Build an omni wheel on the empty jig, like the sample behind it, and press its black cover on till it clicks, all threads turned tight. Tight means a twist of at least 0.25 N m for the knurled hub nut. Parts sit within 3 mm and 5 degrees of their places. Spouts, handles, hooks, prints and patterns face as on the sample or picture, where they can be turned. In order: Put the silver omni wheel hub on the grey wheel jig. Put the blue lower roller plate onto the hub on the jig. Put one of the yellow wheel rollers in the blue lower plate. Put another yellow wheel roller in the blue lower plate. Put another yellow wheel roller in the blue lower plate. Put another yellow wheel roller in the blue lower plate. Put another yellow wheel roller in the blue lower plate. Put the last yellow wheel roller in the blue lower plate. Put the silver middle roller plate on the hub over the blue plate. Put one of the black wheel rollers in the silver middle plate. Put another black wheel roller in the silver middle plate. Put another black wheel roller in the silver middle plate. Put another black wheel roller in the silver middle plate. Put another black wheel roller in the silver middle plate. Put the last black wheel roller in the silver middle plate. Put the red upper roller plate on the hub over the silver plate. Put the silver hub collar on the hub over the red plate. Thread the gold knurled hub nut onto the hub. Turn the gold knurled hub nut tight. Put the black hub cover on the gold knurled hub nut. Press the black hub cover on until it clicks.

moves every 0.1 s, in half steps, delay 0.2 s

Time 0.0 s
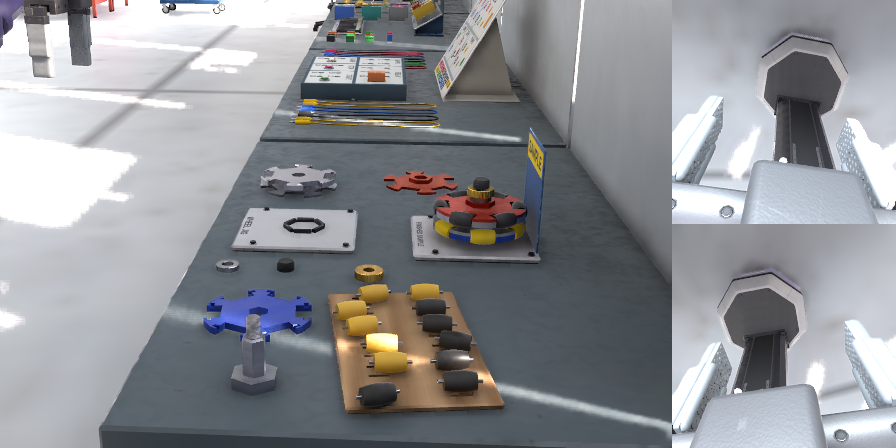C520 R394560492500600500476500403094e330514439 L401560578500600500476500403094e387517660

hold
B501500503
B503500512
B505500525
B507500537
R503500504 B510500547
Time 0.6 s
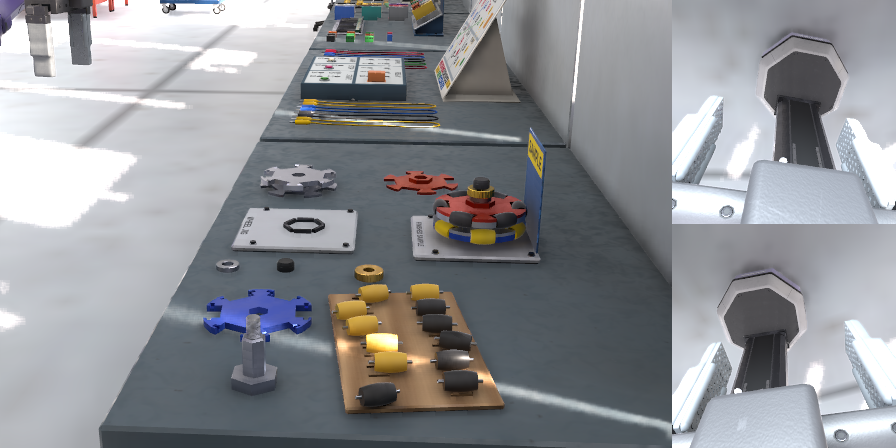C520 R397560494500600500480500402094e335514440 L401560580500600500480500402094e385517662

L501500504 B512501557
B514501565
R502500502 B515501570
B516501574
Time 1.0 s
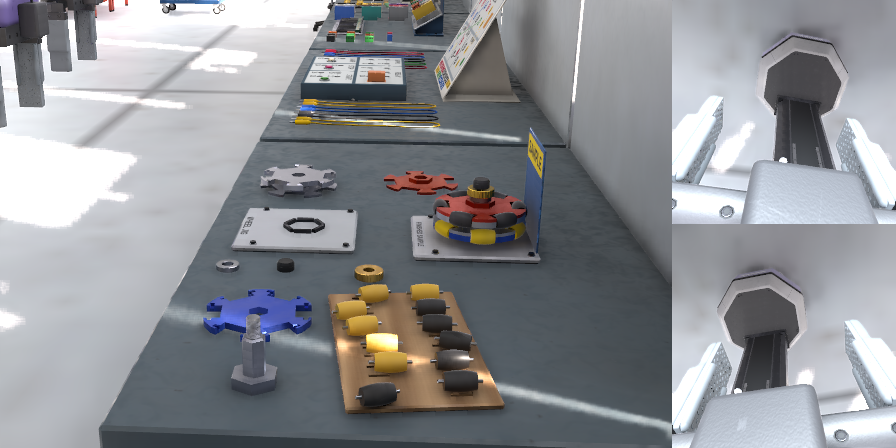C520 R412560509500600500496500400094e359513444 L402560594500600500496500400094e372517672

R500500502 B516501577
B517501578
B516501576
B516501573
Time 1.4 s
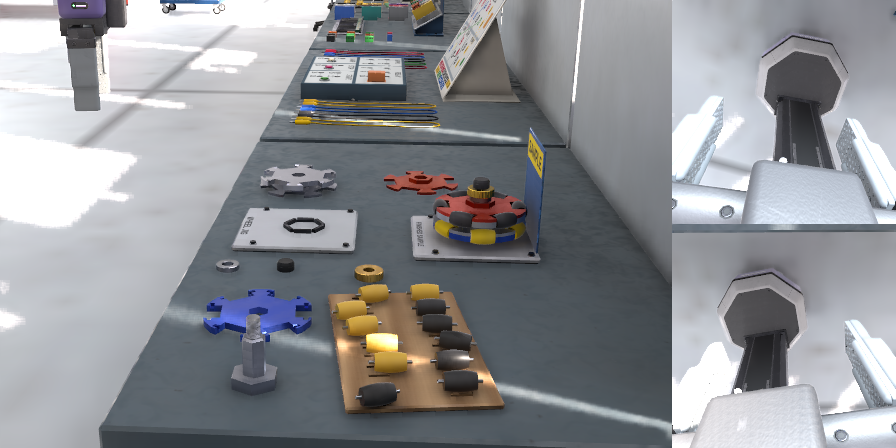C520 R429560532500600500519500402094e392513457 L399560612500600500519500402094e352517681

B514501567
B513501559
B511501550
B509501540
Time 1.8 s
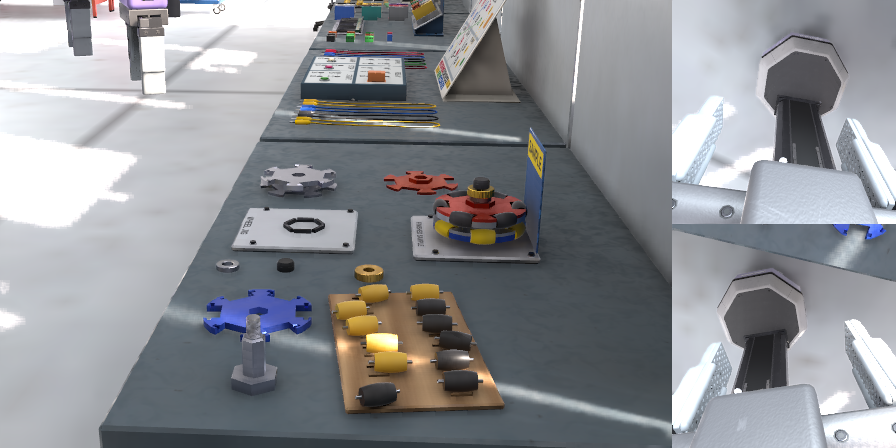C520 R438560555500600500538500408094e417513474 L393560628500600500538500408094e333517686

B506500529
R499500497 B503500517
R498500495 L500500496 B502500505
B507500491
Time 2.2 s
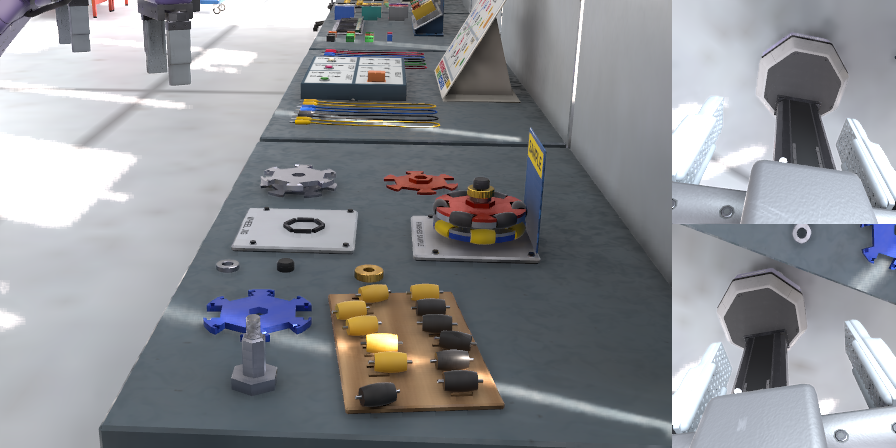C520 R441560567500600500547500412094e428513484 L389560635500600500547500412094e324517687

B516500475
B526499460
R511502501 B535499447
L509502500 B542498438
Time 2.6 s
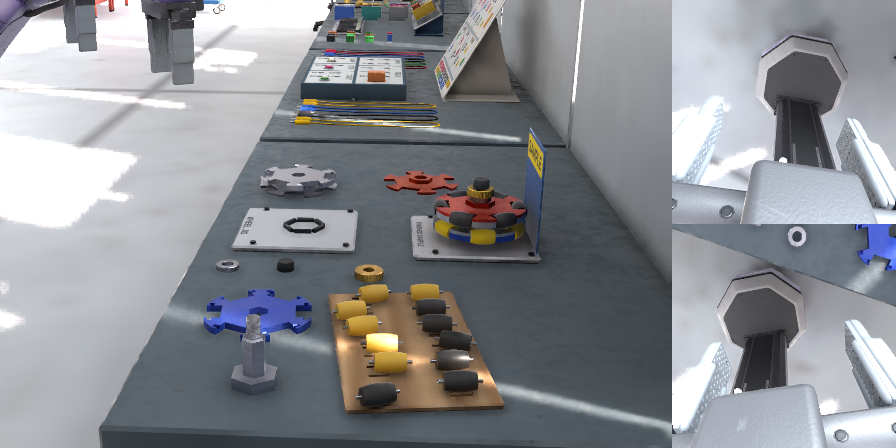C520 R445560562501600500541500409094e428514481 L398560633500600500541500409094e338517690

R503500497 L505500498 B547497431
B549497427
B549497427
B547497430
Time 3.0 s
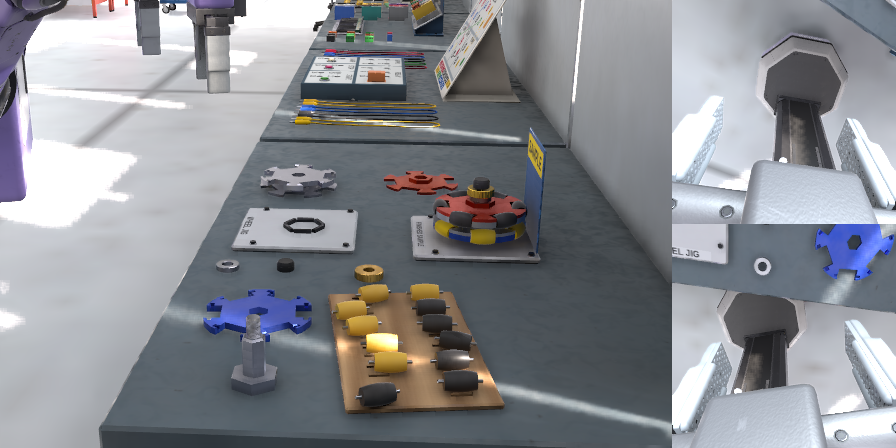C520 R462560547500600500522500403094e428514471 L430560627500600500522500403094e381517694

B543497435
B537498445
L496498500 B530499458
B520499472
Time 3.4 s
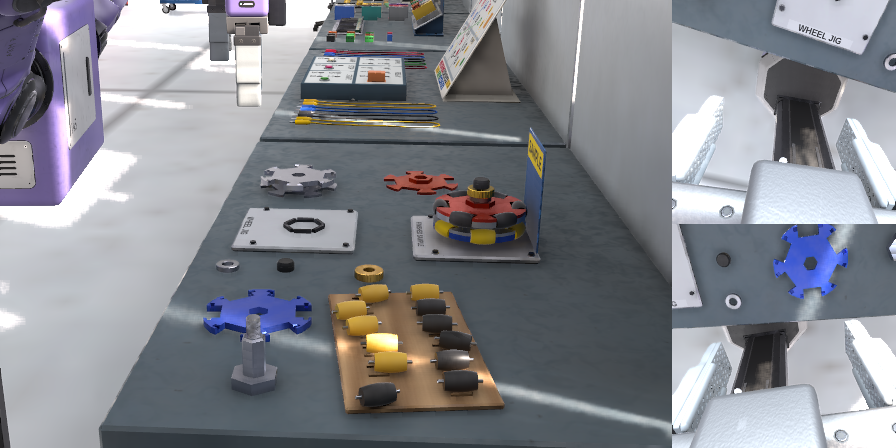C520 R474561530500600500503500400094e425514462 L458561614500600500503500400094e423517690

R496498504 B510499485
L492498504
L492498504
hold
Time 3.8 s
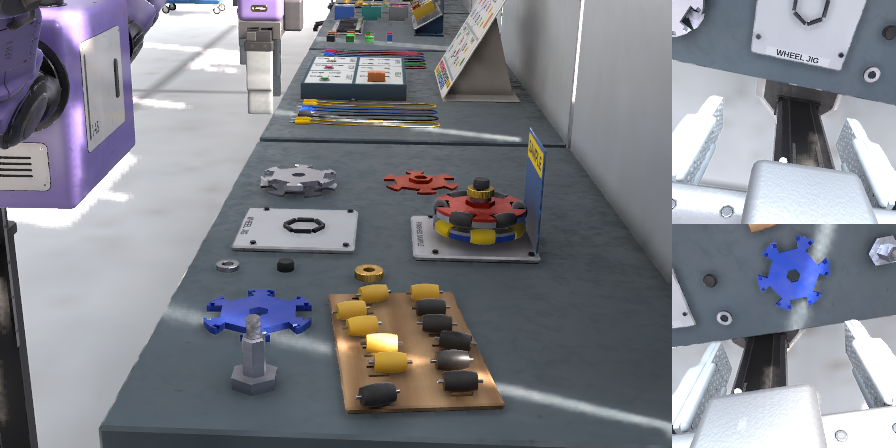C520 R477561525500600500497500400094e425514460 L466560610500600500497500400094e435517687

hold
hold
hold
hold
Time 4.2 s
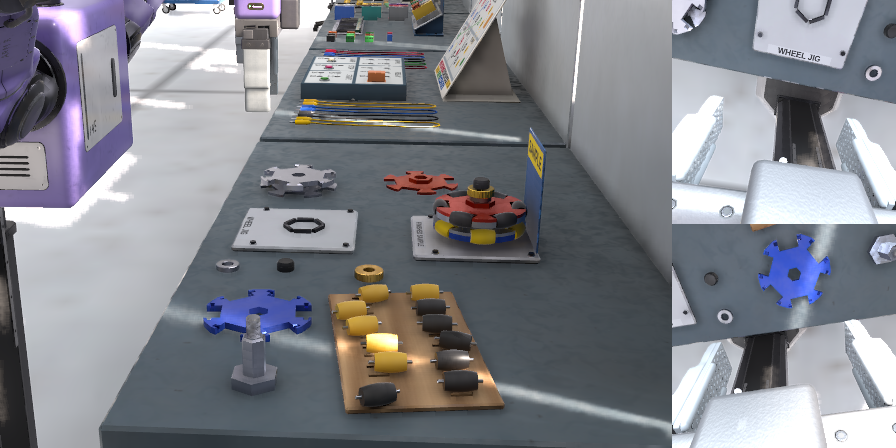C520 R477560525500600500498500400094e425513460 L465560610500600500498500400094e434517688

B500500500
E501512
E504536
E507560
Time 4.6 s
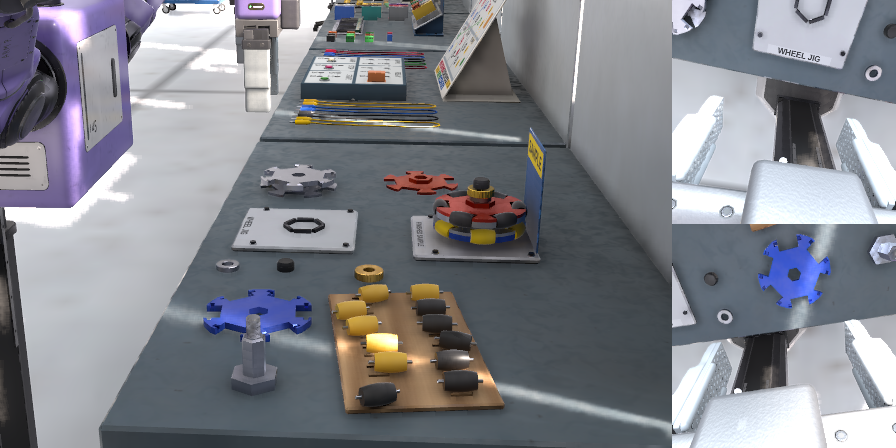C520 R477560525500600500498500400094e425513460 L465560610500600500498500400094e434517688

E509570
E507557
hold
hold
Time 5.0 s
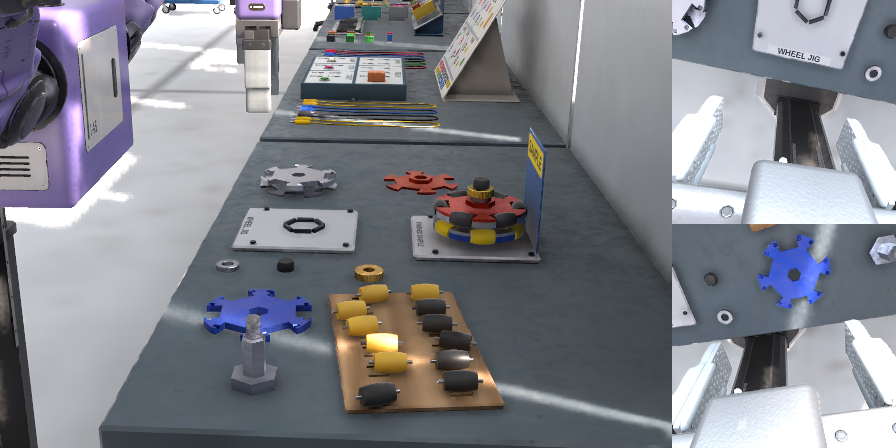C520 R477560525500600500498500400094e425513460 L465560610500600500498500400094e434517688

hold
hold
hold
hold
R500502498500498500460 L500502504500498500500
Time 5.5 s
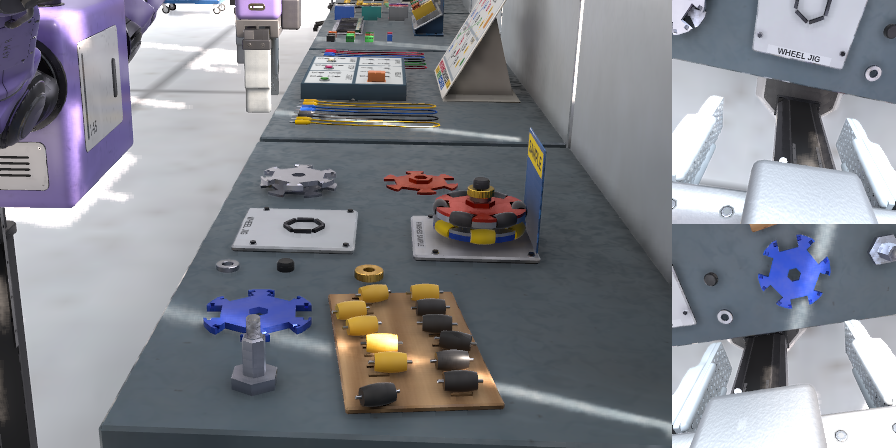C520 R477560525500600500498500400094e425513460 L465560610500600500498500400094e434517688

R501512484500494500460 L503510518500490500500
R499528468500488500472 L507520538500478500500
R500550444500482500500 L512536568500468500500
R499568424500476500500 L517548593500460500500
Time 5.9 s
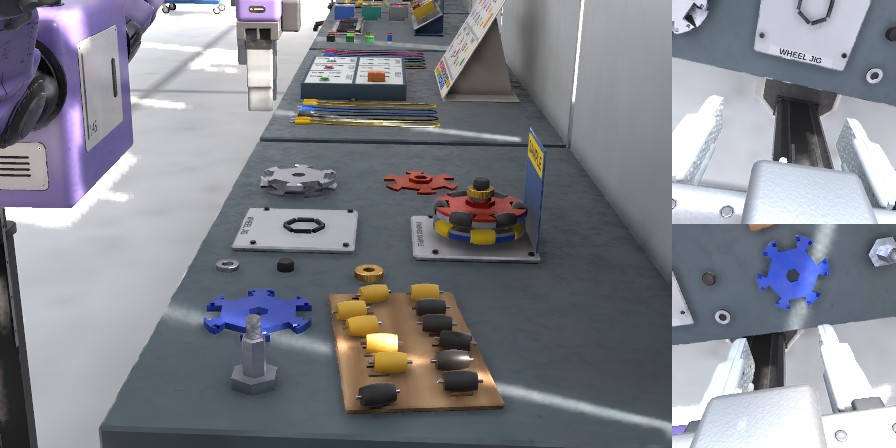C520 R477562523500600500501500400046e424516458 L466562613500600500503500400094e433519690

R499580408500474500500 L518558609500458500500
R499584402500472500500 L520562617500456500500
R499586398498472500500 L520562621502456500500
R497588398498472500500 L522564621502456500500
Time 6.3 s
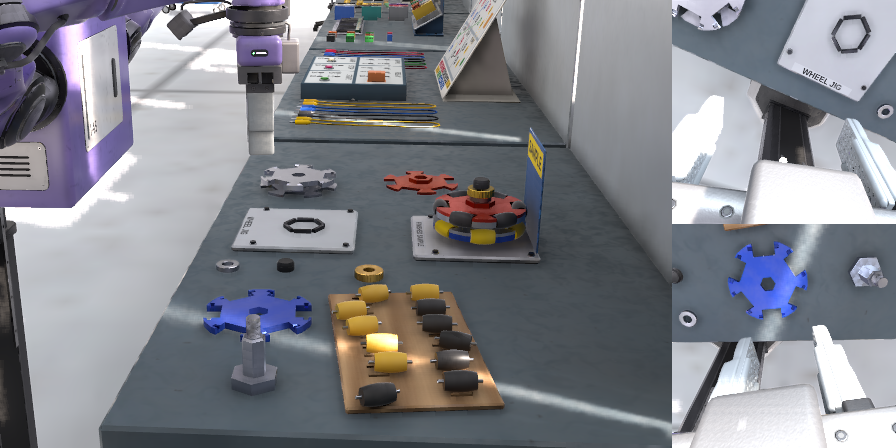C520 R477575508500600501516501401046e419530448 L469571631500600499527499404094e424531700

R497588398498474500500 L522564623502456500500
R499590398498474500500 L520564623502456500500
R499590402498474500500 L520564623502454500500
R499588412498474500500 L520566621502454500500
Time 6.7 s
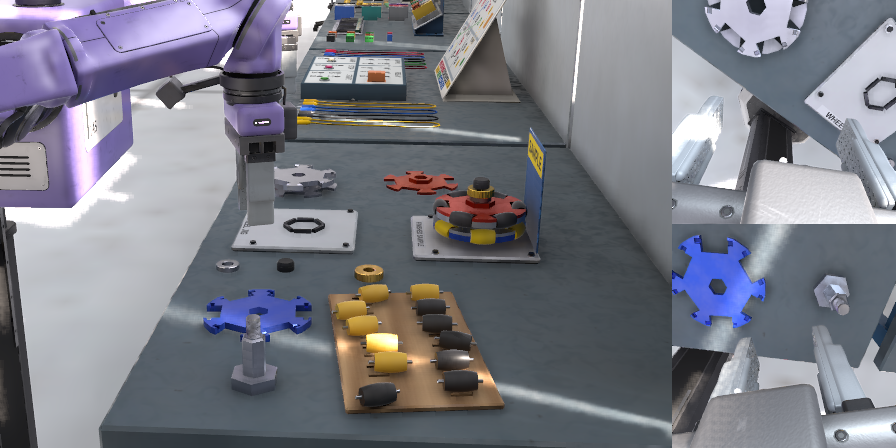C520 R477590490500600501532501405046e409547441 L473582652500600499552499414094e413549707

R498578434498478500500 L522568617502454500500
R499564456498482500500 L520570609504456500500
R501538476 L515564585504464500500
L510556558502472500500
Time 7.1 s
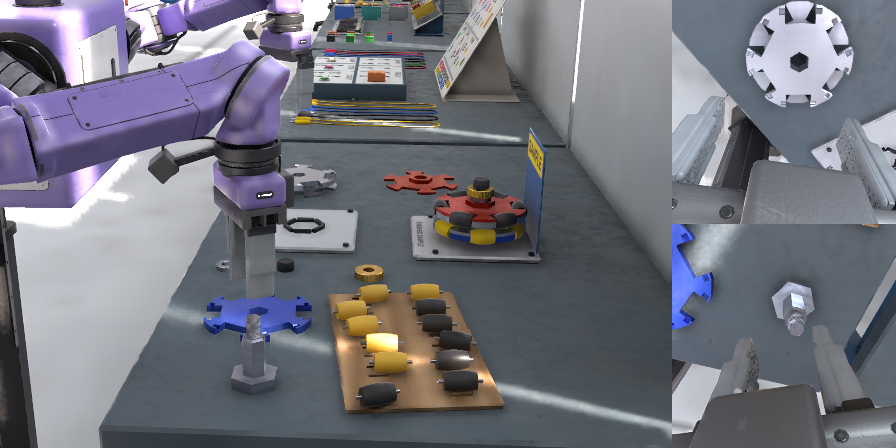C520 R476604478500600501545501411046e402559440 L476594672500600499573499432094e404564708

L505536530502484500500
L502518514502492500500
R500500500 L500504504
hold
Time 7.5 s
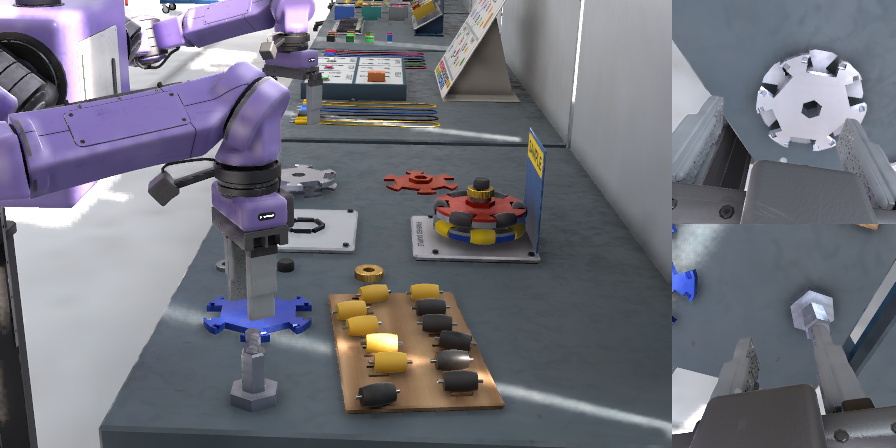C520 R477606477500600500546500411046e401560440 L478601679500600500581500441094e402568707

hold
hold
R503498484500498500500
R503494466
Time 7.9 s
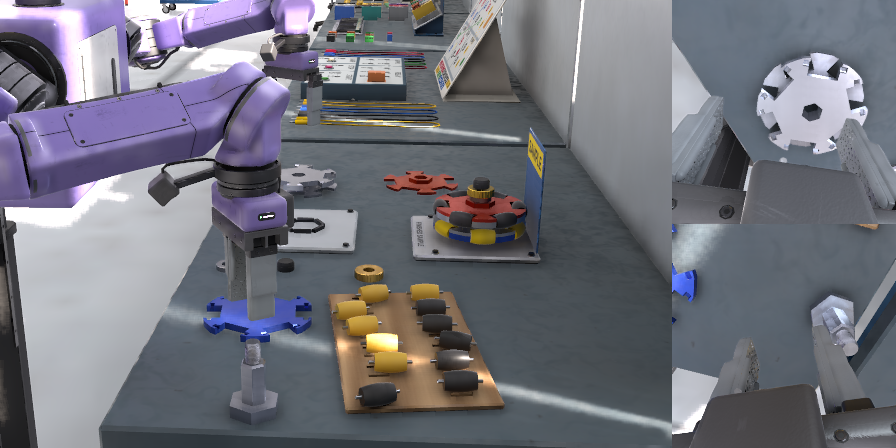C520 R477607477500600500546500411046e401560440 L478601679500600500581500442094e401568707

R506490442
R506490430500498500500
R506500434
R506510450498498502500
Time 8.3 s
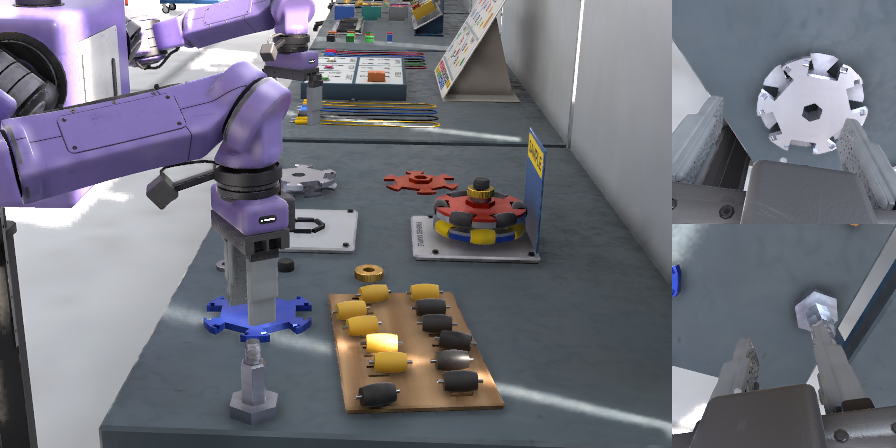C520 R477605469500600500547500412046e399562440 L478601679500600500581500441094e401568707

R503512472
hold
hold
R500500500
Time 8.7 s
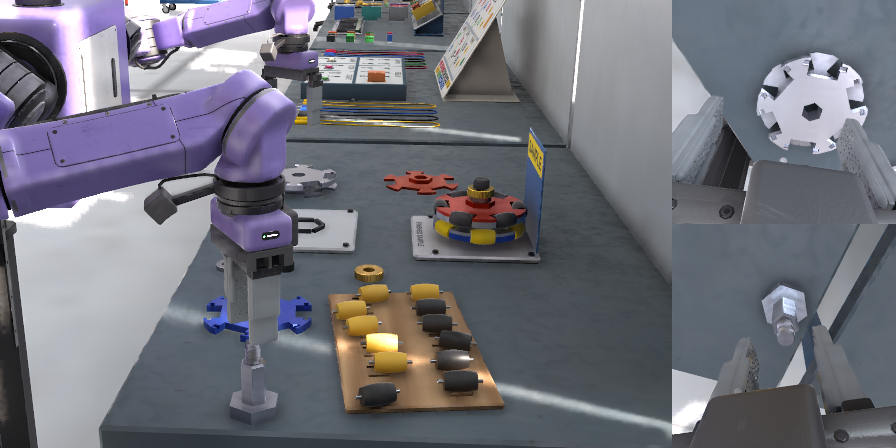C520 R478607462499600500548500412046e398563440 L478601679500600500581500441094e401568707

hold
R500502500
R500518500
R500538500502500498500
R500556498
R500564498
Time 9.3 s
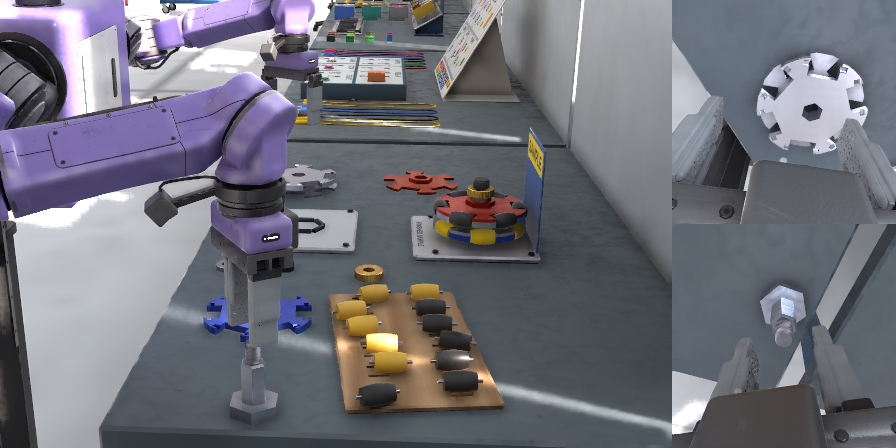C520 R478608462499600499548500412046e398564440 L478601679500600500581500441094e401568707

R500556498
R500540500
R500522500
R500512500
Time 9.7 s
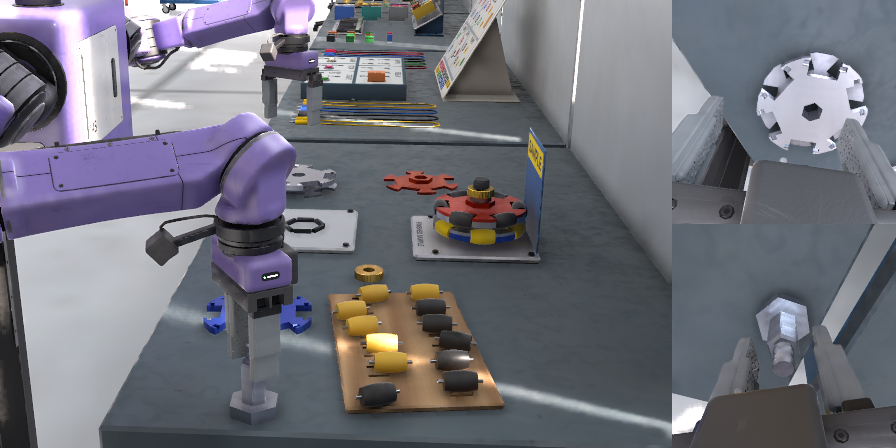C520 R478619462500600500548500412046e397565440 L478601679500600500581500441094e401568707

hold
R500502500
hold
R500500502500500500460
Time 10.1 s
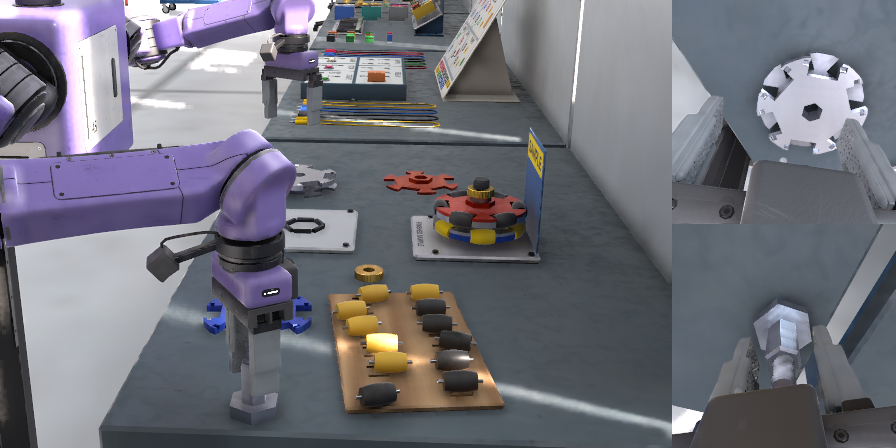C520 R478621462500600500548500412046e397566440 L478601679500600500581500441094e401568707

R500500500500500500460
R500500500500500500465
hold
hold
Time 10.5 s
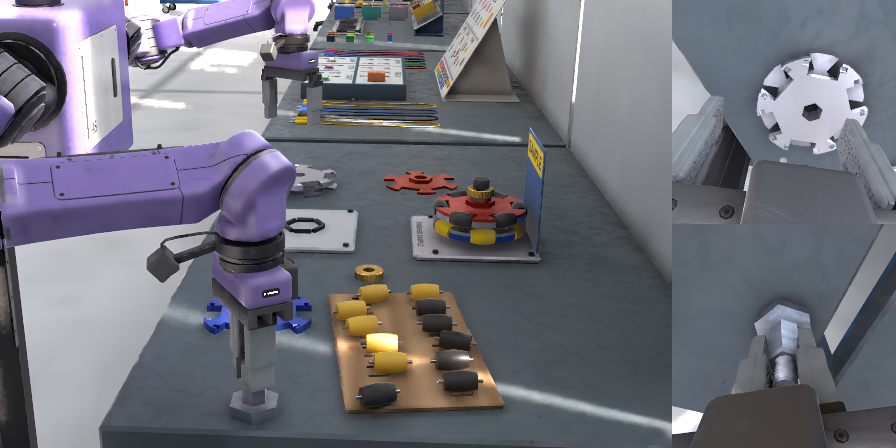C520 R478621462500600500548500412023e397566440 L478601679500600500581500441094e401568707

hold
R500486512500498500500
R501474530500494500500
R504468566500490500500
R505472598500488500500
R506482624500488500500
R507488636500488500500
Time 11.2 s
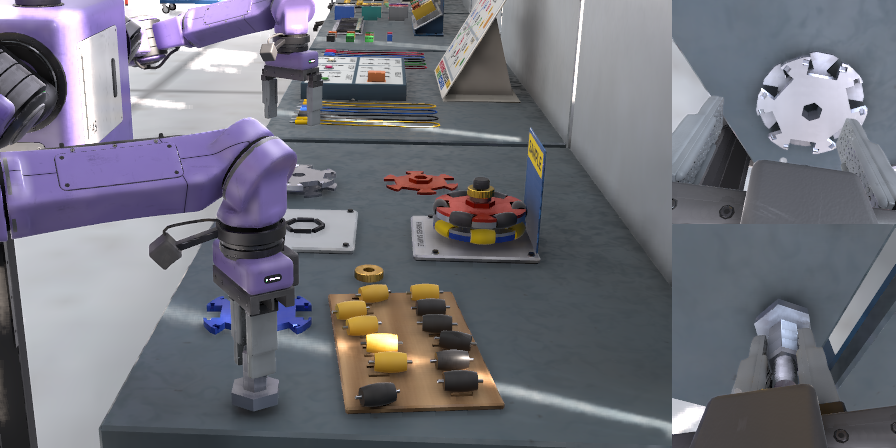C520 R479617469500600500551500414023e401561440 L478601679500600500581500441094e401568707

R507492640500486500500e593408519
R507494640502486500500e603410534
R507494642502486500500e609420546
R507492642502486500500
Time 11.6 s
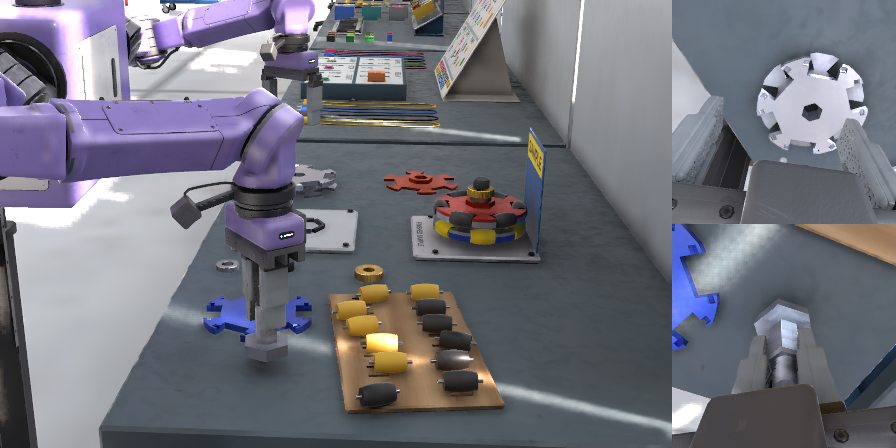C520 R480615492500600499558499418023e416545443 L478601679500600500581500441094e401568707

R505492642502486500500 L500500500
R507492642502486500500
R507494642502486500500e601450589
R507494642502486500500e597462599
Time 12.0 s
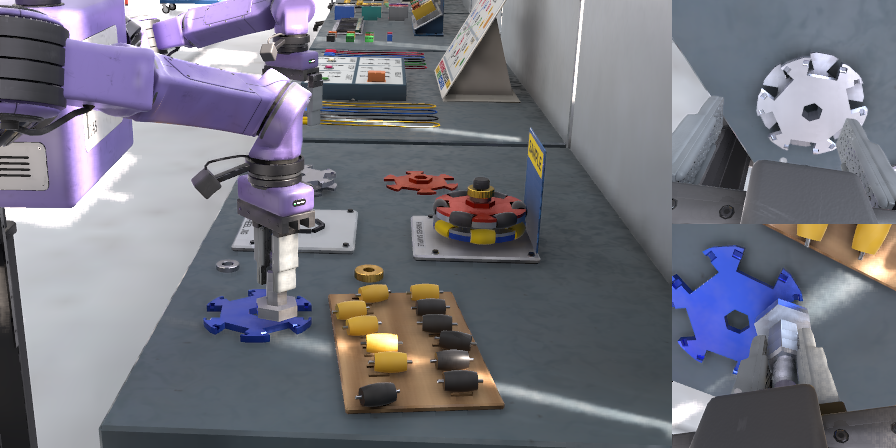C520 R481614516500600499564499424023e436532455 L478601679500600500581500441094e402568707

R507494642502486500500e589472603
R507492642502486500500e580478611
R507492642502486498500e570486614
R509492642502488498500e562492616
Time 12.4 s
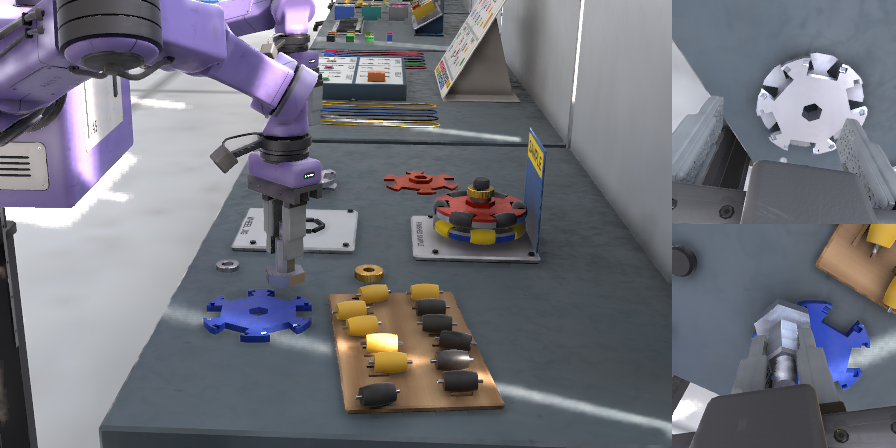C520 R483613543499600499571500430023e452526473 L478601679500600500581500441094e402568707

R509492642502488498500e554498620
R509492642502488500500e544502620
R507492642502486500500e536510623
R507492642502486500500e528516623
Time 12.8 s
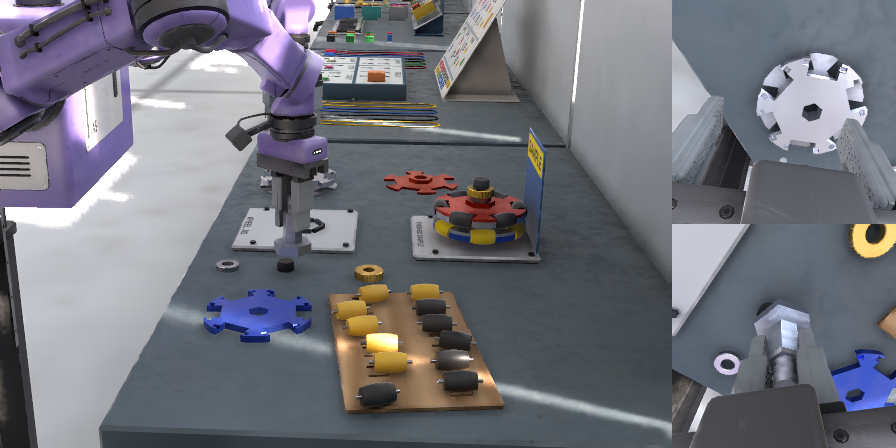C520 R484612565500600499576499435023e462525494 L478601679500600500581500441094e402568707

R507496638502486498500e520522621
R508504630502486498500e512528614
R506514604502488498500
R505522574502492500500
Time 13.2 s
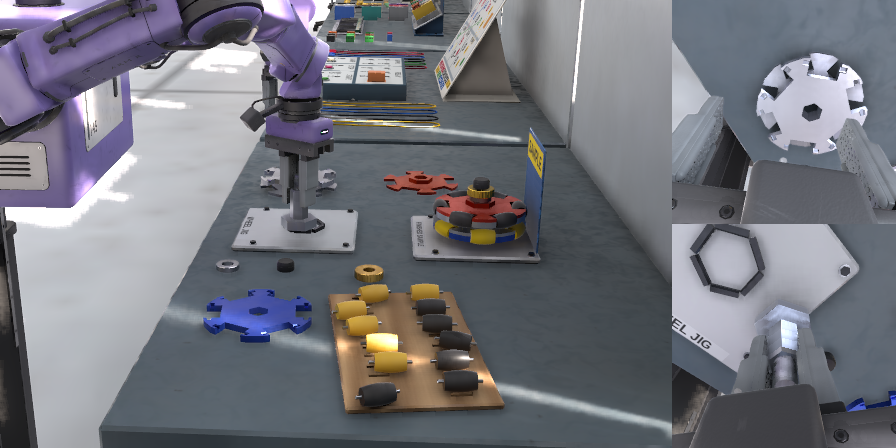C520 R485612592500600499582499442023e466529516 L478601679500600500581500441094e402568707

R505518540
R503508516502498498500
hold
hold
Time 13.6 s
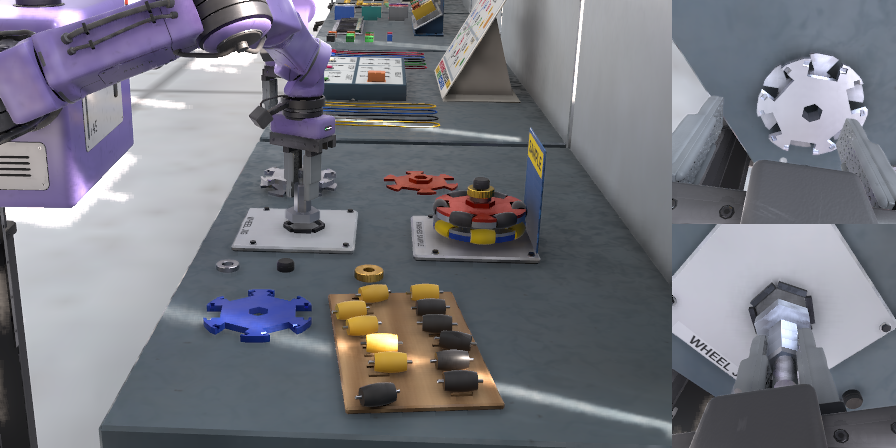C520 R486615601500600499584500445023e467532525 L478601679500600500581500441094e402568707

hold
R502504500
R502510500502500500500
R502514500
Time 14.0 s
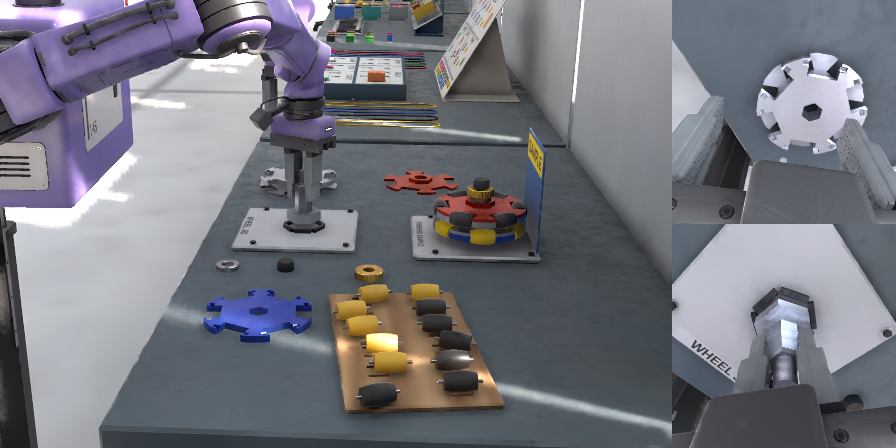C520 R486615601500600500584500446023e467532525 L478601679500600500581500441094e402568707

R500514498
R500512498
R500510500
hold
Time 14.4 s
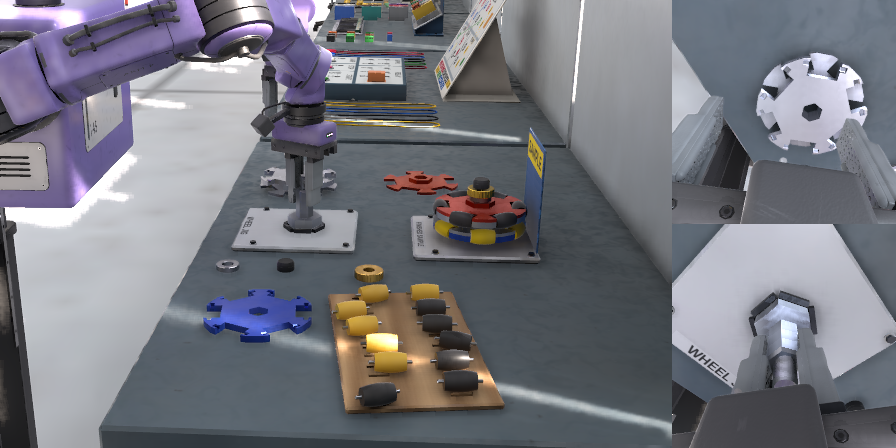C520 R486617601500600501584500446023e467533525 L478601679500600500581500441094e402568707

hold
hold
R500500500500500500523
hold
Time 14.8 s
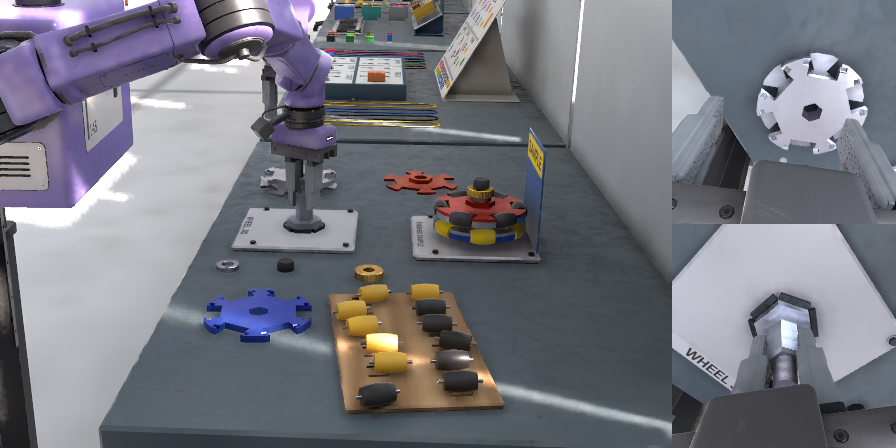C520 R486618601500600500584500446023e467534525 L478601679500600500581500441094e402568707

hold
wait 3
R500480500
R500458500e496484492
R500424500e490468488
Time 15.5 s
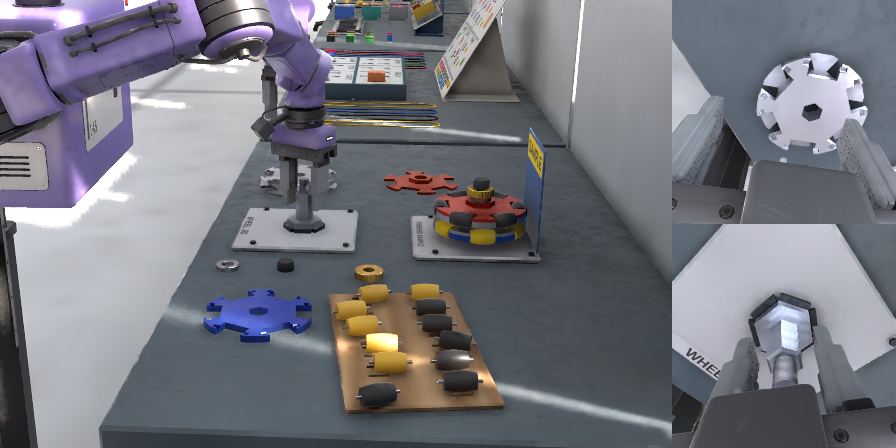C520 R486618602500600500584500446046e467534525 L478601679500600500581500441094e402568707

R498408494500500500540e487460482
R495422468500498500540e487458462
R488454436500498500530e492466434
R483490403e493476408
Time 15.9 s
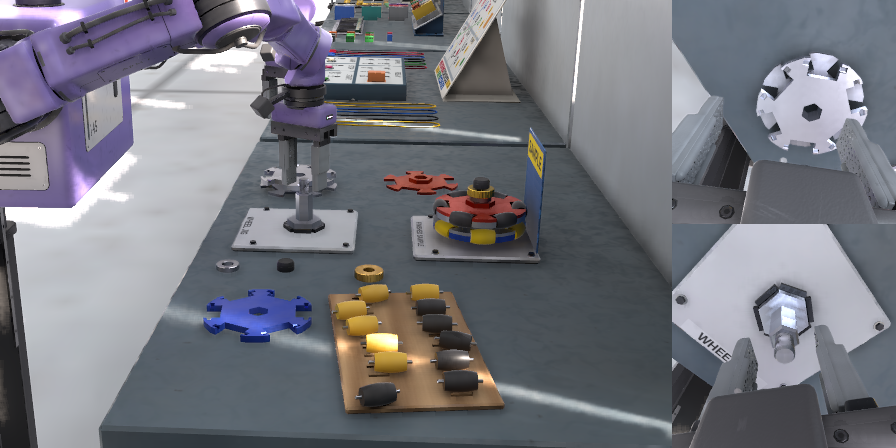C520 R486604600500600501584500446087e465527521 L478601679500600500581500441094e402568707

R480512383500498500500e492486392
R476524373498496502500e486494381
R474530369e480502381
R474532369498496502500e474508381
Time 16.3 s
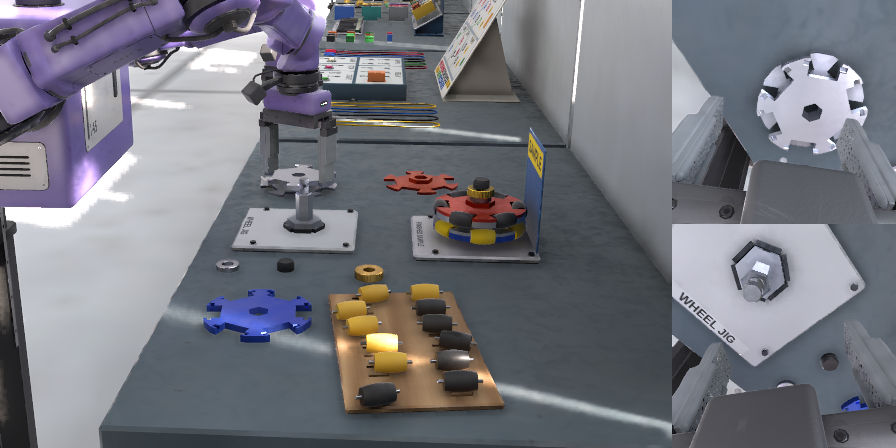C520 R484603585501600501585500447094e464524504 L478601679500600500581500441094e402568707

R474532369e466514381
R474532369e458520383
R474532369500498500500
R474534369498496500500
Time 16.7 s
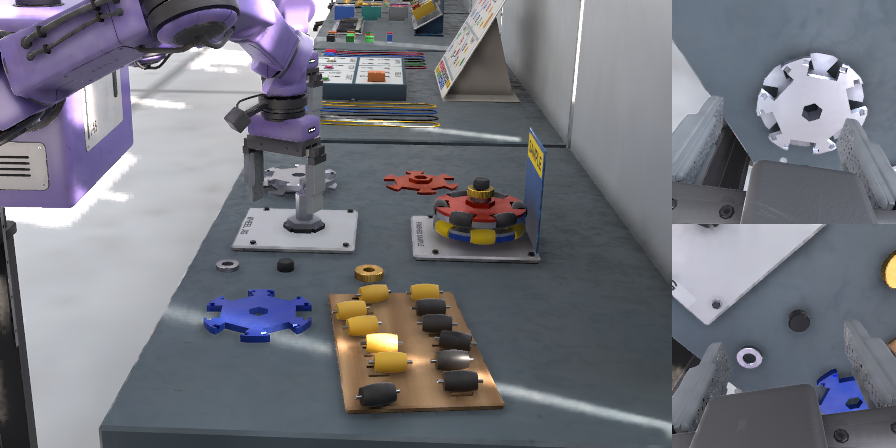C520 R479608562500600501586500448094e458526483 L478601679500600500581500441094e401568707

R474532369e428534389
R474532371498496502500e420544393
R476534371e407554395
R476538375
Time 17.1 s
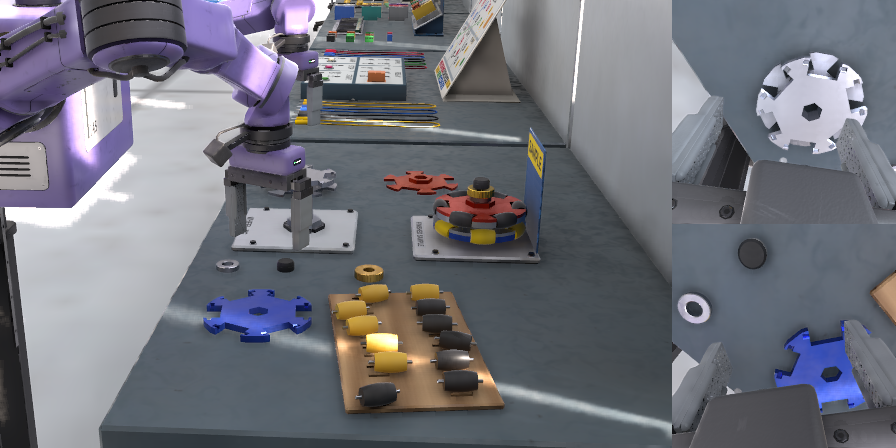C520 R475614540501600501587500450094e446532462 L478601679500600500581500441094e401568707

R478542383498498502500
R481544409
R486542439498496500500
R493530468498498500500
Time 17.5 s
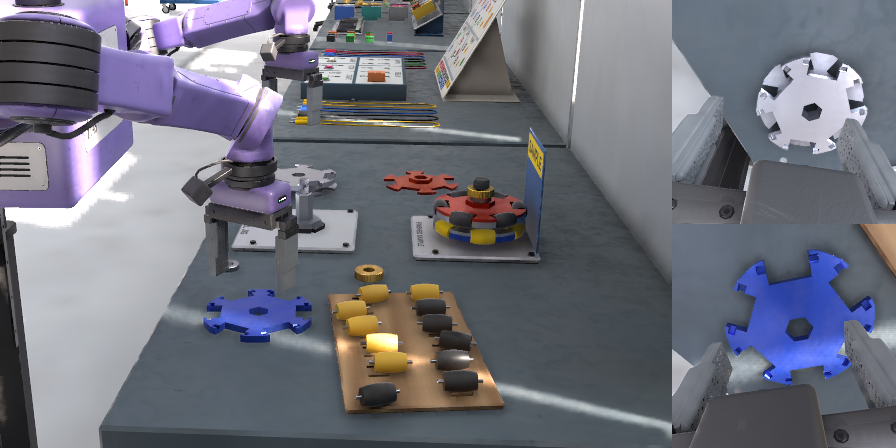C520 R472620519500600501587500451094e429542448 L478601679500600500581500441094e402568707

R496516486
hold
hold
hold
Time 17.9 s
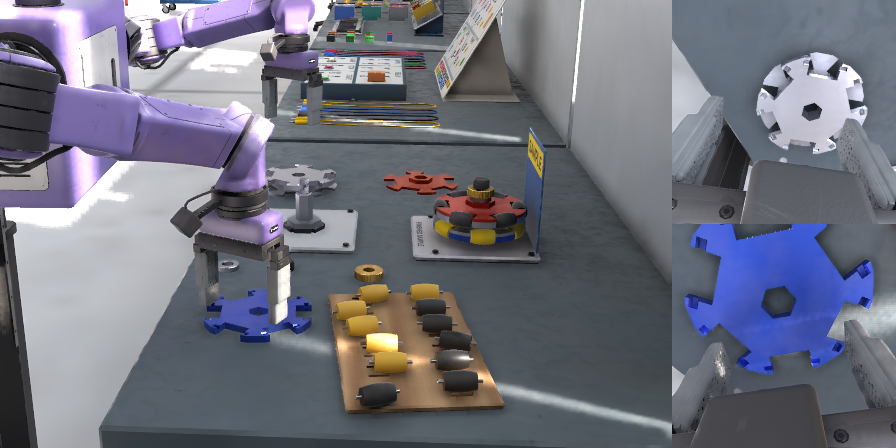C520 R470625513500600500588500452094e426545446 L478601679500600500581500441094e402568707

R502504500
R504508500
R504512500
R502516500
R500518500
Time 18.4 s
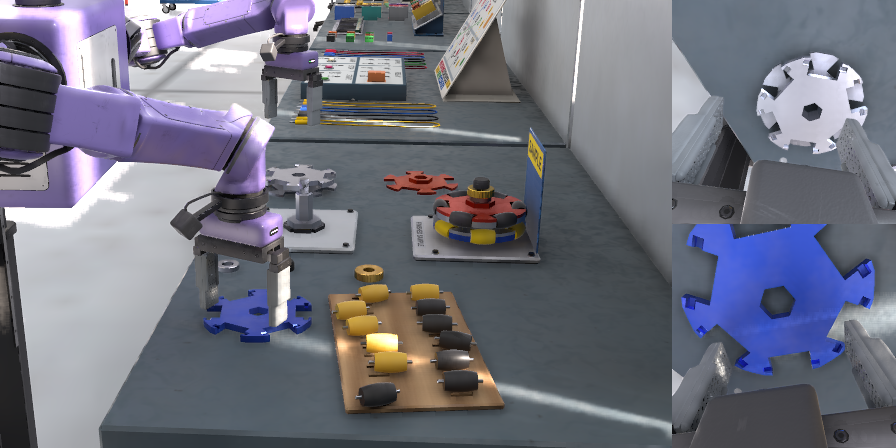C520 R470626513500600500588500452094e427545446 L478601679500600500581500441094e402568707

R498518500
R498514498
R500508500
R500504500
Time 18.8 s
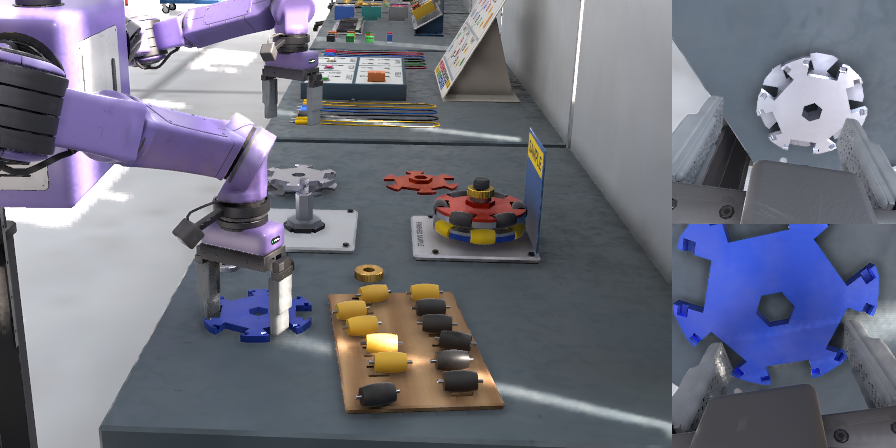C520 R471629513500600500588500452094e428545447 L478601679500600500581500441094e402568707

hold
hold
R500500500500500500460
R500500500500500500460
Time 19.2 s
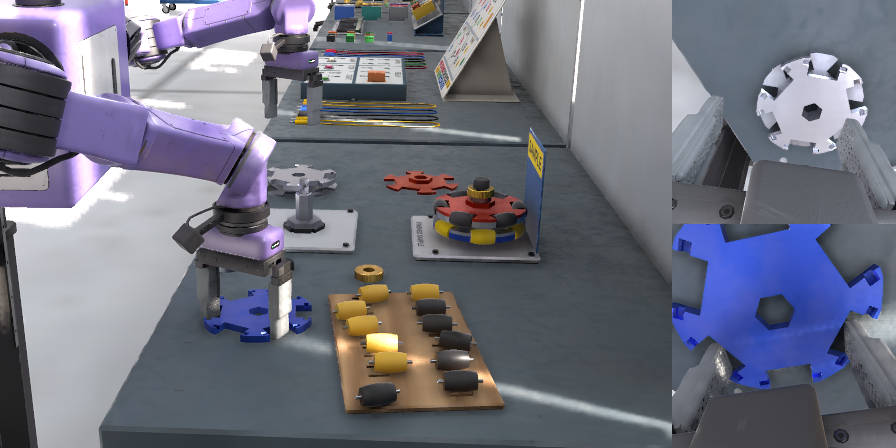C520 R471630513500600500588500452094e428545447 L478601679500600500581500441094e402568707

R500500500500500500460
R500500500500500500490
R500500500500500500490
R500500500500500500490
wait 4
R500480504500496500500
R502460514500494500500e502490502
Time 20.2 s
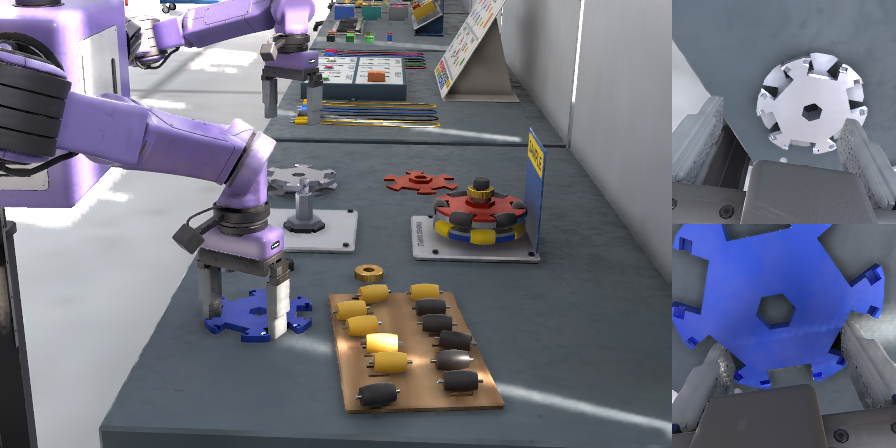C520 R471630513500600500588500452088e428545447 L478601679500600500581500441094e402568707

R509440544500488500500
R515430575500484500500
R521434603500482500500
R524442619500482500500e591440583
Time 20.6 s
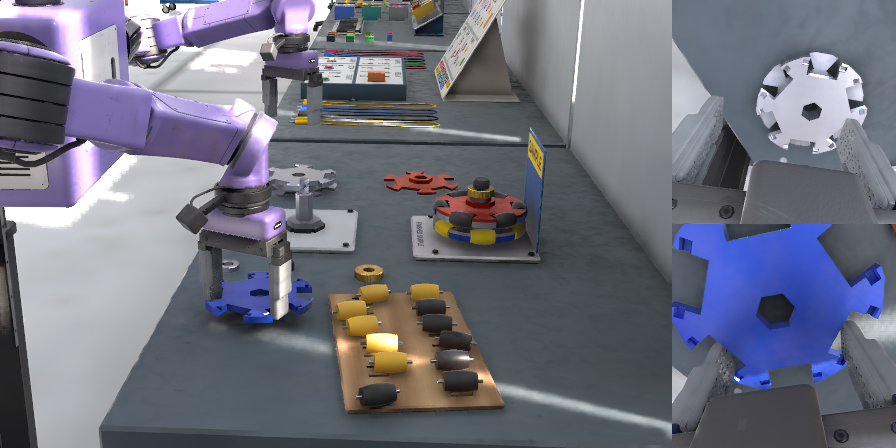C520 R472621519500600500591500457088e432540450 L477601679500600500581500441094e401568707

R524452627502482500500e591450595
R524456631502482500500e585458603
R524458633502482498500e574462605
R524458633502482498500e566470610
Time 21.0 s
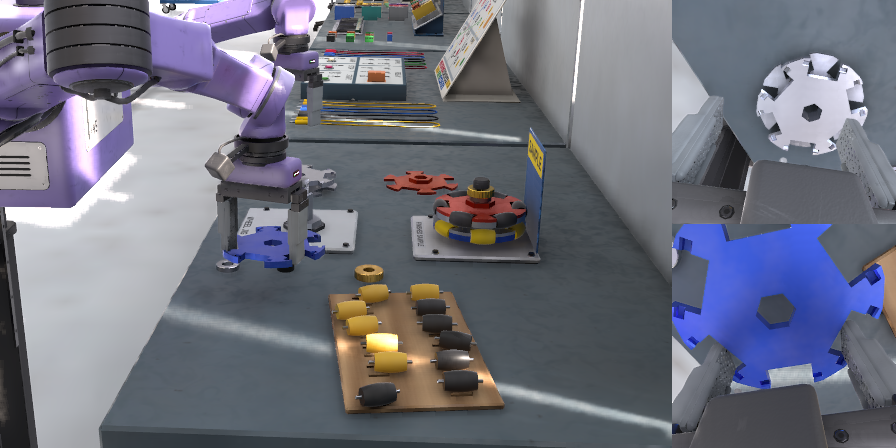C520 R476612540499600499595500468088e448530466 L478601679500600500581500441094e402568707

R524458633502482498500e556476612
R526458633502482500500e548484612
R526460631502482500500e540490613
R526462631504482500500e534496615
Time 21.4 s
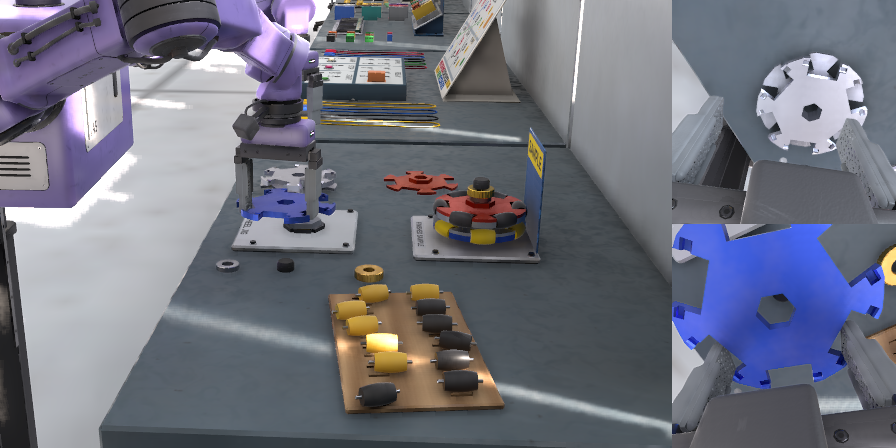C520 R480605563500600499598500478088e459526486 L478601679500600500581500441094e402568707

R526474629504482498500e528504615
R524488623502482498500e524516613
R519512593502484498500e519526587
R512530558502488498500
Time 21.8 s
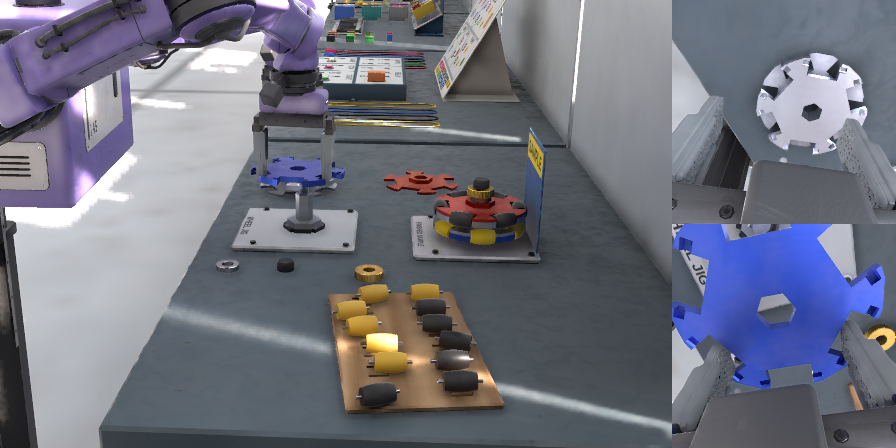C520 R485601588499600499600500491088e465526507 L478601679500600500581500441094e402568707

R507528526
hold
hold
hold
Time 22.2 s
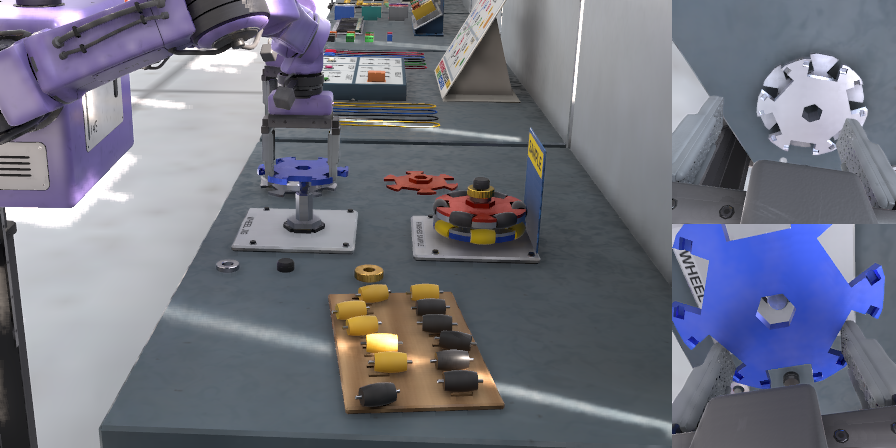C520 R486605593500600500600500495088e467529514 L478601679500600500581500441094e402568707

hold
R502506500
R502514500
R502522500
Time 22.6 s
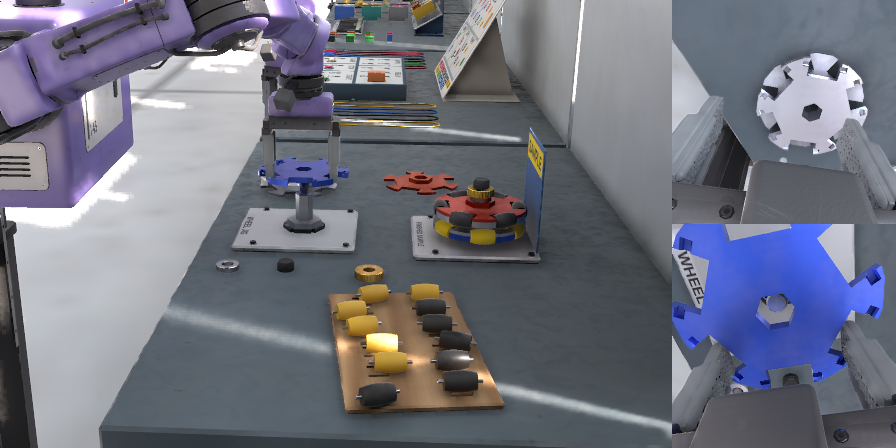C520 R486605593500600500600500495088e467530514 L478601679500600500581500441094e402568707

R500528498
R500528498502500500500
R500526500
R500520500
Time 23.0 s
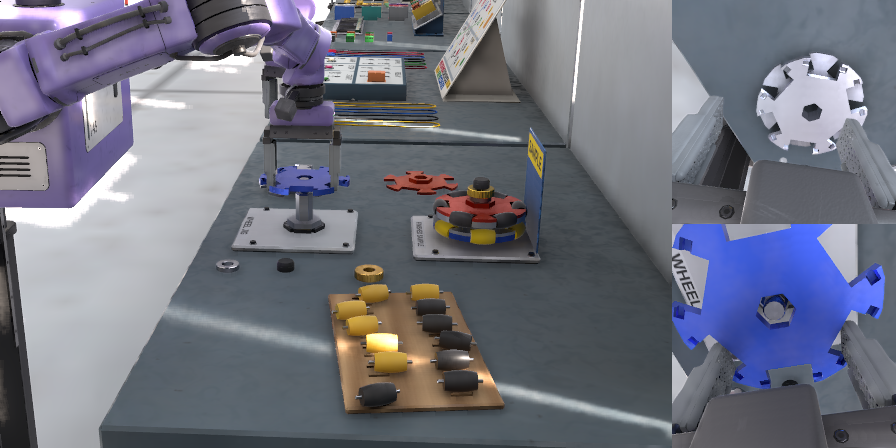C520 R486610593500600500600500495088e467532514 L478601679500600500581500441094e402568707

R500516500
R500518500
R498524500e506518502
R500534498
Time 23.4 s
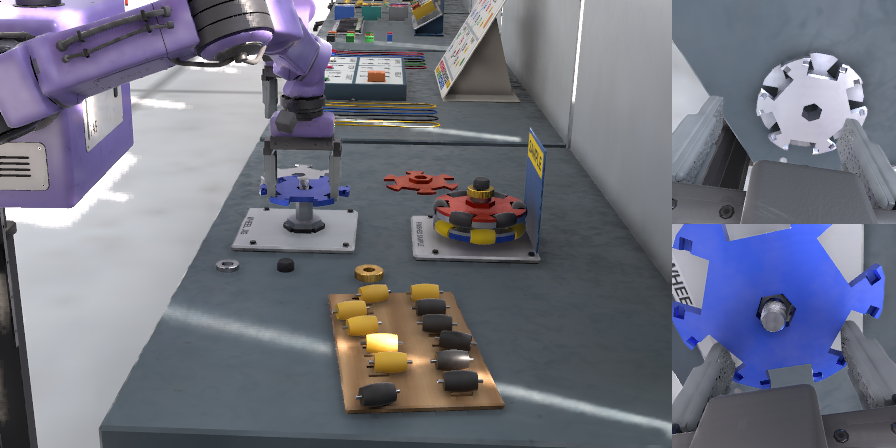C520 R486613593500600501600500495088e468533515 L478601679500600500581500441094e402568707

R500538500
R500536498
R500532500
R500524500
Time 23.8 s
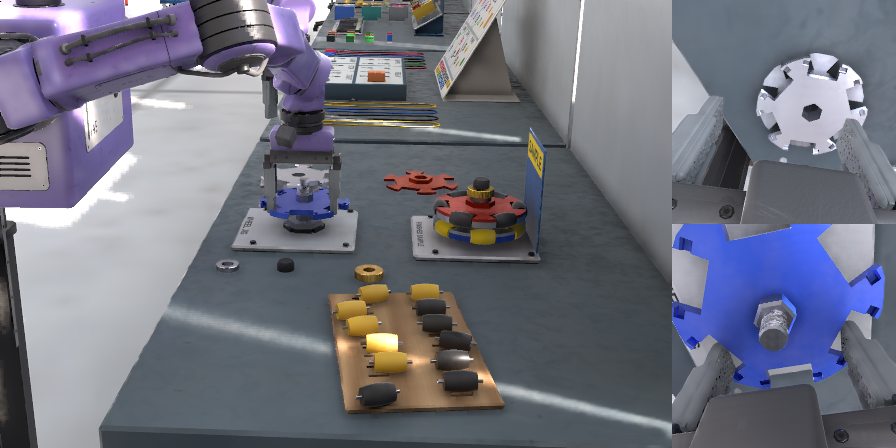C520 R486620593500600500600500495088e469537515 L478601679500600500581500441094e402568707

R500516500
R500508498
hold
hold
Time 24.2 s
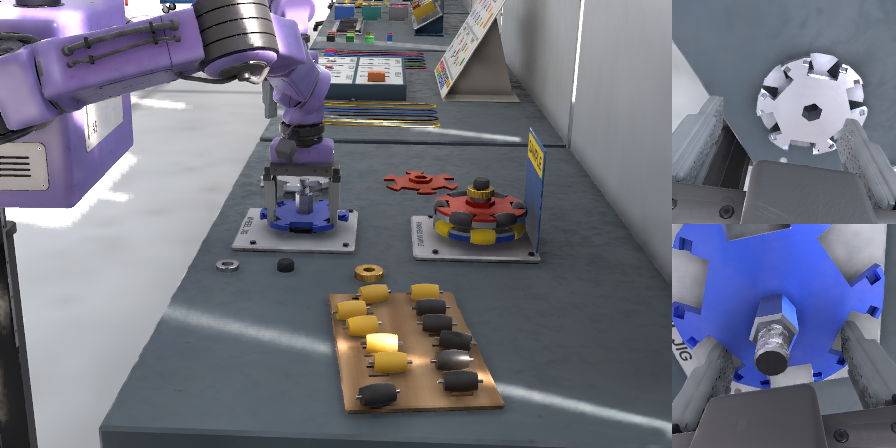C520 R486623593500600500600500495088e469538516 L478601679500600500581500441094e402568707

hold
R500500500500500500510
hold
hold
hold
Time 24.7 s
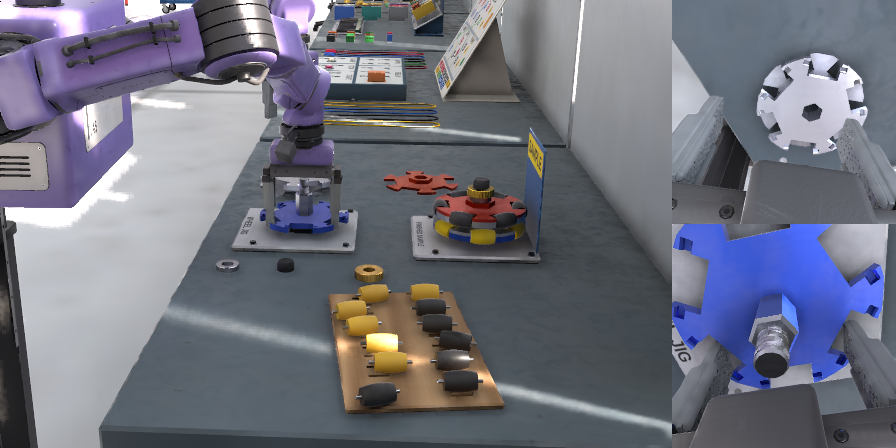C520 R486623593500600501600500495094e469539516 L478601679500600500581500441094e402568707

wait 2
R500482496
R504468490500498500460e498490488
R515462460500492500460e497486458
R528468429500488500460e496492432
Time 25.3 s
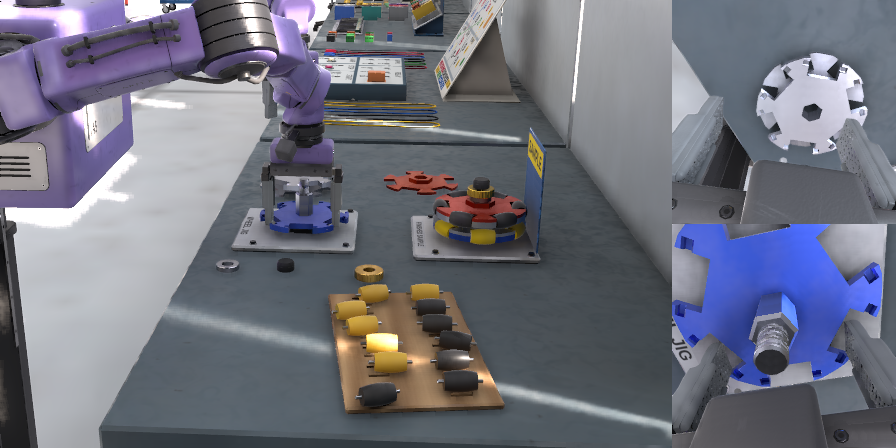C520 R486621593500600501600500495090e469537515 L478601679500600500581500441094e402568707

R539478399500484500488e493496410
R546486385500484500500e487502402
R548492380498482500500e483508401
R548496380498484500500e479514405
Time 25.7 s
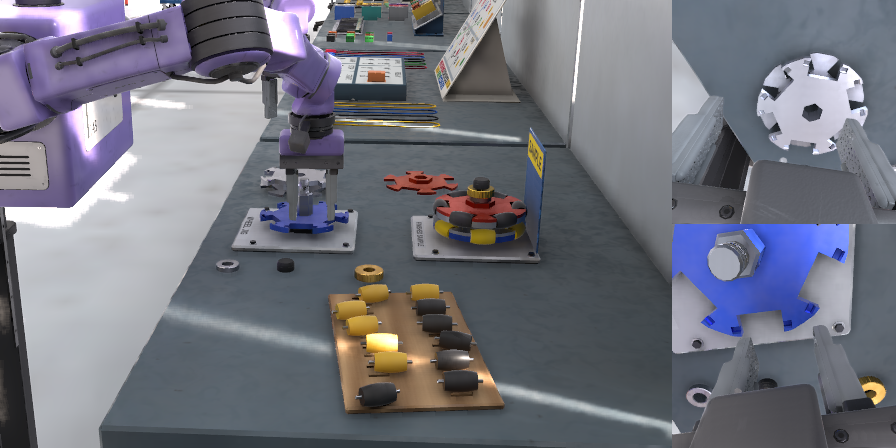C520 R493616575500600501600500505047e468536501 L478601679500600500581500441094e401568707

R546496379498484502500
R548496380498484500500
R548496380500482500500
R546498379500482500500e466518427
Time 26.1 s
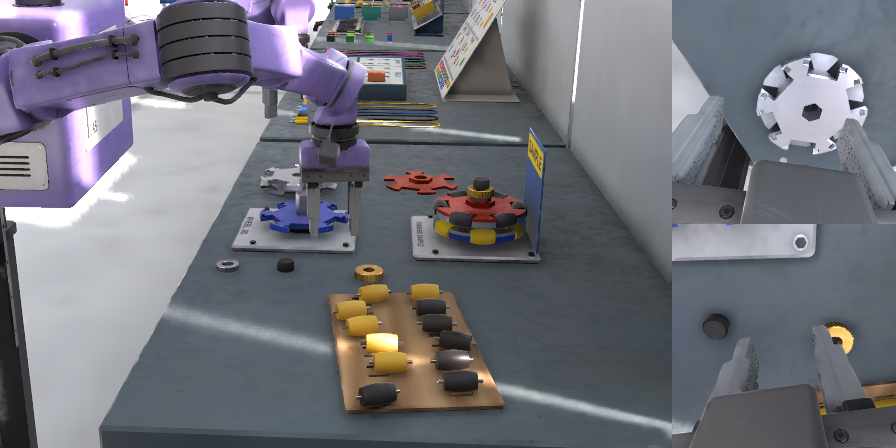C520 R501616557500600500599500514047e464539484 L478601679500600500581500441094e401568707

R546502383500482500500e466526431
R542508391498484500500e470526443
R533518415498486500500
R522524441498490500500
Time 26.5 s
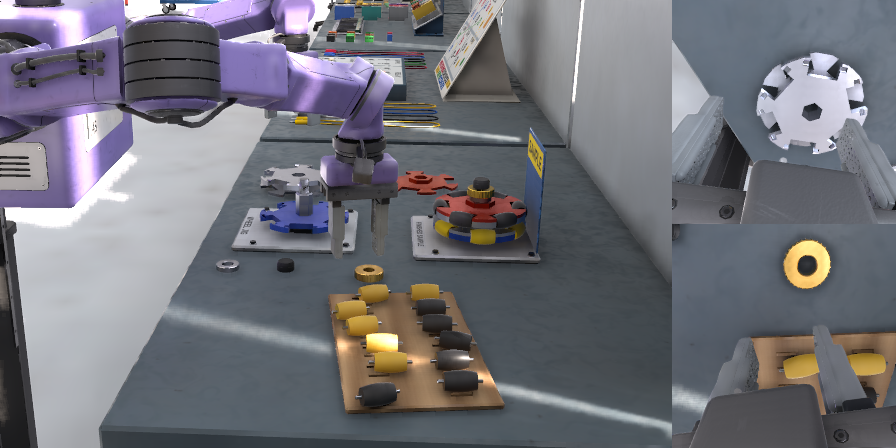C520 R509616536500600501597500524047e458542472 L478601679500600500581500441094e401568707

R513520468
hold
hold
hold
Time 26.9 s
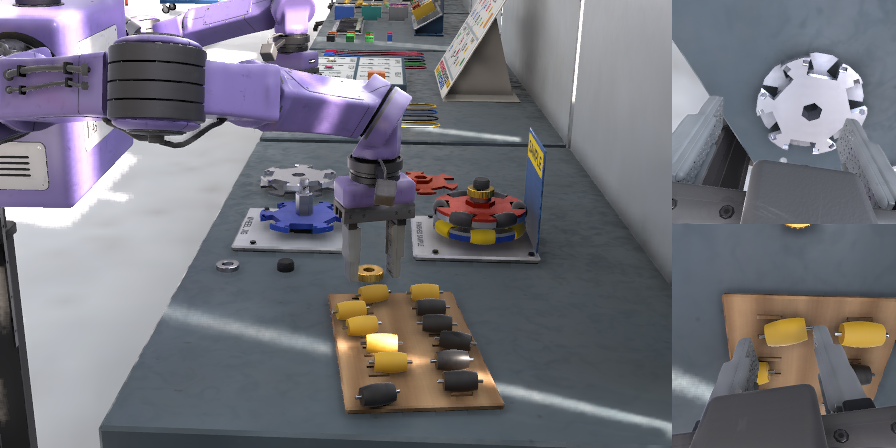C520 R512619529500600500596500529047e456545469 L478601679500600500581500441094e401568707

R500512502
R500524502500498500500
R500530502
R502524500
R500514500
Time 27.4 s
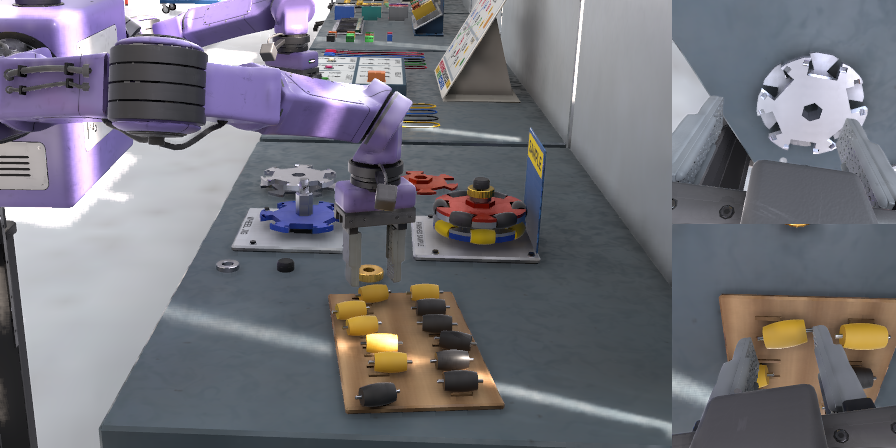C520 R512622529500600500596500529047e457546469 L478601679500600500581500441094e401568707

hold
hold
R500500500500500500460
R500500500500500500460
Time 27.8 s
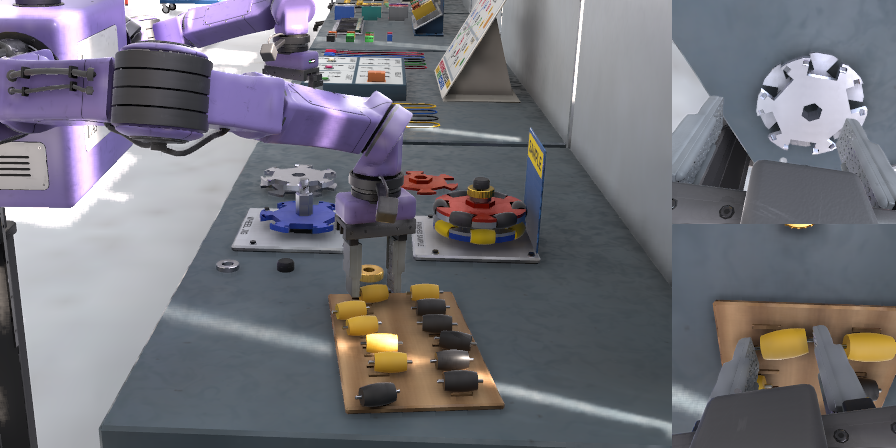C520 R512624529500600500596500529047e457547470 L478601679500600500581500441094e402568707

R500500500500500500461
hold
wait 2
R500480502
R498462512500502500500
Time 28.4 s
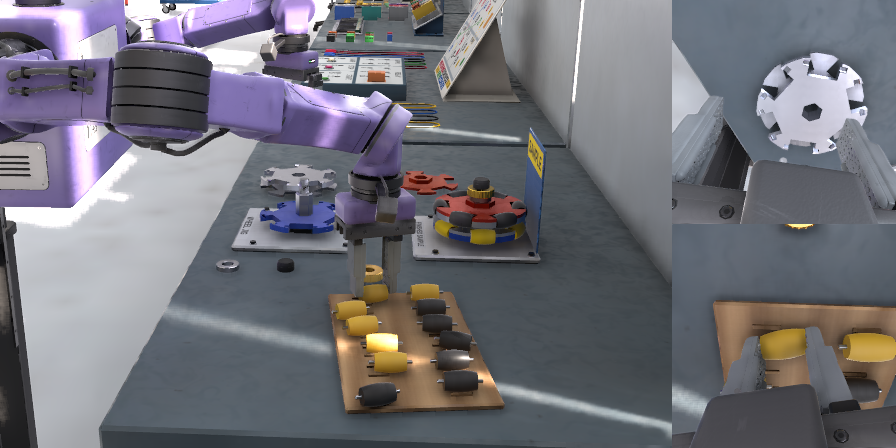C520 R512624529500600500596500529035e457547470 L478601679500600500581500441094e402568707

R489450542500506500500e507478516
R477450575500508500500
R471452603500510500500
R468456617500512500500
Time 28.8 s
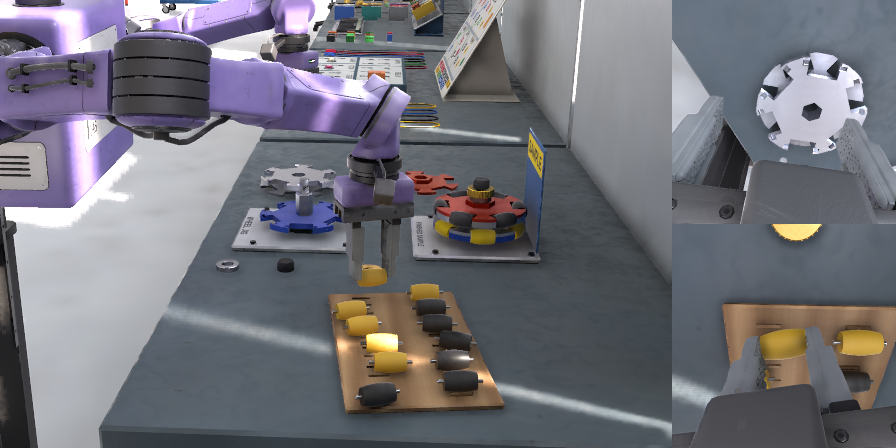C520 R510617535500600500596500527035e458543472 L478601679500600500581500441094e402568707

R466458623500512500500e531466577
R464460623500512500500e529470581
R464462623502512500500e525472585
R466462623502512500500e521470591
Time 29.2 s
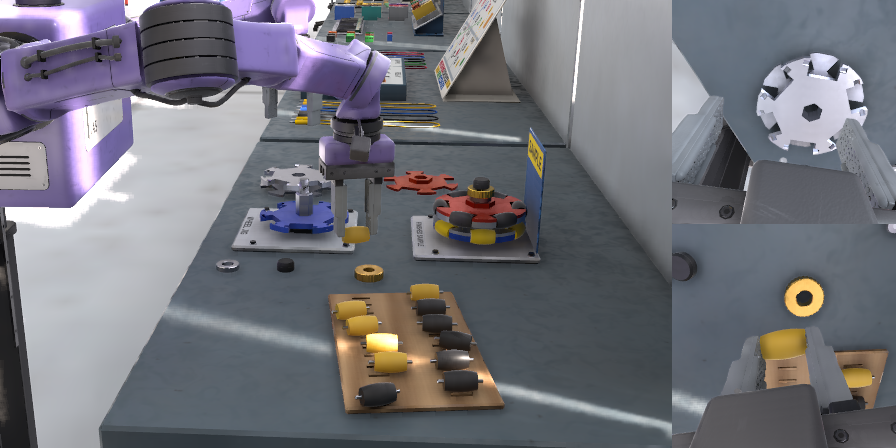C520 R504609558500600499598500519035e463537485 L478601679500600500581500441094e402568707

R466464625502512500500e515470597
R466462625500512500500e511474600
R464462625500512500500e505478602
R464462623502512500500
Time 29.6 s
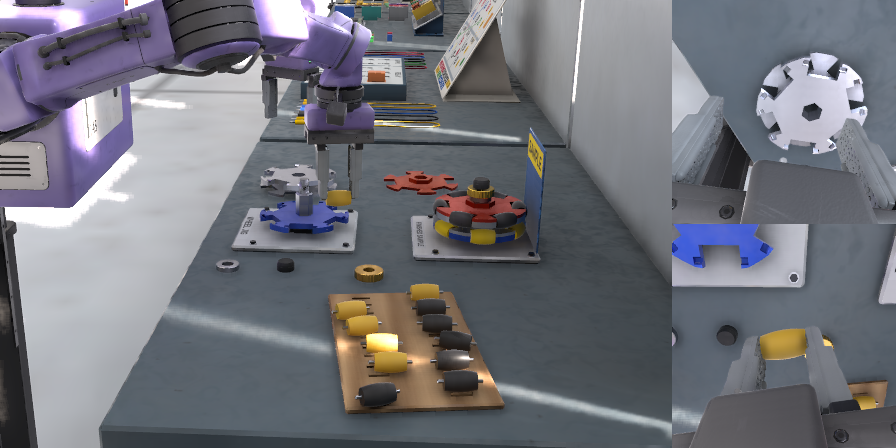C520 R499603577500600500599500513035e466531502 L478601679500600500581500441094e402568707

R464466623502512500500
R466472623502512500500
R466500619500512500500e486510610
R468532611500512500500
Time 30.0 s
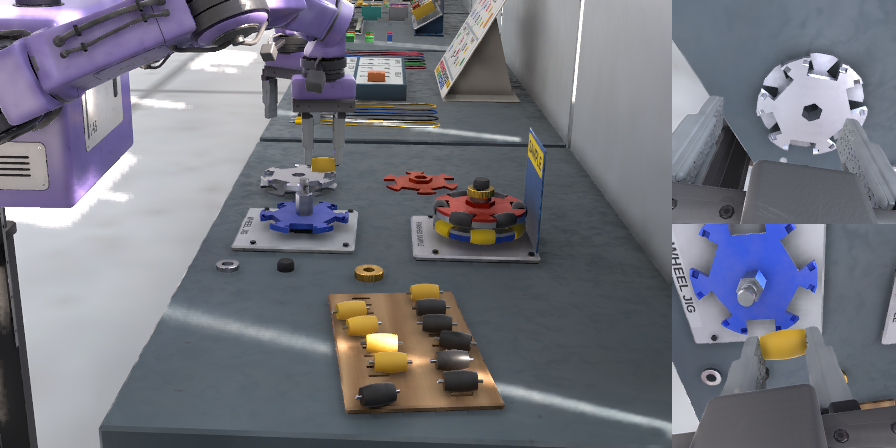C520 R492597599500600500600500505035e465528521 L478601679500600500581500441094e402568707

R475570585502510500500
R484594555502510498500
R493592528502510498500e505548532
R498576510
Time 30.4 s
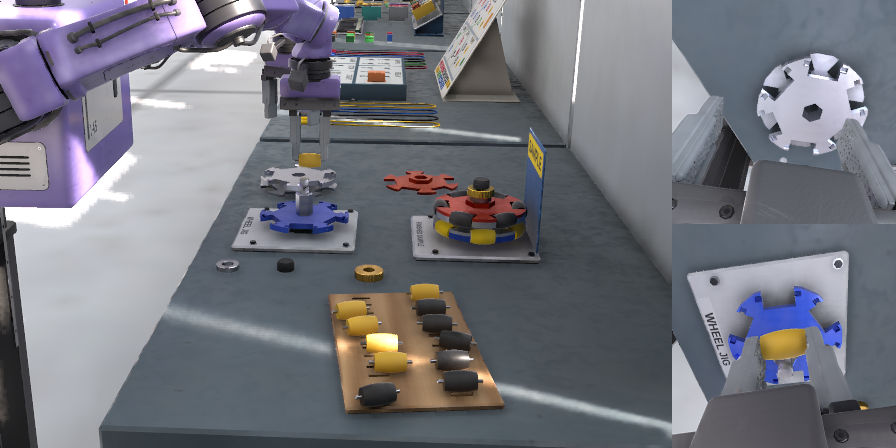C520 R488606616499600499600501498035e464534537 L478601679500600500581500441094e402568707

R500544502
R500522500500502500500
hold
hold
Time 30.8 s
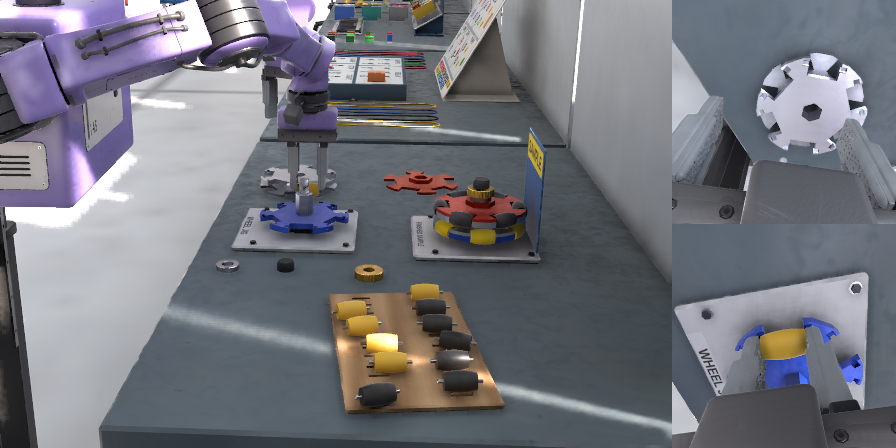C520 R487616617500600500600500495035e464539539 L478601679500600500581500441094e402568707

hold
R500506498
R500512496
R500518496
R500518498
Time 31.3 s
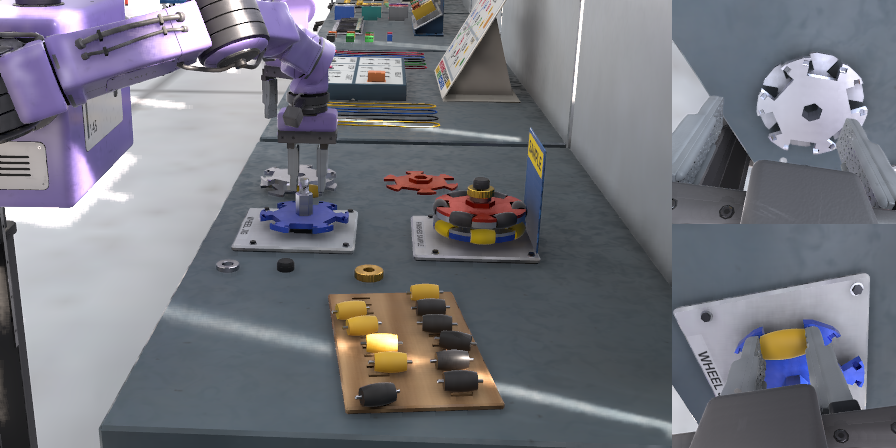C520 R487617617500600500600500495035e464539540 L478601679500600500581500441094e401568707

R500518498
R500518500
R500514500
hold
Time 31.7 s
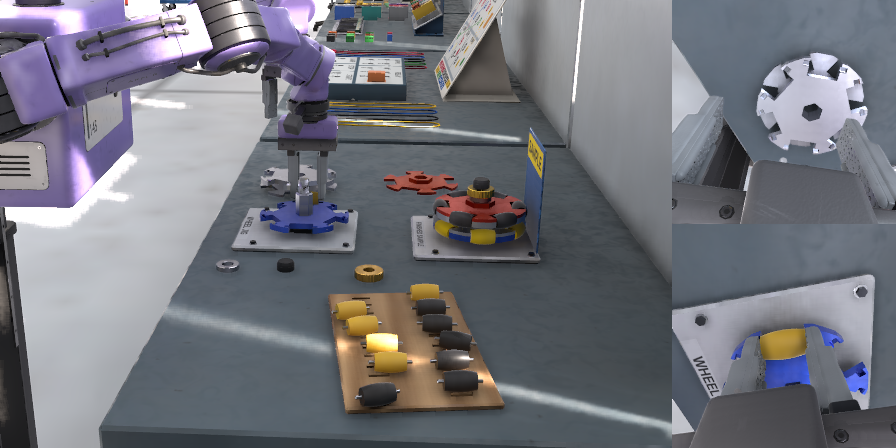C520 R487620617500600500600500495035e465541540 L478601679500600500581500441094e401568707

hold
hold
R498500500500500500512
hold
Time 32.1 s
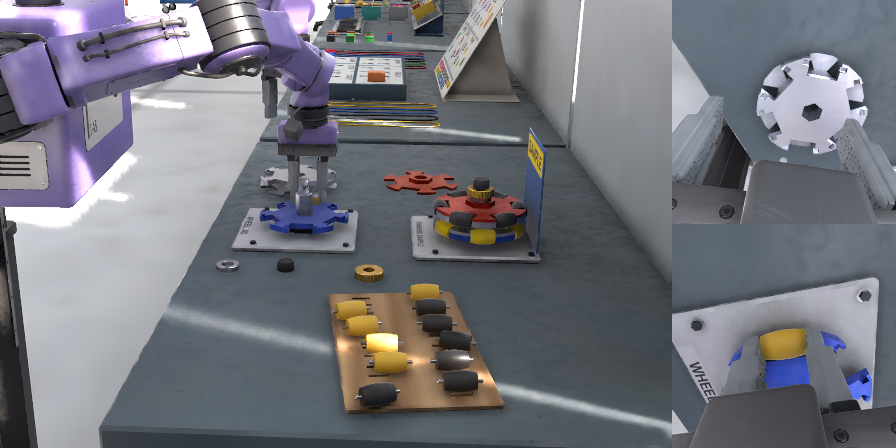C520 R487621617500600500600500495035e465541540 L478601679500600500581500441094e401568707

hold
hold
hold
hold
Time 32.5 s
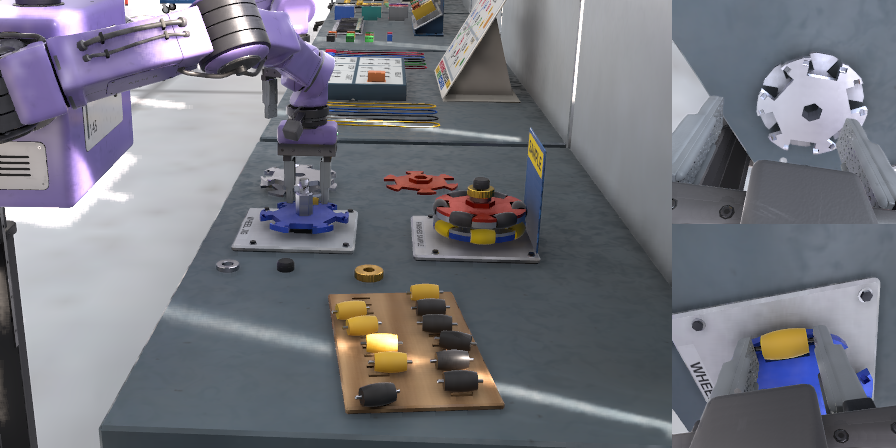C520 R487621617500600500600500495047e465541540 L478601679500600500581500441094e401568707

R500480498
R502458496
R506424488500498500500e499466478
R511406476502496500500
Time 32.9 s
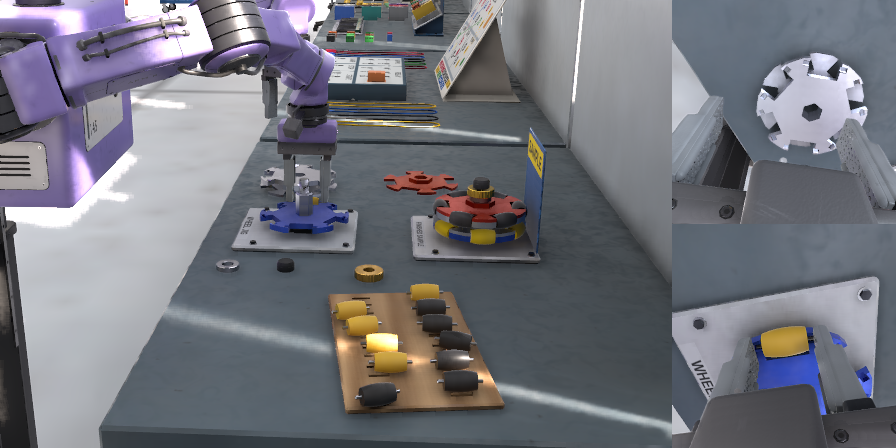C520 R487618617500600500600500495047e464540539 L478601679500600500581500441094e401568707

R526406449
R537422421500496500500
R549456398498496500500e513476412
R554486386498496500500
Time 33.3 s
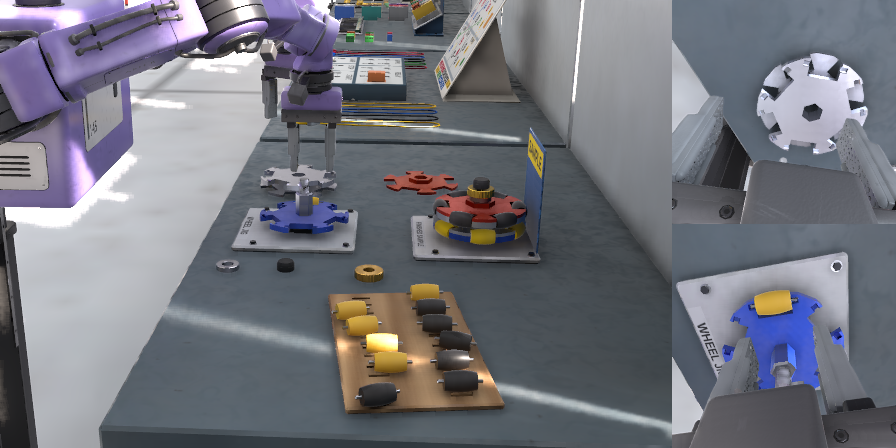C520 R491603609500600501600500497047e465531531 L478601679500600500581500441094e402568707

R558510380500496502500
R558520380500496502500
R558524380500496500500e505518404
R556524380498496500500e503524412
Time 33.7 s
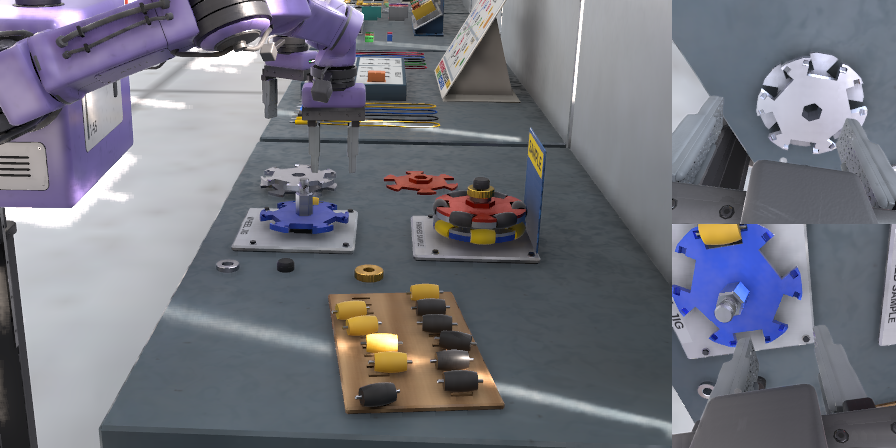C520 R501602589500600501600500499047e467531514 L478601679500600500581500441094e401568707

R556526380498496500500
R556526380498496500500
R556526380500496500500
R556524380500496500500e488526430
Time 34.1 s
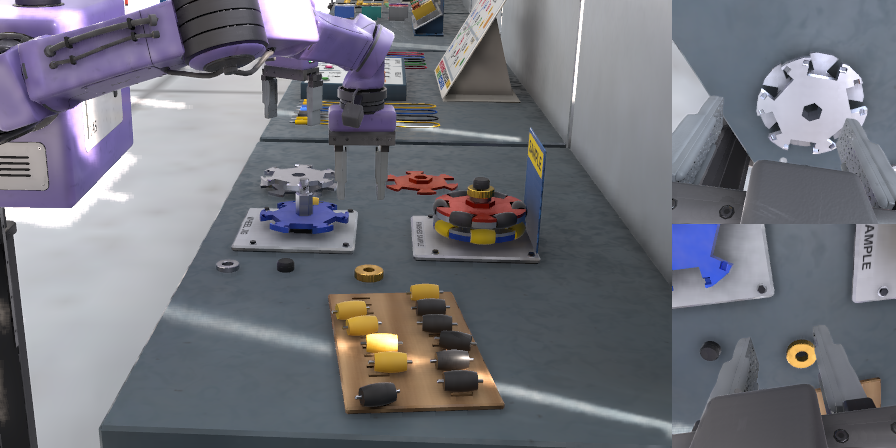C520 R511607568500600500600500502047e467535498 L478601679500600500581500441094e401568707

R558524380500496500500e488530436
R556526382498496500500e488532444
R554530386498496500500e488530452
R550534394498496500500e489532460
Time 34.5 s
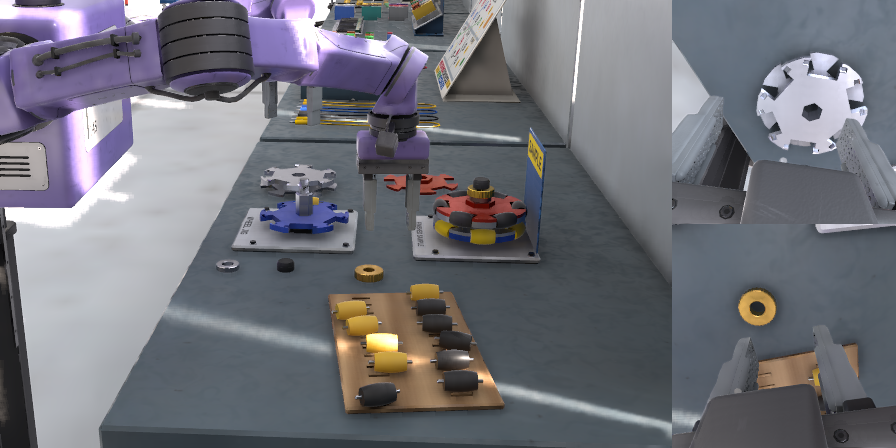C520 R521611547500600501600500505047e465540487 L478601679500600500581500441094e401568707

R541538415500496500500
R528538443
R515526470500498498500
hold
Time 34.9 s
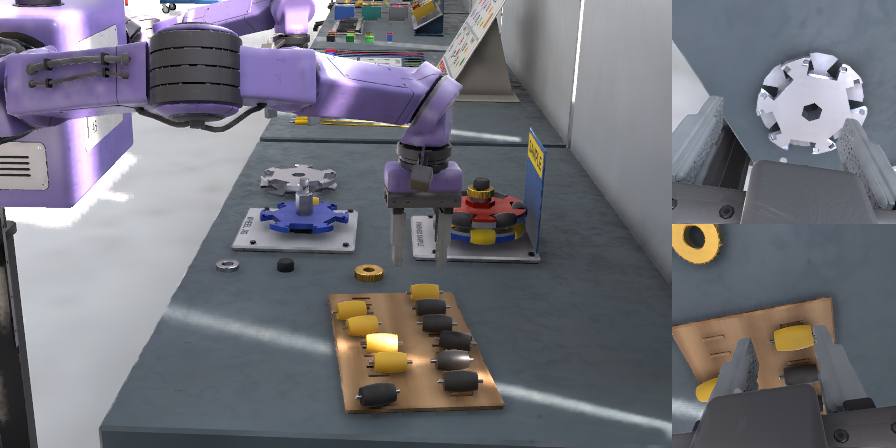C520 R528618532499600501600501507047e464545481 L478601679500600500581500441094e401568707

hold
R498500500
hold
R500502500
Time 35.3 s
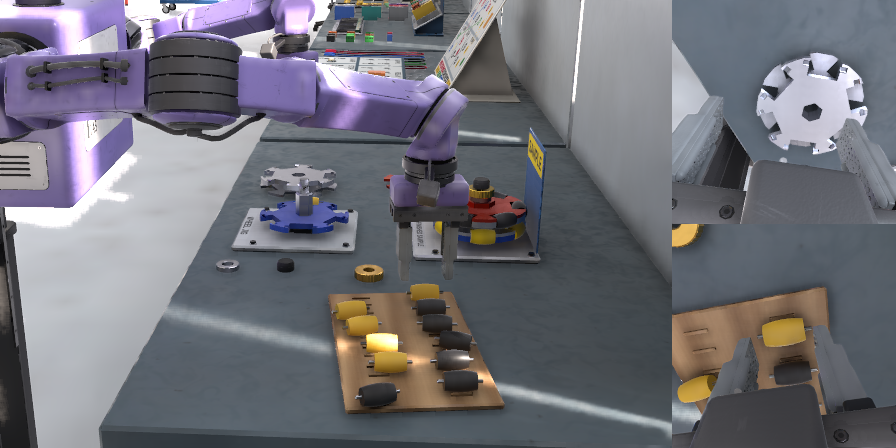C520 R529619530500600500600500507047e463546481 L478601679500600500581500441094e401568707

R500514500
R500526500
R500528500
R500522500
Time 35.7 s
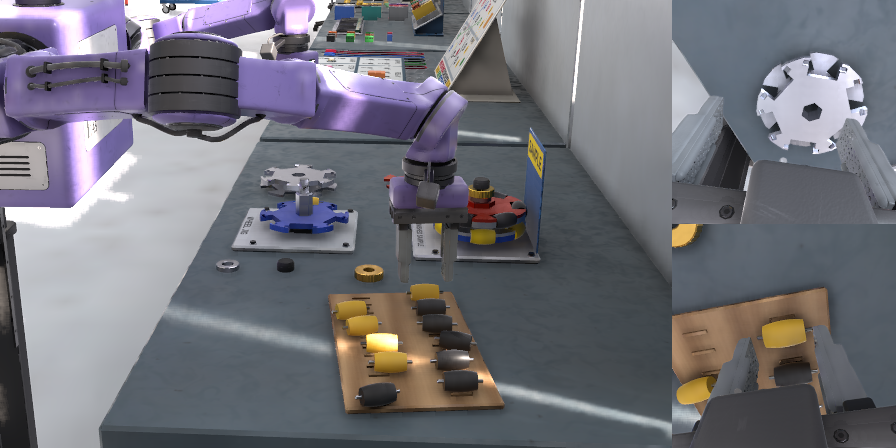C520 R529621530500600500600500507047e464546481 L478601679500600500581500441094e402568707

R500512500
R500506500
hold
R500500500500500500460
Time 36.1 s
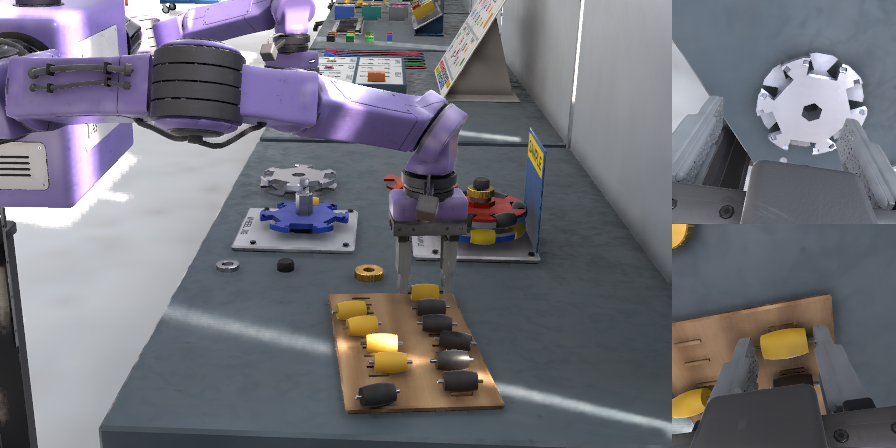C520 R529624530500600500600500507047e464548481 L478601679500600500581500441094e402568707

R500500500500500500460
R500500500500500500465
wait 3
R500484500500502500500
R498468506500506500500
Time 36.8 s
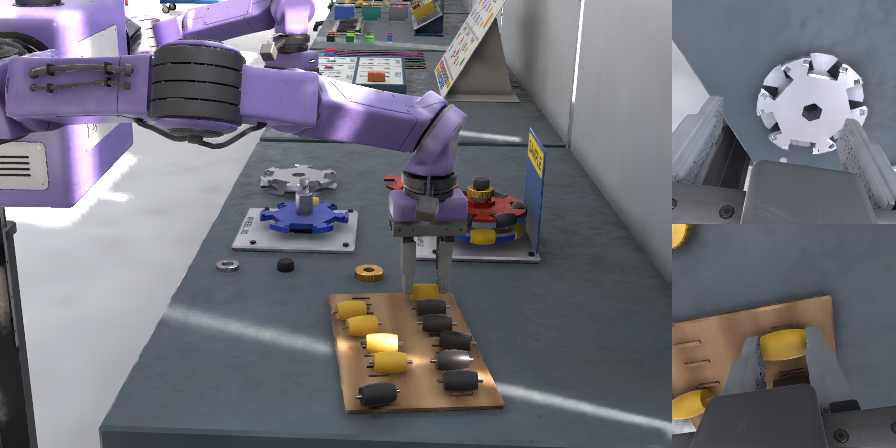C520 R529624530500600500600500507035e464548481 L478601679500600500581500441094e401568707

R489460532500518500500
R476466561500530502500e507478524
R467474589500540502500
R462482605500544500500
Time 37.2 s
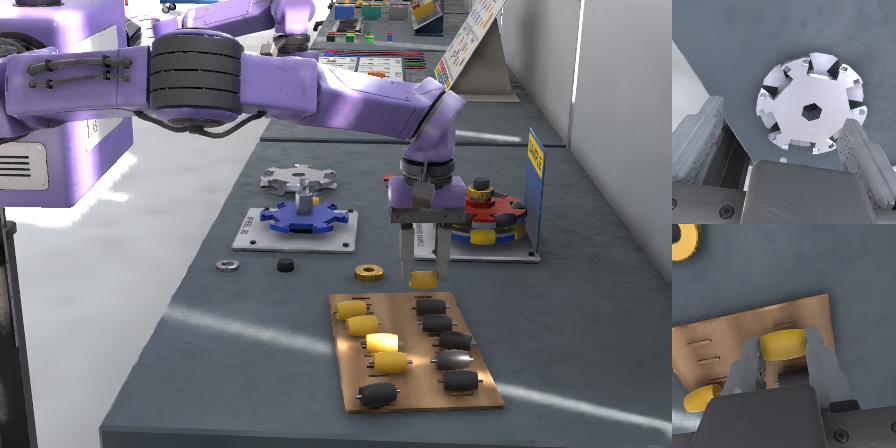C520 R527619535500600500600500498035e464544483 L478601679500600500581500441094e402568707

R460486611500544500500
R458488613500544500500e514474565
R458490611500544500500e514480569
R458490613500544500500
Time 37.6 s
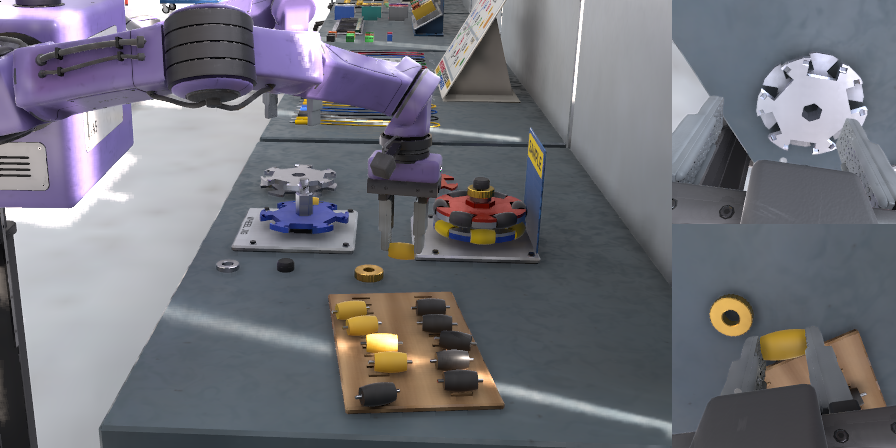C520 R521616553500600500596500472035e467539493 L478601679500600500581500441094e402568707

R458490613500544500500
R458490613502546500500
R458492611502546500500e501484584
R458492611502544500500e497488586
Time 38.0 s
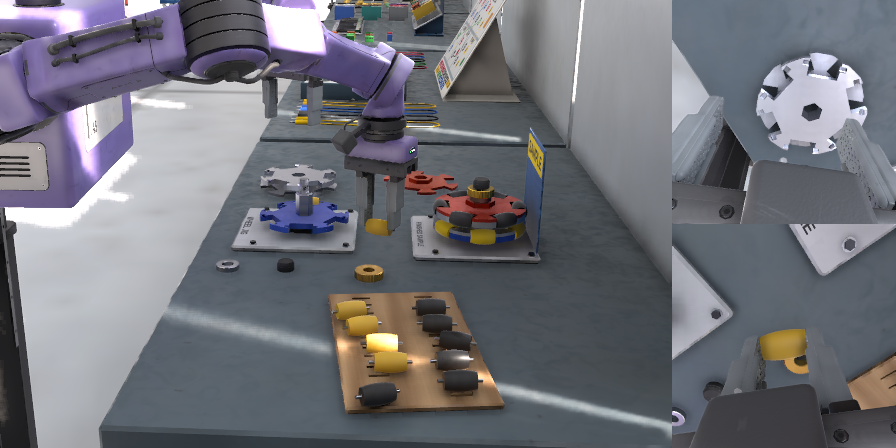C520 R513614573500600500585500447035e468535507 L478601679500600500581500441094e402568707

R458492611500544500500e493494590
R458492611500544500500e489496594
R460498607500544500500
R463504599502544500500
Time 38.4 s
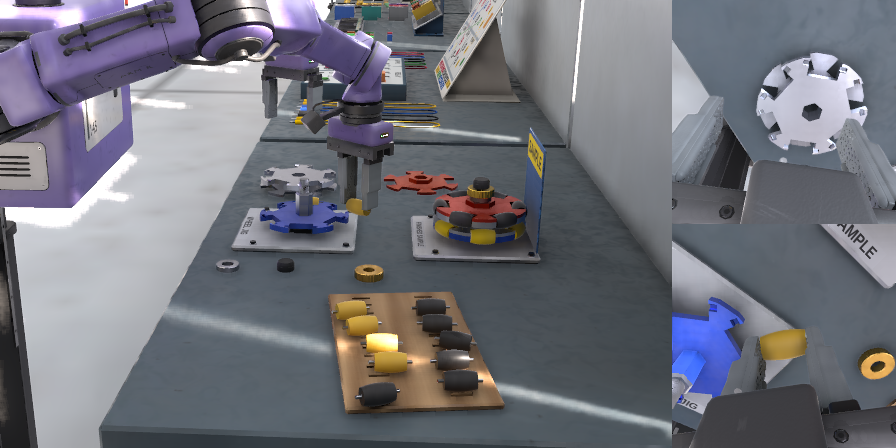C520 R506613592500600499567500426035e467533523 L478601679500600500581500441094e402568707

R471514575502538500500
R480520551502528500500
R491518526500516500500
hold
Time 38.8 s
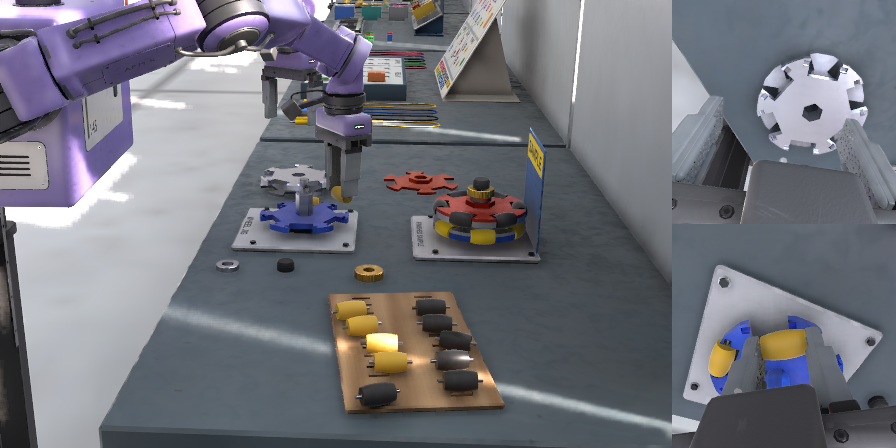C520 R501615607499600500548500412035e464534536 L478601679500600500581500441094e402568707

hold
hold
R498506500500500498500
R498512500
R498518500
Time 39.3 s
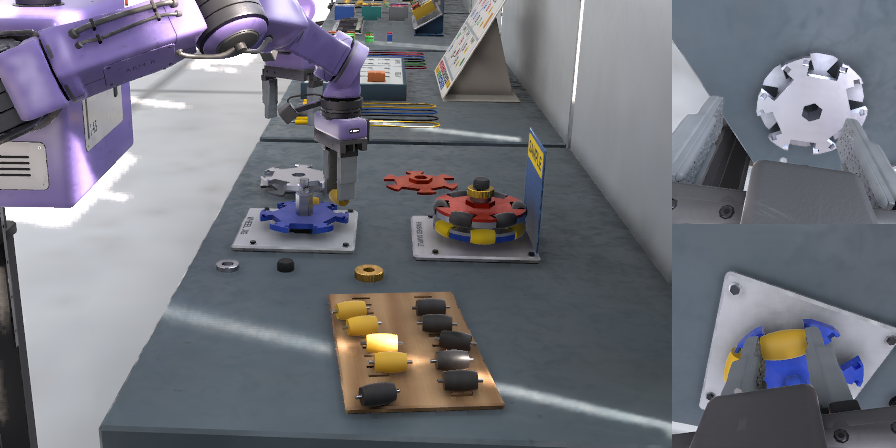C520 R500616608499600500546500411035e464535537 L478601679500600500581500441094e402568707

R500520498
R500520498
R500516498
R500512500
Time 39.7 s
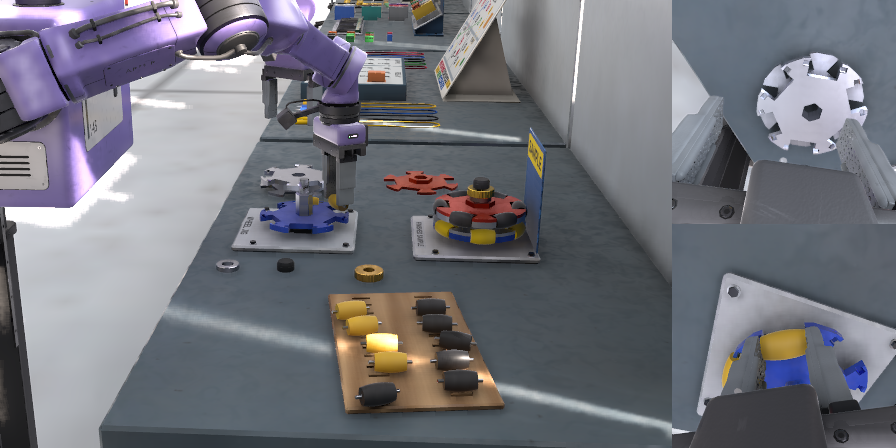C520 R500619608500600500546500411035e464536538 L478601679500600500581500441094e401568707

R500508500
hold
hold
hold
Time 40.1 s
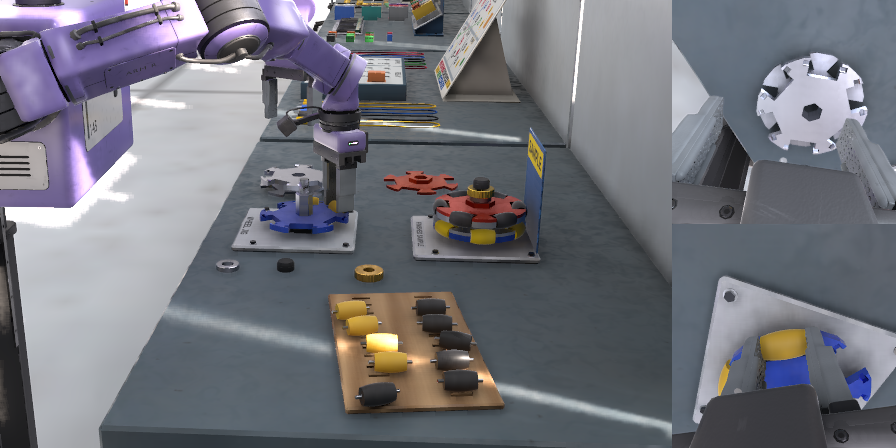C520 R500621608500600500546500411035e464537538 L478601679500600500581500441094e401568707

R500500500500502500512
hold
hold
hold
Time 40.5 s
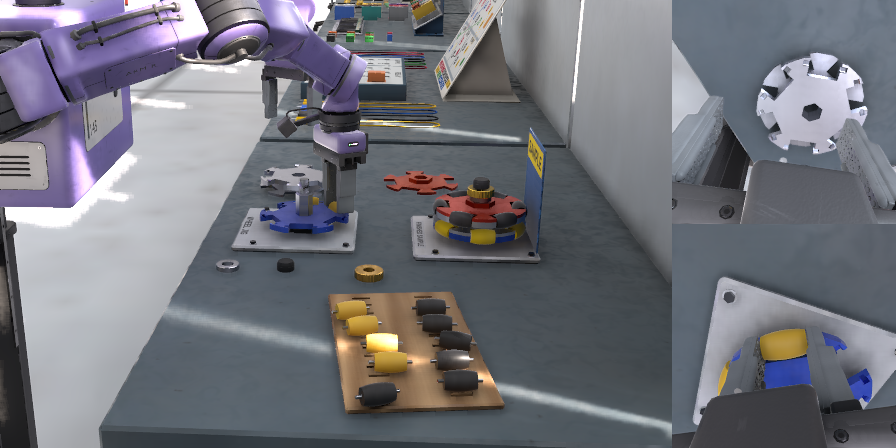C520 R500621608500600500545500411047e464537538 L478601679500600500581500441094e401568707

hold
hold
R500484498e502498492
R500464498
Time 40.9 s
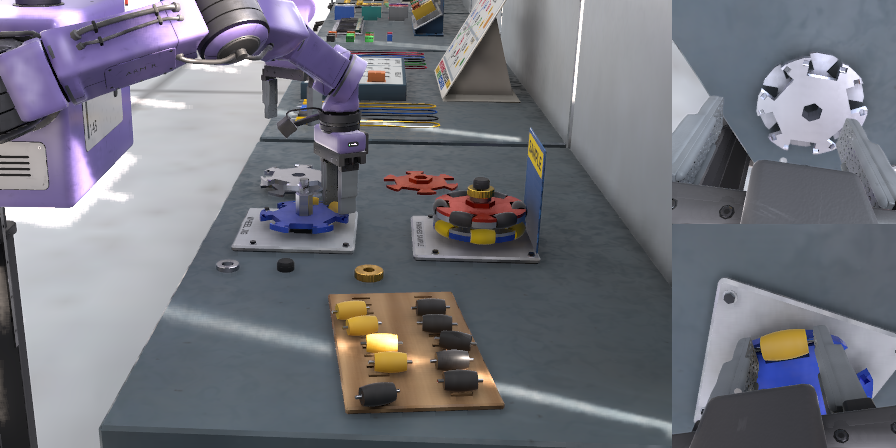C520 R500621608500600500545500411047e464537538 L478601679500600500581500441094e401568707

R500440500
R498426494500496500500
R499436468500482500500
R502458436500468500500e510470428
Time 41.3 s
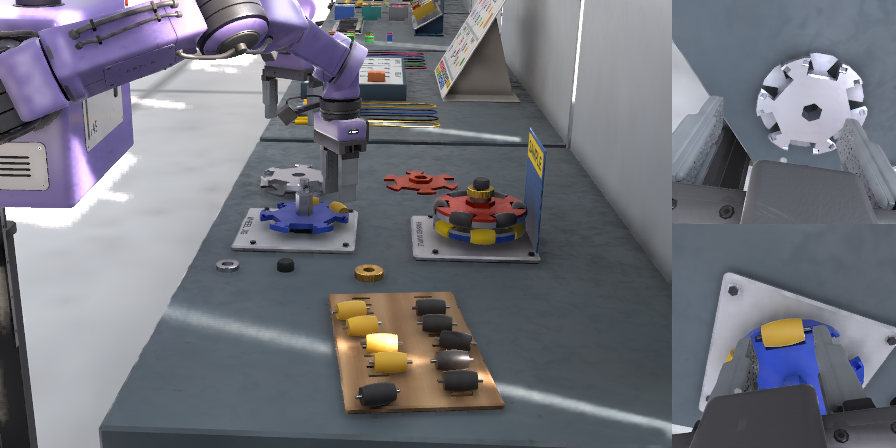C520 R500613608500600500545500411047e464533537 L478601679500600500581500441094e402568707

R503484404500458502500
R506498388500454502500
R506506380500452502500
R504510382500452500500e504502386
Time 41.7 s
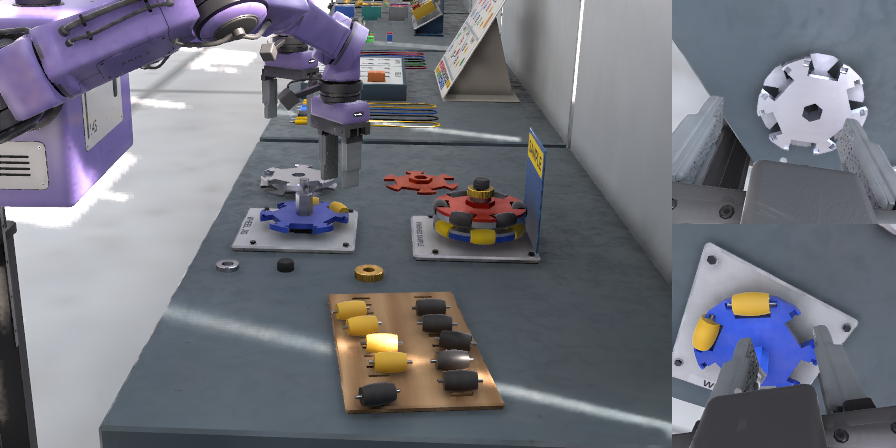C520 R501608592500600500567500425047e466528522 L478601679500600500581500441094e401568707

R504510382500452500500e498508386
R504512380498452500500e492514388
R504512378498452502500e486516391
R504512378498452502500e480520393
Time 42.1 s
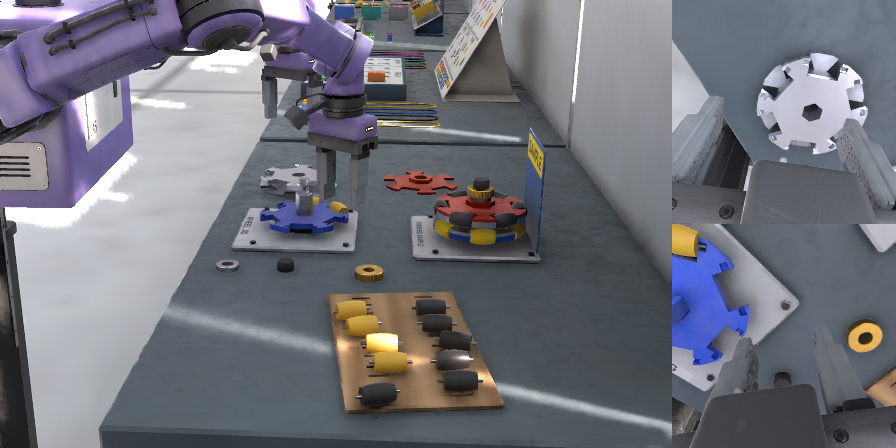C520 R502609574501600501583500445047e465529502 L478601679500600500581500441094e401568707

R504512380498454500500e473522397
R504512380498454500500e467524401
R504512380500454500500e461528403
R504512380500452502500e457530408
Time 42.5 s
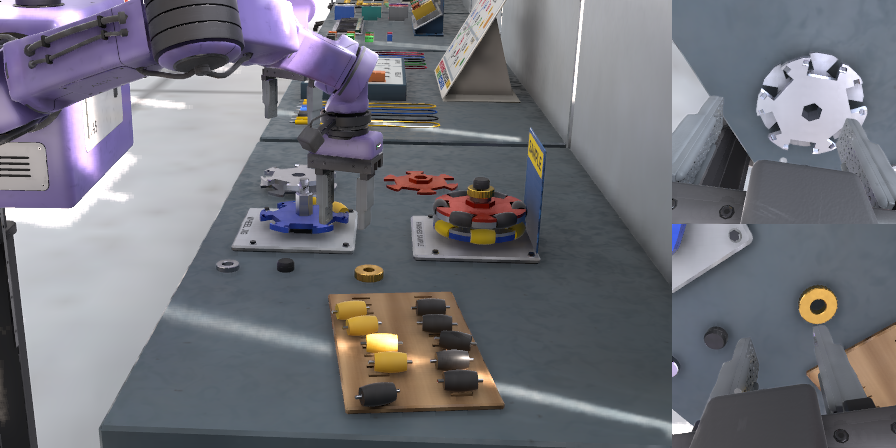C520 R503611553501600500595500470047e461533483 L478601679500600500581500441094e402568707

R504512380498452500500e453530414
R504514382498454500500e451532422
R504518388498454500500e450532430
R503522398500454500500e454534440
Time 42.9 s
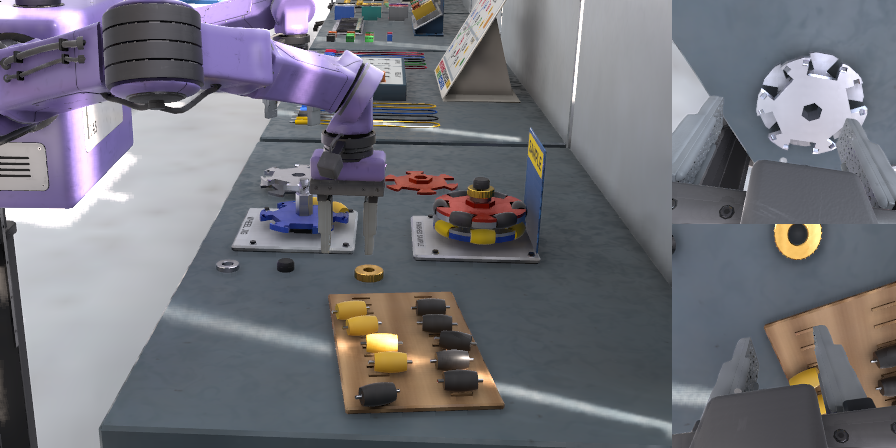C520 R503613532500600500600500499047e453538467 L478601679500600500581500441094e402568707

R503528422500460500500e465530457
R502530446498470500500e479526473
R501522472498482500500
hold
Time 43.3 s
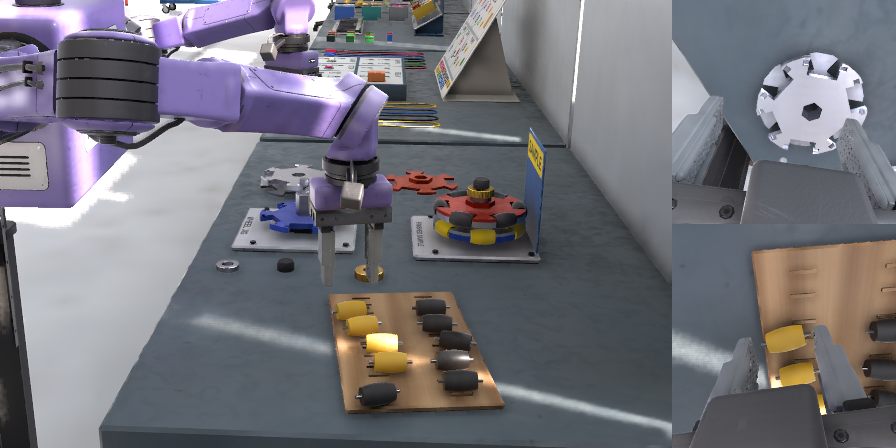C520 R504619516500600500597500525047e446544459 L478601679500600500581500441094e401568707

hold
hold
hold
R502514502
R502526502500498500500
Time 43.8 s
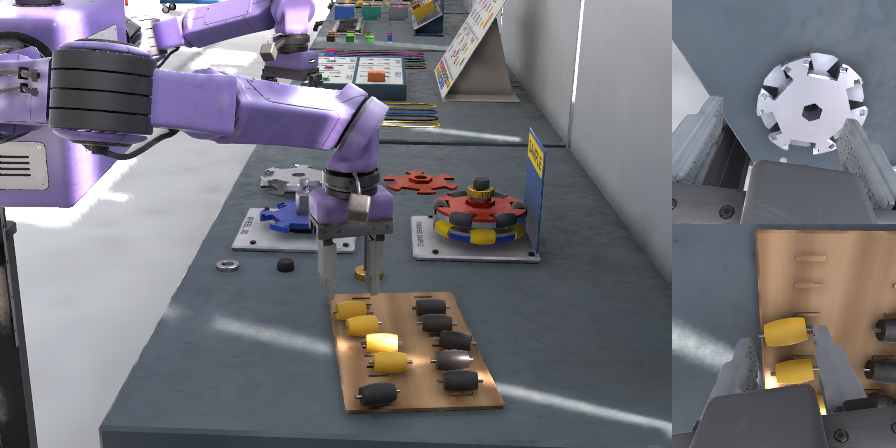C520 R504619515500600500596500527047e446545458 L478601679500600500581500441094e401568707

R502530502
R500522500
R500512500
hold
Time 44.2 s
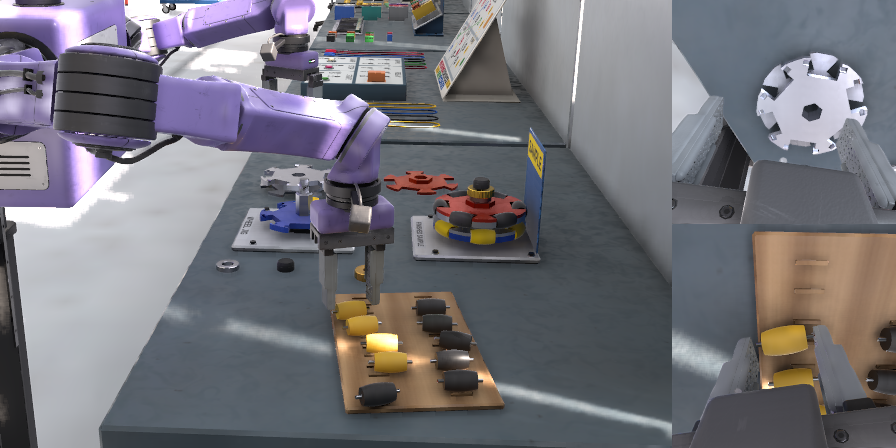C520 R504624516500600500596500527047e447546459 L478601679500600500581500441094e401568707

hold
R500500500500500500460
R500500500500500500460
R500500500500500500465
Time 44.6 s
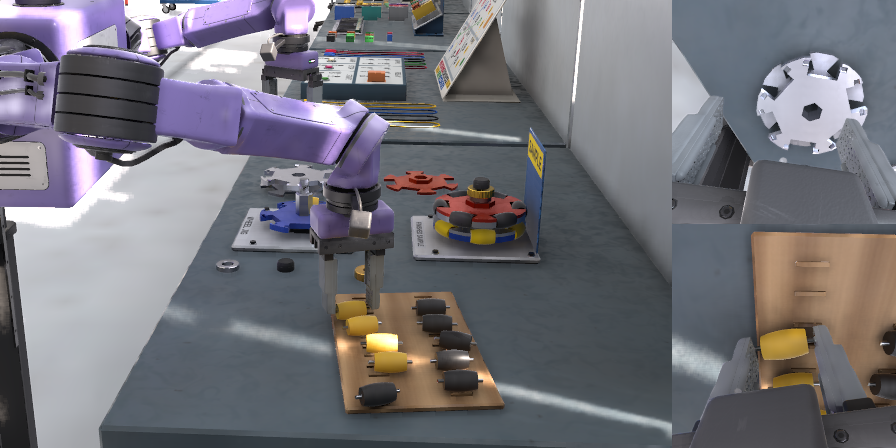C520 R504624516500600500596500527035e447546459 L478601679500600500581500441094e401568707

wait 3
R500482502
R496466510500496500500
R487454538500490500500
R476454571500484500500
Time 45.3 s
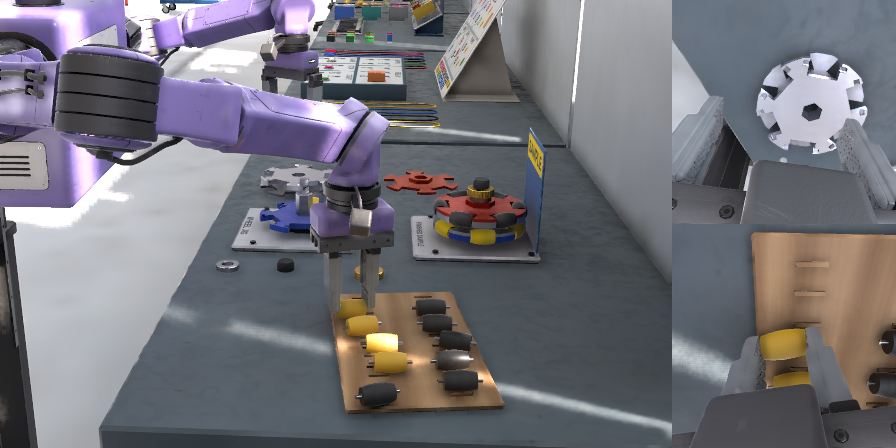C520 R504622516500600500596500528035e447545459 L478601679500600500581500441094e401568707

R469458599500480500500e533476539
R464464613500478502500e540478549
R462468619500478502500e544478558
R460470621500478500500e546474568
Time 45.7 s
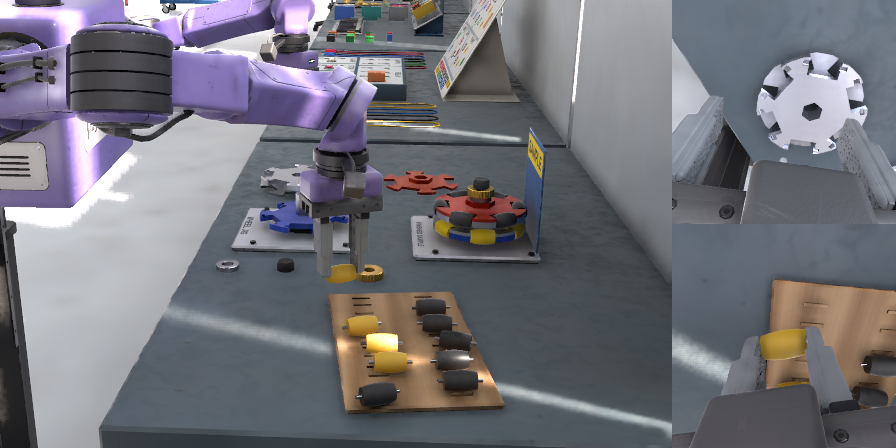C520 R499614531500600500592500538035e451541465 L478601679500600500581500441094e402568707

R458472621502478500500e544474574
R458474621502478500500e541476577
R460472621502478500500e539478585
R460472621500478500500e535480589
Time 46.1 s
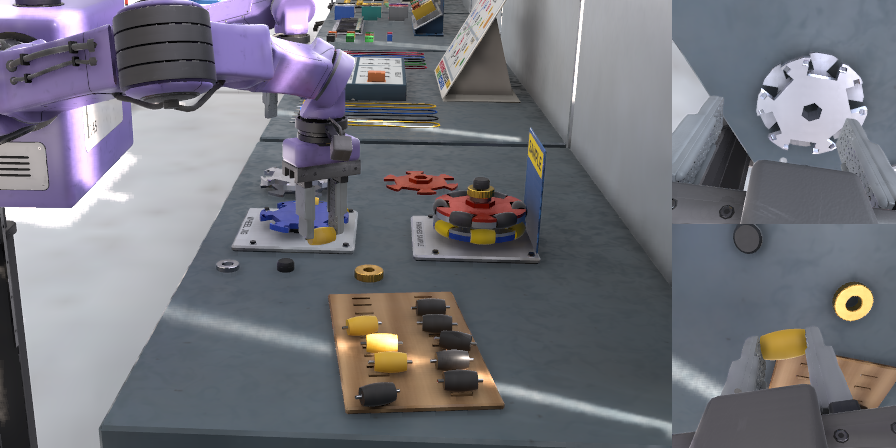C520 R492609552500600500586500550035e459536477 L478601679500600500581500441094e402568707

R460472621500478500500e531482593
R460472619502478500500e525482595
R460472621502478500500e521486599
R460472621502478500500e515488603
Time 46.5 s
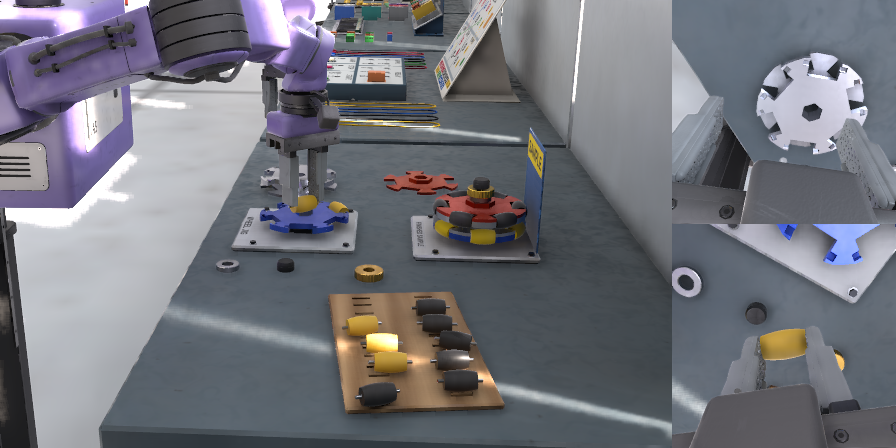C520 R486604573500600499579500561035e465532494 L478601679500600500581500441094e402568707

R460472621502478500500e508492606
R460476619502478500500e502494606
R462492611502478500500e501506602
R467516599502478500500e501522592
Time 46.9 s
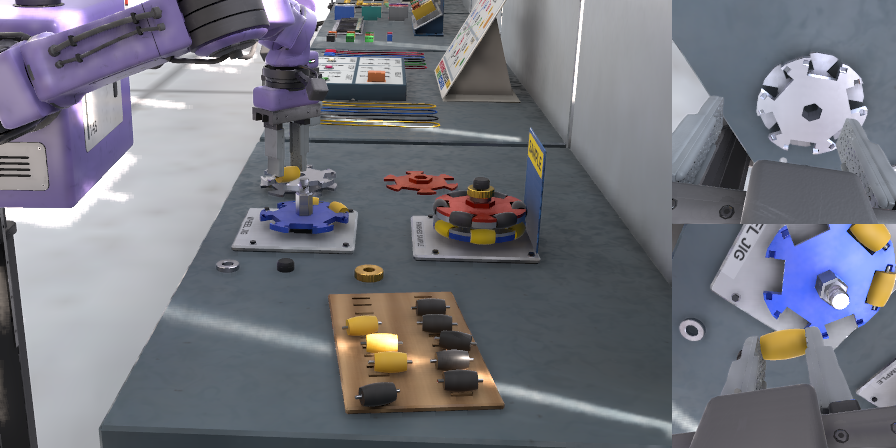C520 R479600594500600500570501571035e467530512 L478601679500600500581500441094e402568707

R476554573500478500500e504540570
R484582546502478498500e508554548
R493586522502482498500e511556526
R498572508502486500500
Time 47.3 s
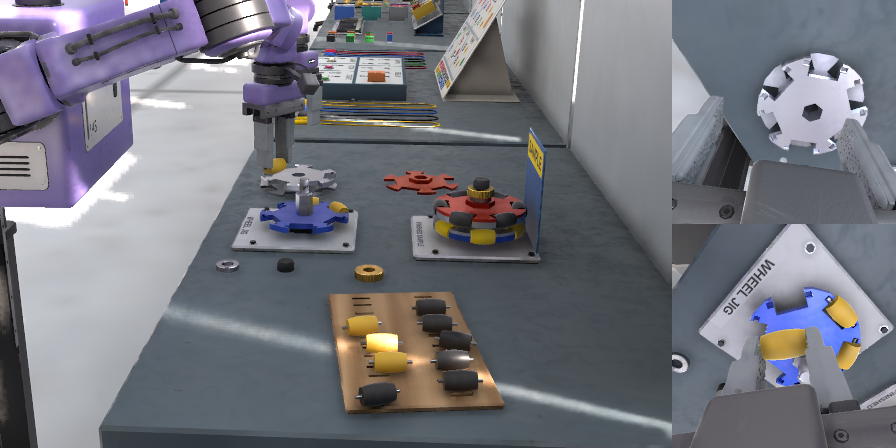C520 R473606609500600499560501580035e467536527 L478601679500600500581500441094e402568707

R500544502
R500520498500496500500
hold
hold
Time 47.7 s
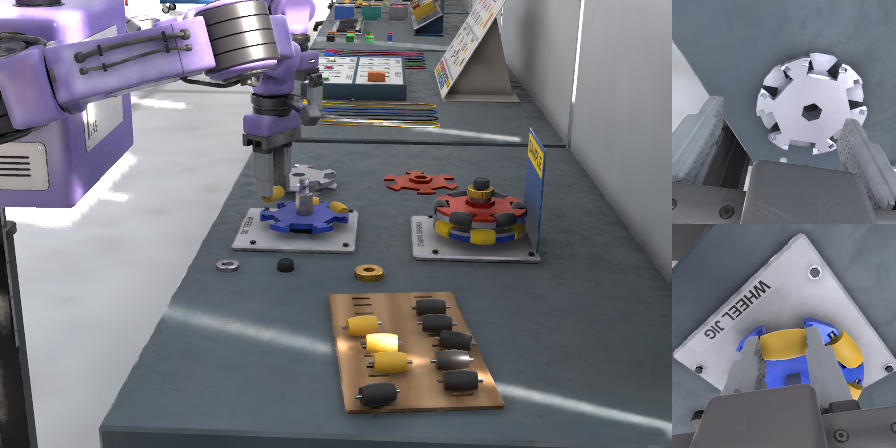C520 R473616610500600500555500584035e469542528 L478601679500600500581500441094e402568707

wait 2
R502508500
R502514500
R500520500
R500518500
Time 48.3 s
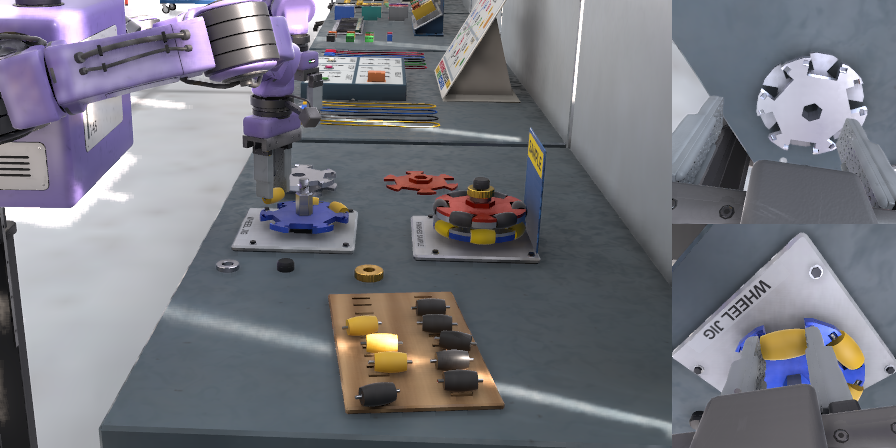C520 R473617610500600500554500584035e469542528 L478601679500600500581500441094e402568707

R500518498
R500516498
R500514500
hold
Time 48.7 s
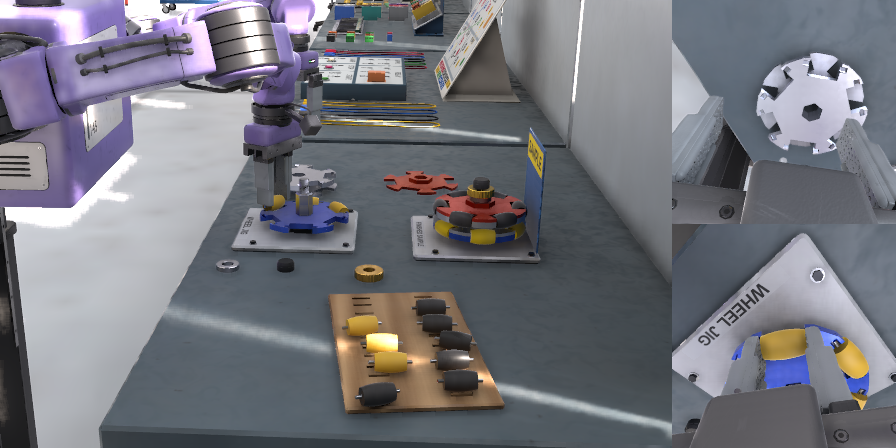C520 R473620610500600500554500584035e469544529 L478601679500600500581500441094e402568707

R500504500
hold
hold
hold
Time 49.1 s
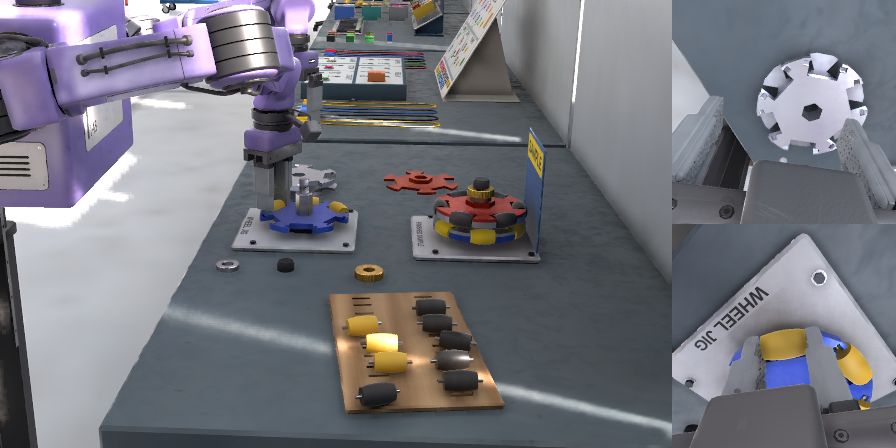C520 R473621610500600500554500584035e469544529 L478601679500600500581500441094e402568707

R500500500500500500512
hold
hold
hold
hold
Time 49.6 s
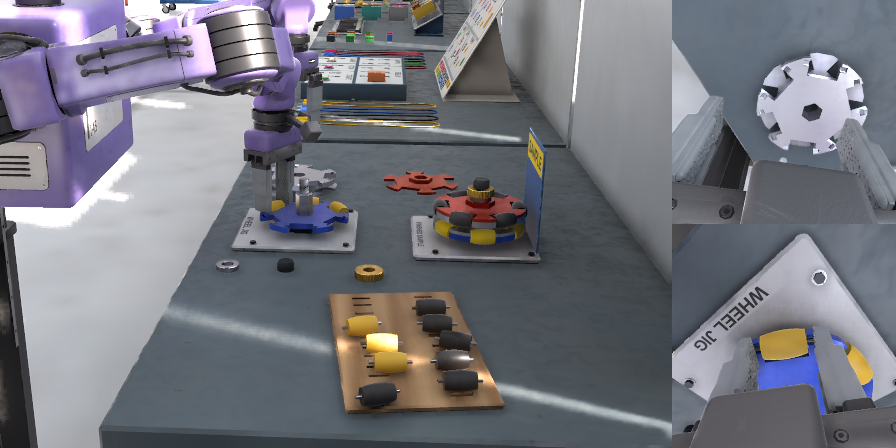C520 R473621610500600500554500584047e469544529 L478601679500600500581500441094e402568707

hold
R500478498500502500500
R500456496500506500500
R504422488500512500500e495456480
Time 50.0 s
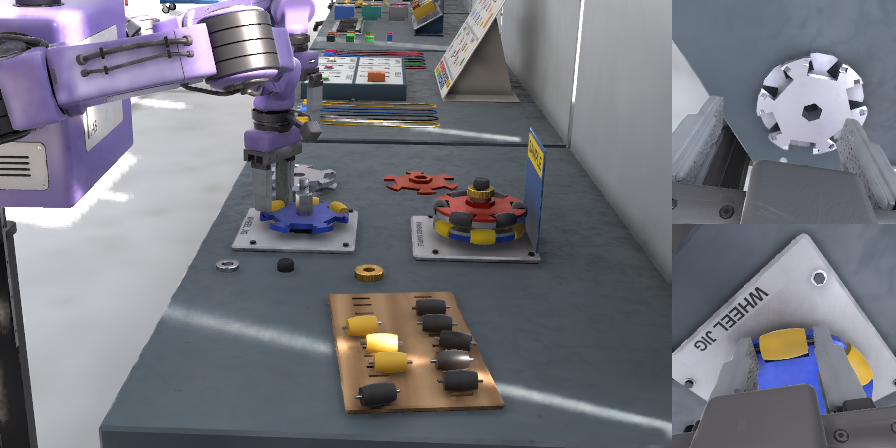C520 R473621610500600500554500584047e469544529 L478601679500600500581500441094e402568707

R509404474500518500500e493446466
R518404445500520500500e494444438
R527422413500522500500e493448414
R536454389500522500500e494464392
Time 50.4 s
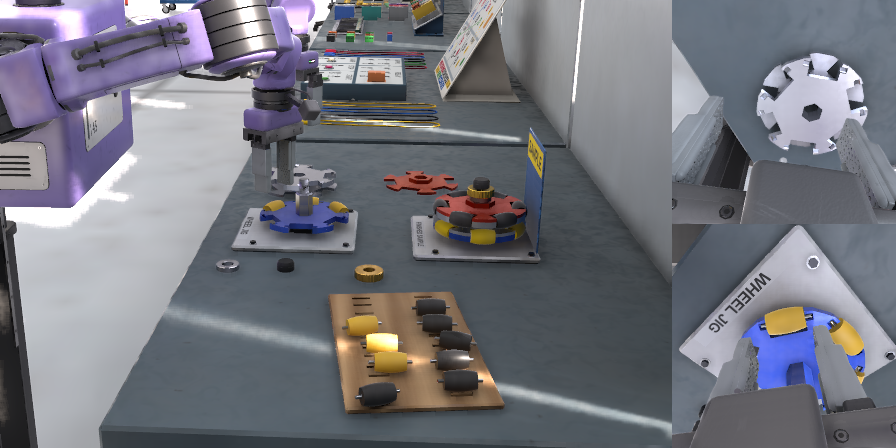C520 R474608607500600500561500579047e468535523 L478601679500600500581500441094e402568707

R540484375500524500500e494484386
R540508369498524500500e490498384
R541518367498522502500e484506385
R540524367498522502500e478512389
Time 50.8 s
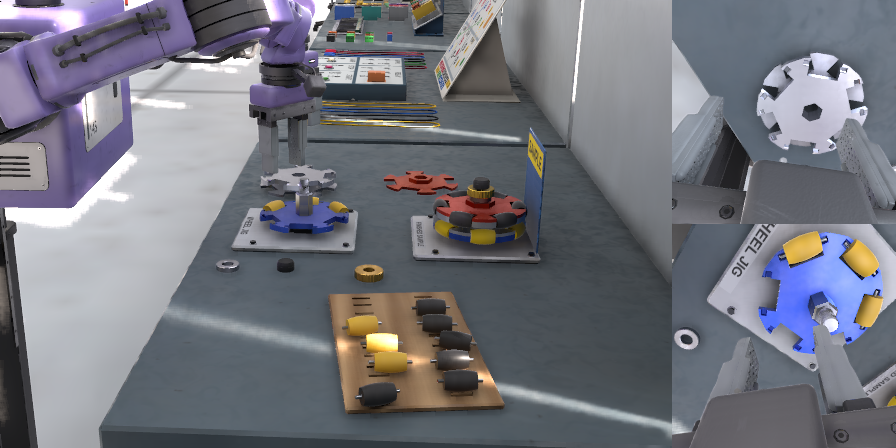C520 R480600588501600501571499570047e467531504 L478601679500600500581500441094e401568707

R542524369498522502500e472516391
R541526367498524500500e465518397
R540524369498524500500e461520403
R540524369498524500500e455520406
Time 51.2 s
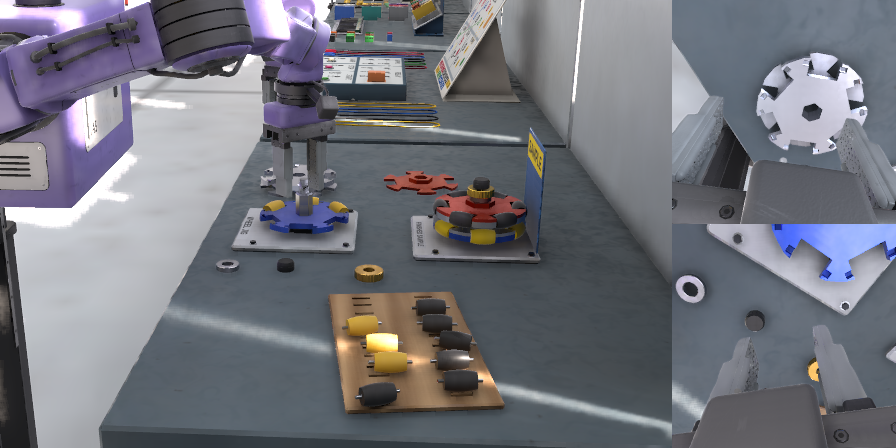C520 R488604566500600501580500560047e462534485 L478601679500600500581500441094e401568707

R540524369498522500500e453524414
R540524369500522500500e451528420
R540524369500522500500e450524430
R540522369500524500500e450526436
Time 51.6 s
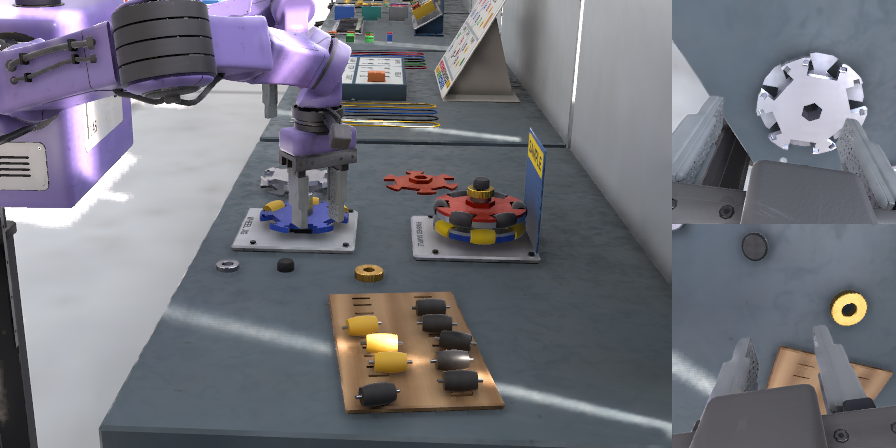C520 R495608543500600500588500548047e454538469 L478601679500600500581500441094e401568707

R540524369498524500500e452526444
R540526375498524500500e458526455
R536532383498522500500e463526463
R529536409498518500500
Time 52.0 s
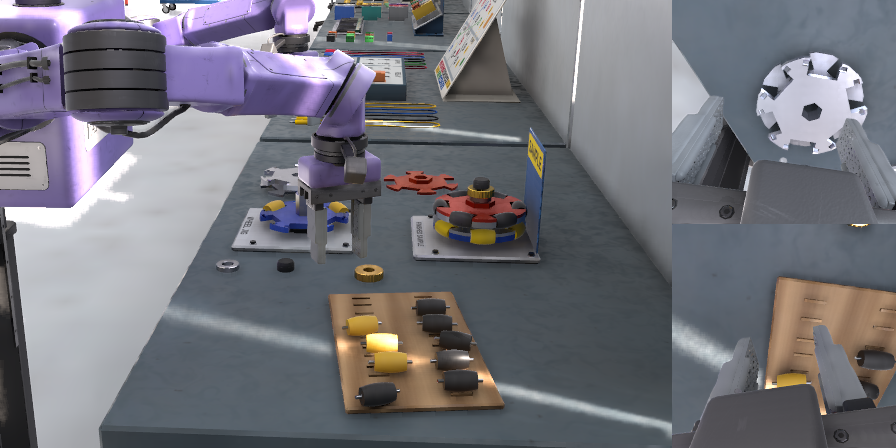C520 R502612520500600501594500535047e445542458 L478601679500600500581500441094e401568707

R520536437498514500500
R511526466
R504514486500504500500
hold
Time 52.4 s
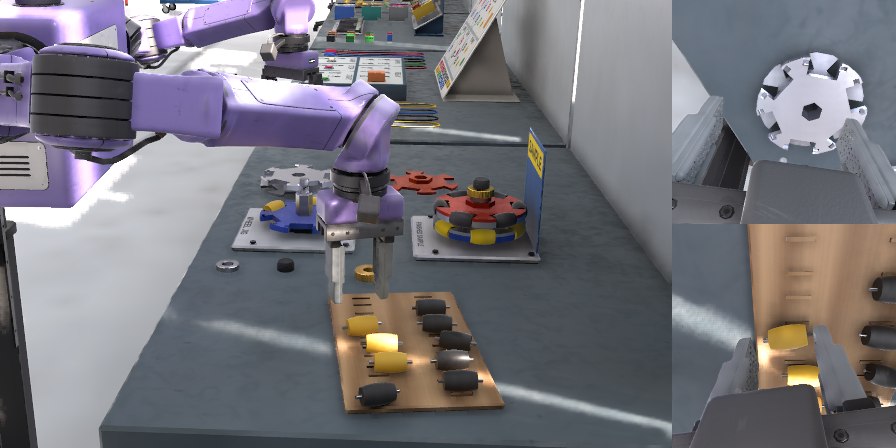C520 R507618505500600500597500525047e442546455 L478601679500600500581500441094e401568707

hold
hold
R500512502500496500500
R502524502500494500500
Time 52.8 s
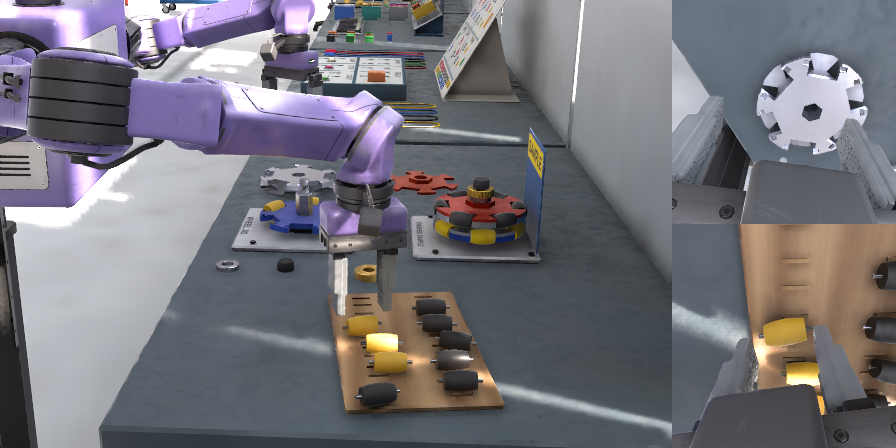C520 R507619504500600500597500524047e442546455 L478601679500600500581500441094e401568707

R502528502
R502524500
hold
hold
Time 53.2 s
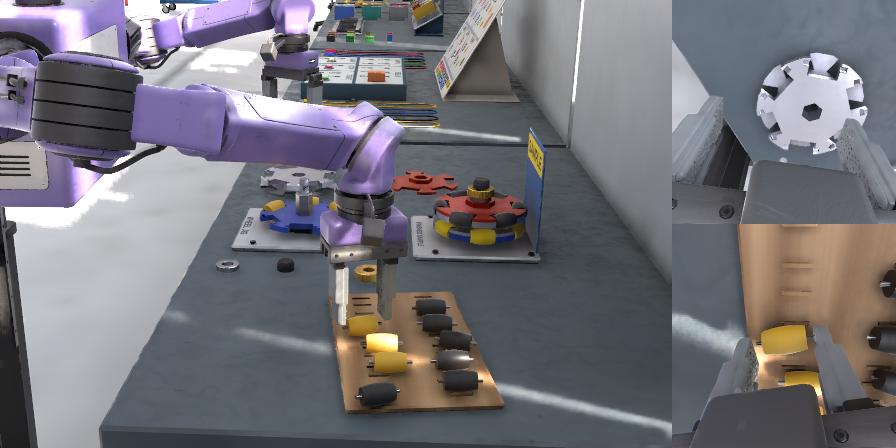C520 R508623504500600500596500527047e443547455 L478601679500600500581500441094e401568707

hold
R500500500500500500460
R500500500500500500460
R500500500500500500460
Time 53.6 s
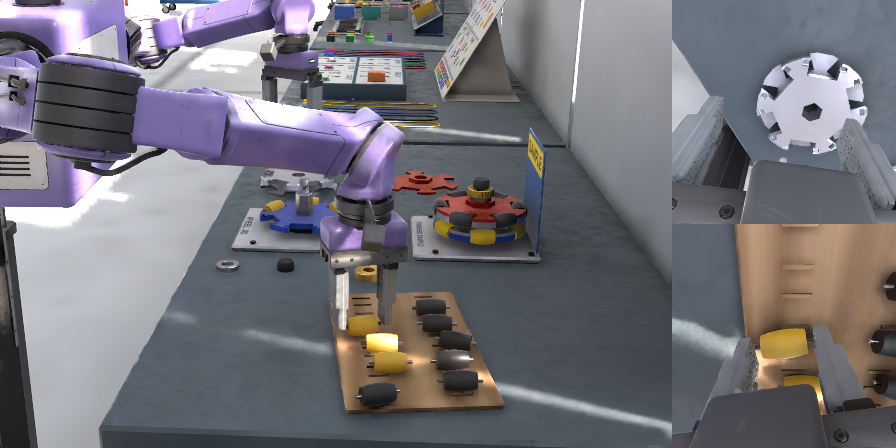C520 R508624504500600500596500527035e443547455 L478601679500600500581500441094e401568707

R500500500500500500490
R500500500500500500490
R500500500500500500490
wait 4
R498482504500498500500
R498466514500494500500
R494458550500484500500
R491464590500476500500e535482533
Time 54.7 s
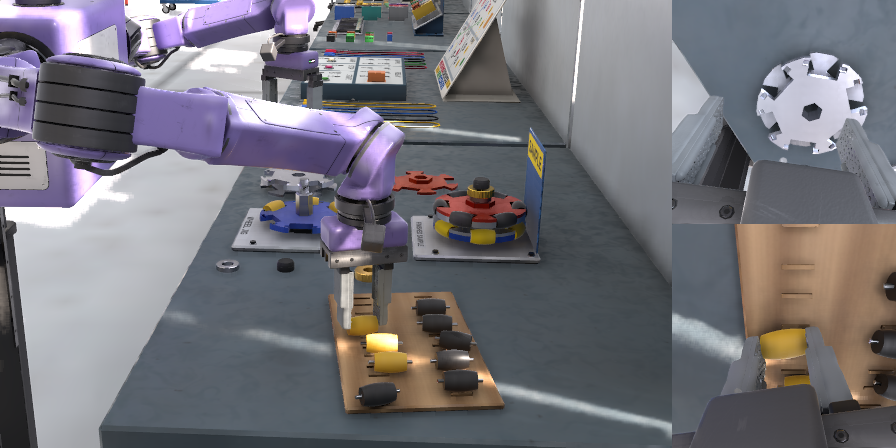C520 R507623505500600500596500527035e443546455 L478601679500600500581500441094e401568707

R490474620500472500500e552488550
R489482634500470500500
R487486638500470500500
R485490640500470500500e561486580
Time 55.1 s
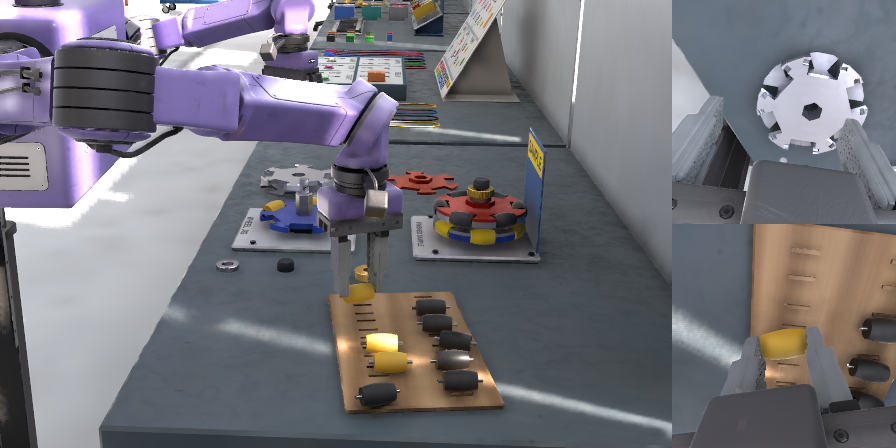C520 R506616523500600500591500542035e450543463 L478601679500600500581500441094e402568707

R485490640502470500500e557492584
R485490640502468500500e553496588
R485490640502468500500e549498594
R487490640502470498500e545498602
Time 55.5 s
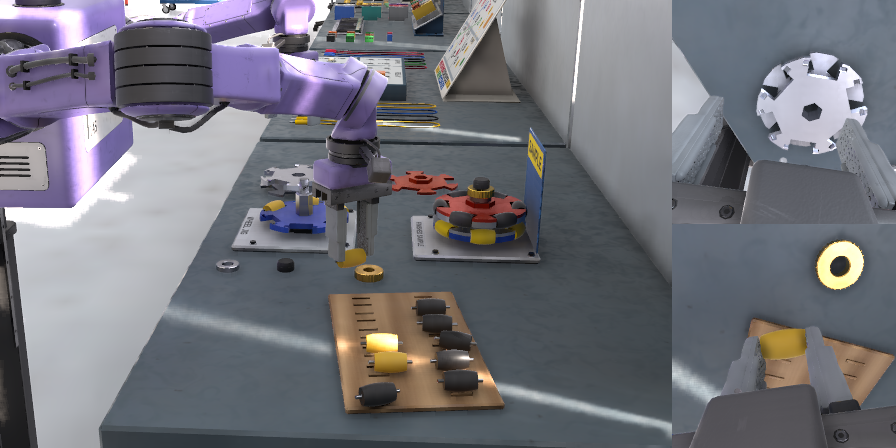C520 R504615544500600499583501556035e461541478 L478601679500600500581500441094e402568707

R487490640502470498500e538500607
R487492638502470500500e532506611
R487496636500470500500e526514617
R488502628500470500500
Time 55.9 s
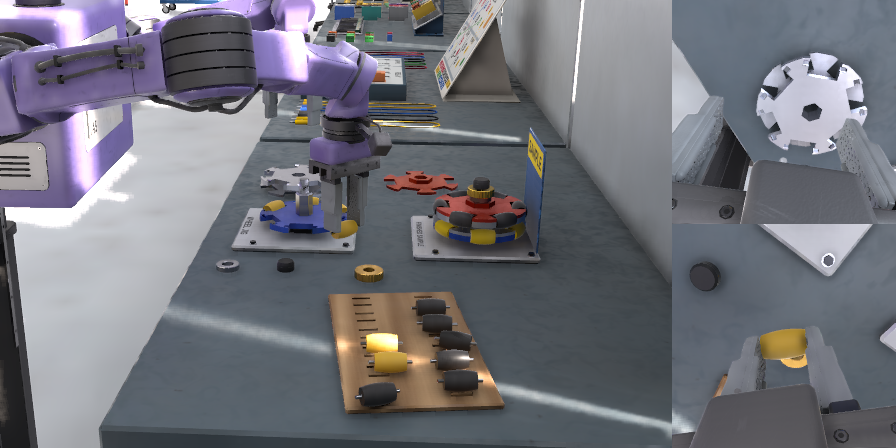C520 R502613569500600500571500571035e468541497 L478601679500600500581500441094e402568707

R490512604502474498500
R494520572502480498500
R497518538502488498500
hold
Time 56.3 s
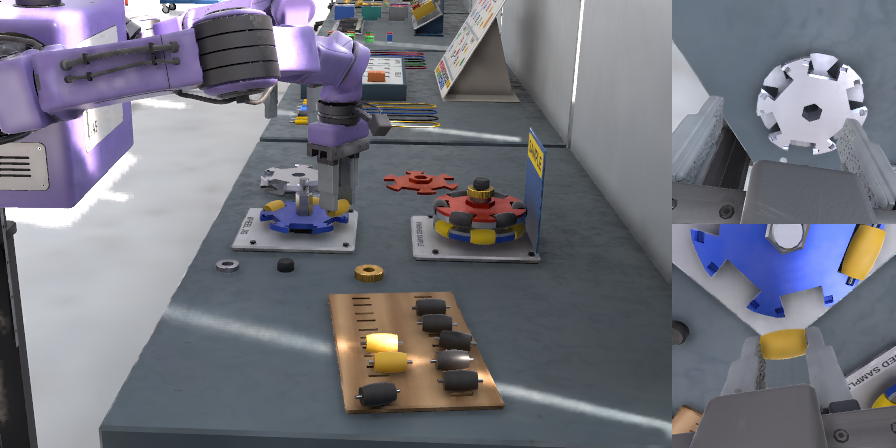C520 R499614590500600499557501582035e471544514 L478601679500600500581500441094e402568707

hold
hold
hold
R502506498
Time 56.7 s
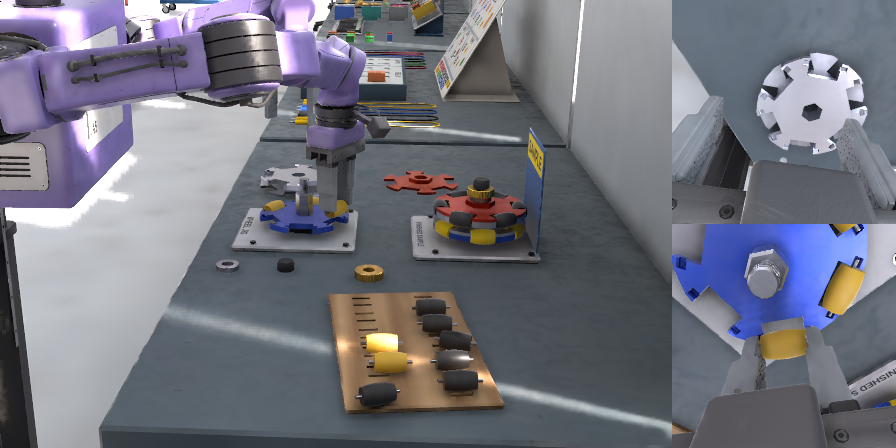C520 R499616593500600500554500584035e471545515 L478601679500600500581500441094e402568707

R502514498
R502520498
R500520500
R500518500
R500516500
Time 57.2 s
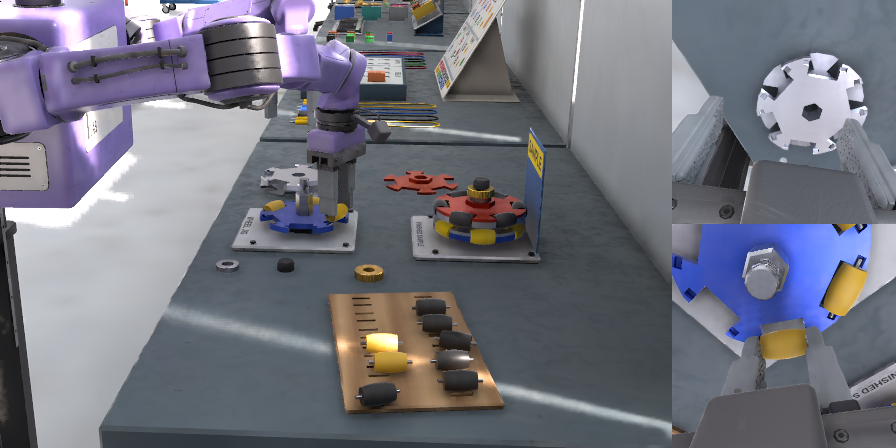C520 R499618593500600500554500584035e471546516 L478601679500600500581500441094e402568707

R500512500
R500508500
hold
hold
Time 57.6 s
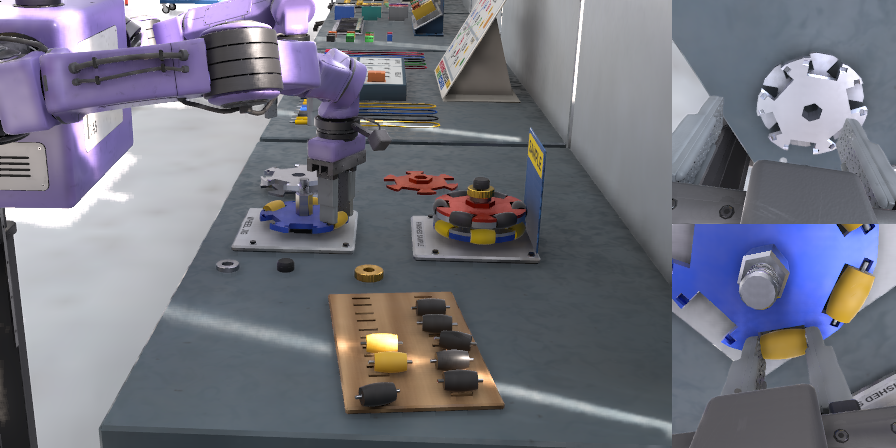C520 R499621593500600500554500584035e471548516 L478601679500600500581500441094e402568707

hold
R500500498500500500512
Re502510498
hold
hold
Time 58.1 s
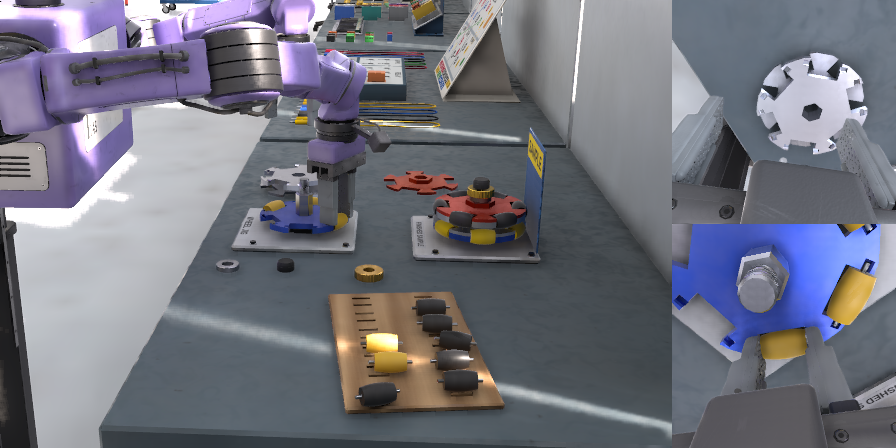C520 R499621593500600500554500584047e471548516 L478601679500600500581500441094e402568707

hold
hold
R500484498500502500500
R500468490500506500500
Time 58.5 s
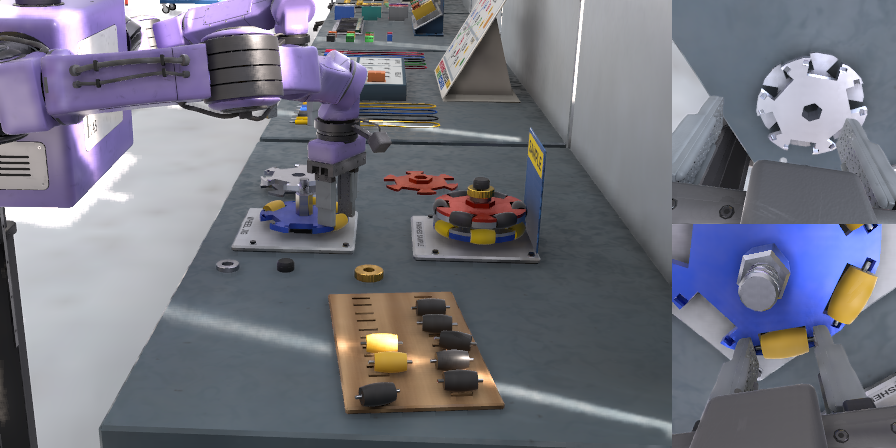C520 R499621593500600500554500584047e471549516 L478601679500600500581500441094e401568707

R505464460500514500500
R508470426500524500500
R514482394500530500500e489474408
R516490380500532500500e483482397
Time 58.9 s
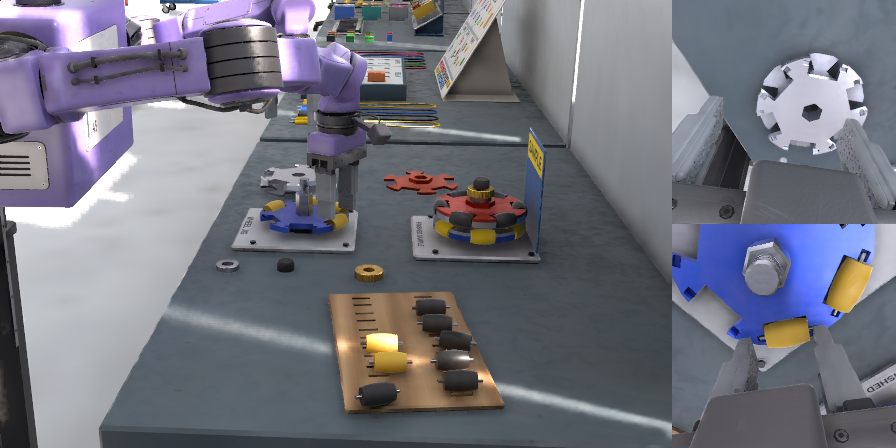C520 R500617589500600500559500581047e471544510 L478601679500600500581500441094e401568707

R516496372500532502500e478488395
R516498372500532502500e471492397
R516500372500534502500e465492401
R516500372498534500500e461496407
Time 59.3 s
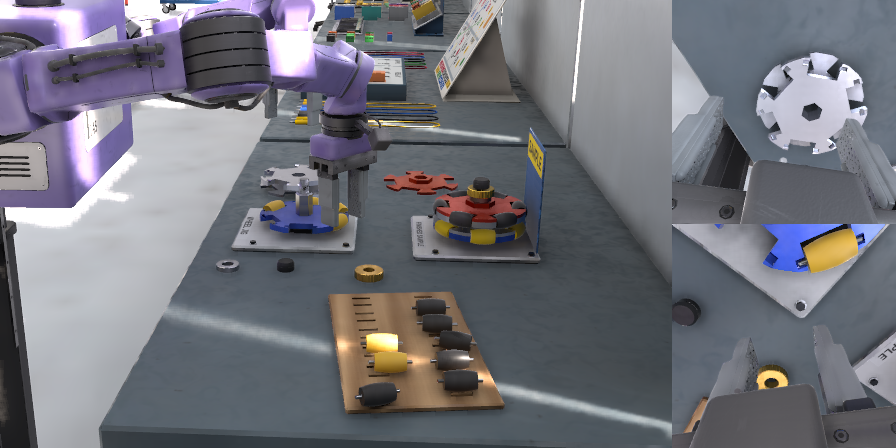C520 R503615569500600500573499568047e467542492 L478601679500600500581500441094e402568707

R516500370498534500500e457500410
R516500372498532500500e453502414
R516500372500532502500e451504420
R516500372500532502500e448506426
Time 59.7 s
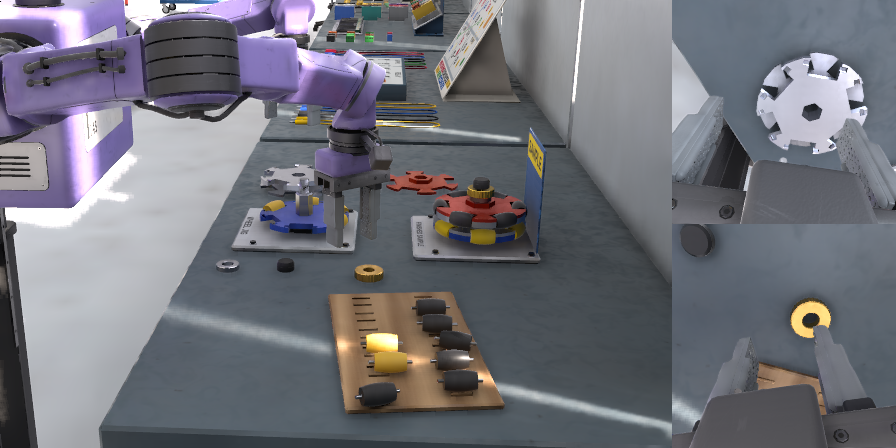C520 R506615546501600500585499552047e460541476 L478601679500600500581500441094e402568707

R516500372498532502500
R516500372498532500500
R516498372498532500500
R516500374500534500500e450512450
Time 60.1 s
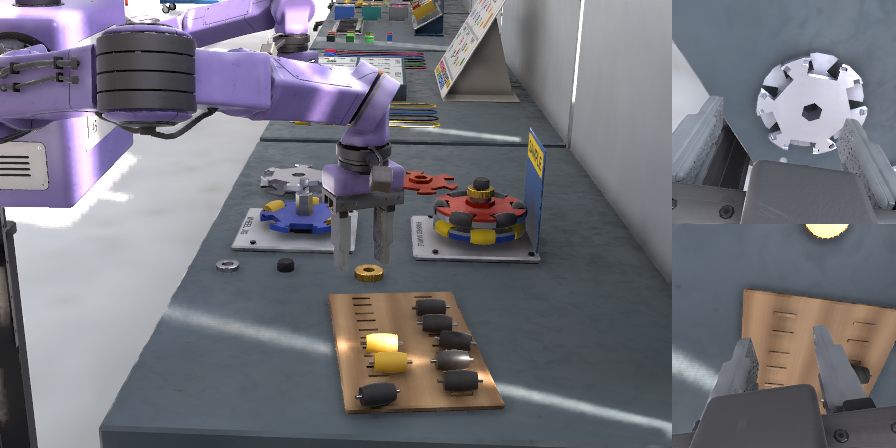C520 R509615524500600500594500535047e451542463 L478601679500600500581500441094e401568707

R514504378500534500500e453516456
R514510386500532500500e459514465
R511520412498526500500e473512477
R508526442498520500500e486514488
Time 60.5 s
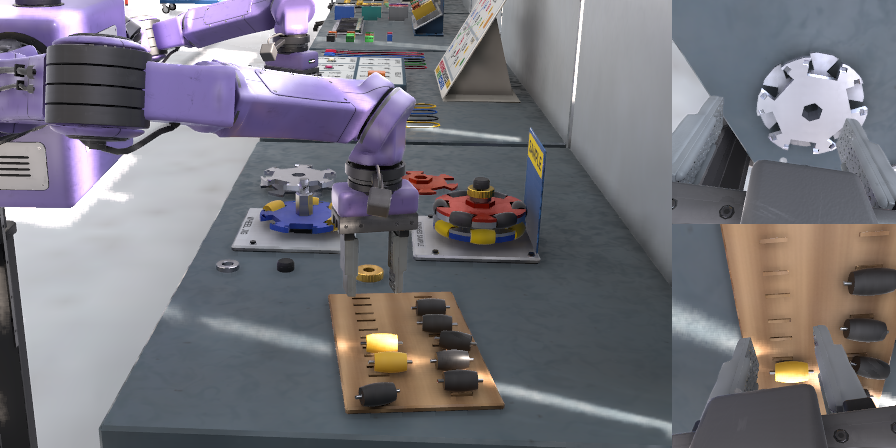C520 R511615502500600501599500515047e442544455 L478601679500600500581500441094e401568707

R503524472498512500500
hold
hold
hold
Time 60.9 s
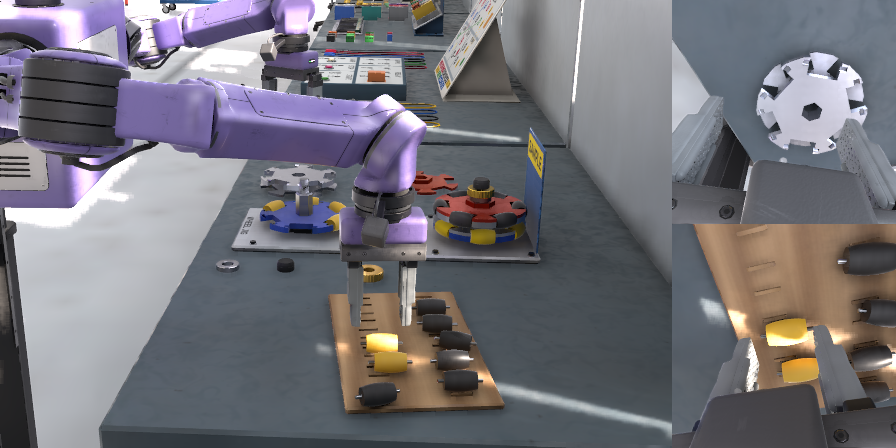C520 R513619493500600500600500504047e440546454 L478601679500600500581500441094e402568707

hold
R502512500
R504524500
R504530500
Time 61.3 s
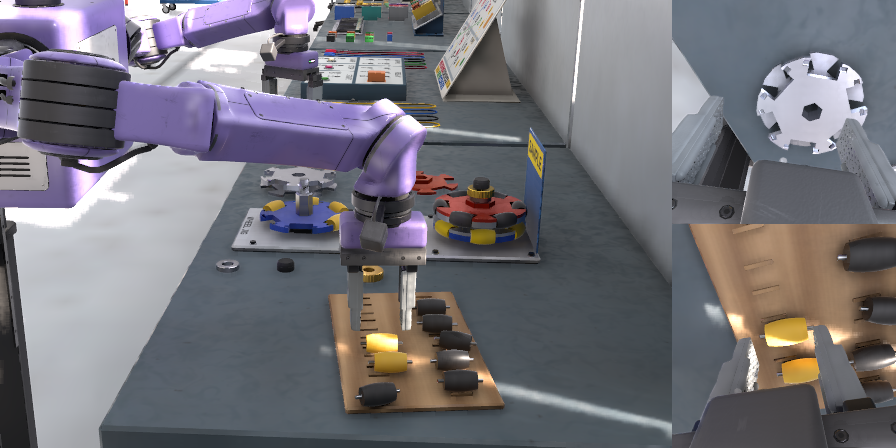C520 R513620493500600500600500503047e440546454 L478601679500600500581500441094e402568707

R502524500
hold
hold
hold
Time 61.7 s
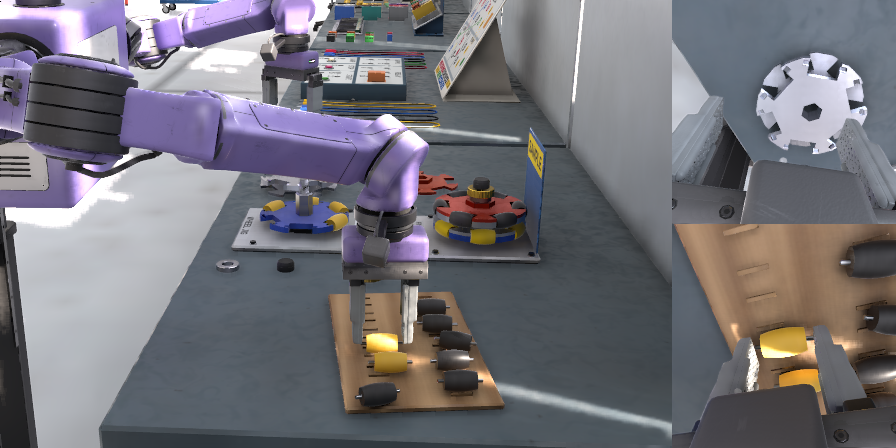C520 R513624492500600500600500503047e441548454 L478601679500600500581500441094e402568707

R500500500500500500460
R500500500500500500460
R500500500500500500461
hold
hold
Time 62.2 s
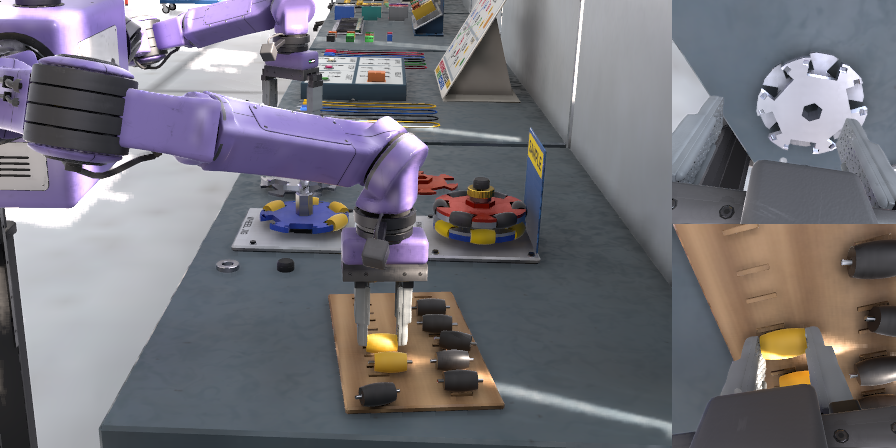C520 R513624492500600500600500503035e441548454 L478601679500600500581500441094e402568707

hold
R498482504500502500500
R496466512500506500500
R483458543500516500500
R467466579500528500500
R456476607500536500500e517474519
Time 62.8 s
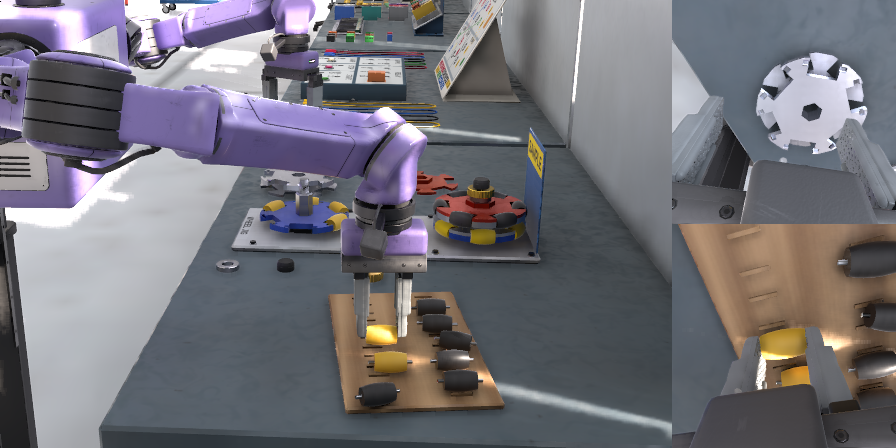C520 R511619497500600500600500497035e441545454 L478601679500600500581500441094e402568707

R452484620500538502500e527476527
R452488626502538502500e535476535
R450492626502538502500
R450492626502538500500
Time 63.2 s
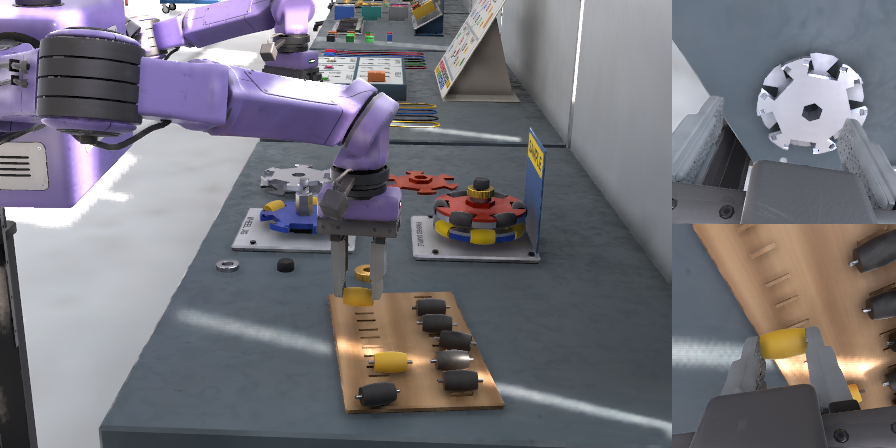C520 R504616515500600500597500478035e445541459 L478601679500600500581500441094e402568707

R448492626500538500500e544464562
R450492626500538500500e546464570
R450492624500538500500e545466578
R450492626502540500500e543464586
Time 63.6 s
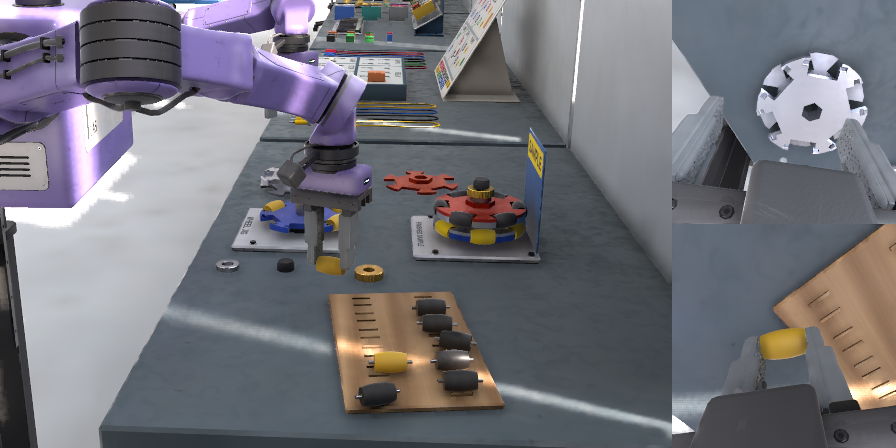C520 R496615537500600499590499456035e453534469 L478601679500600500581500441094e402568707

R450492626502540500500e539464593
R450492626502538500500e535466601
R450492626502538500500e528468607
R450492626502538500500e520470613
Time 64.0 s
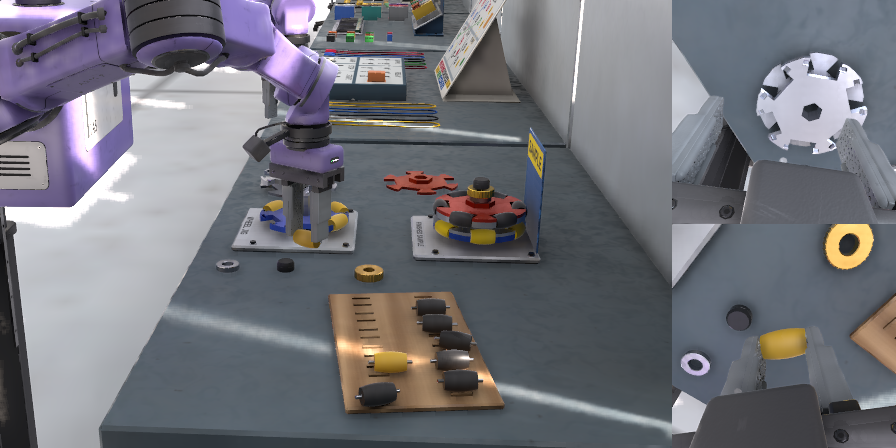C520 R487614559500600499577499436035e460528486 L478601679500600500581500441094e402568707

R450492626502538500500e514474617
R452498622502538500500e508480616
R454504617502538500500e502488612
R463514593502532500500e499496592
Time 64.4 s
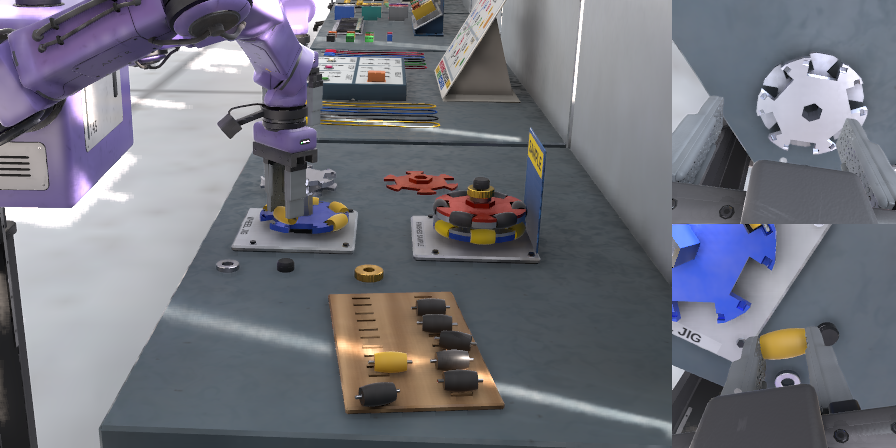C520 R478613581500600499560499420035e463523506 L478601679500600500581500441094e402568707

R476520565502526500500e498504568
R489518534e501506536
hold
R500502502
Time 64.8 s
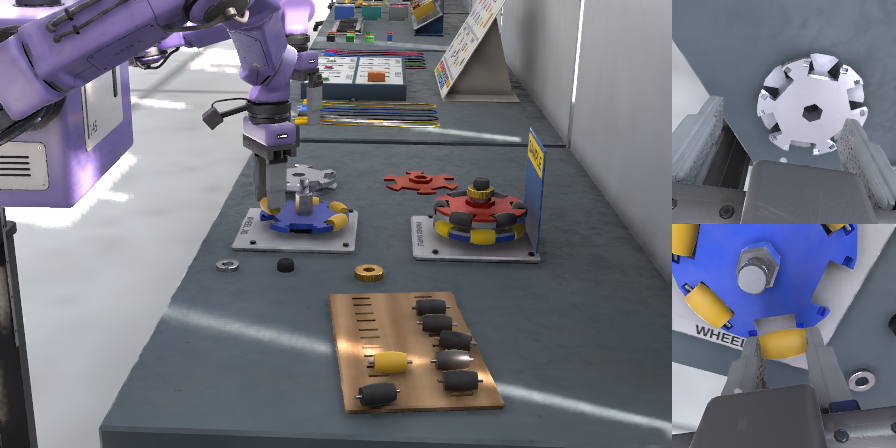C520 R473616594500600500546500411035e463523519 L478601679500600500581500441094e402568707

hold
hold
R500506500
R498512498500502500500
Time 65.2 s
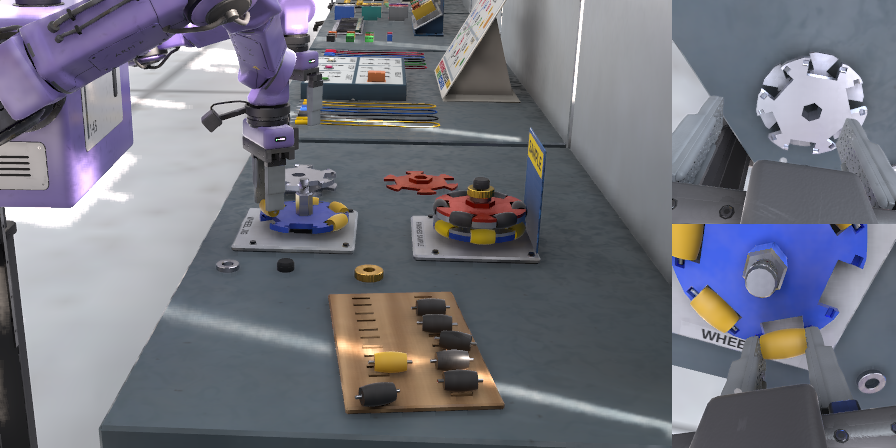C520 R473616594500600500546500411035e463523520 L478601679500600500581500441094e402568707

R498518498
R498520500
R498520500
R500518500
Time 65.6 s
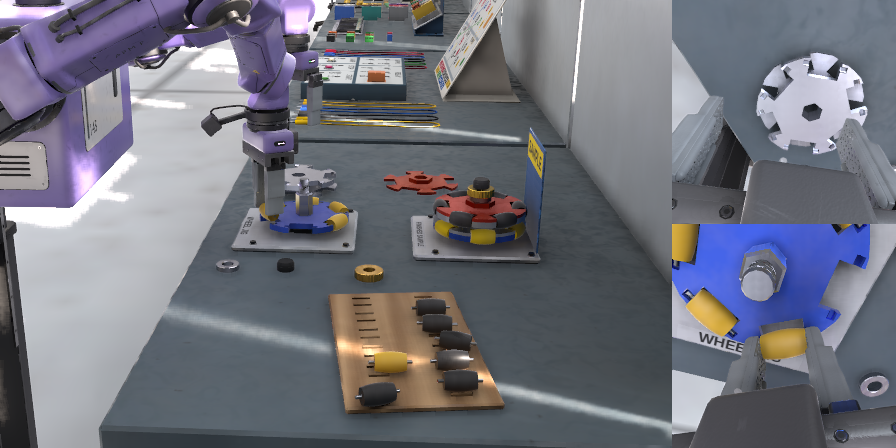C520 R472619594500600500545500411035e464524520 L478601679500600500581500441094e401568707

R500512500
R500508500
hold
hold
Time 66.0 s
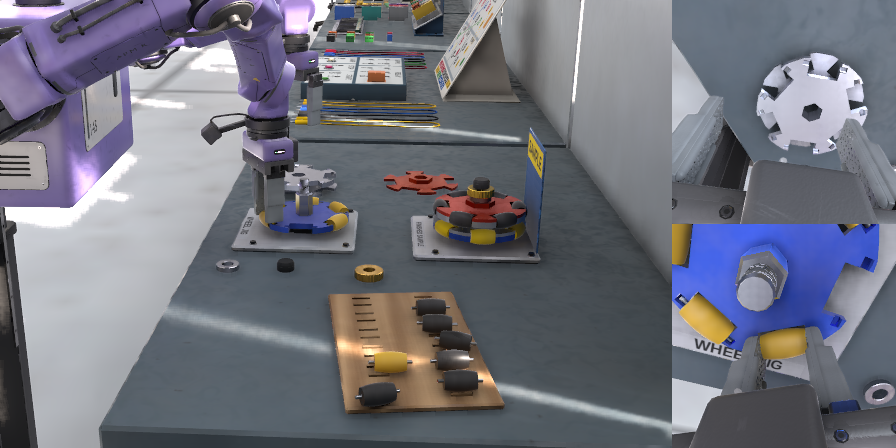C520 R472621594500600500545500411035e464525521 L478601679500600500581500441094e401568707

hold
R500500500500500500512
hold
hold
hold
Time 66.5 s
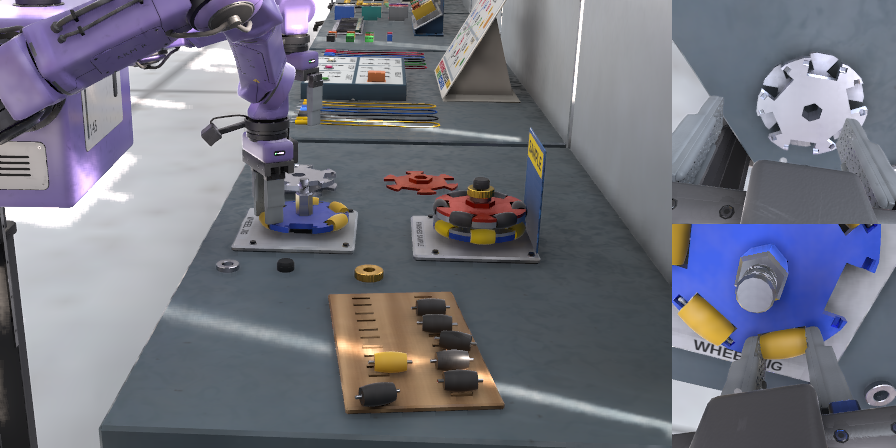C520 R472621594500600500545500411047e464525521 L478601679500600500581500441094e401568707

hold
hold
R500478498
R502460494500498500500e495484482
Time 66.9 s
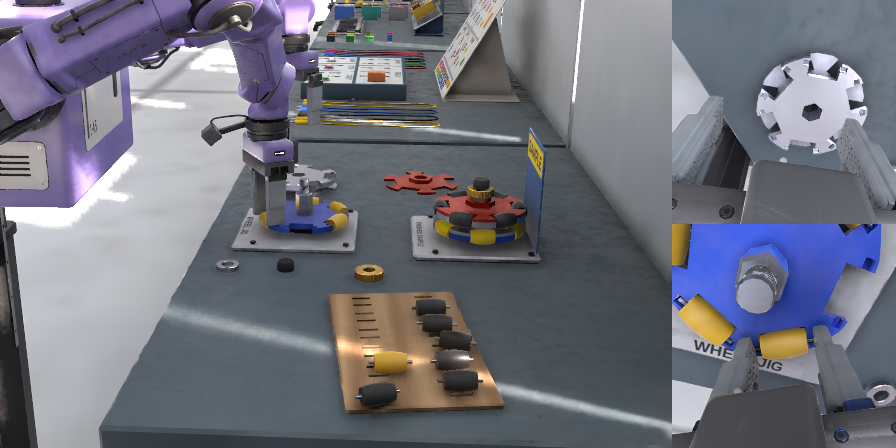C520 R472621594500600500545500411047e464525521 L478601679500600500581500441094e401568707

R513452466500488500500e496484454
R524462433500476500500e499492424
R537476401500468500500e499502398
R544488381500464500500e496510384
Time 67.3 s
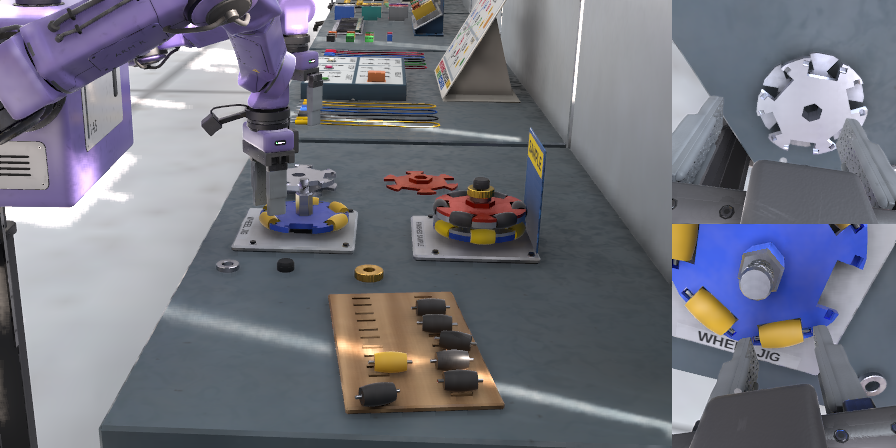C520 R474615591500600500548500412047e463523515 L478601679500600500581500441094e401568707

R546498371498464500500e490518380
R546502369498464500500e482522379
R546504369498466500500e474528383
R548504370498466500500e468532389
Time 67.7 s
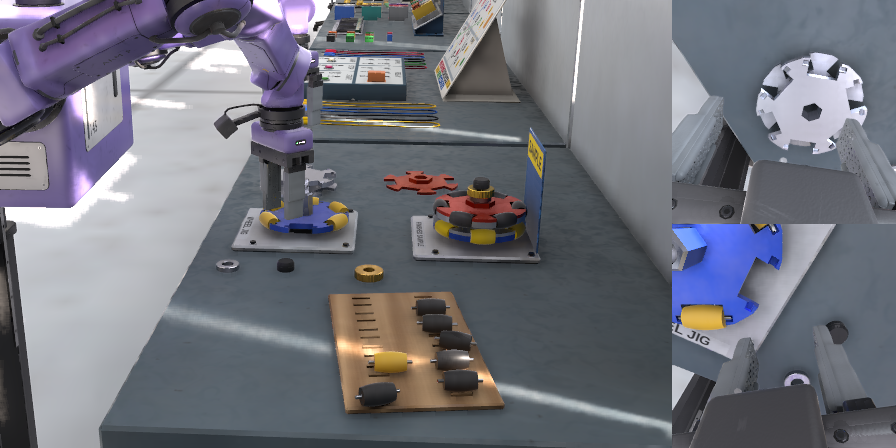C520 R481613571500600501566500425047e462525494 L478601679500600500581500441094e401568707

R549504368498464500500
R549504368498464500500
R547502367498464500500e451534410
R548502370498464500500e451538418
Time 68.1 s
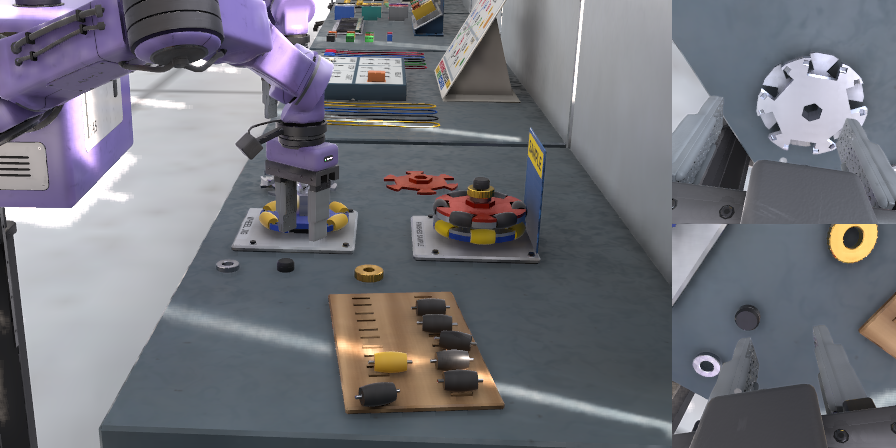C520 R490614549500600501580500440047e455531474 L478601679500600500581500441094e401568707

R549504368498464500500e450540426
R549504368498466500500e450536436
R549504368498466500500e454534446
R548504370498466500500
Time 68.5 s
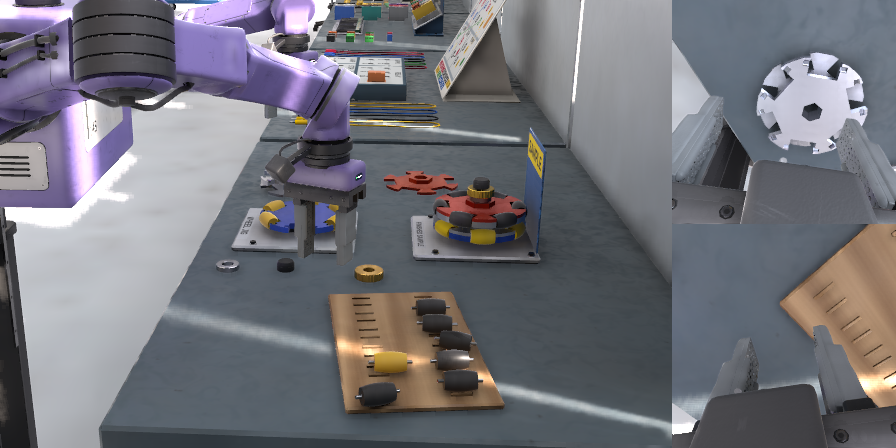C520 R498614526500600500591500459047e446537461 L478601679500600500581500441094e401568707

R548502370500464500500
R548504370500464500500
R546508371498464500500
R544514379498466500500e486526486
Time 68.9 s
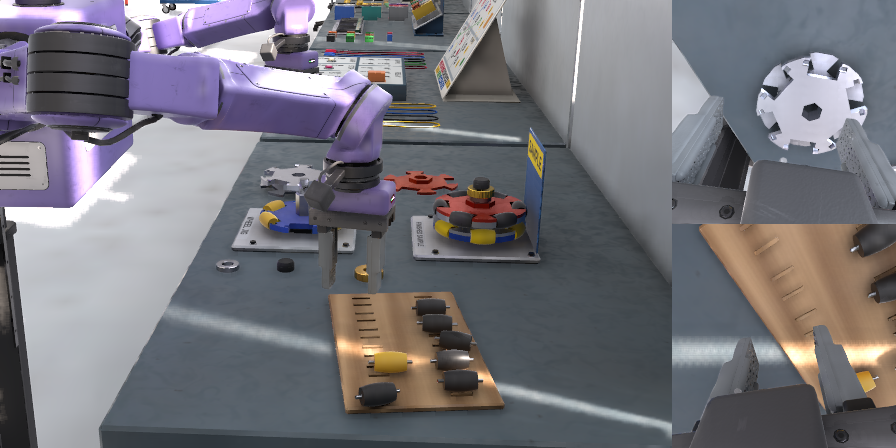C520 R507614500500600501598500482047e439542454 L478601679500600500581500441094e401568707

R535522405498472500500e490526490
R524528435498478500500
R513522464498486498500
hold
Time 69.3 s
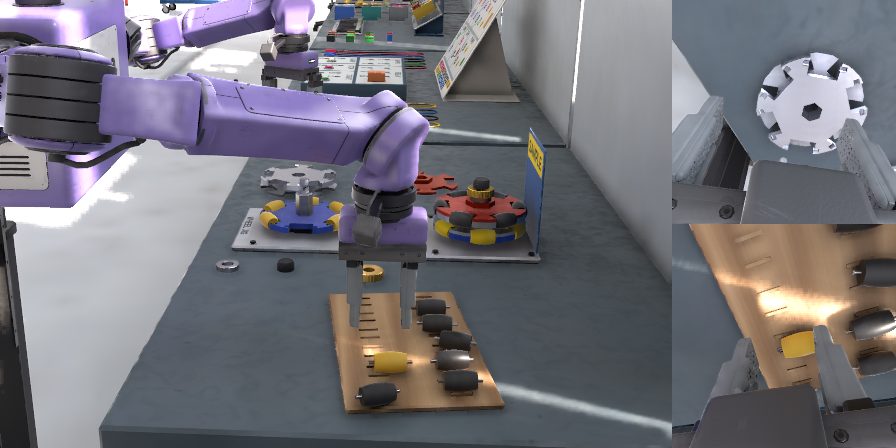C520 R513617484499600500600501499047e438546452 L478601679500600500581500441094e401568707

hold
R500500500500500500500
hold
hold
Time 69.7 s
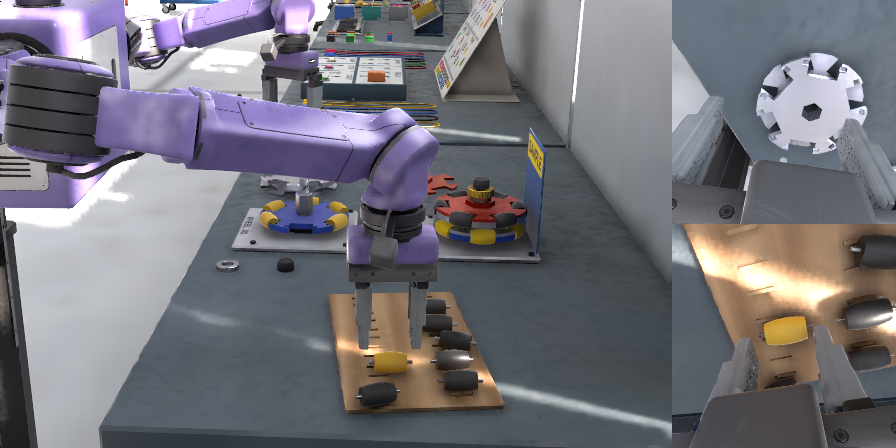C520 R514619481500600500600500503047e438547452 L478601679500600500581500441094e402568707

R502514502
R504526502
R504530502
R502522500
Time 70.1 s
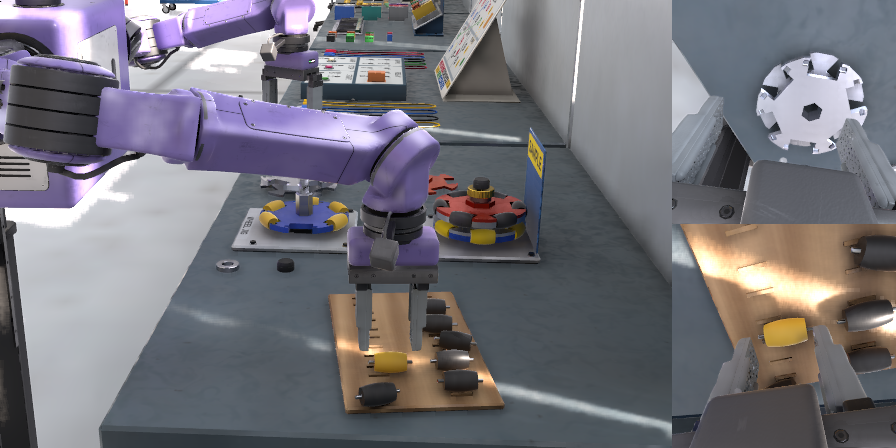C520 R515621481500600500600500503047e438548452 L478601679500600500581500441094e402568707

R500512500
hold
hold
R500500500500500500460
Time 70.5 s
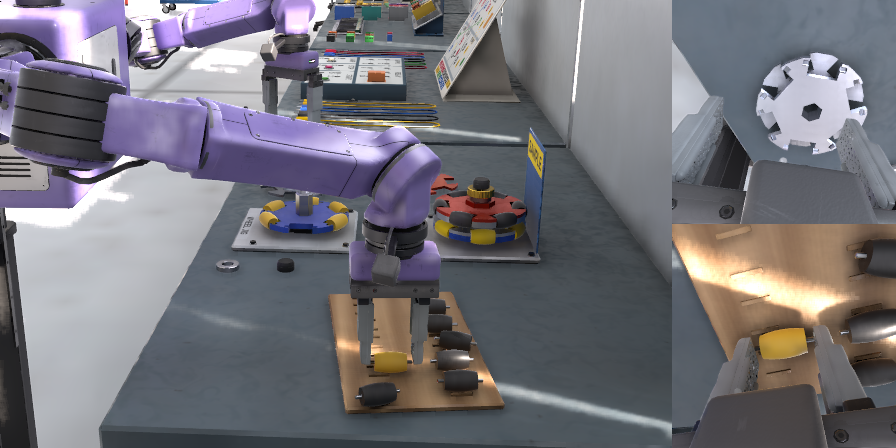C520 R515624481500600500600500503047e439548452 L478601679500600500581500441094e402568707

R500500500500500500460
R500500500500500500461
hold
hold
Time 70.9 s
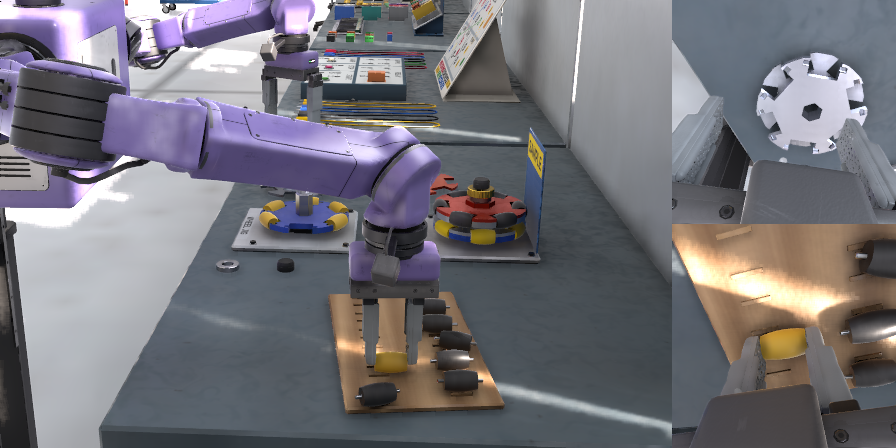C520 R515624481500600500600500503035e439548452 L478601679500600500581500441094e402568707

hold
R498482504
R496466512
R487460544
R477466579500502500500
R468476611e518484515
R466482625500504500500
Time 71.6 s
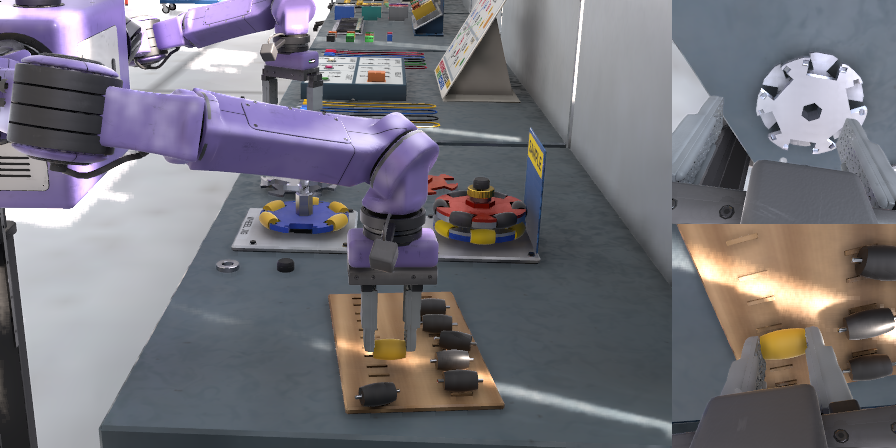C520 R514619485500600500600500503035e439546453 L478601679500600500581500441094e402568707

R464488629
R464492631
R462492631502502500500e543480541
R462492631e546480550
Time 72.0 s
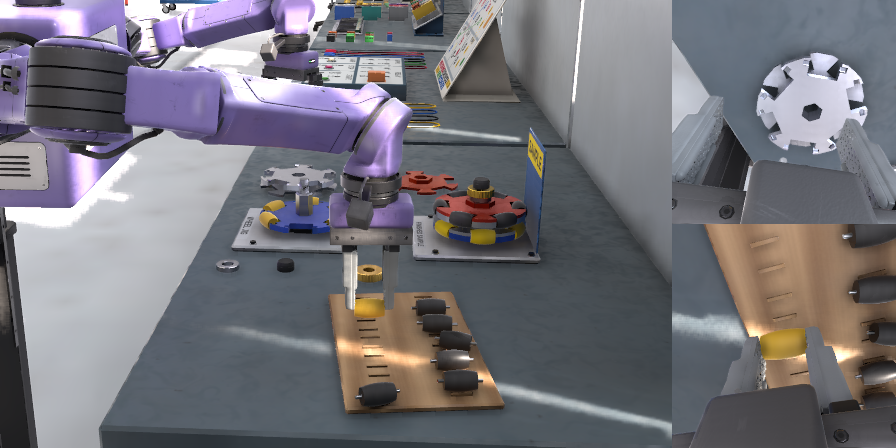C520 R508616506501600499600500501035e444542457 L478601679500600500581500441094e402568707

R462492629502504502500e548480556
R464492629e550476564
R464492631502504500500e552476574
R462492631e549476582
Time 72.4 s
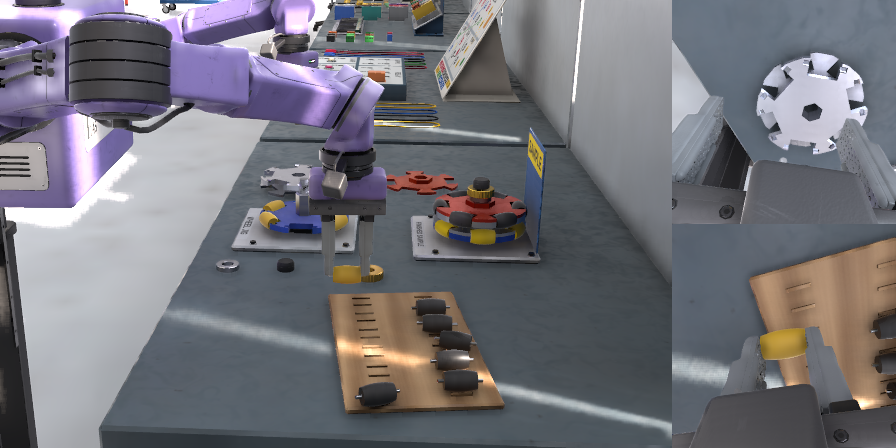C520 R501615529500600500600500499035e453538467 L478601679500600500581500441094e402568707

R462492631500502500500e547478588
R464492629500502500500e543482592
R464492629e539484597
R464494629502504500500e533486601
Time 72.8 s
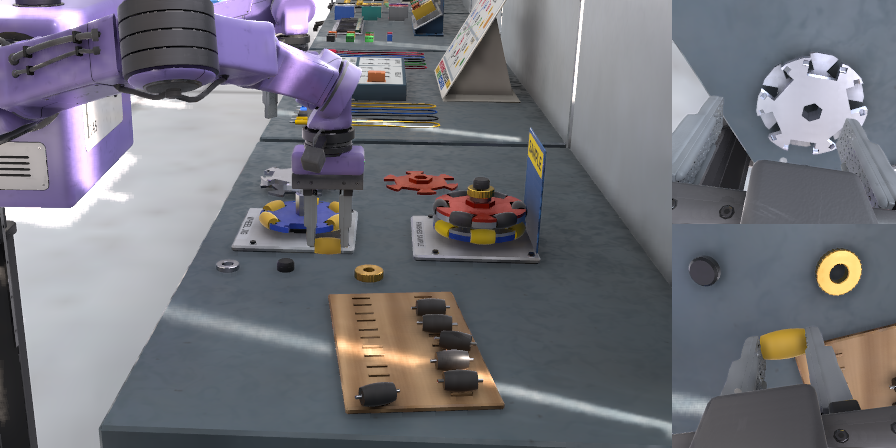C520 R495613552500600499600500498035e461534482 L478601679500600500581500441094e402568707

R464496627e526488605
R466504619502504500500e523498601
R473514595e515504583
R482522565e512514558
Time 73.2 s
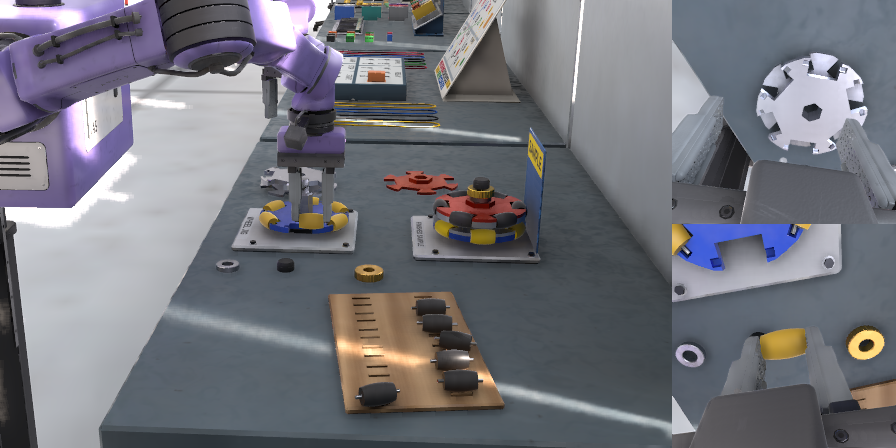C520 R489613575500600499600500496035e466532501 L478601679500600500581500441094e402568707

R491518534
hold
R500502502
hold
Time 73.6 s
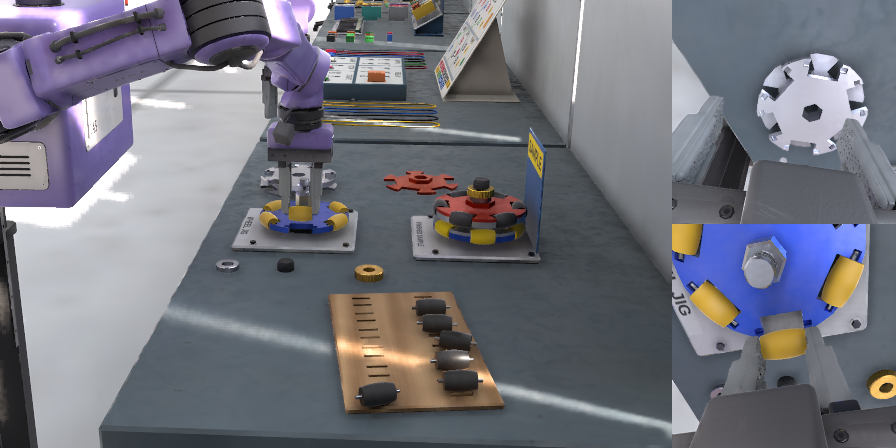C520 R485616586500600500600500495035e468533508 L478601679500600500581500441094e402568707

hold
R500508500
R500514500
R500518498
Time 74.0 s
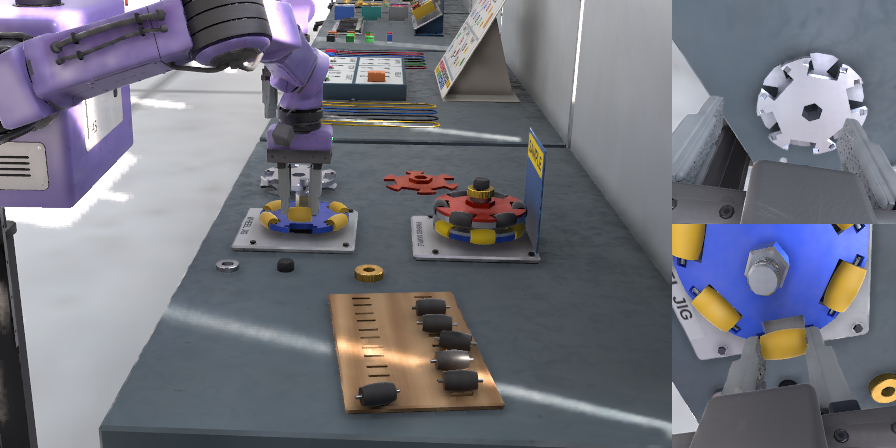C520 R485616586500600500600500495035e468534508 L478601679500600500581500441094e402568707

R500520500
R500518500
R500516500
R500512498
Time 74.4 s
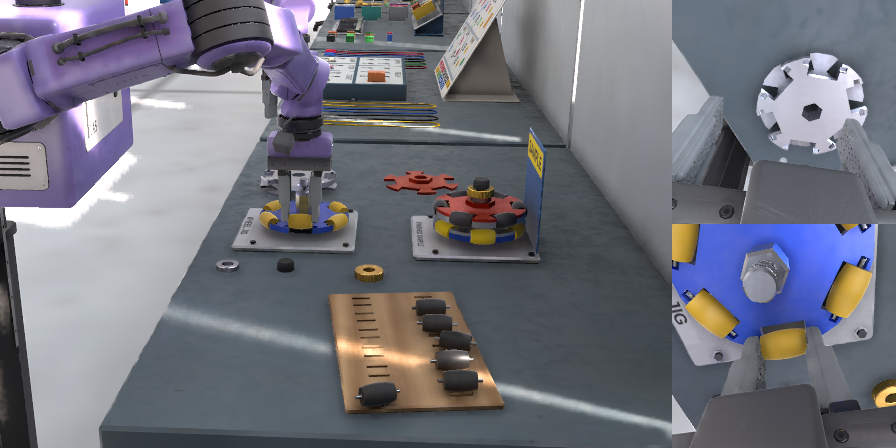C520 R485619586500600500600500495035e468535509 L478601679500600500581500441094e402568707

R500508498
R500504500
hold
hold
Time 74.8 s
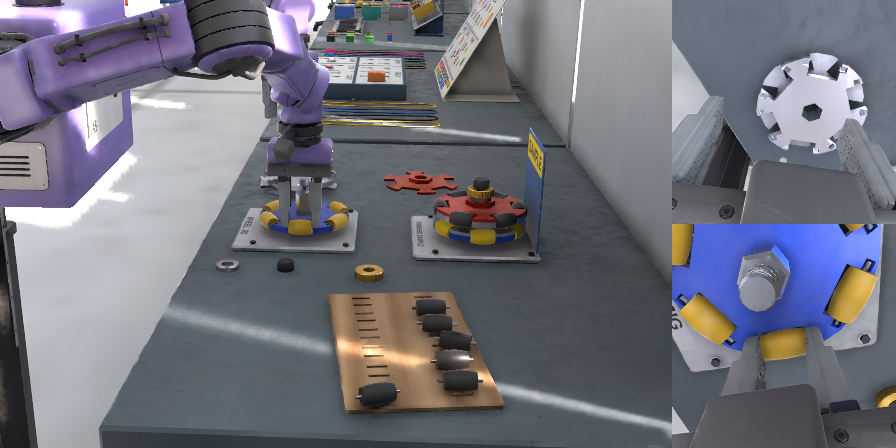C520 R485621586500600500600500495035e469536509 L478601679500600500581500441094e401568707

hold
R500500500500502500512
hold
hold
hold
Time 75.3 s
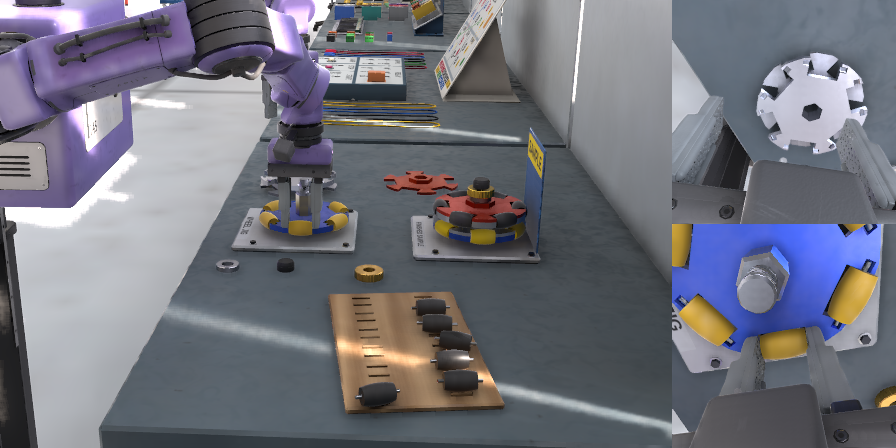C520 R486621586500600500600500494047e469536509 L478601679500600500581500441094e402568707

hold
hold
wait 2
R500482496 L498510486
R506466490500498500500 L499524470
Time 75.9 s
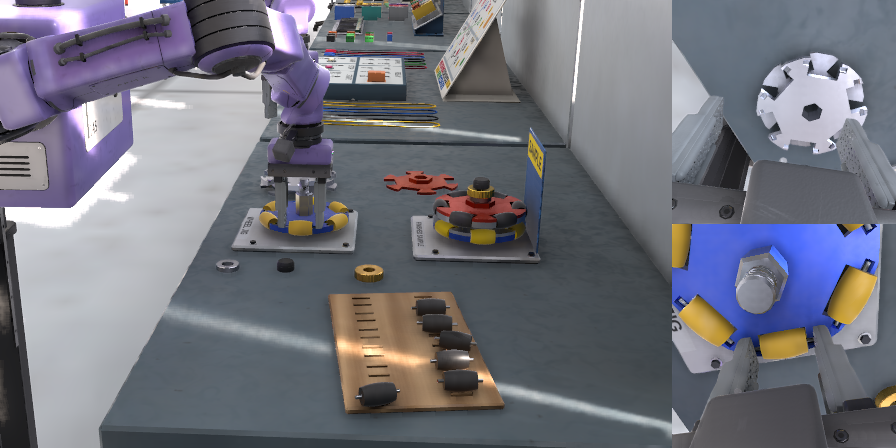C520 R486621586500600500600500494047e469536510 L478601679500600500581500442094e402568707

R523454465500496500500e491484462 L498542446
R542458435e490492440 L496556428
R559464410500496500500e487496422 L495566416
R568470396500494500500e483498417 L495572418
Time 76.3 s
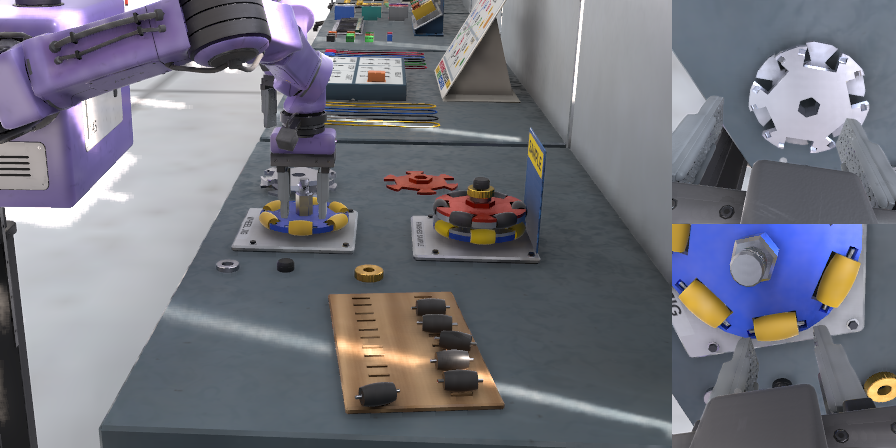C520 R489615581500600500600500496047e467533504 L477608672500600500581500441094e403567708

R570474392500494500500e483504423 L494566436
R570476392500494500500e480508427 L495554458
R570476392498494500500e478510431 L497534478
R570476392498494500500e478510439
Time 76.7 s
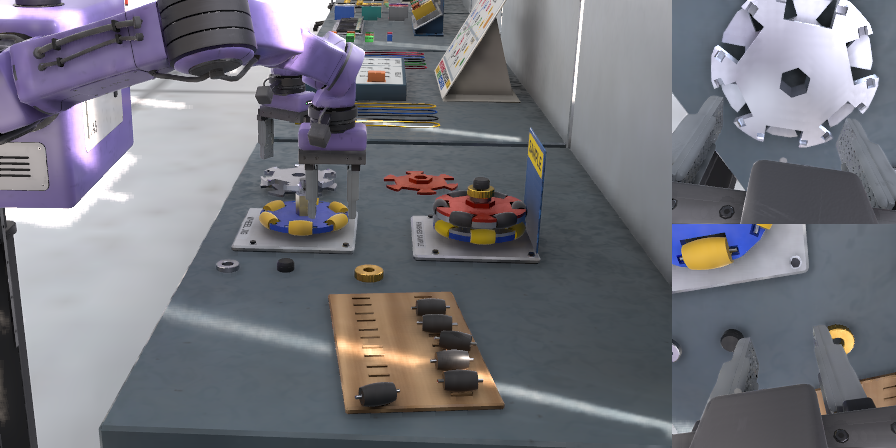C520 R501610563500600501600500499047e464534490 L476619660500600501581501441094e408562708

R570476392e480512447
R570478392500496500500 L500500500
R570478392500494500500
R570480392
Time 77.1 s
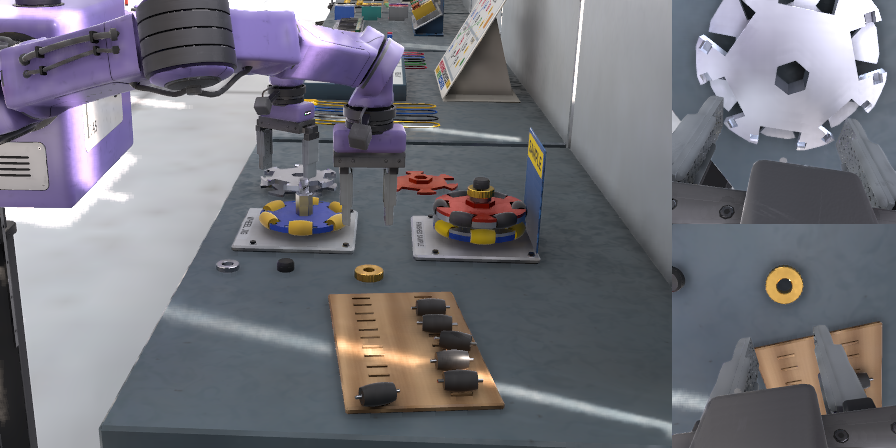C520 R513606544500600500600500502047e461536480 L476621659500600500581500441094e408562708

R570484394498494498500
R565490402e495520482
R551504422498496500500
R536514443500496500500
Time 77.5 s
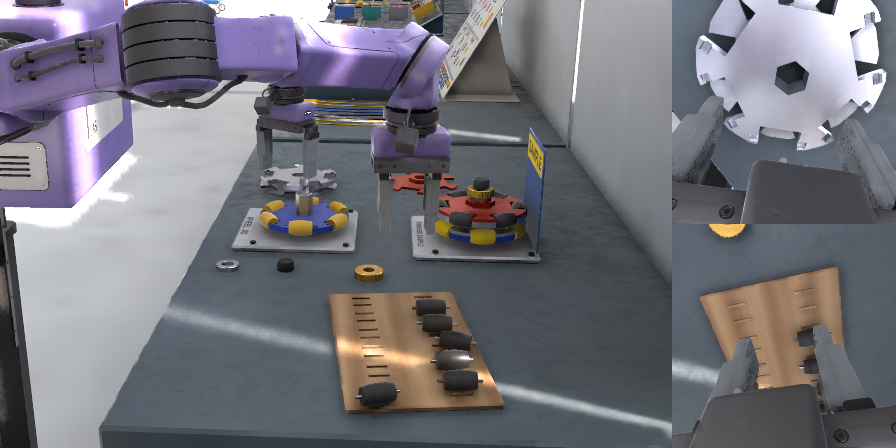C520 R525603525500600500600500506047e459538475 L476621659500600500581500441094e408562708

R519516469
hold
hold
hold
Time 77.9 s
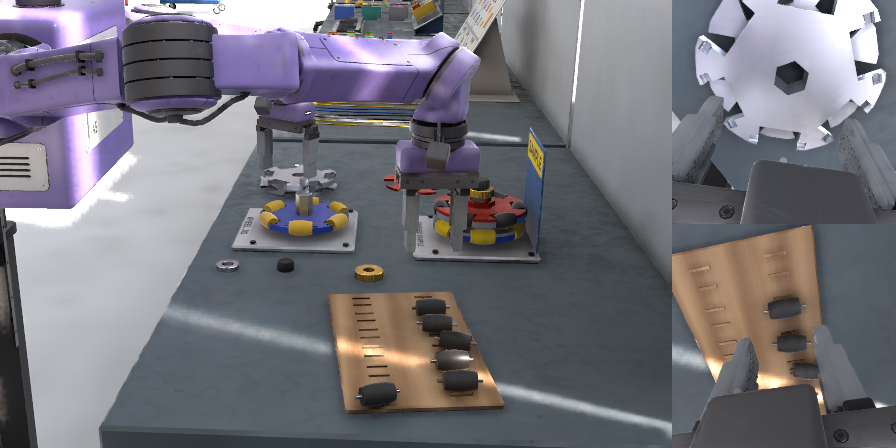C520 R530605518500600500600500508047e459541474 L476621659500600500581500441094e408562708

hold
hold
L500512500
L500522500
L500528500
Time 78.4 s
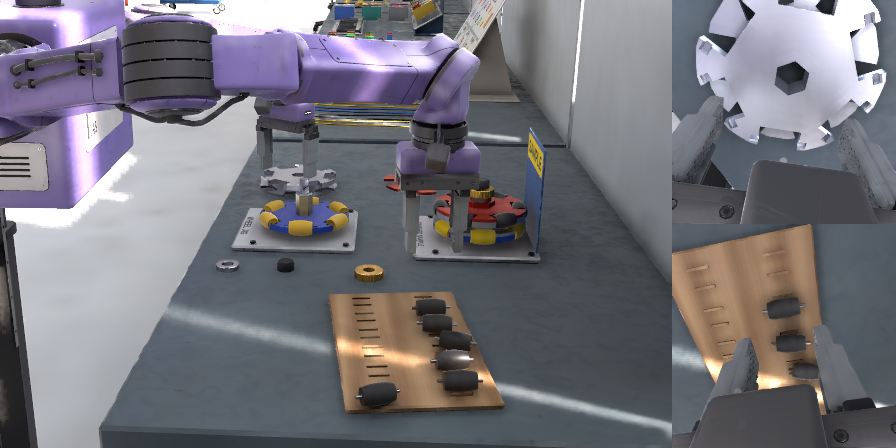C520 R530605518500600500600500508047e459541474 L476621659500600500581500441094e408562708

L502526500
L502518500
L500512500
hold
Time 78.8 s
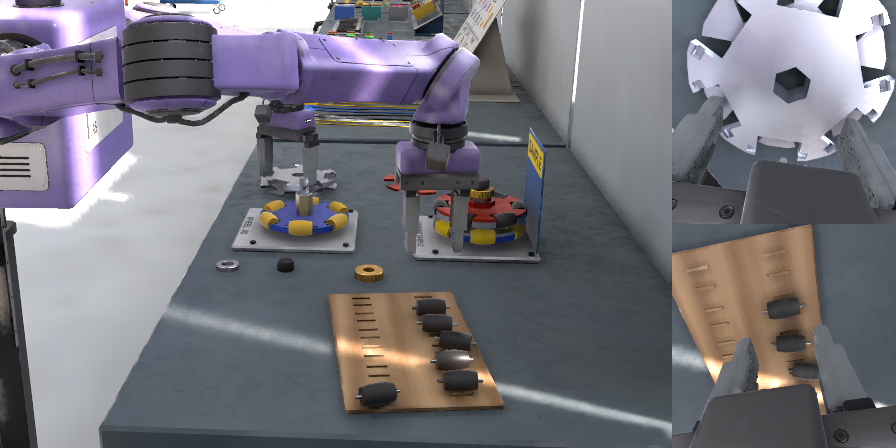C520 R530605518500600500600500508047e459541474 L476626659500600500581500441094e409561708

hold
hold
L500500500500500500460
L500500500500500500460
L500500500500500500460
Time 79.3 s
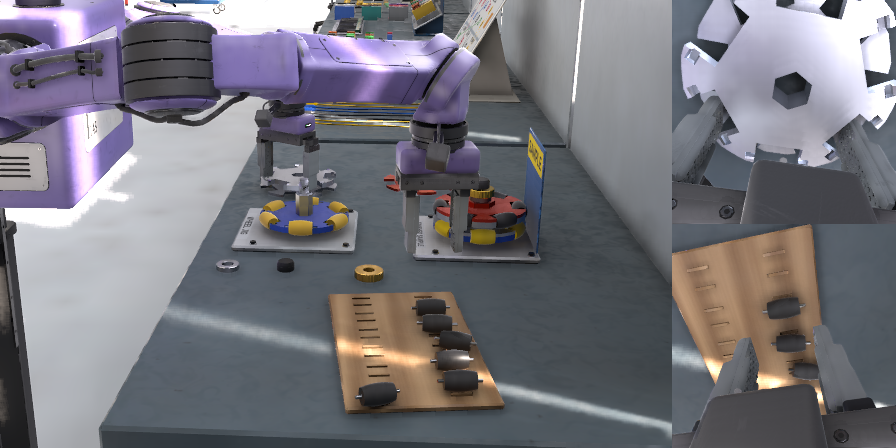C520 R530605518500600500600500508047e459541474 L477627659500600500581500441094e409561708

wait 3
L500498500500500500460
L500498500500500500490
L500498498500500500490
L500498498500500500490
hold
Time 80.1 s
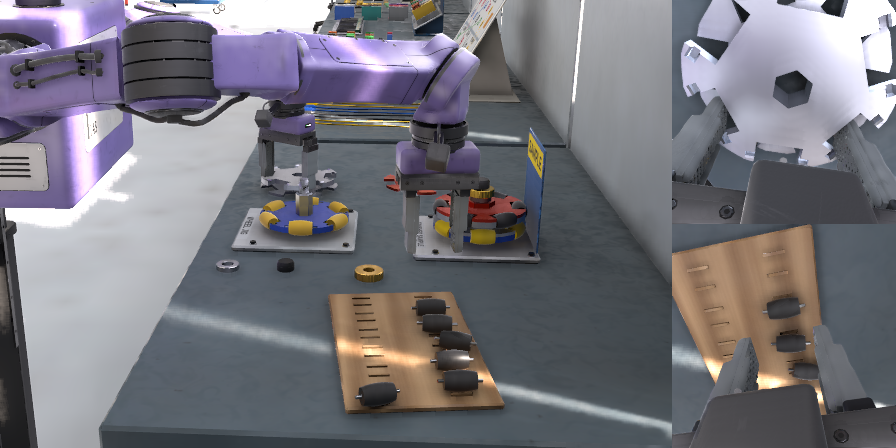C520 R530605518500600500600500508047e459541474 L476627659500600500581500441088e409561708

L500498500
hold
hold
hold
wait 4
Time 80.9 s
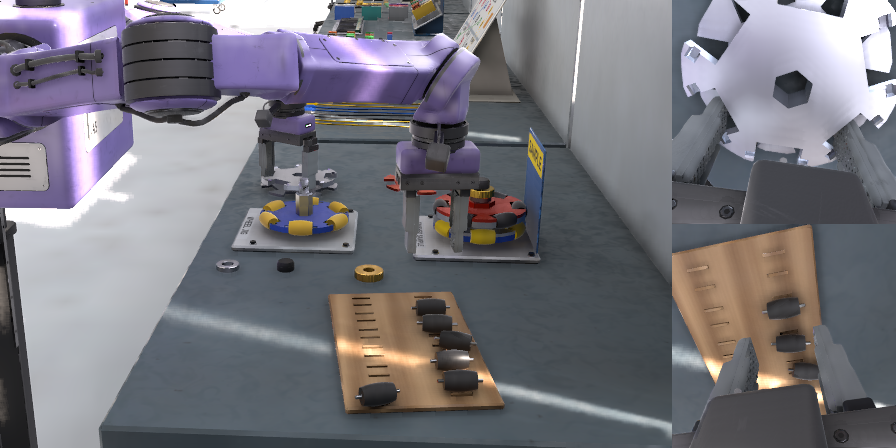C520 R530605518500600500600500508047e459541474 L477627659500600500581500441088e409561708

hold
L500478496
L500458488500498500500
L503438458
L506428426
L509428398502498500500e587370471
L510432382
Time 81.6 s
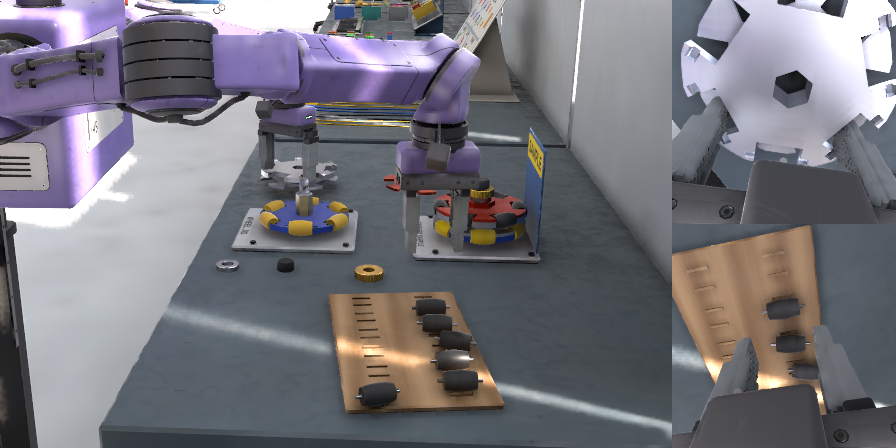C520 R530605518500600500600500508047e459541474 L477620655500600500582500442088e414552707

L508438374500498500500
L508438372498498498500
L508438372
L508438372498498498500
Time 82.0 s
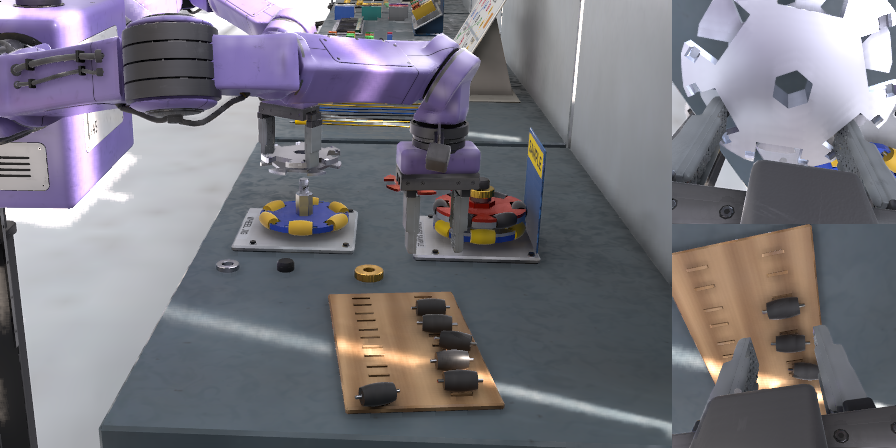C520 R530605518500600500600500508047e459541474 L479608635499600501582501443088e431532698

L508442370
L510448370498498500500
L510468376
L508494386498498500500
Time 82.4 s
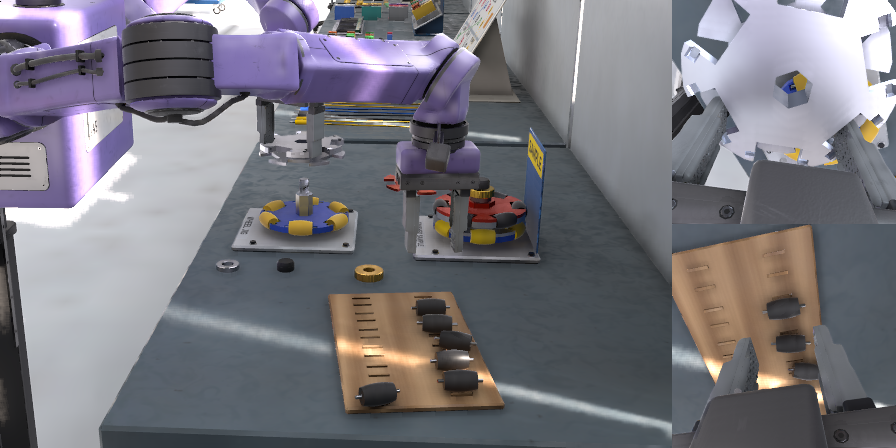C520 R530605518500600500600500508047e459541474 L481597611500600500583501444088e444521683

L505522418
L504538452500498498500
L503532480
hold
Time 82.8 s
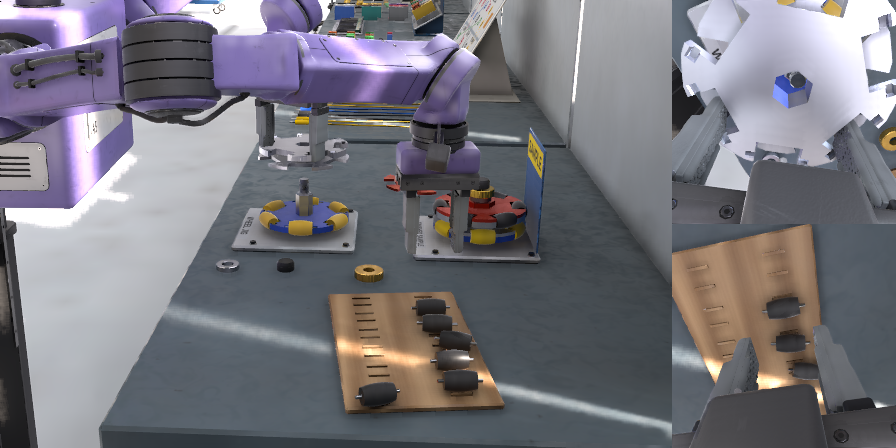C520 R530605518500600500600500508047e459541474 L482598596499600500584501445088e454520671

hold
hold
hold
L498506500
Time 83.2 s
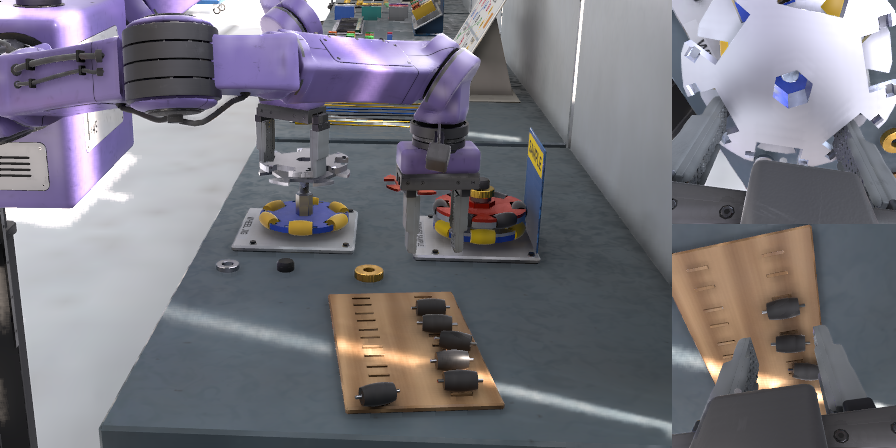C520 R530605518500600500600500508047e459541474 L482602594500600500584500446088e455521670

L498514500
L498524500
L500528500
L500528500
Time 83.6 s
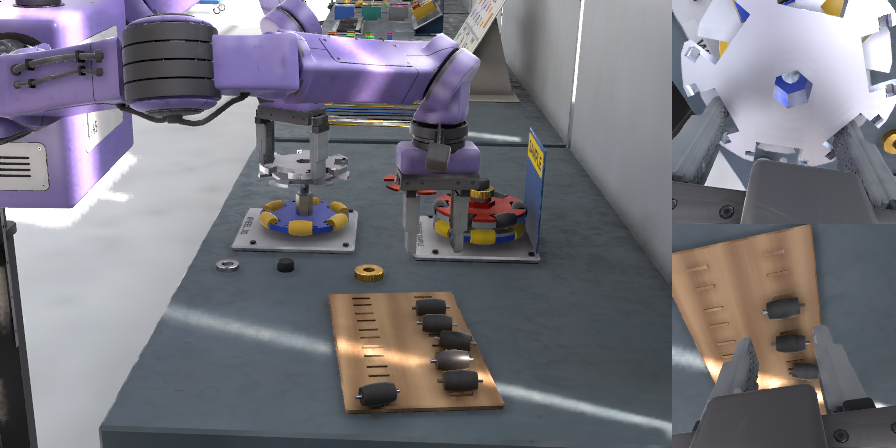C520 R530605518500600500600500508047e459541474 L482603594500600500584500446088e456521669

L500524502
L498518500
L498516500
L498518500
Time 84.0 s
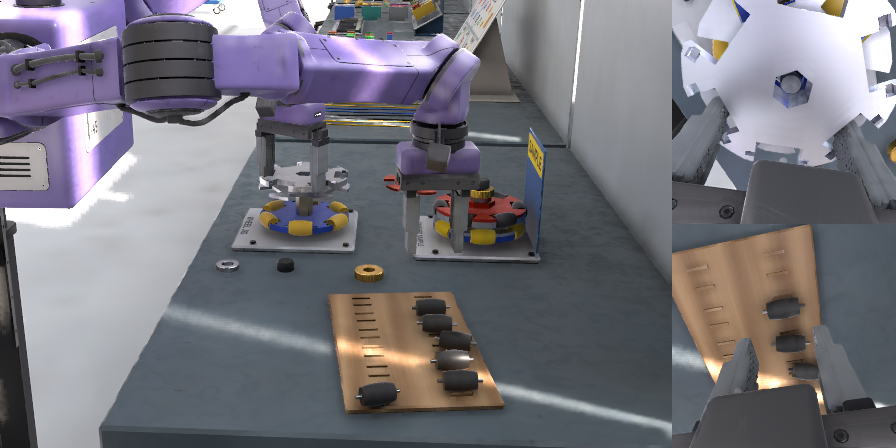C520 R530605518500600500600500508047e459541474 L482608594500600500584500446088e458523669

L500524500
L500530500
L500530500
L500528500
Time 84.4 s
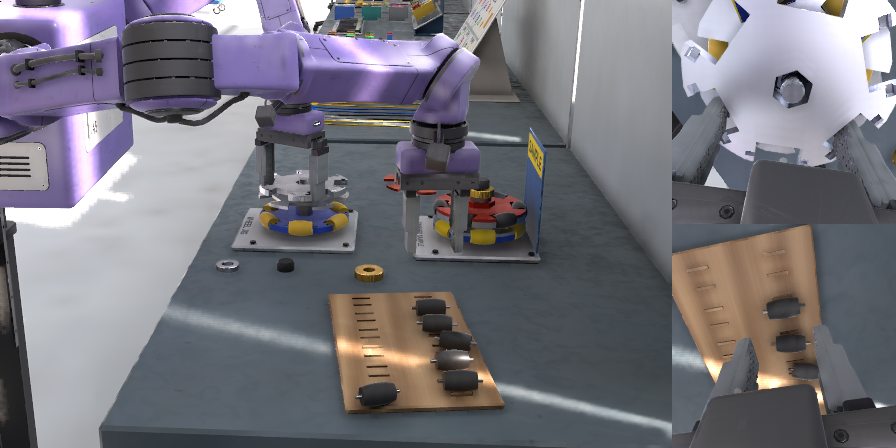C520 R530605518500600500600500508047e459541474 L482613594500600500584500446088e459525668

L500520500
L500514500
hold
L500502500
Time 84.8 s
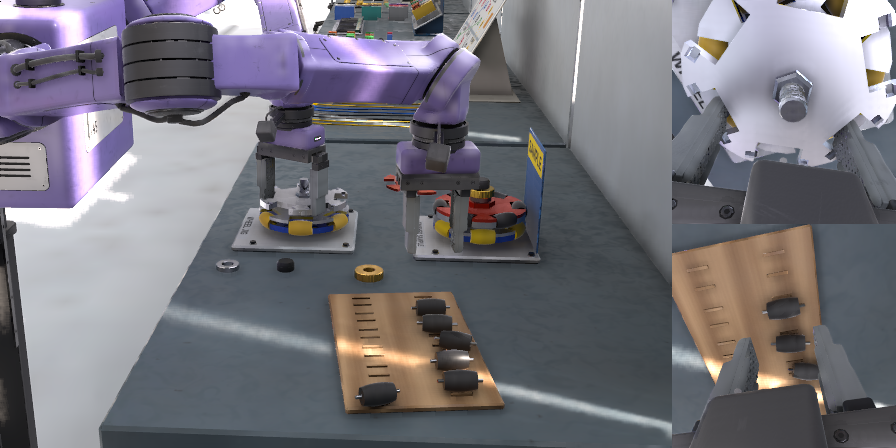C520 R530605518500600500600500508047e459541474 L482618594500600500584500446088e461527667

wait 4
L500500500
hold
hold
L500502500500500500510
hold
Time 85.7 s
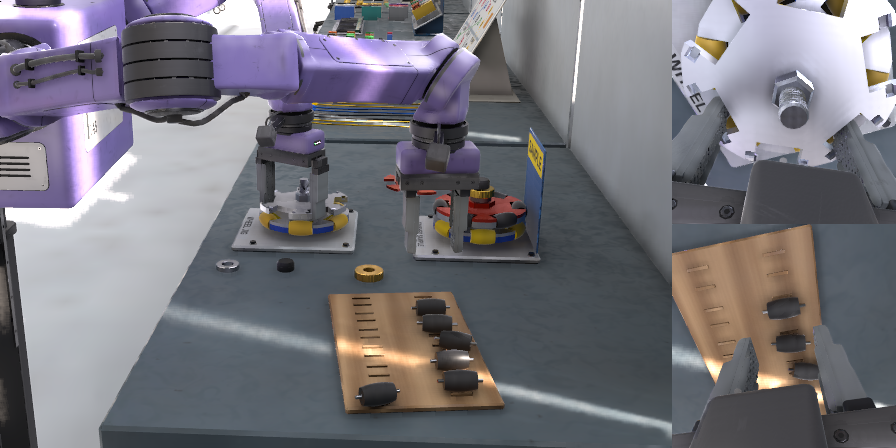C520 R530605518500600500600500508047e459541474 L482618594500600500584500446088e461527667

hold
hold
hold
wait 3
R500498500
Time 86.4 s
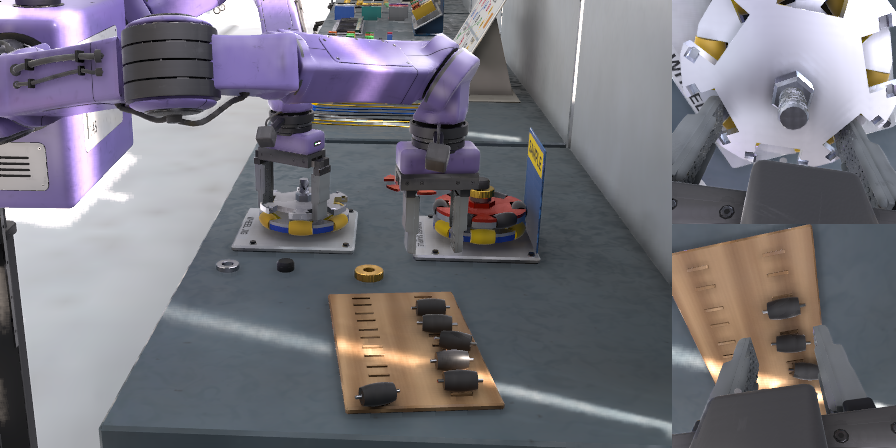C520 R530605518500600500600500508047e459541474 L482619594500600500584500446094e461527667

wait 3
R500514500 L498480500
R500530500 L502462504
R500552500 L515452523500498500500
R500564500 L532454549500496500500
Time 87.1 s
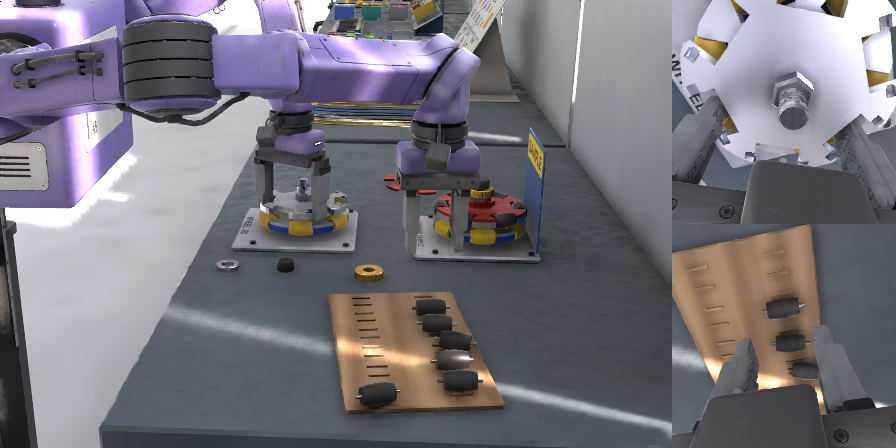C520 R530606518500600500600500508047e459541474 L482617594500600500584500446094e460526668

R500564500 L554464574500494500500
R500552500 L565474592500492500500
R500530500e502518498 L573482603500492500500
R498514500 L575484605500494500500
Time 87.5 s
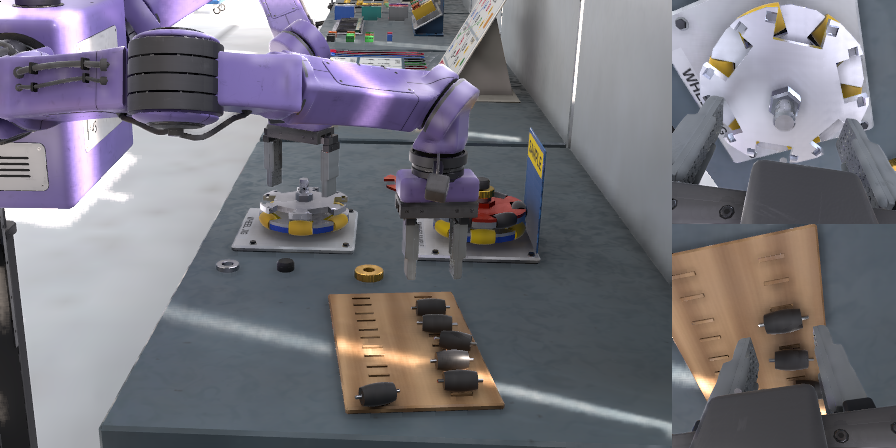C520 R530616518500600500600500508047e460545475 L488610603500600500585500448094e454525676

L574486607502494500500
R500500500 L574486607502494500500
L574488607502492500500
L574488607502492500500
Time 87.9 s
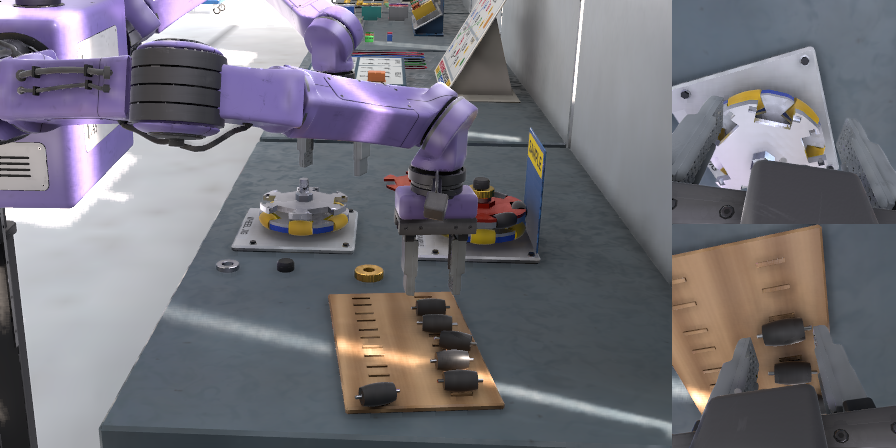C520 R530619518500600500600500508047e460547474 L501607621500600500587500451094e449527683

L575488605502492500500
L574486607500492500500
L574486607
L574488607502494498500
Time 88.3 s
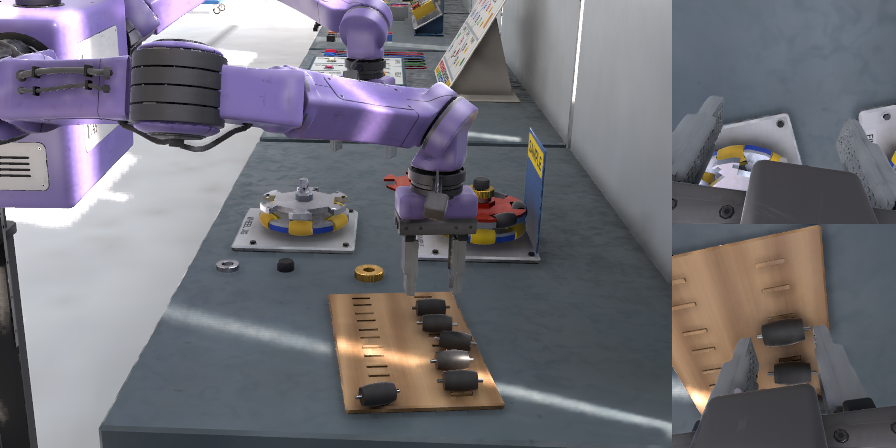C520 R530619518500600500600500508047e460547474 L514605640499600500590500455094e447528686

L575488605502492498500
L575488603502492498500
L573494601502492500500
L569500594502494500500
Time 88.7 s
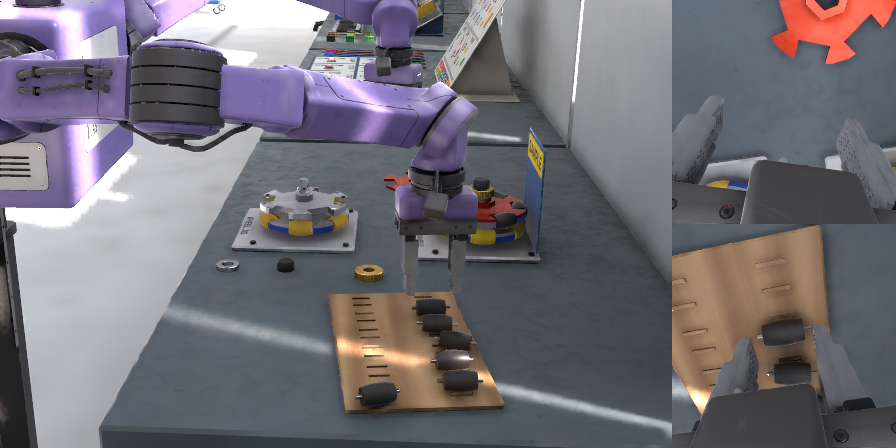C520 R530619518500600500600500508047e460547474 L527602658500600499591500459094e450531684

L553512576502494498500
L538520551500496498500
L521518527
hold
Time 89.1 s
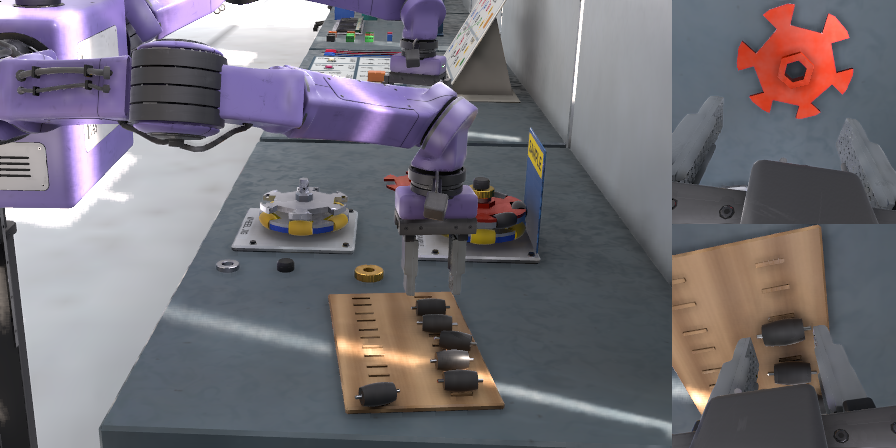C520 R530619518500600500600500508047e460547474 L538603674500600500593500463094e456535680

hold
hold
hold
hold
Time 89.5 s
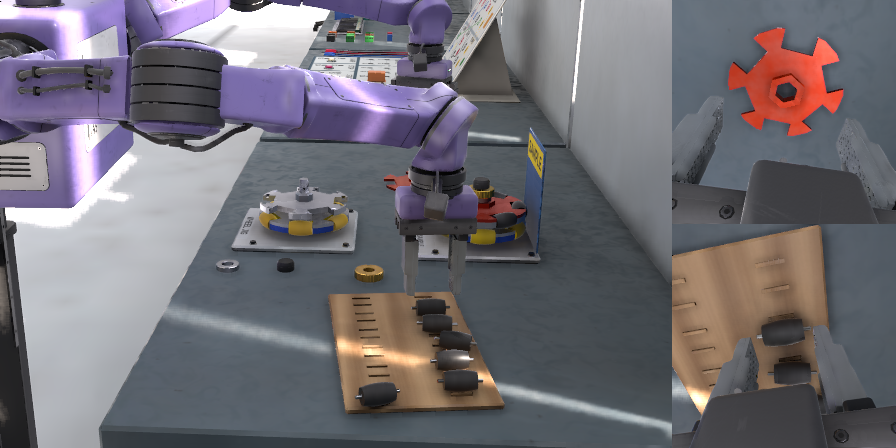C520 R530619518500600500600500508047e460547474 L540605676500600500593500463094e457536679

R500514500
R498526500
R498530500
R500522500
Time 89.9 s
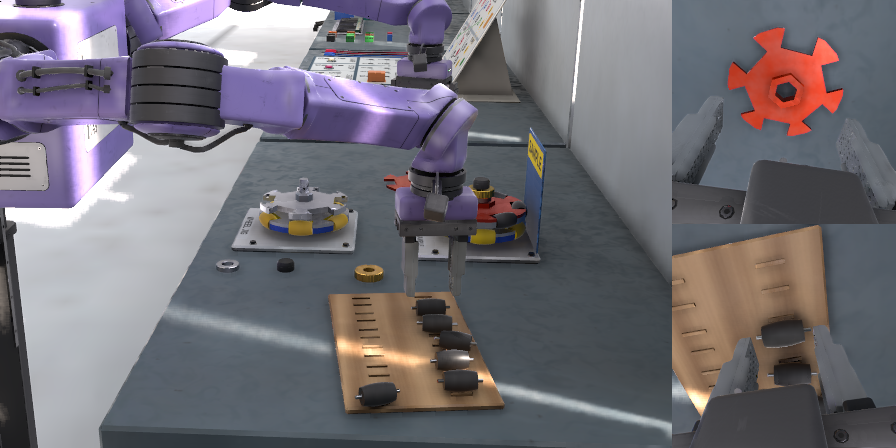C520 R530621518500600500600500508047e460548475 L540605676500600500593500463094e457536679

R500512500
hold
hold
R500500500500500500460
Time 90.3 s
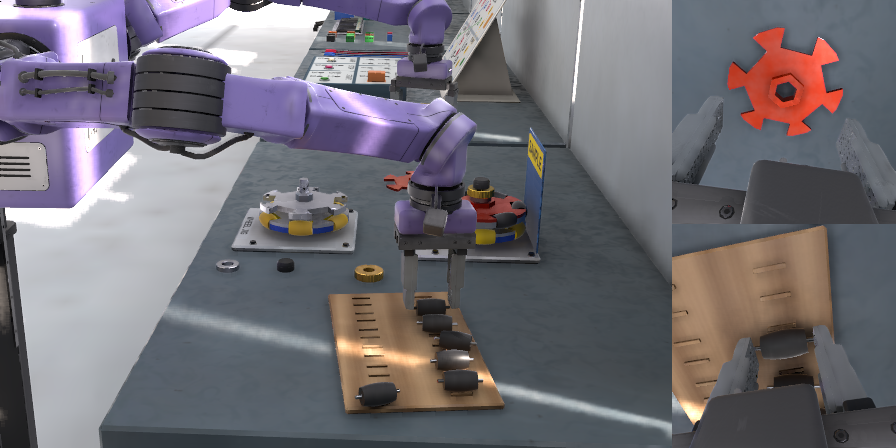C520 R530624518500600500600500508047e461549475 L540605676500600500593500463094e457536679

R500500500500500500460
R500500500500500500460
R500500500500500500490
R500500500500500500490
R500500500500500500490
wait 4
R498482502500502500500
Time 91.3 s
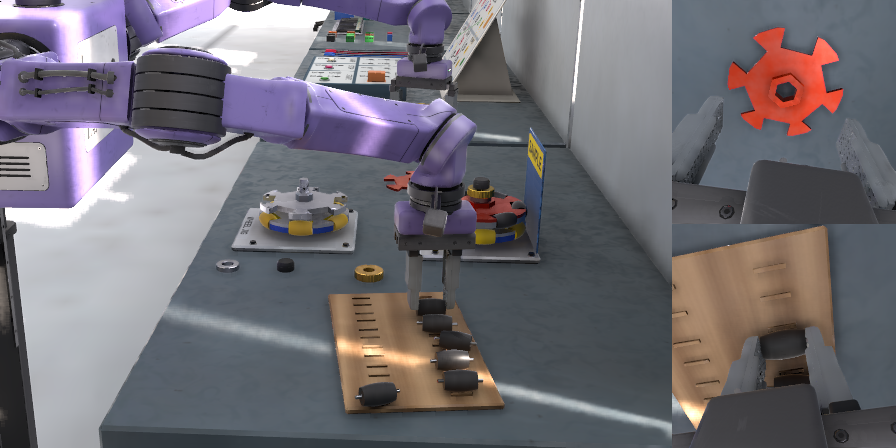C520 R530624518500600500600500508035e461549475 L540605676500600500593500463094e457536679

R496464510500504500500
R485454542500510500500e502476508
R471458575500516500500e507472520
R462464605500520500500e515472535
R458470617500522500500e518468547
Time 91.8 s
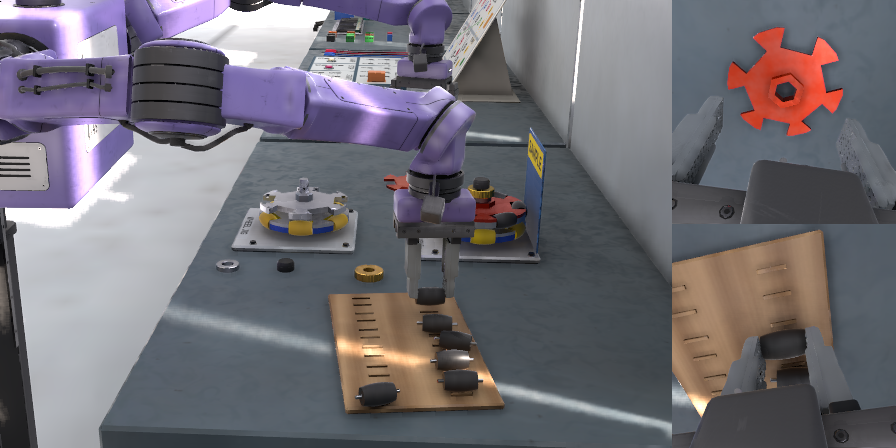C520 R528619522500600500600500504035e461545476 L540605676500600500593500463094e457536679

R456476623500522500500e520470555 L500500502
R454478623500522500500e520472561
R454478623500522500500e520472567
R454478625500522502500e518474573
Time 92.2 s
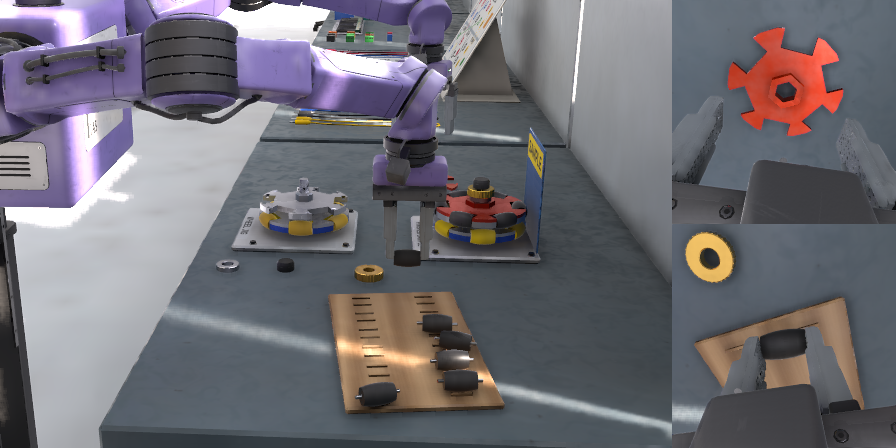C520 R521614542500600500600500491035e464540485 L540605676500600500593500463094e457536679

R454478625500522500500
R454480625502522500500
R454480623502522500500
R456478623502522500500e505482590
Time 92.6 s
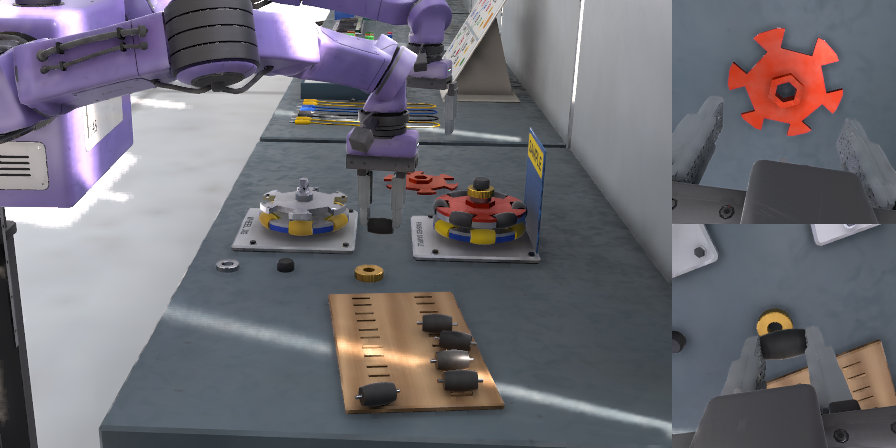C520 R513610564500600499597500477035e467535499 L540605676500600500593500463094e457536679

R456478623500522500500e501488594
R454478625500520500500e495490598
R454478625500520500500e489492602
R454480623502520500500e483492603
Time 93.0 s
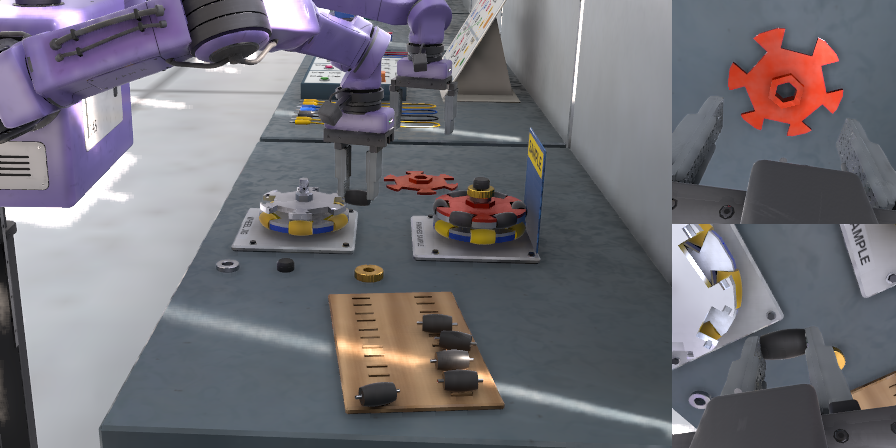C520 R506606585500600499593500464035e467532516 L540605676500600500593500463094e457536679

R456494617502522500500e481504599
R460510605502522500500e481516593
R472530573502518500500
R487542542502514498500
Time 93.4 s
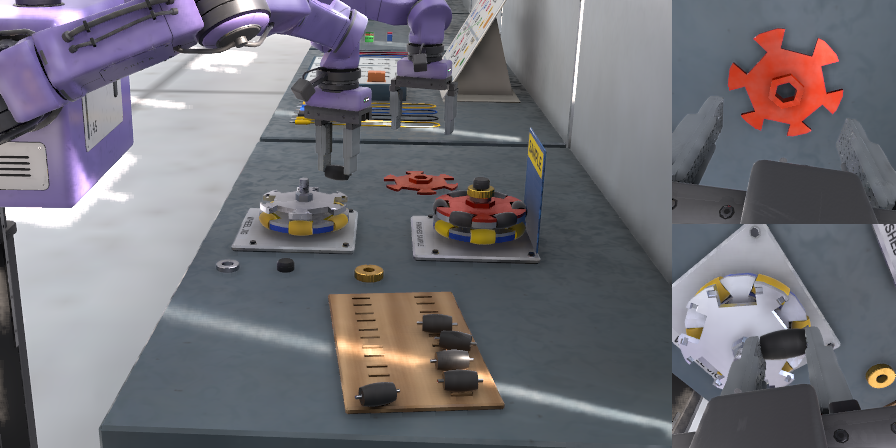C520 R498604607500600499588500453035e464532534 L540605676500600500593500463094e457536679

R495534516
R498518504500504500500
R500504498
hold
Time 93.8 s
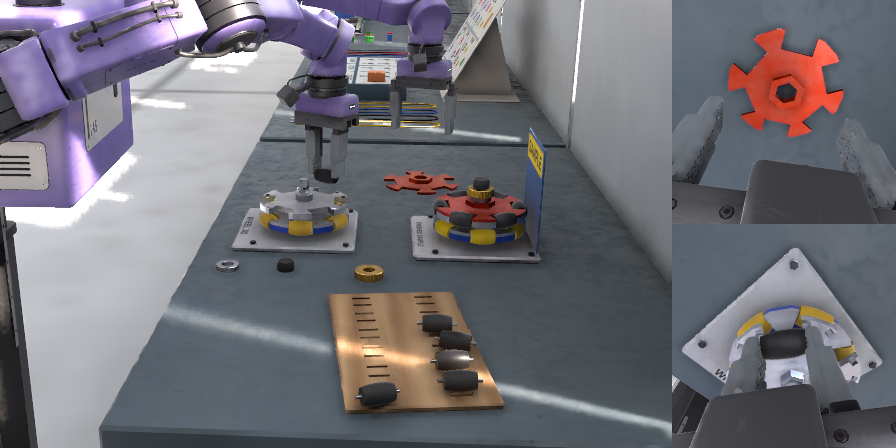C520 R495610614500600500584500446035e463535539 L540605676500600500593500463094e457536679

hold
hold
hold
hold
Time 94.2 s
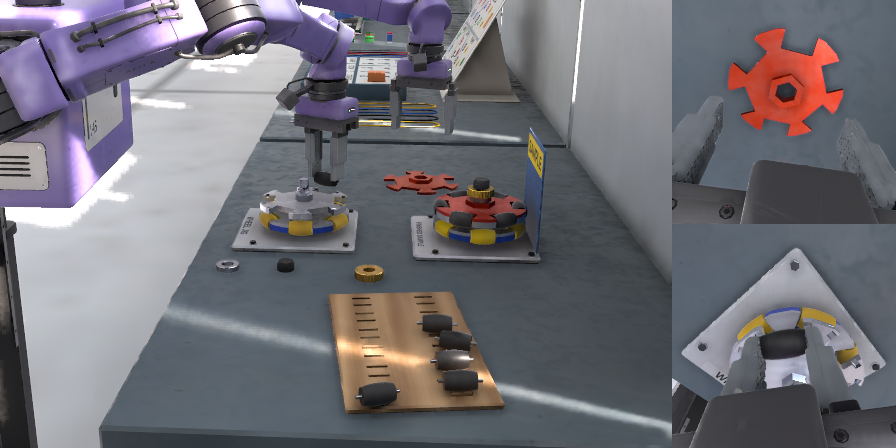C520 R495610614500600500584500445035e463535539 L540605676500600500593500463094e457536679

hold
R500500498
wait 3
R498506500
R498512500
R498518500
R498520500
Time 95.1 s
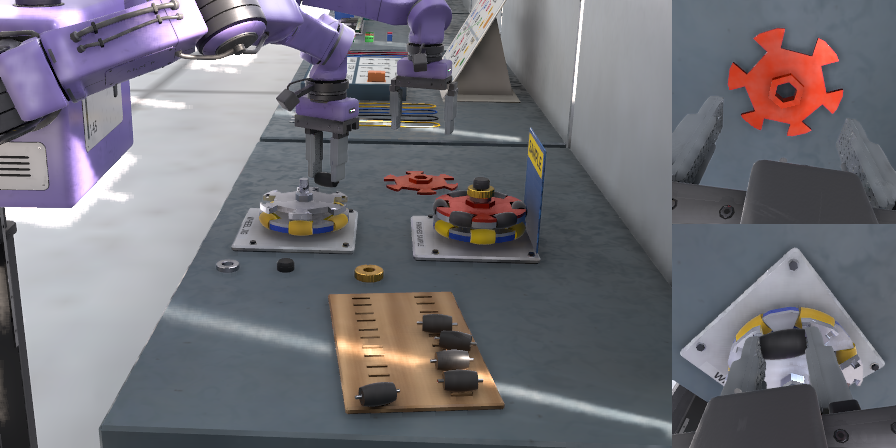C520 R495611614500600500584500446035e463535539 L540605676500600500593500463094e457536679

R498518500
R498518500
R498518500
R500512500
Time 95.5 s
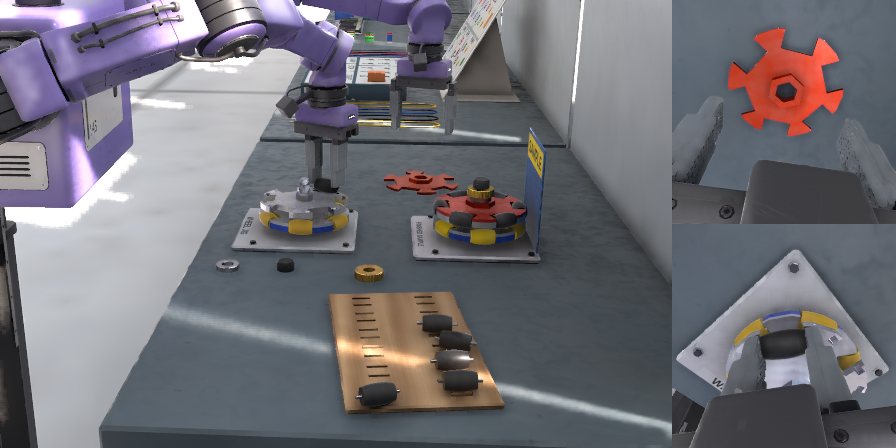C520 R495614614500600500584500446035e464536539 L539605676500600500593500463094e457536679

hold
hold
R498500498
hold
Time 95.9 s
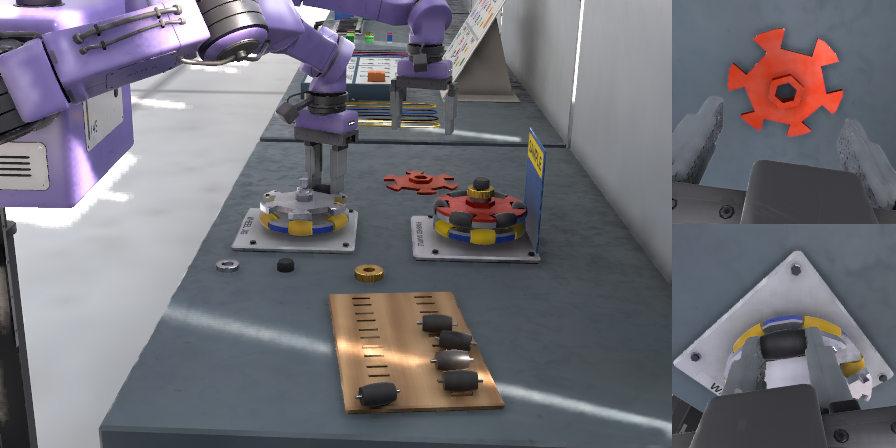C520 R495615614500600500584500446035e464537539 L540605676500600500593500463094e457536679

R500500498500500500500
hold
R500500498500500500512
hold
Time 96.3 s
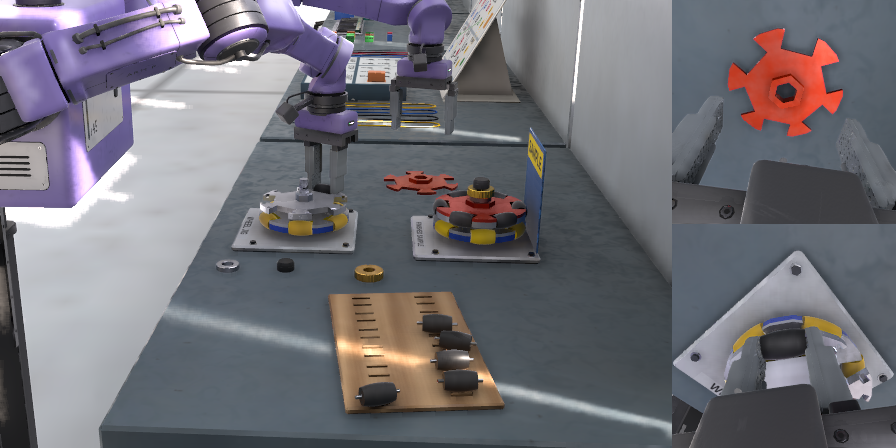C520 R495615614500600500584500446035e464537539 L540605676500600500593500463094e457536679

hold
hold
hold
hold
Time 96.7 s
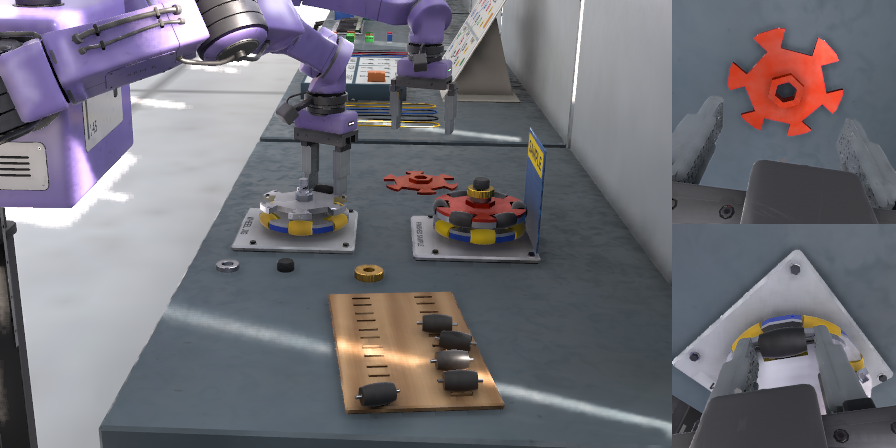C520 R495615614500600500584500446047e464537539 L540605676500600500593500463094e457536679

hold
hold
R498500500
R498500502
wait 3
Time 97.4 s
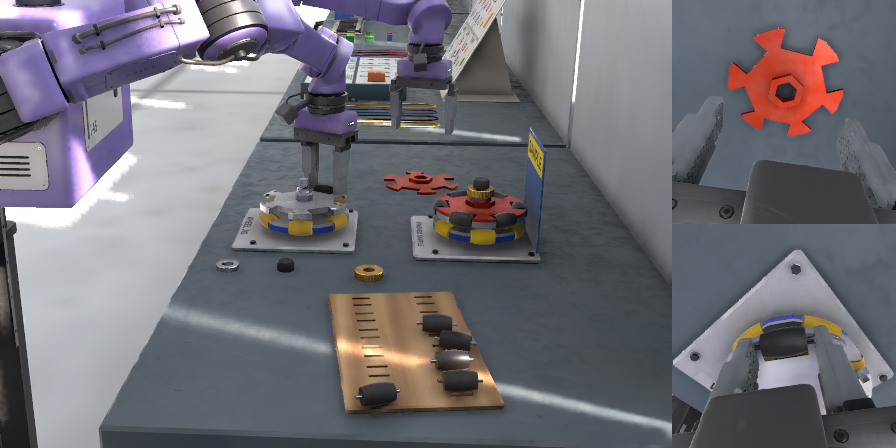C520 R495615614500600500584500446047e464537540 L540605676500600500593500463094e457536679

R500478500
R500456498
R502432492500498500500e497470484
R505426480500496500500e499468474
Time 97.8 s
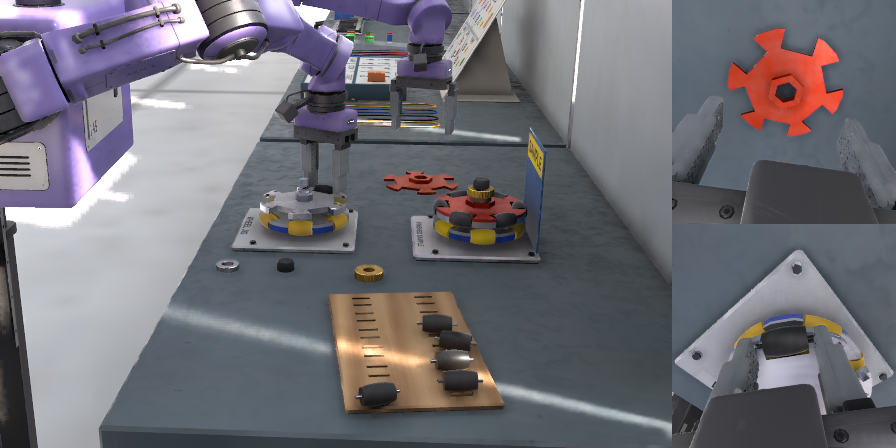C520 R495612614500600500584500446047e463535539 L540605676500600500593500463094e457536679

R518444445500492500500e508470444
R531472407500488500500e517476415
R542496379500484500500e520486393
R545510367500482500500e518496387
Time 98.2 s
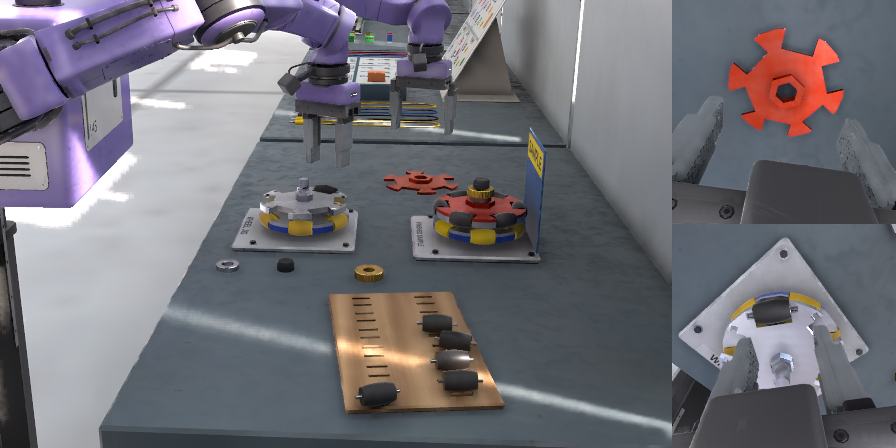C520 R497602606500600500586500449047e464530531 L539605676500600500593500463094e457536679

R545516365500482500500e512504388
R543518367498484502500e506510392
R542518367498484502500e499514396
R542518367498484500500e493516400
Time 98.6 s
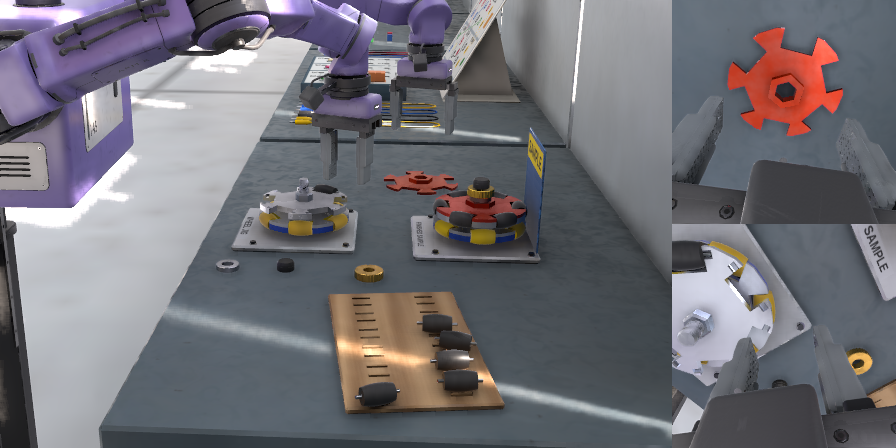C520 R505604583500600501591500458047e467530511 L540605676500600500593500463094e457536679

R545518367500484500500e489520404
R543518367500484500500e485522409
R543518367500484500500e483524415
R543518367498482500500e479524421
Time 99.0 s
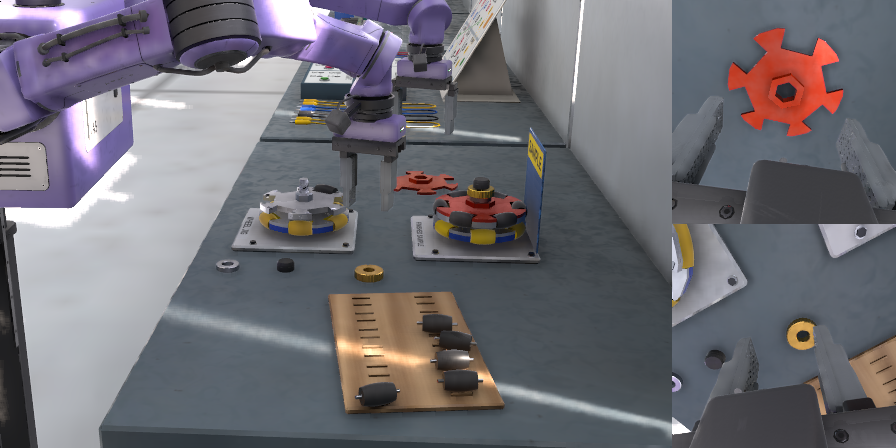C520 R513607560500600501595500468047e465533493 L540605676500600500593500463094e457536679

R544516369498482500500e478526429
R544518369498484500500e476528435
R544518369500484500500e478532441
R543518367500484500500e478530447
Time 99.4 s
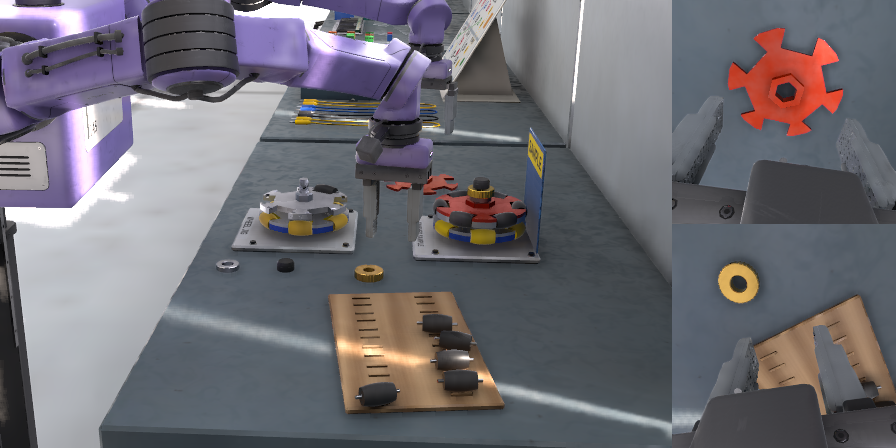C520 R520611537500600500598500478047e461538480 L540605676500600500593500463094e457536679

R542522371498484500500e478528455
R540526379498484500500e483530465
R531534407498486500500
R522534435500490500500
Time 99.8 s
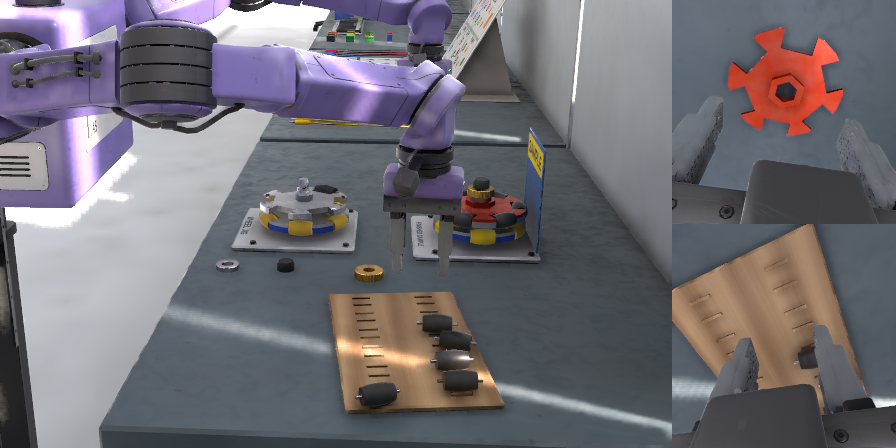C520 R529615512500600500599500489047e458543472 L540605676500600500593500463094e457536679

R511526464500494500500
hold
hold
hold
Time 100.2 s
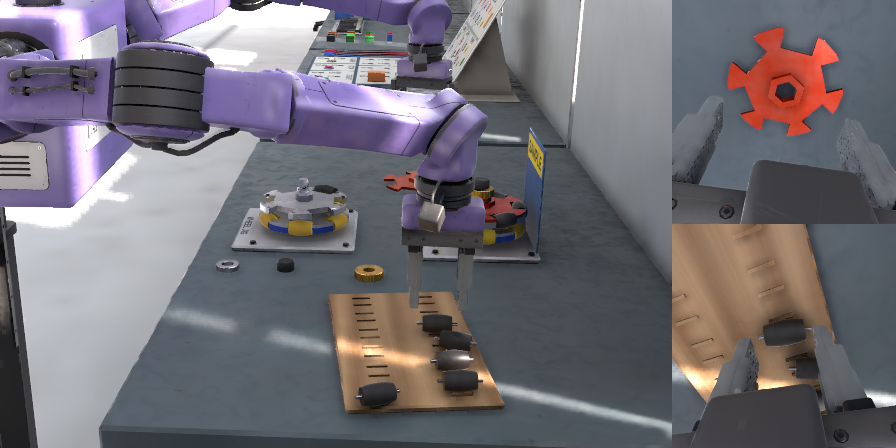C520 R531619506499600500600501493047e457547470 L540605676500600500593500463094e457536679

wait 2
R500514502
R498526502
R498530500
R500524500
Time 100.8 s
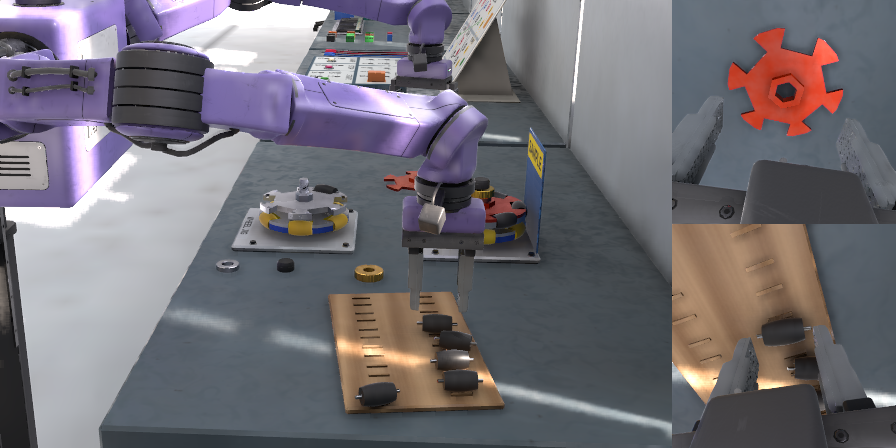C520 R531620506500600500600500492047e457547470 L540605676500600500593500463094e457536679

R500514500
hold
hold
R500498500500500498460
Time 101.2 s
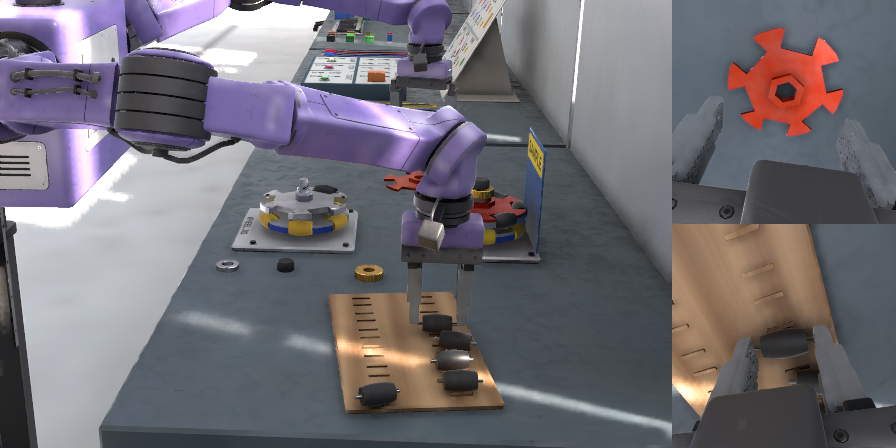C520 R531624506500600500600500492047e458549470 L540605676500600500593500463094e457536679

R500498500500500498460
R500500500500500500460
R500500500500500500490
R500500500500500500490
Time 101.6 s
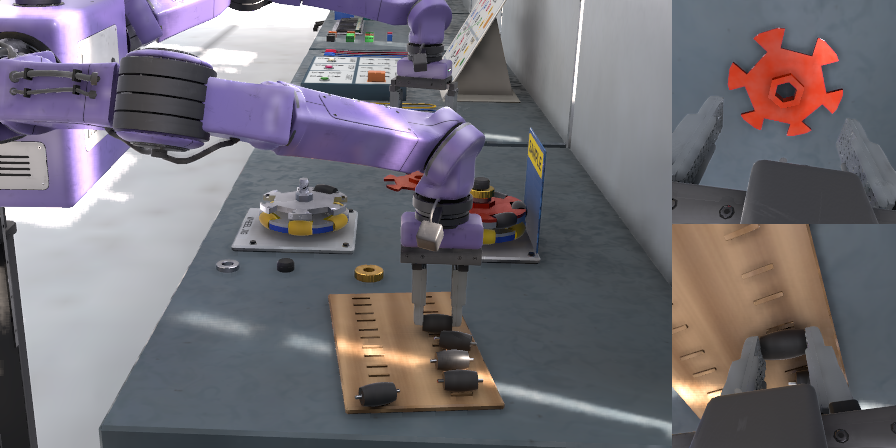C520 R531624506500600500600500492035e458549470 L540605676500600500593500463094e457536679

R500500500500500500490
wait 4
R498482502500498500500
R494464510500496500500
R481452539500492500500
R466454571500490500500e500476506
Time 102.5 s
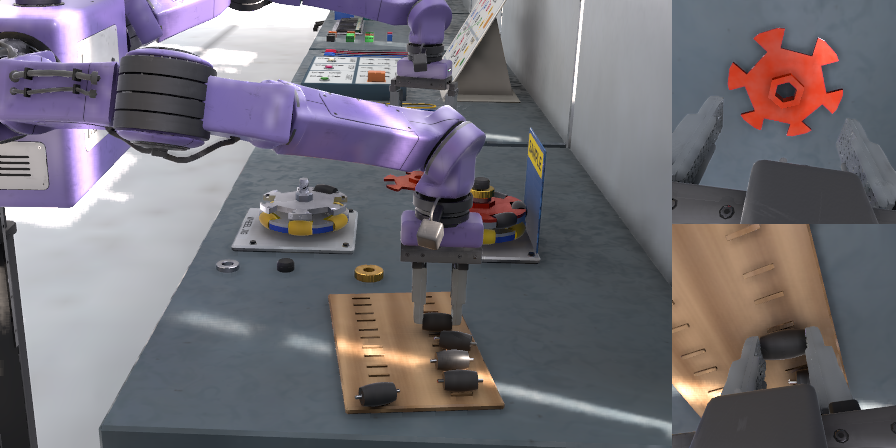C520 R530621507500600500600500494035e457547470 L540605676500600500593500463094e457536679

R455460599500486500500e506478514
R448466610500486500500e509478520
R444470616500484502500e513474528
R444474616500484502500e517474537
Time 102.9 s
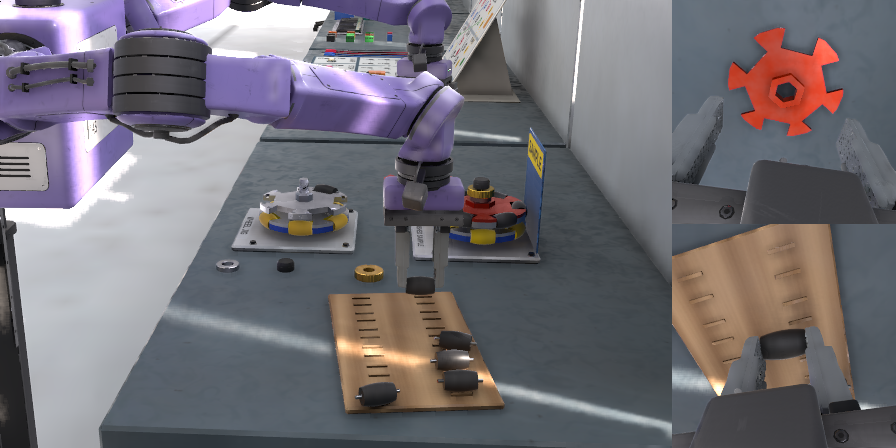C520 R524614521501600500600499501035e458543472 L540605676500600500593500463094e457536679

R442474618500484502500e520474545
R444474618500486500500e520476549
R444474618500486500500e520476553
R444474616502484500500e520478557
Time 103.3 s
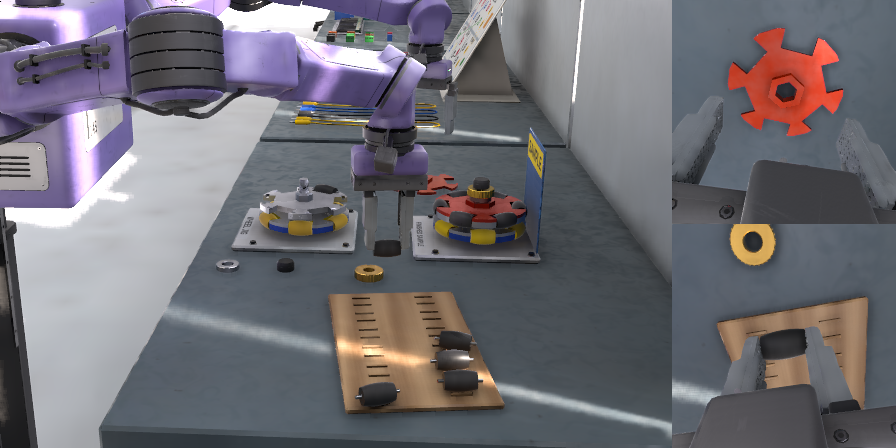C520 R514610542500600499599500510035e461538479 L540605676500600500593500463094e457536679

R444474616502484500500e520476565
R444474616502484500500e520478571
R444474618500484500500e517480579
R444474618500486500500e515482583
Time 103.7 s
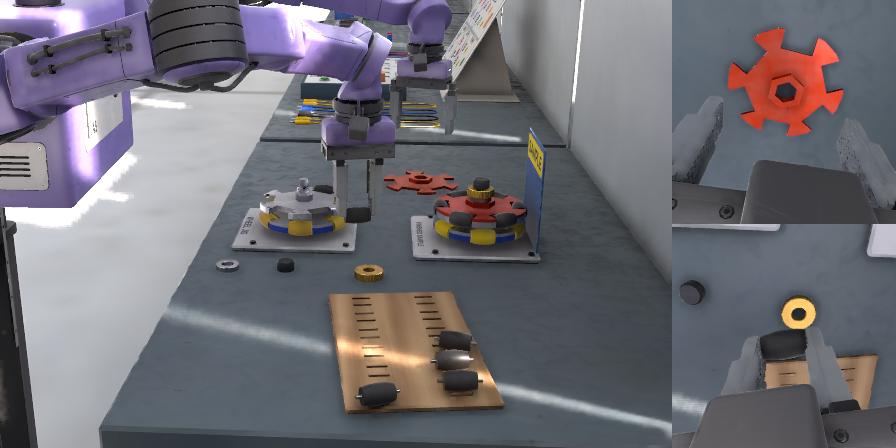C520 R504605562500600500598500519035e465534490 L540605676500600500593500463094e457536679

R444474618500486500500
R444474616502484500500
R442474616502484500500
R444476616502484500500e499492596
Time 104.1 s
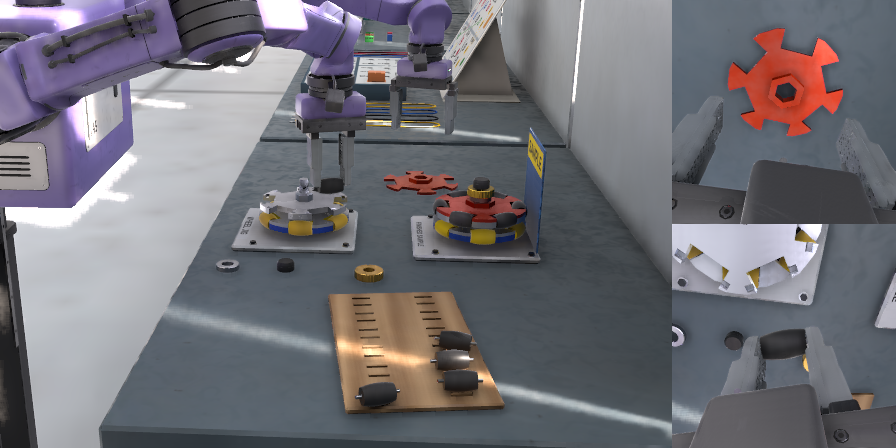C520 R494601583500600499596500528035e467530505 L540605676500600500593500463094e457536679

R444482618500486500500e495500600
R444496616500486500500e493510600
R451526602502484500500
R459556581502484500500
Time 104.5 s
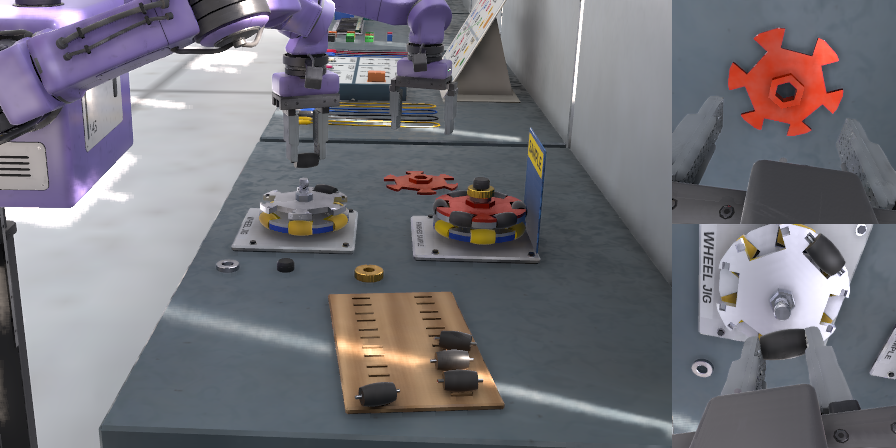C520 R485598604500600499593500537035e466530523 L540605676500600500593500463094e457536679

R474568551502486500500
R487562526
R498540508502494500500
R500520500
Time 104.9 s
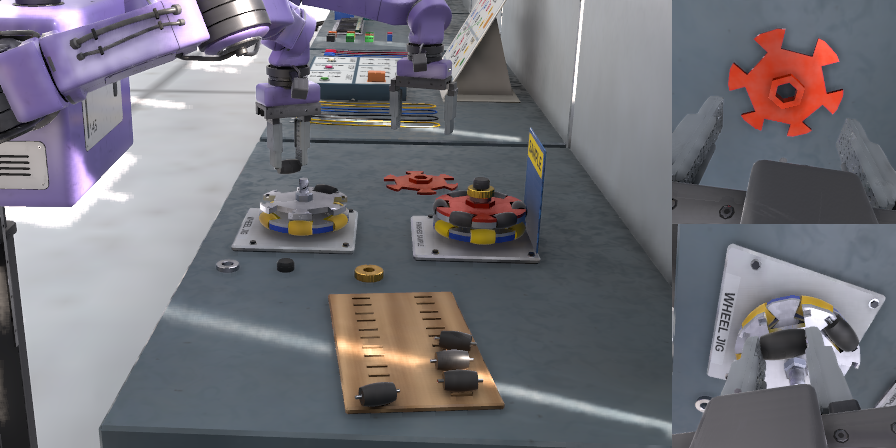C520 R479607615500600500590500544035e465535534 L540605676500600500593500463094e457536679

hold
hold
hold
R500506500
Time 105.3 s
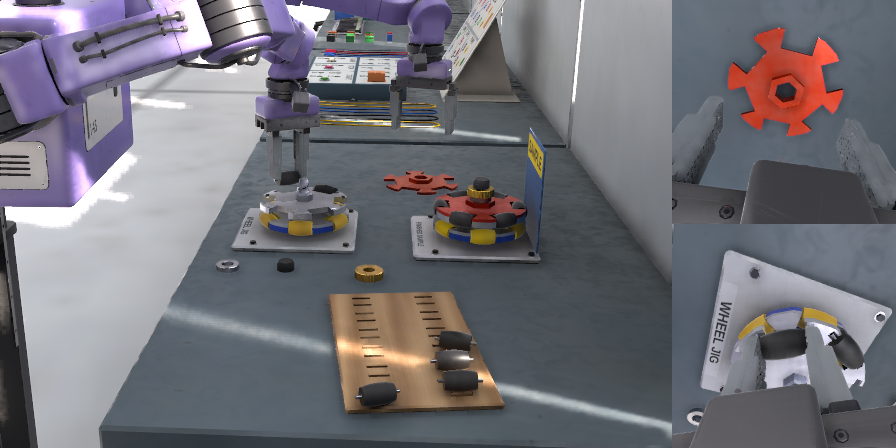C520 R479610615500600500589500546035e466537534 L540605676500600500593500463094e457536679

R500512500
R500518500
R500520498e504514502
R500518500e504516500
R500516500
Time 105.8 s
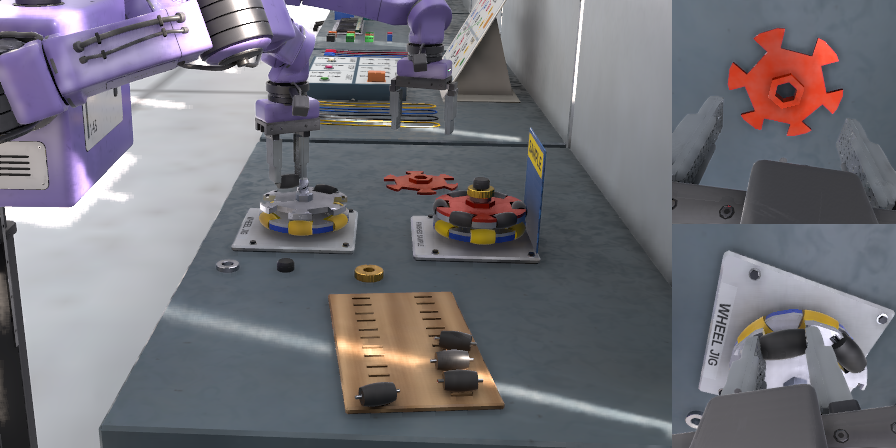C520 R479612615500600500589500546035e466538534 L540605676500600500593500463094e457536679

R500512500
R500508500
hold
hold
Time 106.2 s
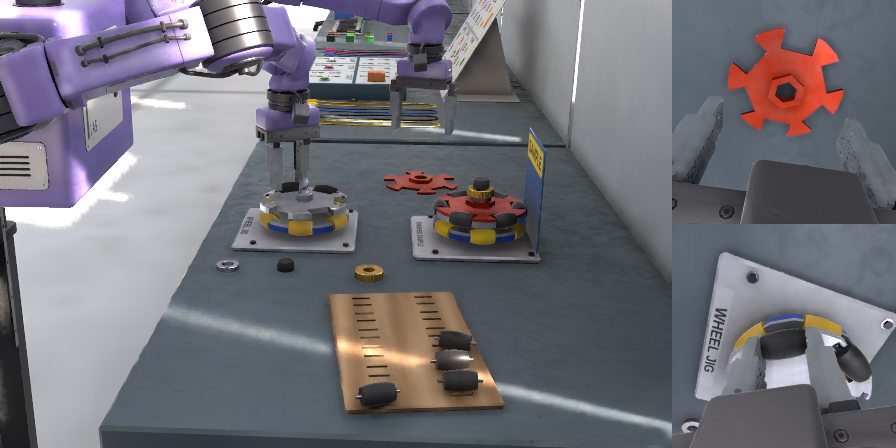C520 R479615615500600500589500546035e466540534 L540605676500600500593500463094e457536679

hold
R500500498500502500512
hold
hold
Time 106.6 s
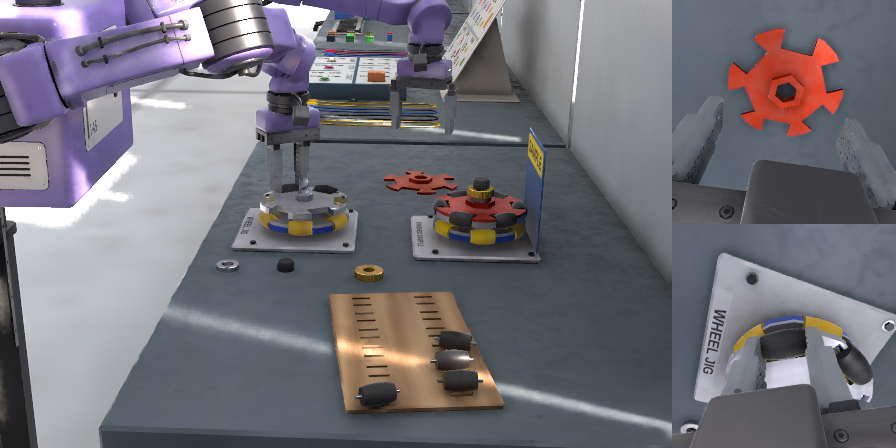C520 R479615615500600500589500545047e466540534 L540605676500600500593500463094e457536679

hold
hold
hold
R500480500
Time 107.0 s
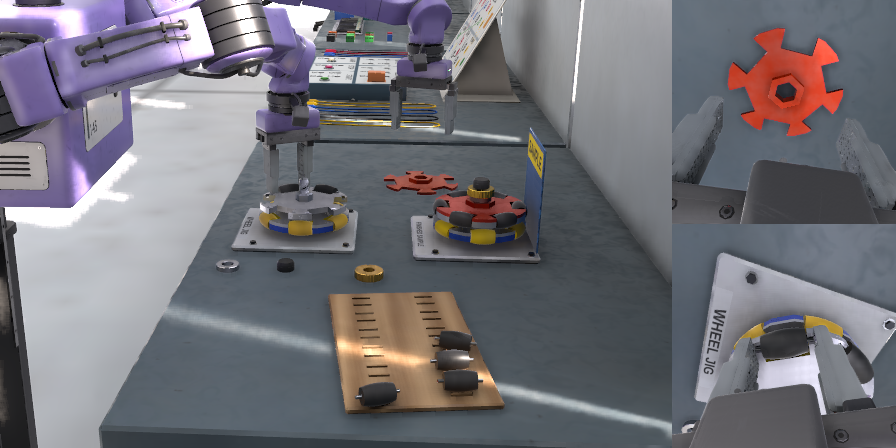C520 R479615615500600500589500545047e467540534 L540605676500600500593500463094e457536679

R502460496500502500500
R509434480500508500500
R517424459500514500500e497454458
R532434429500518500500e502460432
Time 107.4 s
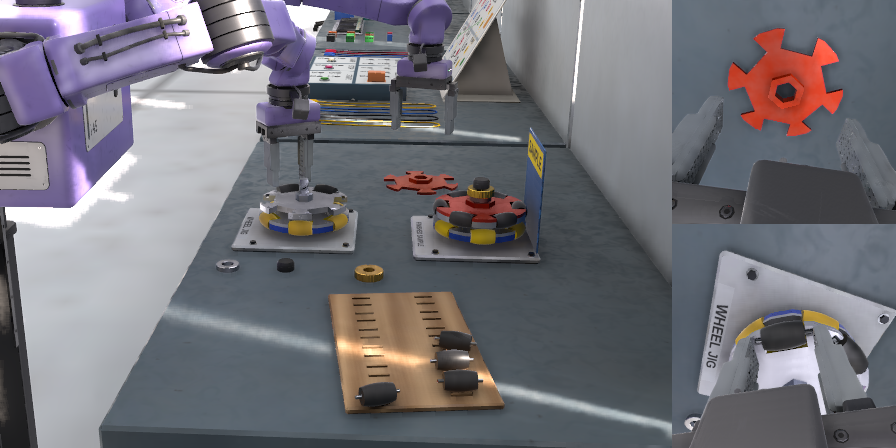C520 R480610614500600500590500544047e466536533 L540605676500600500593500463094e457536679

R545458403500518500500e507472412
R552484388498520500500e507486402
R556502380498520500500e505494400
R554512380498520500500e501502400
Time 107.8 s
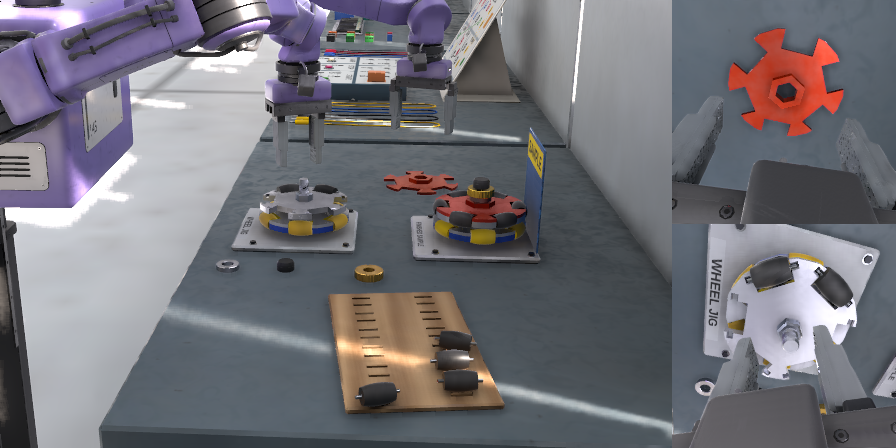C520 R487601599500600501594499533047e467531519 L540605676500600500593500463094e457536679

R554516380500518500500e497506404
R554516380500518502500e493512408
R554518380498518502500e487512412
R554516380498520500500e485512419
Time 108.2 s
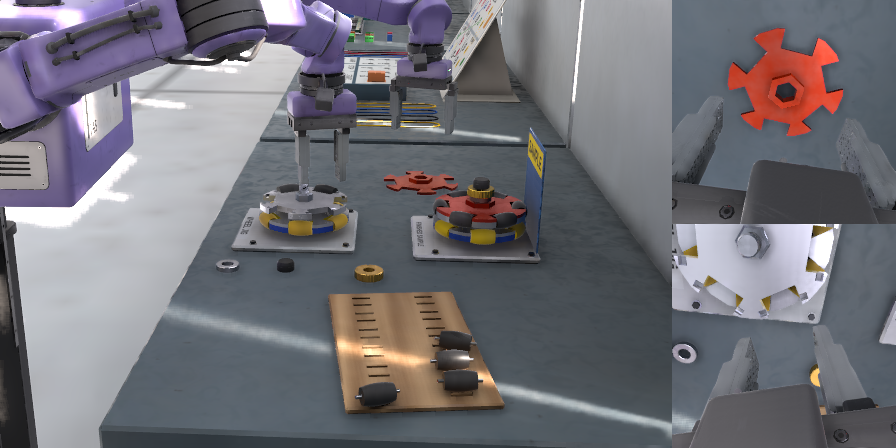C520 R496603579500600501597500522047e466531501 L540605676500600500593500463094e457536679

R554516382498520500500e481512421
R554516382500520500500e479514425
R554516382500518500500e478518431
R554516382500518500500e476518437
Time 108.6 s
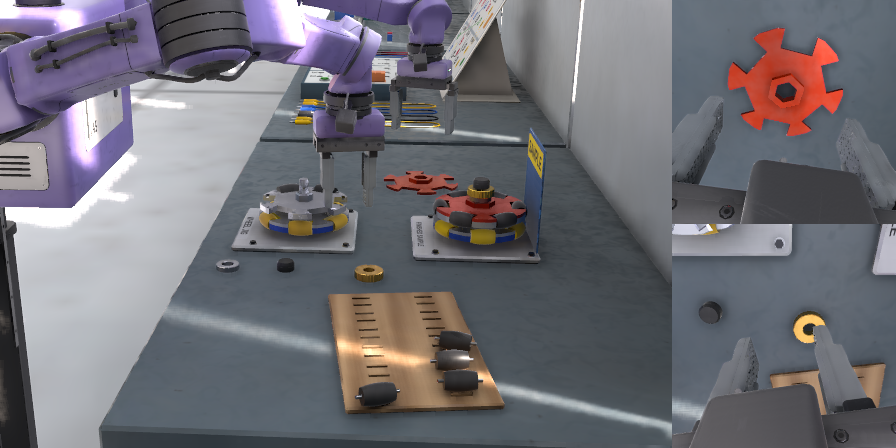C520 R506606558500600500599500510047e463534487 L540605676500600500593500463094e457536679

R554516382498520500500e476520443
R554516382498520500500
R554516382498520500500
R554516382500518500500
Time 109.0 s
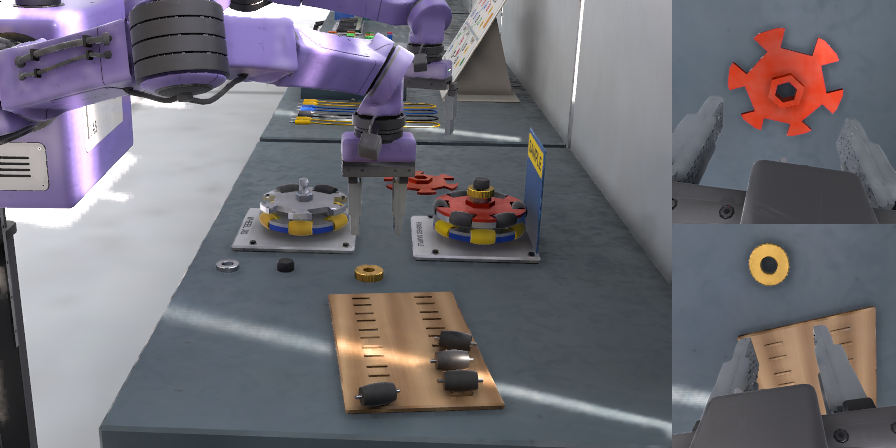C520 R515609537500600500600500499047e459537477 L540605676500600500593500463094e457536679

R554516382500518500500e483522465
R554518382500520500500e487526472
R554518382498520498500e491526478
R552522386498520498500
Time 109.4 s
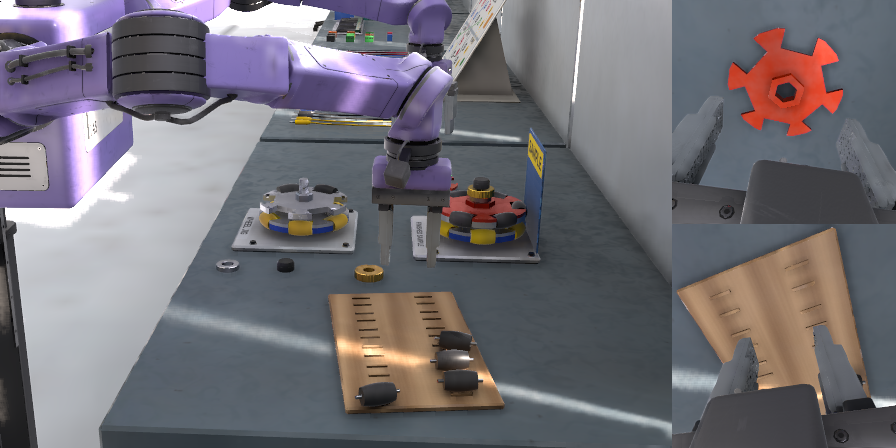C520 R525612516500600501599501488047e456541471 L540605676500600500593500463094e457536679

R548526394498518498500
R537532417500516500500
R526532445500512500500
R513524472
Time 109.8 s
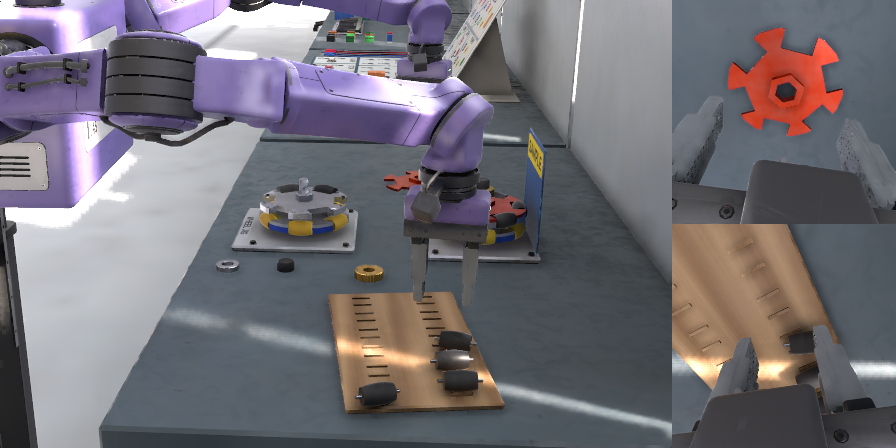C520 R533616498500600500597500476047e456545469 L540605676500600500593500463094e457536679

hold
hold
R500500500
hold
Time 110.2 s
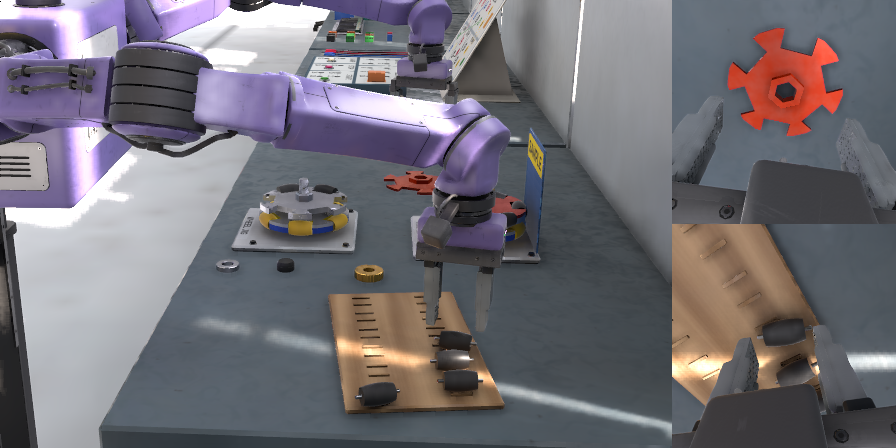C520 R535619494500600500596500474047e457547469 L540605676500600500593500463094e457536679

R500502500
R500514500
R500524500
R500528500
R500522500
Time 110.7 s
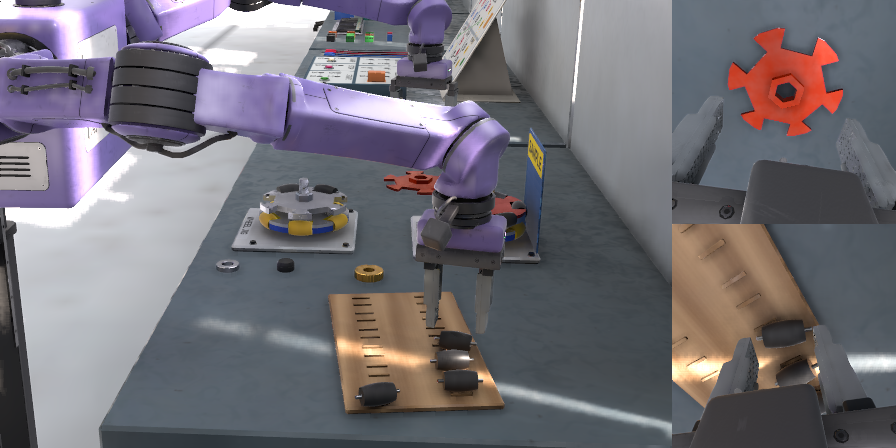C520 R535621494500600500596500474047e457547469 L540605676500600500593500463094e457536679

R500514500
hold
hold
R500500500500500500460
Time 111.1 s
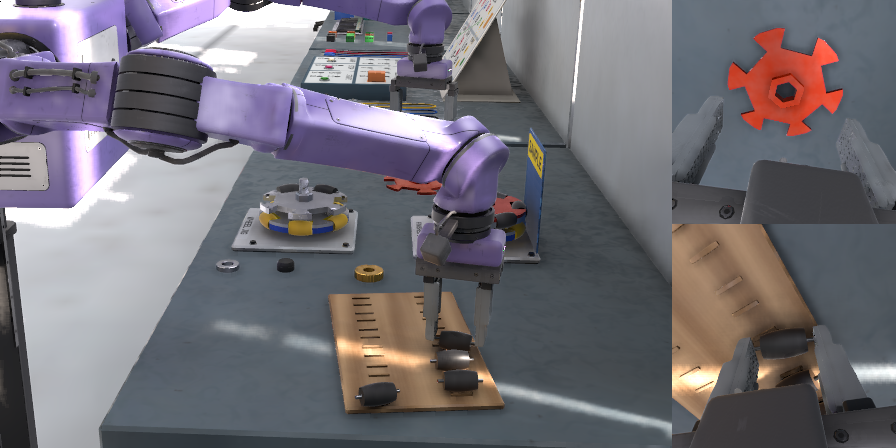C520 R535624494500600500596500474047e457549470 L540605676500600500593500463094e457536679

R500500500500500500460
R500500500500500500465
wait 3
R498480504500504500500
R496464514500510500500e496484498
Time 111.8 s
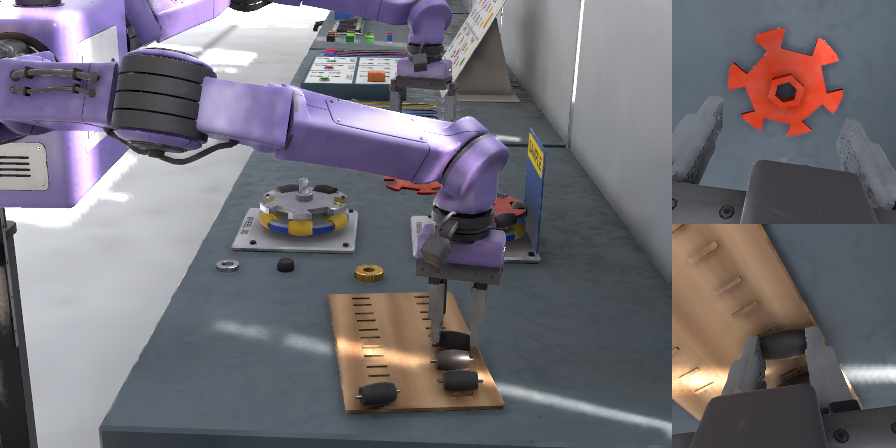C520 R535624494500600500596500474035e457549470 L540605676500600500593500463094e457536679

R486456546500522500500e494476500
R473460581500534500500e500470508
R464470611500542500500e507464520
R460476627500544500500e513464530
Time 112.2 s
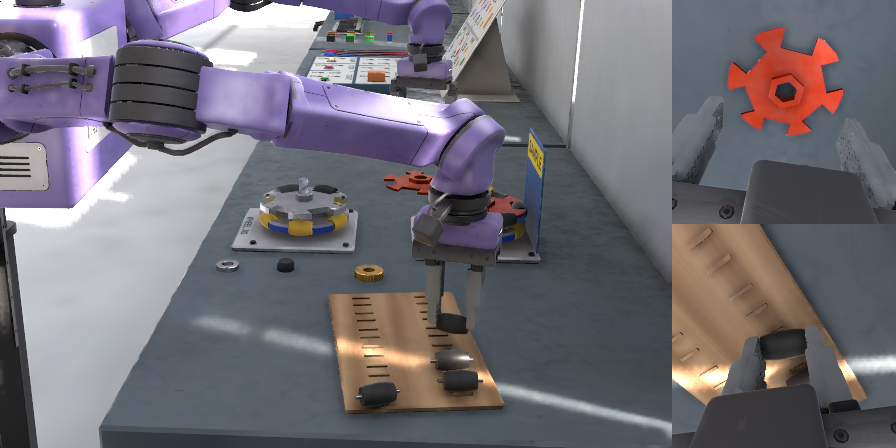C520 R533618501500600500593500463035e457545470 L540605676500600500593500463094e457536679

R458480631500546502500e517462541
R458484631500546502500e520466549
R458484631500546500500e522466555
R458486631502546500500
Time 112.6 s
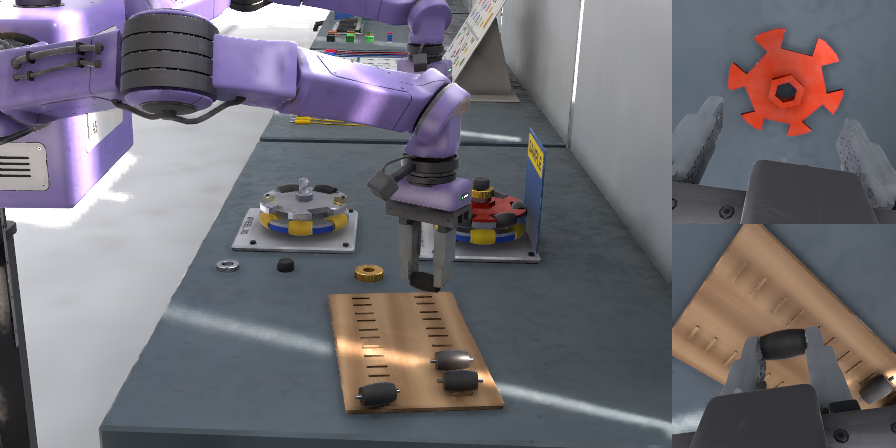C520 R526614523500600500579500439035e459538476 L540605676500600500593500463094e457536679

R458486631502546500500
R458484631502546500500
R460484631500546500500e517470583
R460484631500546500500e515474589
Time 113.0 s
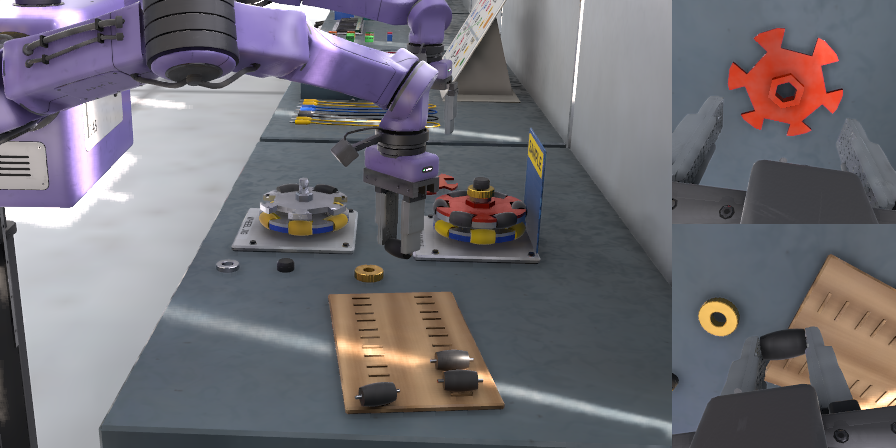C520 R518611549500600500557500418035e463532488 L540605676500600500593500463094e457536679

R460484631502546500500e511478592
R460484631502546500500e505476598
R458486631502544500500e501480602
R458486631500544500500e496486606
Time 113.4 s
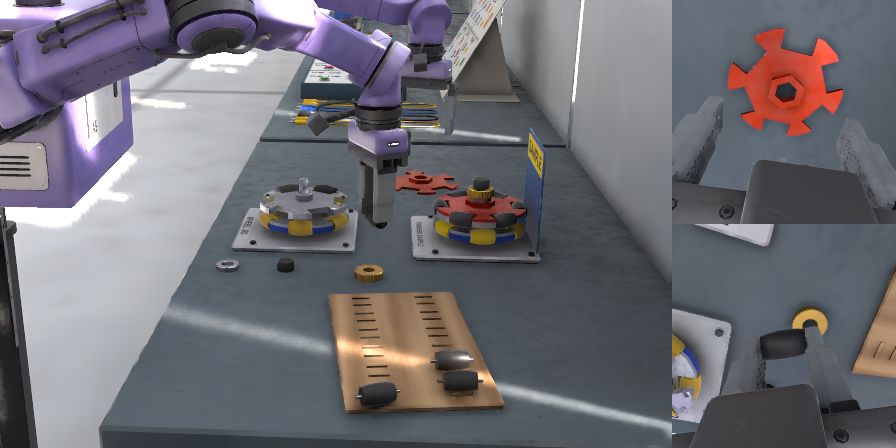C520 R512609569500600500535500406035e465527505 L540605676500600500593500463094e457536679

R458492629500546500500e492494606
R462496621500544500500
R469508597502538500500
R478518567502528498500
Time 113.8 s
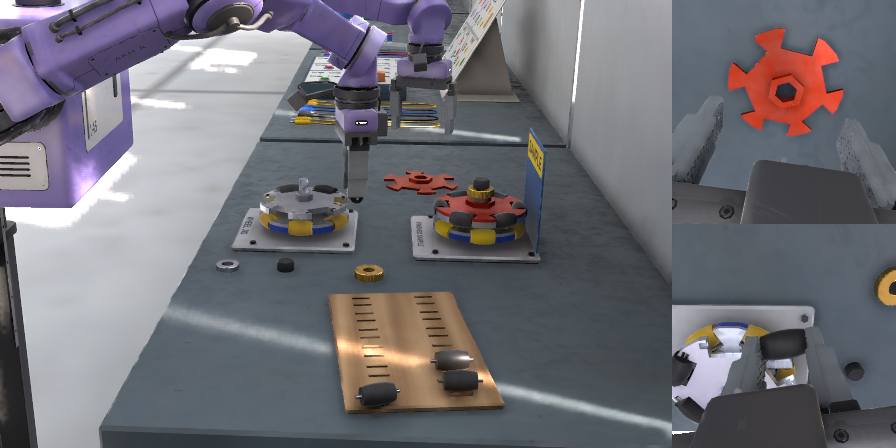C520 R505607591500600499508499400035e464526523 L540605676500600500593500463094e457536679

R489518536502518498500
R496510514
hold
hold
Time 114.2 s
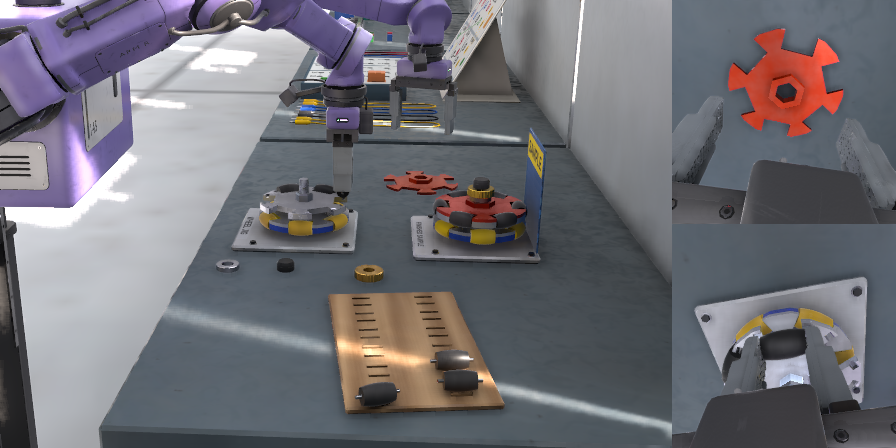C520 R502610600500600500495500400035e463527532 L540605676500600500593500463094e457536679

hold
R500506500
R498512500
R498518500
R498520498
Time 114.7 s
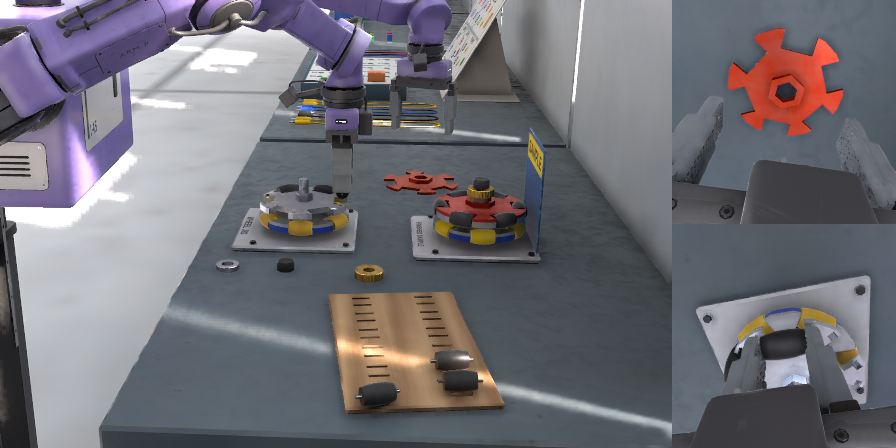C520 R502611600500600500495500400035e463527532 L540605676500600500593500463094e457536679

R500520498
R500518498
R500512500
R500508500
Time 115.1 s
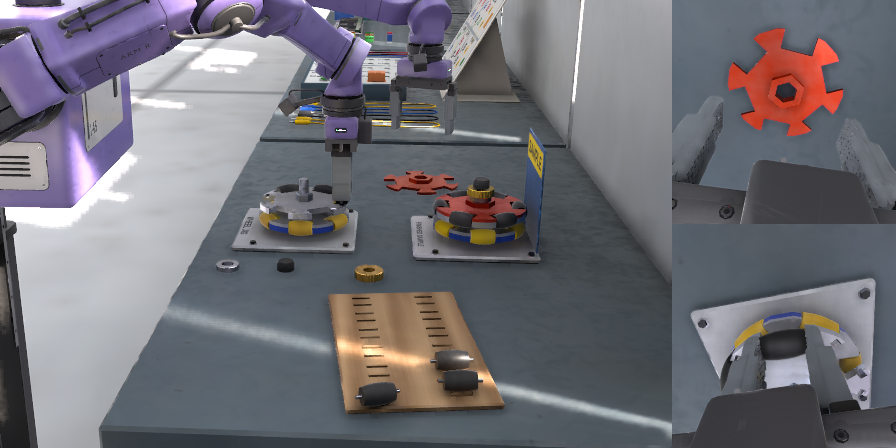C520 R502614600500600500495500400035e463528532 L540605676500600500593500463094e457536679

hold
hold
hold
R498500500500500500512
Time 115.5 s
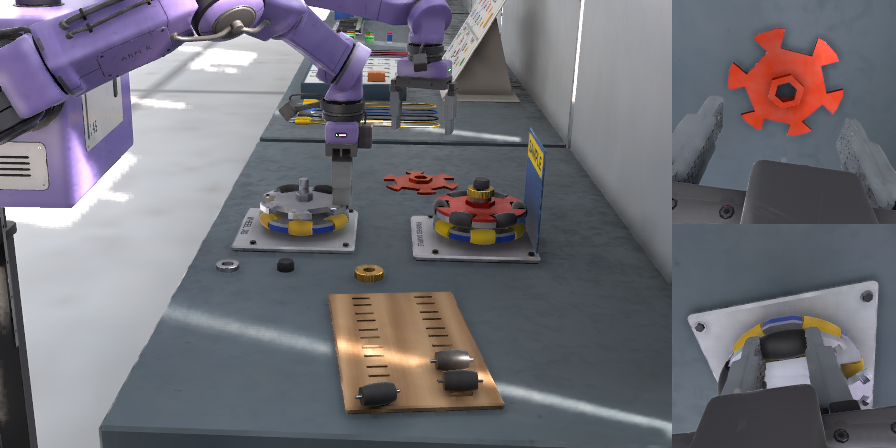C520 R502615600500600500495500400035e463529532 L540605676500600500593500463094e457536679

hold
hold
hold
hold
hold
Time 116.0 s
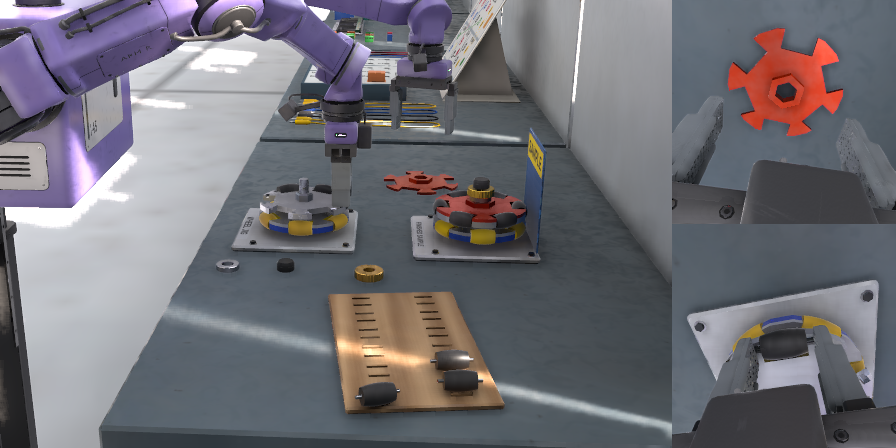C520 R501616600500600500495500400047e463529532 L540605676500600500593500463094e457536679

R500484498
R502470494500496500500e500492486
R509466468500482500500
R516474439500468500500
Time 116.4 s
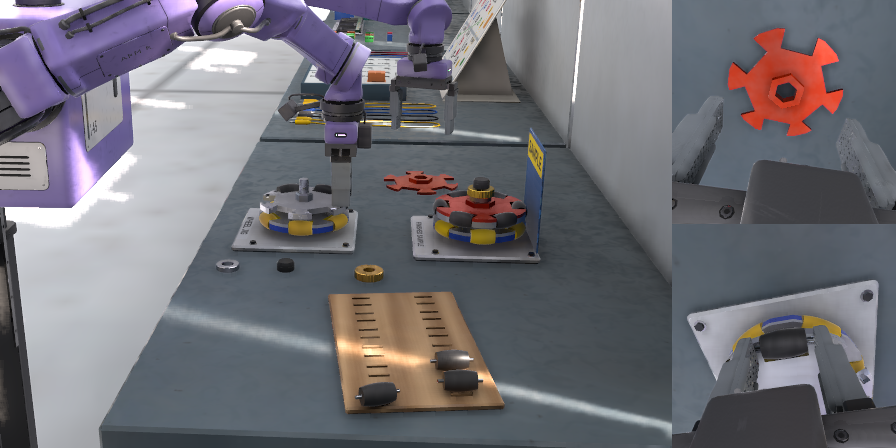C520 R502614600500600500495500400047e463528532 L540605676500600500593500463094e457536679

R523484411500460500500
R528492395500456502500e511496406
R530500387500456502500e509504402
R530504385500456502500e505510402
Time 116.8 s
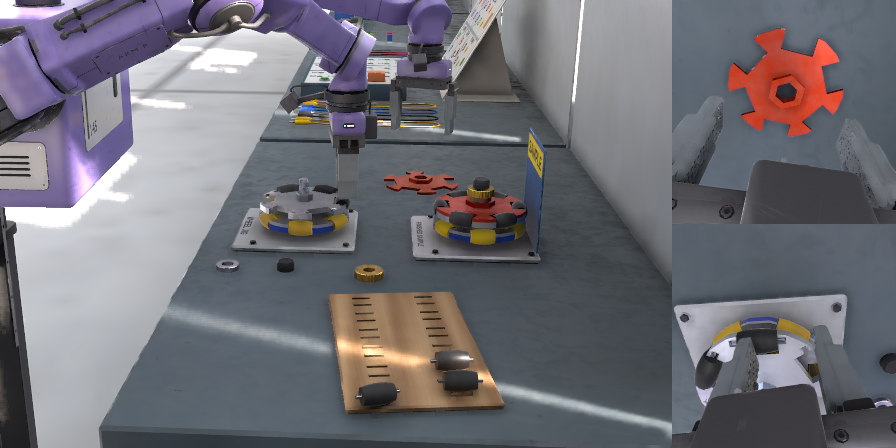C520 R504610590501600500513500401047e465526519 L540605676500600500593500463094e457536679

R528506387498456500500e499512404
R528506387498456500500e495516408
R528506387498454500500e491518410
R530504385500454500500e487520414
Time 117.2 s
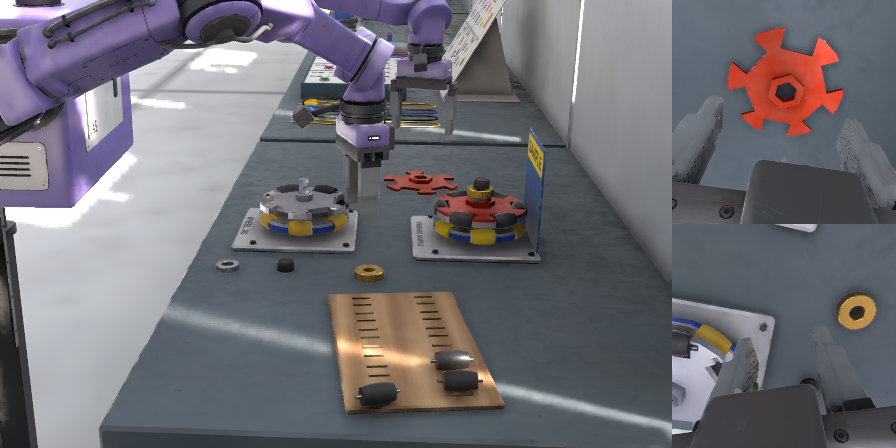C520 R510610570500600500539500408047e465528502 L540605676500600500593500463094e457536679

R530504387500456500500e483520417
R530506387500456500500e481526421
R530506387498456500500e479528425
R530506387498456500500
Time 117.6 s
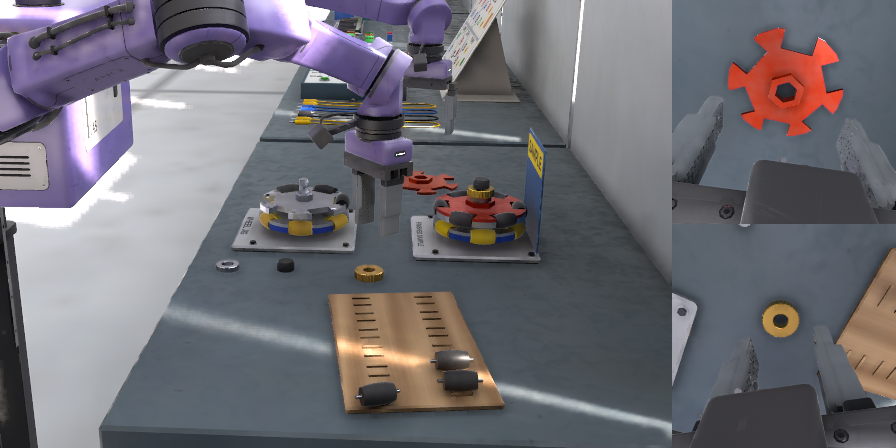C520 R515611550500600501563500422047e462532487 L540605676500600500593500463094e457536679

R528506387498456500500
R530506385500456500500
R530504387500454500500e474530445
R530506387500454500500e476532451
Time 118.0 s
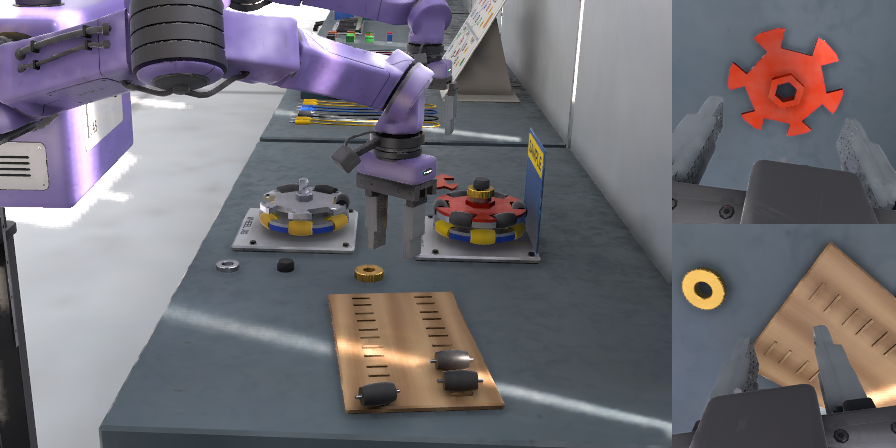C520 R520612530500600500581500442047e458536475 L540605676500600500593500463094e457536679

R530506387498454500500e475530457
R528506385498456500500e479528463
R530506387498456500500e481528469
R530508387500456500500
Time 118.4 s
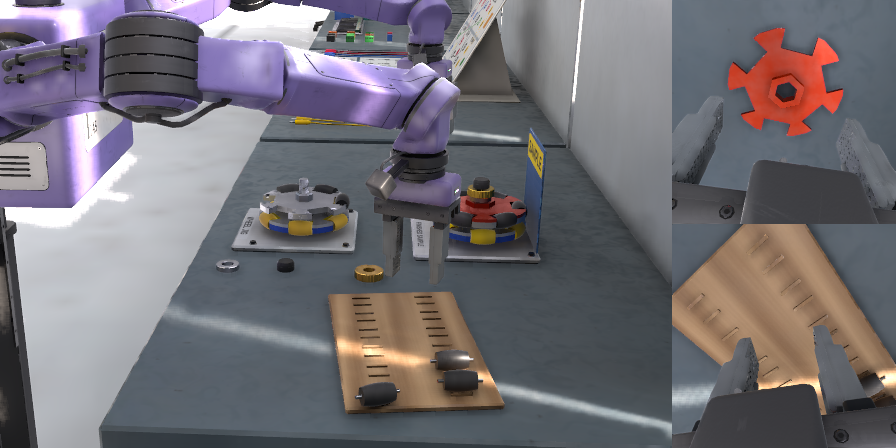C520 R525613510500600500594500466047e454542467 L540605676500600500593500463094e457536679

R528512393500454500500
R525518403500456500500
R518524427498462498500
R514526450498472498500
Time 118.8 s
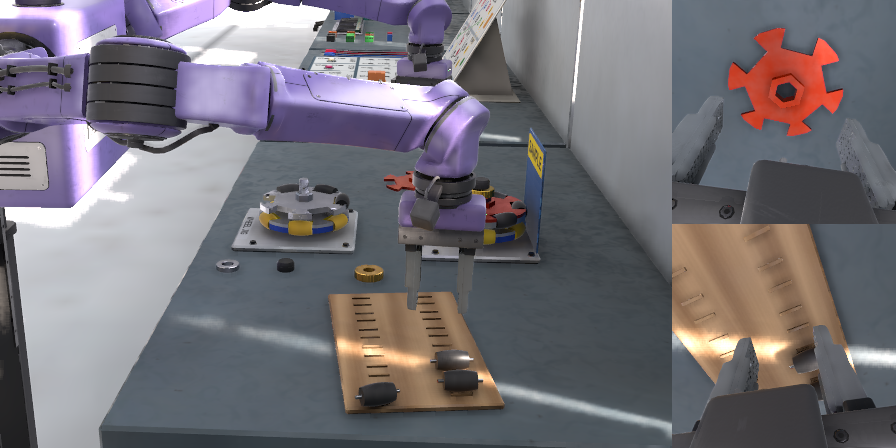C520 R530615491499600501600501493047e452546464 L540605676500600500593500463094e457536679

R507520474498482498500
R502510490
R500502498500498500500
hold
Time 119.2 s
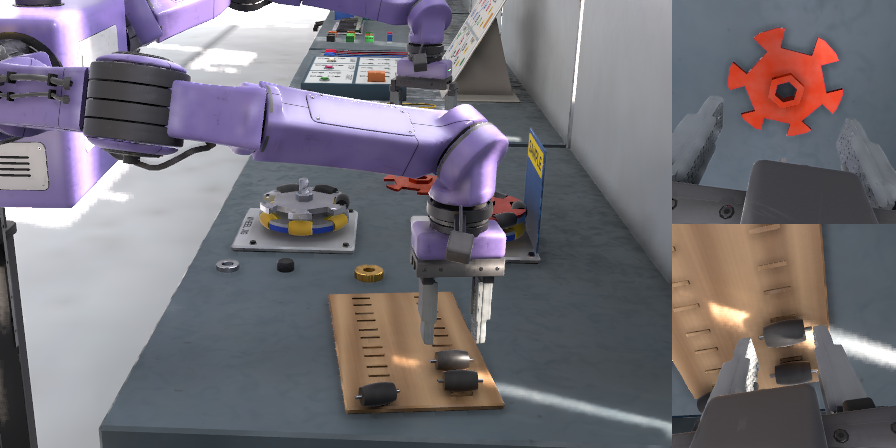C520 R533619482500600500600500510047e452549463 L540605676500600500593500463094e457536679

R500500500
hold
R500502500
R500514500
R498526500500498500500
R498528500
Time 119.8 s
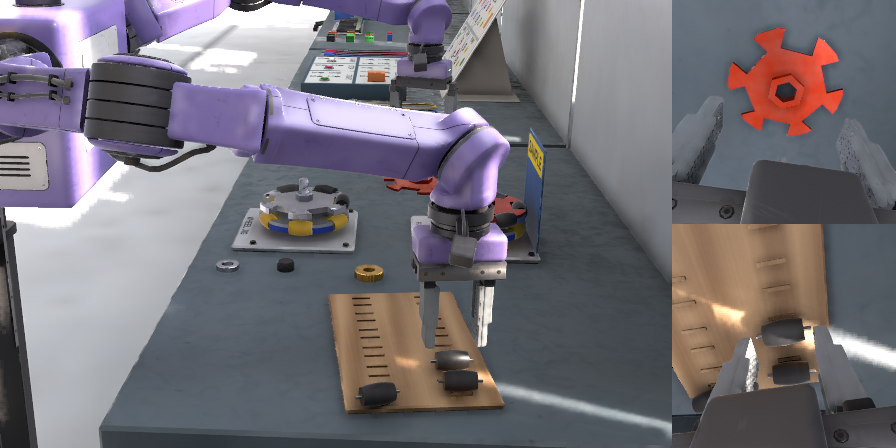C520 R533620482500600500600500509047e452549464 L540605676500600500593500463094e457536679

R500522500
R500512500
R500506500
hold
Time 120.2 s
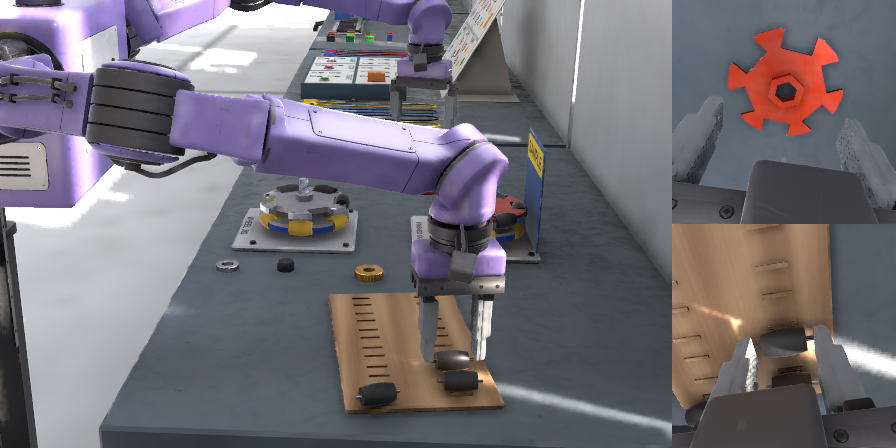C520 R533624482500600500599500510047e453550464 L540605676500600500593500463094e457536679

R500500500500500500460
R500500500500500500460
R500500500500500500465
hold
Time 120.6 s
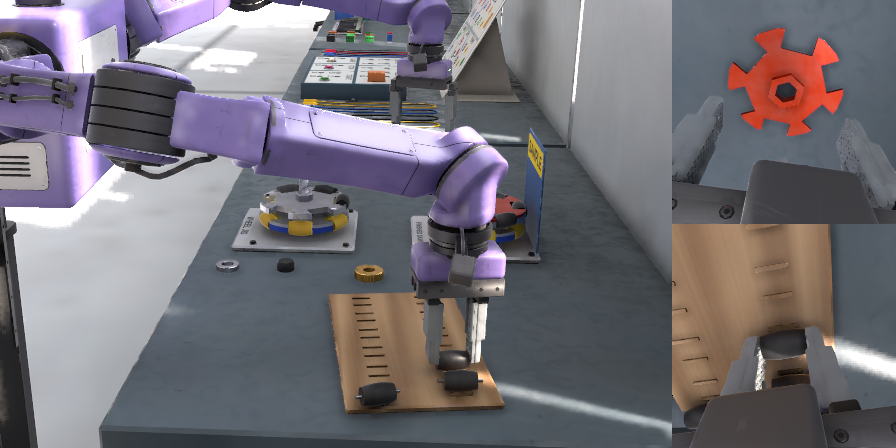C520 R533624482500600500599500510035e453551464 L540605676500600500593500463094e457536679

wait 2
R498482502500498500500
R494466510500494500500e490492492
R481456537500484500500
R464460569500474500500
R451468596500466500500
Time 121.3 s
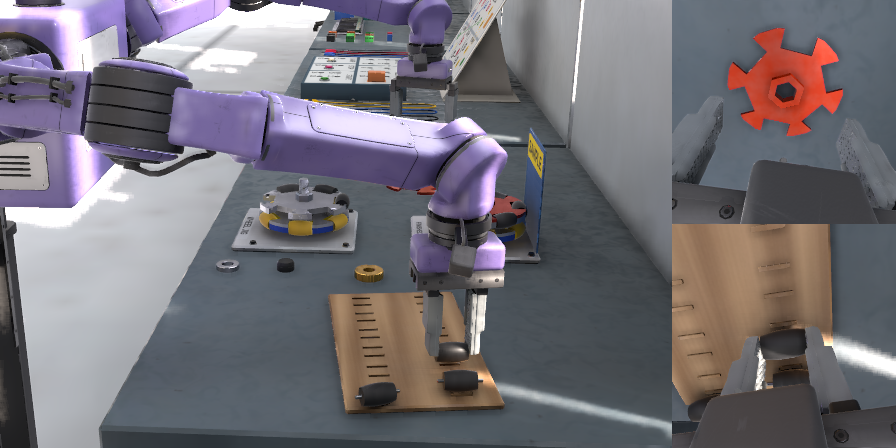C520 R531620484500600500599500514035e452549463 L540605676500600500593500463094e457536679

R442476610500464500500
R440480616500464500500e500488502
R440482616500462502500
R438484616502462502500
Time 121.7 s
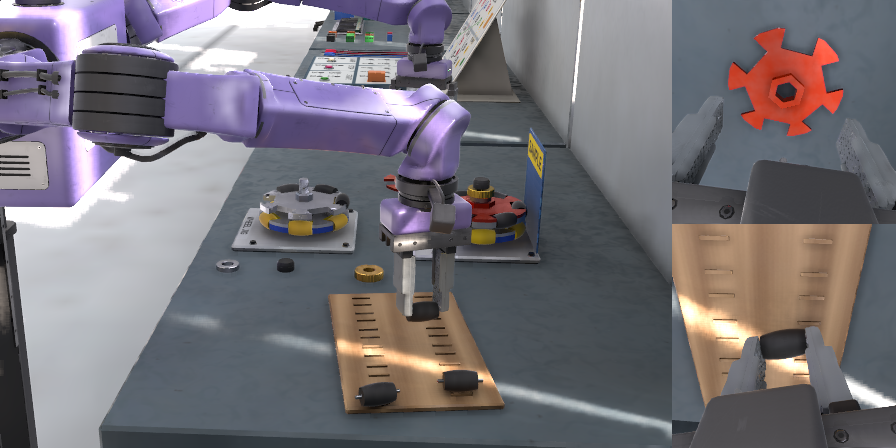C520 R522615502501600499594499534035e450545462 L540605676500600500593500463094e457536679

R438484616502462502500
R438484616502464500500e519486525
R440484618500464500500e525486533
R440484616500464500500e529486539
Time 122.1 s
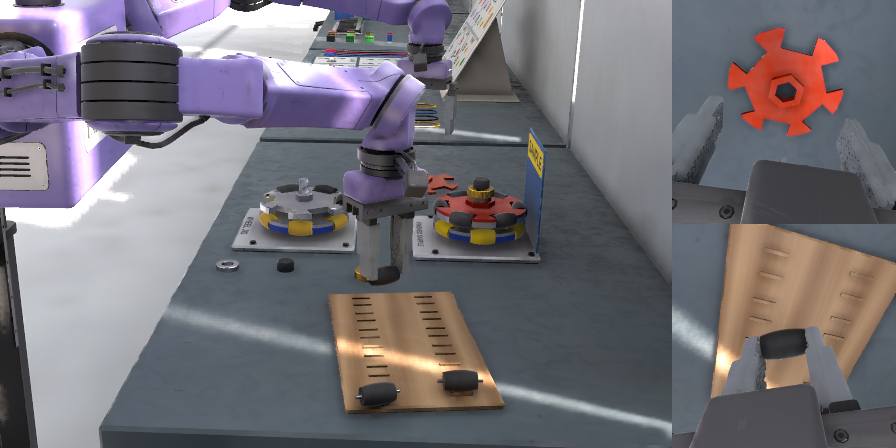C520 R512612522500600500584500554035e452543465 L540605676500600500593500463094e457536679

R440484616500464502500e532484547
R440484614500464502500e532484551
R440484616502464500500e534486559
R440484616502462500500e534486565
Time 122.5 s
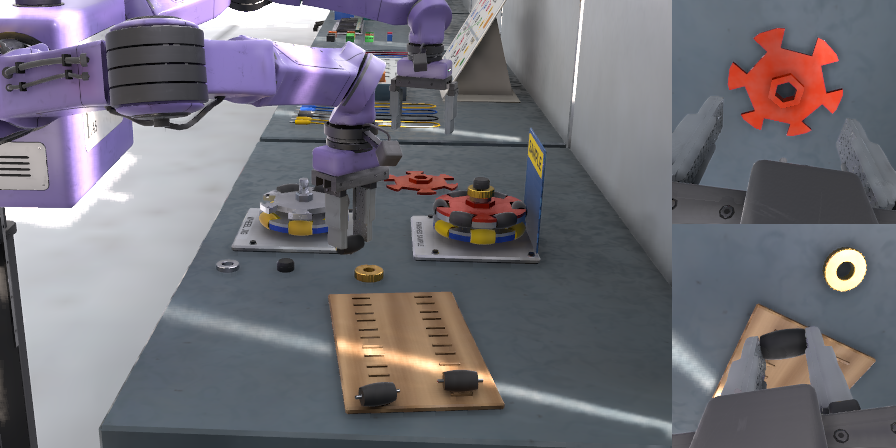C520 R502609542500600499570500571035e458540473 L540605676500600500593500463094e457536679

R440484616502462500500e534486571
R440484614500462500500e533488579
R440484616500464500500e531490583
R440484616500464500500e527492589
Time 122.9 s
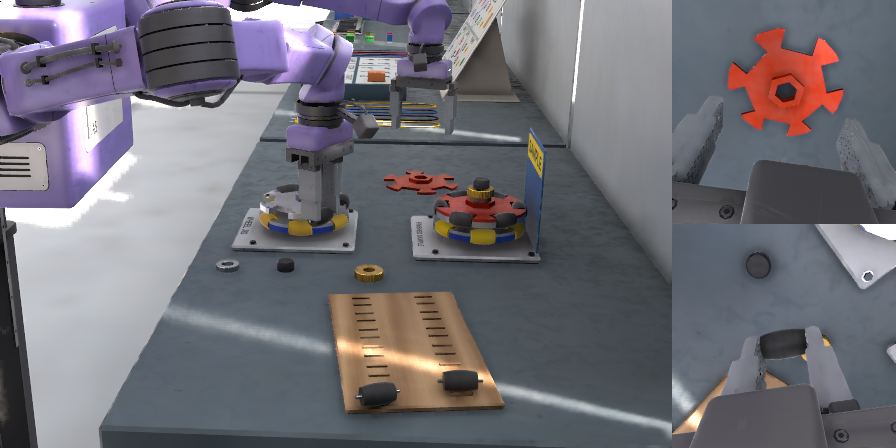C520 R491607563500600500552500585035e464537485 L540605676500600500593500463094e457536679

R440484616502464500500e523494593
R438484614502464500500e517494597
R440486614502464500500e513498598
R442500608502464500500e509506598
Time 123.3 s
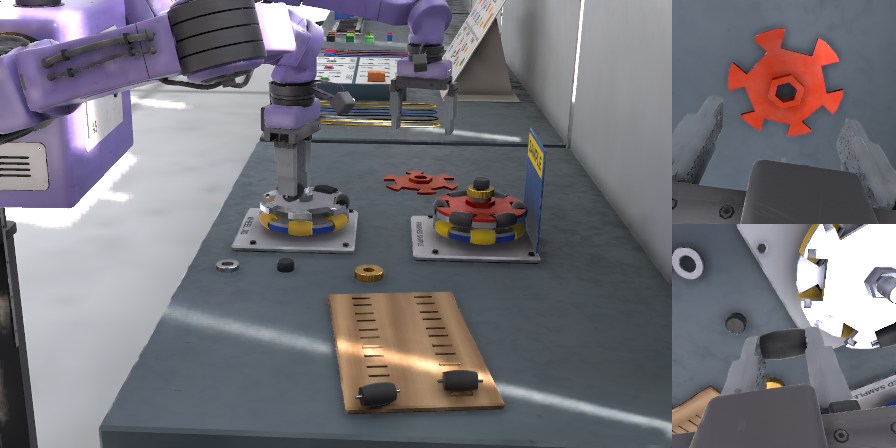C520 R481604583500600499532500595035e468536501 L540605676500600500593500463094e457536679

R449516596502464500500e507520590
R464534567500470500500
R481542537500476500500
R494534514502486500500
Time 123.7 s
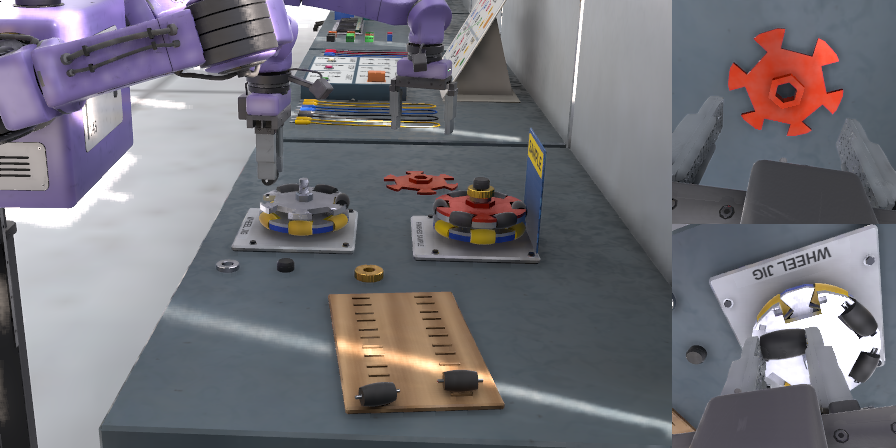C520 R471606600500600499511501599035e469538517 L540605676500600500593500463094e457536679

hold
hold
hold
hold
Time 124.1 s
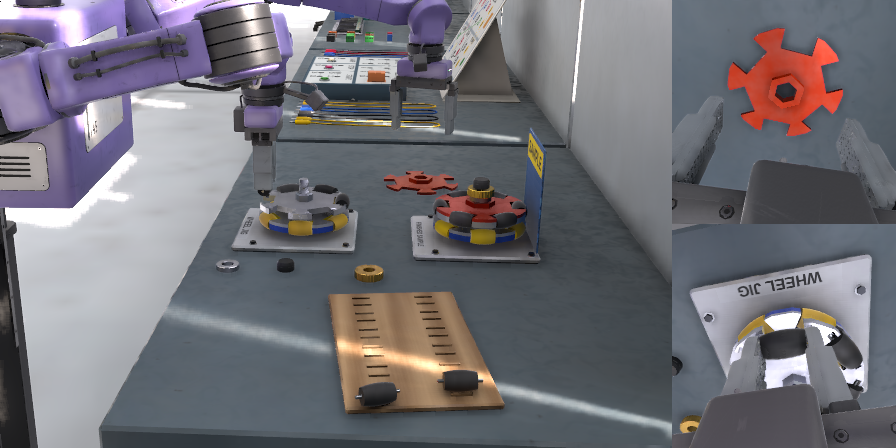C520 R471610602500600500505500600035e470541519 L540605676500600500593500463094e457536679

R500506500
R502514498
R502518498
R500520500
R500518500
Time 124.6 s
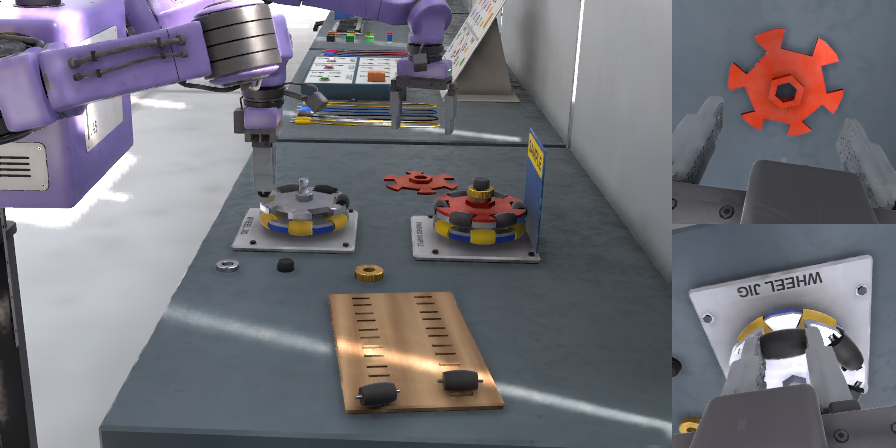C520 R471611602500600500505500600035e470542519 L540605676500600500593500463094e457536679

R500516500
R500512500
R500508500
hold
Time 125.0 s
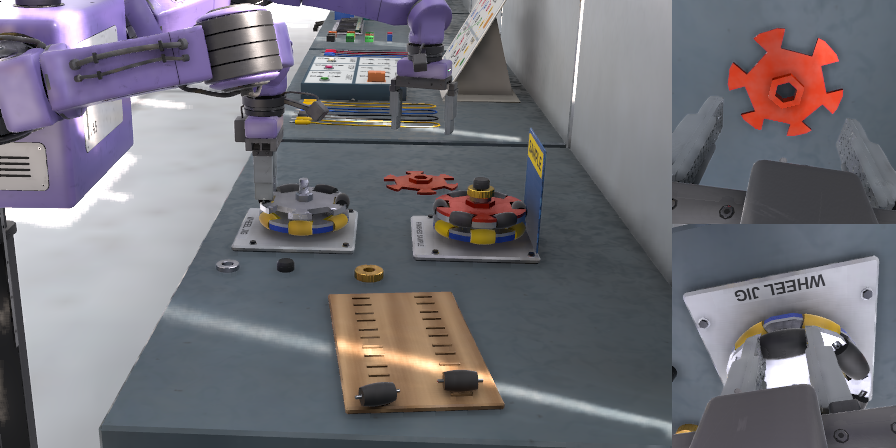C520 R471615602500600500505500600035e470543520 L540605676500600500593500463094e457536679

hold
hold
R498500500500500500512
hold
hold
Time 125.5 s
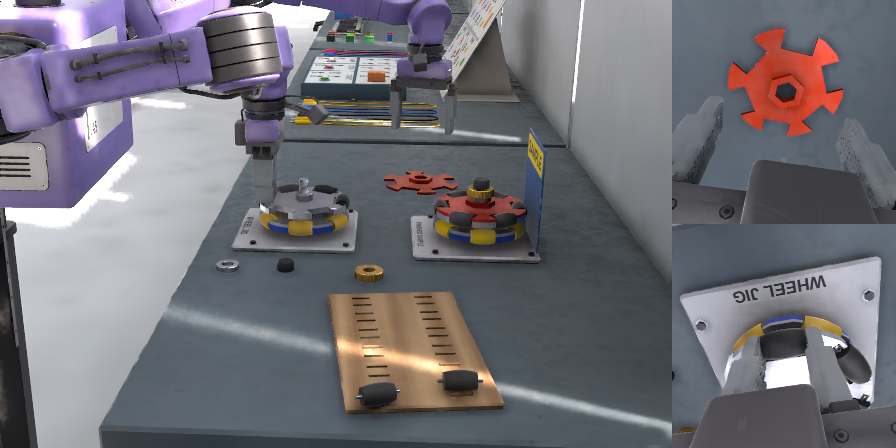C520 R471615602500600500505500600035e470544520 L540605676500600500593500463094e457536679

hold
hold
hold
R500480498500502500500e500496498
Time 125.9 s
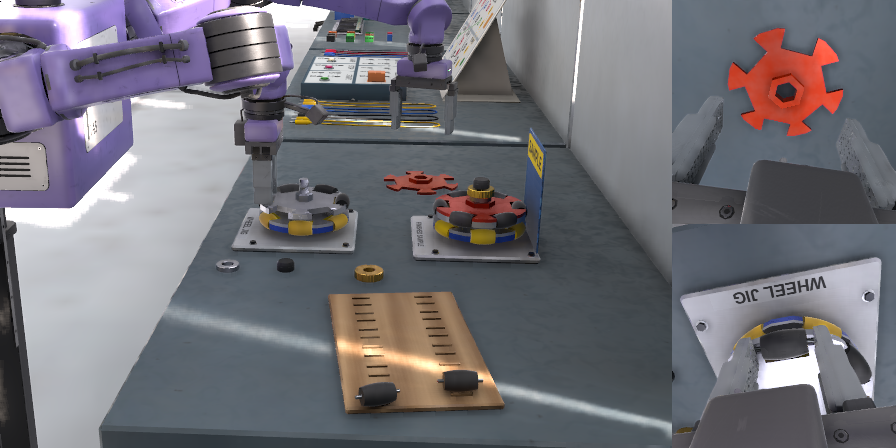C520 R471615602500600500505500600047e470544520 L540605676500600500593500463094e457536679

R502460496500506500500
R511434478500516500500
R521422459500526500500
R534434427500534500500e488454430
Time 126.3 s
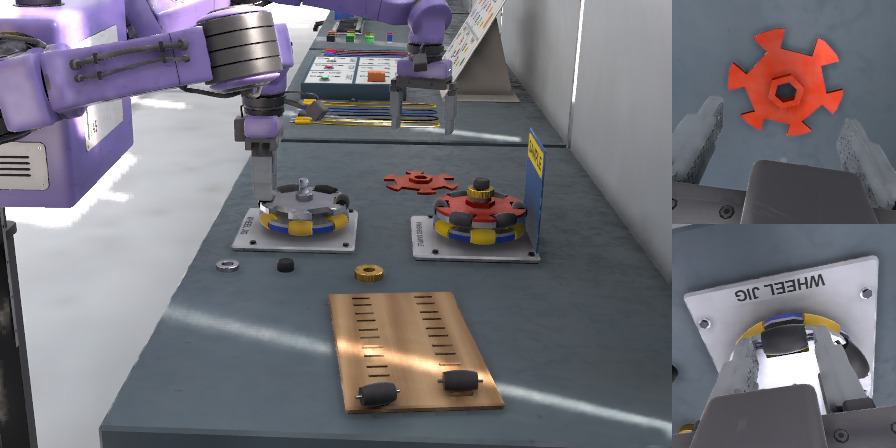C520 R471611602500600500507500600047e470541518 L540605676500600500593500463094e457536679

R545456403500536500500e489472410
R554484386500536502500e487490400
R556500380498536502500e484498395
R556512378498536502500e477502399
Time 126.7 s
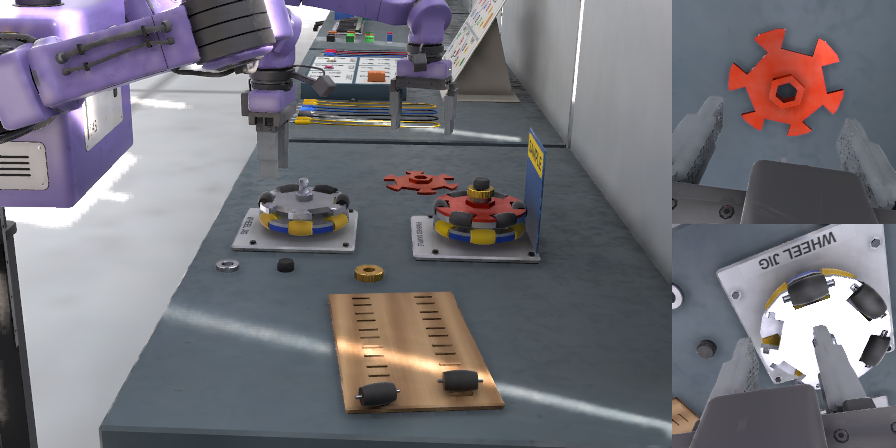C520 R477601589501600501527499596047e468534504 L540605676500600500593500463094e457536679

R556514380498536500500e473508403
R556516380498536500500e469512407
R556514380500536500500e467516413
R556516380500536500500
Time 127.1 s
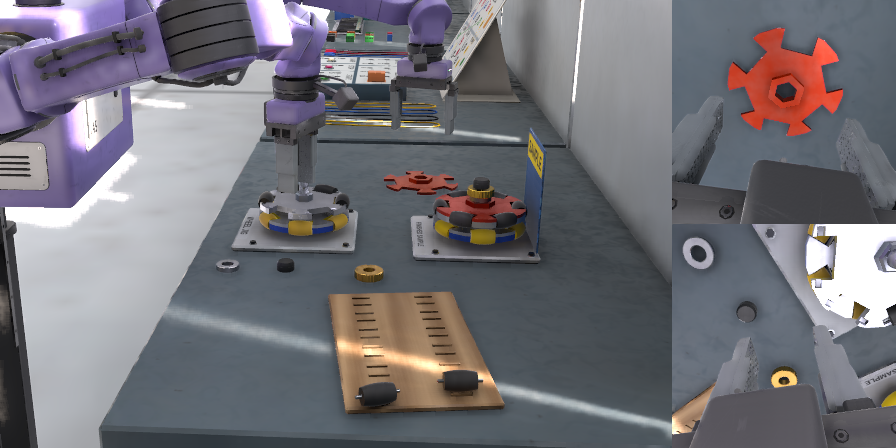C520 R487602568500600500547500588047e463536486 L540605676500600500593500463094e457536679

R556516380498534500500
R554516380498534500500
R556514382498536500500e462520439
R556514382500536500500
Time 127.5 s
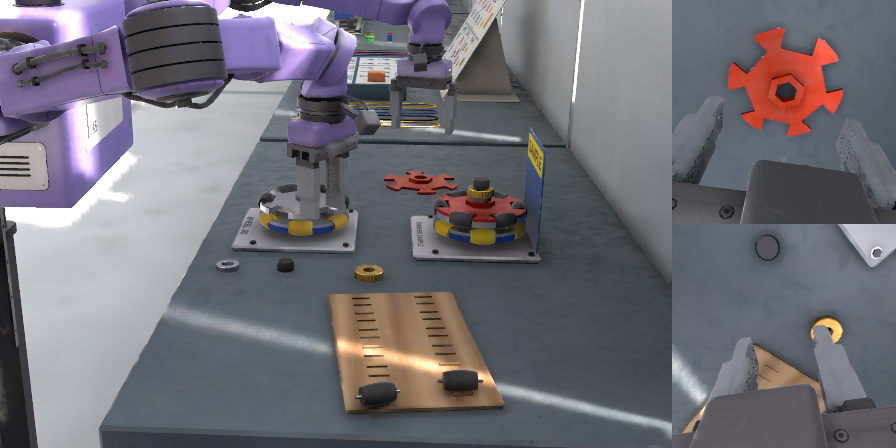C520 R497605547500600500565500576047e457538472 L540605676500600500593500463094e457536679

R556516380498536500500
R556516380498536500500
R556514382498536500500
R556514382500534500500e477520471
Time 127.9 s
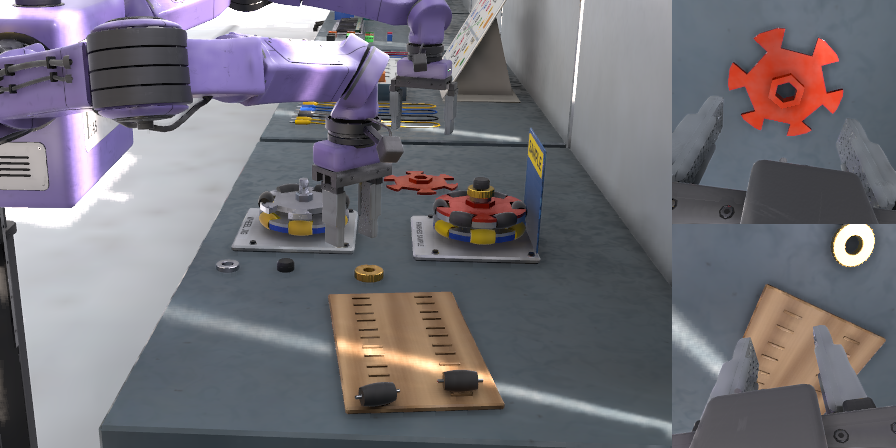C520 R507608526500600500580500560047e451541464 L540605676500600500593500463094e457536679

R556514382500534498500
R556516380500536498500
R556514380498536498500
R556516380498536500500
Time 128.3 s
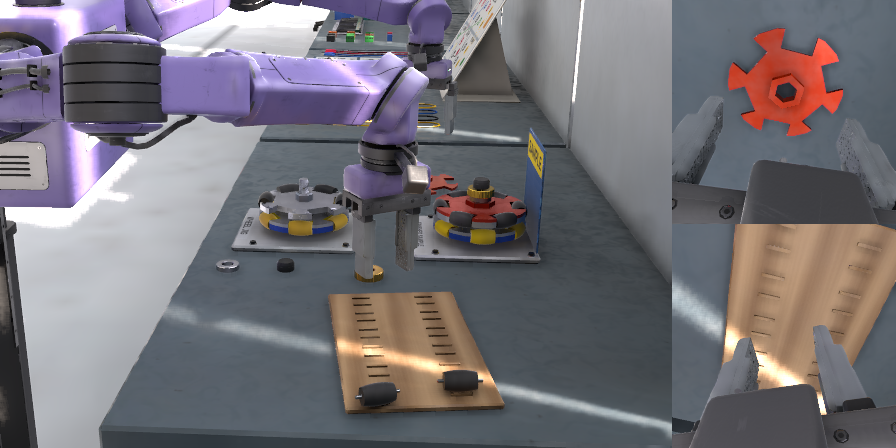C520 R517610506500600501591500542047e447544459 L540605676500600500593500463094e457536679

R556516382498536500500e510520504
R556520386500536500500
R552526396500534500500
R539532417498528498500
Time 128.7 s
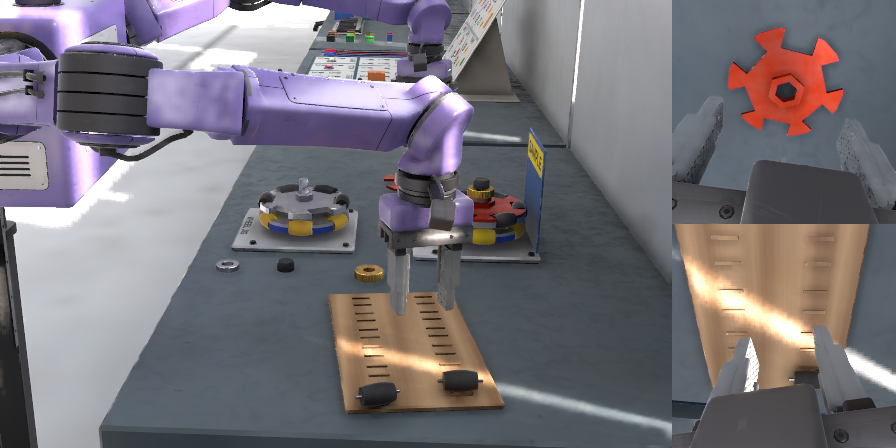C520 R527613485500600500598500521047e448547460 L540605676500600500593500463094e457536679

R526532445498522498500
R515522472498514498500
R506512490
hold
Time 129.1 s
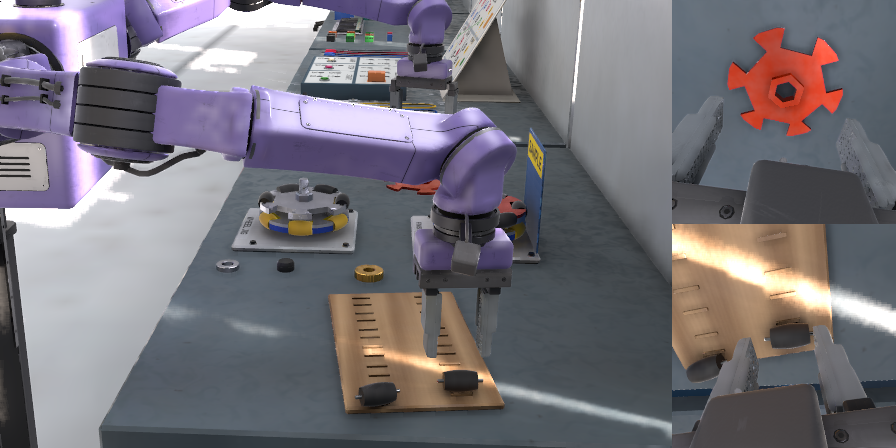C520 R533618471500600500600500505047e451550462 L540605676500600500593500463094e457536679

hold
hold
R500512500
R500524500
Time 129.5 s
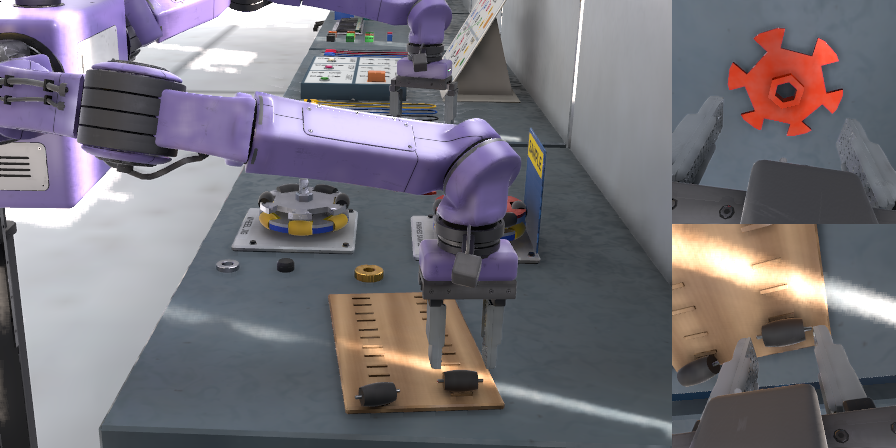C520 R533619470500600500600500503047e451550462 L540605676500600500593500463094e457536679

R500528502
R500524502
hold
hold
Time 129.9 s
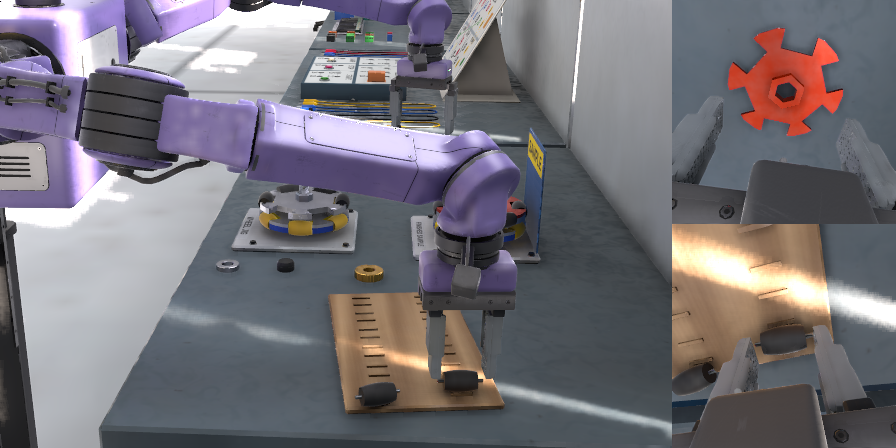C520 R533623470500600500600500503047e452552462 L540605676500600500593500463094e457536679

R500500500
R500500500500500500460
R500500500500500500460
R500500500500500500460
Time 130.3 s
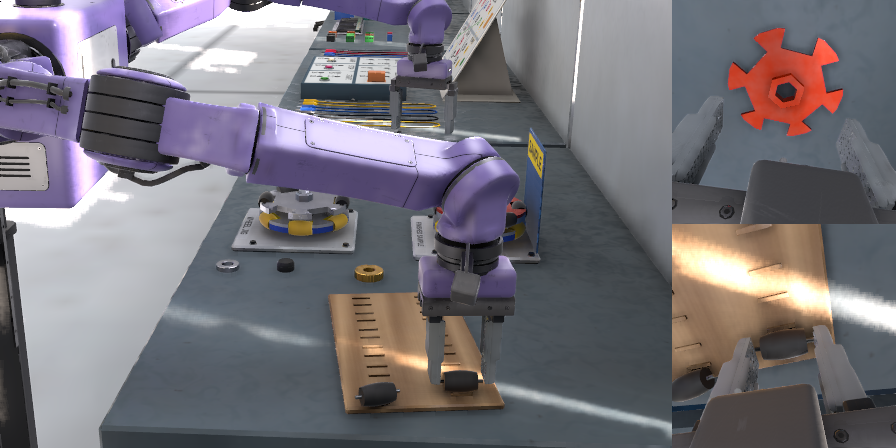C520 R533624470500600500600500503043e452552463 L540605676500600500593500463094e457536679

R500500500500500500490
R500500500500500500490
R500500500500500500490
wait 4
R498482504500498500500
R494464514
R484456546500494500500
R471462581500490500500e488480490
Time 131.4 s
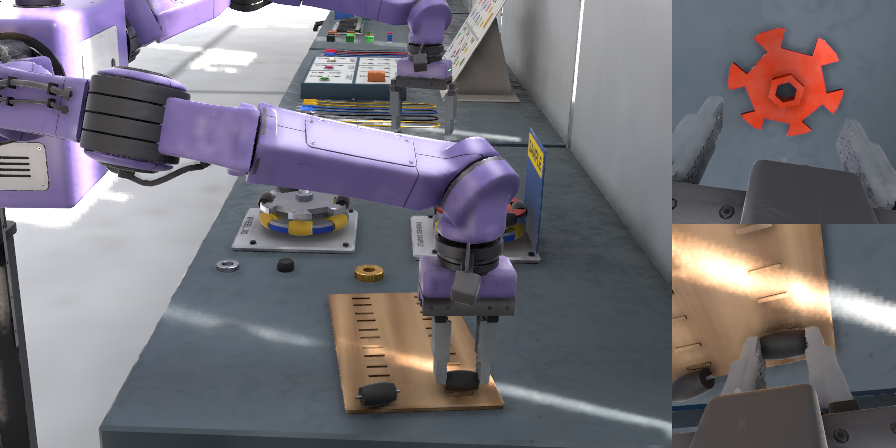C520 R533623471500600500600500504035e451551462 L540605676500600500593500463094e457536679

R462470611500486500500e488482492
R458478625500486500500e494482498
R454482631502486502500e502480506
R453486632502486502500e510480514
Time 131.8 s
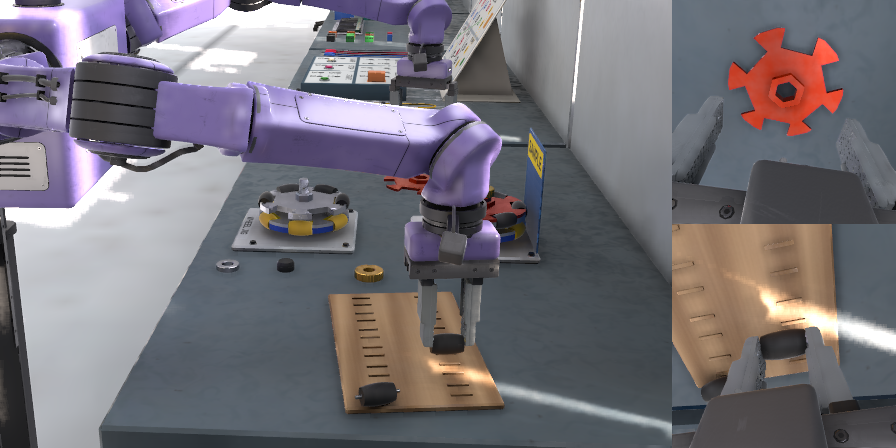C520 R529616485501600499600499509035e449547461 L540605676500600500593500463094e457536679

R453486632502486502500e515480521
R453486632500488502500e521484527
R454486631500488500500e527480535
R454488631500486500500e531478543
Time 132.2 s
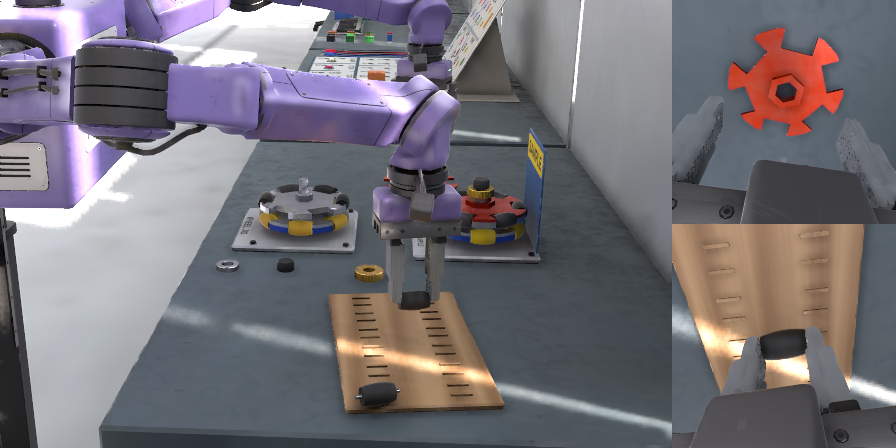C520 R520613510500600500598500519035e452543464 L540605676500600500593500463094e457536679

R454486631502486500500e532476549
R454486631502486502500e534480555
R454486631502486500500e536482561
R456486631500486500500e536482569
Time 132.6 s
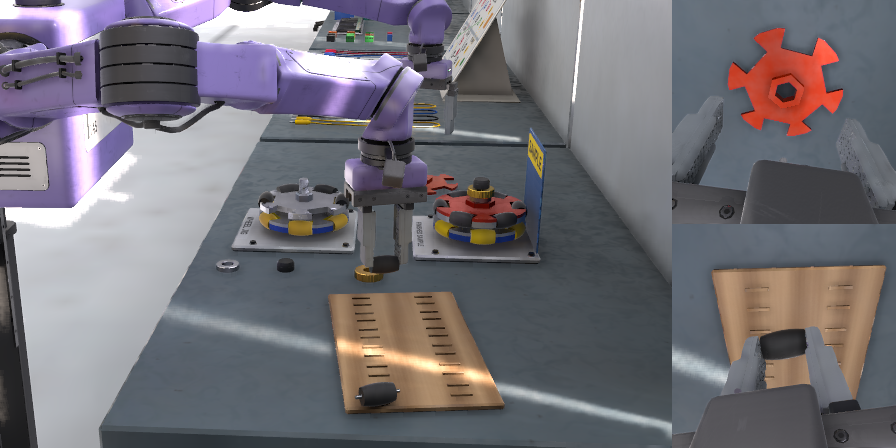C520 R513611530500600500597500525035e457539472 L540605676500600500593500463094e457536679

R456486633500486500500e535482577
R456486631500486500500e533484583
R456486631502486500500e531486587
R456486631502486500500e527488593
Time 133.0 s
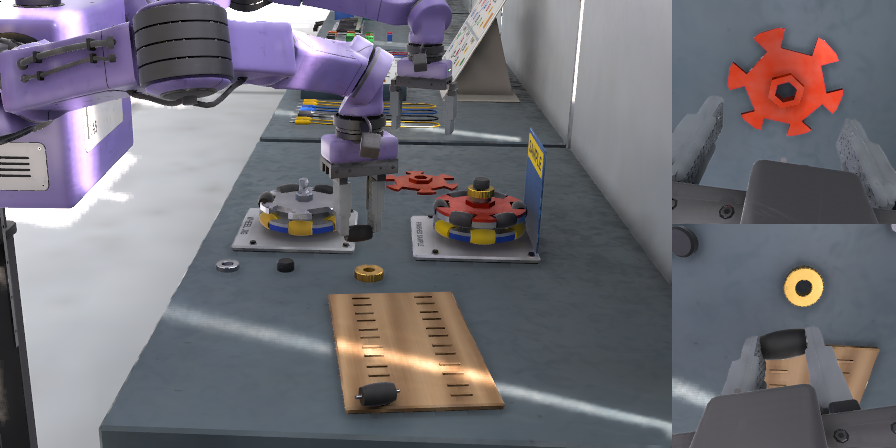C520 R505609553500600499594500534035e463536485 L540605676500600500593500463094e457536679

R456492627502488500500e523492595
R458498621502488500500e517496595
R465510595500490500500e513508576
R476520567500492500500e510514556
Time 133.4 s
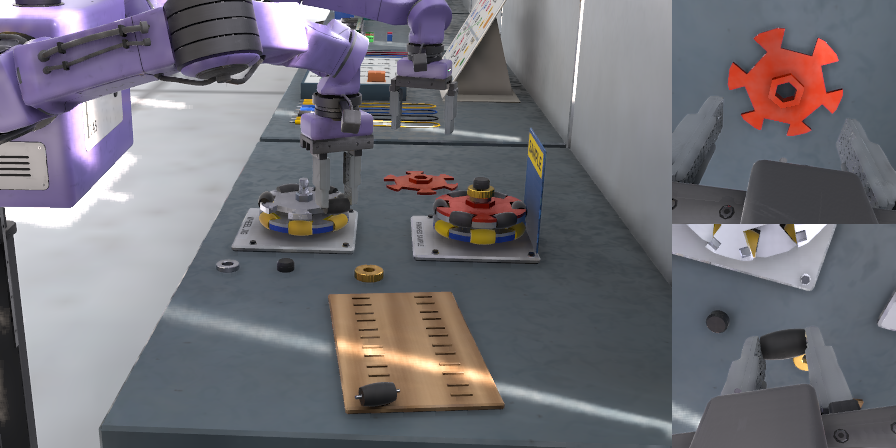C520 R497607576500600500591500541035e468534502 L540605676500600500593500463094e457536679

R487518536502494500500
hold
hold
hold
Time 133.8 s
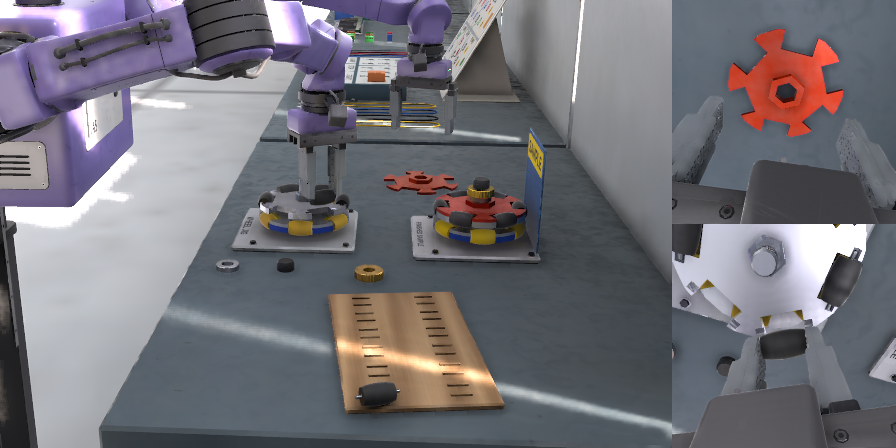C520 R493610587500600500589500545035e469536509 L540605676500600500593500463094e457536679

hold
R500506500
R500514498
R500518498
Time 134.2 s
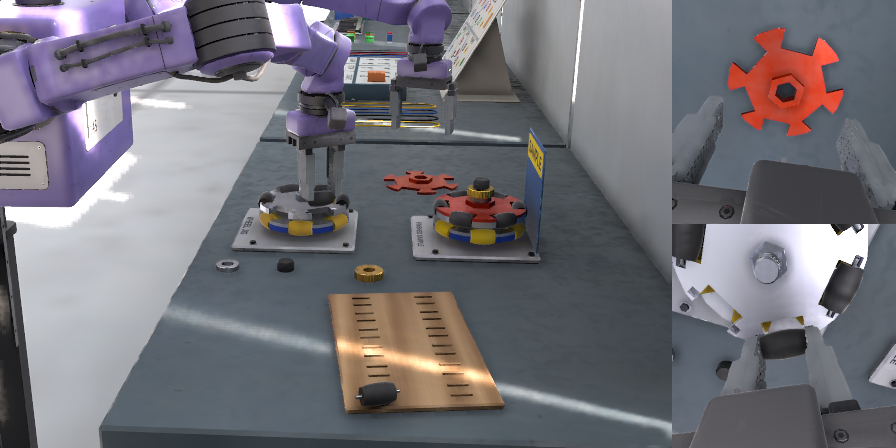C520 R493610588500600500589500546035e469537509 L540605676500600500593500463094e457536679

R500520498
R500518500
R500518500
R500512500
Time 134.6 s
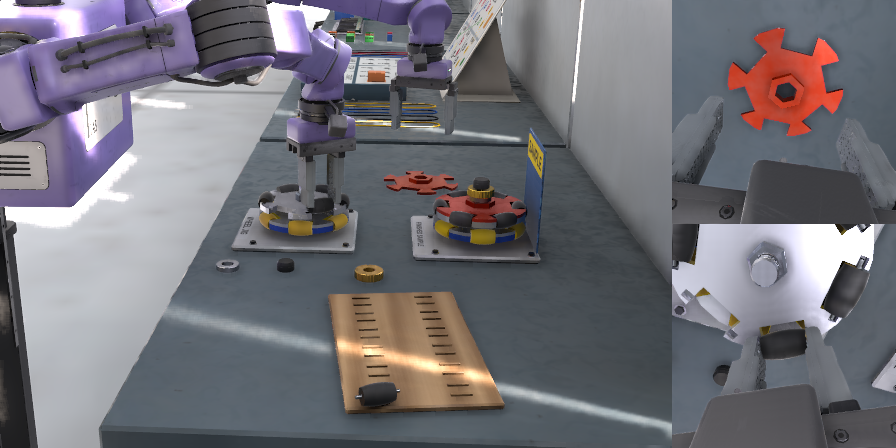C520 R493613587500600500589500546035e469538509 L540605676500600500593500463094e457536679

R500508500
hold
hold
hold
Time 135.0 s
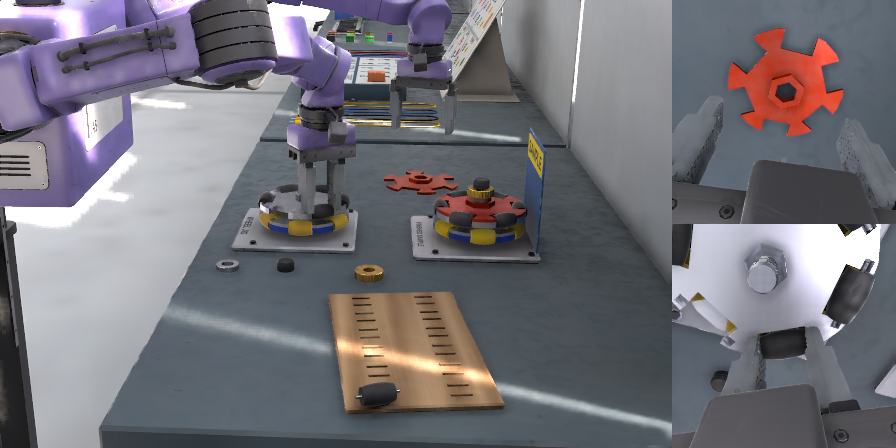C520 R493615587500600500589500546035e470539510 L540605676500600500593500463094e457536679

R500500498500500500512
hold
hold
hold
hold
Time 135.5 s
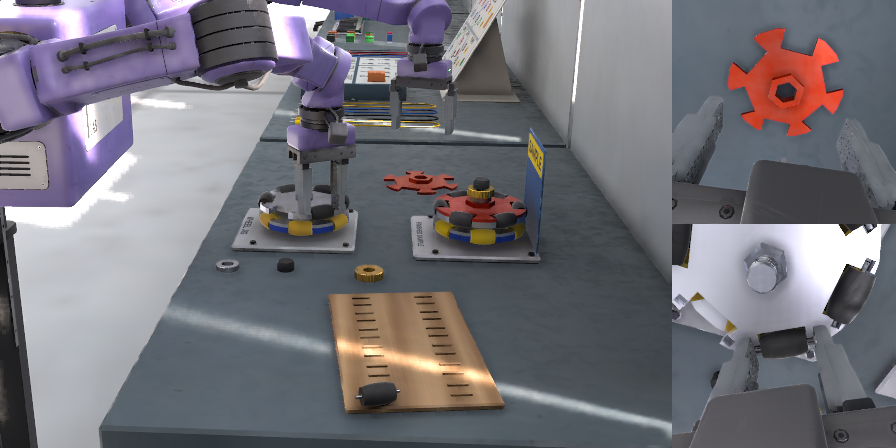C520 R493615587500600500589500546047e470539510 L540605676500600500593500463094e457536679

hold
R500482498
R500468490500502500500
R505464458e491482460
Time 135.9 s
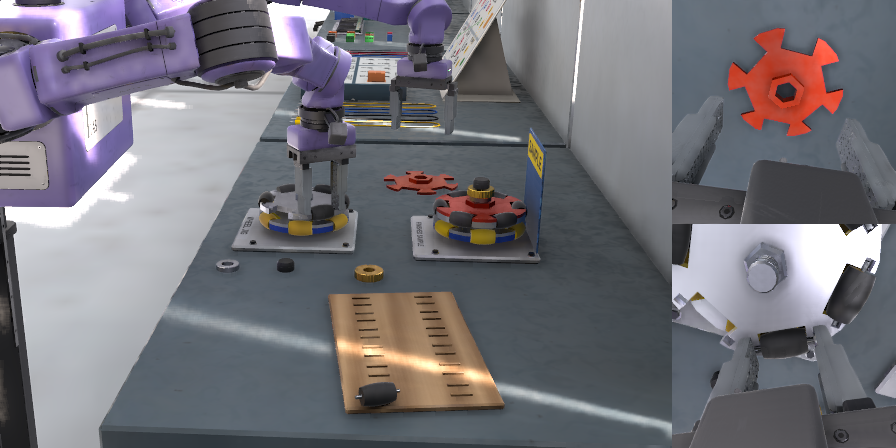C520 R493615587500600500589500546047e470539509 L540605676500600500593500463094e457536679

R509474424500504500500e488488430
R514488392500504500500e481492403
R516496376500504500500e475498397
R516502370498504500500e470504395
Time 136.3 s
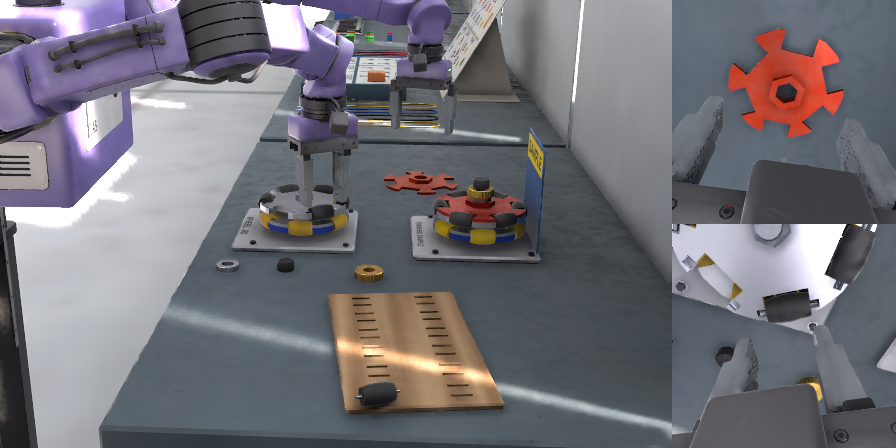C520 R495610577500600501590500544047e467536499 L540605676500600500593500463094e457536679

R516504370498504500500e463508397
R516506372498504500500e457510401
R516508370500506502500e453514406
R518506371e449516412
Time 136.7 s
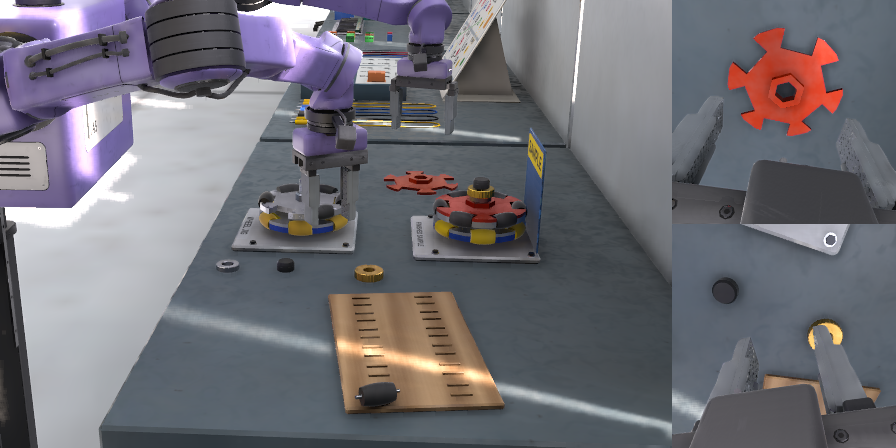C520 R498610554501600500591499542047e461537480 L540605676500600500593500463094e457536679

R518506371500506500500e445520416
R516506370498504500500
R516508370498504500500
R516506372498504500500
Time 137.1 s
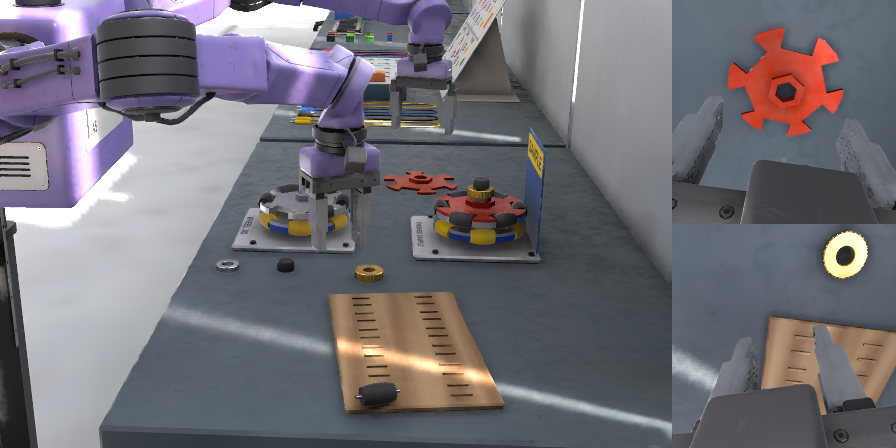C520 R501611531500600501592499539047e452540465 L540605676500600500593500463094e457536679

R516506370498506500500e442522444
R516506370e444526450
R516506370500504500500
R518506371500504500500
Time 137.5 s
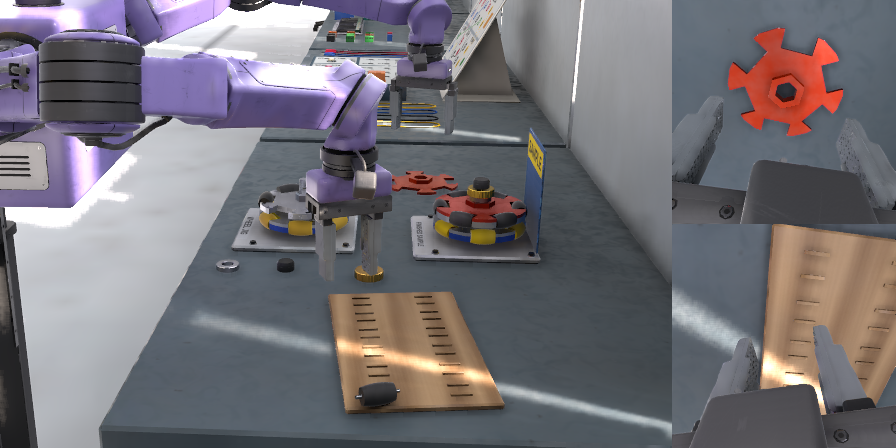C520 R504612509500600500593500536047e441544455 L540605676500600500593500463094e457536679

R518506373500506500500
R518506373498506500500
R516506372
R516510376498504500500e474516485
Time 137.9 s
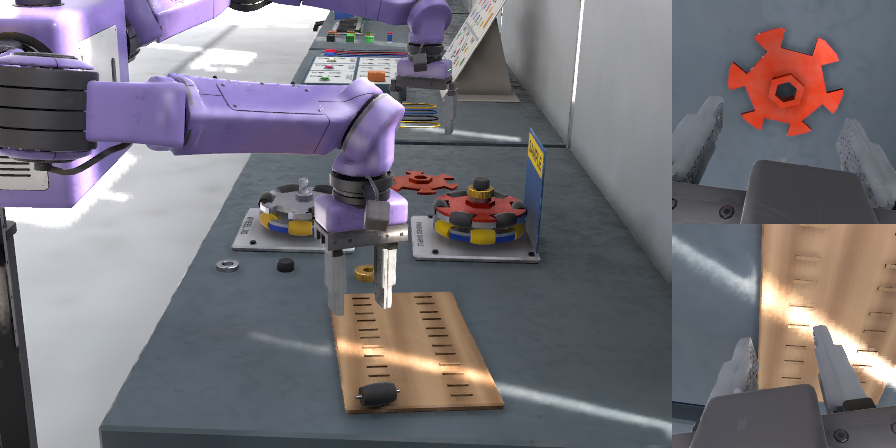C520 R507614486500600501594500533047e433547449 L540605676500600500593500463094e457536679

R516514384498504500500e482516489
R511524410500504500500e492518494
R508530442500504500500
R503526472
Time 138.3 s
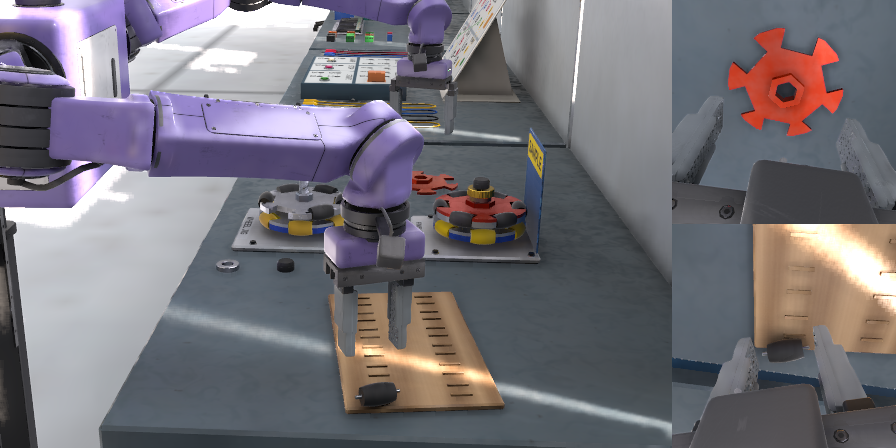C520 R510616466500600500595500531047e429549447 L540605676500600500593500463094e457536679

hold
hold
hold
hold
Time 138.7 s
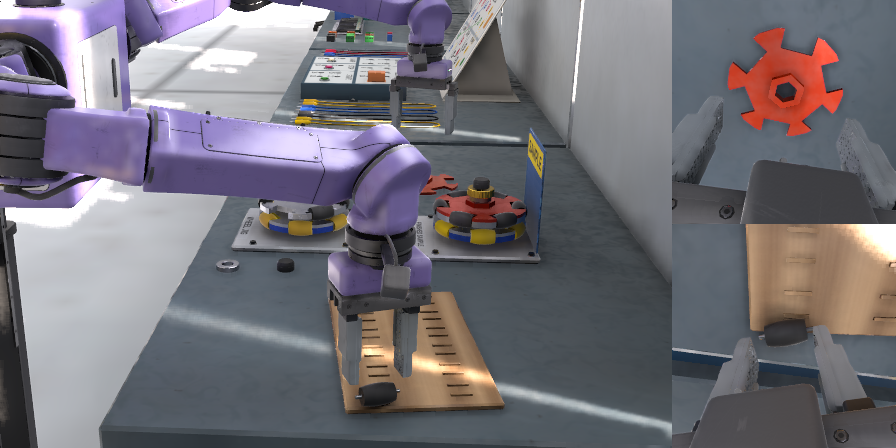C520 R510619463500600500595500530047e429550447 L540605676500600500593500463094e457536679

hold
R502512500500498500500
R504524500
R504530500
R502524500
hold
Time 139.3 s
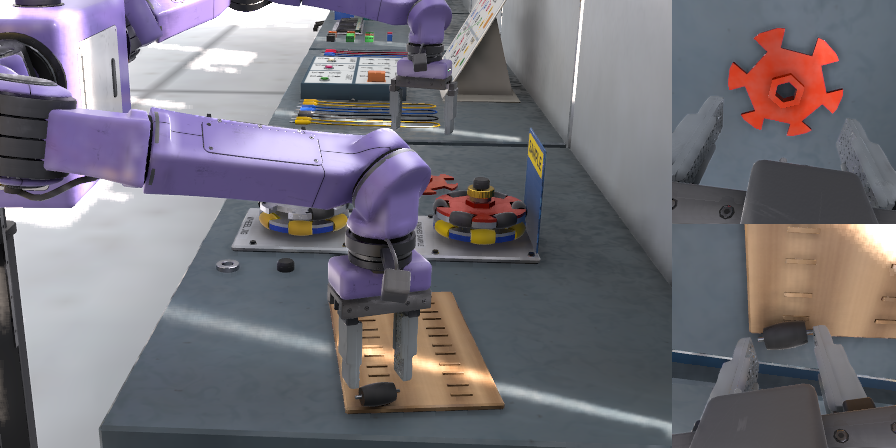C520 R511622463500600500595500531047e430551447 L540605676500600500593500463094e457536679

hold
R500500500
R500500500500500500460
R500500500500500500460
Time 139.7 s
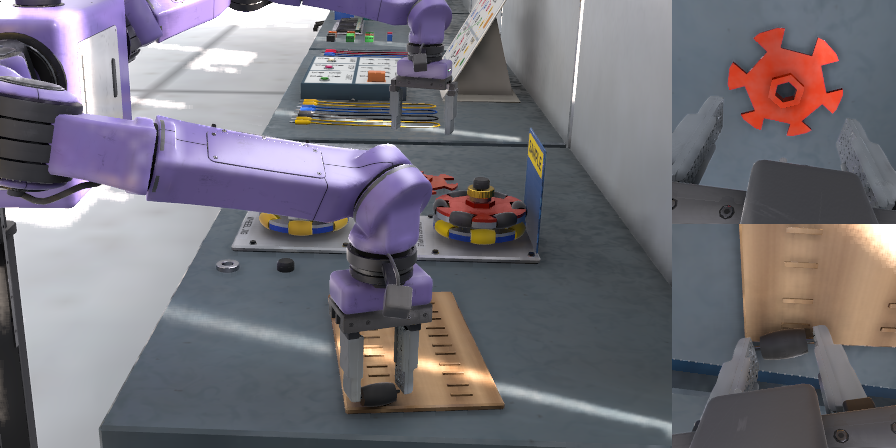C520 R511624463500600500595500531047e430551447 L540605676500600500593500463094e457536679

R500500500500500500460
R500500500500500500490
R500500500500500500490
R500500500500500500490
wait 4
R500482502
R498466512500504500500
R489458544500510500500
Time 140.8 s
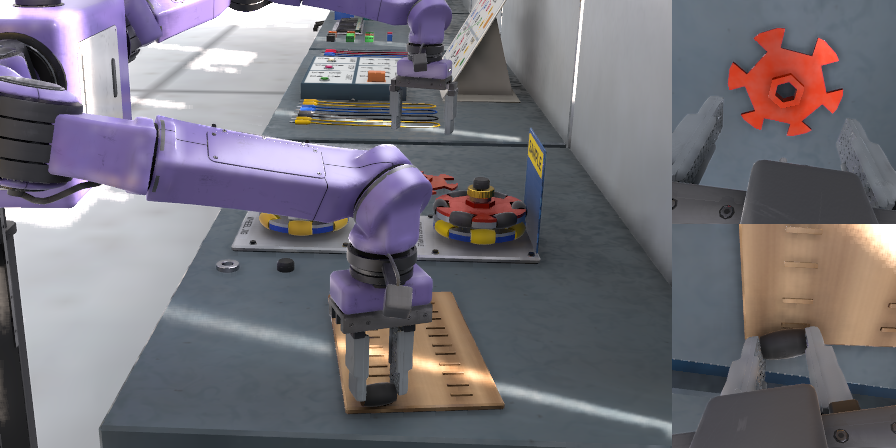C520 R511624463500600500595500531035e430551447 L540605676500600500593500463094e457536679

R477462577500518500500
R470470607498522500500
R468478621500526500500e510486506
R466484627500526500500e520490511
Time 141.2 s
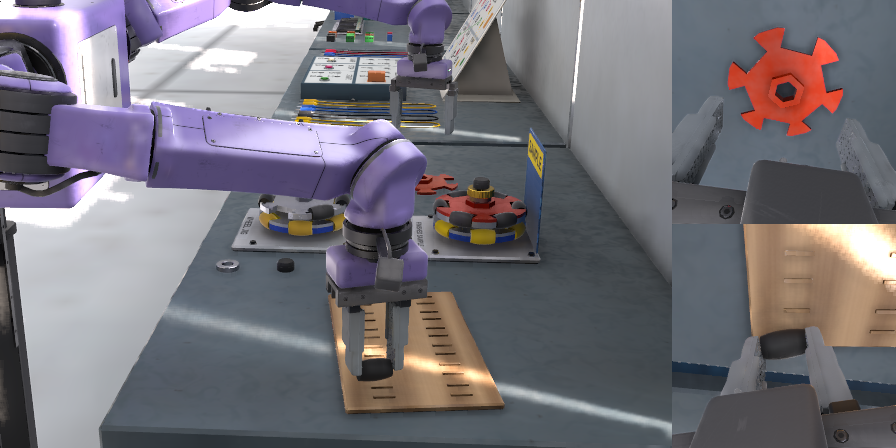C520 R509618471500600500597500524035e429548447 L540605676500600500593500463094e457536679

R466486629502526500500
R466488629502524502500
R466488629502524502500
R466488629500524500500
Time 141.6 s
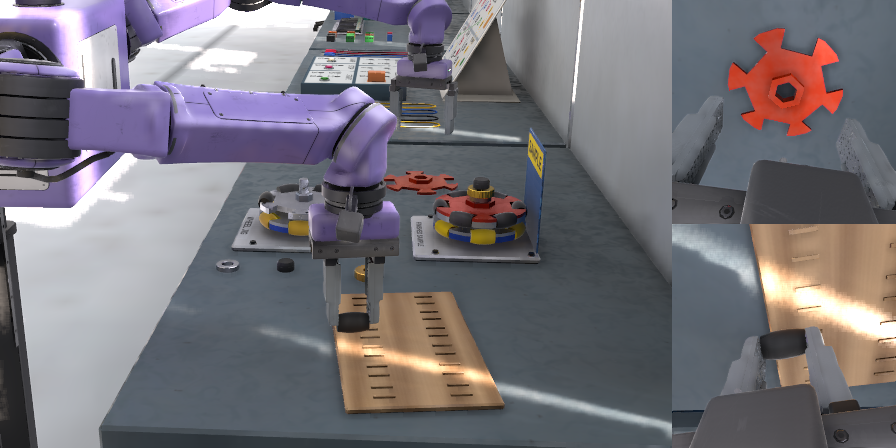C520 R503615493501600500600499509035e434546449 L540605676500600500593500463094e457536679

R466488629500526500500e551468542
R466486629500526500500e554470548
R466486629502526500500
R466486627502524500500
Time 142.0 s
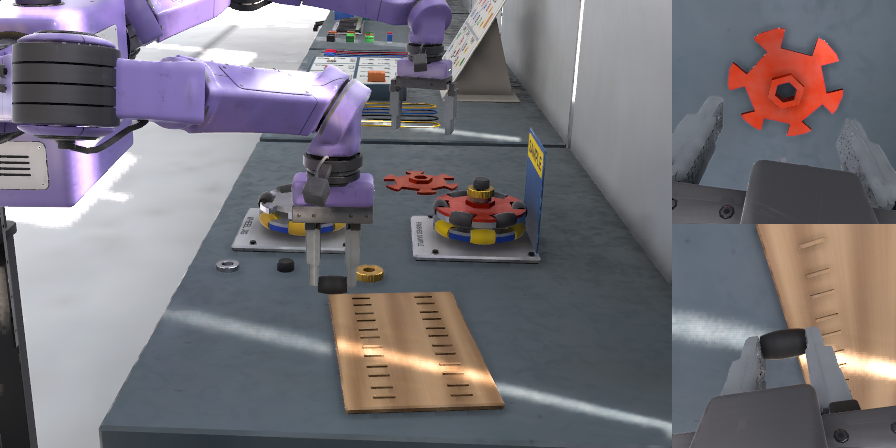C520 R497613516500600499600500494035e443540457 L540605676500600500593500463094e457536679

R466488627502524500500
R466488629502524500500e557466584
R466488629502526500500e553466590
R466488629502526500500e549470596
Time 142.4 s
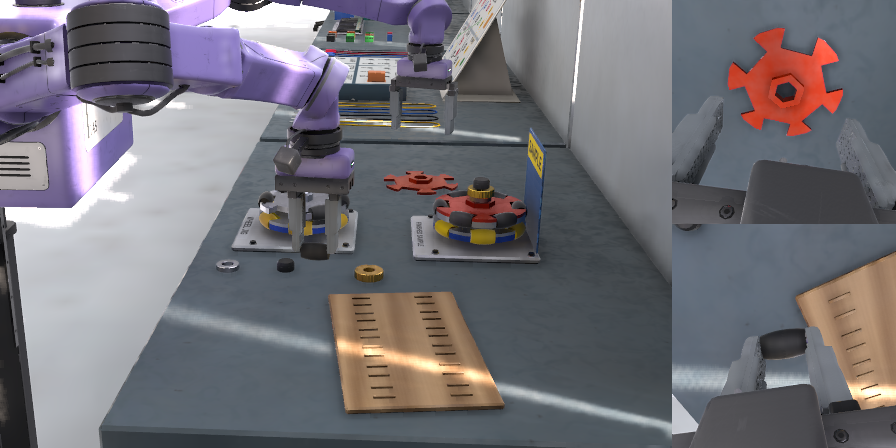C520 R491610538500600499598500479035e453533469 L540605676500600500593500463094e457536679

R468486629502526500500e545470604
R468486629502524500500e538474609
R468488629502524500500e530474613
R468494625502524500500e522480613
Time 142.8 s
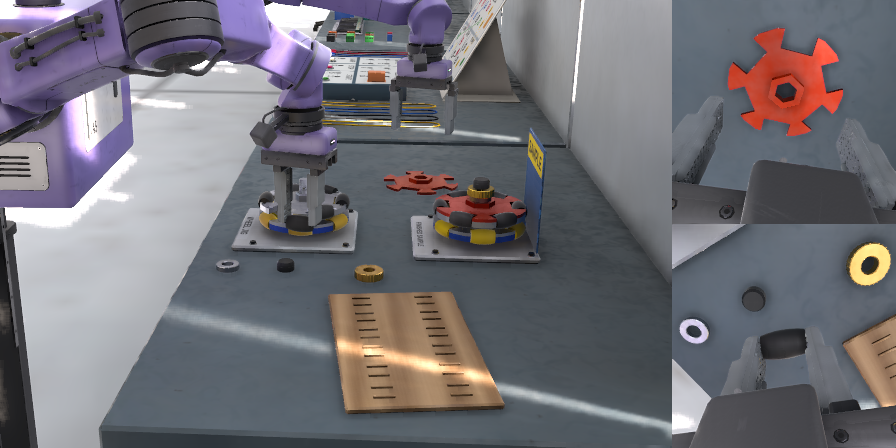C520 R485608561500600499593500464035e461528487 L540605676500600500593500463094e457536679

R470500617502524500500e516486609
R477510593502522500500e511496588
R484518565502518500500e508504564
R493516536e505506534
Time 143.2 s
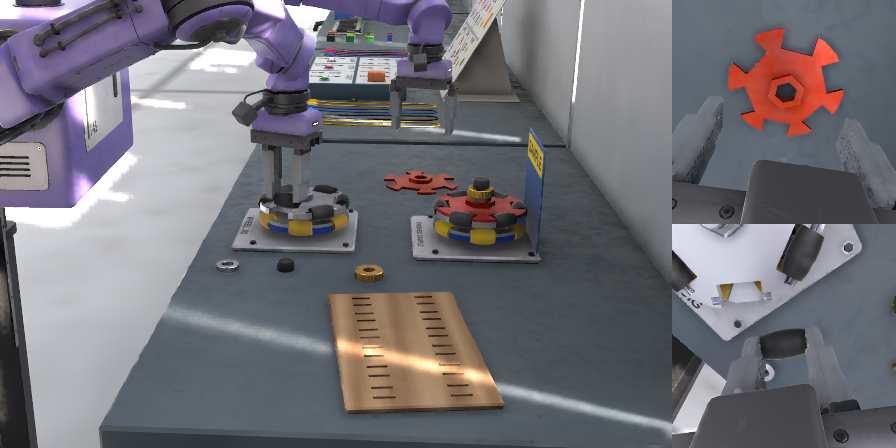C520 R479608582500600499587500451035e464525506 L540605676500600500593500463094e457536679

Re504504514
hold
hold
hold
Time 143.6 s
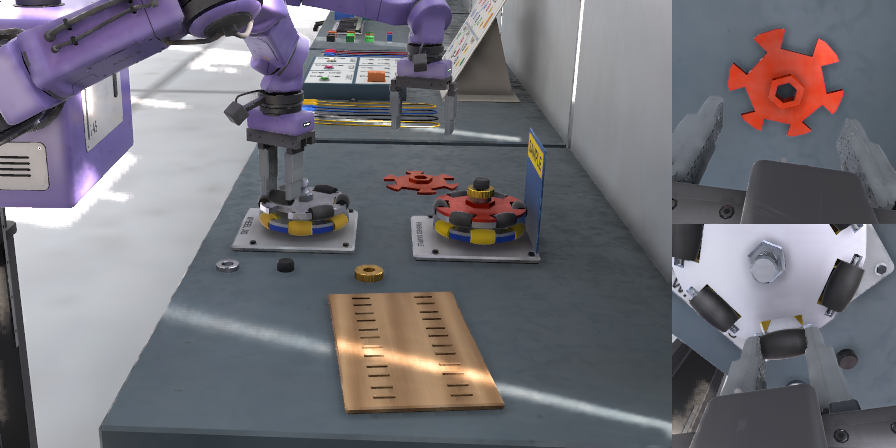C520 R478610588500600500584500445035e465525511 L540605676500600500593500463094e457536679

R498506500
R498514500
R498518498
R500520498
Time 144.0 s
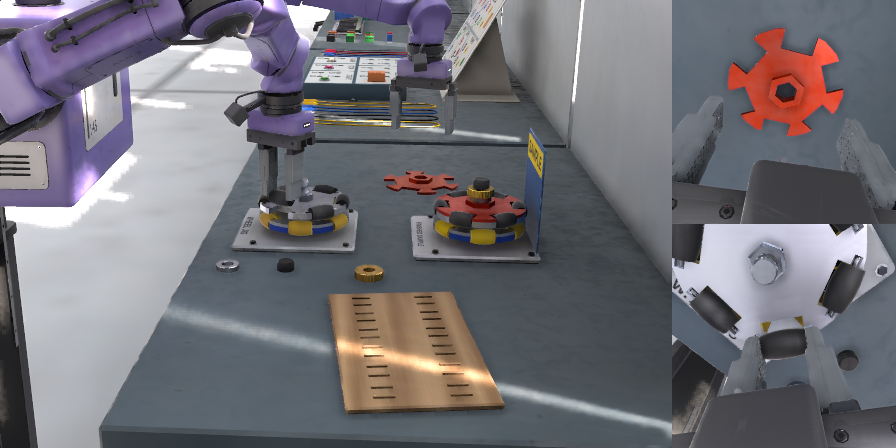C520 R478611588500600500584500445035e465526511 L540605676500600500593500463094e457536679

R500518500
R500516500
R500512500
R500508498
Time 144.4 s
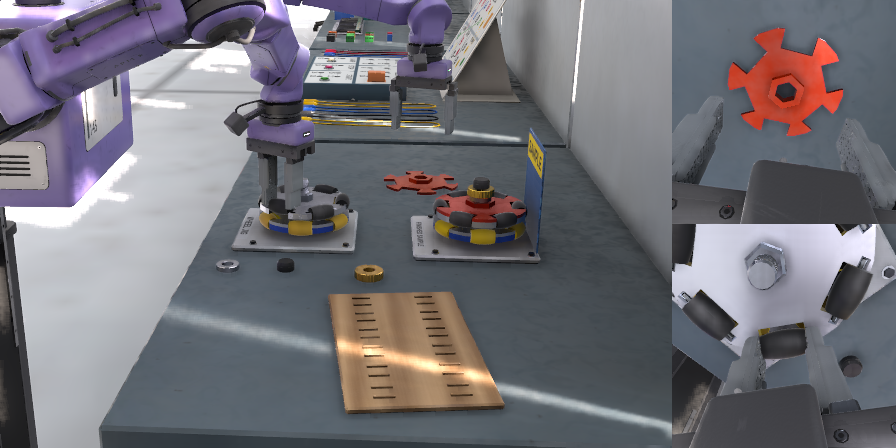C520 R478614588500600500584500446035e466527511 L540605676500600500593500463094e457536679

hold
R498502500
hold
hold
hold
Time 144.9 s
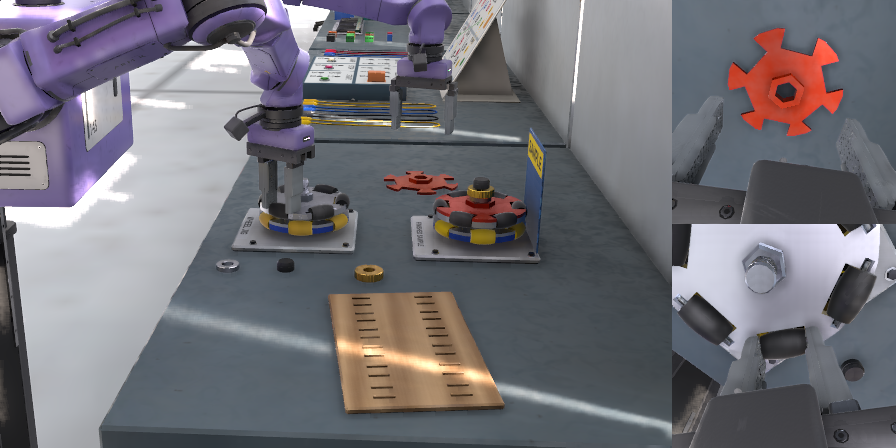C520 R478615588500600500584500446035e466527512 L540605676500600500593500463094e457536679

R500500500500500500512
hold
hold
hold
hold
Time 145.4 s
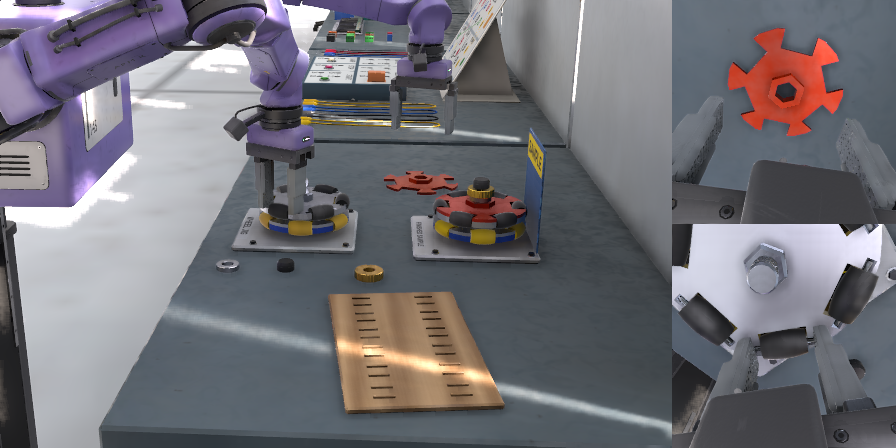C520 R478615588500600500584500446047e466528512 L540605676500600500593500463094e457536679

hold
hold
R500496498 L500502498500500500460
R500482498 L500518496500502500500
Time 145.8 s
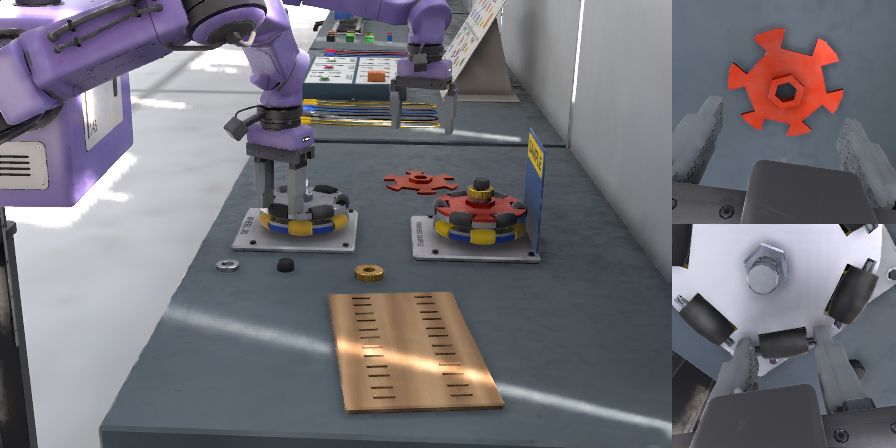C520 R478615588500600500584500446047e466528512 L540605676500600500593500463094e457536679

R500468490500496500500e495490484 L500540492500504500500
R499460464500486500500e491488456 L498568486500506500500
R500462432500476500500e487490426 L499586482500508500500
R501468402500470500500e481494399 L499584484502508500500
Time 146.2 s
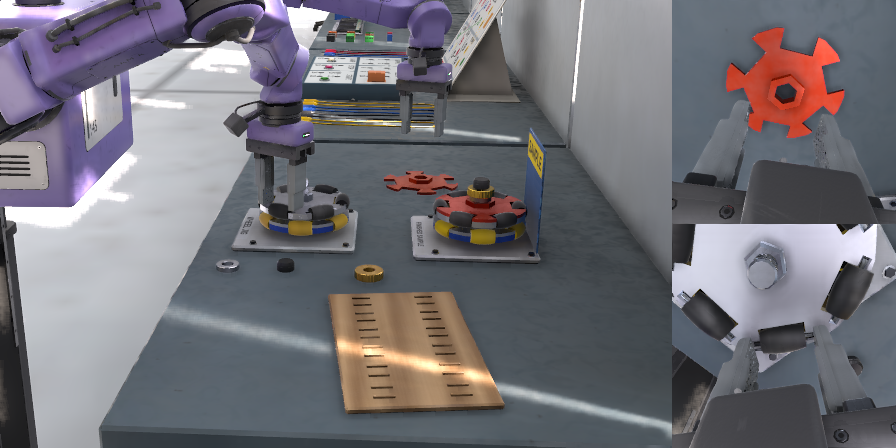C520 R478612587500600500585500447047e465526509 L540609675500600500593500462054e458538679

R500476386500466500500e474500385 L500568486502506500500
R498480378498466500500e466508381 L500540492500504500500
R498482376498466500500e456512380
R498482376498466500500e448518382
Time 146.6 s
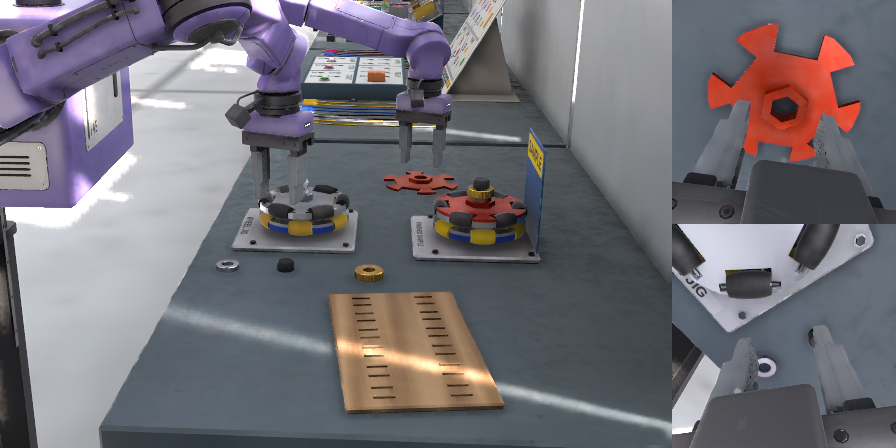C520 R478607571500600501593500463047e461526490 L540623673499600500591501458054e460544678

R498484376498466500500e440522386
R498484376498466500500e432528392
R498486376498466502500e425534397
R500488382498466502500
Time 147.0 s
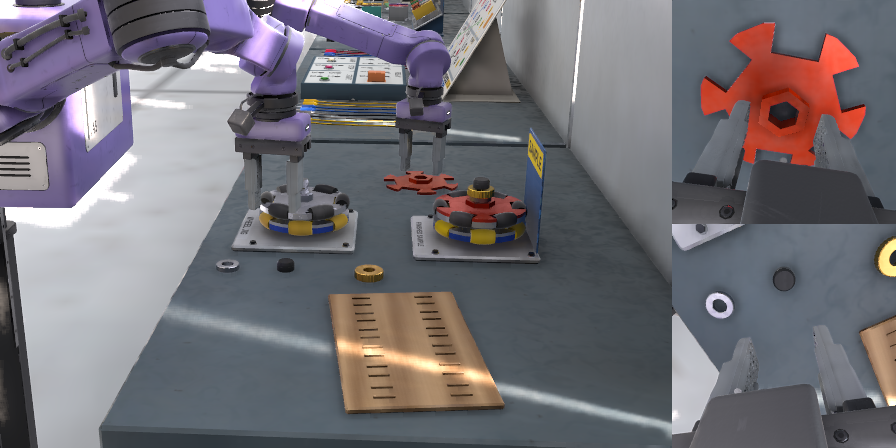C520 R478603549501600500598499483047e451529469 L540624673500600500591500458054e460544678

R500496390498466502500
R499510416498470500500
R498522442498478500500
R499520470498486500500
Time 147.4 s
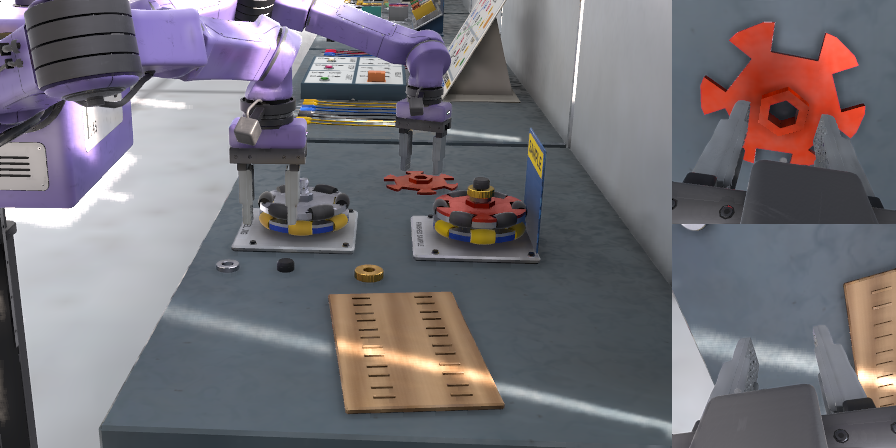C520 R478602529500600501600500503047e438536454 L540624672500600500591500458054e460544678

R500512488
hold
hold
hold
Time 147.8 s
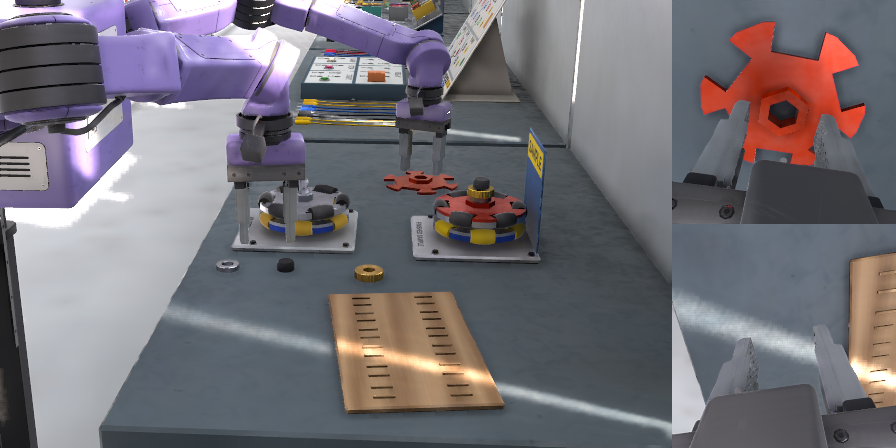C520 R478605524500600500599500511047e435538452 L540624672500600500591500458054e460544678

L498512500
L498524500
L498528500
L500522500
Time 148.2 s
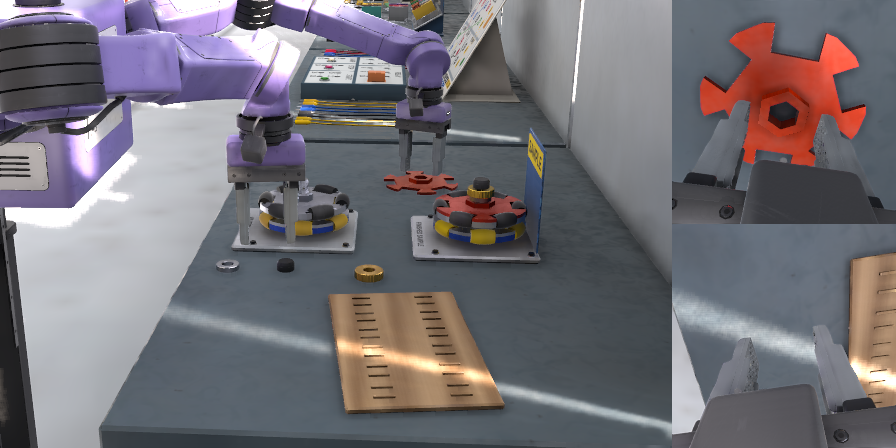C520 R477605524500600500599500511047e436538452 L539625672500600500591500458054e460545678

hold
hold
hold
L500500500500500498460
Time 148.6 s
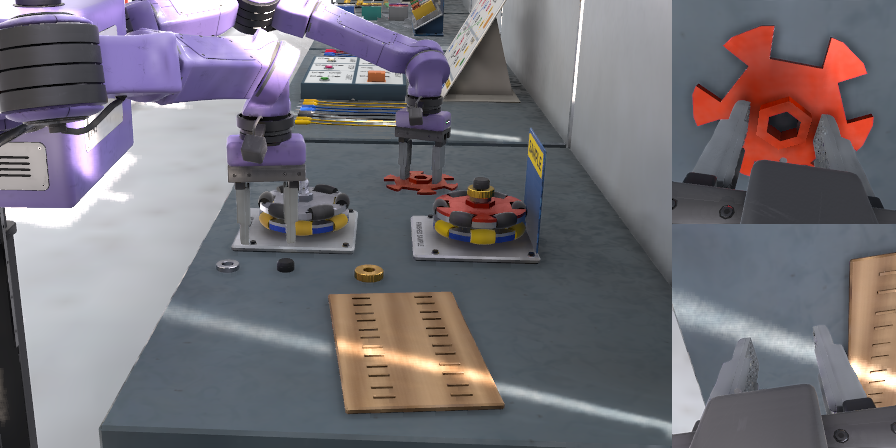C520 R478605524500600500599500511047e436538452 L539628672500600500591500458054e460546678

L500502500500500500460
L500500500500500500460
L500500500500500500490
L500500500500500500490
L500500500500500500490
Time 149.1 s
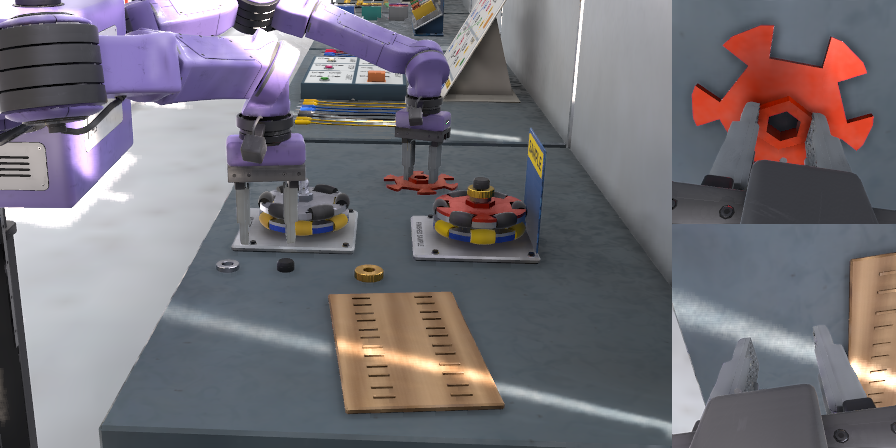C520 R478605524500600500599500511047e436538452 L540628672500600500591500458040e460546678

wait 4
L496482496
L492462490500502500500
L475442467500504500500
L456434442
L439438420500504500500
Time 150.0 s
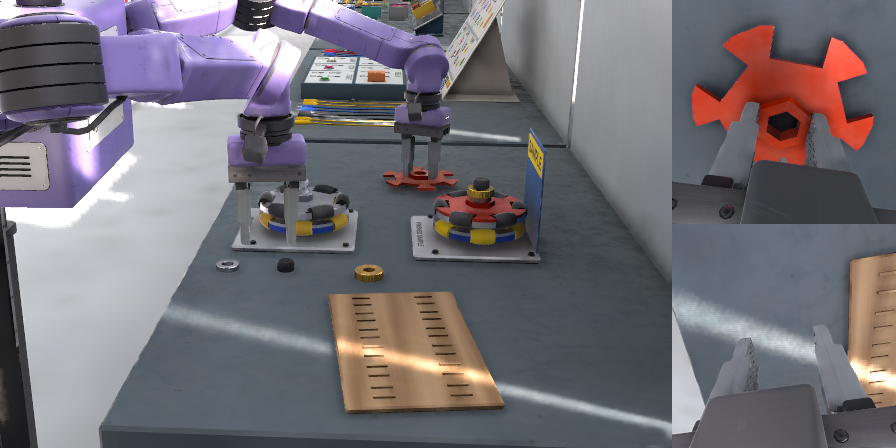C520 R478605524500600500599500511047e436538452 L538623671500600500590500457040e458543680

L431446408500506500500
L425456401
L423460399500506502500
L421462397
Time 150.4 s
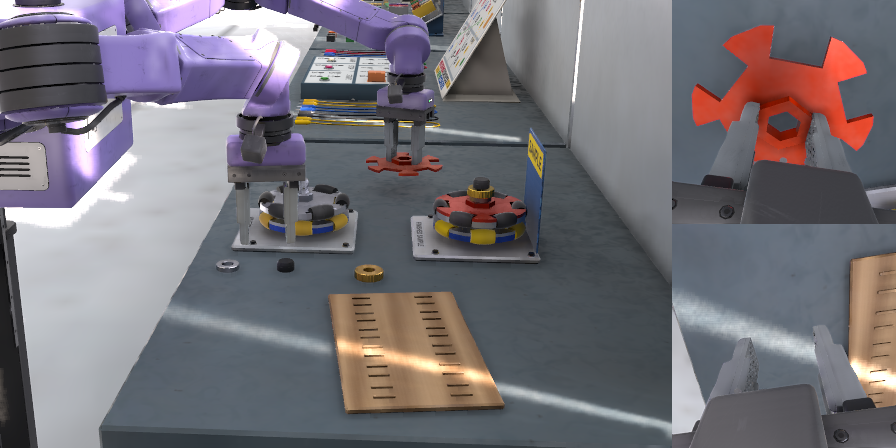C520 R478605524500600500599500511047e436538452 L527614656501600500589499454040e452534684

L421462397500506502500
L421464397
L421464395498506500500
L421464395
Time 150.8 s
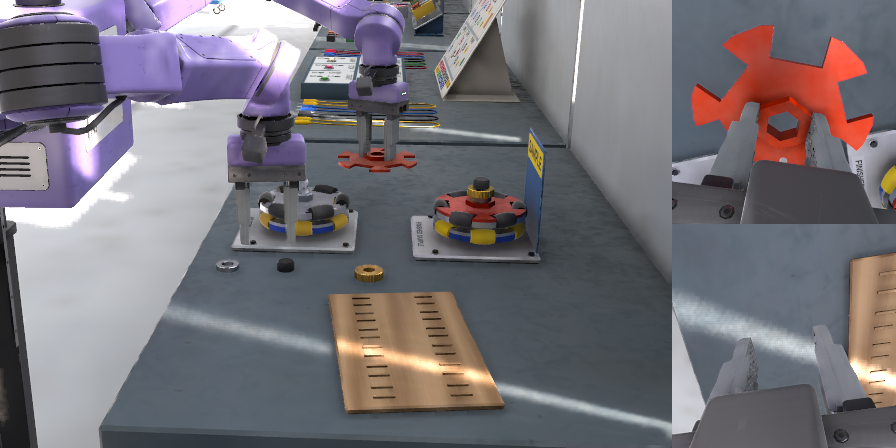C520 R478605524500600500599500511047e436538452 L514607638500600501587500451040e448529685

L421464395500506502500
L421466397500504502500
L421468397500506502500
L423480399
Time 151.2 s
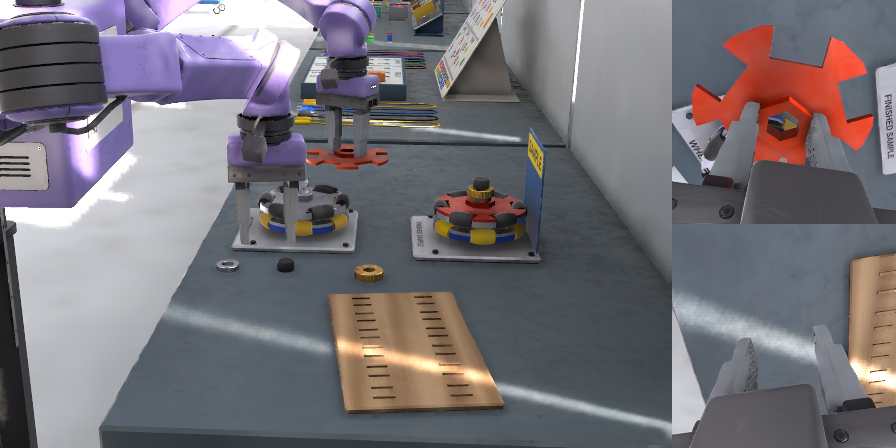C520 R478605524500600500599500511047e436538452 L500601620500600501586500449040e448524682

L429496406498506500500
L446518428
L466532455
L485528477
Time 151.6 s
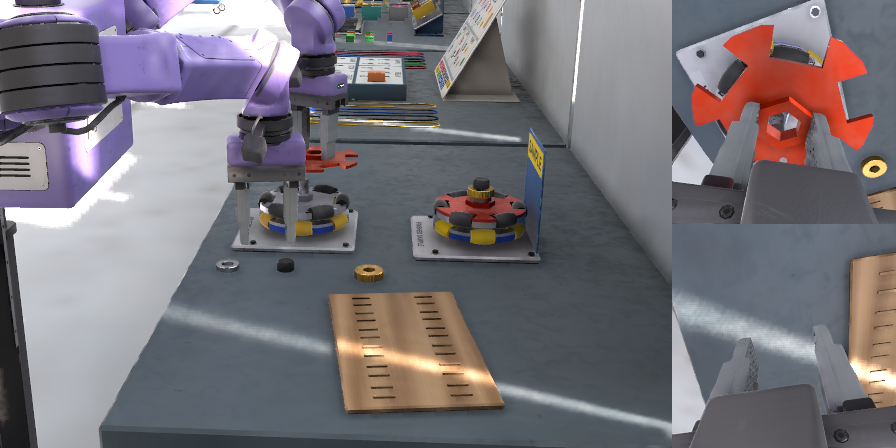C520 R477605524500600500599500511047e436538452 L488600604501600500584500446040e451521676

L494514492
hold
hold
hold
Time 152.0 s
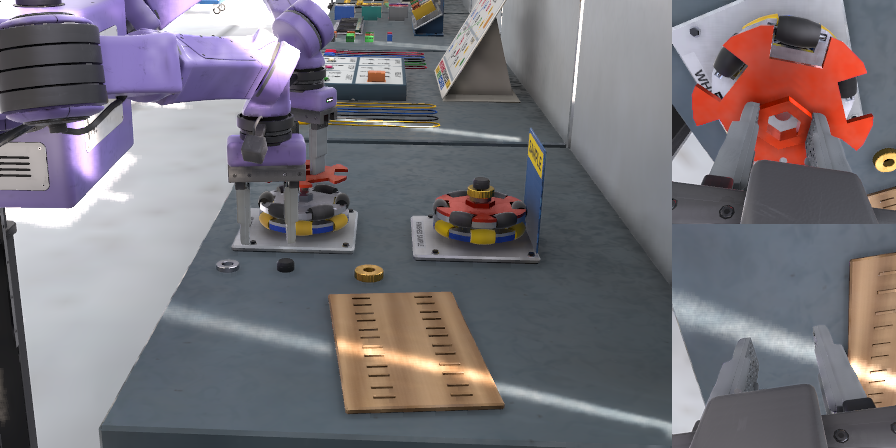C520 R478605524500600500599500511047e436538452 L486604601500600500584500446040e453522674

L500506500
L500514500500502502500
L500524500
L500530500
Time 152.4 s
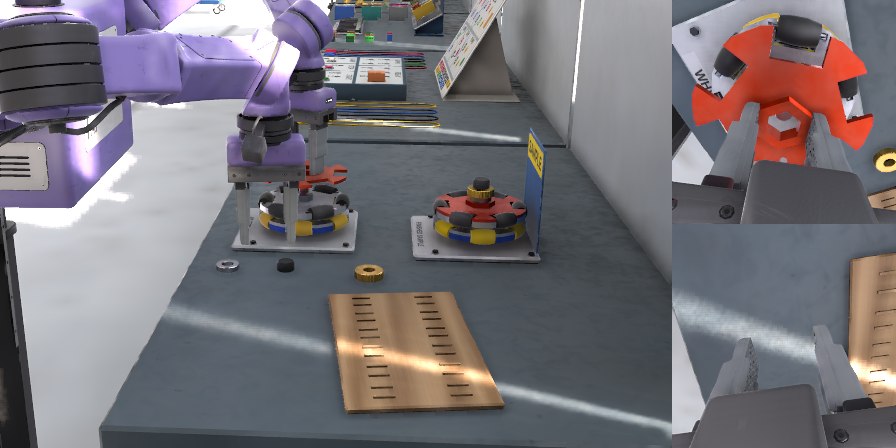C520 R478605524500600500599500511047e436538452 L486605601500600500584500446040e454523674

L500530500
L498526500
L500520500
L500516500
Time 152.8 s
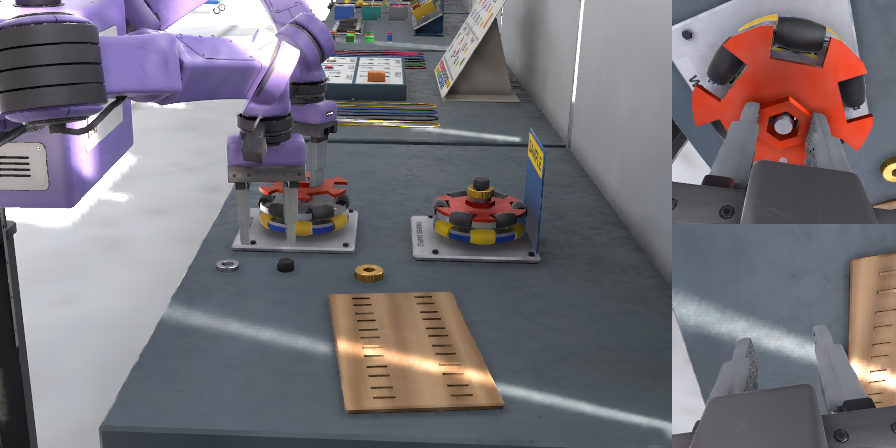C520 R478605524500600500599500511047e436538452 L486610601499600500584500445040e455525673

L500514500
L500514500
L500512500
L500508500
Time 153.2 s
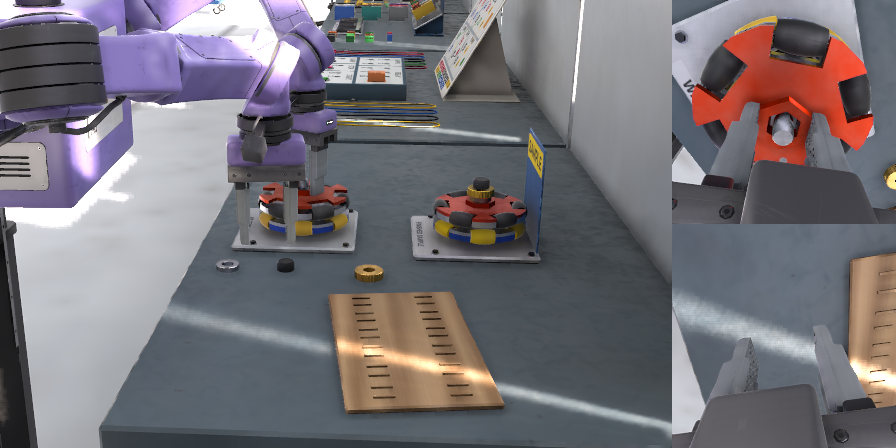C520 R478605524500600500599500511047e436538452 L486613601499600500584500445040e456526673

L500504500
hold
hold
L498500500500500500514
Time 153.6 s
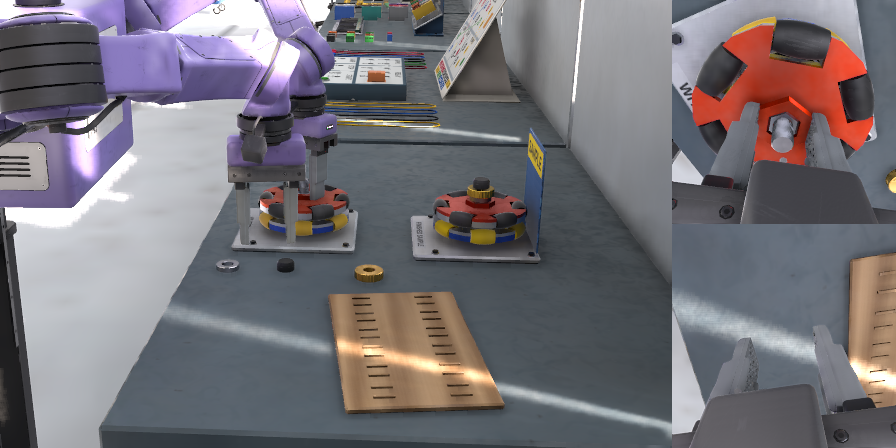C520 R478605524500600500599500511047e436538452 L486614601500600500584500445040e457526673

hold
hold
L500500500
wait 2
R494506514500492500500 L500482500
R485512530500482500500 L500462500
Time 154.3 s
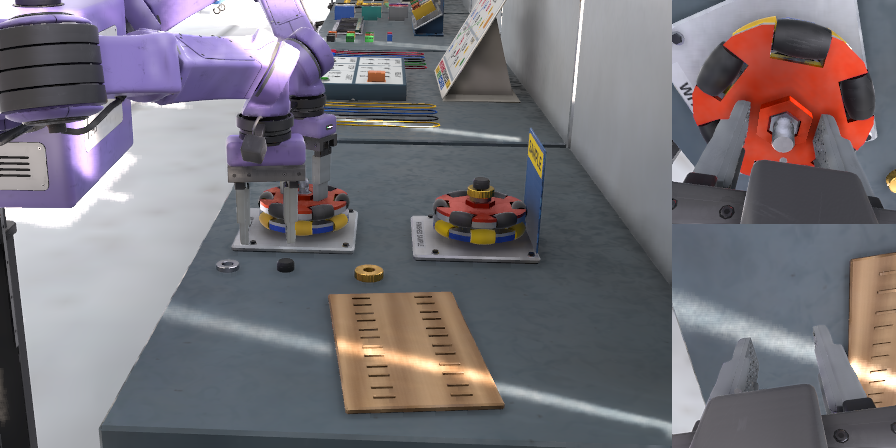C520 R478605524500600500599500511047e436538452 L486614601500600500584500445054e457526673

R474522553500470500500e539502527 L500436502
R466530573500462500500e553502538 L502424510
R457536589500456500500e566502552 L511436540
R453540596500454500500e574502567 L519458575
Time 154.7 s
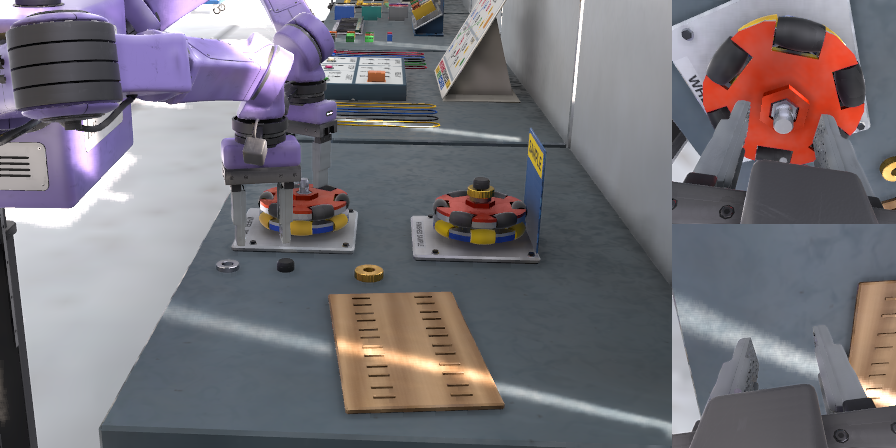C520 R473609534500600499596500529047e441538456 L486603602500600500584500445054e454523674

R451542600502454500500e574506573 L526480605
R451544600502456500500e573512583 L528492619
R455546595502456500500e569522586 L530498623
R459548585502456500500 L530502623
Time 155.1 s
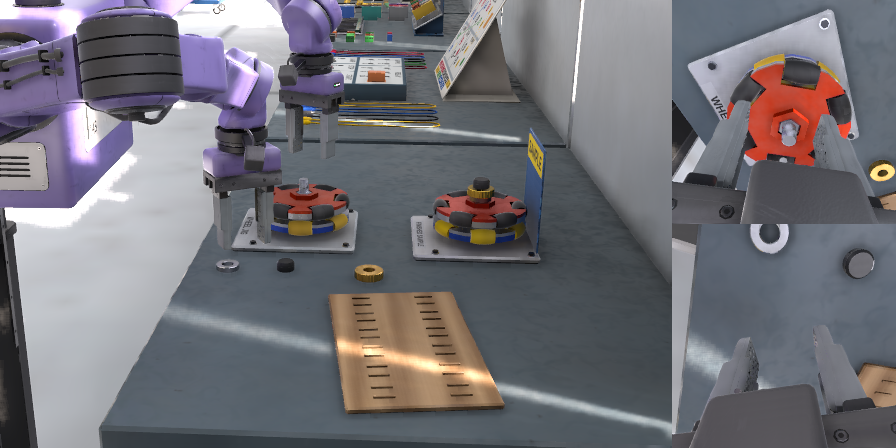C520 R466615549500600499586500551047e454539469 L490599617500600499584500445054e445523685

R468548563502462500500 L530502623
R479542541502470500500 L530504623
R489526520 L530504625
R496512508500492500500 L530504625
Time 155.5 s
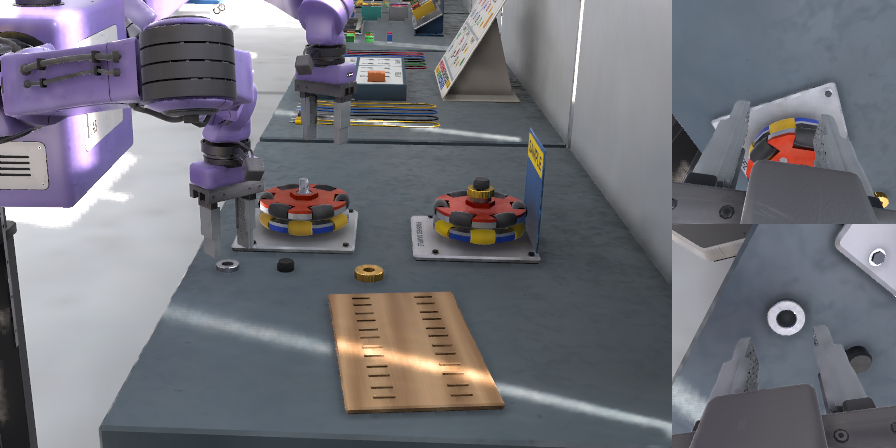C520 R460623561500600500572500570047e463543481 L496599638500600499584500445054e435528694

L532502625
L532504623
L530510619
L528516611
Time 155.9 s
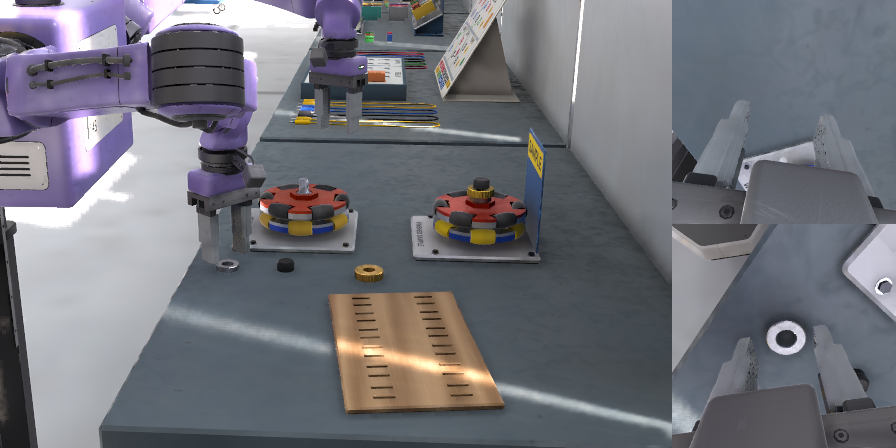C520 R459625562500600500569500572047e464544482 L501600660500600499584500445054e428533700

L521522587
L514526561
L507520532
L504512514
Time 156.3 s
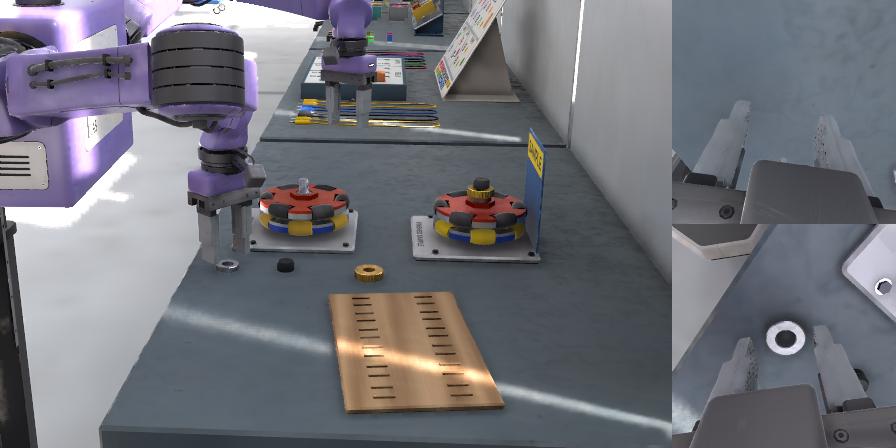C520 R459625562500600500569500572047e464544482 L505603676499600499584500445054e426536701

L502504504502500498500
hold
hold
R502512500
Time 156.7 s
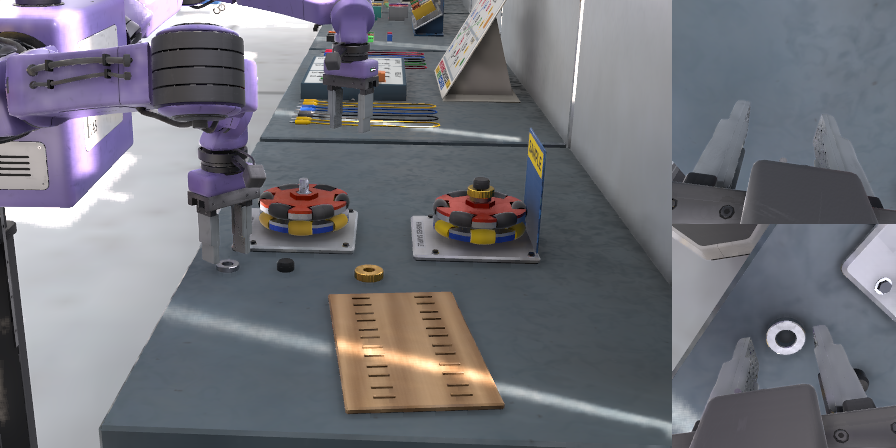C520 R459625562500600500569500572047e464544482 L505605678500600500584500445054e426537702

R502524500
R502526500
R500520500
R500512500
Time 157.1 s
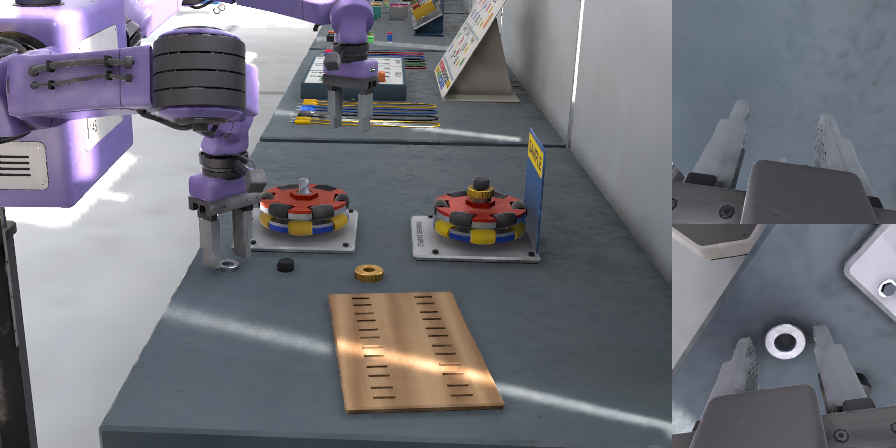C520 R460628562500600500569500572047e465546483 L505605678500600500584500445054e426537702

hold
hold
R500500500500500500460
R500500500500500500460
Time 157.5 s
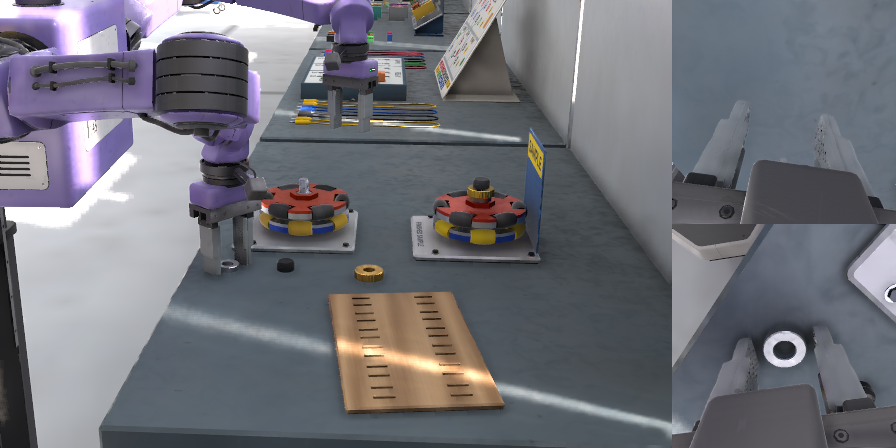C520 R460630562500600500569500572047e465546483 L505605678500600500584500445054e426537702

R500500500500500500469
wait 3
R500482500500498500500e496496492
R502460502500494500500e494484492
R508432512500482500500e494470498
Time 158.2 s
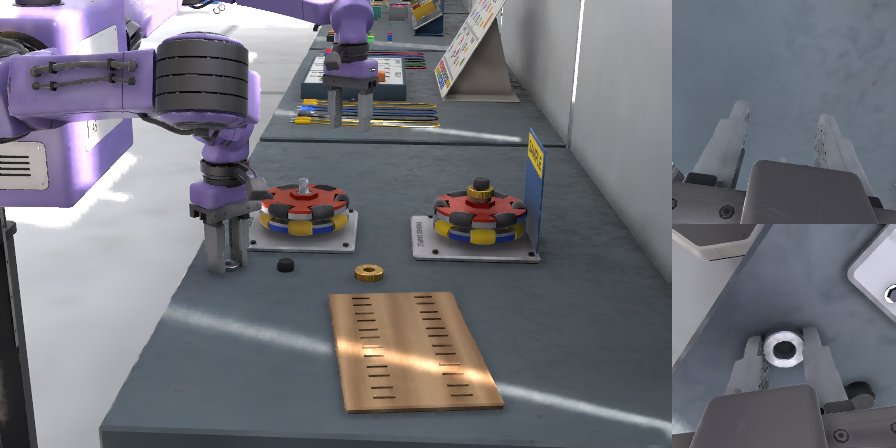C520 R460630562500600500569500572031e465546483 L505605678500600500584500445054e426537702

R517414527500470500500e498458512
R534412551500462500500e507462534
R548420572500460500500e516474557
R559438588500458500500
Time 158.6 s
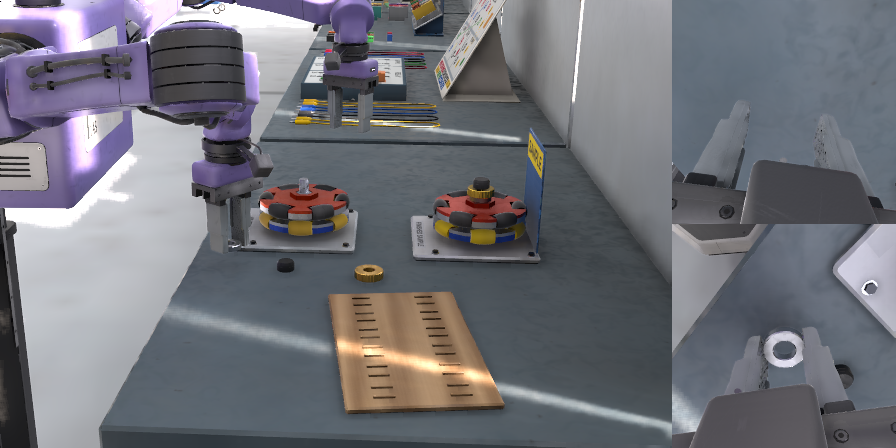C520 R462618565500600500560500580031e464540485 L505605678500600500584500445054e426537702

R565450596500458500500
R567460600502458500500
R569466600502460500500e519514593
R567474598502460500500e515522595
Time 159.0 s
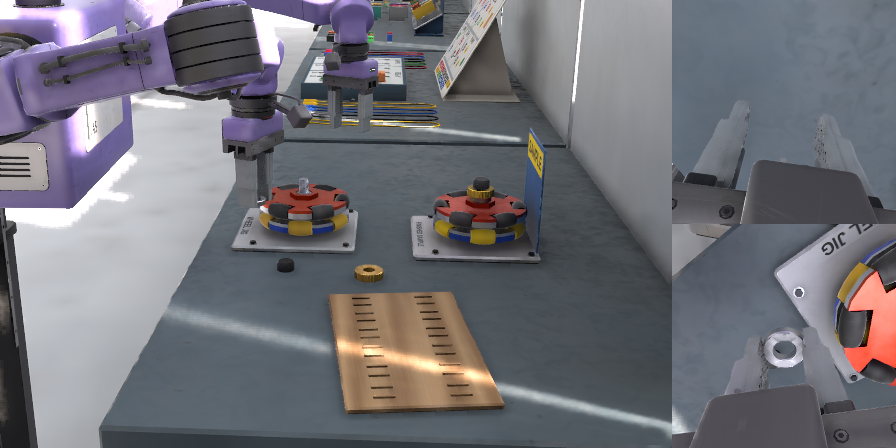C520 R472607580500600499538501592031e468539499 L505605678500600500584500445054e426537702

R563482592502460498500e511528592
R550500572502466498500
R532516549500474498500
R517518525500484498500
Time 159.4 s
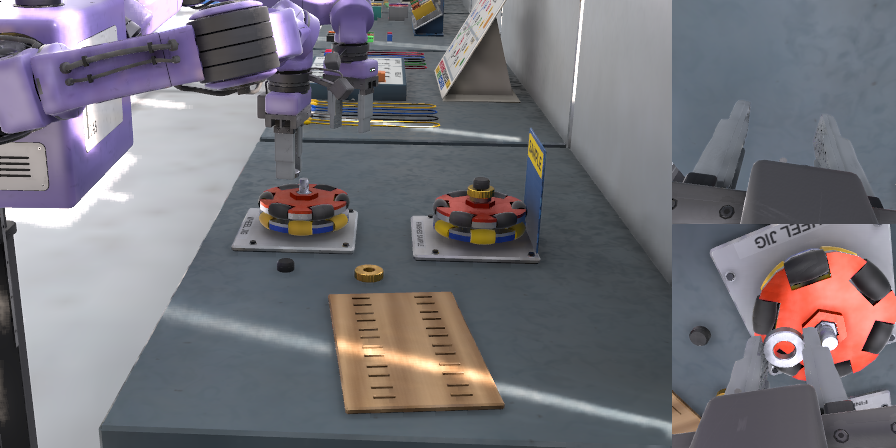C520 R483602597499600500514501599031e470543515 L505605678500600500584500445054e426537702

hold
hold
hold
hold
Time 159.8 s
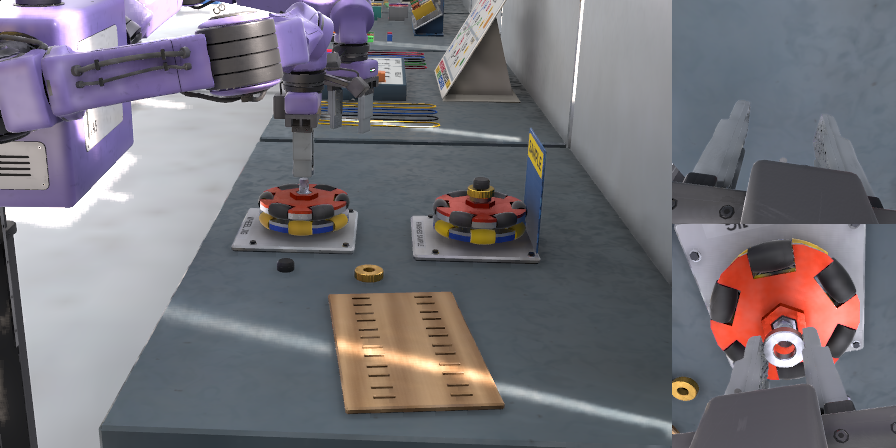C520 R486605601500600500505500600031e471545519 L505605678500600500584500445054e426537702

hold
R500504500
R502510500
R500514500
R500514500
R500518500
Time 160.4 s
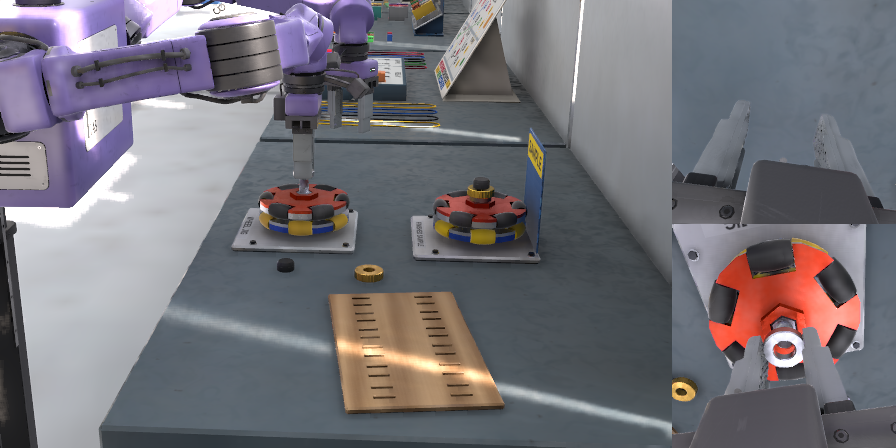C520 R486606601500600500505500600031e471546519 L505605678500600500584500445054e426537702

R500520500
R500522498
R500522498
R500516498
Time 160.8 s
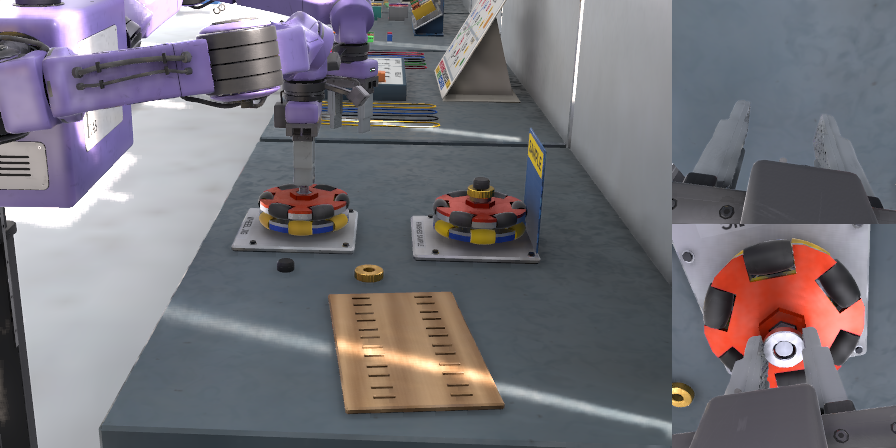C520 R486609601500600500505500600031e471547519 L505605678500600500584500445054e426537702

R500510500
R500504500
hold
hold
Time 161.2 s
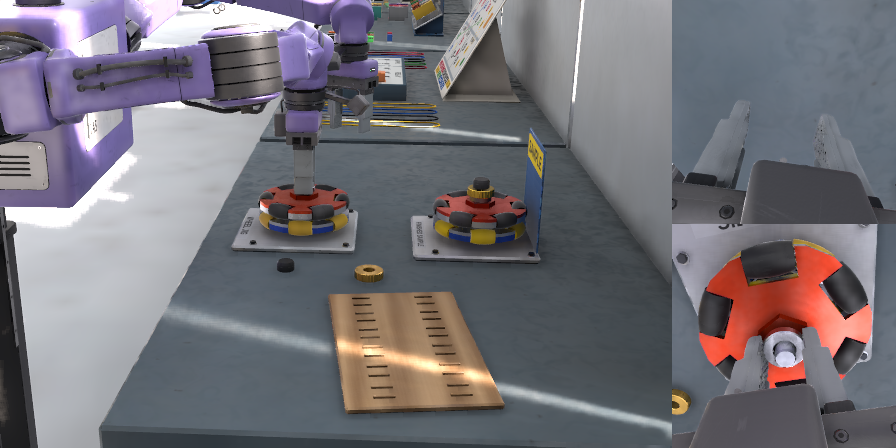C520 R487612601500600500505500600031e471548519 L505605678500600500584500445054e426537702

hold
R500500500500500500516
hold
hold
hold
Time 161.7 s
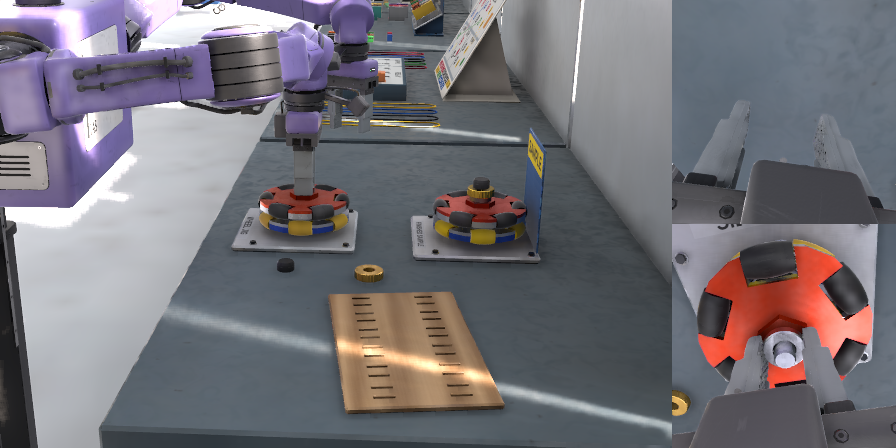C520 R487612601500600500505500600047e471548519 L505605678500600500584500445054e426537702

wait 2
R498484500e500500498
R500466500
R500442500
R502430494500498500507
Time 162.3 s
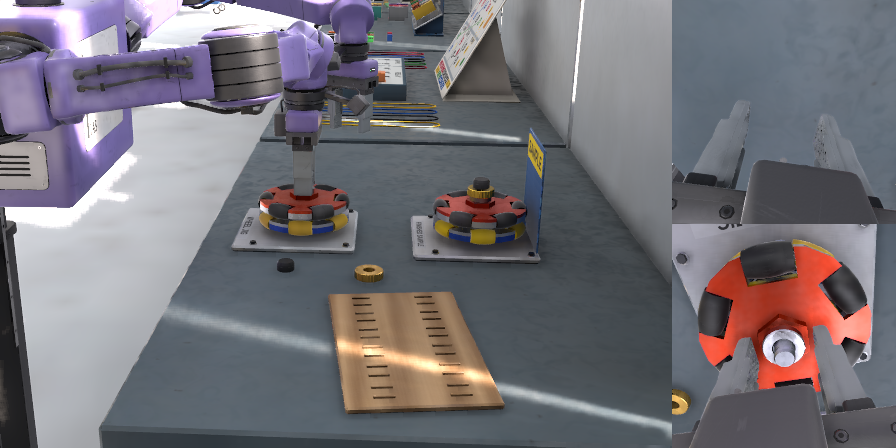C520 R486610601500600500505500600047e471548519 L505605678500600500584500445054e426537702

R513444474500486500500
R526472449500470500500e502500452
R541502425500460500500e504528430
R547522410500458500500e505542424
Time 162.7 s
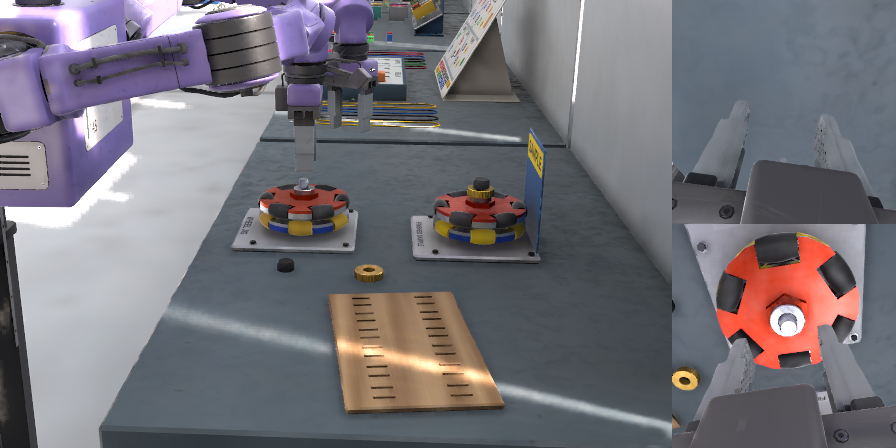C520 R488600598500600500498500600054e470543516 L505605678500600500584500445054e426537702

R551532402500458500500e501548420
R549538402500458500500
R549538402500456500500
R549540402500456500500
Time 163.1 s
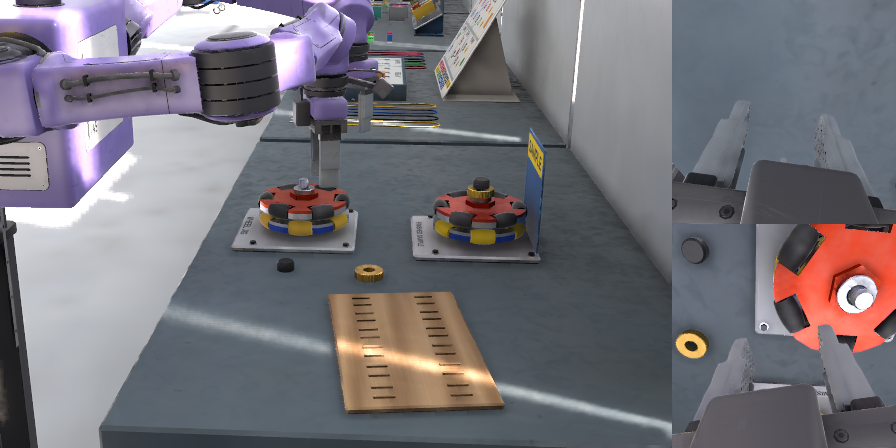C520 R498605579500600500469500595054e471551502 L505605678500600500584500445054e426537702

R551542404498456500500e482546433
R549548408498458500500e482554445
R543556417498458500500e482552453
R536560429500458500500e481550461
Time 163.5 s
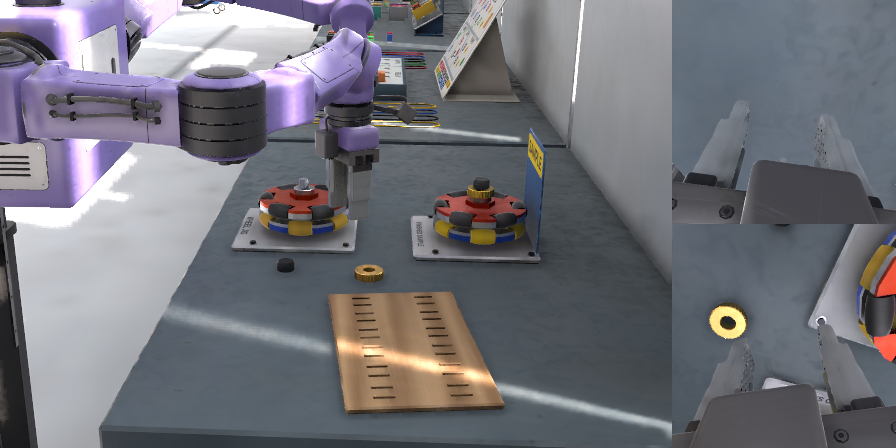C520 R506612565500600500448500585054e468559490 L505605678500600500584500445054e426537702

R524560451500464500500
R513550472500472500500
R506532488
R502514496500492500500
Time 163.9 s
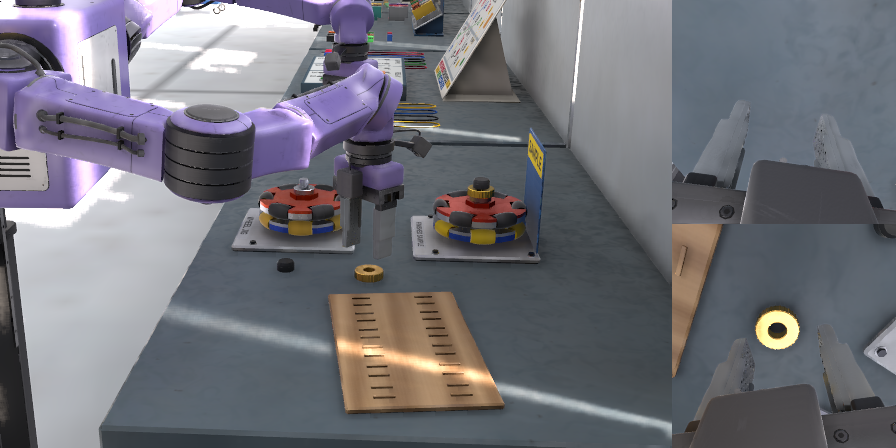C520 R511622555500600500430500572054e465567484 L505605678500600500584500445054e426537702

hold
hold
hold
R500514502
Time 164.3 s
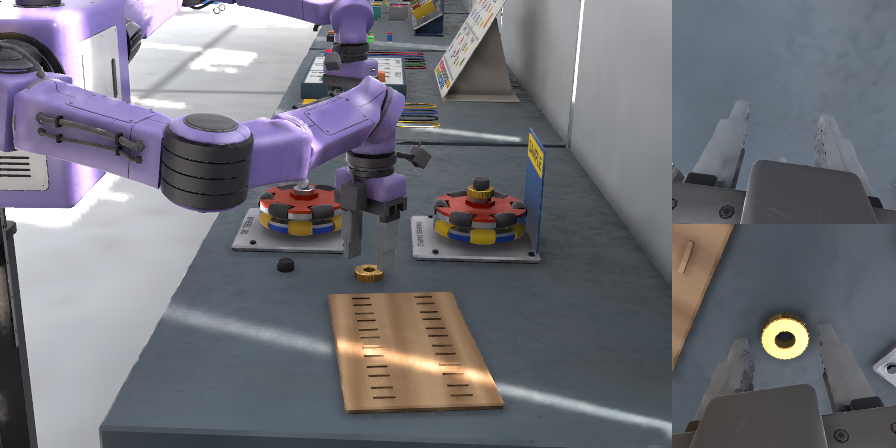C520 R511624554500600500428500569054e465568484 L505605678500600500584500445054e426537702

R500528502
R500532502
R500524502
R500514502
R500506500
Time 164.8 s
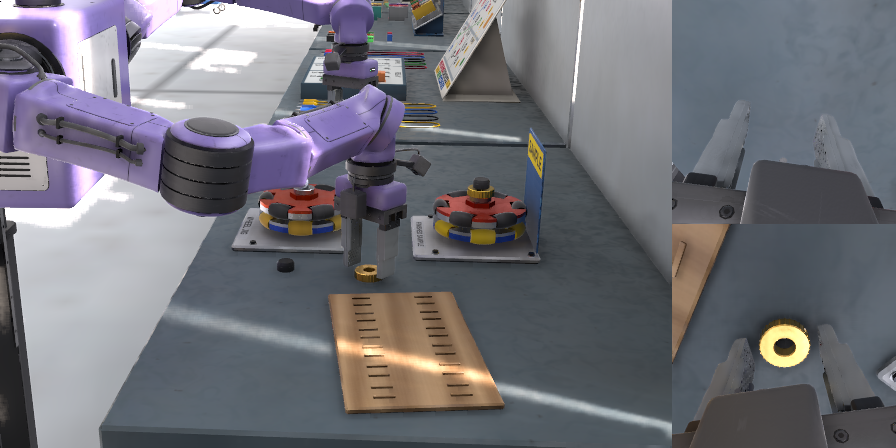C520 R511628555499600500428500569054e465570485 L505605678500600500584500445054e426537702

hold
R500500500500500500460
R500500500500500500460
R500500500500500500460
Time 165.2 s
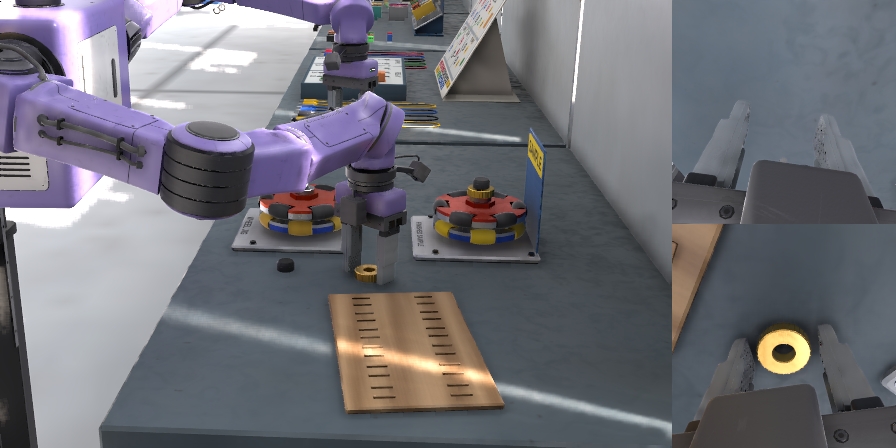C520 R511629555500600500428500569052e465570485 L505605678500600500584500445054e426537702

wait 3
R500486500500496500500e498502498
R498472504500490500500
R491454516500474500500
R483444531500460498500
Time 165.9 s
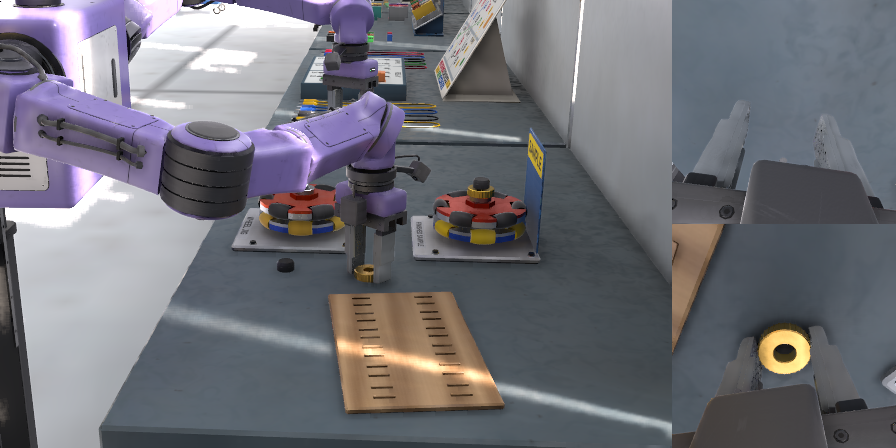C520 R511628555500600500427500568041e465570485 L505605678500600500584500445054e426537702

R472438551500452500500
R466438565500450500500e517478537
R459442575500448500500e518480547
R457448579500448500500e518486555
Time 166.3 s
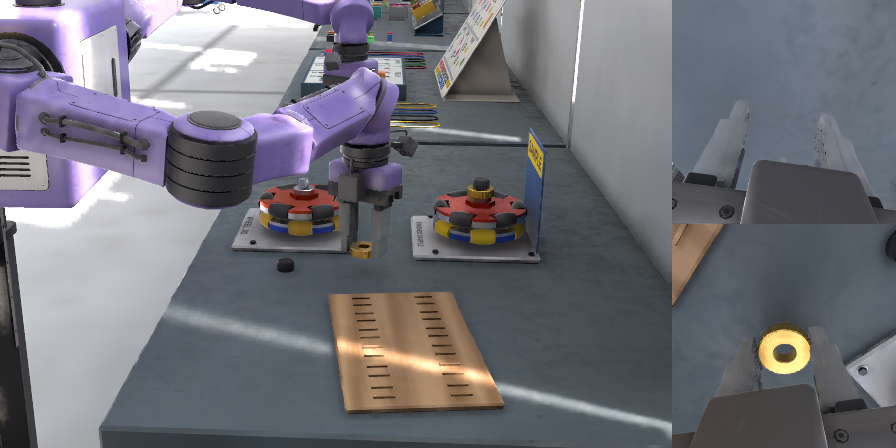C520 R508619561500600500413500550041e467566489 L505605678500600500584500445054e426537702

R457452581500448500500
R457454581500448500500
R455456583500448500500
R455456583500448500500
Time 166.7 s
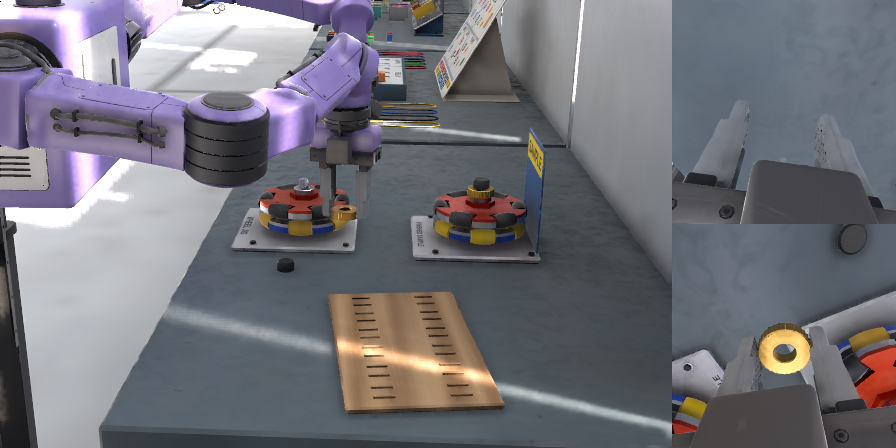C520 R501610575500600500402500520041e470563498 L505605678500600500584500445054e426537702

R455460583500448500500e508484570
R455464583500448500500e504494572
R457480579500448500500
R462496571502450500500
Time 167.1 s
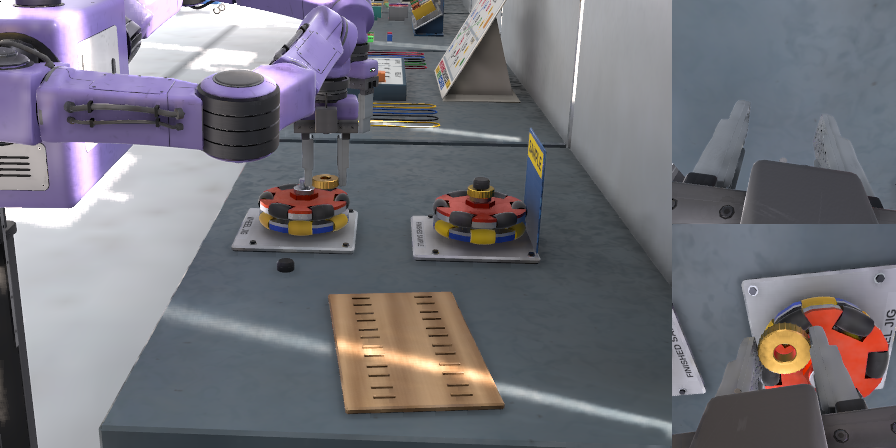C520 R493602589500600500401500488041e472560511 L505605678500600500584500445054e426537702

R472514549502456500500
R483524527502466500500 L500498500
R494520510500480500500
R498510502
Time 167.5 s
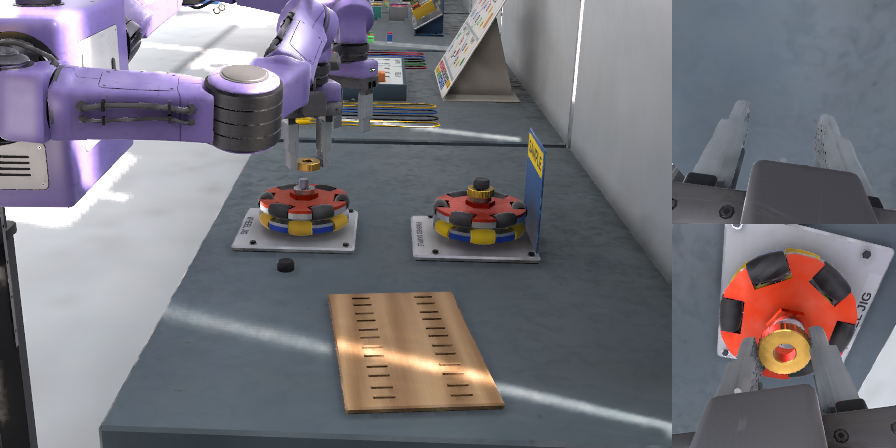C520 R487602600500600500408500460041e471563519 L505605678500600500584500445054e426537702

hold
hold
R500500500
hold
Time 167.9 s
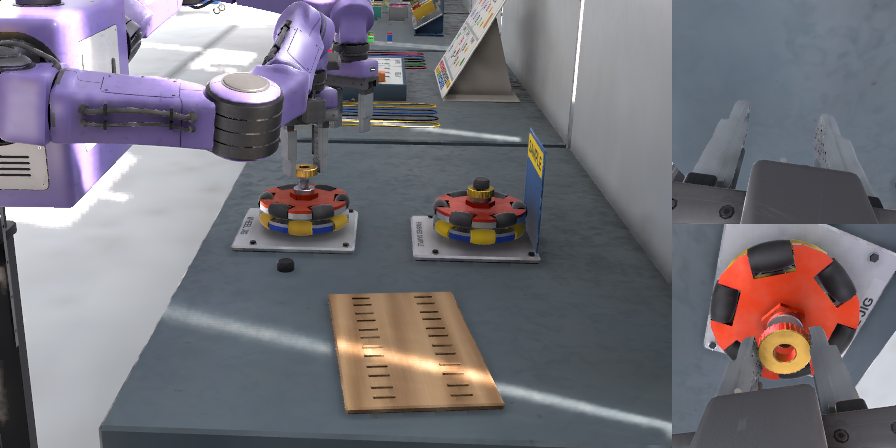C520 R486604601500600500411500455041e471564520 L505605678500600500584500445054e426537702

R500506500
R498510500
R498512500
R498512500
R500512500
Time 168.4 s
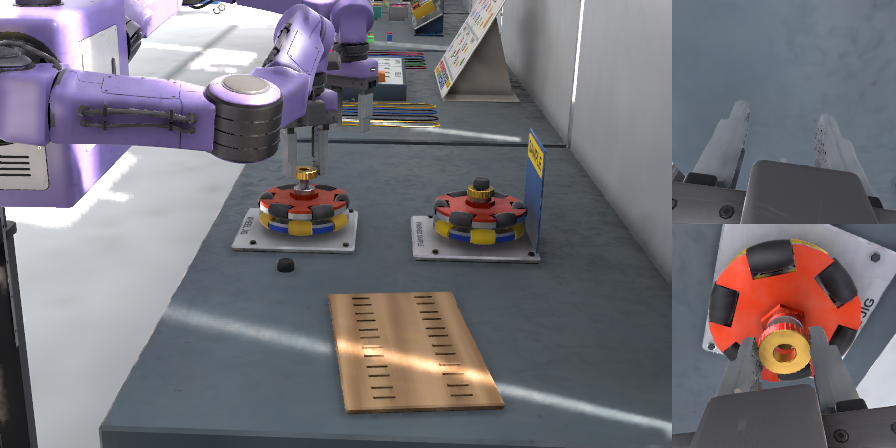C520 R486606601500600500411500455041e471565520 L505605678500600500584500445054e426537702

R500512500
R500508500
R500506500
hold
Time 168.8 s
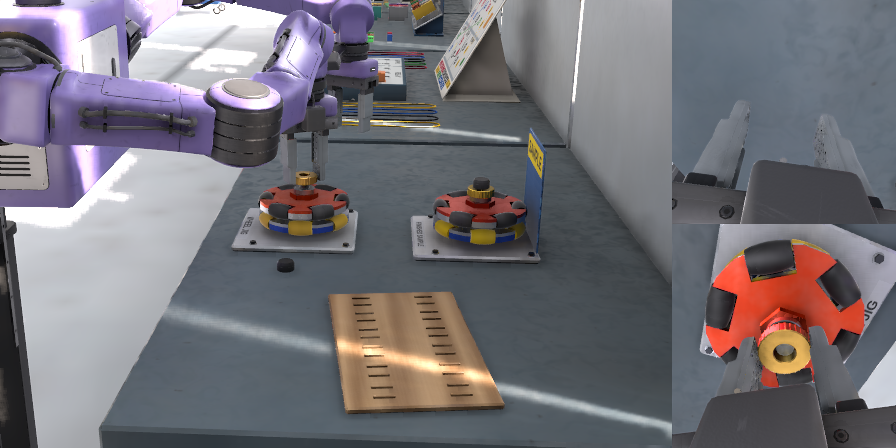C520 R486608601500600500411500455041e471566520 L505605678500600500584500445054e426537702

hold
R500500500500546500500e502490498
R500500500500592500500
R500500500500624500500e504462494
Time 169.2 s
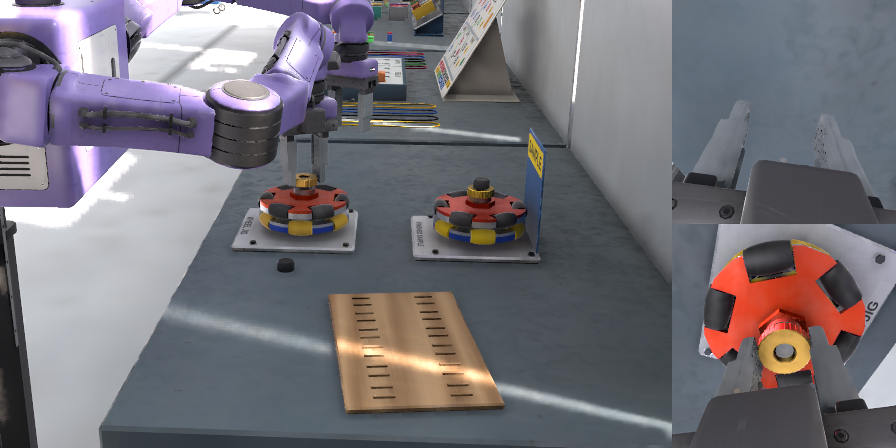C520 R486608601500600500408500460041e471566520 L505605678500600500584500445054e426537702

R500500498500634500500
R500500498500636500500e502458492
R500500500500636500500
R500500500500636500500e500456502
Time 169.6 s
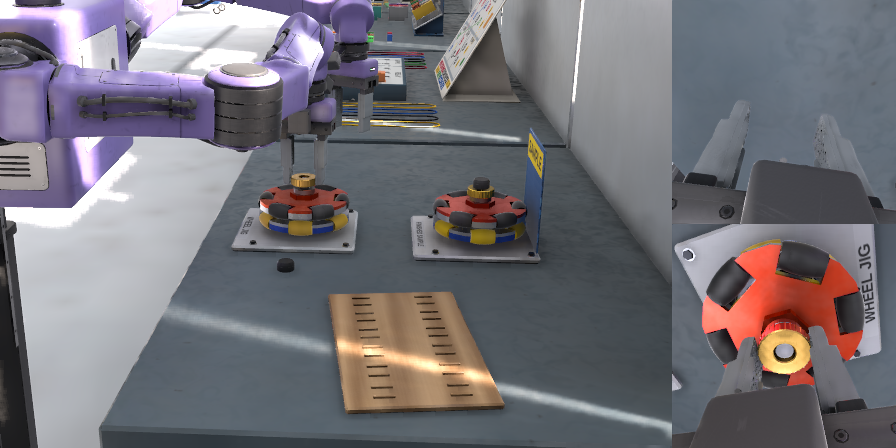C520 R486608601500600500407500536041e471558519 L505605678500600500584500445054e426537702

R500500500500636500500
R500500500500636500500e496450502
R500500500498636500500
R500500500498636500500e492450506
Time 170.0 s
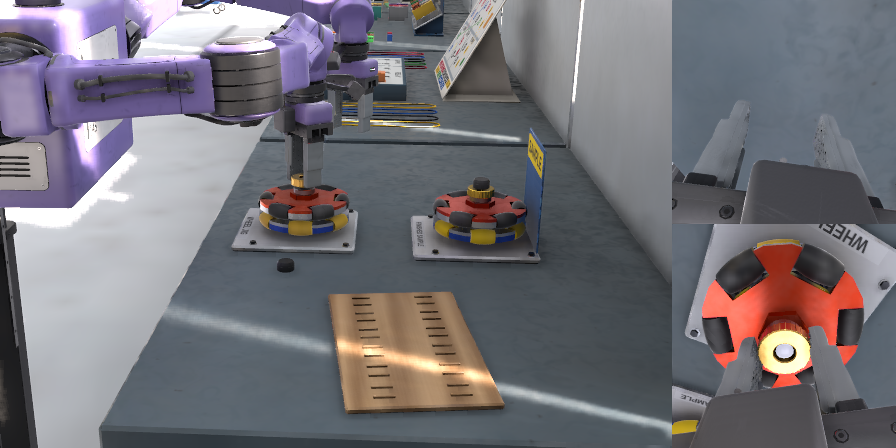C520 R486608601500600500463500593041e471550519 L505605678500600500584500445054e426537702

R500500498500636500500
R500500498500636500500e490452508
R500500498498636500500
R500500498498636500500e485452516
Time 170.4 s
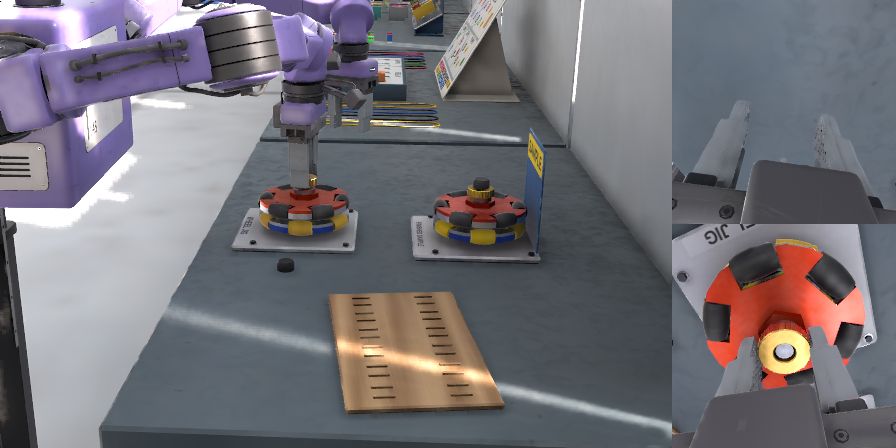C520 R486608601500600501542500591041e470541520 L505605678500600500584500445054e426537702

R500500498498636500500
R500500498498636500500e481452517
R500500498500638500500
R500500500500638500500e477454521
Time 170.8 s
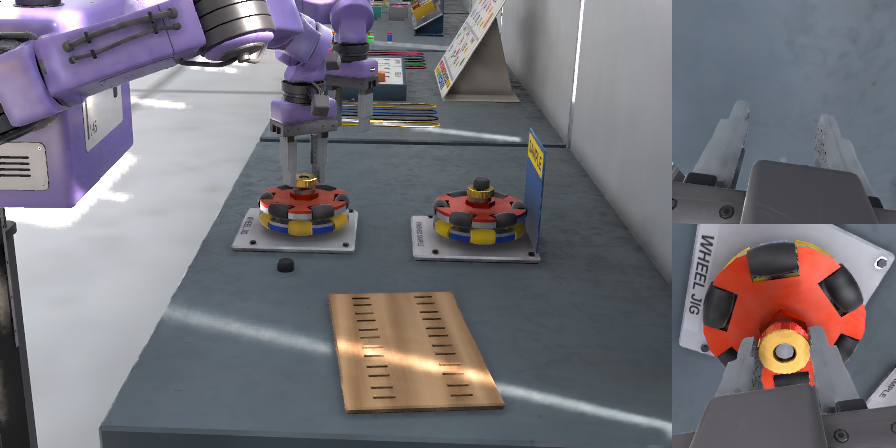C520 R486609601500600500595500530041e467532523 L505605678500600500584500445054e426537702

R500500498500636500500
R500500498500636500500
R500500498500636500500e469454531
R500500500498636500500
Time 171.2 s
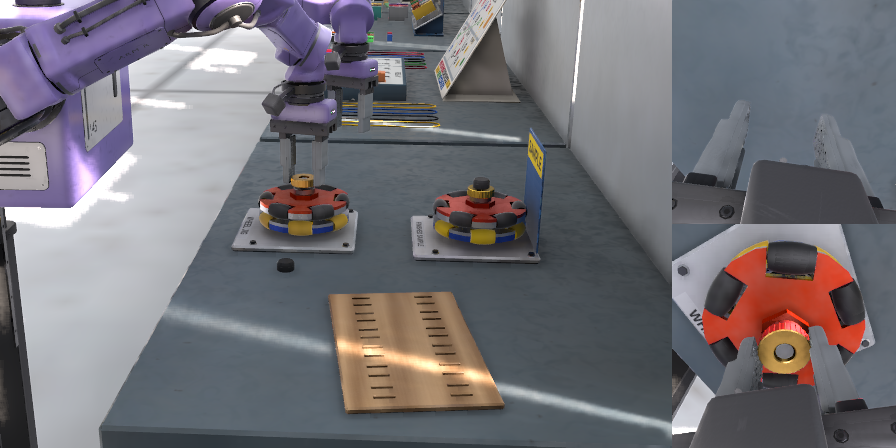C520 R486609601500600500587500450041e462523527 L505605678500600500584500445054e426537702

R500500498500636500500
R500500498500636500500e463462537
R500500498500636500500
R500500498498636500500e471478527
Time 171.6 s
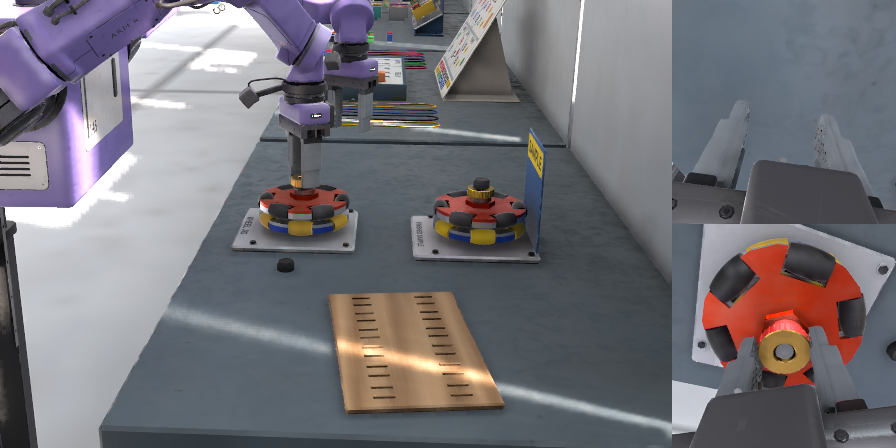C520 R486609601500600500522500403041e456516533 L505605678500600500584500445054e426537702

R500500498498636498500e483490515
R500500498498636498500e496498504
R500500498500636500500e500500500
R500500500500636500500e498498504
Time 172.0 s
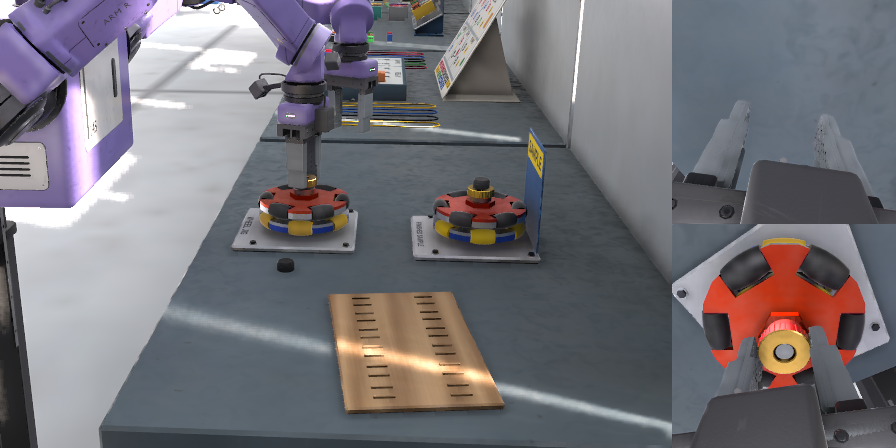C520 R486609601500600500444500417041e452513536 L505605678500600500584500445054e426537702

R500500500500630500500e496496504
R500500500500592500500
hold
hold
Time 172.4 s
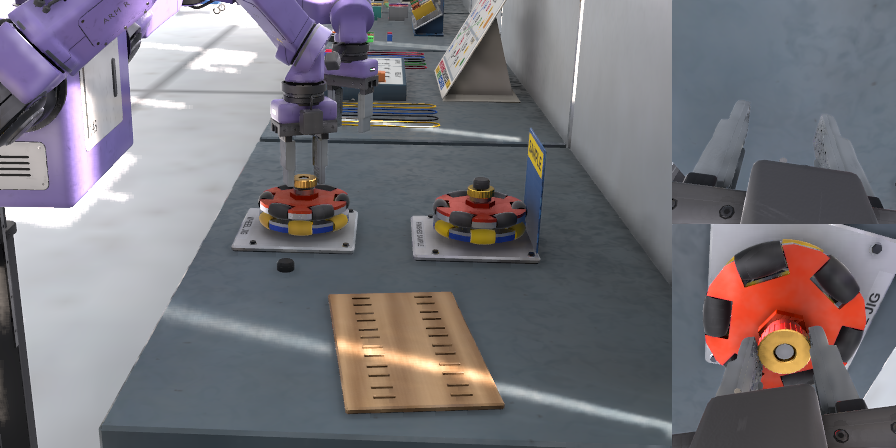C520 R486609601500600500402500478040e452512537 L505605678500600500584500445054e426537702

hold
hold
R500500498500502500510
R500500498500502500508
hold
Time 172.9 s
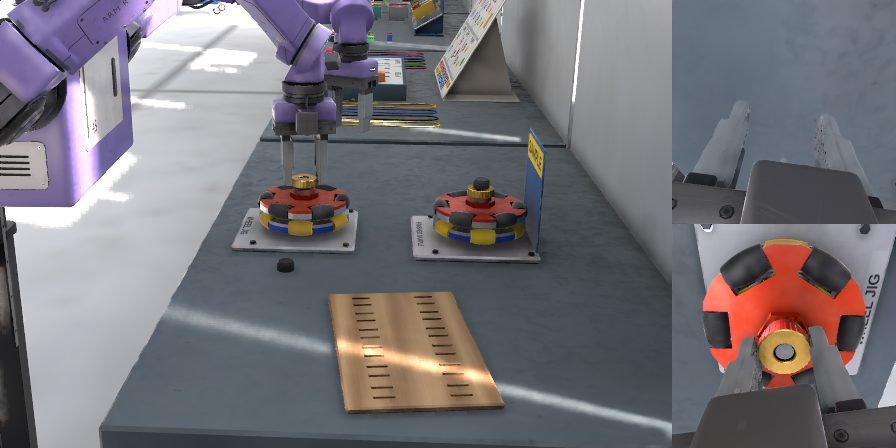C520 R486609601500600500401500484040e451512537 L505605678500600500584500445054e426537702

R500500500
R500500500500492500500
R500500500500454500500e519514483
R500500500500410500500
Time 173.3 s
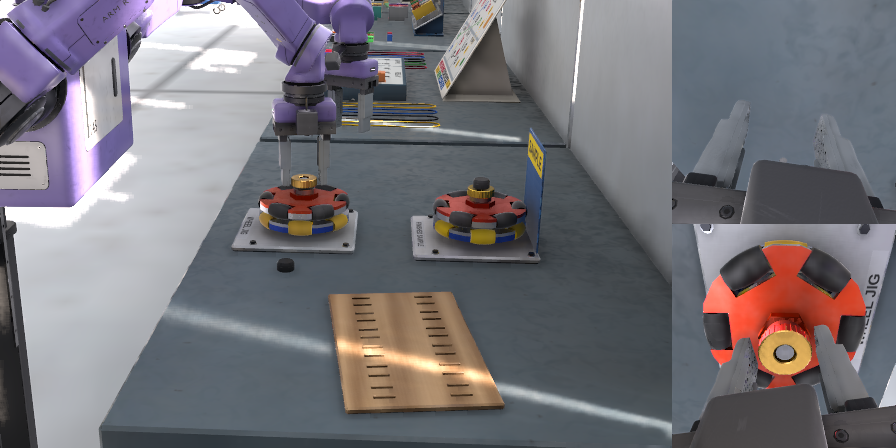C520 R486609601500600500401500484048e451512537 L505605678500600500584500445054e426537702

R500500500500378500500e539534461
R500500498500366500500
R500500500502364500500e539542461
R500500500500364500500
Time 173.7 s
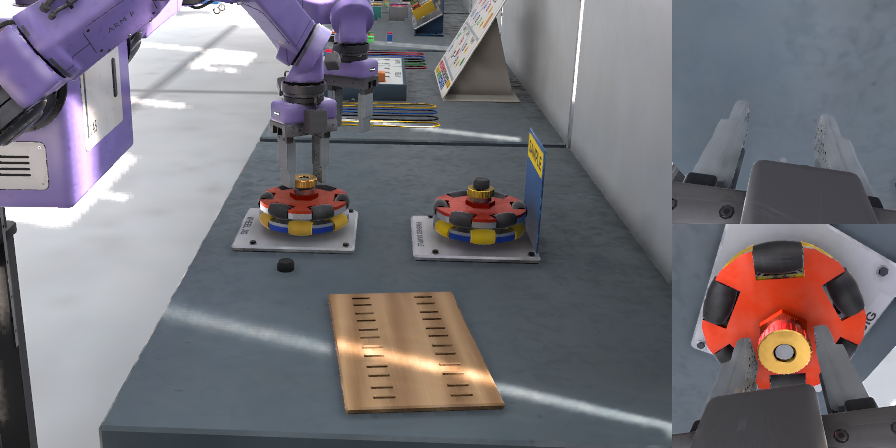C520 R486609601500600500430500429048e457517532 L505605678500600500584500445054e426537702

R500500500500364500500e535548467
R500500500500366500500
R500500500500366500500e531554471
R500500500500364500500
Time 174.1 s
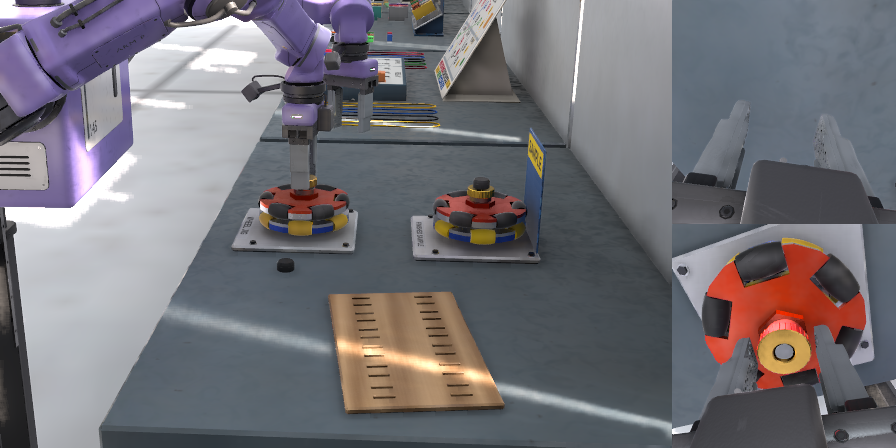C520 R486609601500600500504500400048e463525526 L505605678500600500584500445054e426537702

R500500500500364500500e525554479
R500500500500364500500
R500500498500364500500e519552485
R500500498500364500500
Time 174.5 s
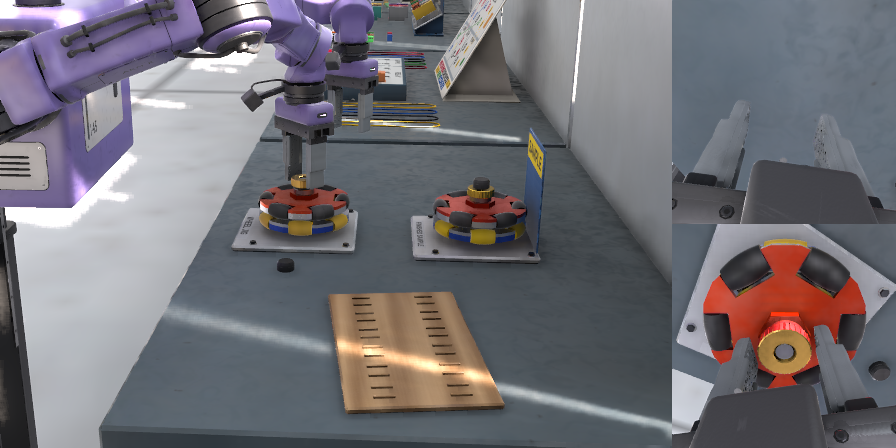C520 R486609601500600500576500435048e468534522 L505605678500600500584500445054e426537702

R500500500500364500500e514554488
R498500500500364500500
R500500500500364500500e510554490
R500500500500364500500
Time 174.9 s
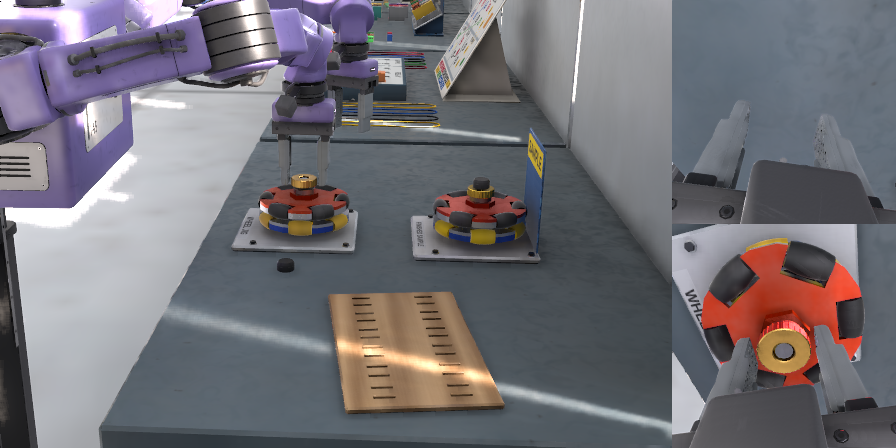C520 R486609601500600500599500512048e470543520 L505605678500600500584500445054e426537702

R500500500500364500500e506554494
R500500500500364498500
R500500500500364500500e504554500
R500500500500364500500
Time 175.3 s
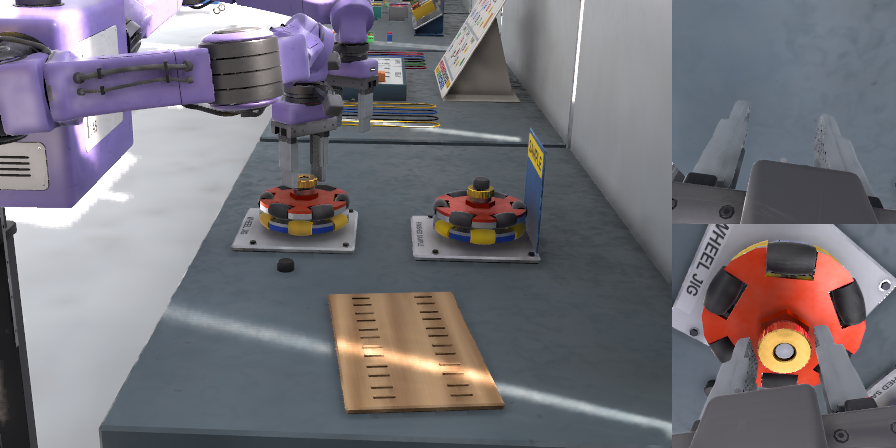C520 R486609601500600500559500581048e471551519 L505605678500600500584500445054e426537702

R500500500500364500500e500550504
R500502500500364500500
R498500500500364500500e496552504
R500498500500364500500
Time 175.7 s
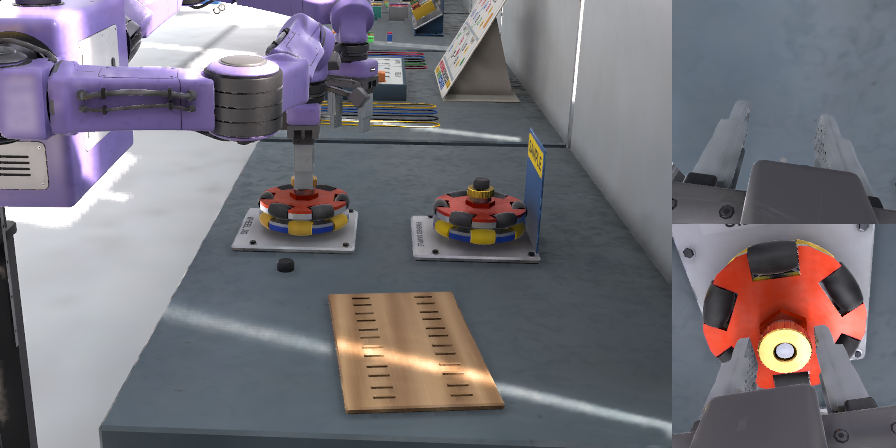C520 R486609601500600500480500598048e471560519 L505605678500600500584500445054e426537702

R500500500502364500500e492554504
R500502500502364500500
R500500500500364500500e490550510
R500500500500364500500
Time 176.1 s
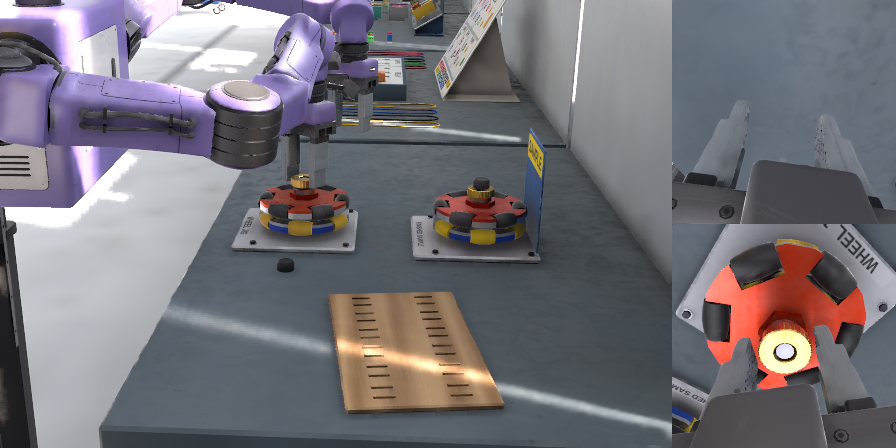C520 R486609601500600500415500552048e470569520 L505605678500600500584500445054e426537702

R498500500500364500500e486550514
R500500500500372500500
R500500500500410500500
R500500500500454500500
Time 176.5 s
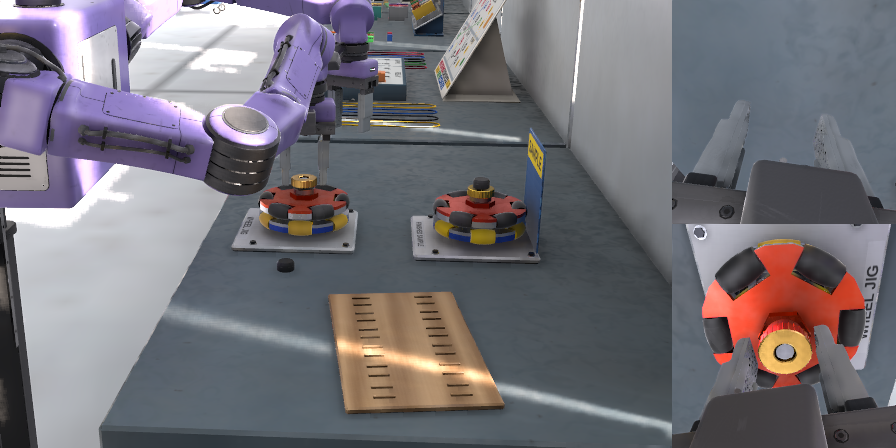C520 R486609601500600500404500474048e468577523 L505605678500600500584500445054e426537702

hold
R500500498500498500460
R500500498500500500460
R500500498500500500490
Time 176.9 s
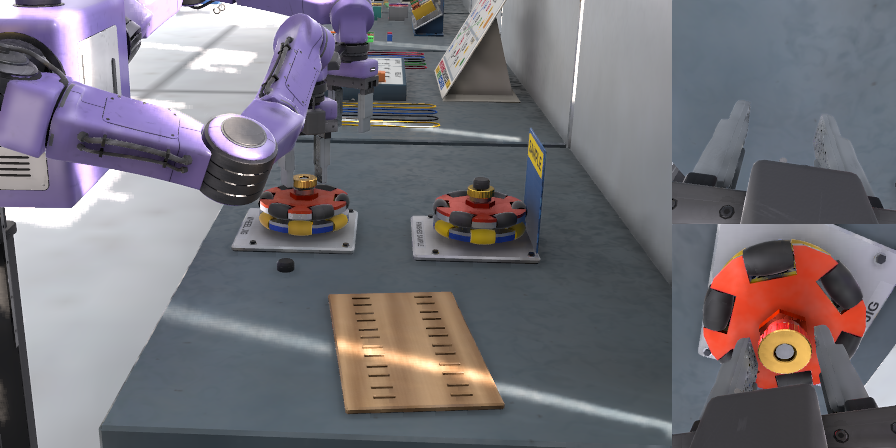C520 R486609601500600500411500455041e468578523 L505605678500600500584500445054e426537702

R500500500500500500490
R500500500500500500490
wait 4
R500500498500546500500e504490494
R500500498500592500500
R500500500500626500500e512460486
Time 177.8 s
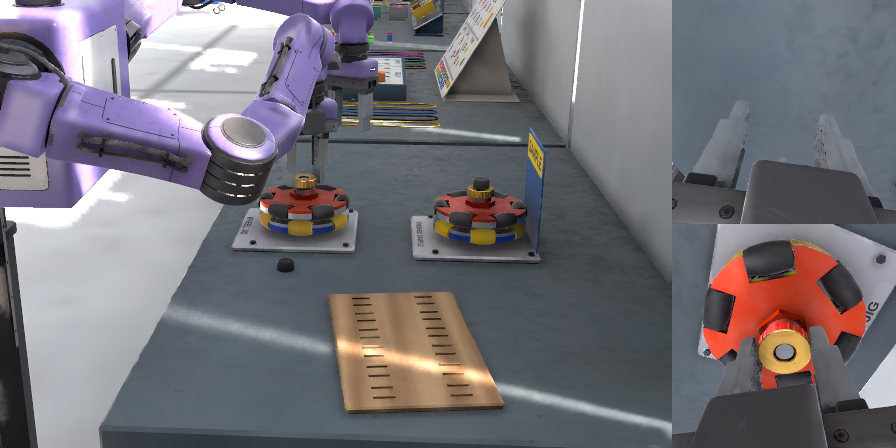C520 R486609601500600500408500460041e468578523 L505605678500600500584500445054e426537702

R500500500500634500500
R500500498500636500500e510458486
R500500498500636500500
R500500500498636500500e508452494
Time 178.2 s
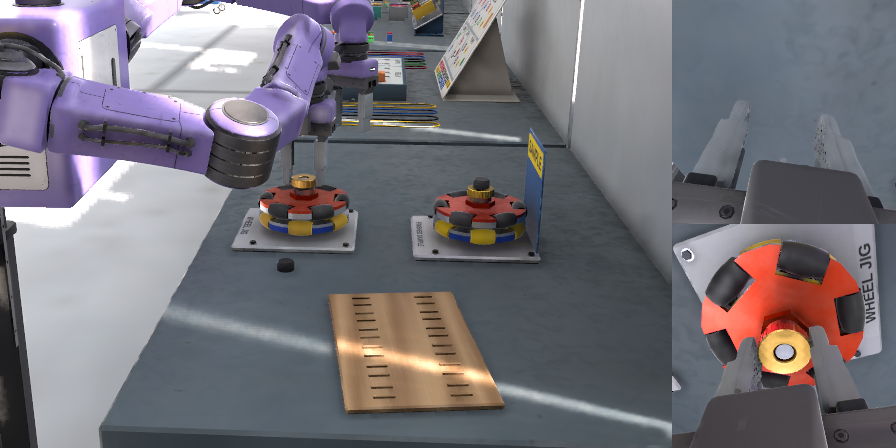C520 R486609601500600500407500536041e470570520 L505605678500600500584500445054e426537702

R500500500498636500500e506454494
R500500498500636500500
R500500498500636500500e504452494
R500500498498636500500
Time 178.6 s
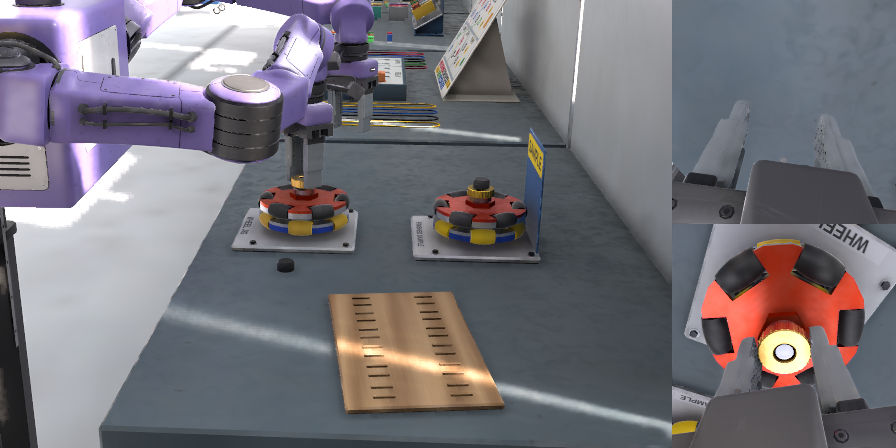C520 R486609601500600500463500593041e471562519 L505605678500600500584500445054e426537702

R500500500498636500500e500450502
R500500498500636500500e500454504
R500500498500636500500
R500500498500638500500e496452502
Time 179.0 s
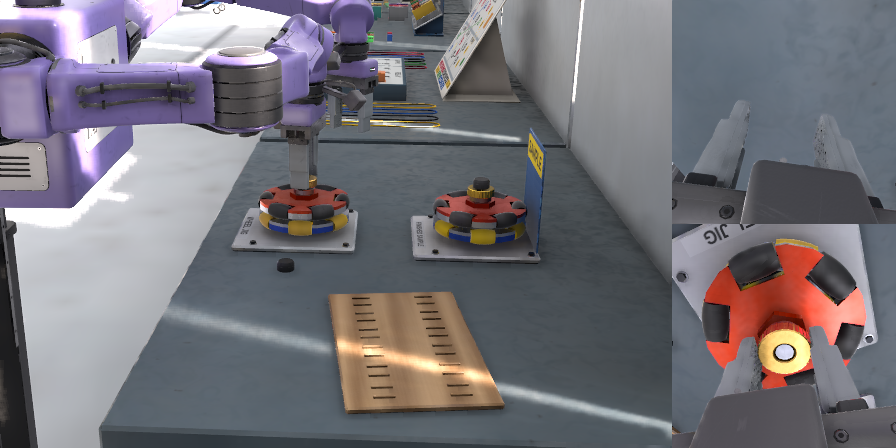C520 R486609601500600500543500590041e471554519 L505605678500600500584500445054e426537702

R500500500500638500500
R500500500500636500500e492452508
R500500500500636500500
R500500500500636500500e490454510
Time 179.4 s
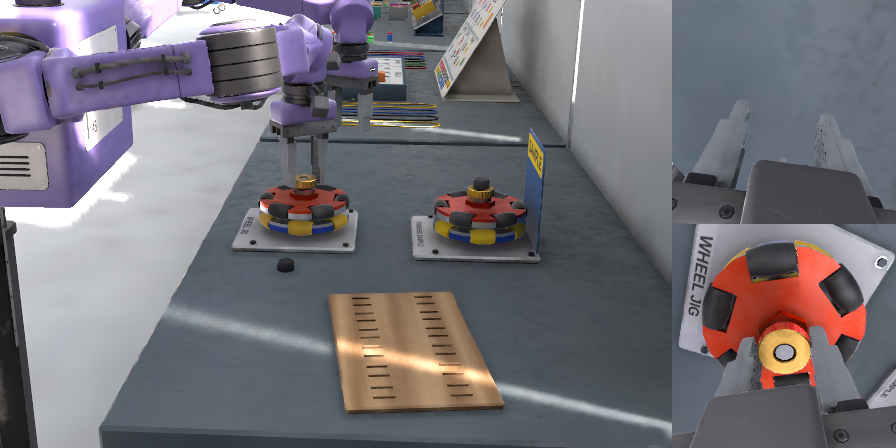C520 R486609601500600500598500520041e470545519 L505605678500600500584500445054e426537702

R500500498500636500500
R500500498500636500500e486452514
R500500498500636500500
R500500500500636500500e479450519
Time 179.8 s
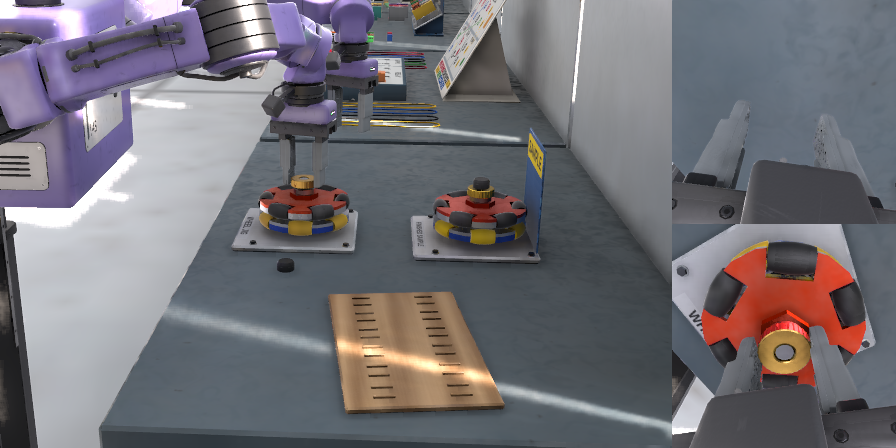C520 R486609601500600500587500450041e468536521 L505605678500600500584500445054e426537702

R500500500500636500500
R500500500500636500500e477454523
R500500498500636500500
R500500498500636500500e471456527
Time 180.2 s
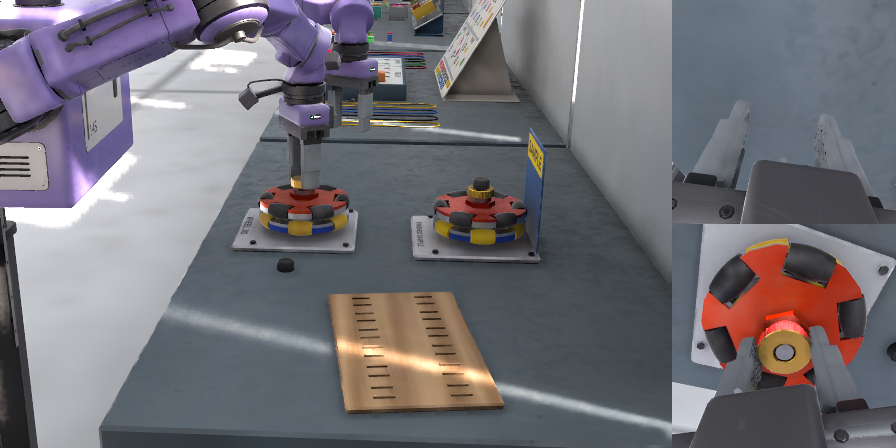C520 R486609601500600500523500403041e464527525 L505605678500600500584500445054e426537702

R500500498500638500500
R500500500500638500500e467460533
R500500500500636500500
R500500498500636500500e463464537
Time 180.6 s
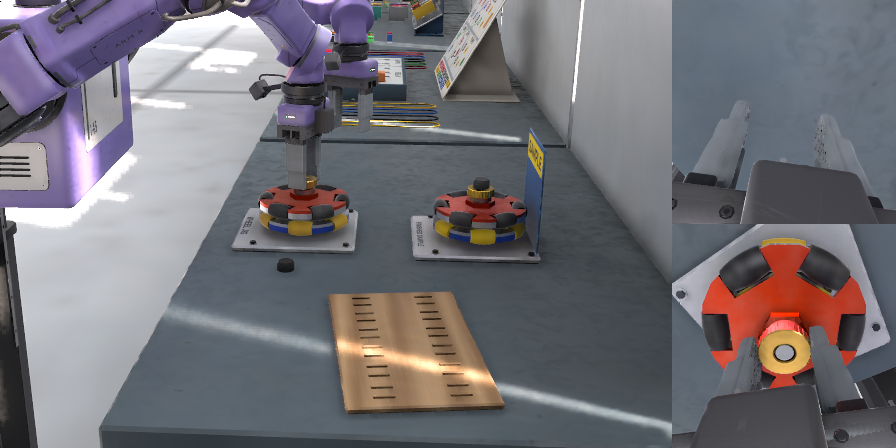C520 R486609601500600500443500418041e459519530 L505605678500600500584500445054e426537702

R500500498500628498500
R500500498498590498500
R500500498498546500500
hold
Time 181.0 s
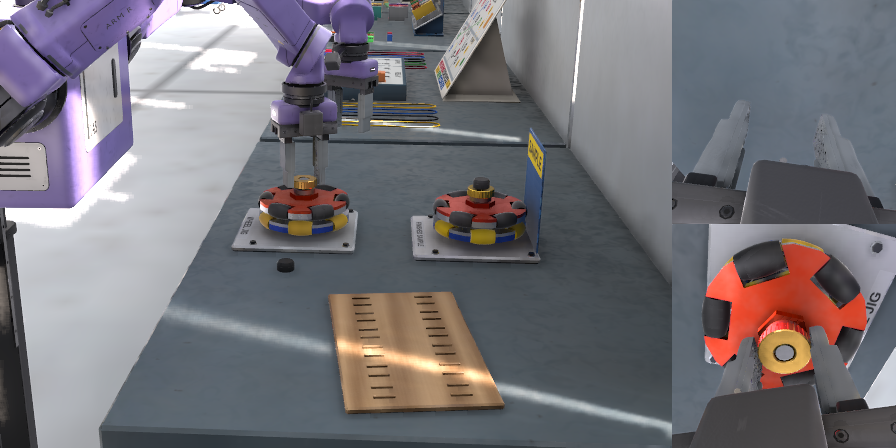C520 R486609601500600500402500478041e452513536 L505605678500600500584500445054e426537702

hold
hold
R500500498500500500510
R500500498500500500507
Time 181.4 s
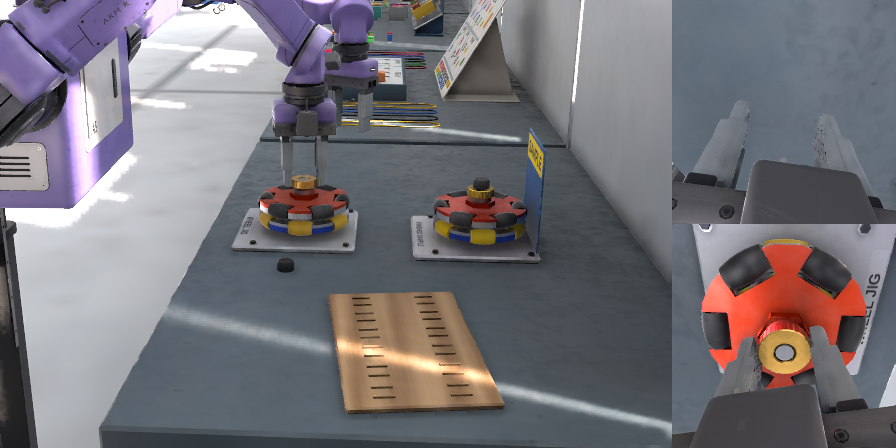C520 R486609601500600500401500484041e452513537 L505605678500600500584500445054e426537702

hold
hold
R500500502500492500500
R500500502500454500500e519512485
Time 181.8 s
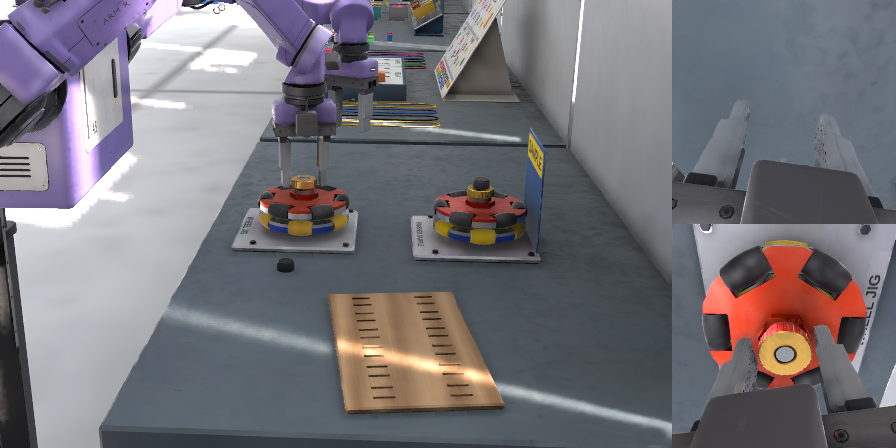C520 R486609601500600500401500485048e452513537 L505605678500600500584500445054e426537702

R500500500500410500500
R500500498500380500500e539534461
R500500498500368500500
R500500500500366500500e539544461
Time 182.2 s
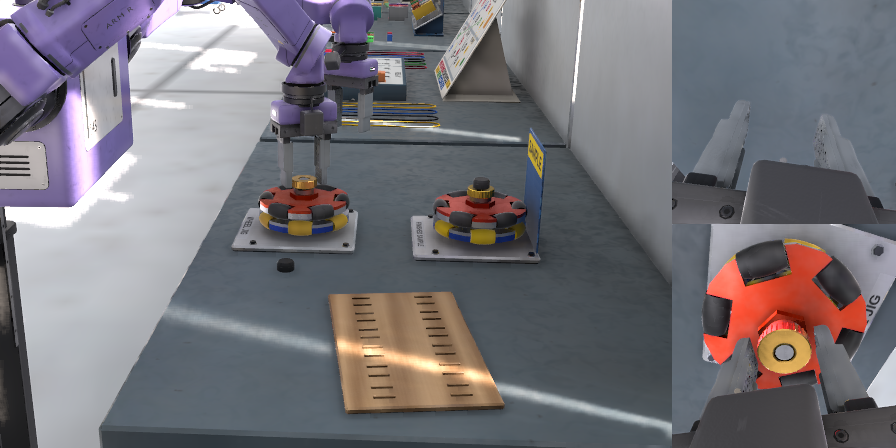C520 R486609601500600500417500445048e456516533 L505605678500600500584500445054e426537702

R500500500500364500500
R500500500500364500500e535548467
R500500500500364500500
R500500500500364500500e529552473
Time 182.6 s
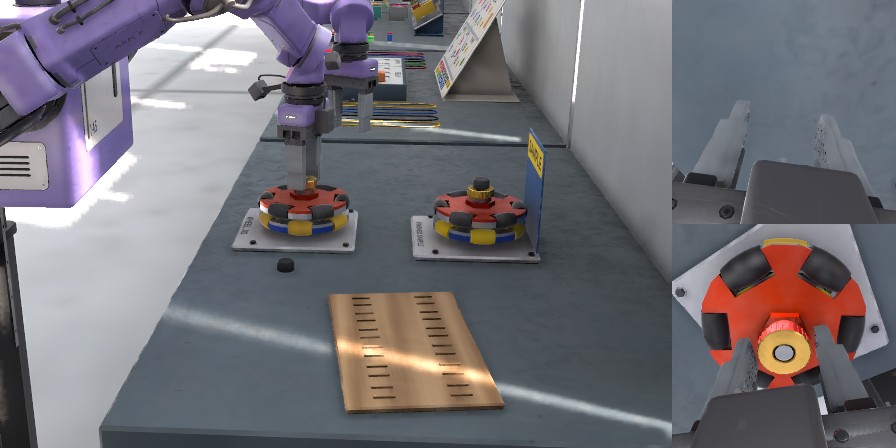C520 R486609601500600500483500401048e462523527 L505605678500600500584500445054e426537702

R500500500500364500500
R500500500500364500500e523552479
R500500500500364500500
R500500500500364500500e519554483
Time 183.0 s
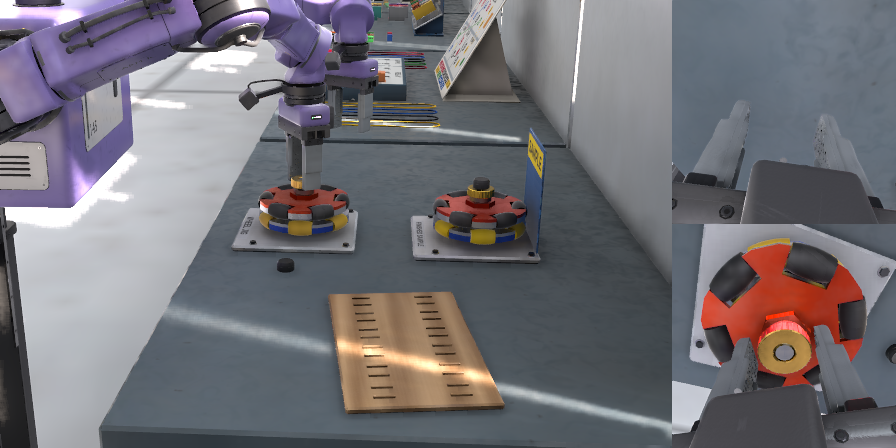C520 R486609601500600500561500421048e467532523 L505605678500600500584500445054e426537702

R500500500500364500500
R500500498500364500500e514554486
R500500498500364500500
R500500500500364500500e510554494
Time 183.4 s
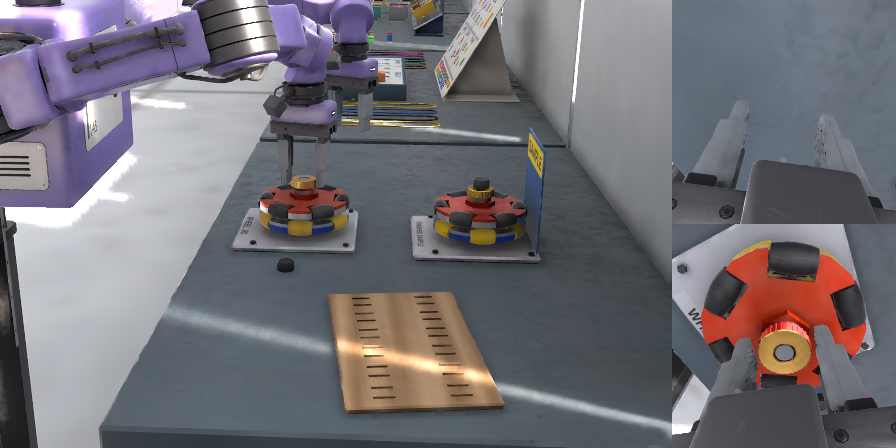C520 R486609601500600500600500491048e470541520 L505605678500600500584500445054e426537702

R500500500500364500500
R500500500500364500500e506554496
R500500500500364500500
R500500500500364500500e504552500
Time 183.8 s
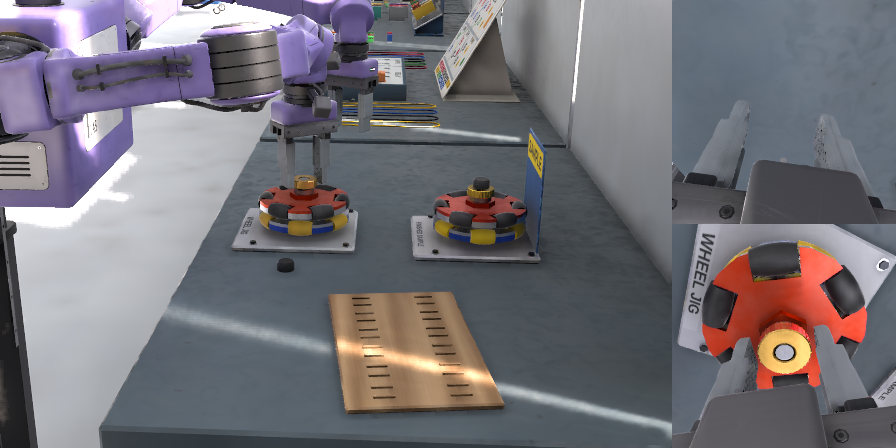C520 R486609601500600500574500567048e471550519 L505605678500600500584500445054e426537702

R500500500500364500500
R498500500500364500500e500550504
R500500500500364500500 Le502496498
R500500500502364500500e496554504
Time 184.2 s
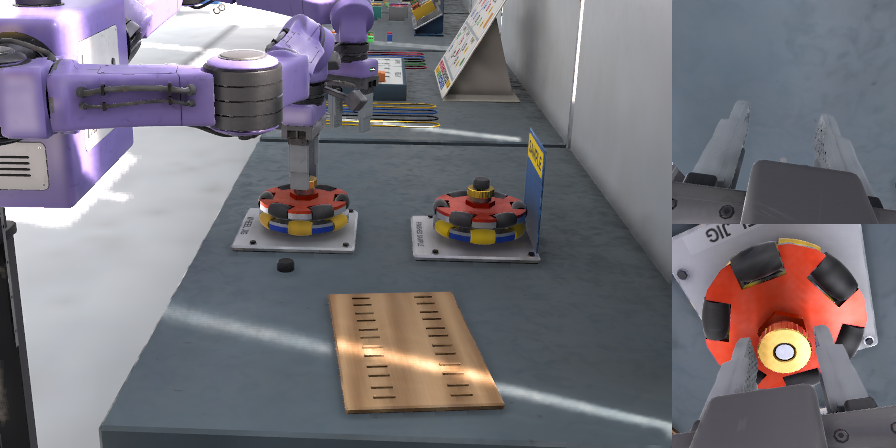C520 R486609601500600500501500600048e471558519 L505605678500600500584500445054e426537702

R500500500502364500500
R498502498500364500500e492552506
R500500500500364498500
R500500500500364500500e490548512
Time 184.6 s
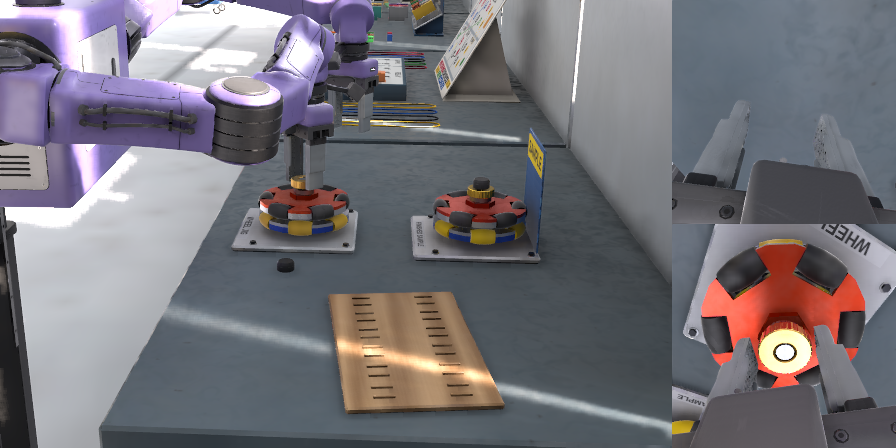C520 R486609601500600500427500568048e471567520 L505605678500600500584500445054e426536701

R500500500500364500500
R500500500500364500500e488544514
R500500500500372500500
R500500500500410500500e490530512
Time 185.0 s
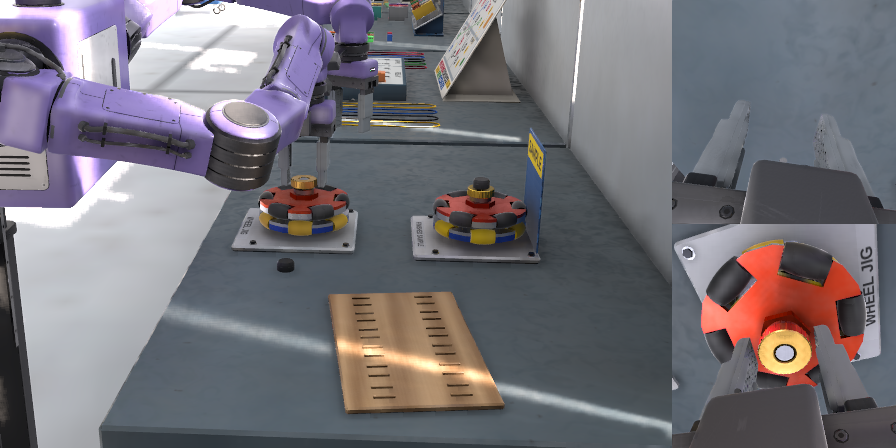C520 R486609601500600500400500493048e469575522 L505605678500600500584500445054e426536701

R500500500500454500500
hold
R500500500500498500460
R500500500500500500460
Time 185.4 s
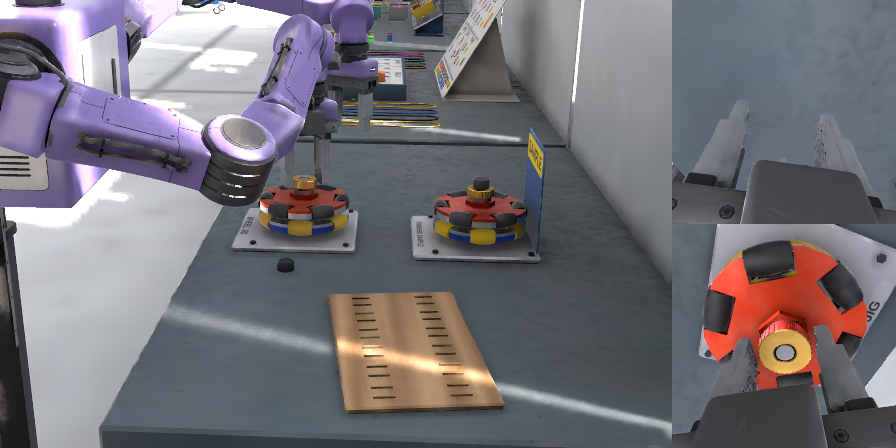C520 R486609601500600500411500455048e467578523 L505605678500600500584500445054e426536701

R500500498500500500460
hold
hold
hold
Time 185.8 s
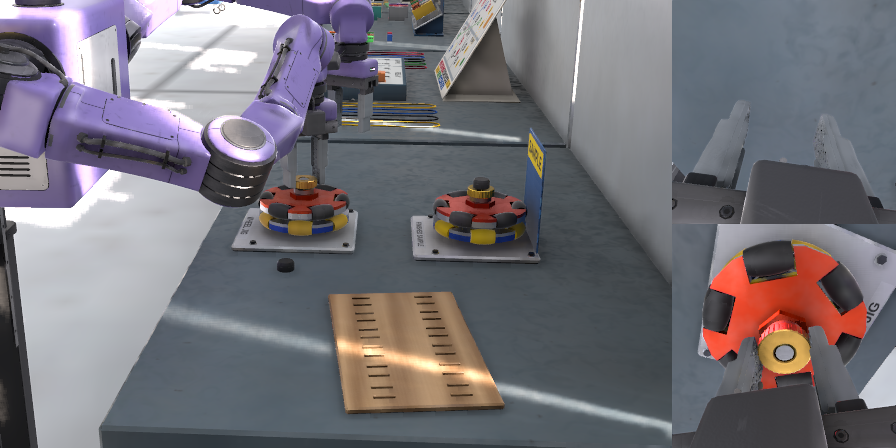C520 R486609601500600500411500455040e467578523 L505605678500600500584500445054e426536701

R500500500
hold
R500500500500514500500
R500500500500554500500e506484494
R500500500500598500500
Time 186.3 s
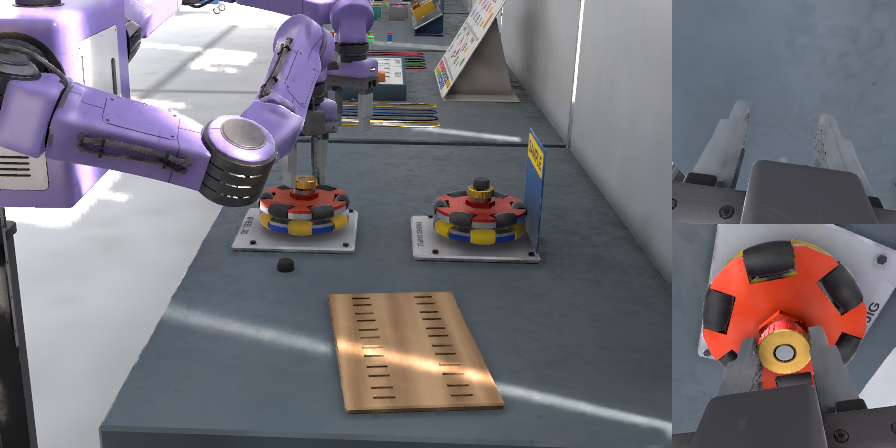C520 R486609601500600500410500456040e468578523 L505605678500600500584500445054e426536701

R500500500500624500500e512460486
R500500498500634500500
R500500498500636500500e510458488
R500500498500636500500
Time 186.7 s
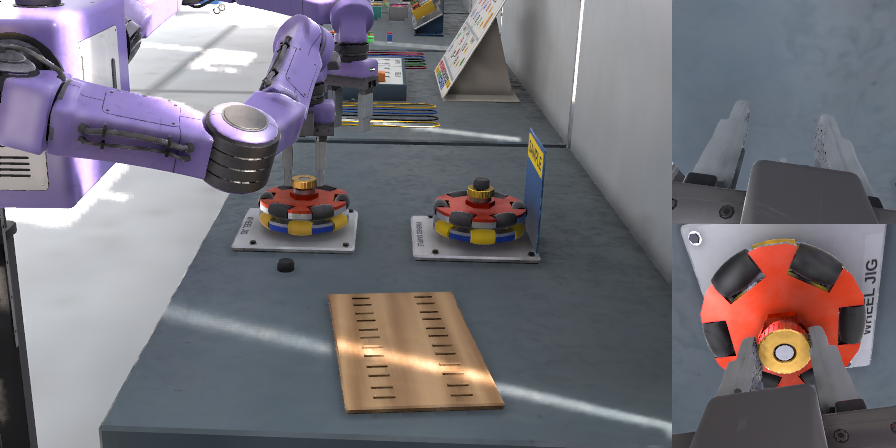C520 R486609601500600500402500520040e470572521 L505605678500600500584500445054e426536701

R500500498498636500500e508454496
R500500498500636500500
R500500498500636500500e504458494
R500500498500636500500
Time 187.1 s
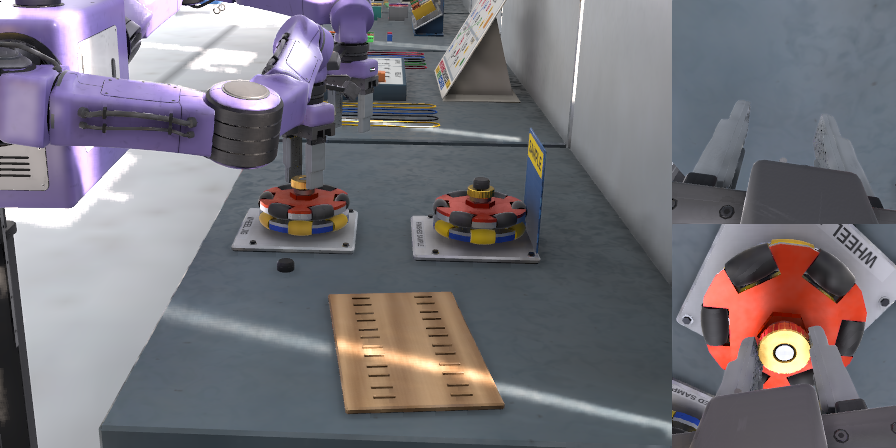C520 R486609601500600500448500585040e471564519 L505605678500600500584500445054e426537701

R500500500500636500500e502456498
R500500500500638502500
R500500500500638502500e500454504
R500500500500636500500
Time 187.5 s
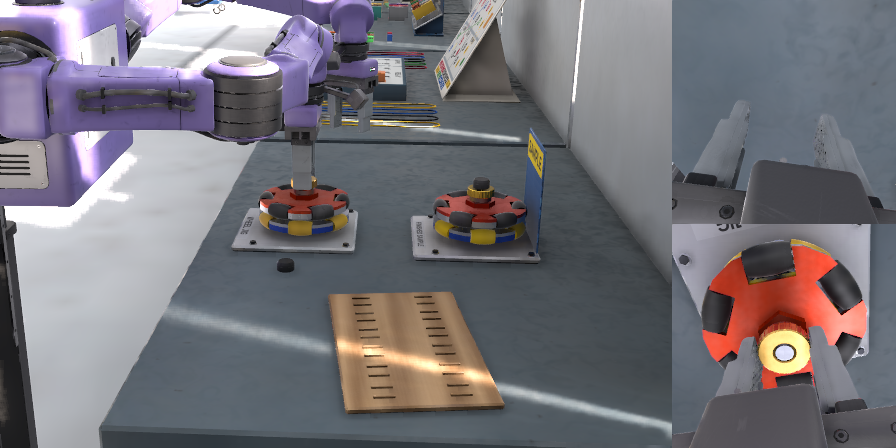C520 R486609601500600500527500596040e471556519 L505605678500600500584500445054e426536701

R500500500500636500500e496452504
R500500498500636500500
R500500498500636500500e492450506
R500500498500636500500e492454510
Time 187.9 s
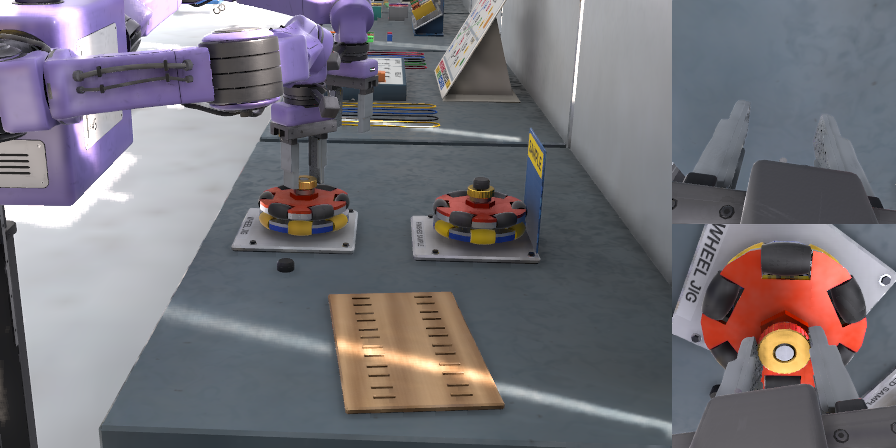C520 R486609601500600500589500545040e471547519 L505605678500600500584500445054e426536701

R500500498498636500500
R500500498498636500500e487452518
R500500498498636500500
R500500500500638500500e483452517
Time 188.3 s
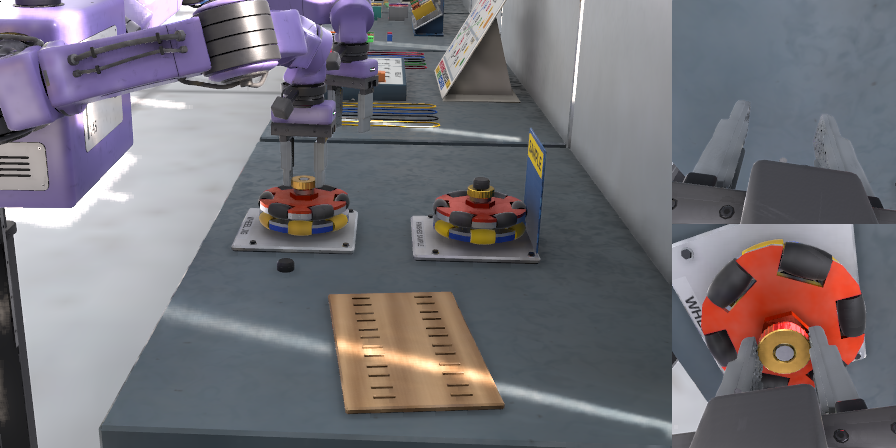C520 R486609601500600500594500465040e469538521 L505605678500600500584500445054e426536701

R500500500500638500500
R500500500500636500500e477450521
R500500500500636500500
R500500498500636500500e473454525
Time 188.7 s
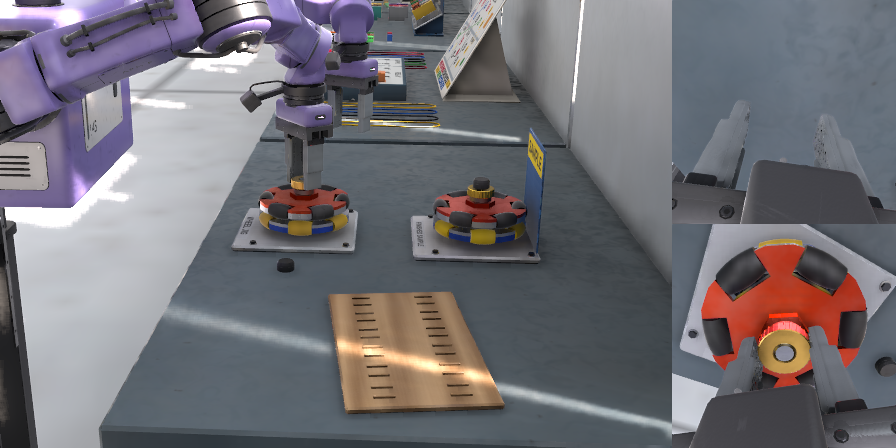C520 R486609601500600500528500404040e466529524 L505605678500600500584500445054e426536701

R500500498500636500500
R500500498500636500500e469458529
R500500498500636500500
R500500498498636500500e465460537
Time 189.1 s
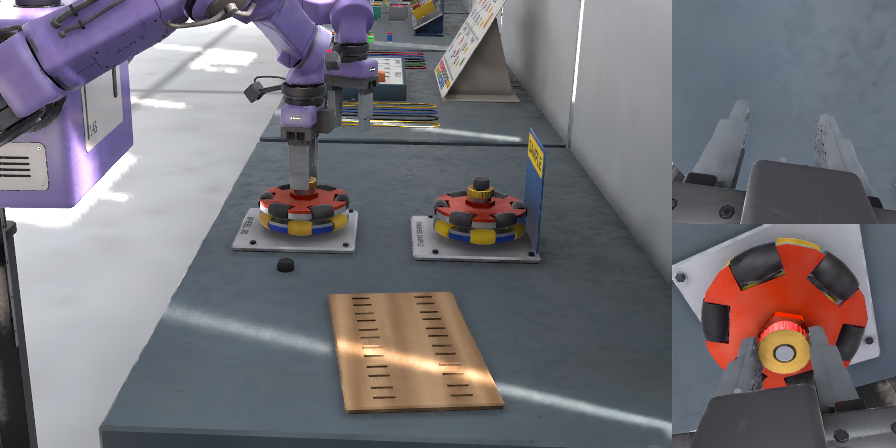C520 R486609601500600500458500409040e460521529 L505605678500600500584500445054e426537701

R500500498498636500500
R500500498498622498500e465470537
R500500498498582498500
hold
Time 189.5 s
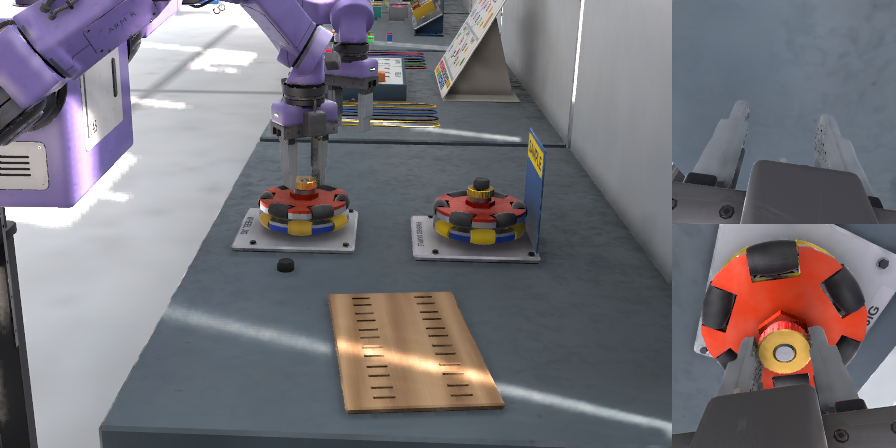C520 R486609601500600501405500468040e454514535 L505605678500600500584500445054e426536701

hold
hold
hold
R500500498500500500510
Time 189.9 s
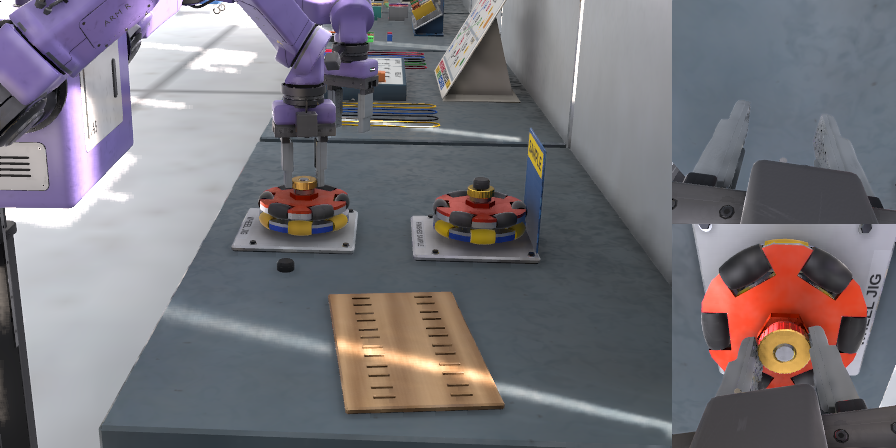C520 R486609601500600500401500484040e453513536 L505605678500600500584500445054e426536701

R500500498500500500508
hold
R500500500
R500500500498486500500
R500500500500446500500
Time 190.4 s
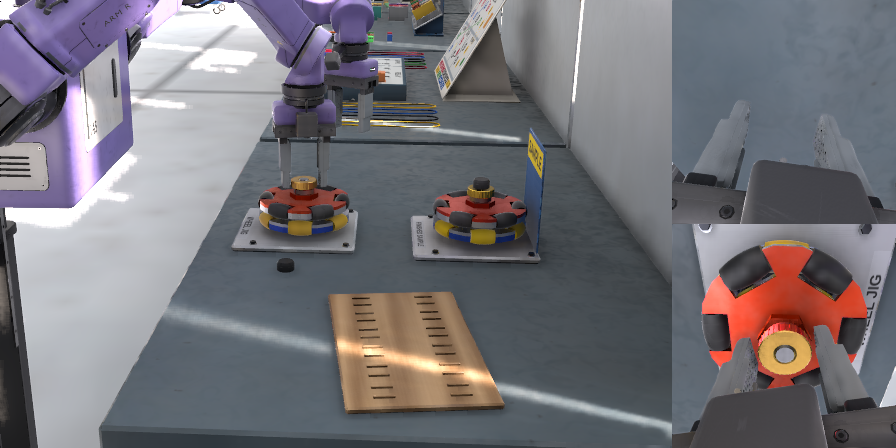C520 R486610601500600500401500485048e453513536 L505605678500600500584500445054e426536701

R500500500500402500500e529524473
R500500500500376500500
R500500500500366500500e539540463
R500500500500364500500
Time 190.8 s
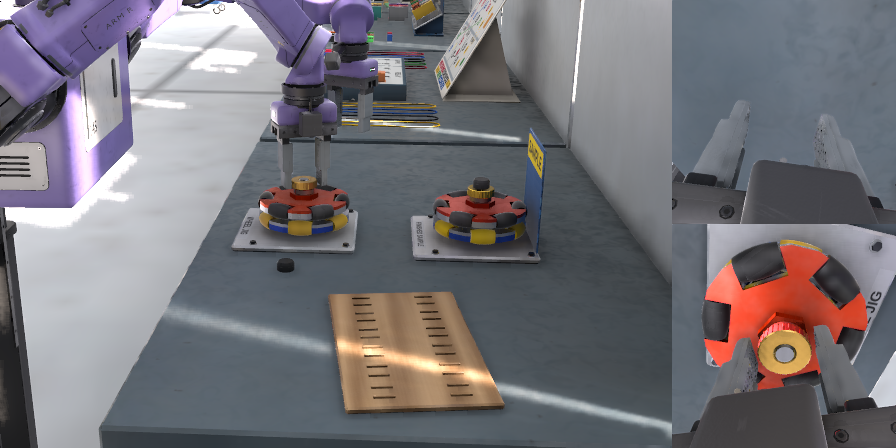C520 R486610601500600500413500450048e456516533 L505605678500600500584500445054e426536701

R500500500500364500500e537548465
R500500500500364500500
R500500500500364500500e531550471
R500500500500364500500
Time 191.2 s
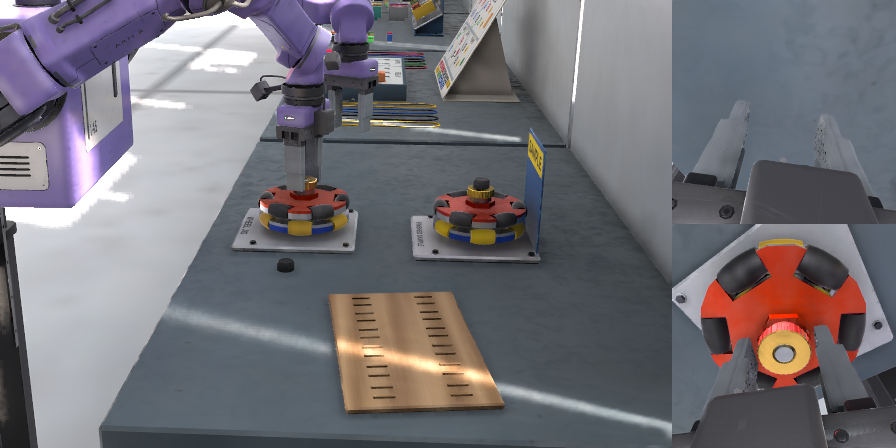C520 R486610601500600500478500403048e463524527 L505605678500600500584500445054e426536701

R500500500500364500500e525552477
R500500500500364500500
R500500498500366500500e521554481
R500500498500366500500
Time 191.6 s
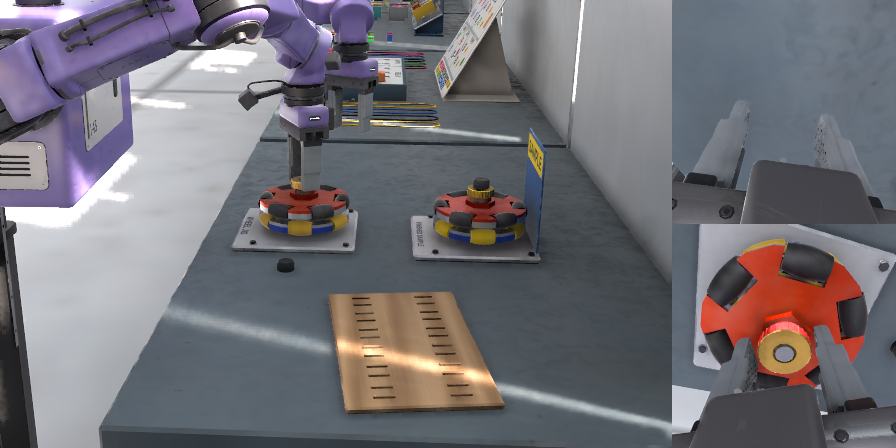C520 R486610601500600500557500418048e467533523 L505605678500600500584500445054e426536701

R500500500500364500500e516556489
R500500500500364500500
R500500500500364500500e510552488
R500500500500364500500e508550492
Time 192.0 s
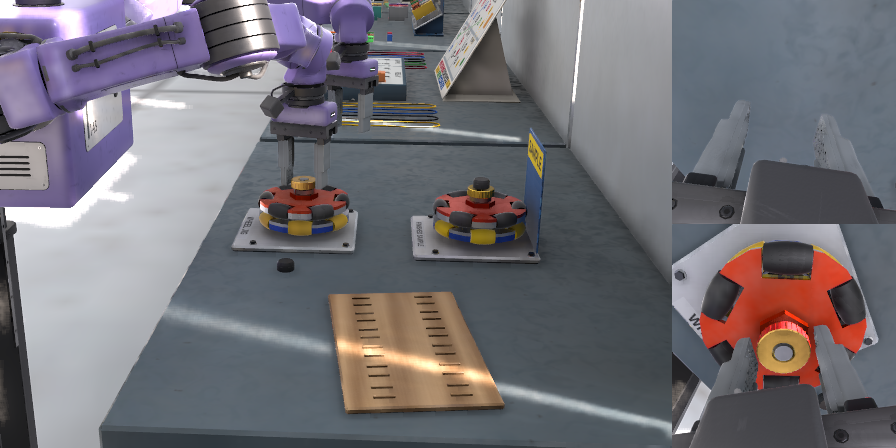C520 R486609601500600500599500485048e470542520 L505605678500600500584500445054e426536701

R500500500500364500500e506552492
R500500500500364500500
R500502500500364500500e504554500
R500500500500364500500
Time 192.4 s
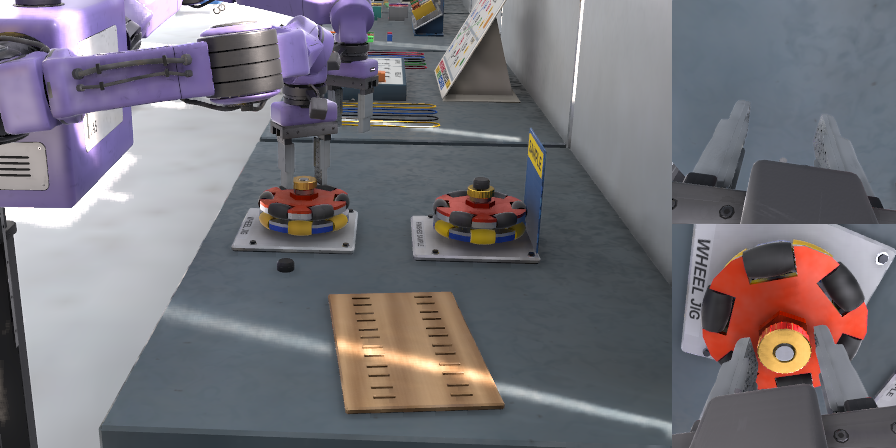C520 R486609601500600500578500562048e471551519 L505605678500600500584500445054e426537701

R500500500500364500500e500550500
R500500498500364498500
R498502500500364500500e496550500
R498500500500364500500
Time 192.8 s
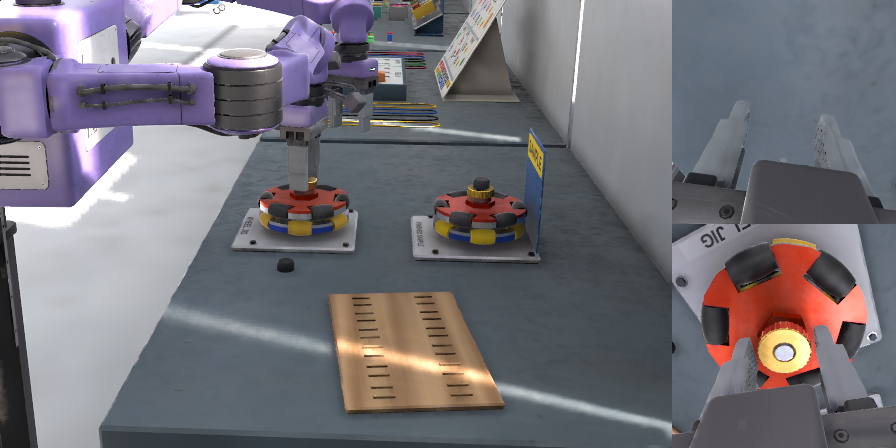C520 R486609601500600500507500600048e471559519 L505605678500600500584500445054e426536701

R498500500500364500500e494552506
R500500500500364500500
R500500500500364500500e490554510
R500500500500364500500
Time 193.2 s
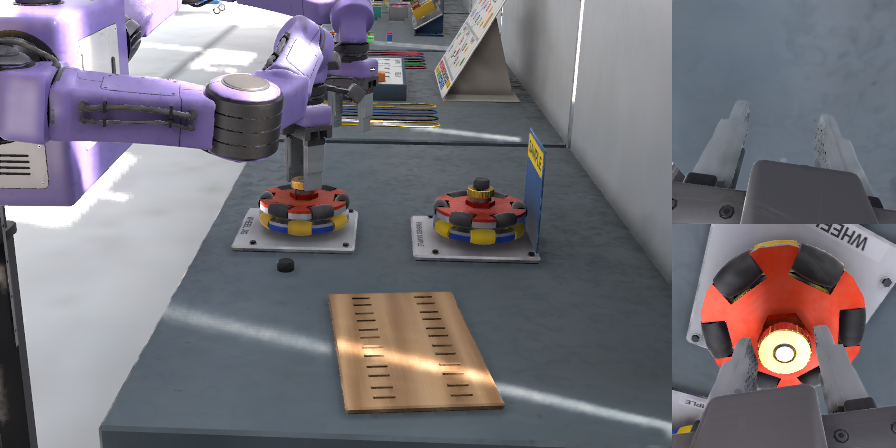C520 R486609601500600500432500573048e471567520 L505605678500600500584500445054e426536701

R500500500500364500500e488548512
R500500500500364500500
R500500500500378500500e486542514
R500500500500418500500
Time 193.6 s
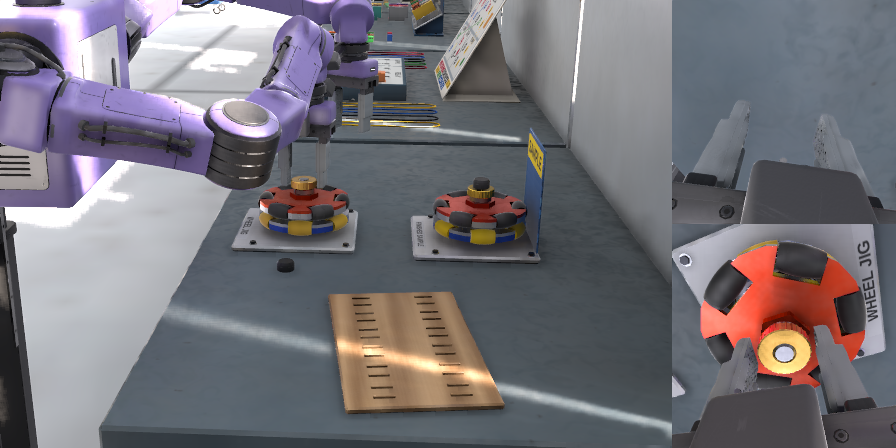C520 R486609601500600500400500499048e469575522 L505605678500600500584500445054e426536701

hold
hold
R500500498500498500460
R500500498500500500460
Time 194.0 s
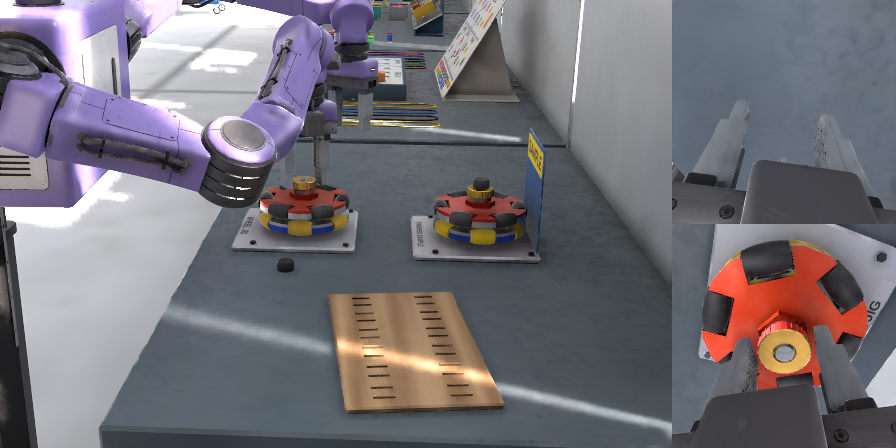C520 R486610601500600500411500455048e467579523 L505605678500600500584500445054e426536701

R500500500500500500490
R500500500500500500490
R500500500500500500490
hold
hold
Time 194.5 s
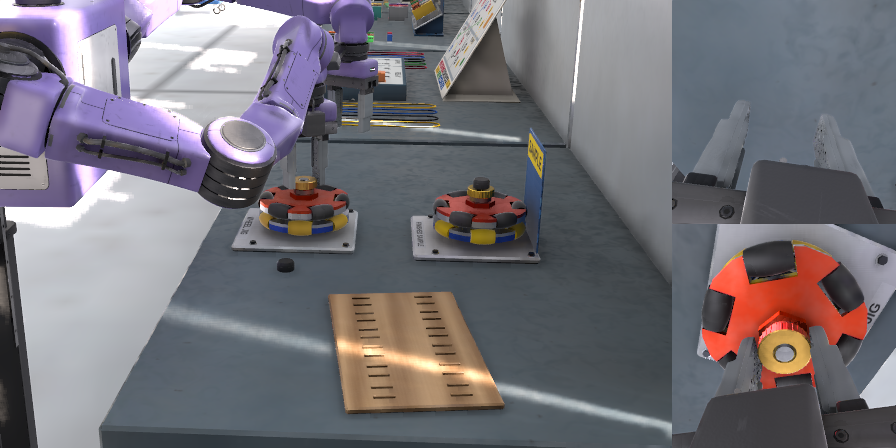C520 R486610601500600500411500454041e467579523 L505605678500600500584500445054e426536701

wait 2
R500500498500544500500
R500500498500588500500e510472488
R500500500500620500500
R500500500500628500500e512458488
R500500498500630500500
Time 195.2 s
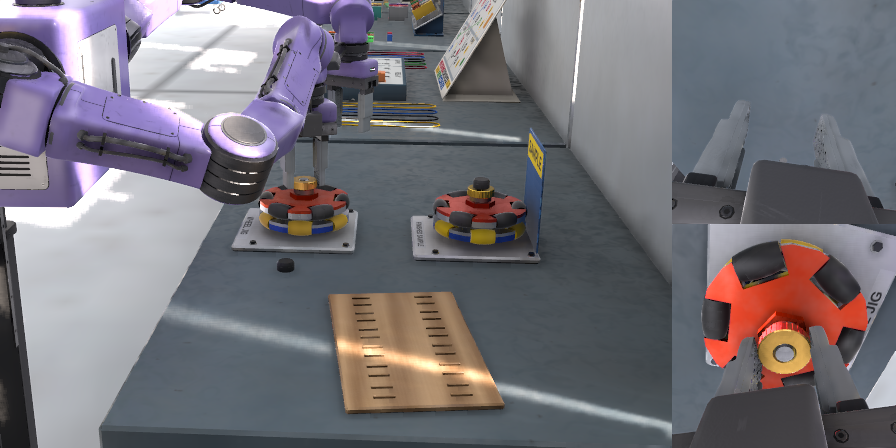C520 R486610601500600500401500484041e469575522 L505605678500600500584500445054e426536701

R500500498500630500500e510458490
R500500500500630500500
R500500500500630500500e506460492
R500500498500630500500
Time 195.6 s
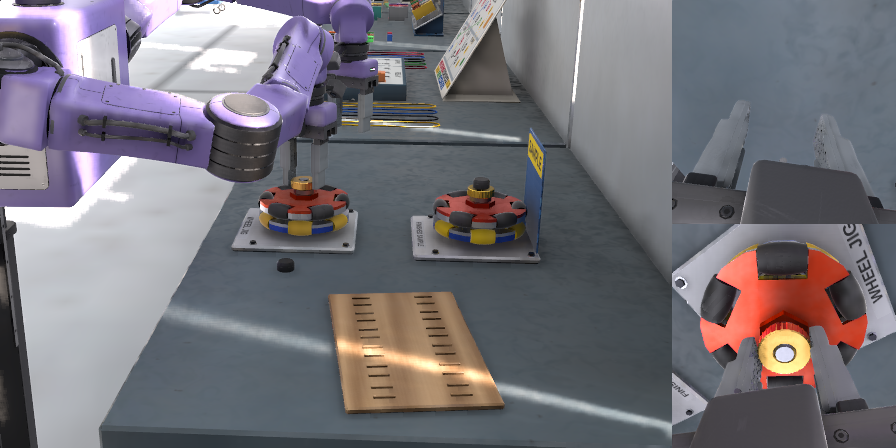C520 R486610601500600500419500558041e471567520 L505605678500600500584500445054e426536701

R500500498500630500500e504460494
R500500500500630502500
R500500500500630502500e502456498
R500500500500630500500
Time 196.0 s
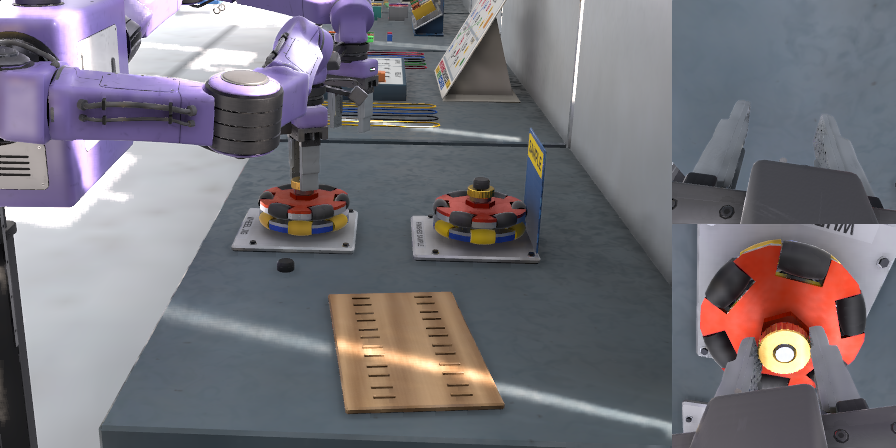C520 R486610601500600500484500599041e471560519 L505605678500600500584500445054e426536701

R500500500500630500500e500458504
R500500498500630500500
R500500498500630500500e496454502
R500500498500630500500
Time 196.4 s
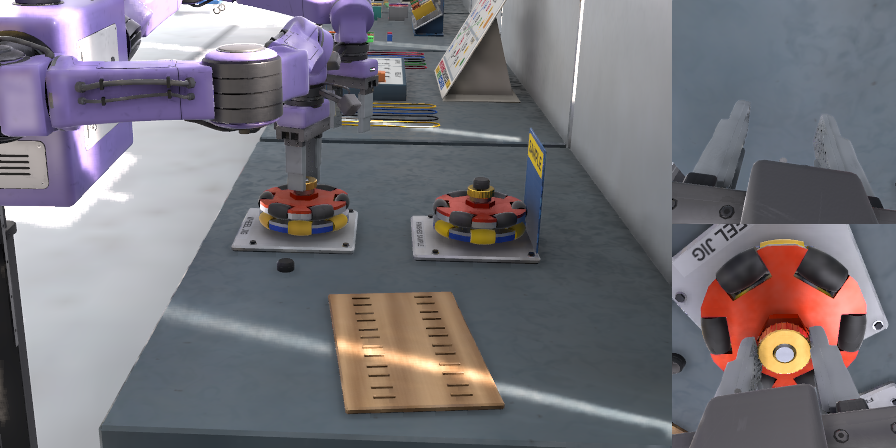C520 R486610601500600500558500581041e471552519 L505605678500600500584500445054e426536701

R500500500498630500500e492454508
R500500498498630500500
R500500498498630500500e490454512
R500500498500630500500
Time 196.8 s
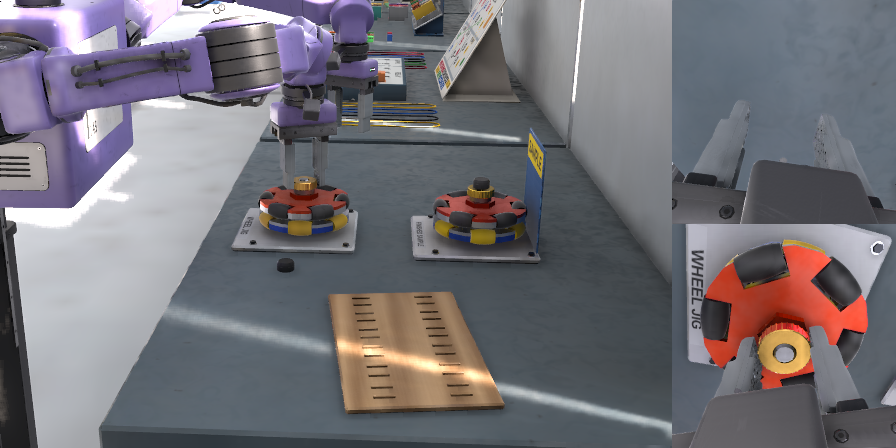C520 R486610601500600500599500516041e470543520 L505605678500600500584500445054e426537701

R500500498500630500500e488454514
R500500500500630500500
R500500500500630500500e483456517
R500500498500630500500
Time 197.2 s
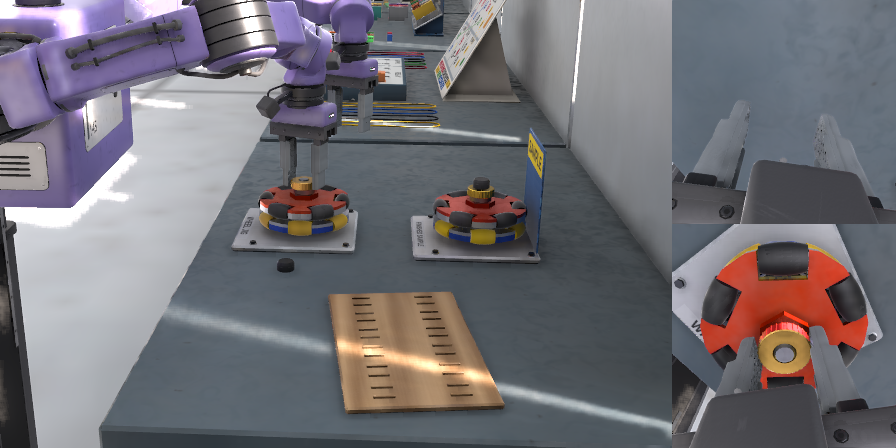C520 R486610601500600500575500434041e468535522 L505605678500600500584500445054e426536701

R500500498500628500500e477454519
R500500498500628500500
R500500498500630500500e473456525
R500500498500630500500
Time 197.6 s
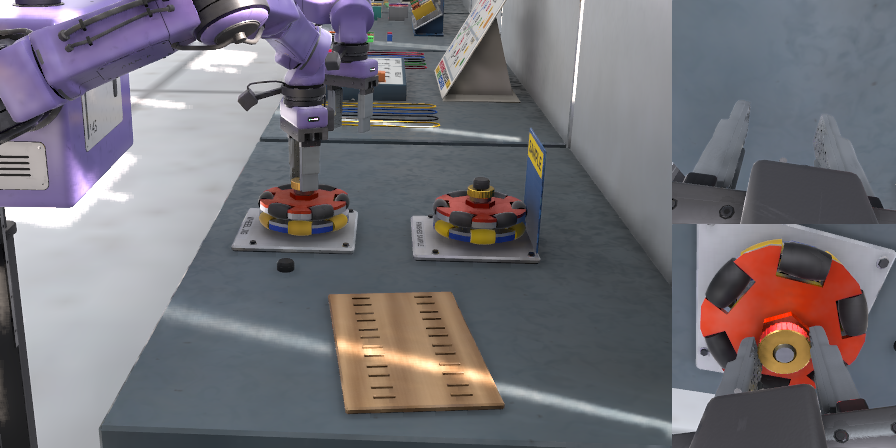C520 R486610601500600500517500401041e464526526 L505605678500600500584500445054e426536701

R500500500500630500500e471460531
R500500498498630500500
R500500498498626500500e467464533
R500500498500590500500
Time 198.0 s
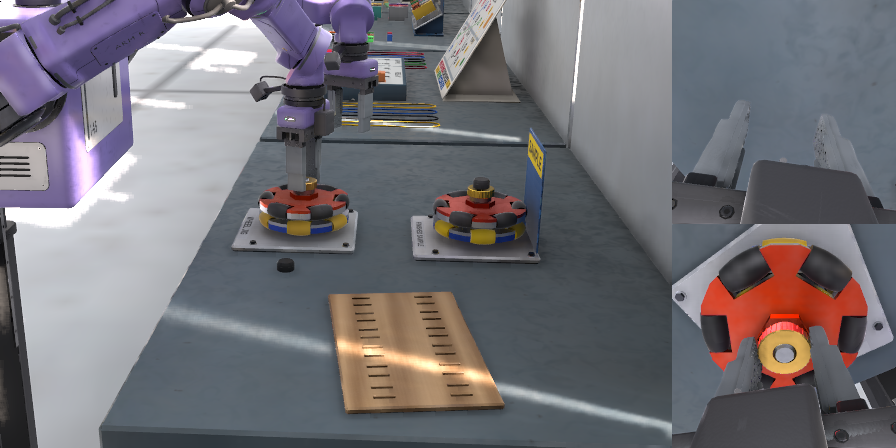C520 R486610601500600500443500418042e459519531 L505605678500600500584500445054e426536701

hold
R500500500500518500490
R500500500500506500490
R500500500500504500490
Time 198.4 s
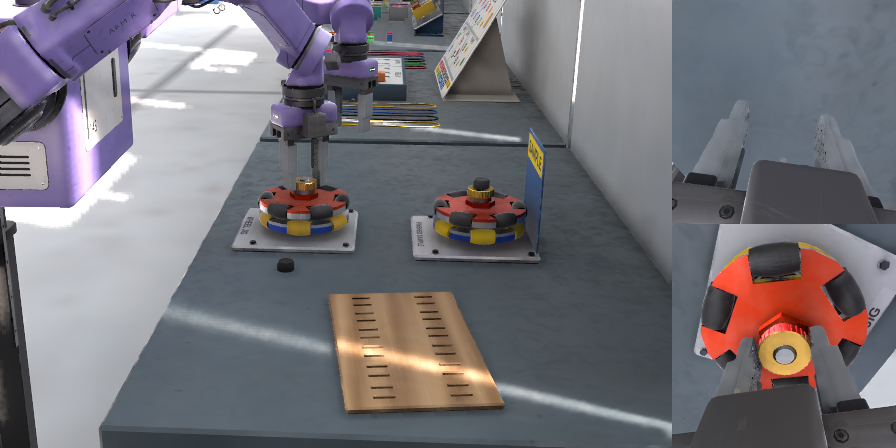C520 R486610601500600500412500453042e456516533 L505605678500600500584500445054e426536701

hold
hold
R500500500500502500513
hold
hold
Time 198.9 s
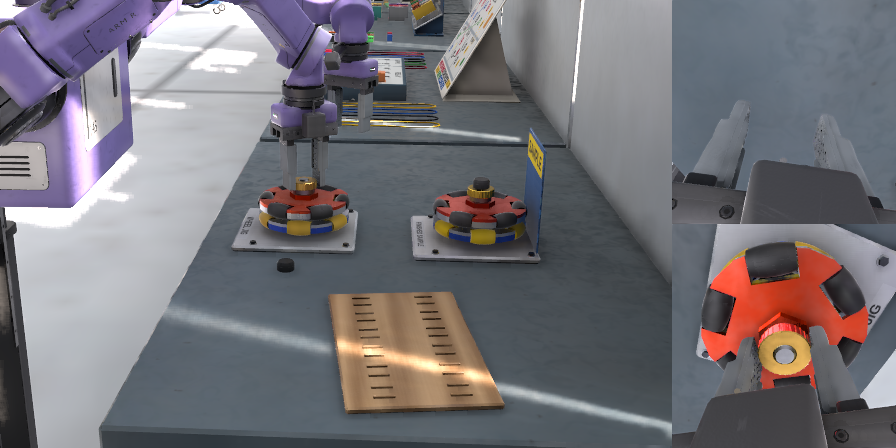C520 R486610601500600500411500454042e456516533 L505605678500600500584500445054e426536701

hold
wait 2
R500482500
R500464498
R498448490500494500500
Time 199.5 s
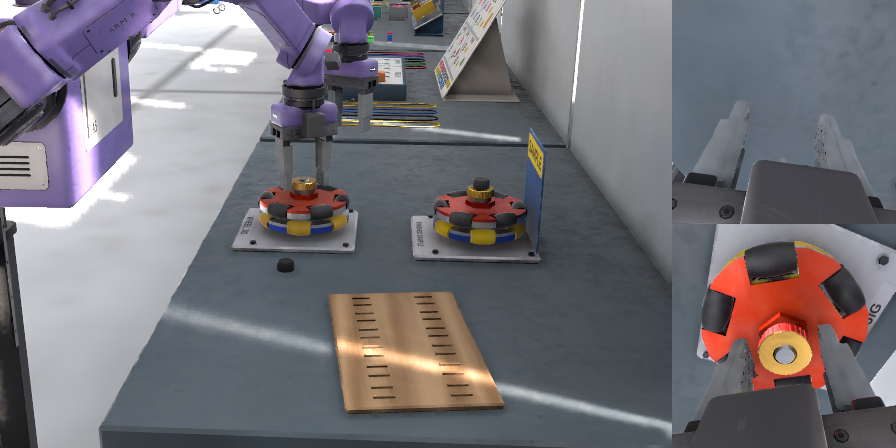C520 R486609601500600500411500455054e456516534 L505605678500600500584500445054e426536701

R495450474500486500486
R492472440500474500500e500478436
R487500408500464500500e507484410
R484522385500456500500e510492396
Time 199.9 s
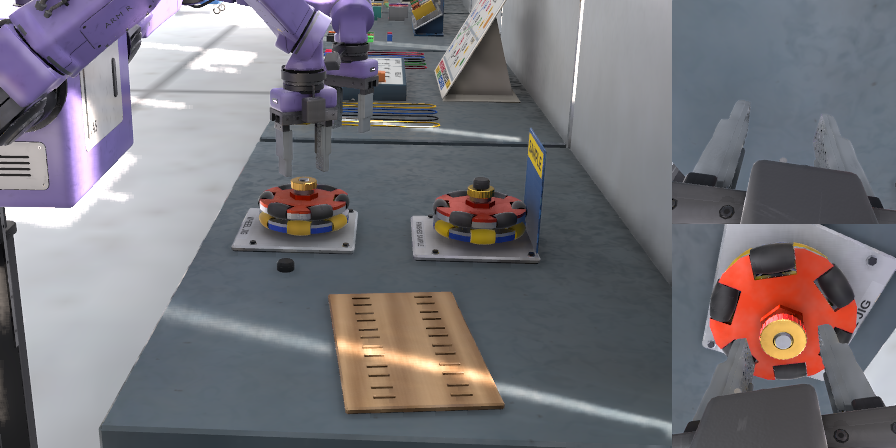C520 R486602599500600500413500450040e454511528 L505605678500600500584500445054e426536701

R482534381500454500500e506498394
R482544381498454500500e505508398
R482554389498454502500
R485568403498454502500
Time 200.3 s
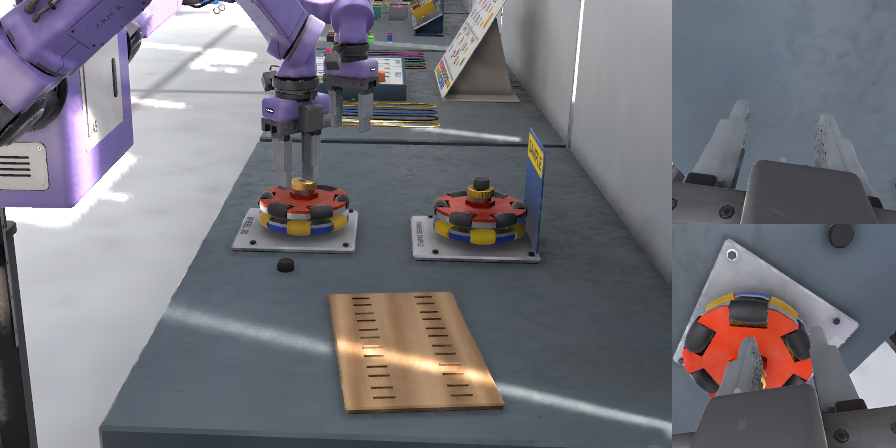C520 R483605580501600501429501430040e455510509 L505605678500600500584500445054e426536701

R489578422498456502500
R492574448500462500500e519538465
R495560474500472500500e521536483
R496536490500482500500
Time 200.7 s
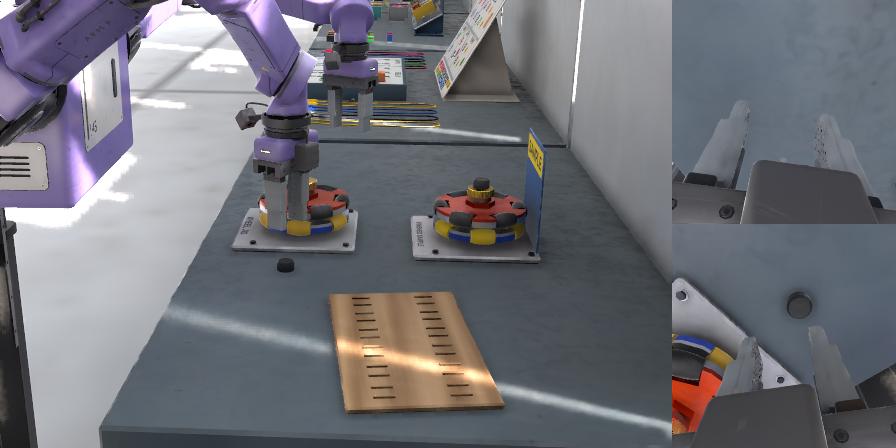C520 R481617564500600500450500413040e457516498 L505605678500600500584500445054e426536701

hold
hold
R500500500
hold
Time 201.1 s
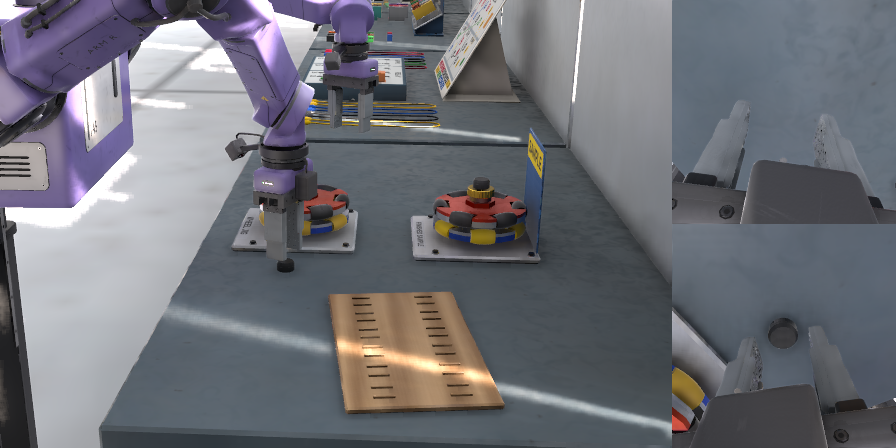C520 R481624561500600500460500408040e459519497 L505605678500600500584500445054e426536701

R500502500
R500516500
R502528500
R502530500
R500524500
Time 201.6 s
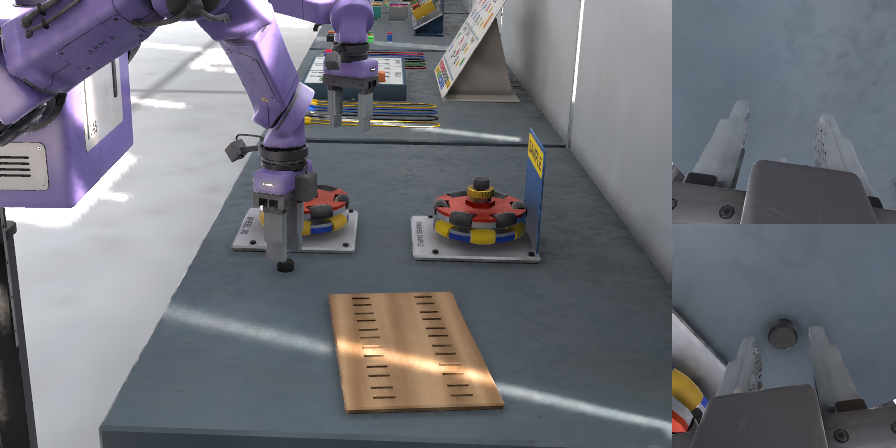C520 R481625561500600500460500408040e460520498 L505605678500600500584500445054e426536701

R500514502
hold
hold
R500500500500500500460
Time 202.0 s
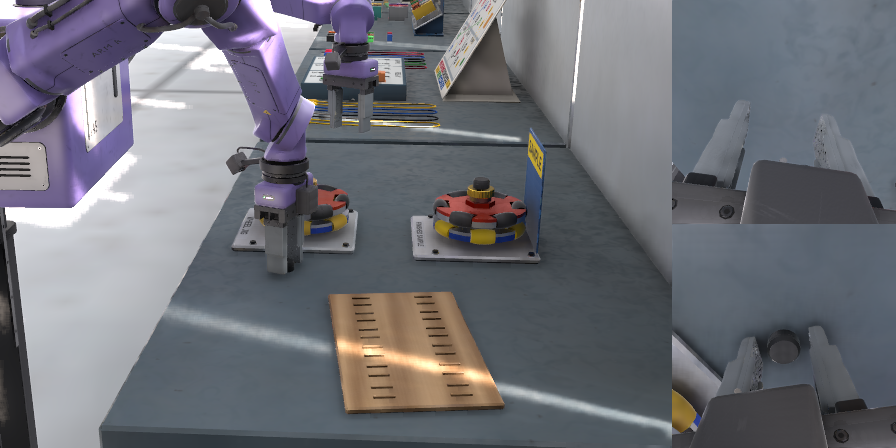C520 R481629562500600500460500408040e461521500 L505605678500600500584500445054e426536701

hold
hold
hold
hold
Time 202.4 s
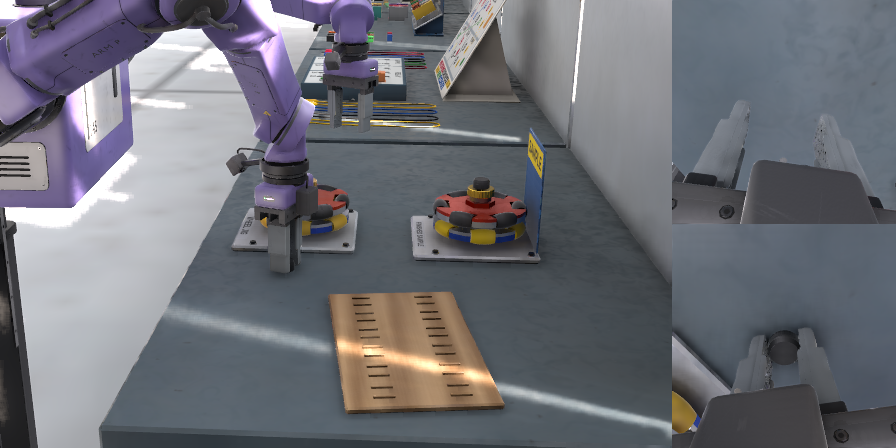C520 R481629562500600500460500408024e461521500 L505605678500600500584500445054e426536701

hold
R500480500500498500500
R500456502500494500500e487484484
R503426518500482500500e482478485
R505408538500472500500e484476497
R510406568500466500500e493482524
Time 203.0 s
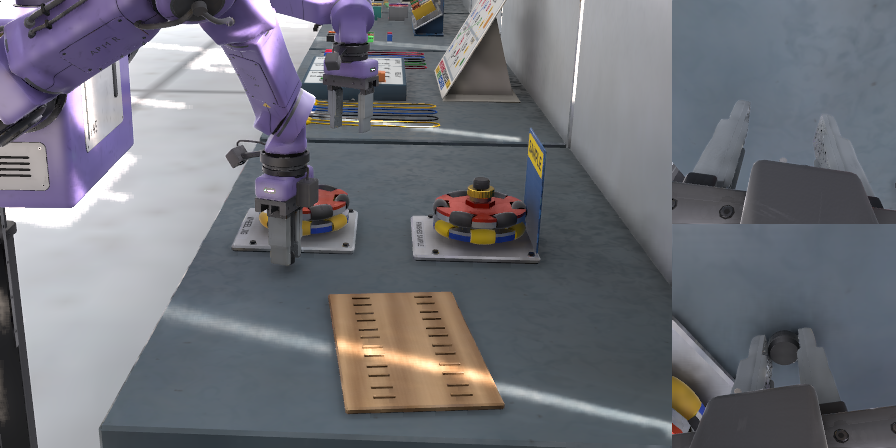C520 R481623562500600500463500407024e459519498 L505605678500600500584500445054e426536701

R513418592500464500500e504492550
R514434613500462500500e515504575
R516448623500462500500e517512589
R516460625500462500500e517522597
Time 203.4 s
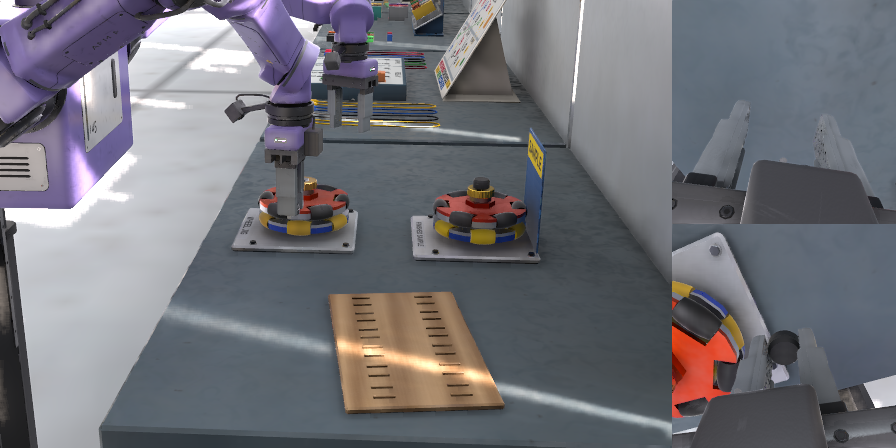C520 R483607579500600500487500401024e459517505 L505605678500600500584500445054e426536701

R514472619500464500500e513528594
R511492594502470500500e511532576
R508510566502476500500e510532554
R505516534502486498500
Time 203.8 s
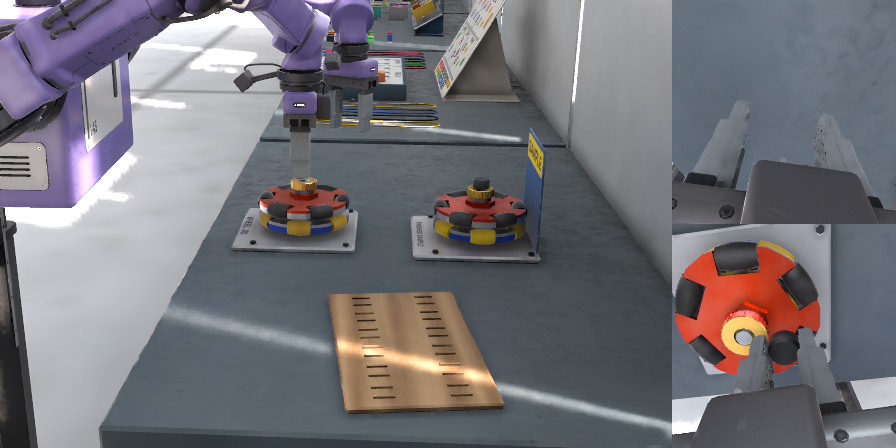C520 R486602597499600499506499400024e462521521 L505605678500600500584500445054e426536701

hold
hold
hold
hold
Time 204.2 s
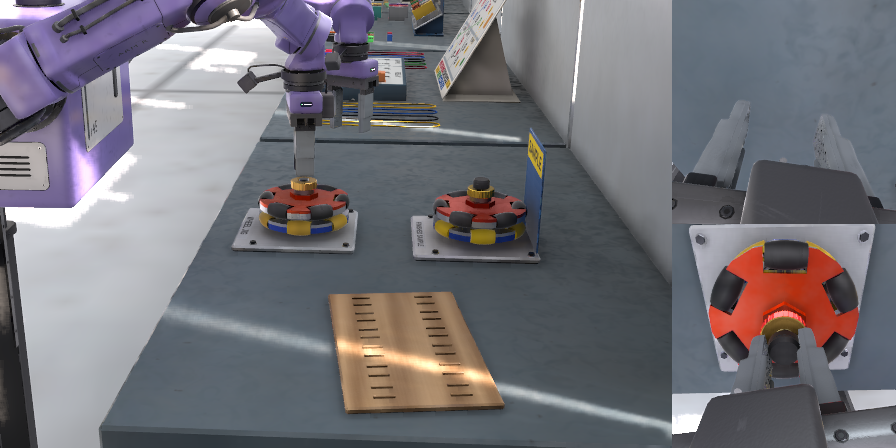C520 R486604601500600500512500401024e463524525 L505605678500600500584500445054e426536701

R500504500
R500510500
R500512500
R500512498
R500514498
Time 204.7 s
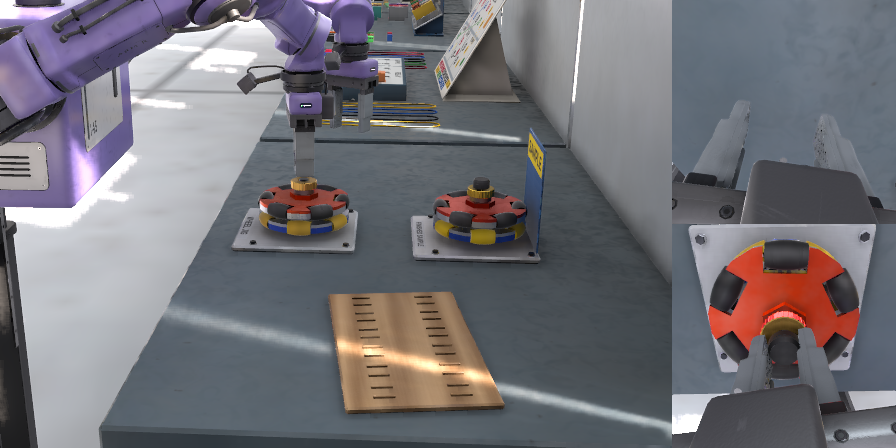C520 R486605601500600500512500401024e463524525 L505605678500600500584500445054e426536701

R498516498
R500518500
R500522500
R500524500
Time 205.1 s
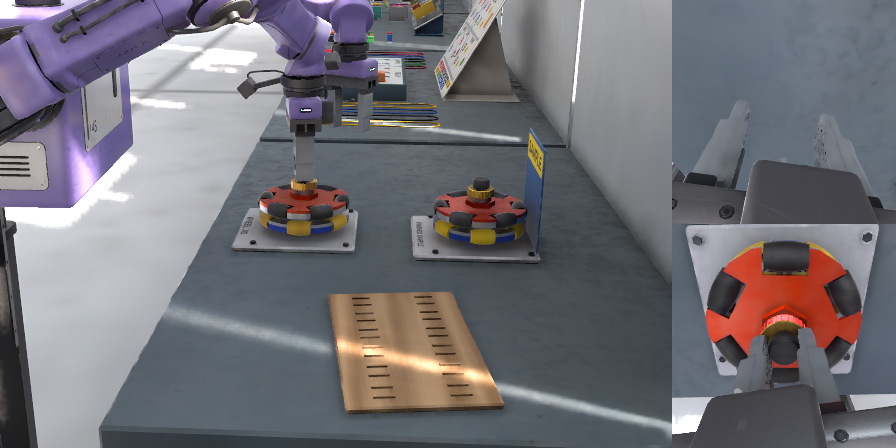C520 R486606601501600500512500401024e463524525 L505604678500600500584500445054e426536701

hold
hold
hold
hold
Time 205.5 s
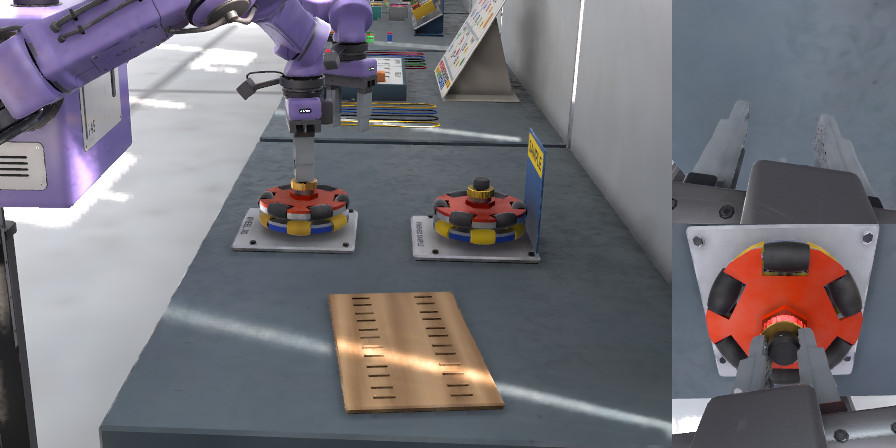C520 R486607601501600500512500401025e463524525 L505604678500600500584500445054e426536701

R498512498
R498506498
R500500498
R500496500
hold
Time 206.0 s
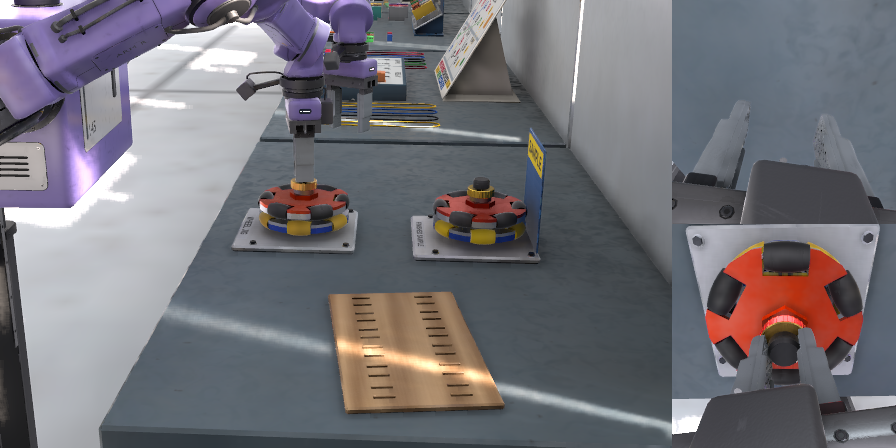C520 R486607601501600500512500401024e463524525 L505605678500600500584500445054e426537701

hold
hold
R500498498
hold
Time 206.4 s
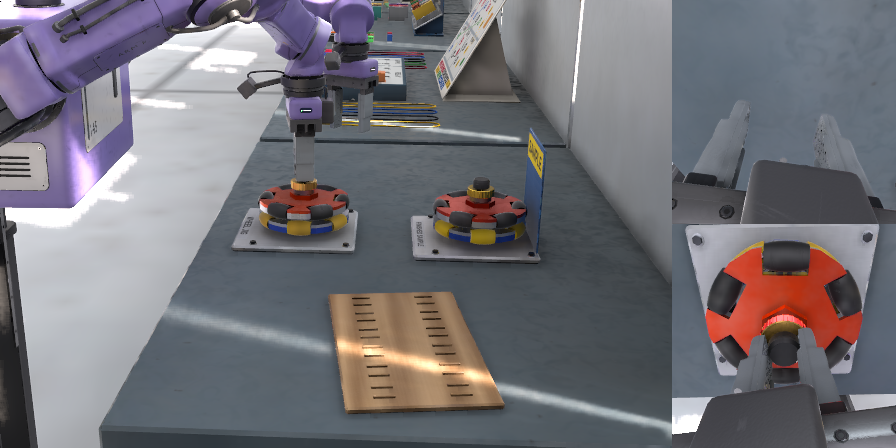C520 R486606601500600500512500401024e463524526 L505605678500600500584500445054e426536701

hold
R500502500
R500502500500500500510
hold
R500502500
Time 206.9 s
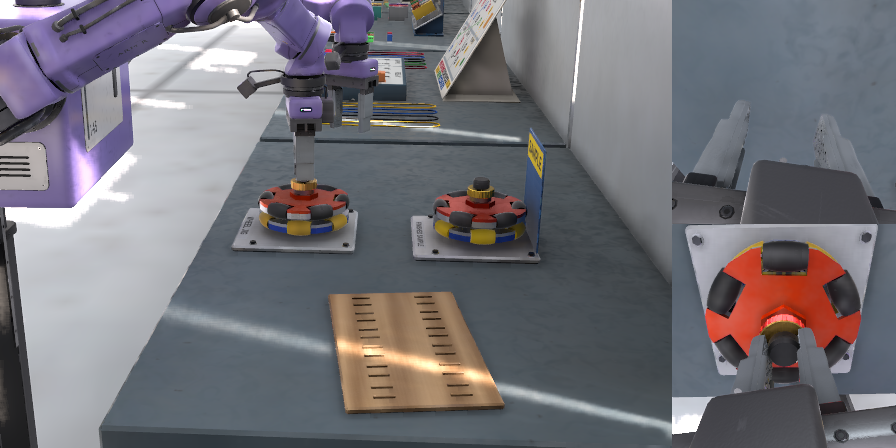C520 R486606601500600500512500401024e463524525 L505605678500600500584500445054e426536701

hold
hold
hold
R498498500
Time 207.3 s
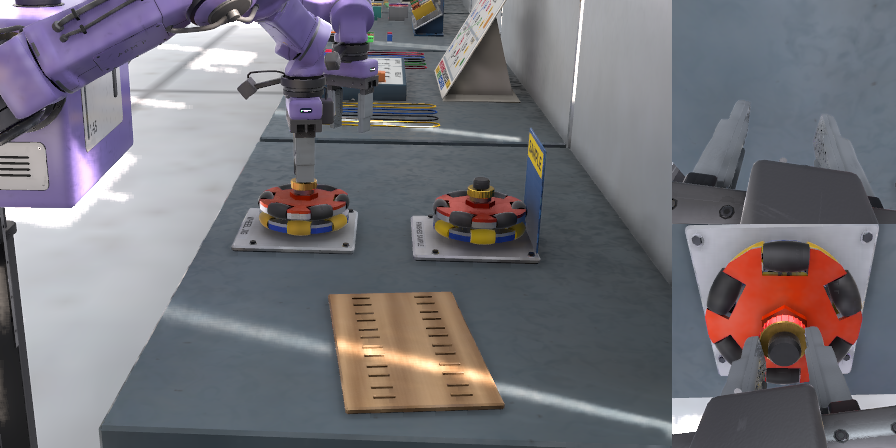C520 R486606601500600500512500401034e463524526 L505605678500600500584500445054e426536701

R498490500
R500482500e500498494
R500478500
R500480500
R500486498
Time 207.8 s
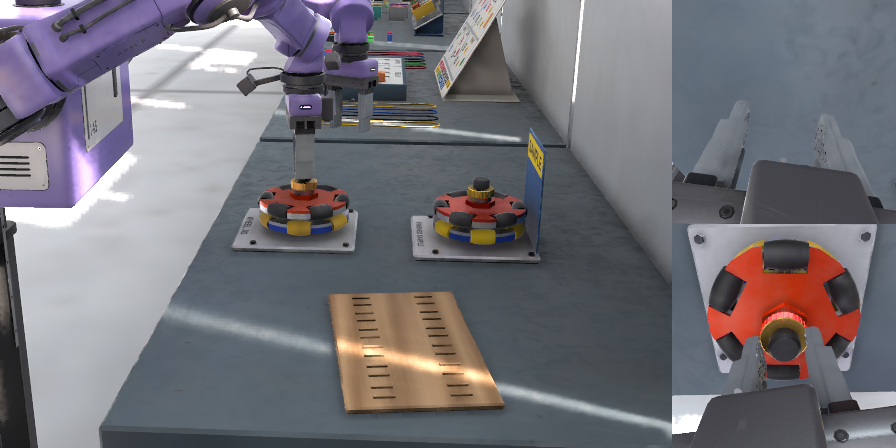C520 R486604601500600500512500401034e463523525 L505605678500600500584500445054e426536701

hold
hold
R500500500500500500466
hold
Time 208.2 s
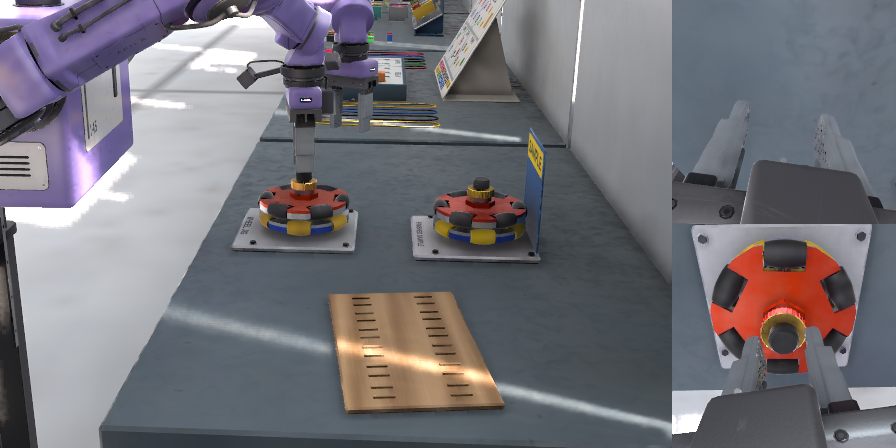C520 R486602601500600500512500401034e462523525 L505605678500600500584500445054e426536701

hold
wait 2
R498504500
R498510500
R500516500
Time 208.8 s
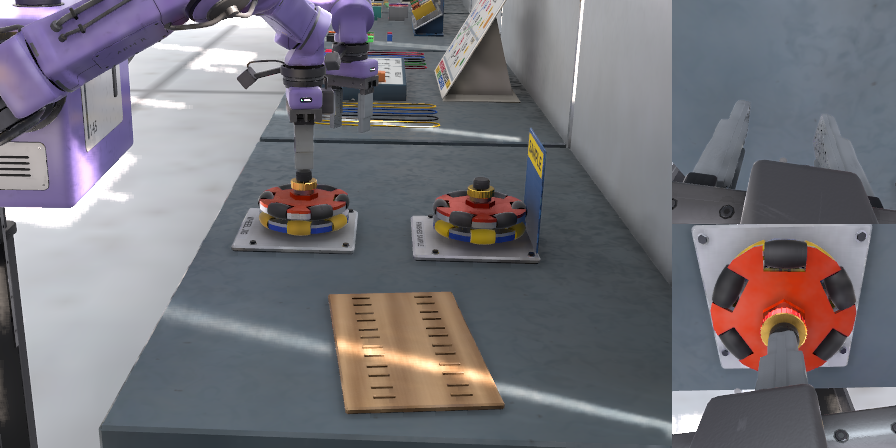C520 R486602601500600500512500401000e462523525 L505605678500600500584500445054e426536701

R500518500
R500522498
R500528498
hold
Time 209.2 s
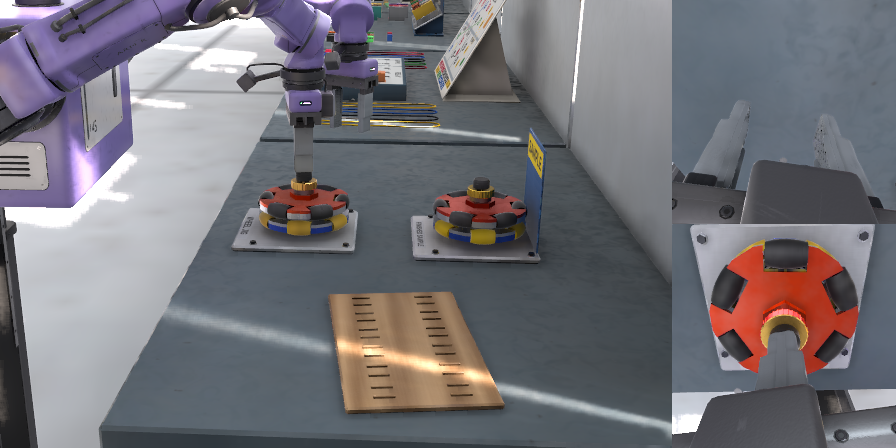C520 R486604601501600500512500401000e463523525 L505604678500600500584500445054e426536701

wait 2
R500530498
R500534498
R500536498
hold
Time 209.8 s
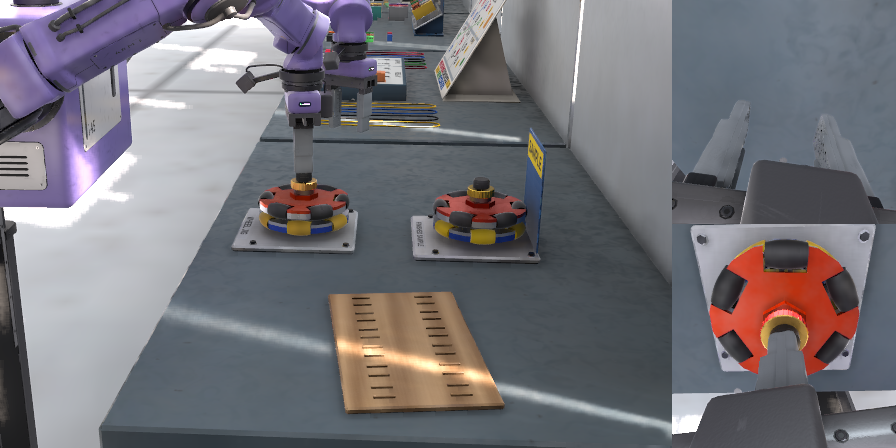C520 R486604601501600501512501401000e463523525 L505604678500600500584500445054e426536701

hold
R500518498
R500504500
R500496500e502502498
R500492500500500502536
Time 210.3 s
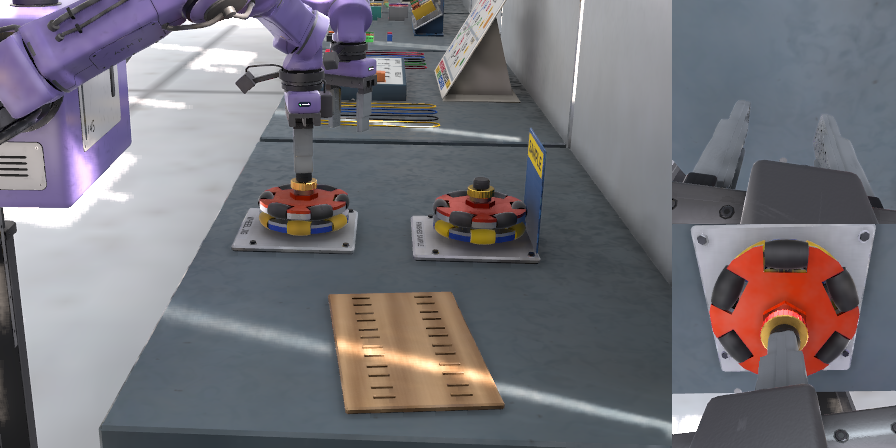C520 R486604601501600501512500401000e462523525 L505605678500600500584500445054e426537701

R500490498
hold
hold
R500502500
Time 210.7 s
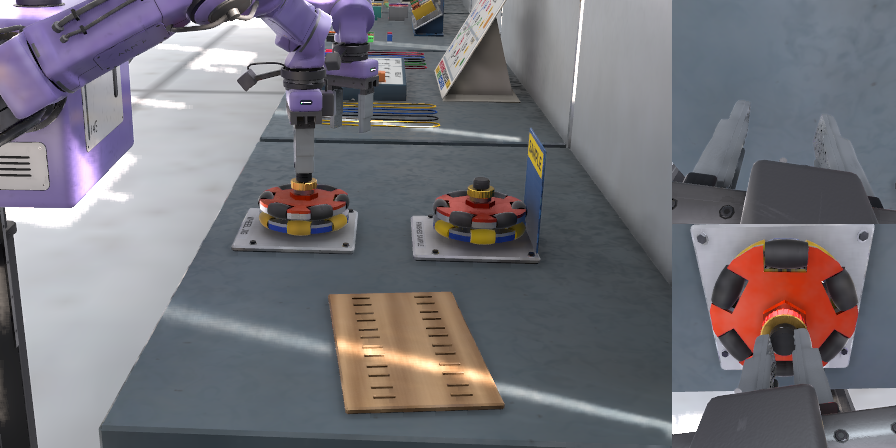C520 R486603601500600500512500401036e463523524 L505605678500600500584500445054e426536701

R500510500
R500518500
R500520500
R500518500
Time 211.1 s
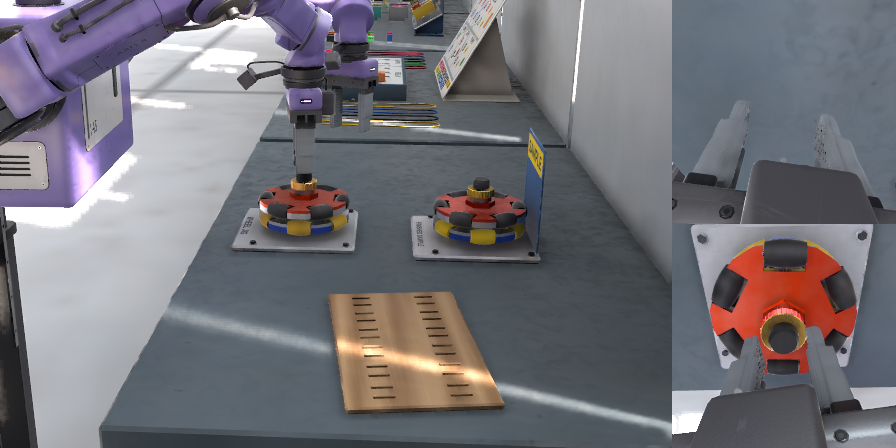C520 R486603601500600500512500401036e463523525 L505605678500600500584500445054e426536701

R500512500
hold
hold
R500500498500500500464
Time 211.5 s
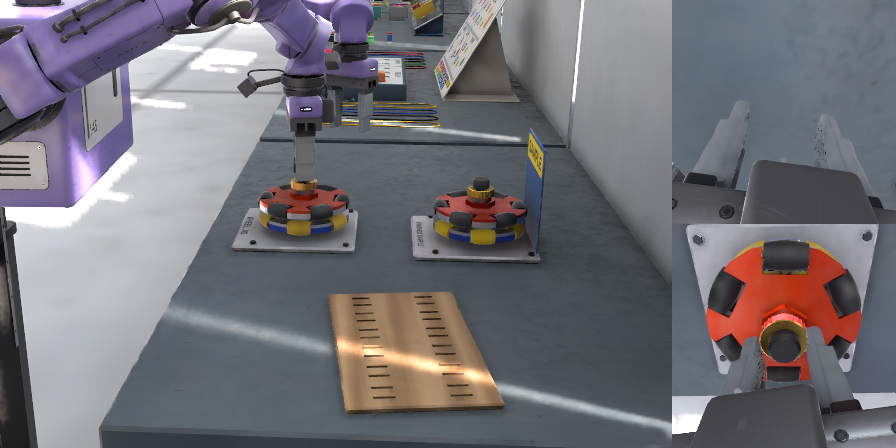C520 R486606601500600500512500401036e463524525 L505605678500600500584500445054e426536701

hold
hold
hold
hold
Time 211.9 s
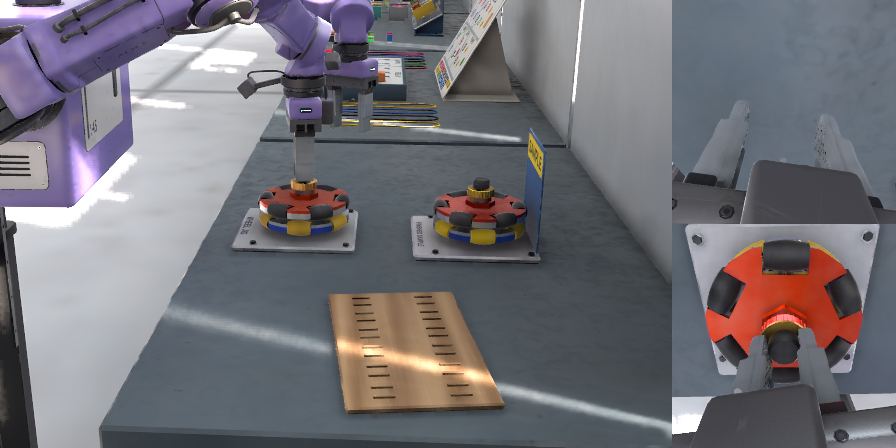C520 R486606601500600500512500401024e463524525 L505605678500600500584500445054e426536701

hold
R500498500
R500496500
hold
hold
R500496500500500500516
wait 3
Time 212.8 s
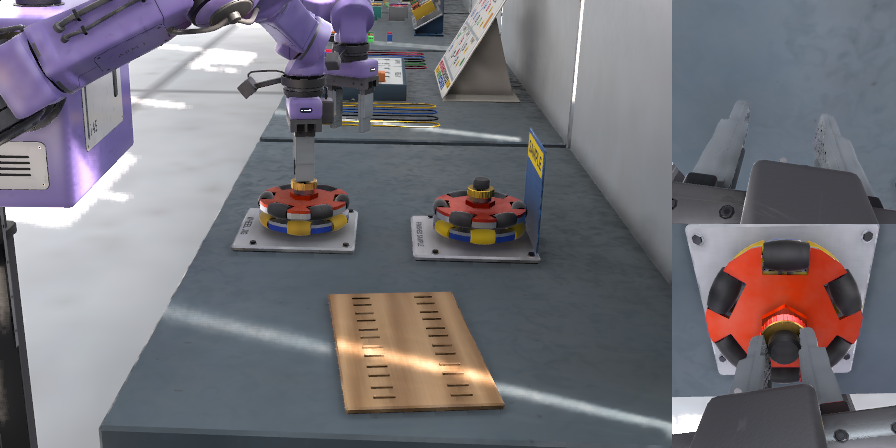C520 R486606601500600500512500401040e463524525 L505605678500600500584500445054e426536701

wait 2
R500480498
R498458494500500500530
R499438468e487468462
R496428438e484460433
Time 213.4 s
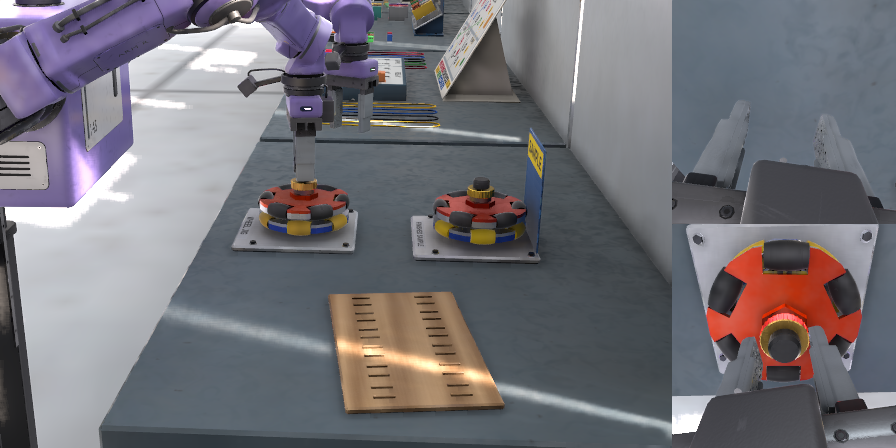C520 R486603601500600500512500401057e462523525 L505605678500600500584500445054e426536701

R495428408e481458407
R496430392e474458395
R494438384e470466391
R494448388e466474395
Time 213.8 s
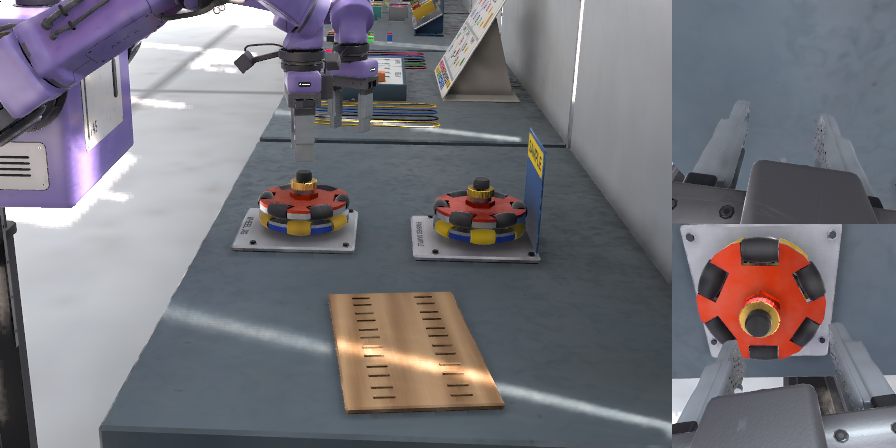C520 R486592591500600500512500401070e459516511 L505605678500600500584500445054e426536701

R493470406e473488413
R496492430
R497504460
hold
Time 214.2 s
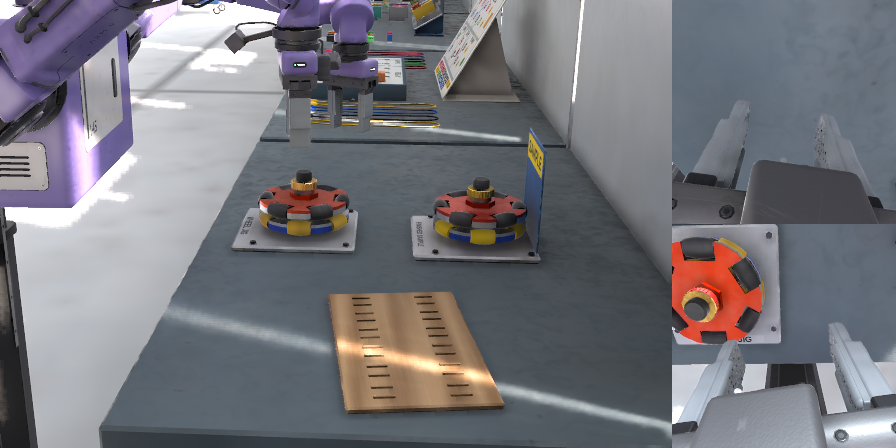C520 R485584572500600501512501401070e454513494 L505605678500600500584500445054e426536701

hold
hold
hold
hold
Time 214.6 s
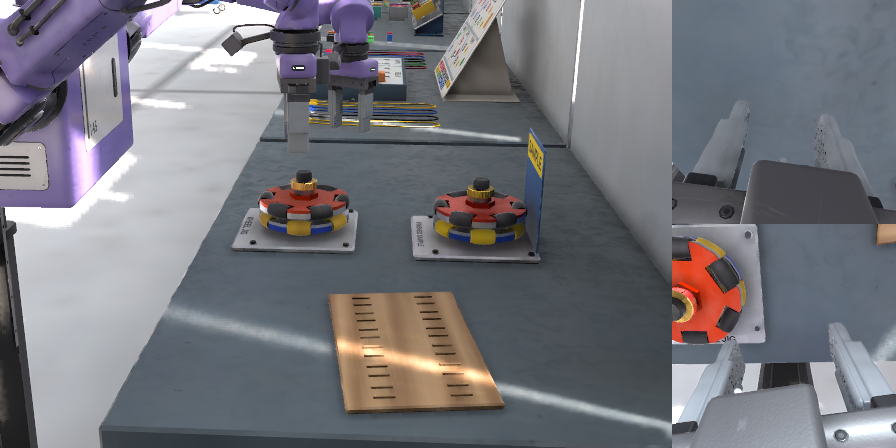C520 R485585569500600500512500401070e454513493 L505605678500600500584500445054e426536701

hold
hold
hold
hold
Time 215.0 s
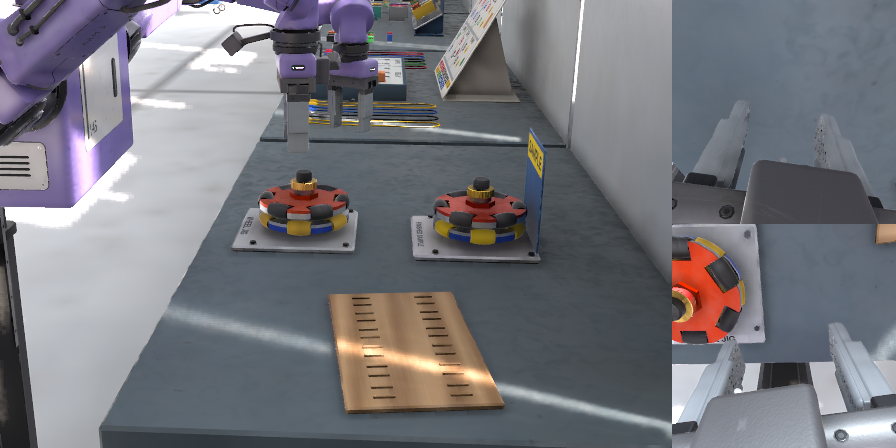C520 R485585569500600500512500401070e454513493 L505605678500600500584500445054e426536701

hold
hold
hold
hold
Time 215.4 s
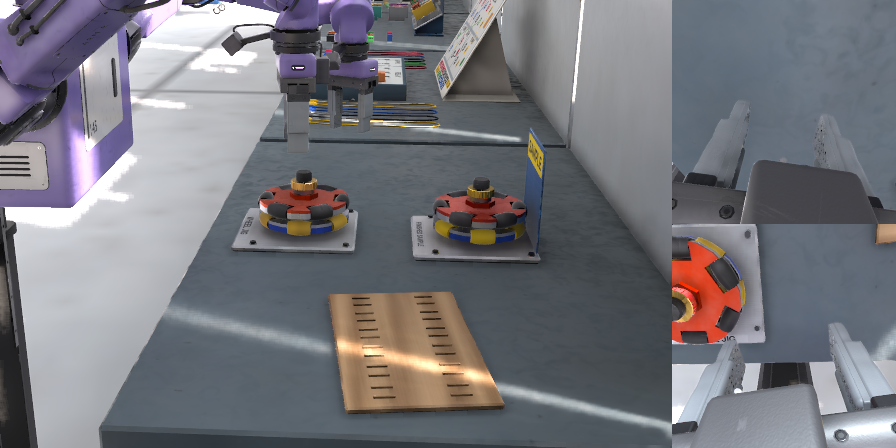C520 R485585569500600500512500401070e454513493 L505605678500600500584500445054e426536701

hold
hold
hold
hold
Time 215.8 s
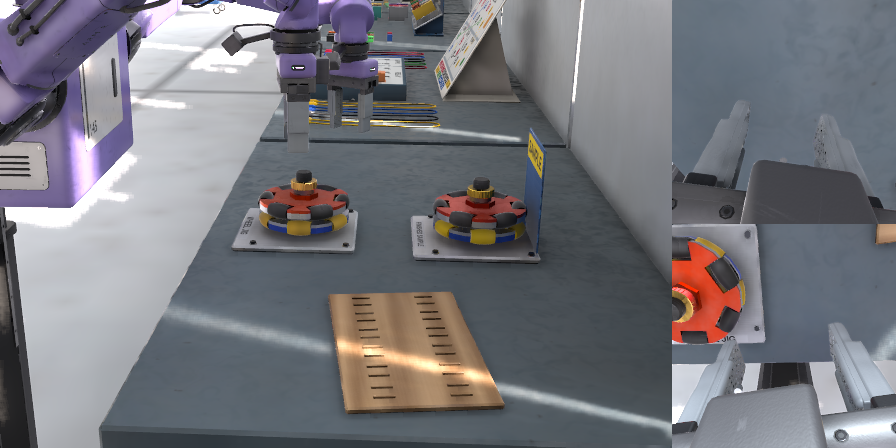C520 R485585569500600500512500401070e454513493 L505605678500600500584500445054e426536701

done
